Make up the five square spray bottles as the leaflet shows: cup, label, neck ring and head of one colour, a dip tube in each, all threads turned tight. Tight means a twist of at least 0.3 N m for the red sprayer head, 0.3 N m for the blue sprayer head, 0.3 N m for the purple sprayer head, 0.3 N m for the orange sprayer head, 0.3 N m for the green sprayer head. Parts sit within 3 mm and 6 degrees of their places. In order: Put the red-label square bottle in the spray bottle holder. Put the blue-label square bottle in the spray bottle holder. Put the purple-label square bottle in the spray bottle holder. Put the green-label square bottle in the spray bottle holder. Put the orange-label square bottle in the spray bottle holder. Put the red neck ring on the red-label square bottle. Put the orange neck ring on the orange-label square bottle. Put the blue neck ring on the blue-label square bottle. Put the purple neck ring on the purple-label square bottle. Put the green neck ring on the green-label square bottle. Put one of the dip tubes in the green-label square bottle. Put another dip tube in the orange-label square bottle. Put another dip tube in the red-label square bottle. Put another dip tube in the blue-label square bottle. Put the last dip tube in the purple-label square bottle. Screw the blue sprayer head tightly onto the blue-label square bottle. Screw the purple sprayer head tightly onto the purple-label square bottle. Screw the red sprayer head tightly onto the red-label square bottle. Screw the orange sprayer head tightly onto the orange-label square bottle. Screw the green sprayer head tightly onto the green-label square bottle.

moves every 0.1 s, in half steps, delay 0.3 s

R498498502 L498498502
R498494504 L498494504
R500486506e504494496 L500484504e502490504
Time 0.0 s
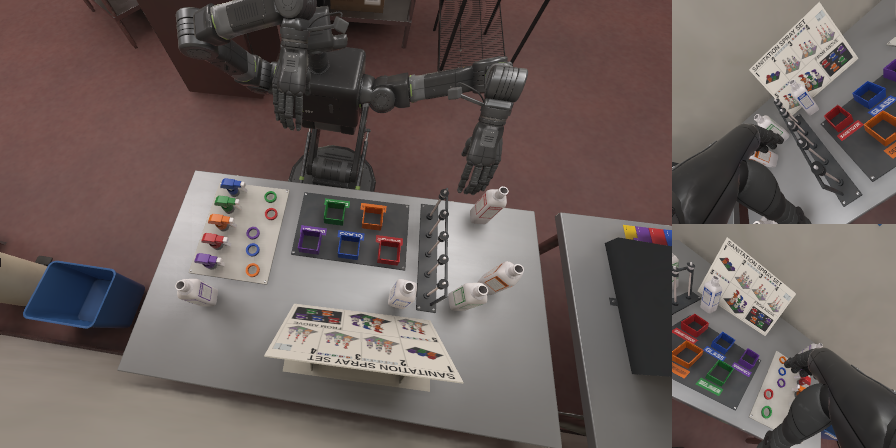C566 R473651396500600500479500402096t515488623i521606624m504606625r487607622l472604602e406631440 L580676364500600500521500598096t515512623i521394624m504394625r487393622l472396602e611671447

R499474508498500500500e504484494 L500472506498500500500e501474508
R499464508e504472496 L500460506e503458512
R500456506e504464498 L497454508e503448514
R500448506e508458503 L498446506e501436514
R498440504e510454505 L498438502e497428516
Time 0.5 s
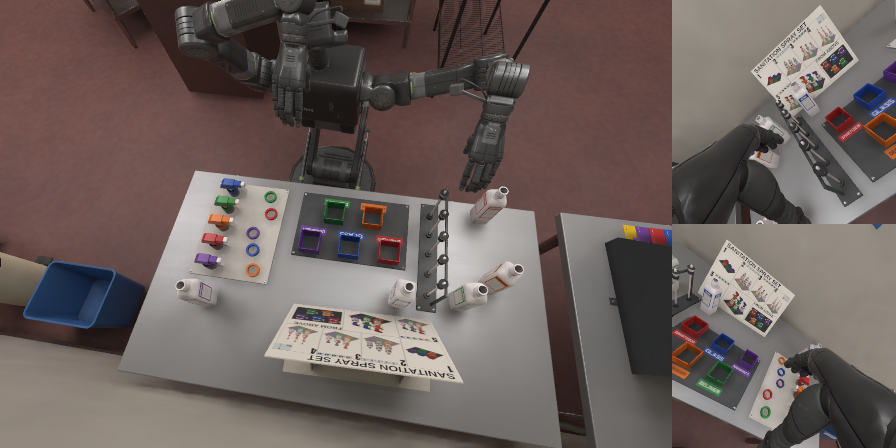C566 R473646397500600499479499402096t515488623i521606624m504606625r487607622l472604602e406628440 L580672365500600500521500598096t515512623i521394624m504394625r487393622l472396602e611666448

R496440502e509454507 L500438502e495428514
R496446502e509456507 L498444500e497436512
R498456500e505458506 L498456500e501446510
R500456500e505458506 L498458500e501448510
R498454500e507456507 L498452500e501446510
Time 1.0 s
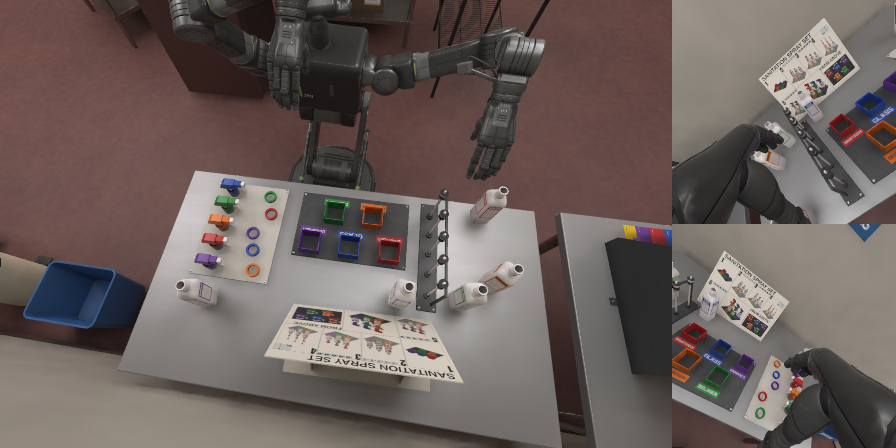C566 R473633398500600499479499402096t515488623i521606624m504606625r487607622l472604602e408617441 L580658366500600500521500598096t515512623i521394624m504394625r487393622l472396602e610649451

R498454502e506458504 L498452502e499446510
R496454502e506458504 L496452502e499446508
R496456500e506458504 L496454500e499448508
R498456498e505456506 L498456498e500448506
R498456498e506456504 L498454500e500448506
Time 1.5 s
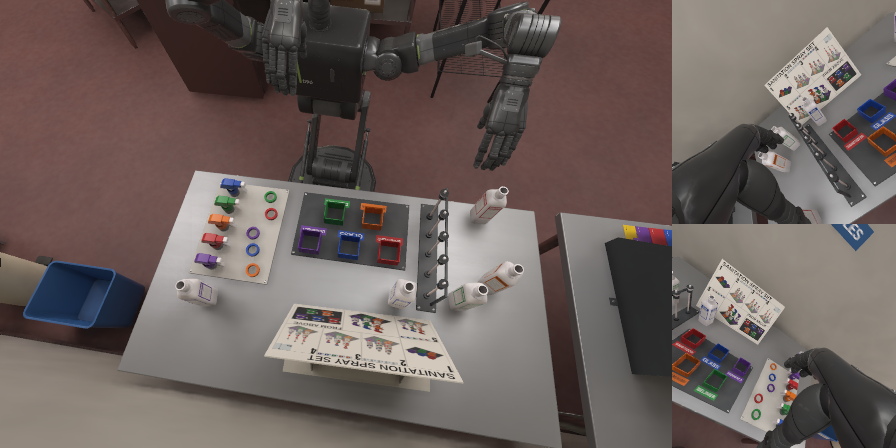C566 R473622398500600500479499402096t515488623i521606624m504606625r487607622l472604602e409607443 L580648366500600500521500598096t515512623i521394624m504394625r487393622l472396602e609635453

R498452500e506456504 L498452500e500446506
R496454500e504456502 L496452500e500448504
R496456500e504456502 L496454498e500448504
R496454498e506456502 L498452498e500448502
R496452498e506456502 L498452498e500448502
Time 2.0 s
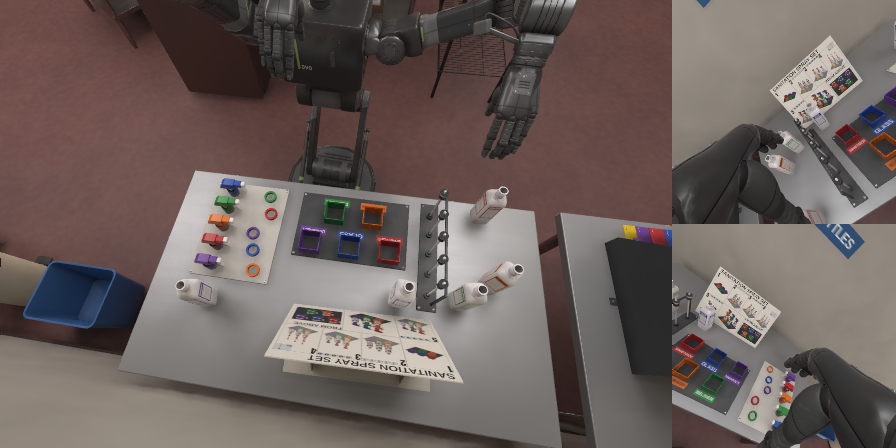C566 R473611398500600499479499402096t515488623i521606624m504606625r487607622l472604602e409596444 L580636365500600500521500598096t515512623i521394624m504394625r487393622l472396602e609622455

R496452498e506456500 L498454500e500450502
R496454500e504456500 L496454500e500452502
R498456500e504458498 L496456500e500454500
R498456500e504458498 L496456500e500454498
R496456498e504458498 L498456500e500456498
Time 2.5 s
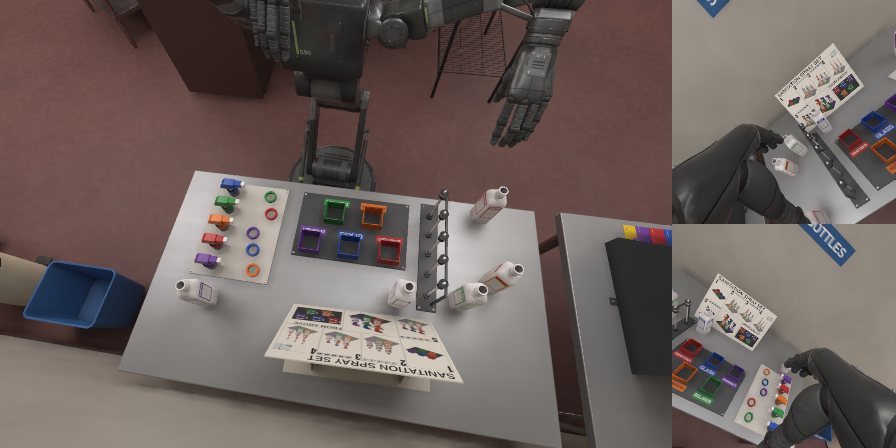C566 R473600397500600499479499402096t515488623i521606624m504606625r487607622l472604602e410586444 L580625365500600500521500598096t515512623i521394624m504394625r487393622l472396602e608609455

R496460498e502460496 L498458500500500500500e502458498
R496468500e498464494 L498466500e504464498
R498480502e500476494 L496478500e504476498
R496490502502500500500e502488496 Le502490498
hold
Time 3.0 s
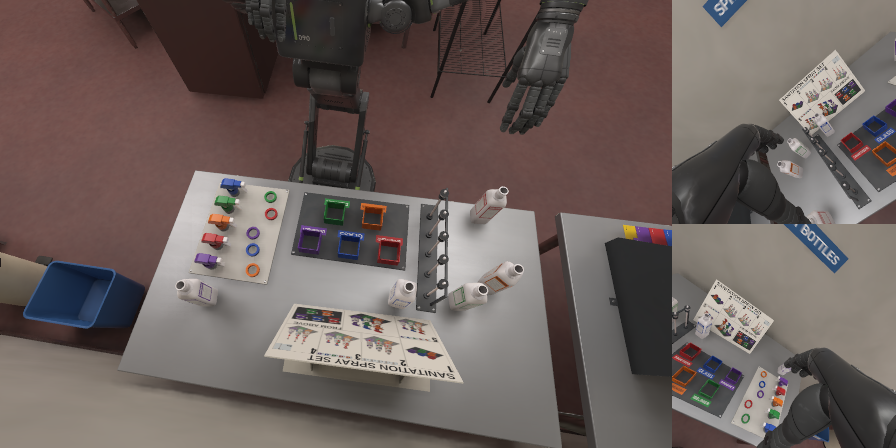C566 R473590397500600499479499402096t515488623i521606624m504606625r487607622l472604602e410576444 L580616364500600500521500598096t515512623i521394624m504394625r487393622l472396602e609598455

R498496502
hold
hold
hold
B503500501
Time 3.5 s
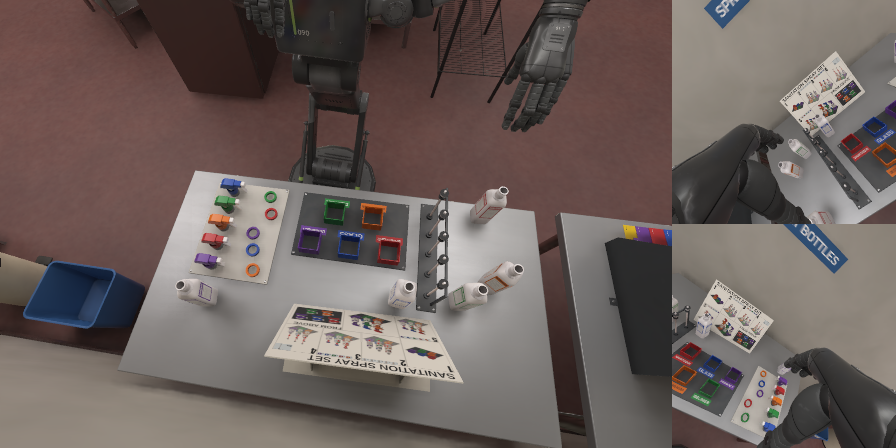C566 R473589397500600500479500402096t515488623i521606624m504606625r487607622l472604602e410575443 L580615364500600500521500598096t515512623i521394624m504394625r487393622l472396602e609597455

B511502502
B525504505
B538507507
B548508509
B554509510
B557510511
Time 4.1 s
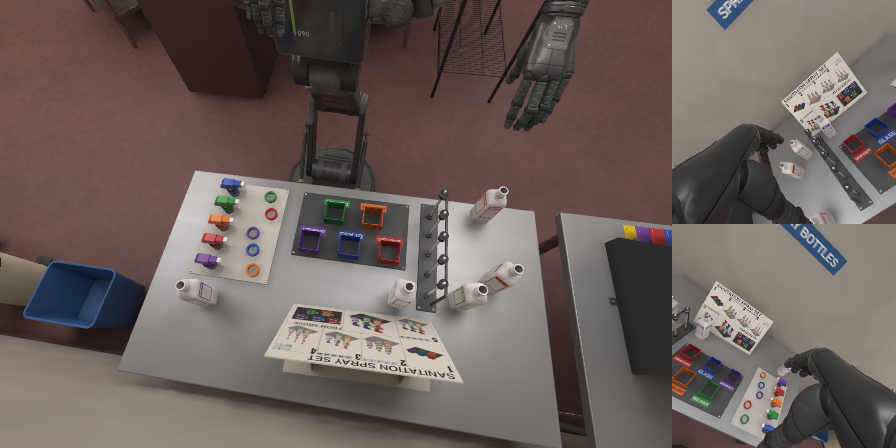C566 R474588393500600499480499402096t515488623i521606624m504606625r487607622l472604602e410575433 L581614361500600499520501598096t515512623i521394624m504394625r487393622l472396602e609597448

B554509510
L499492510500500500500 B546508508
B535506507
B522504505
hold
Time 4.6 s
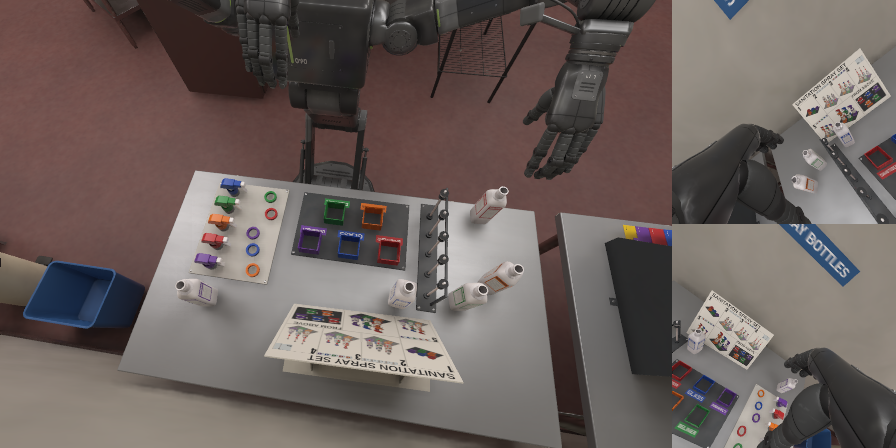C566 R476590361500600501483501401096t515488623i521606624m504606625r487607622l472604602e411574404 L584615333500600500517500599096t515512623i521394624m504394625r487393622l472396602e609597425

hold
hold
hold
L497502492
hold
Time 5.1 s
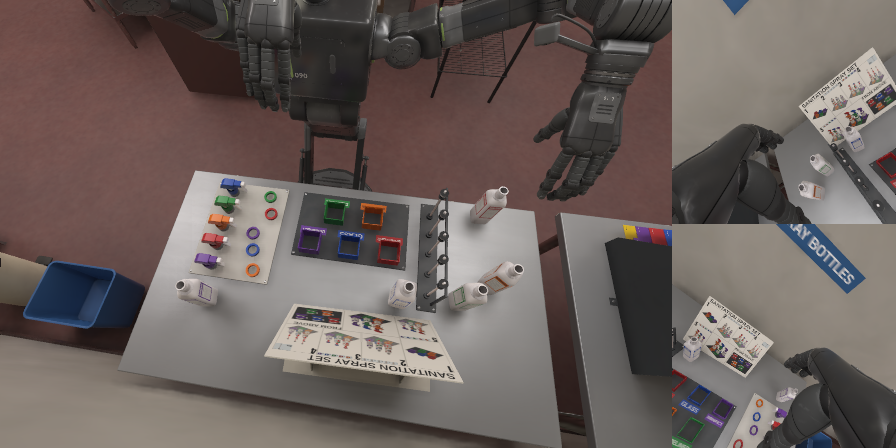C566 R477589355500600500484500401096t515488623i521606624m504606625r487607622l472604602e411574398 L586614329500600500516500599096t515512623i521394624m504394625r487393622l472396602e610597421

hold
hold
hold
L497496506
R497498504 E488512
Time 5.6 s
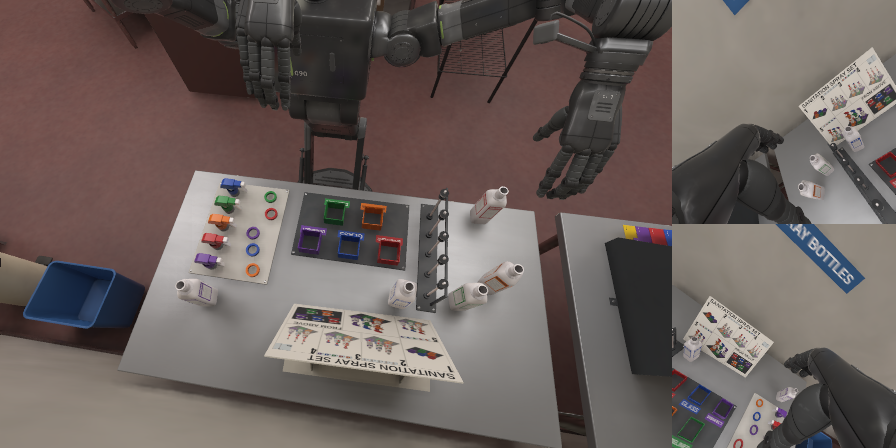C566 R477589354500600500484500401096t515488623i521606624m504606625r487607622l472604602e411575398 L586615328500600500515500599096t515512623i521394624m504394625r487393622l472396602e609597421

E464536
E439561
E427572
E440559
hold
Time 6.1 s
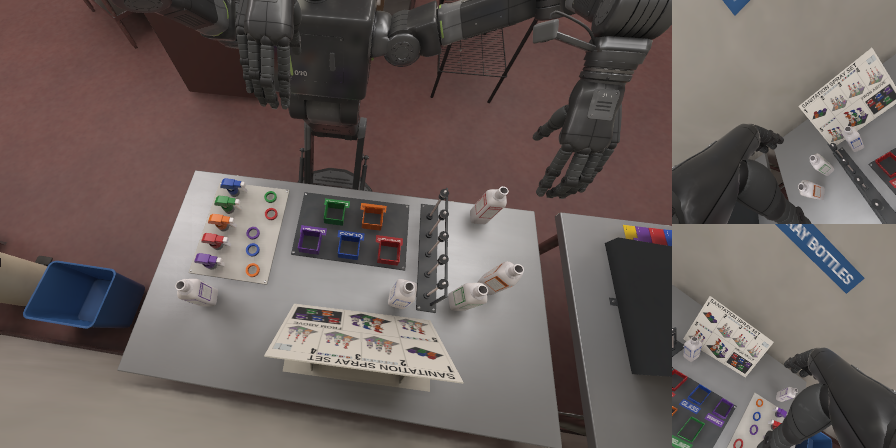C566 R477589355500600500484500401096t515488623i521606624m504606625r487607622l472604602e411575398 L586615328500600500515500599096t515512623i521394624m504394625r487393622l472396602e609597421

hold
hold
hold
hold
hold
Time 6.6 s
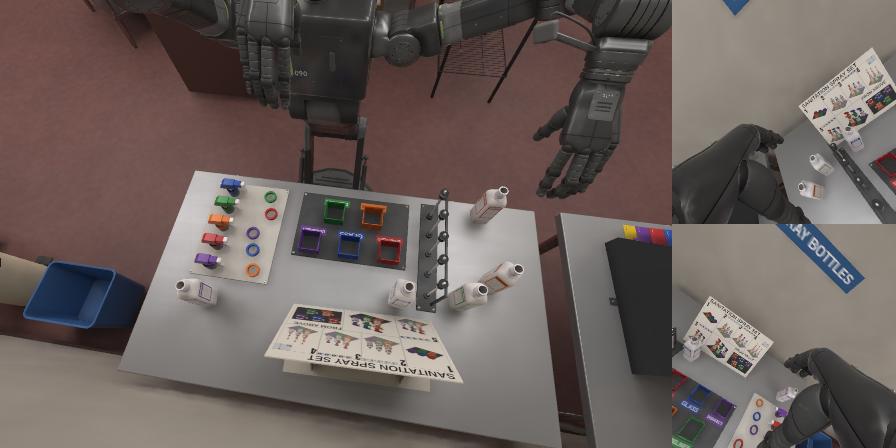C566 R477589355500600500484500401096t515488623i521606624m504606625r487607622l472604602e411575398 L586615328500600500515500599096t515512623i521394624m504394625r487393622l472396602e609597421

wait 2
L503498504500498500500
L511502504500496500500
L523506506498494500500e508512511
L532510508498492502500e511514516
L541512511498492502500e514520520
L547518512498490502500e516526519
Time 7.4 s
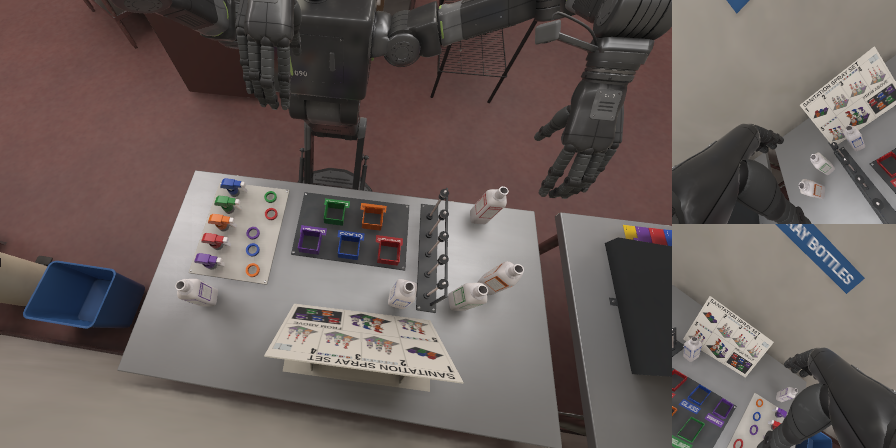C566 R477589354500600500484500401096t515488623i521606624m504606625r487607622l472604602e411575398 L588616329499600500513500599096t515512623i521394624m504394625r487393622l472396602e610598422

L551526513498488502500e516532521
L551530513499488504500e516534523
L551538513501488506500e518540519
L548542509501490506500e517544515
L544550506501490506500
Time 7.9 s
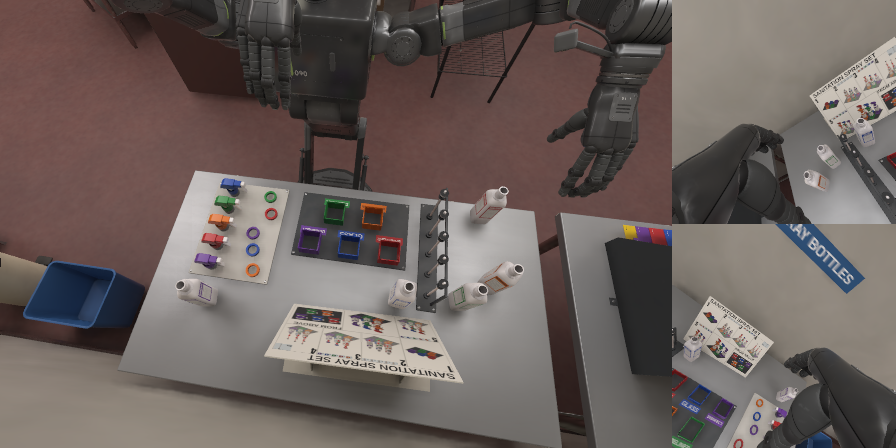C566 R477589354500600500484500401096t515488623i521606624m504606625r487607622l472604602e411575398 L600621332496600498504502600096t515512623i521394624m504394625r487393622l472396602e614604427

L535554502501492504500
L526558497503494504500e512552500
L515560493503496504500e509550496
L506560487503498504500e508554486
L497556482503502504500e505548483
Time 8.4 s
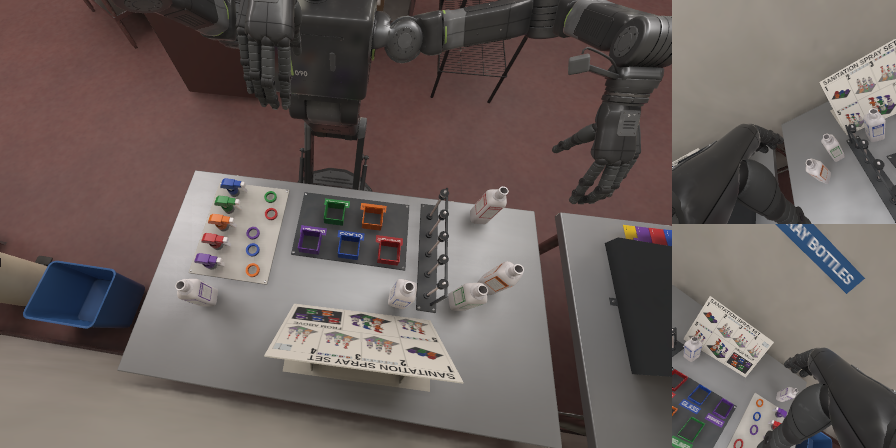C566 R477589355500600500484500401096t515488623i521606624m504606625r487607622l472604602e411575398 L610634333491600498497502600096t515512623i521394624m504394625r487393622l472396602e617616429

L485550476502504502500e503546473
L479546471502506500500e501538469
L470540469502506498500e500532467
L468532469501508496500e496524466
L464524470499508494500
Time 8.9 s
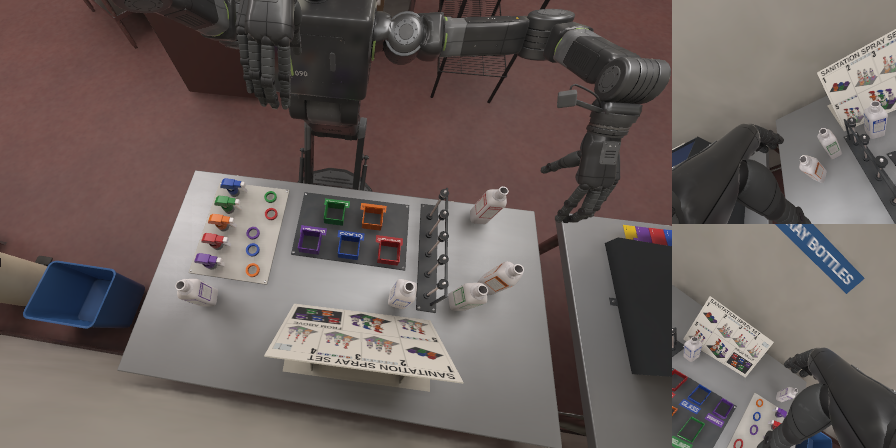C566 R477589355500600500484500401096t515488623i521606624m504606625r487607622l472604602e411575398 L609648328489599500498500600096t515512623i521394624m504394625r487393622l472396602e619627425

L464518470499508492500
L466512472499508492500e492512469
Re502496500 L467506474499508492500e493504471
L471502477499508492500e493498473
Re504498501 L474498480499506492500e494498479
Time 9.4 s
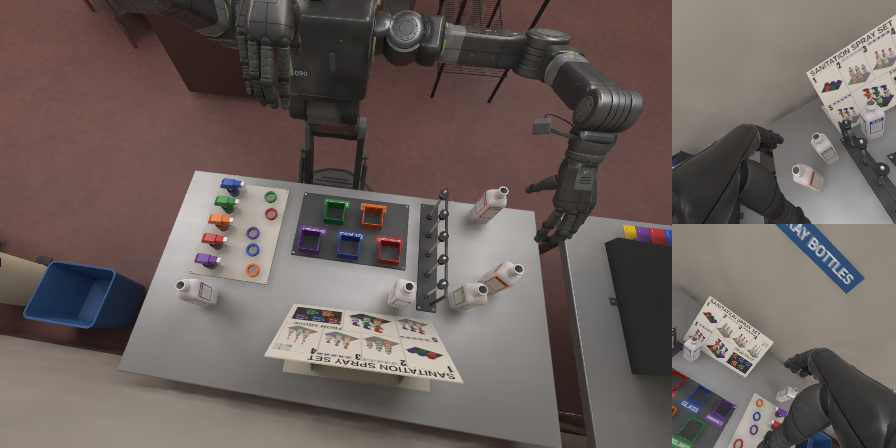C566 R477589355500600500484500401096t515488623i521606624m504606625r487607622l472604602e411574398 L602654320493600501505499600096t515512623i521394624m504394625r487393622l472396602e617632416

L477498486499506494500e494498481
Re505498503 L484496491497504494500e496496489
L487496494
hold
hold
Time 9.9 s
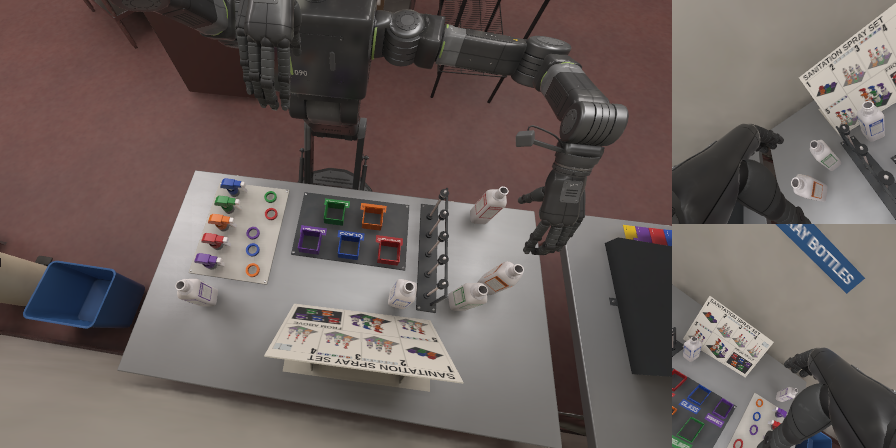C566 R477589354500600500484500401096t515488623i521606624m504606625r487607622l472604602e411574398 L597655315499600500510500599096t515512623i521394624m504394625r487393622l472396602e616632411

L498498500
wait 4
L496496503
L497494505
hold
hold
hold
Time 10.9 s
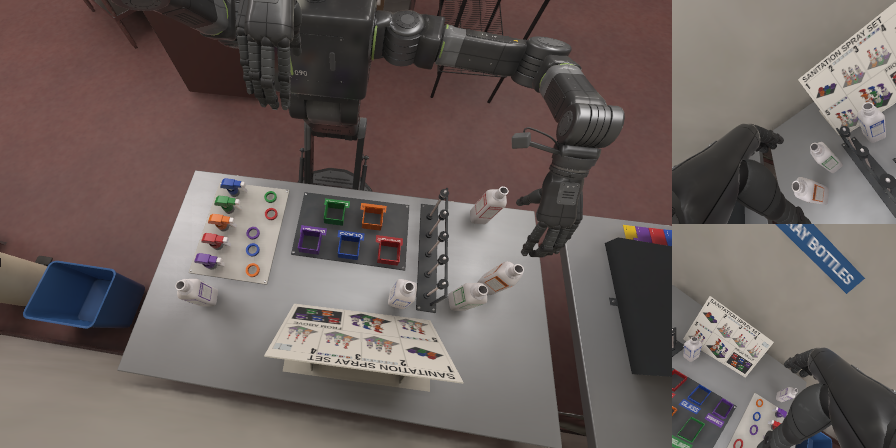C566 R477589354500600500484500401096t515488623i521606624m504606625r487607622l472604602e411574398 L596655315500600500510500599096t515512623i521394624m504394625r487393622l472396602e616632411

L502506512t500497501i500503501m500504500r500504500l500503502
L509518527t500496501i500505501m500505500r500505500
L519538549t500495501m500505500r500505500l500503502
L527552568t500496501i500504500m500504500r500504500l500503501
L533562581t500492502i500504501m500502500l500502501e520498598
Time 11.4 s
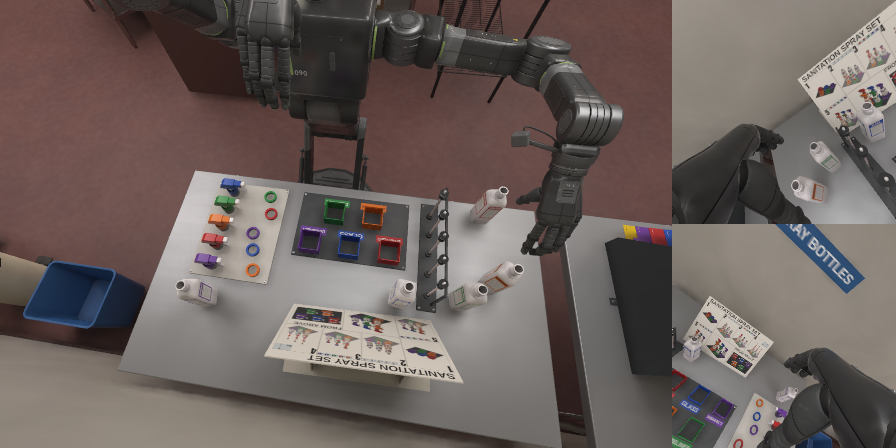C566 R477589354500600500484500401096t515488623i521606624m504606625r487607622l472604602e411574398 L597656317500600500510500599096t515510624i521397625m504397625r488397622l472398604e616632413

L536564585502502500500t500499500i500501500m500502500e514500597
L536566587l500501501e506498601
L536566585l501500500e501492595
L536568583e496492590
Re505502493 L535566581
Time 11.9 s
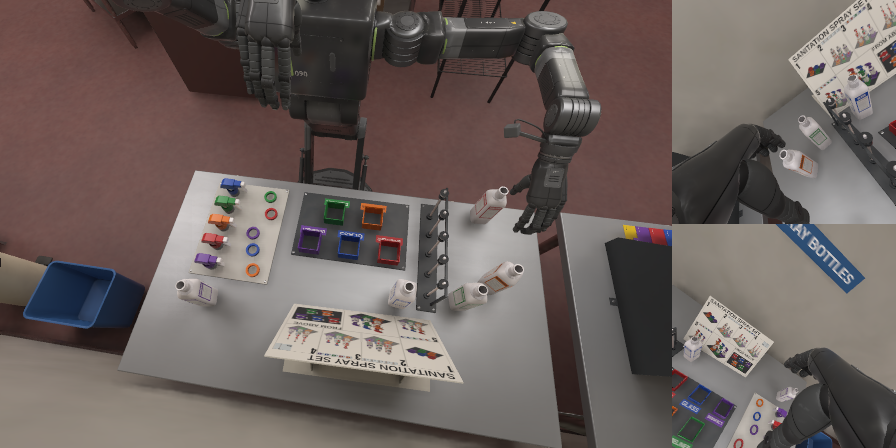C566 R477589355500600500484500401096t515488623i521606624m504606625r487607622l472604602e411574398 L605671335500600500511500599088t515504625i521402626m504401625r488400622l472401605e619631436

L533566581
L532562577l499499500
L525546560
L516532542
L508516519
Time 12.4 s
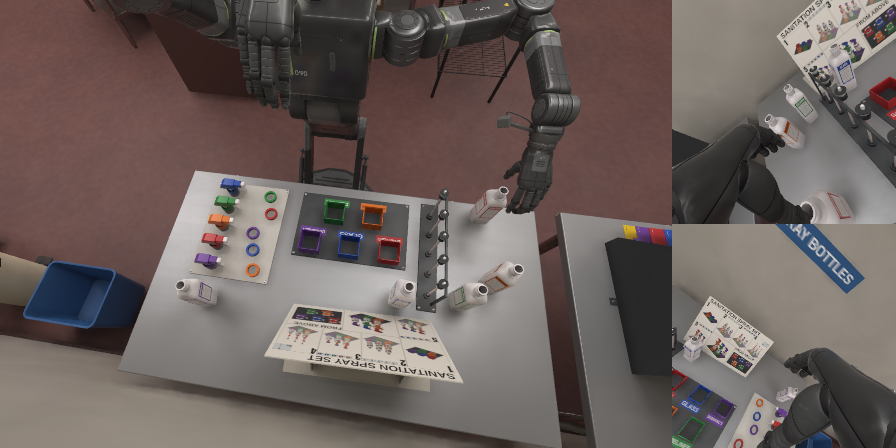C566 R477589355500600500484500401096t515488623i521606624m504606625r487607622l472604602e411575398 L613687356500600500511500599090t515506624i521401625m504401625r488400622l473401605e617630456

hold
L498500498
hold
hold
hold
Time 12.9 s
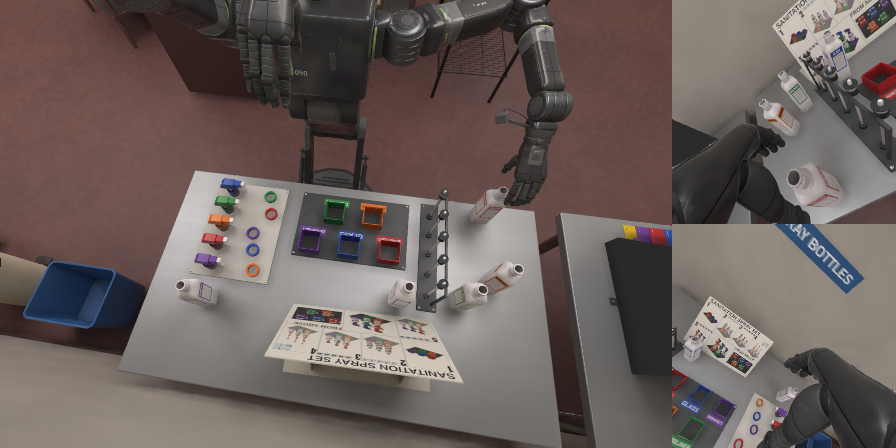C566 R477589355500600500484500401096t515488623i521606624m504606625r487607622l472604602e411575398 L616692361500600500511500599090t515506624i521401625m504401625r488400622l472400605e615629461

hold
L497498496
hold
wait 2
L498510498t500497500i500503500m500503500r500503500
L498526498t500495500i500505500m500505500r500505500l500502501
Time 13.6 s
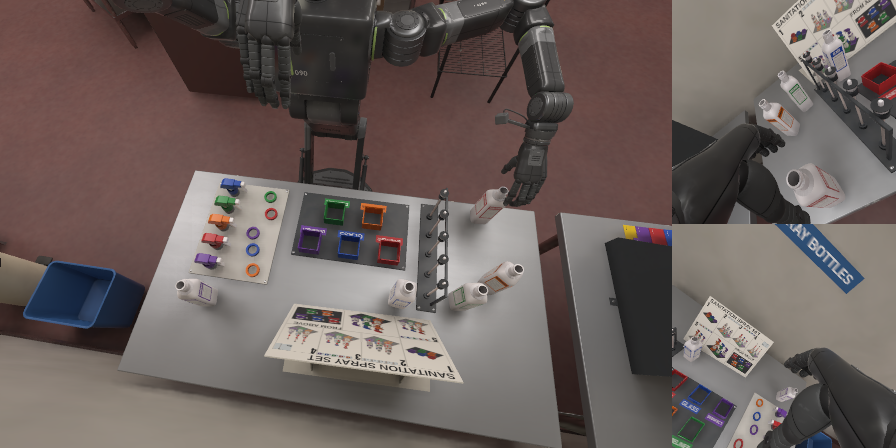C566 R477589355500600500484500401096t515488623i521606624m504606625r487607622l472604602e411575398 L615692361500600500511500599090t515506624i521401625m504401625r488400622l472400605e615629461

L498548498t500495500i500505500m500505500r500505500
L496562501t500495500i500505500m500505500r500505500
L496570501t500495500i500505500m500505500r500505500l500502501
L498570500t500495500i500505500m500505500r500505500
L498558498t500495500i500505500m500505500r500505500l500503501
L498542498t500495500i500505500m500505500r500505500l501504501
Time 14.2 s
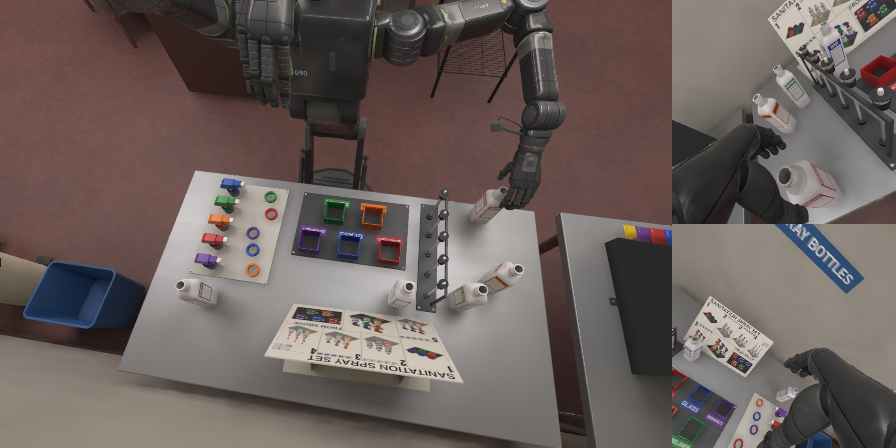C566 R477589355500600500484500401096t515488623i521606624m504606625r487607622l472604602e411575398 L615702361500600501511499599077t515499624i521408625m504407625r488407622l472402606e616630458

L498522500500500498500t500496500i500505500m500505500r500505500
L498508500t500496500i500505500m500505500r500505500l500504502
Lt500496500i500505500m500505500r500505500l500509502
Lt500496500i500505500m500505500r500505500l500510502
Lt500496500i500505500m500505500r500505500l500506500
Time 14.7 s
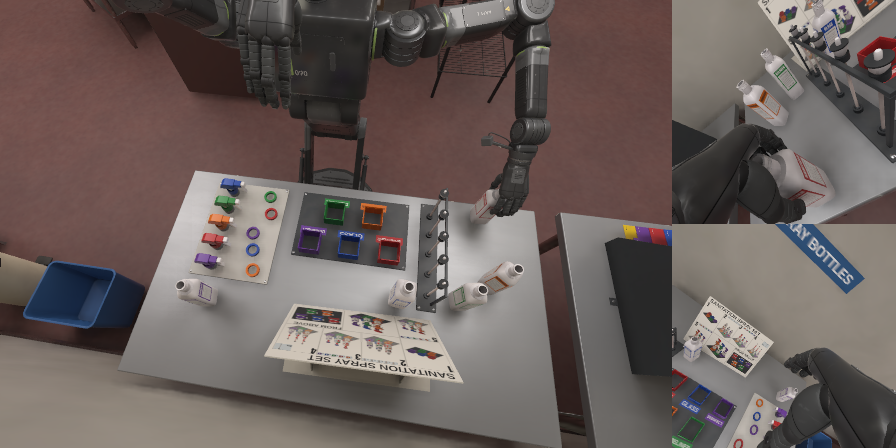C566 R477589355500600500484500401096t515488623i521606624m504606625r487607622l472604602e411575398 L616713361500600501511499599062t515492624i521416625m504415625r488415622l473407607e617630454

Lt500496500i500505500m500505500r500505500l500504500
Lt500499500i500501500m499500500r500505500l500505500
Lt500491499i500503499m500501499l500506500
Lt500481498i500507499m500503499r500502500
L498488498t501476497i500510499m500505499r500502500
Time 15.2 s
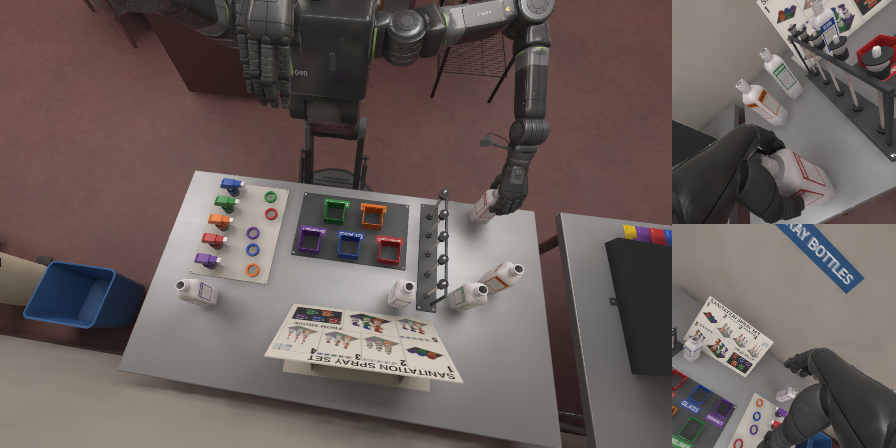C566 R477589355500600500484500401096t515488623i521606624m504606625r487607622l472604602e411575398 L615714361501600500511500599053t516490625i521422626m504422625r488422622l472418609e617630454

L498470498t500478497i500511499r500503499e497508517
L496442499t500478496i500513498m500508499l500503500e494502525
L496412501i500514498
L498388500
L498378500500502500500
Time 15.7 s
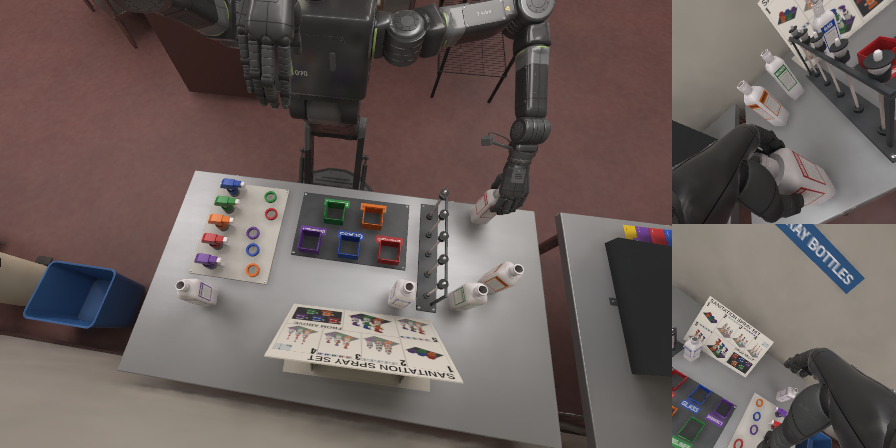C566 R477589355500600500484500401096t515488623i521606624m504606625r487607622l472604602e411575398 L615710361501600500511499599051t516487625i521421625m504421625r487422622l472423609e617631456

L493376497
L487378494e499502504
L474380489e502500491
L456388482e506498479
L432404474
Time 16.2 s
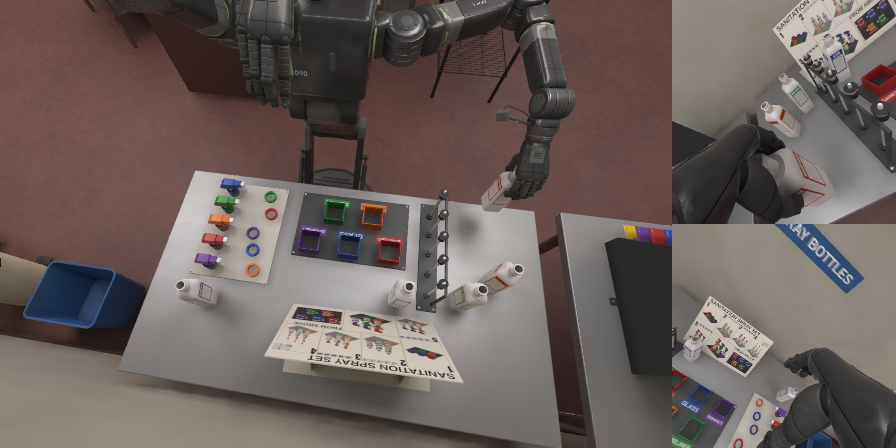C566 R477589355500600500484500401096t515488623i521606624m504606625r487607622l472604602e411575398 L615683361501600500512500599051t516487624i521422625m504422625r487422621l472426609e615628462

L412424465
L397446460500502500500
L388468455
L384484454
L384490454500502502500
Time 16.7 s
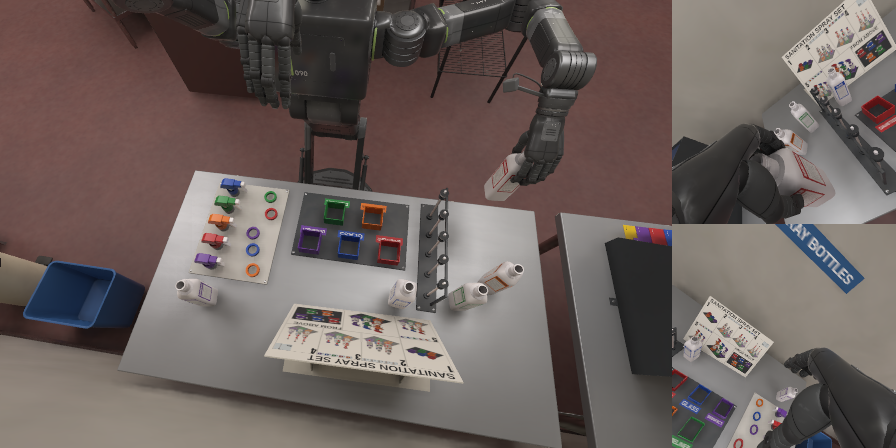C566 R477589355500600500484500401096t515488623i521606624m504606625r487607622l472604602e411575398 L601660355501600500512500599051t516487624i521422625m504422625r487422621l472426609e618627452

L382492454
L384492456
L382494456
L382496454498502500500
L382506456e461524373
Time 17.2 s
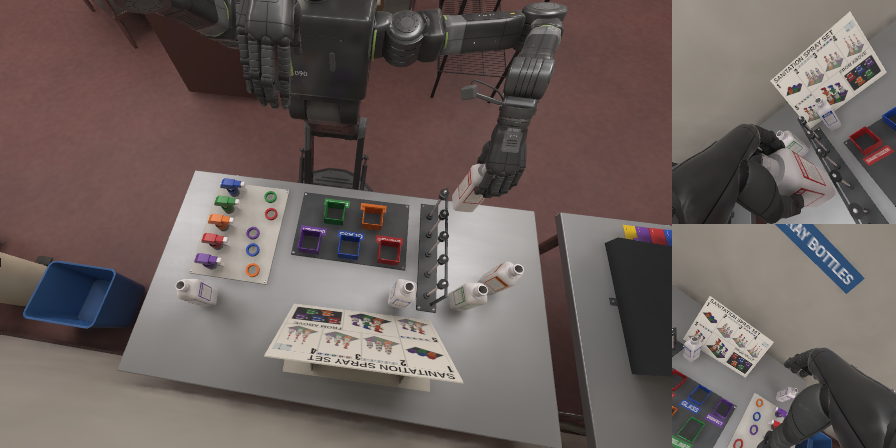C566 R477589355500600500484500401096t515488623i521606624m504606625r487607622l472604602e411575398 L574657343500600500514500599051t516487624i521422625m504422625r487422621l472426609e619630427

L387518458e452518385
L397542462t499477496i499512498r501503500e454518407
L411568468500502500500
L433592478
L457606488
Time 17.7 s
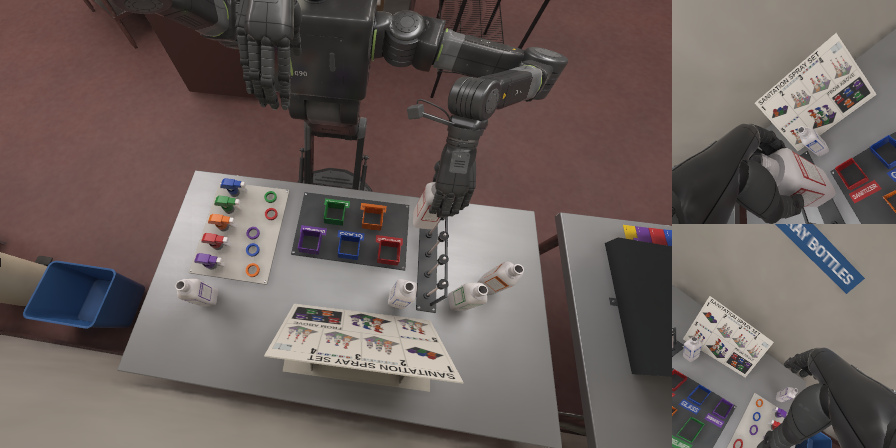C566 R477589354500600500484500401096t515488623i521606624m504606625r487607622l472604602e411574398 L546659332500600500515500599051t516487624i521422625m504422625r487422621l472426609e610635397

L479614496
L492616501
L496600503
L498576502
L498544502
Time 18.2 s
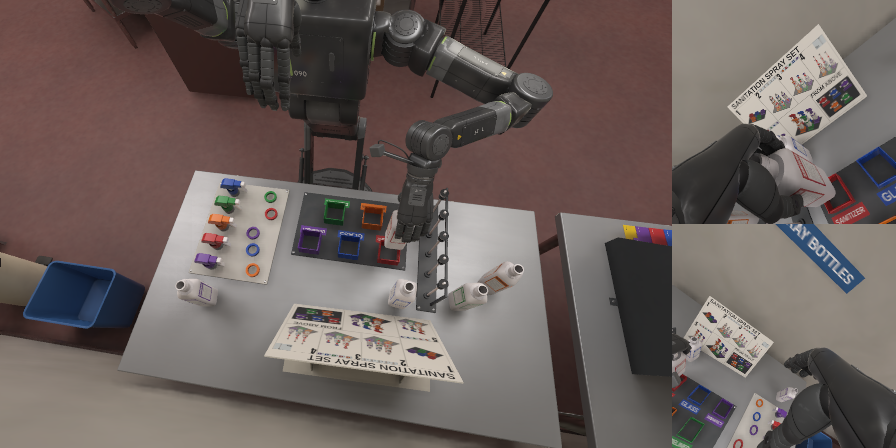C566 R477589354500600500484500401096t515488623i521606624m504606625r487607622l472604602e412574398 L534683327500600500515500599051t515487624i520422625m504422625r488422622l472426609e606644391

L498518502
hold
hold
hold
hold
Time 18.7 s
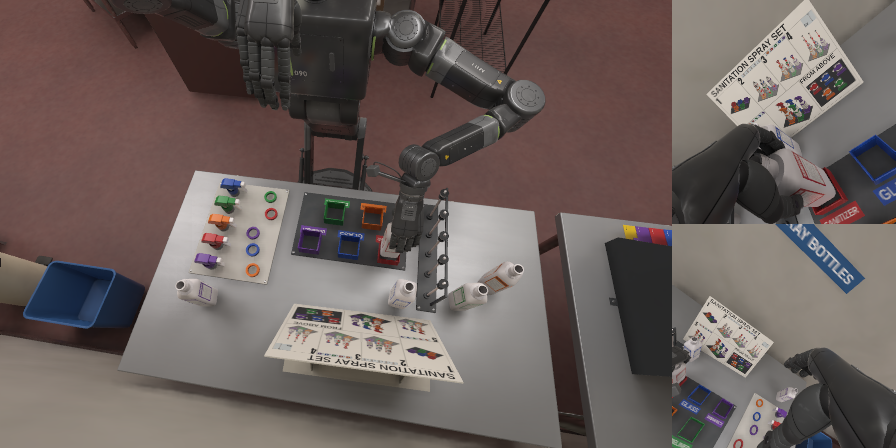C566 R477589354500600500484500401096t515488623i521606624m504606625r487607622l472604602e411574398 L534697327500600500515500599051t515487624i520422625m504422625r488422622l472426609e606648392

hold
L499498504
hold
hold
L498496502
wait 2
L500514500502502498500
L502532498
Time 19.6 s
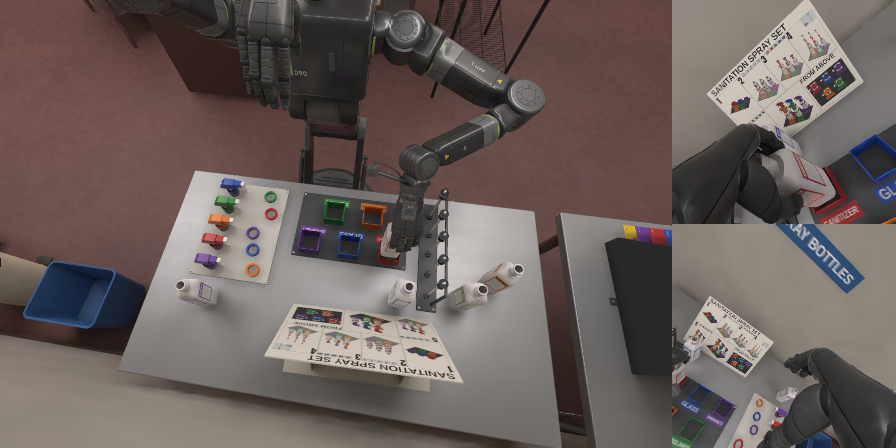C566 R477589354500600500484500401096t515488623i521606624m504606625r487607622l472604602e411574398 L534697327500600500515500599051t515487624i520422625m504422625r488422622l472426609e606648393

L500550500502502498500
L500554500e498512500
L498554502
L498544502
L498526502
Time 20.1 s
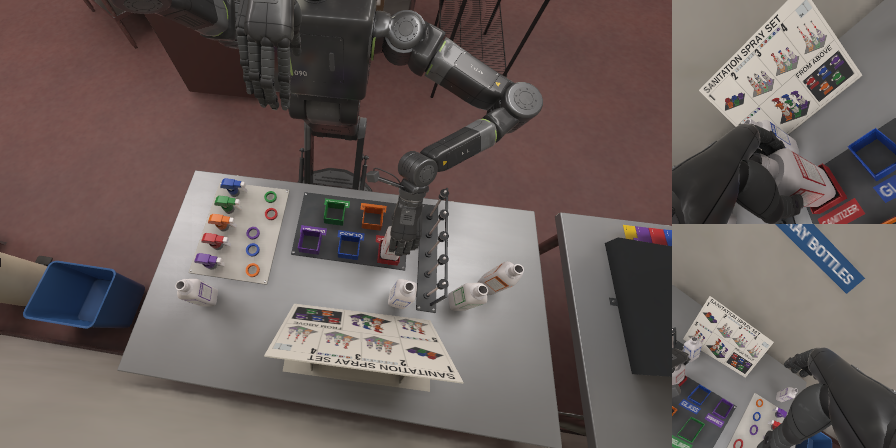C566 R477589354500600500484500401096t515488623i521606624m504606625r487607622l472604602e411574398 L535706327501600501517498599051t515487624i520422625m504422625r488422622l472426609e605650393

L498508502
hold
hold
Lt500489499i500506499m500504499r500502500
Lt501500500i500501500m500501500r500501500
L498498502500498500500t500501500i500499500m500499500r500499500l500499500
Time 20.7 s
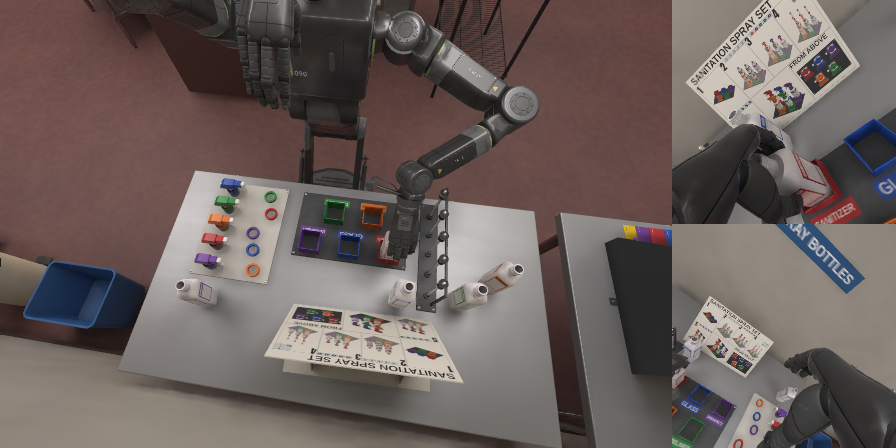C566 R477589354500600500484500401096t515488623i521606624m504606625r487607622l472604602e412575398 L535712327501600501516499599051t515487624i520422625m504422625r488422622l472426609e605652392

L498496502t500501500i500498500m500498500r500498500l500498500
L498484502500500500500t499501500i500497500m500497500r500497500l500497500
L498466500500502500500t500502500i500497500m500497500r500496500l500496500
L498442500t500507500i500492500m500491500r500490500l500487500
L498424500500502500500t500511500i500487500m500487500r500486500l500484498
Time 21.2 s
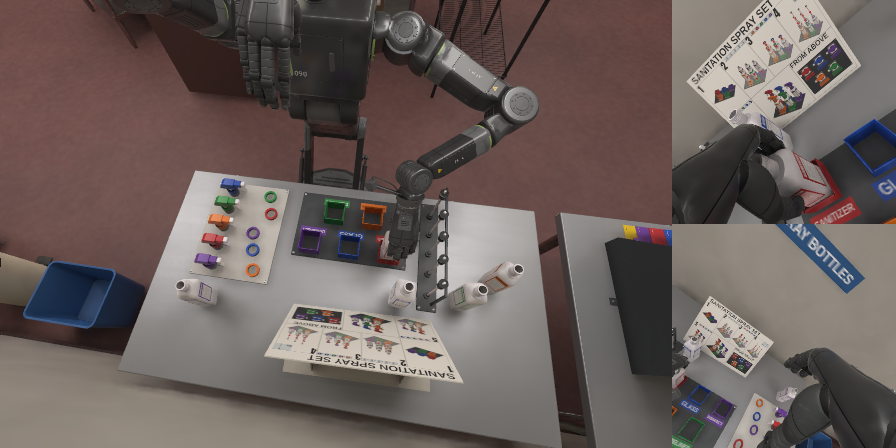C566 R477589354500600500484500401096t515488623i521606624m504606625r487607622l472604602e412575398 L535711327501600501516499599056t515490624i521419625m504420625r488420622l472424609e605652392

L498406488t500514500i500484500m500484500r500485500l500484496
L501404473500504500500t500509500r500489500
L504422444500506500500
L507448417498508500500e480488469
L508478401498508500500e470496461
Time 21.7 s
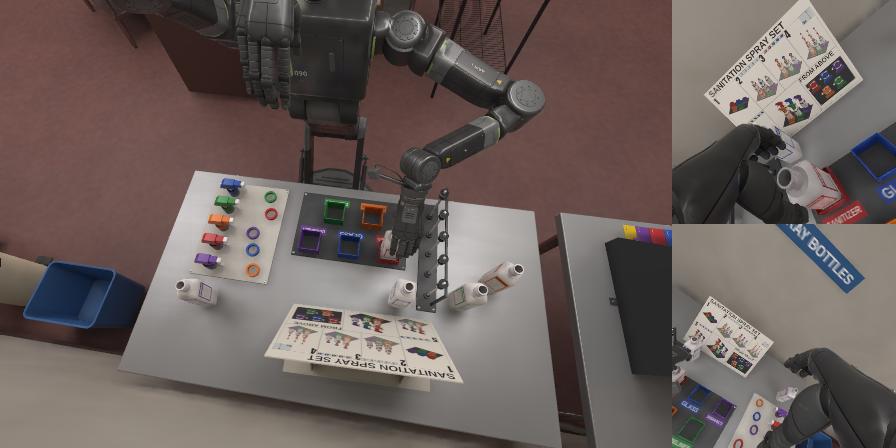C566 R477589354500600500484500401096t515488623i521606624m504606625r487607622l472604602e411575398 L535693324501600501518499598088t515505624i521402625m504402626r488402622l472405606e605647391

L511496394498508500500e466502459
L510510399500506500500
L510514409498504500500
L506520434498504500500
L503522463
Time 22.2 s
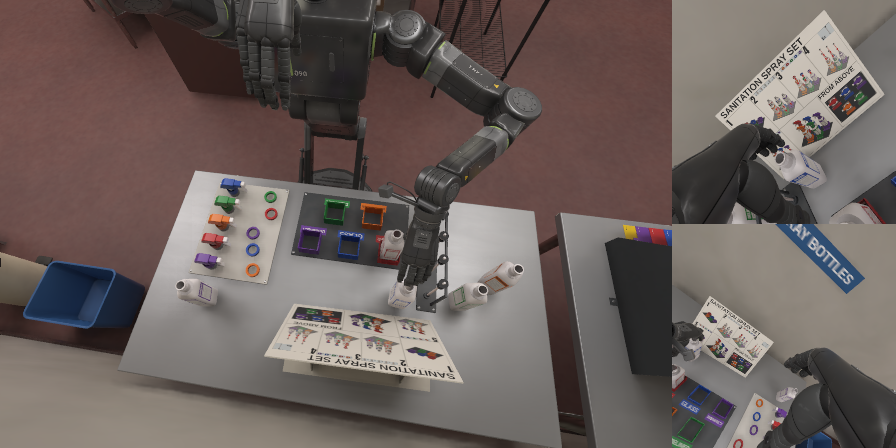C566 R477589354500600500484500401096t515488623i521606624m504606625r487607622l472604602e412575398 L538688301500600501524499597090t515505624i521401625m504401625r488400622l472403606e598646382

L502516487
L500506498
hold
hold
hold
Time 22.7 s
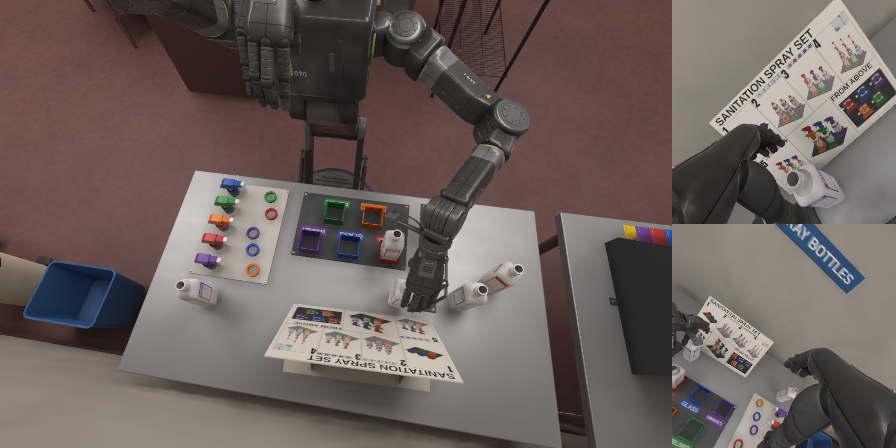C566 R477589354500600500484500401096t515488623i521606624m504606625r487607622l472604602e411574398 L540692291500600500526500597090t515505624i521401625m504401625r488400622l472403606e593648377

L498512502t500495500i500505500m500505500r500504500l500515503
L498526502
L499548504i500505500
L499560504t500496500i500505500m500505500r500504500l500508501
L499570504t500496500i500505500m500505500l500507501
L498568502t500496500i500505500m500505500r500504500l501506500
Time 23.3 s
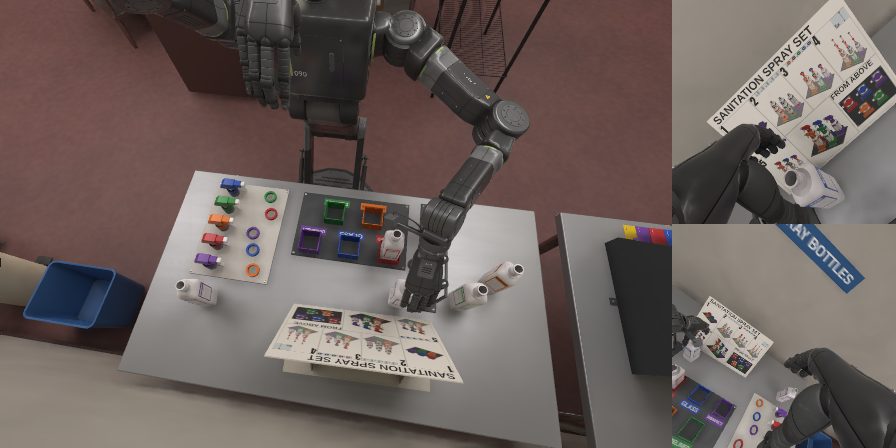C566 R477589354500600500484500401096t515488623i521606624m504606625r487607622l472604602e411575398 L539696291500600500526500597081t515501625i521405625m504405625r488404622l472417609e593650378

L496556503t500496500i500505500m500505500r500504500l501505500
L498542502t500496500i500505500m500505500r500504500l500505500e496512501
L498522502t500496500i500505500m500505500r500504500l500505500e498504500
Lt500496500i500505500m500505500r500504500l500505500
L498498502t500496500i501505500m500505500r500504500l500505500
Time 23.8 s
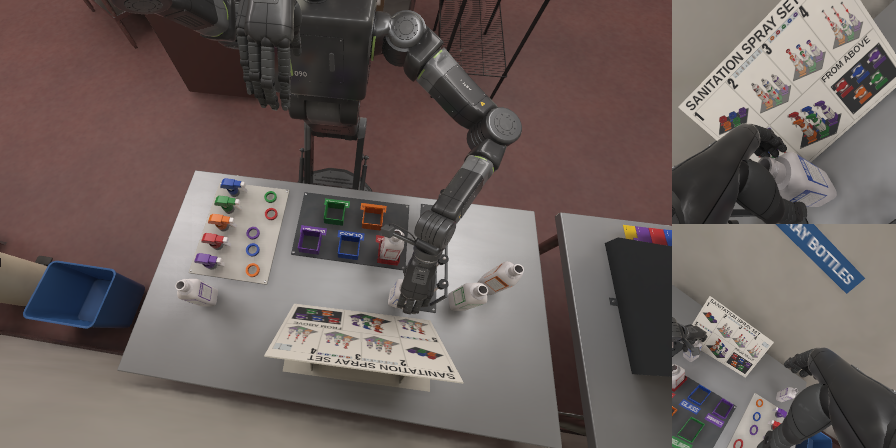C566 R477589354500600500484500401096t515488623i521606624m504606625r487607622l472604602e412575398 L539712292500600500526500597068t515495625i521413625m504412625r488409622l473426609e592656378

Lt500496500i501505500m500505500r500504500l500505500
Lt500495500i500505500m500505500r500504500l500505500
Lt500495500i500505500m500505500r500505500l500505500
Lt499500500i499500500m500502500r500505500l500505500
Lt500492499i500503499m500502499r500509500l500488500
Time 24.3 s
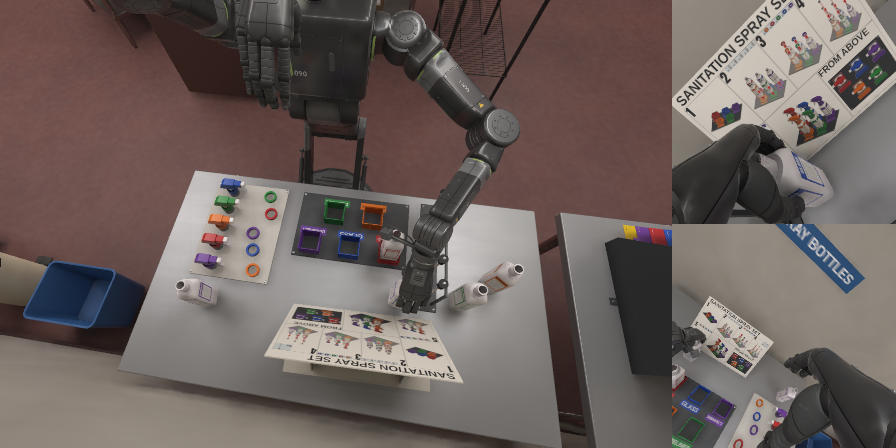C566 R477589354500600500484500401096t515488623i521606624m504606625r487607622l472604602e411574398 L539714292500600500526500597055t515490625i521420625m504420626r488415622l472434609e592656378

Lt501483498i500507499m500503499
L496488503t501476496i500511498m500505498
L494470503i500511499m501505499r500504499
L475452507498498500500t500476496i500513498m501508498l500501500
L439444511
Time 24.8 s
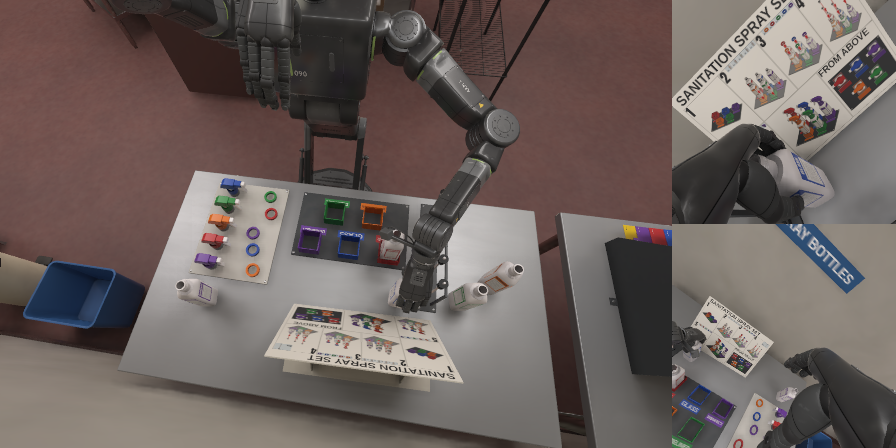C566 R477589354500600500484500401096t515488623i521606624m504606625r487607622l472604602e411574398 L539714292500600500526500597052t516488624i521422625m504422625r488423622l472426610e592656378

L407446527500496500500r500504499
L394450544500494500500m500507499
L404460566500494500500e478492480
L420464584500494500500
L435470601502492500500
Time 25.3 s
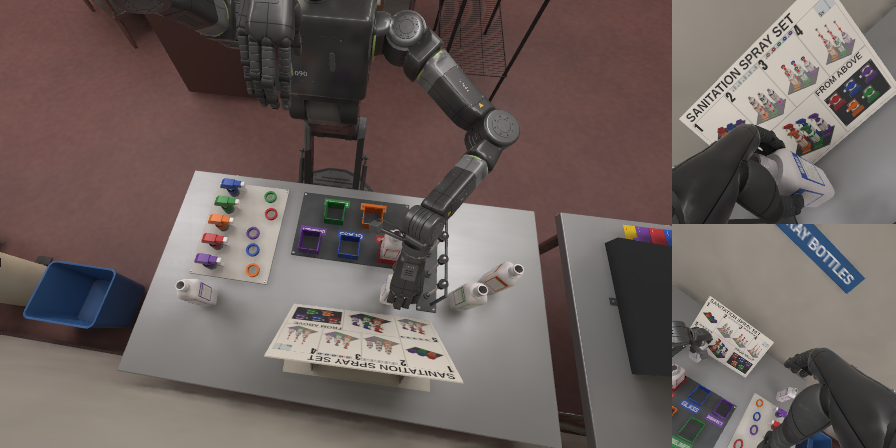C566 R477589354500600500484500401096t515488623i521606624m504606625r487607622l472604602e411574398 L527703294500600500524500597051t516488624i521422625m504422625r487422622l472426609e588654374

L445472612502492500500
L450476615500494500500
L453482612500496500500
L460496595
L473514564502498500500
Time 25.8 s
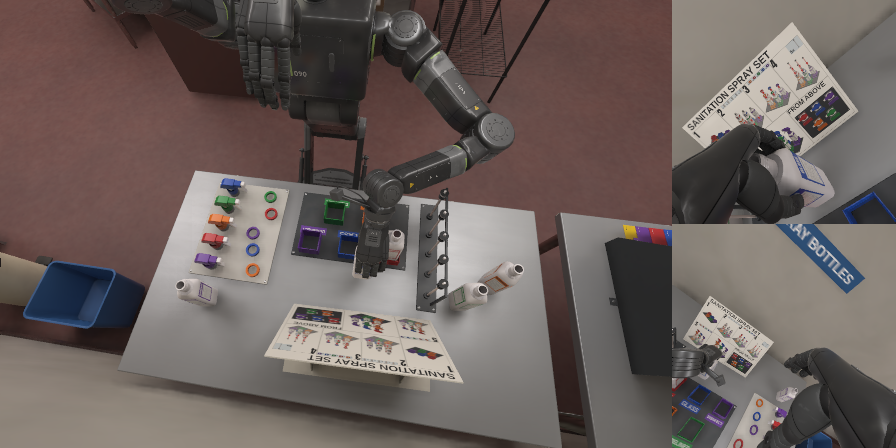C566 R477589354500600500484500401096t515488623i521606624m504606625r487607622l472604602e412575398 L509696316500600500517500598051t516488624i521422625m504422625r487422622l472426609e586654373

L486522533
L496514513
Lt499477496r501503499
hold
hold
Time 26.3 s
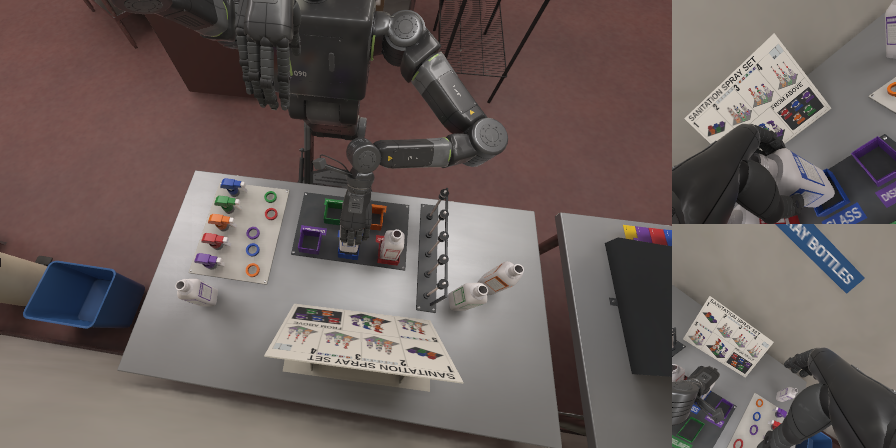C566 R477589354500600500484500401096t515488623i521606624m504606625r487607622l472604602e412575398 L502697332500600499515501599051t516488624i521422625m504422625r487422622l472426609e584658372

L498508500502502498500
L498520498504504497500e500500500
L498534500
L498540500
L498544502
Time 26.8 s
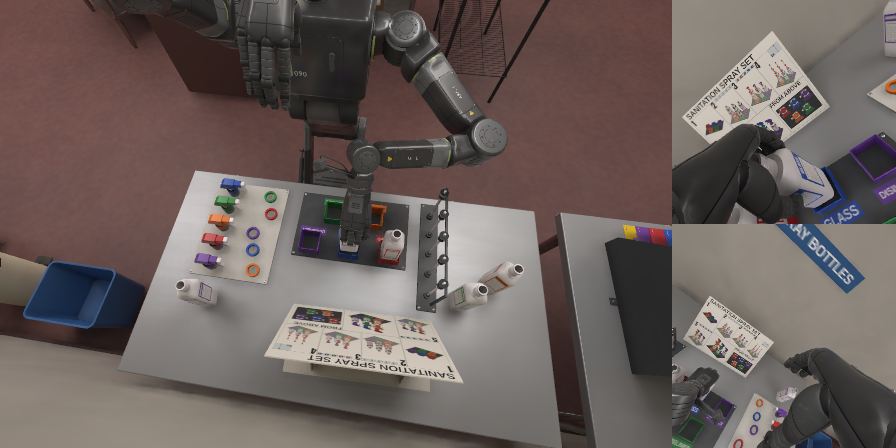C566 R477589354500600500484500401096t515488623i521606624m504606625r487607622l472604602e412575398 L502699332500600500516500599051t515487624i521422625m504422625r488422621l472426609e584658372

L498544502
L499540504
L498530502
L496516503
hold
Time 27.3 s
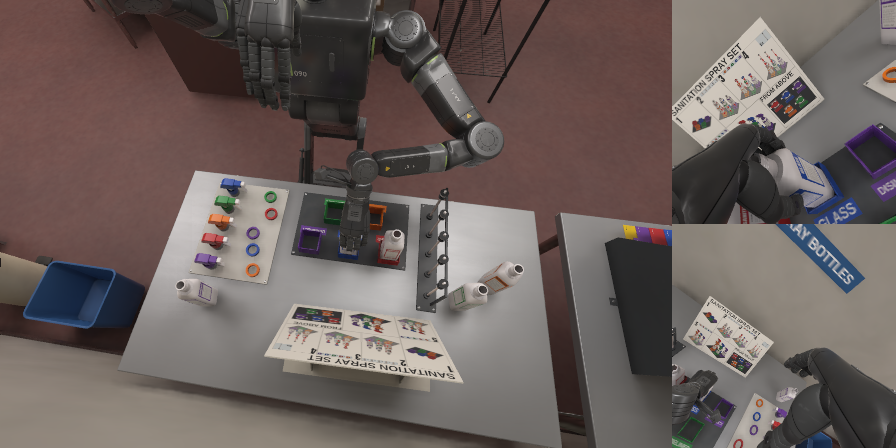C566 R477589354500600500484500401096t515488623i521606624m504606625r487607622l472604602e412575398 L502709332501600502517498599051t515487624i521422625m504422625r488422621l472426609e584662374

hold
hold
R489508494t500505501i500495501m500495500r500495500l500497502e489498506 Lt500488499i500506499m500504499r500501500
R476522482e476498511 L498498502500498500500t500501500i500501500m500501500r500501500
R457542465500498500500t500504501i500495501m500495500r500495500l500497502e458502514 Li500499500m500499500r500499500l500499500
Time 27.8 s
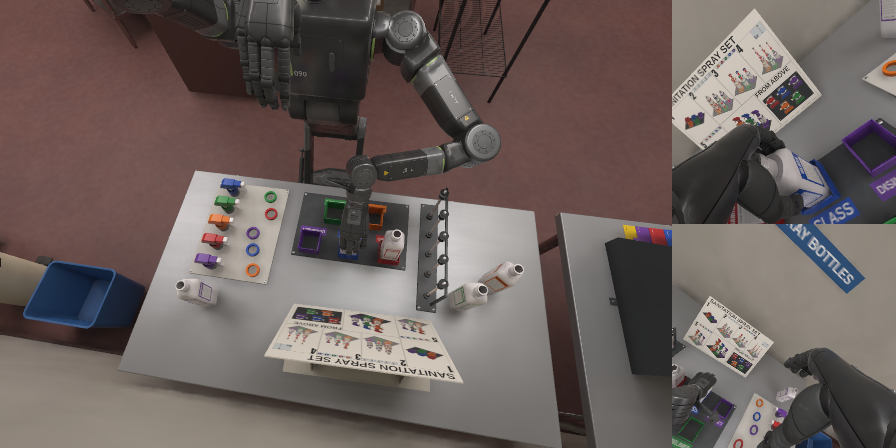C566 R477589354500600500484500401096t515488623i521606624m504606625r487607622l472604602e412575398 L502713332501600501517499599051t515487624i521422625m504422625r488422621l472426609e583663375

R442556450t500504501m500499500r500497500l500497501e448516503 L498494502t500501500i500498500m500498500r500498500l500498500
R434568439t500511502i500495501m500498500 L498480502t500501500i500497500m500497500r500497500l500497500
R431572435500498498500t500503500i500499500m500499500 L498460500500502500500t500502500i500497500m500497500r500497500l500496500
R433574435500496500500t500506501i500497501m500497500 L500432500t500507500i500492500m500492500r500491500l500487500
R431572435t500495499i500502499m500499500 L506408501t500511500i500487500m500487500r500486500l500482498e508454486
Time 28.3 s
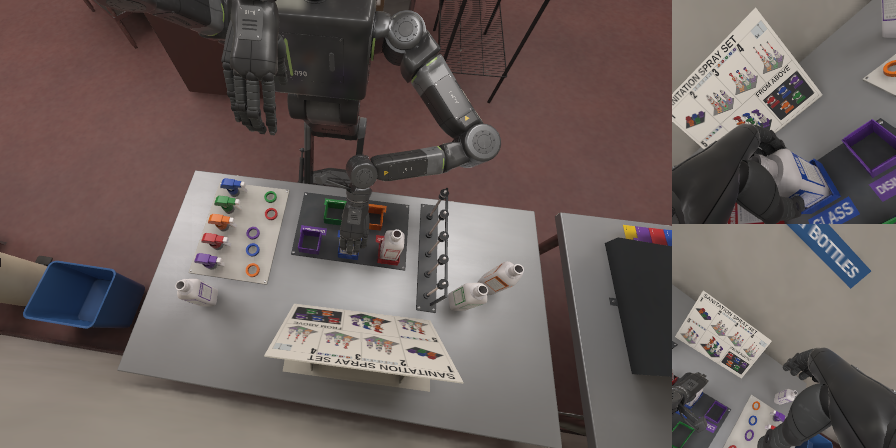C566 R468600344499600501485500401089t515496625i521599626m504601625r488600622l472599605e402577398 L502711332500600501516499599056t515490624i521420625m504420625r488420621l472424609e583663374

R434572437498496500500 L529398501t500513500i500486500m500484500r500485500l500483495
R432572439498496498500i500502499 L555402502i500490500m500489500r500489500l500490496
R432574439 L584418501
R432574441500496500500 L600432500t500501500l500496498
R433576443500496500500 L610442500500498500500
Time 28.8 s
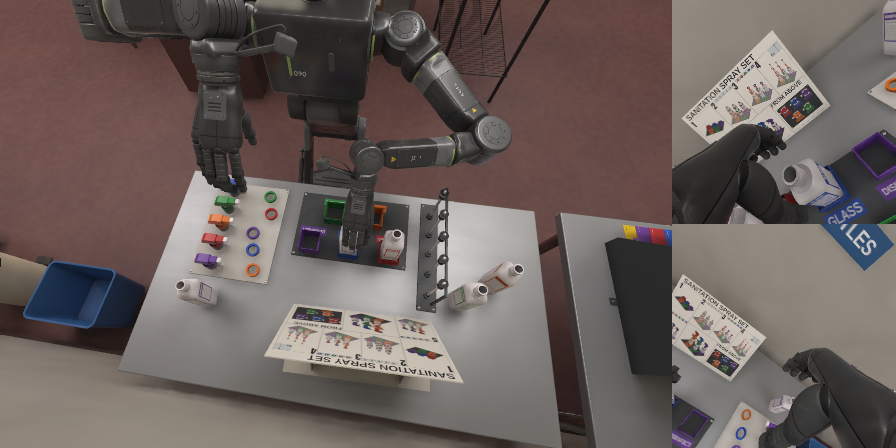C566 R452618327500600501488500401088t515496625i521599625m504599625r488600622l472599605e390590394 L507692332500600501517499599086t515504624i521404625m504403626r488403622l472405607e588653374

R429580446498494500500 L610442500
R428582450 L610442500
R427582454498496500500 L608440499
R427582458500496498500 L608440499498498500500
R426584461500494500500 L608442499
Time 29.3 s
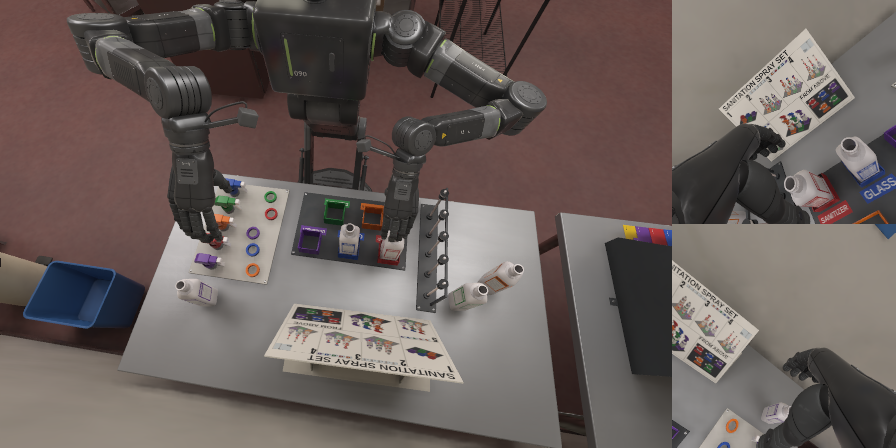C566 R436638312500600500492500400089t515495625i521599625m504599625r488600622l472599605e381604392 L533677332500600501516499599089t515505624i521402625m504401626r488401622l473404606e606642392

R424588465e475546507 L606442501
R427588469498496500500 L600446500
R426590475 L579456500
R425592477498496498500 L555468500
R425592479 L525482502
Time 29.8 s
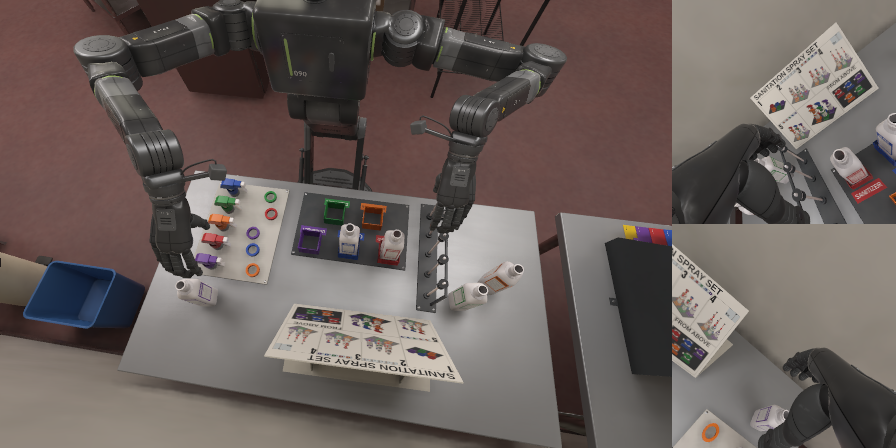C566 R418659302500600501496501400089t515495625i521599625m504599625r488600622l472599605e375616392 L559663332500600500516500599089t515505624i521402625m504401626r488401622l473404606e616634412

R425590479498498500500
R427590481498498500500 L498498502
R432582482
R445566488500498500500
R462546493
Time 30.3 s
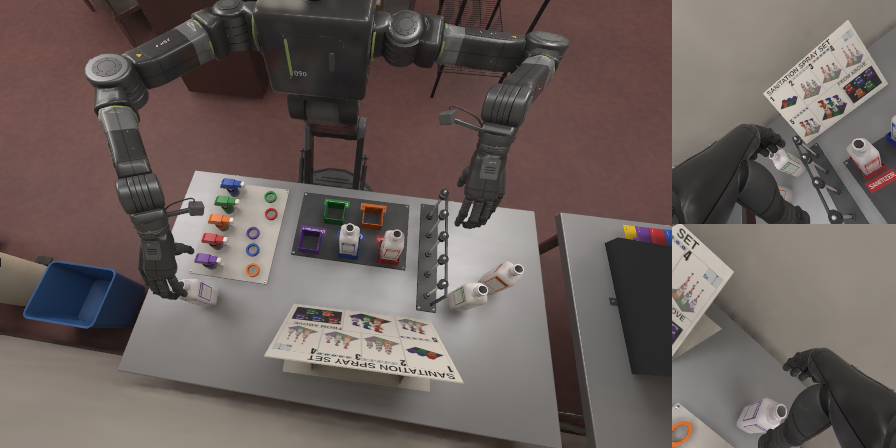C566 R401682296500600500499500400089t515495625i521599625m504599625r488600622l472599605e371628393 L567659332500600500516500599089t515505624i521402625m504401626r488401622l473404606e617632416

R481522497
hold
hold
hold
hold
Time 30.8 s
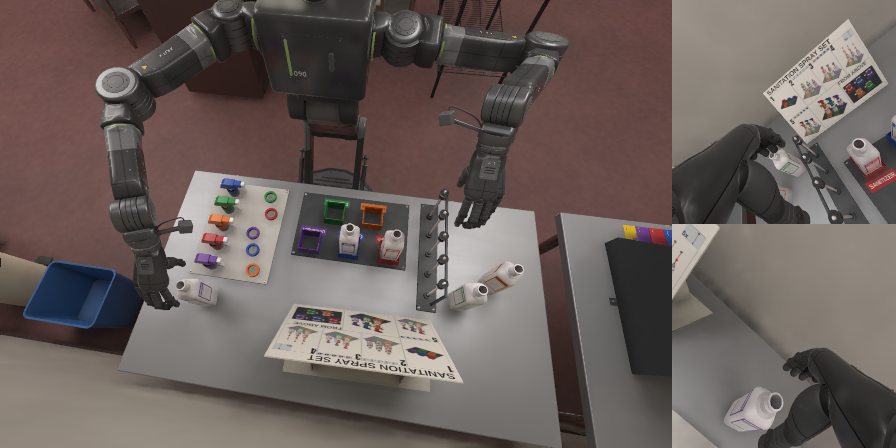C566 R393693293500600500500500400089t515495625i521599625m504599625r488600622l472599605e371634393 L567659332500600500515500599089t515505624i521402625m504401626r488401622l473404606e617632416

hold
R498496502
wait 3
R499510504t500502500i500496500m500497500r500497500l501485505
R499526504t500504500i500494500m500495500r500495500l501483505
R499550504500498500500t500504500i500494500m500495500
R498562502t500504500i500494500m500495500r500495500l500493501
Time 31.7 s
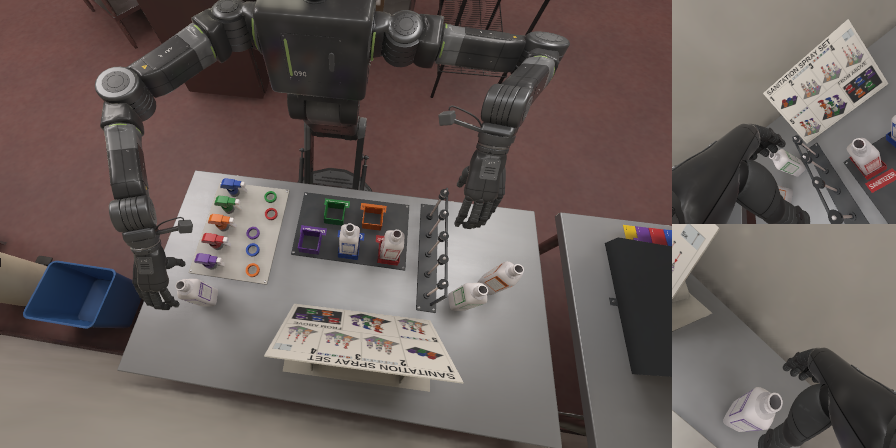C566 R393692293500600500500500400089t515495625i521599625m504599625r488600622l472599605e371634393 L567659332500600500515500599089t515505624i521402625m504401626r488401622l473404606e617632416

R499572504t500504500i500494500m500495500r500495500l500496500
R498570502t500504500i500494500m500495500r500495500l500497500
R498558502t500504500i500494500m500495500r500495500l500497500
R500542502t500503500i500494500m500495500r500495500l500496500
R500522502t500504500i500495500m500495500r500495500
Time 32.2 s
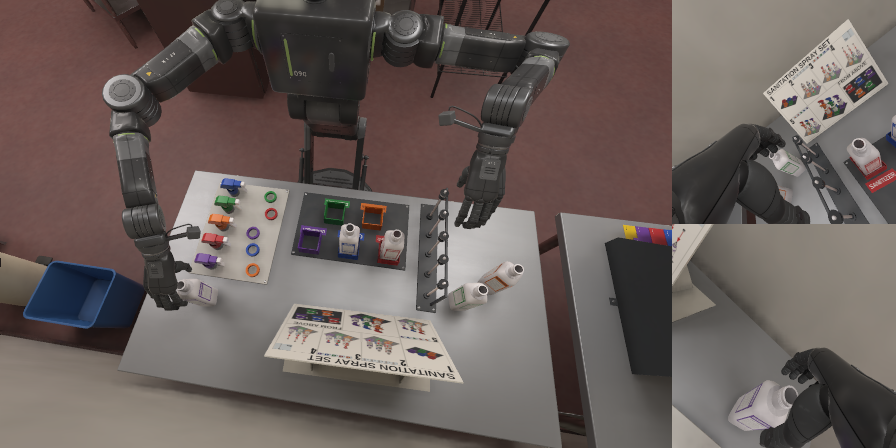C566 R393706293500600500501500400073t515502625i521589625m504591625r488592622l473580610e373642392 L567659332500600500515500599089t515505624i521402625m504401626r488401622l473404606e617633416

Ri500495500m500495500r500495500l500497500
Rt500504500i500495500m500495500r500495500l500496500
Rt500504500i500495500m500495500r500495500l500496500
Rt500504500i500495500m500495500r500495500l500496500
Rt500504500i500495500m500495500r500495500l500496500
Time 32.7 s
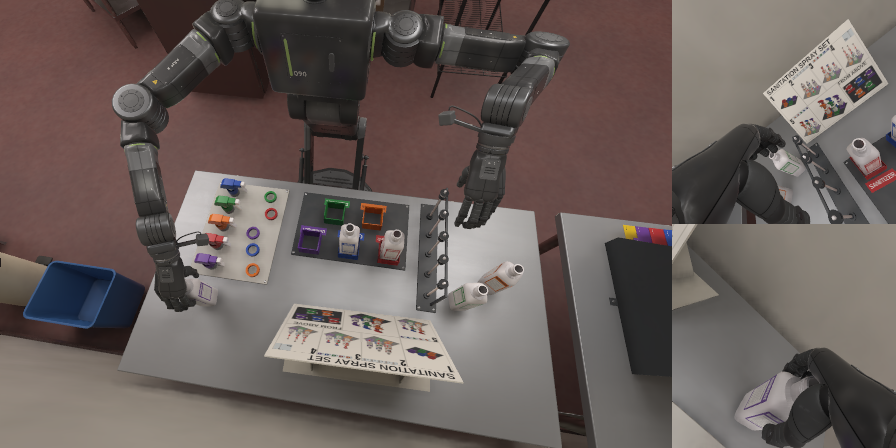C566 R393714293500600500501500400060t515507625i521581625m504584625r488584622l473575609e374645392 L567659332500600500515500599089t515505624i521402625m504401626r488401622l473404606e617632416

Rt500499500i500501500m500495500r500495500l500495500
Ri500501500m500495500r500495500l500495500
Rt500506500i500497500m500499500r500495500l500505500
Rt500516499i500492499m500499499
R498498502500498500500t501525497i500488498m500498499r500498500
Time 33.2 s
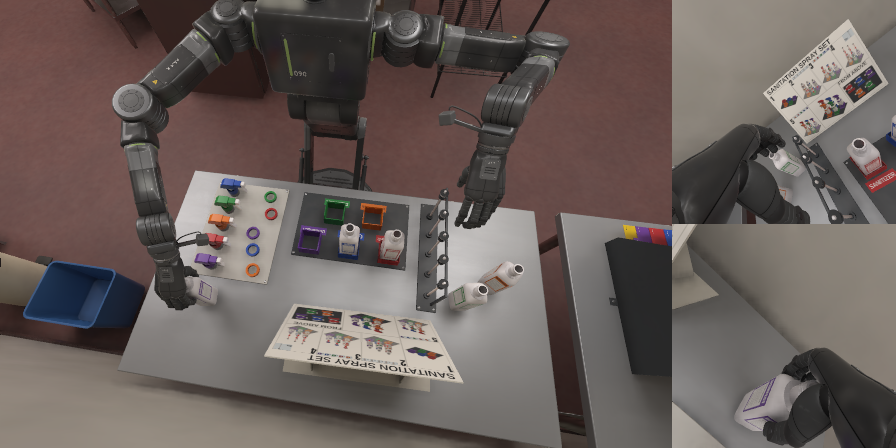C566 R393714293500600500501500400054t515508625i521577625m504577625r488577622l472568610e374645392 L567659332500600500515500599089t515505624i521402625m504401626r488401622l473404606e617632416

Rt501524497m500496499r500497499
Rt500525496i500487498m500493499l500498500
R500488502
R503472504
R523458506498502500500
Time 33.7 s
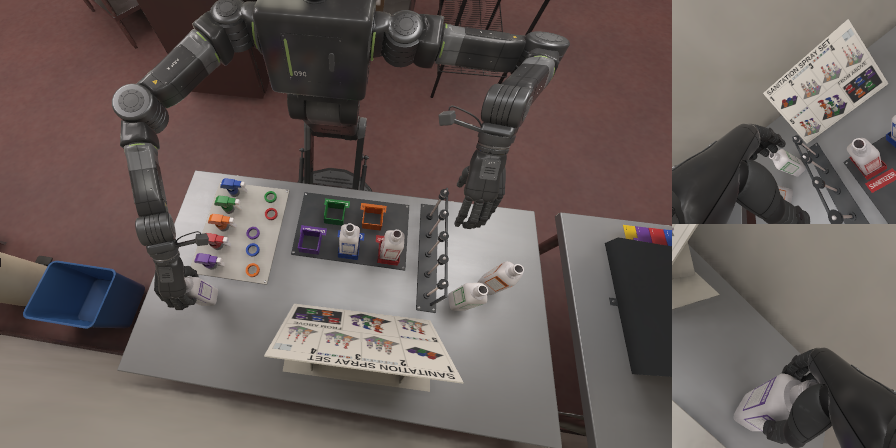C566 R393714293500600500501500400051t516511625i521576625m504577625r487576622l472574610e374645392 L567659332500600500515500599089t515505624i521402625m504401626r488401622l473404606e617632416

R560454507498504500500
R594458511500504500500e513464483
R612466512502504500500e524470475
R615472518502506500500
R617476527500506500500
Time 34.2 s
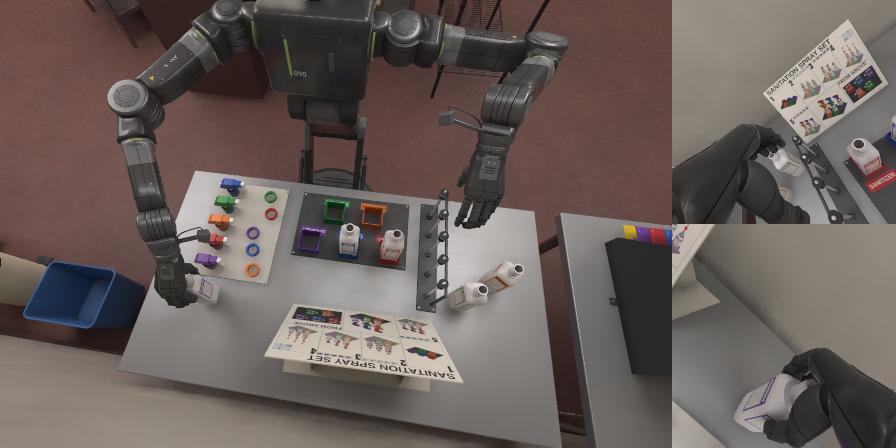C566 R400707294500600499500499400051t516511624i521576625m504576626r487576622l472572610e374639391 L566659332500600500515500599089t515505624i521402625m504401626r488401622l473404606e617632416

R611474539500506500500
R607478550500506498500
R604478558500508498500
R599480563500508500500
R596482570502508500500t499523496
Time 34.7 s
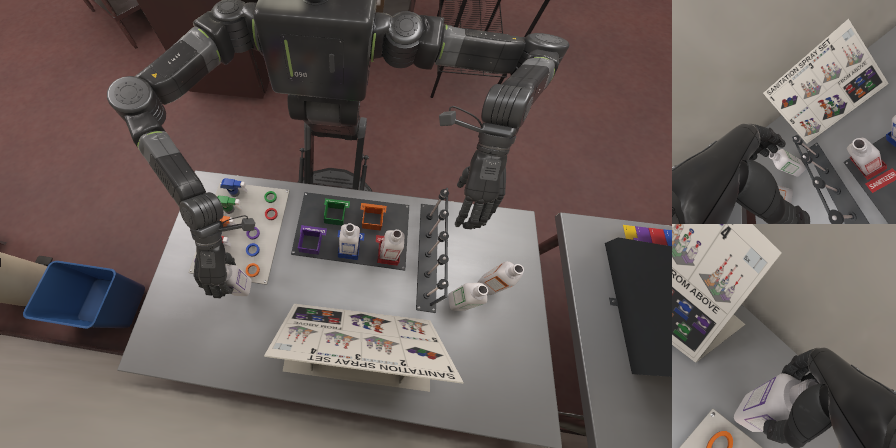C566 R428701301500600500495500400051t516511624i521576625m504576626r487576622l472572610e380635386 L567659332500600500515500599089t515505624i521402625m504401626r488401622l473404606e617633415

R595482574502506500500
R592482579500506500500
R588482580500506500500
R586484580
R585488578502504500500
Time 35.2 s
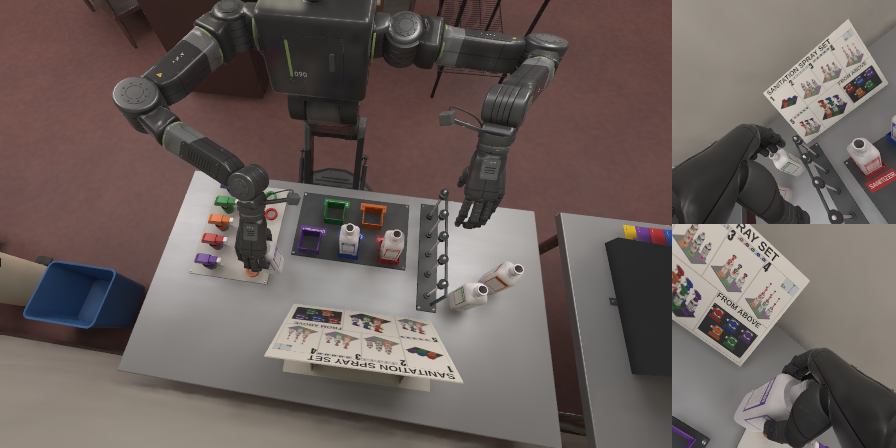C566 R452696318500600500489500401051t515510624i521576625m504576626r487576622l472572610e387632381 L567659332500600500515500599089t515505624i521402625m504401626r488401622l473404606e617633415

R571500564
R546518542
R520524521
hold
hold
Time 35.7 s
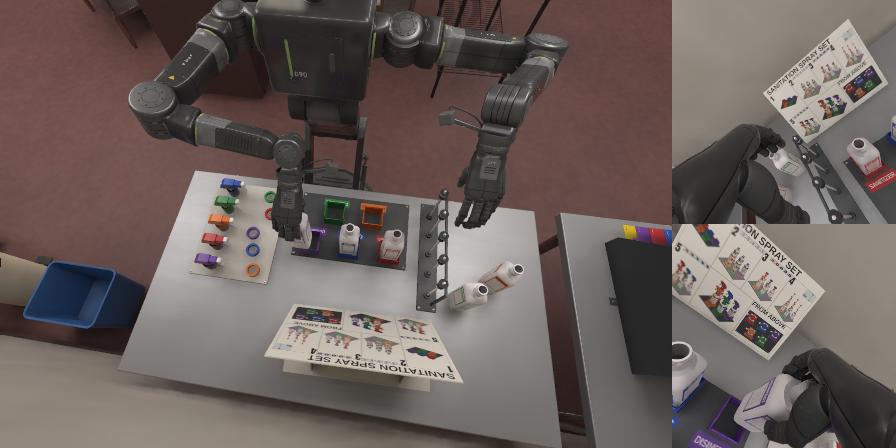C566 R471694335500600500485500401051t515510624i521576625m504576626r487576622l472572610e398632376 L567659332500600500515500599089t515505624i521402625m504401626r488401622l473404606e617633415

hold
hold
R500506498502500500500
R501518494
R499534494
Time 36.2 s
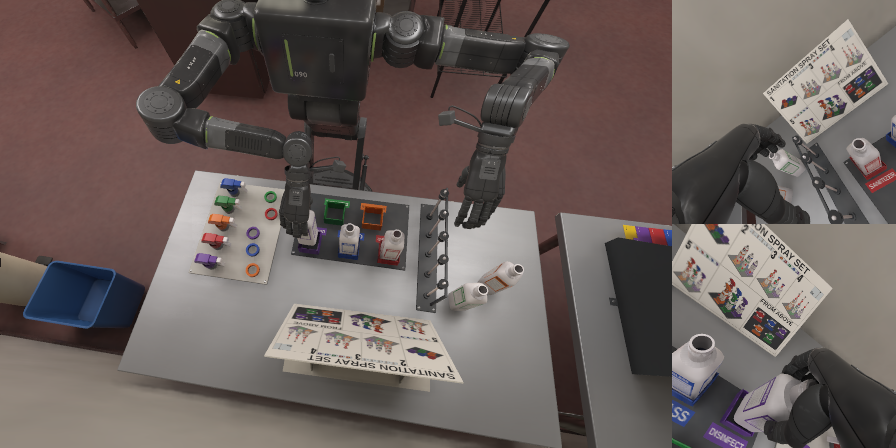C566 R472697337500600500485500401051t515510624i521576625m504576626r487576622l472572610e399633376 L566659332500600500516500599089t515505624i521402625m504401626r488401622l473404606e617633415

R500542498502500498500
R498546502
R498544502
R498540502498500500500
R498532502
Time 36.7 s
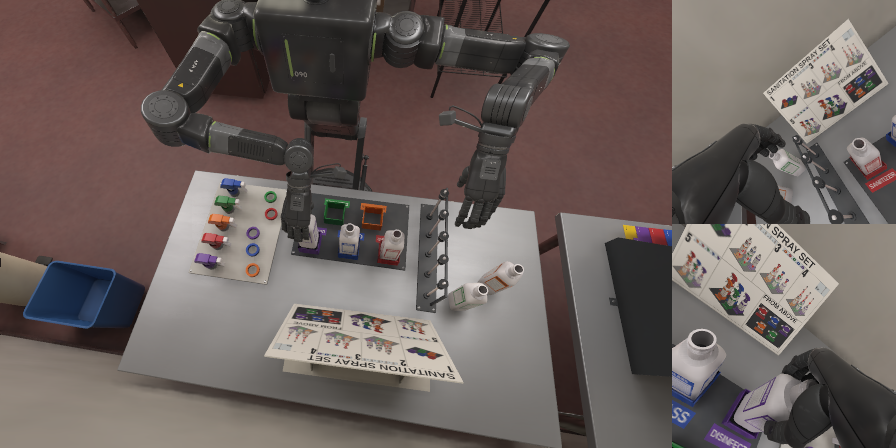C566 R473704336501600502485502401051t515510624i521576625m504576626r487576622l472572610e400638376 L567659332500600500515500599089t515505624i521402625m504401626r488401622l473404606e617633415

R498518502
hold
hold
hold
Rt500512499i499493499m500496499r501498500 L492500487i500499500
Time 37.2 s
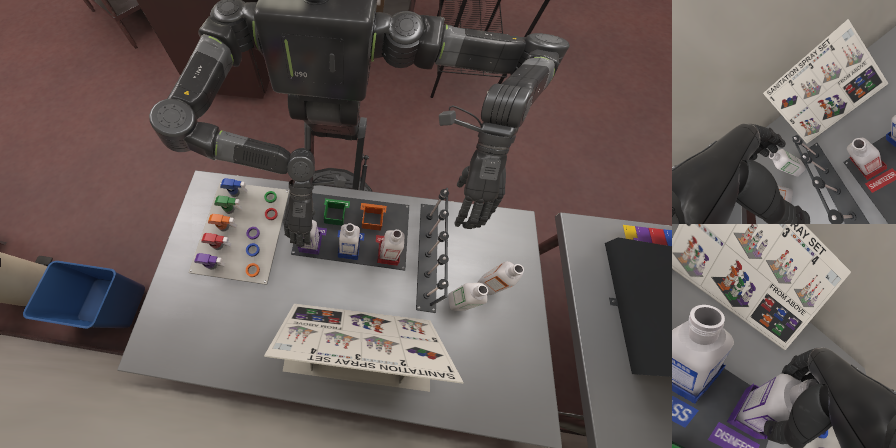C566 R473712336501600501485501401051t515510624i521576625m504576626r487576622l472572610e401642376 L567659332500600500515500599089t515505624i521402625m504401626r488401622l473404606e617633415

R498498502500498500500t500501500i500499500m500499500r500499500 L486504468500498500500e492506467
Rt500499500i500501500m500501500r500501500l500501500 L474512438500496500500e480512437
R498496500t500499500i500502500m500502500r500502500l500502500 L466518415
R496482501t500499500i500503500m500503500r500503500l500503500 L457524400500494498500
R496462501500502500500t500498500i500503500m500503500r500503500l500504500 L456522394498492498500
R496434501t500494500i500510500m500510500r500511500l500513500 L456522394498490500500
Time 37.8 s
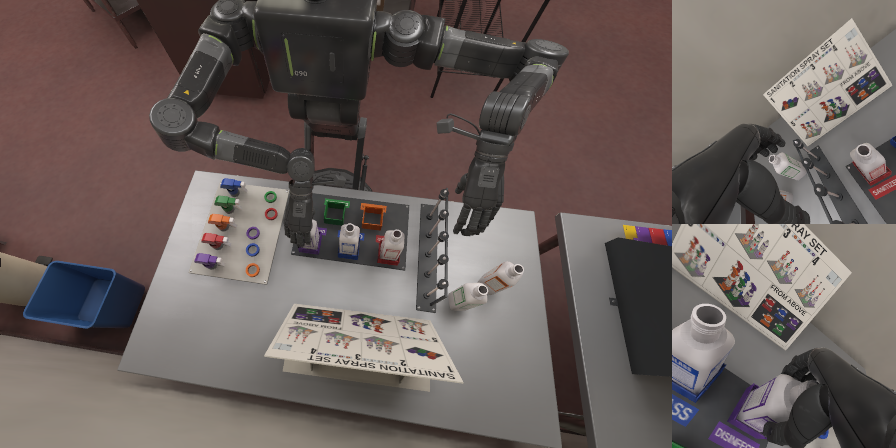C566 R473712336501600501486501401054t515508624i521577626m504577626r487577622l472572610e400642376 L564661323500600500514500599089t515505624i522401625m504401626r488401622l473404606e613635404

R494414503t500490500i500514500m500514500r500515500l500519498 L457524396498490500500
R472404501t500487500i500516500m500517500r500517499l500520496 L457526396498490500500
R443410500t500492500i500511500r500512499 L453528397498490498500e423512423
R410432498t500497500r500506500l500506497 L449532400498490498500e418508428
R394452499 L444536405498490498500e412506433
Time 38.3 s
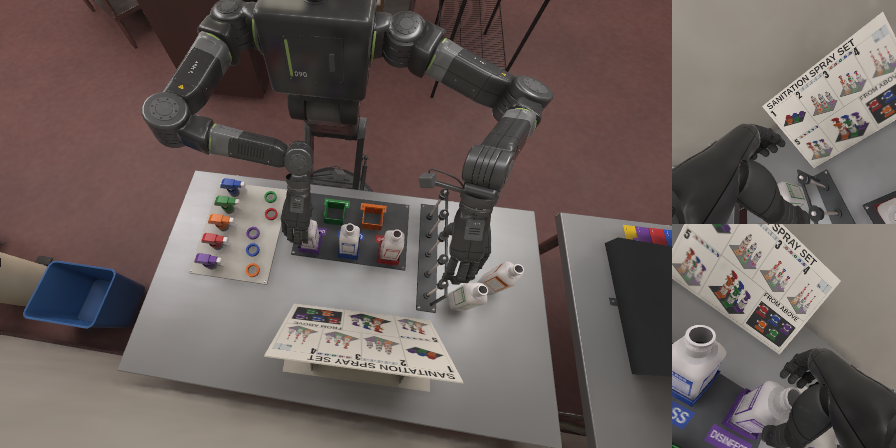C566 R472699336501600501485501401075t515500624i521590626m504590626r487590622l472590609e397632376 L555668297499600501507499600089t515505624i522401625m504401626r488401622l473404606e598641381

R384464499 L443544413498492498500
R386464499 L443544423498494498500
R387462502 L455540441498496500500
R390462508 L468528461
R387464515 L485514482
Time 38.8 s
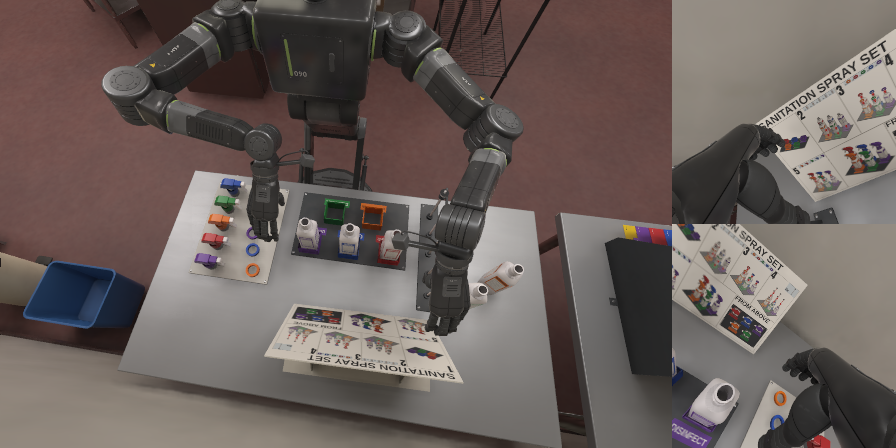C566 R449685334501600501485501401089t515495624i521598626m504598626r487599622l473596607e376625389 L543677273500600501500499600089t515505624i522401625m504401626r488401622l473404606e577643365

R388464520498500500500 L493504495
R389464528
R392462534
R396464541
R397464547
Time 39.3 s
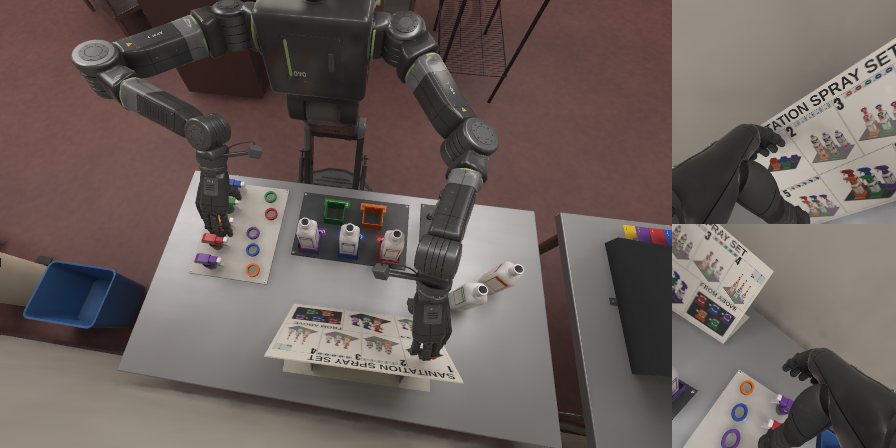C566 R422677336501600501485501401089t515495624i521598626m504598626r487599622l473595607e359624409 L537682266500600501499499600089t515505624i522401625m504401626r488401622l473404606e570644361

R400466555
R403466558
R404466562
R406466564
R410466563
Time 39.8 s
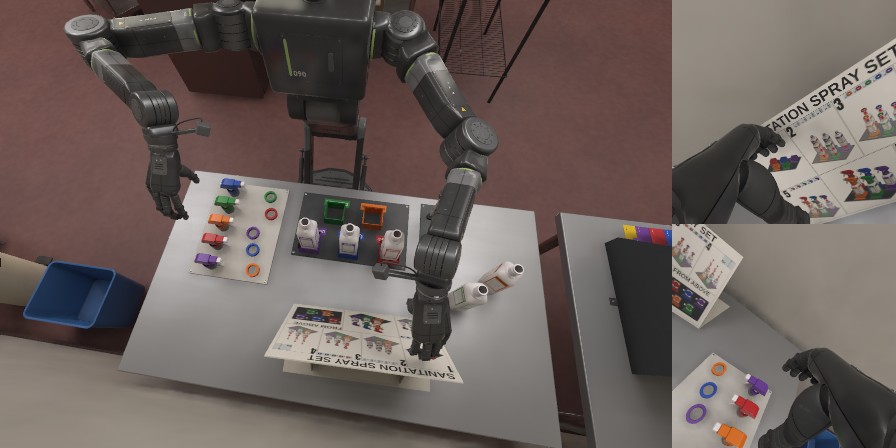C566 R396669346501600500485500401089t515495624i521598626m504598626r487599622l473595607e348626434 L537682266500600500499500600089t515505624i522401625m504401626r488401622l473404606e570644361

R415468558
R433474547
R453482533498500500500
R477490516
hold
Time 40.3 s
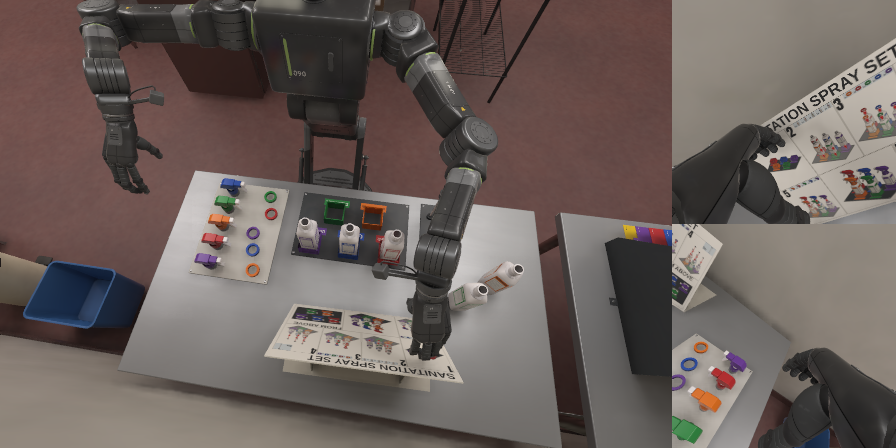C566 R373661360501600500485500401089t515495624i521598626m504598626r487599622l473595607e345630456 L537682266500600500499500600089t515505624i522401625m504401626r488401622l473404606e570644361

hold
hold
hold
hold
R505496503 L505498503
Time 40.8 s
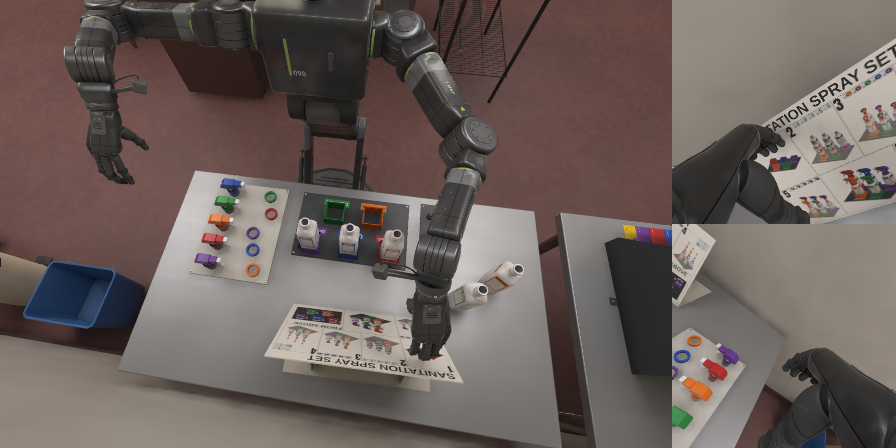C566 R368660362501600500485500401089t515495624i521598626m504598626r487599622l473595607e345631459 L537682265500600500499500600089t515505624i522401625m504401626r488401622l473404606e570644361

hold
hold
L502498502
hold
L502498502
B498503500
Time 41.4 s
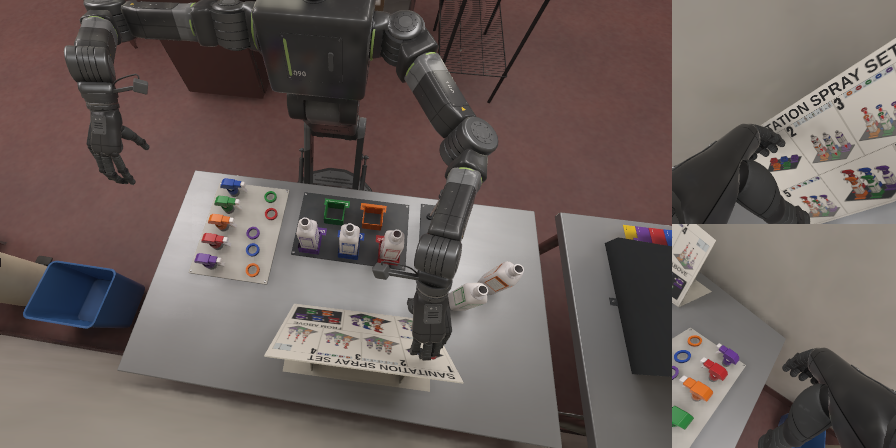C566 R369659362500600500485500401089t515495624i521598626m504598626r487599622l473595607e345631459 L537682266500600500499500600089t515505624i522401625m504401626r488401622l473404606e570644361

B493511500
B485522500
R511492506500500502500 B477534500
B470543500
B466550499
B463553499
B463553499
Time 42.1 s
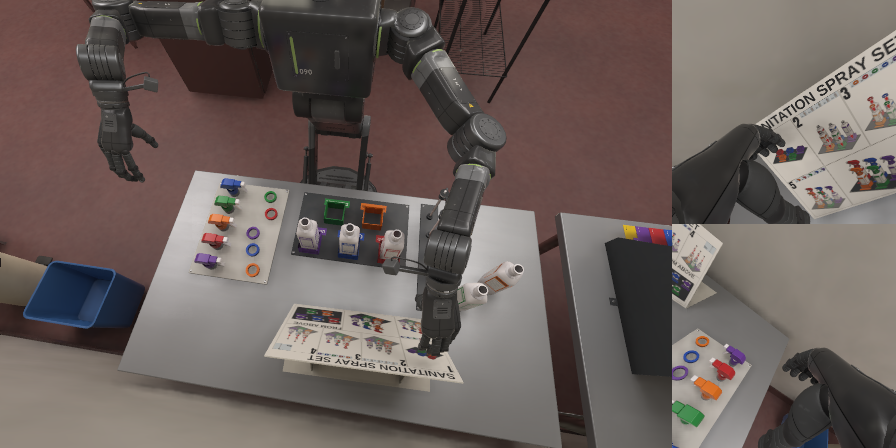C566 R379660367501600500485500401089t515495624i521598626m504598626r487599622l473595607e359631465 L547682270500600500499500600089t515505624i522401625m504401626r488401622l473404606e585644368

B466550500
B471544500
B476536500
B483525500
B491512500
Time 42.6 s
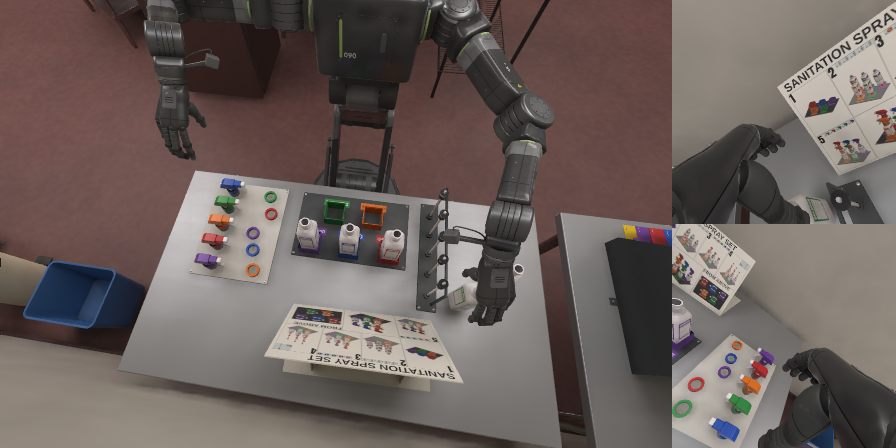C566 R409659382500600500485500401089t515495624i521598626m504598626r487599622l473595607e387631479 L577682285500600500499500600089t515505624i522401625m504401626r488401622l473404606e612644381

hold
hold
hold
hold
hold
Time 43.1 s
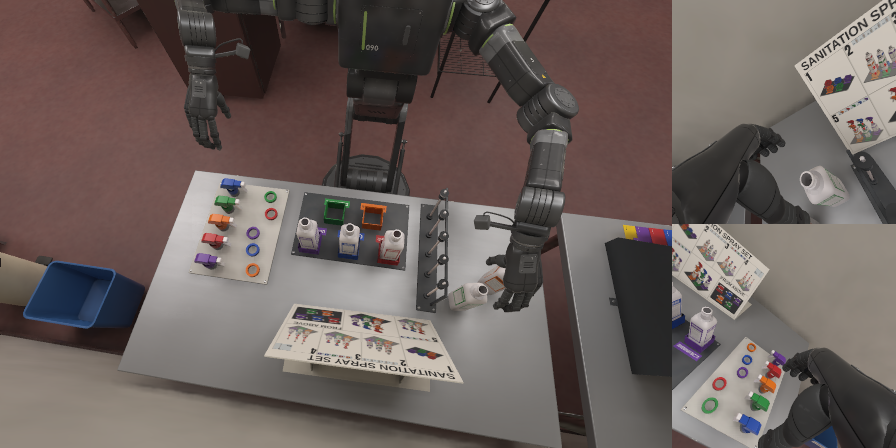C566 R418659387500600500485500401089t515495624i521598626m504598626r487599622l473595607e395631483 L586682289500600500499500600089t515505624i522401625m504401626r488401622l473404606e619644384

hold
hold
hold
hold
hold
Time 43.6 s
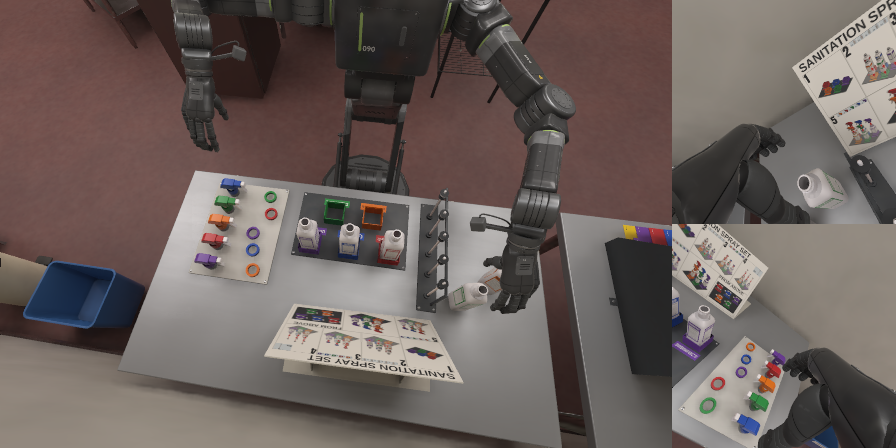C566 R418659386500600500485500401089t515495624i521598626m504598626r487599622l473595607e395631482 L586682289500600500499500600089t515505624i522401625m504401626r488401622l473404606e619644384

L502506502
L505518503
L507534503
L507542503500498500500
L504542501
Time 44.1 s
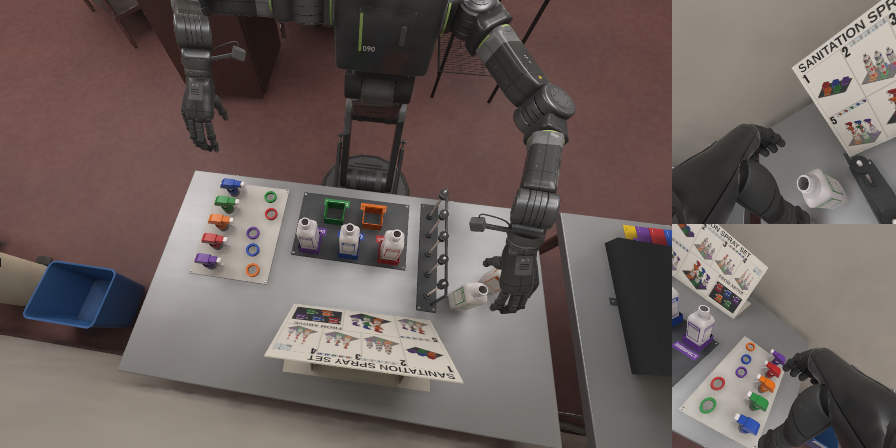C566 R418660386500600500485500401089t515495624i521598626m504598626r487599622l473595607e395631482 L586683289500600500499500600089t515505624i522401625m504401626r488401622l473404606e619645384

L500530502
L500516502
hold
hold
hold
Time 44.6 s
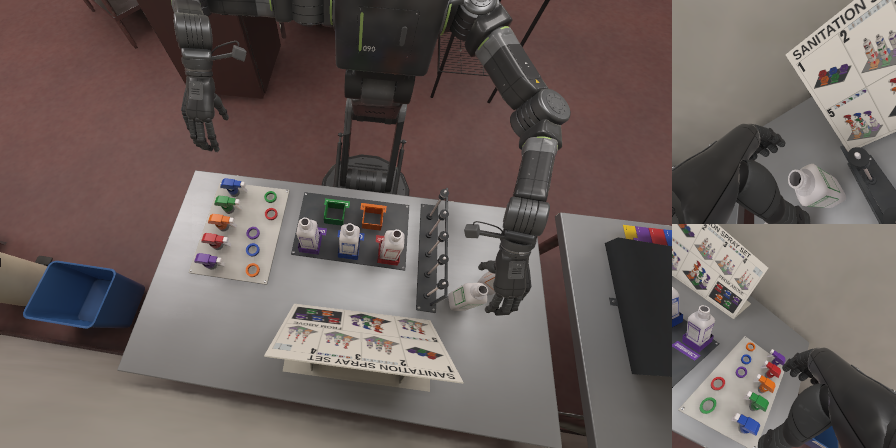C566 R418659386500600500485500401089t515495624i521598626m504598626r487599622l473595607e395631482 L586692289500600500498500600089t515505624i522401625m504401626r488401622l473404606e619649385

L502510502t500494500i499506500m500504500r500505500l500505502
L500526502498502500500
L500548502i500505500m500504500l499505502
L500562502500502500500t500495500i500505500m500505500r500505500l499505501
L500570502t500495500i500506500m500505500l499504500
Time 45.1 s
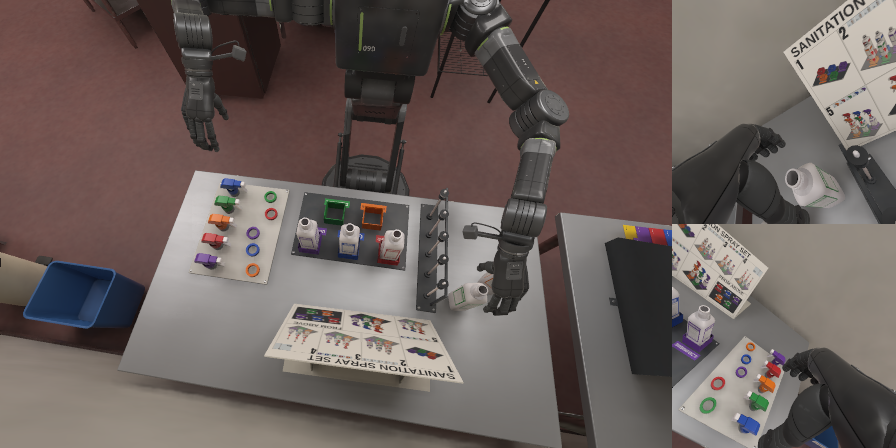C566 R418659386500600500485500401089t515495624i521598626m504598626r487599622l473595607e395631482 L586695289500600500498500600081t515501624i521406625m504404626r488404622l473409608e619650385

L500570502500502500500t500495500m500505500r500505500l500502500
L500558502t500495500i500505500m500505500r500505500l500499499
L502544502t500495500i500505500m500505500r500505500l499497498
L502522502t500495500i500505500m500505500r500505500l499496498
Lt500495500i500505500m500505500r500505500l499492498
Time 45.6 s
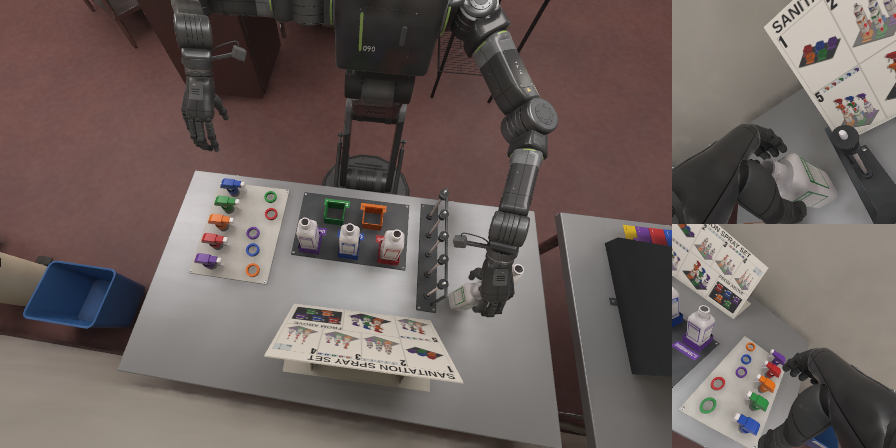C566 R418659386500600500485500401089t515495624i521598626m504598626r487599622l473595607e395631482 L586711289500600500500500600067t515494624i521413625m504411626r488411622l473418611e616657386

Lt500495500i500505500m500505500r500505500l499492498
Lt500496500i500505500m500505500r500505500
Lt500501500i501500500m500505500r500505500
Lm500505500r500505500
Lt500496500i500502500m500501500r500505500
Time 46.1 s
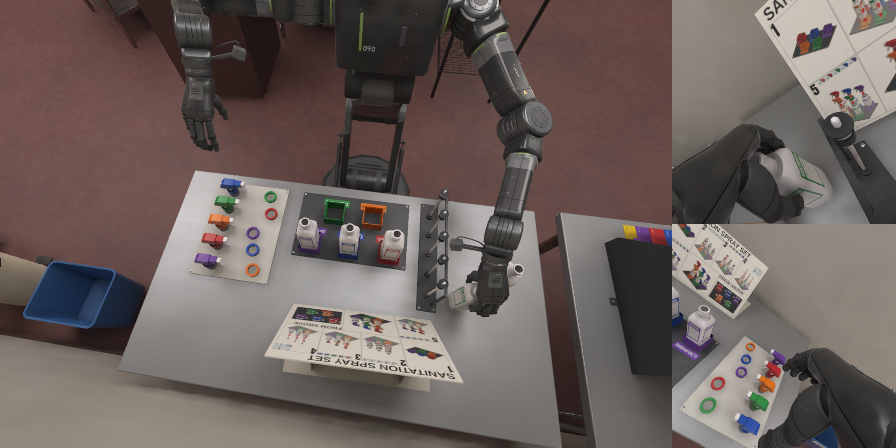C566 R418659386500600500485500401089t515495624i521598626m504598626r487599622l473595607e395631482 L586714289500600500500500600054t515488624i521420625m504419626r488419622l472410609e616659386

Lt500486499i499506499m500501499
Lt501477497i499511499m500503499r500501500
L502488502t500476497i500511499m500505499r500502499
L502472502t500477496i500512499m500507499r500503499
L502444502i500513498e513472495
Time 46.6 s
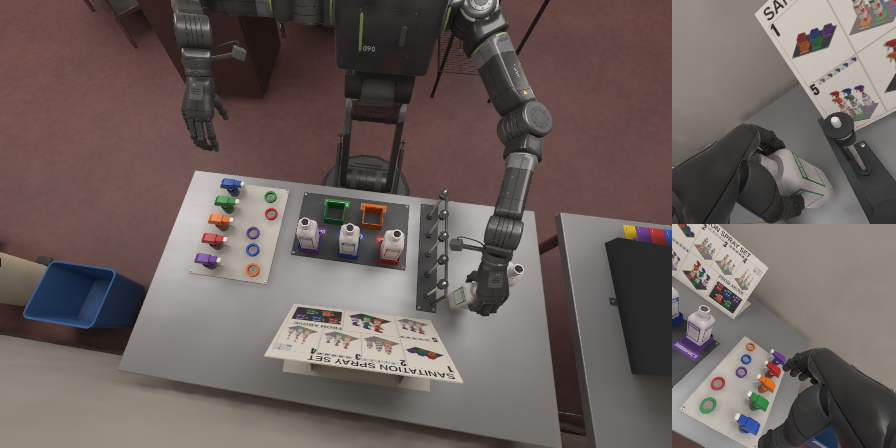C566 R418659386500600500485500401089t515495624i521598626m504598626r487599622l473595607e395631482 L586714289500600500500500600052t516488624i521421625m504421625r488422622l472410609e616659386

L500414502r500503500l500501500e518460497
L502392502e515452493
L500380502500502500500e511448494
L502380502l500501500
L502378502500504500500
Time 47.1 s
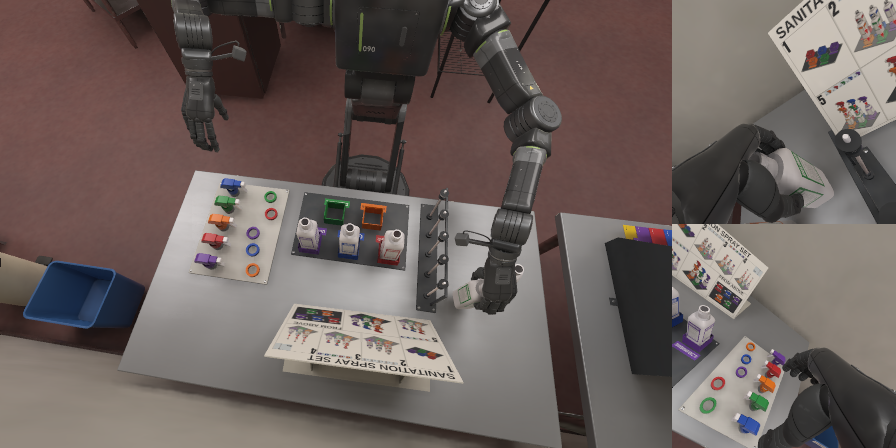C566 R418659386500600500485500401089t515495624i521598626m504598626r487599622l473595607e395631482 L586699289500600500500500600051t516487624i521421625m504421625r487421622l472411609e619652386

L499380504
L498378509t499478496l500502500
L490384522500502500500
L479390539500504500500
L467416561
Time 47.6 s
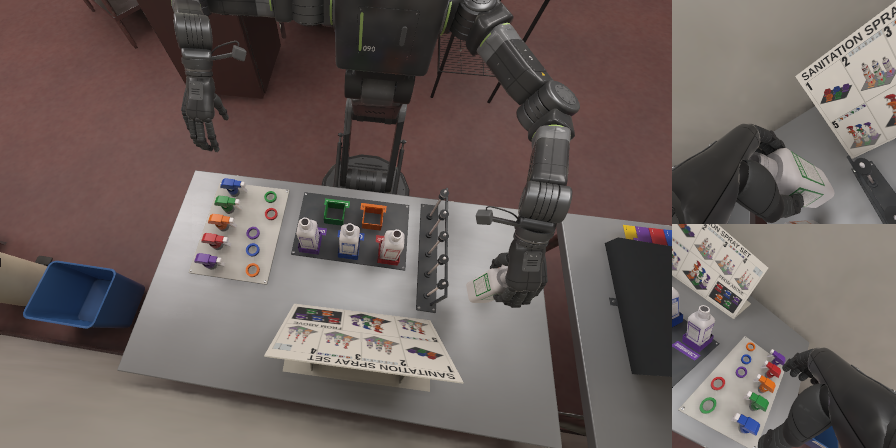C566 R418659386500600500485500401089t515495624i521598626m504598626r487599622l473595607e395631482 L586671289500600500502500600051t516487624i521421625m504421625r487421622l472413609e619639384

L452446582l500501500e529486513
L445480596502504500500e536500518
L441506600e534512518
L442524602502504502500e527522515
L441532600502504502500e521524512
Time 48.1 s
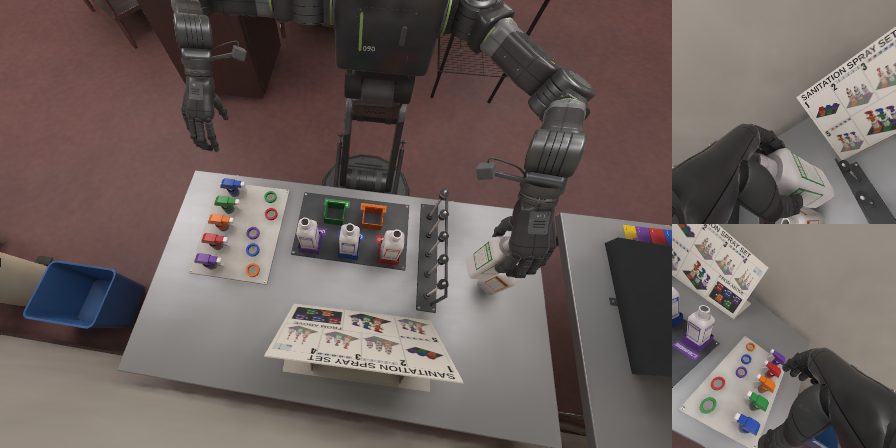C566 R418660386500600500485500401089t515495624i521598626m504598626r487599622l473595607e395631482 L576653304501600499504501600051t515487624i521421625m504421625r487421622l472415609e624634386

L441534598502504502500e514518508
L439536599502504500500
L437536597502504500500
L430536596
L427540589502504502500
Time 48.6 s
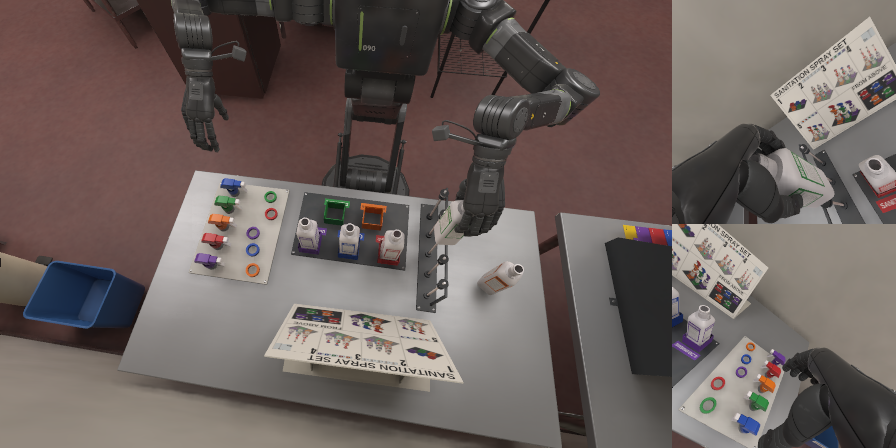C566 R418660386500600500485500401089t515495624i521598626m504598626r487599622l473595607e395632482 L561660328500600499508501600051t515487624i521421625m504421625r487421622l472415609e629638388

L424540583500504502500
L420540574500504500500
L413542569502504500500
L407544560502504500500
L404546552e412520478
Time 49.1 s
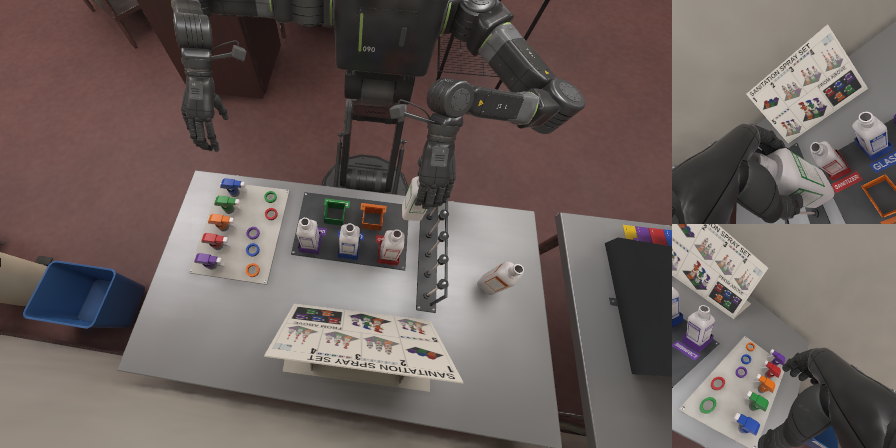C566 R418659386500600500485500401089t515495624i521598626m504598626r487599622l473595607e395631482 L542669348500600499511501599051t515487624i521421625m504421625r487421622l472415609e621644385

L402546541500504500500
L398544531
L397546525
L396546521500502502500
L398548519e403518506
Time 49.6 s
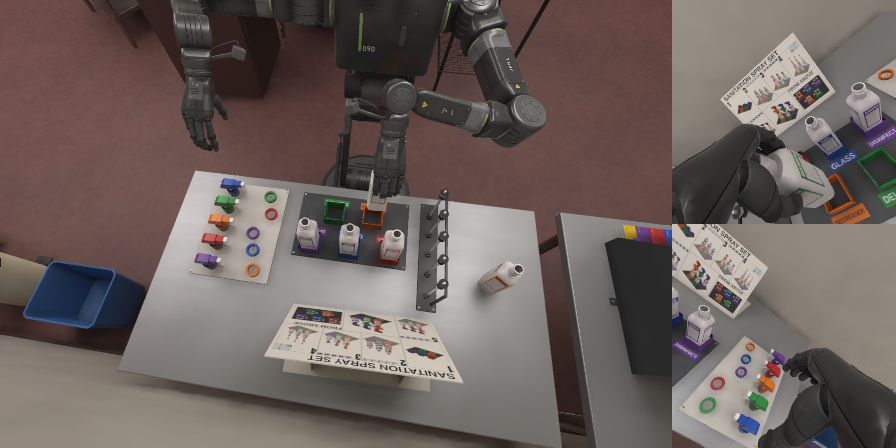C566 R418659386500600500485500401089t515495624i521598626m504598626r487599622l473595607e395631482 L518681359501600500513500599051t515487624i521421625m504421625r487421622l472415609e599649379

L404550518
L423548514498502500500
L453546511
L480532504
L496516503
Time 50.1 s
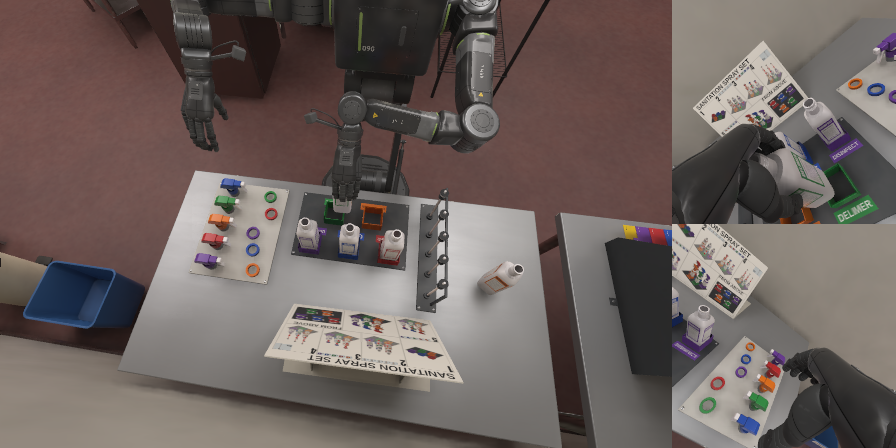C566 R417659386500600500485500401089t515495624i521598626m504598626r487599622l473595607e395631482 L493693363500600500515500599051t515487624i521421625m504421625r487421622l472415609e576654380

L502502502500500502500
hold
hold
L502514500500502500500
L502532500500504500500
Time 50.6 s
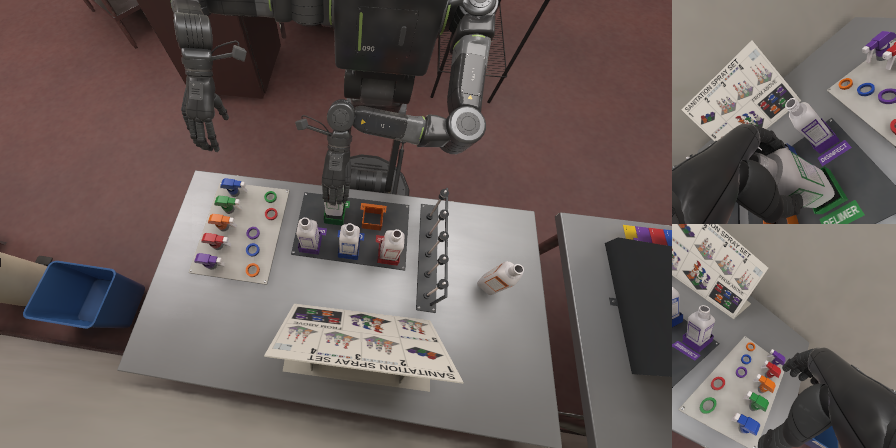C566 R418659386500600500485500401089t515495624i521598626m504598626r487599622l473595607e395631482 L490698363500600500515500599051t515487624i521421625m504421625r487421622l472415609e574657381

L504550499
L504554501
L502552502e499520508
L502544502
L502526502
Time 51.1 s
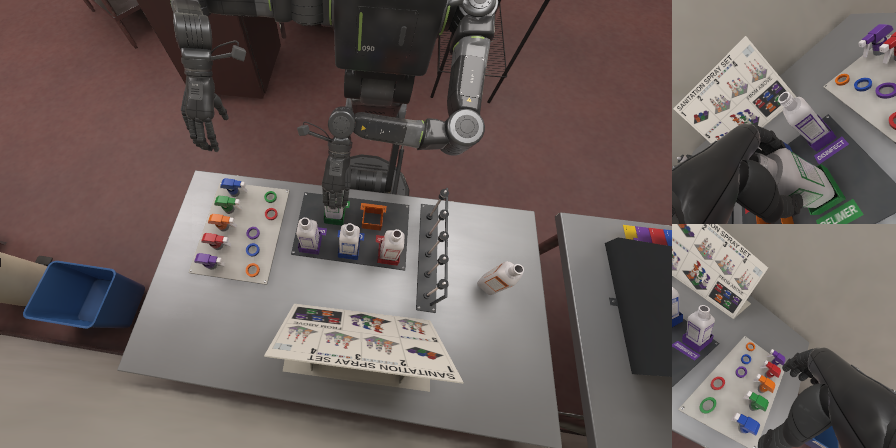C566 R418659386500600500485500401089t515495624i521598626m504598626r487599622l473595607e395631482 L491706363500600500517500599051t515487624i521421625m504421625r487421622l472415609e575661383

hold
hold
hold
Lt501483498i499509499m500505499l500501500
Lt500494500i500503500m500502500r500501500
L502498500500498500500t500501500i500499500m500499500r500499500l500499500
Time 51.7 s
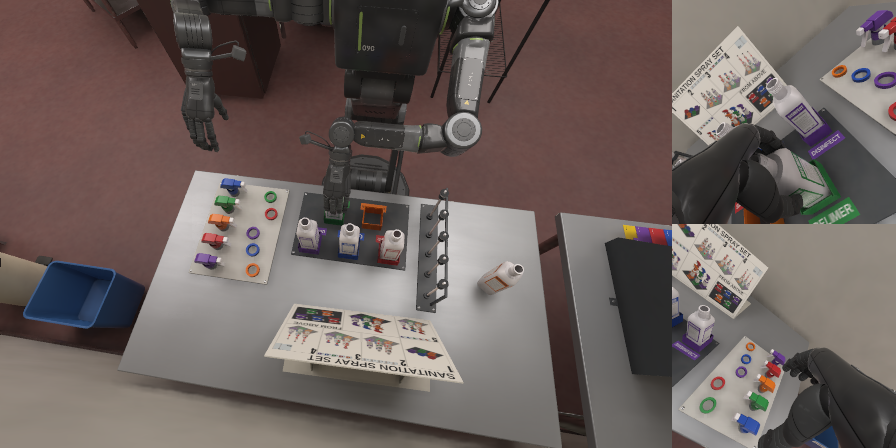C566 R418659386500600500485500401089t515495624i521598626m504598626r487599622l473595607e395631482 L491712363500600500517500599051t515487624i521421625m504421625r487421622l472415609e575664384

L502494500t500501500i500499500r500498500l500497500
L502480502t500501500i500498500m500498500r500497500l500497500
L502460502500502500500t500502500i500498500m500497500r500497500l500497500
L502432502t500505500i500494500m500494500r500493500l500495499
L506412497500504500500t500510500i500489500m500489500r500489500l500491497
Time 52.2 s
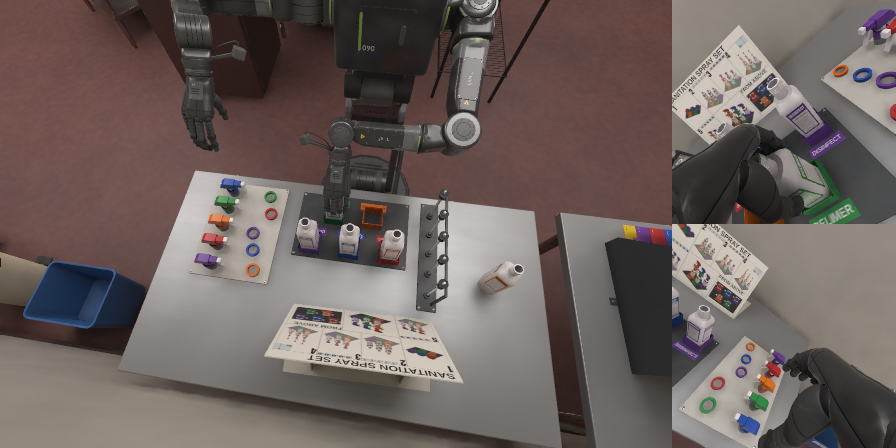C566 R418659386500600500485500401089t515495624i521598626m504598626r487599622l473595607e395631482 L491711363500600500516500599055t515489625i521419625m503420626r487420622l472413609e575663383

L520400486500506500500t500514500i500485500m500485500r500485500l500489495e514444479
L539402470500508500500i500488500m501487500r500487500l500491496
L564428450500510500500i500493500l500496498
L581458434500510500500t500502500l500501501
L594486424500512500500l500501501
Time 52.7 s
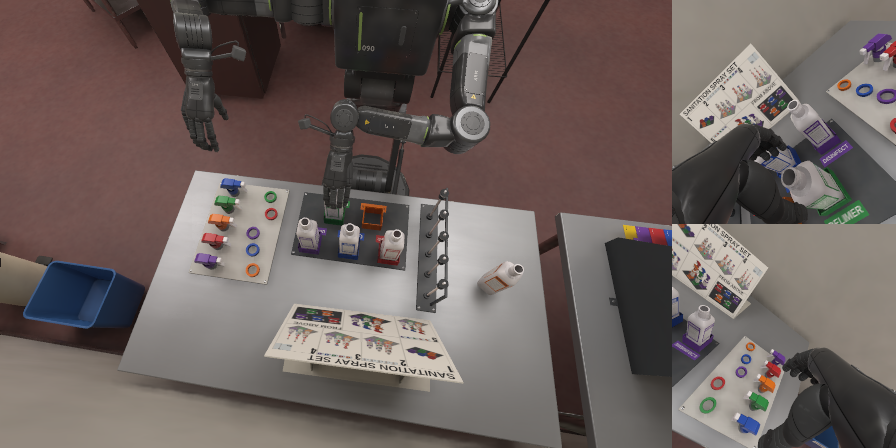C566 R417660386500600500485500401089t515495624i521598626m504598626r487599622l473595607e395631482 L494692360500600500520500598085t515503625i521404626m504404626r487403622l472401605e578653380

L595496421500514500500
L594500424500516500500e593494509
L594500424500516500500e592490513
L596498425500516500500e584490517
L598500427500518500500e579494520
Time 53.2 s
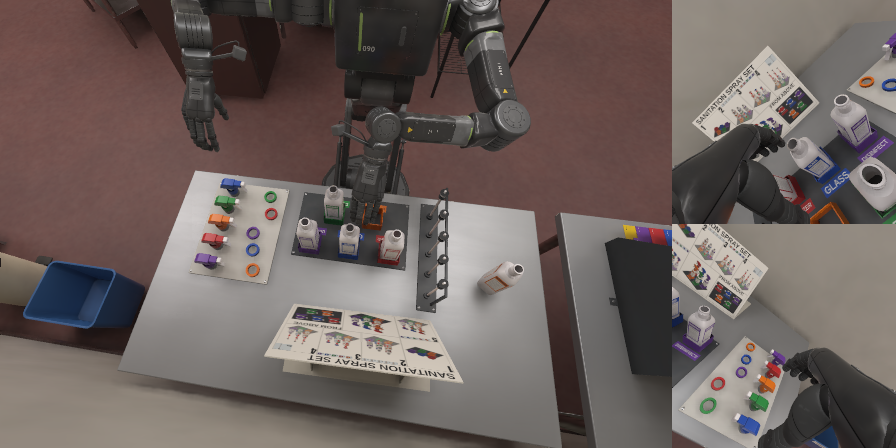C566 R418659386500600500485500401089t515495624i521598626m504598626r487599622l473595607e395631482 L515687343500600500531500595090t515505625i521401626m504401626r487400622l472402605e600650380

L601500430500520502500e573494523
L604502434498520502500
L605500440498520500500
L608502443500520500500
L608500447500520500500
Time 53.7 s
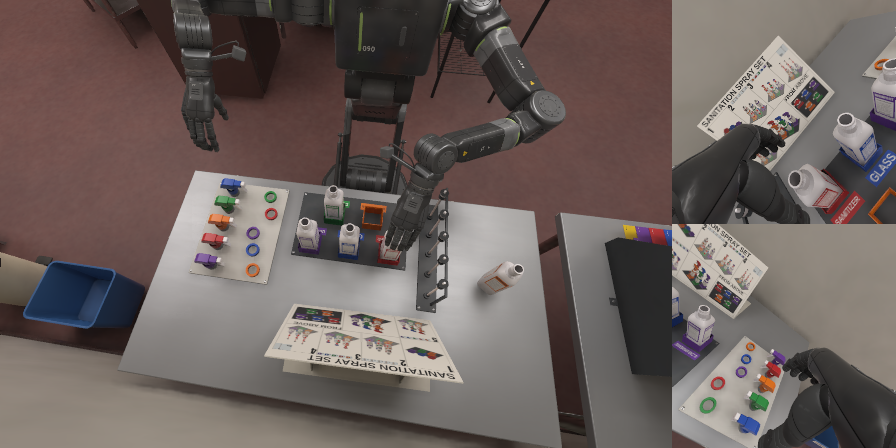C566 R418659386500600500485500401089t515495624i521598626m504598626r487599622l473595607e395631482 L539687326500600500545500589090t515505625i521401626m504401626r487400622l472402606e620648385

L613500451500518500500
L614500458498518500500
L619500462498518500500
L620500468500516500500e535492522
L619500472500514500500
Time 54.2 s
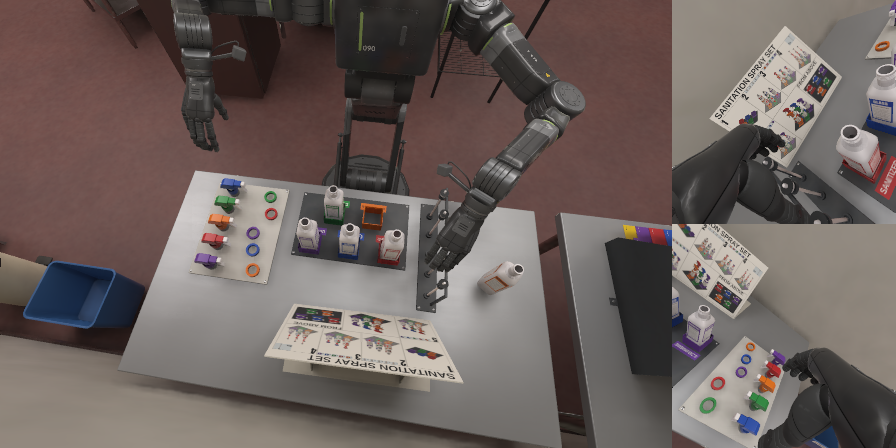C566 R418659386500600500485500401089t515495624i521598626m504598626r487599622l473595607e395631482 L566688313500600500559500581090t515505625i521401626m504401626r487400622l472402606e631648391

L619500474500514498500
L620502476500512498500
L616504477500510500500
L610508478500510500500
L582516483
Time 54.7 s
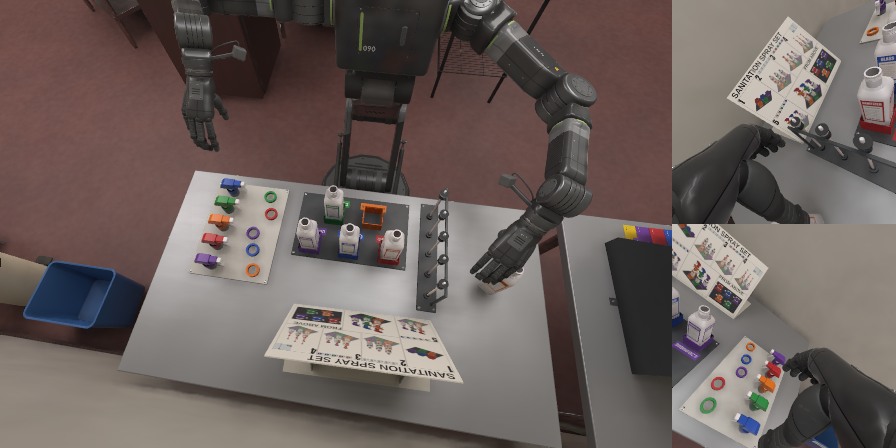C566 R418659386500600500485500401089t515495624i521598626m504598626r487599622l473595607e395631482 L595688307500600500569500573090t515505625i521401626m504401626r487400622l472402606e637647395

L549520489498506498500
L520516496
L506506501
L500498502500500500500
hold
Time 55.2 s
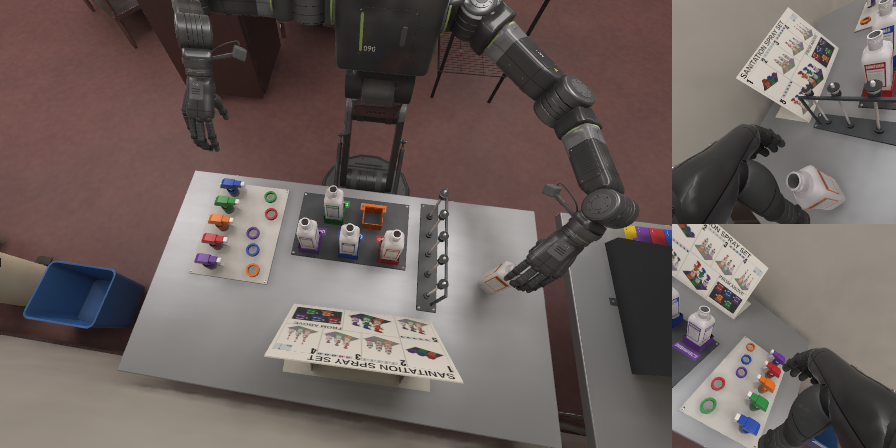C566 R418659386500600500485500401089t515495624i521598626m504598626r487599622l473595607e395631482 L612692303500600500573500569090t515505625i521401626m504401626r487400622l472402606e635648394

hold
hold
L500512502t500496500i500504500m500504500r500503499l500505502
L501528504
L501550504500498500500t500496500i500504500m500504500r500504500l500505502
L502562502t500497500i500504500m500504500r500506500l500506501
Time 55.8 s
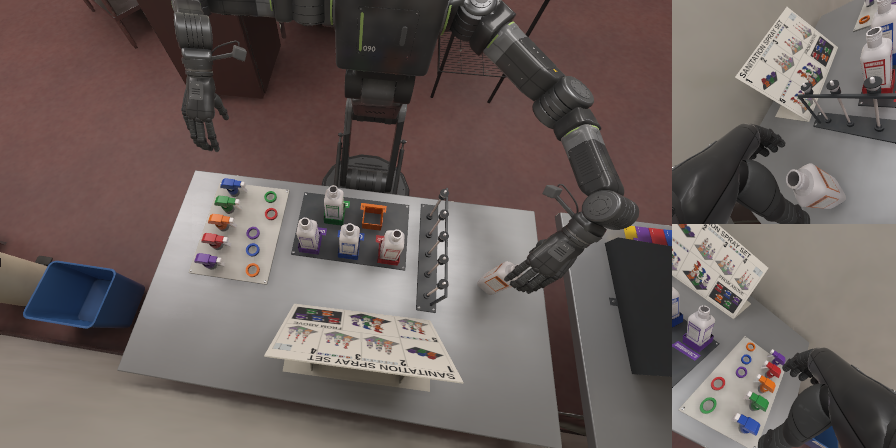C566 R418659386500600500485500401089t515495624i521598626m504598626r487599622l473595607e395631482 L612693303500600500573500569088t515505625i521402626m504401626r487401622l472403606e635648394

L502570502t500497500i500504500m500504500l500505501e492520499
L500570502t500497500i500504500m500504500r500505500l499503500e487524498
L500558502t500497500i500504500m500505500r500505500l499499499e487522498
L500544502t500497500i500504500m500505500r500505500l499497498
L502522502t500497500i500504500m500505500r500505500l499496498
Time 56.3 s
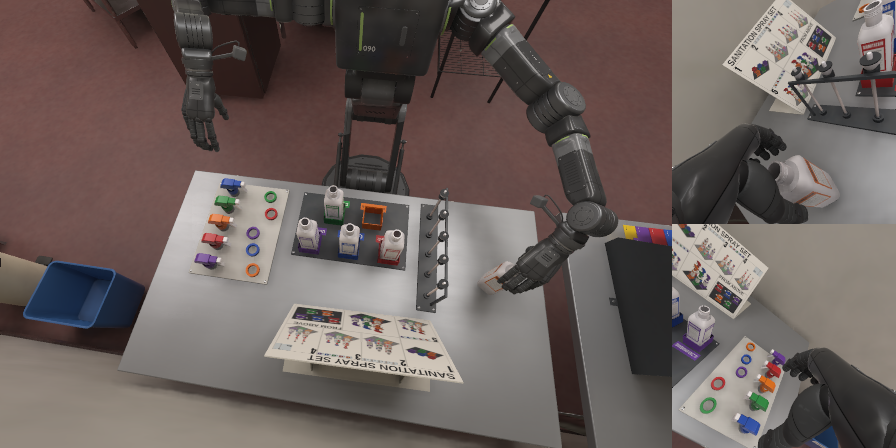C566 R418659386500600500485500401089t515495624i521598626m504598626r487599622l473595607e395631482 L612708303500600500572500569075t515499625i521409626m504408626r487409621l474417611e633653394

Lt500497500i500504500m500505500r500505500l499493498
Lt500497500i500504500m500505500r500505500l499492498
Lt500497500i500504500m500505500r500505500
Lt500497500i500504500m500505500r500505500
L500498502t500497500i500505500m500506500r500505500
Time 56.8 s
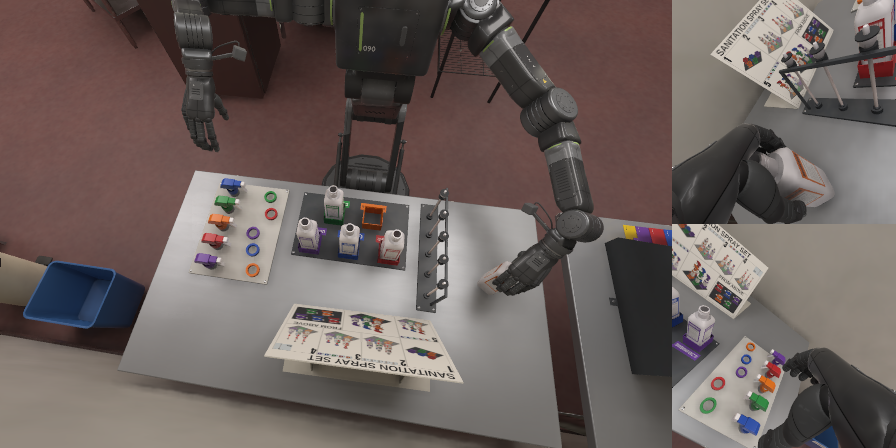C566 R418659386500600500485500401089t515495624i521598626m504598626r487599622l473595607e395631482 L612714303500600500572500569064t515494625i521415626m504416626r487416621l473414610e632656394

Lt500497500i500505500m499506500r500505500
Lt500497500i500505500m499506500r500505500
Lt500501500i500505500m500501500r500505500
Li500506500r501500500
Lt500497500i500502500m500502499r500501500
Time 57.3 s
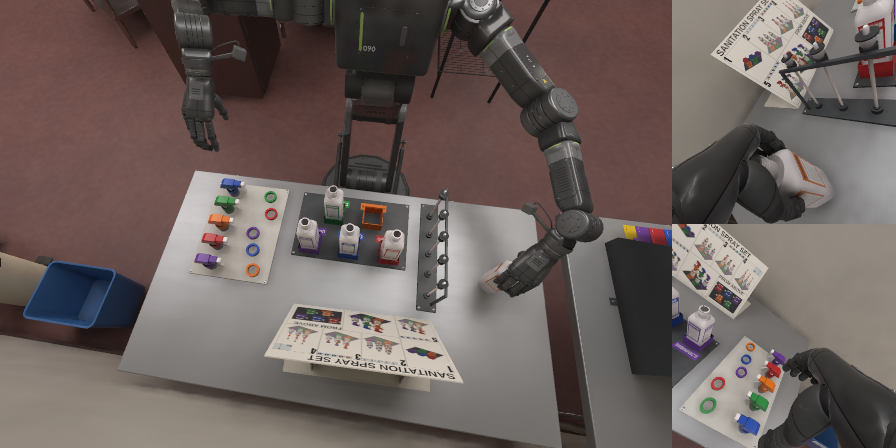C566 R418659386500600500485500401089t515495624i521598626m504598626r487599622l473595607e395631482 L612714303500600500572500569054t515491625i521422626m504423626r487424622l472410609e632656394

Lt500486499i500504499m500505499r500501500
L502498502500498500500t501477497i500508498m500507498r500502500
Lt501476497i500510498r500503499l500501500
L500498502500498500500t501477497i500512498m500509498r500504499
L498488502i500513498
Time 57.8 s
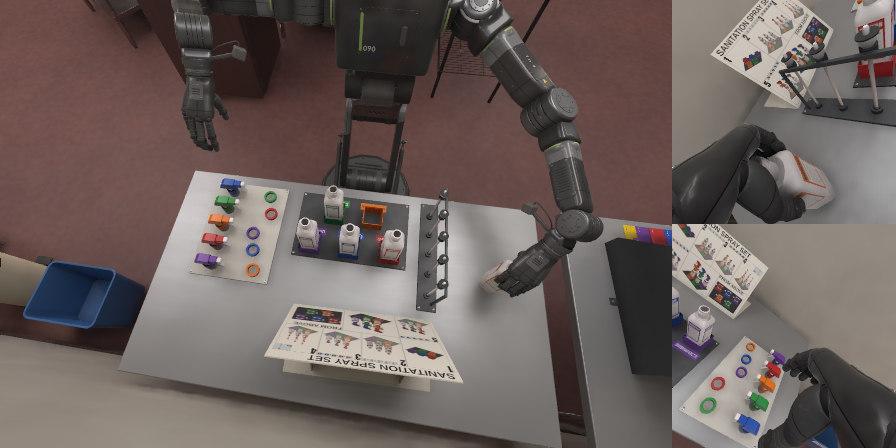C566 R418659386500600500485500401089t515495624i521598626m504598626r487599622l473595607e395631482 L612714303500600500572500569051t516491625i521424625m504424625r487425622l472410609e632656394

L500470502t500477497l500502500
L500438502t499477497
L500408502500496500500
L500384502500494500500
L500374502500492500500l500501500
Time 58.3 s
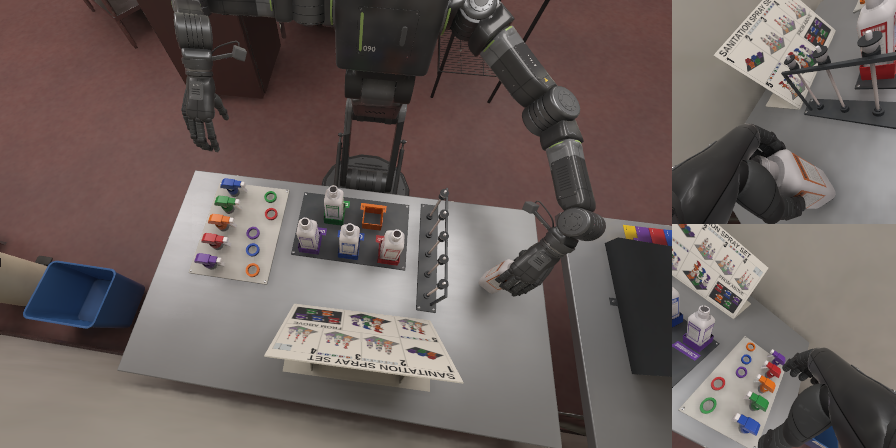C566 R418659386500600500485500401089t515495624i521598626m504598626r487599622l473595607e395631482 L612709303500600500571500570051t516490625i521425625m504425625r487425621l472413609e633654395

L500372502500490500500
L500372502500490500500e510442498
L497372505500488500500t499477497l500501500
L490374510500488500500
L471384520500486500500
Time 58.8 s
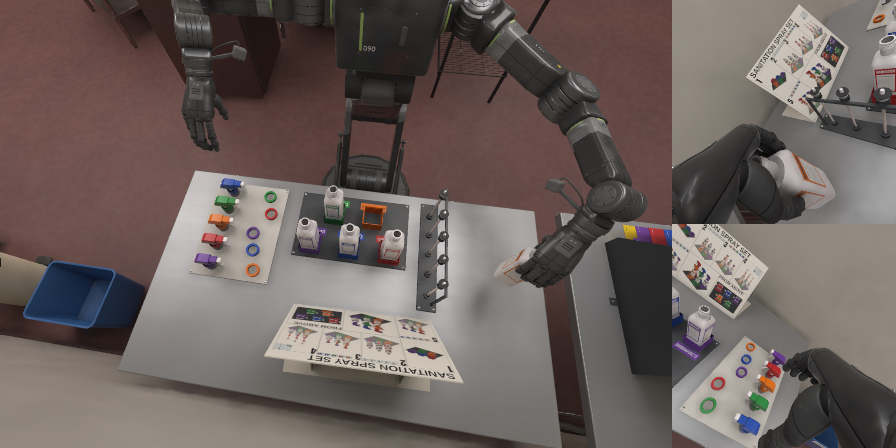C566 R418659386500600500485500401089t515495624i521598626m504598626r487599622l473595607e395631482 L612680303500600500566500575051t516490625i521425625m504425625r487425621l472414609e638643395

L451396533500486500500
L428426550500486500500l500501500
L410458561500484500500e521486516
L401492567500482502500
L399514568500482502500
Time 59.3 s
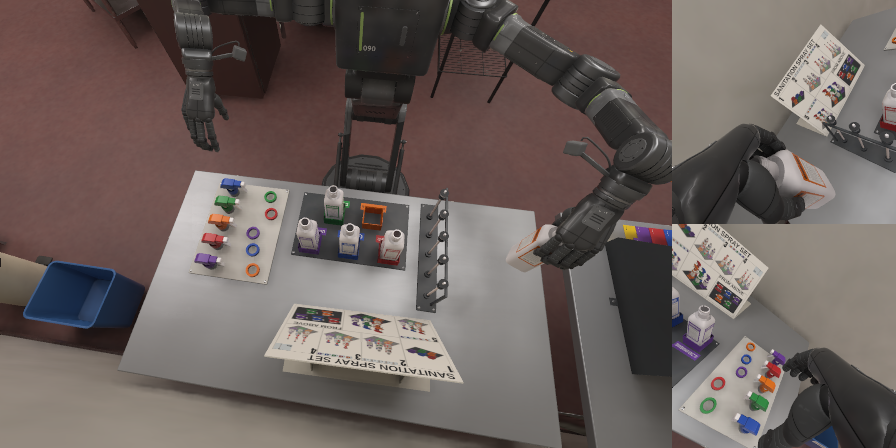C566 R418659386500600500485500401089t515495624i521598626m504598626r487599622l473595607e395631482 L603654309500600500557500582051t516490625i521425625m504425625r487425621l472415609e640633396

L399526568502482502500t499477497l500501500
L399530568502482500500
L399530568500482502500
L399530568500482502500
L399530568502482502500e462504470
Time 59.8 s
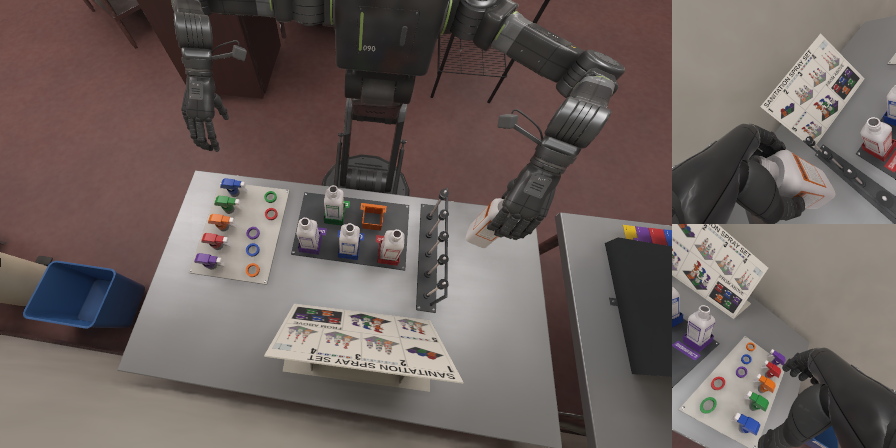C566 R418659386500600500485500401089t515495624i521598626m504598626r487599622l473595607e395631482 L578657324501600500544500590051t516490625i521425625m504425625r487425621l472417609e642634398

L399530568502484500500e451502464
L399530568500486500500t499477497i499512498m501509498r501503500l500501500e446502463
L399530568500486500500
L401536567500486500500
L402538565500486500500
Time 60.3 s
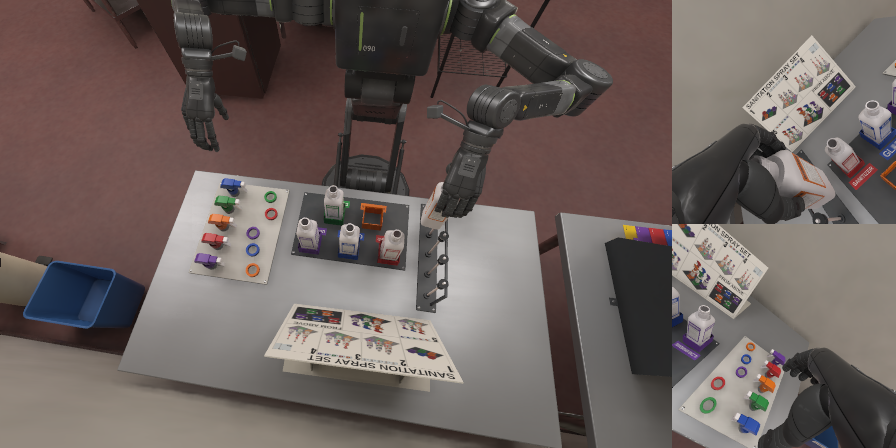C566 R418659386500600500485500401089t515495624i521598626m504598626r487599622l473595607e395630482 L553664339500600500531500595051t515490625i521425625m504425625r487425621l472417609e633635391

L410552561500488500500
L420568553500490502500
L439588544502492502500e438542485
L457604532502492500500e452550493
L475598519500492500500e469550500
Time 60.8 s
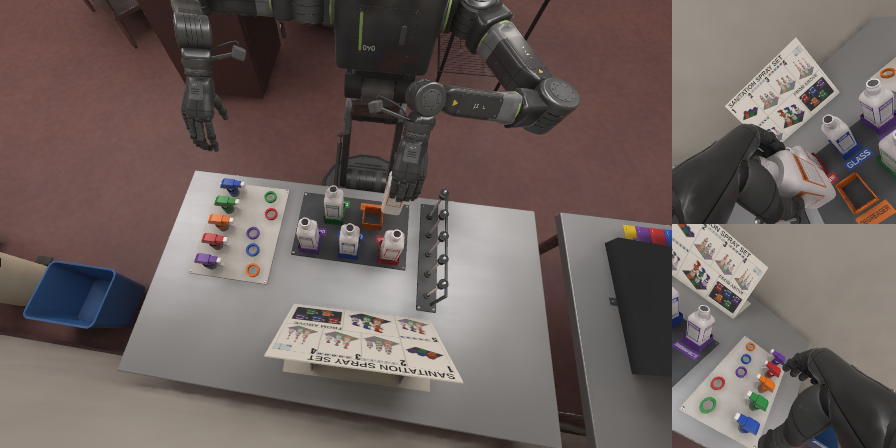C566 R417660386500600500485500401089t515495624i521598626m504598626r487599622l473595607e395631482 L529676354500600500521500598051t515490625i521425625m504425626r488425622l472418609e613641382

L490576510e482540503
L499544504
L502520502
hold
hold
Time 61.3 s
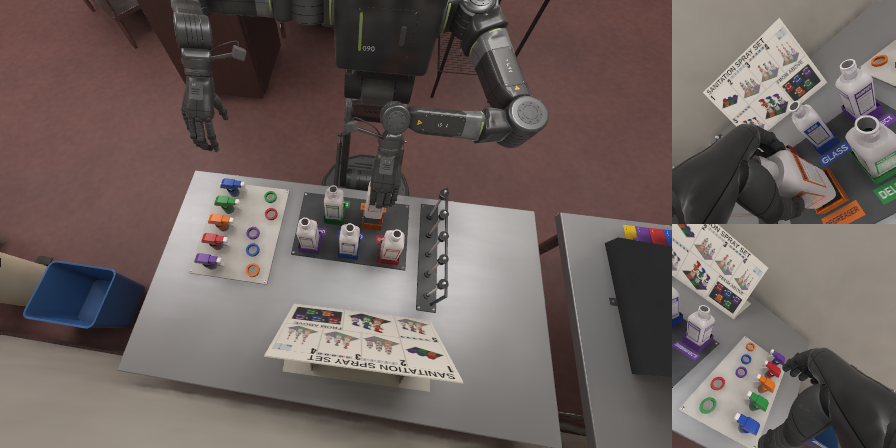C566 R418659386500600500485500401089t515495624i521598626m504598626r487599622l473595607e395631482 L523697358500600500516500599051t515490625i521425625m504425626r488425622l472418609e607651381

L502498502
L502500502
L504508497502500500500
L505518493502502500500
L505532493502502500500
L504542497
L502546500
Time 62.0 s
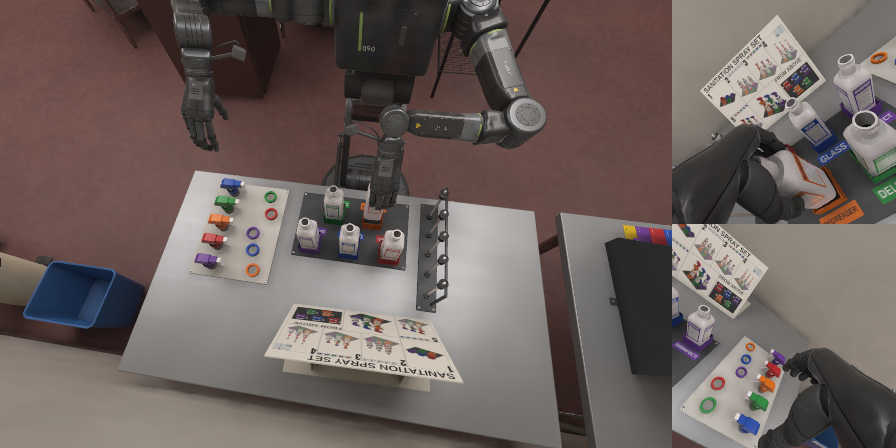C566 R418659386500600500485500401089t515495624i521598626m504598626r487599622l473595607e395631482 L523699358500600501516499599051t515490625i521425625m504425626r488425622l472418609e607652381

L502546502500500500500
L502540502
L502532502
L502518500
hold
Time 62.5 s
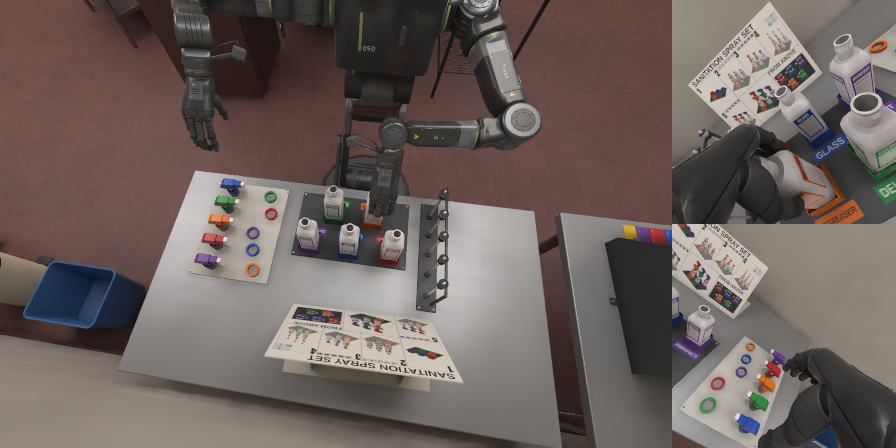C566 R418659386500600500485500401089t515495624i521598626m504598626r487599622l473595607e395631482 L523709357501600502517498599051t515490625i521425625m504425626r488425622l472418609e607658383

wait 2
Ri500501500
Rt500499500i500502500m501501500r500493500l500502499
Rt500496499i501505499m501504499r500465492l501483503
Rt500494499i502506499m502506500r502445470l505454493
Rt500494499i502505499m502507500r503452453l506444467
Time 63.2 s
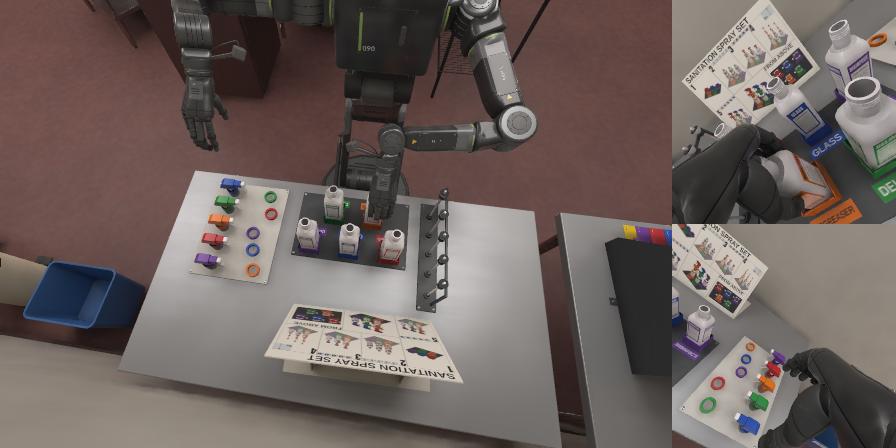C566 R418659386500600500485500401089t515495624i521599626m504598626r487599622l473595607e395631482 L523713357501600501517498599051t515490625i521425625m504425626r488425622l472418609e607659384

Rr502477454l504464451
Rr501495473
hold
Rl501500498
R506506501500502500500t500510502i500494501m500494500r500500499l501500498 Lt500488499i500506499m500504499r500502500l500501500
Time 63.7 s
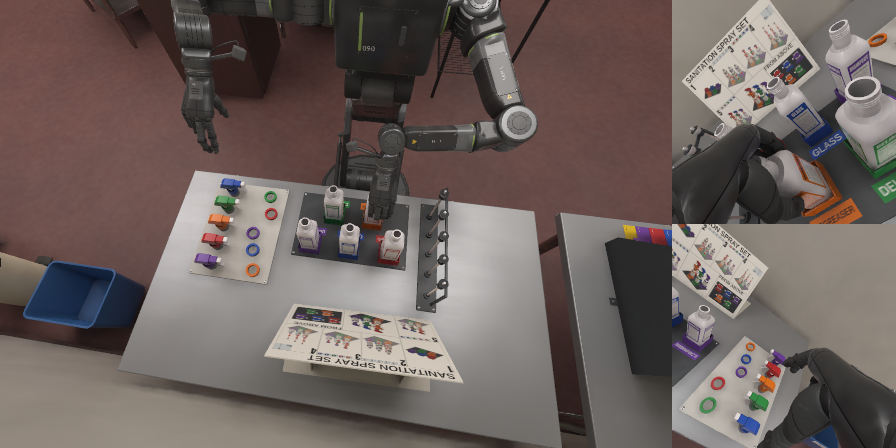C566 R418659386500600500485500401096t515488623i523605624m506606626r490540572l478537569e395631482 L523713357501600501517498599051t515490625i521425625m504425626r488425622l472418609e607659384

R510520498500504500500t500515502i500488501m500489500 Lt500499500i500501500m500501500r500501500l501500500
R518546497500510500500t500515501m500489500l500501498 L502500502500498500500t500501500i500499500m500499500r500499500l500499500
R527574493500516500500t500511500i501494499m500489500 Lt500501500i500498500m500498500r500498500l500497500
R535596490500524500500t500502500i501493499m500489500 L502490502t500501500i500497500m500497500r500497500l500497500
R537604489500530500500t500503500i500497500m500495500 L502474500500502500500t500502500i500497500m500497500r500497500l500497500e499482494
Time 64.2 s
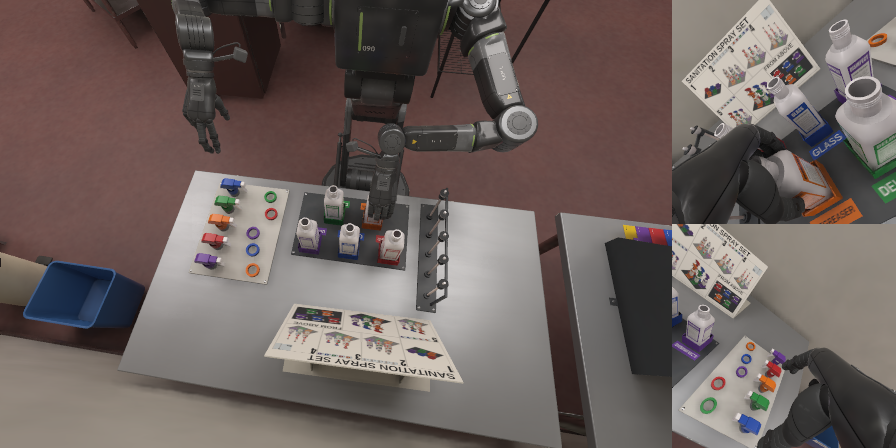C566 R419662386500600500483500401083t515499625i523595627m506598626r490540566l479539560e395631482 L523713357501600501517498599053t515492624i521424626m504425626r488425622l473418609e607659384

R537608489500538500500i500497500m500496500 L502448500t500507500i500489500m500489500r500488500l501496500e500468490
R539610491500544502500t500502500i500501500m500499500 L502426500t500511500i500485500m500484500r500484500l500492499e500458488
R537610489500546502500t500508500i500496500m500495499r500500498l500500499 L513410494t500513500i500483500m500482500r500483500l500490497
R533610490498548500500t500501500i500498500m500499500r500500499l501500500 L536404485t500508500r500488499l500491497
R527612493498546500500t500506500i500497500m500496500l500500499e514530412 L564416474t500501500l500494497
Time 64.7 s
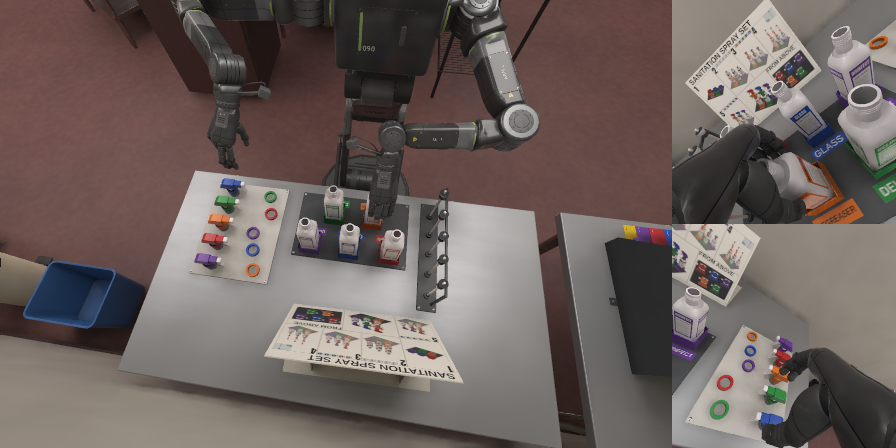C566 R426686384500600500460500408066t515506625i524588626m506588626r490540566l479539560e395633472 L523707357501600501517498599066t515497625i521416626m504416626r488416622l473412609e607654382

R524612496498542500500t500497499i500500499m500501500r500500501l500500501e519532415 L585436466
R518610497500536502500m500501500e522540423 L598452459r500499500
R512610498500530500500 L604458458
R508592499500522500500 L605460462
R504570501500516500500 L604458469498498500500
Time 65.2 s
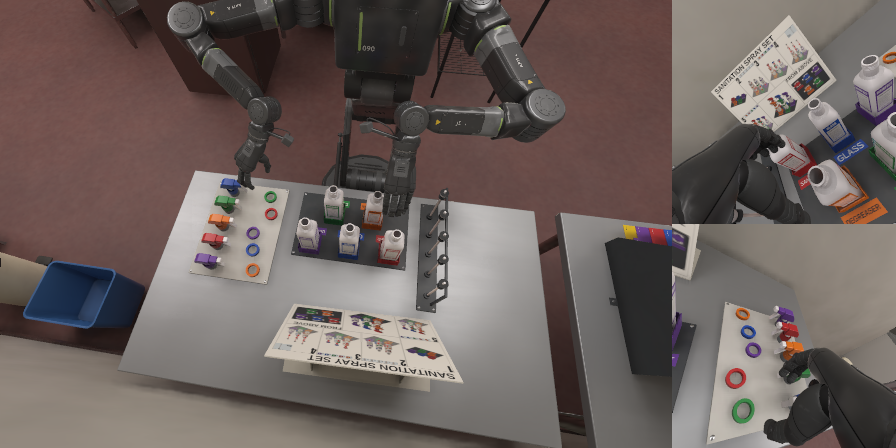C566 R433714382500600500429500429060t515510624i524586625m506584625r490540566l478539559e399641451 L536688351501600501517499599088t515505625i521402626m504401626r488401621l473404607e621644385

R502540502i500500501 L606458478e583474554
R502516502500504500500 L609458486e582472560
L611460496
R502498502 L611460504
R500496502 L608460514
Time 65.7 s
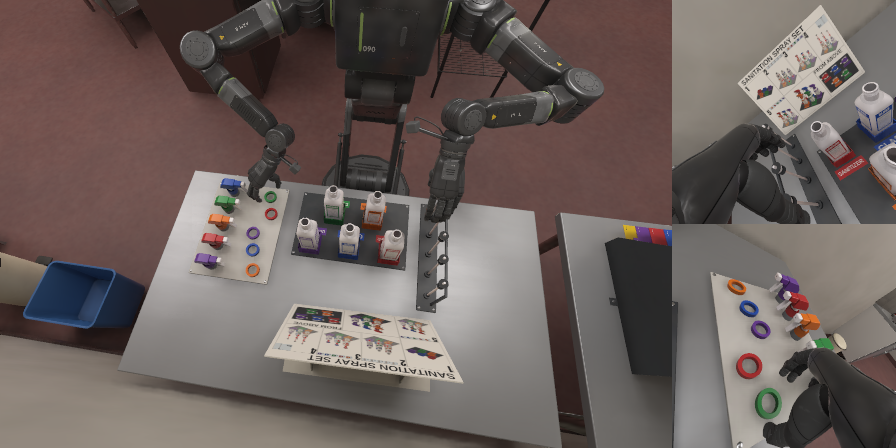C566 R434733381500600500420500441063t515508624i524586625m506586625r490540566l478539560e403648444 L561678344501600501516499599088t515505625i521402626m504401626r488401621l473405607e641639398

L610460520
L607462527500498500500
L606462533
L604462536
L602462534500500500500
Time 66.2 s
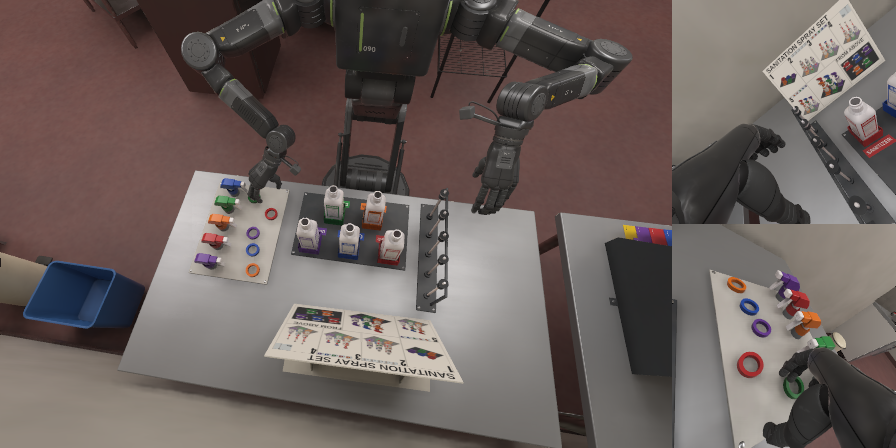C566 R434733381500600500419500441063t515508624i524586626m506586625r490540566l478539560e403649444 L588669347501600501516499599088t515505625i521402626m504401626r488401621l473405607e657635417

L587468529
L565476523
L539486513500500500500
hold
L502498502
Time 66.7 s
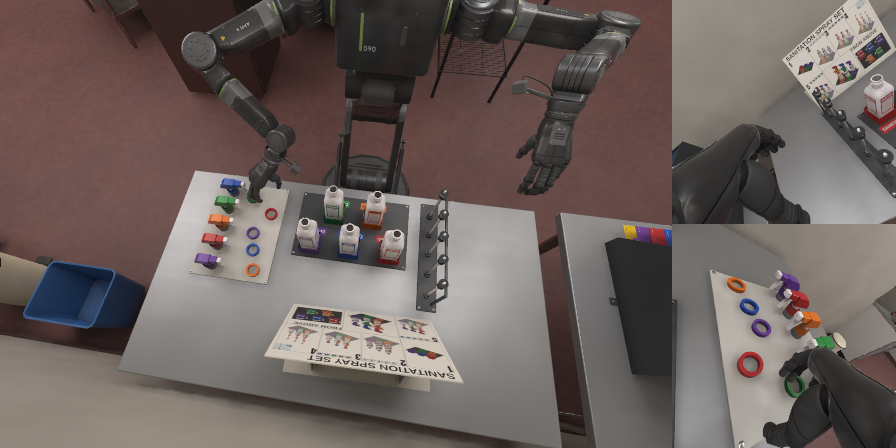C566 R435733381500600500419500441063t515508624i524586626m506586625r490540566l478539560e403649444 L611661355500600500515500599088t515505625i521402626m504401626r488401621l473405607e666632437

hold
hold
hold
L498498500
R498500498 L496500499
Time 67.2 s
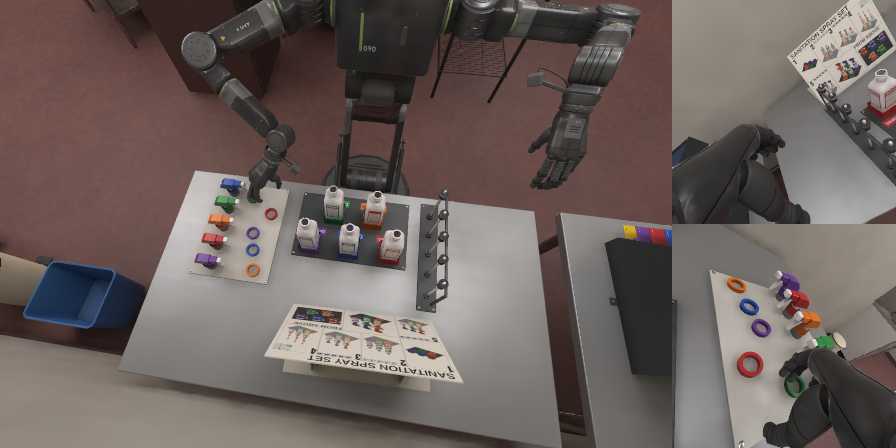C566 R434733381500600500419500441063t515508624i524586626m506586625r490540566l478539560e403649444 L615659356500600500515500599088t515505625i521402626m504401626r488401621l473405607e666632439

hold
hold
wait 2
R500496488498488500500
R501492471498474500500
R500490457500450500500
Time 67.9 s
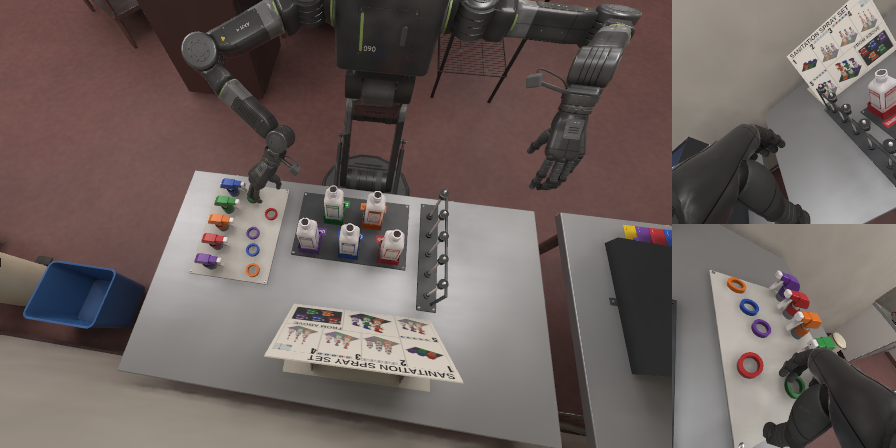C566 R434733381500600500419500441063t515508624i524586626m506586625r490540566l478539560e403649444 L615660356500600500515500599088t515505625i521402626m504401626r488401621l473405607e666632439

R503488451500430500500
R502490447500418500500
R502494447498420500500e495476505
R502504457498434500500
R502512469498454500500
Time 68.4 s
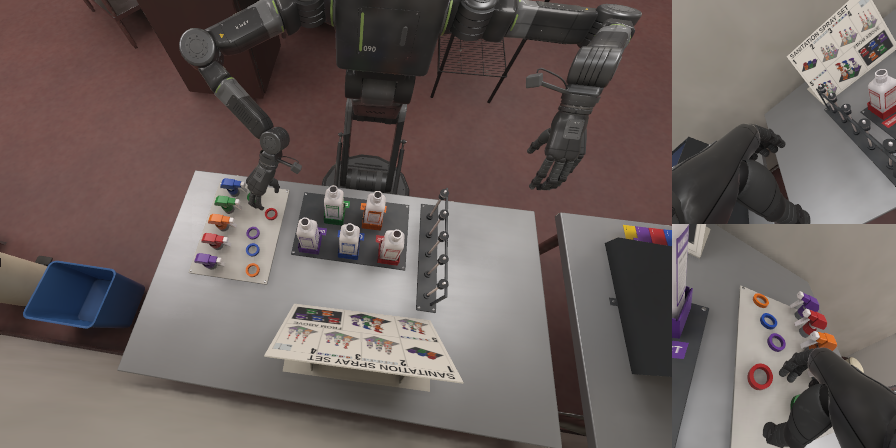C566 R435731372500600500446500416063t515508624i524586626m506586625r490540566l478539560e401645446 L615660356500600500515500599088t515505625i521402626m504401626r488401621l473405607e666632439

R501512484500476498500
R499504494
hold
hold
hold
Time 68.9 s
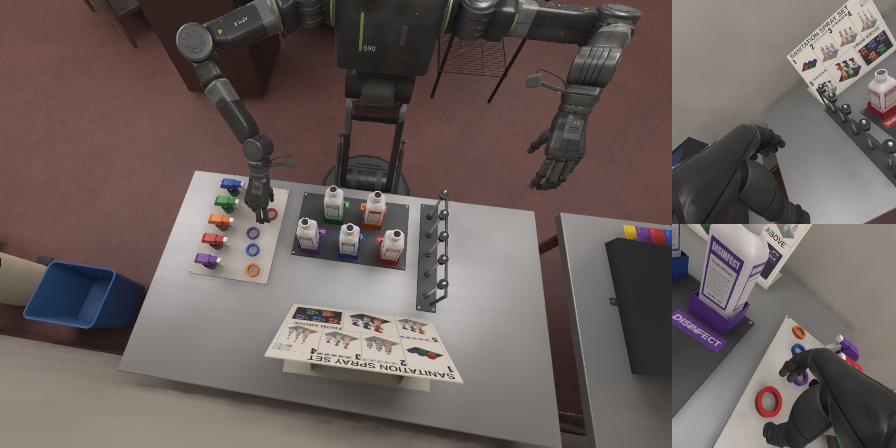C566 R436733364500600500485500401063t515508624i524586626m506586625r490540566l478539560e402643444 L615660356500600500515500599088t515505625i521402626m504401626r488401621l473405607e666632439

R500512500t500507501i500496500m500495500
R500526500
R500534502m500495500
R500530502t500504500i500496500m500495500
R500520500t500503500i500496500m500495500
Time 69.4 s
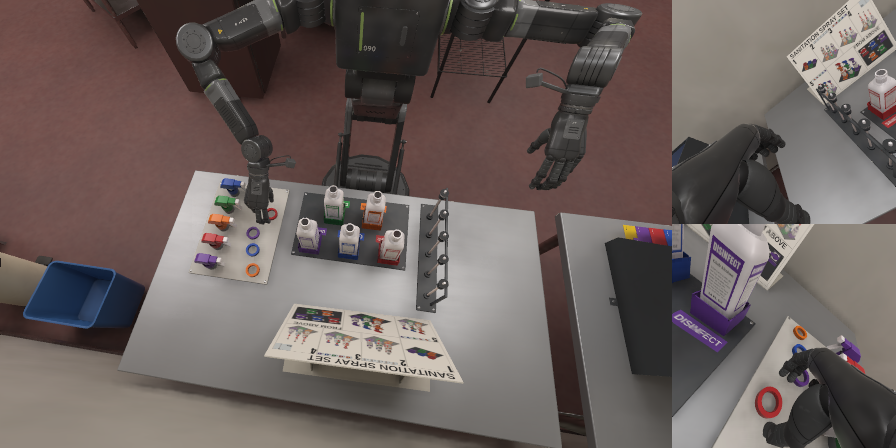C566 R436734364500600500484500401058t515511624i524584626m506583625r490540566l478539560e402644444 L615660356500600500515500599088t515505625i521402626m504401626r488401621l473405607e666632439

Rt500503500i500495500m500495500
Rt500504500i500495500m500495500
R498502502i500494500m500495500
Rt500505500i500494500m500495500 L498498500
Rt500505500i500494500m500495500
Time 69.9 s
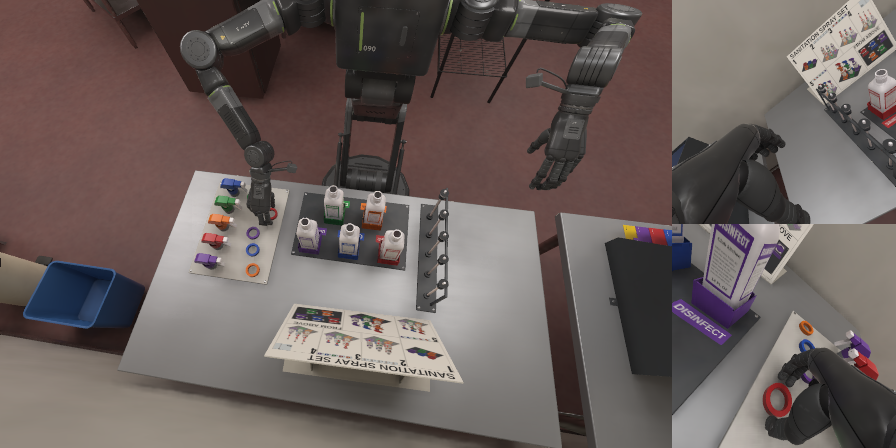C566 R436739364500600500484500401047t515515625i524578626m506576625r490540566l478539560e403647443 L615660356500600500515500599088t515505625i521402626m504401626r488401621l473405607e666632439

Rt500501500i500493500m500499500
Ri500493500
Rt500504499i500498499m500498499
Rt501510499i499497499m500496499r500500499l501500499
R498502502502498502500t501515497i499495498m500494498r500500497l501500497
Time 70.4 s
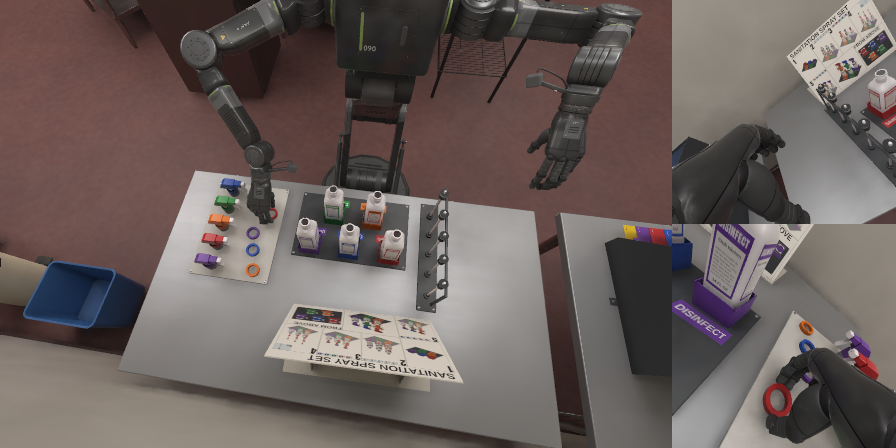C566 R436739364500600500484500401039t515516625i524570626m506571626r490540566l478539560e403647443 L615660356500600500515500599088t515505625i521402626m504401626r488401621l473405607e666632439

Rt501515498i499494499
R498502500500498500500r500500497l501500497
R498492502t501512498r500500497l501500497
R498474502500502500500t501513498
R498442500t501512498r500500497l500500498
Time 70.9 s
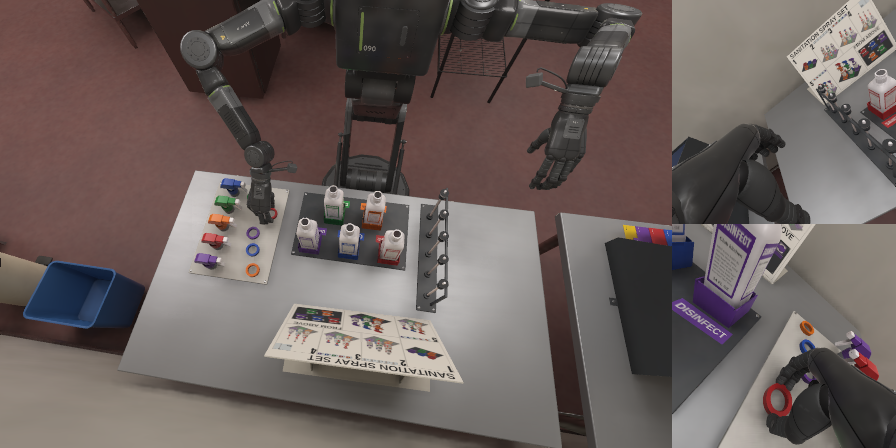C566 R436739364500600500485500401037t515518625i524570625m506570625r490540564l479539557e403646443 L615660356500600500515500599088t515505625i521402626m504401626r488401621l473405607e666632439

R500408500t501510499i499495499m500496499r500500497l500500498
R500386500l500500498
R502376502m500495499r500501498l500501498e484444534
R506374497t501512498r500501498e488446525
R513376492t501513498i500494499m500494499l500501499e497452515
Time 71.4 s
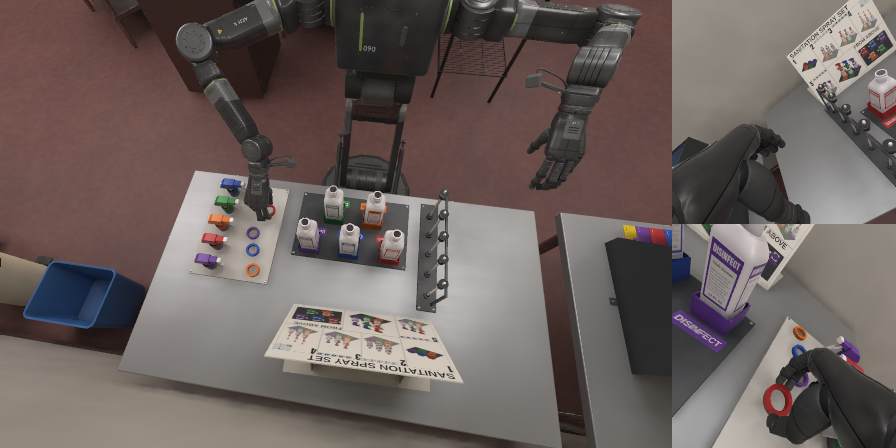C566 R436727364500600500485500401037t515518625i524570626m506570625r490540559l479539554e400639447 L615660356500600500515500599088t515505625i521402626m504401626r488401621l473405607e666632439

R529384478m500494498r500501499l500501499e503458493
R546394463e512460467
R565414447r499501499l500501499e526462434
R579436432t501509499i499495499m499495499r499501499e539468413
R590462426r499502499e551476401
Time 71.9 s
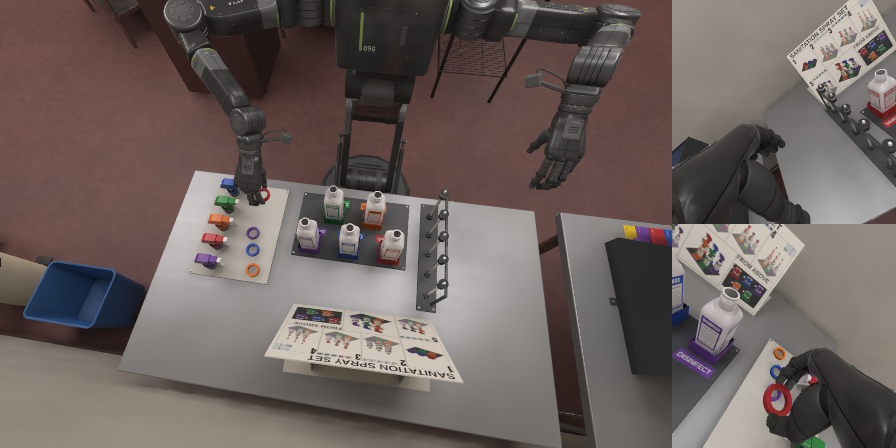C566 R439698362500600500485500401037t515518625i524570626m507570625r490541557l478541552e400628448 L615660356500600500515500599088t515505625i521402626m504401626r488401621l473405607e666632439

R594484424e562486397
R600492425r500501500e572490397
R601498428e574496407
R604500436t501511498e581500412
R608498443e587498419
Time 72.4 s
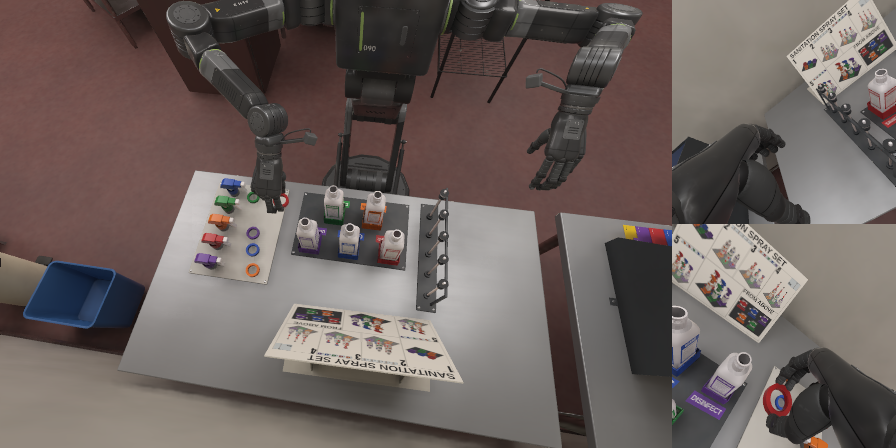C566 R460686345499600500485500401037t515518625i524570626m506570626r490543556l478542551e413623425 L615660356500600500515500599088t515505625i521402626m504401626r488401621l473405607e666632439

R613500451t501512498m500495498
R614498458t501510499
R616498468
R618498478
R621498486m500496499
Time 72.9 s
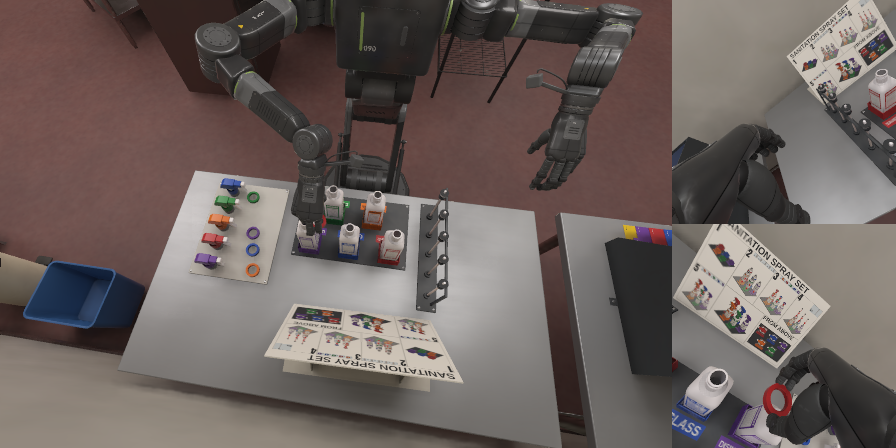C566 R488687331500600501485501401037t515518624i524570626m506570625r490543556l478542551e435623406 L615660355500600500515500599088t515505625i521402626m504401626r488401621l473405607e666632439

R623498492
R623500495
R619502496
R599510496e588532484
R565522498e557546489
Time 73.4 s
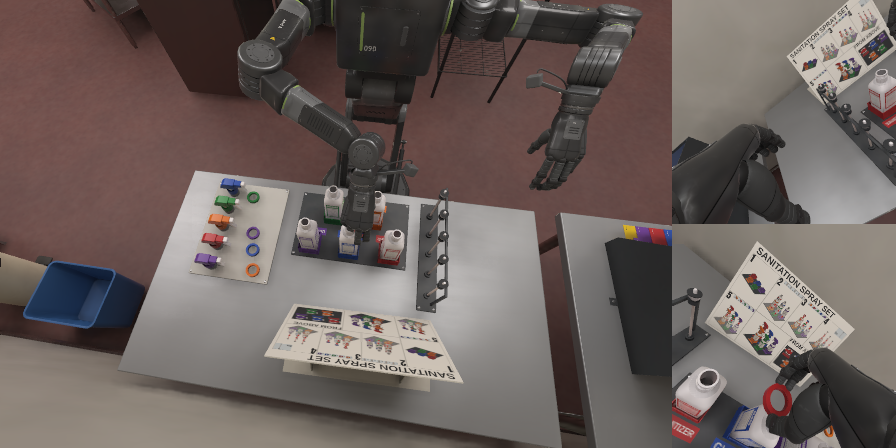C566 R518687327500600501484500401037t515518625i524570626m506570625r490543556l478542551e460624397 L615660355500600500515500599088t515505625i521402626m504401626r488401621l473405607e666632439

R529526501e528544495 Le500500500
R507514503t500510499
hold
hold
hold
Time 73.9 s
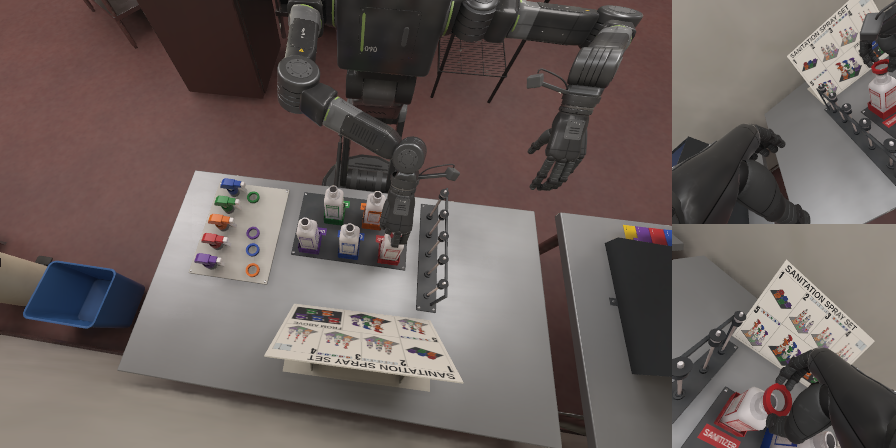C566 R536691326500600500484500401037t515518625i524570626m506570625r490543556l478542551e473632394 L615660355500600500515500599088t515505625i521402626m504401626r488401621l473405607e666632439

hold
hold
hold
R496496503
hold
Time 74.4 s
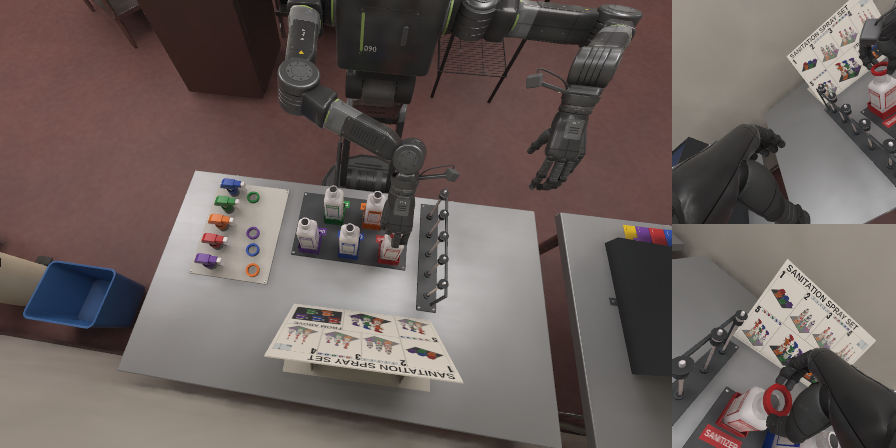C566 R536691327500600500485500401037t515518625i524570626m506570625r490543556l478542551e473632394 L615660356500600500515500599088t515505625i521402626m504401626r488401621l473405607e666632439

hold
hold
R498508502
R498520502e506524499
R498532502e502542502
R498534502e504552501
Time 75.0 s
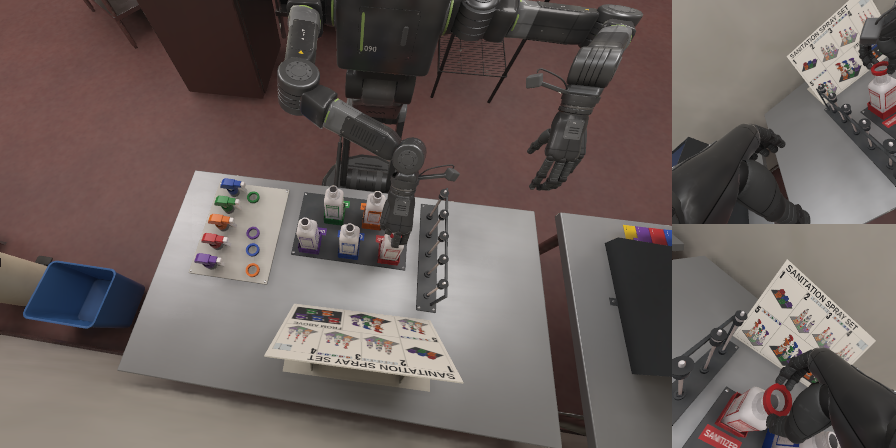C566 R536692326500600500485500401037t515518625i524570626m506570625r490543556l478542551e472632394 L615660356500600500515500599088t515505625i521402626m504401626r488401621l473405607e666632439

R498534502e503544504
R499528504e503534504
R499516504
hold
hold
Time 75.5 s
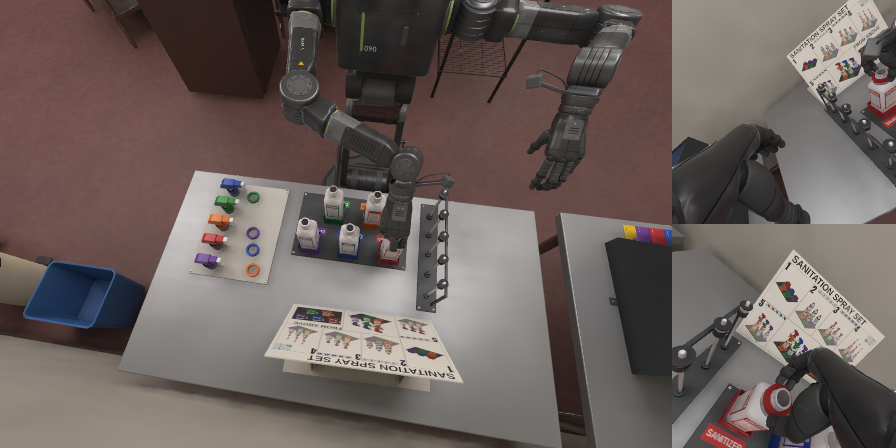C566 R536700326500600500485500401037t515518625i524570626m506570625r490543556l478542551e473642395 L615660355500600500515500599088t515505625i521402626m504401626r488401621l473405607e666632439

hold
Rt500505499i499498499m500498499
R498498500500498500500t500499500i500499500m500499500
Ri500501500m500501500
R498496502t500499500i500502500m500502500
R499482504t500499500i500503500m500503500
R496462503500502500500t500498500i500503500m500503500
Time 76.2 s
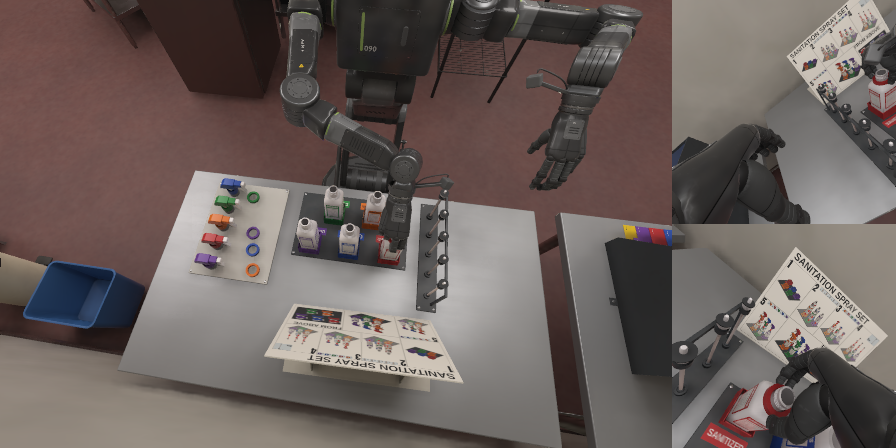C566 R536701326500600500485500401040t515516625i524570626m506571625r490543556l478542551e473643395 L615660355500600500515500599088t515505625i521402626m504401626r488401621l473405607e666632439

R489430498t500493500i500510500m500509500r500499502l500499503
R479414494500504500500t500490500i500514500m500513500r500498506
R448424483500506500500t500493500r500499505l501498506
R418458475500506500500t500498500i500506500
R396496464500506500500r500500502l500500503
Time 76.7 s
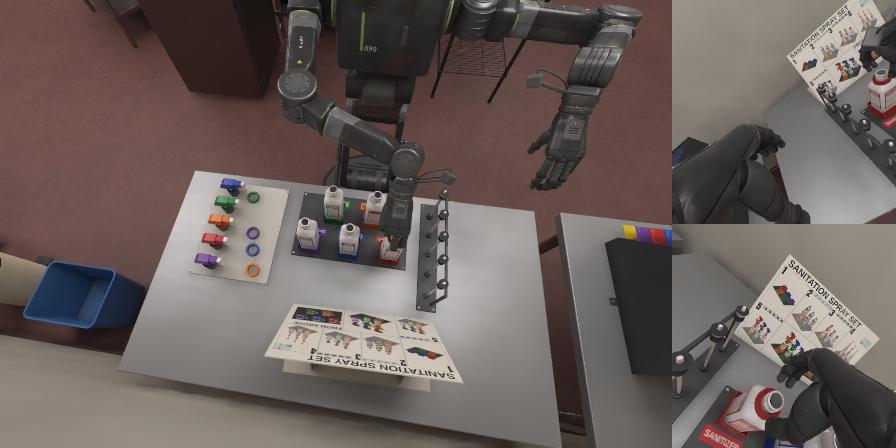C566 R534690326500600500484500401056t515510625i524581626m506580625r490542558l478541553e471637395 L615660355500600500515500599088t515505625i521402626m504401626r488401621l473405607e666632439

R391516461500506498500r500500502l500500502
R393530463500508498500r500500502
R394532465498510500500r500500502
R392534467498510500500r500500502l501500501
R391534471500510500500
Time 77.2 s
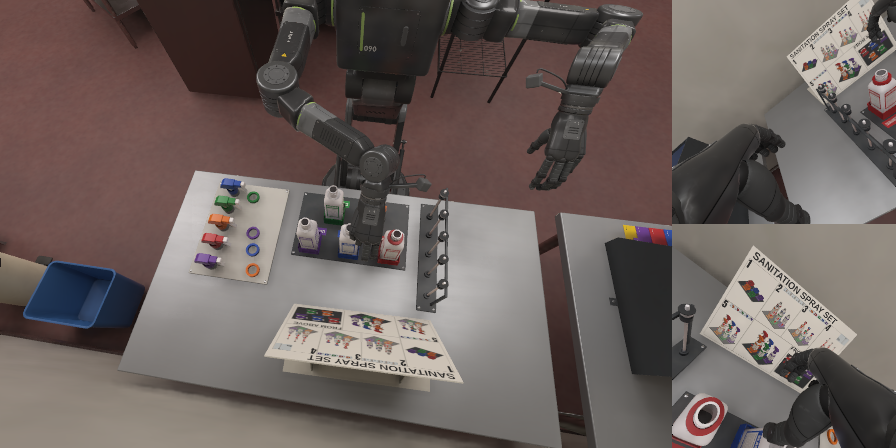C566 R512688317500600500478500402064t514508625i524587626m506586625r490541563l478540558e459636396 L614660355500600500515500599088t515505625i521402626m504401626r488401621l473405607e666632439

R390532476500510500500r500499501
R391534482500512500500r500499501l500500501
R388534486498512500500
R389534492498512500500
R386536499498512500500
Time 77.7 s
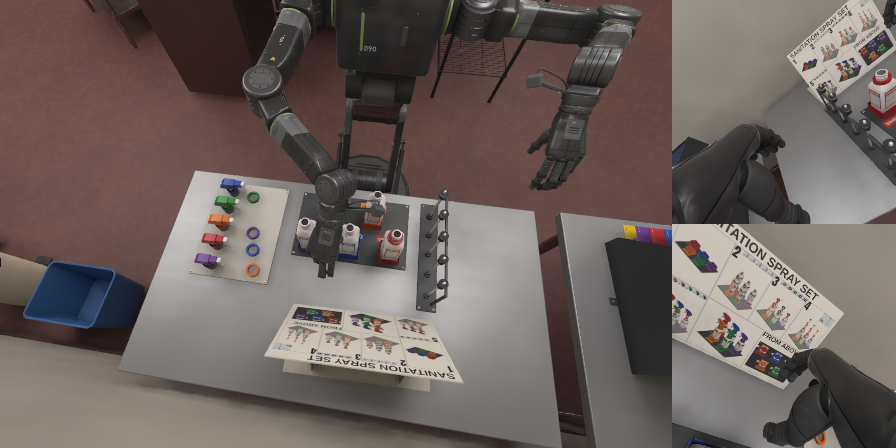C566 R486697309500600500470500405064t514508625i524587626m506586625r490541566l479539559e450640399 L615660355500600500515500599088t515505625i521402626m504401626r488401621l473405607e666632439

R387536507500512500500e461526521
R389538514500510500500
R390538520500510500500
R388536523498510500500
R391538526500508500500
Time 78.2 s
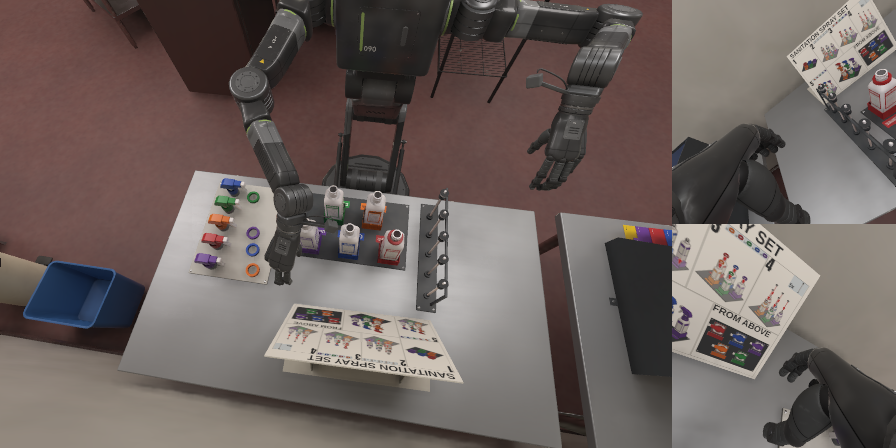C566 R459706307500600500461500408064t514508625i524587626m506586625r490540566l479539560e440645404 L615660356500600500515500599088t515505625i521402626m504401626r488401621l473405607e666632439

R397544527500508500500
R403556526500506500500
R422572519498506500500
R442584515498506500500
R471576509
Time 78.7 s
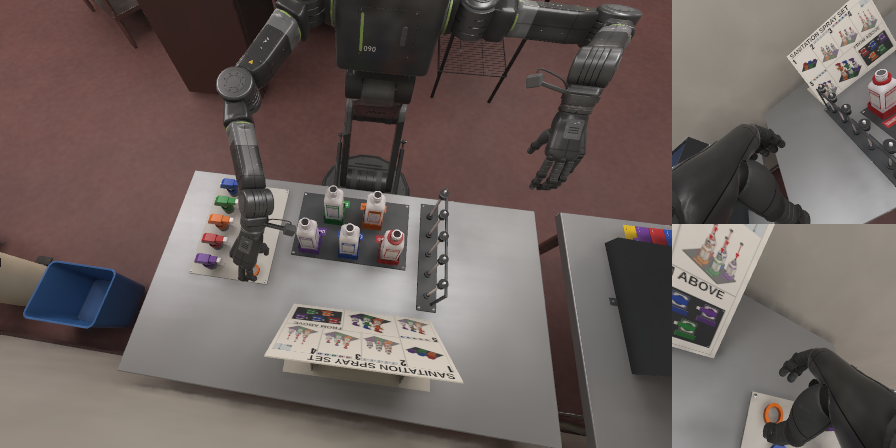C566 R433717312500600500455500411064t514508625i524587626m506586625r490540566l479539560e431650410 L615660356500600500515500599088t515505625i521402626m504401626r488401621l473405607e666632439

R487554505500502500500
R496528503
hold
R498498502
hold
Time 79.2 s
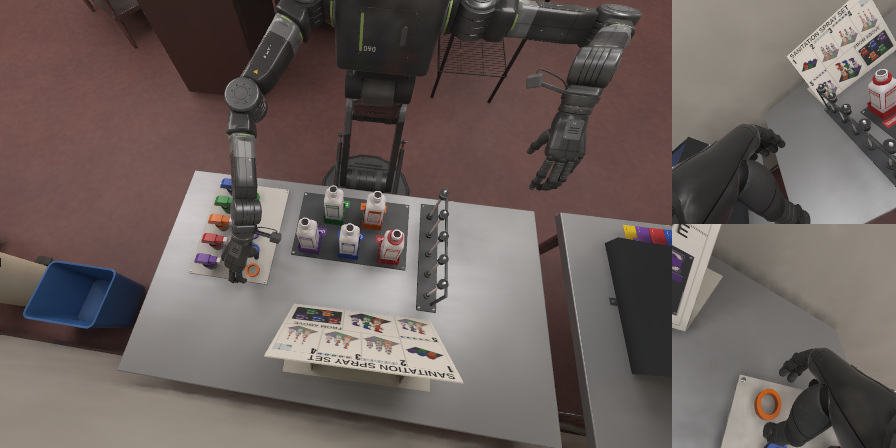C566 R425733314500600500452500412064t514508625i524587626m506586625r490540566l479539560e435658410 L615660355500600500515500599088t515505625i521402626m504401626r488401621l473405607e666632439

hold
R498510502t501502500i500497500m500495500
R499522504
R499532504i500497500m500495500
R499530504t500502500i500496500m500495500
R498520502t500502500m500495500
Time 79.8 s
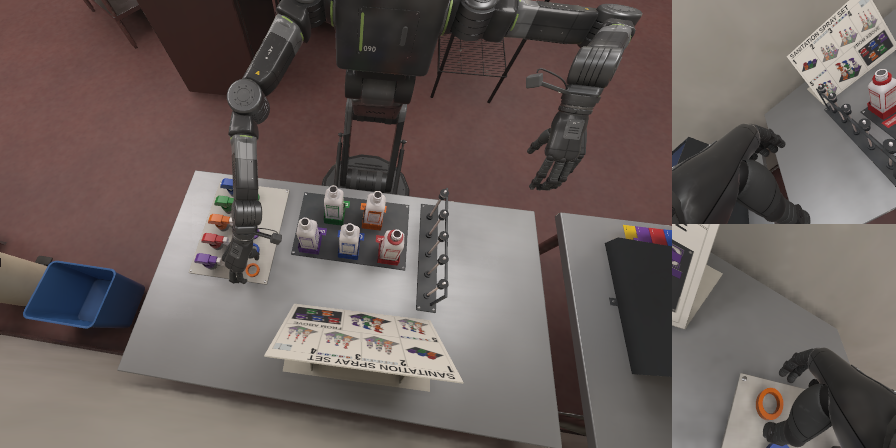C566 R425735314500600500452500412060t515509625i524584626m506583625r490540566l479539560e436660410 L615660356500600500515500599088t515505625i521402626m504401626r488401621l473405607e666632439

Rt500502500i500496500m500495500
Rt500503500i500495500m500495500
Rm500495500
Rt500504500i500494500m500495500
Rt500504500i500494500m500495500
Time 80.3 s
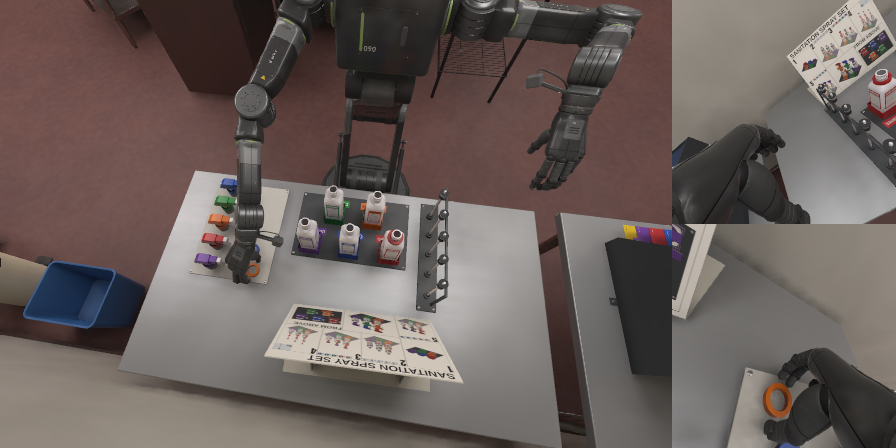C566 R425739314500600500452500412051t515511625i524580626m506575625r490540566l479539560e439662409 L615660356500600500515500599088t515505625i521402626m504401626r488401621l473405607e666632439

Rt500505500i500493500m500495500
Rt500505500i500493500m500495500
Rt500501500i500493500m500499500
Rt500505499i500498499m500498499
Rt500510498i499498499m500496498r500500498l500500498
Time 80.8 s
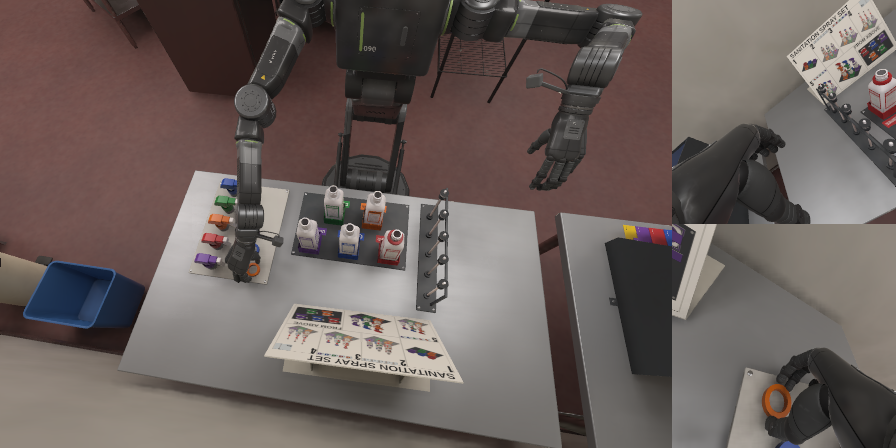C566 R425739314500600500452500412040t515515625i524572626m506569626r490540566l479539560e439662409 L615660355500600500515500599088t515505625i521402626m504401626r488401621l473405607e666632439

Rt501514498i499497499m500494498r500500497l501500497
R498500502500498500500i499496499
R498490502t501513498i499494499m500492498r500500497l501501497
R499474504500500500500r500500497
R506444501l500500498
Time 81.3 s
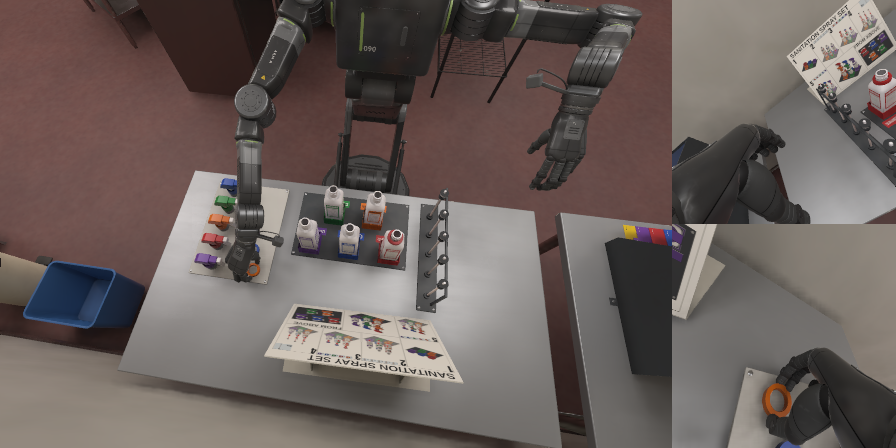C566 R425739314500600500452500412037t515517624i524570625m506569625r490540563l479539557e439662409 L615660355500600500515500599088t515505625i521402626m504401626r488401621l473405607e666632439

R519416494500498500500r500500497l500500498
R540400486500496500500
R564404482500494500500t500513498r500501497l500501498
R583420476500494500500
R594432470500492500500r500501498l500501498
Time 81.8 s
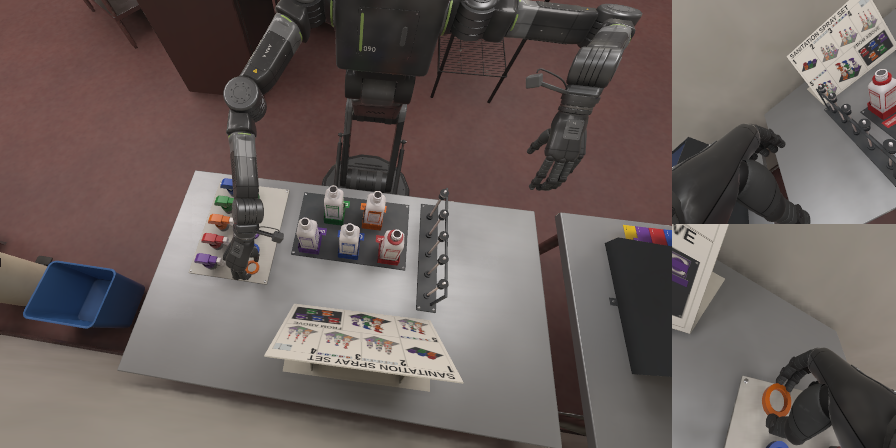C566 R429725313500600500453500411037t515517624i524570626m506568626r490540559l479540554e432654411 L615660356500600500515500599088t515505625i521402626m504401626r488401621l473405607e666632439

R603440473500492500500
R606442478500492498500
R604440493500490498500r500501499
R605442507502490500500
R604444523500488500500
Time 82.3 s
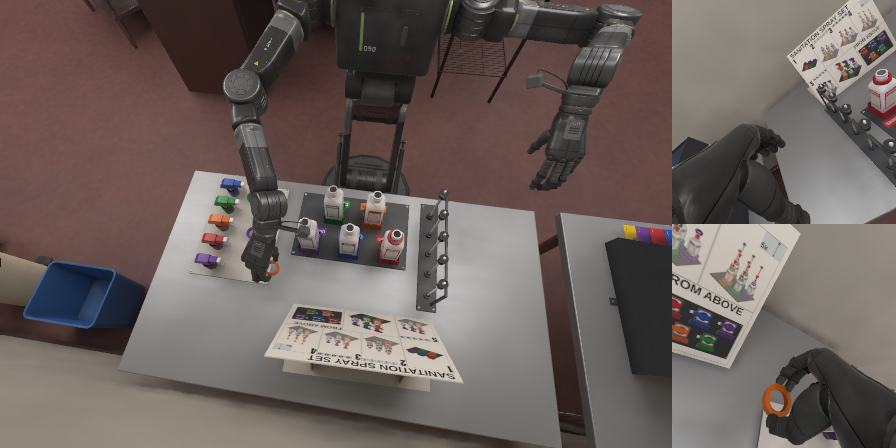C566 R452709307500600500459499409037t515517624i524570626m506568626r490541557l478541552e438646405 L615660355500600500515500599088t515505625i521402626m504401626r488401621l473405607e666632439

R602448536500488500500
R597450549500488500500
R594454558502490500500
R590456567502490498500
R589458575502488498500e496484501
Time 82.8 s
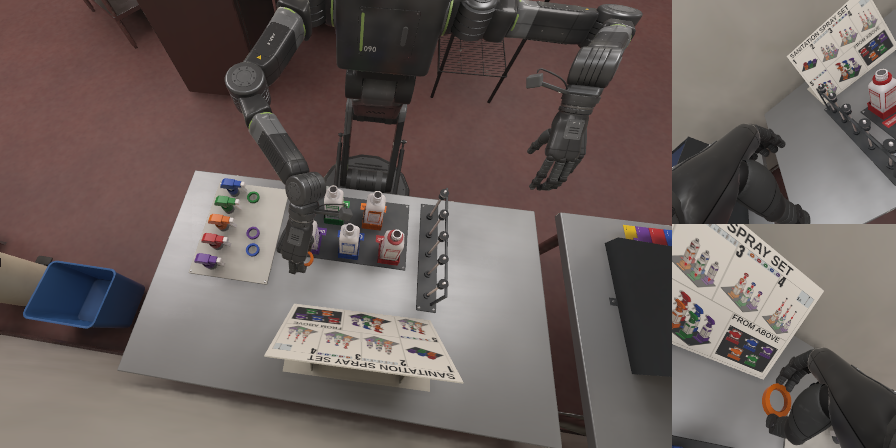C566 R477696313499600499468499405037t515517624i524570626m506568626r490542556l478541551e440640403 L615660356500600500515500599088t515505625i521402626m504401626r488401621l473405607e666632439

R584460580500488500500e498488500
R584462582500490500500
R582462582502492500500
R582464582502492500500
R582466582502492500500
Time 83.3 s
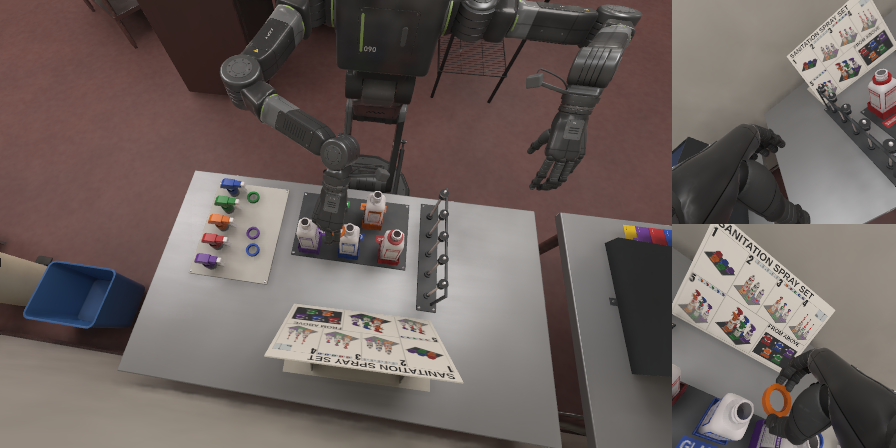C566 R498686331499600499476499403037t515517624i524570626m506568626r490542556l478541551e439635403 L615660356500600500515500599088t515505625i521402626m504401626r488401621l473405607e666632439

R583470584502492498500
R576494580502494500500
R565530567502494500500
R545558547
R521560525500496500500
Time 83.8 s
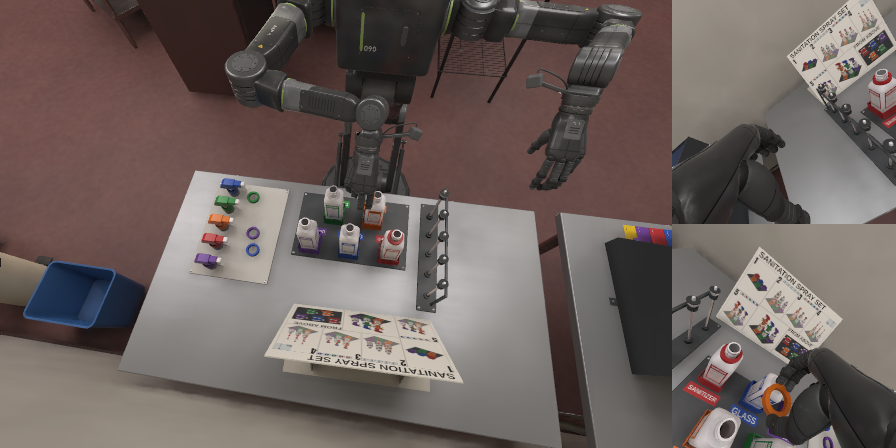C566 R518680351500600499482499402037t515517624i524570626m506568626r490542556l478541551e446631400 L615660356500600500515500599088t515505625i521402626m504401626r488401621l473405607e666632439

R506542509
R498520502
hold
hold
hold
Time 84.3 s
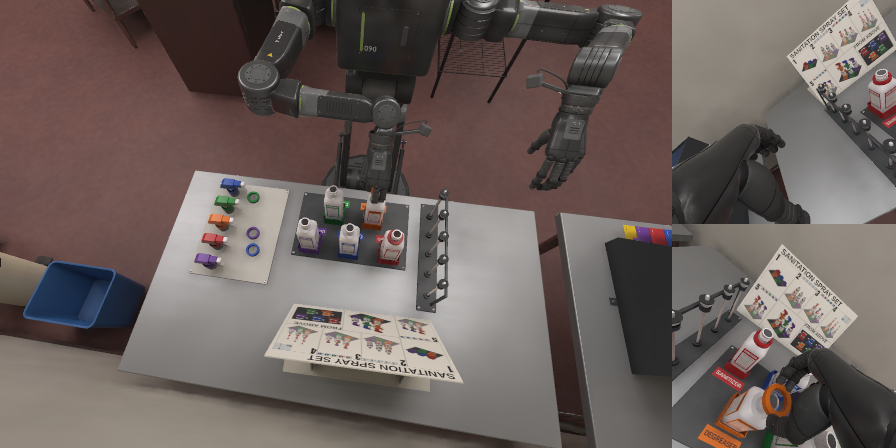C566 R524691357500600500485500401037t515517624i524570625m506568626r490542556l478541551e450637399 L615660355500600500515500599088t515505625i521402626m504401626r488401621l473405607e666632439

R498508500
R498520500
R498530500
R498532502
R498534502
R498530502t499512498i500495499m500492497r499501499
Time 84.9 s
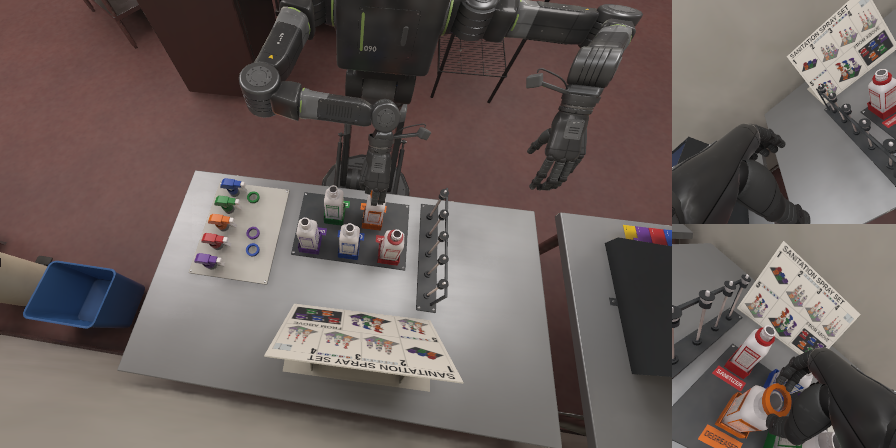C566 R524695357499600500485500401037t515517624i524570625m506568626r490542556l478541551e450639399 L615660356500600500515500599088t515505625i521402626m504401626r488401621l473405607e666632439

R498518502
hold
R498498502
hold
hold
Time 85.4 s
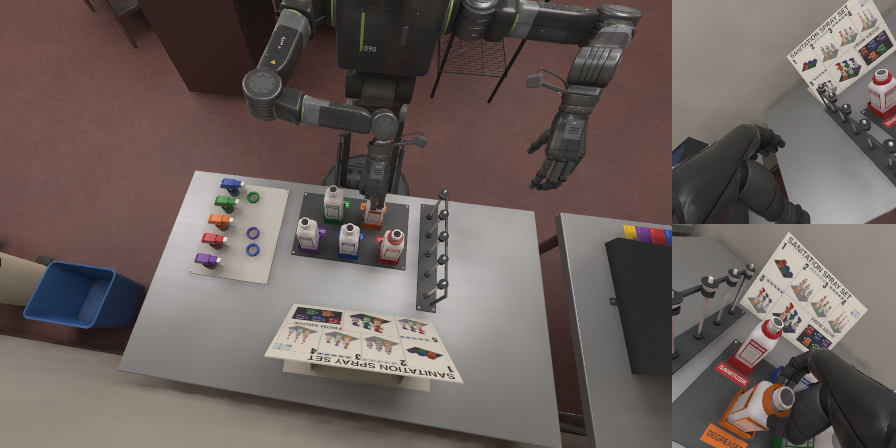C566 R524701357500600500485500401037t514517624i524570625m506568625r490543556l478541551e450642399 L615660356500600500515500599088t515505625i521402626m504401626r488401621l473405607e666632439

Rt500506500i500498500m500496499
Rt501500500i500500501m500499500
R498498502500498500500t500499500i500501500m500501500
R498496502t500499500i500502500m500502500
R498482502t500499500i500503500m500503500
R496460503500502500500t500498500i500503500m500503500
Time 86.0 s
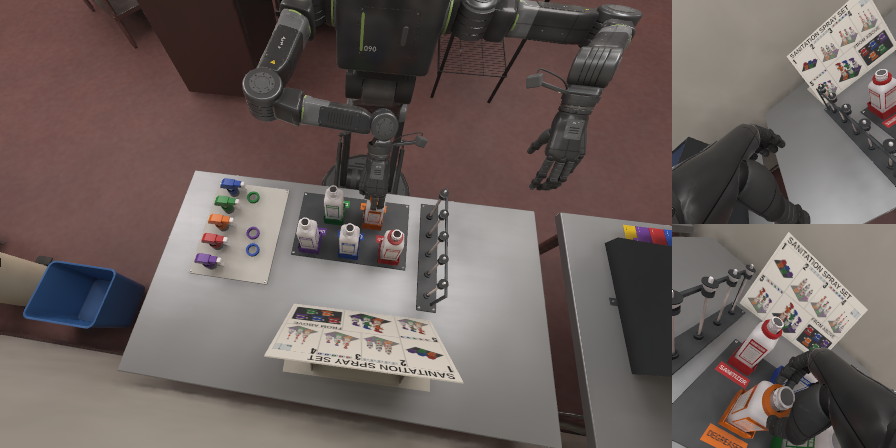C566 R524701357500600500485500401039t515515625i524570626m506568626r490543556l478541551e450642399 L615660356500600500515500599088t515505625i521402626m504401626r488401621l473405607e666632439

R492428503500506498500t500493500i500510500m500511500r500500503l500499502
R483406507500510498500t500490500i500513500m500515500r500499504l501497503
R459408518500512500500t500493500r500498507l501498505
R430428529500512502500t501498500e447466522
R408472539500514500500r500500504e425492536 Le500498502
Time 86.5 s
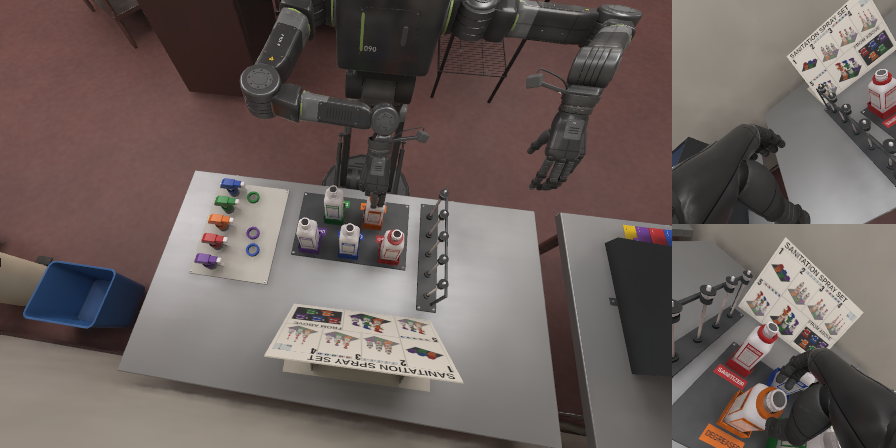C566 R523692357500600500483500401051t514511625i524577626m506577626r490542557l478541552e449636399 L615660355500600500515500599088t515505625i521402626m504401626r488401621l473405607e666632439

R396510542502516500500r500500502l500500502e417514546
R394536540502518500500t500501500r500500502e420520551 Le501494504
R392548534502520500500l500500502
R395552524500520500500r500500502
R392546512500522500500l501500501
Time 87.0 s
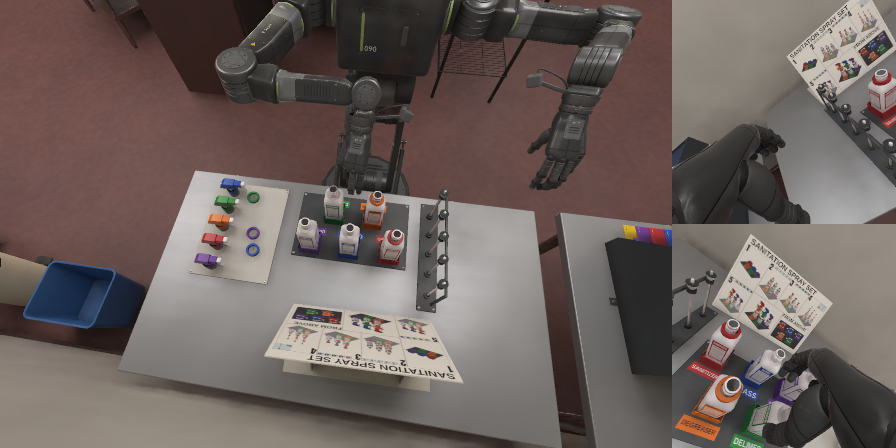C566 R504682364500600500472500404064t515507625i524585626m506586626r490541564l478539557e431633408 L615659356500600500515500599088t515505625i521402626m504401626r488401621l473405607e666631439

R392550498500524502500r500499501
R390548486500526502500
R393546471500526500500
R395544460500526500500
R398542452500526500500
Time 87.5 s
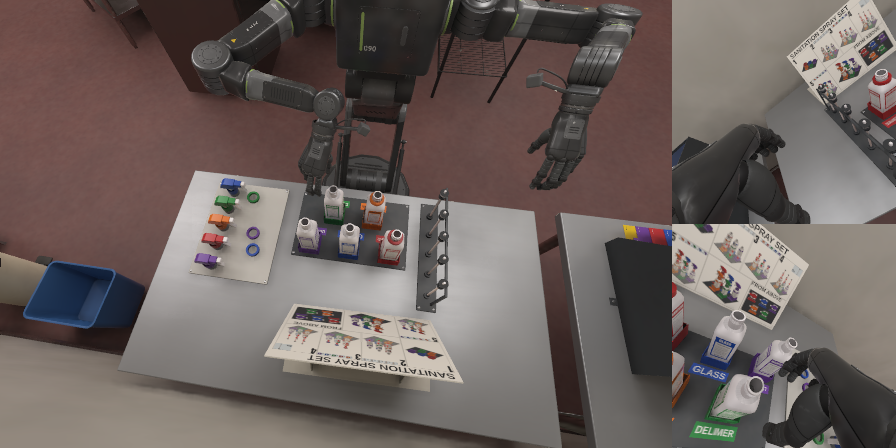C566 R479695366500600500455500411064t515507625i524585626m506586626r490540566l479539559e416639422 L615660356500600500515500599088t515505625i521402626m504401626r488401621l473405607e666632439

R400538445500526500500
R402536441498524500500
R405536436498522500500
R406536434498522500500
R408536434498520500500
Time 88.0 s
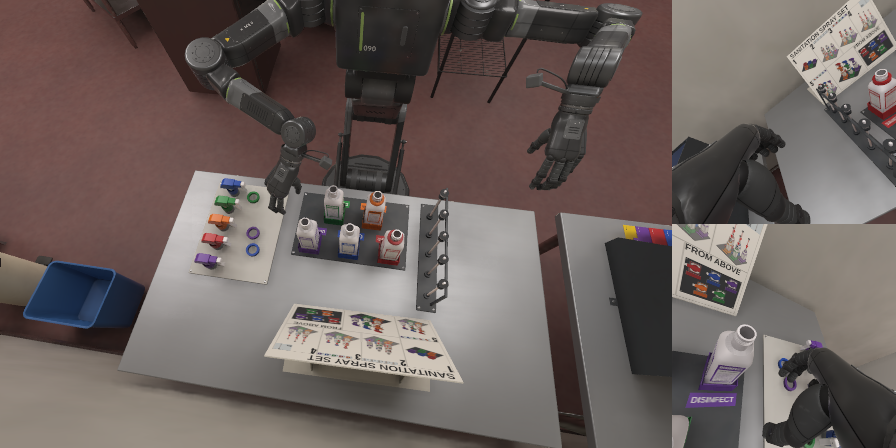C566 R454706355500600501436501423063t515507625i524585626m506586626r490540566l479539559e412643427 L615660356500600500515500599088t515505625i521402626m504401626r488401621l473405607e666632439

R411542435498518500500
R418552440498514500500
R434570451498512500500
R453582464498512502500
R474576480498510502500
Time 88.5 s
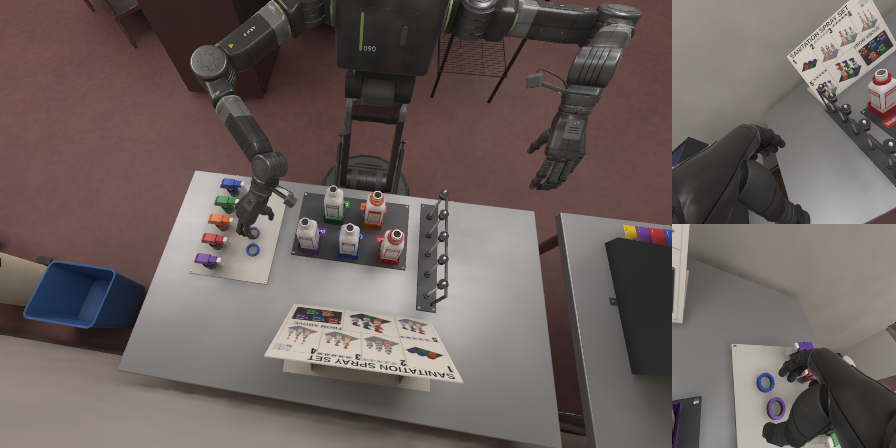C566 R432716338501600501424501435063t515507625i524585626m506586626r490540566l479539559e416647423 L615660356500600500515500599088t515505625i521402626m504401626r488401621l473405607e666632439

R490556492
R500530500498502500500
R502510502
hold
hold
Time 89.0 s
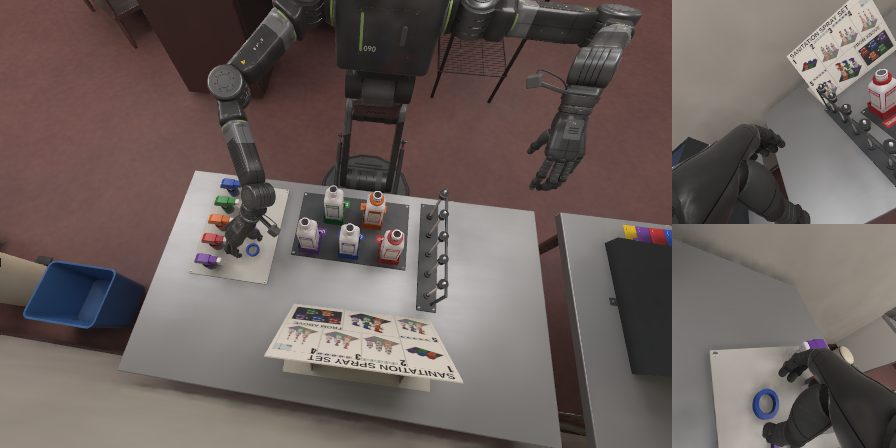C566 R423732331500600500419500441063t515507625i524585626m506586626r490540566l479539559e423655418 L615660355500600500515500599088t515505625i521402626m504401626r488401621l473405607e666632439

hold
hold
R499510504t500502500i499499500m500497500
R499522504t500504500i499497500m500495500
R499532506m500495500
R498530502t500504500m500495500
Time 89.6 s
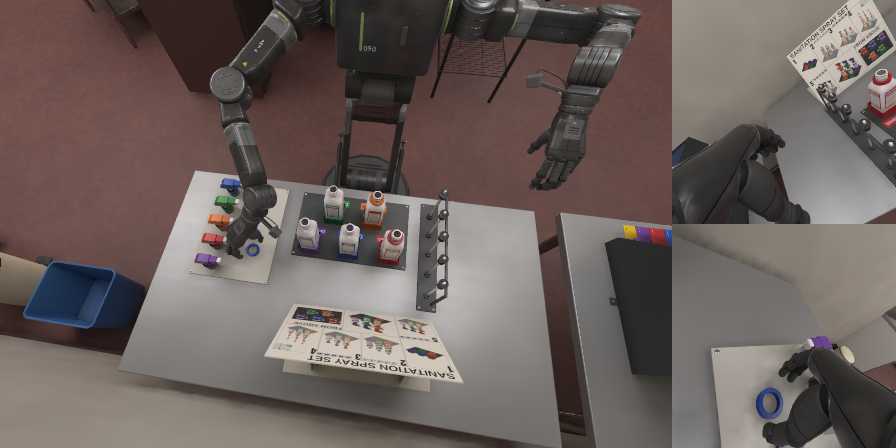C566 R423733331500600500419500441063t515507625i524585626m506586626r490540566l479539559e423656418 L615660355500600500515500599088t515505625i521402626m504401626r488401621l473405607e666632439

R499520504t500504500i500497500m500495500
Rt500504500m500494500
Rt500504500i500496500m500495500
Rt500504500i500495500m500495500
Rt500504500m500494500
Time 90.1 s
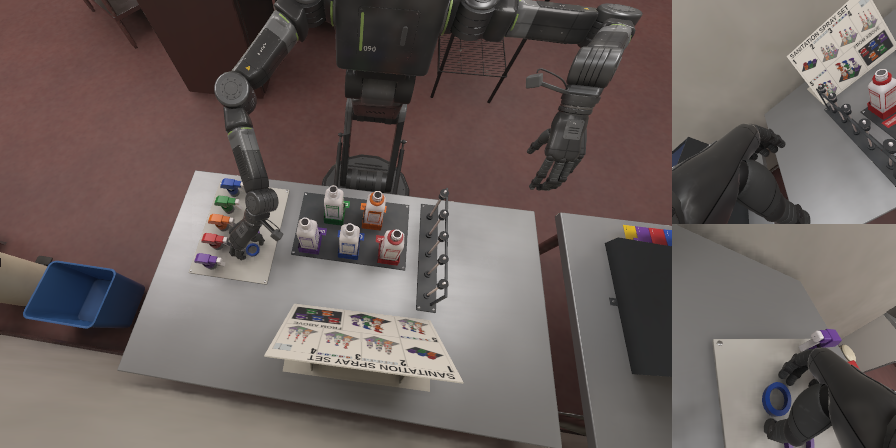C566 R423739332500600500419500441052t515513625i523582626m506578626r490540566l479539559e425659418 L615660355500600500515500599088t515505625i521402626m504401626r488401621l473405607e666632439

Rt500504500i500494500m500494500
Rt500505500i500494500m500494500
Rt500500499i500493500m500497500
Ri500492499m500500499
Rt500503499i500498499m500497499
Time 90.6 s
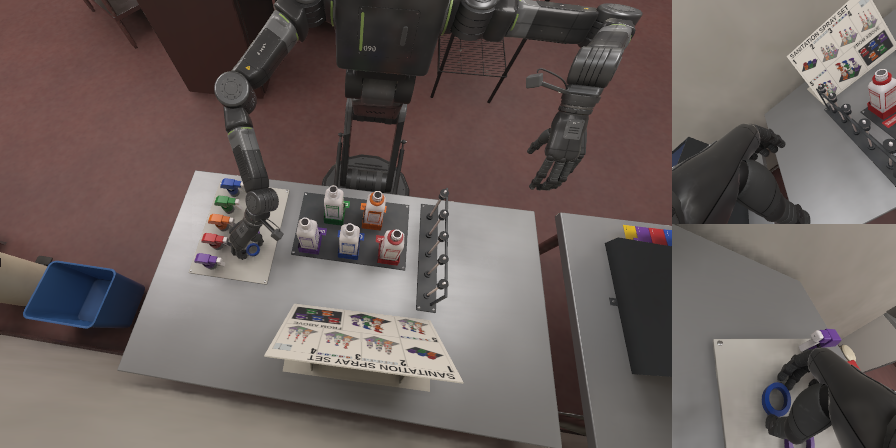C566 R423739332500600500419500441042t515517625i524577626m506570626r490540566l479539559e425659418 L615660356500600500515500599088t515505625i521402626m504401626r488401621l473405607e666632439

Rt500510499i500498499m500496498r500500499l500500499
Rt501514498i500497499m500494498r500500497l500500497
R500500502500498500500t501514498i499496499l501500497
R498492500i499495499m500494498r500500497
R500474500500500500500r500500497l501501498
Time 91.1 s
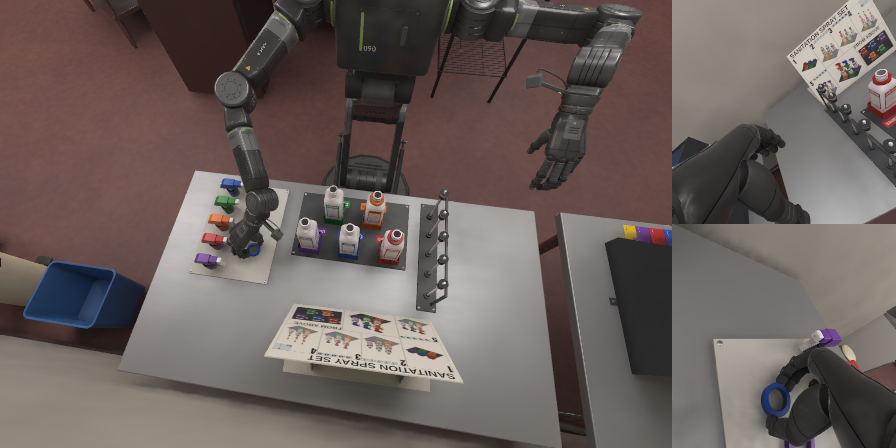C566 R423739332500600500419500441038t515517624i524572625m506569625r490540566l479539559e425659418 L615660356500600500515500599088t515505625i521402626m504401626r488401621l473405607e666632439

R506446497l501500498
R519418492500502498500r500500497l500500498
R538406483m500493498r500500497l500500498
R558406473
R579420463r500501497l500501498
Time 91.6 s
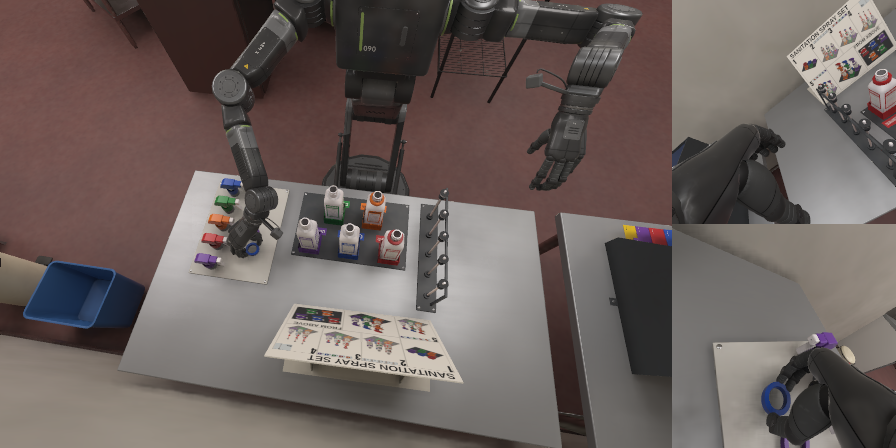C566 R424733331500600500420500441036t515519624i524572625m506569625r490540561l479539555e423654418 L615660355500600500515500599088t515505625i521402626m504401626r488401621l473405607e666632439

R588432457
R596440458
R599442463
R601442473r500501499l500501499
R603442483
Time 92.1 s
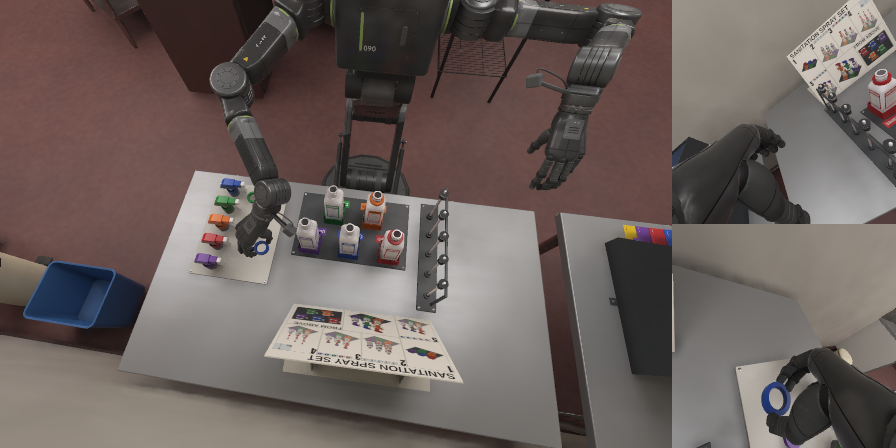C566 R441714324500600500419500441036t516519624i524572625m506569625r490540557l479540552e431647409 L615660355500600500515500599088t515505625i521402626m504401626r488401621l473405607e666632439

R601444498
R601442508r499502499l500501500
R603444520
R605446527
R604448536
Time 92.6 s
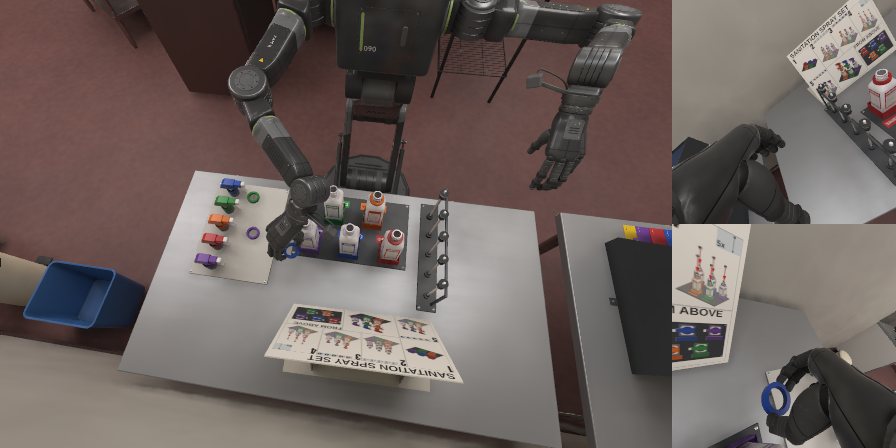C566 R466700319500600500419500441036t516519624i524572625m506569625r490541556l478541551e445641401 L615660355500600500515500599088t515505625i521402626m504401626r488401621l473405607e666632439

R601446538
R597460539
R590480536
R568508528
R538528517
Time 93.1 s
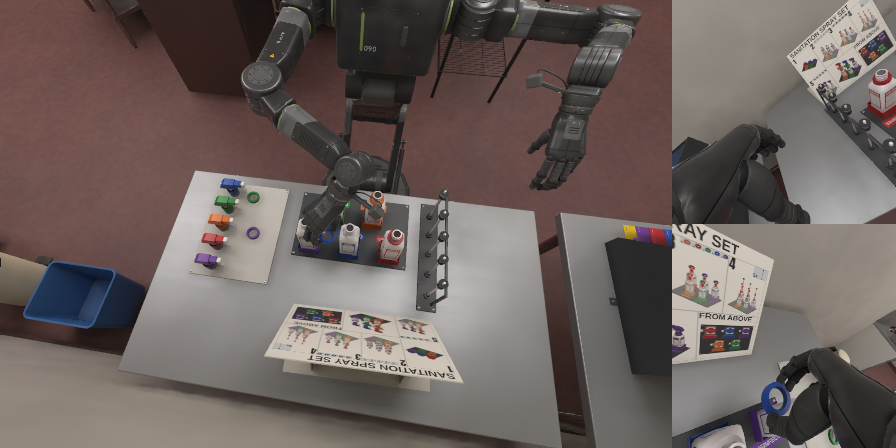C566 R492687327500600499419500441036t516519624i524572625m506569625r489543556l478542551e455635397 L615660355500600500515500599088t515505625i521402626m504401626r488401621l473405607e666632439

R512532508
hold
hold
hold
hold
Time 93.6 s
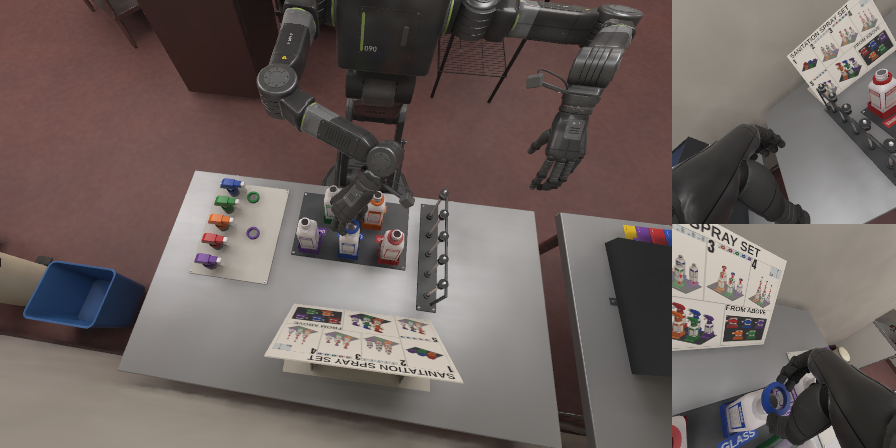C566 R504691332500600500419500441036t516519624i524572625m506569625r489543556l478542551e461638396 L615660355500600500515500599088t515505625i521402626m504401626r488401621l473405607e666632439

R497508507
R496520509
R493532507
R495534505
R496534503
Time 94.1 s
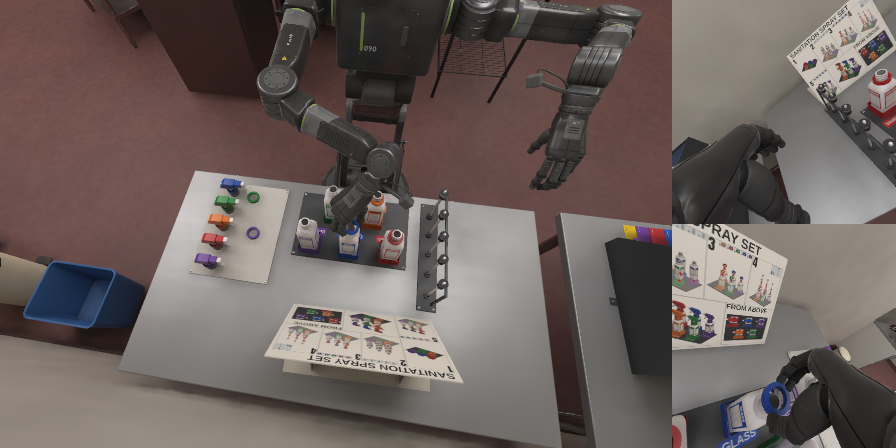C566 R503692332500600500419500441036t516519624i524572625m506569625r489543556l478542551e460638396 L615660356500600500515500599088t515505625i521402626m504401626r488401621l473405607e666632439

R498530502
R500520502
hold
R498498502
hold
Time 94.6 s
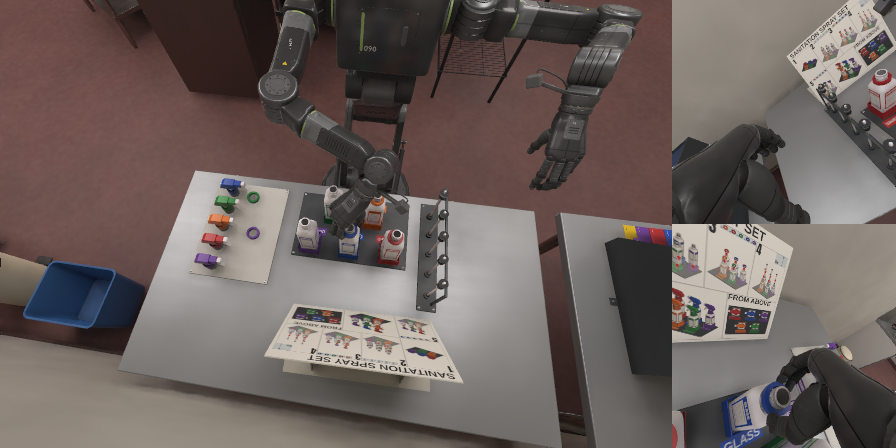C566 R503700333500600500419500441036t516519624i524572625m506569625r489543556l478542551e460642396 L615660355500600500515500599088t515505625i521402626m504401626r488401621l473405607e666632439

hold
Rt500506500i500498500m500496499
R498498502500498500500t500501500i500499500m500499500
Rt500499500i500501500m500501500
R498494502500498500500t500499500i500502500m500502500
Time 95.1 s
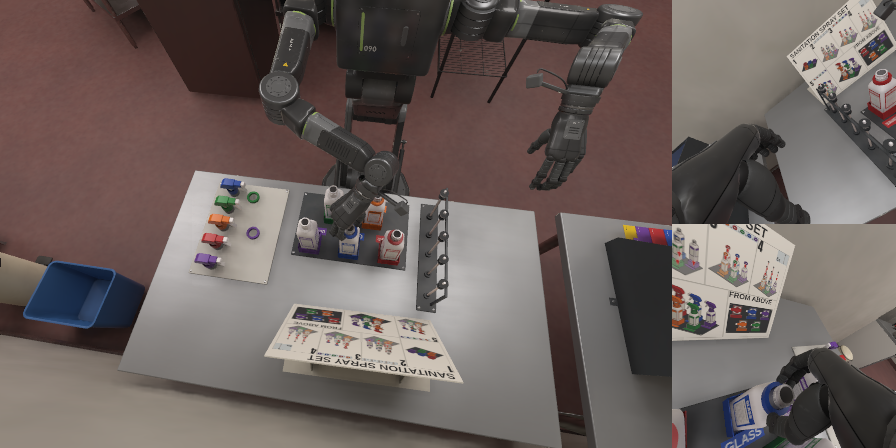C566 R503701333500600500419500441037t515518624i524572625m506569625r489543556l478542551e460642396 L615660356500600500515500599088t515505625i521402626m504401626r488401621l473405607e666632439

R498482502500500500500t500498500i500503500m500503500
R496462503t500498500i500503500m500503500
R494432503500496500500t500492500i500508500m500512500r500499504l501498502e490470500
R485412507500490500500t500491500i500511500m500514500l500499503e478460502
R459412512500484500500t500493500r500498507l501498505e446456514
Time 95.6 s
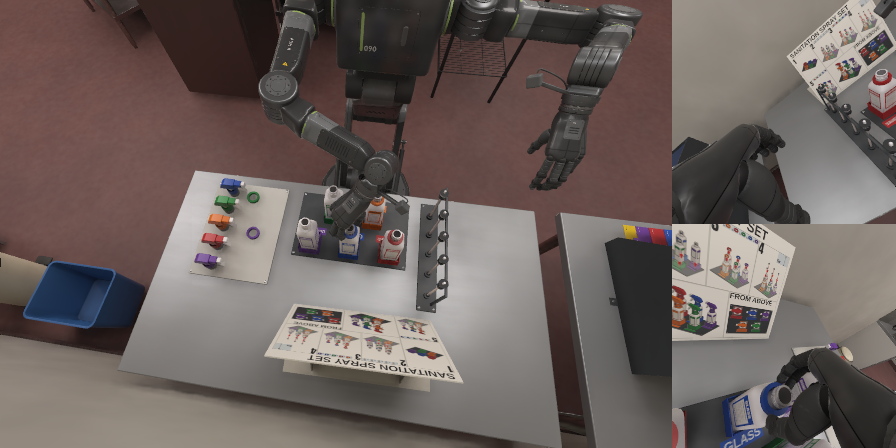C566 R503698332500600500420500440043t515516624i524575625m506572625r489543556l478542551e460641396 L615660355500600500515500599088t515505625i521402626m504401626r488401621l473405607e666632439

R432428517500480500500t500497500l500499503e423462524
R406472519500476500500r500501503e401488539
R398508521500472500500r500500502l500500502
R395544524502468500500r500500502
R397552523500466500500
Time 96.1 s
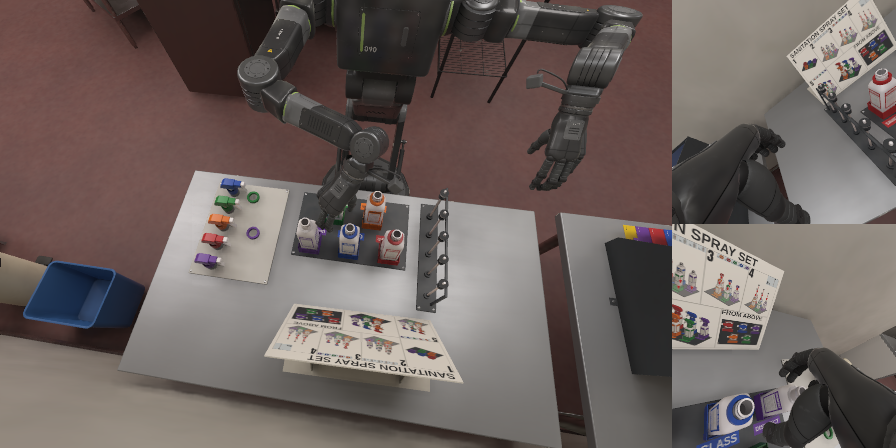C566 R492681334500600499429499430063t515507624i524586625m506586625r490541563l478540556e445632400 L615660356500600500515500599088t515505625i521402626m504401626r488401621l473405607e666631439

R398554523500462500500r500500501l501500502
R402554522500460498500r500499501
R400554523500458498500
R398554523500458500500l500499501
R398554523500460500500
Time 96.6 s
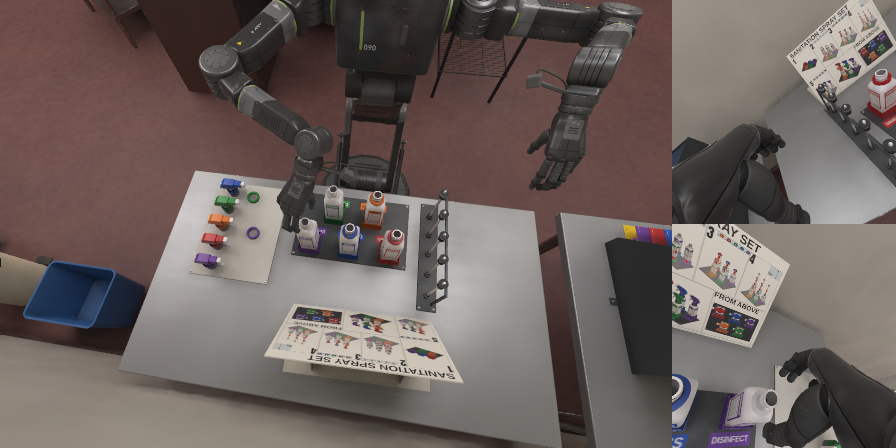C566 R467693339500600500452500412063t515507624i524586625m506586625r490541565l479540559e421637416 L615660356500600500515500599088t515505625i521402626m504401626r488401621l473405607e666631439

R398554523500462500500
R400554522498464498500
R400554521498466498500
R404564520500470500500
R416570518500474500500
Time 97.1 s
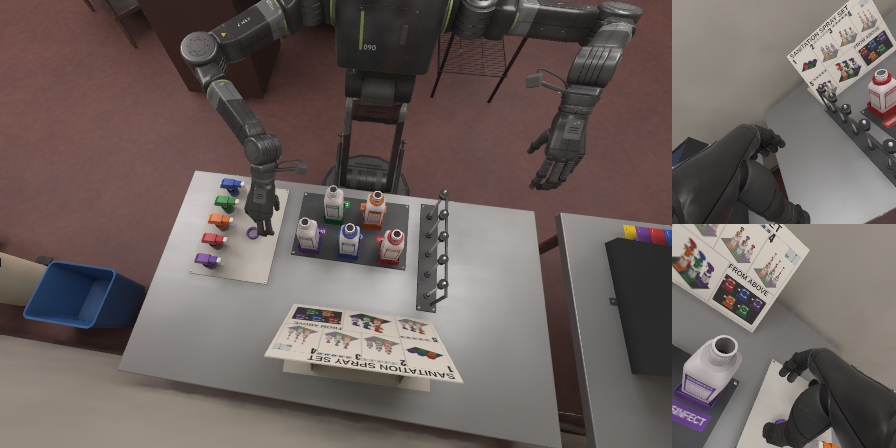C566 R443707343500600500484500401063t515507624i524586625m506586625r490540566l478539560e407641434 L615660356500600500515500599088t515505625i521402626m504401626r488401621l473405607e666631439

R435584514498476500500
R453588511498480500500
R475578507500486500500
R488554502500490500500
R498526500
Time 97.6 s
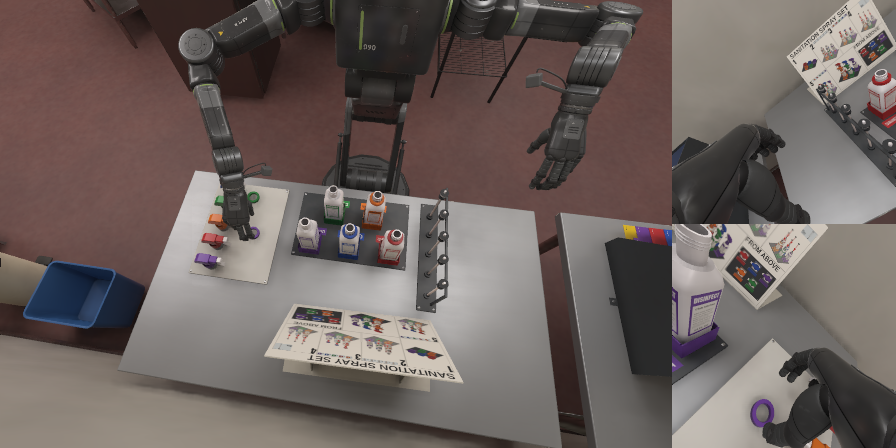C566 R424726346500600500506500400063t515507624i524586625m506586625r490540566l478539560e404647440 L615660356500600500515500599088t515505625i521402626m504401626r488401621l473405607e666631439

R500508502
hold
hold
hold
R498510500t500505500i500495500m500495500
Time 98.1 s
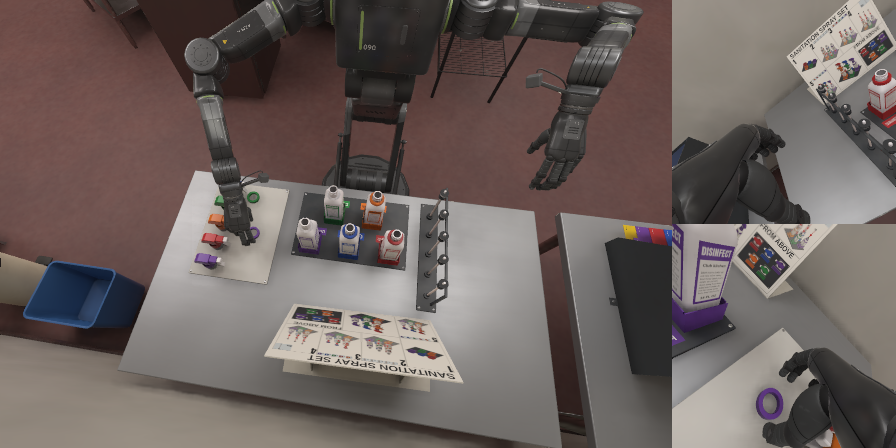C566 R423733346500600500511500401063t515507624i524586625m506586625r490540566l478539560e405650439 L615660356500600500515500599088t515505625i521402626m504401626r488401621l473405607e666631439

R496522503
R496532503t500505500i500495500m500495500
R498530502t500504500i500495500m500495500
R500520500t500504500i500495500m500495500
Rt500504500i500495500m500495500
Rt500504500i500495500m500495500
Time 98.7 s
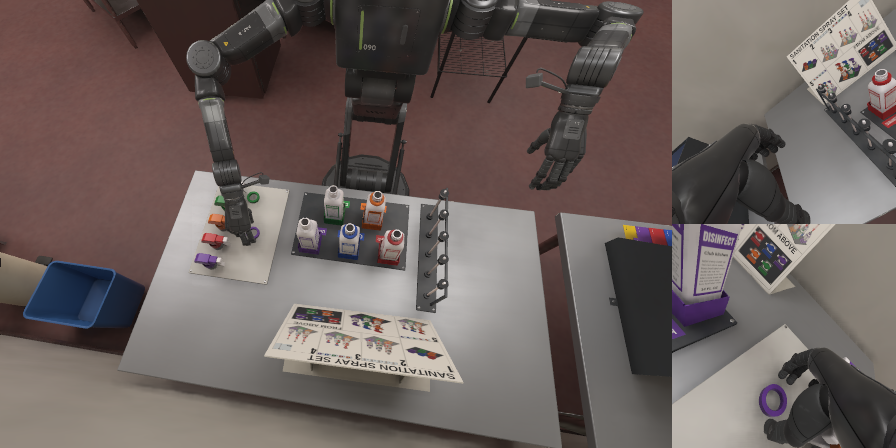C566 R422738347500600500511500401053t515512624i524581625m506581625r490540566l478539560e407653438 L615660356500600500515500599088t515505625i521402626m504401626r488401621l473405607e666631439

Rt500504500i500495500m500495500
Rt500504500i500495500m500495500
Rt500504500i500495500m500495500
Rt499500500i500495500m501500500
R498500502t500504499i500499499m500499499
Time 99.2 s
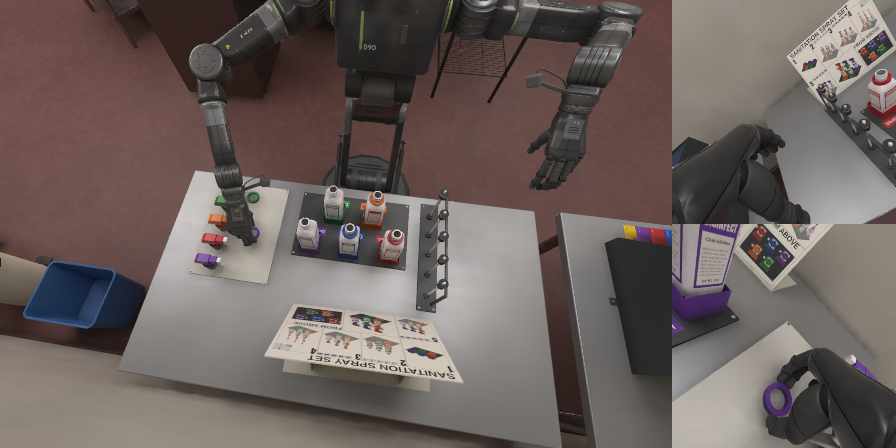C566 R422739347500600500511500401041t515517624i524573625m506573625r490540566l478539560e407653438 L615660356500600500515500599088t515505625i521402626m504401626r488401621l473405607e666631439

Rt500509499i499497499m500497499r500501498l501501498
Rt501514498i499496499m499494499r500500497
Rt501511499m500495499l501501497
R500500500500498500500t501511498i499495499r500500497
Ri499494499m500494498r500500497l501500498
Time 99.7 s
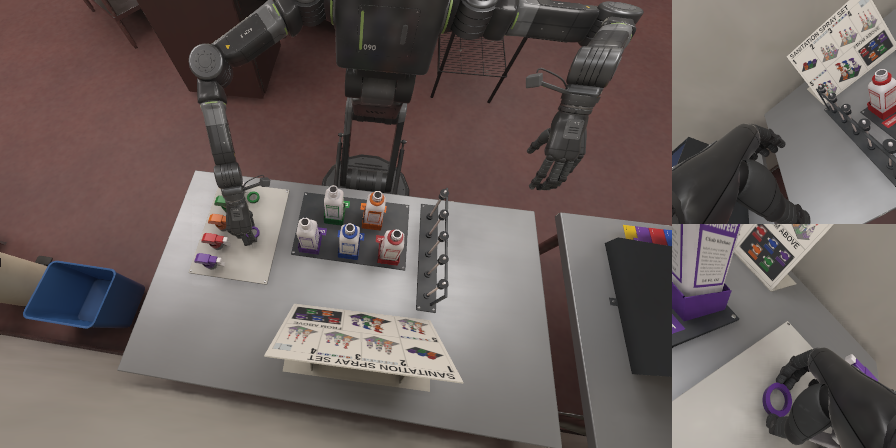C566 R422739347500600500511500401038t515518624i524572625m506572625r490540565l479539559e407653438 L615660356500600500515500599088t515505625i521402626m504401626r488401621l473405607e666631439

R500490500l500500498
R500476502498502500500r500500497l500500498
R504448499498504500500
R510420498500506500500i500495499m500495499r500501497l500501498
R524398496500508500500
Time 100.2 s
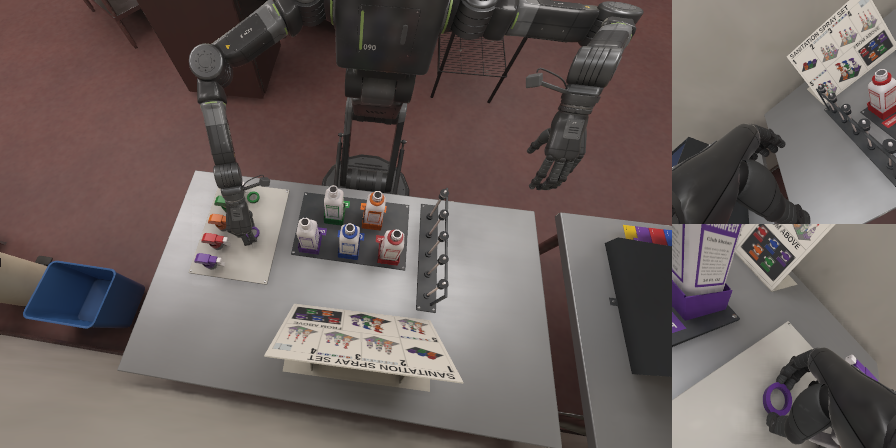C566 R422739347500600500512500401037t515519624i523571625m506571625r490540561l479540555e406652438 L615660356500600500515500599088t515505625i521402626m504401626r488401621l473405607e666631439

R535392493500508500500
R551398491500510500500r500501498l500501498
R565402486502512500500e501460484
R578414483502514500500
R586424482502514500500r500502499
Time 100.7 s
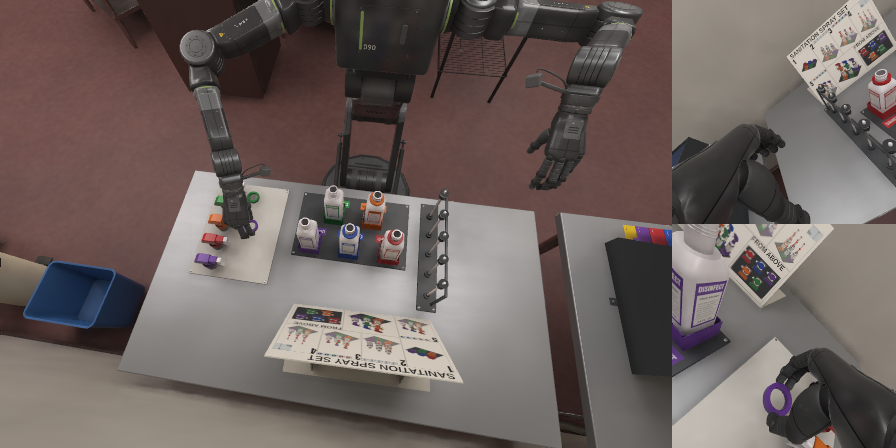C566 R427718346500600499506499400037t515519624i524571625m506572625r490541558l478541553e403644441 L615660356500600500515500599088t515505625i521402626m504401626r488401621l473405607e666631439

R594426479500514500500
R594432479500512500500
R594432479500512500500
R592434481500510500500
R590444481500510500500
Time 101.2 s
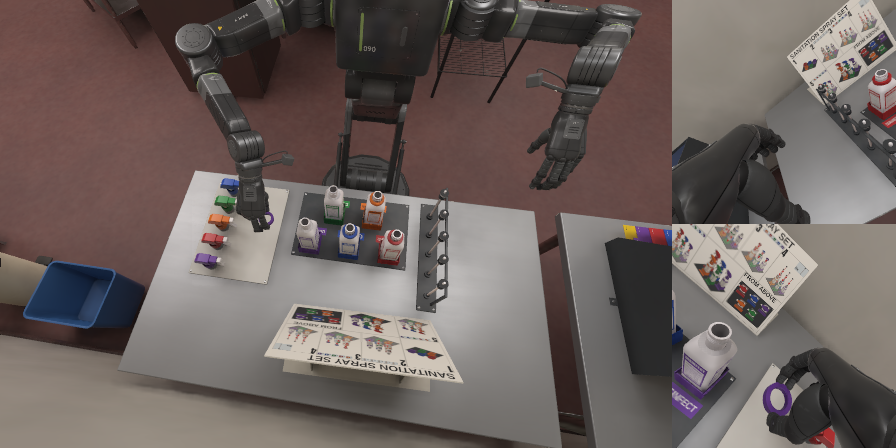C566 R447699342500600500494500400037t515519624i524571625m506572625r490543556l478542551e408637432 L615660356500600500515500599088t515505625i521402626m504401626r488401621l473405607e666632439

R582468483500508500500
R563498488
R531524494500502500500
R508530501
R498518502
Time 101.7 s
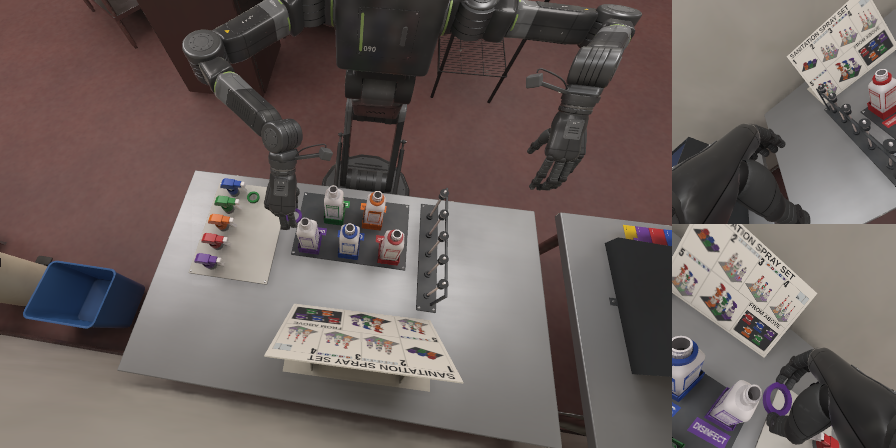C566 R469687337500600500486500401037t515519624i524571625m506572625r490543556l478542551e418633419 L615660356500600500515500599088t515505625i521402626m504401626r488401621l473405607e666632439

hold
hold
hold
R500510502
R500522502
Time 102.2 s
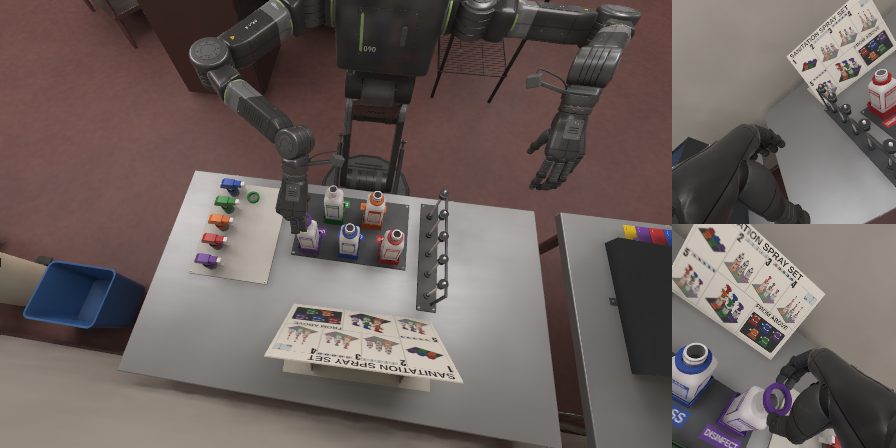C566 R471691337500600500485500401037t515519624i524571625m506572625r490543556l478542551e419635418 L615660356500600500515500599088t515505625i521402626m504401626r488401621l473405607e666632439

R501534504
R498534502
R498534502
R496530503
R498520502
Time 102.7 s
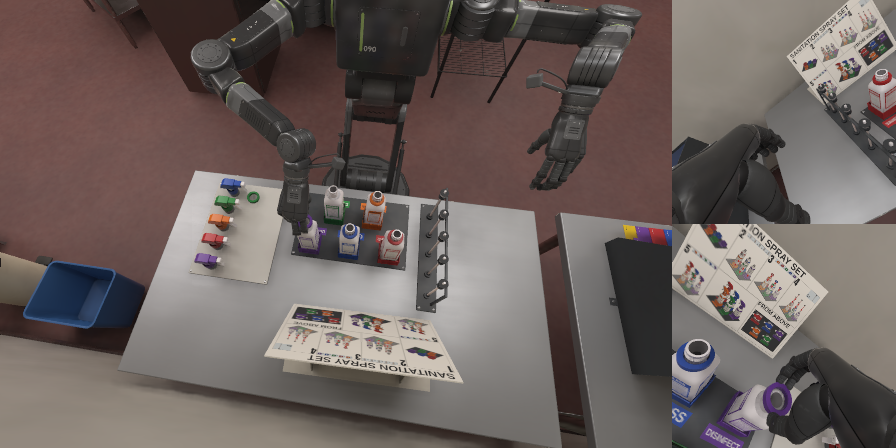C566 R472696337500600500485500401037t515519624i524571625m506572625r490543556l478542551e419638418 L615660355500600500515500599088t515505625i521402626m504401626r488401621l473405607e666632439

R498506502
hold
hold
hold
Rt501508499i499496499m500496499
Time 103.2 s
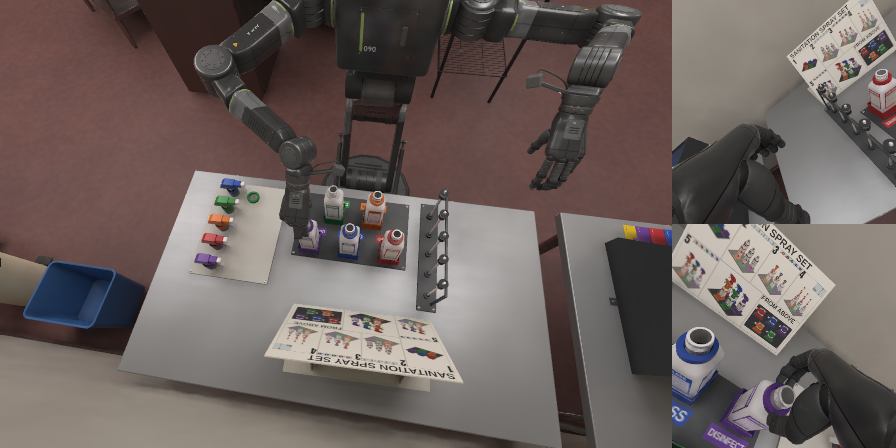C566 R472701337500600500485500401037t515519624i524571625m506571625r490543556l478542551e420640417 L615660356500600500515500599088t515505625i521402626m504401626r488401621l473405607e666632439

Rt500503500i500499500m500499500
Rt500499500i500501500m500501500
R498496502500498500500t500499500i500501500
R498484502500500500500t500498500i500502500m500502500
R496466503500502498500t500498500i500503500m500503500
R489446506500506498500t500495500i500507500m500507500r500499501l500499501
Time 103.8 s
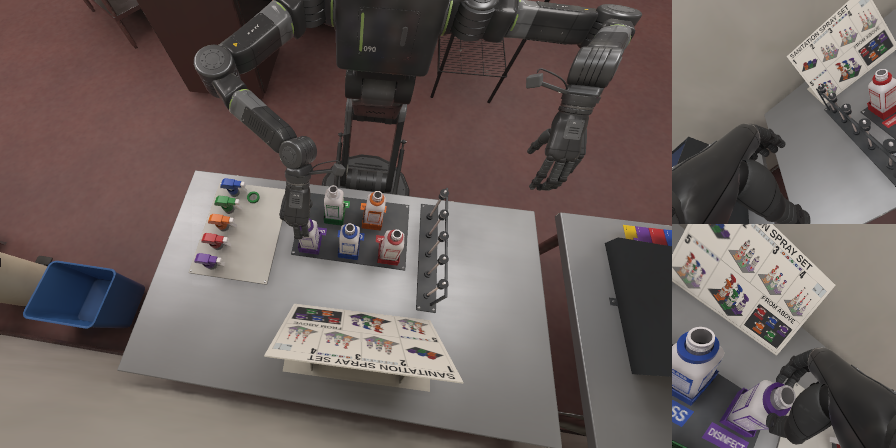C566 R472701337500600500486500401040t515517624i524573625m506573626r490543556l478542551e420640417 L615660356500600500515500599088t515505625i521402626m504401626r488401621l473405607e666632439

R476440513500510500500t500490500i500512500m500512500r500499502l500500503
R454470525500514500500t500492500r500498506l500499503
R434512537500518500500r500499504l501498506
R422548549502524500500r500499506
R421556555500528500500r500499505l500500503
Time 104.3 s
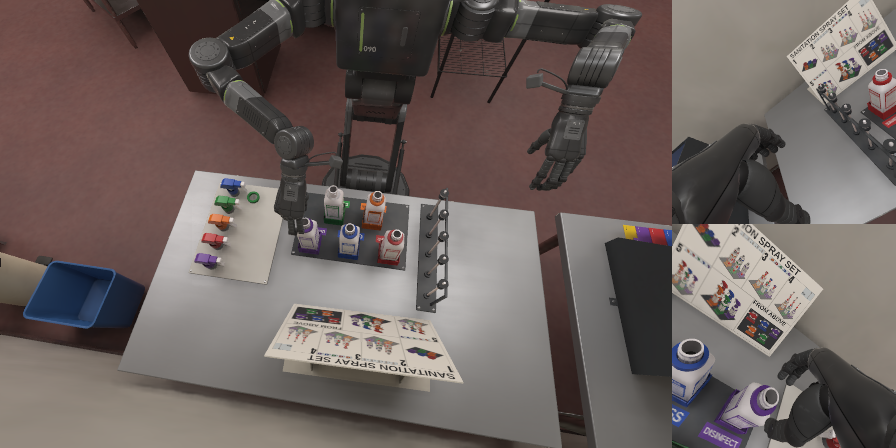C566 R468691338500600499480499402060t515509625i524584625m506584626r490542558l478541553e417636420 L615660355500600500515500599088t515505625i521402626m504401626r488401621l473405607e666632439

R429556566500532500500l500500502e467518551
R437554577500536500500e469516553
R445548586500538500500e471512552
R448546593500542500500r500500501l501500501
R455542596502540500500
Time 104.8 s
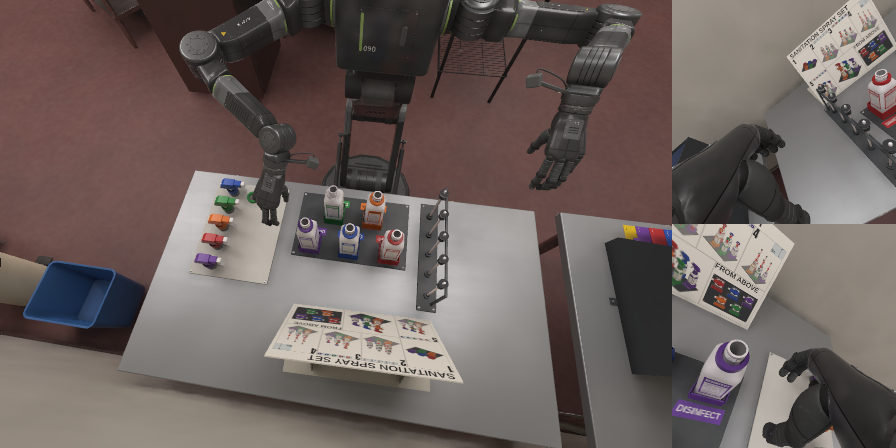C566 R450704352500600500457500410063t515507624i524586625m506586626r490540565l478539559e407640433 L615660356500600500515500599088t515505625i521402626m504401626r488401621l473405607e666632439

R459538599502538500500
R462538601502534500500
R464538600500530502500
R465540598500524502500
R470542589502520500500
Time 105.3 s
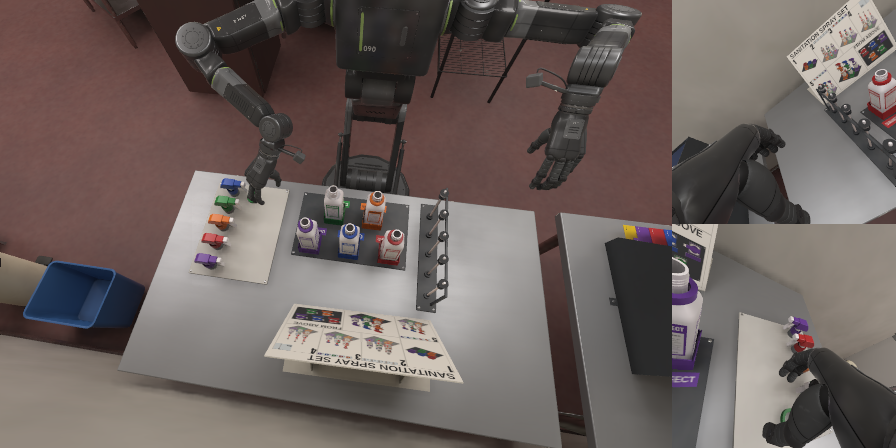C566 R438714375501600500430500428063t515507624i524586625m506586626r490540566l479539560e401643446 L615660356500600500515500599088t515505625i521402626m504401626r488401621l473405607e666632439

R477540563502516500500
R488534535500510500500
R494522513
hold
hold
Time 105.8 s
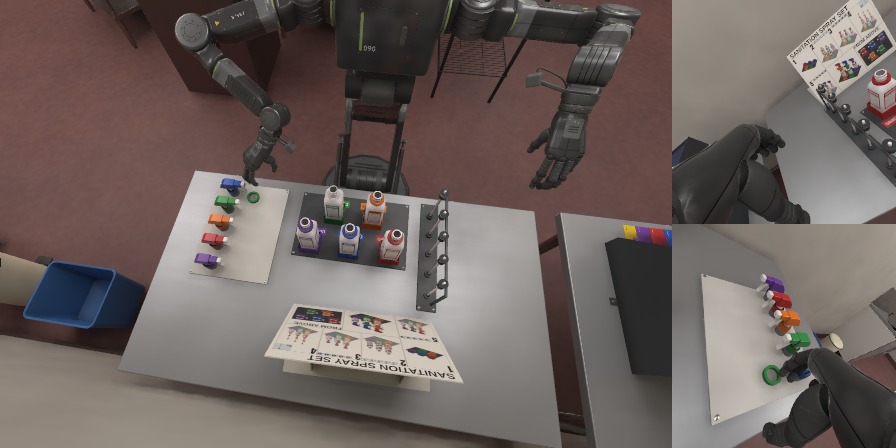C566 R432724393500600500420500441063t515507624i524586625m506586626r490540566l479539560e398646458 L615659356500600500515500599088t515505625i521402626m504401626r488401621l473405607e666632439

hold
hold
R500498500
hold
R502500498
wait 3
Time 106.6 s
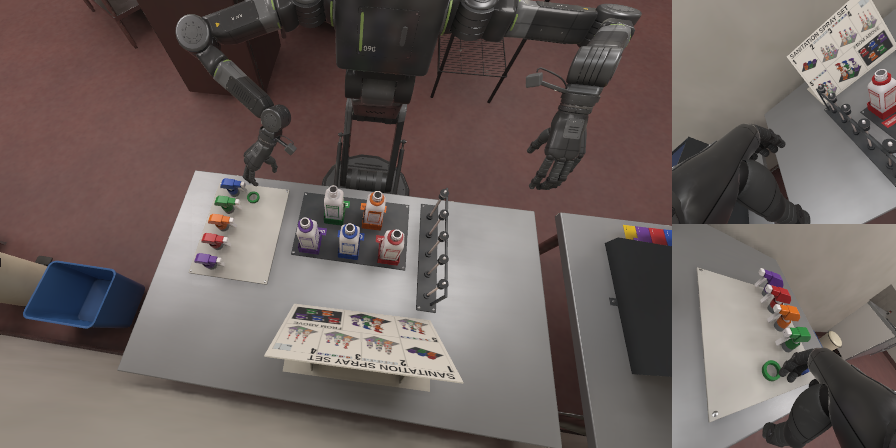C566 R431725393500600500419500441063t515507624i524586625m506586626r490540566l479539560e398646458 L615660356500600500515500599088t515505625i521402626m504401626r488401621l473405607e666632439

Ri500501500
Rt516507501i500510499m500504500r500500501
Rt543531494i501528494m500516501r500498514l500499506
Rt554556478i502544482m499540496r496524546l496506528
Rt538572460i502543476m498556482r493575548l487540544
Rt502569454i501525483m498548476r492604514l477574525
Rt485546468i500510492l483574498
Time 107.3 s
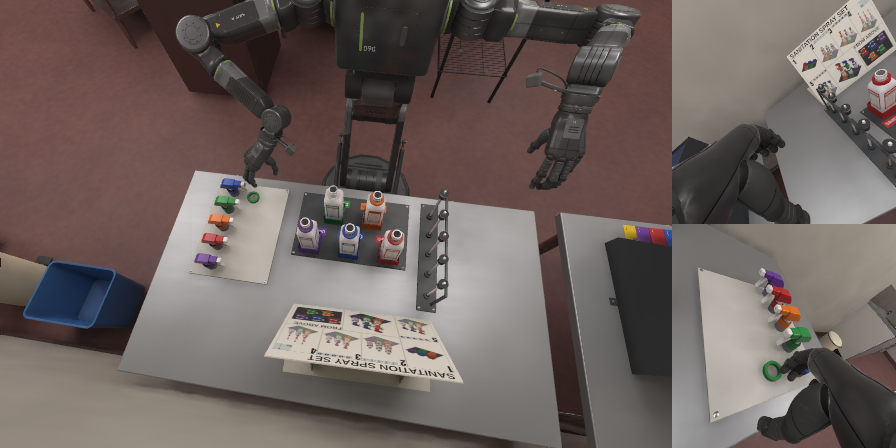C566 R432725393500600500419500441062t545523624i525605623m506596627r491538575l479539563e398646457 L615660356500600500515500599088t515505625i521402626m504401626r488401621l473405607e666632439

Rt489519486i500506494m499506495r500528486l494539489
Rt495504499i501501499m500490509r501503498l499512492
Rt495492511i502489509m500445523r502477514l501494505
Rt487485517i503480516m501401498r504426510l509458512
Rt477481516i502477516m501405455r507402472l518425490
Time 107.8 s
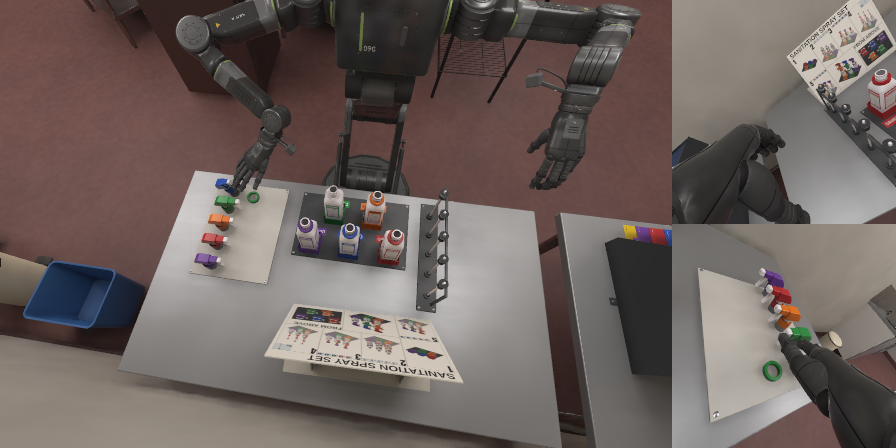C566 R432725393500600500419500441029t561601575i526640600m504650605r483638604l458615592e398646457 L615660356500600500515500599088t515505625i521402626m504401626r488401621l473405607e666632439

Rt478485510m500445442r506427441l517432459
Rt484494501l515466451
Rt493498499i500493504l506495471
Rt499497500m500500493r500501493l501500493
Rm500501495l500501497
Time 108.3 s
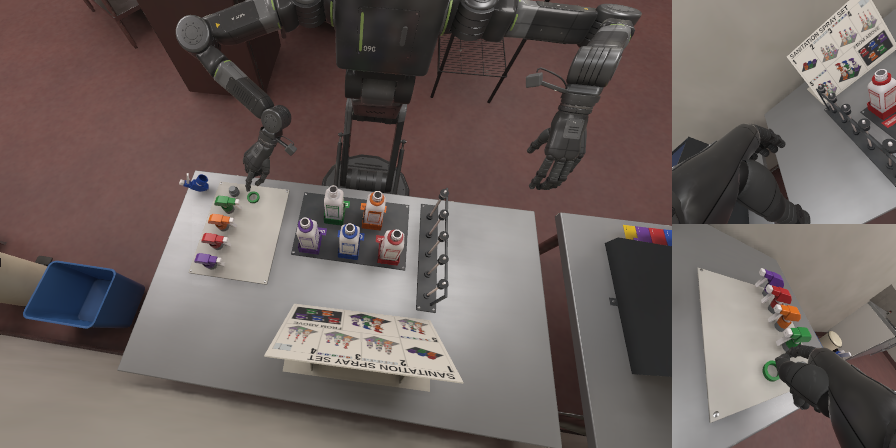C566 R432725393500600500419500441000t536582595i529616618m505539574r490536572l477538573e398646457 L615660356500600500515500599088t515505625i521402626m504401626r488401621l473405607e666632439

Rl500500498
hold
R500510502t499500500l500500499
R501524504t499500500
R501536504
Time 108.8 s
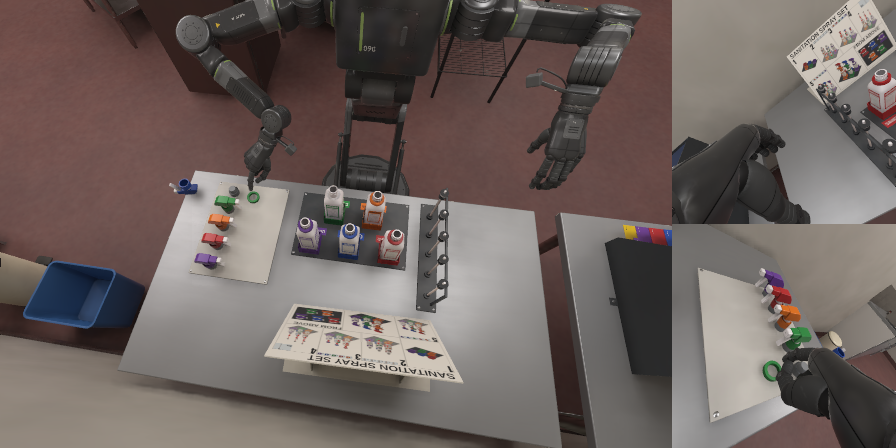C566 R432725393500600500419500441000t533578595i529610622m505540564r490538558l478537555e398646457 L615660356500600500515500599088t515505625i521402626m504401626r488401621l473405607e666632439

R501542504
R495544505
R491546506
R490540502
R498534500
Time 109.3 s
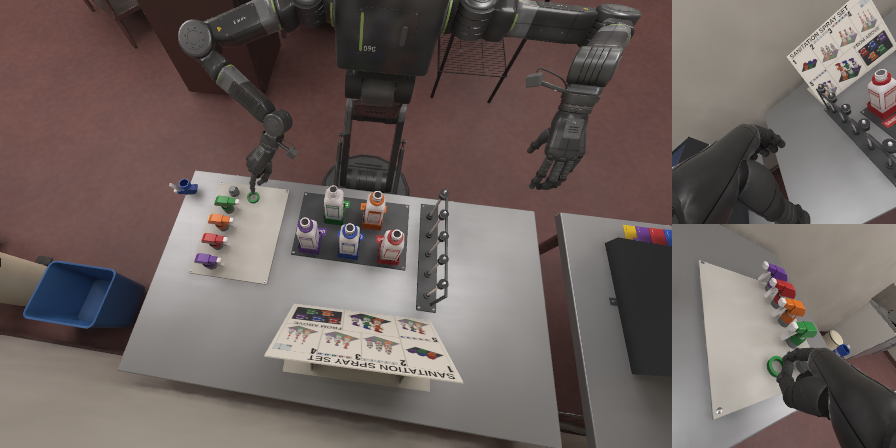C566 R432732394500600500419500441000t532578595i529610622m505540564r490538558l478537554e399650456 L615660356500600500515500599088t515505625i521402626m504401626r488401621l473405607e666632439

R514518497
R528508497e511508472
R543500492e513508463
R551498489e517516460
R549500491
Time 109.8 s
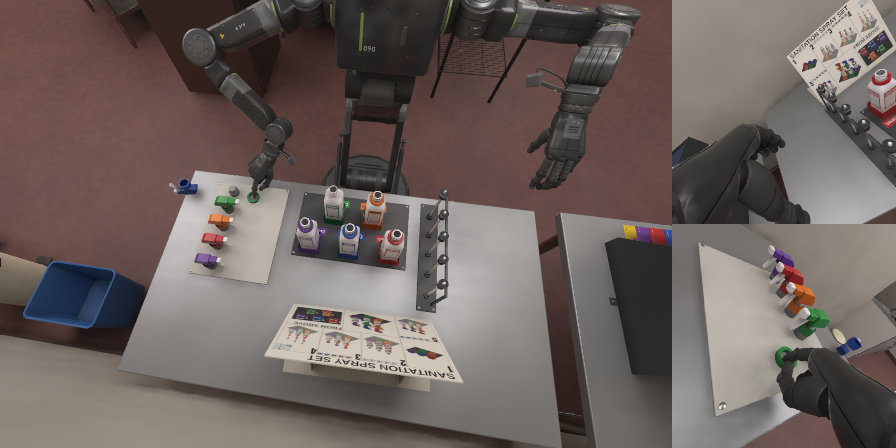C566 R432740394500600500419500441000t532578595i529610622m505540564r490538558l478537554e400653453 L615660356500600500515500599088t515505625i521402626m504401626r488401621l473405607e666632439

R541498492
R524498498
R510498498
hold
hold
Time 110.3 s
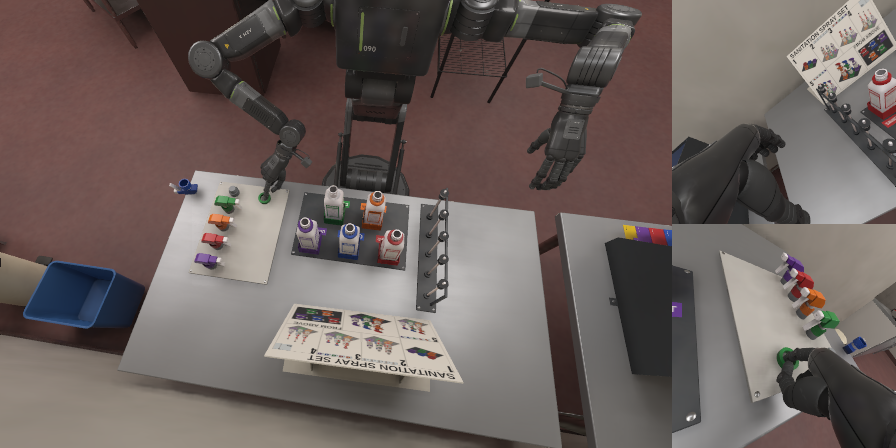C566 R443740392500600500419500441000t532578595i529610622m505540564r490538558l478537554e404657445 L615660356500600500515500599088t515505625i521402626m504401626r488401621l473405607e666632439

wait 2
R500484500500498500500
R498468498500490500500
R483460487500464500500
R469468473502436500500
R460480469500414500500
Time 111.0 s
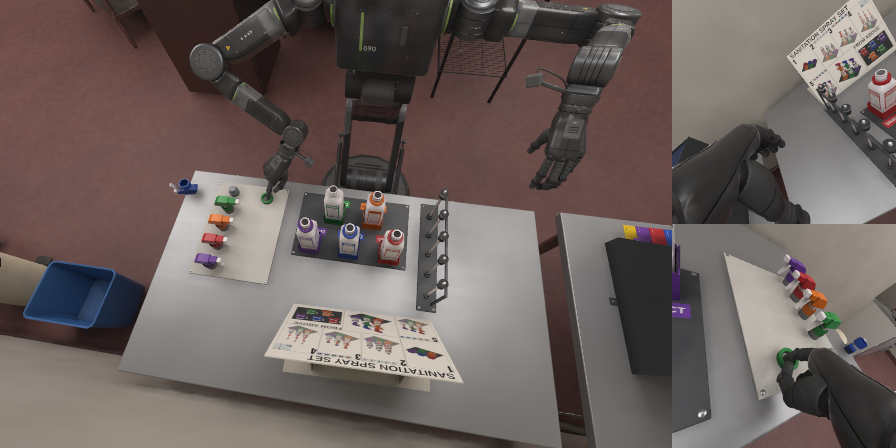C566 R444739392500600500420500440000t532578595i529610622m505540564r490538558l478537554e403655446 L615660356500600500515500599088t515505625i521402626m504401626r488401621l473405607e666632439

R460490469500408498500
R460496469500408498500
R461498466500414498500e489464530
R466498468498430498500e494468511
R470496471498450498500
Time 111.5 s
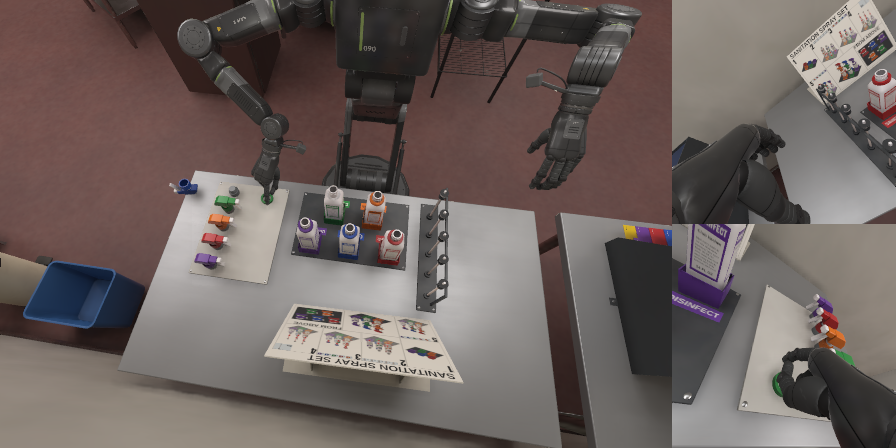C566 R437733386500600501466501406000t532578595i529610622m505540564r490538558l478537554e397645460 L615660356500600500515500599088t515505625i521402626m504401626r488401621l473405607e666632439

R480498481498474498500
hold
hold
hold
hold
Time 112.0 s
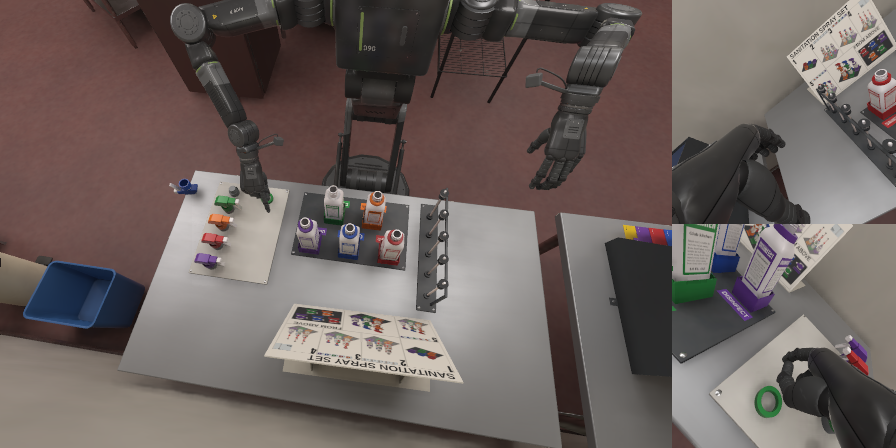C566 R430733379500600500511500401000t532578595i529610622m505540564r490538558l478537554e396640460 L615660356500600500515500599088t515505625i521402626m504401626r488401621l473405607e666632439

Rt500493508i499499500m500499504
R500498500t497473523i497498502m500499522r500500501l500500501
Rt490439531i496497502m500526552r500501503l501500501
Rt487428522i496496502m501559555r500502506l501501504
Rt486438507m501558536
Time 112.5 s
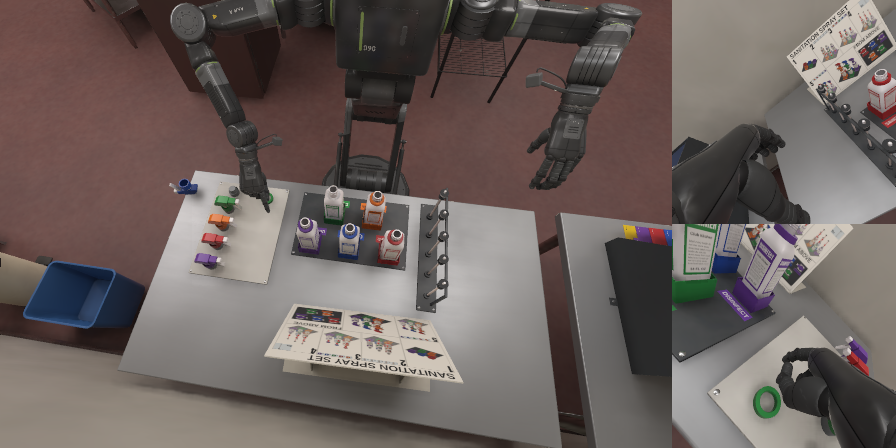C566 R430733379500600500511500401000t532571604i528610622m505538571r490538559l478537554e396640460 L615660356500600500515500599088t515505625i521402626m504401626r488401621l473405607e666632439

Rt490462497m501540510r500501504
Rt495482496m500520500
Ri500504499l500501501
Rr500501501
Rt499505501i499500500m500498500l500501501
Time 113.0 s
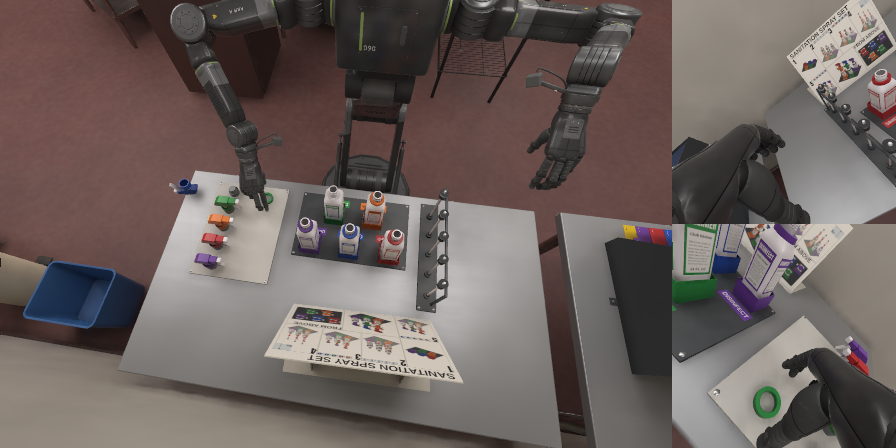C566 R430733379500600500511500401096t516490624i524602626m506601625r490539565l479538558e396640460 L615660356500600500515500599088t515505625i521402626m504401626r488401621l473405607e666632439

Rt499512502i500492501m500491500
Rt500517501i500486501m500488500
Ri500488500m500488500
Rt500505500i500490499m500488500
Rt500503500i500496500m500495500
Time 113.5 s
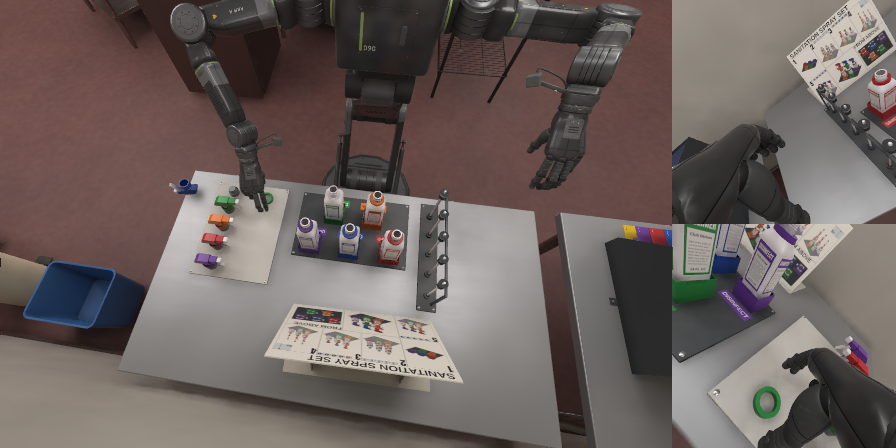C566 R430733379500600500511500401083t515499625i524596626m506598625r490540566l479539559e396640460 L615660356500600500515500599088t515505625i521402626m504401626r488401621l473405607e666632439

Ri500497500m500495500
Rt500507500m501500500
R502502502t500503500i500496500m500496500
R505514503t500504500i500495500m500495500
R507526503500500502500t500504500
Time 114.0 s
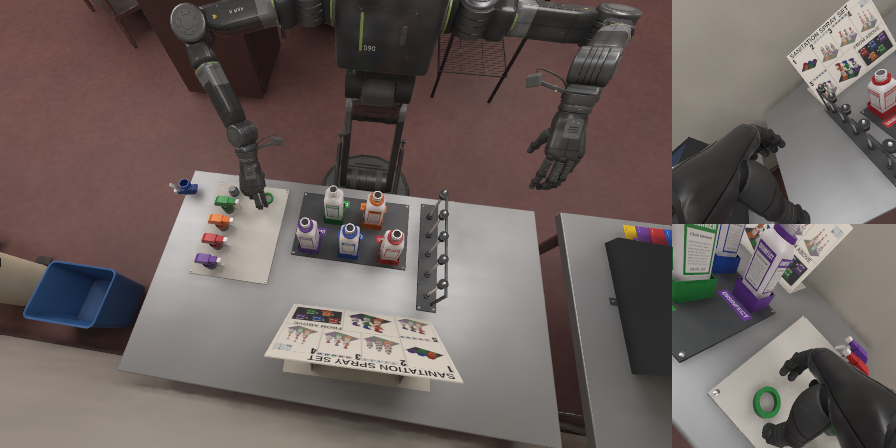C566 R430733379500600500511500401064t515508624i524587625m506587625r490540566l479539559e396640460 L615660356500600500515500599088t515505625i521402626m504401626r488401621l473405607e666632439

R505532503i500495500m500495500
R502528502t500504500i500495500m500495500
R500516500t500504500i500495500m500495500
Ri500495500m500495500
Rt500504500i500495500m500495500
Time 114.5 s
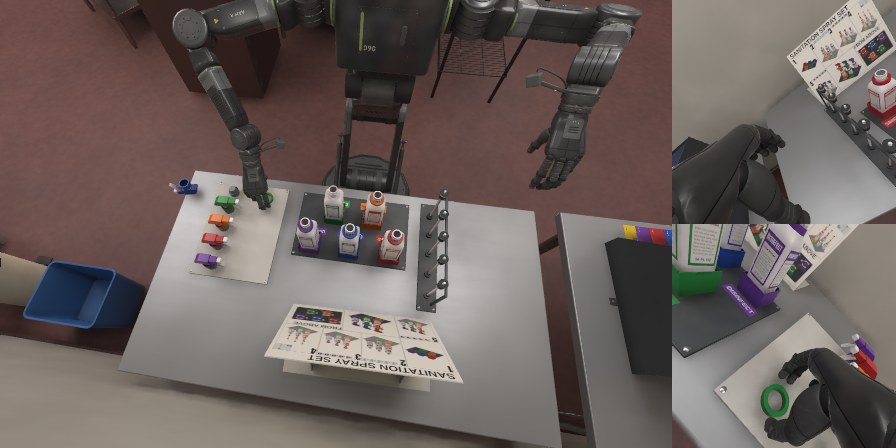C566 R431739380500600500511501401051t515514625i523580625m506581625r490540566l479539559e397643458 L615660356500600500515500599088t515505625i521402626m504401626r488401621l473405607e666632439

Rt500504500i500495500m500495500
Rt500504500i500495500m500495500
Rt500504500i500495500m500495500
Rt500500499i500494500m500499500
Rt500503500i500499500m500499500
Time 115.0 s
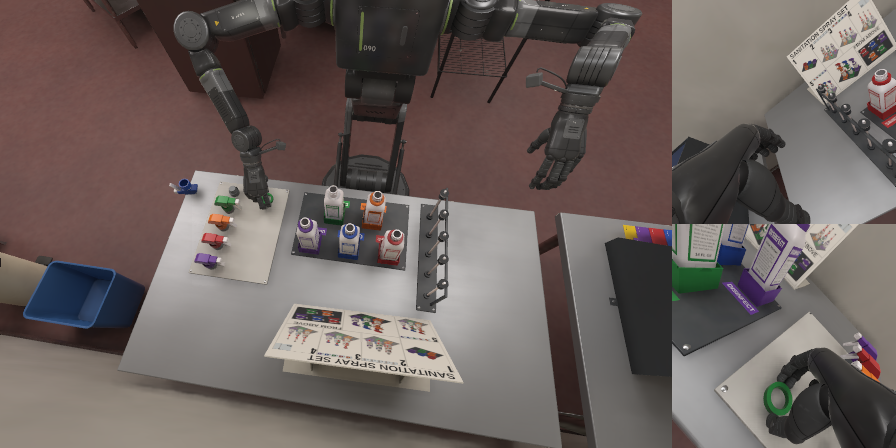C566 R431739380500600500510500401040t515518625i524574626m506573625r490540566l479539559e397643458 L615660356500600500515500599088t515505625i521402626m504401626r488401621l473405607e666632439

R498502502t500508499i500498499m500498499r500500499l500500499
Rt501513498i499496498m500495498r500500497l501500497
R498502502500498500500t501513498i499495499
Ri499493499m500494498r500500497
R500500498500498500500r500500497l501500498
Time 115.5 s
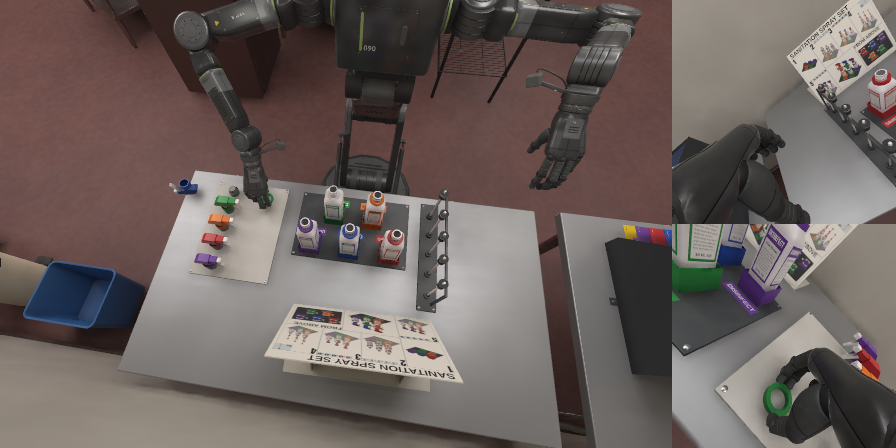C566 R431739380500600500510500401038t515519624i524572625m506572625r490540565l479539558e397643458 L615660356500600500515500599088t515505625i521402626m504401626r488401621l473405607e666632439

R500488498500500500500l500500498
R502470498500502500500r499500497l500500498
R512444488500504500500r499500497l500500498
R528424475500506500500
R547418455500506500500r500501497l500501498
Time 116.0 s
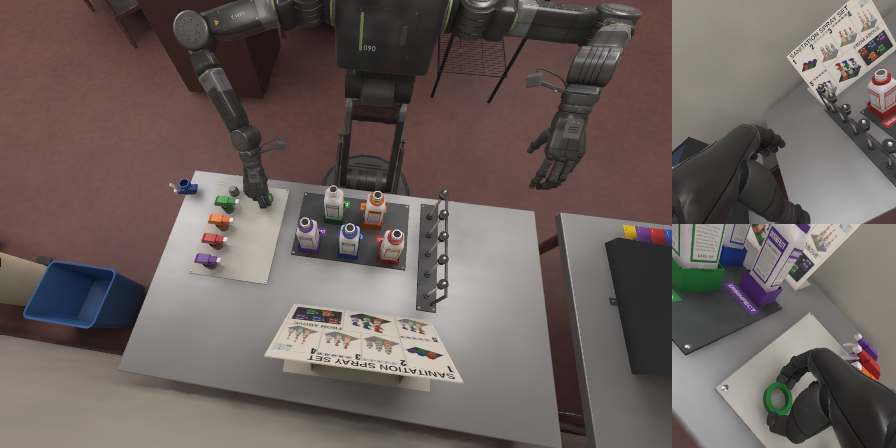C566 R431737380500600500511500401037t515519624i523572625m506571625r490540561l479539555e397642459 L615660356500600500515500599088t515505625i521402626m504401626r488401621l473405607e666632439

R560426442500508500500
R569432432500508500500e517482430
R571434432500510500500m500495499r500501499l500501499e524478420
R574434438500512500500
R578434447500512500500
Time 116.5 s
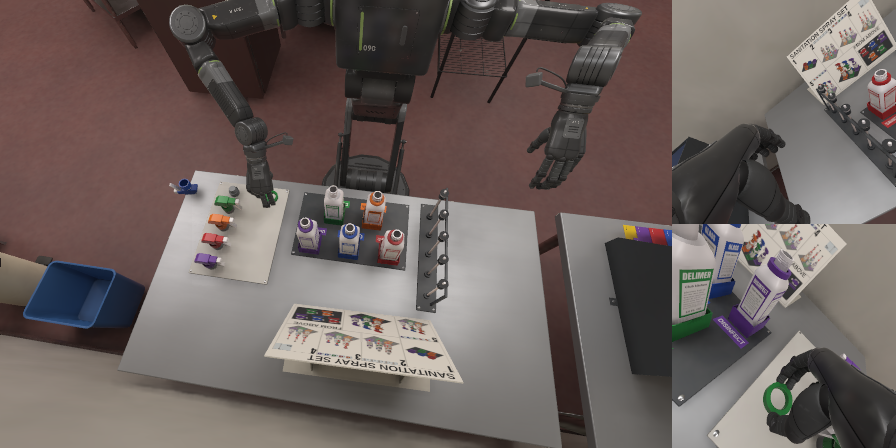C566 R443720369500600500505500400037t515519624i523572625m506571625r490541557l478540552e398638451 L615660356500600500515500599088t515505625i521402626m504401626r488401621l473405607e666632439

R584428460500512500500r500501499l500501499
R586426472500512500500
R590428490500512500500
R592430501500512500500
R592432512500510500500
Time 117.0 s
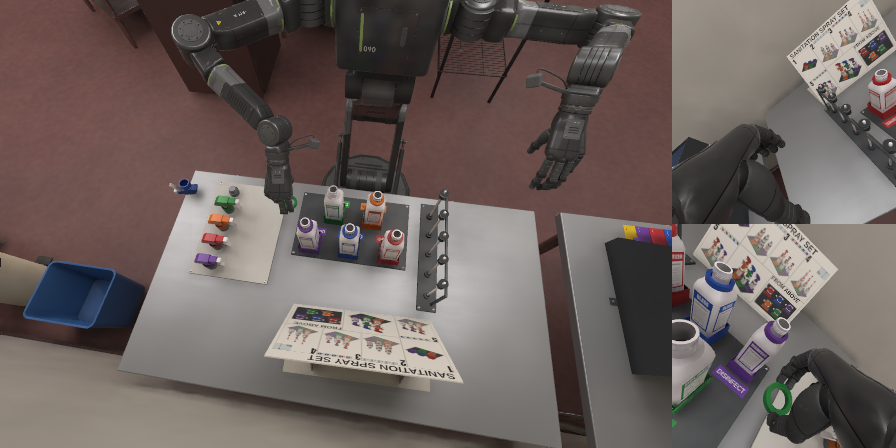C566 R463703358500600500495500400037t515519624i524572625m506572625r490542556l478542551e407632433 L615660356500600500515500599088t515505625i521402626m504401626r488401621l473405607e666632439

R591432518500508500500
R585452521500506500500e551468446
R577474520500506500500
R554506514
R526526507
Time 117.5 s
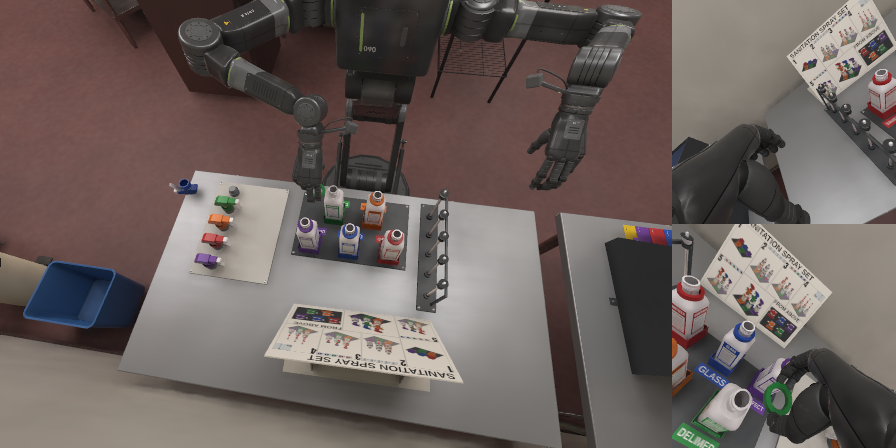C566 R485688360500600500487500401037t515519624i524572625m506572625r490542556l478542551e417625420 L615660356500600500515500599088t515505625i521402626m504401626r488401621l473405607e666632439

R505528503
hold
R496502503
hold
hold
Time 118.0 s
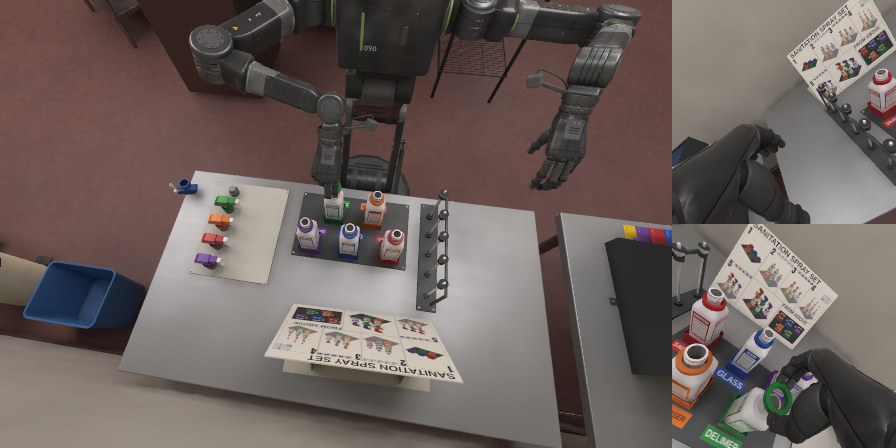C566 R492691362500600500485500401037t515519624i524572625m506572625r490542556l478542551e422627415 L615660356500600500515500599088t515505625i521402626m504401626r488401621l473405607e666632439

hold
hold
R496498503500502500500
R494498503
R496498503
hold
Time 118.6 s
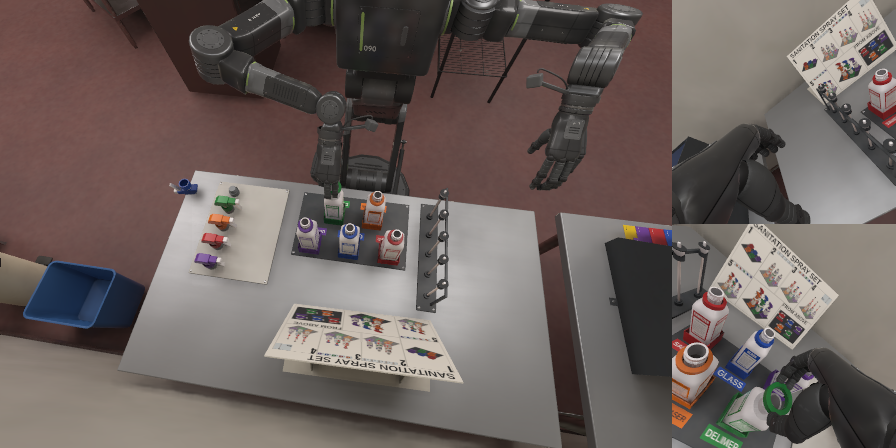C566 R492691362500600500485500401037t515519624i524572625m506572625r490542556l478542551e422626415 L615660356500600500515500599088t515505625i521402626m504401626r488401621l473405607e666632439

hold
R498510502
R499522504
R499534504
R498534502
R498534500
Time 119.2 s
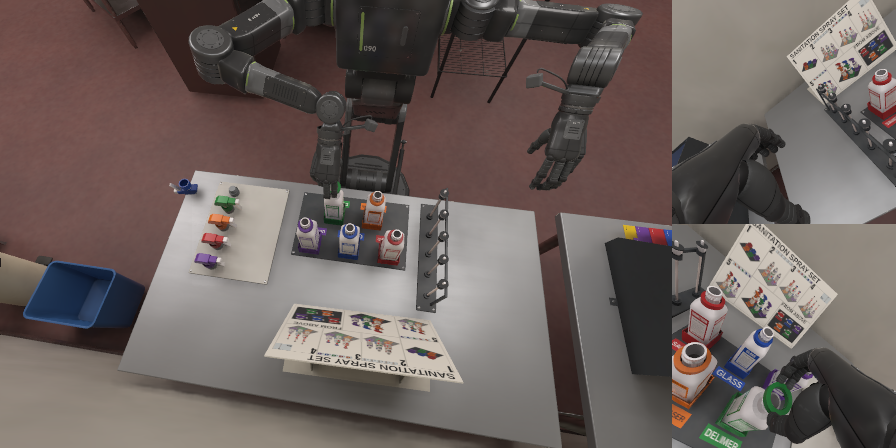C566 R492692363500600500484500401037t515519624i524572625m506572625r490542556l478542551e422628415 L615660356500600500515500599088t515505625i521402626m504401626r488401621l473405607e666632439

R496530503
R498520502
R498506502
hold
hold
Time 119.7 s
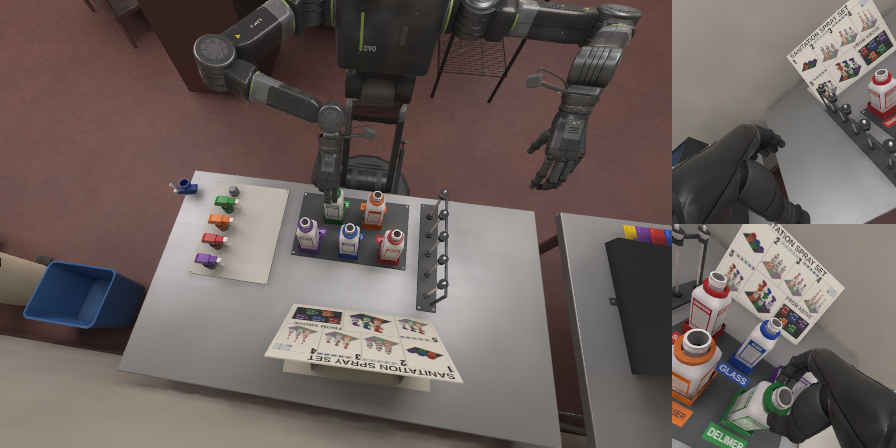C566 R492701363500600500484500401037t515519624i524572625m506572625r490542556l478542551e423632414 L615660356500600500515500599088t515505625i521402626m504401626r488401621l473405607e666632439

Li500499500
Lt500502500i501497500m500499500r500508500l499498499
Lt500504499i502495499m501496499r500535493l501517503
Lt500506499i503494499m502494500r501554471l505546492
Lt500505499m502493500r502548454l507556466
Lr502524454l503535453
Lr501506476l501511464
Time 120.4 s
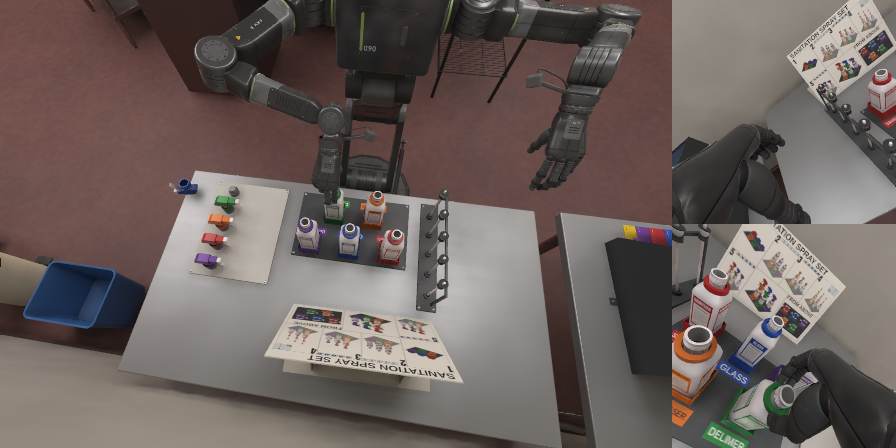C566 R492701363500600500484500401037t515519624i524572625m506571625r490542556l478542551e423632414 L615660356500600500515500599094t515508624i522398625m505399625r488424619l474415610e666632439

Lr500500490l500500485
Lr500499496l500500495
Ll500499497
Rt500512498i500494499r499501500 Lt500497501i500503501m500501500r500500498l500499497
Rt500506499i500497499m500498499r500501500 L489504504t500490501i500508501m500506499
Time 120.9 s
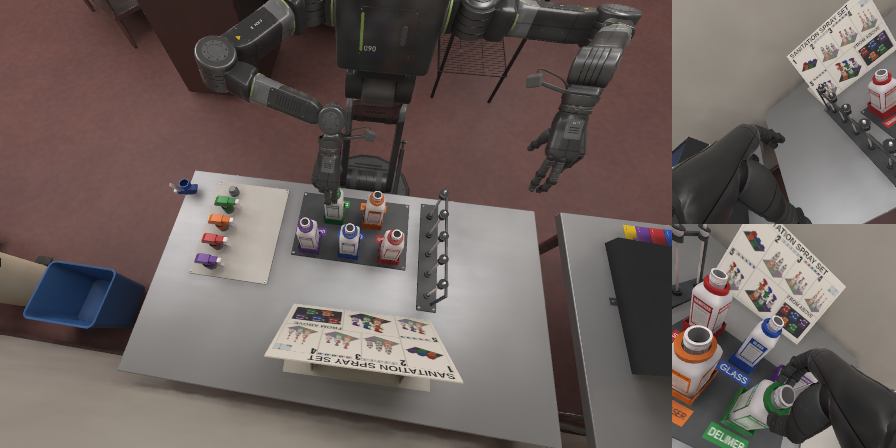C566 R492701363500600500484500401037t515519624i523572625m506571625r490542556l478542551e423632414 L615660356500600500515500599096t515512623i524394624m506393626r490460569l478462563e666632439

R498500500500498500500t500499500i499500500m500501500r500499500 L474514505t500484501i500513501m500512500l501500499
Ri500501500r500499500 L449532509498500500500i500512500m500512500
R496500501500498500500t500498500i500502500m500502500 L423548512t499489500i500510500m500512500
R496490503t500498500i500503500m500502500 L403560516496500501500t499489500i500511500m500512500
R498474502t500497500i500504500m500504500 L395566517t500485500i500511500m500512500
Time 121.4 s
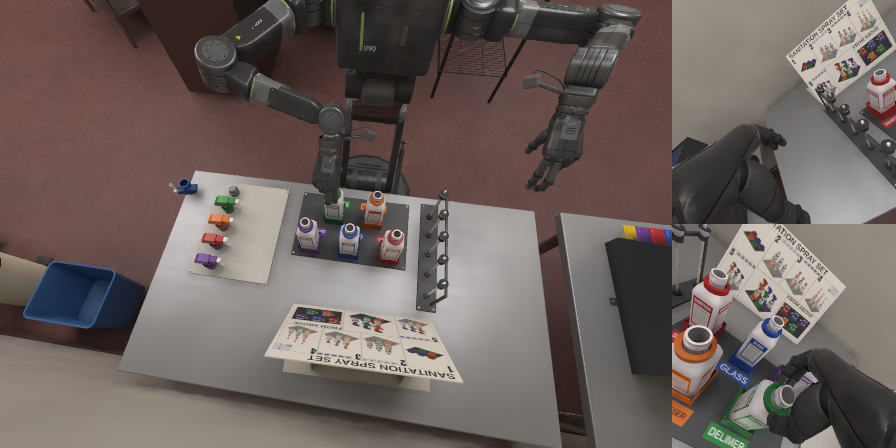C566 R492701363500600500485500401039t515518624i523573625m506572625r490542556l478542551e423632414 L612662356500600500515500599081t516499625i524406626m506402625r490460566l479461560e666632437

R492446503500502500500t500492500i500509500m500509500r500499504l500499501 L397568517496500501500t500488500i500511500m500512500e471516432
R483422507t500491500i500510500m500511500l501498505 L397568517496500501500t500496500i500510500m500512500e464520425
R460418516i500508500r500499507l500498504 L405570516494500501500t500497499i500503499m500503499e463530430
R433428525l501498506 L416580518t500501500i500502500m500501500
R409444533t500499500r500500504 L439580513t501500500i500502500m500501500
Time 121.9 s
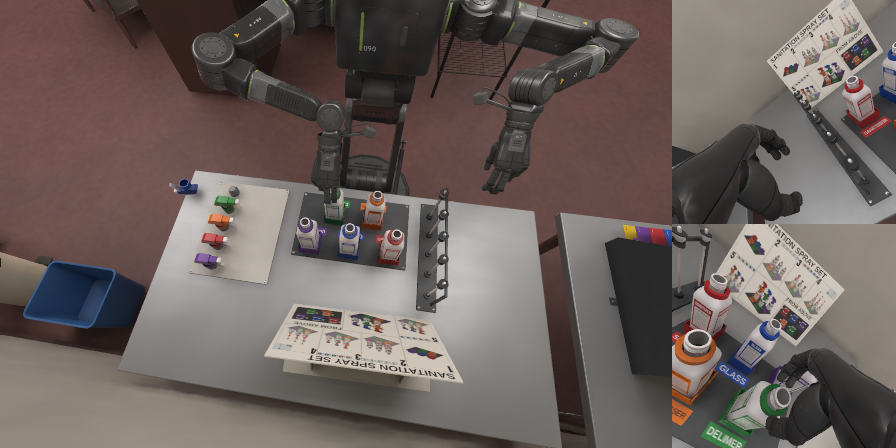C566 R491695363500600500485500401052t515513624i524580625m506580625r490541558l478541551e421628416 L589678359500600498515502599046t515482625i524422626m506420625r490460566l479461560e660636423

R399454537r500500502l501499504 L465570509498500500500t501493499i499507499m500506499r500500498l500500499
R397460539r500500502e438490603 L487554505t500498500i500501500m500502500r501500500l501500500
R399462539r500500502e446494606 L499540504t500495500i500502500m500502500l501500500
R399462537500500500500e451502611 L502524502t499502501i501497501m500500501r500500501l500500501
R399462537e458514612 Li500499500
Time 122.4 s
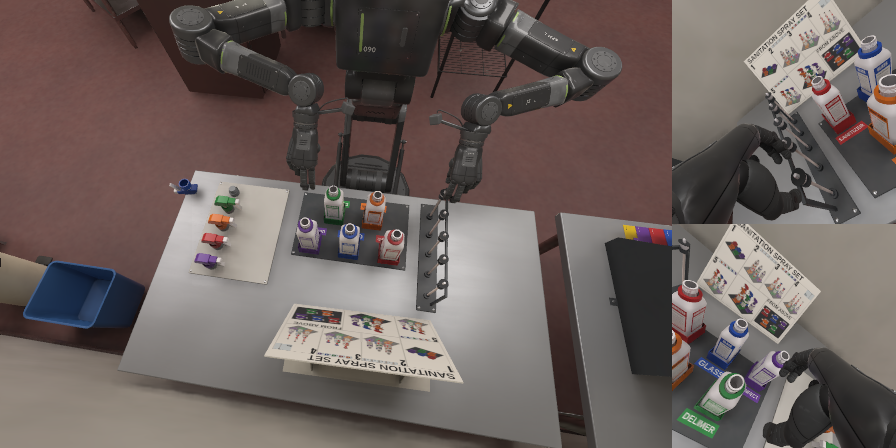C566 R472680369500600500485500401063t515507624i524586625m506586625r490540564l479539559e406622436 L574696360499600495515505599035t516478624i523429625m506427625r490460565l479461559e653645413

R399460535e469516605
R399462535500500500500e478518600 Lt500501500
R399462535e484520599
R399462535e492520587 L500498502
R403462534
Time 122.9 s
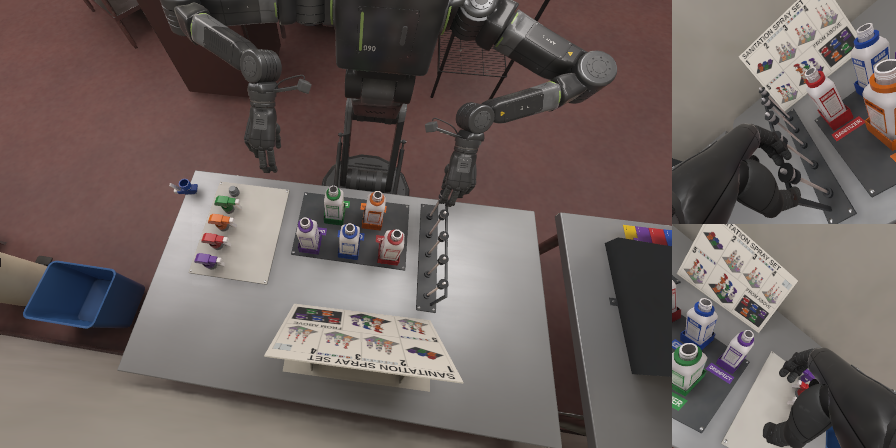C566 R447671377500600500485500401063t515507624i524586625m506586625r490540566l479539559e396625462 L574700361499600495515505599037t515479625i524427625m506427625r490460566l478461560e653646413

R405464534
R420470529
R441478521
R467486510
R488492502
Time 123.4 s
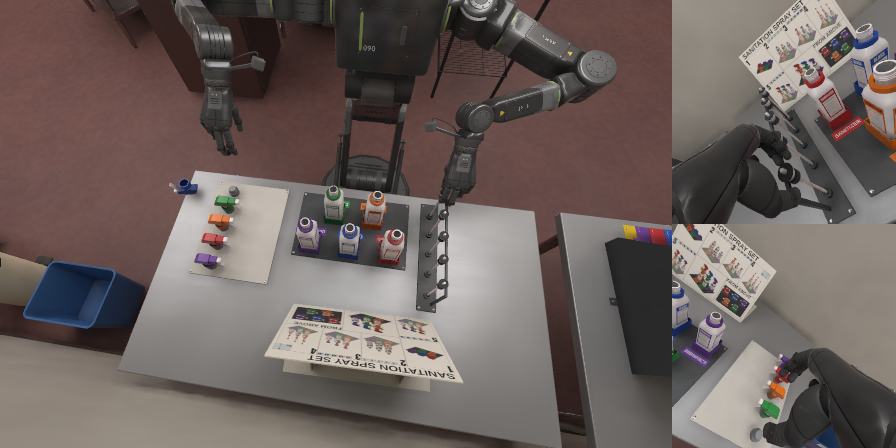C566 R423662384500600500485500401063t515507624i524586625m506586625r490540566l479539559e395630480 L574700361499600495515505599037t515480625i524427625m506427625r490460566l478461560e653646413

R498496500
R502498500
hold
hold
hold
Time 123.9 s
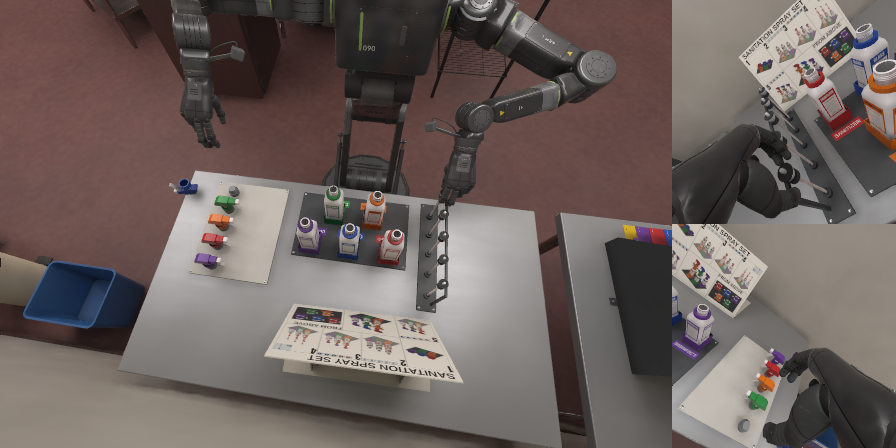C566 R417660386500600500485500401063t515507624i524586625m506586625r490540566l479539559e395631483 L574700361499600495515505599037t515480625i524427625m506427625r490460566l478461560e653646413

R504498499 L502500498
R504498497 L504500497
R504498497
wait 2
Lt500498500m500501500
Lt500493500i500506500m500507500
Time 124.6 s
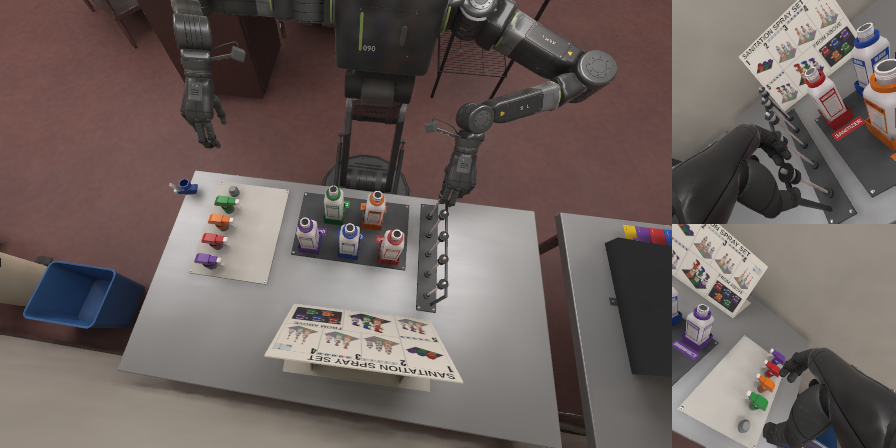C566 R417660386500600500485500401063t515507624i524586625m506586625r490540566l479539559e395631482 L574700361499600495515505599037t515480625i524427625m506427625r490460566l478461560e653646413

Lt500487500i500511500m500512500
L500498500500498500500i500512500m500511500
Lt500495499i500502500m500502499l500500499
L500498500500498500500t501493498i500502499m500502498r500500497l501500497
L502498500500498500500
Lt500494498i500504499m500504499r500500497
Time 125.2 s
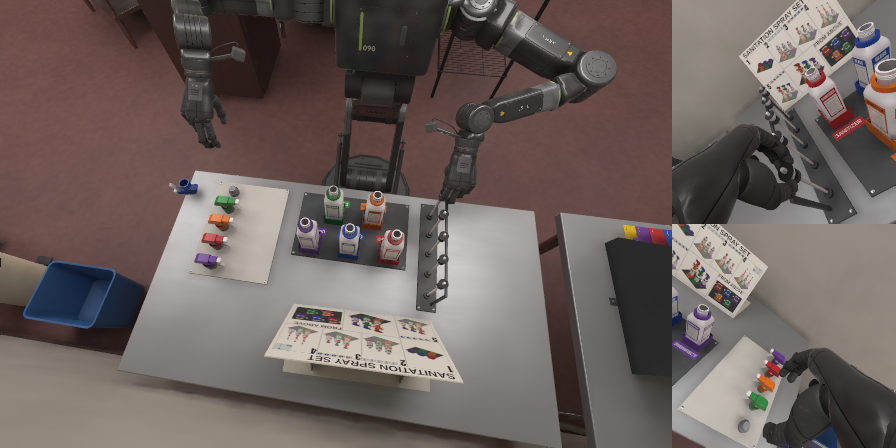C566 R417660386500600500485500401063t515507624i524586625m506586625r490540566l479539559e395631482 L574700361499600495514505599016t515469625i524437626m506438625r490460566l478461560e653646413

L500496500500498500500r500500497l501500497
L500482500500502500500
L500462500500504500500r500500497
L502430500r500499497l500499498
L502410502500502500500
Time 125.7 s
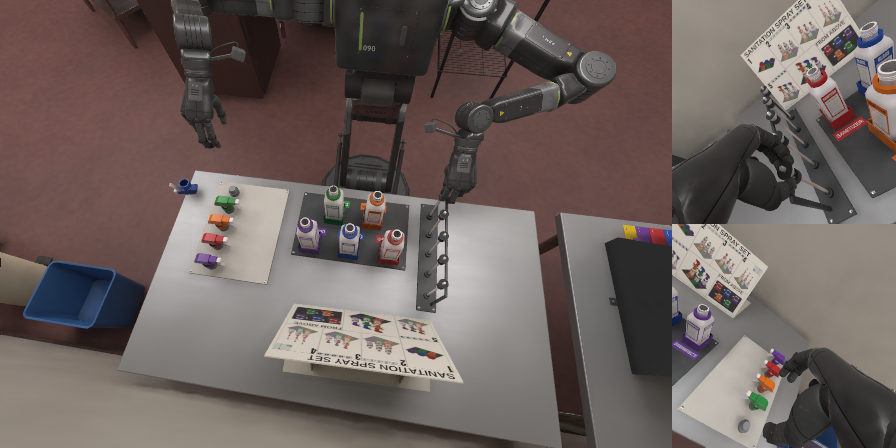C566 R417660386500600500485500401063t515507624i524586625m506586625r490540566l479539559e395631482 L574699361499600495513505599013t515466624i524438625m506439624r490460561l479461555e653646412

L502394500
L500394500t501495499r500499499l500499499
L500394500
L500396500e494458487
L502394500r499499499
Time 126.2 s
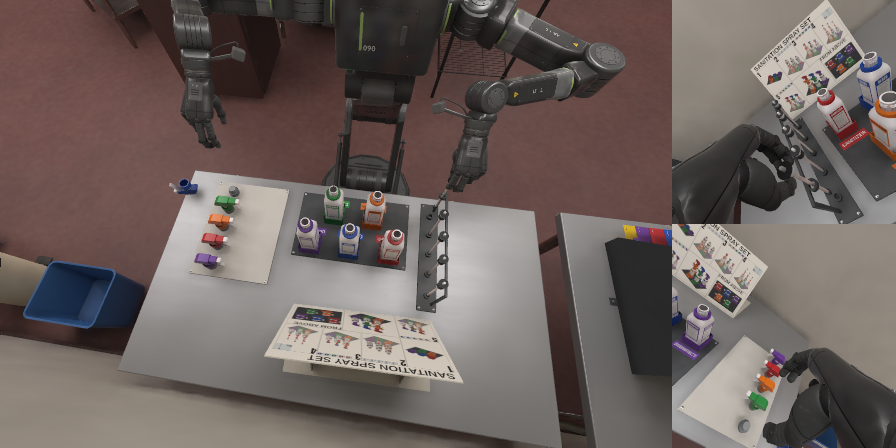C566 R417660386500600500485500401063t515507624i524586625m506586625r490540566l479539559e395631482 L574678361499600495515506599013t515466624i524438625m506439624r490459559l479460553e654639412

L496394501
L472404503
L440420503
L407452505
L387480505500500498500e395468418
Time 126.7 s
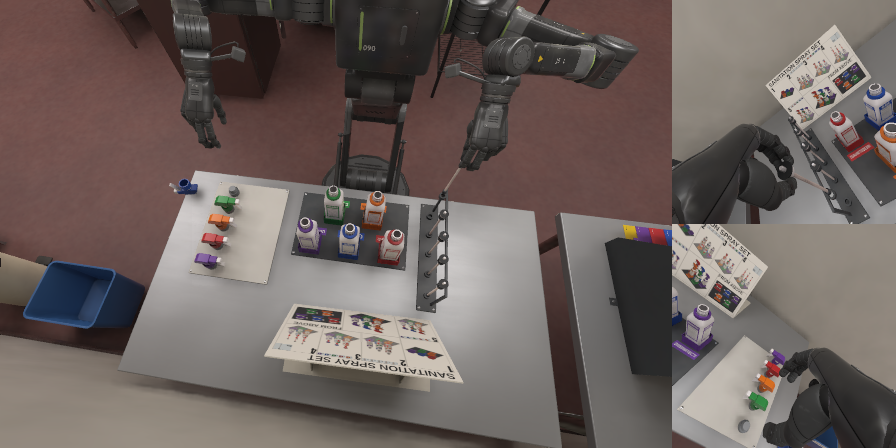C566 R417660386500600500485500401063t515507624i524586625m506586625r490540566l479539559e395630482 L572653361499600495515505599013t516466624i524438625m506439624r490458558l478459552e650629407

L377498506e390470425
L375500507
L377500508498500500500
L382500510
L380500510498500500500e381456471
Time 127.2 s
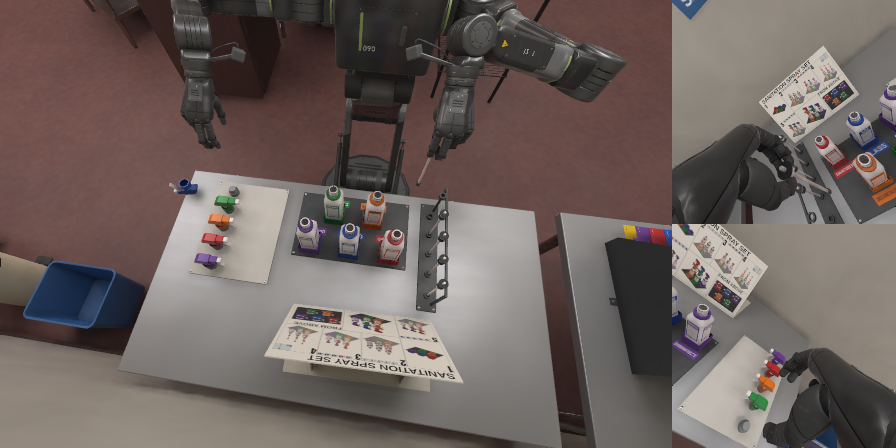C566 R417660386500600500485500401063t515507624i524586625m506586625r490540566l479539559e395631482 L545647361500600495515505599013t516466624i524438625m506439624r490458558l478459552e626622388

L379498508e381456481
L381498508498500500500e380464490
L380500510e379482494
L383502507498500500500e383468507
L392504508e393472514
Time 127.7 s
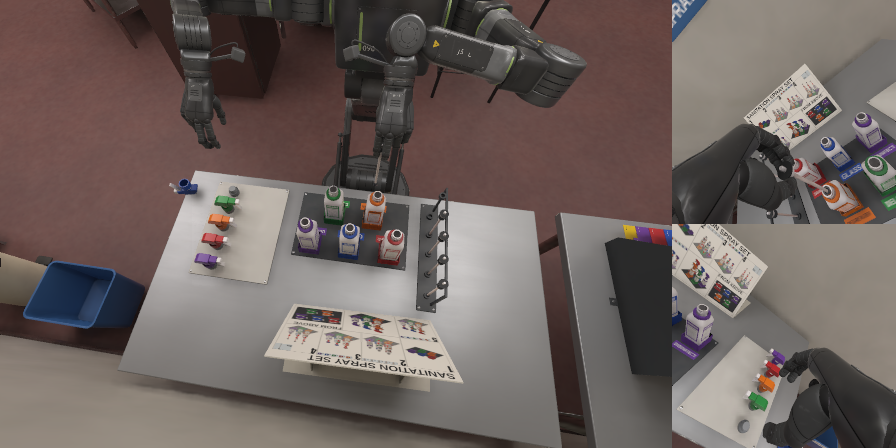C566 R417660386500600500485500401063t515507624i524586625m506586625r490540566l479539559e395631482 L515647362501600494515506599013t516466624i524438625m506439624r490458558l478459552e597614380

L422516506e421486513
L456524504
L486520501
hold
hold
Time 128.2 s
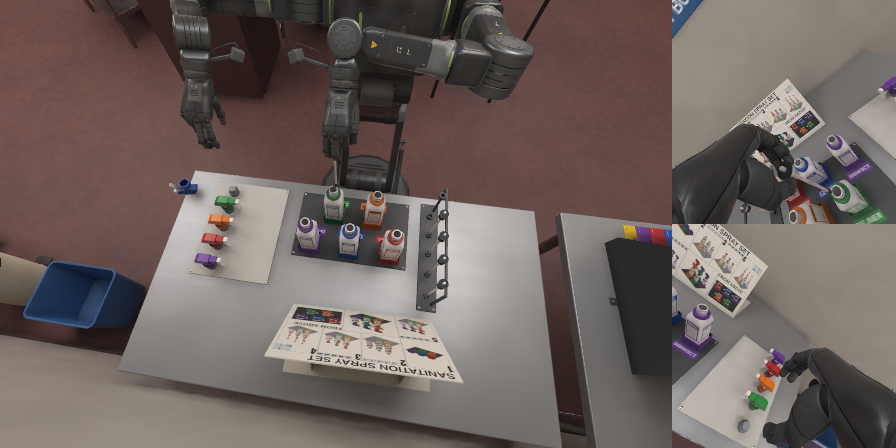C566 R417660386500600500485500401063t515507624i524586625m506586625r490540566l479539559e395631482 L492651363502600494515506599013t516466624i524438625m506439624r490458558l478459552e575610381

hold
hold
hold
hold
L505496503
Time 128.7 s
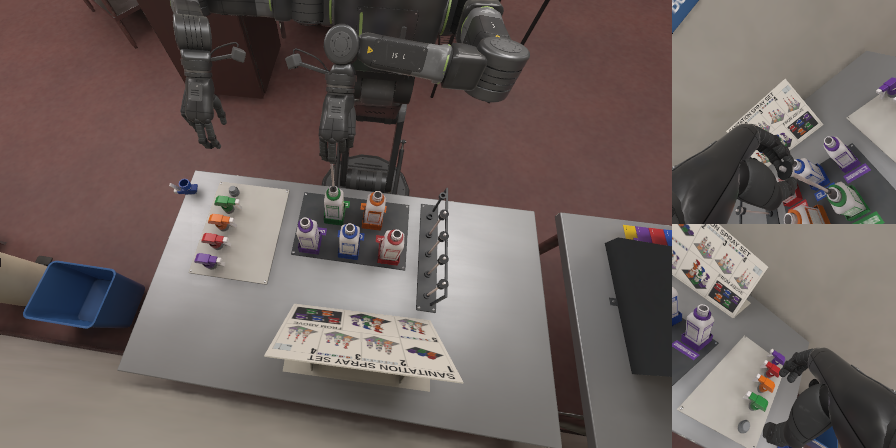C566 R417660386500600500485500401063t515507624i524586625m506586625r490540566l479539559e395631482 L492652363501600493515506599013t516466624i524438625m506439624r490458558l478459552e574611381

hold
hold
hold
L503500504
L505504505
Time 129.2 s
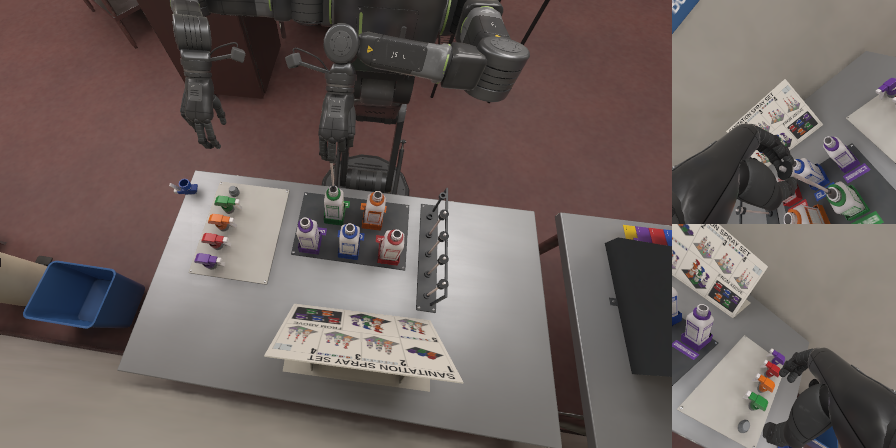C566 R417660386500600500485500401063t515507624i524586625m506586625r490540566l479539559e395631482 L492652363501600493515506599013t516466624i524438625m506439624r490458558l478459552e575611381

L505516505500502502500
L505534503
L502562502
L502586502
R502498502 L502602502e494552491
L502606502e493552493
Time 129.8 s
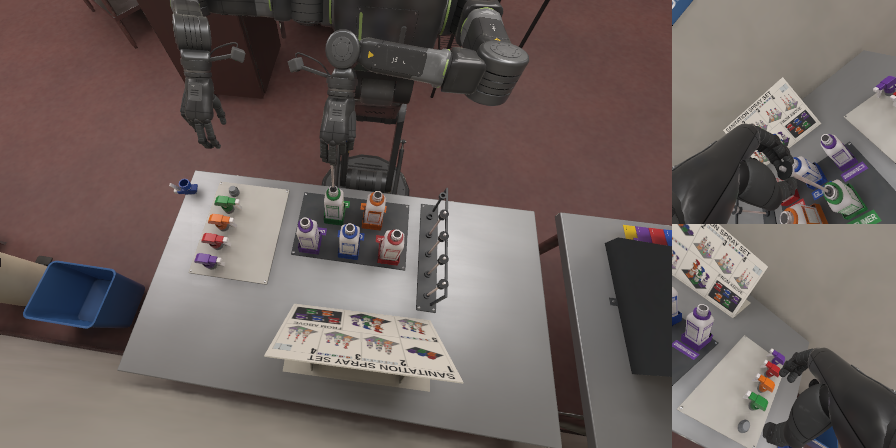C566 R417660386500600500485500401063t515507624i524586625m506586625r490540566l479539559e395631482 L492658364500600494516506599013t516466624i524438625m506439624r490458558l478459552e575615380

L504606501e491550496
L504600501
L502580502
L502560502
L502540502
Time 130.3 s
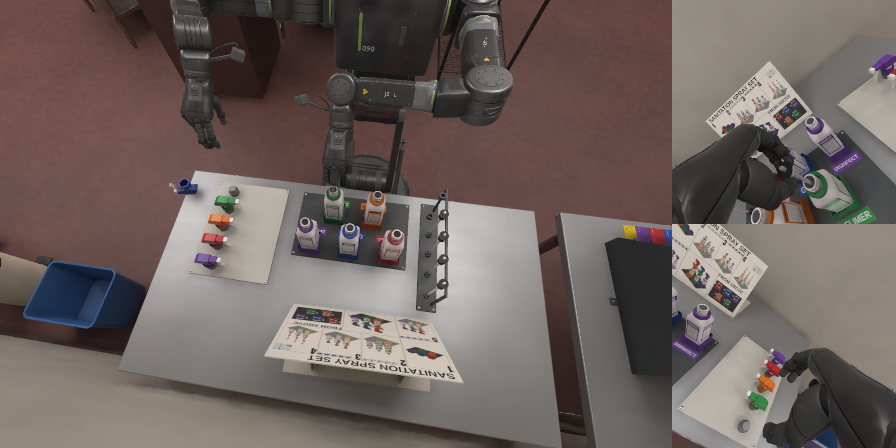C566 R417660386500600500485500401063t515507624i524586625m506586625r490540566l479539559e395631482 L492684364500600494516506599013t516466624i524438625m506439624r490458558l478459552e575628378

L502530502
L502516502
hold
hold
L502498502
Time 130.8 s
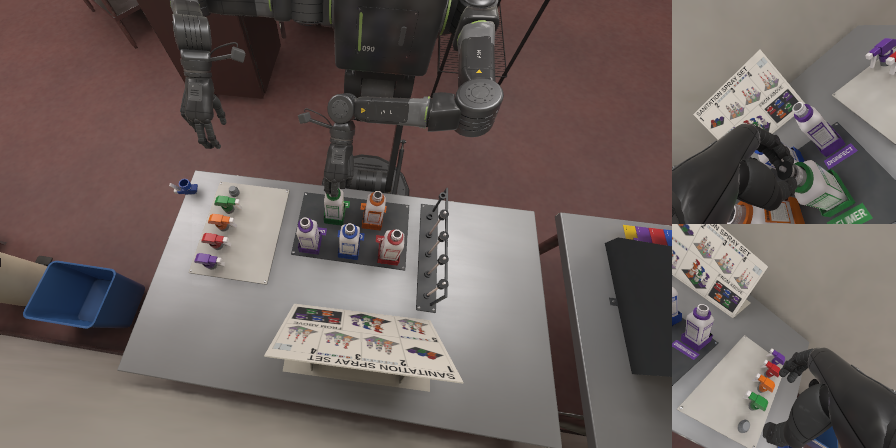C566 R417660386500600500485500401063t515507624i524586625m506586625r490540566l479539559e395631482 L492694364500600493516506599013t516467624i524438625m506440624r490458558l478459552e574634378

hold
hold
hold
hold
hold
hold
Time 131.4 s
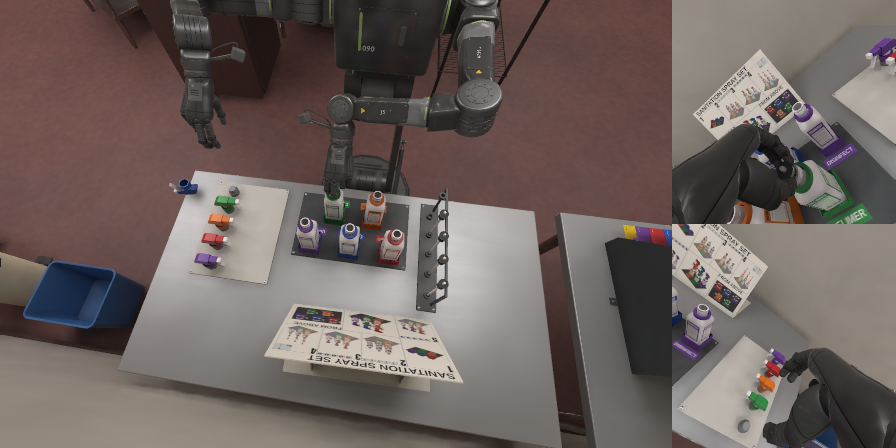C566 R417660386500600500485500401063t515507624i524586625m506586625r490540566l479539559e395631482 L492694364500600494516506599013t516467624i524438625m506439624r490458558l478459552e574634378

hold
L502500502t499496499i499502499
L504502501498498500500t500499500i500501500m500501500
Lt500501500i500499500m500499500
L502502502500496500500t500501500i500498500m500498500
Lt500502500i500497500m500497500
L502500502t500503500i500497500m500496501
L504486501500502500500t500508500i500494500m500492501r500501502l500501501
L506466501500504500500t500510500i500493500m500487502r500502503l501502503
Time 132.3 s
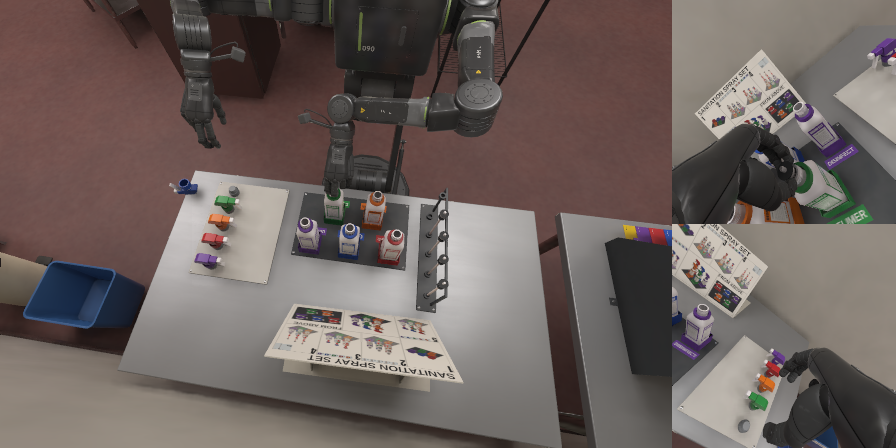C566 R417660386500600500485500401063t515507624i524586625m506586625r490540566l479539559e395631482 L492694364500600493514507599016t515468624i524436625m506439624r490458558l478459552e573634378

L520440496r501503504l501502503
L541430492m500496500r500500505l501502503
L574448482r500500504l500500502e572464495
Re500502502 L599478474i500499500m500501500r500499503l500500502
L614500469r500500502
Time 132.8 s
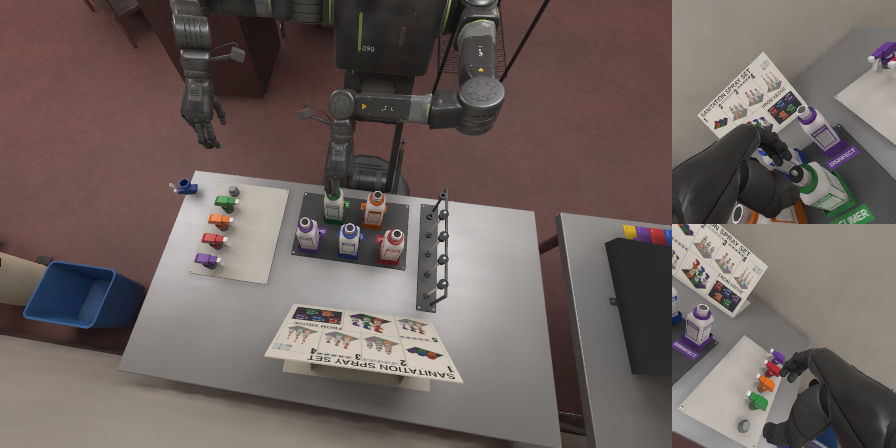C566 R417660386500600500485500401063t515507624i524586625m506586625r490540566l479539559e395631482 L494687364500600493516507599036t515478624i524428625m506426625r490461561l479461555e578630377

L614500469r500500502l501500502
L617512470502500500500
L614508469
L615506471
L615506471l500500501e609504541
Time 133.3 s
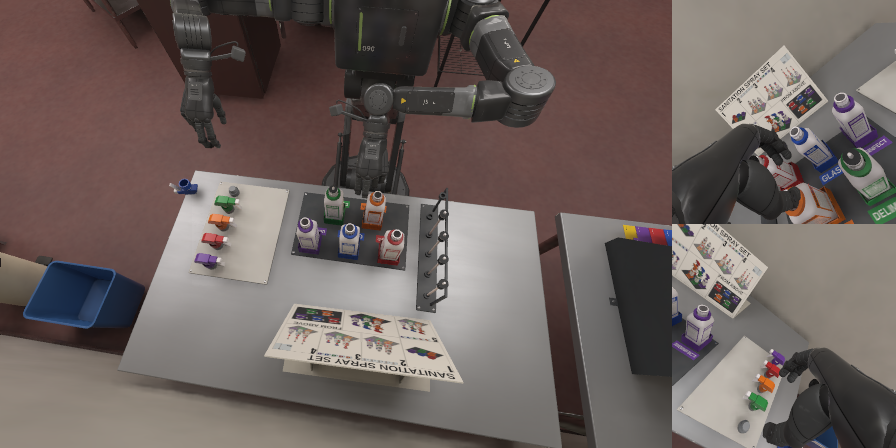C566 R417660386500600500485500401063t515507624i524586625m506586625r490540566l479539559e395631482 L518683357500600493516507599037t515479624i524427625m506427625r490460566l479461558e604627379

L615506471502500500500e604504548
L614506469e602504554
L612508469e594502560
L614512469
L601526473500498502500
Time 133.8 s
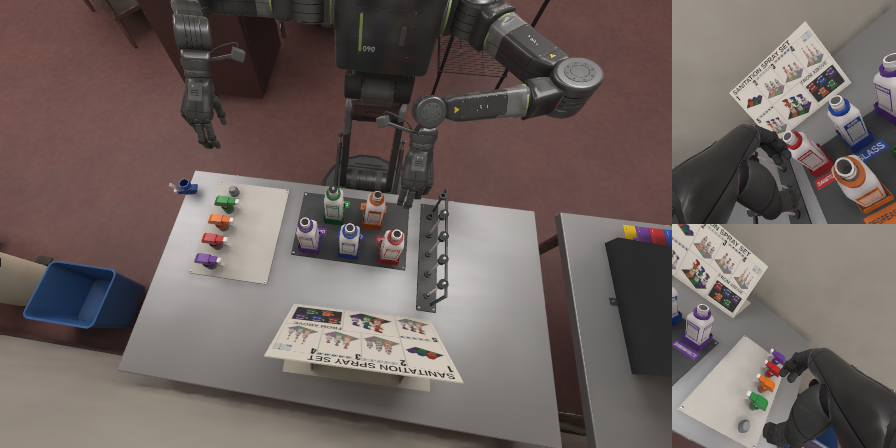C566 R417660386500600500485500401063t515507624i524586625m506586625r490540566l479539559e395630482 L546685351500600494516506599037t515479624i524427625m506427625r490460566l479461560e631629390

L585540478
L554554486
L525550493
L506540497
L500530500
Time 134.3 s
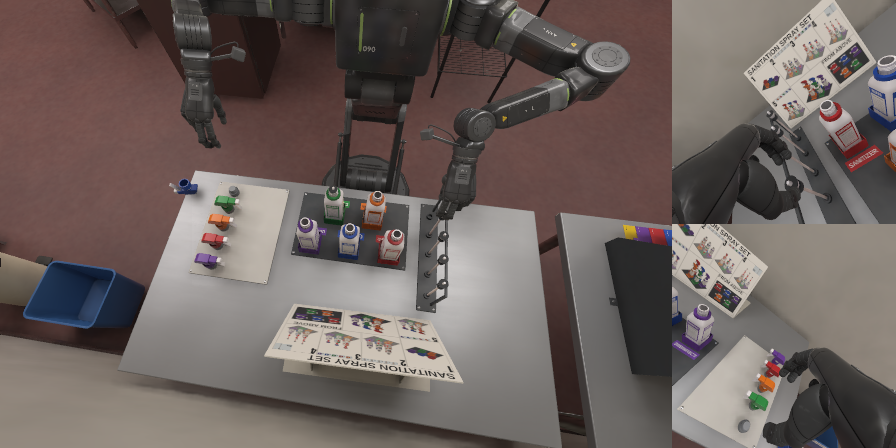C566 R417660386500600500485500401063t515507624i524586625m506586625r490540566l479539559e395631482 L570692345499600495515505599037t515479624i524427625m506427625r490460566l479461560e647633403

L500518502
hold
hold
hold
hold
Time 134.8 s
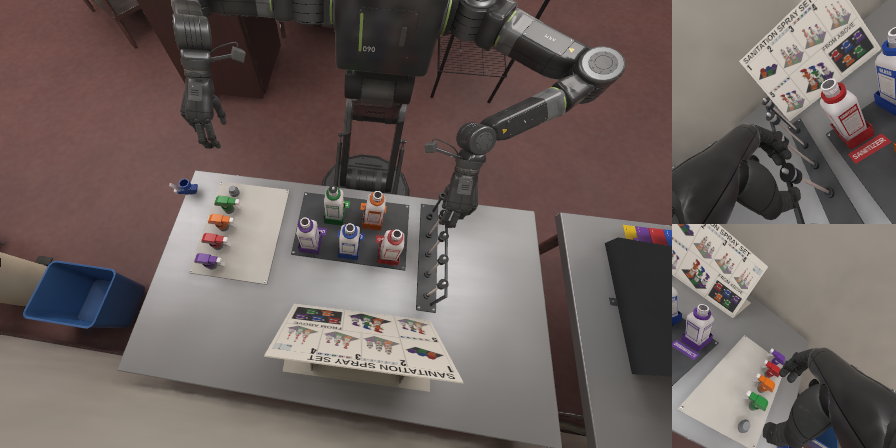C566 R417660386500600500485500401063t515507624i524586625m506586625r490540566l479539559e395631482 L571700344499600495515505599037t515479624i524427625m506427625r490460566l479461560e647636403

hold
L500498498
hold
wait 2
Lt500498500i500502500m500503500
Lt500493500i500507500m500508500
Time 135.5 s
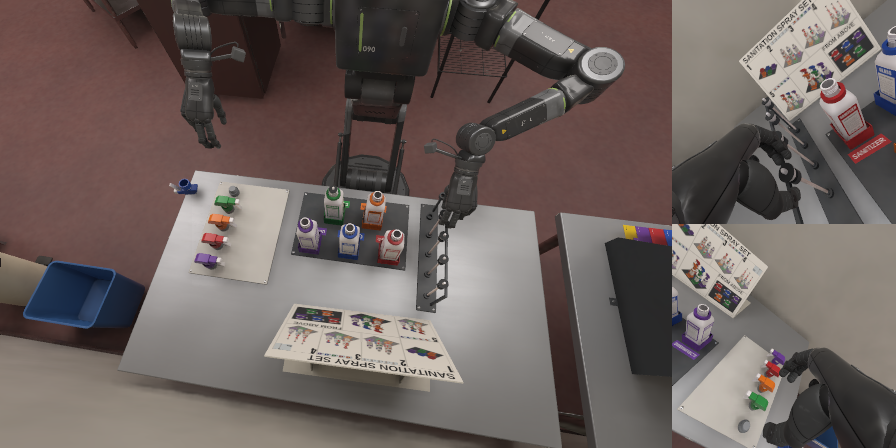C566 R417660386500600500485500401063t515507624i524586625m506586625r490540566l479539559e395631482 L571700344499600495515505599037t515479624i524427625m506427625r490460566l479461560e647636403

L502500500500498500500t500489500i500511500m500512500
Lt500490500i500511500m500510500
L500500500500498500500t500497500i500504500m500505500
L500498500500498500500t500498500i500503500m500502500
Lt500500499i499501500
L502496502500498500500t501495499i499504499m500503499r500499498l500499498
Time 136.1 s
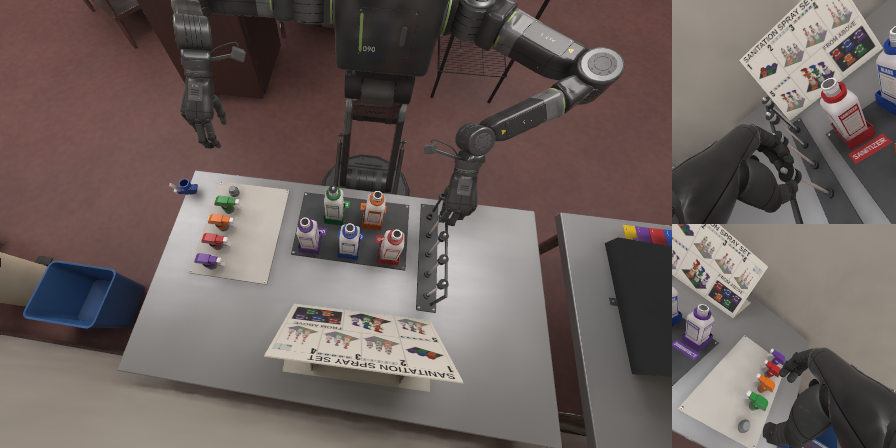C566 R417660386500600500485500401063t515507624i524586625m506586625r490540566l479539559e395631482 L571700344499600495514505599016t515469624i524438625m506439625r490460566l479461560e646636403

L502480502500502500500t501494499r500500497l501500497e505486503
L502460502500504500500m500503499l501500497e503476504
L502430500500504500500t500494499i499504499m500503499r500500497l501500497
L500408500r500500497
L500396502m500503499r500500497l500500498
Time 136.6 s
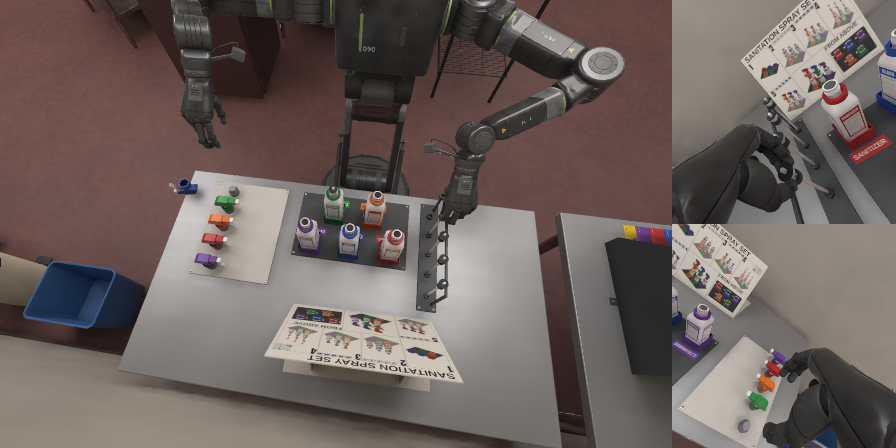C566 R417660386500600500485500401063t515507624i524586625m506586625r490540566l479539559e395631482 L571697344499600495514505599014t515468624i524439625m506440625r490460564l479461557e647634403

L500390502i500504499r500500497l500500498
L502392502e501460506
L502390500e499458504
L500392500r500499498l500499499e494458501
L491396504e489460496
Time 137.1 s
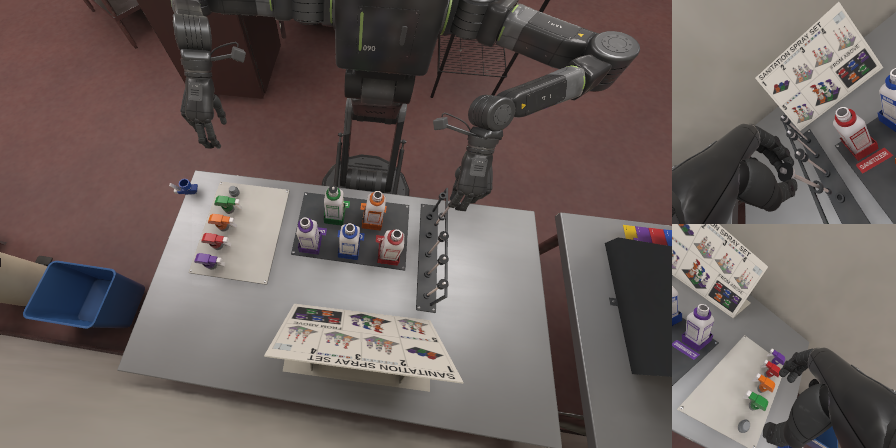C566 R417660386500600500485500401063t515507624i524586625m506586625r490540566l479539559e395631482 L571673344499600495515506599013t515468624i524439625m506441625r490460560l479461554e648625405

L462422513e470460479
L425450526r499499499l500499499e450460462
L398472533e427460448
L387482537498500498500e414464445
L381486540e405462446
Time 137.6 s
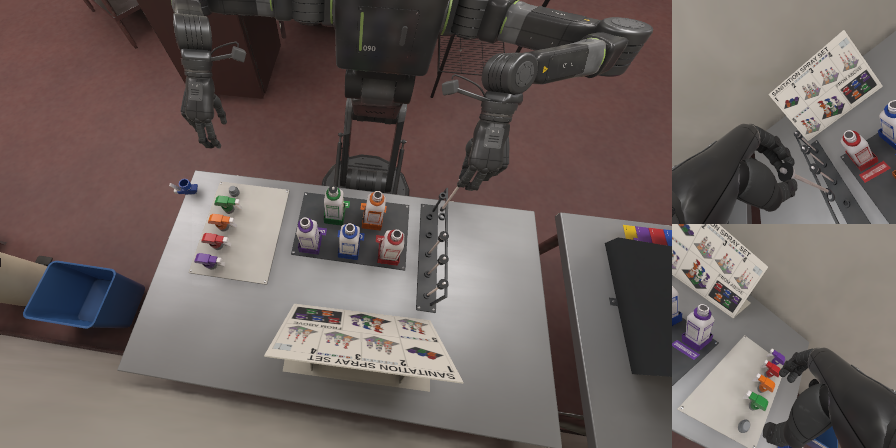C566 R417660386500600500485500401063t515507624i524586625m506586625r490540566l479539559e395631482 L565652346499600495515505599013t515468624i524440625m506441625r490459558l479460553e642616401

L383488540e398464452
L387490539e393468459
L395496538500500500500e396474466
L422510529
L454520517
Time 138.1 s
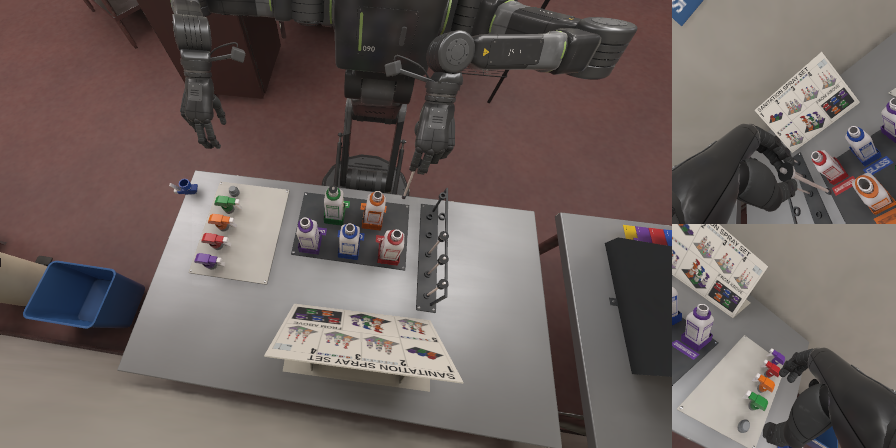C566 R417660386500600500485500401063t515507624i524586625m506586625r490540566l479539559e395631482 L536649354500600494515506599013t515468624i524440625m506441625r490458557l478459552e619607388

L485520507
hold
hold
hold
hold
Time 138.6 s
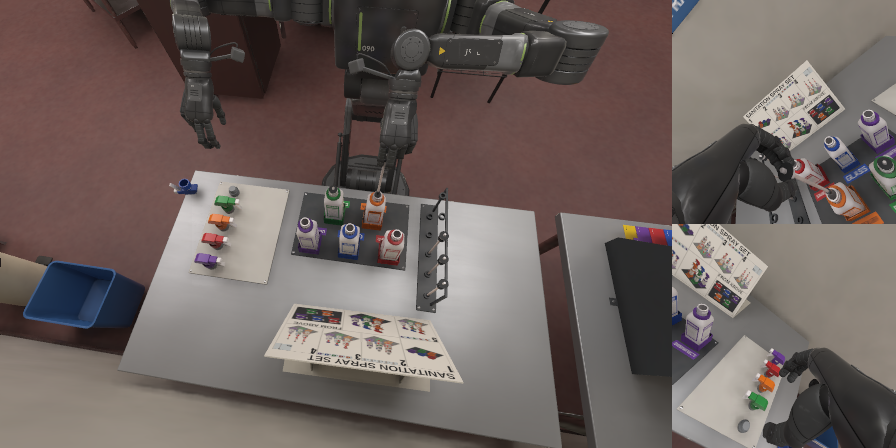C566 R417660386500600500485500401063t515507624i524586625m506586625r490540566l479539559e395631482 L524652358501600494515506599013t515468624i524440625m506441625r490458557l478459552e608606385

hold
L502514502
L502534502
L504566501
L504586499500502500500
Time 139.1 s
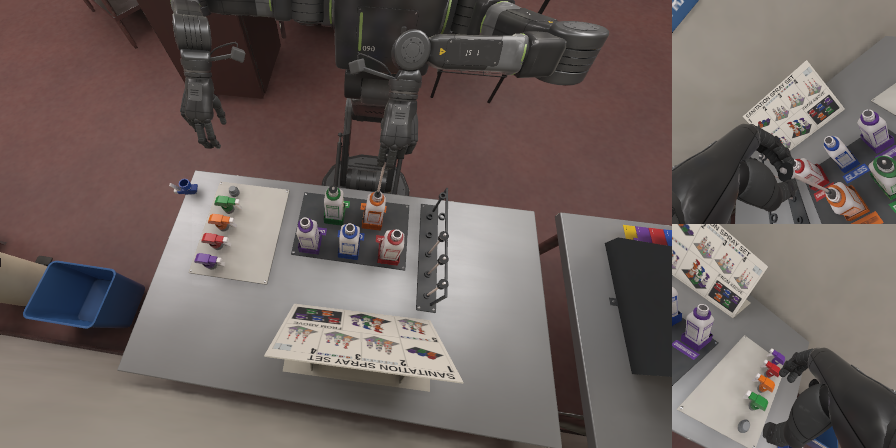C566 R417660386500600500485500401063t515507624i524586625m506586625r490540566l479539559e395631482 L524652358500600494515506599013t515468624i524440625m506441625r490458557l478459552e608606384

L504602499e491550485
L502606502500500500500e489552486
L502606502e485554486
L502602502e486556488
L502582502e488546492
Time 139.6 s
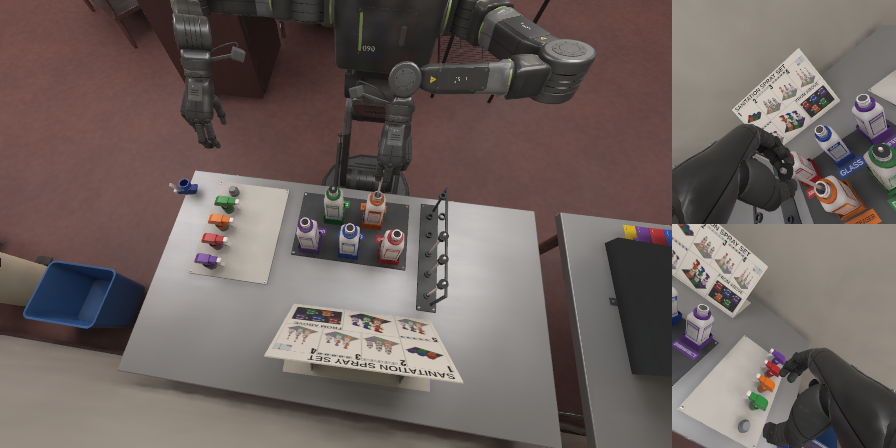C566 R417660386500600500485500401063t515507624i524586625m506586625r490540566l479539559e395631482 L524673358501600494516506599013t515468624i524440625m506441625r490458557l478459552e607617381

L502560502e495532495
L502540502
L502530502
L502516502
hold
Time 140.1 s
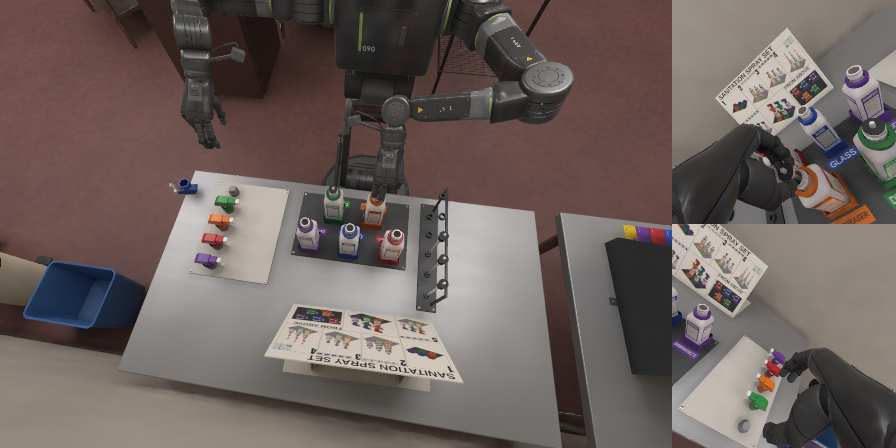C566 R417660386500600500485500401063t515507624i524586625m506586625r490540566l479539559e395631482 L524692358501600494516506599013t515468624i524440625m506441625r490458557l478459552e605627379

hold
hold
L502498500500500500500
hold
hold
hold
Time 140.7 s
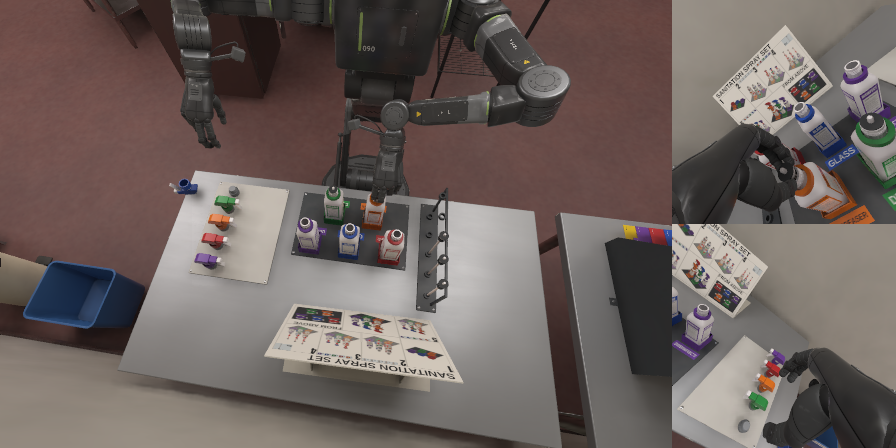C566 R417660386500600500485500401063t515507624i524586625m506586625r490540566l479539559e395631482 L524694358501600493515506599013t515468624i524440625m506441625r490458557l478459552e605628379

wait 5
L502502502t500497499i500501500m500501500
L504504501t500501500i500501500m500501500
L504504501500498500500i500499500m500499500
L504504501t500501500i500498500m500498500
L502504502502498500500t500502500i500497500m500496500
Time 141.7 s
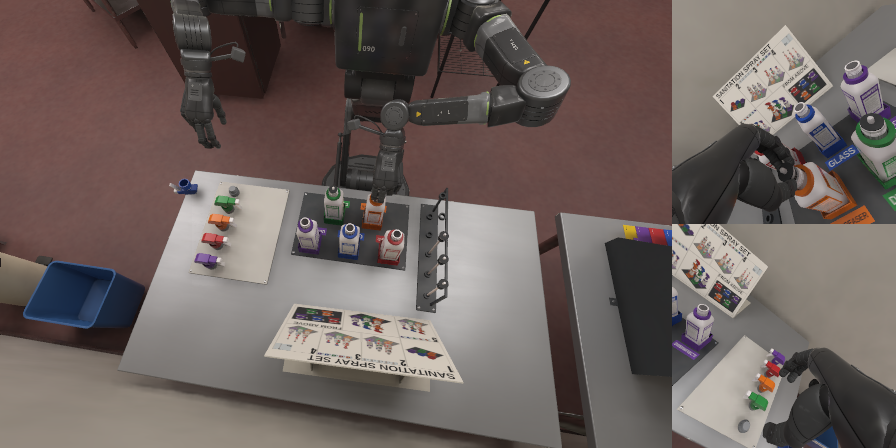C566 R417660386500600500485500401063t515507624i524586625m506586625r490540566l479539559e395631482 L524694358501600493515507599014t515469624i524439625m506441625r490458557l478459552e605628379

L502502502502498500500t500503500i500497500m500496501
L502488502500500500500t500510500i500492500m500487501r500500502l500501502
L504470501500504500500t501512500i500491500m500483501r500500504l500501504
L515444493t500507500r500501503l500501503
L529432482t500502500m500497500r501503504
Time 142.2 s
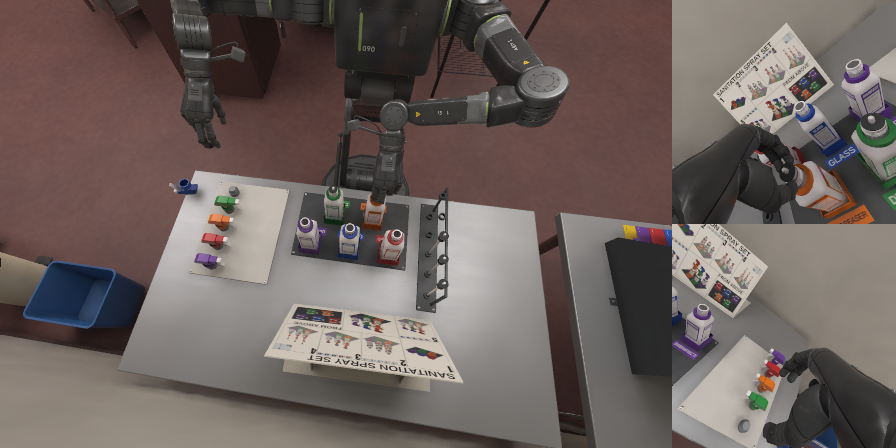C566 R417660386500600500485500401063t515507624i524586625m506586625r490540566l479539559e395631482 L524694358501600494514506599023t515473624i524435625m506436625r490459558l478459552e605628379

L556448463t500499500i499498500r500502504l501500502e557472520
L576478447m500503500r500501503e572488525
L590502437e581502530
L593508432500500502500r500499501l500500502e582510534
L593510432r500499501e574510535
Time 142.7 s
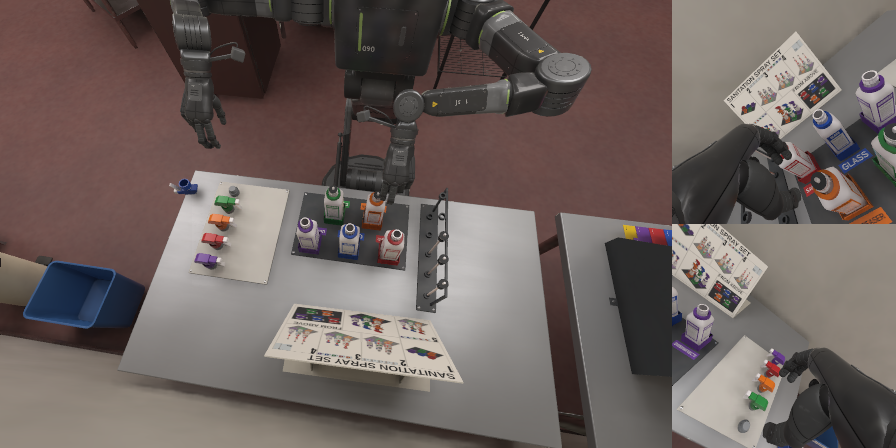C566 R417660386500600500485500401063t515507624i524586625m506586625r490540566l479539559e395631482 L533683352501600494516506599038t515480624i524427625m506426625r490461564l479460557e616622383

L594512434r500499501
L592512434500498502500r500500501
L590514437r500500501l500501501
L577530445
L563550456
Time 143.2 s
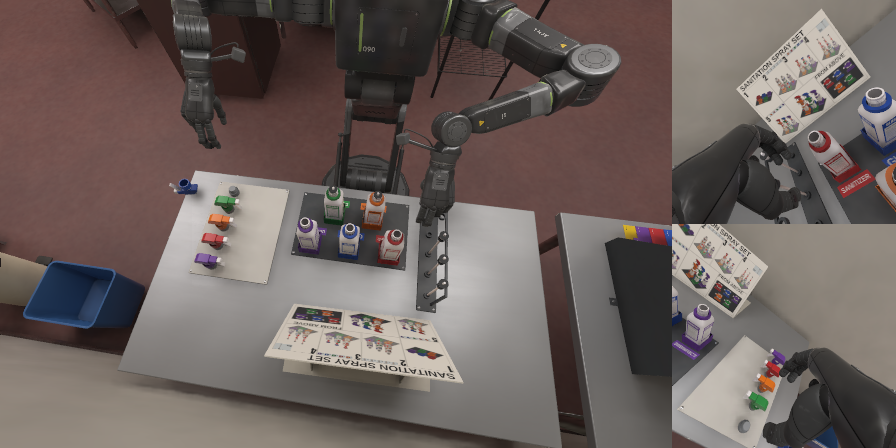C566 R417660386500600500485500401063t515507624i524586625m506586625r490540566l479539559e395631482 L556686336500600495516505599038t515480624i523427625m506427625r490460565l478460559e633625392

L538554473l501500500e509522504
L518548488500500500500e502518500
L504536499e498510498
L501530504
L500514502
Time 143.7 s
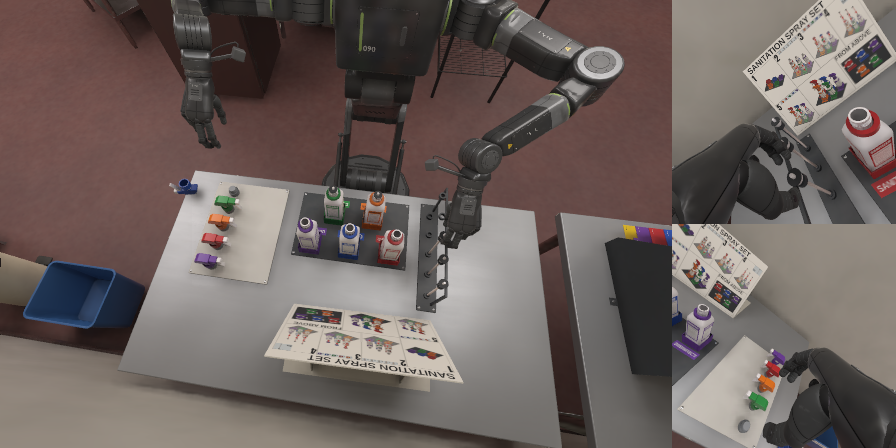C566 R417660386500600500485500401063t515507624i524586625m506586625r490540566l479539559e395630482 L569696327499600495515505599038t515480624i523427625m506427625r490460566l479461559e638630395

hold
hold
hold
hold
Lt500497500i500503500m500503500
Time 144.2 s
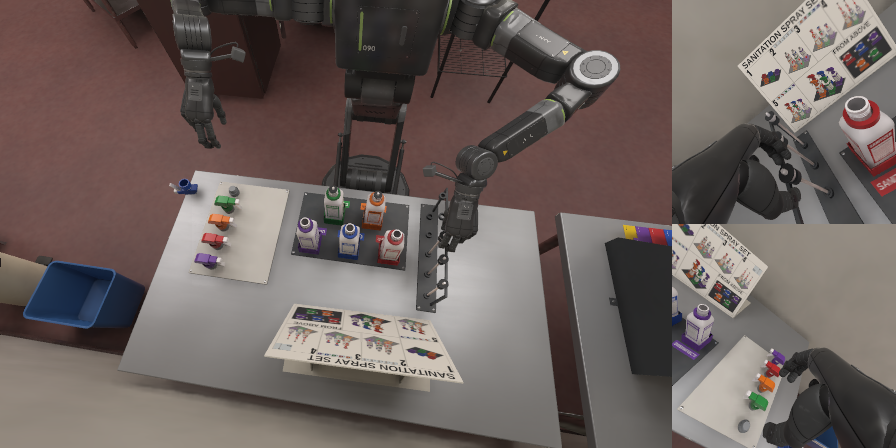C566 R417660386500600500485500401063t515507624i524586625m506586625r490540566l479539559e395631482 L569700327499600495515505599038t515480624i523427625m506427625r490460566l479461559e638632395

Lt500492500i500509500m500509500
L502498502500498500500t500489500i500512500m500512500
Lt500489500i500508500m500510500
L500498502500498500500t500497499i500502499m500501499r500500499
L500500502500498500500t501494498i500503499m500502499r500500497l500500498
Li500504499
L502496502500498500500r500500497l501500497
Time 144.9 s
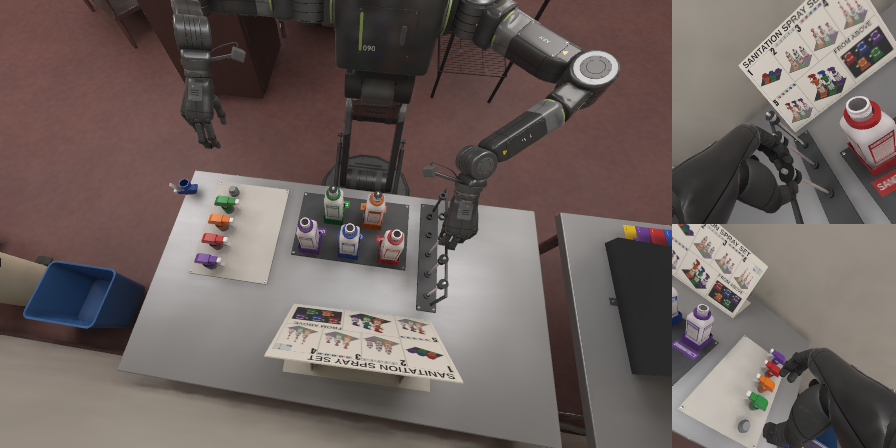C566 R417660386500600500485500401063t515507624i524586625m506586625r490540566l479539559e395631482 L569700327500600495514505599016t515469624i523437626m506439625r490460566l479461559e638632395

L502480502500502500500t500498500r500500497
L502458500500504500500t500497500r500500497l501500498
L502428500r500500497l500500498
L500408502t501495499i499503499m500501500r500499498
L500394502i499504499m500502500r500499498l500499498e508456511
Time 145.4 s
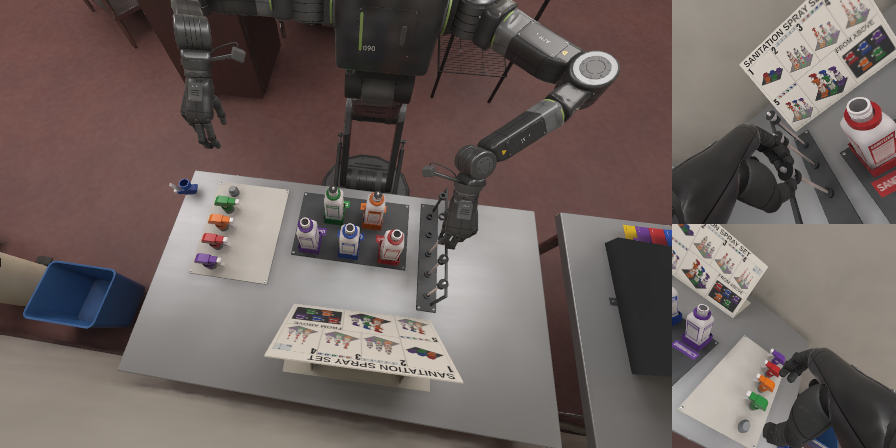C566 R417660386500600500485500401063t515507624i524586625m506586625r490540566l479539559e395631482 L569698327500600495514505599015t515468624i524438625m506439624r490460562l479461556e638630395

L502392502t501495499e506454511
L502390502r500499498e502452510
L500392502t500494499l500499499e499458508
L498390500r499499499e495456507
L492396501e488458502
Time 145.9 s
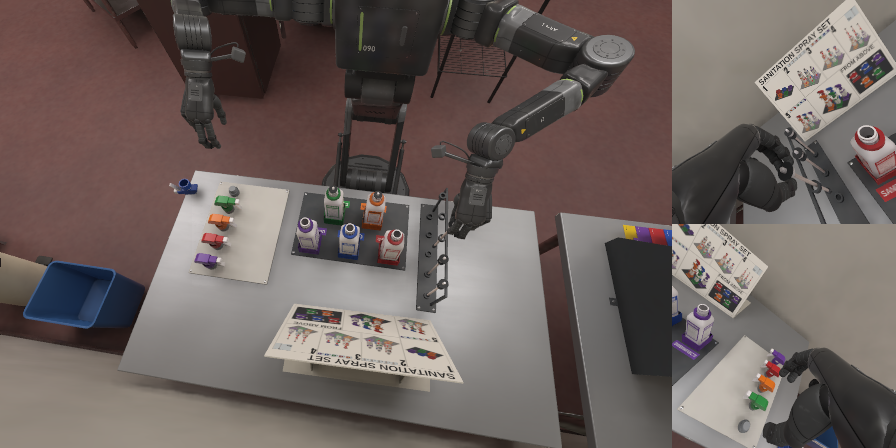C566 R417660386500600500485500401063t515507624i524586625m506586625r490540566l479539559e395631482 L569675327500600495515505599014t515468624i524438625m506440625r490459559l479460553e639621397

L460414503t501495499r500499500e467458488
L425434504t501497499e442462470
L393452506498502498500t501496499r500500501l500500501e419462460
L385462505e409464460
L385482505498500498500e406472463
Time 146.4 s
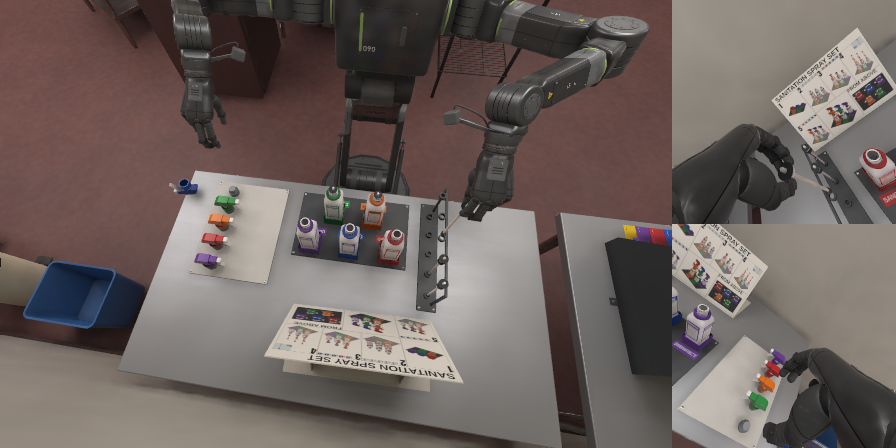C566 R417660386500600500485500401063t515507624i524586625m506586625r490540566l479539559e395631482 L564652327499600495515505599014t515467624i524438625m506440625r490458558l478459553e633611395

L401502506e415484469
L436524506
L474536503498500500500
L498530500
L502512502
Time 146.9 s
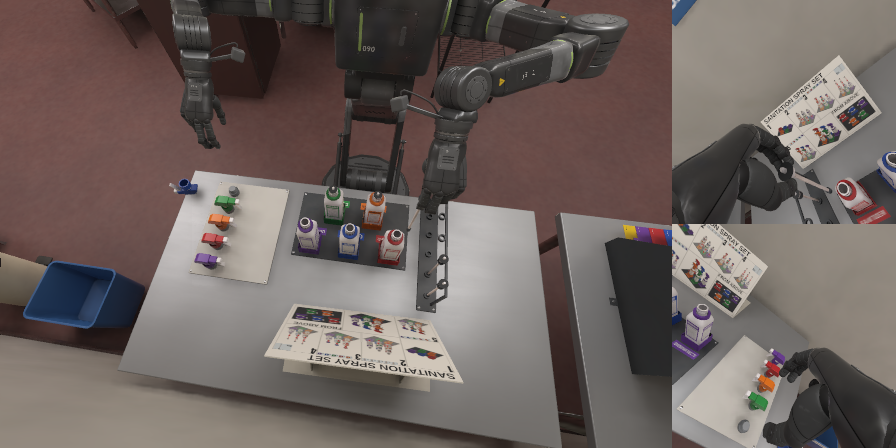C566 R417660386500600500485500401063t515507624i524586625m506586625r490540566l479539559e395631482 L537647327501600494515506599014t515468624i524438625m506440625r490459559l478459553e613605387

hold
hold
hold
hold
hold
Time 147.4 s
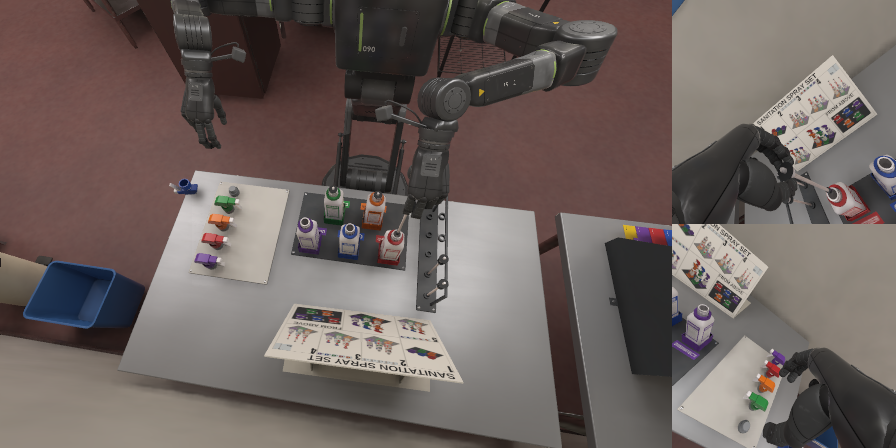C566 R417660386500600500485500401063t515507624i524586625m506586625r490540566l479539559e395631482 L536652327501600493515507599014t515468624i524438625m506440625r490459559l478459553e613607386

L507498503
L507498503
hold
hold
hold
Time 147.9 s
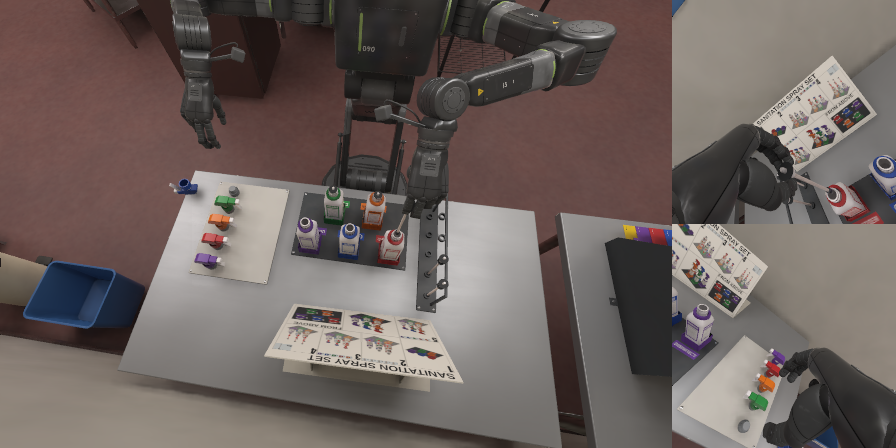C566 R417660386500600500485500401063t515507624i524586625m506586625r490540566l479539559e395631482 L536652327501600493515507599014t515468624i524438625m506440625r490459559l478459553e613607386

L502498502502500500500
L502502502
L504516501502500500500
L504536501
L504564501
L502586502
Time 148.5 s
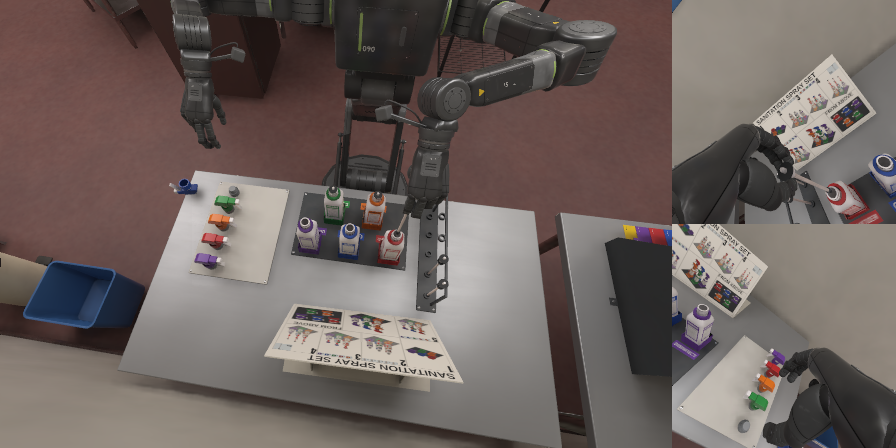C566 R417660386500600500485500401063t515507624i524586625m506586625r490540566l479539559e395631482 L536653327501600494516506599014t515468624i524438625m506440625r490459559l478459553e613607386

L502602502e500544488
L502606502e498546488
L502606502e496548489
L502600502e494550489
L502582502e492540491
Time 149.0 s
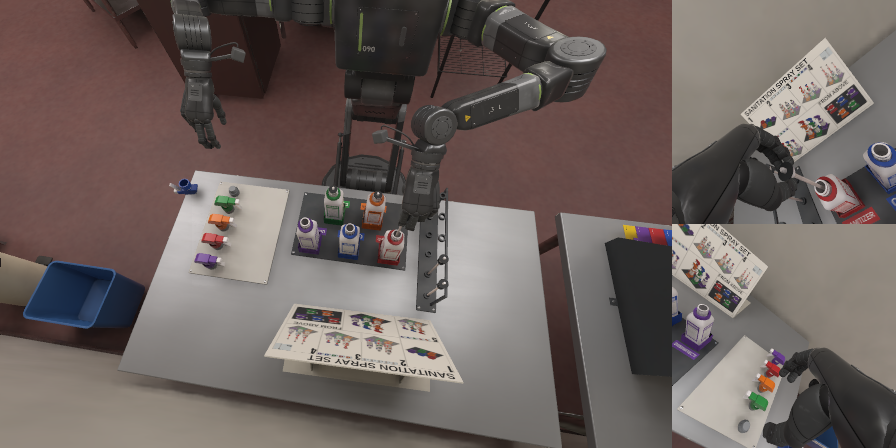C566 R417660386500600500485500401063t515507624i524586625m506586625r490540566l479539559e395631482 L536673327501600495515505599014t515468624i524438625m506440625r490459559l478459553e614617383

L502560502e491528494
L502540502
L502528502
L503516504
hold
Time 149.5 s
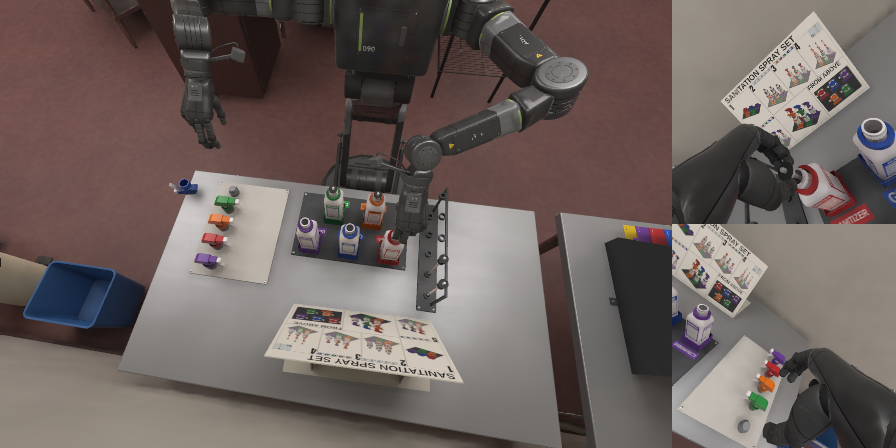C566 R417660386500600500485500401063t515507624i524586625m506586625r490540566l479539559e395631482 L536692327501600495515505599014t515468624i524438625m506440625r490459559l478459553e612625381

Lt500495499
Lt500494498m500502499
Lr500499499l501500499
L502498502500500500500
hold
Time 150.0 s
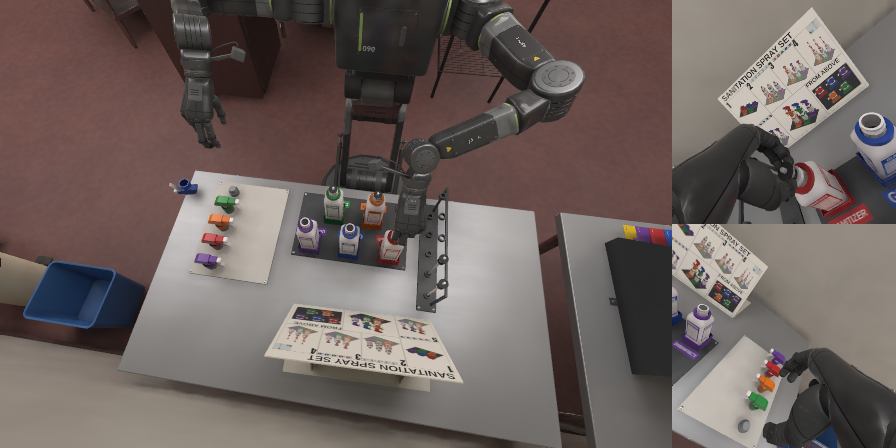C566 R417660386500600500485500401063t515507624i524586625m506586625r490540566l479539559e395631482 L536694327501600494516506599014t515468624i524438625m506440624r490459559l478459553e612627381

Lt501494499r500500499
hold
Lt500496500i500503500m500501500
L502502502t500499500i500501500m500501500
L504502501500498500500t500501500i500499500m500499500r500500501
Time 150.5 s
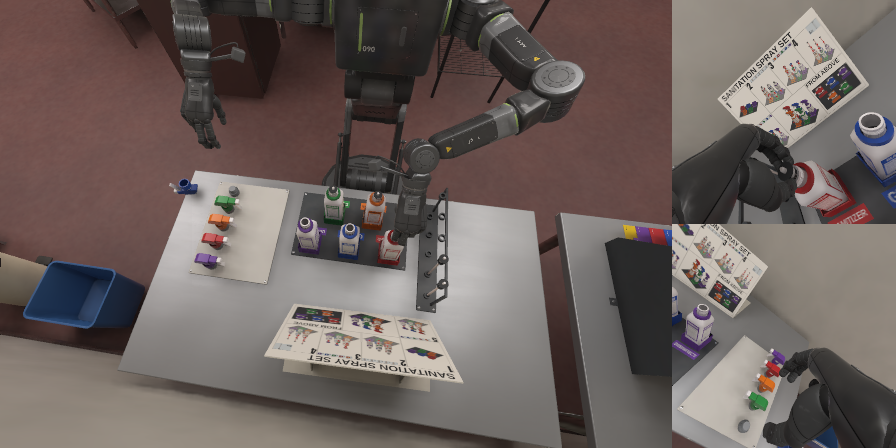C566 R417660386500600500485500401063t515507624i524586625m506586625r490540566l479539559e395631482 L536694327501600494516506599013t515467624i524438625m506440624r490458558l479459553e612627381

Lt500502500i500498500m500498500
L502502502502498500500i500497500m500497500
L502502502502498500500t500503499m500497500
L502496502t500509500i500493500m500490501r500500502l500501502
L502480502500502500500t500512500i500492500m500486502r500500503l500502503
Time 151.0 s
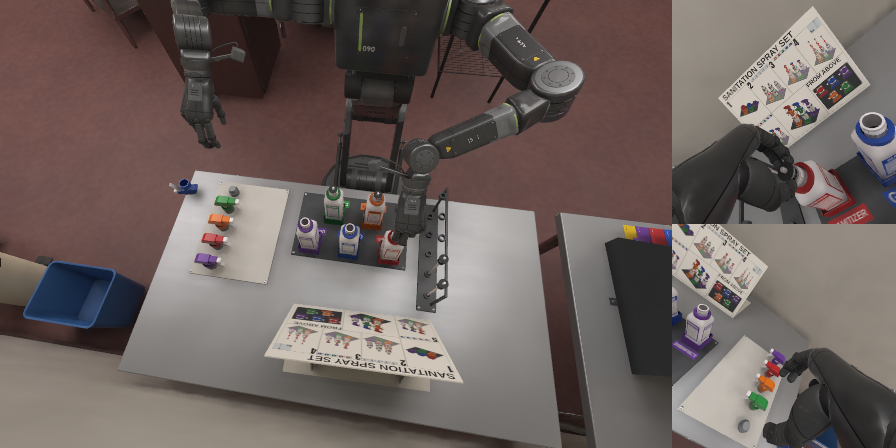C566 R417660386500600500485500401063t515507624i524586625m506586625r490540566l479539559e395631482 L536694328501600494515505599017t515469624i524436626m506439624r490458558l479459552e612627381

L508460499t500508501m500485502r500500504l501502503
L523436490t500503500m500494500l501502503
L545438477500500502500m500501500
L572462460r500500502l500500502e551484521
L592496448500500502500e555500522
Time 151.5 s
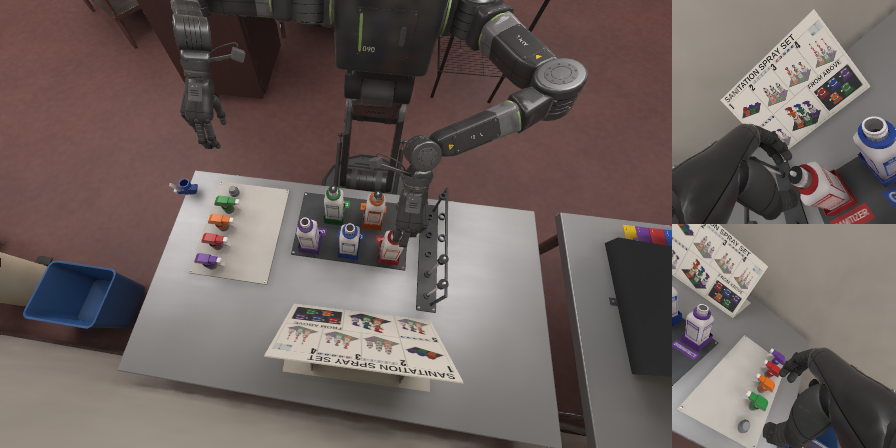C566 R417660386500600500485500401063t515507624i524586625m506586625r490540566l479539559e395631482 L537688327502600495515505599040t514480624i524428626m506423625r490458562l479461556e614624382

L601514441r500500502e553508523
L595524444500500502500r500501501l500500501
L585542452r500501501
L564554464498500502500l500500501
L537558481r500501501l500499501
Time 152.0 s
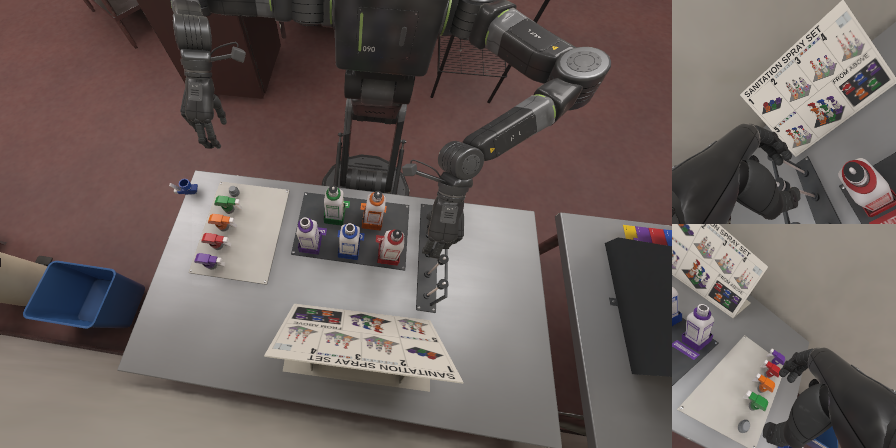C566 R417660386500600500485500401063t515507624i524586625m506586625r490540566l479539559e395631482 L558686315500600495515505599037t515479624i524427626m506427625r490458565l479462558e625624387

L515548493
L504536501
L502524502500500500500
L500512502
hold
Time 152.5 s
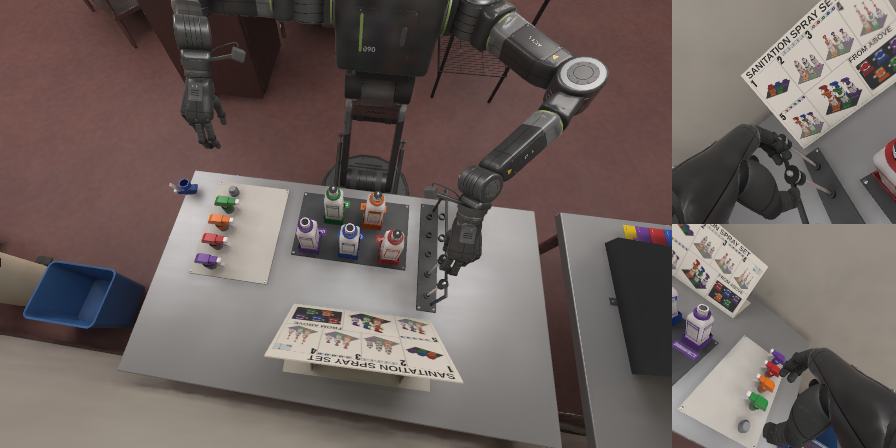C566 R417660386500600500485500401063t515507624i524586625m506586625r490540566l479539559e395631482 L566698310499600495515505599037t515479624i524427626m506427625r490460566l479461560e628631388

L502498502
hold
hold
hold
hold
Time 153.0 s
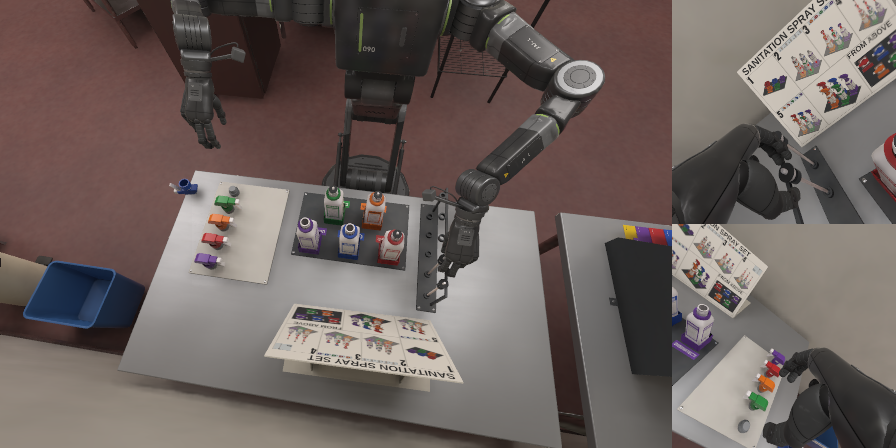C566 R417660386500600500485500401063t515507624i524586625m506586625r490540566l479539559e395631482 L566700310499600495515505599037t515479624i524427626m506427625r490460566l479461560e628632388

hold
hold
hold
Lt500499500i500503500m500503500
L502498502500498500500t500493500i500509500m500508500
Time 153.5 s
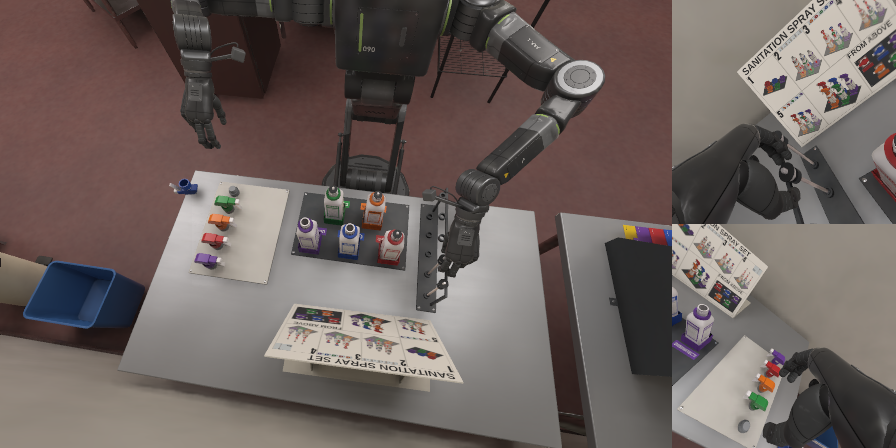C566 R417660386500600500485500401063t515507624i524586625m506586625r490540566l479539559e395631482 L566700310499600495515505599037t515479624i524427626m506427625r490460566l479461560e628632388

Lt500489500i500512500m500512500
L500498502500498500500t500489501i500507500m500507500
Lt500497500i500505499m500506499
L500498502500498500500t500497500m500503500
Lt501498499i499504499m500503499
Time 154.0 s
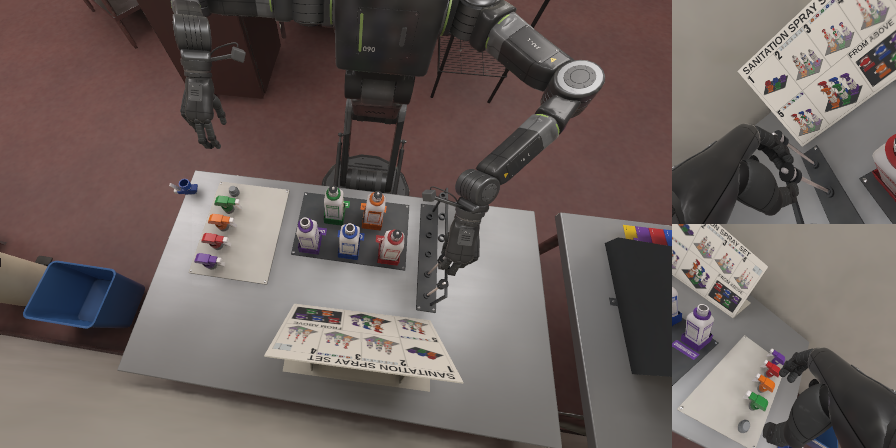C566 R417660386500600500485500401063t515507624i524586625m506586625r490540566l479539559e395631482 L566700310500600495514505599018t515470624i524438626m506437626r490460566l479461560e628632388

L502494502t501493498i499505499m500503499r500500497l500500497
L502480502l501500497e503484504
L502460502498504500500t501493498i499505499m500502499r500500497
L502432502r500500497l501499498
L502410502r500500497l500500498
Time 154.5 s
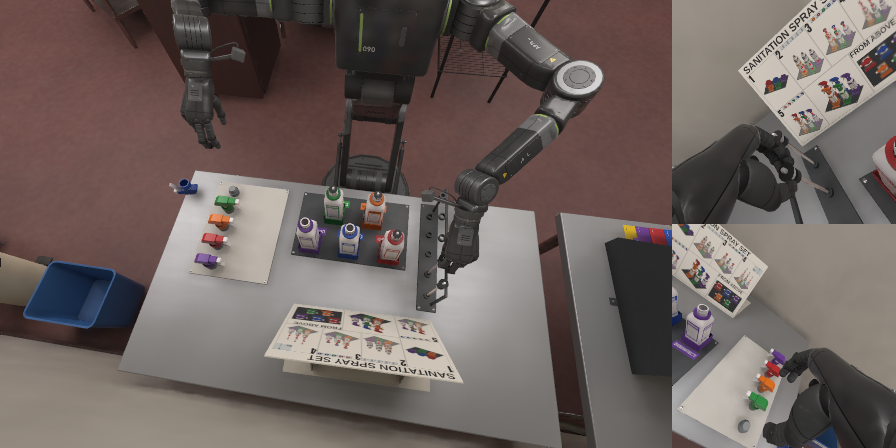C566 R417660386500600500485500401063t515507624i524586625m506586625r490540566l479539559e395631482 L566699310500600495513505599014t515469624i524439626m506441625r490460564l479461557e628631388

L502396502r500500497l500500498
L501396504r500500497l500500498e504450509
L502396502
L502396502
L502396502r499499499l500499499
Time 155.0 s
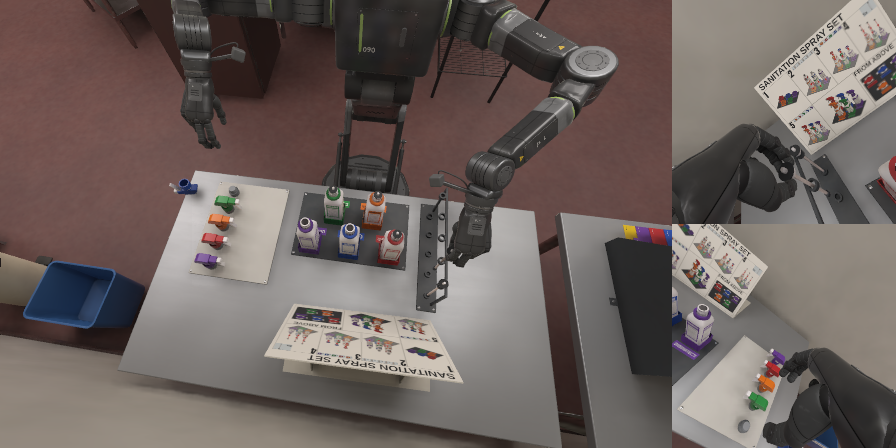C566 R417660386500600500485500401063t515507624i524586625m506586625r490540566l479539559e395631482 L566679310499600494515506599013t515468624i524439626m506441624r491460560l479460554e630622390

L497396505
L479400510e480456502
L455412519r500498499l500499499e467454496
L424442530e453460488
L402474541e444472482
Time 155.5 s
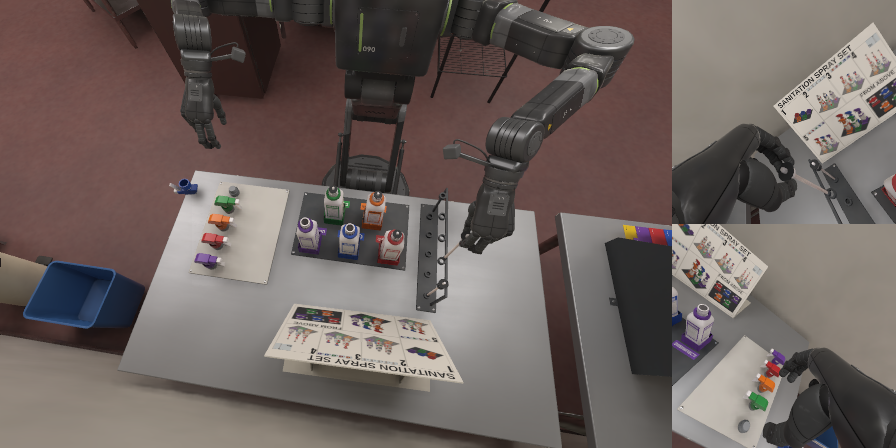C566 R417660386500600500485500401063t515507624i524586625m506586625r490540566l479539559e395631482 L565654311499600494515506599013t515468624i524439626m506441624r490459558l478459553e628612391

L388494545e435478479
L388500545e429480481
L392500544500500498500
L393500546
L391498547
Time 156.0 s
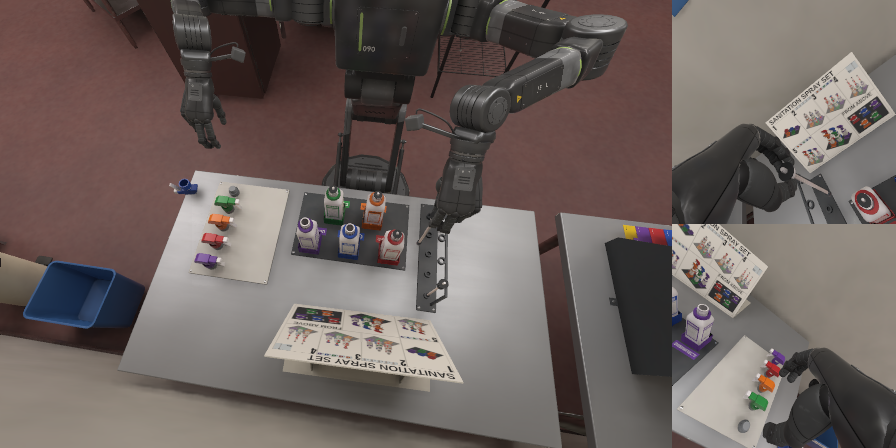C566 R417660386500600500485500401063t515507624i524586625m506586625r490540566l479539559e395631482 L541647319500600494515506599013t515468624i524439626m506441624r490458557l478458552e614605387

L392500544e413486492
L392502544e407488495
L402506541498500500500e413490500
L429518532
L463524519
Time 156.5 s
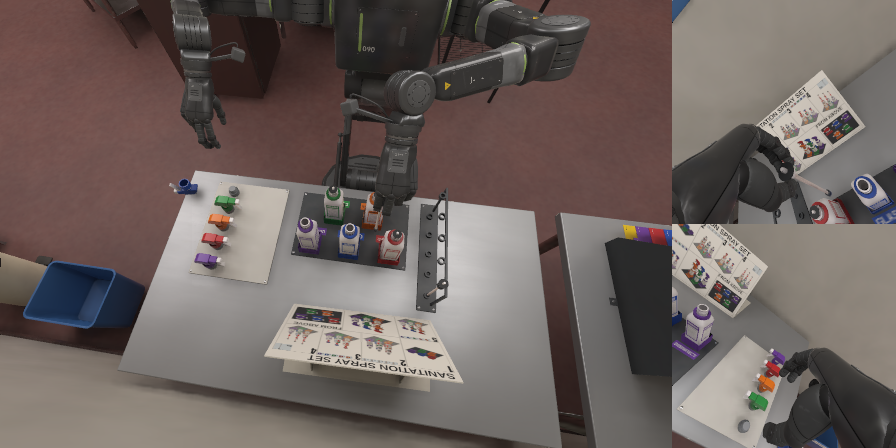C566 R417660386500600500485500401063t515507624i524586625m506586625r490540566l479539559e395631482 L514647329501600494515506599013t515468624i524439626m506441624r490458557l478458552e593601384

L487518508
hold
hold
L502498502
L502498502
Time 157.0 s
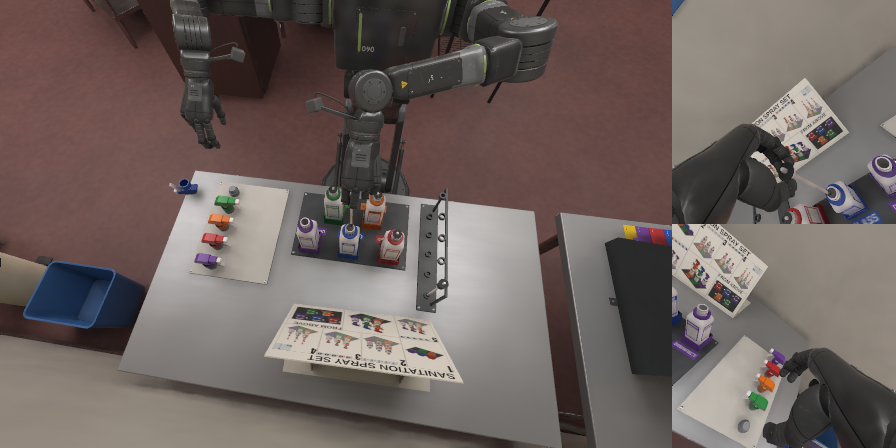C566 R417660386500600500485500401063t515507624i524586625m506586625r490540566l479539559e395631482 L503652333501600494515506599013t515468624i524439626m506441624r490458557l478458552e584602383

hold
L506500499499502504500
L508502499
L506504499
L502510502500500502500
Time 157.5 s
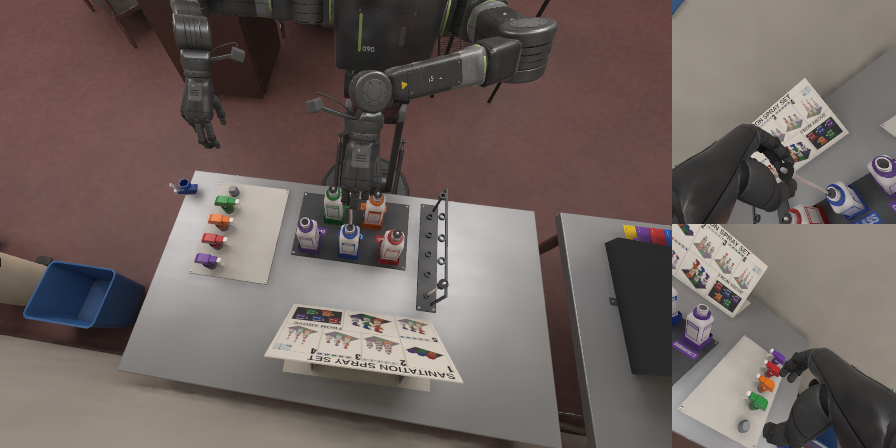C566 R417660386500600500485500401063t515507624i524586625m506586625r490540566l479539559e395631482 L503652333500600493515507599013t515468624i524439626m506441624r490458557l478458552e585603383

L501524504
L503548504t500495499i499506499
L504574501
L504594501e494540487
L504604501e492544487
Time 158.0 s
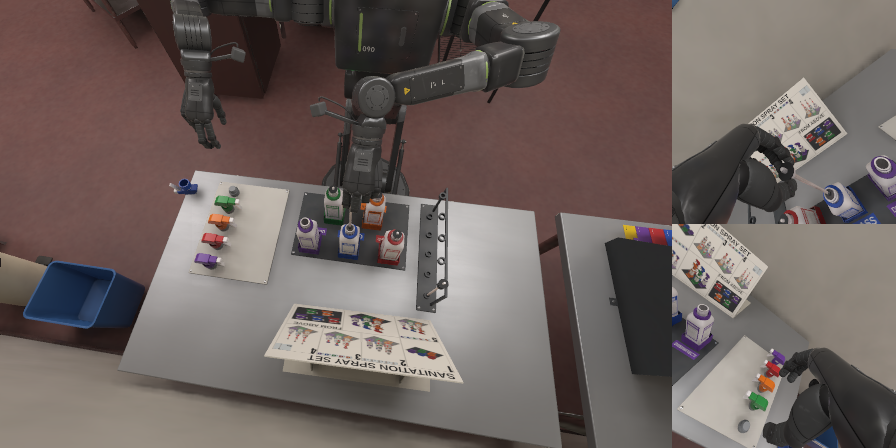C566 R417660386500600500485500401063t515507624i524586625m506586625r490540566l479539559e395631482 L504657332498600493516507599013t515468624i524439626m506441624r490458557l478458552e586606382

L502606502e488546488
L502602502
L503588504
L503568504
L502546502
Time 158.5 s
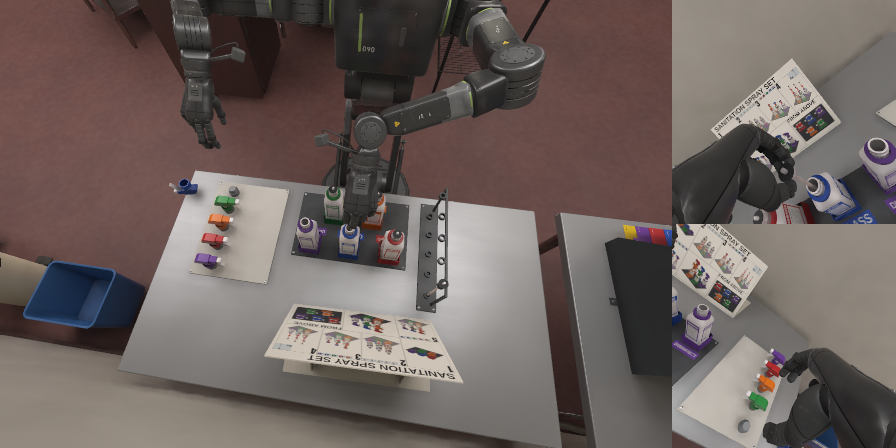C566 R417660386500600500485500401063t515507624i524586625m506586625r490540566l479539559e395631482 L504682332498600494516507599013t514469624i524440626m506441624r490458557l478458552e585617379

L502534502
L502522502
hold
hold
hold
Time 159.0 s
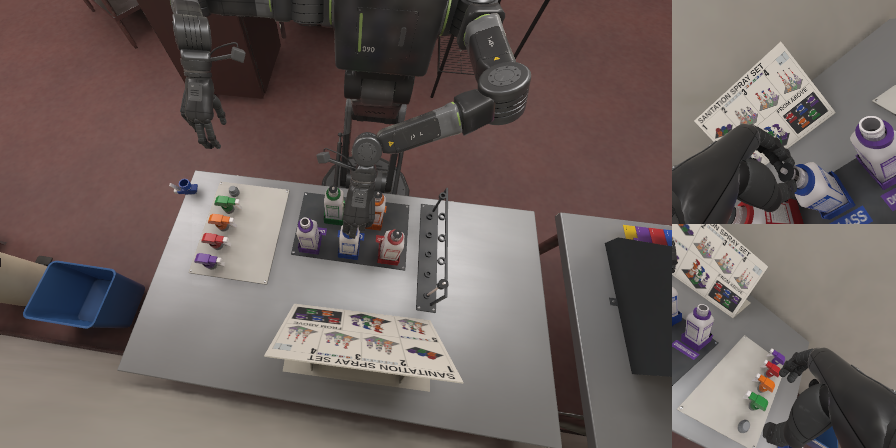C566 R417660386500600500485500401063t515507624i524586625m506586625r490540566l479539559e395631482 L504694332498600493516507599013t514469624i524440626m506441624r490458557l478458552e584624377

hold
Lt501497499i500502499
L504502501500498500500t501500500i500501500m500500501
Lt500501500i500499500m500499500
Lt500501500i500498500m500498500
L502502502502498500500t500502500i500497500m500496500
L502498502t500503500i500496500m500496501
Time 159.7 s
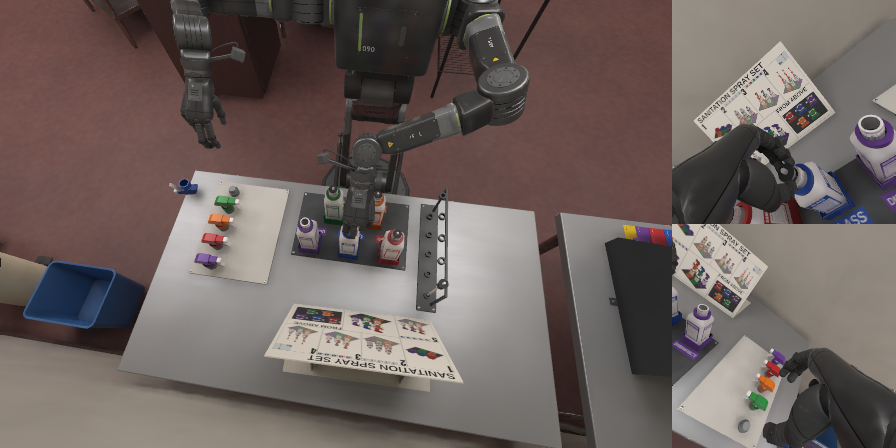C566 R417660386500600500485500401063t515507624i524586625m506586625r490540566l479539559e395631482 L504694332498600493515507599014t514470624i524440626m506442624r490458557l478458552e583624377

L503484504t501509500i500488499m500488501r500502502l500501501
L507466503500502500500i500485499m500484502r500501504l501503503e507476503
L519440492i500490499m500488501l501502504e519462505
L537430479t501502500i500498500m500496501r500500503l500501502e534458506
L564448460m500501500r500500502l500500502e554476504
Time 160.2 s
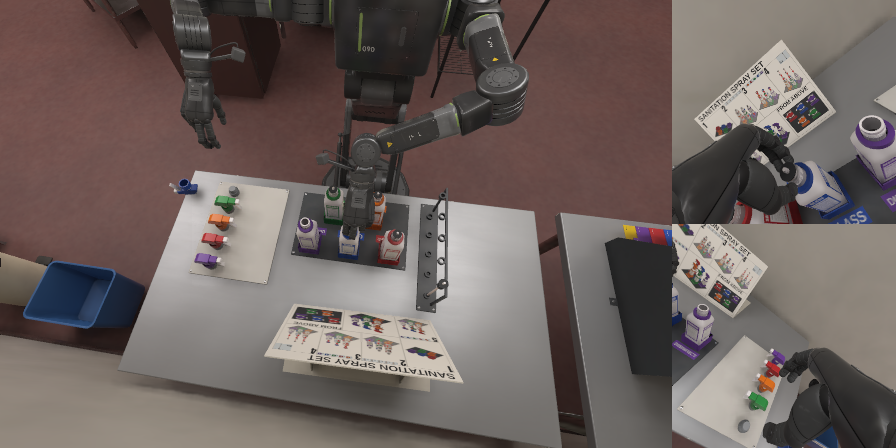C566 R417660386500600500485500401063t515507624i524586625m506586625r490540566l479539559e395631482 L504693332498600494514506599029t514476624i524432626m506433624r490459558l478459553e584623377

L587478443r500500502l500500502e564494502
L600502435i500501500r500500502e570506503
L601508432r500500502l501500502
L598508435502500500500r500500502
L598506435r500500502l500500502
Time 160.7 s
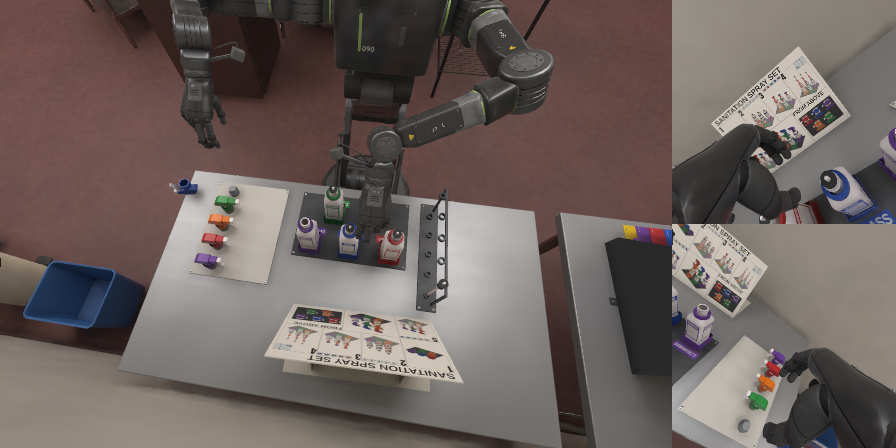C566 R417660386500600500485500401063t515507624i524586625m506586625r490540566l479539559e395631482 L517683324498600493515507599038t515480624i524426625m506427625r490459563l478461557e597618379

L596506435e549512509
L600508435500500498500r500501501l500500501e542514508
L600508435e536516508
L598512435e532520508
L591526440e521528502
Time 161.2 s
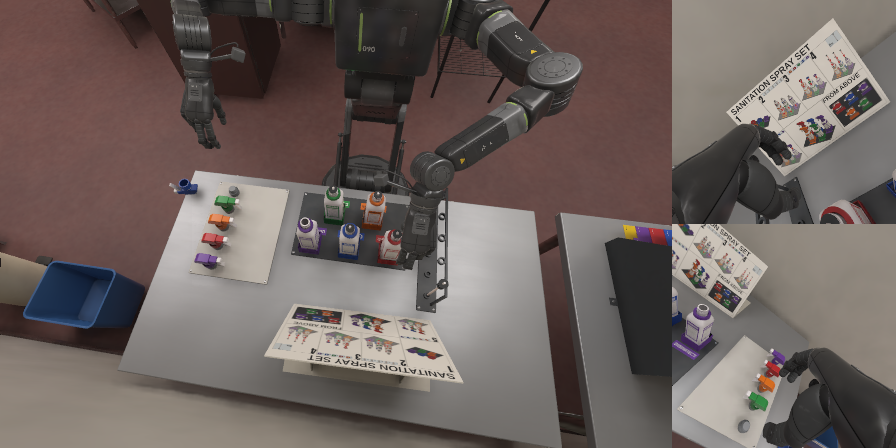C566 R417660386500600500485500401063t515507624i524586625m506586625r490540566l479539559e395631482 L541685308499600495515505599038t515480624i524427625m506427625r490459565l478461559e610622381

L574544452e510532500
L547550471
L524550487
L506540499
L502530502
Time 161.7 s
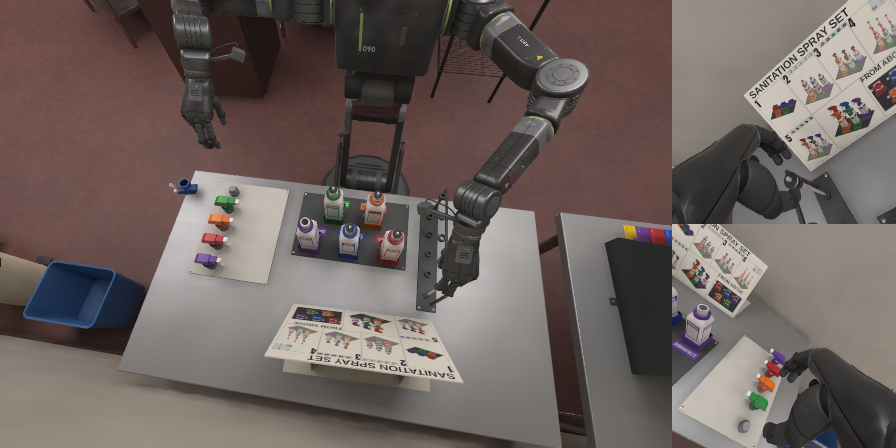C566 R417660386500600500485500401063t515507624i524586625m506586625r490540566l479539559e395631482 L562692294499600495516505599038t515480624i524427625m506427625r490460566l479461560e614628382

L500516502
L502506502
hold
hold
Lt500495500i500505500m500505500
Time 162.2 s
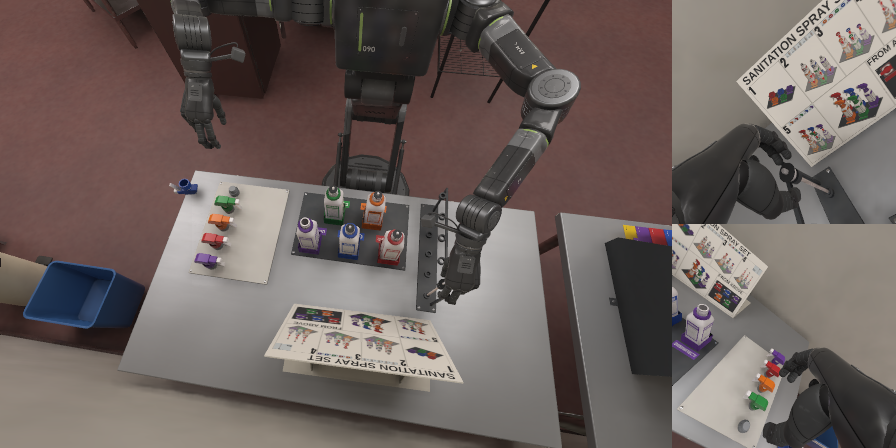C566 R417660386500600500485500401063t515507624i524586625m506586625r490540566l479539559e395631482 L563700293499600495515505599038t515480624i524427625m506427625r490460566l479461560e614632381

L502498502500498500500t500489500i500511500m500511500
Lt500488500i500512500m500512500
L502498502500498500500t500498500i500501500m500501500
L502496502500498500500t500494498i499503499m500502499r500500498l500500498
Lt500493498i499503499m500503499r500500497l501500497
L500498502500498500500r500500497
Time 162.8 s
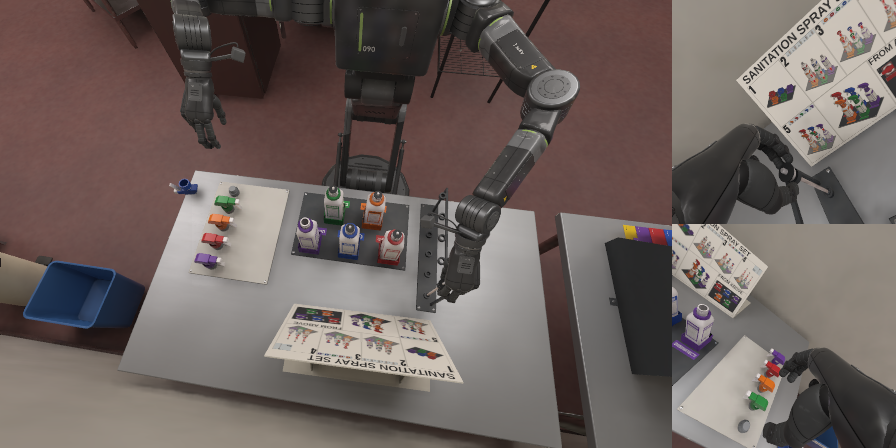C566 R417660386500600500485500401063t515507624i524586625m506586625r490540566l479539559e395631482 L564700293500600495514505599018t515470624i524437625m506437625r490460566l479461560e613632381

L502496502r500500497l501499497
L502480502500502500500t501496499i500504499r500500497
L502460502500504500500r500500497l500500498
L502430502500504500500r500500497l500500498
L502410502r500499498l500500498e510458508
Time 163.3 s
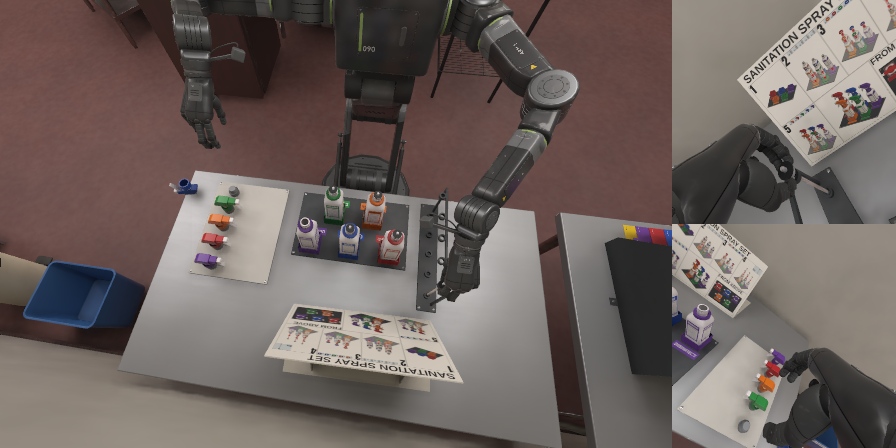C566 R417660386500600500485500401063t515507624i524586625m506586625r490540566l479539559e395631482 L564700293500600495513505599014t515467623i524437625m506439625r490460562l479460556e613631381

L502394502e508452509
L501394504e504450509
L500390502i499504499r499499499l500499499e499452508
L502394502e495454507
L502392502e493458507
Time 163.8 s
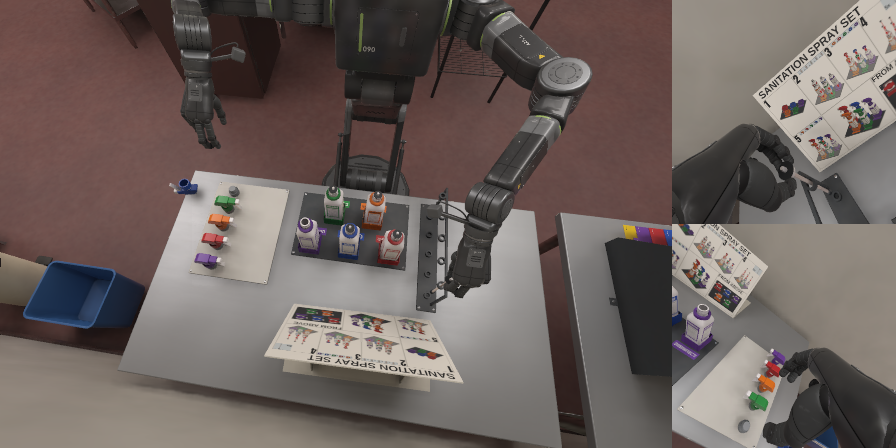C566 R417660386500600500485500401063t515507624i524586625m506586625r490540566l479539559e395631482 L564681293500600495515505599014t515467623i524437625m506439625r490459559l479460553e615622383

L498396502e487460506
L472402505e468460502
L445418508e449462497
L411448512e434474494
L393478516e423486488
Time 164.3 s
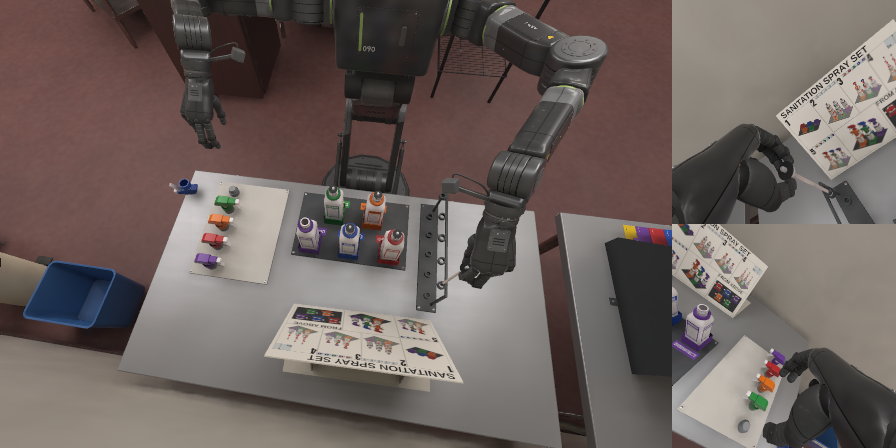C566 R417660386500600500485500401063t515507624i524586625m506586625r490540566l479539559e395631482 L563656293500600495515505599014t515467623i524437625m506439625r490459558l478459552e613611384

L379496518e415492491
L382500520498500500500
L385498527
L387498537
L389498547e420492507
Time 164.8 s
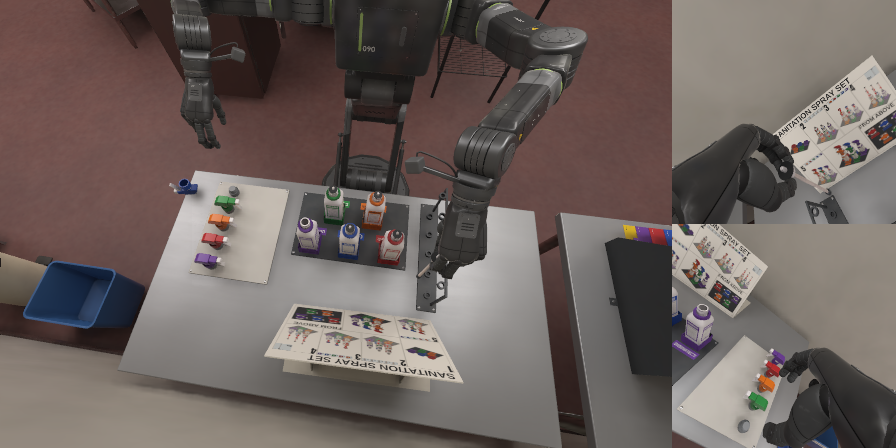C566 R417660386500600500485500401063t515507624i524586625m506586625r490540566l479539559e395631482 L539647296500600495515505599014t515467623i524437625m506439625r490459558l478459552e593607381

L394500554e427488512
L398498564498500498500
L399498572
L406498576
L411498582e446502514
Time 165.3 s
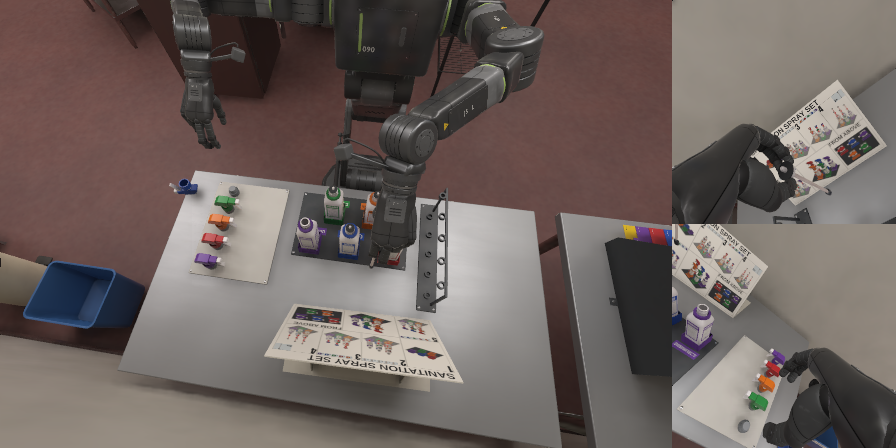C566 R417660386500600500485500401063t515507624i524586625m506586625r490540566l479539559e395631482 L511647305500600494515506599014t515467623i524437625m506439625r490459558l478459552e576605383

L414498585e445518510
L414500587e439528509
L418502584t502496499r500499499e434520516
L423506579
L445516557
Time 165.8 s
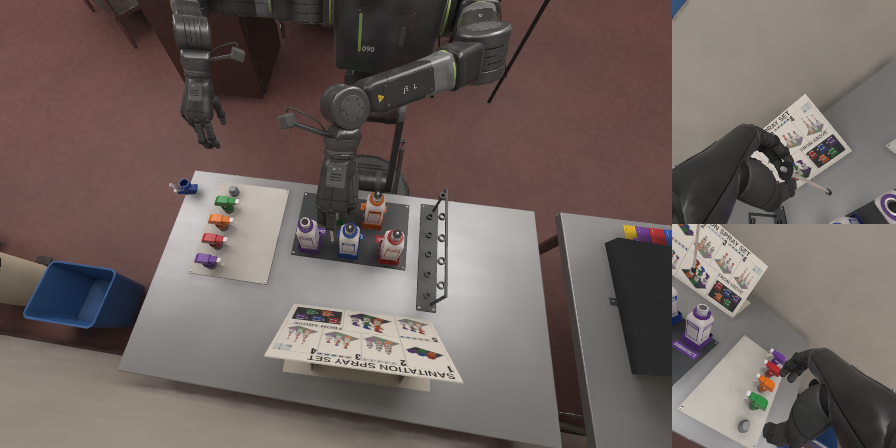C566 R417660386500600500485500401063t515507624i524586625m506586625r490540566l479539559e395631482 L487647323501600493515506599014t515467623i524437625m506439625r490459558l478459552e562607385

L468524536
L490520514
hold
hold
hold
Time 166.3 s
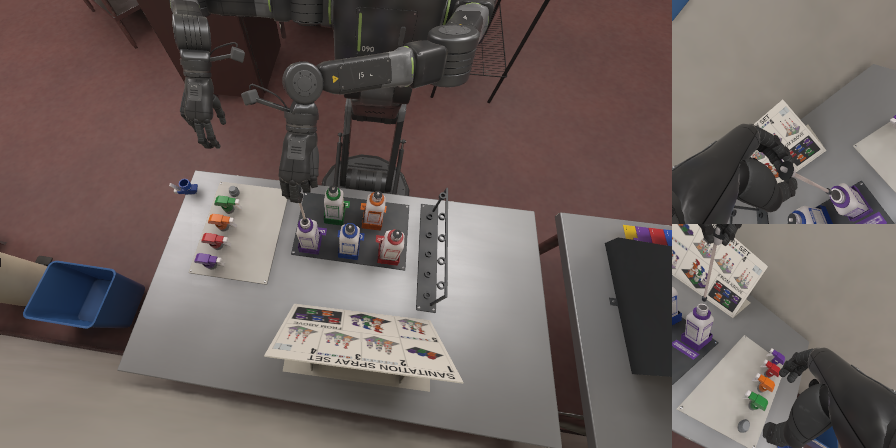C566 R417660386500600500485500401063t515507624i524586625m506586625r490540566l479539559e395631482 L472651337501600493515506599014t516467623i524437625m506440624r490458557l478459552e553610388

hold
hold
L505498505
L507502505500500502500e503510495
L507516505e504522491
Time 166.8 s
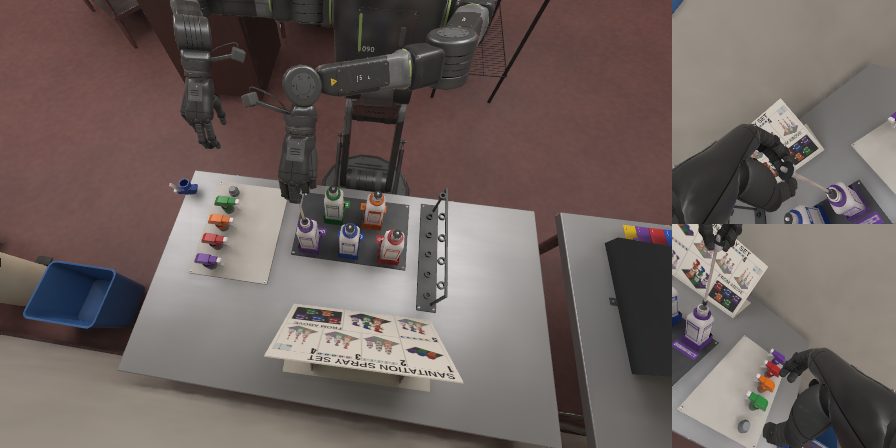C566 R417660386500600500485500401063t515507624i524586625m506586625r490540566l479539559e395631482 L472652337501600494515506599014t516467623i524437625m506440624r490458557l478459552e553610388

L505534503e502532489
L502562502e500538490
L502586502e497556486
L502602502e497572486
L502606502e500576490
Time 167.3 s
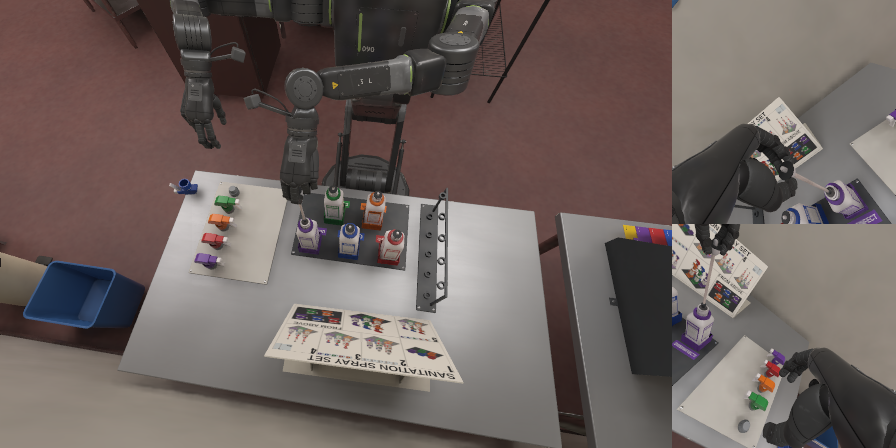C566 R417660386500600500485500401063t515507624i524586625m506586625r490540566l479539559e395631482 L472656338500600494515506599014t516467623i524437625m506440624r490458557l478459552e554615386

Re498502502 L502604502t500496499e499580494
L505600503
L505580503
L502558502e497544505
L502538502e497540505
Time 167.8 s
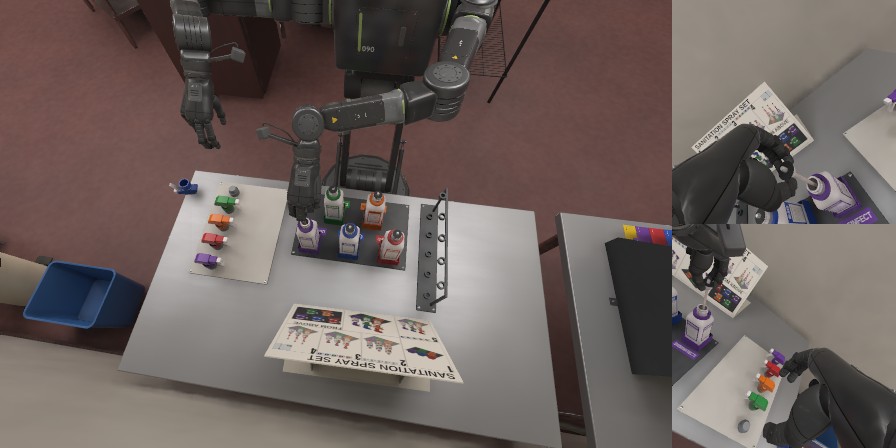C566 R417660386500600500485500401063t515507624i524586625m506586625r490540566l479539559e395631482 L472681338500600494516506599014t516467623i524437625m506440624r490458557l478459552e555633383

L503530504e497534505
L504516501
L502504502
hold
hold
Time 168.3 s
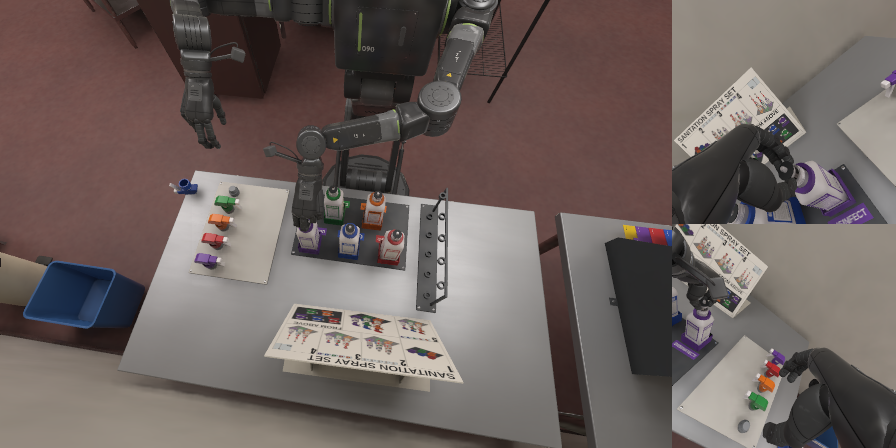C566 R417660386500600500485500401063t515507624i524586625m506586625r490540566l479539559e395631482 L472694338500600494515506599014t515467623i524438625m506440624r490458557l478459552e555641384

R499514504500498502500t500501500 L502502502500498500500t500498499i500502499
R493534507501498504500 Lt500499500i500501500
R484566513501494508500 L502502502500498500500t500501500i500499500m500499500
R477588517501492514500 Lt500502500i500498500m500498500
R473606519502488520500 L503502504500498500500t500502500i500497500m500497500
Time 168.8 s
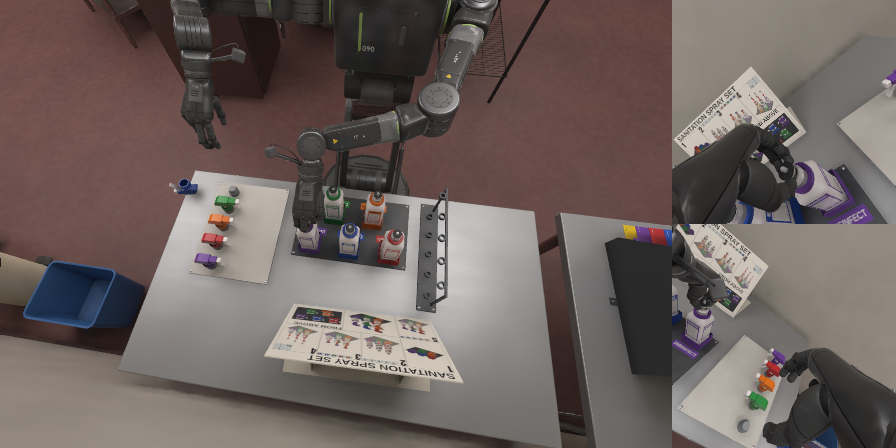C566 R416663386499600500485500401063t515508624i524586625m506586625r490540566l479539559e395632483 L472694338500600493515507599014t515468623i524438625m506440624r490458557l478459552e554641384

R473612519502486524500 L503498504t500503500i500496500m500496501
R477614519502484524500 L503482504t500510501i500491501m500487502r500501502l500501502
R481614516500486524500 L508462501503504506500t500516501i500487500m500478502r500501504l500501504
R486612513500488522500 L533438494508512531500i500488500l500501503
R492608510499488518500 L565426486515518560500m500491500
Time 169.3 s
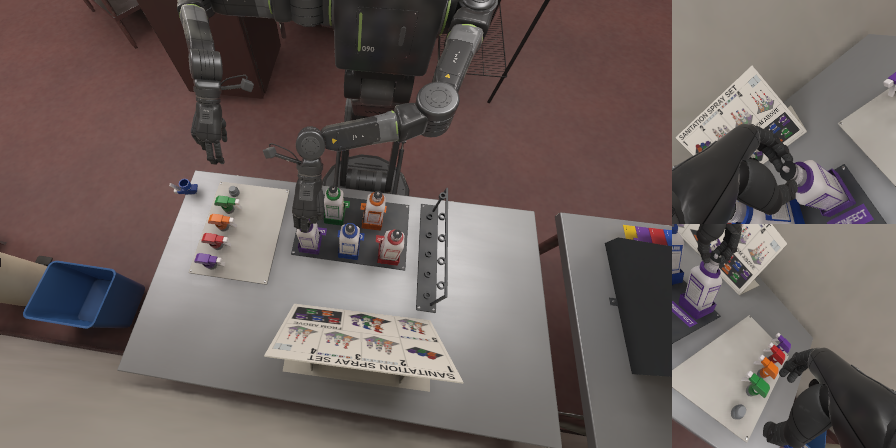C566 R409688390483599501495500400062t515508624i524586625m506586625r490540566l479539559e395635489 L472694338500600493514507599024t515473624i524432625m506435624r490458558l478459553e554641384

R499584506501492514500 L585430478523520581500m500499500r500500502l501500502
R505560503499494508500 L587444478529522590500m500502500r500500502e690564491
R504528501499498504500 L580458481531524592500t500501500r500500502e661574515
L570464483533524591500r500500502l500500502e628582531
L562466484536522587500r500500502e580610546
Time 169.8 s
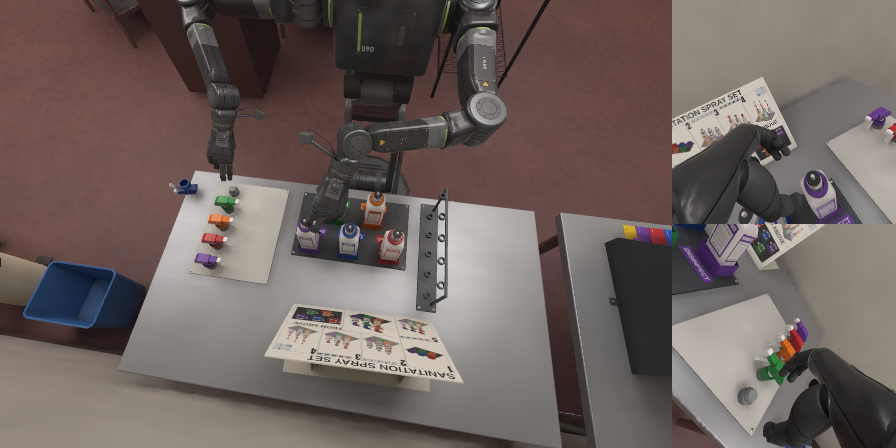C566 R406711392470595499504500400062t515508624i524586625m506586625r490540566l479539559e395635486 L484679335454588508524504597052t515486625i524420625m506419625r490459562l479460557e588647378

L561468480538520584500e533632557
L569464477540520582500r500501501l501500501e497628560
L578460473542520582500r500501501
L575460478535516569500
R502498502 L560468485526512550500r500500501
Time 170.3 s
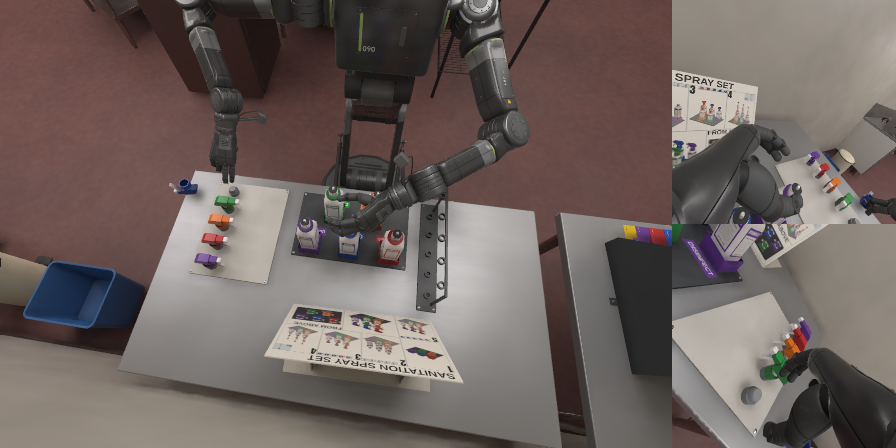C566 R406713392469595499504500400062t515508624i524586625m506586625r490540566l479539559e395636485 L498669332413532538540500591052t515487625i524420625m506420625r490459565l478460559e605672389

L535478493515506528500
hold
hold
hold
hold
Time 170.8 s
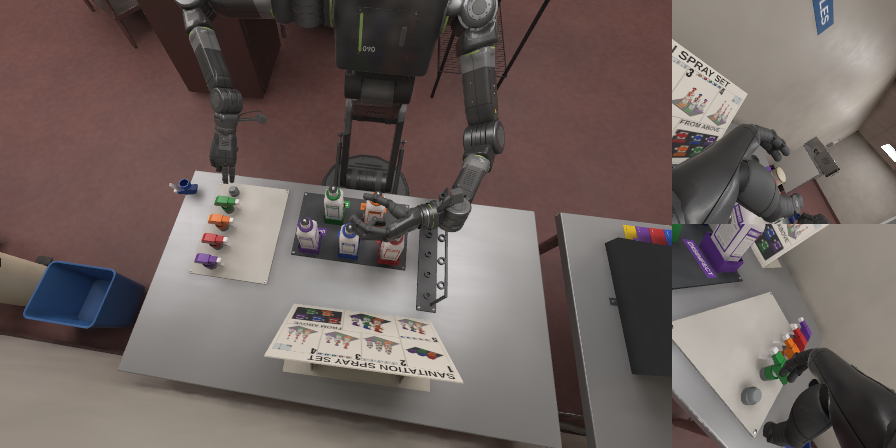C566 R406713392469595499504500400062t515508624i524586625m506586625r490540566l479539559e395636485 L510661329412492548548500588052t515487625i524420625m506420625r490460566l479460559e602682394

hold
hold
R502496502 L500498502
hold
hold
R502496502
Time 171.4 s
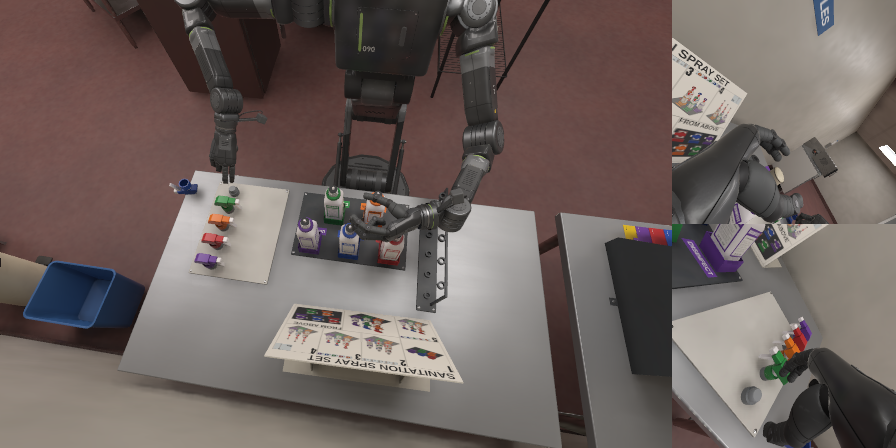C566 R406713392469595499504500400062t515508624i524586625m506586625r490540566l479539559e395636485 L509661329413491548548500588052t515487625i524420625m506420625r490460566l479460559e601682394

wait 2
B500498500
B502490500
B505477500
B508464500
B510454500
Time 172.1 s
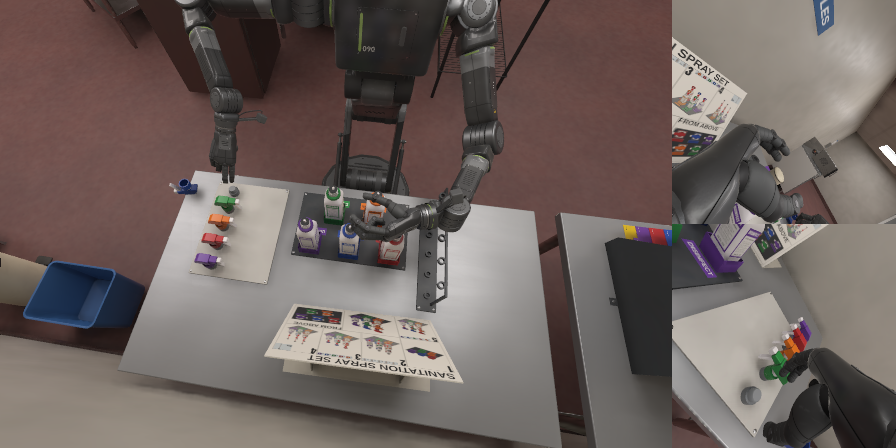C566 R406713392469595499504500400062t515508624i524586625m506586625r490540566l479539559e394636486 L509661329413491548548500588052t515487625i524420625m506420625r490460566l479460559e600682394

B511448501
B512446501
B511449501
B509458500
B507468500
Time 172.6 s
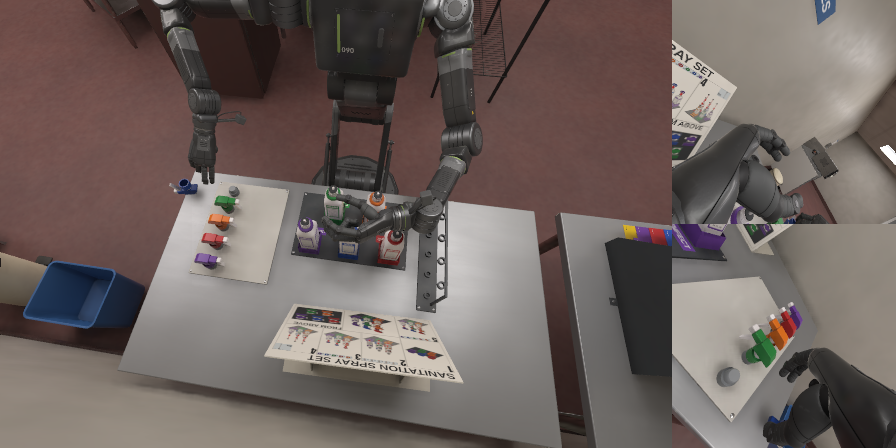C566 R384713391469595499504500400062t515508624i524586625m506586625r490540566l479539559e370636484 L487661328413491548548500588052t515487625i524420625m506420625r490460566l479460559e576682393

B504482500
hold
hold
L507498503
hold
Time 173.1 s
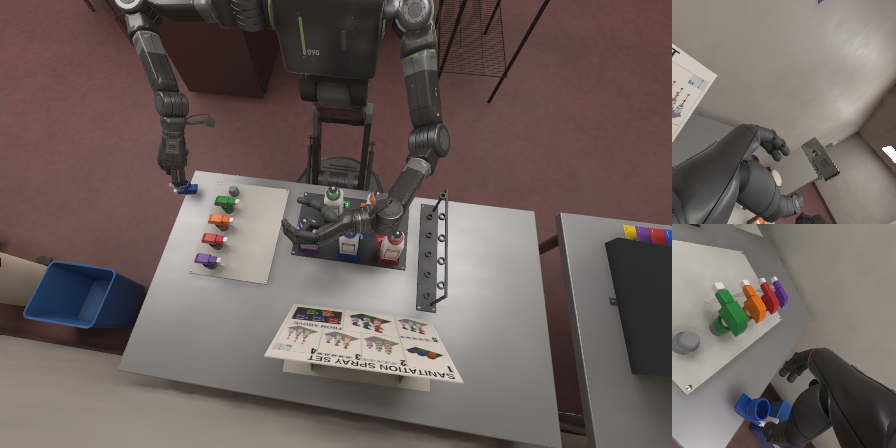C566 R366713390470595499504500400062t515508624i524586625m506586625r490540566l479539559e356636483 L470661327412491548548500588052t515487625i524420625m506420625r490460566l479460559e563682392

hold
hold
hold
hold
hold
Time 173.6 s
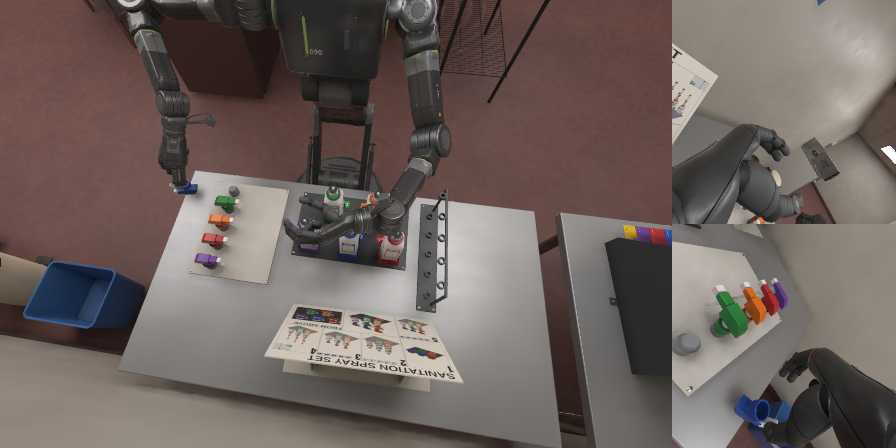C566 R367713390469595499504500400062t515508624i524586625m506586625r490540566l479539559e356636483 L470661327412491548548500588052t515487625i524420625m506420625r490460566l479460559e562682392

hold
hold
R494512501t500504500i500496500m500496500
R488528502500502500500i500498500m500498500r500500499
R482544501t500501500i500498500r500499500
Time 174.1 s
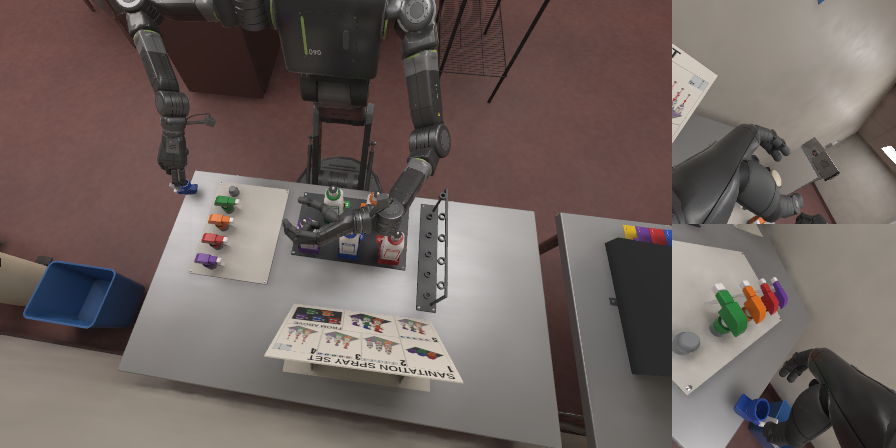C566 R367713390469595499504500400062t515508624i524586625m506586625r490540566l479539559e356636483 L471661327412491548548500588052t515487625i524420625m506420625r490460566l479460559e562682392

R480548500500502500500t500501500i500499500m500499500r500499500
R480552502500502500500t500506500i500496500m500497500r500500499l500501499
R480554502t500501500i500499500m500499500r500501500l500501500
R484548503t500506500i500497500m500497500r500501499l500500499
R486540503t500498500i500501500m501500500r500500501l500500501
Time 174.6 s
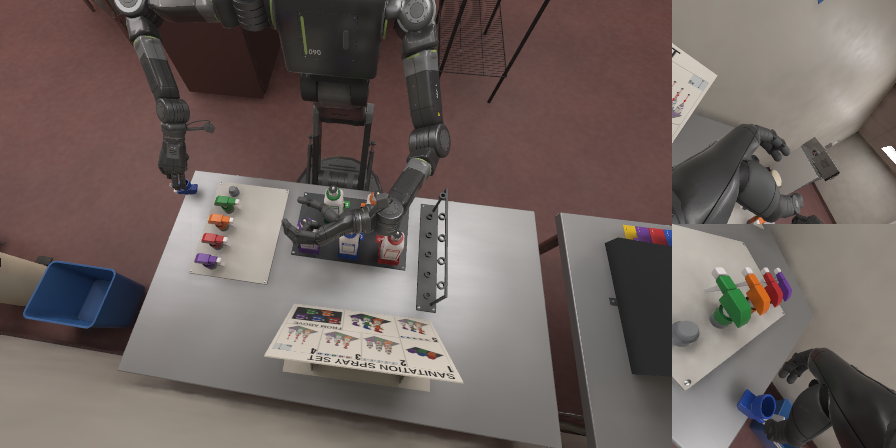C566 R363722389469595499503500400057t515511624i524583625m506583625r490540566l479539559e356637479 L470661327412491548548500588052t515487625i524420625m506420625r490460566l479460559e562682392

R494524503m501500500
Ri500501500m500501500
R502498502
hold
hold
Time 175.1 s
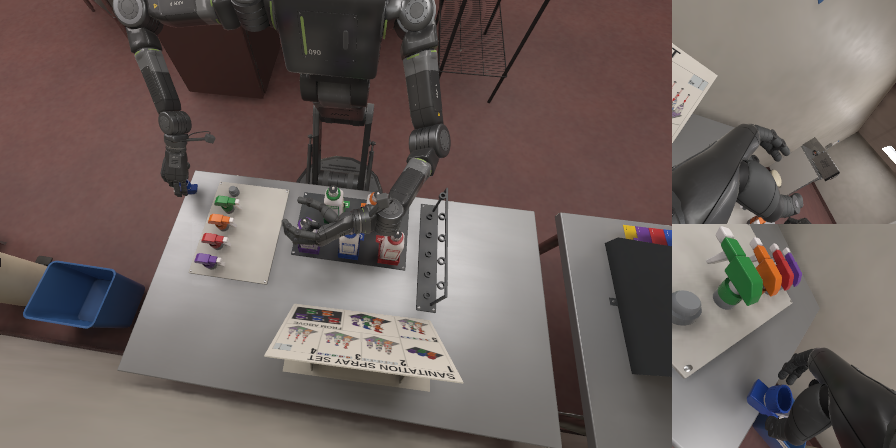C566 R360732390470595500503500400053t515513625i524581625m507581625r490540566l478539560e356638475 L470661327412491548548500588052t515487625i524420625m506420625r490460566l479460559e562682392

Rt500506500i500494500m500495500
Rt500511500i500489500m500489500
R502496500500498502500t500512500i500488500m500488500
Rt500511500i500488500m500488500
R502496502500498500500t500501500i500499500m500499500
Rt501505498i499497499m500499499r500500499l500500499
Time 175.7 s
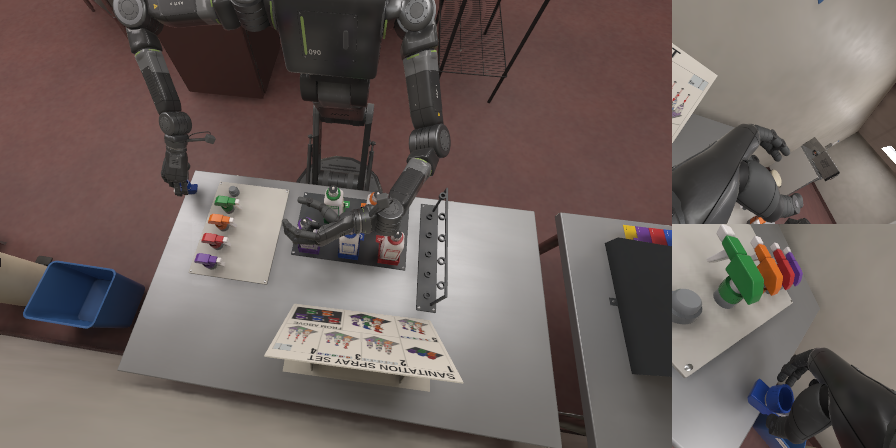C566 R359732390469595499503500400035t515521625i524572625m506572625r490540566l478539560e356638475 L471661327412491548548500588052t515487625i524420625m506420625r490460566l479460559e562682392

R502498502500498500500t501513496i499495498m500497498r500500497l501500497
R502498502t502516496i499492498m500494498
Rr500500497
Rt501514497i499490498m500493498r500500497l501500498
Rt501514497l501500498
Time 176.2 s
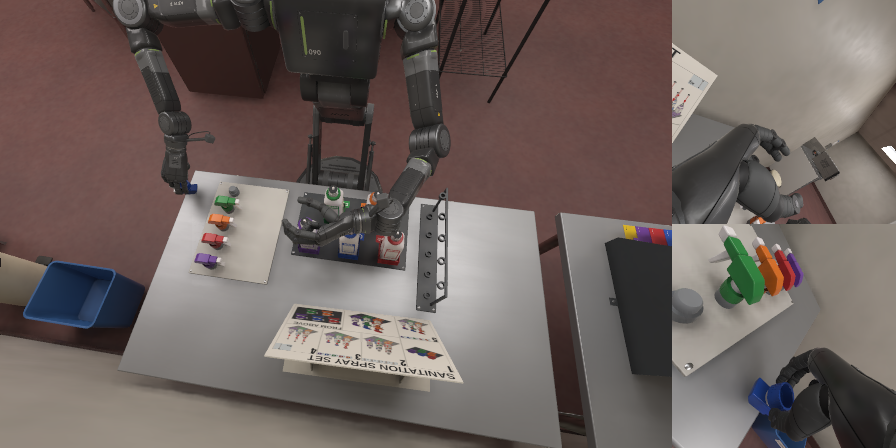C566 R360732389469595499504501400028t515526624i524570625m506568625r490540564l479539557e356638475 L471661327412491548548500588052t515487625i524420625m506420625r490460566l479460559e562682392

R502488502500502500500r500500497l500500498
R504472499500504498500t501515496r500500497l500500498
R514450487499506492500
R530434466499508486500r500501497l500501498
R547430447500510480500
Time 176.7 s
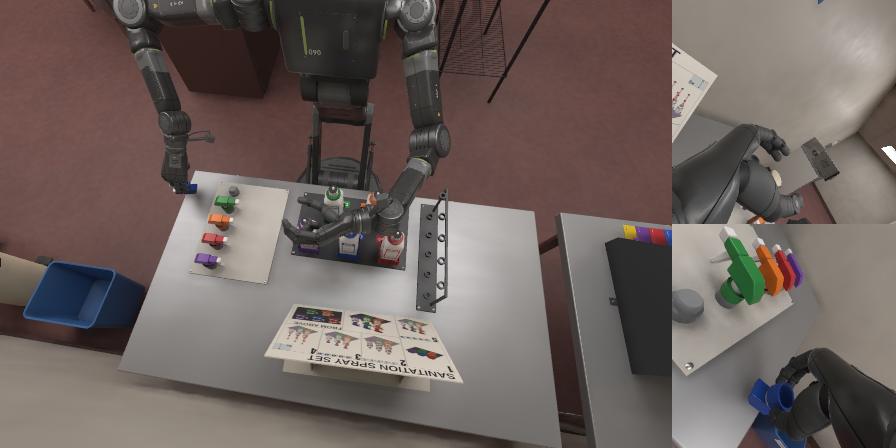C566 R360730389470595499503501400028t515525624i524569625m507567624r490540560l479539554e356638476 L470661327412491548548500588052t515487625i524420625m506420625r490460566l479460559e562682392

R557434435499510474500
R561438432499510470500t502515496r499501499l500501499
R560438430496512468500
R561440432495512464500e500486447
R561440434495514460500r500501499l500501499
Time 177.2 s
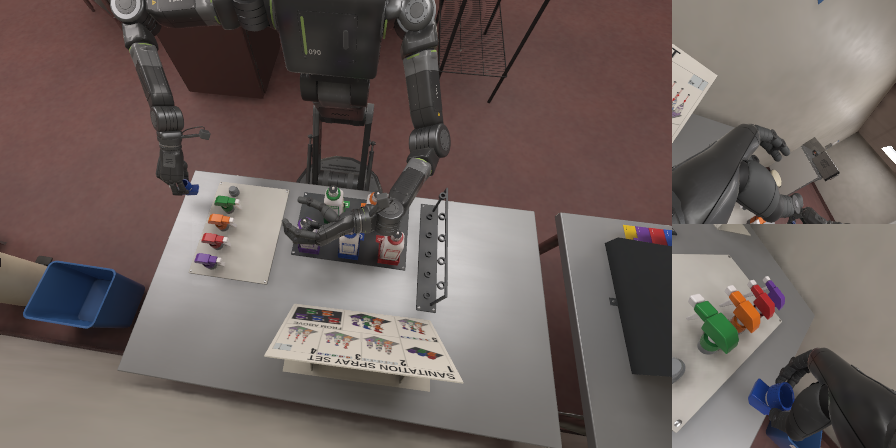C566 R371715377487599501495500400028t515525624i524569625m507568625r490541557l479541552e355636471 L471661327412491548548500588052t515487625i524420625m506420625r490460566l479460559e562682392

R561440436492516457500
R562440440492518455500
R563440444489518451500
R566438447487518450500
R569440455485518450500
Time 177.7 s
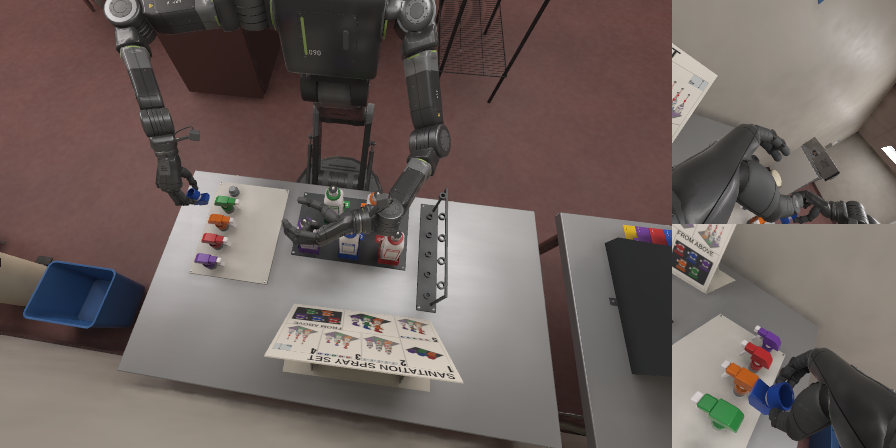C566 R387701361521598497483500401028t515525624i524569625m507568625r490542556l478542551e357634460 L471661327412491548548500588052t515487625i524420625m506420625r490460566l479460559e563682392

R574438458483518450500
R577438464483518452500
R580438469483518454500
R581436475482518459500
R584436481483514462500
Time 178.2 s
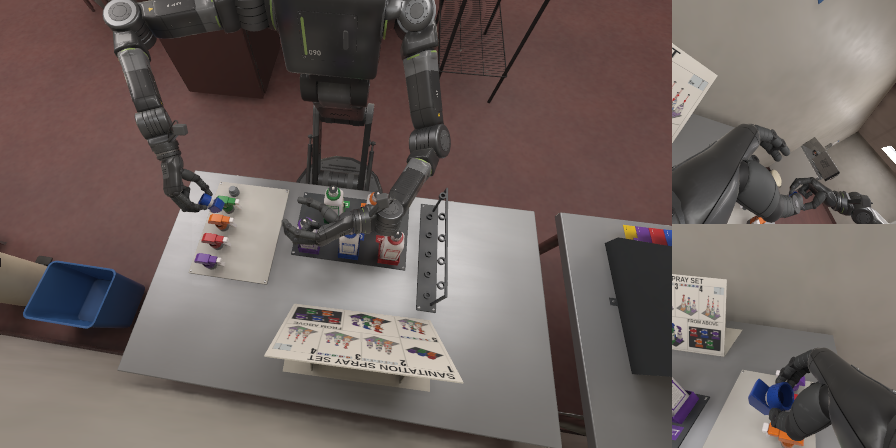C566 R405686349557580481468500405028t515525624i524569625m507568624r490542556l478542551e358634455 L471661327412491548548500588052t515487625i524420625m506420625r490460566l479460559e563682392

R587436486483512464500
R589436488484512468500
R588438490485512472500e510524468
R587436488487510476500e515526459
R577442490488508480500e517526458
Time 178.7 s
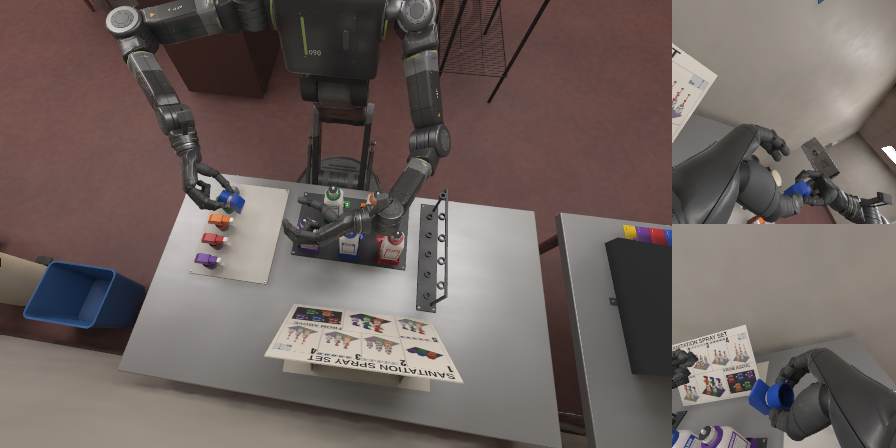C566 R426670344576555464457500410028t515525624i524569625m507568624r490542556l478542551e359638450 L471661327412491548548500588052t515487625i524420625m506420625r490460566l479460559e563682392

R560454493491506485500
R538472495494504491500
hold
R506494501500502498500
hold
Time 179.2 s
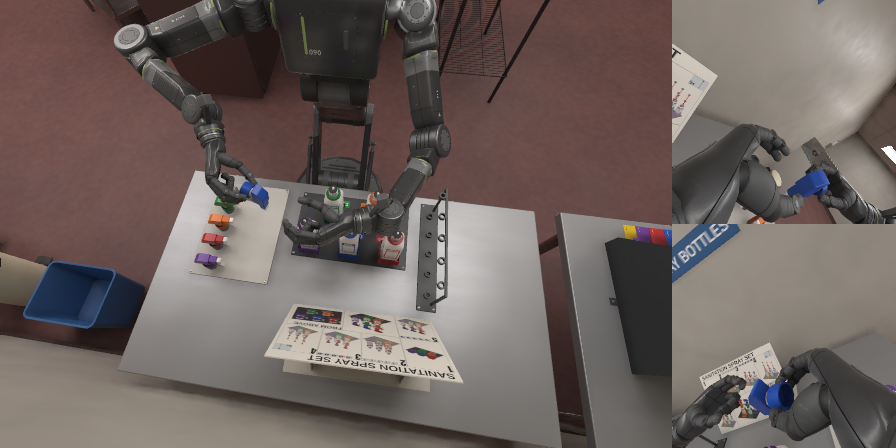C566 R443658342580539455451499413028t515525624i524569625m507568624r490542556l478542551e362643442 L471661327412491548548500588052t515487625i524420625m506420625r490460566l479460559e562682392

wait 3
R502500502
hold
R503500504
hold
hold
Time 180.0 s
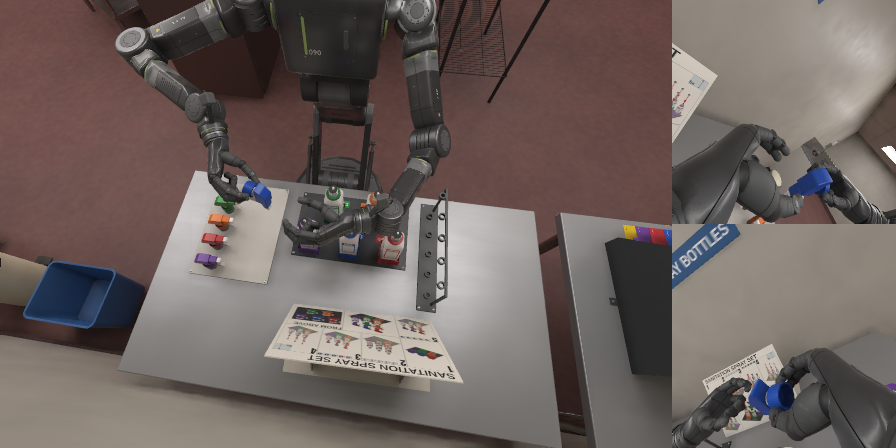C566 R443658342580539454451500413028t515525624i524569625m507568624r490542556l478542551e363644442 L471661327412491548548500588052t515487625i524420625m506420625r490460566l479460559e563682392

hold
L490498510500498502500t500498500i500501500
L475498521503496504500t500494500i500503500m500503500r500500499l500500499
Rt503515496i499490497r500501500 L459498530503494506500t500498500i500502500m500502500r500501500l500501500
L455498533503492506500t500497500r500501500
L451496533503492506500t500501500m500501500r500500501
L451494533503494506500
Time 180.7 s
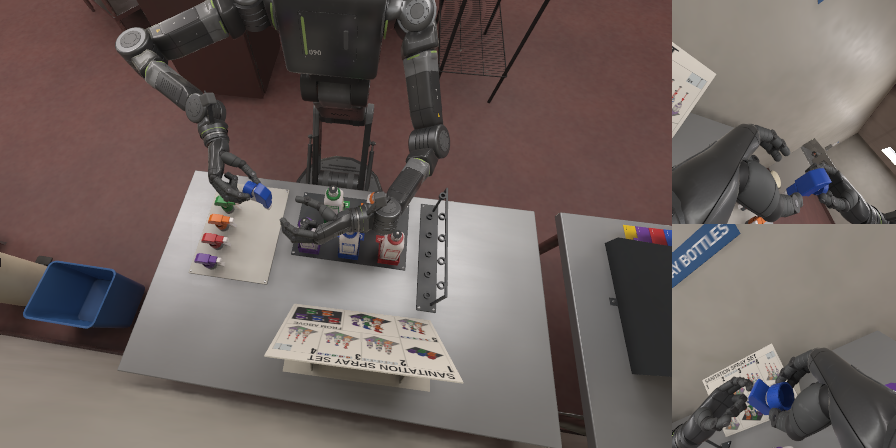C566 R444658342580539454451500413028t515525624i524569625m507568624r490542556l478542551e363644442 L467661329412489546546499589047t515484625i524422625m506421625r490460566l479460559e561684394

L454492529
L462494523
L478492514
hold
hold
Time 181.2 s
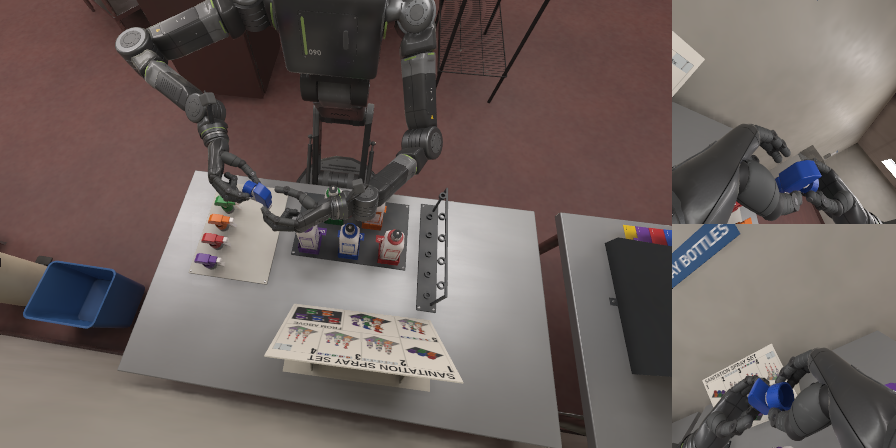C566 R443658342580539454451500413027t516525624i524568625m507567624r490543556l478542551e363644442 L455660336410485542542499591047t515484625i524422625m506423625r490460566l479461559e557688396

hold
L502498502
Lt500497500i500503500m500502500
Lt500491500i500508500m500508500
Lt500488500i500512500m500512500
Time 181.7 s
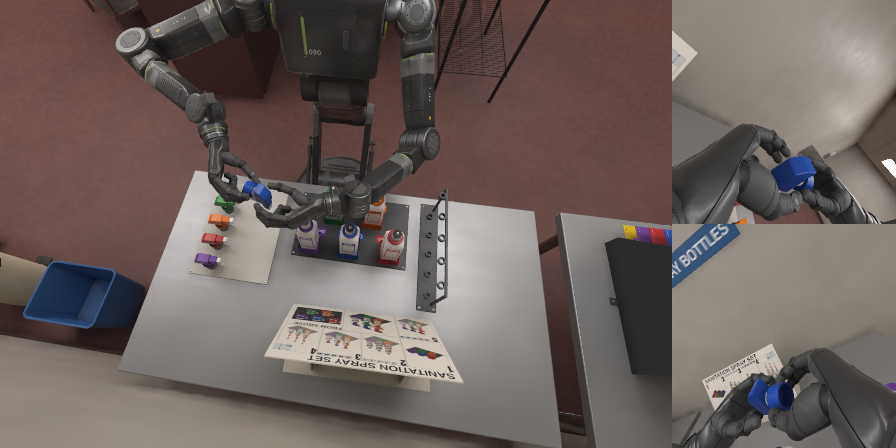C566 R443658342580539454451500413027t516525624i524568625m507567624r490543556l478542551e363644442 L453660337410485542542499591047t515484625i524422625m506423625r490460566l479461559e557688396

L502498502500498500500t500488500i500512500m500512500
Lt500489500i500511500m500511500
L505498503500498500500t501496498i499501499m500501499r500500499
L503498504500498500500t501487495i499503498m500503497r500500497l500499498
Lt502478492i498507497m500507496l501500497
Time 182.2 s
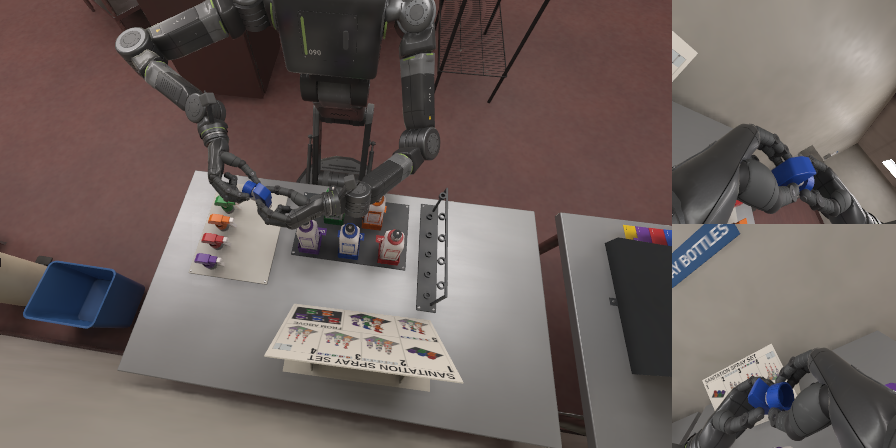C566 R443658342580539454451500413027t516525624i524568625m507567624r490543556l478542551e363644442 L453660337410485541541499591024t515474625i524435626m506435626r490460566l479461559e557688396

Li499509497m500509496r500500497l501499497
Lt502480494i499511497m499510496r500500497l501499497
Lr500500497
Lr500500497l500500498
Lt502479493r500500497l500500498
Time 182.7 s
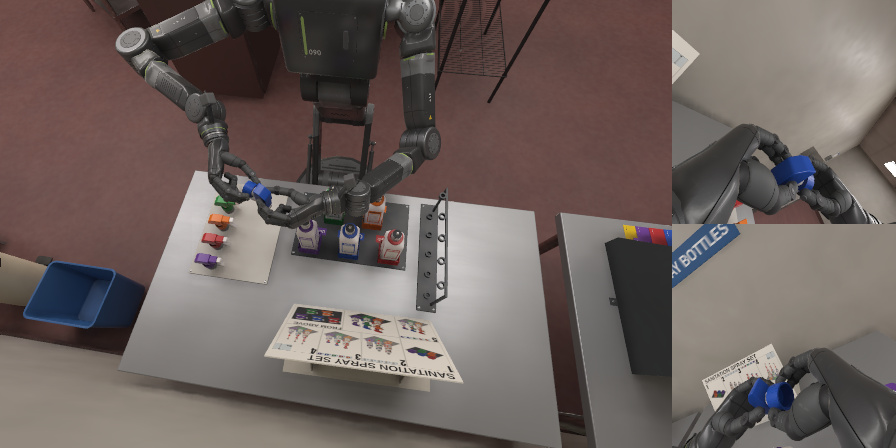C566 R443658342580539454451500413027t516525624i524568625m507567624r490543556l478542551e363644442 L453660337410485540541499591022t515471624i524434625m506434625r490460563l479460556e557688396

Rt500511498i499493499m499495499
R502496502500498500500t500504499i499498499m500498499 Li498510497r500499497l500499498
Rt500499500i500501500m500501500
R500498502500498500500t500499500i500501500
R499498504t500498500i500502500m500502500 Lr500499499l500499499
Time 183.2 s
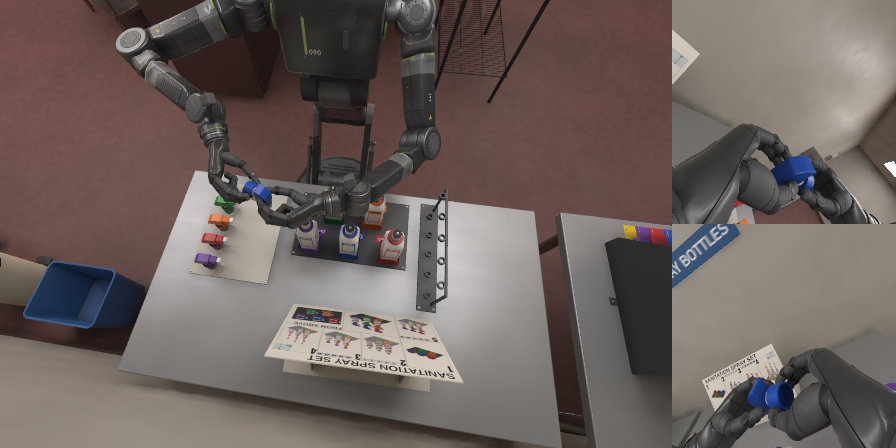C566 R443658342580539455451500413028t516525624i524569625m506567625r490543556l478542551e363644442 L453660337410485540541499591022t515471624i524435625m506435624r490460559l479460553e557688396

R486496511t500498500i500502500m500502500
R473492517500502502500t500494500i500505500m500506500r500499501l500499501
R460488515501502504500t500493500i500506500m500508500r500500503l500500503 Lt502480494r499499499
R457488508503498506500r500499504l500499504 L505496503
R452512491508494513500i499503500r500498507l501497504 L520500500497496492500
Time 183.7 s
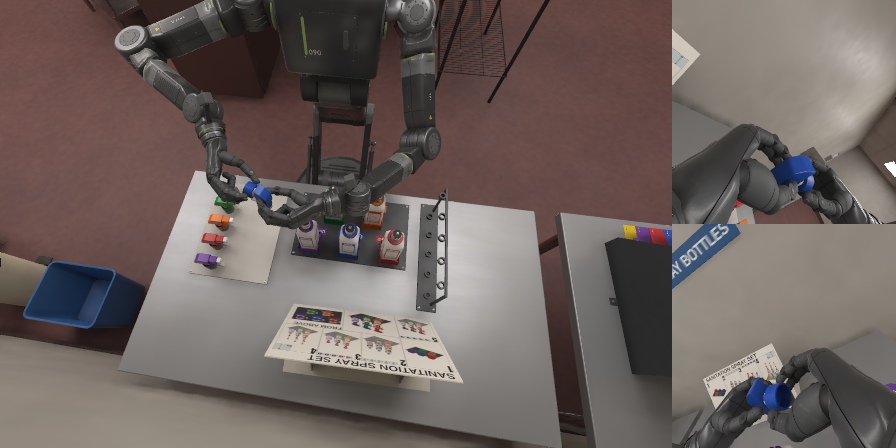C566 R440658343580539455451500413035t516521624i524573625m506571625r490543556l478542551e361642445 L453660337410485540541499591022t515471624i523435625m506435624r490458557l478458551e557688396

R447542475512492522500l501498505 L538502499491490483500e563472488
R439566464519488535500r500499505l500500503 L566506494485482464500e611434476
R436572463520486543500r500500502l500500503 L584508495481476451500
R441566464521484547500r500500502 L585506497482472446500
R446562469521484549500t499500500e520472452 L570502504484474448500e571422489
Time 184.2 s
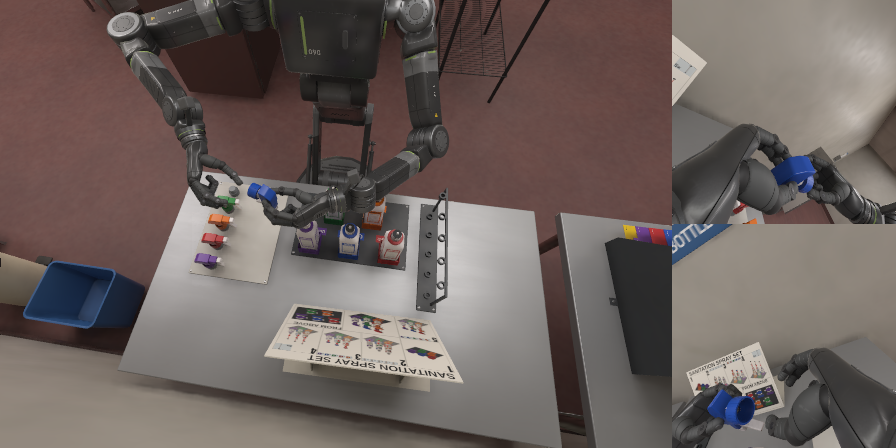C566 R427665340576554462455500410047t516516624i523578625m506578625r490540564l478539558e360636446 L459661336406498535535499594022t515471624i523435625m506435624r490458556l478458551e568682394

R448560471522482553500 L556500504488474447500e548438497
R441568466523480561500 L553502500489470441500e527448493
R436578461522478565500 L558502495490466433500e515438483
R436584459520480563500 L556504496493466430500e493444475
R436584461515482558500 L554502496497466429500
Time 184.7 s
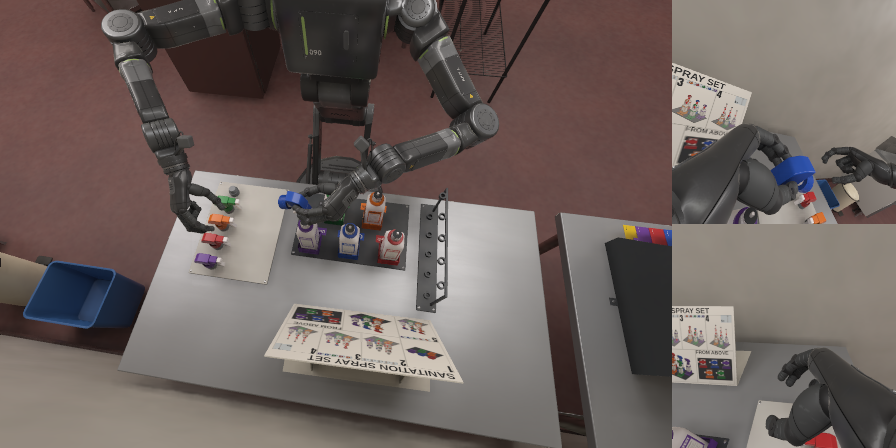C566 R412682331549586484469500405047t515516624i523578625m506578625r490540566l478539559e365630435 L476664335411545511512500599022t515471624i523435625m506435624r490458556l478458551e589662392

R436584463511484551500 L555504498501466429500
R442574470507488539500 L555508498507466428500
R453558476503492528500 L560512497511466427500
R469536485501496518500 L560524495516468430500
R485516495 L554546496517470436500t501480494r500499499e436466473
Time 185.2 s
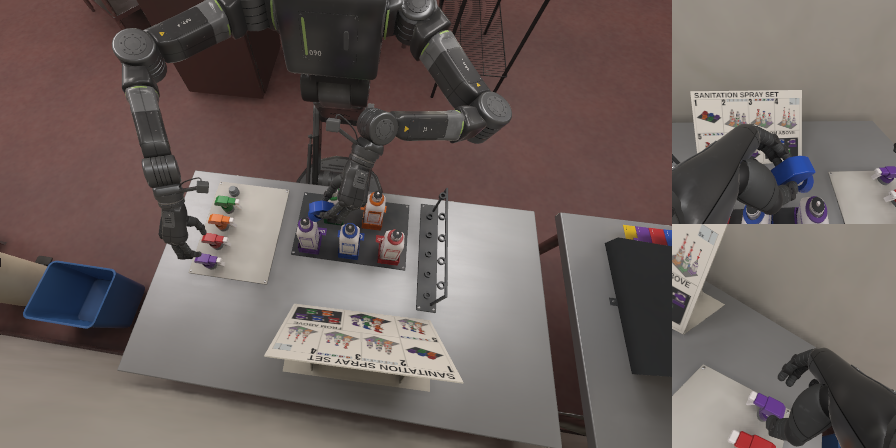C566 R395703322508600500484501401047t515516624i523578625m506578625r490540566l478539559e376633420 L491668333451587490483501598022t515471624i523435625m506435624r490458556l478458551e584648385

L540562497517474448500e439486479
L522560500512484467500e457504488
L507544503507494484500e477512494
L501520504503498493500
hold
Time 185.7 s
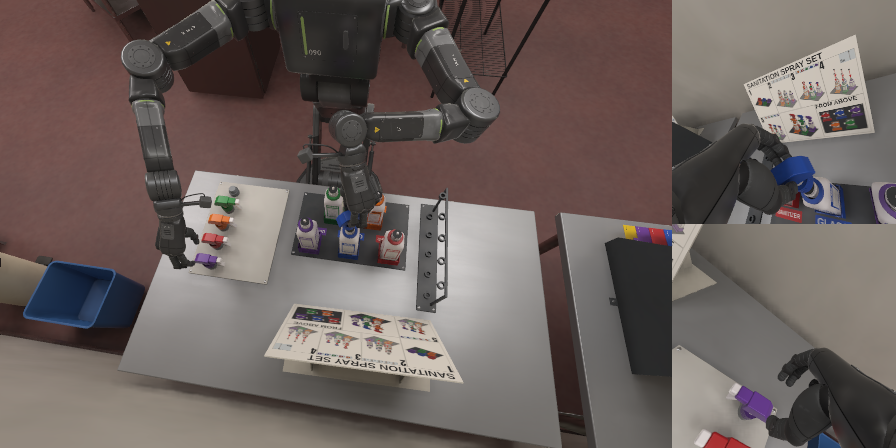C566 R390708320500600500486500401047t515516624i523578625m506578625r490540566l478539559e378635417 L504679332497600496461502592022t514471624i523435625m506435624r490457556l478458551e572642379

hold
hold
hold
L500502502498500500500
L497506505496500499500
L497510507
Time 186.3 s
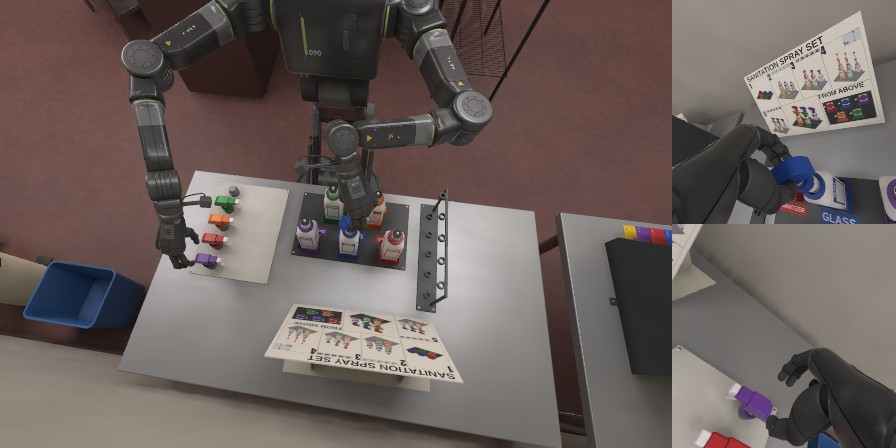C566 R390708320500600500486500401047t515516624i523578625m506578625r490540566l478539559e378635418 L504682332500600497460502592022t514471624i523435625m506435624r490457556l478458551e571642378

L499510504
L502510502498500500500
L502510502
L502512502
L502512502
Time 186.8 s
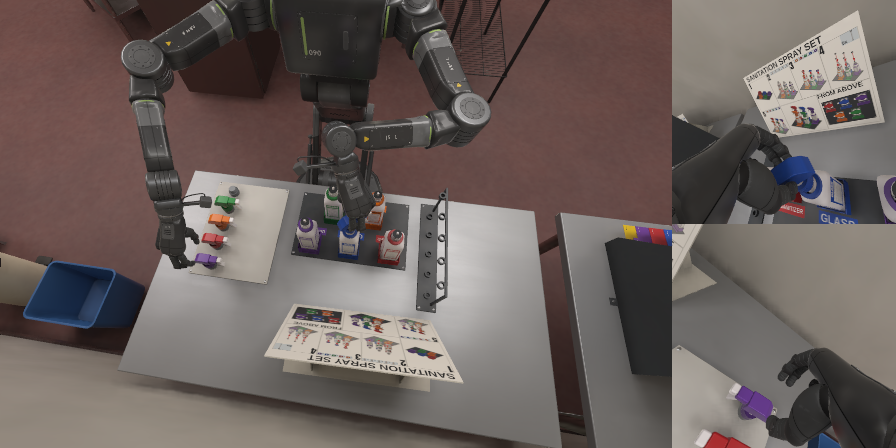C566 R390708320500600500486500401047t515516624i523578625m506578625r490540566l478539559e378635418 L503684333500600495460504592022t514471624i523435625m506435624r490457556l478458551e570644378

L502510502
hold
hold
L502498502
hold
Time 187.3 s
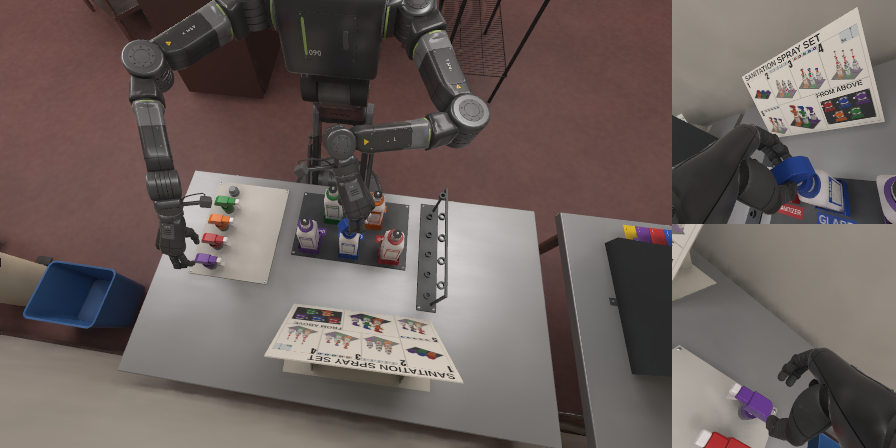C566 R390708320500600500486500401047t515516624i523578625m506578625r490540566l478539559e378635417 L503686332500600495460505592022t514471624i523435625m506435624r490457556l478458551e570645379

hold
hold
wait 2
L502500502500522500500
L504500501500546500500
L504500501500580500500
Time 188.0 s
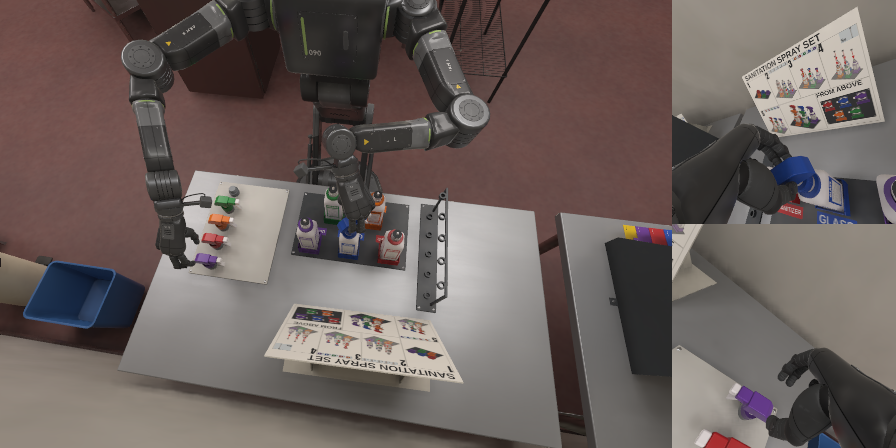C566 R390708320500600500486500401047t515516624i523578625m506578625r490540566l478539559e378635417 L503686332500600495460505592022t514471624i523435625m506435624r490457556l478458551e570645379

L505500503500602500500e587490533
L504500501500616500500
L504500501500616502500e571482534
L504500499502606502500
L502500500500596502500
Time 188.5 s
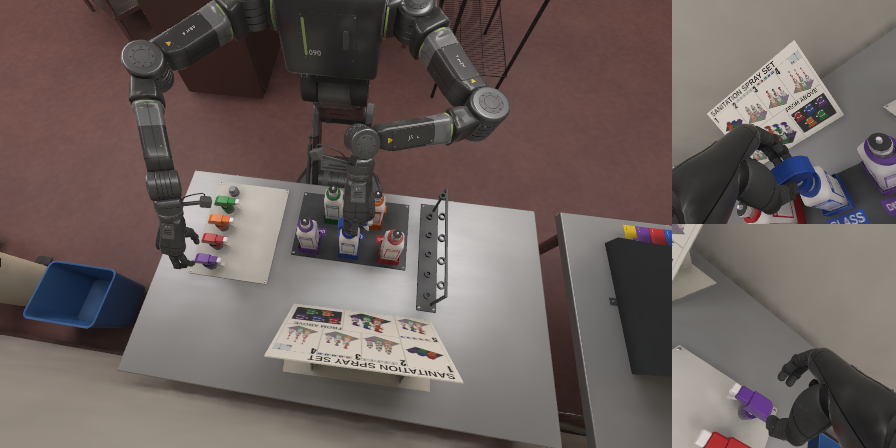C566 R391708320500600500486500401047t515516624i523578625m506578625r490540566l478539559e378636418 L504686333499600496524504597022t515471624i523435625m505435624r490457556l478458551e586643385

L500500500500582502500
L500498500499550504500
L500498502
hold
hold
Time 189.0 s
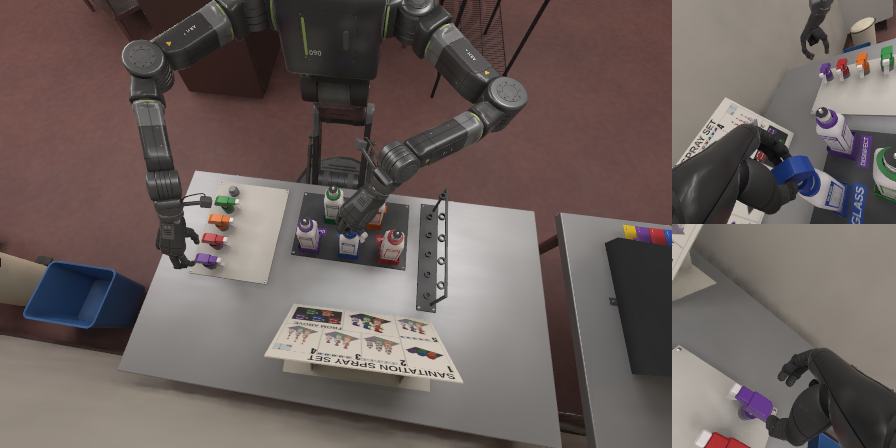C566 R390708319500600500486500401047t515516624i523578625m506578625r490540566l478539559e378636417 L504687332496600499583504556022t515471624i523435625m505435624r490457556l478458551e592642388

Lt500482494m500508497
Lt500492498i500504499m500504499
L502500502500498498500t500501500i500499500m500499500
L502498500500498500500
L501492486493500507500t500501500i500498500m500498500
L501484469487502517500t500502500i500498500m500498500
L502480457480502526500t500504500i500496500m500496500
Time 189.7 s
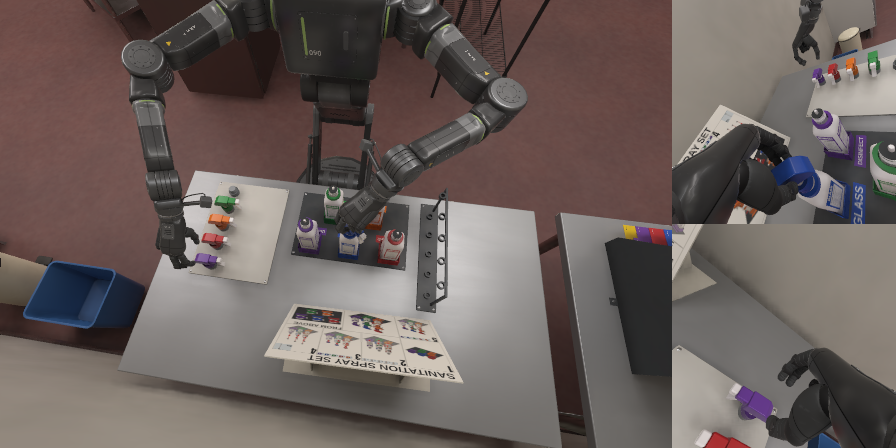C566 R390708320500600500486500401047t515516624i523578625m506578625r490540566l478539559e378635418 L504687332496600499583504556024t515473624i523433625m506434625r490457556l478458551e592642388

L504482455479500530500t500511500i500490500m500490500r500502504l501502502
L498488454484490521500t499515499i500485500m500485500r500501504l500501503e500510502
L484494454492478510500t499519499i500483501m500482501r500502507l501502506
L462496460498472502500t499519498i500487500m501486500
L448500471500472500500t500508500m501492500r500500504l500500503
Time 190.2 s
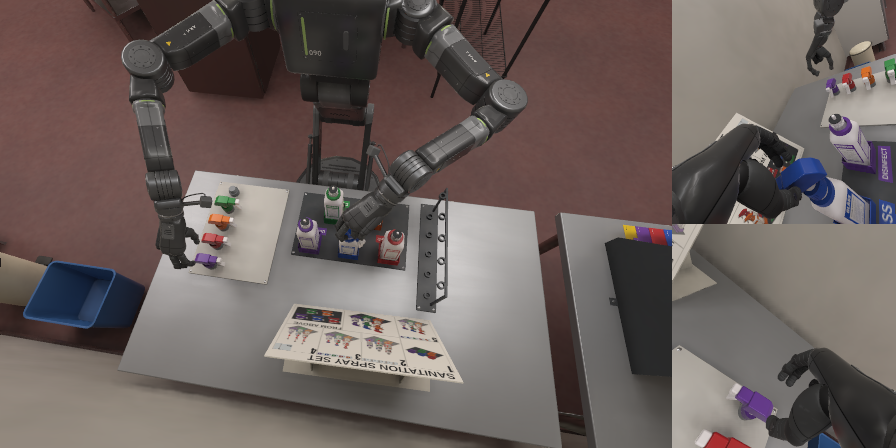C566 R391708320500600500486500401047t515516624i523578625m506578625r490540566l478539559e378635417 L504684323479597486581525554043t516484625i523425625m506426625r490458558l478459552e594646390

L434500496500472498500t500501500r500500502l500500502
L433500522498472498500t500495501r500500502l500500502
L445498555498472500500t503495501
L469496575498472502500t506496501r500500502
L507498582500470500500t507496501
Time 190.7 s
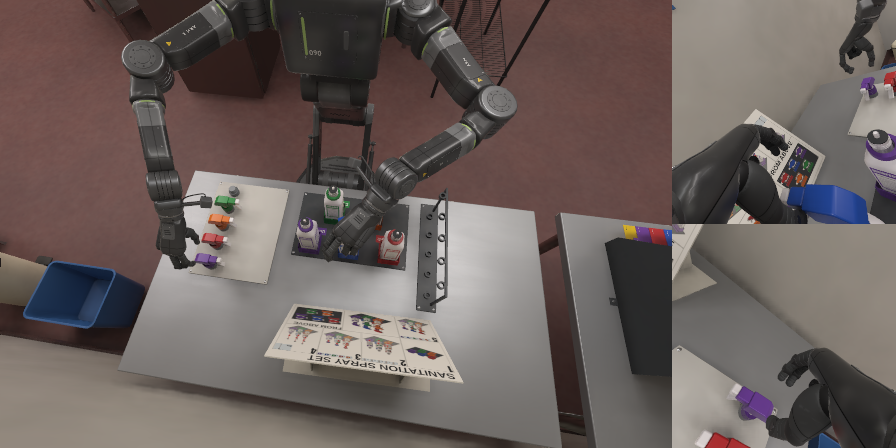C566 R391708319500600500486500401047t515516624i523578625m506578625r490540566l478539559e378635417 L494684315482596481566526570077t511502623i523410625m507410625r490459564l478460558e584646384

L544502575500470500500t506499501
L576500551500470500500t504503500e554502529
L593498520500470500500t500503500
L592500479500470500500t498502499
L578502449502472500500t496502499
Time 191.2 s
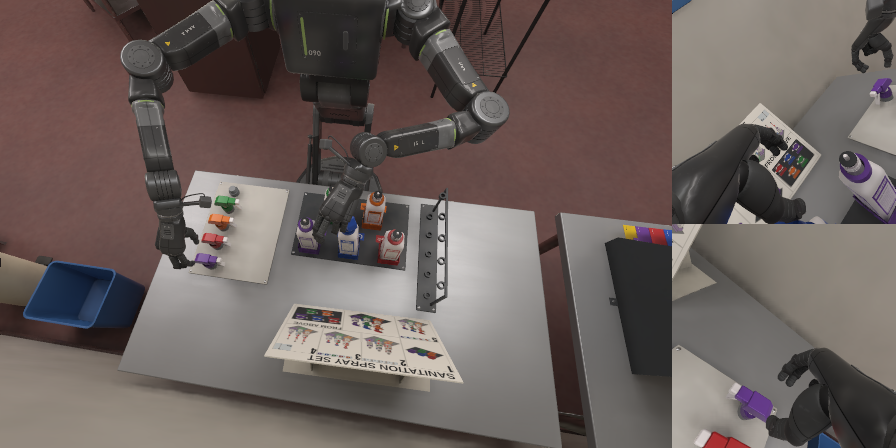C566 R390708320500600500486500401047t515516624i523578625m506578625r490540566l478539559e378635418 L492684331487596476548527583070t517495625i523410625m507409625r490459566l478461559e589650388

L549500424500472498500t495501500
L519500415500472498500t494500500
L478498425500472500500e434498461
L451498444500472500500
L429496476498472500500t501494501
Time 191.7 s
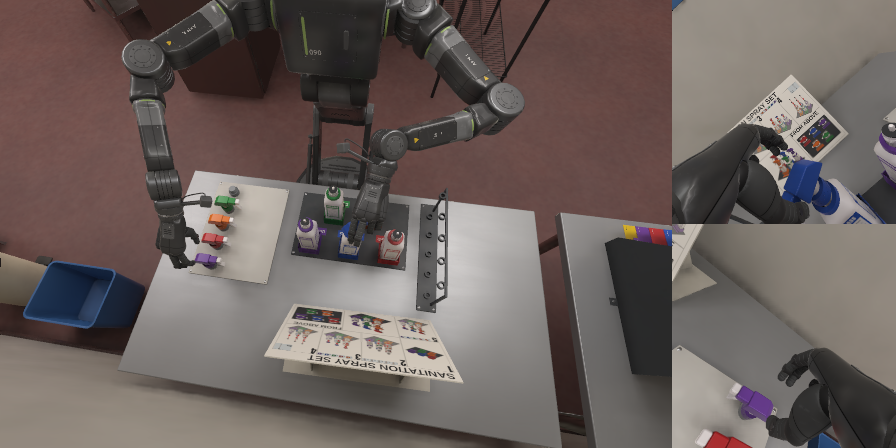C566 R391708320500600500486500401047t515516624i523578625m506578625r490540566l478539559e378636417 L510684322493596474526527593076t516500624i523410625m507409625r490459566l478461559e592649389

L425498510498472498500
L437498546498472500500t503496501
L457498575498472500500t506500500
L494500589500472500500t507502500e477510496
L528502586500472500500t504503500e500506502
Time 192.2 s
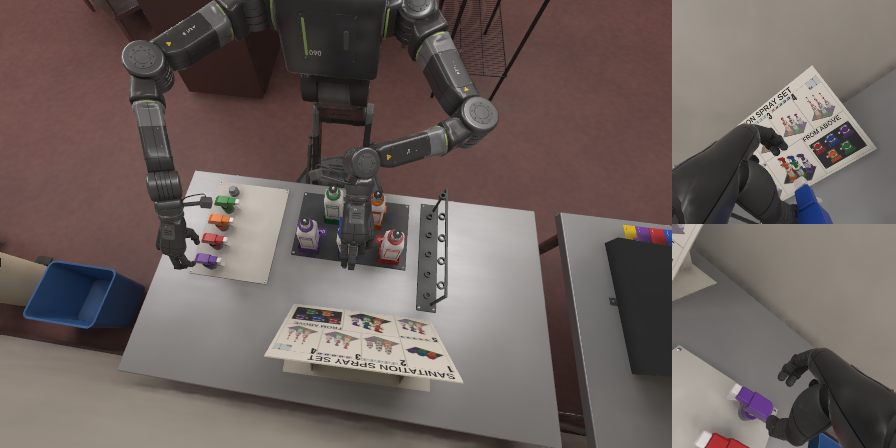C566 R391709319500600500486500401047t515516624i523578625m506578625r490540566l478539559e378635417 L498684313499596473503527596069t509494624i523410625m507409625r490459566l478461559e572651380

L565502565500472498500t501506500
L587500541500472500500t498506499
L585498511502472500500t498504499
L572500491502472500500
L550498483500472498500t496499500
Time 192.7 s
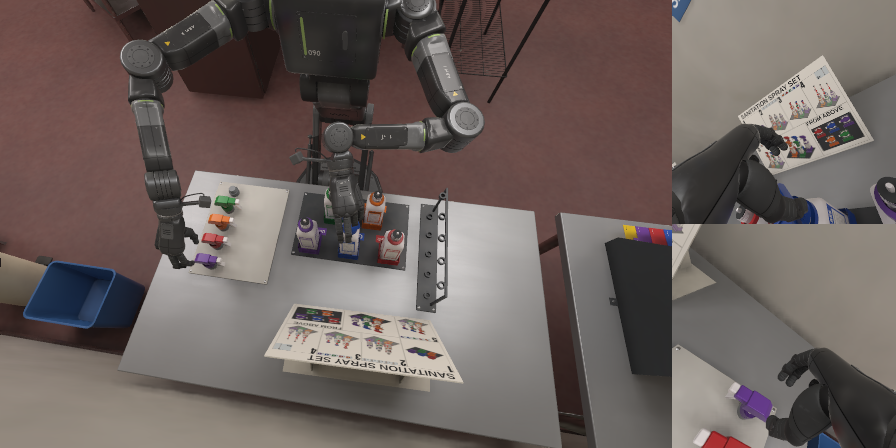C566 R390708320500600500486500401047t515516624i523578625m506578625r490540566l478539559e378635418 L502684331506596472481528594071t518496625i523410625m507409625r490459566l478461559e574653382

L532498484500474498500t495498500
L511498496500482500500t495497500
L494498509
L466498516t498496501e465496488
L446498518t500497501
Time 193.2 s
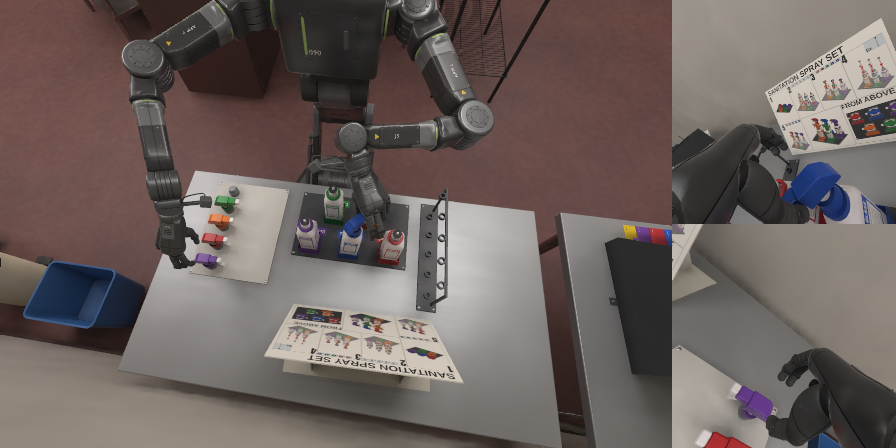C566 R390708320500600500486500401047t515516624i523578625m506578625r490540566l478539559e378635417 L515684329512596475460528587076t516501624i523410625m507409625r490459566l478461559e576654382

L454496513t502499500
Lt502500500
hold
hold
hold
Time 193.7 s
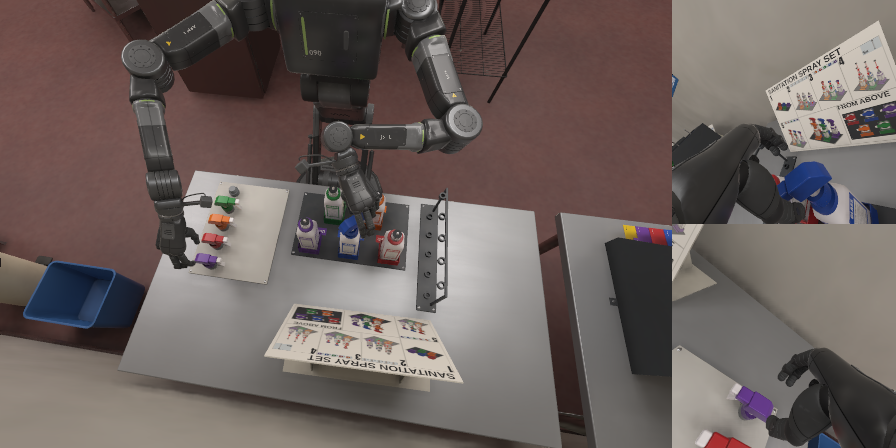C566 R390708320500600500486500401047t515516624i523578625m506578625r490540566l478539559e378635417 L507684332512596475458528587072t514496624i523410625m507409625r490459566l478461559e568654380

hold
hold
hold
L498504500509500504500t500497500i500504500m500504500
L496508501520500509500t500491500i500509500m500509500
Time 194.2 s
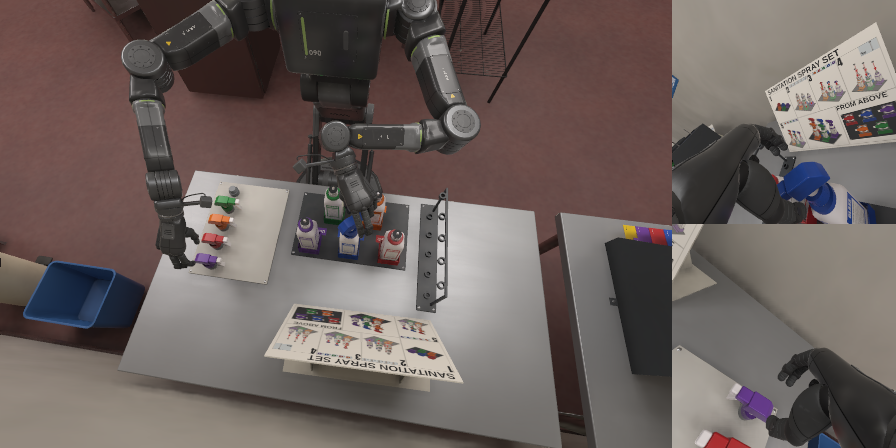C566 R390708320500600500486500401047t515516624i523578625m506578625r490540566l478539559e378635417 L507684332512596475458528587072t515497624i523410625m507409625r490459566l478461559e568654380

L494510499524500510500t500488500i500513500m500512500
L494510499525500512500t500489500i500512500m500512500
L492510499525500512500t500490500i500512500m500512500
L494510499525500512500t500490500i500512500m500512500
L496506501516500507500t500491500i500512500m500512500
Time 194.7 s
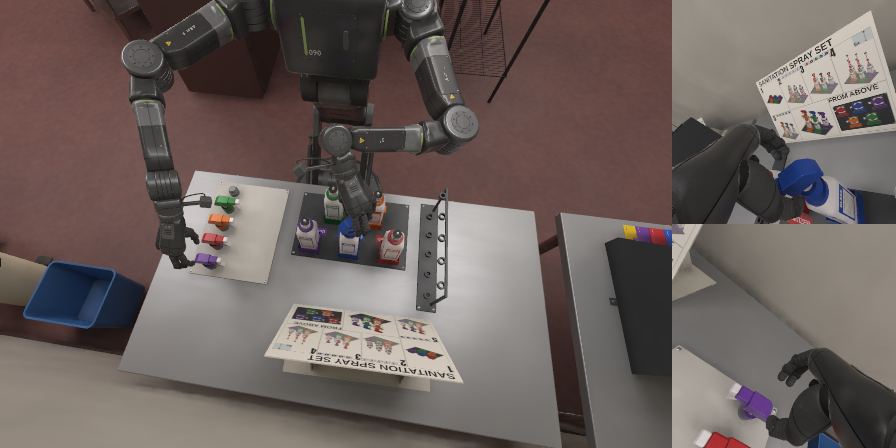C566 R390708320500600500486500401047t515516624i523578625m506578625r490540566l478539559e378635417 L505687332506599489457513589049t515486625i523422625m507421625r490459566l478461559e567655380

Lt500490500i500511500m500511500
Lt500489500i500505500m500505500
Lt500500499i500501500
L502498502t501490497i499506498m499504498r500500499l501500499
L502498502500508500500t502480493i498513495m499510495r500500497l501500497
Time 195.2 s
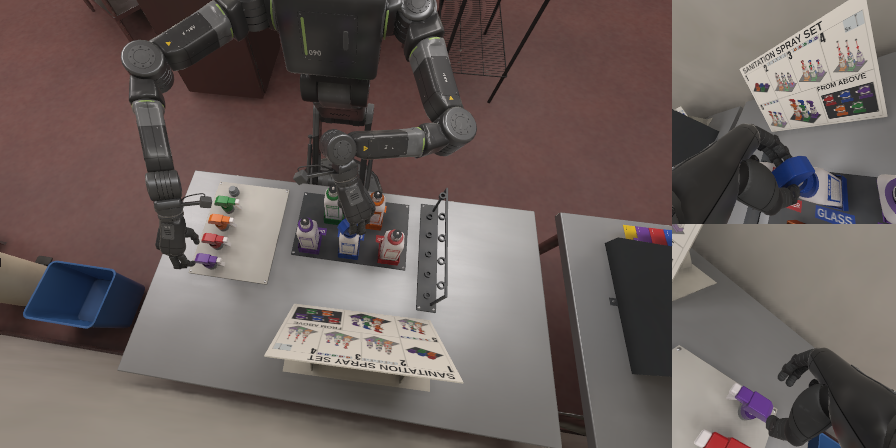C566 R390708320500600500486500401047t515516624i523578625m506578625r490540566l478539559e378635418 L504688332500600500457500590024t515475625i524436626m507437626r490459566l478461559e567655380

L502498502500524500500t503471490i498515494m499513494
L502498502500544500500r500500497
L502496502500562500500i498515495r500500497l500500498
L502496502500572500500l501500498e562488517
L504496501500574502500r500500497l500499498
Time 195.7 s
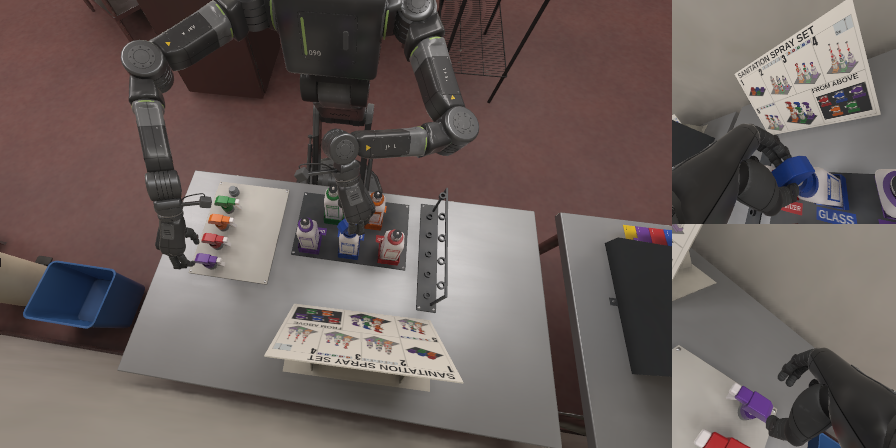C566 R390708319500600500486500401047t515516624i523578625m506578625r490540566l478539559e378635418 L503688332501600500470500595021t515474624i524437625m506438624r490460563l479461557e570655381

L502496502500568502500r500500497l500499498
L502498502500562502500
L500496502500554500500t497472490i498517494m500510496r500499497l500499498
L500496502500546502500
L501496504500544502500t493472490i498518494m500508497l500499498
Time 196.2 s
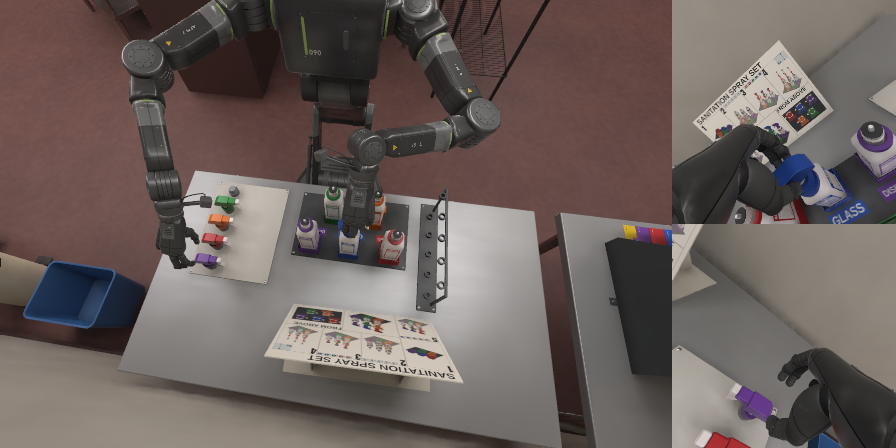C566 R391708320500600500486500401047t515516624i523578625m506578625r490540566l478539559e378635417 L504688332501600500526499596021t521474624i523435626m506440624r490460559l479459553e583653385

L501498504498540502500
L501498504498534500500t489472490i498518494m499506497r500499499
L501498504500526500500
L501496504500518500500t486472490i499518495
L501498504500516500500
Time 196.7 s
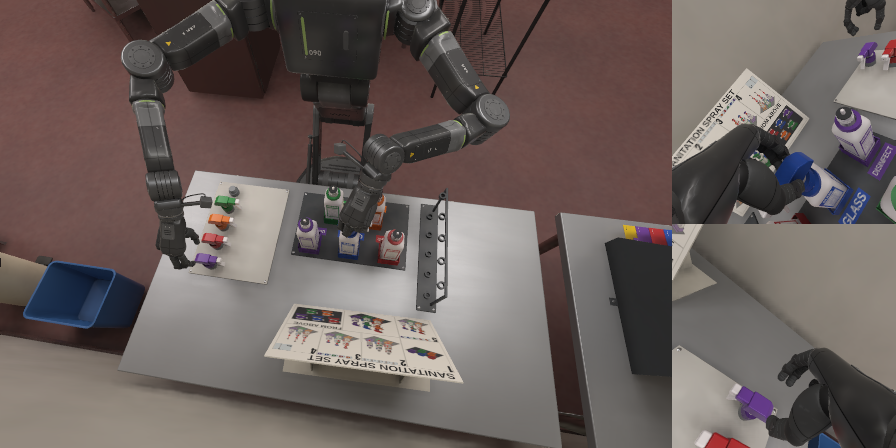C566 R391708319500600500486500401047t515516624i523578625m506578625r490540566l478539559e378635418 L504688332500600500557500583021t524474624i522434626m506442624r490459557l478458551e587653388

L500498502500500500500t484473490i500518494r499499499
hold
Lt483473490i500519494
hold
hold
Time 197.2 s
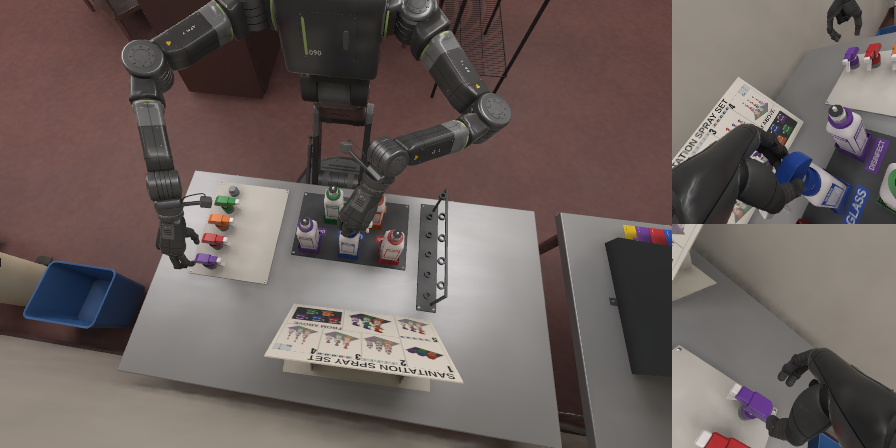C566 R391708320500600500486500401047t515516624i523578625m506578625r490540566l478539559e378635418 L504688332500600500560500580021t523473624i522433626m505441624r490457556l478458551e587653388

R502510502t500501500i500499500 Lt490475491i500517494m500506497
R500526502t500503500 L501498504500502500500t494489497i500508498m500503499
R501548504t501508500i500496500m500497500r500500498l501500499 Lt500501500i500499500m500499500
R501558504t500501500i500499500m500500501r499500500l501500500 L501494504500502500500
R503558504t500507499i500496500m500496500r500500499l500500499 L500480502t499502500i500498500m500498500
R500546502t500497500i500501500m500500501r500500501l500500501 L502458502t498502500i500498500m500498500
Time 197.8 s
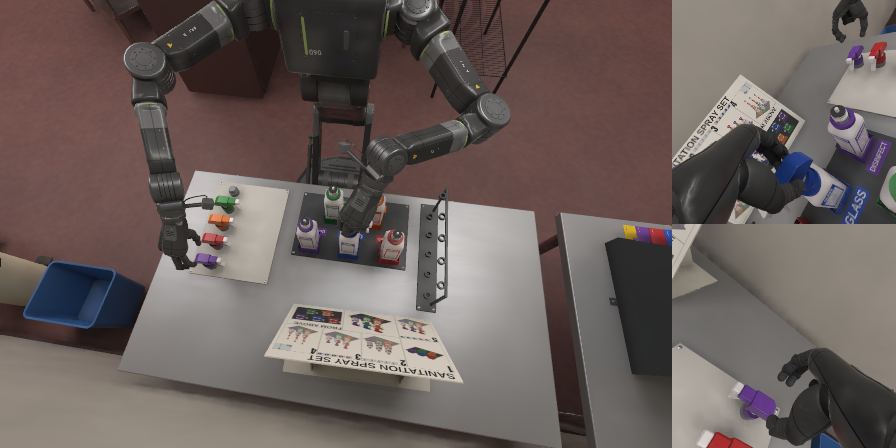C566 R390713319500600500486500401043t515519624i523576625m506577625r490540566l478539559e379638417 L504688332500600500559500580022t525474624i522433626m505441625r490457556l478458551e587653388

R500534502 L509426502500500500500t498503500i500497500m500496500
R500528502m500501500 L520402507500496500500t495508499i501492499m500488500r500502504l500502504
R502516502 L548402516500490500500t494507500m500486501r500501504l500501503
L576418525500484500500t494505500i501495499m501489501r500502507l501502506
L601448530500480500500t496501500i501499500l501500503
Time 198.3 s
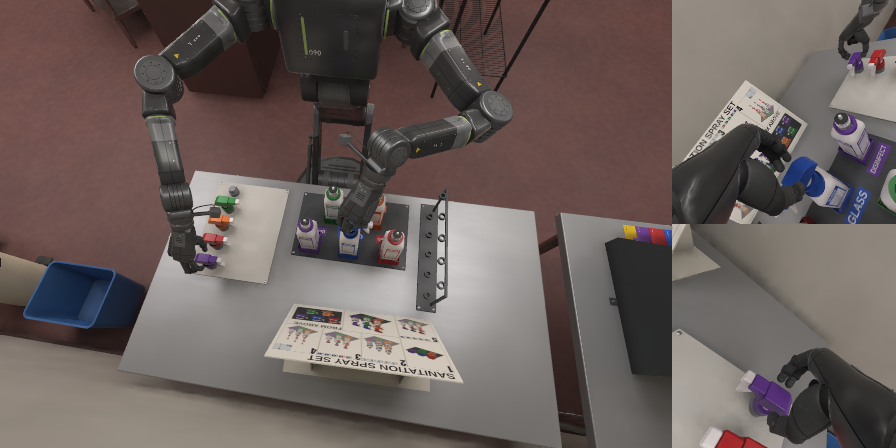C566 R390725320500600500486500401042t515518624i523576625m506576626r490540566l479539560e381644415 L505676332500600500559500581032t522479624i522428626m505435624r490458556l478459552e588648387

R503496504 L614468534500478500500t497500500r500500504l500500503e581478556
L620484535502474500500m500499500r500500502l500500502e586482568
L622486535502472500500r500500502
L618488535502472500500
L618490535500474500500r500500502l501500501
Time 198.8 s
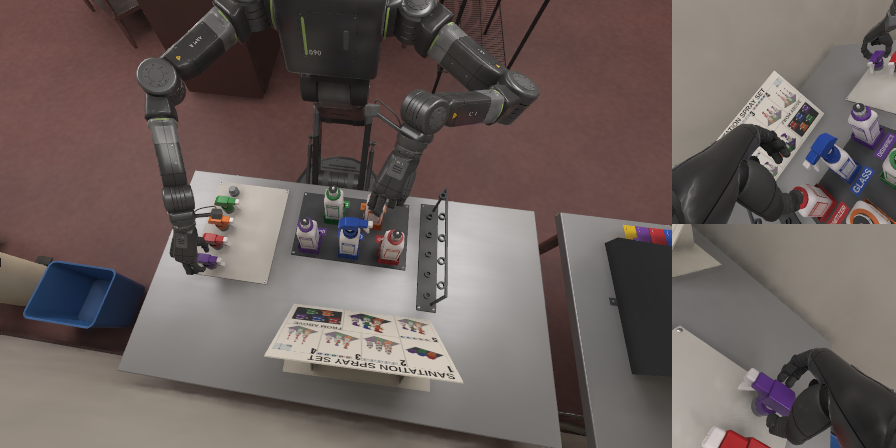C566 R391726320500600500486500401043t515518624i523576625m506576625r490540566l479539560e382645415 L528664339500600499545501589045t516483624i523423625m506424625r490459564l478460558e604641398

L618488535500476500500
L620488535500478500500
L618486535502480500500l500501501
L610486533502484500500
L588488527500488500500
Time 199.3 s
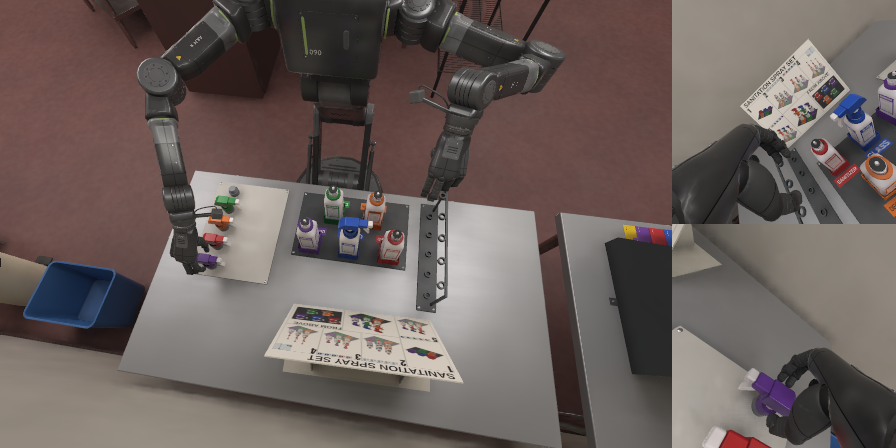C566 R391726320500600500486500401043t515518624i523576625m506576625r490540566l479539560e382645415 L557661348500600499524501597045t515483624i523423626m506423625r490460566l479460559e621637421

L560492519500492498500
L530496511
hold
hold
L498498502
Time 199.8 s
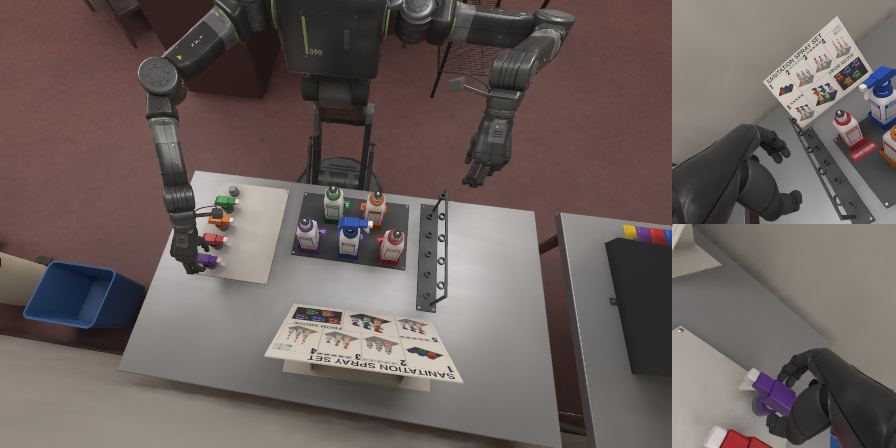C566 R391726320500600500486500401043t515518624i523576625m506576625r490540566l479539560e382645415 L576660354500600500515500599045t515483624i523423626m506423625r490460566l478461560e627632438

hold
hold
hold
R496496503 L497496505
hold
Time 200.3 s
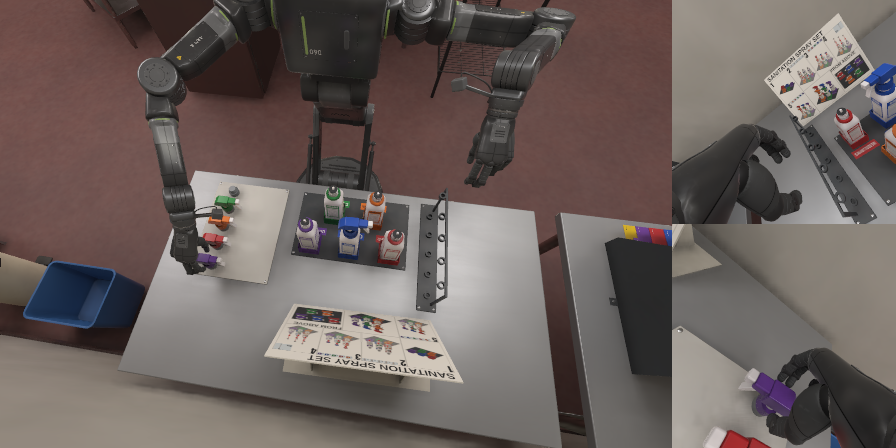C566 R391726320500600500486500401043t515518624i523576625m506576625r490540566l479539560e382645415 L576660354500600500515500599045t515483624i523423626m506423625r490460566l478461560e627632438

hold
hold
Rt500503500i500497500m500497500
R498498502500498500500t500508500i500492500m500492500 L498498502
Rt500512500i500488500m500488500
R498498502500498500500t500511500i500488500m500488500
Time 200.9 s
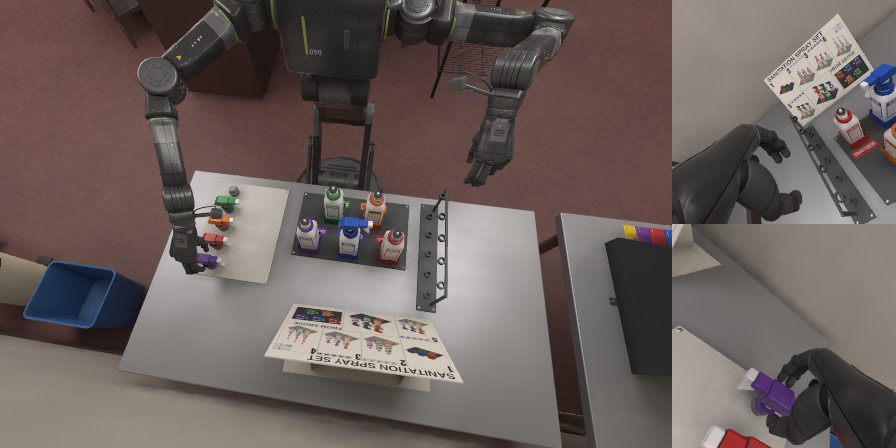C566 R390726320500600500486500401042t515518624i523576625m506576625r490540566l479539560e382645415 L576659354500600500515500599045t515483624i523423626m506423625r490460566l478461560e627632438

R500498502500498500500i500495500m500496500
Rt500505499i500498499m500499499r500500499l500500499
R500498502500498500500t501514496i499495498m499495497r500500497l500500497
R498496502t502522492i499490496m499490495l501500497
R498482502498502500500t502520493r500500497
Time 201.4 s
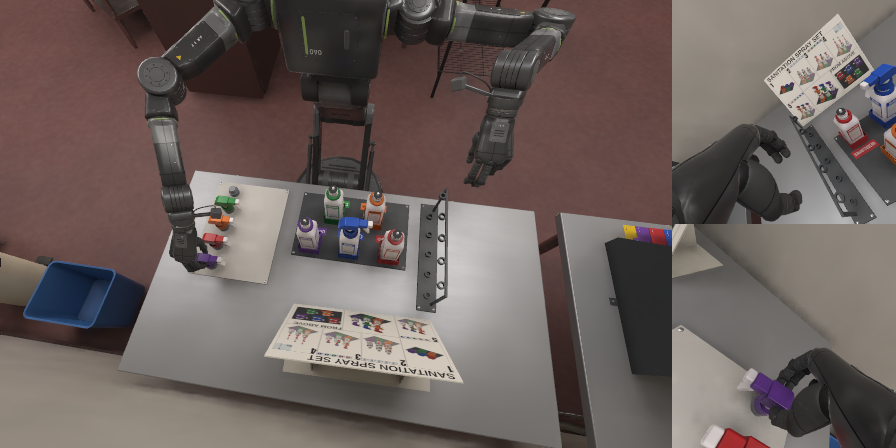C566 R390726320500600500487500401024t515527625i524566626m507566626r490540566l479539559e382645415 L576660354500600500515500599045t515483624i523423626m506423625r490460566l478461560e627632438

R500464502498504500500t502521493i498487497m500488496r500500497l501501497
R506440501500502500500
R518424497500496500500i498488497r500500497
R543416490500492498500t502522493r500500497l500500498
R570424483500488500500
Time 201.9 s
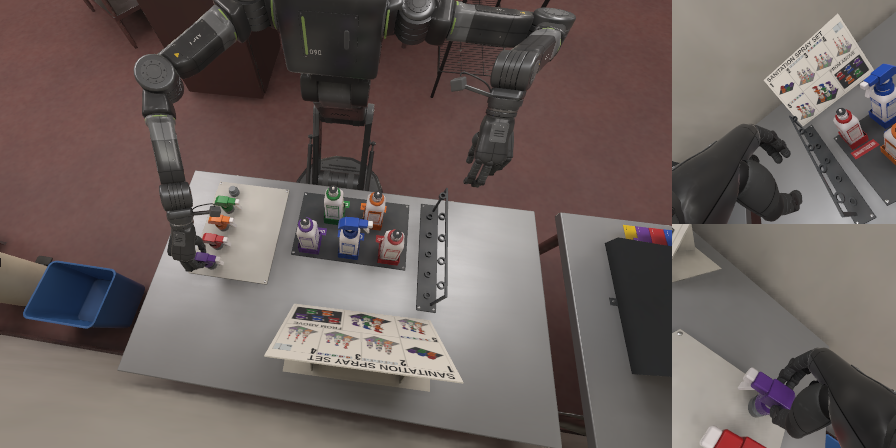C566 R391720320500600500486500401021t515528624i523565626m507565625r490540561l479540555e380642416 L576660354500600500515500599045t515483624i523423626m506423625r490460566l478461560e627632438

R592434479502486500500r500501497l500501498
R598440478500484500500
R600442482500482500500
R599444488500480500500r499501499l500501499e533470472
R602446500500478500500e529466479
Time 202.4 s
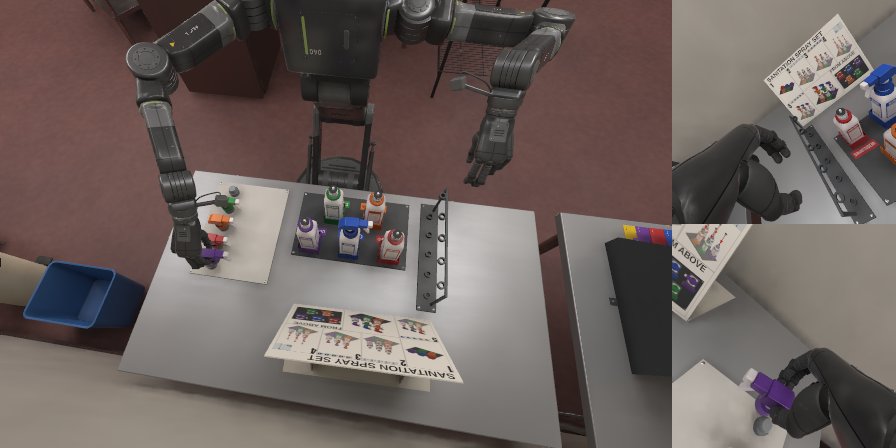C566 R407703316500600500496500400021t515528624i523565626m507565625r490541557l479541552e383634412 L576660354500600500515500599045t515483624i523423626m506423625r490460566l478461560e627632438

R598446511500478500500
R599448520500476498500r500502499
R599448529500476498500
R596450537500476498500
R595452544500478500500
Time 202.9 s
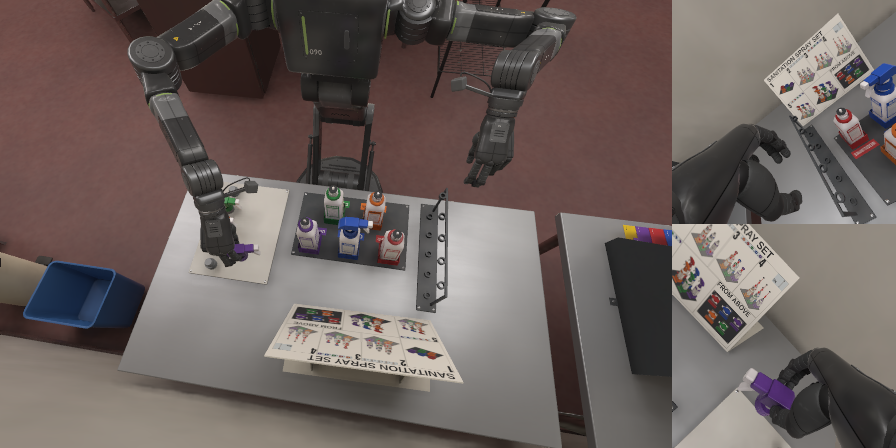C566 R432690316500600500514500401021t515528624i523565626m507565625r490542556l478542551e390626408 L576660354500600500515500599045t515483624i523423626m506423625r490460566l478461560e627632438

R590454549502480500500
R593456552502482500500
R591456554500486498500
R589462553500486500500
R573492546500488500500
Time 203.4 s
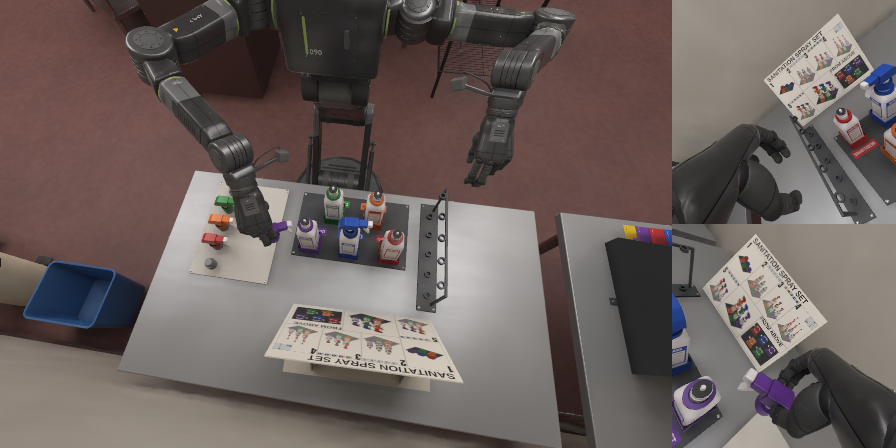C566 R456679327500600500532500405021t515528624i523565626m507565625r490543556l478542551e393619407 L576660354500600500515500599045t515483624i523423626m506423625r490460566l478461560e627632438

R555524535502490500500e520498488
R528542521
R510536508
R498522502 L496496503
R498510502
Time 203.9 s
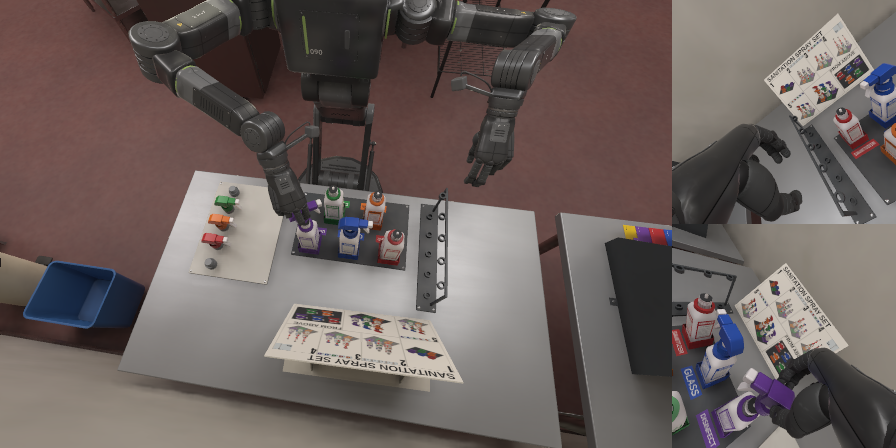C566 R472679337500600500540501408021t515528624i523565626m507565625r490543556l478542551e398617404 L576660354500600500515500599045t515483624i523423626m506423625r490460566l478461560e627632437

hold
hold
hold
R496500503498500498500
R494504503495500497500
R495508505495500497500
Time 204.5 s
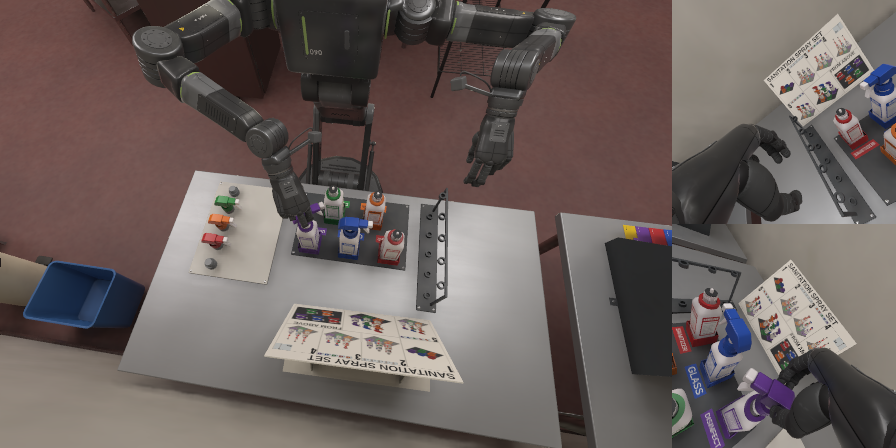C566 R472682337500600501540501408021t515528624i523565626m507565625r490543556l478542551e398618404 L576659354500600500515500599045t515483624i523423626m506423625r490460566l478461560e627632437

R495510505
R496510503
R498510502
R498510502
R498510502
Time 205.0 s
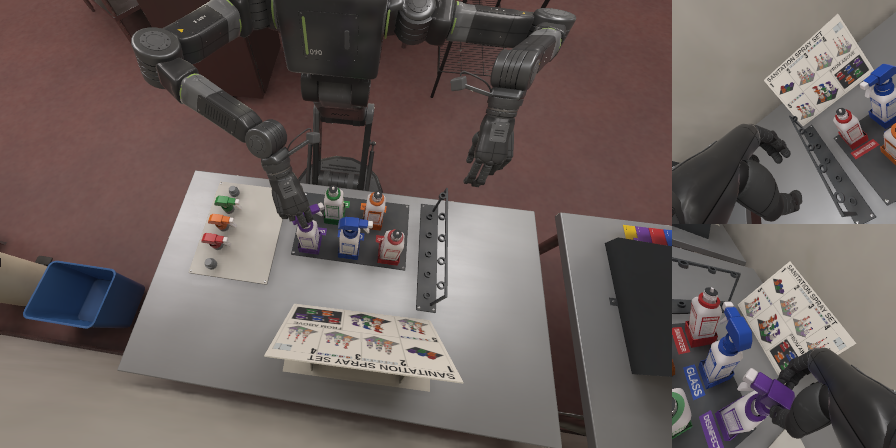C566 R472685337501600498540498408021t515528624i523565626m507565625r490543556l478542551e396620404 L576659354500600500515500599045t515483624i523423626m506423625r490460566l478461560e627632437

R498510502
hold
hold
R498498502
hold
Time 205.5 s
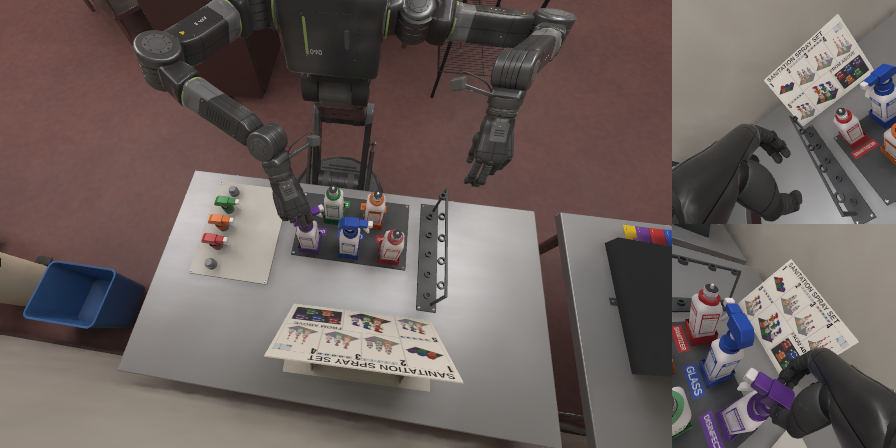C566 R472687337502600498540498408021t515528624i523565626m507565625r490543556l478542551e397621404 L576659354500600500515500599045t515483624i523423626m506423625r490460566l478461560e627632437

hold
hold
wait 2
R496498503500520500500
R498500502500546500500
R499500504500578500500t504522493
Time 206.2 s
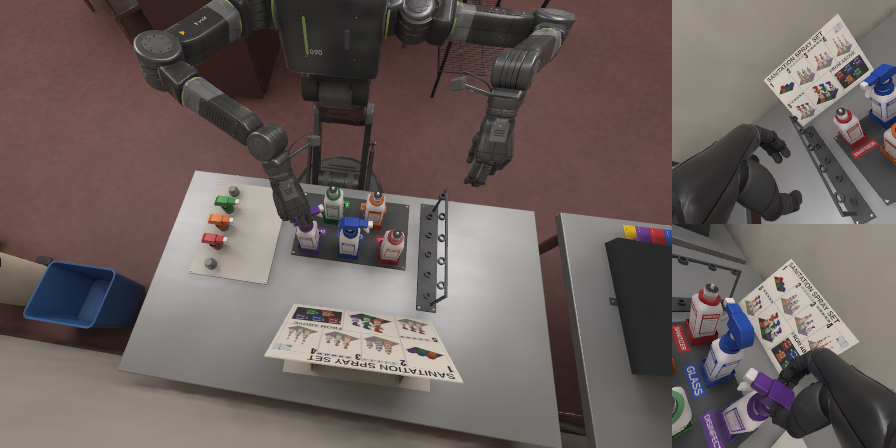C566 R472686337501600498540498408021t515528624i523565626m507565625r490543556l478542551e397621404 L576659354500600500515500599045t515483624i523423626m506423625r490460566l478461560e627632437

R501500504500602500500
R498500502500618500500
R500500502500620502500
R500500502500620502500
R501500504500612502500
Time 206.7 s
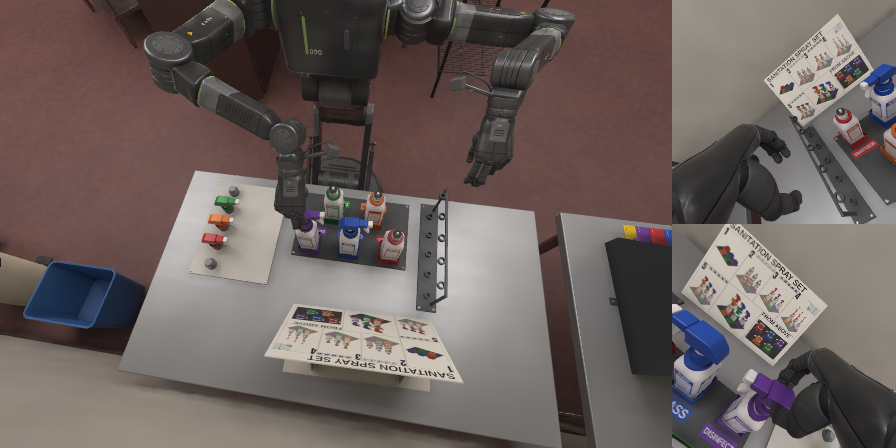C566 R472686337501600498476498403021t515528624i523565626m507565625r490543556l478542551e408619399 L576659354500600500515500599045t515483624i523423626m506423625r490460566l478461560e627632437

R499500504500576502500
hold
R496500503500508500500
hold
hold
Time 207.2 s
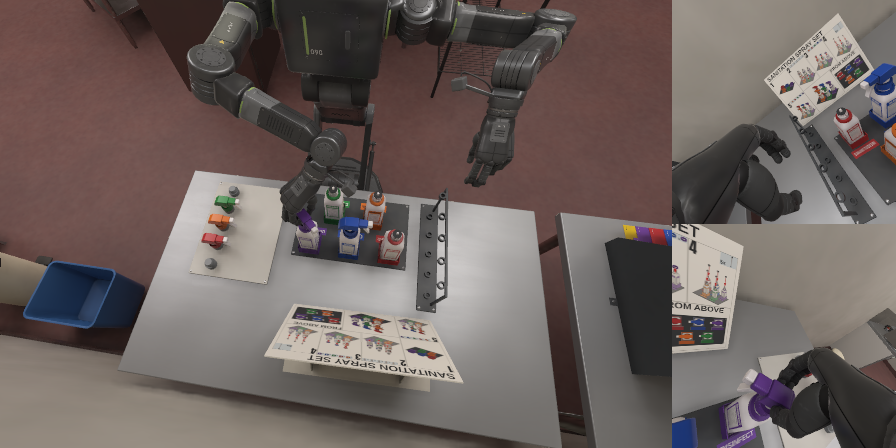C566 R472687337499600498417498444021t515528624i523565626m507565625r490543556l478542551e427622393 L576660354500600500515500599045t515483624i523423626m506423625r490460566l478461560e627632437

Rt503517495i499491497m499491497
R500500502500498500500t501506499i500497499m500497499
Rt500499500i500501500m500501500
R498498500498498502500t500499500i500501500m500501500
R499492484494500511500t500498500i500502500m500502500
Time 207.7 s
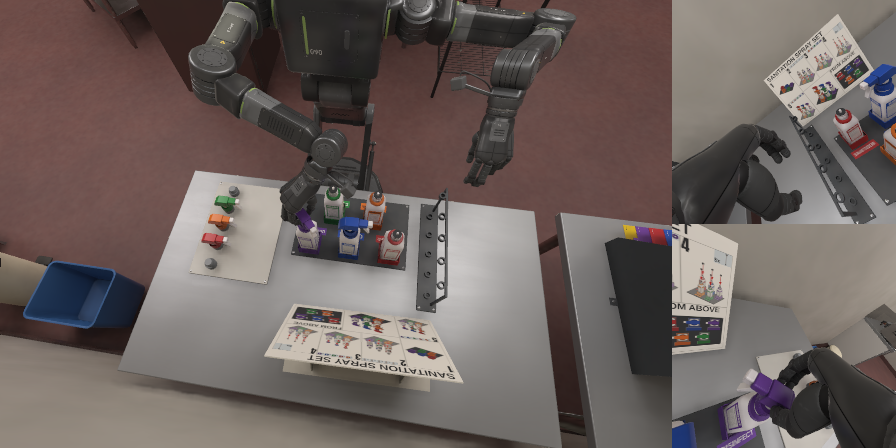C566 R472687337499600498417498444022t515528624i524565625m507565626r490543556l478542551e427622393 L576659354500600500515500599045t515483624i523423626m506423625r490460566l478461560e627632437

R502484467488502523500t500498500i500502500m500502500e553506492
R504480457481502530500t500495500i500506500m500506500r500499501l500499501e565520490
R504482455479500532500t501490500i500510500m500510500r500499502l500500503e562528493
R494488454486490521500t501485500i500515500m500514500r500498506l500499504e526526497
R480494457492480510500t503481499i500517500m500516500r500499504l501497504e491522498
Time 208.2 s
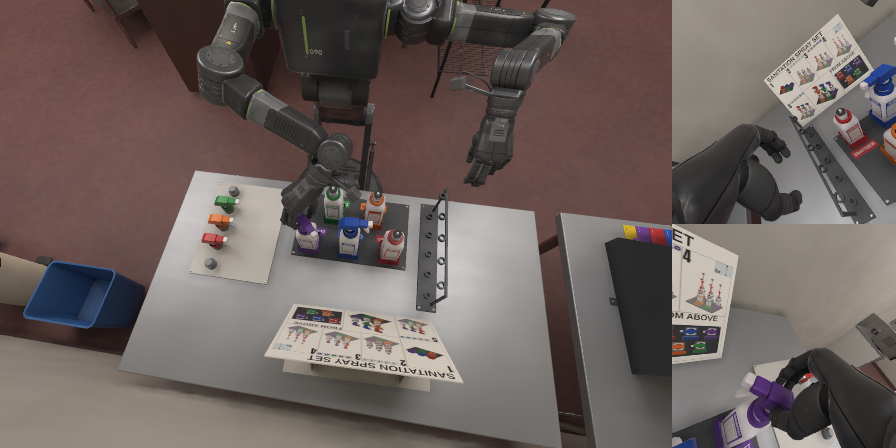C566 R472685332487599491418484445031t514522625i524569626m507569626r490543556l478542551e434623393 L576659354500600500515500599045t515483624i523423626m506423625r490460566l478461560e627632437

R458500461498474500500t503481498i500514499m500514499r500497504l501498505e451520501
R444500472498470500500t501490499r500498504e432510504
R432498494498470500500i500503500e411494512
R431500521498472500500t500504501l500500502
R445498553500472500500t496505501r500501501
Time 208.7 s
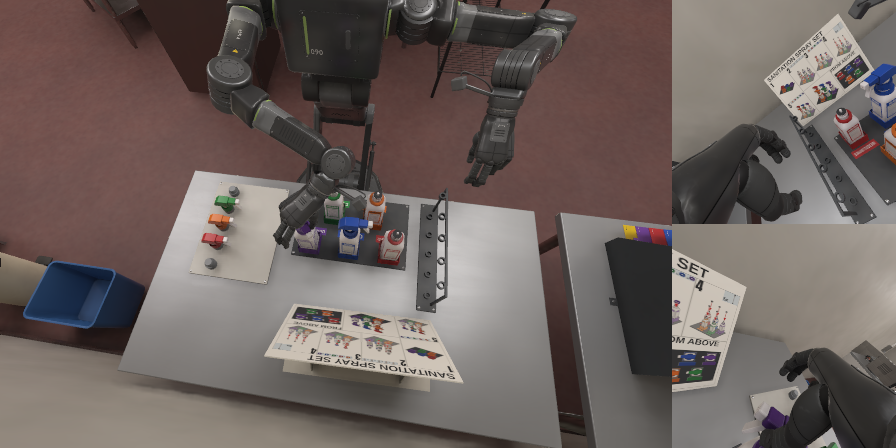C566 R466683321480596482429473435079t516495623i524590625m507590625r490539563l479539558e430628392 L576659354500600500515500599045t515483624i523423626m506423625r490460566l478461560e627632437

R467498575500472500500t492505501r500501501e414470530
R507500582502470498500t493505500r500501501e447472522
R542502576502470500500
R574502549502470500500t497498499
R589498518500472500500t500498500e534510486
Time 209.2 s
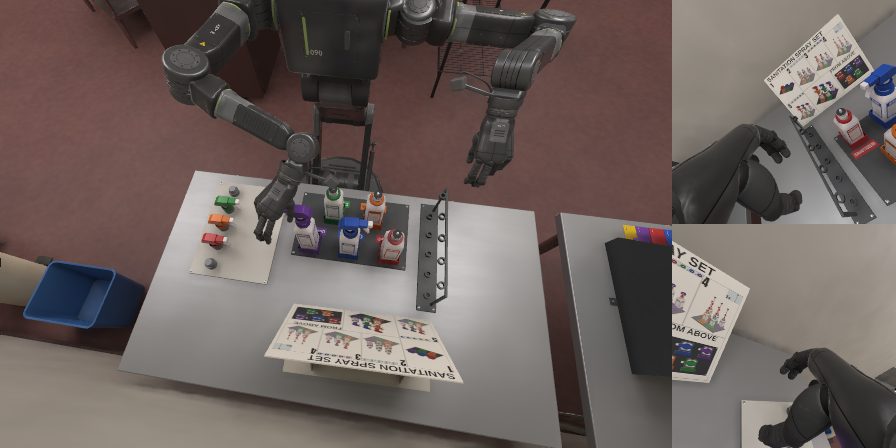C566 R456683331485596476446472420070t515505625i524591626m507591625r490540565l478539560e409623398 L576659354500600500515500599045t515483624i523423626m506423625r490460566l478461560e627632437

R588498480500472500500t502498500e545518482
R572500450500472500500
R541498425500472498500t504499501
R513498418500472498500t505500501
R474498425498474498500
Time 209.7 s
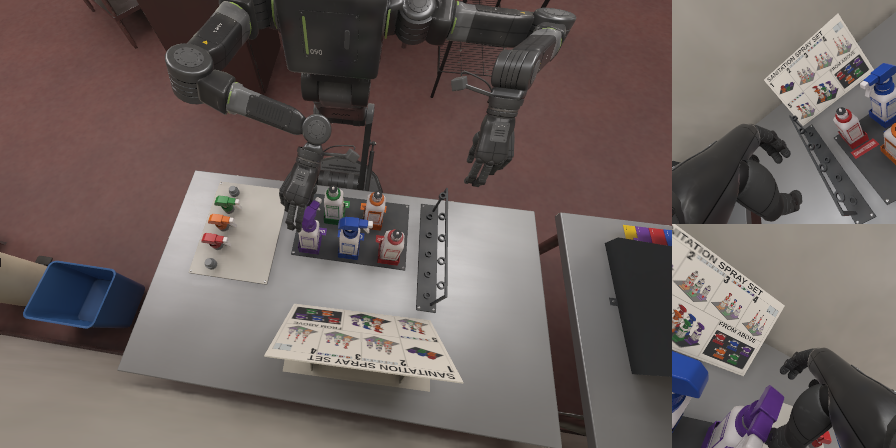C566 R476684333490596474468472409074t511502624i524591626m507591625r490540566l478539560e416624396 L576660354500600500515500599045t515483624i523423626m506423625r490460566l478461560e627632437

R444498441498472498500t502505501
R422500474498472498500t500507501
R418500507498472500500t499507500
R433500545498472500500
R454500571500472500500t493499499
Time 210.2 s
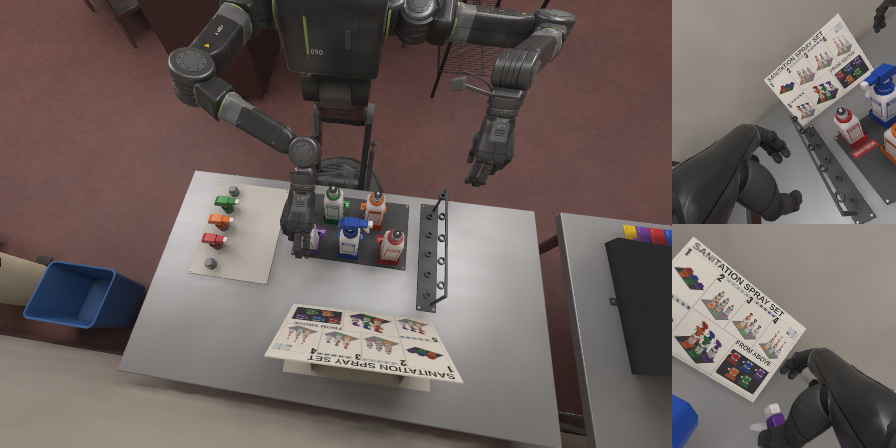C566 R472684317497596473490473404075t519501625i524591626m507591625r490540566l478539560e410626397 L576660354500600500515500599045t515483624i523423626m506423625r490460566l478461560e627632437

R489502587500472500500t493496499
R524502585500472500500t494495499
R561502566502470500500t497494499
R581500542502470500500t500493500
R580500514500472500500t502497500
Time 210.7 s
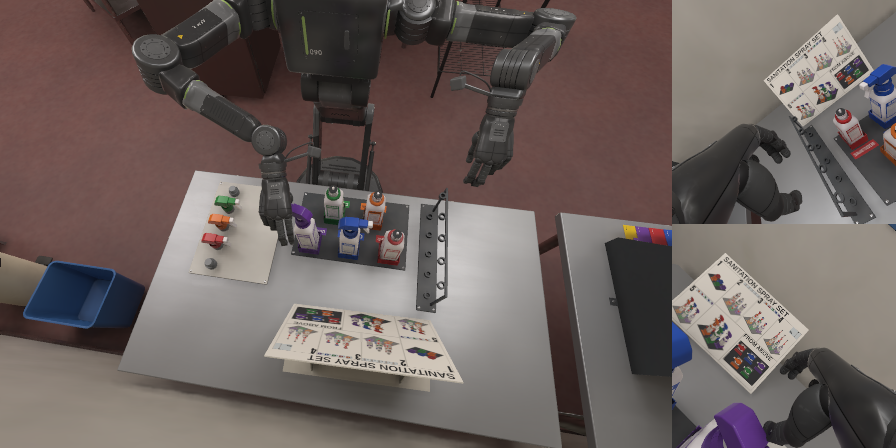C566 R465684332503596472512472405068t513508624i524591626m507591625r490540566l478539560e392624406 L576659354500600500515500599045t515483624i523423626m506423625r490460566l478461560e627632437

R568498494500472498500
R545498482500472498500t505502501
R525496483500474498500
R508496497500484500500t504504501
R489496508t503505501
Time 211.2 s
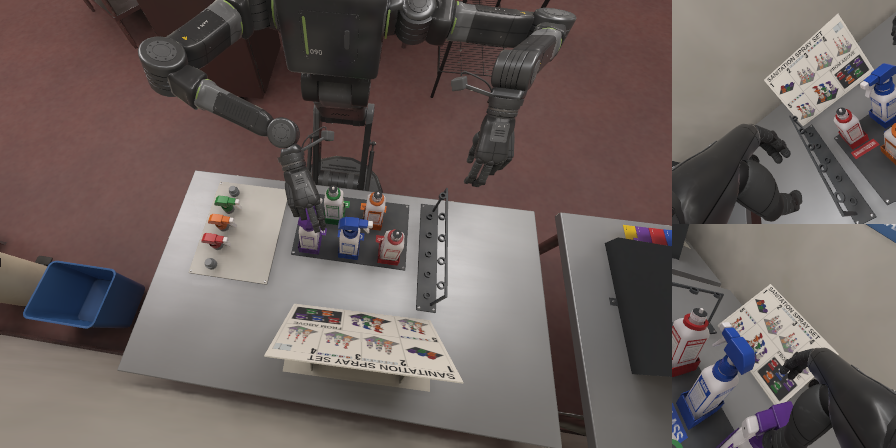C566 R482685335510596474535473410076t513499624i524591626m507591625r490540566l478539560e399624402 L576660354500600500515500599045t515483624i523423626m506423625r490460566l478461560e627632437

R462498517t503505500
R442498519t501502500
R452498515t499500500
R477498508t498498500
hold
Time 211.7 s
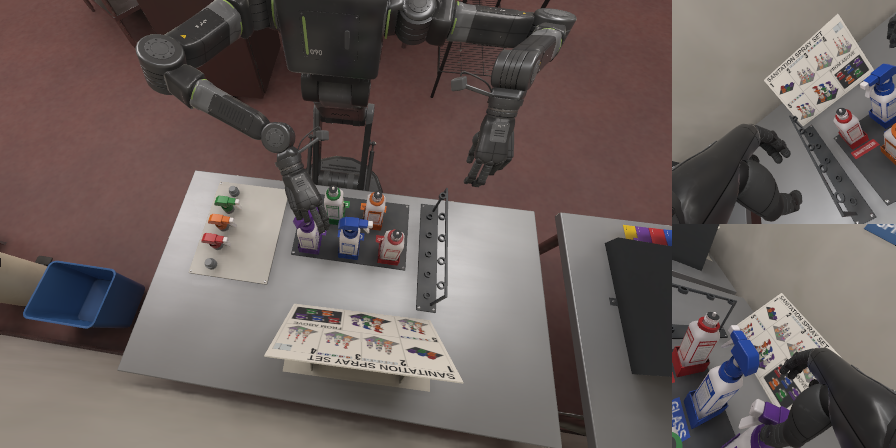C566 R478684336512596475541473413071t517505625i524591626m507591625r490540566l478539560e394623405 L576660354500600500515500599045t515483624i523423626m506423625r490460566l478461560e627632437

R500500500500500500500
hold
R496498503
hold
hold
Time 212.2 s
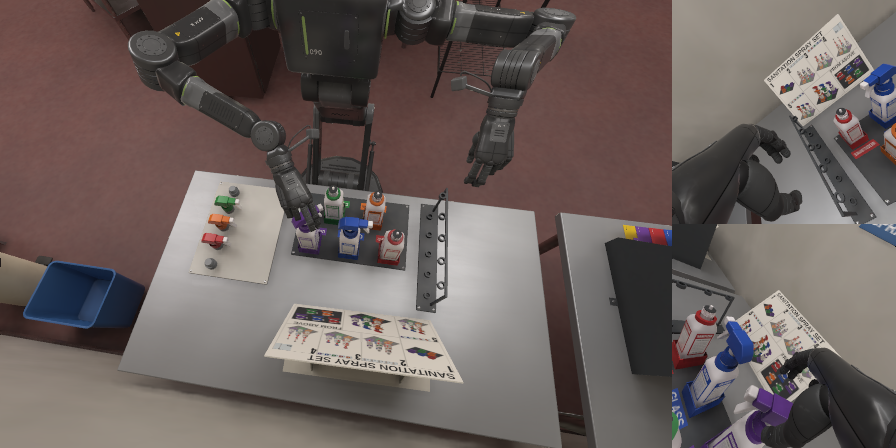C566 R476685337512596475542472413073t515503625i524591626m507591625r490540566l478539560e392623407 L576660354500600500515500599045t515483624i523423626m506423625r490460566l478461560e627632438

hold
R496502501509500504500t500502500i500497500m499496501
R492508499518500509500t500508500i500492500m499491501
R487510498524500510500t500511500i500489500m500488500e532454488
R487510498524500510500t500510500i500489500m500488500
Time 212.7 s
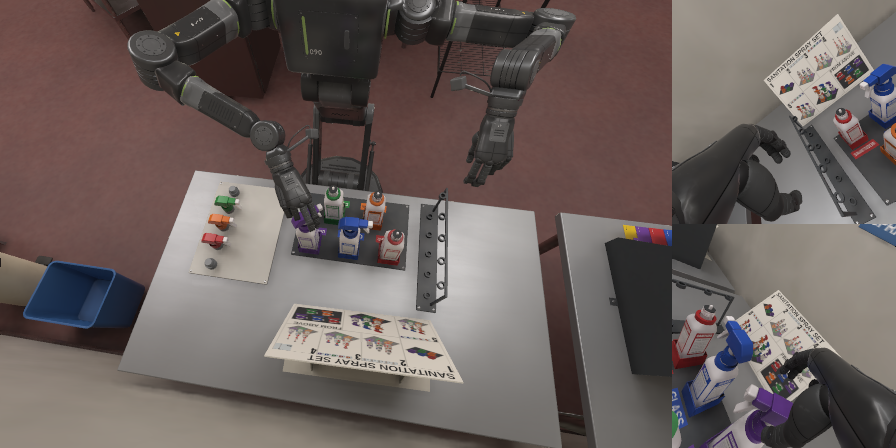C566 R475685337511597477542474413072t515503625i524590626m507590625r490540566l478539560e392622407 L576659354500600500515500599045t515483624i523423626m506423625r490460566l478461560e627632437

R485508497525500512500t500510500i500488500m500488500
R487508498525498512500t500509500i500488500m500488500
Rt500509500i500487500m500487500
R496500503t500510500i500487500m500488500
Rt500511500i500494500m500494500
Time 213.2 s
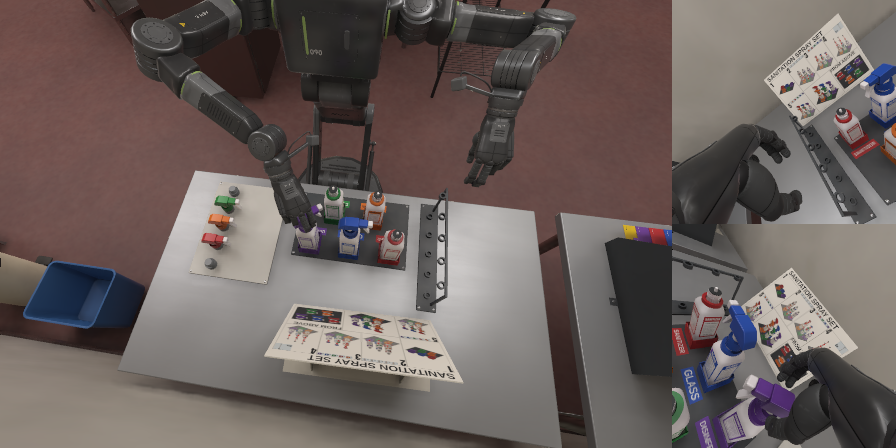C566 R472688337501600497543497410039t515518625i524572626m506572626r490540566l478539560e400614404 L576660354500600500515500599045t515483624i523423626m506423625r490460566l478461560e627633437

Rt500504499i500499499m500499499
Rt501510497i499496498m500495497r500500499l501500499
Rt502519493i498489496m499488494r500500497l501500497
Rt502526490i498486495m499485493
R498496502500510500500t502525491m499486494r500500497l501500497
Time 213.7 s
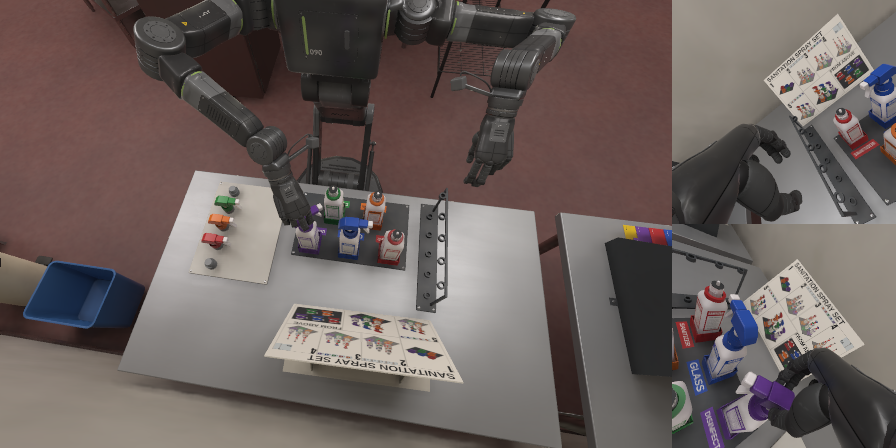C566 R472688337500600499544499410024t515525625i524564625m506564626r490540565l479539560e400614404 L576659354500600500515500599045t515483624i523423626m506423625r490460566l478461560e627633437

R498496502502524500500t502527491i498486495m500485494r500500497l501500497
R498496502500544500500
R498498502500562500500r500500497l500500498
R498498502500572500500i498487496r500501497l500500498
R498496502500574500500
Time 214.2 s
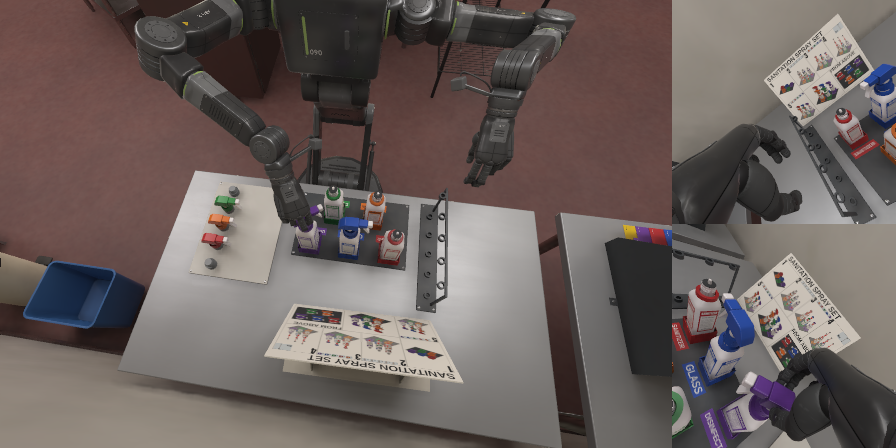C566 R472688337500600500530500405021t515526624i524561625m507563625r490540561l479539555e402613403 L576659354500600500515500599045t515483624i523423626m506423625r490460566l478461560e627632437

R498496502500570500500t505528491i498488496r500501498l500501498
R498498502500562500500
R499498504500554500500t509528491m497484493r499501499
R499498504500548502500t511528490i498490496m497483492r499501499l500501499e548494487
R499496504502542502500t514528491i498491497
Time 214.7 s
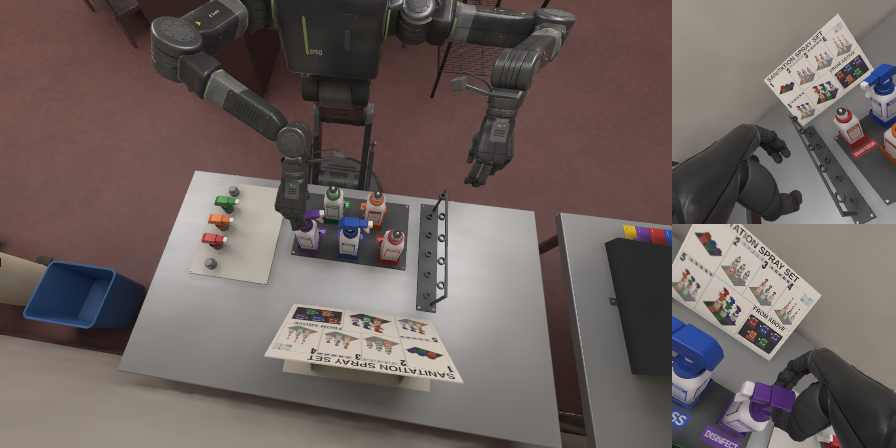C566 R472688336501600499474500403021t510526624i524559625m508564626r491541557l479540552e413611399 L576660354500600500515500599045t515483624i523423626m506423625r490460566l478461560e627633437

R499496504502540500500
R497498505502534500500t517528491m498481492r500502499l500501499
R497498505500526500500
R497496505500518500500t520529490m498482492
R499498504500494500500
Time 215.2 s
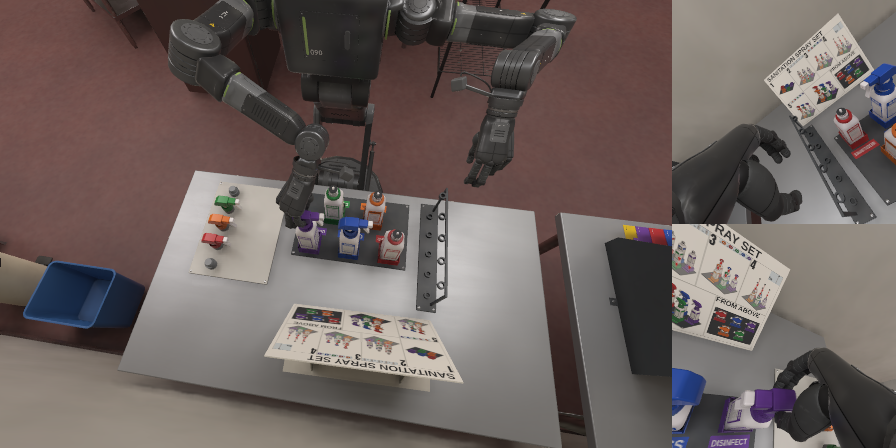C566 R472688336500600500443500418021t506526623i524558624m507565626r490542556l478541551e422611397 L576660354500600500515500599045t515483624i523423626m506423625r490460566l478461560e627633437

Rt522529490
hold
Rt521530489m499480491
R498498502
Rt512517496i498495498m499489496
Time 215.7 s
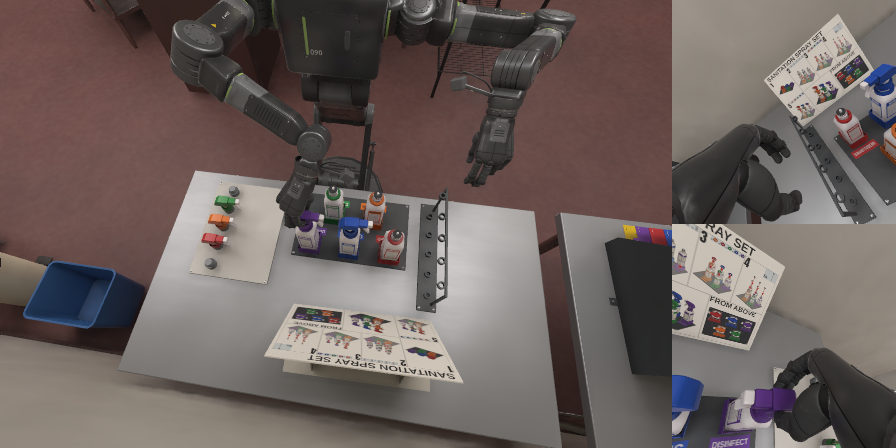C566 R472688336500600499444499417021t508526624i524558625m507565626r490543556l478542551e422611397 L576659354500600500515500599045t515483624i523423626m506423625r490460566l478461560e627633437

Rt500501500i500499500m499499500
Rt499499500i500501500m499501500
R499498504500500500500t500498500i500501500m499502500
R498490502500500500500t501498500i500502500m499502500
R496472503500502500500t501498500i500503500m499502500
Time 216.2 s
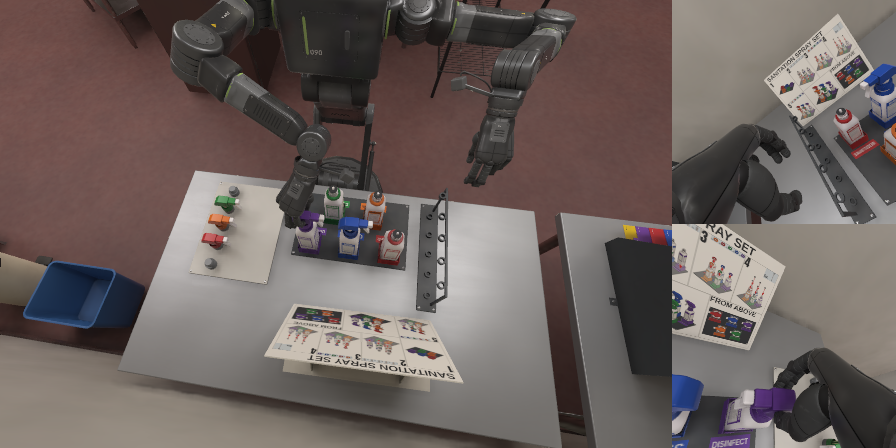C566 R472688336500600499444500417024t506524624i524559625m508566626r490543556l478542551e422611397 L576659354500600500515500599045t515483624i523423626m506423625r490460566l478461560e627633437

R494446501t504494500i500511500m499507499r500499502l500499501
R487418498500498500500t506492500i500514500m499509499r500498506l501498505
R470416491500494500500t506495500i500512500m500506499r500498504l500499504
R437446479500492498500t504499500r500497504l501498504
R411490470500490498500r500498504l501499505
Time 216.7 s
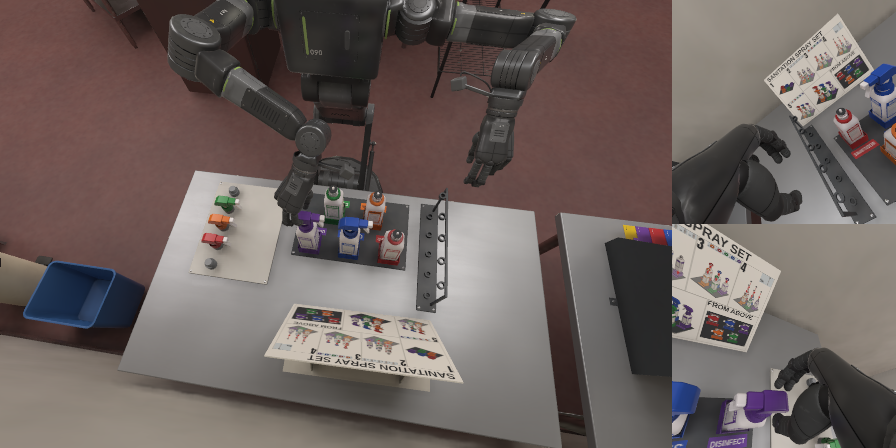C566 R471680336500600500443500418038t510518624i524569625m506574625r490542558l478541552e420607398 L576660354500600500515500599045t515483624i523423626m506423625r490460566l478461560e627633437

R396530464500488500500l501499504 L496498501
R394550465500486500500t501501500
R397560468500484500500r500500502l500500501
R398560474500482500500
R396562485500480500500r500501501
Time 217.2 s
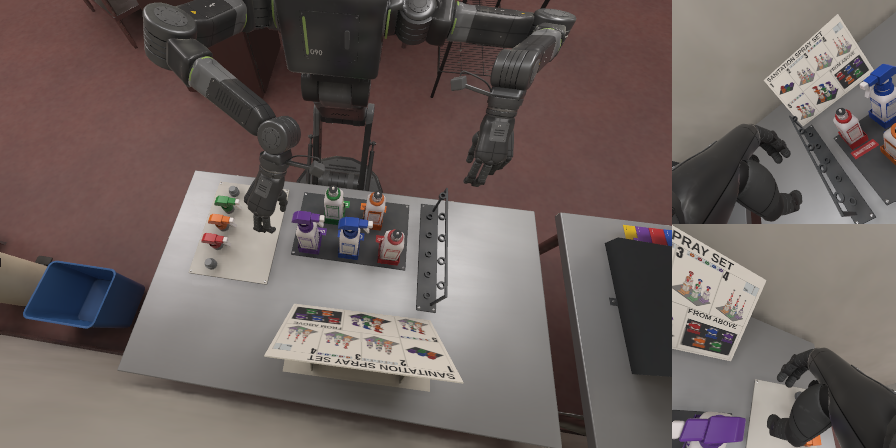C566 R451678328500600500451500413044t514517624i524576625m507576625r490539564l479539559e406608403 L576659354500600500515500599045t515483624i523423626m506423625r490460566l478461560e627633437

R393562495498480500500r500501501
R396562507498480500500e437532536
R398564519498482500500e442530537
R400564531500484500500
R402564540500484498500
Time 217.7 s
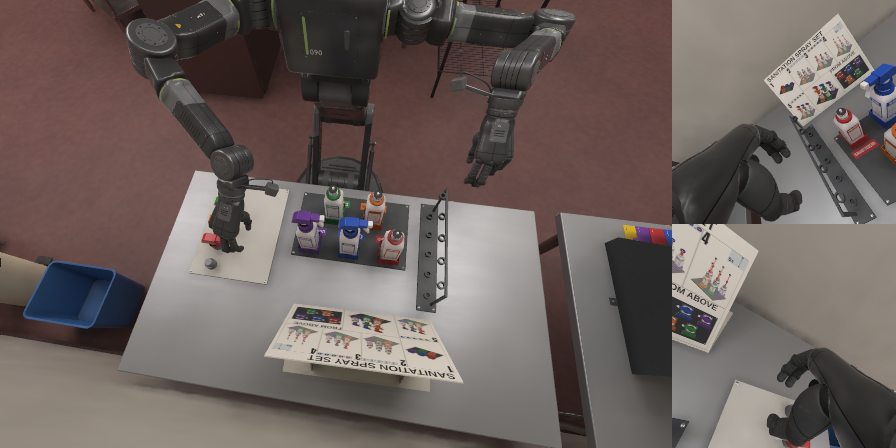C566 R427694324500600500466500406043t514517624i524576625m507576625r490540566l479539559e391618408 L576660354500600500515500599045t515483624i523423626m506423625r490460566l478461560e627633437

R403564546500486498500
R409564545498488500500e443546557
R415566544500490500500e452550551
R432564537500492500500e469542540
R456558524
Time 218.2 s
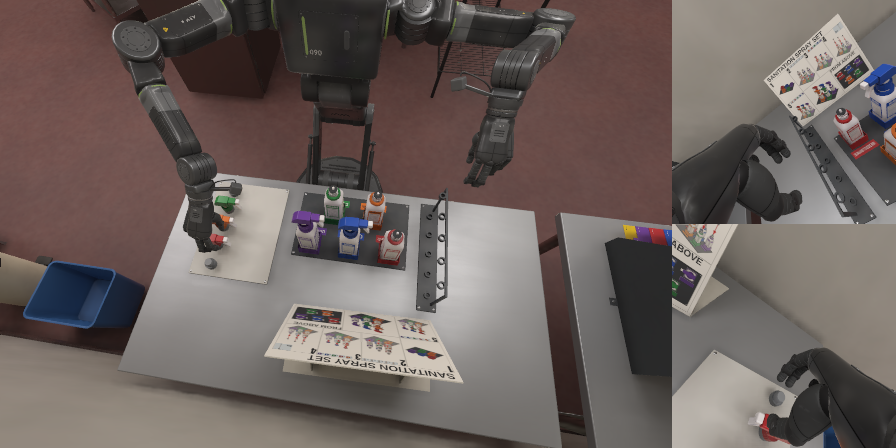C566 R403710332500600500478500402043t514517624i524576625m507576625r490540566l479539559e376627420 L576660354500600500515500599045t515483624i523423626m506423625r490460566l478461560e627633437

R482550511
R496542503500498500500
R502530500
hold
hold
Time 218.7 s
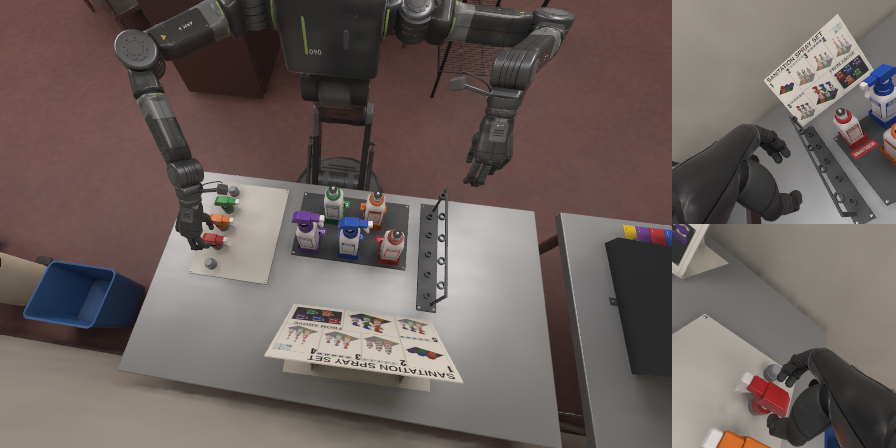C566 R393724337500600501482501402043t515517624i524576625m507576625r490540566l479539559e372635424 L576660354500600500515500599045t515483624i523423626m506423625r490460566l478461560e627633437

R498498502
hold
hold
hold
R498498500
L500498500
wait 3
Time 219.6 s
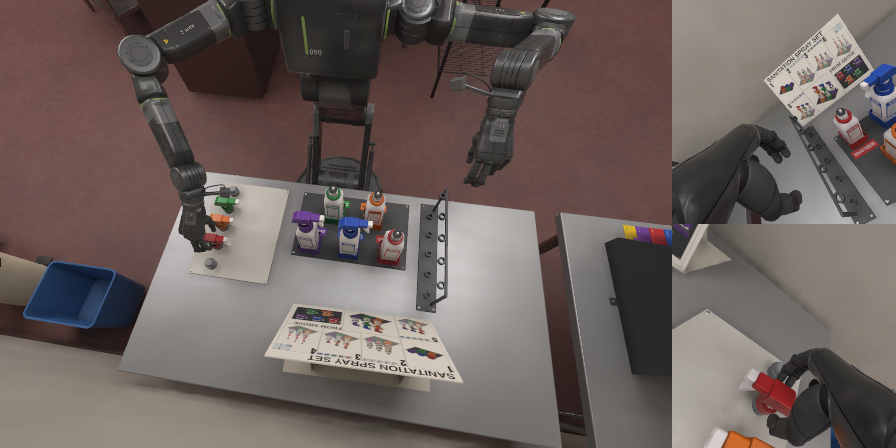C566 R393726337500600501483501402043t514517624i524576625m507576625r490540566l479539559e373636424 L576660354500600500515500599045t515483624i523423626m506423625r490460566l478461560e627633437

Rt500504500i500496500m500495500
Rt500510500i500490500m500490500
R500498502498498500500t500511500i500489500m500489500
Rt500510500i500489500m500488500
R498500502500498500500t500509500i499496500m500495500
R498500500500498500500t501502499i499499499m499499499
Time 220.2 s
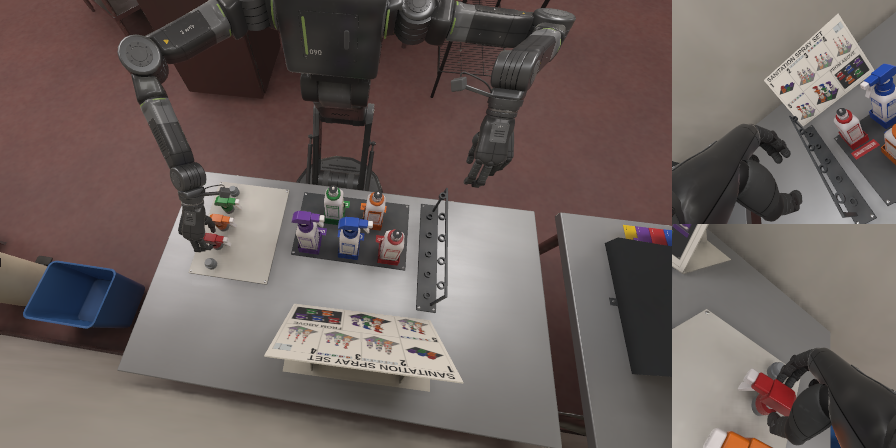C566 R393726337500600501483501401031t515523624i524569625m507569625r490540566l479539559e373636424 L576660354500600500515500599045t515483624i523423626m506423625r490460566l478461560e627633437

R498500502t502511497i499496498m499496497r500500498l500501498
R498498502500498500500t502519494i499491497m499492496r500500497l501500497
R498482502500502500500t502520493i499490497m500491496l501501497
R500464502500504500500t502521493i498488497m500489496r500500497l501501498
R505436503500502500500t502520494r500500497l500500498
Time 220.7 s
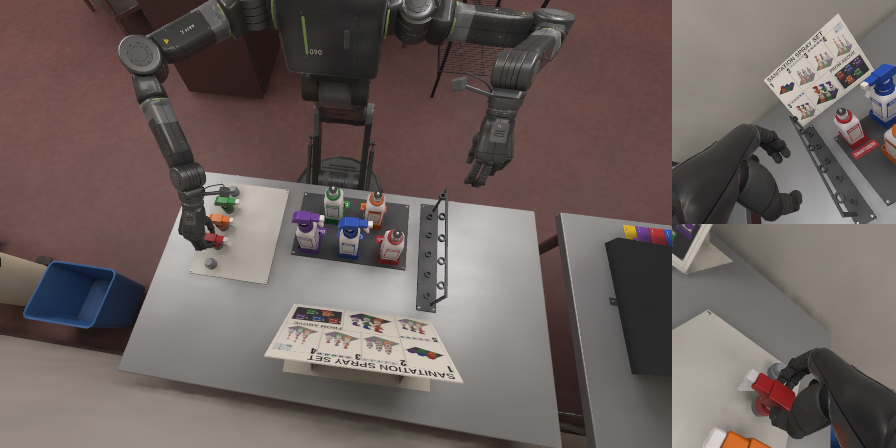C566 R393726337500600500484500401023t515527624i524565625m506565625r490540565l478539558e373636424 L576660354500600500515500599045t515483624i523423626m506423625r490460566l478461560e627633437

R514418508500496500500m499489496l500500498
R532406519500492500500r500500497l500500498
R553410533500490500500e487450527
R573426544500488500500r500501497l500501498
R587444551500486500500
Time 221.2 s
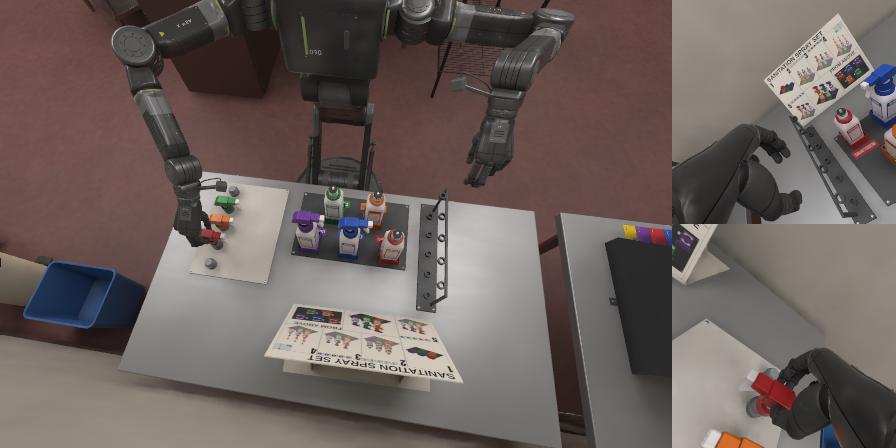C566 R395713337500600500485500401022t515528624i523564625m506564625r490540561l479540555e370629428 L576660354500600500515500599045t515483624i523423626m506423625r490460566l478461560e627633437

R596458556502484500500 L498498502
R596462558502484500500r500501498l500501498
R600464555502482500500
R599464551500480498500t501521494e509476492
R601462542500478498500r499502499
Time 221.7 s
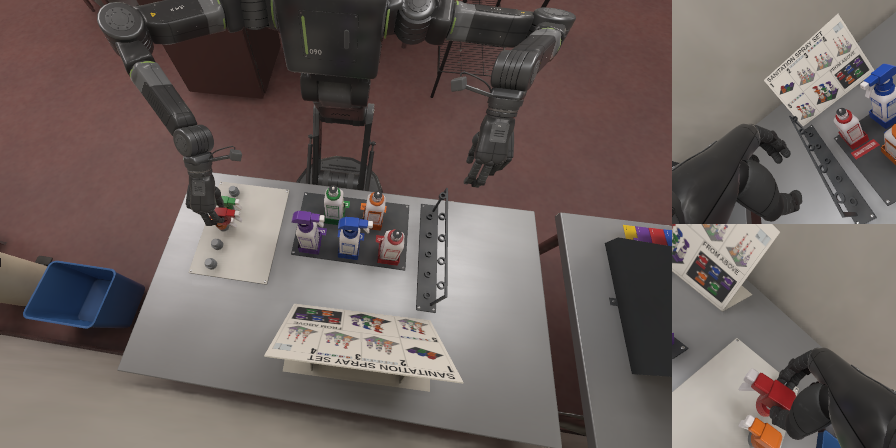C566 R414698349500600500496500400022t515528624i523564625m506564625r490541558l478541552e368622432 L576660354500600500515500599045t515483624i523423626m506423625r490460566l478461560e627632437

R604460536502478500500
R606458523502478500500
R606456511500478500500
R607456497500478498500
R605456483500480500500e565462441
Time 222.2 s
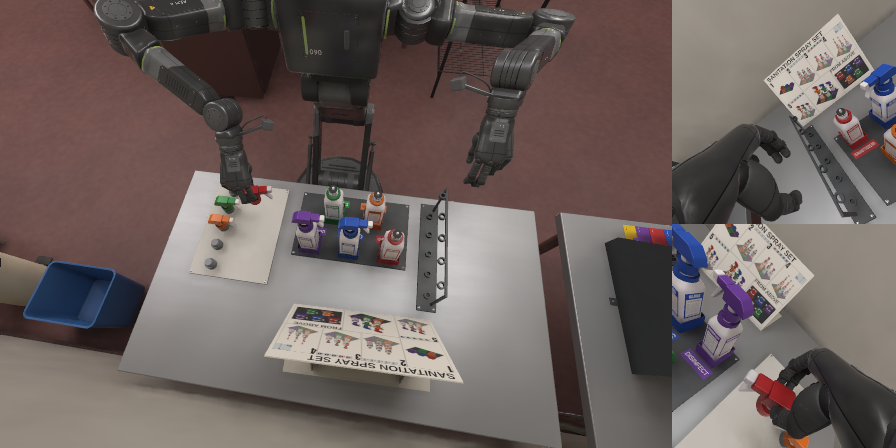C566 R438689360500600500513500401022t514528624i523564625m506564625r490543556l478542551e373616426 L576659354500600500515500599045t515483624i523423626m506423625r490460566l478461560e627633437

R602456467500482500500
R600454457500484500500
R595456450500486498500
R590456445500488498500
R585458444500488498500
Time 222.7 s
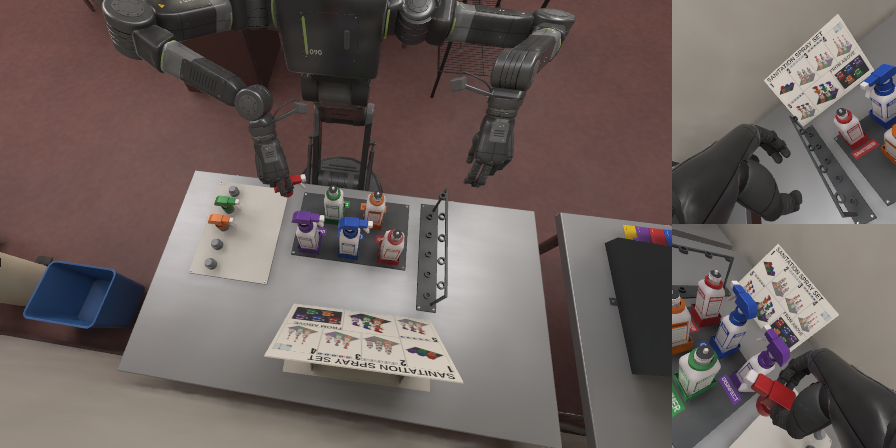C566 R464679357499600500529500404022t514528624i523564625m506564625r490543556l478542551e390608412 L576659354500600500515500599045t515483624i523423626m506423625r490460566l478461560e627633437

R582460446500490498500
R565468458498492498500
R544476474
R520486488498498500500
hold
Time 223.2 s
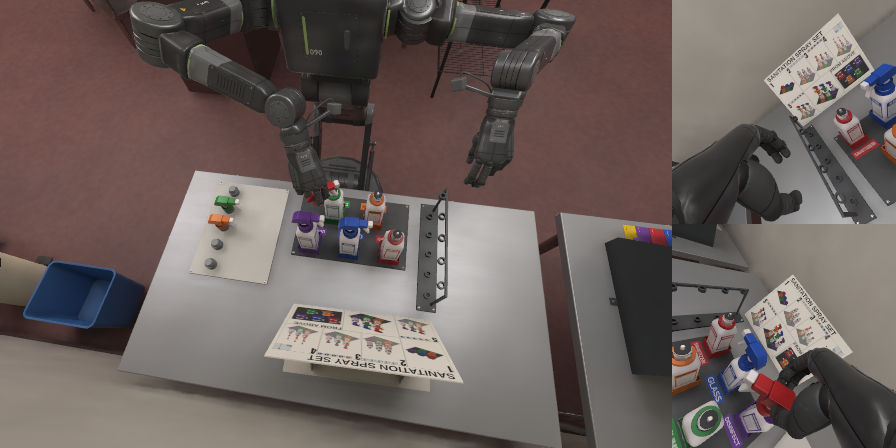C566 R487669344500600501539501408022t514528624i523564625m506564625r490543556l478542551e408606402 L576660354500600500515500599045t515483624i523423626m506423625r490460566l478461560e627633437

hold
hold
hold
B501503500
B502511500
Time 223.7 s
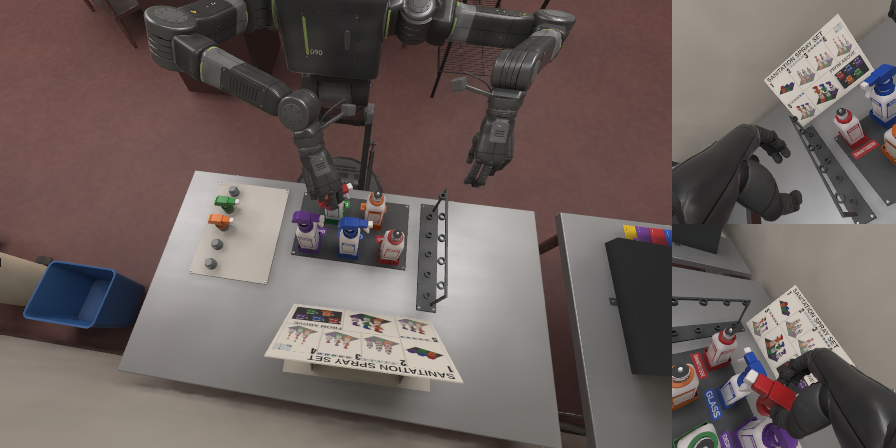C566 R491667342500600500540500408022t514528624i523564625m506564625r490543556l478542551e411606401 L576659354500600500515500599045t515483624i523423626m506423625r490460566l478461560e627633437

B504522500
B505534500
B507543500
Rt501521493i499490497m500491497 B508550500
B509554501
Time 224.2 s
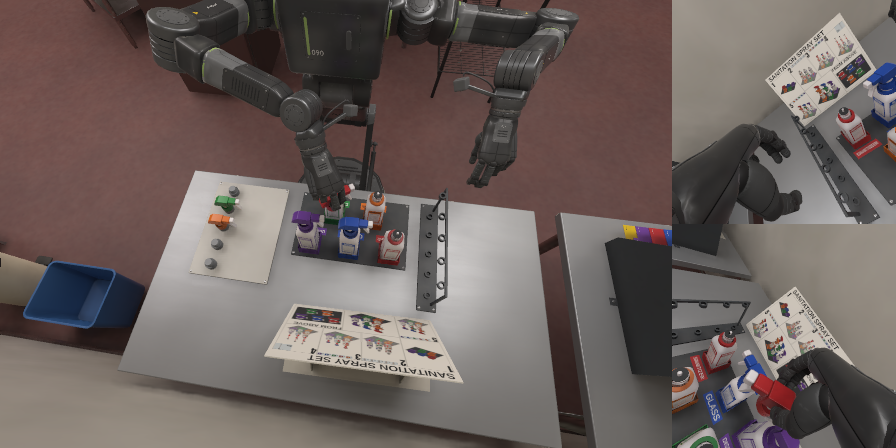C566 R495667340500600500540500408022t514528624i523564625m506564625r490543556l478542551e419606399 L580659352501600500515500599045t515483624i523423626m506423625r490460566l478461560e635633435

B509554501
B509551500
B508547500
B506538500
B504528500
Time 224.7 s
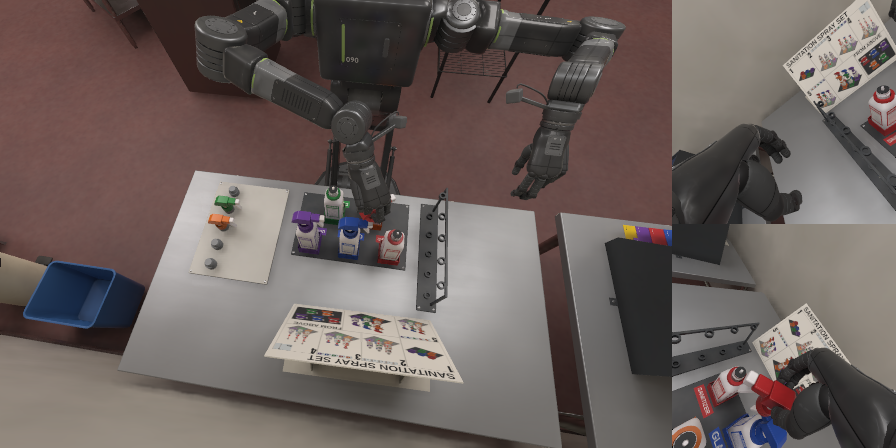C566 R523667331500600500540500408021t513528624i524564625m507565625r490543556l478542551e445606390 L608660344500600500515500599045t515483624i523423626m506423625r490460566l478461560e661633426

B503516500
hold
Rt503521493m499489496
hold
hold
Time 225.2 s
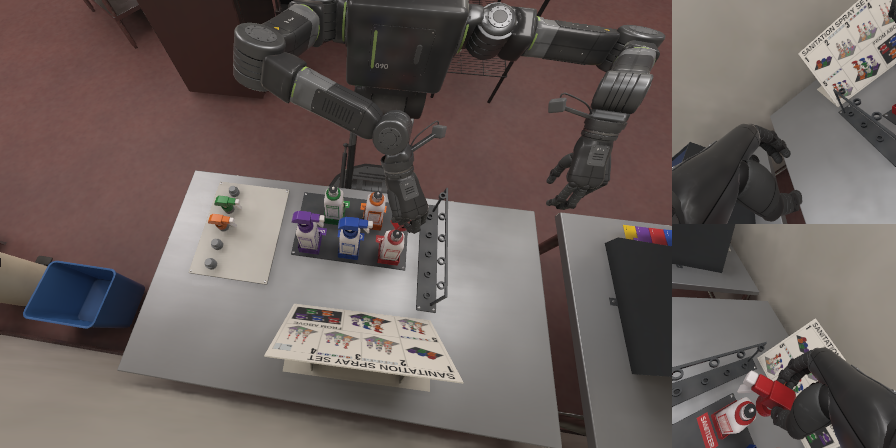C566 R537667327500600500540500408021t513528624i524564625m507565625r490543556l478542551e456606386 L622660339500600500515500599045t515483624i523423626m506423625r490460566l478461560e673633422

hold
hold
hold
hold
hold
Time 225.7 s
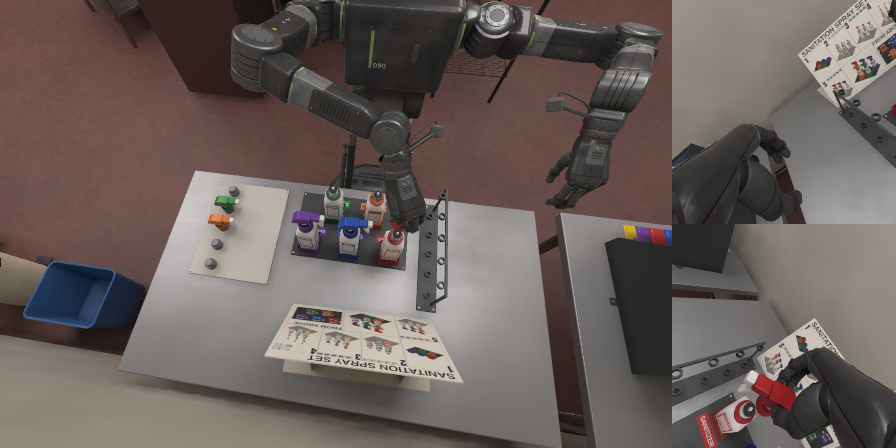C566 R536667327500600500540500408021t513528624i524564625m506565625r490543556l478542551e457606386 L622660339500600500515500599045t515483624i523423626m506423625r490460566l478461560e673633422

hold
Rt504521493
R500504502
R499518504
R497538505
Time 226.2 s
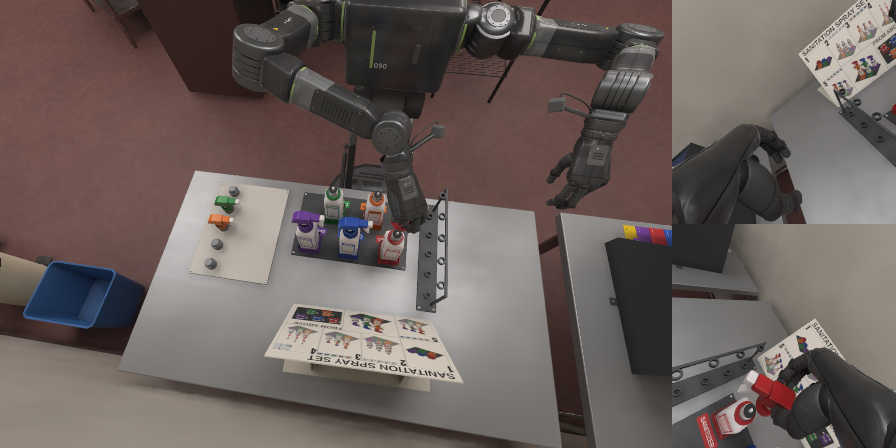C566 R536667327500600500540500408021t513528624i524564625m506565625r490543556l478542551e456606386 L621659339500600500515500599045t515483624i523423626m506423625r490460566l478461560e673633422

R495558505
R495566505
R497554505
R498534502
R498514502
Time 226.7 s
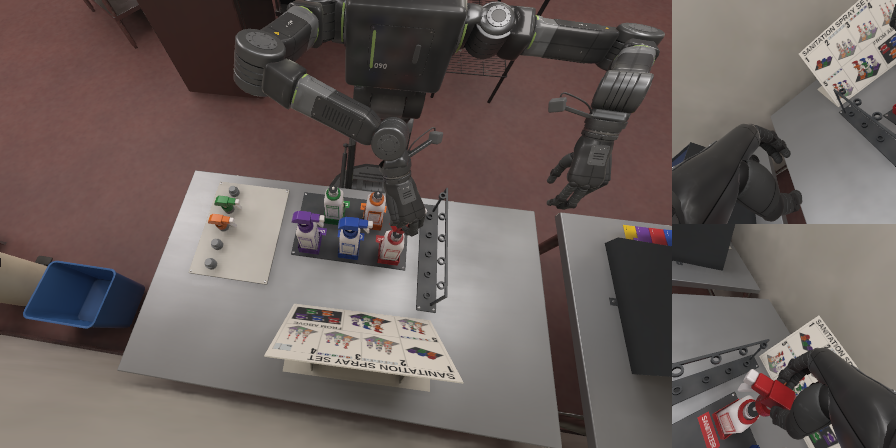C566 R536676327500600500540500408021t514528624i524564625m506565625r490543556l478542551e456611384 L622660339500600500515500599045t515483624i523423626m506423625r490460566l478461560e673633422

hold
hold
hold
hold
hold
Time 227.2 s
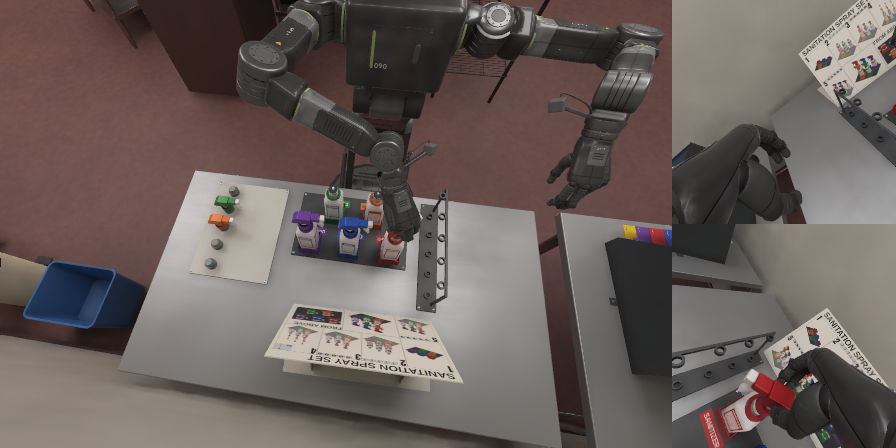C566 R536682327500600500540500408021t514528624i524564625m506565625r490543556l478542551e456614384 L622660339500600500515500599045t515483624i523423626m506423625r490460566l478461560e673633422

R496496503
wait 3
R499500504498502498500
R499502504495504497500
R499506506493504497500
R499508504
R499512504498502498500
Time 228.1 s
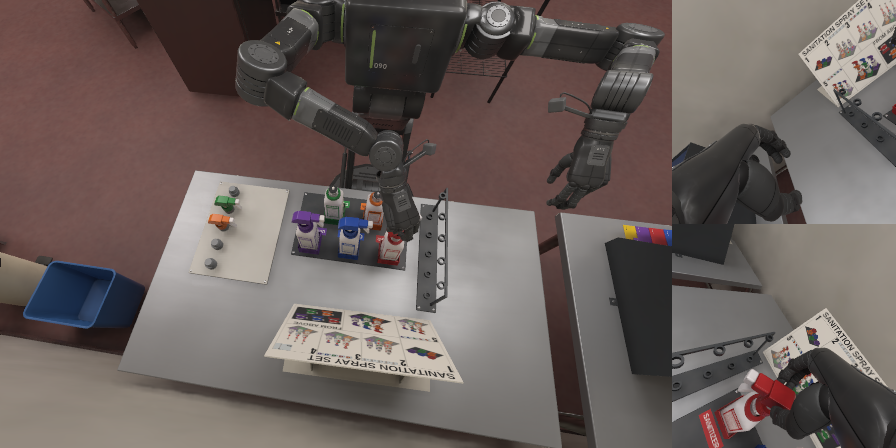C566 R536682327501600499539498408021t514528624i524564625m506565625r490543556l478542551e456614384 L622660339500600500515500599045t515483624i523423626m506423625r490460566l478461560e673633422

R499512504
R499512504
R498510502
R498510502
R498508502
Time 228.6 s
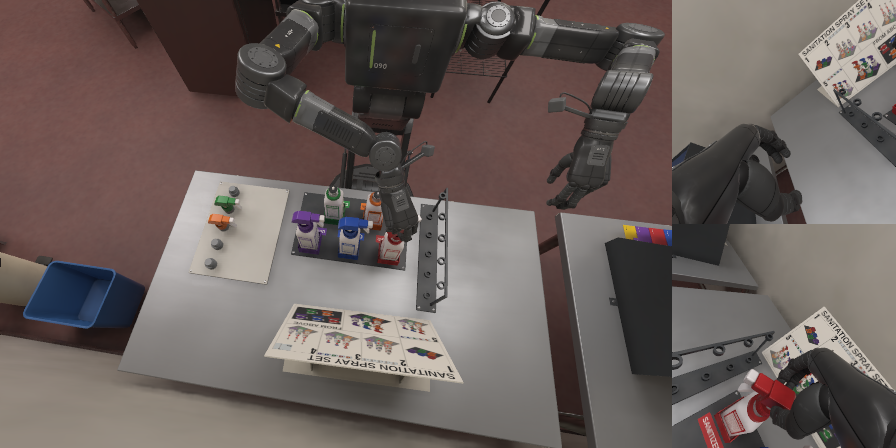C566 R536685328502600497537496407021t514528624i524564625m506565625r490543556l478542551e455615384 L622660339500600500515500599045t515483624i523423626m506423625r490460566l478461560e673633422

hold
hold
hold
R498504502500522500500
R498504502500546500500
R500504502500580500500
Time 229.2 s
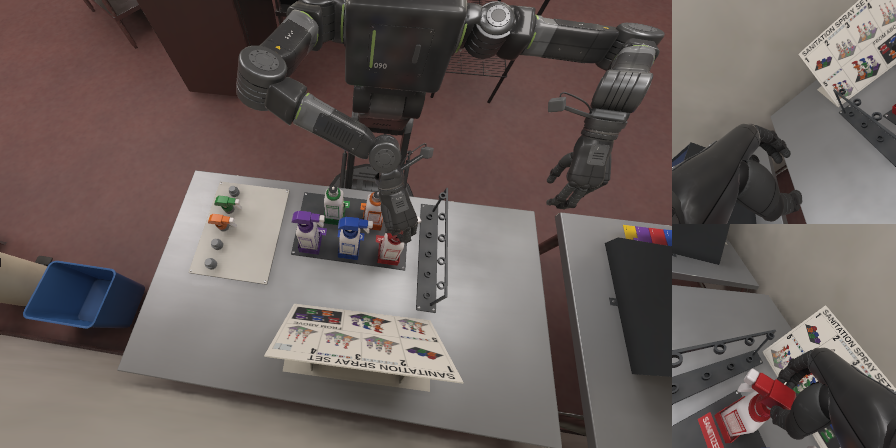C566 R536687327502600496538496407021t514528624i524565625m506565625r490543556l478542551e456616383 L622659339500600500515500599045t515483624i523423626m506423625r490460566l478461560e673633422

R500504502500604502500e591492477
R500504502500616502500
R500504500500620502500e609538476
R500502500500622500500e601590476
R496504501500614502500e597596485
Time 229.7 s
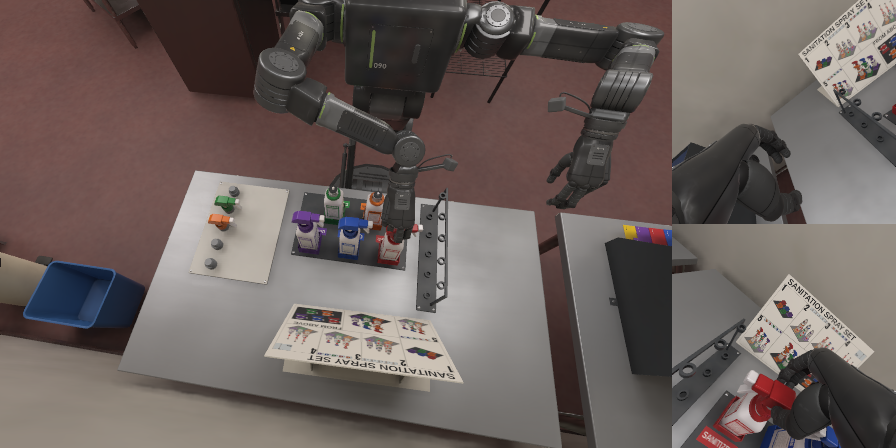C566 R536687327500600496474496404021t514528624i524564625m507565626r490543556l478542551e471615380 L622659339500600500515500599045t515483624i523423626m506423625r490460566l478461560e673633422

R494504503500576502500
R497504505500536502500
hold
hold
Rt505520494m499488495
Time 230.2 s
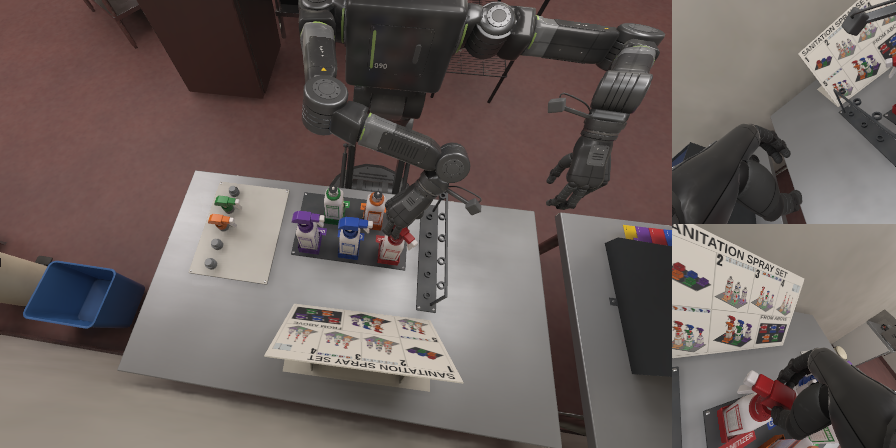C566 R536687327497600497416496447021t513528624i524564625m507565626r490543556l478542551e488629377 L622660339500600500515500599045t515483624i523423626m506423625r490460566l478461560e673633422

R498498500500500500500
hold
hold
hold
R498498502
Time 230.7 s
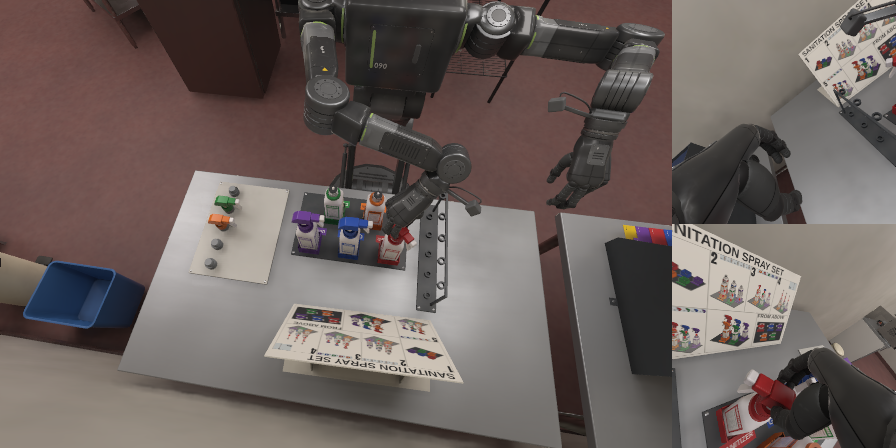C566 R536687327497600497415496447021t514528624i524564625m506565625r490543556l478542551e489629377 L622660339500600500515500599045t515483624i523423626m506423625r490460566l478461560e673633422

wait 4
R496502503t502510498i499495499m500494498
R496504503500498500500t500499500i500499500m500499500
Ri500501500m500501500
R498502500500498502500t500499500i500502500m500502500
R499490486496500509500t500499500i500503500m500503500e524508500
R499478472489502518500t500498500i500503500m500503500e543512500
R501474459483502528500t501492500i500508500m500508500r500498504l500499503e562516507
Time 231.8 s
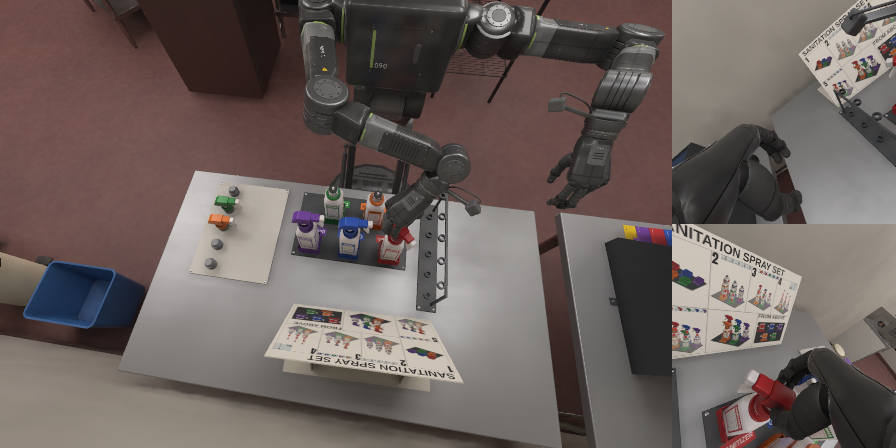C566 R536687327497600497416496446025t514526624i524565626m506566626r490543556l478542551e489629377 L622659339500600500515500599045t515483624i523423626m506423625r490460566l478461560e673633422

R502480457481500530500t501487500i500513500m500513500e567518508
R494486456485490521500t502482500i500517500m500516500r500498507l501498506e532510506
R478494459492480510500t502480500i500516500m500516500r500500504l500499504e489512498
R458498461496472503500t502483499i500511500r500500504l500500503e446510494
R444502470498470500500t502492499l500500502
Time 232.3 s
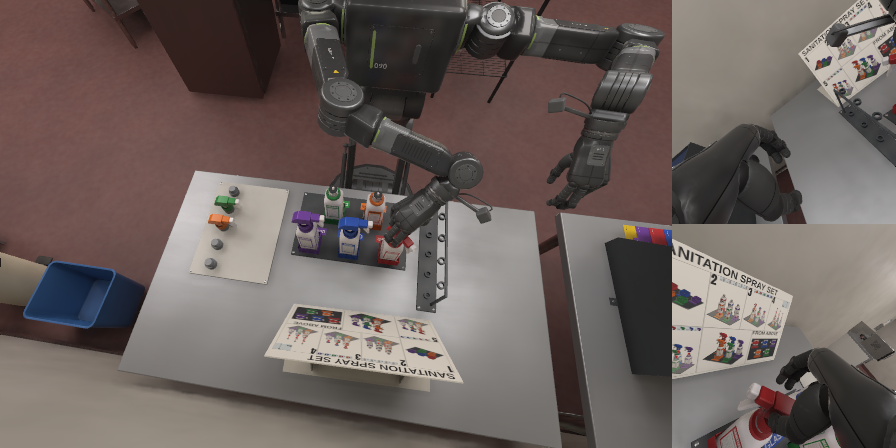C566 R536683318479597487418475448048t513514624i524577626m506578626r490541559l478541553e499633379 L622660339500600500515500599045t515483624i523423626m506423625r490460566l478461560e673633422

R431500492500472500500r500500502
R430498519500472498500t500503501r500500502
R445498553500470498500t496505501l501500501e392476509
R467498575500470500500t493506501r500499501
R507498582500470500500t493505500r500499501
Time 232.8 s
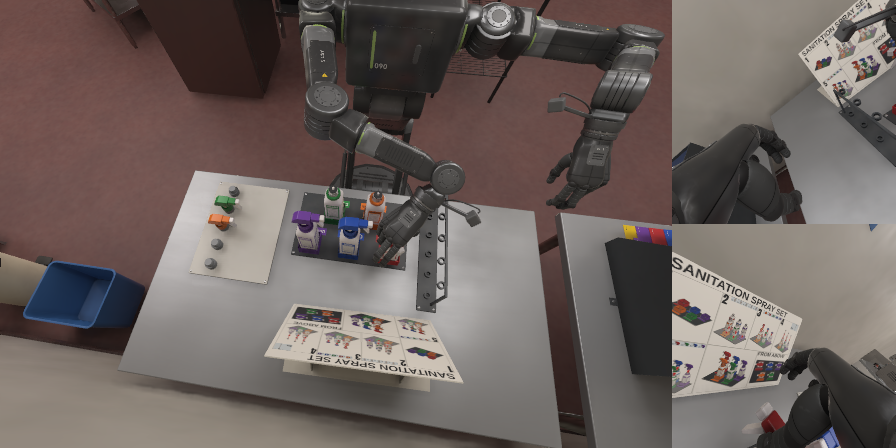C566 R526683311481596481433472431081t521495623i524591626m506591626r490541564l478540558e480632377 L621660339500600500515500599045t515483624i523423626m506423625r490460566l478461560e672633422

R542500576502472500500t494501500l500499501
R576502549502470500500t495498499
R591500518500470500500t500499500
R590500480500470500500
R574498450500472500500t504500500
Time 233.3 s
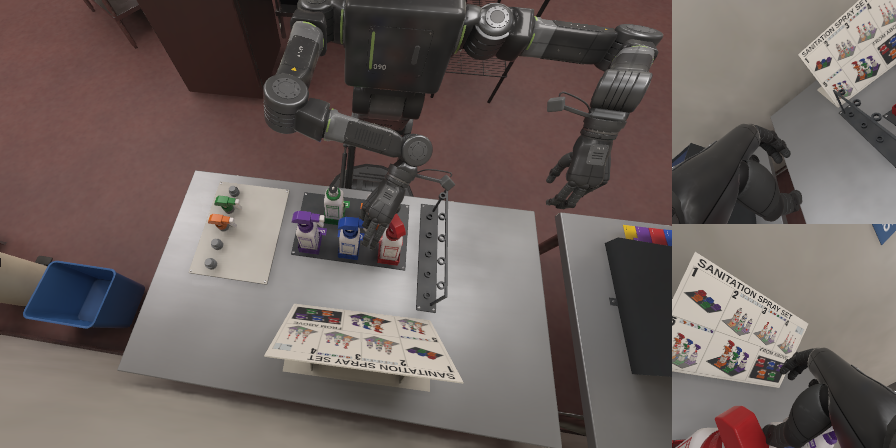C566 R524683327486596476451472417072t513503625i524591626m506591626r490540566l479539559e469629378 L621659339501600500515500599045t515483624i523423626m506423625r490460566l478461560e673633422

R543498425500472500500t505500500
R511498417500472498500t505501500
R474498425500472498500t505502501
R445498441498472498500
R424498471498472498500t500505501
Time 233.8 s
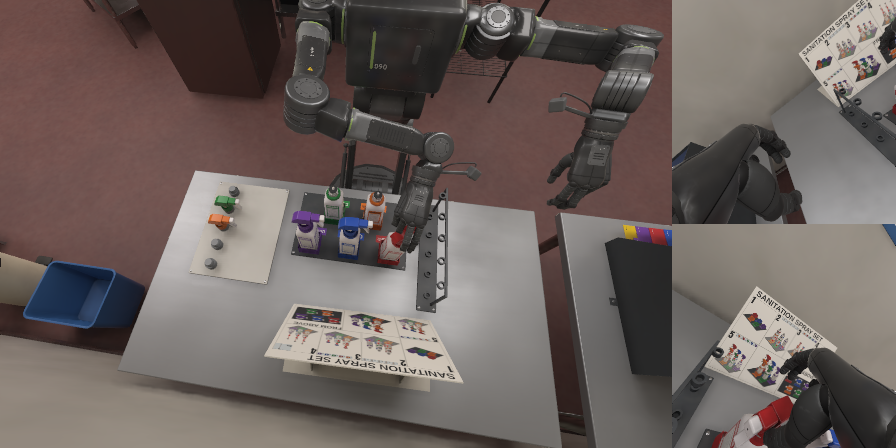C566 R543684318492596474473473408075t514500624i524591626m506591626r490540566l478539560e478629377 L622660339500600500515500599045t515483624i523423626m506423625r490460566l478461560e672633422

R418498505498470498500t499506500
R431498543500472500500t496504500
R454500571500472500500t492500499
R494500589500470500500t493497500
R528502586500470500500t497496500
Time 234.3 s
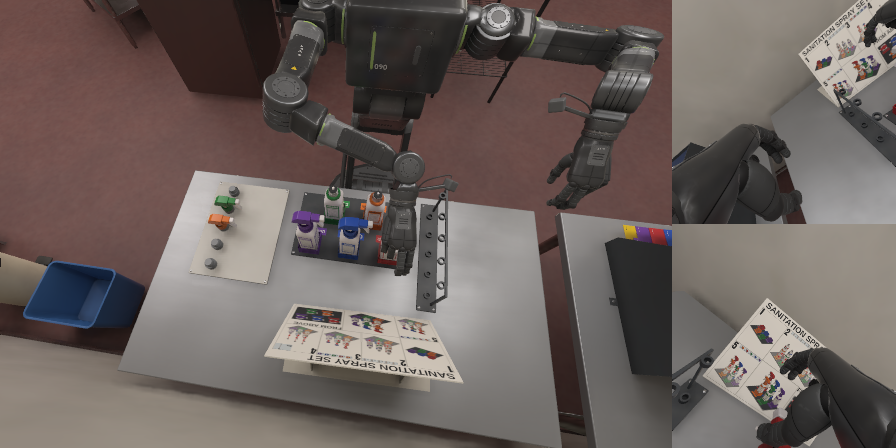C566 R531684308499596472496472404068t522507625i524591626m506591626r490540566l478539560e458627381 L622660339500600500515500599045t515483624i523423626m506423625r490460566l478461560e673633422

R563500568500470500500t499494500
R582500540502472500500t502494499
R581500512502472500500t502495499
R566498492500472498500t503496500
R543496482500472498500t504500500
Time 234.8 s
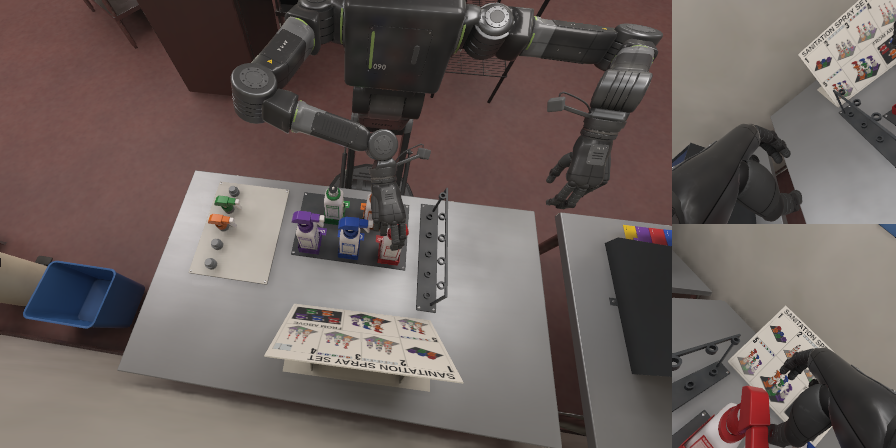C566 R534684326505596472519472406070t512505625i524591626m506591626r490540566l478539560e453627383 L621659339500600500515500599045t515483624i523423626m506423625r490460566l478461560e673633422

R527496483500472498500t505502501e504514497
R508498497500482498500t504504501e492516501
R492498510t504505501e483514505
R462498517t503506500
R442498517t501504500
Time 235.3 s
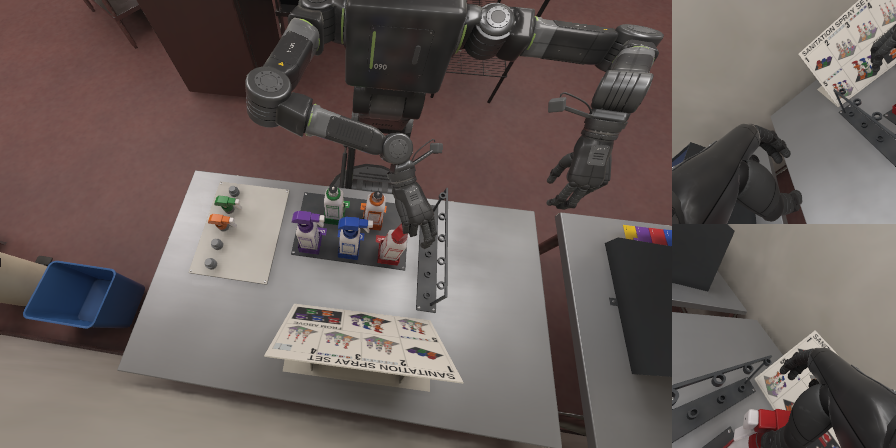C566 R548684325511596475541473413078t514498624i524591626m506591626r490540566l478539560e457628381 L622659339500600500515500599045t515483624i523423626m506423625r490460566l478461560e673633422

R450498513500500500500t498501500
Rt498499500
hold
hold
hold
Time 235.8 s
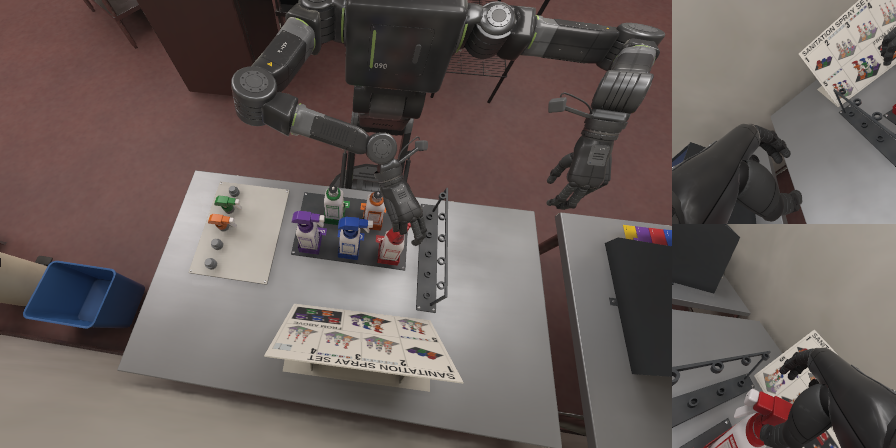C566 R539684327513596475542472414072t516504624i524591626m506591626r490540566l478539560e448629385 L621659339500600500515500599045t515483624i523423626m506423625r490460566l478461560e673633422

hold
R492504501509500504500t499506500i500496500m500495500
R488508500518500509500t499512500i500490500m500489500
R487510498524500512500t500512500i500489500m500488500
R487508498524500512500t500511500i500489500m500488500
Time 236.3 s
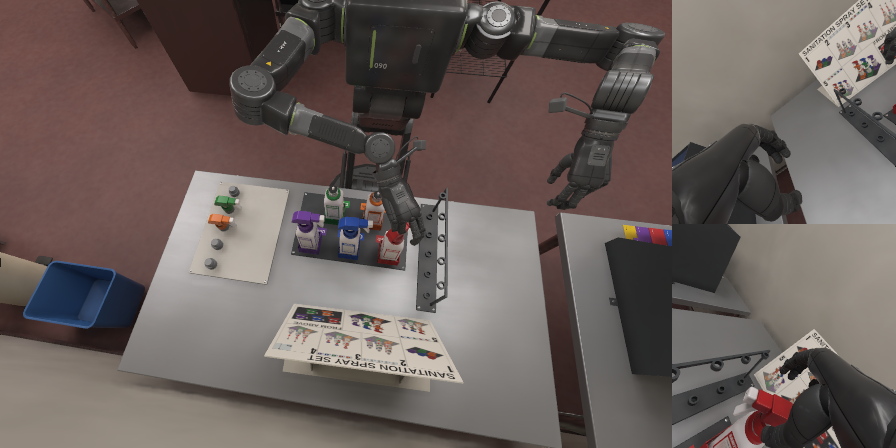C566 R539684327512596476542473413072t516503624i524591626m506591626r490540566l478539560e449628384 L622660339500600500515500599045t515483624i523423626m506423625r490460566l478461560e673633422

R489508498524500512500t500510500i500488500m500487500
R487510498524500510500t500509500i500488500m500487500
Rt500509500i500487500m500487500
R494500501507500503500t500510500i500491500m500493499
Rt500510500i500493499
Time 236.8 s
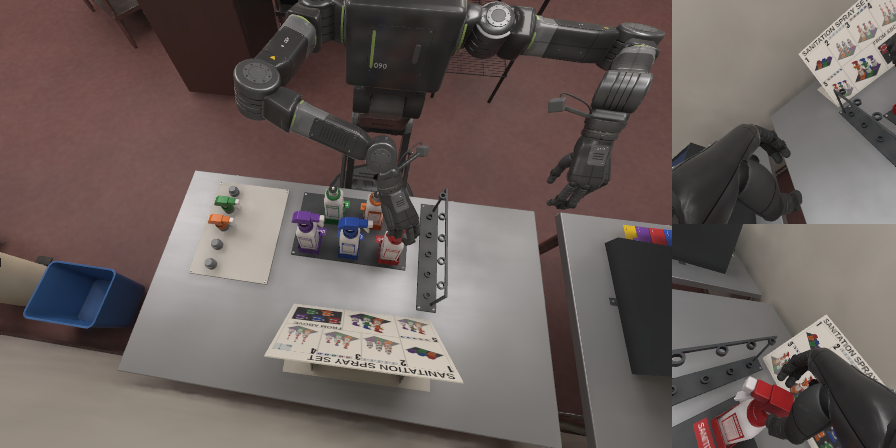C566 R536687327502600495544495410038t515520624i524573626m506572626r490540566l478539560e454623383 L622660339500600500515500599045t515483624i523423626m506423625r490460566l478461560e673633422

Rt500504499i499497499m500495498
Rt501513495i498492497m499489495r500500498l501501498
R498498502500508500500t502523491i498487495m499484493r500500497
R498498502500524500500t503527490i498487495m499485493l501501497
R498496502498544500500t503528490m499485494r500500497
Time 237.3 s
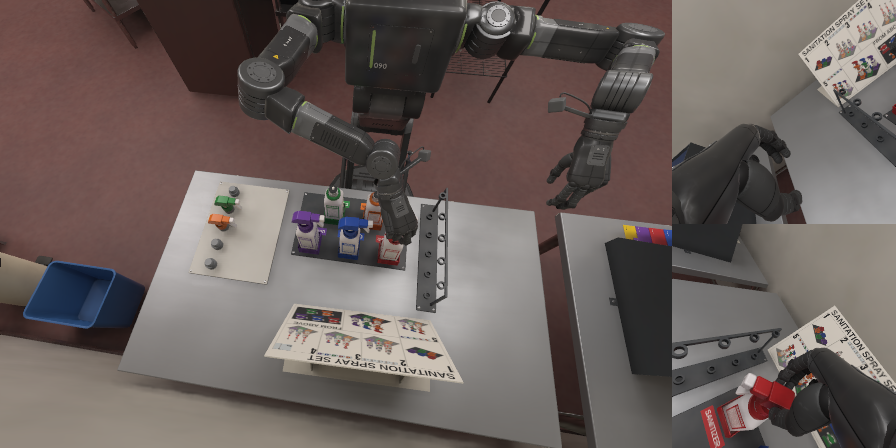C566 R536688327500600500544500410024t515525625i524563626m507565626r490540566l478539560e454622383 L622660339500600500515500599045t515483624i523423626m506423625r490460566l478461560e673633422

R501496504498562500500i498488496r500500497l501500498
R498496502500570500500r500500497l500500498
R498498502500574500500m500484494r500500497l500500498
R498498502500570500500
R499498504500562500500t505527491m500483493r500501497l500501498
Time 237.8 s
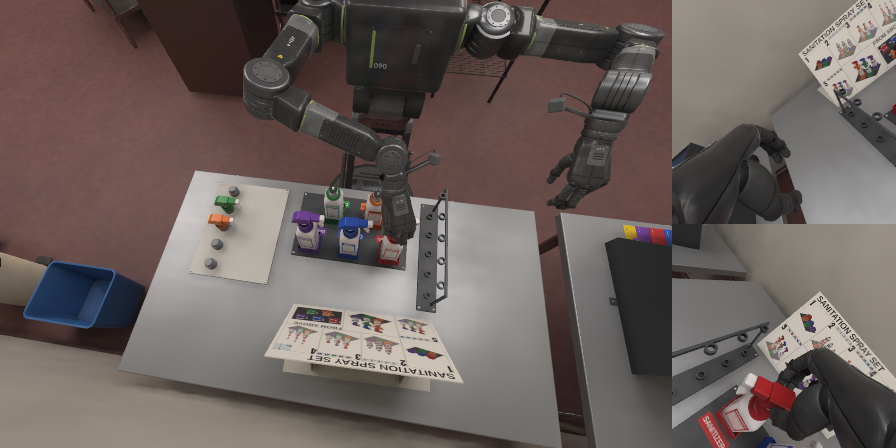C566 R536688327500600500513500401021t514526624i523562625m505564626r490540562l479540556e461621381 L622660339500600500515500599045t515483624i523423626m506423625r490460566l478461560e673633422

R498498502500554500500
R498498502500548500500t509528491i498490497m498482492r500501498l500501498
R499498504500542502500
R497498505500540502500t513528490i499492497r500501498l500501498
R496498503500534500500t515529490e531518494
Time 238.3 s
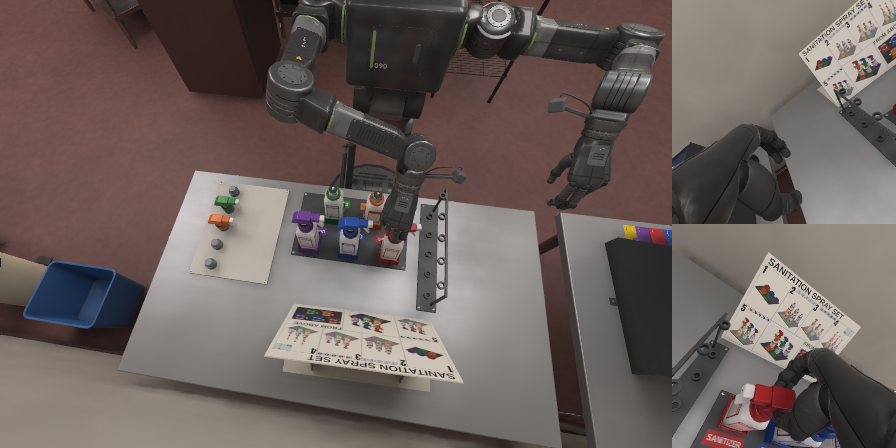C566 R536688327500600500462500407021t508526624i523559624m508565626r490541558l478541553e473621378 L622660339500600500515500599045t515483624i523423626m506423625r490460566l478461560e673633422

R496496503502526500500t517529490i499493497m499481491r500501499
R497496505502518500500e514518498
R499496504500514500500t519529490m498481492r499502500
R498498502500514500500t520529490m497480491e514518498
R498496502500514500500
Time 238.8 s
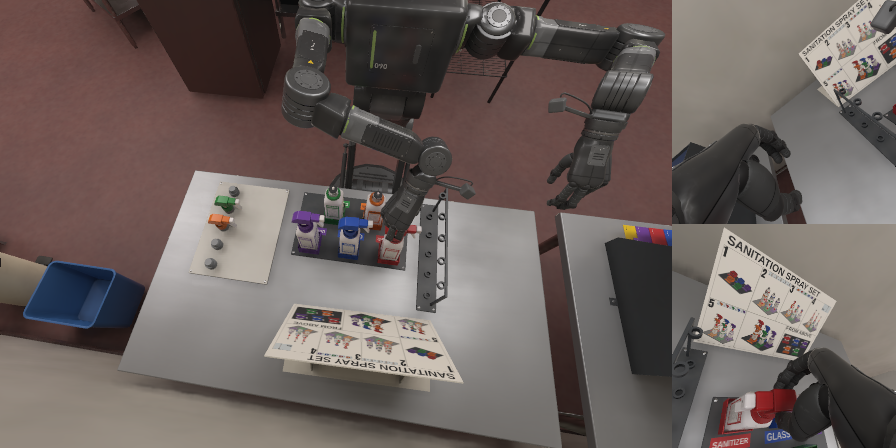C566 R536688327500600500439500420021t506526623i524558624m508566626r490542556l478542551e479624377 L622660339500600500515500599045t515483624i523423626m506423625r490460566l478461560e673633422

R499498504500500500500t522529489
hold
hold
hold
hold
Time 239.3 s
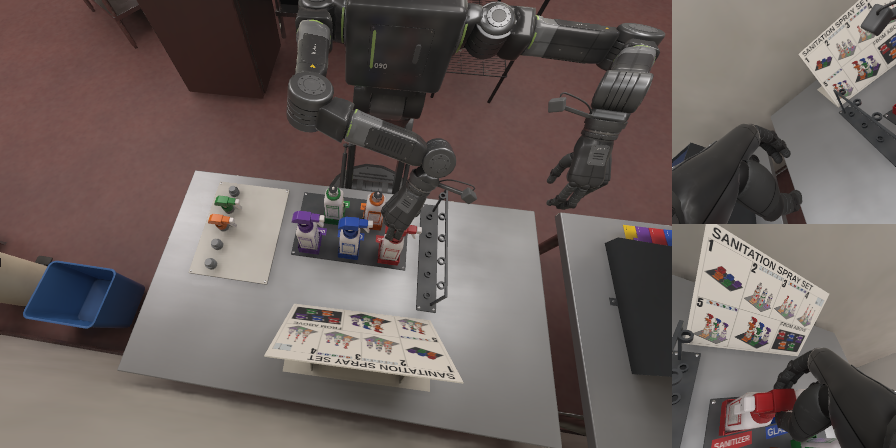C566 R536688327499600499437499423021t507526623i524558624m509566626r489543556l478542551e479626377 L622660339500600500515500599045t515483624i523423626m506423625r490460566l478461560e673633422

R498498502500502500500t518525492i498493498m496481492
Rt508511498i499497499m498492497
Rt500499500i500501500m501500500e502510500
R498494502m501501500
R498480502t501499500i500502500m500502500
R498460502t502498500i500502500m500502500
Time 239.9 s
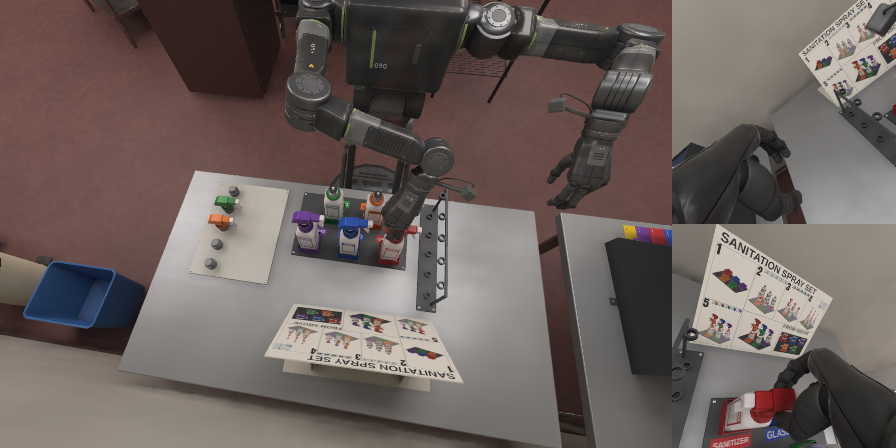C566 R536688327499600499438499421022t506526623i523559624m509567626r489543556l478542551e479626377 L622660339500600500515500599045t515483624i523423626m506423625r490460566l478461560e673633422

R493430505t502496500i500505500m500504499
R484412513500498500500t505491501i500512501m499509499r500500503l500499501
R459420530500496500500t506494501i500513501m498508499r500498506l501498505
R432446549500494500500t506497501m497504500r501496505l500498504
R409482561500492500500i500505500m498500500r500498505l501499506
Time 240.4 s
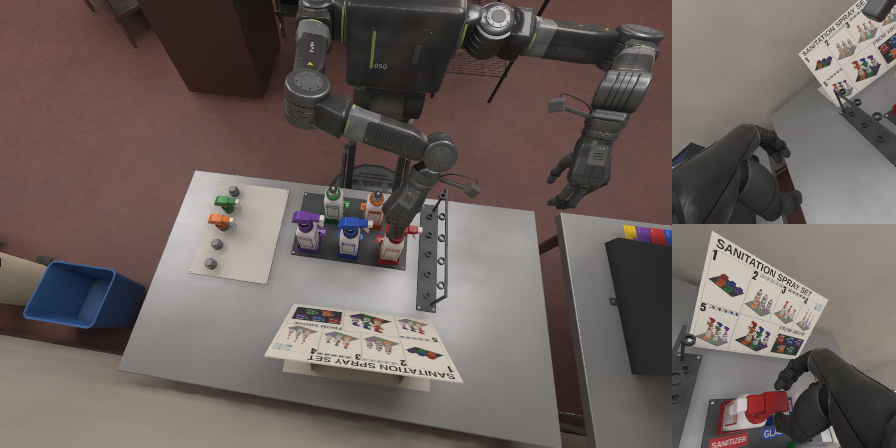C566 R535679327499600499437499422031t508522623i524564625m510571626r489543556l478542551e477621378 L622660339500600500515500599045t515483624i523423626m506423625r490460566l478461560e673633422

R404510566500492498500r500500502
R405530568502492500500r500500502l501499504
R405534568502490500500r500500502l500500502
R405532568502490502500t501500500r500500502
R404532566502488500500r500500502l500500501
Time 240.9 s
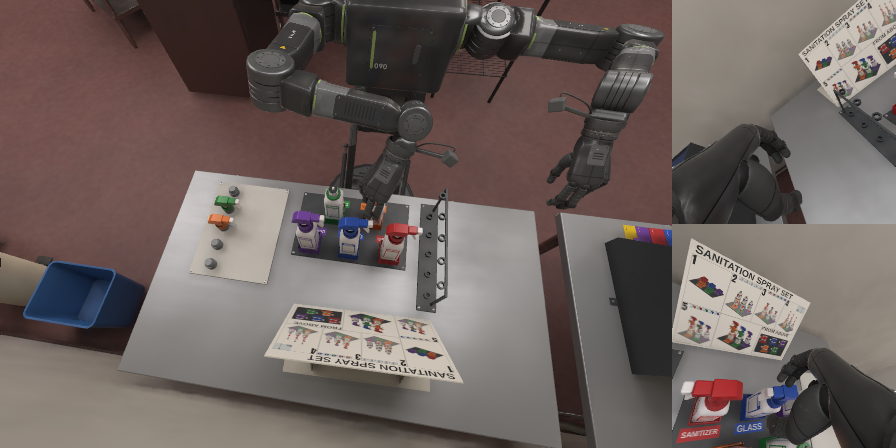C566 R517672339500600498441499419044t514517625i524576625m507577626r490541563l479540558e453617384 L621659339500600500515500599045t515483624i523423626m506423625r490460566l478461560e673633422

R404532564502488500500
R401534559500488500500
R398532553500488500500
R395534548502486500500e405534607
R391534540502486500500e410538620
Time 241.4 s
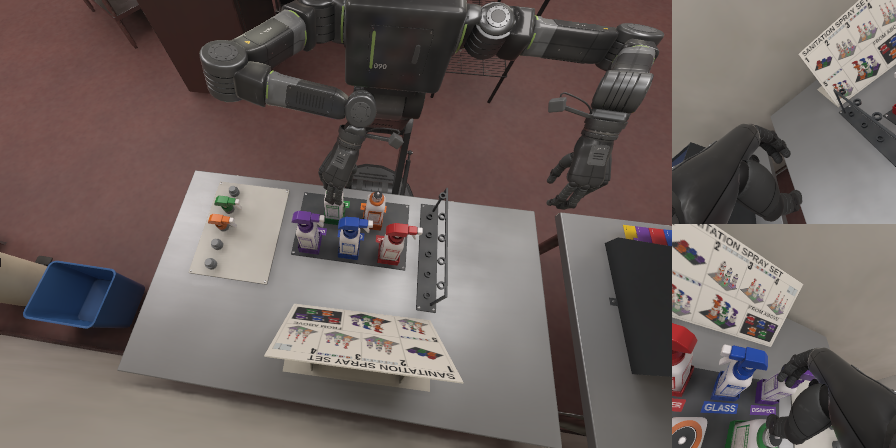C566 R494680354500600499449500414044t515517625i524576625m507577626r490540566l478539560e428621399 L622660339500600500515500599045t515483624i523423626m506423625r490460566l478461560e673633422

R390536532500486500500e425534625
R389534524500486500500
R387534518500484500500
R386534509500486500500
R386534500500486500500
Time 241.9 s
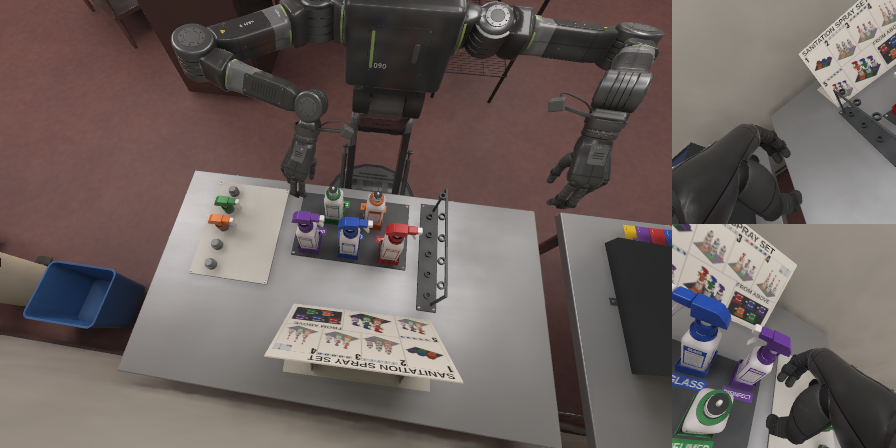C566 R468689363500600500460500408044t515517625i524576625m507577626r490540566l478539560e407629427 L622659339500600500515500599045t515483624i523423626m506423625r490460566l478461560e673633422

R387532492498488500500
R386532486498488500500
R387534482500488500500
R389532480500490500500
R388532478500490500500
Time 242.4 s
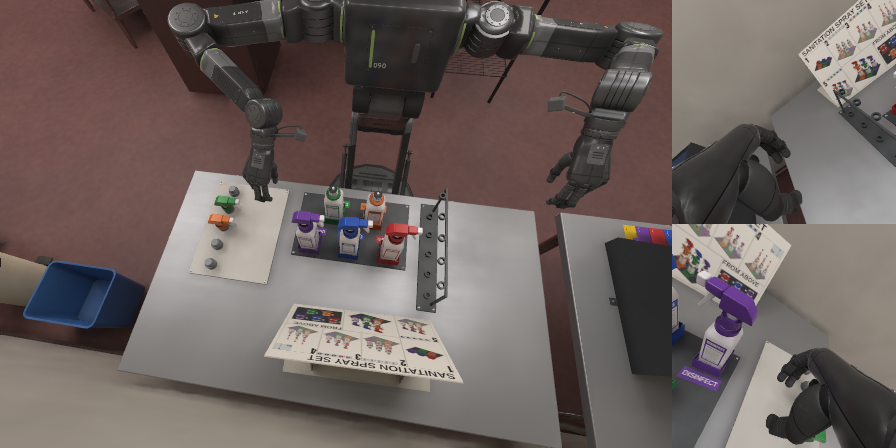C566 R440698363500600500471500404044t515517625i524576625m507577626r490540566l478539560e401634451 L621659339500600500515500599045t515483624i523423626m506423625r490460566l478461560e673633422

R388532478498492500500
R388534478498492500500
R393538479498492500500
R409550482500492502500e500504467
R430566486500494502500e503506461
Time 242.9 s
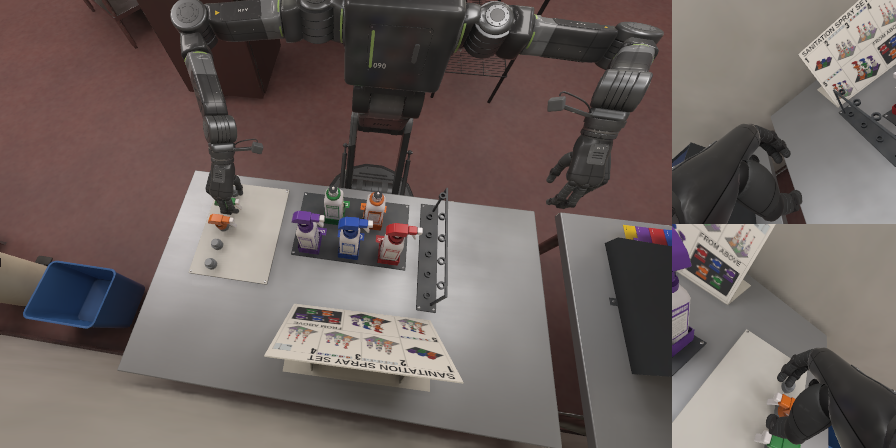C566 R413706357501600500479500402044t515517625i524576625m507577626r490540566l478539560e401635454 L621659339500600500515500599045t515483624i523423626m506423625r490460566l478461560e673633422

R462564491
R484556499
R498542500
R500534502
R502520500
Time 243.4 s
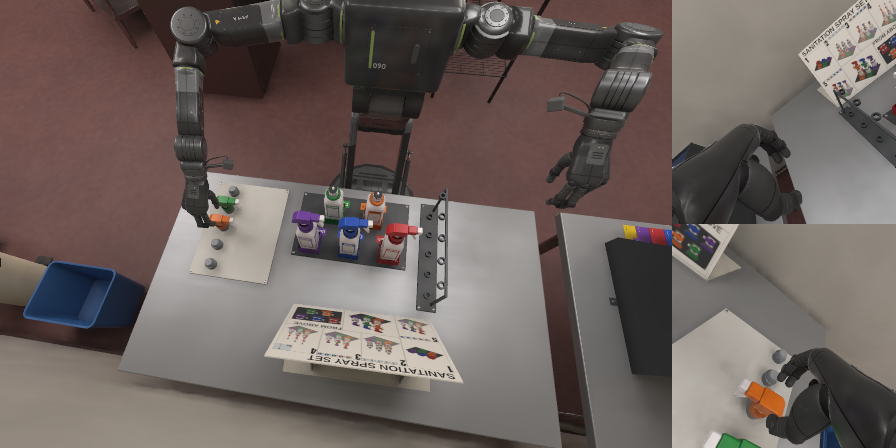C566 R396720353501600500484501401044t515517625i524576625m507577626r490540566l478539560e402637446 L621659339501600500515500599045t515483624i523423626m506423625r490460566l478461560e673633422

R500508500
hold
hold
hold
hold
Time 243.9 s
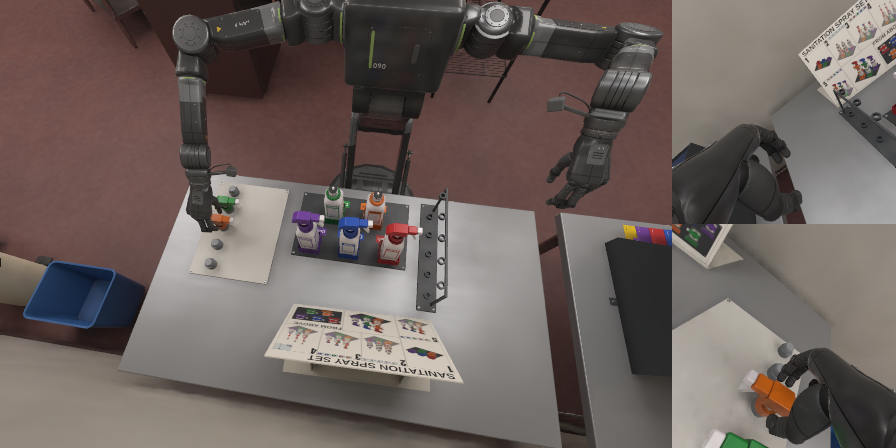C566 R396726353500600500484500401044t515517625i524576625m507577626r490540566l478539560e402638445 L621659339500600500515500599045t515483624i523423626m506423625r490460566l478461560e673633422

hold
R504500499
hold
R504500499500498500500
R500498500
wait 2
Rt500506500i500494500m500494500
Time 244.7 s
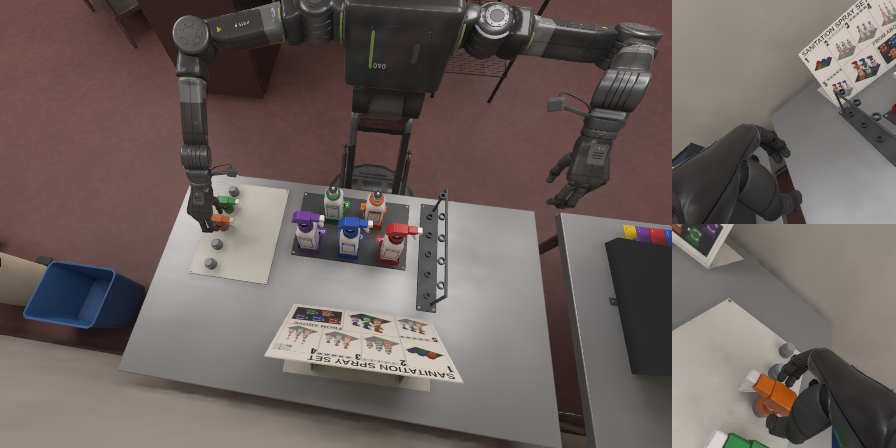C566 R396726353500600500485500401044t515517625i524576625m507577626r490540566l478539560e402639444 L621659339500600500515500599045t515483624i523423626m506423625r490460566l478461560e673633422

Rt500512500i500489500m500488500
R500498500500498500500t500512500i500488500m500487500
Rt500512500i500488500m500488500
R500498500500498500500t500503499i500499500m500498499
R502500500500498500500t501512496i499497498m499496497r500500498l501500498
Rt502521493i498493497m499493495r500500497l501500497
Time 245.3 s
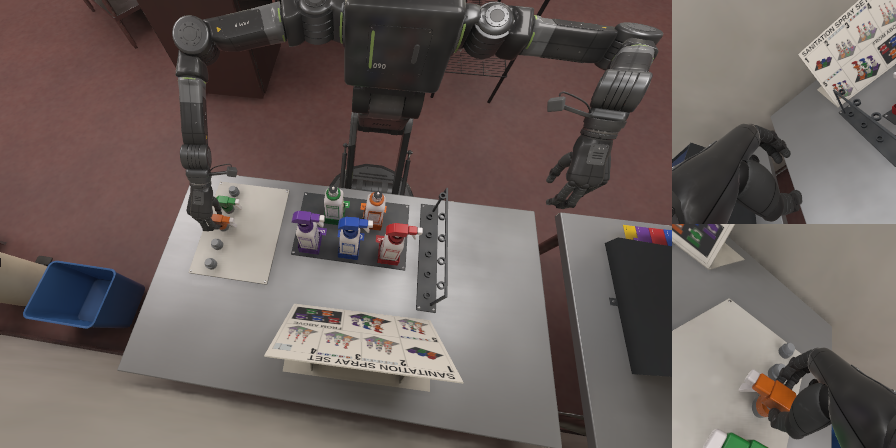C566 R396726353500600500486500401024t515526625i524566626m507566626r490540566l478539560e402639444 L621659339500600500515500599045t515483624i523423626m506423625r490460566l478461560e673633422

R500496500500498500500t502522492i498490496m499490495
R500482500500502500500t502522493i499488497m499488496r500500497l501500497
R500462500500504500500r500500497
R504436501l501500498
R511414504500498500500r500500497l500500498
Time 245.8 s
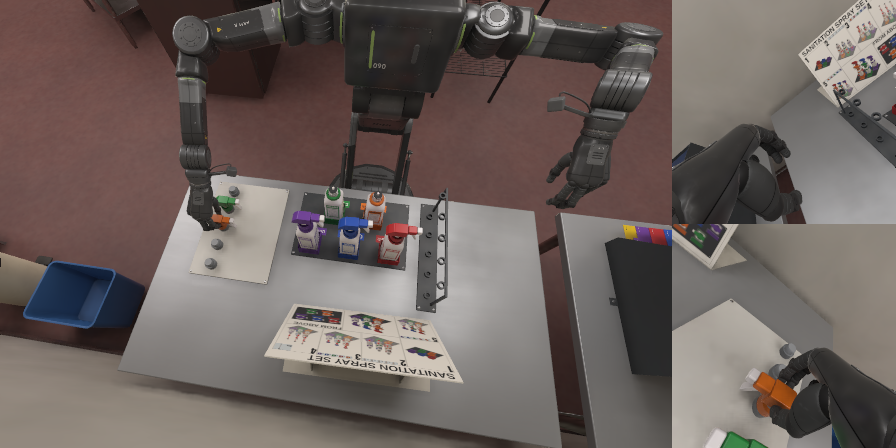C566 R396726353500600500487500401022t515529624i523566625m506565625r490540563l479539557e402638445 L621659339501600500515500599045t515483624i523423626m506423625r490460566l478461560e673633422

R526398511500494500500
R544396520500492500500r500501497l500500498
R566410529500490500500
R584428536500490500500r500501498l500501498
R597450541500490500500
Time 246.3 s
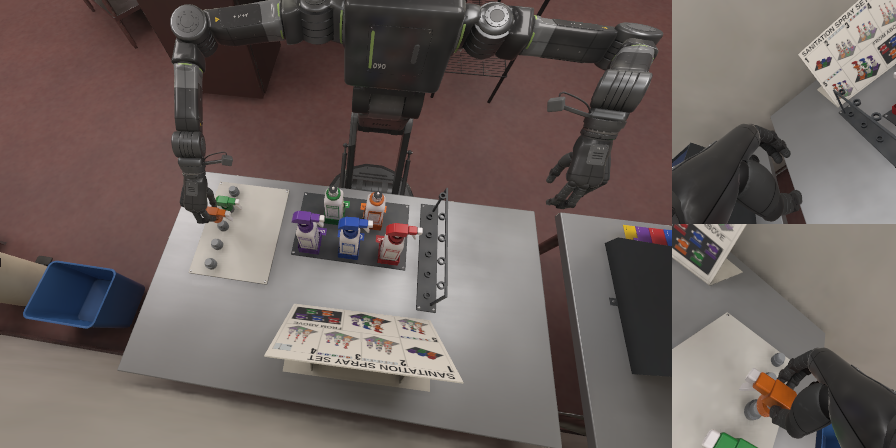C566 R399708354500600500487500401021t515528624i524565625m506565625r490540559l479539554e401635454 L621659339501600500515500599045t515483624i523423626m506423625r490460566l478461560e673633422

R604464544502488500500
R608474547502486498500r499501499l500501499
R608476546502486498500
R609478543502486498500
R613478539500484500500t501522493i498489496r500502499l500501499
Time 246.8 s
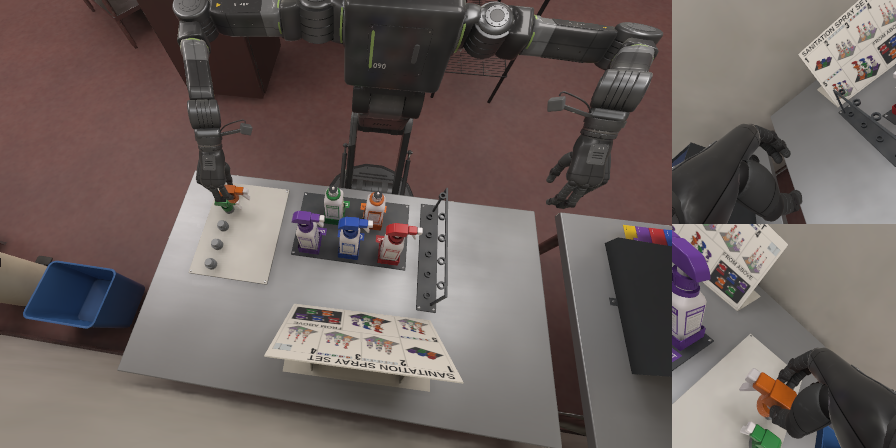C566 R420694364499600500496500400021t515528624i524565625m506565625r490541557l479540552e401634465 L621659339500600500515500599045t515483624i523423626m506423625r490460566l478461560e673633422

R614478534500484500500
R615476528502482500500
R613476518502482498500e496484446 Le500500498
R616476510502482498500
R614474500500484500500
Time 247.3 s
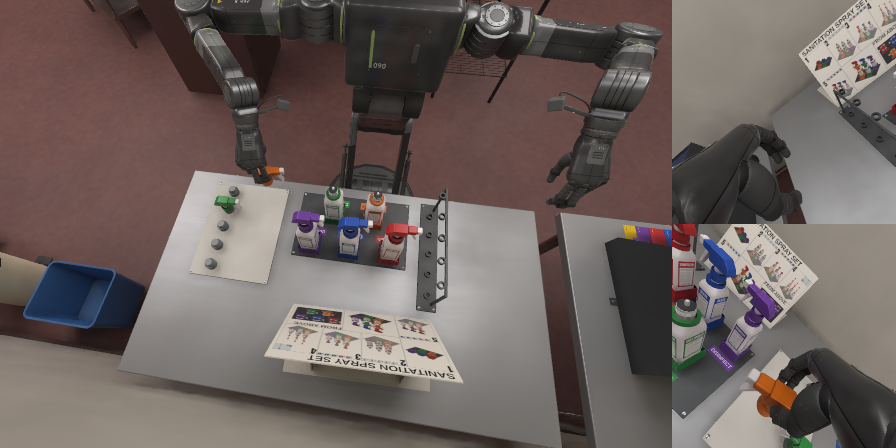C566 R447688375500600499509499400021t515528624i524565625m506565625r490543556l478542550e401634464 L621659339500600500515500599045t515483624i523423626m506423625r490460566l478461560e673633422

R617474493500484500500
R615474481500484500500
R613474473502484498500
R609474464502486498500e553460364
R608474456500488500500e565458366
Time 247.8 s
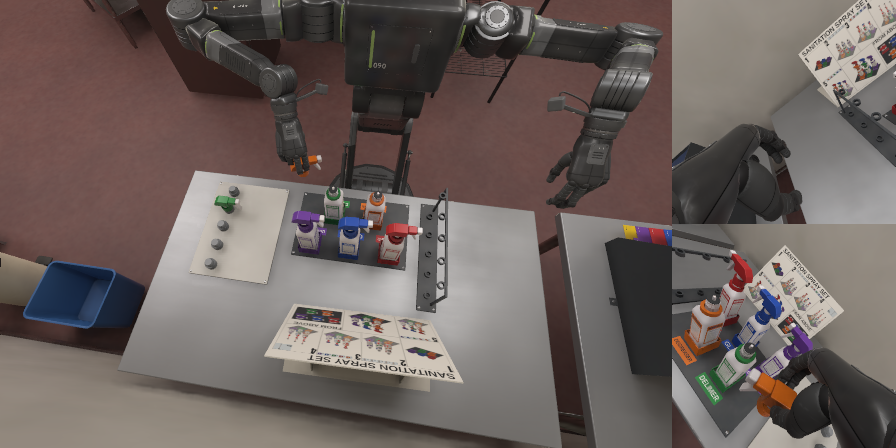C566 R475682377500600499523500403021t514528624i523565625m506565625r490543556l478542550e403627440 L621659339501600500515500599045t515483624i523423626m506423625r490460566l478461560e673633422

R605472451500490500500e573460377
R605474451500490498500e580468390
R603474449500490498500
R601480451498490498500
R586504458498492500500
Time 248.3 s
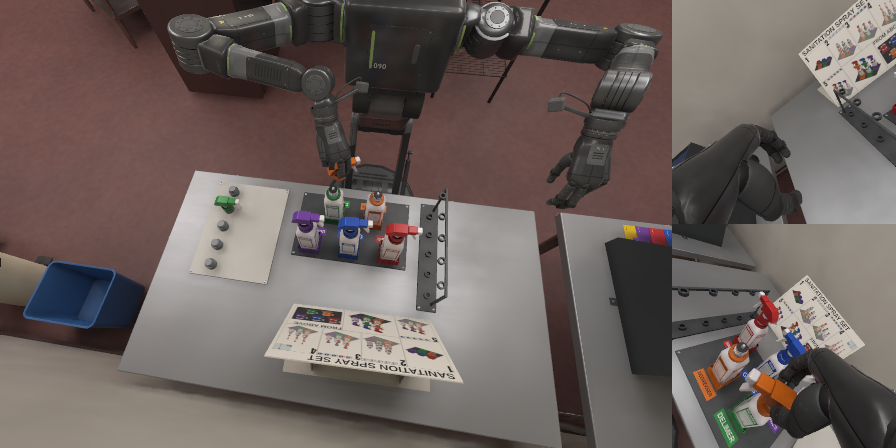C566 R502676368500600501533501406021t514528624i523565625m506565625r490543556l478542550e419618409 L622659339501600500515500599045t515483624i523423626m506423625r490460566l478461560e673633422

R564534470498494500500
R535548481500496498500
R511544494
R498526500
hold
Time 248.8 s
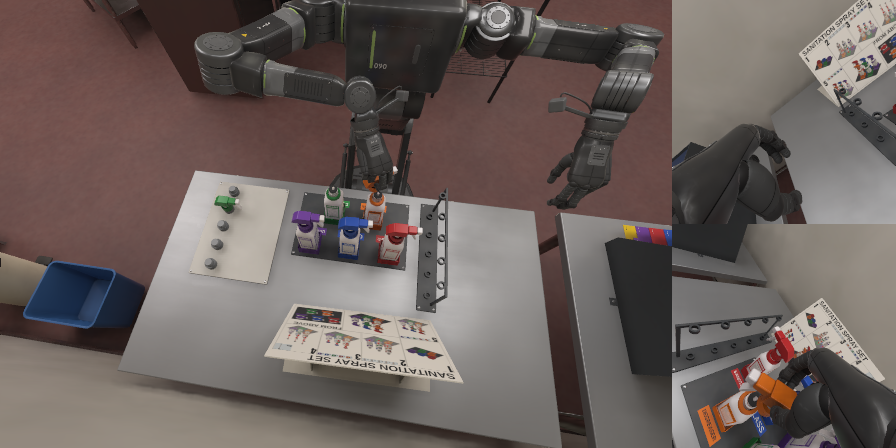C566 R524677358499600500539501408021t514528624i523565625m506565625r490543556l478542550e436619393 L622660339500600500515500599045t515483624i523423626m506423625r490460566l478461560e673633422

hold
hold
hold
hold
R496498503
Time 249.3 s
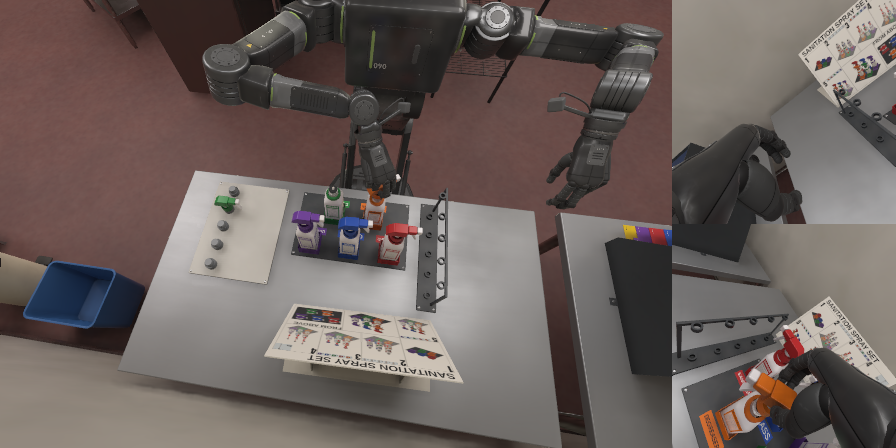C566 R525682357500600500540500408021t514528624i523565625m506565625r490543556l478542550e436621392 L621659339500600500515500599045t515483624i523423626m506423625r490460566l478461560e673633422

R494498503
R494498503
hold
hold
hold
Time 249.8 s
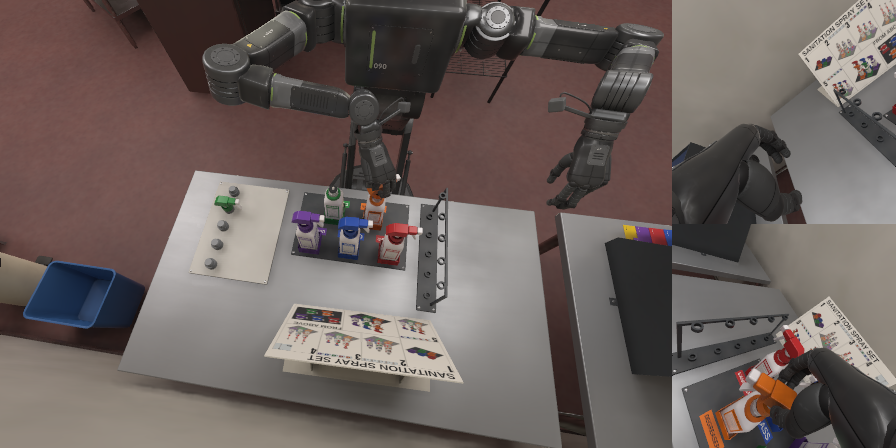C566 R524682357500600500540500408021t514528624i523565625m506565625r490543556l478542550e436621393 L622660339500600500515500599045t515483624i523423626m506423625r490460566l478461560e673633422

R498500502498500500500
R499504504494500499500
R499508508491502497500
R499510506
R499512504496500499500
R498512502
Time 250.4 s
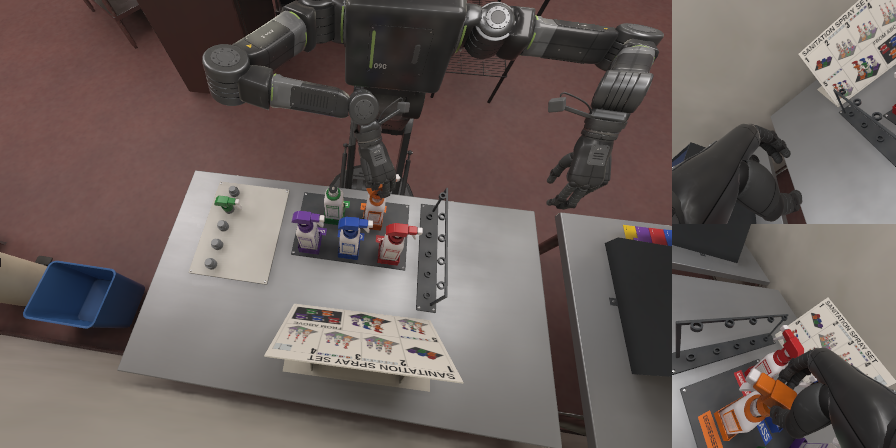C566 R525683358501600497540497408021t514528624i523565625m506565625r490543556l478542550e436622393 L622660339500600500515500599045t515483624i523423626m506423625r490460566l478461560e673633422

R498512502
R498510502
R498512502
R498510502
hold
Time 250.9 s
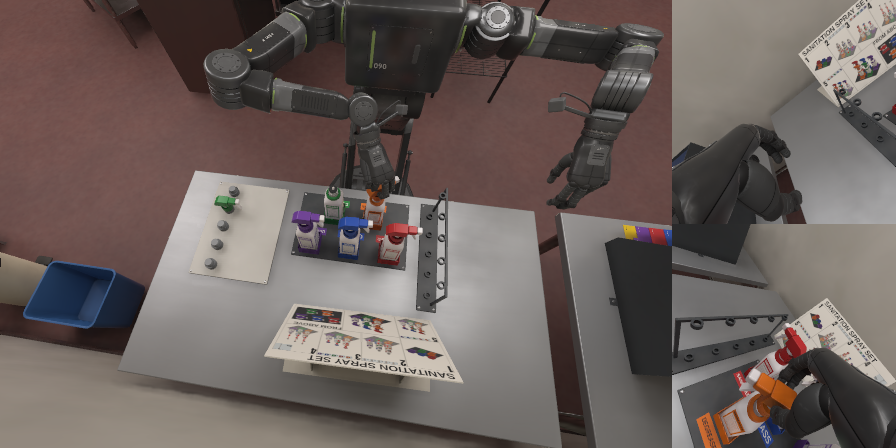C566 R525686358502600495539495408021t514528624i523565625m506565625r490543556l478542550e435625392 L622660339500600500515500599045t515483624i523423626m506423625r490460566l478461560e673633422

R496504503
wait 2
R498504500500522500500
R498504500500548500500
R500504500500580500500e577504454
R500506500500602502500 Le500498500
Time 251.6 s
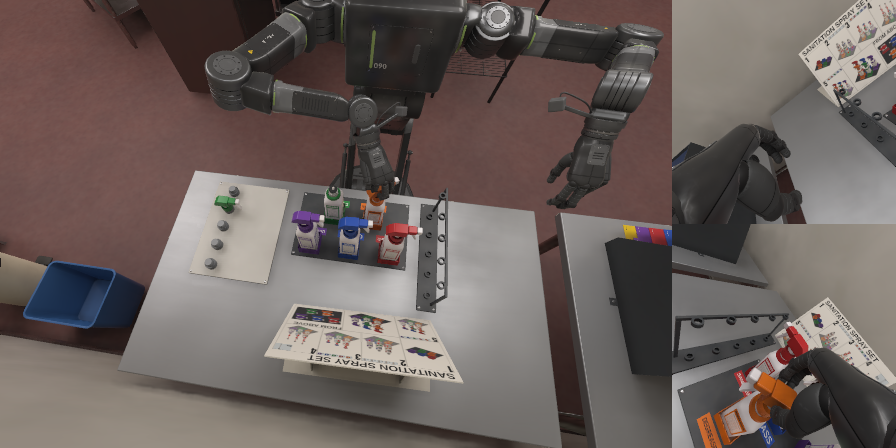C566 R525687358502600495539495408021t514528624i523565625m506565626r490543556l478542550e436626392 L622659339500600500515500599045t515483624i523423626m506423625r490460566l478461560e673633422

R500504498500616502500
R498504498500620502500e624492453
R498506498500622502500e626462467
R496504499500616502500e615438481
R496502501498578502500t505521493m500487494e578454492
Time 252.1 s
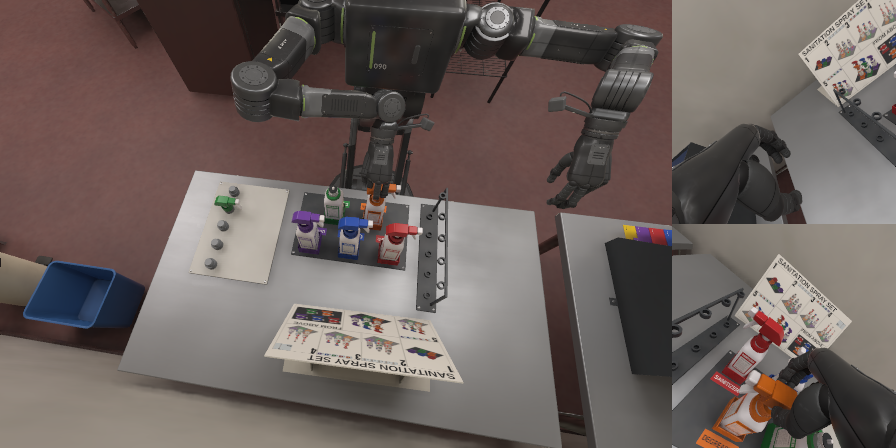C566 R525687358498600496466495406021t512529624i523564625m506565626r490543556l478542550e458626381 L622659339500600500515500599045t515483624i523423626m506423625r490460566l478461560e673633422

R496502501498536502500
hold
hold
hold
R498498500
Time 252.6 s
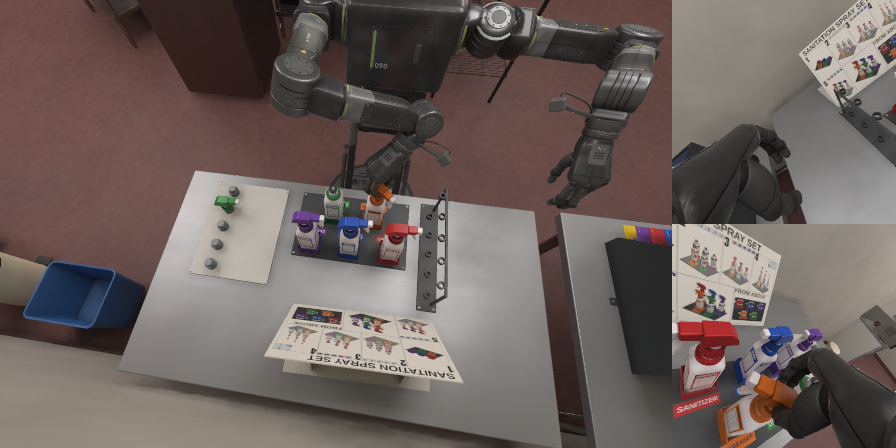C566 R525687357495600497417494445021t513528624i523564625m506565625r490543556l478542550e473617379 L622660339500600500515500599045t515483624i523423626m506423625r490460566l478461560e672633422

hold
hold
Rt506522494i498489497m500488495
Rt505518495i498491498m500490496
R498502502t502508498i499496499m500496498
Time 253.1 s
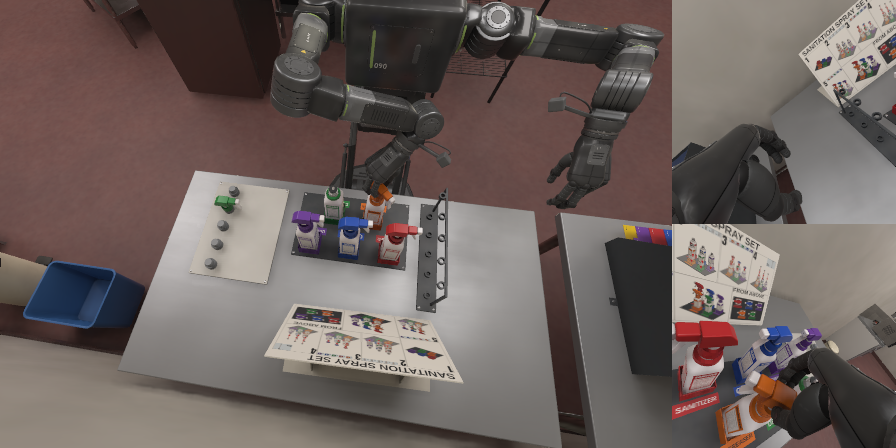C566 R525687357495600497417495445021t513528624i524564625m506565625r490543556l478542550e473617379 L622660339500600500515500599045t515483624i523423626m506423625r490460566l478461560e673633422

R498504500500500500500t499500500i501500500m499500500e508492501
Rt499499500i501501500m499501500e506490501
R498502500500498500500t500498500i500502500m500502500
R498490490495500507500t500498500i500502500m500503500
R497476474490502514500t500496500i500505500m500505500e528492499
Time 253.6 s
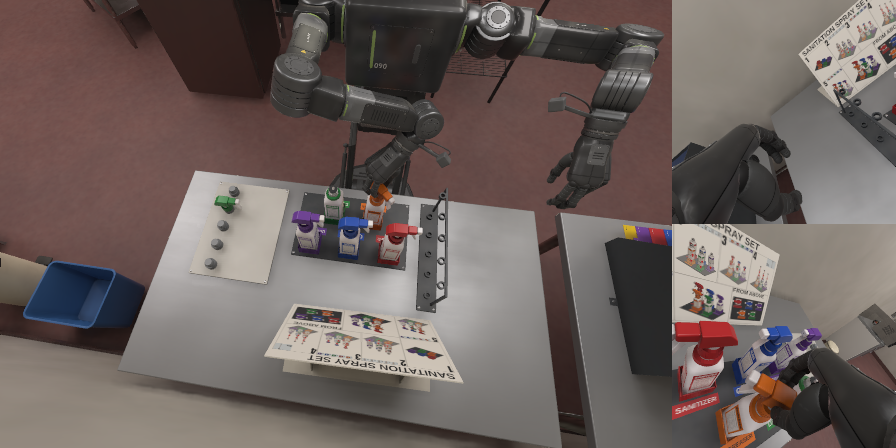C566 R525687357495600497417495445024t513527624i524565625m506566625r490543556l478542550e474616379 L622659339500600500515500599045t515483624i523423626m506423625r490460566l478461560e673633422

R499472460484502523500t501491500i500510500m500510500r500499502l500499501e540506495
R502478455481500530500t502486500i500515500m500514500r500498506l501498505e545522492
R496488456484492523500t502482500i500518500m500517500r500498504l501497505e527524493
R484494456492482512500t503483500i500514500m500514500r500498506l501499506e491516497
R462498460498474502500t502488500i500509500r500499505e452506503
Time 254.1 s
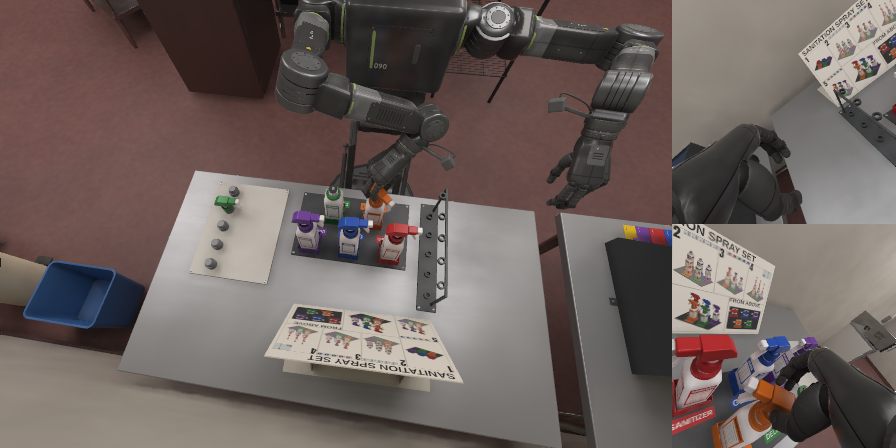C566 R524684351485598490418482446040t513519624i524573625m506574625r490543557l478541551e480617379 L622659339500600500515500599045t515483624i523423626m506423625r490460566l478461560e673633422

R447498467498470500500r500499505
R433500488498470498500r500500502l500500502
R430500515498472500500t500502500r500500501
R441500547500472500500t498505500
R464500572500472500500t495505500
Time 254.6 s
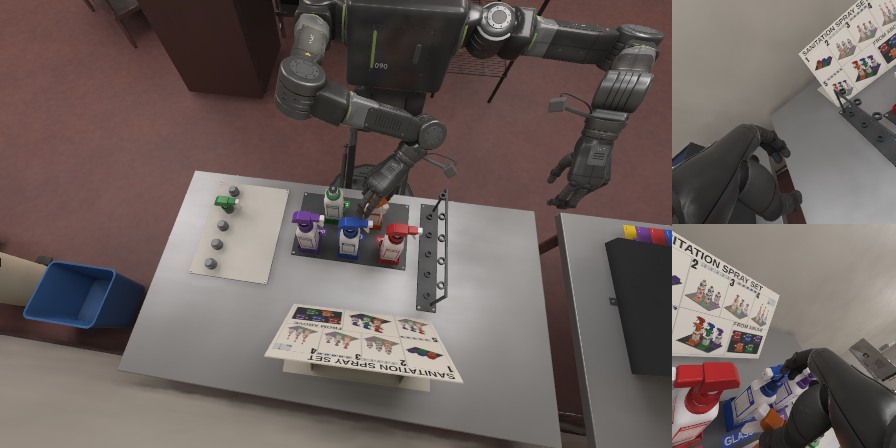C566 R518683341480596481430472434079t516496624i524591625m506591625r490540565l479540558e469617380 L622659339500600500515500599045t515483624i523423626m506423625r490460566l478461560e672633422

R500500581500472500500t494504500
R534502577502470500500t495501500
R569502555502470500500t496498500
R590500526500470500500t499497500
R591500488500472500500t501499500
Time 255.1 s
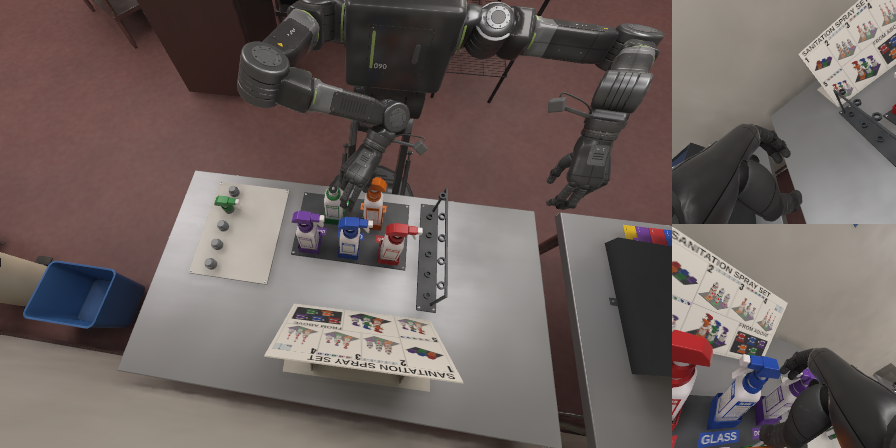C566 R509683353485596476447472420069t515507625i524591625m506591625r490540566l478539559e458613383 L621659339500600500515500599045t515483624i523423626m506423625r490460566l478461560e673633422

R579498455500472500500t503499500
R548498428500472500500t504499500
R517498416500472498500
R480498422500472498500t504501500
R450498436498472498500
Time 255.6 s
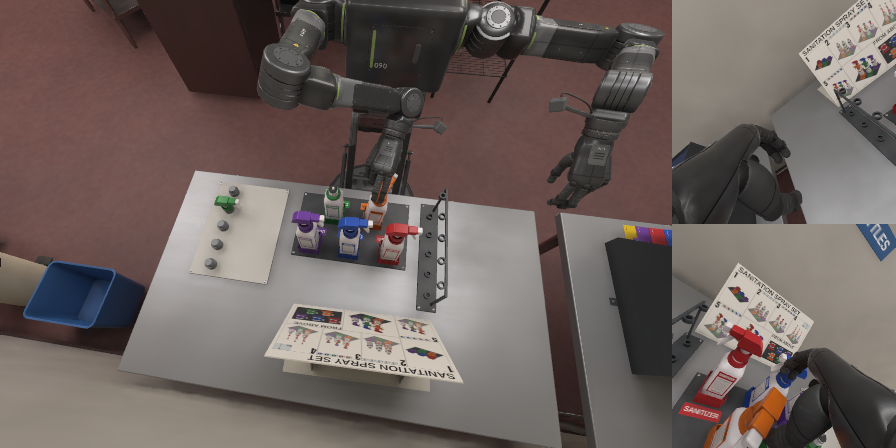C566 R530684353490596474469472409073t512502624i524591625m506591625r490540566l478539559e469613381 L622660339500600500515500599045t515483624i523423626m506423625r490460566l478461560e673633422

R429498466498472498500t500506501
R420500498500472498500t499506501
R431500537500472500500
R449500568500472500500t494501500
R485500588500470500500t494498499
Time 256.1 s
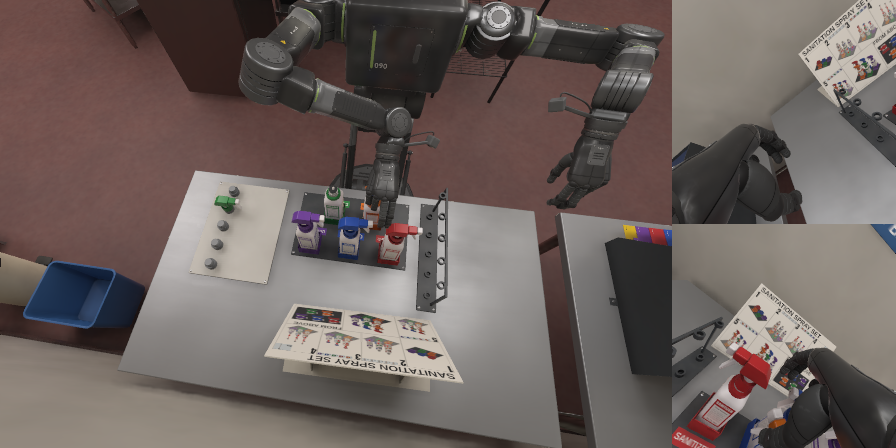C566 R523684338497596472491472404073t520503625i524591625m506591625r490540566l478539559e451612386 L622660339500600500515500599045t515483624i523423626m506423625r490460566l478461560e673633422

R520500588500470500500t497497499
R557500569500472500500t499495499
R582500546502472500500t502493500
R584500517502472500500
R570502495500472500500t503496500
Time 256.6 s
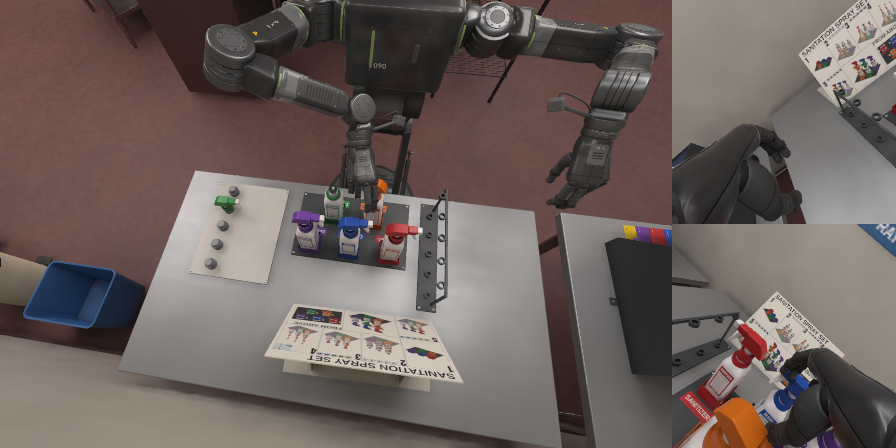C566 R518684353504596472514472405069t513507624i524591625m506591625r490540566l478539559e441611392 L621659339500600500515500599045t515483624i523423626m506423625r490460566l478461560e673633422

R548500483500472498500t504499500
R529498481500472498500t505503500
R511496492500480498500
R495496505t503505501
R470498516t502504501
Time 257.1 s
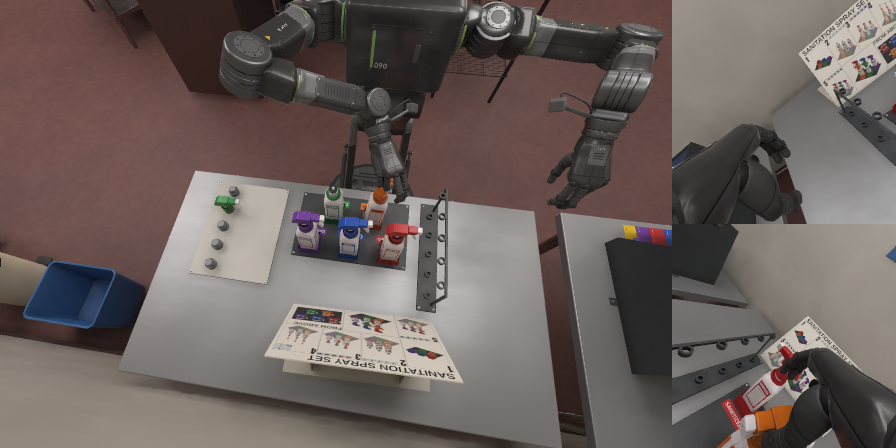C566 R535684356510596475536473411078t514498624i524591625m506591625r490540566l478539559e448612388 L622660339500600500515500599045t515483624i523423626m506423625r490460566l478461560e673633422

R444498518
R448498514t499501500
R469498508t498500500
R492500503
hold
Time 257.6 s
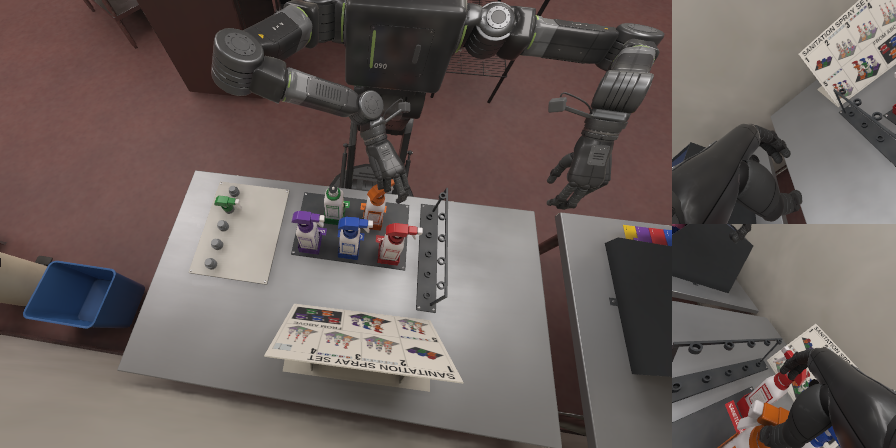C566 R530684357512596475542472413073t517503625i524591625m506591625r490540566l478539559e439612393 L622660339500600500515500599045t515483624i523423626m506423625r490460566l478461560e673633422

hold
hold
hold
hold
R492502501509500504500t500504500i500495500m500495500e511476502
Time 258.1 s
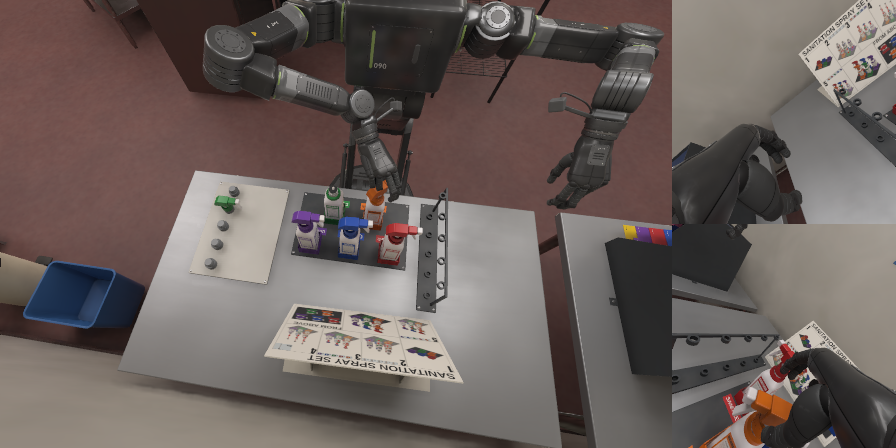C566 R528684357512596475542472413073t515503625i524591625m506591625r490540566l478539559e439612393 L622660339500600500515500599045t515483624i523423626m506423625r490460566l478461560e673633422

R490508500520500509500t500510500i500490500m500489500
R489510498524500512500t500511500i500488500m500488500
R487510498525500512500t500510500i500488500m500488500
R486510499524500510500t500510500i500488500m500488500
R486510501524500510500t500509500i500488500m500488500
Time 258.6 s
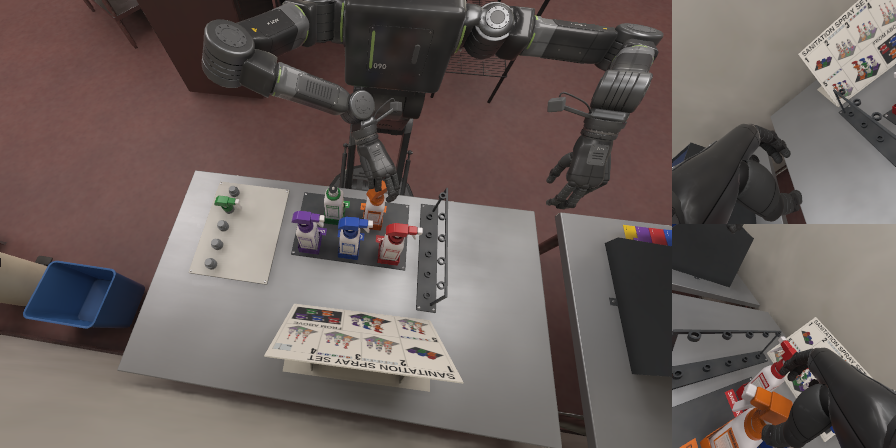C566 R526686358508598483543481412060t515509625i524584625m506584626r490540566l478539559e441607394 L622660339500600500515500599045t515483624i523423626m506423625r490460566l478461560e673633422

Rt500510500i500487500m500487500
R496500501507500503500t500511500i500489500m500492500
Rt500511500i500494500m500494500
Rt500504498i499498499m500497498
Rt501514495i498493497m499491496r500500498l501500498
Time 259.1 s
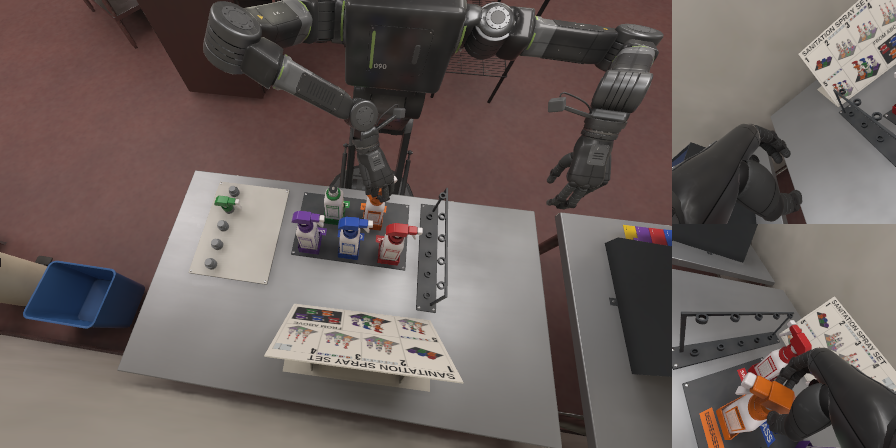C566 R524688358500600499543499410027t515523625i524565626m506565626r490540566l478539559e444601394 L622659339500600500515500599045t515483624i523423626m506423625r490460566l478461560e673633422

R498498502500508500500t502524491i498488495m499486493r500500497
R498498502500524500500t502527491i498487496m499486494l501501497
R498498502500544500500t503528491i498486496m500485494r500500497
R498498502500562500500r500500497l500500498
R498498502500572500500l500500498e562494471
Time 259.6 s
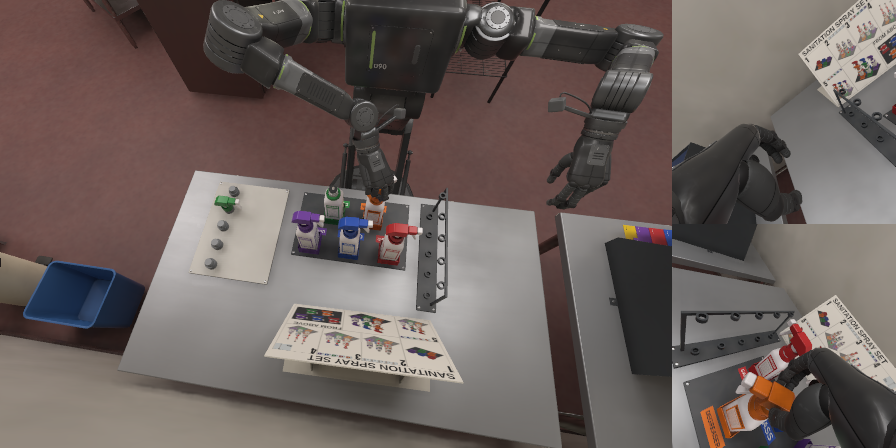C566 R524688358500600500540500409022t515526624i523562625m506563625r490540564l479539557e445601393 L622659339500600500515500599045t515483624i523423626m506423625r490460566l478461560e673633422

R498498502500574500500t504528490i499488495r500500497l500500498
R498498502500568502500
R498498502500560502500m498485493r500501497l500501498
R498498502500554502500t508528490i498490496l500501498
R498498502500548500500
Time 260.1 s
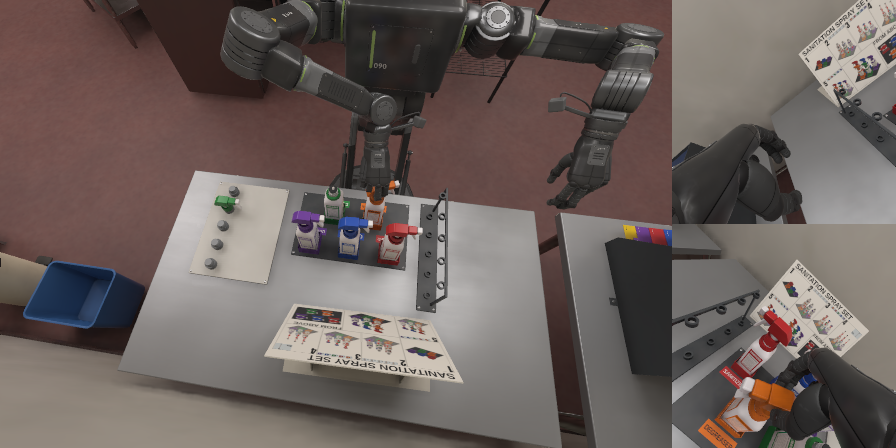C566 R524688358501600500488500401021t512525624i524560625m508564626r490540560l479540554e458601388 L622659339500600500515500599045t515483624i523423626m506423625r490460566l478461560e673633422

R498498502500542500500t513528491m497482492r500501499l500501498
R498498502500540500500
R498498502500534500500t516528491m497481492r499501499
R496498503500524500500t517528490m498482492r499501499
R497498505500518500500t519529490i498492497
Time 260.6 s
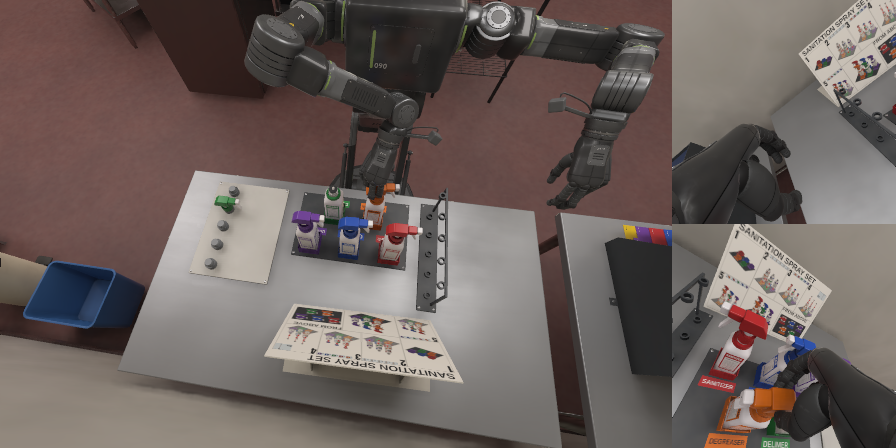C566 R524688358500600500450500413021t507526623i524559624m507566626r490541557l478542551e467603384 L622660339500600500515500599045t515483624i523423626m506423625r490460566l478461560e673633422

R498498502500496500500t521529490r500501499
R498498502
Rt522529489m498480491
hold
hold
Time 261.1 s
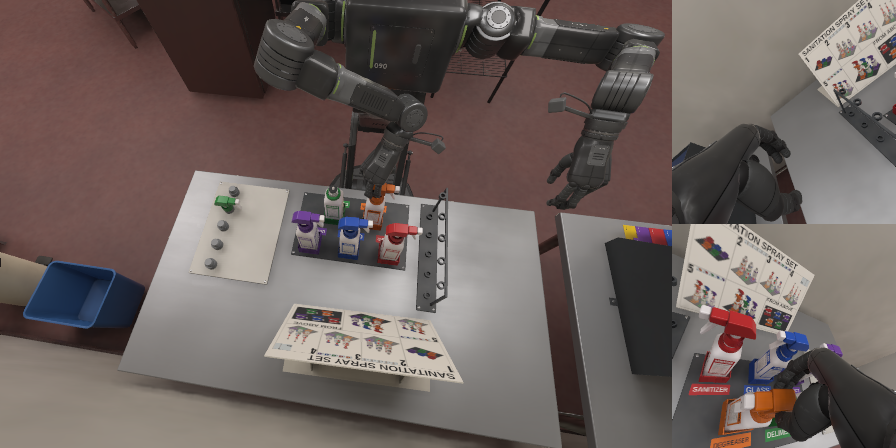C566 R524688357500600499442499418021t507526623i524558624m507566626r490543556l478542551e469603384 L622660339500600500515500599045t515483624i523423626m506423625r490460566l478461560e673633422

R498498502500502500500t513517496i499495498m499488496
Rt501501500i500499500m500499500
R498498502500502500500t500499500i500501500m500501500
R498496502t500499500i500502500m499502500
R498482502t501499500i500502500m499502500
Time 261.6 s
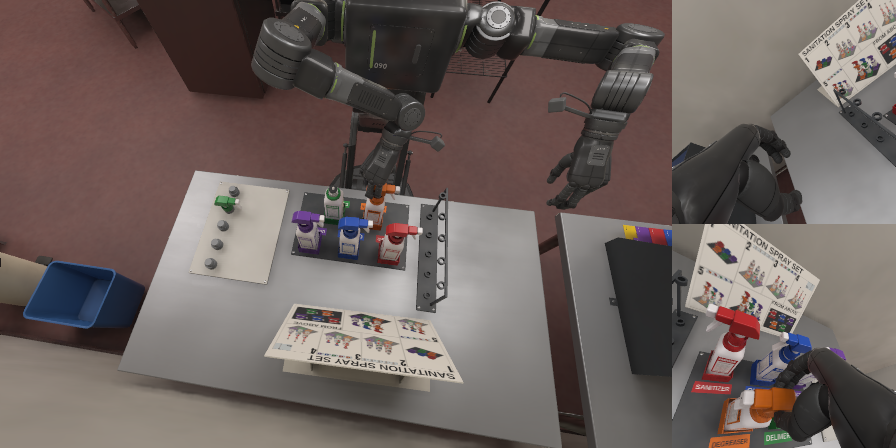C566 R524688357500600499444499417022t508526624i524559624m507566626r490543556l478542550e468603384 L622660339500600500515500599045t515483624i523423626m506423625r490460566l478461560e673633422

R498462502t501498500i500503500m500502500
R492432503t504493500i500510500m500507499r500499502l500499501
R483412505500498500500t506492501i500513501m500509499r500498506l501498505
R450422507500496500500t506495500i500512500m499506499r500500505l500498504
R419452513500494500500i500506501r500499503l501499506
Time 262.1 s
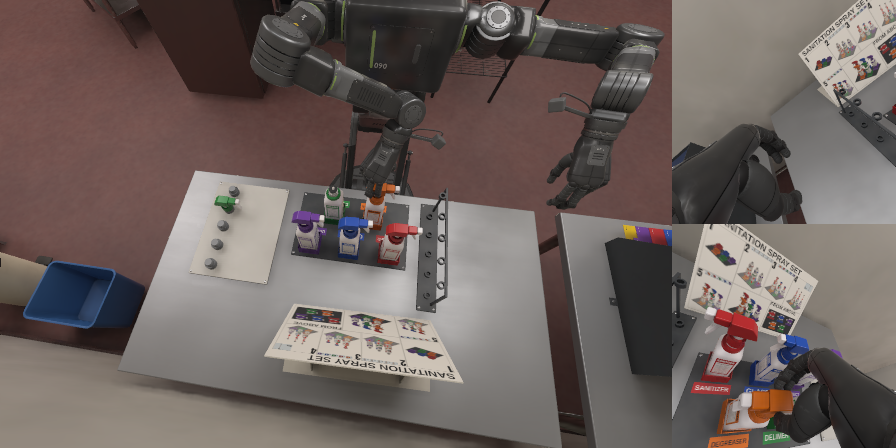C566 R524684358500600499443499418028t507523624i524562625m507570626r490543556l478542550e467599386 L622660339500600500515500599045t515483624i523423626m506423625r490460566l478461560e673633422

R393490515500492500500t502501500i500503500m500499500r500500502
R387518514500492500500r500500503l501499504
R387536514502490500500t501501501r500500502l500500502e397526551
R389540516502490500500r500500502e401528559
R389538516500488500500t501500500r500500502l500500501e401532571
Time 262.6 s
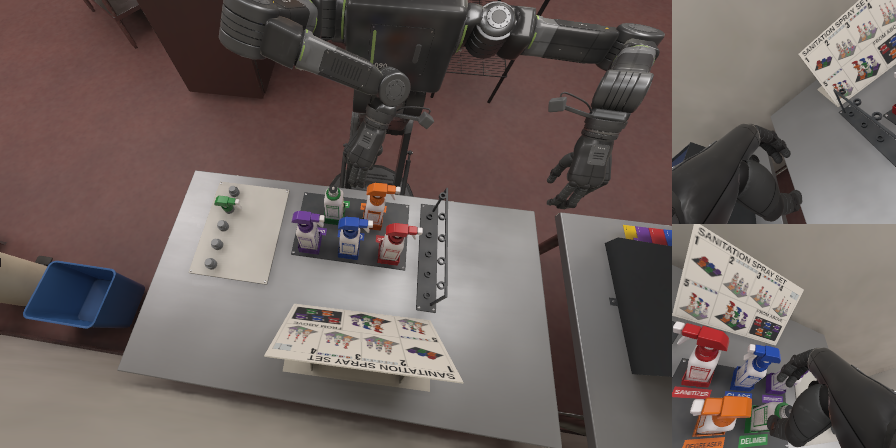C566 R508672359500600499447499415044t514517624i524576625m506577625r490541562l479540557e446595396 L622659339500600500515500599045t515483624i523423626m506423625r490460566l478461560e673633422

R387538516500488500500e401540581
R389538516500488500500r500499501e400560589
R389538516500486500500r500499501e402578601
R387540516500486500500e409592614
R385540515498486500500e425592623
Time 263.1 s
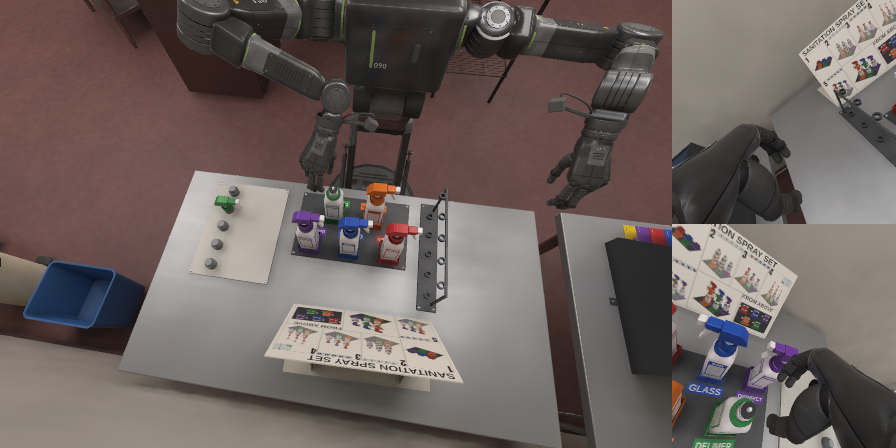C566 R481681362500600500455500411044t515517624i524576625m507576625r490541565l478539560e421605414 L622660339500600500515500599045t515483624i523423626m506423625r490460566l478461560e673633422

R387538514498486500500e445582624
R389538514500486500500e459568623
R389538514500486500500e474560614
R389536514498486500500
R389538514498486502500
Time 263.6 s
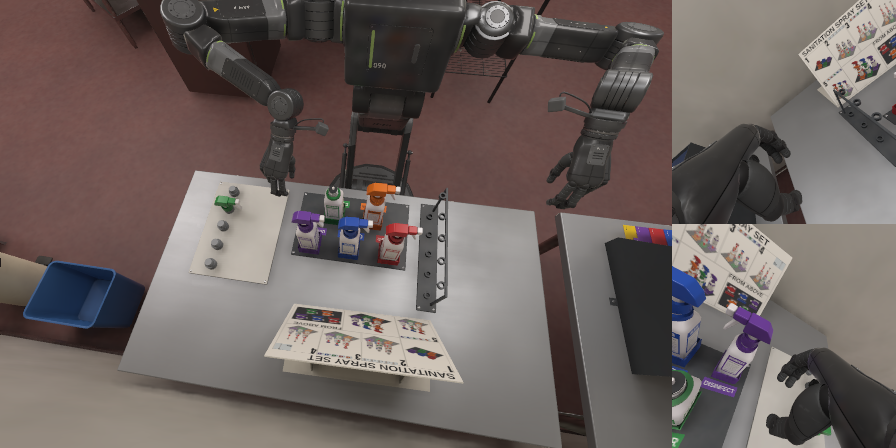C566 R454691365500600500466500406044t515517624i524576625m507576625r490540566l479539560e403625442 L621659339500600500515500599045t515483624i523423626m506423625r490460566l478461560e673633422

R389538514500488500500
R391538514500490500500
R390538512500490500500
R389540514500492502500
R392542511498492500500
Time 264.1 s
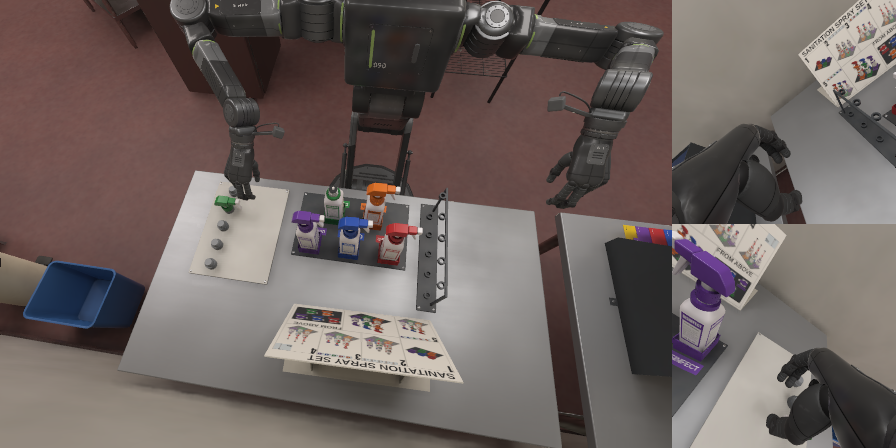C566 R426701367500600500477500403044t515517624i524576625m507576625r490540566l479539560e401634463 L621659339500600500515500599045t515483624i523423626m506423625r490460566l478461560e673633422

R410556510498494500500
R432568508500494500500
R462568505500496502500
R484556501
R500544500
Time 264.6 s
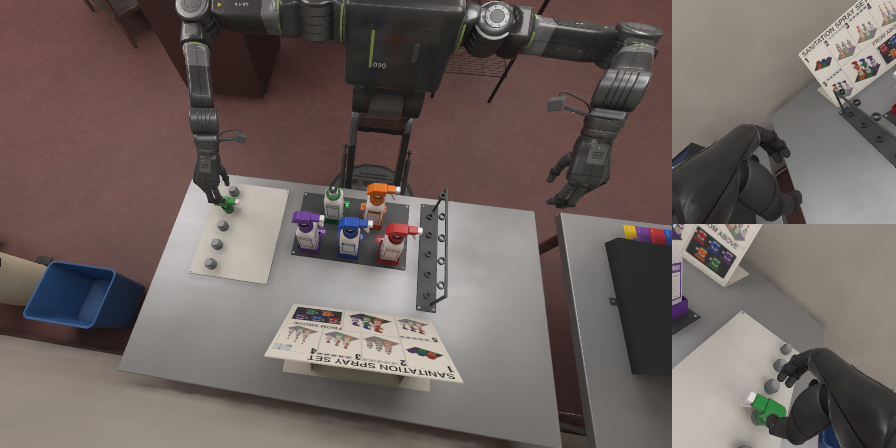C566 R402713370501600500483500401044t515517624i524576625m507576625r490540566l479539560e401635466 L621659340500600500515500599045t515483624i523423626m506423625r490460566l478461560e673633422

R502534500500498500500
R502520500
hold
R500500500
hold
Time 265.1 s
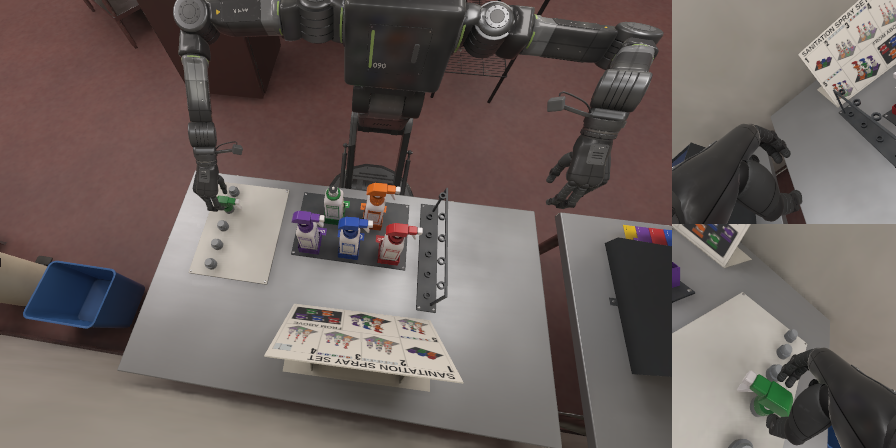C566 R398725370500600500485500401044t515517624i524576625m507576625r490540566l479539560e401636460 L621659339500600500515500599045t515483624i523423626m506423625r490460566l478461560e673633422

hold
Rt500506500i500495500m500494500
Rt500511500i500489500m500489500
R500498500500498500500t500512500i500488500m500488500
Rt500511500i500488500m500489500
Rt500503500i500495500m500497500
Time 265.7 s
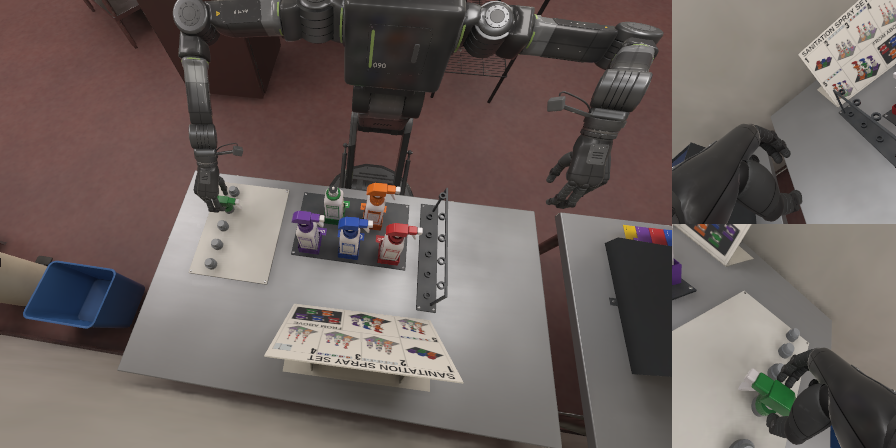C566 R398725370500600500486500401034t515522624i524572625m507571626r490540566l479539560e401636460 L621659339500600500515500599045t515483624i523423626m506423625r490460566l478461560e673633422

R500500500500498500500t501507498i499497499m499497498r500500499l500500499
Rt502516494i498494497m499493496r500500497l501500497
R500498500t502524492i498491496m499490495
R500482500500502500500t502522493i499490497r500500497
R504464499500504500500t502522493i499488497m500489496r500500497l501500497
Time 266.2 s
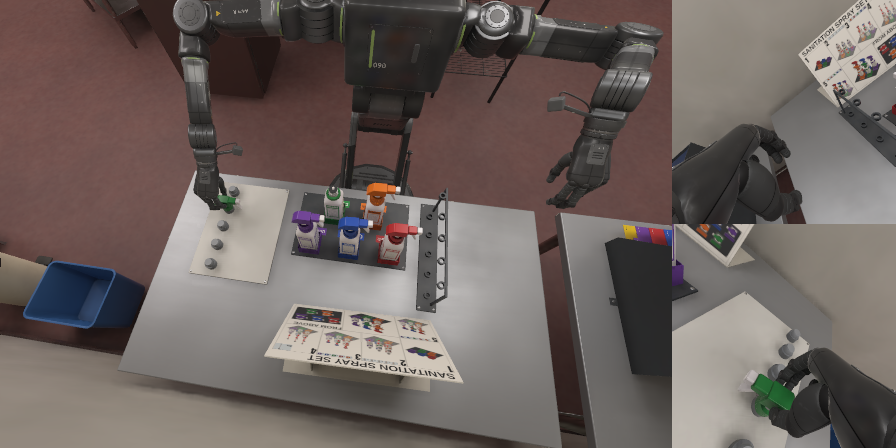C566 R398725370500600500487500401023t515527624i524565626m506565625r490540565l479539559e401636460 L621659339500600500515500599045t515483624i523423626m506423625r490460566l478461560e673633422

R522446498500502500500
R544434494500496500500r500500497
R572434491500490500500r500501497l500500498
R594440489500488500500
R606446489500486500500
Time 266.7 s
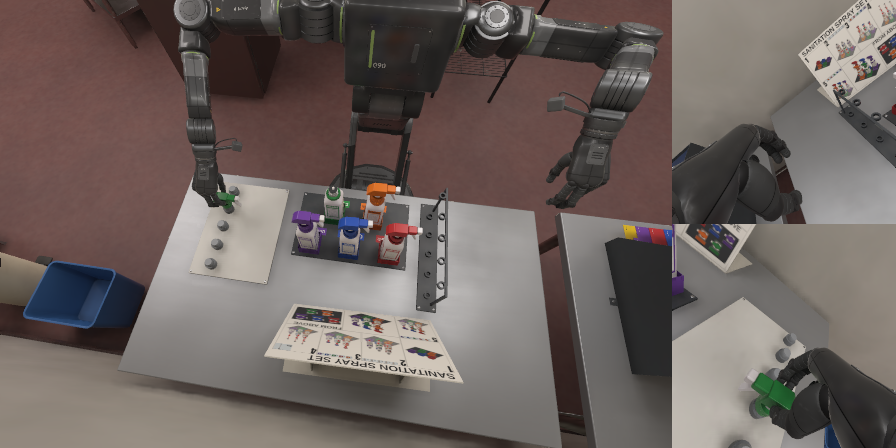C566 R402717370500600500487500401021t515528624i524565625m507564625r490540560l479539555e401635465 L621659339501600500515500599045t515483624i523423626m506423625r490460566l478461560e673633422

R607446487500484500500r500501498l500501498
R605448487502482500500
R608448489502480500500
R608448489500478500500r499501499l500501499
R605448487500476500500
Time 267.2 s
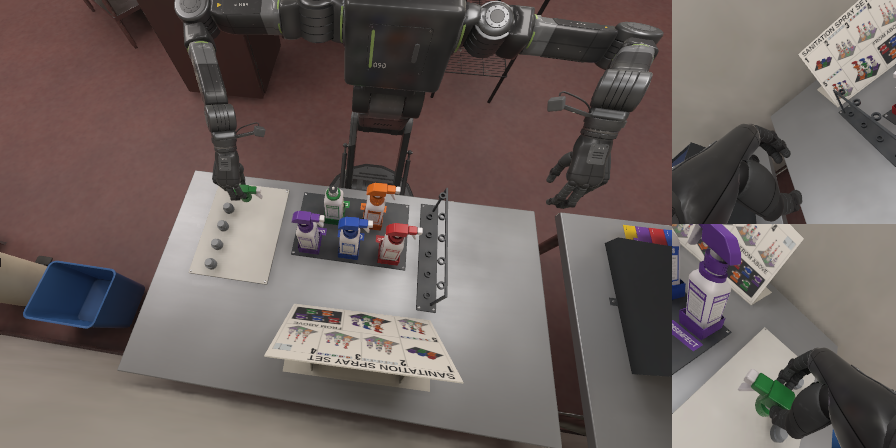C566 R426703368500600500499500400021t515528624i524564625m507564625r490541557l479540552e401635464 L621659339500600500515500599045t515483624i523423626m506423625r490460566l478461560e673633422

R605448487500476500500
R606446489502476498500
R608446489500476498500e506470434
R606448489500478500500e509468425
R606448489500480500500e516464418
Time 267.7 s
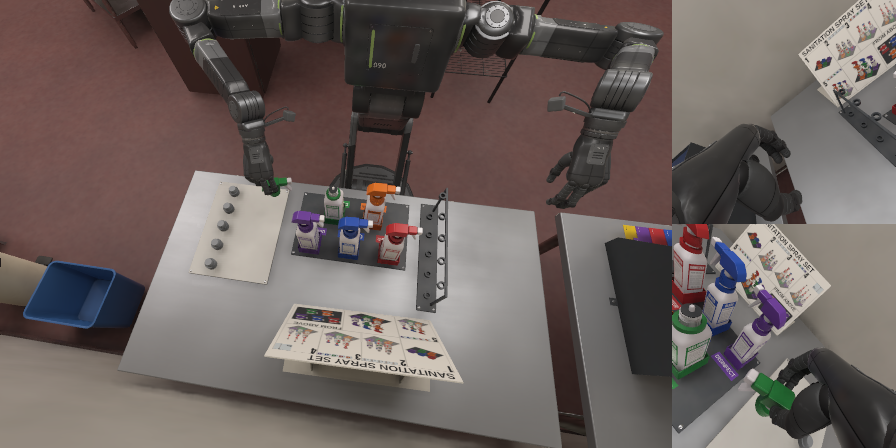C566 R452691366499600500518500402021t515528624i524564625m507564625r490542556l478541551e401632453 L621659339501600500515500599045t515483624i523423626m506423625r490460566l478461560e673633422

R608448489502482498500e519464415
R603448487500484498500
R602454490500486500500
R586484493500488500500
R568518494500490500500
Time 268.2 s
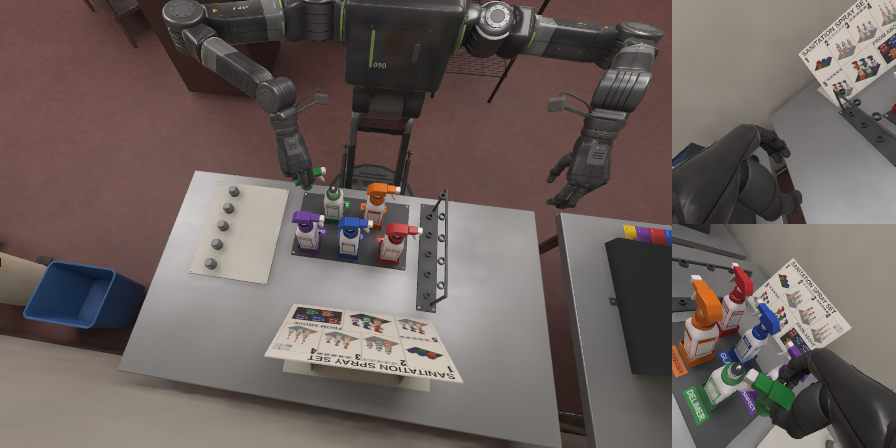C566 R478678364500600500534500406021t515528624i524564625m507564625r490542556l478541551e405623433 L621659339500600500515500599045t515483624i523423626m506423625r490460566l478461560e673633422

R536538498
R512538500500496498500
R498524502
R496510501
hold
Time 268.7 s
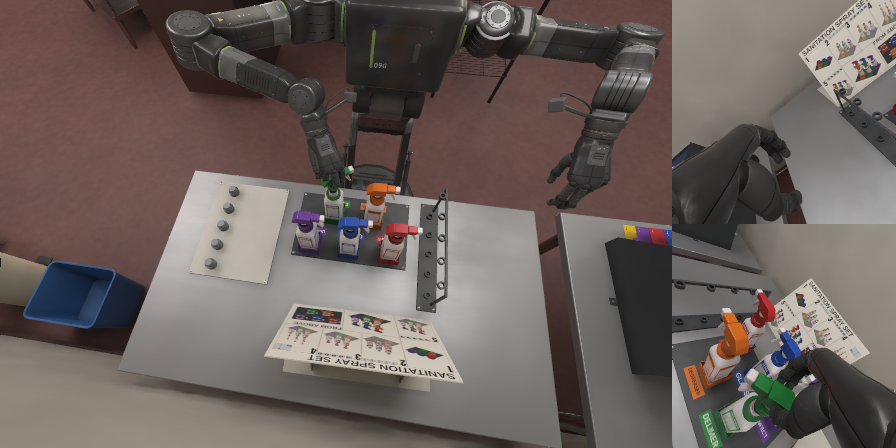C566 R493681363500600500540500408021t515528624i524564625m507564625r490542556l478541551e411622420 L622660339500600500515500599045t515483624i523423626m506423625r490460566l478461560e673633422

hold
hold
hold
hold
R496502503498502498500
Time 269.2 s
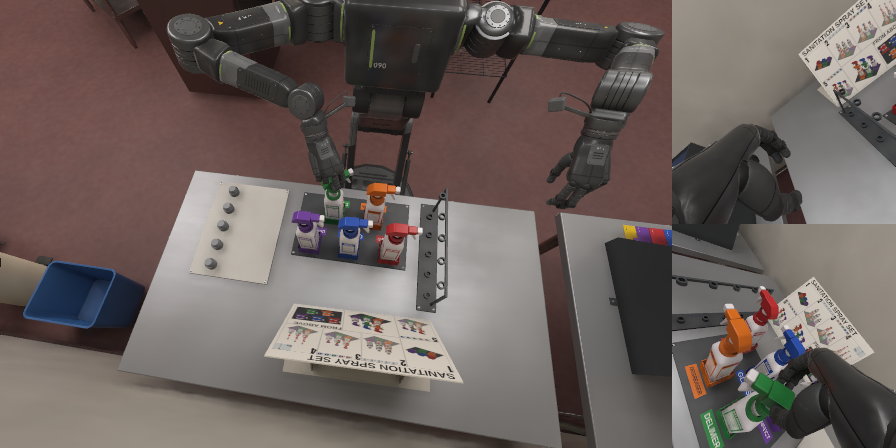C566 R492682363500600500541500409021t515528624i524564625m507564625r490542556l478541551e411623420 L622659339500600500515500599045t515483624i523423626m506423625r490460566l478461560e673633422

R494506503494502499500
R496512503
R498512502
R498512500e502498498
R498512500
R498512500
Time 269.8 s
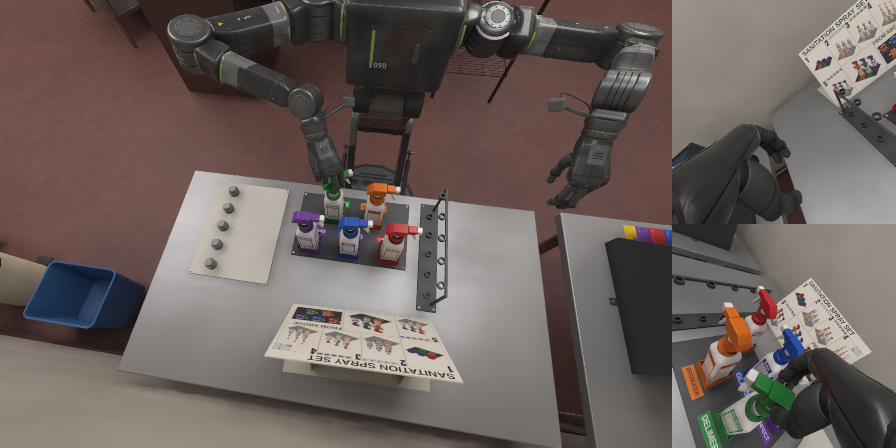C566 R492684363501600497540497408021t515528624i524564625m507564625r490542556l478541551e411624421 L622659339500600500515500599045t515483624i523423626m506423625r490460566l478461560e673633422

R498512502
R498508502
R498498500
hold
hold
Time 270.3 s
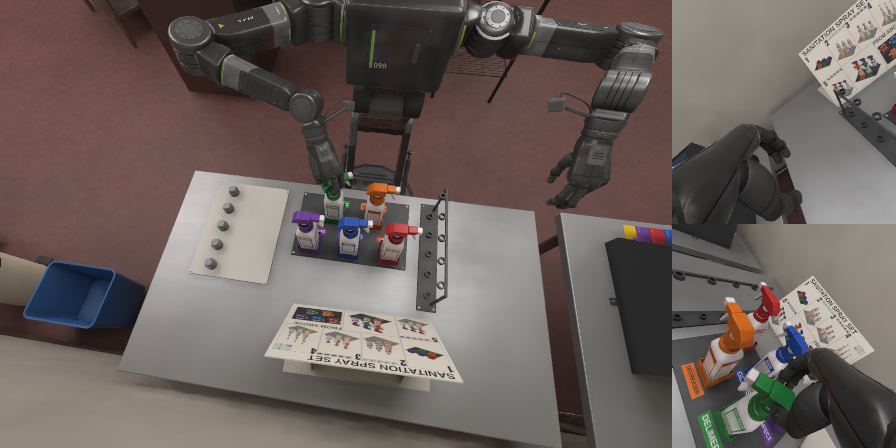C566 R492686363501600497540497408021t515528624i524565625m507564625r490542556l478541551e411625420 L622659339500600500515500599045t515483624i523423626m506423625r490460566l478461560e673633422

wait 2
R498500502
hold
R498500502500516500500
R498500500500536500500
R498500500500568500500
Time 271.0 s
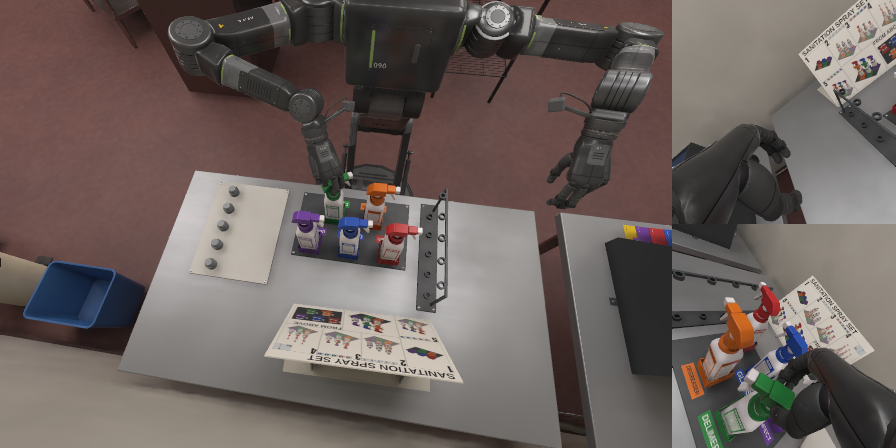C566 R492686363500600497540497408021t515528624i524565625m507565625r490542556l478541551e411625420 L622659339500600500515500599045t515483624i523423626m506423625r490460566l478461560e673633422

R498500500500596500500
R498502500500614500500e575496397
R500502500500620500500
R498500500502620502500e600486401
R498500502502620502500e605454416
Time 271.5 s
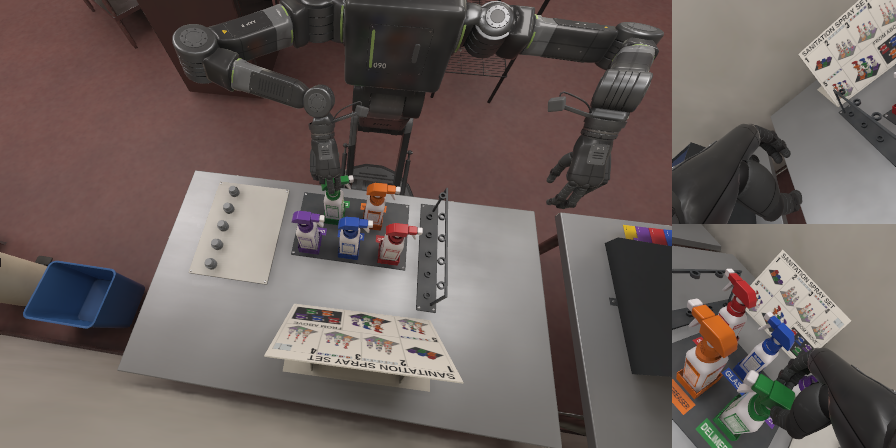C566 R492686363500600497491497400021t514528624i524564625m507565626r490542556l478541551e420625407 L622659339500600500515500599045t515483624i523423626m506423625r490460566l478461560e673633422

R496500503500588502500e584444446
R496500503500546502500
hold
Rt505522493i498489496m499488495r500501499l500501500
hold
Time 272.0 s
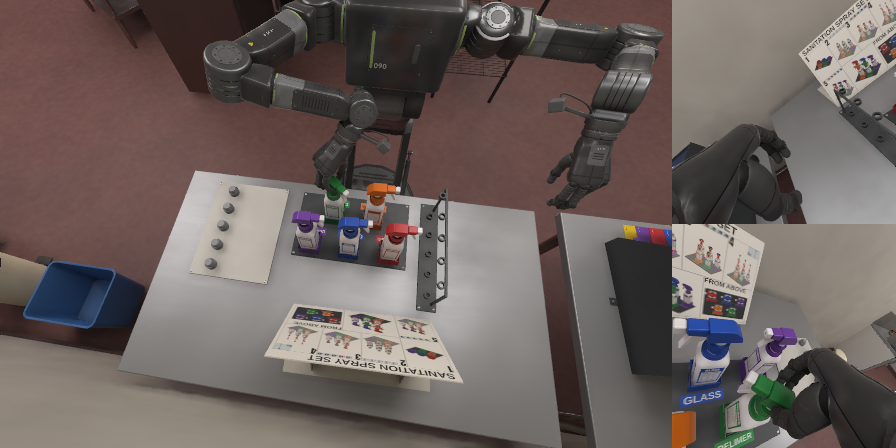C566 R492686363498600498418497443021t514528624i524564625m507565626r490542556l478541551e439617391 L622660339500600500515500599045t515483624i523423626m506423625r490460566l478461560e673633422

Rt505521494
Rt502510498i499495499m499495498
R500500500500498500500t499500500i500500501m500501500r500499500l500499500e506488499
Rt499499500i500501500e506478501
R496500503500498500500t499499500i500501500m500502500
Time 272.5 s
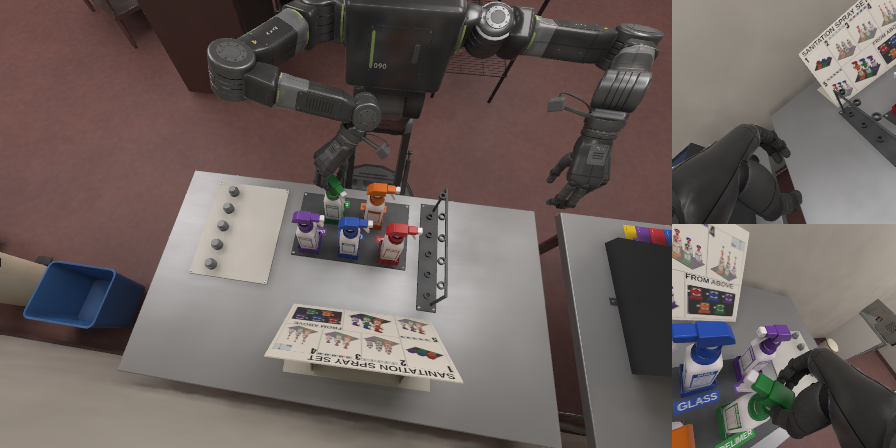C566 R492686363498600499417498445021t515528624i524564625m507564625r490543556l478542551e440617391 L622659339500600500515500599045t515483624i523423626m506423625r490460566l478461560e673633422

R499496492495500507500t500498500i500502500m500502500e523476492
R500486476489502516500t500497500i500503500m500504500e545470482
R503480459482502526500t500491500i500509500m500509500r500499502l501500501e564466474
R504482455479502532500t501487500i500514500m500513500r500499506l501499505e570480471
R500488453483494528500t501484500i500517500m500516500r500499505l501499504e549490479
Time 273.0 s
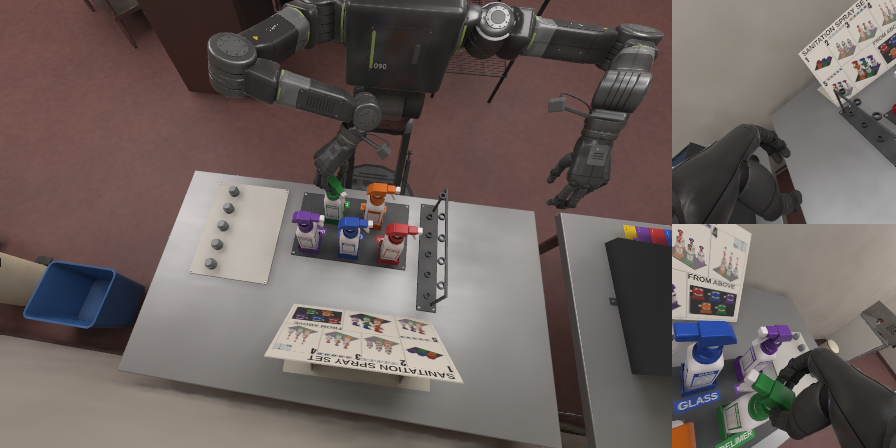C566 R492686362495600497417494444027t514525624i524567626m507567626r490542556l478541551e444612390 L621659339500600500515500599045t515483624i523423626m506423625r490460566l478461560e673632422

R488492455490482514500t501482500i500516500m500516500l501498504
R468496459496474503500t501485499r500500505l501498503
R449500467498472498500t500493499
R434502485498472500500r500500504l500500502
R426500509498472500500t500503501
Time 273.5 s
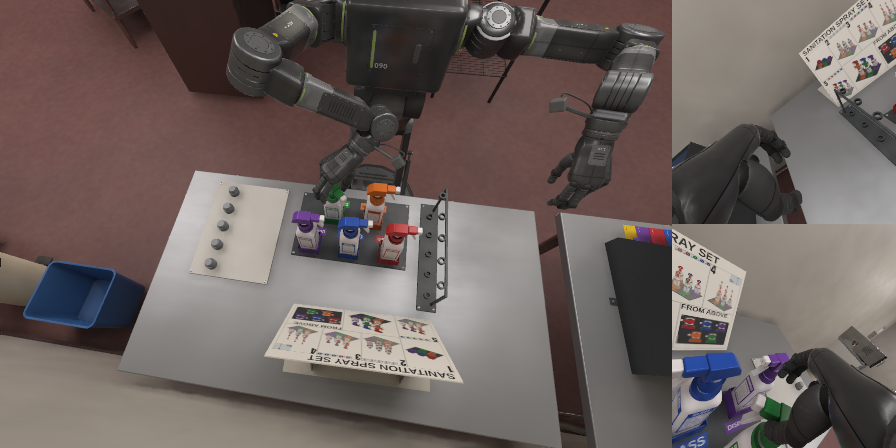C566 R491683350478596484424473441070t515503625i524588626m507588626r490540561l479539556e450608388 L622660339500600500515500599045t515483624i523423626m506423625r490460566l478461560e673633422

R438500540500472500500t498504501l500501501
R459500566500472500500t495504501l500501501
R494500580500470500500t494504500
R529500582500470500500
R562502562500470500500t497497499
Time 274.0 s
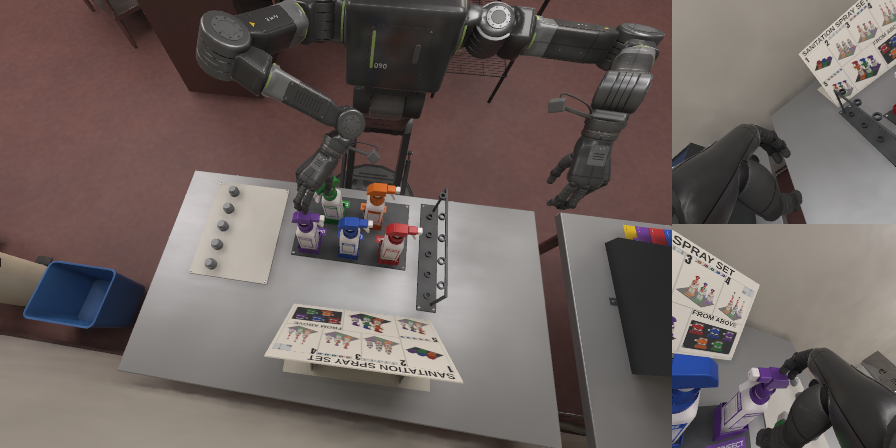C566 R477683350483596479439472426075t517500625i524590626m507591626r490540566l478539559e432606400 L622660339500600500515500599045t515483624i523423626m506423625r490460566l478461560e673633422

R585502533500472500500t499495499
R592500493500472500500t501498500
R584500460502472500500t503499500e554492462
R557498433500472500500
R528498418500472498500t504501500
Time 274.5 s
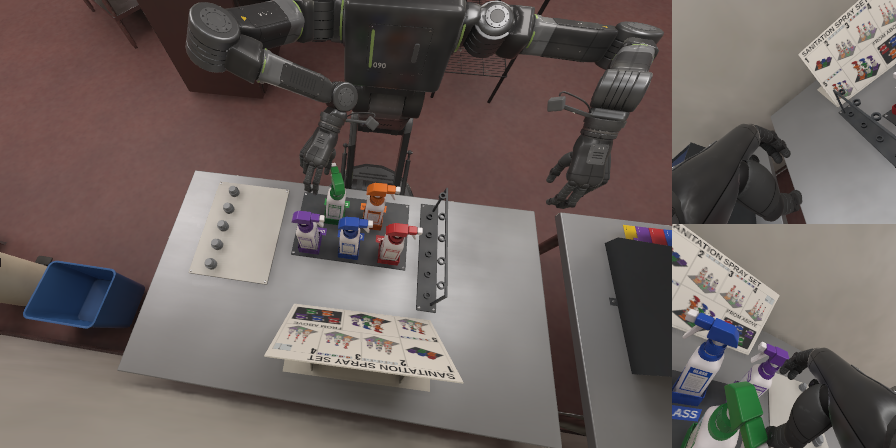C566 R488684363488596474459472413072t512503624i524590626m507591626r490540566l478539559e437606397 L622659339500600500515500599045t515483624i523423626m506423625r490460566l478461560e673633422

R489498419500472498500t505501500
R455498433500472498500
R430498460498472498500t500505501e415518568
R419500492498472498500t499505501e398540588
R428502529500472498500t498505501e394560600
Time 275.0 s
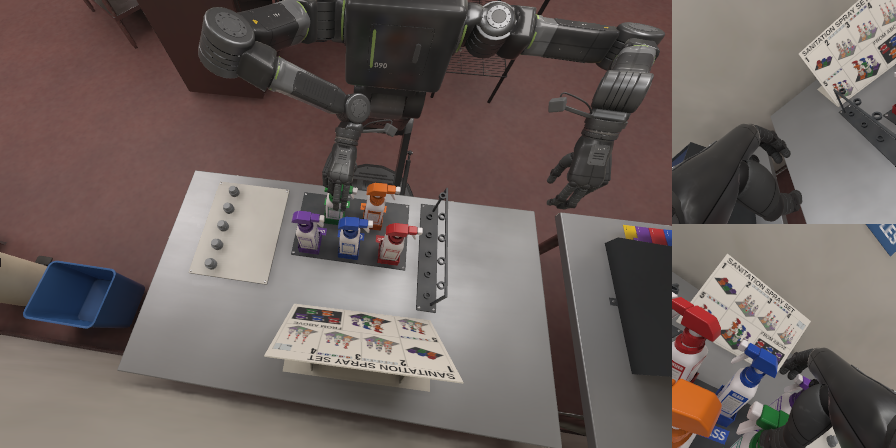C566 R498684347494596474481473406076t517499624i524590626m507591626r490540566l478539559e435606398 L622660339500600500515500599045t515483624i523423626m506423625r490460566l478461560e673633422

R444502563500470500500t494501500e404564609
R476502584500470500500t493498499e426562597
R512502589498470500500t494497499e448558572
R550502576500472500500t497495499e478542524
R579500553500472500500t500494500e508520476
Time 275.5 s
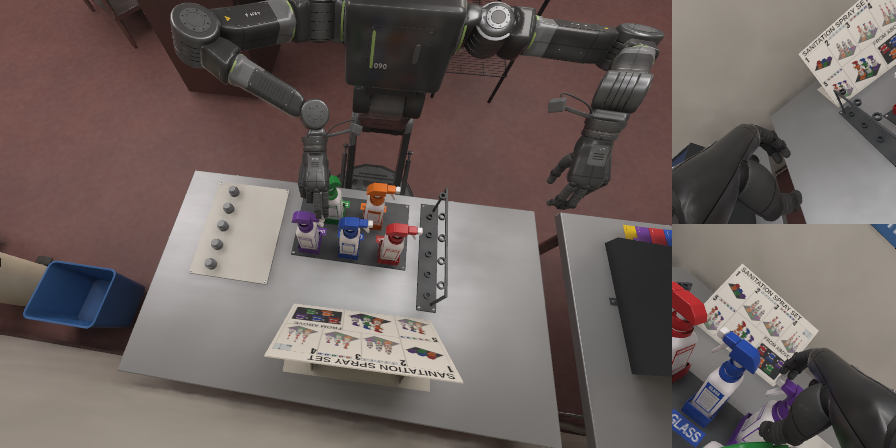C566 R483684350501596473504473404069t517507625i524590626m507591626r490540566l478539559e412617420 L621659339500600500515500599045t515483624i523423626m506423625r490460566l478461560e673633422

R585500523500472500500t502494500e525496449
R575500497500472500500e529488448
R556498482500472498500t504499500
R535498479500472498500t505502500
R515498491500478498500
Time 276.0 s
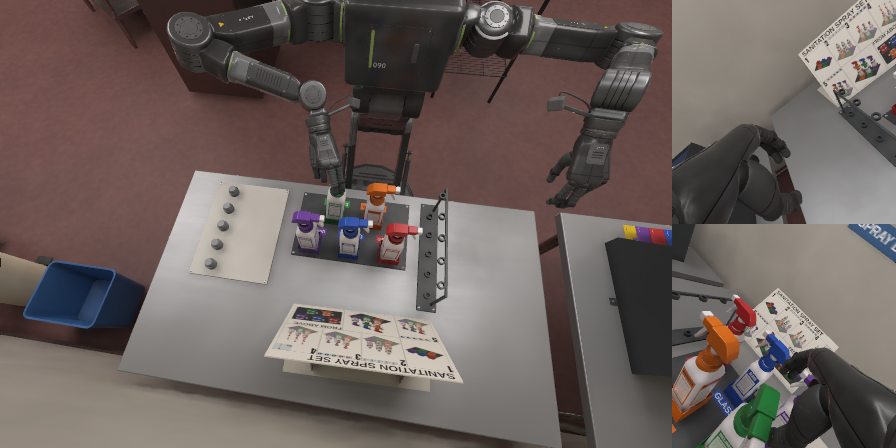C566 R497684363507596473527472408075t511500624i524590626m507591626r490540566l478539559e414621416 L622659339500600500515500599045t515483624i523423626m506423625r490460566l478461560e673633422

R499498504t504505501
R474498513e476514537
R448498516t502504501e461524566
R444500514t499501500
hold
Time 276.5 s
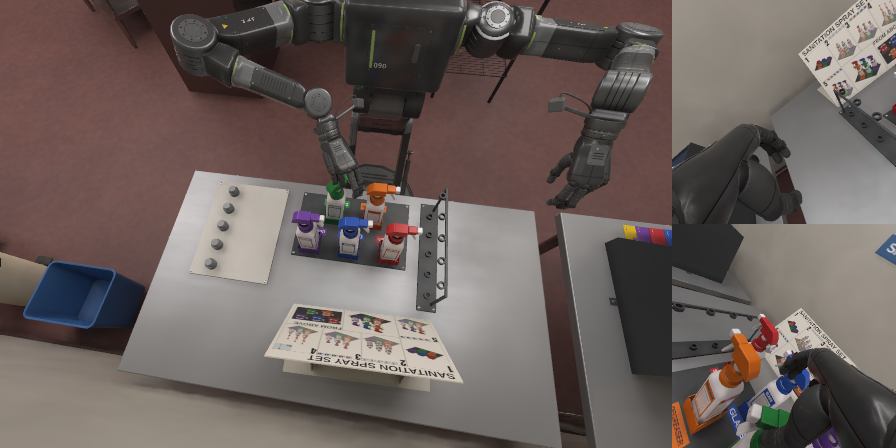C566 R503684361512596475542472414075t516501624i524590626m507591626r490540566l478539559e413621417 L622659339500600500515500599045t515483624i523423626m506423625r490460566l478461560e673633422

hold
R500498500
hold
hold
hold
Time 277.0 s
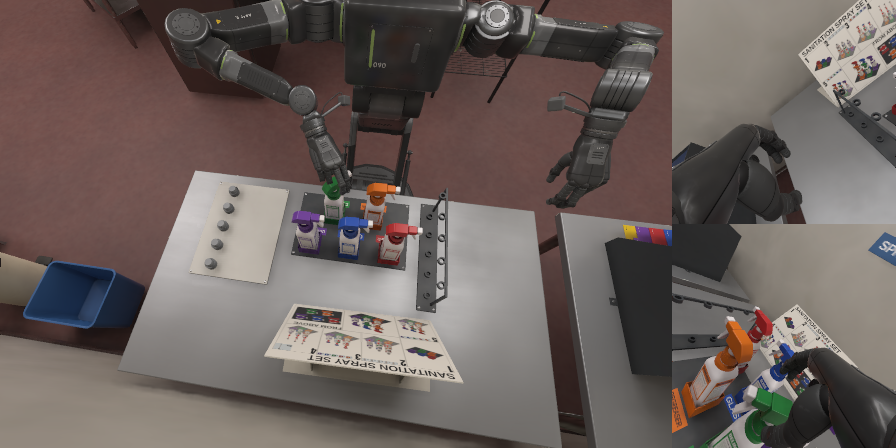C566 R495684363513596475542472414073t516503624i524590626m507591626r490540566l478539559e408624426 L621659339500600500515500599045t515483624i523423626m506423625r490460566l478461560e673633422

R494504499509500504500t499502500m499499500
R489508498520500509500t499507500i499495500m499493500
R489510496526500511500t500512500i499490500m500488500
R489510496526500511500t500511500i500490500m500488500
R489510498524500512500t500511500i500490500m500488500
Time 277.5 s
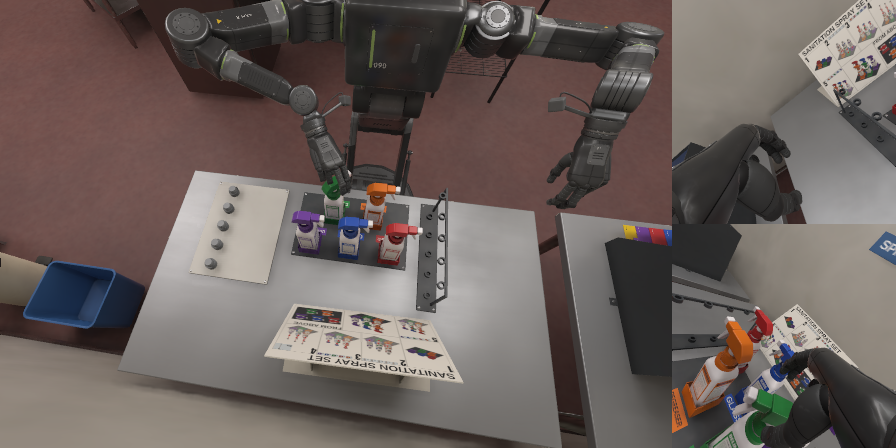C566 R495685363511597478542476413071t515504624i524590626m506591626r490540566l478539559e409621424 L621659339500600500515500599045t515483624i523423626m506423625r490460566l478461560e673633422

R489510498522500510500t500510500i500489500m500487500
R492506499516500507500t500509500i500487500m500487500
Rt500509500i500486500m500487500
Rt500510500m500494500
Rt500504500i500492499m500499499
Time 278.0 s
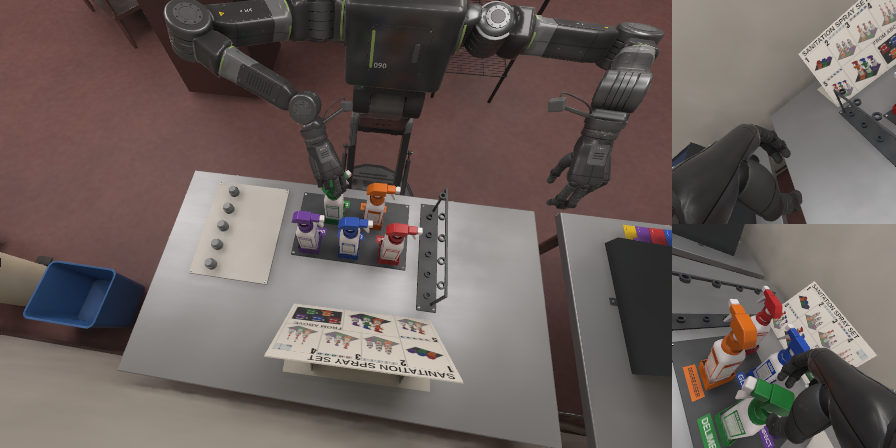C566 R492688363501600498543498410037t515520625i524574626m506571626r490540566l478539559e414613419 L622659339500600500515500599045t515483624i523423626m506423625r490460566l478461560e673633422

Rt501508498i499495498m500493497r500500499
Rt502518494i498491496m499487494r500500497l501500498
Rt503528490i498488495m499484493
R500500500r500500497l501501497
Rt502528490i498487496m499484494r500500497
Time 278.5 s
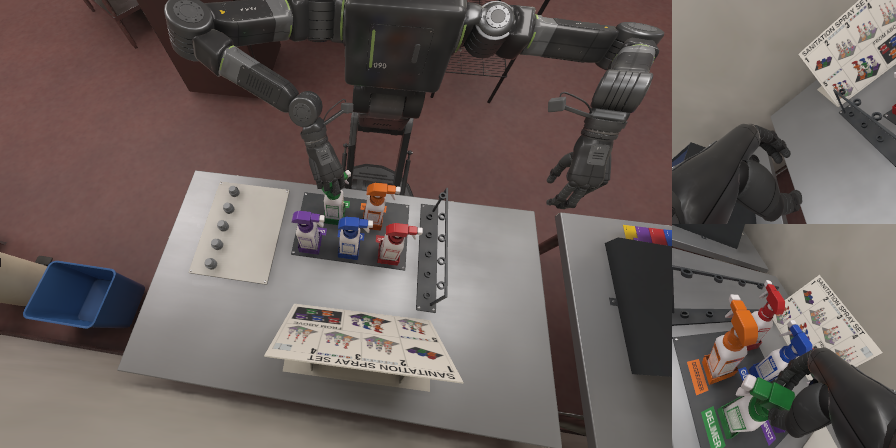C566 R492688363500600500543500410023t515525625i524562625m507564626r490540565l478539559e414613418 L622659339500600500515500599045t515483624i523423626m506423625r490460566l478461560e673633422

R498500500i498487496l500500498
Rr500500497l500500498
hold
Rm500484493r500501497l500501498
R498500502500508500500
R498500502500522500500r500501498l500501498
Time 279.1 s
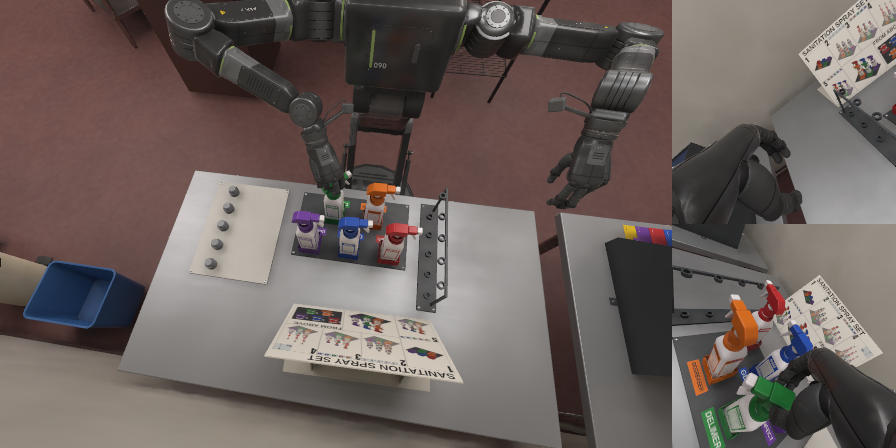C566 R492688363500600500543500410021t515526624i523562625m505563626r490540560l479540554e414613418 L622659339500600500515500599045t515483624i523423626m506423625r490460566l478461560e673633422

R498500502500542500500
R498500500500562500500r500501498l500501498e527496459
R498500500500572500500
R500500500500574502500
R500500500502570502500
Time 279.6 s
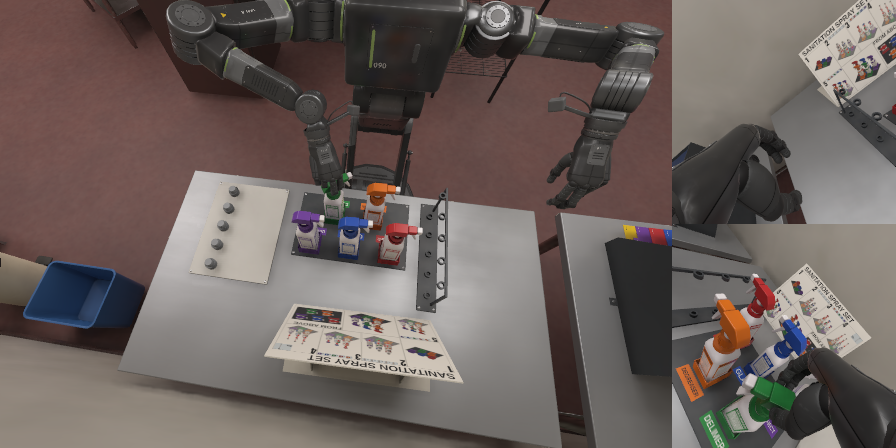C566 R492688363500600500520500402021t515526624i523562625m506563626r490541557l478541552e416614415 L622659339500600500515500599045t515483624i523423626m506423625r490460566l478461560e673633422

R498500500502562500500
R496500503500554500500t507529490i499489496m499483492r499501500
R497500505500546500500
R496500503500542502500t512529490i498491497m498481492
R498500502502540500500e535494471
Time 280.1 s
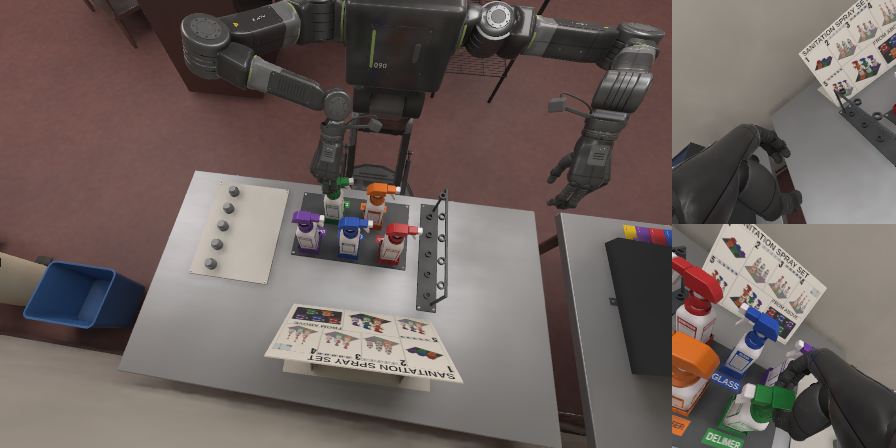C566 R492688362500600500466500406021t509526624i523559625m507565626r490542556l478542551e427613402 L622660339500600500515500599045t515483624i523423626m506423625r490460566l478461560e673633422

R498500502502540500500t515529490i498492497m498480491
R496500503500538500500t517529490m499481492
R497500505500534500500
R497500505502526500500t520530490
R499500504502520500500
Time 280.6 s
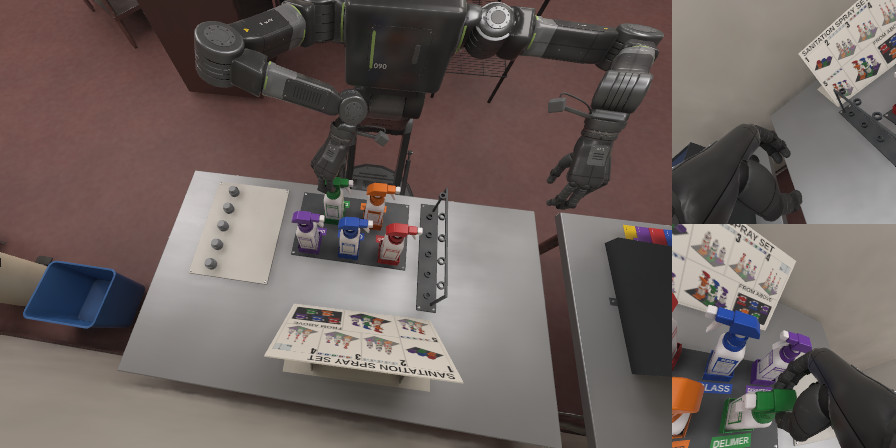C566 R492688362500600500438500422021t505526623i523558624m508566626r490543556l478542551e435612396 L622660339500600500515500599045t515483624i523423626m506423625r490460566l478461560e673633422

R498498502500492500500t523530489m496479491
hold
hold
hold
hold
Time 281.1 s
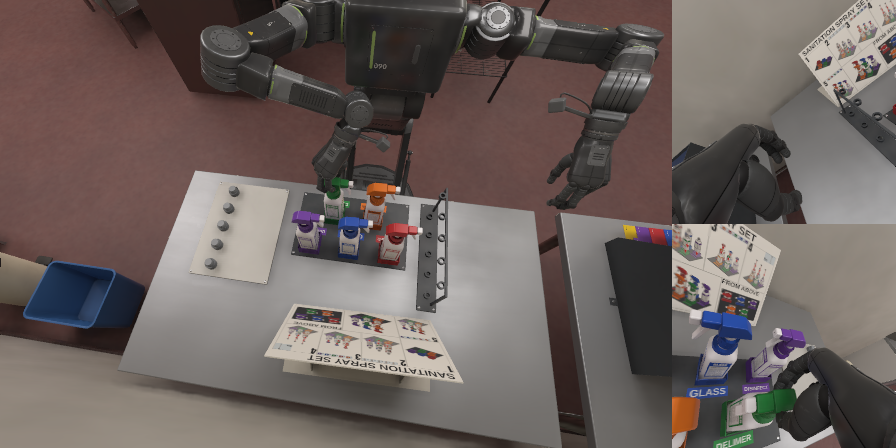C566 R492688362500600499435499424021t506526623i524558624m508567626r490543556l478542551e436613395 L622660339500600500515500599045t515483624i523423626m506423625r490460566l478461560e673633422

Rt512516497i499496499m498489496
Rt500499500i500499500m500499500
R496498503500502500500i500501500m500501500
R496496503t501499500i500502500m500502500
R498480502500502500500t502499500i500503500m500502500
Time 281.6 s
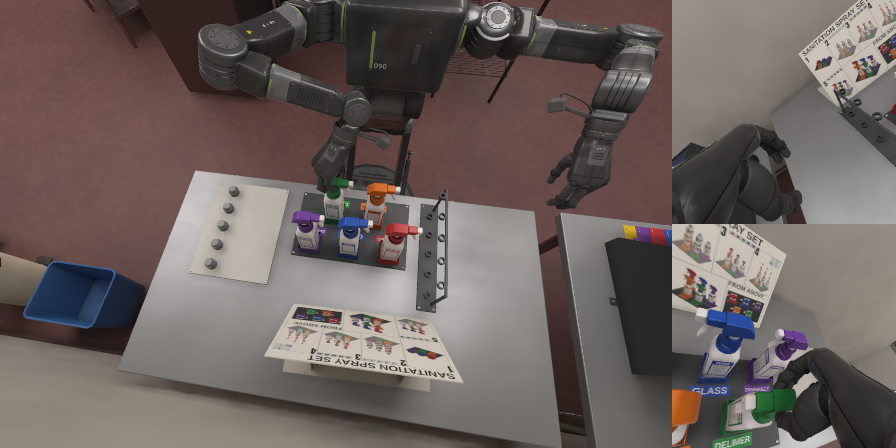C566 R492688362500600499435499424022t505526624i524559625m508567626r490543556l478542551e435613395 L622660339500600500515500599045t515483624i523423626m506423625r490460566l478461560e673633422

R498458502500504498500t502498500i500503500m500502500
R492424503t505493500i500511500m499507499r500499502l501498502
R483402509t507489500i500516500m498512498r500498506l500499503
R459398522t507486501i500520501m499514499r500499505l501498506
R431410535i500515501l500500504
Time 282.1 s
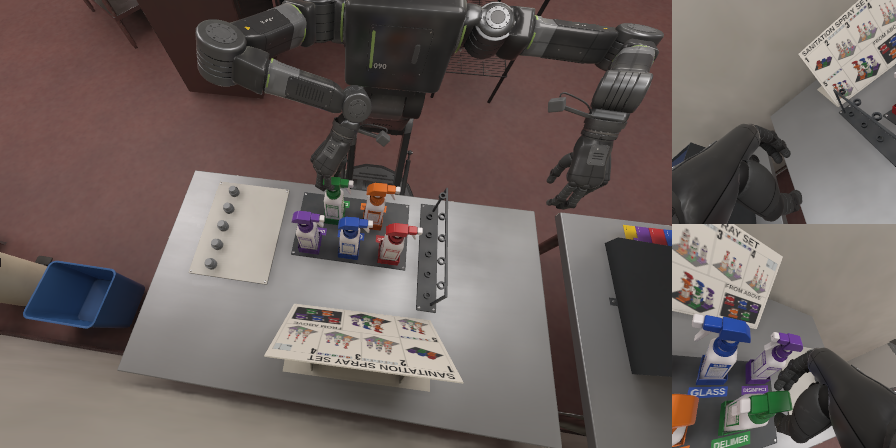C566 R492681362500600499434499425031t507522624i524564625m508571627r490542556l478542551e434609397 L622660339500600500515500599045t515483624i523423626m506423625r490460566l478461560e673633422

R407436545i500509500m500505500r500500502l500500502
R395456551t501498500r500500502l500500502e417510615
R392468552t501500500e421524624
R395472551r500500502e431534626
R416478542r500500502l500500501
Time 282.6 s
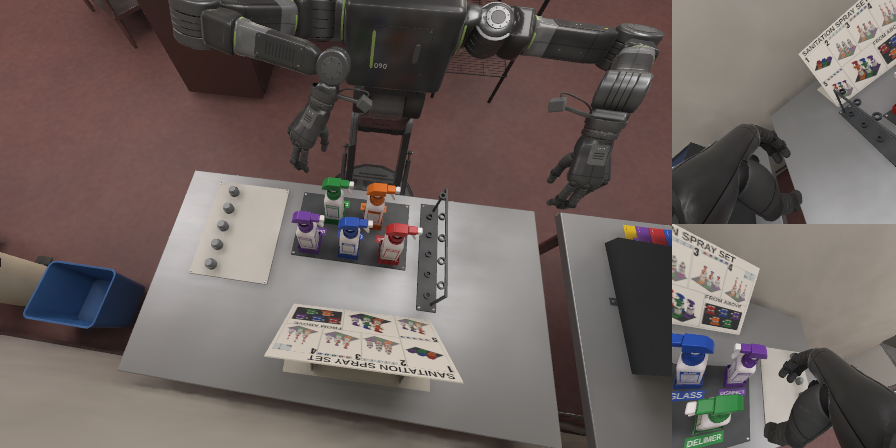C566 R475662370500600499434499425063t514508624i524585625m507586625r490541563l478540557e418604418 L621659339500600500515500599045t515483624i523423626m506423625r490460566l478461560e673633422

R442484529
R470492514
Rr500499501l501499501
hold
hold
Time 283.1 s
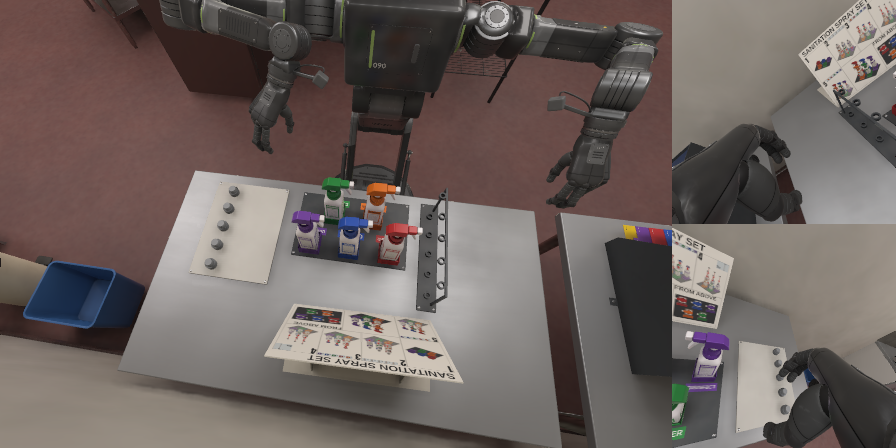C566 R457657379501600499434500425062t515508624i524585625m507586625r490541565l478540559e406612440 L621659340500600500515500599045t515483624i523423626m506423625r490460566l478461560e673633422

hold
hold
hold
hold
hold
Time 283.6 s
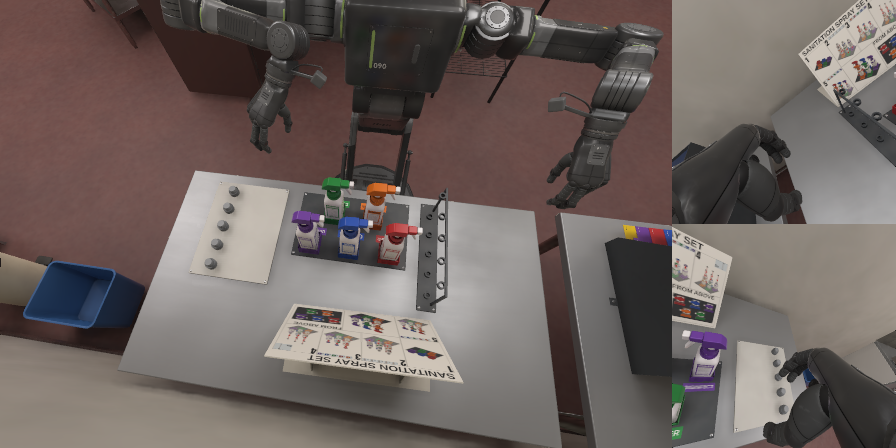C566 R457657378500600499434499425062t515508624i524585625m507586625r490540566l479539559e406612440 L622659339500600500515500599045t515483624i523423626m506423625r490460566l478461560e673633422

hold
hold
hold
hold
hold
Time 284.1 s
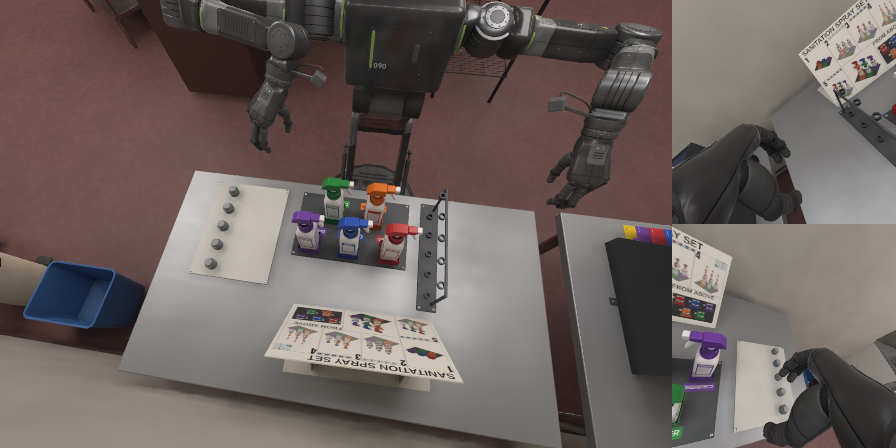C566 R457657378500600499434499425062t515508624i524585625m507586625r490540566l479539559e406612440 L622659339500600500515500599045t515483624i523423626m506423625r490460566l478461560e673633422

done
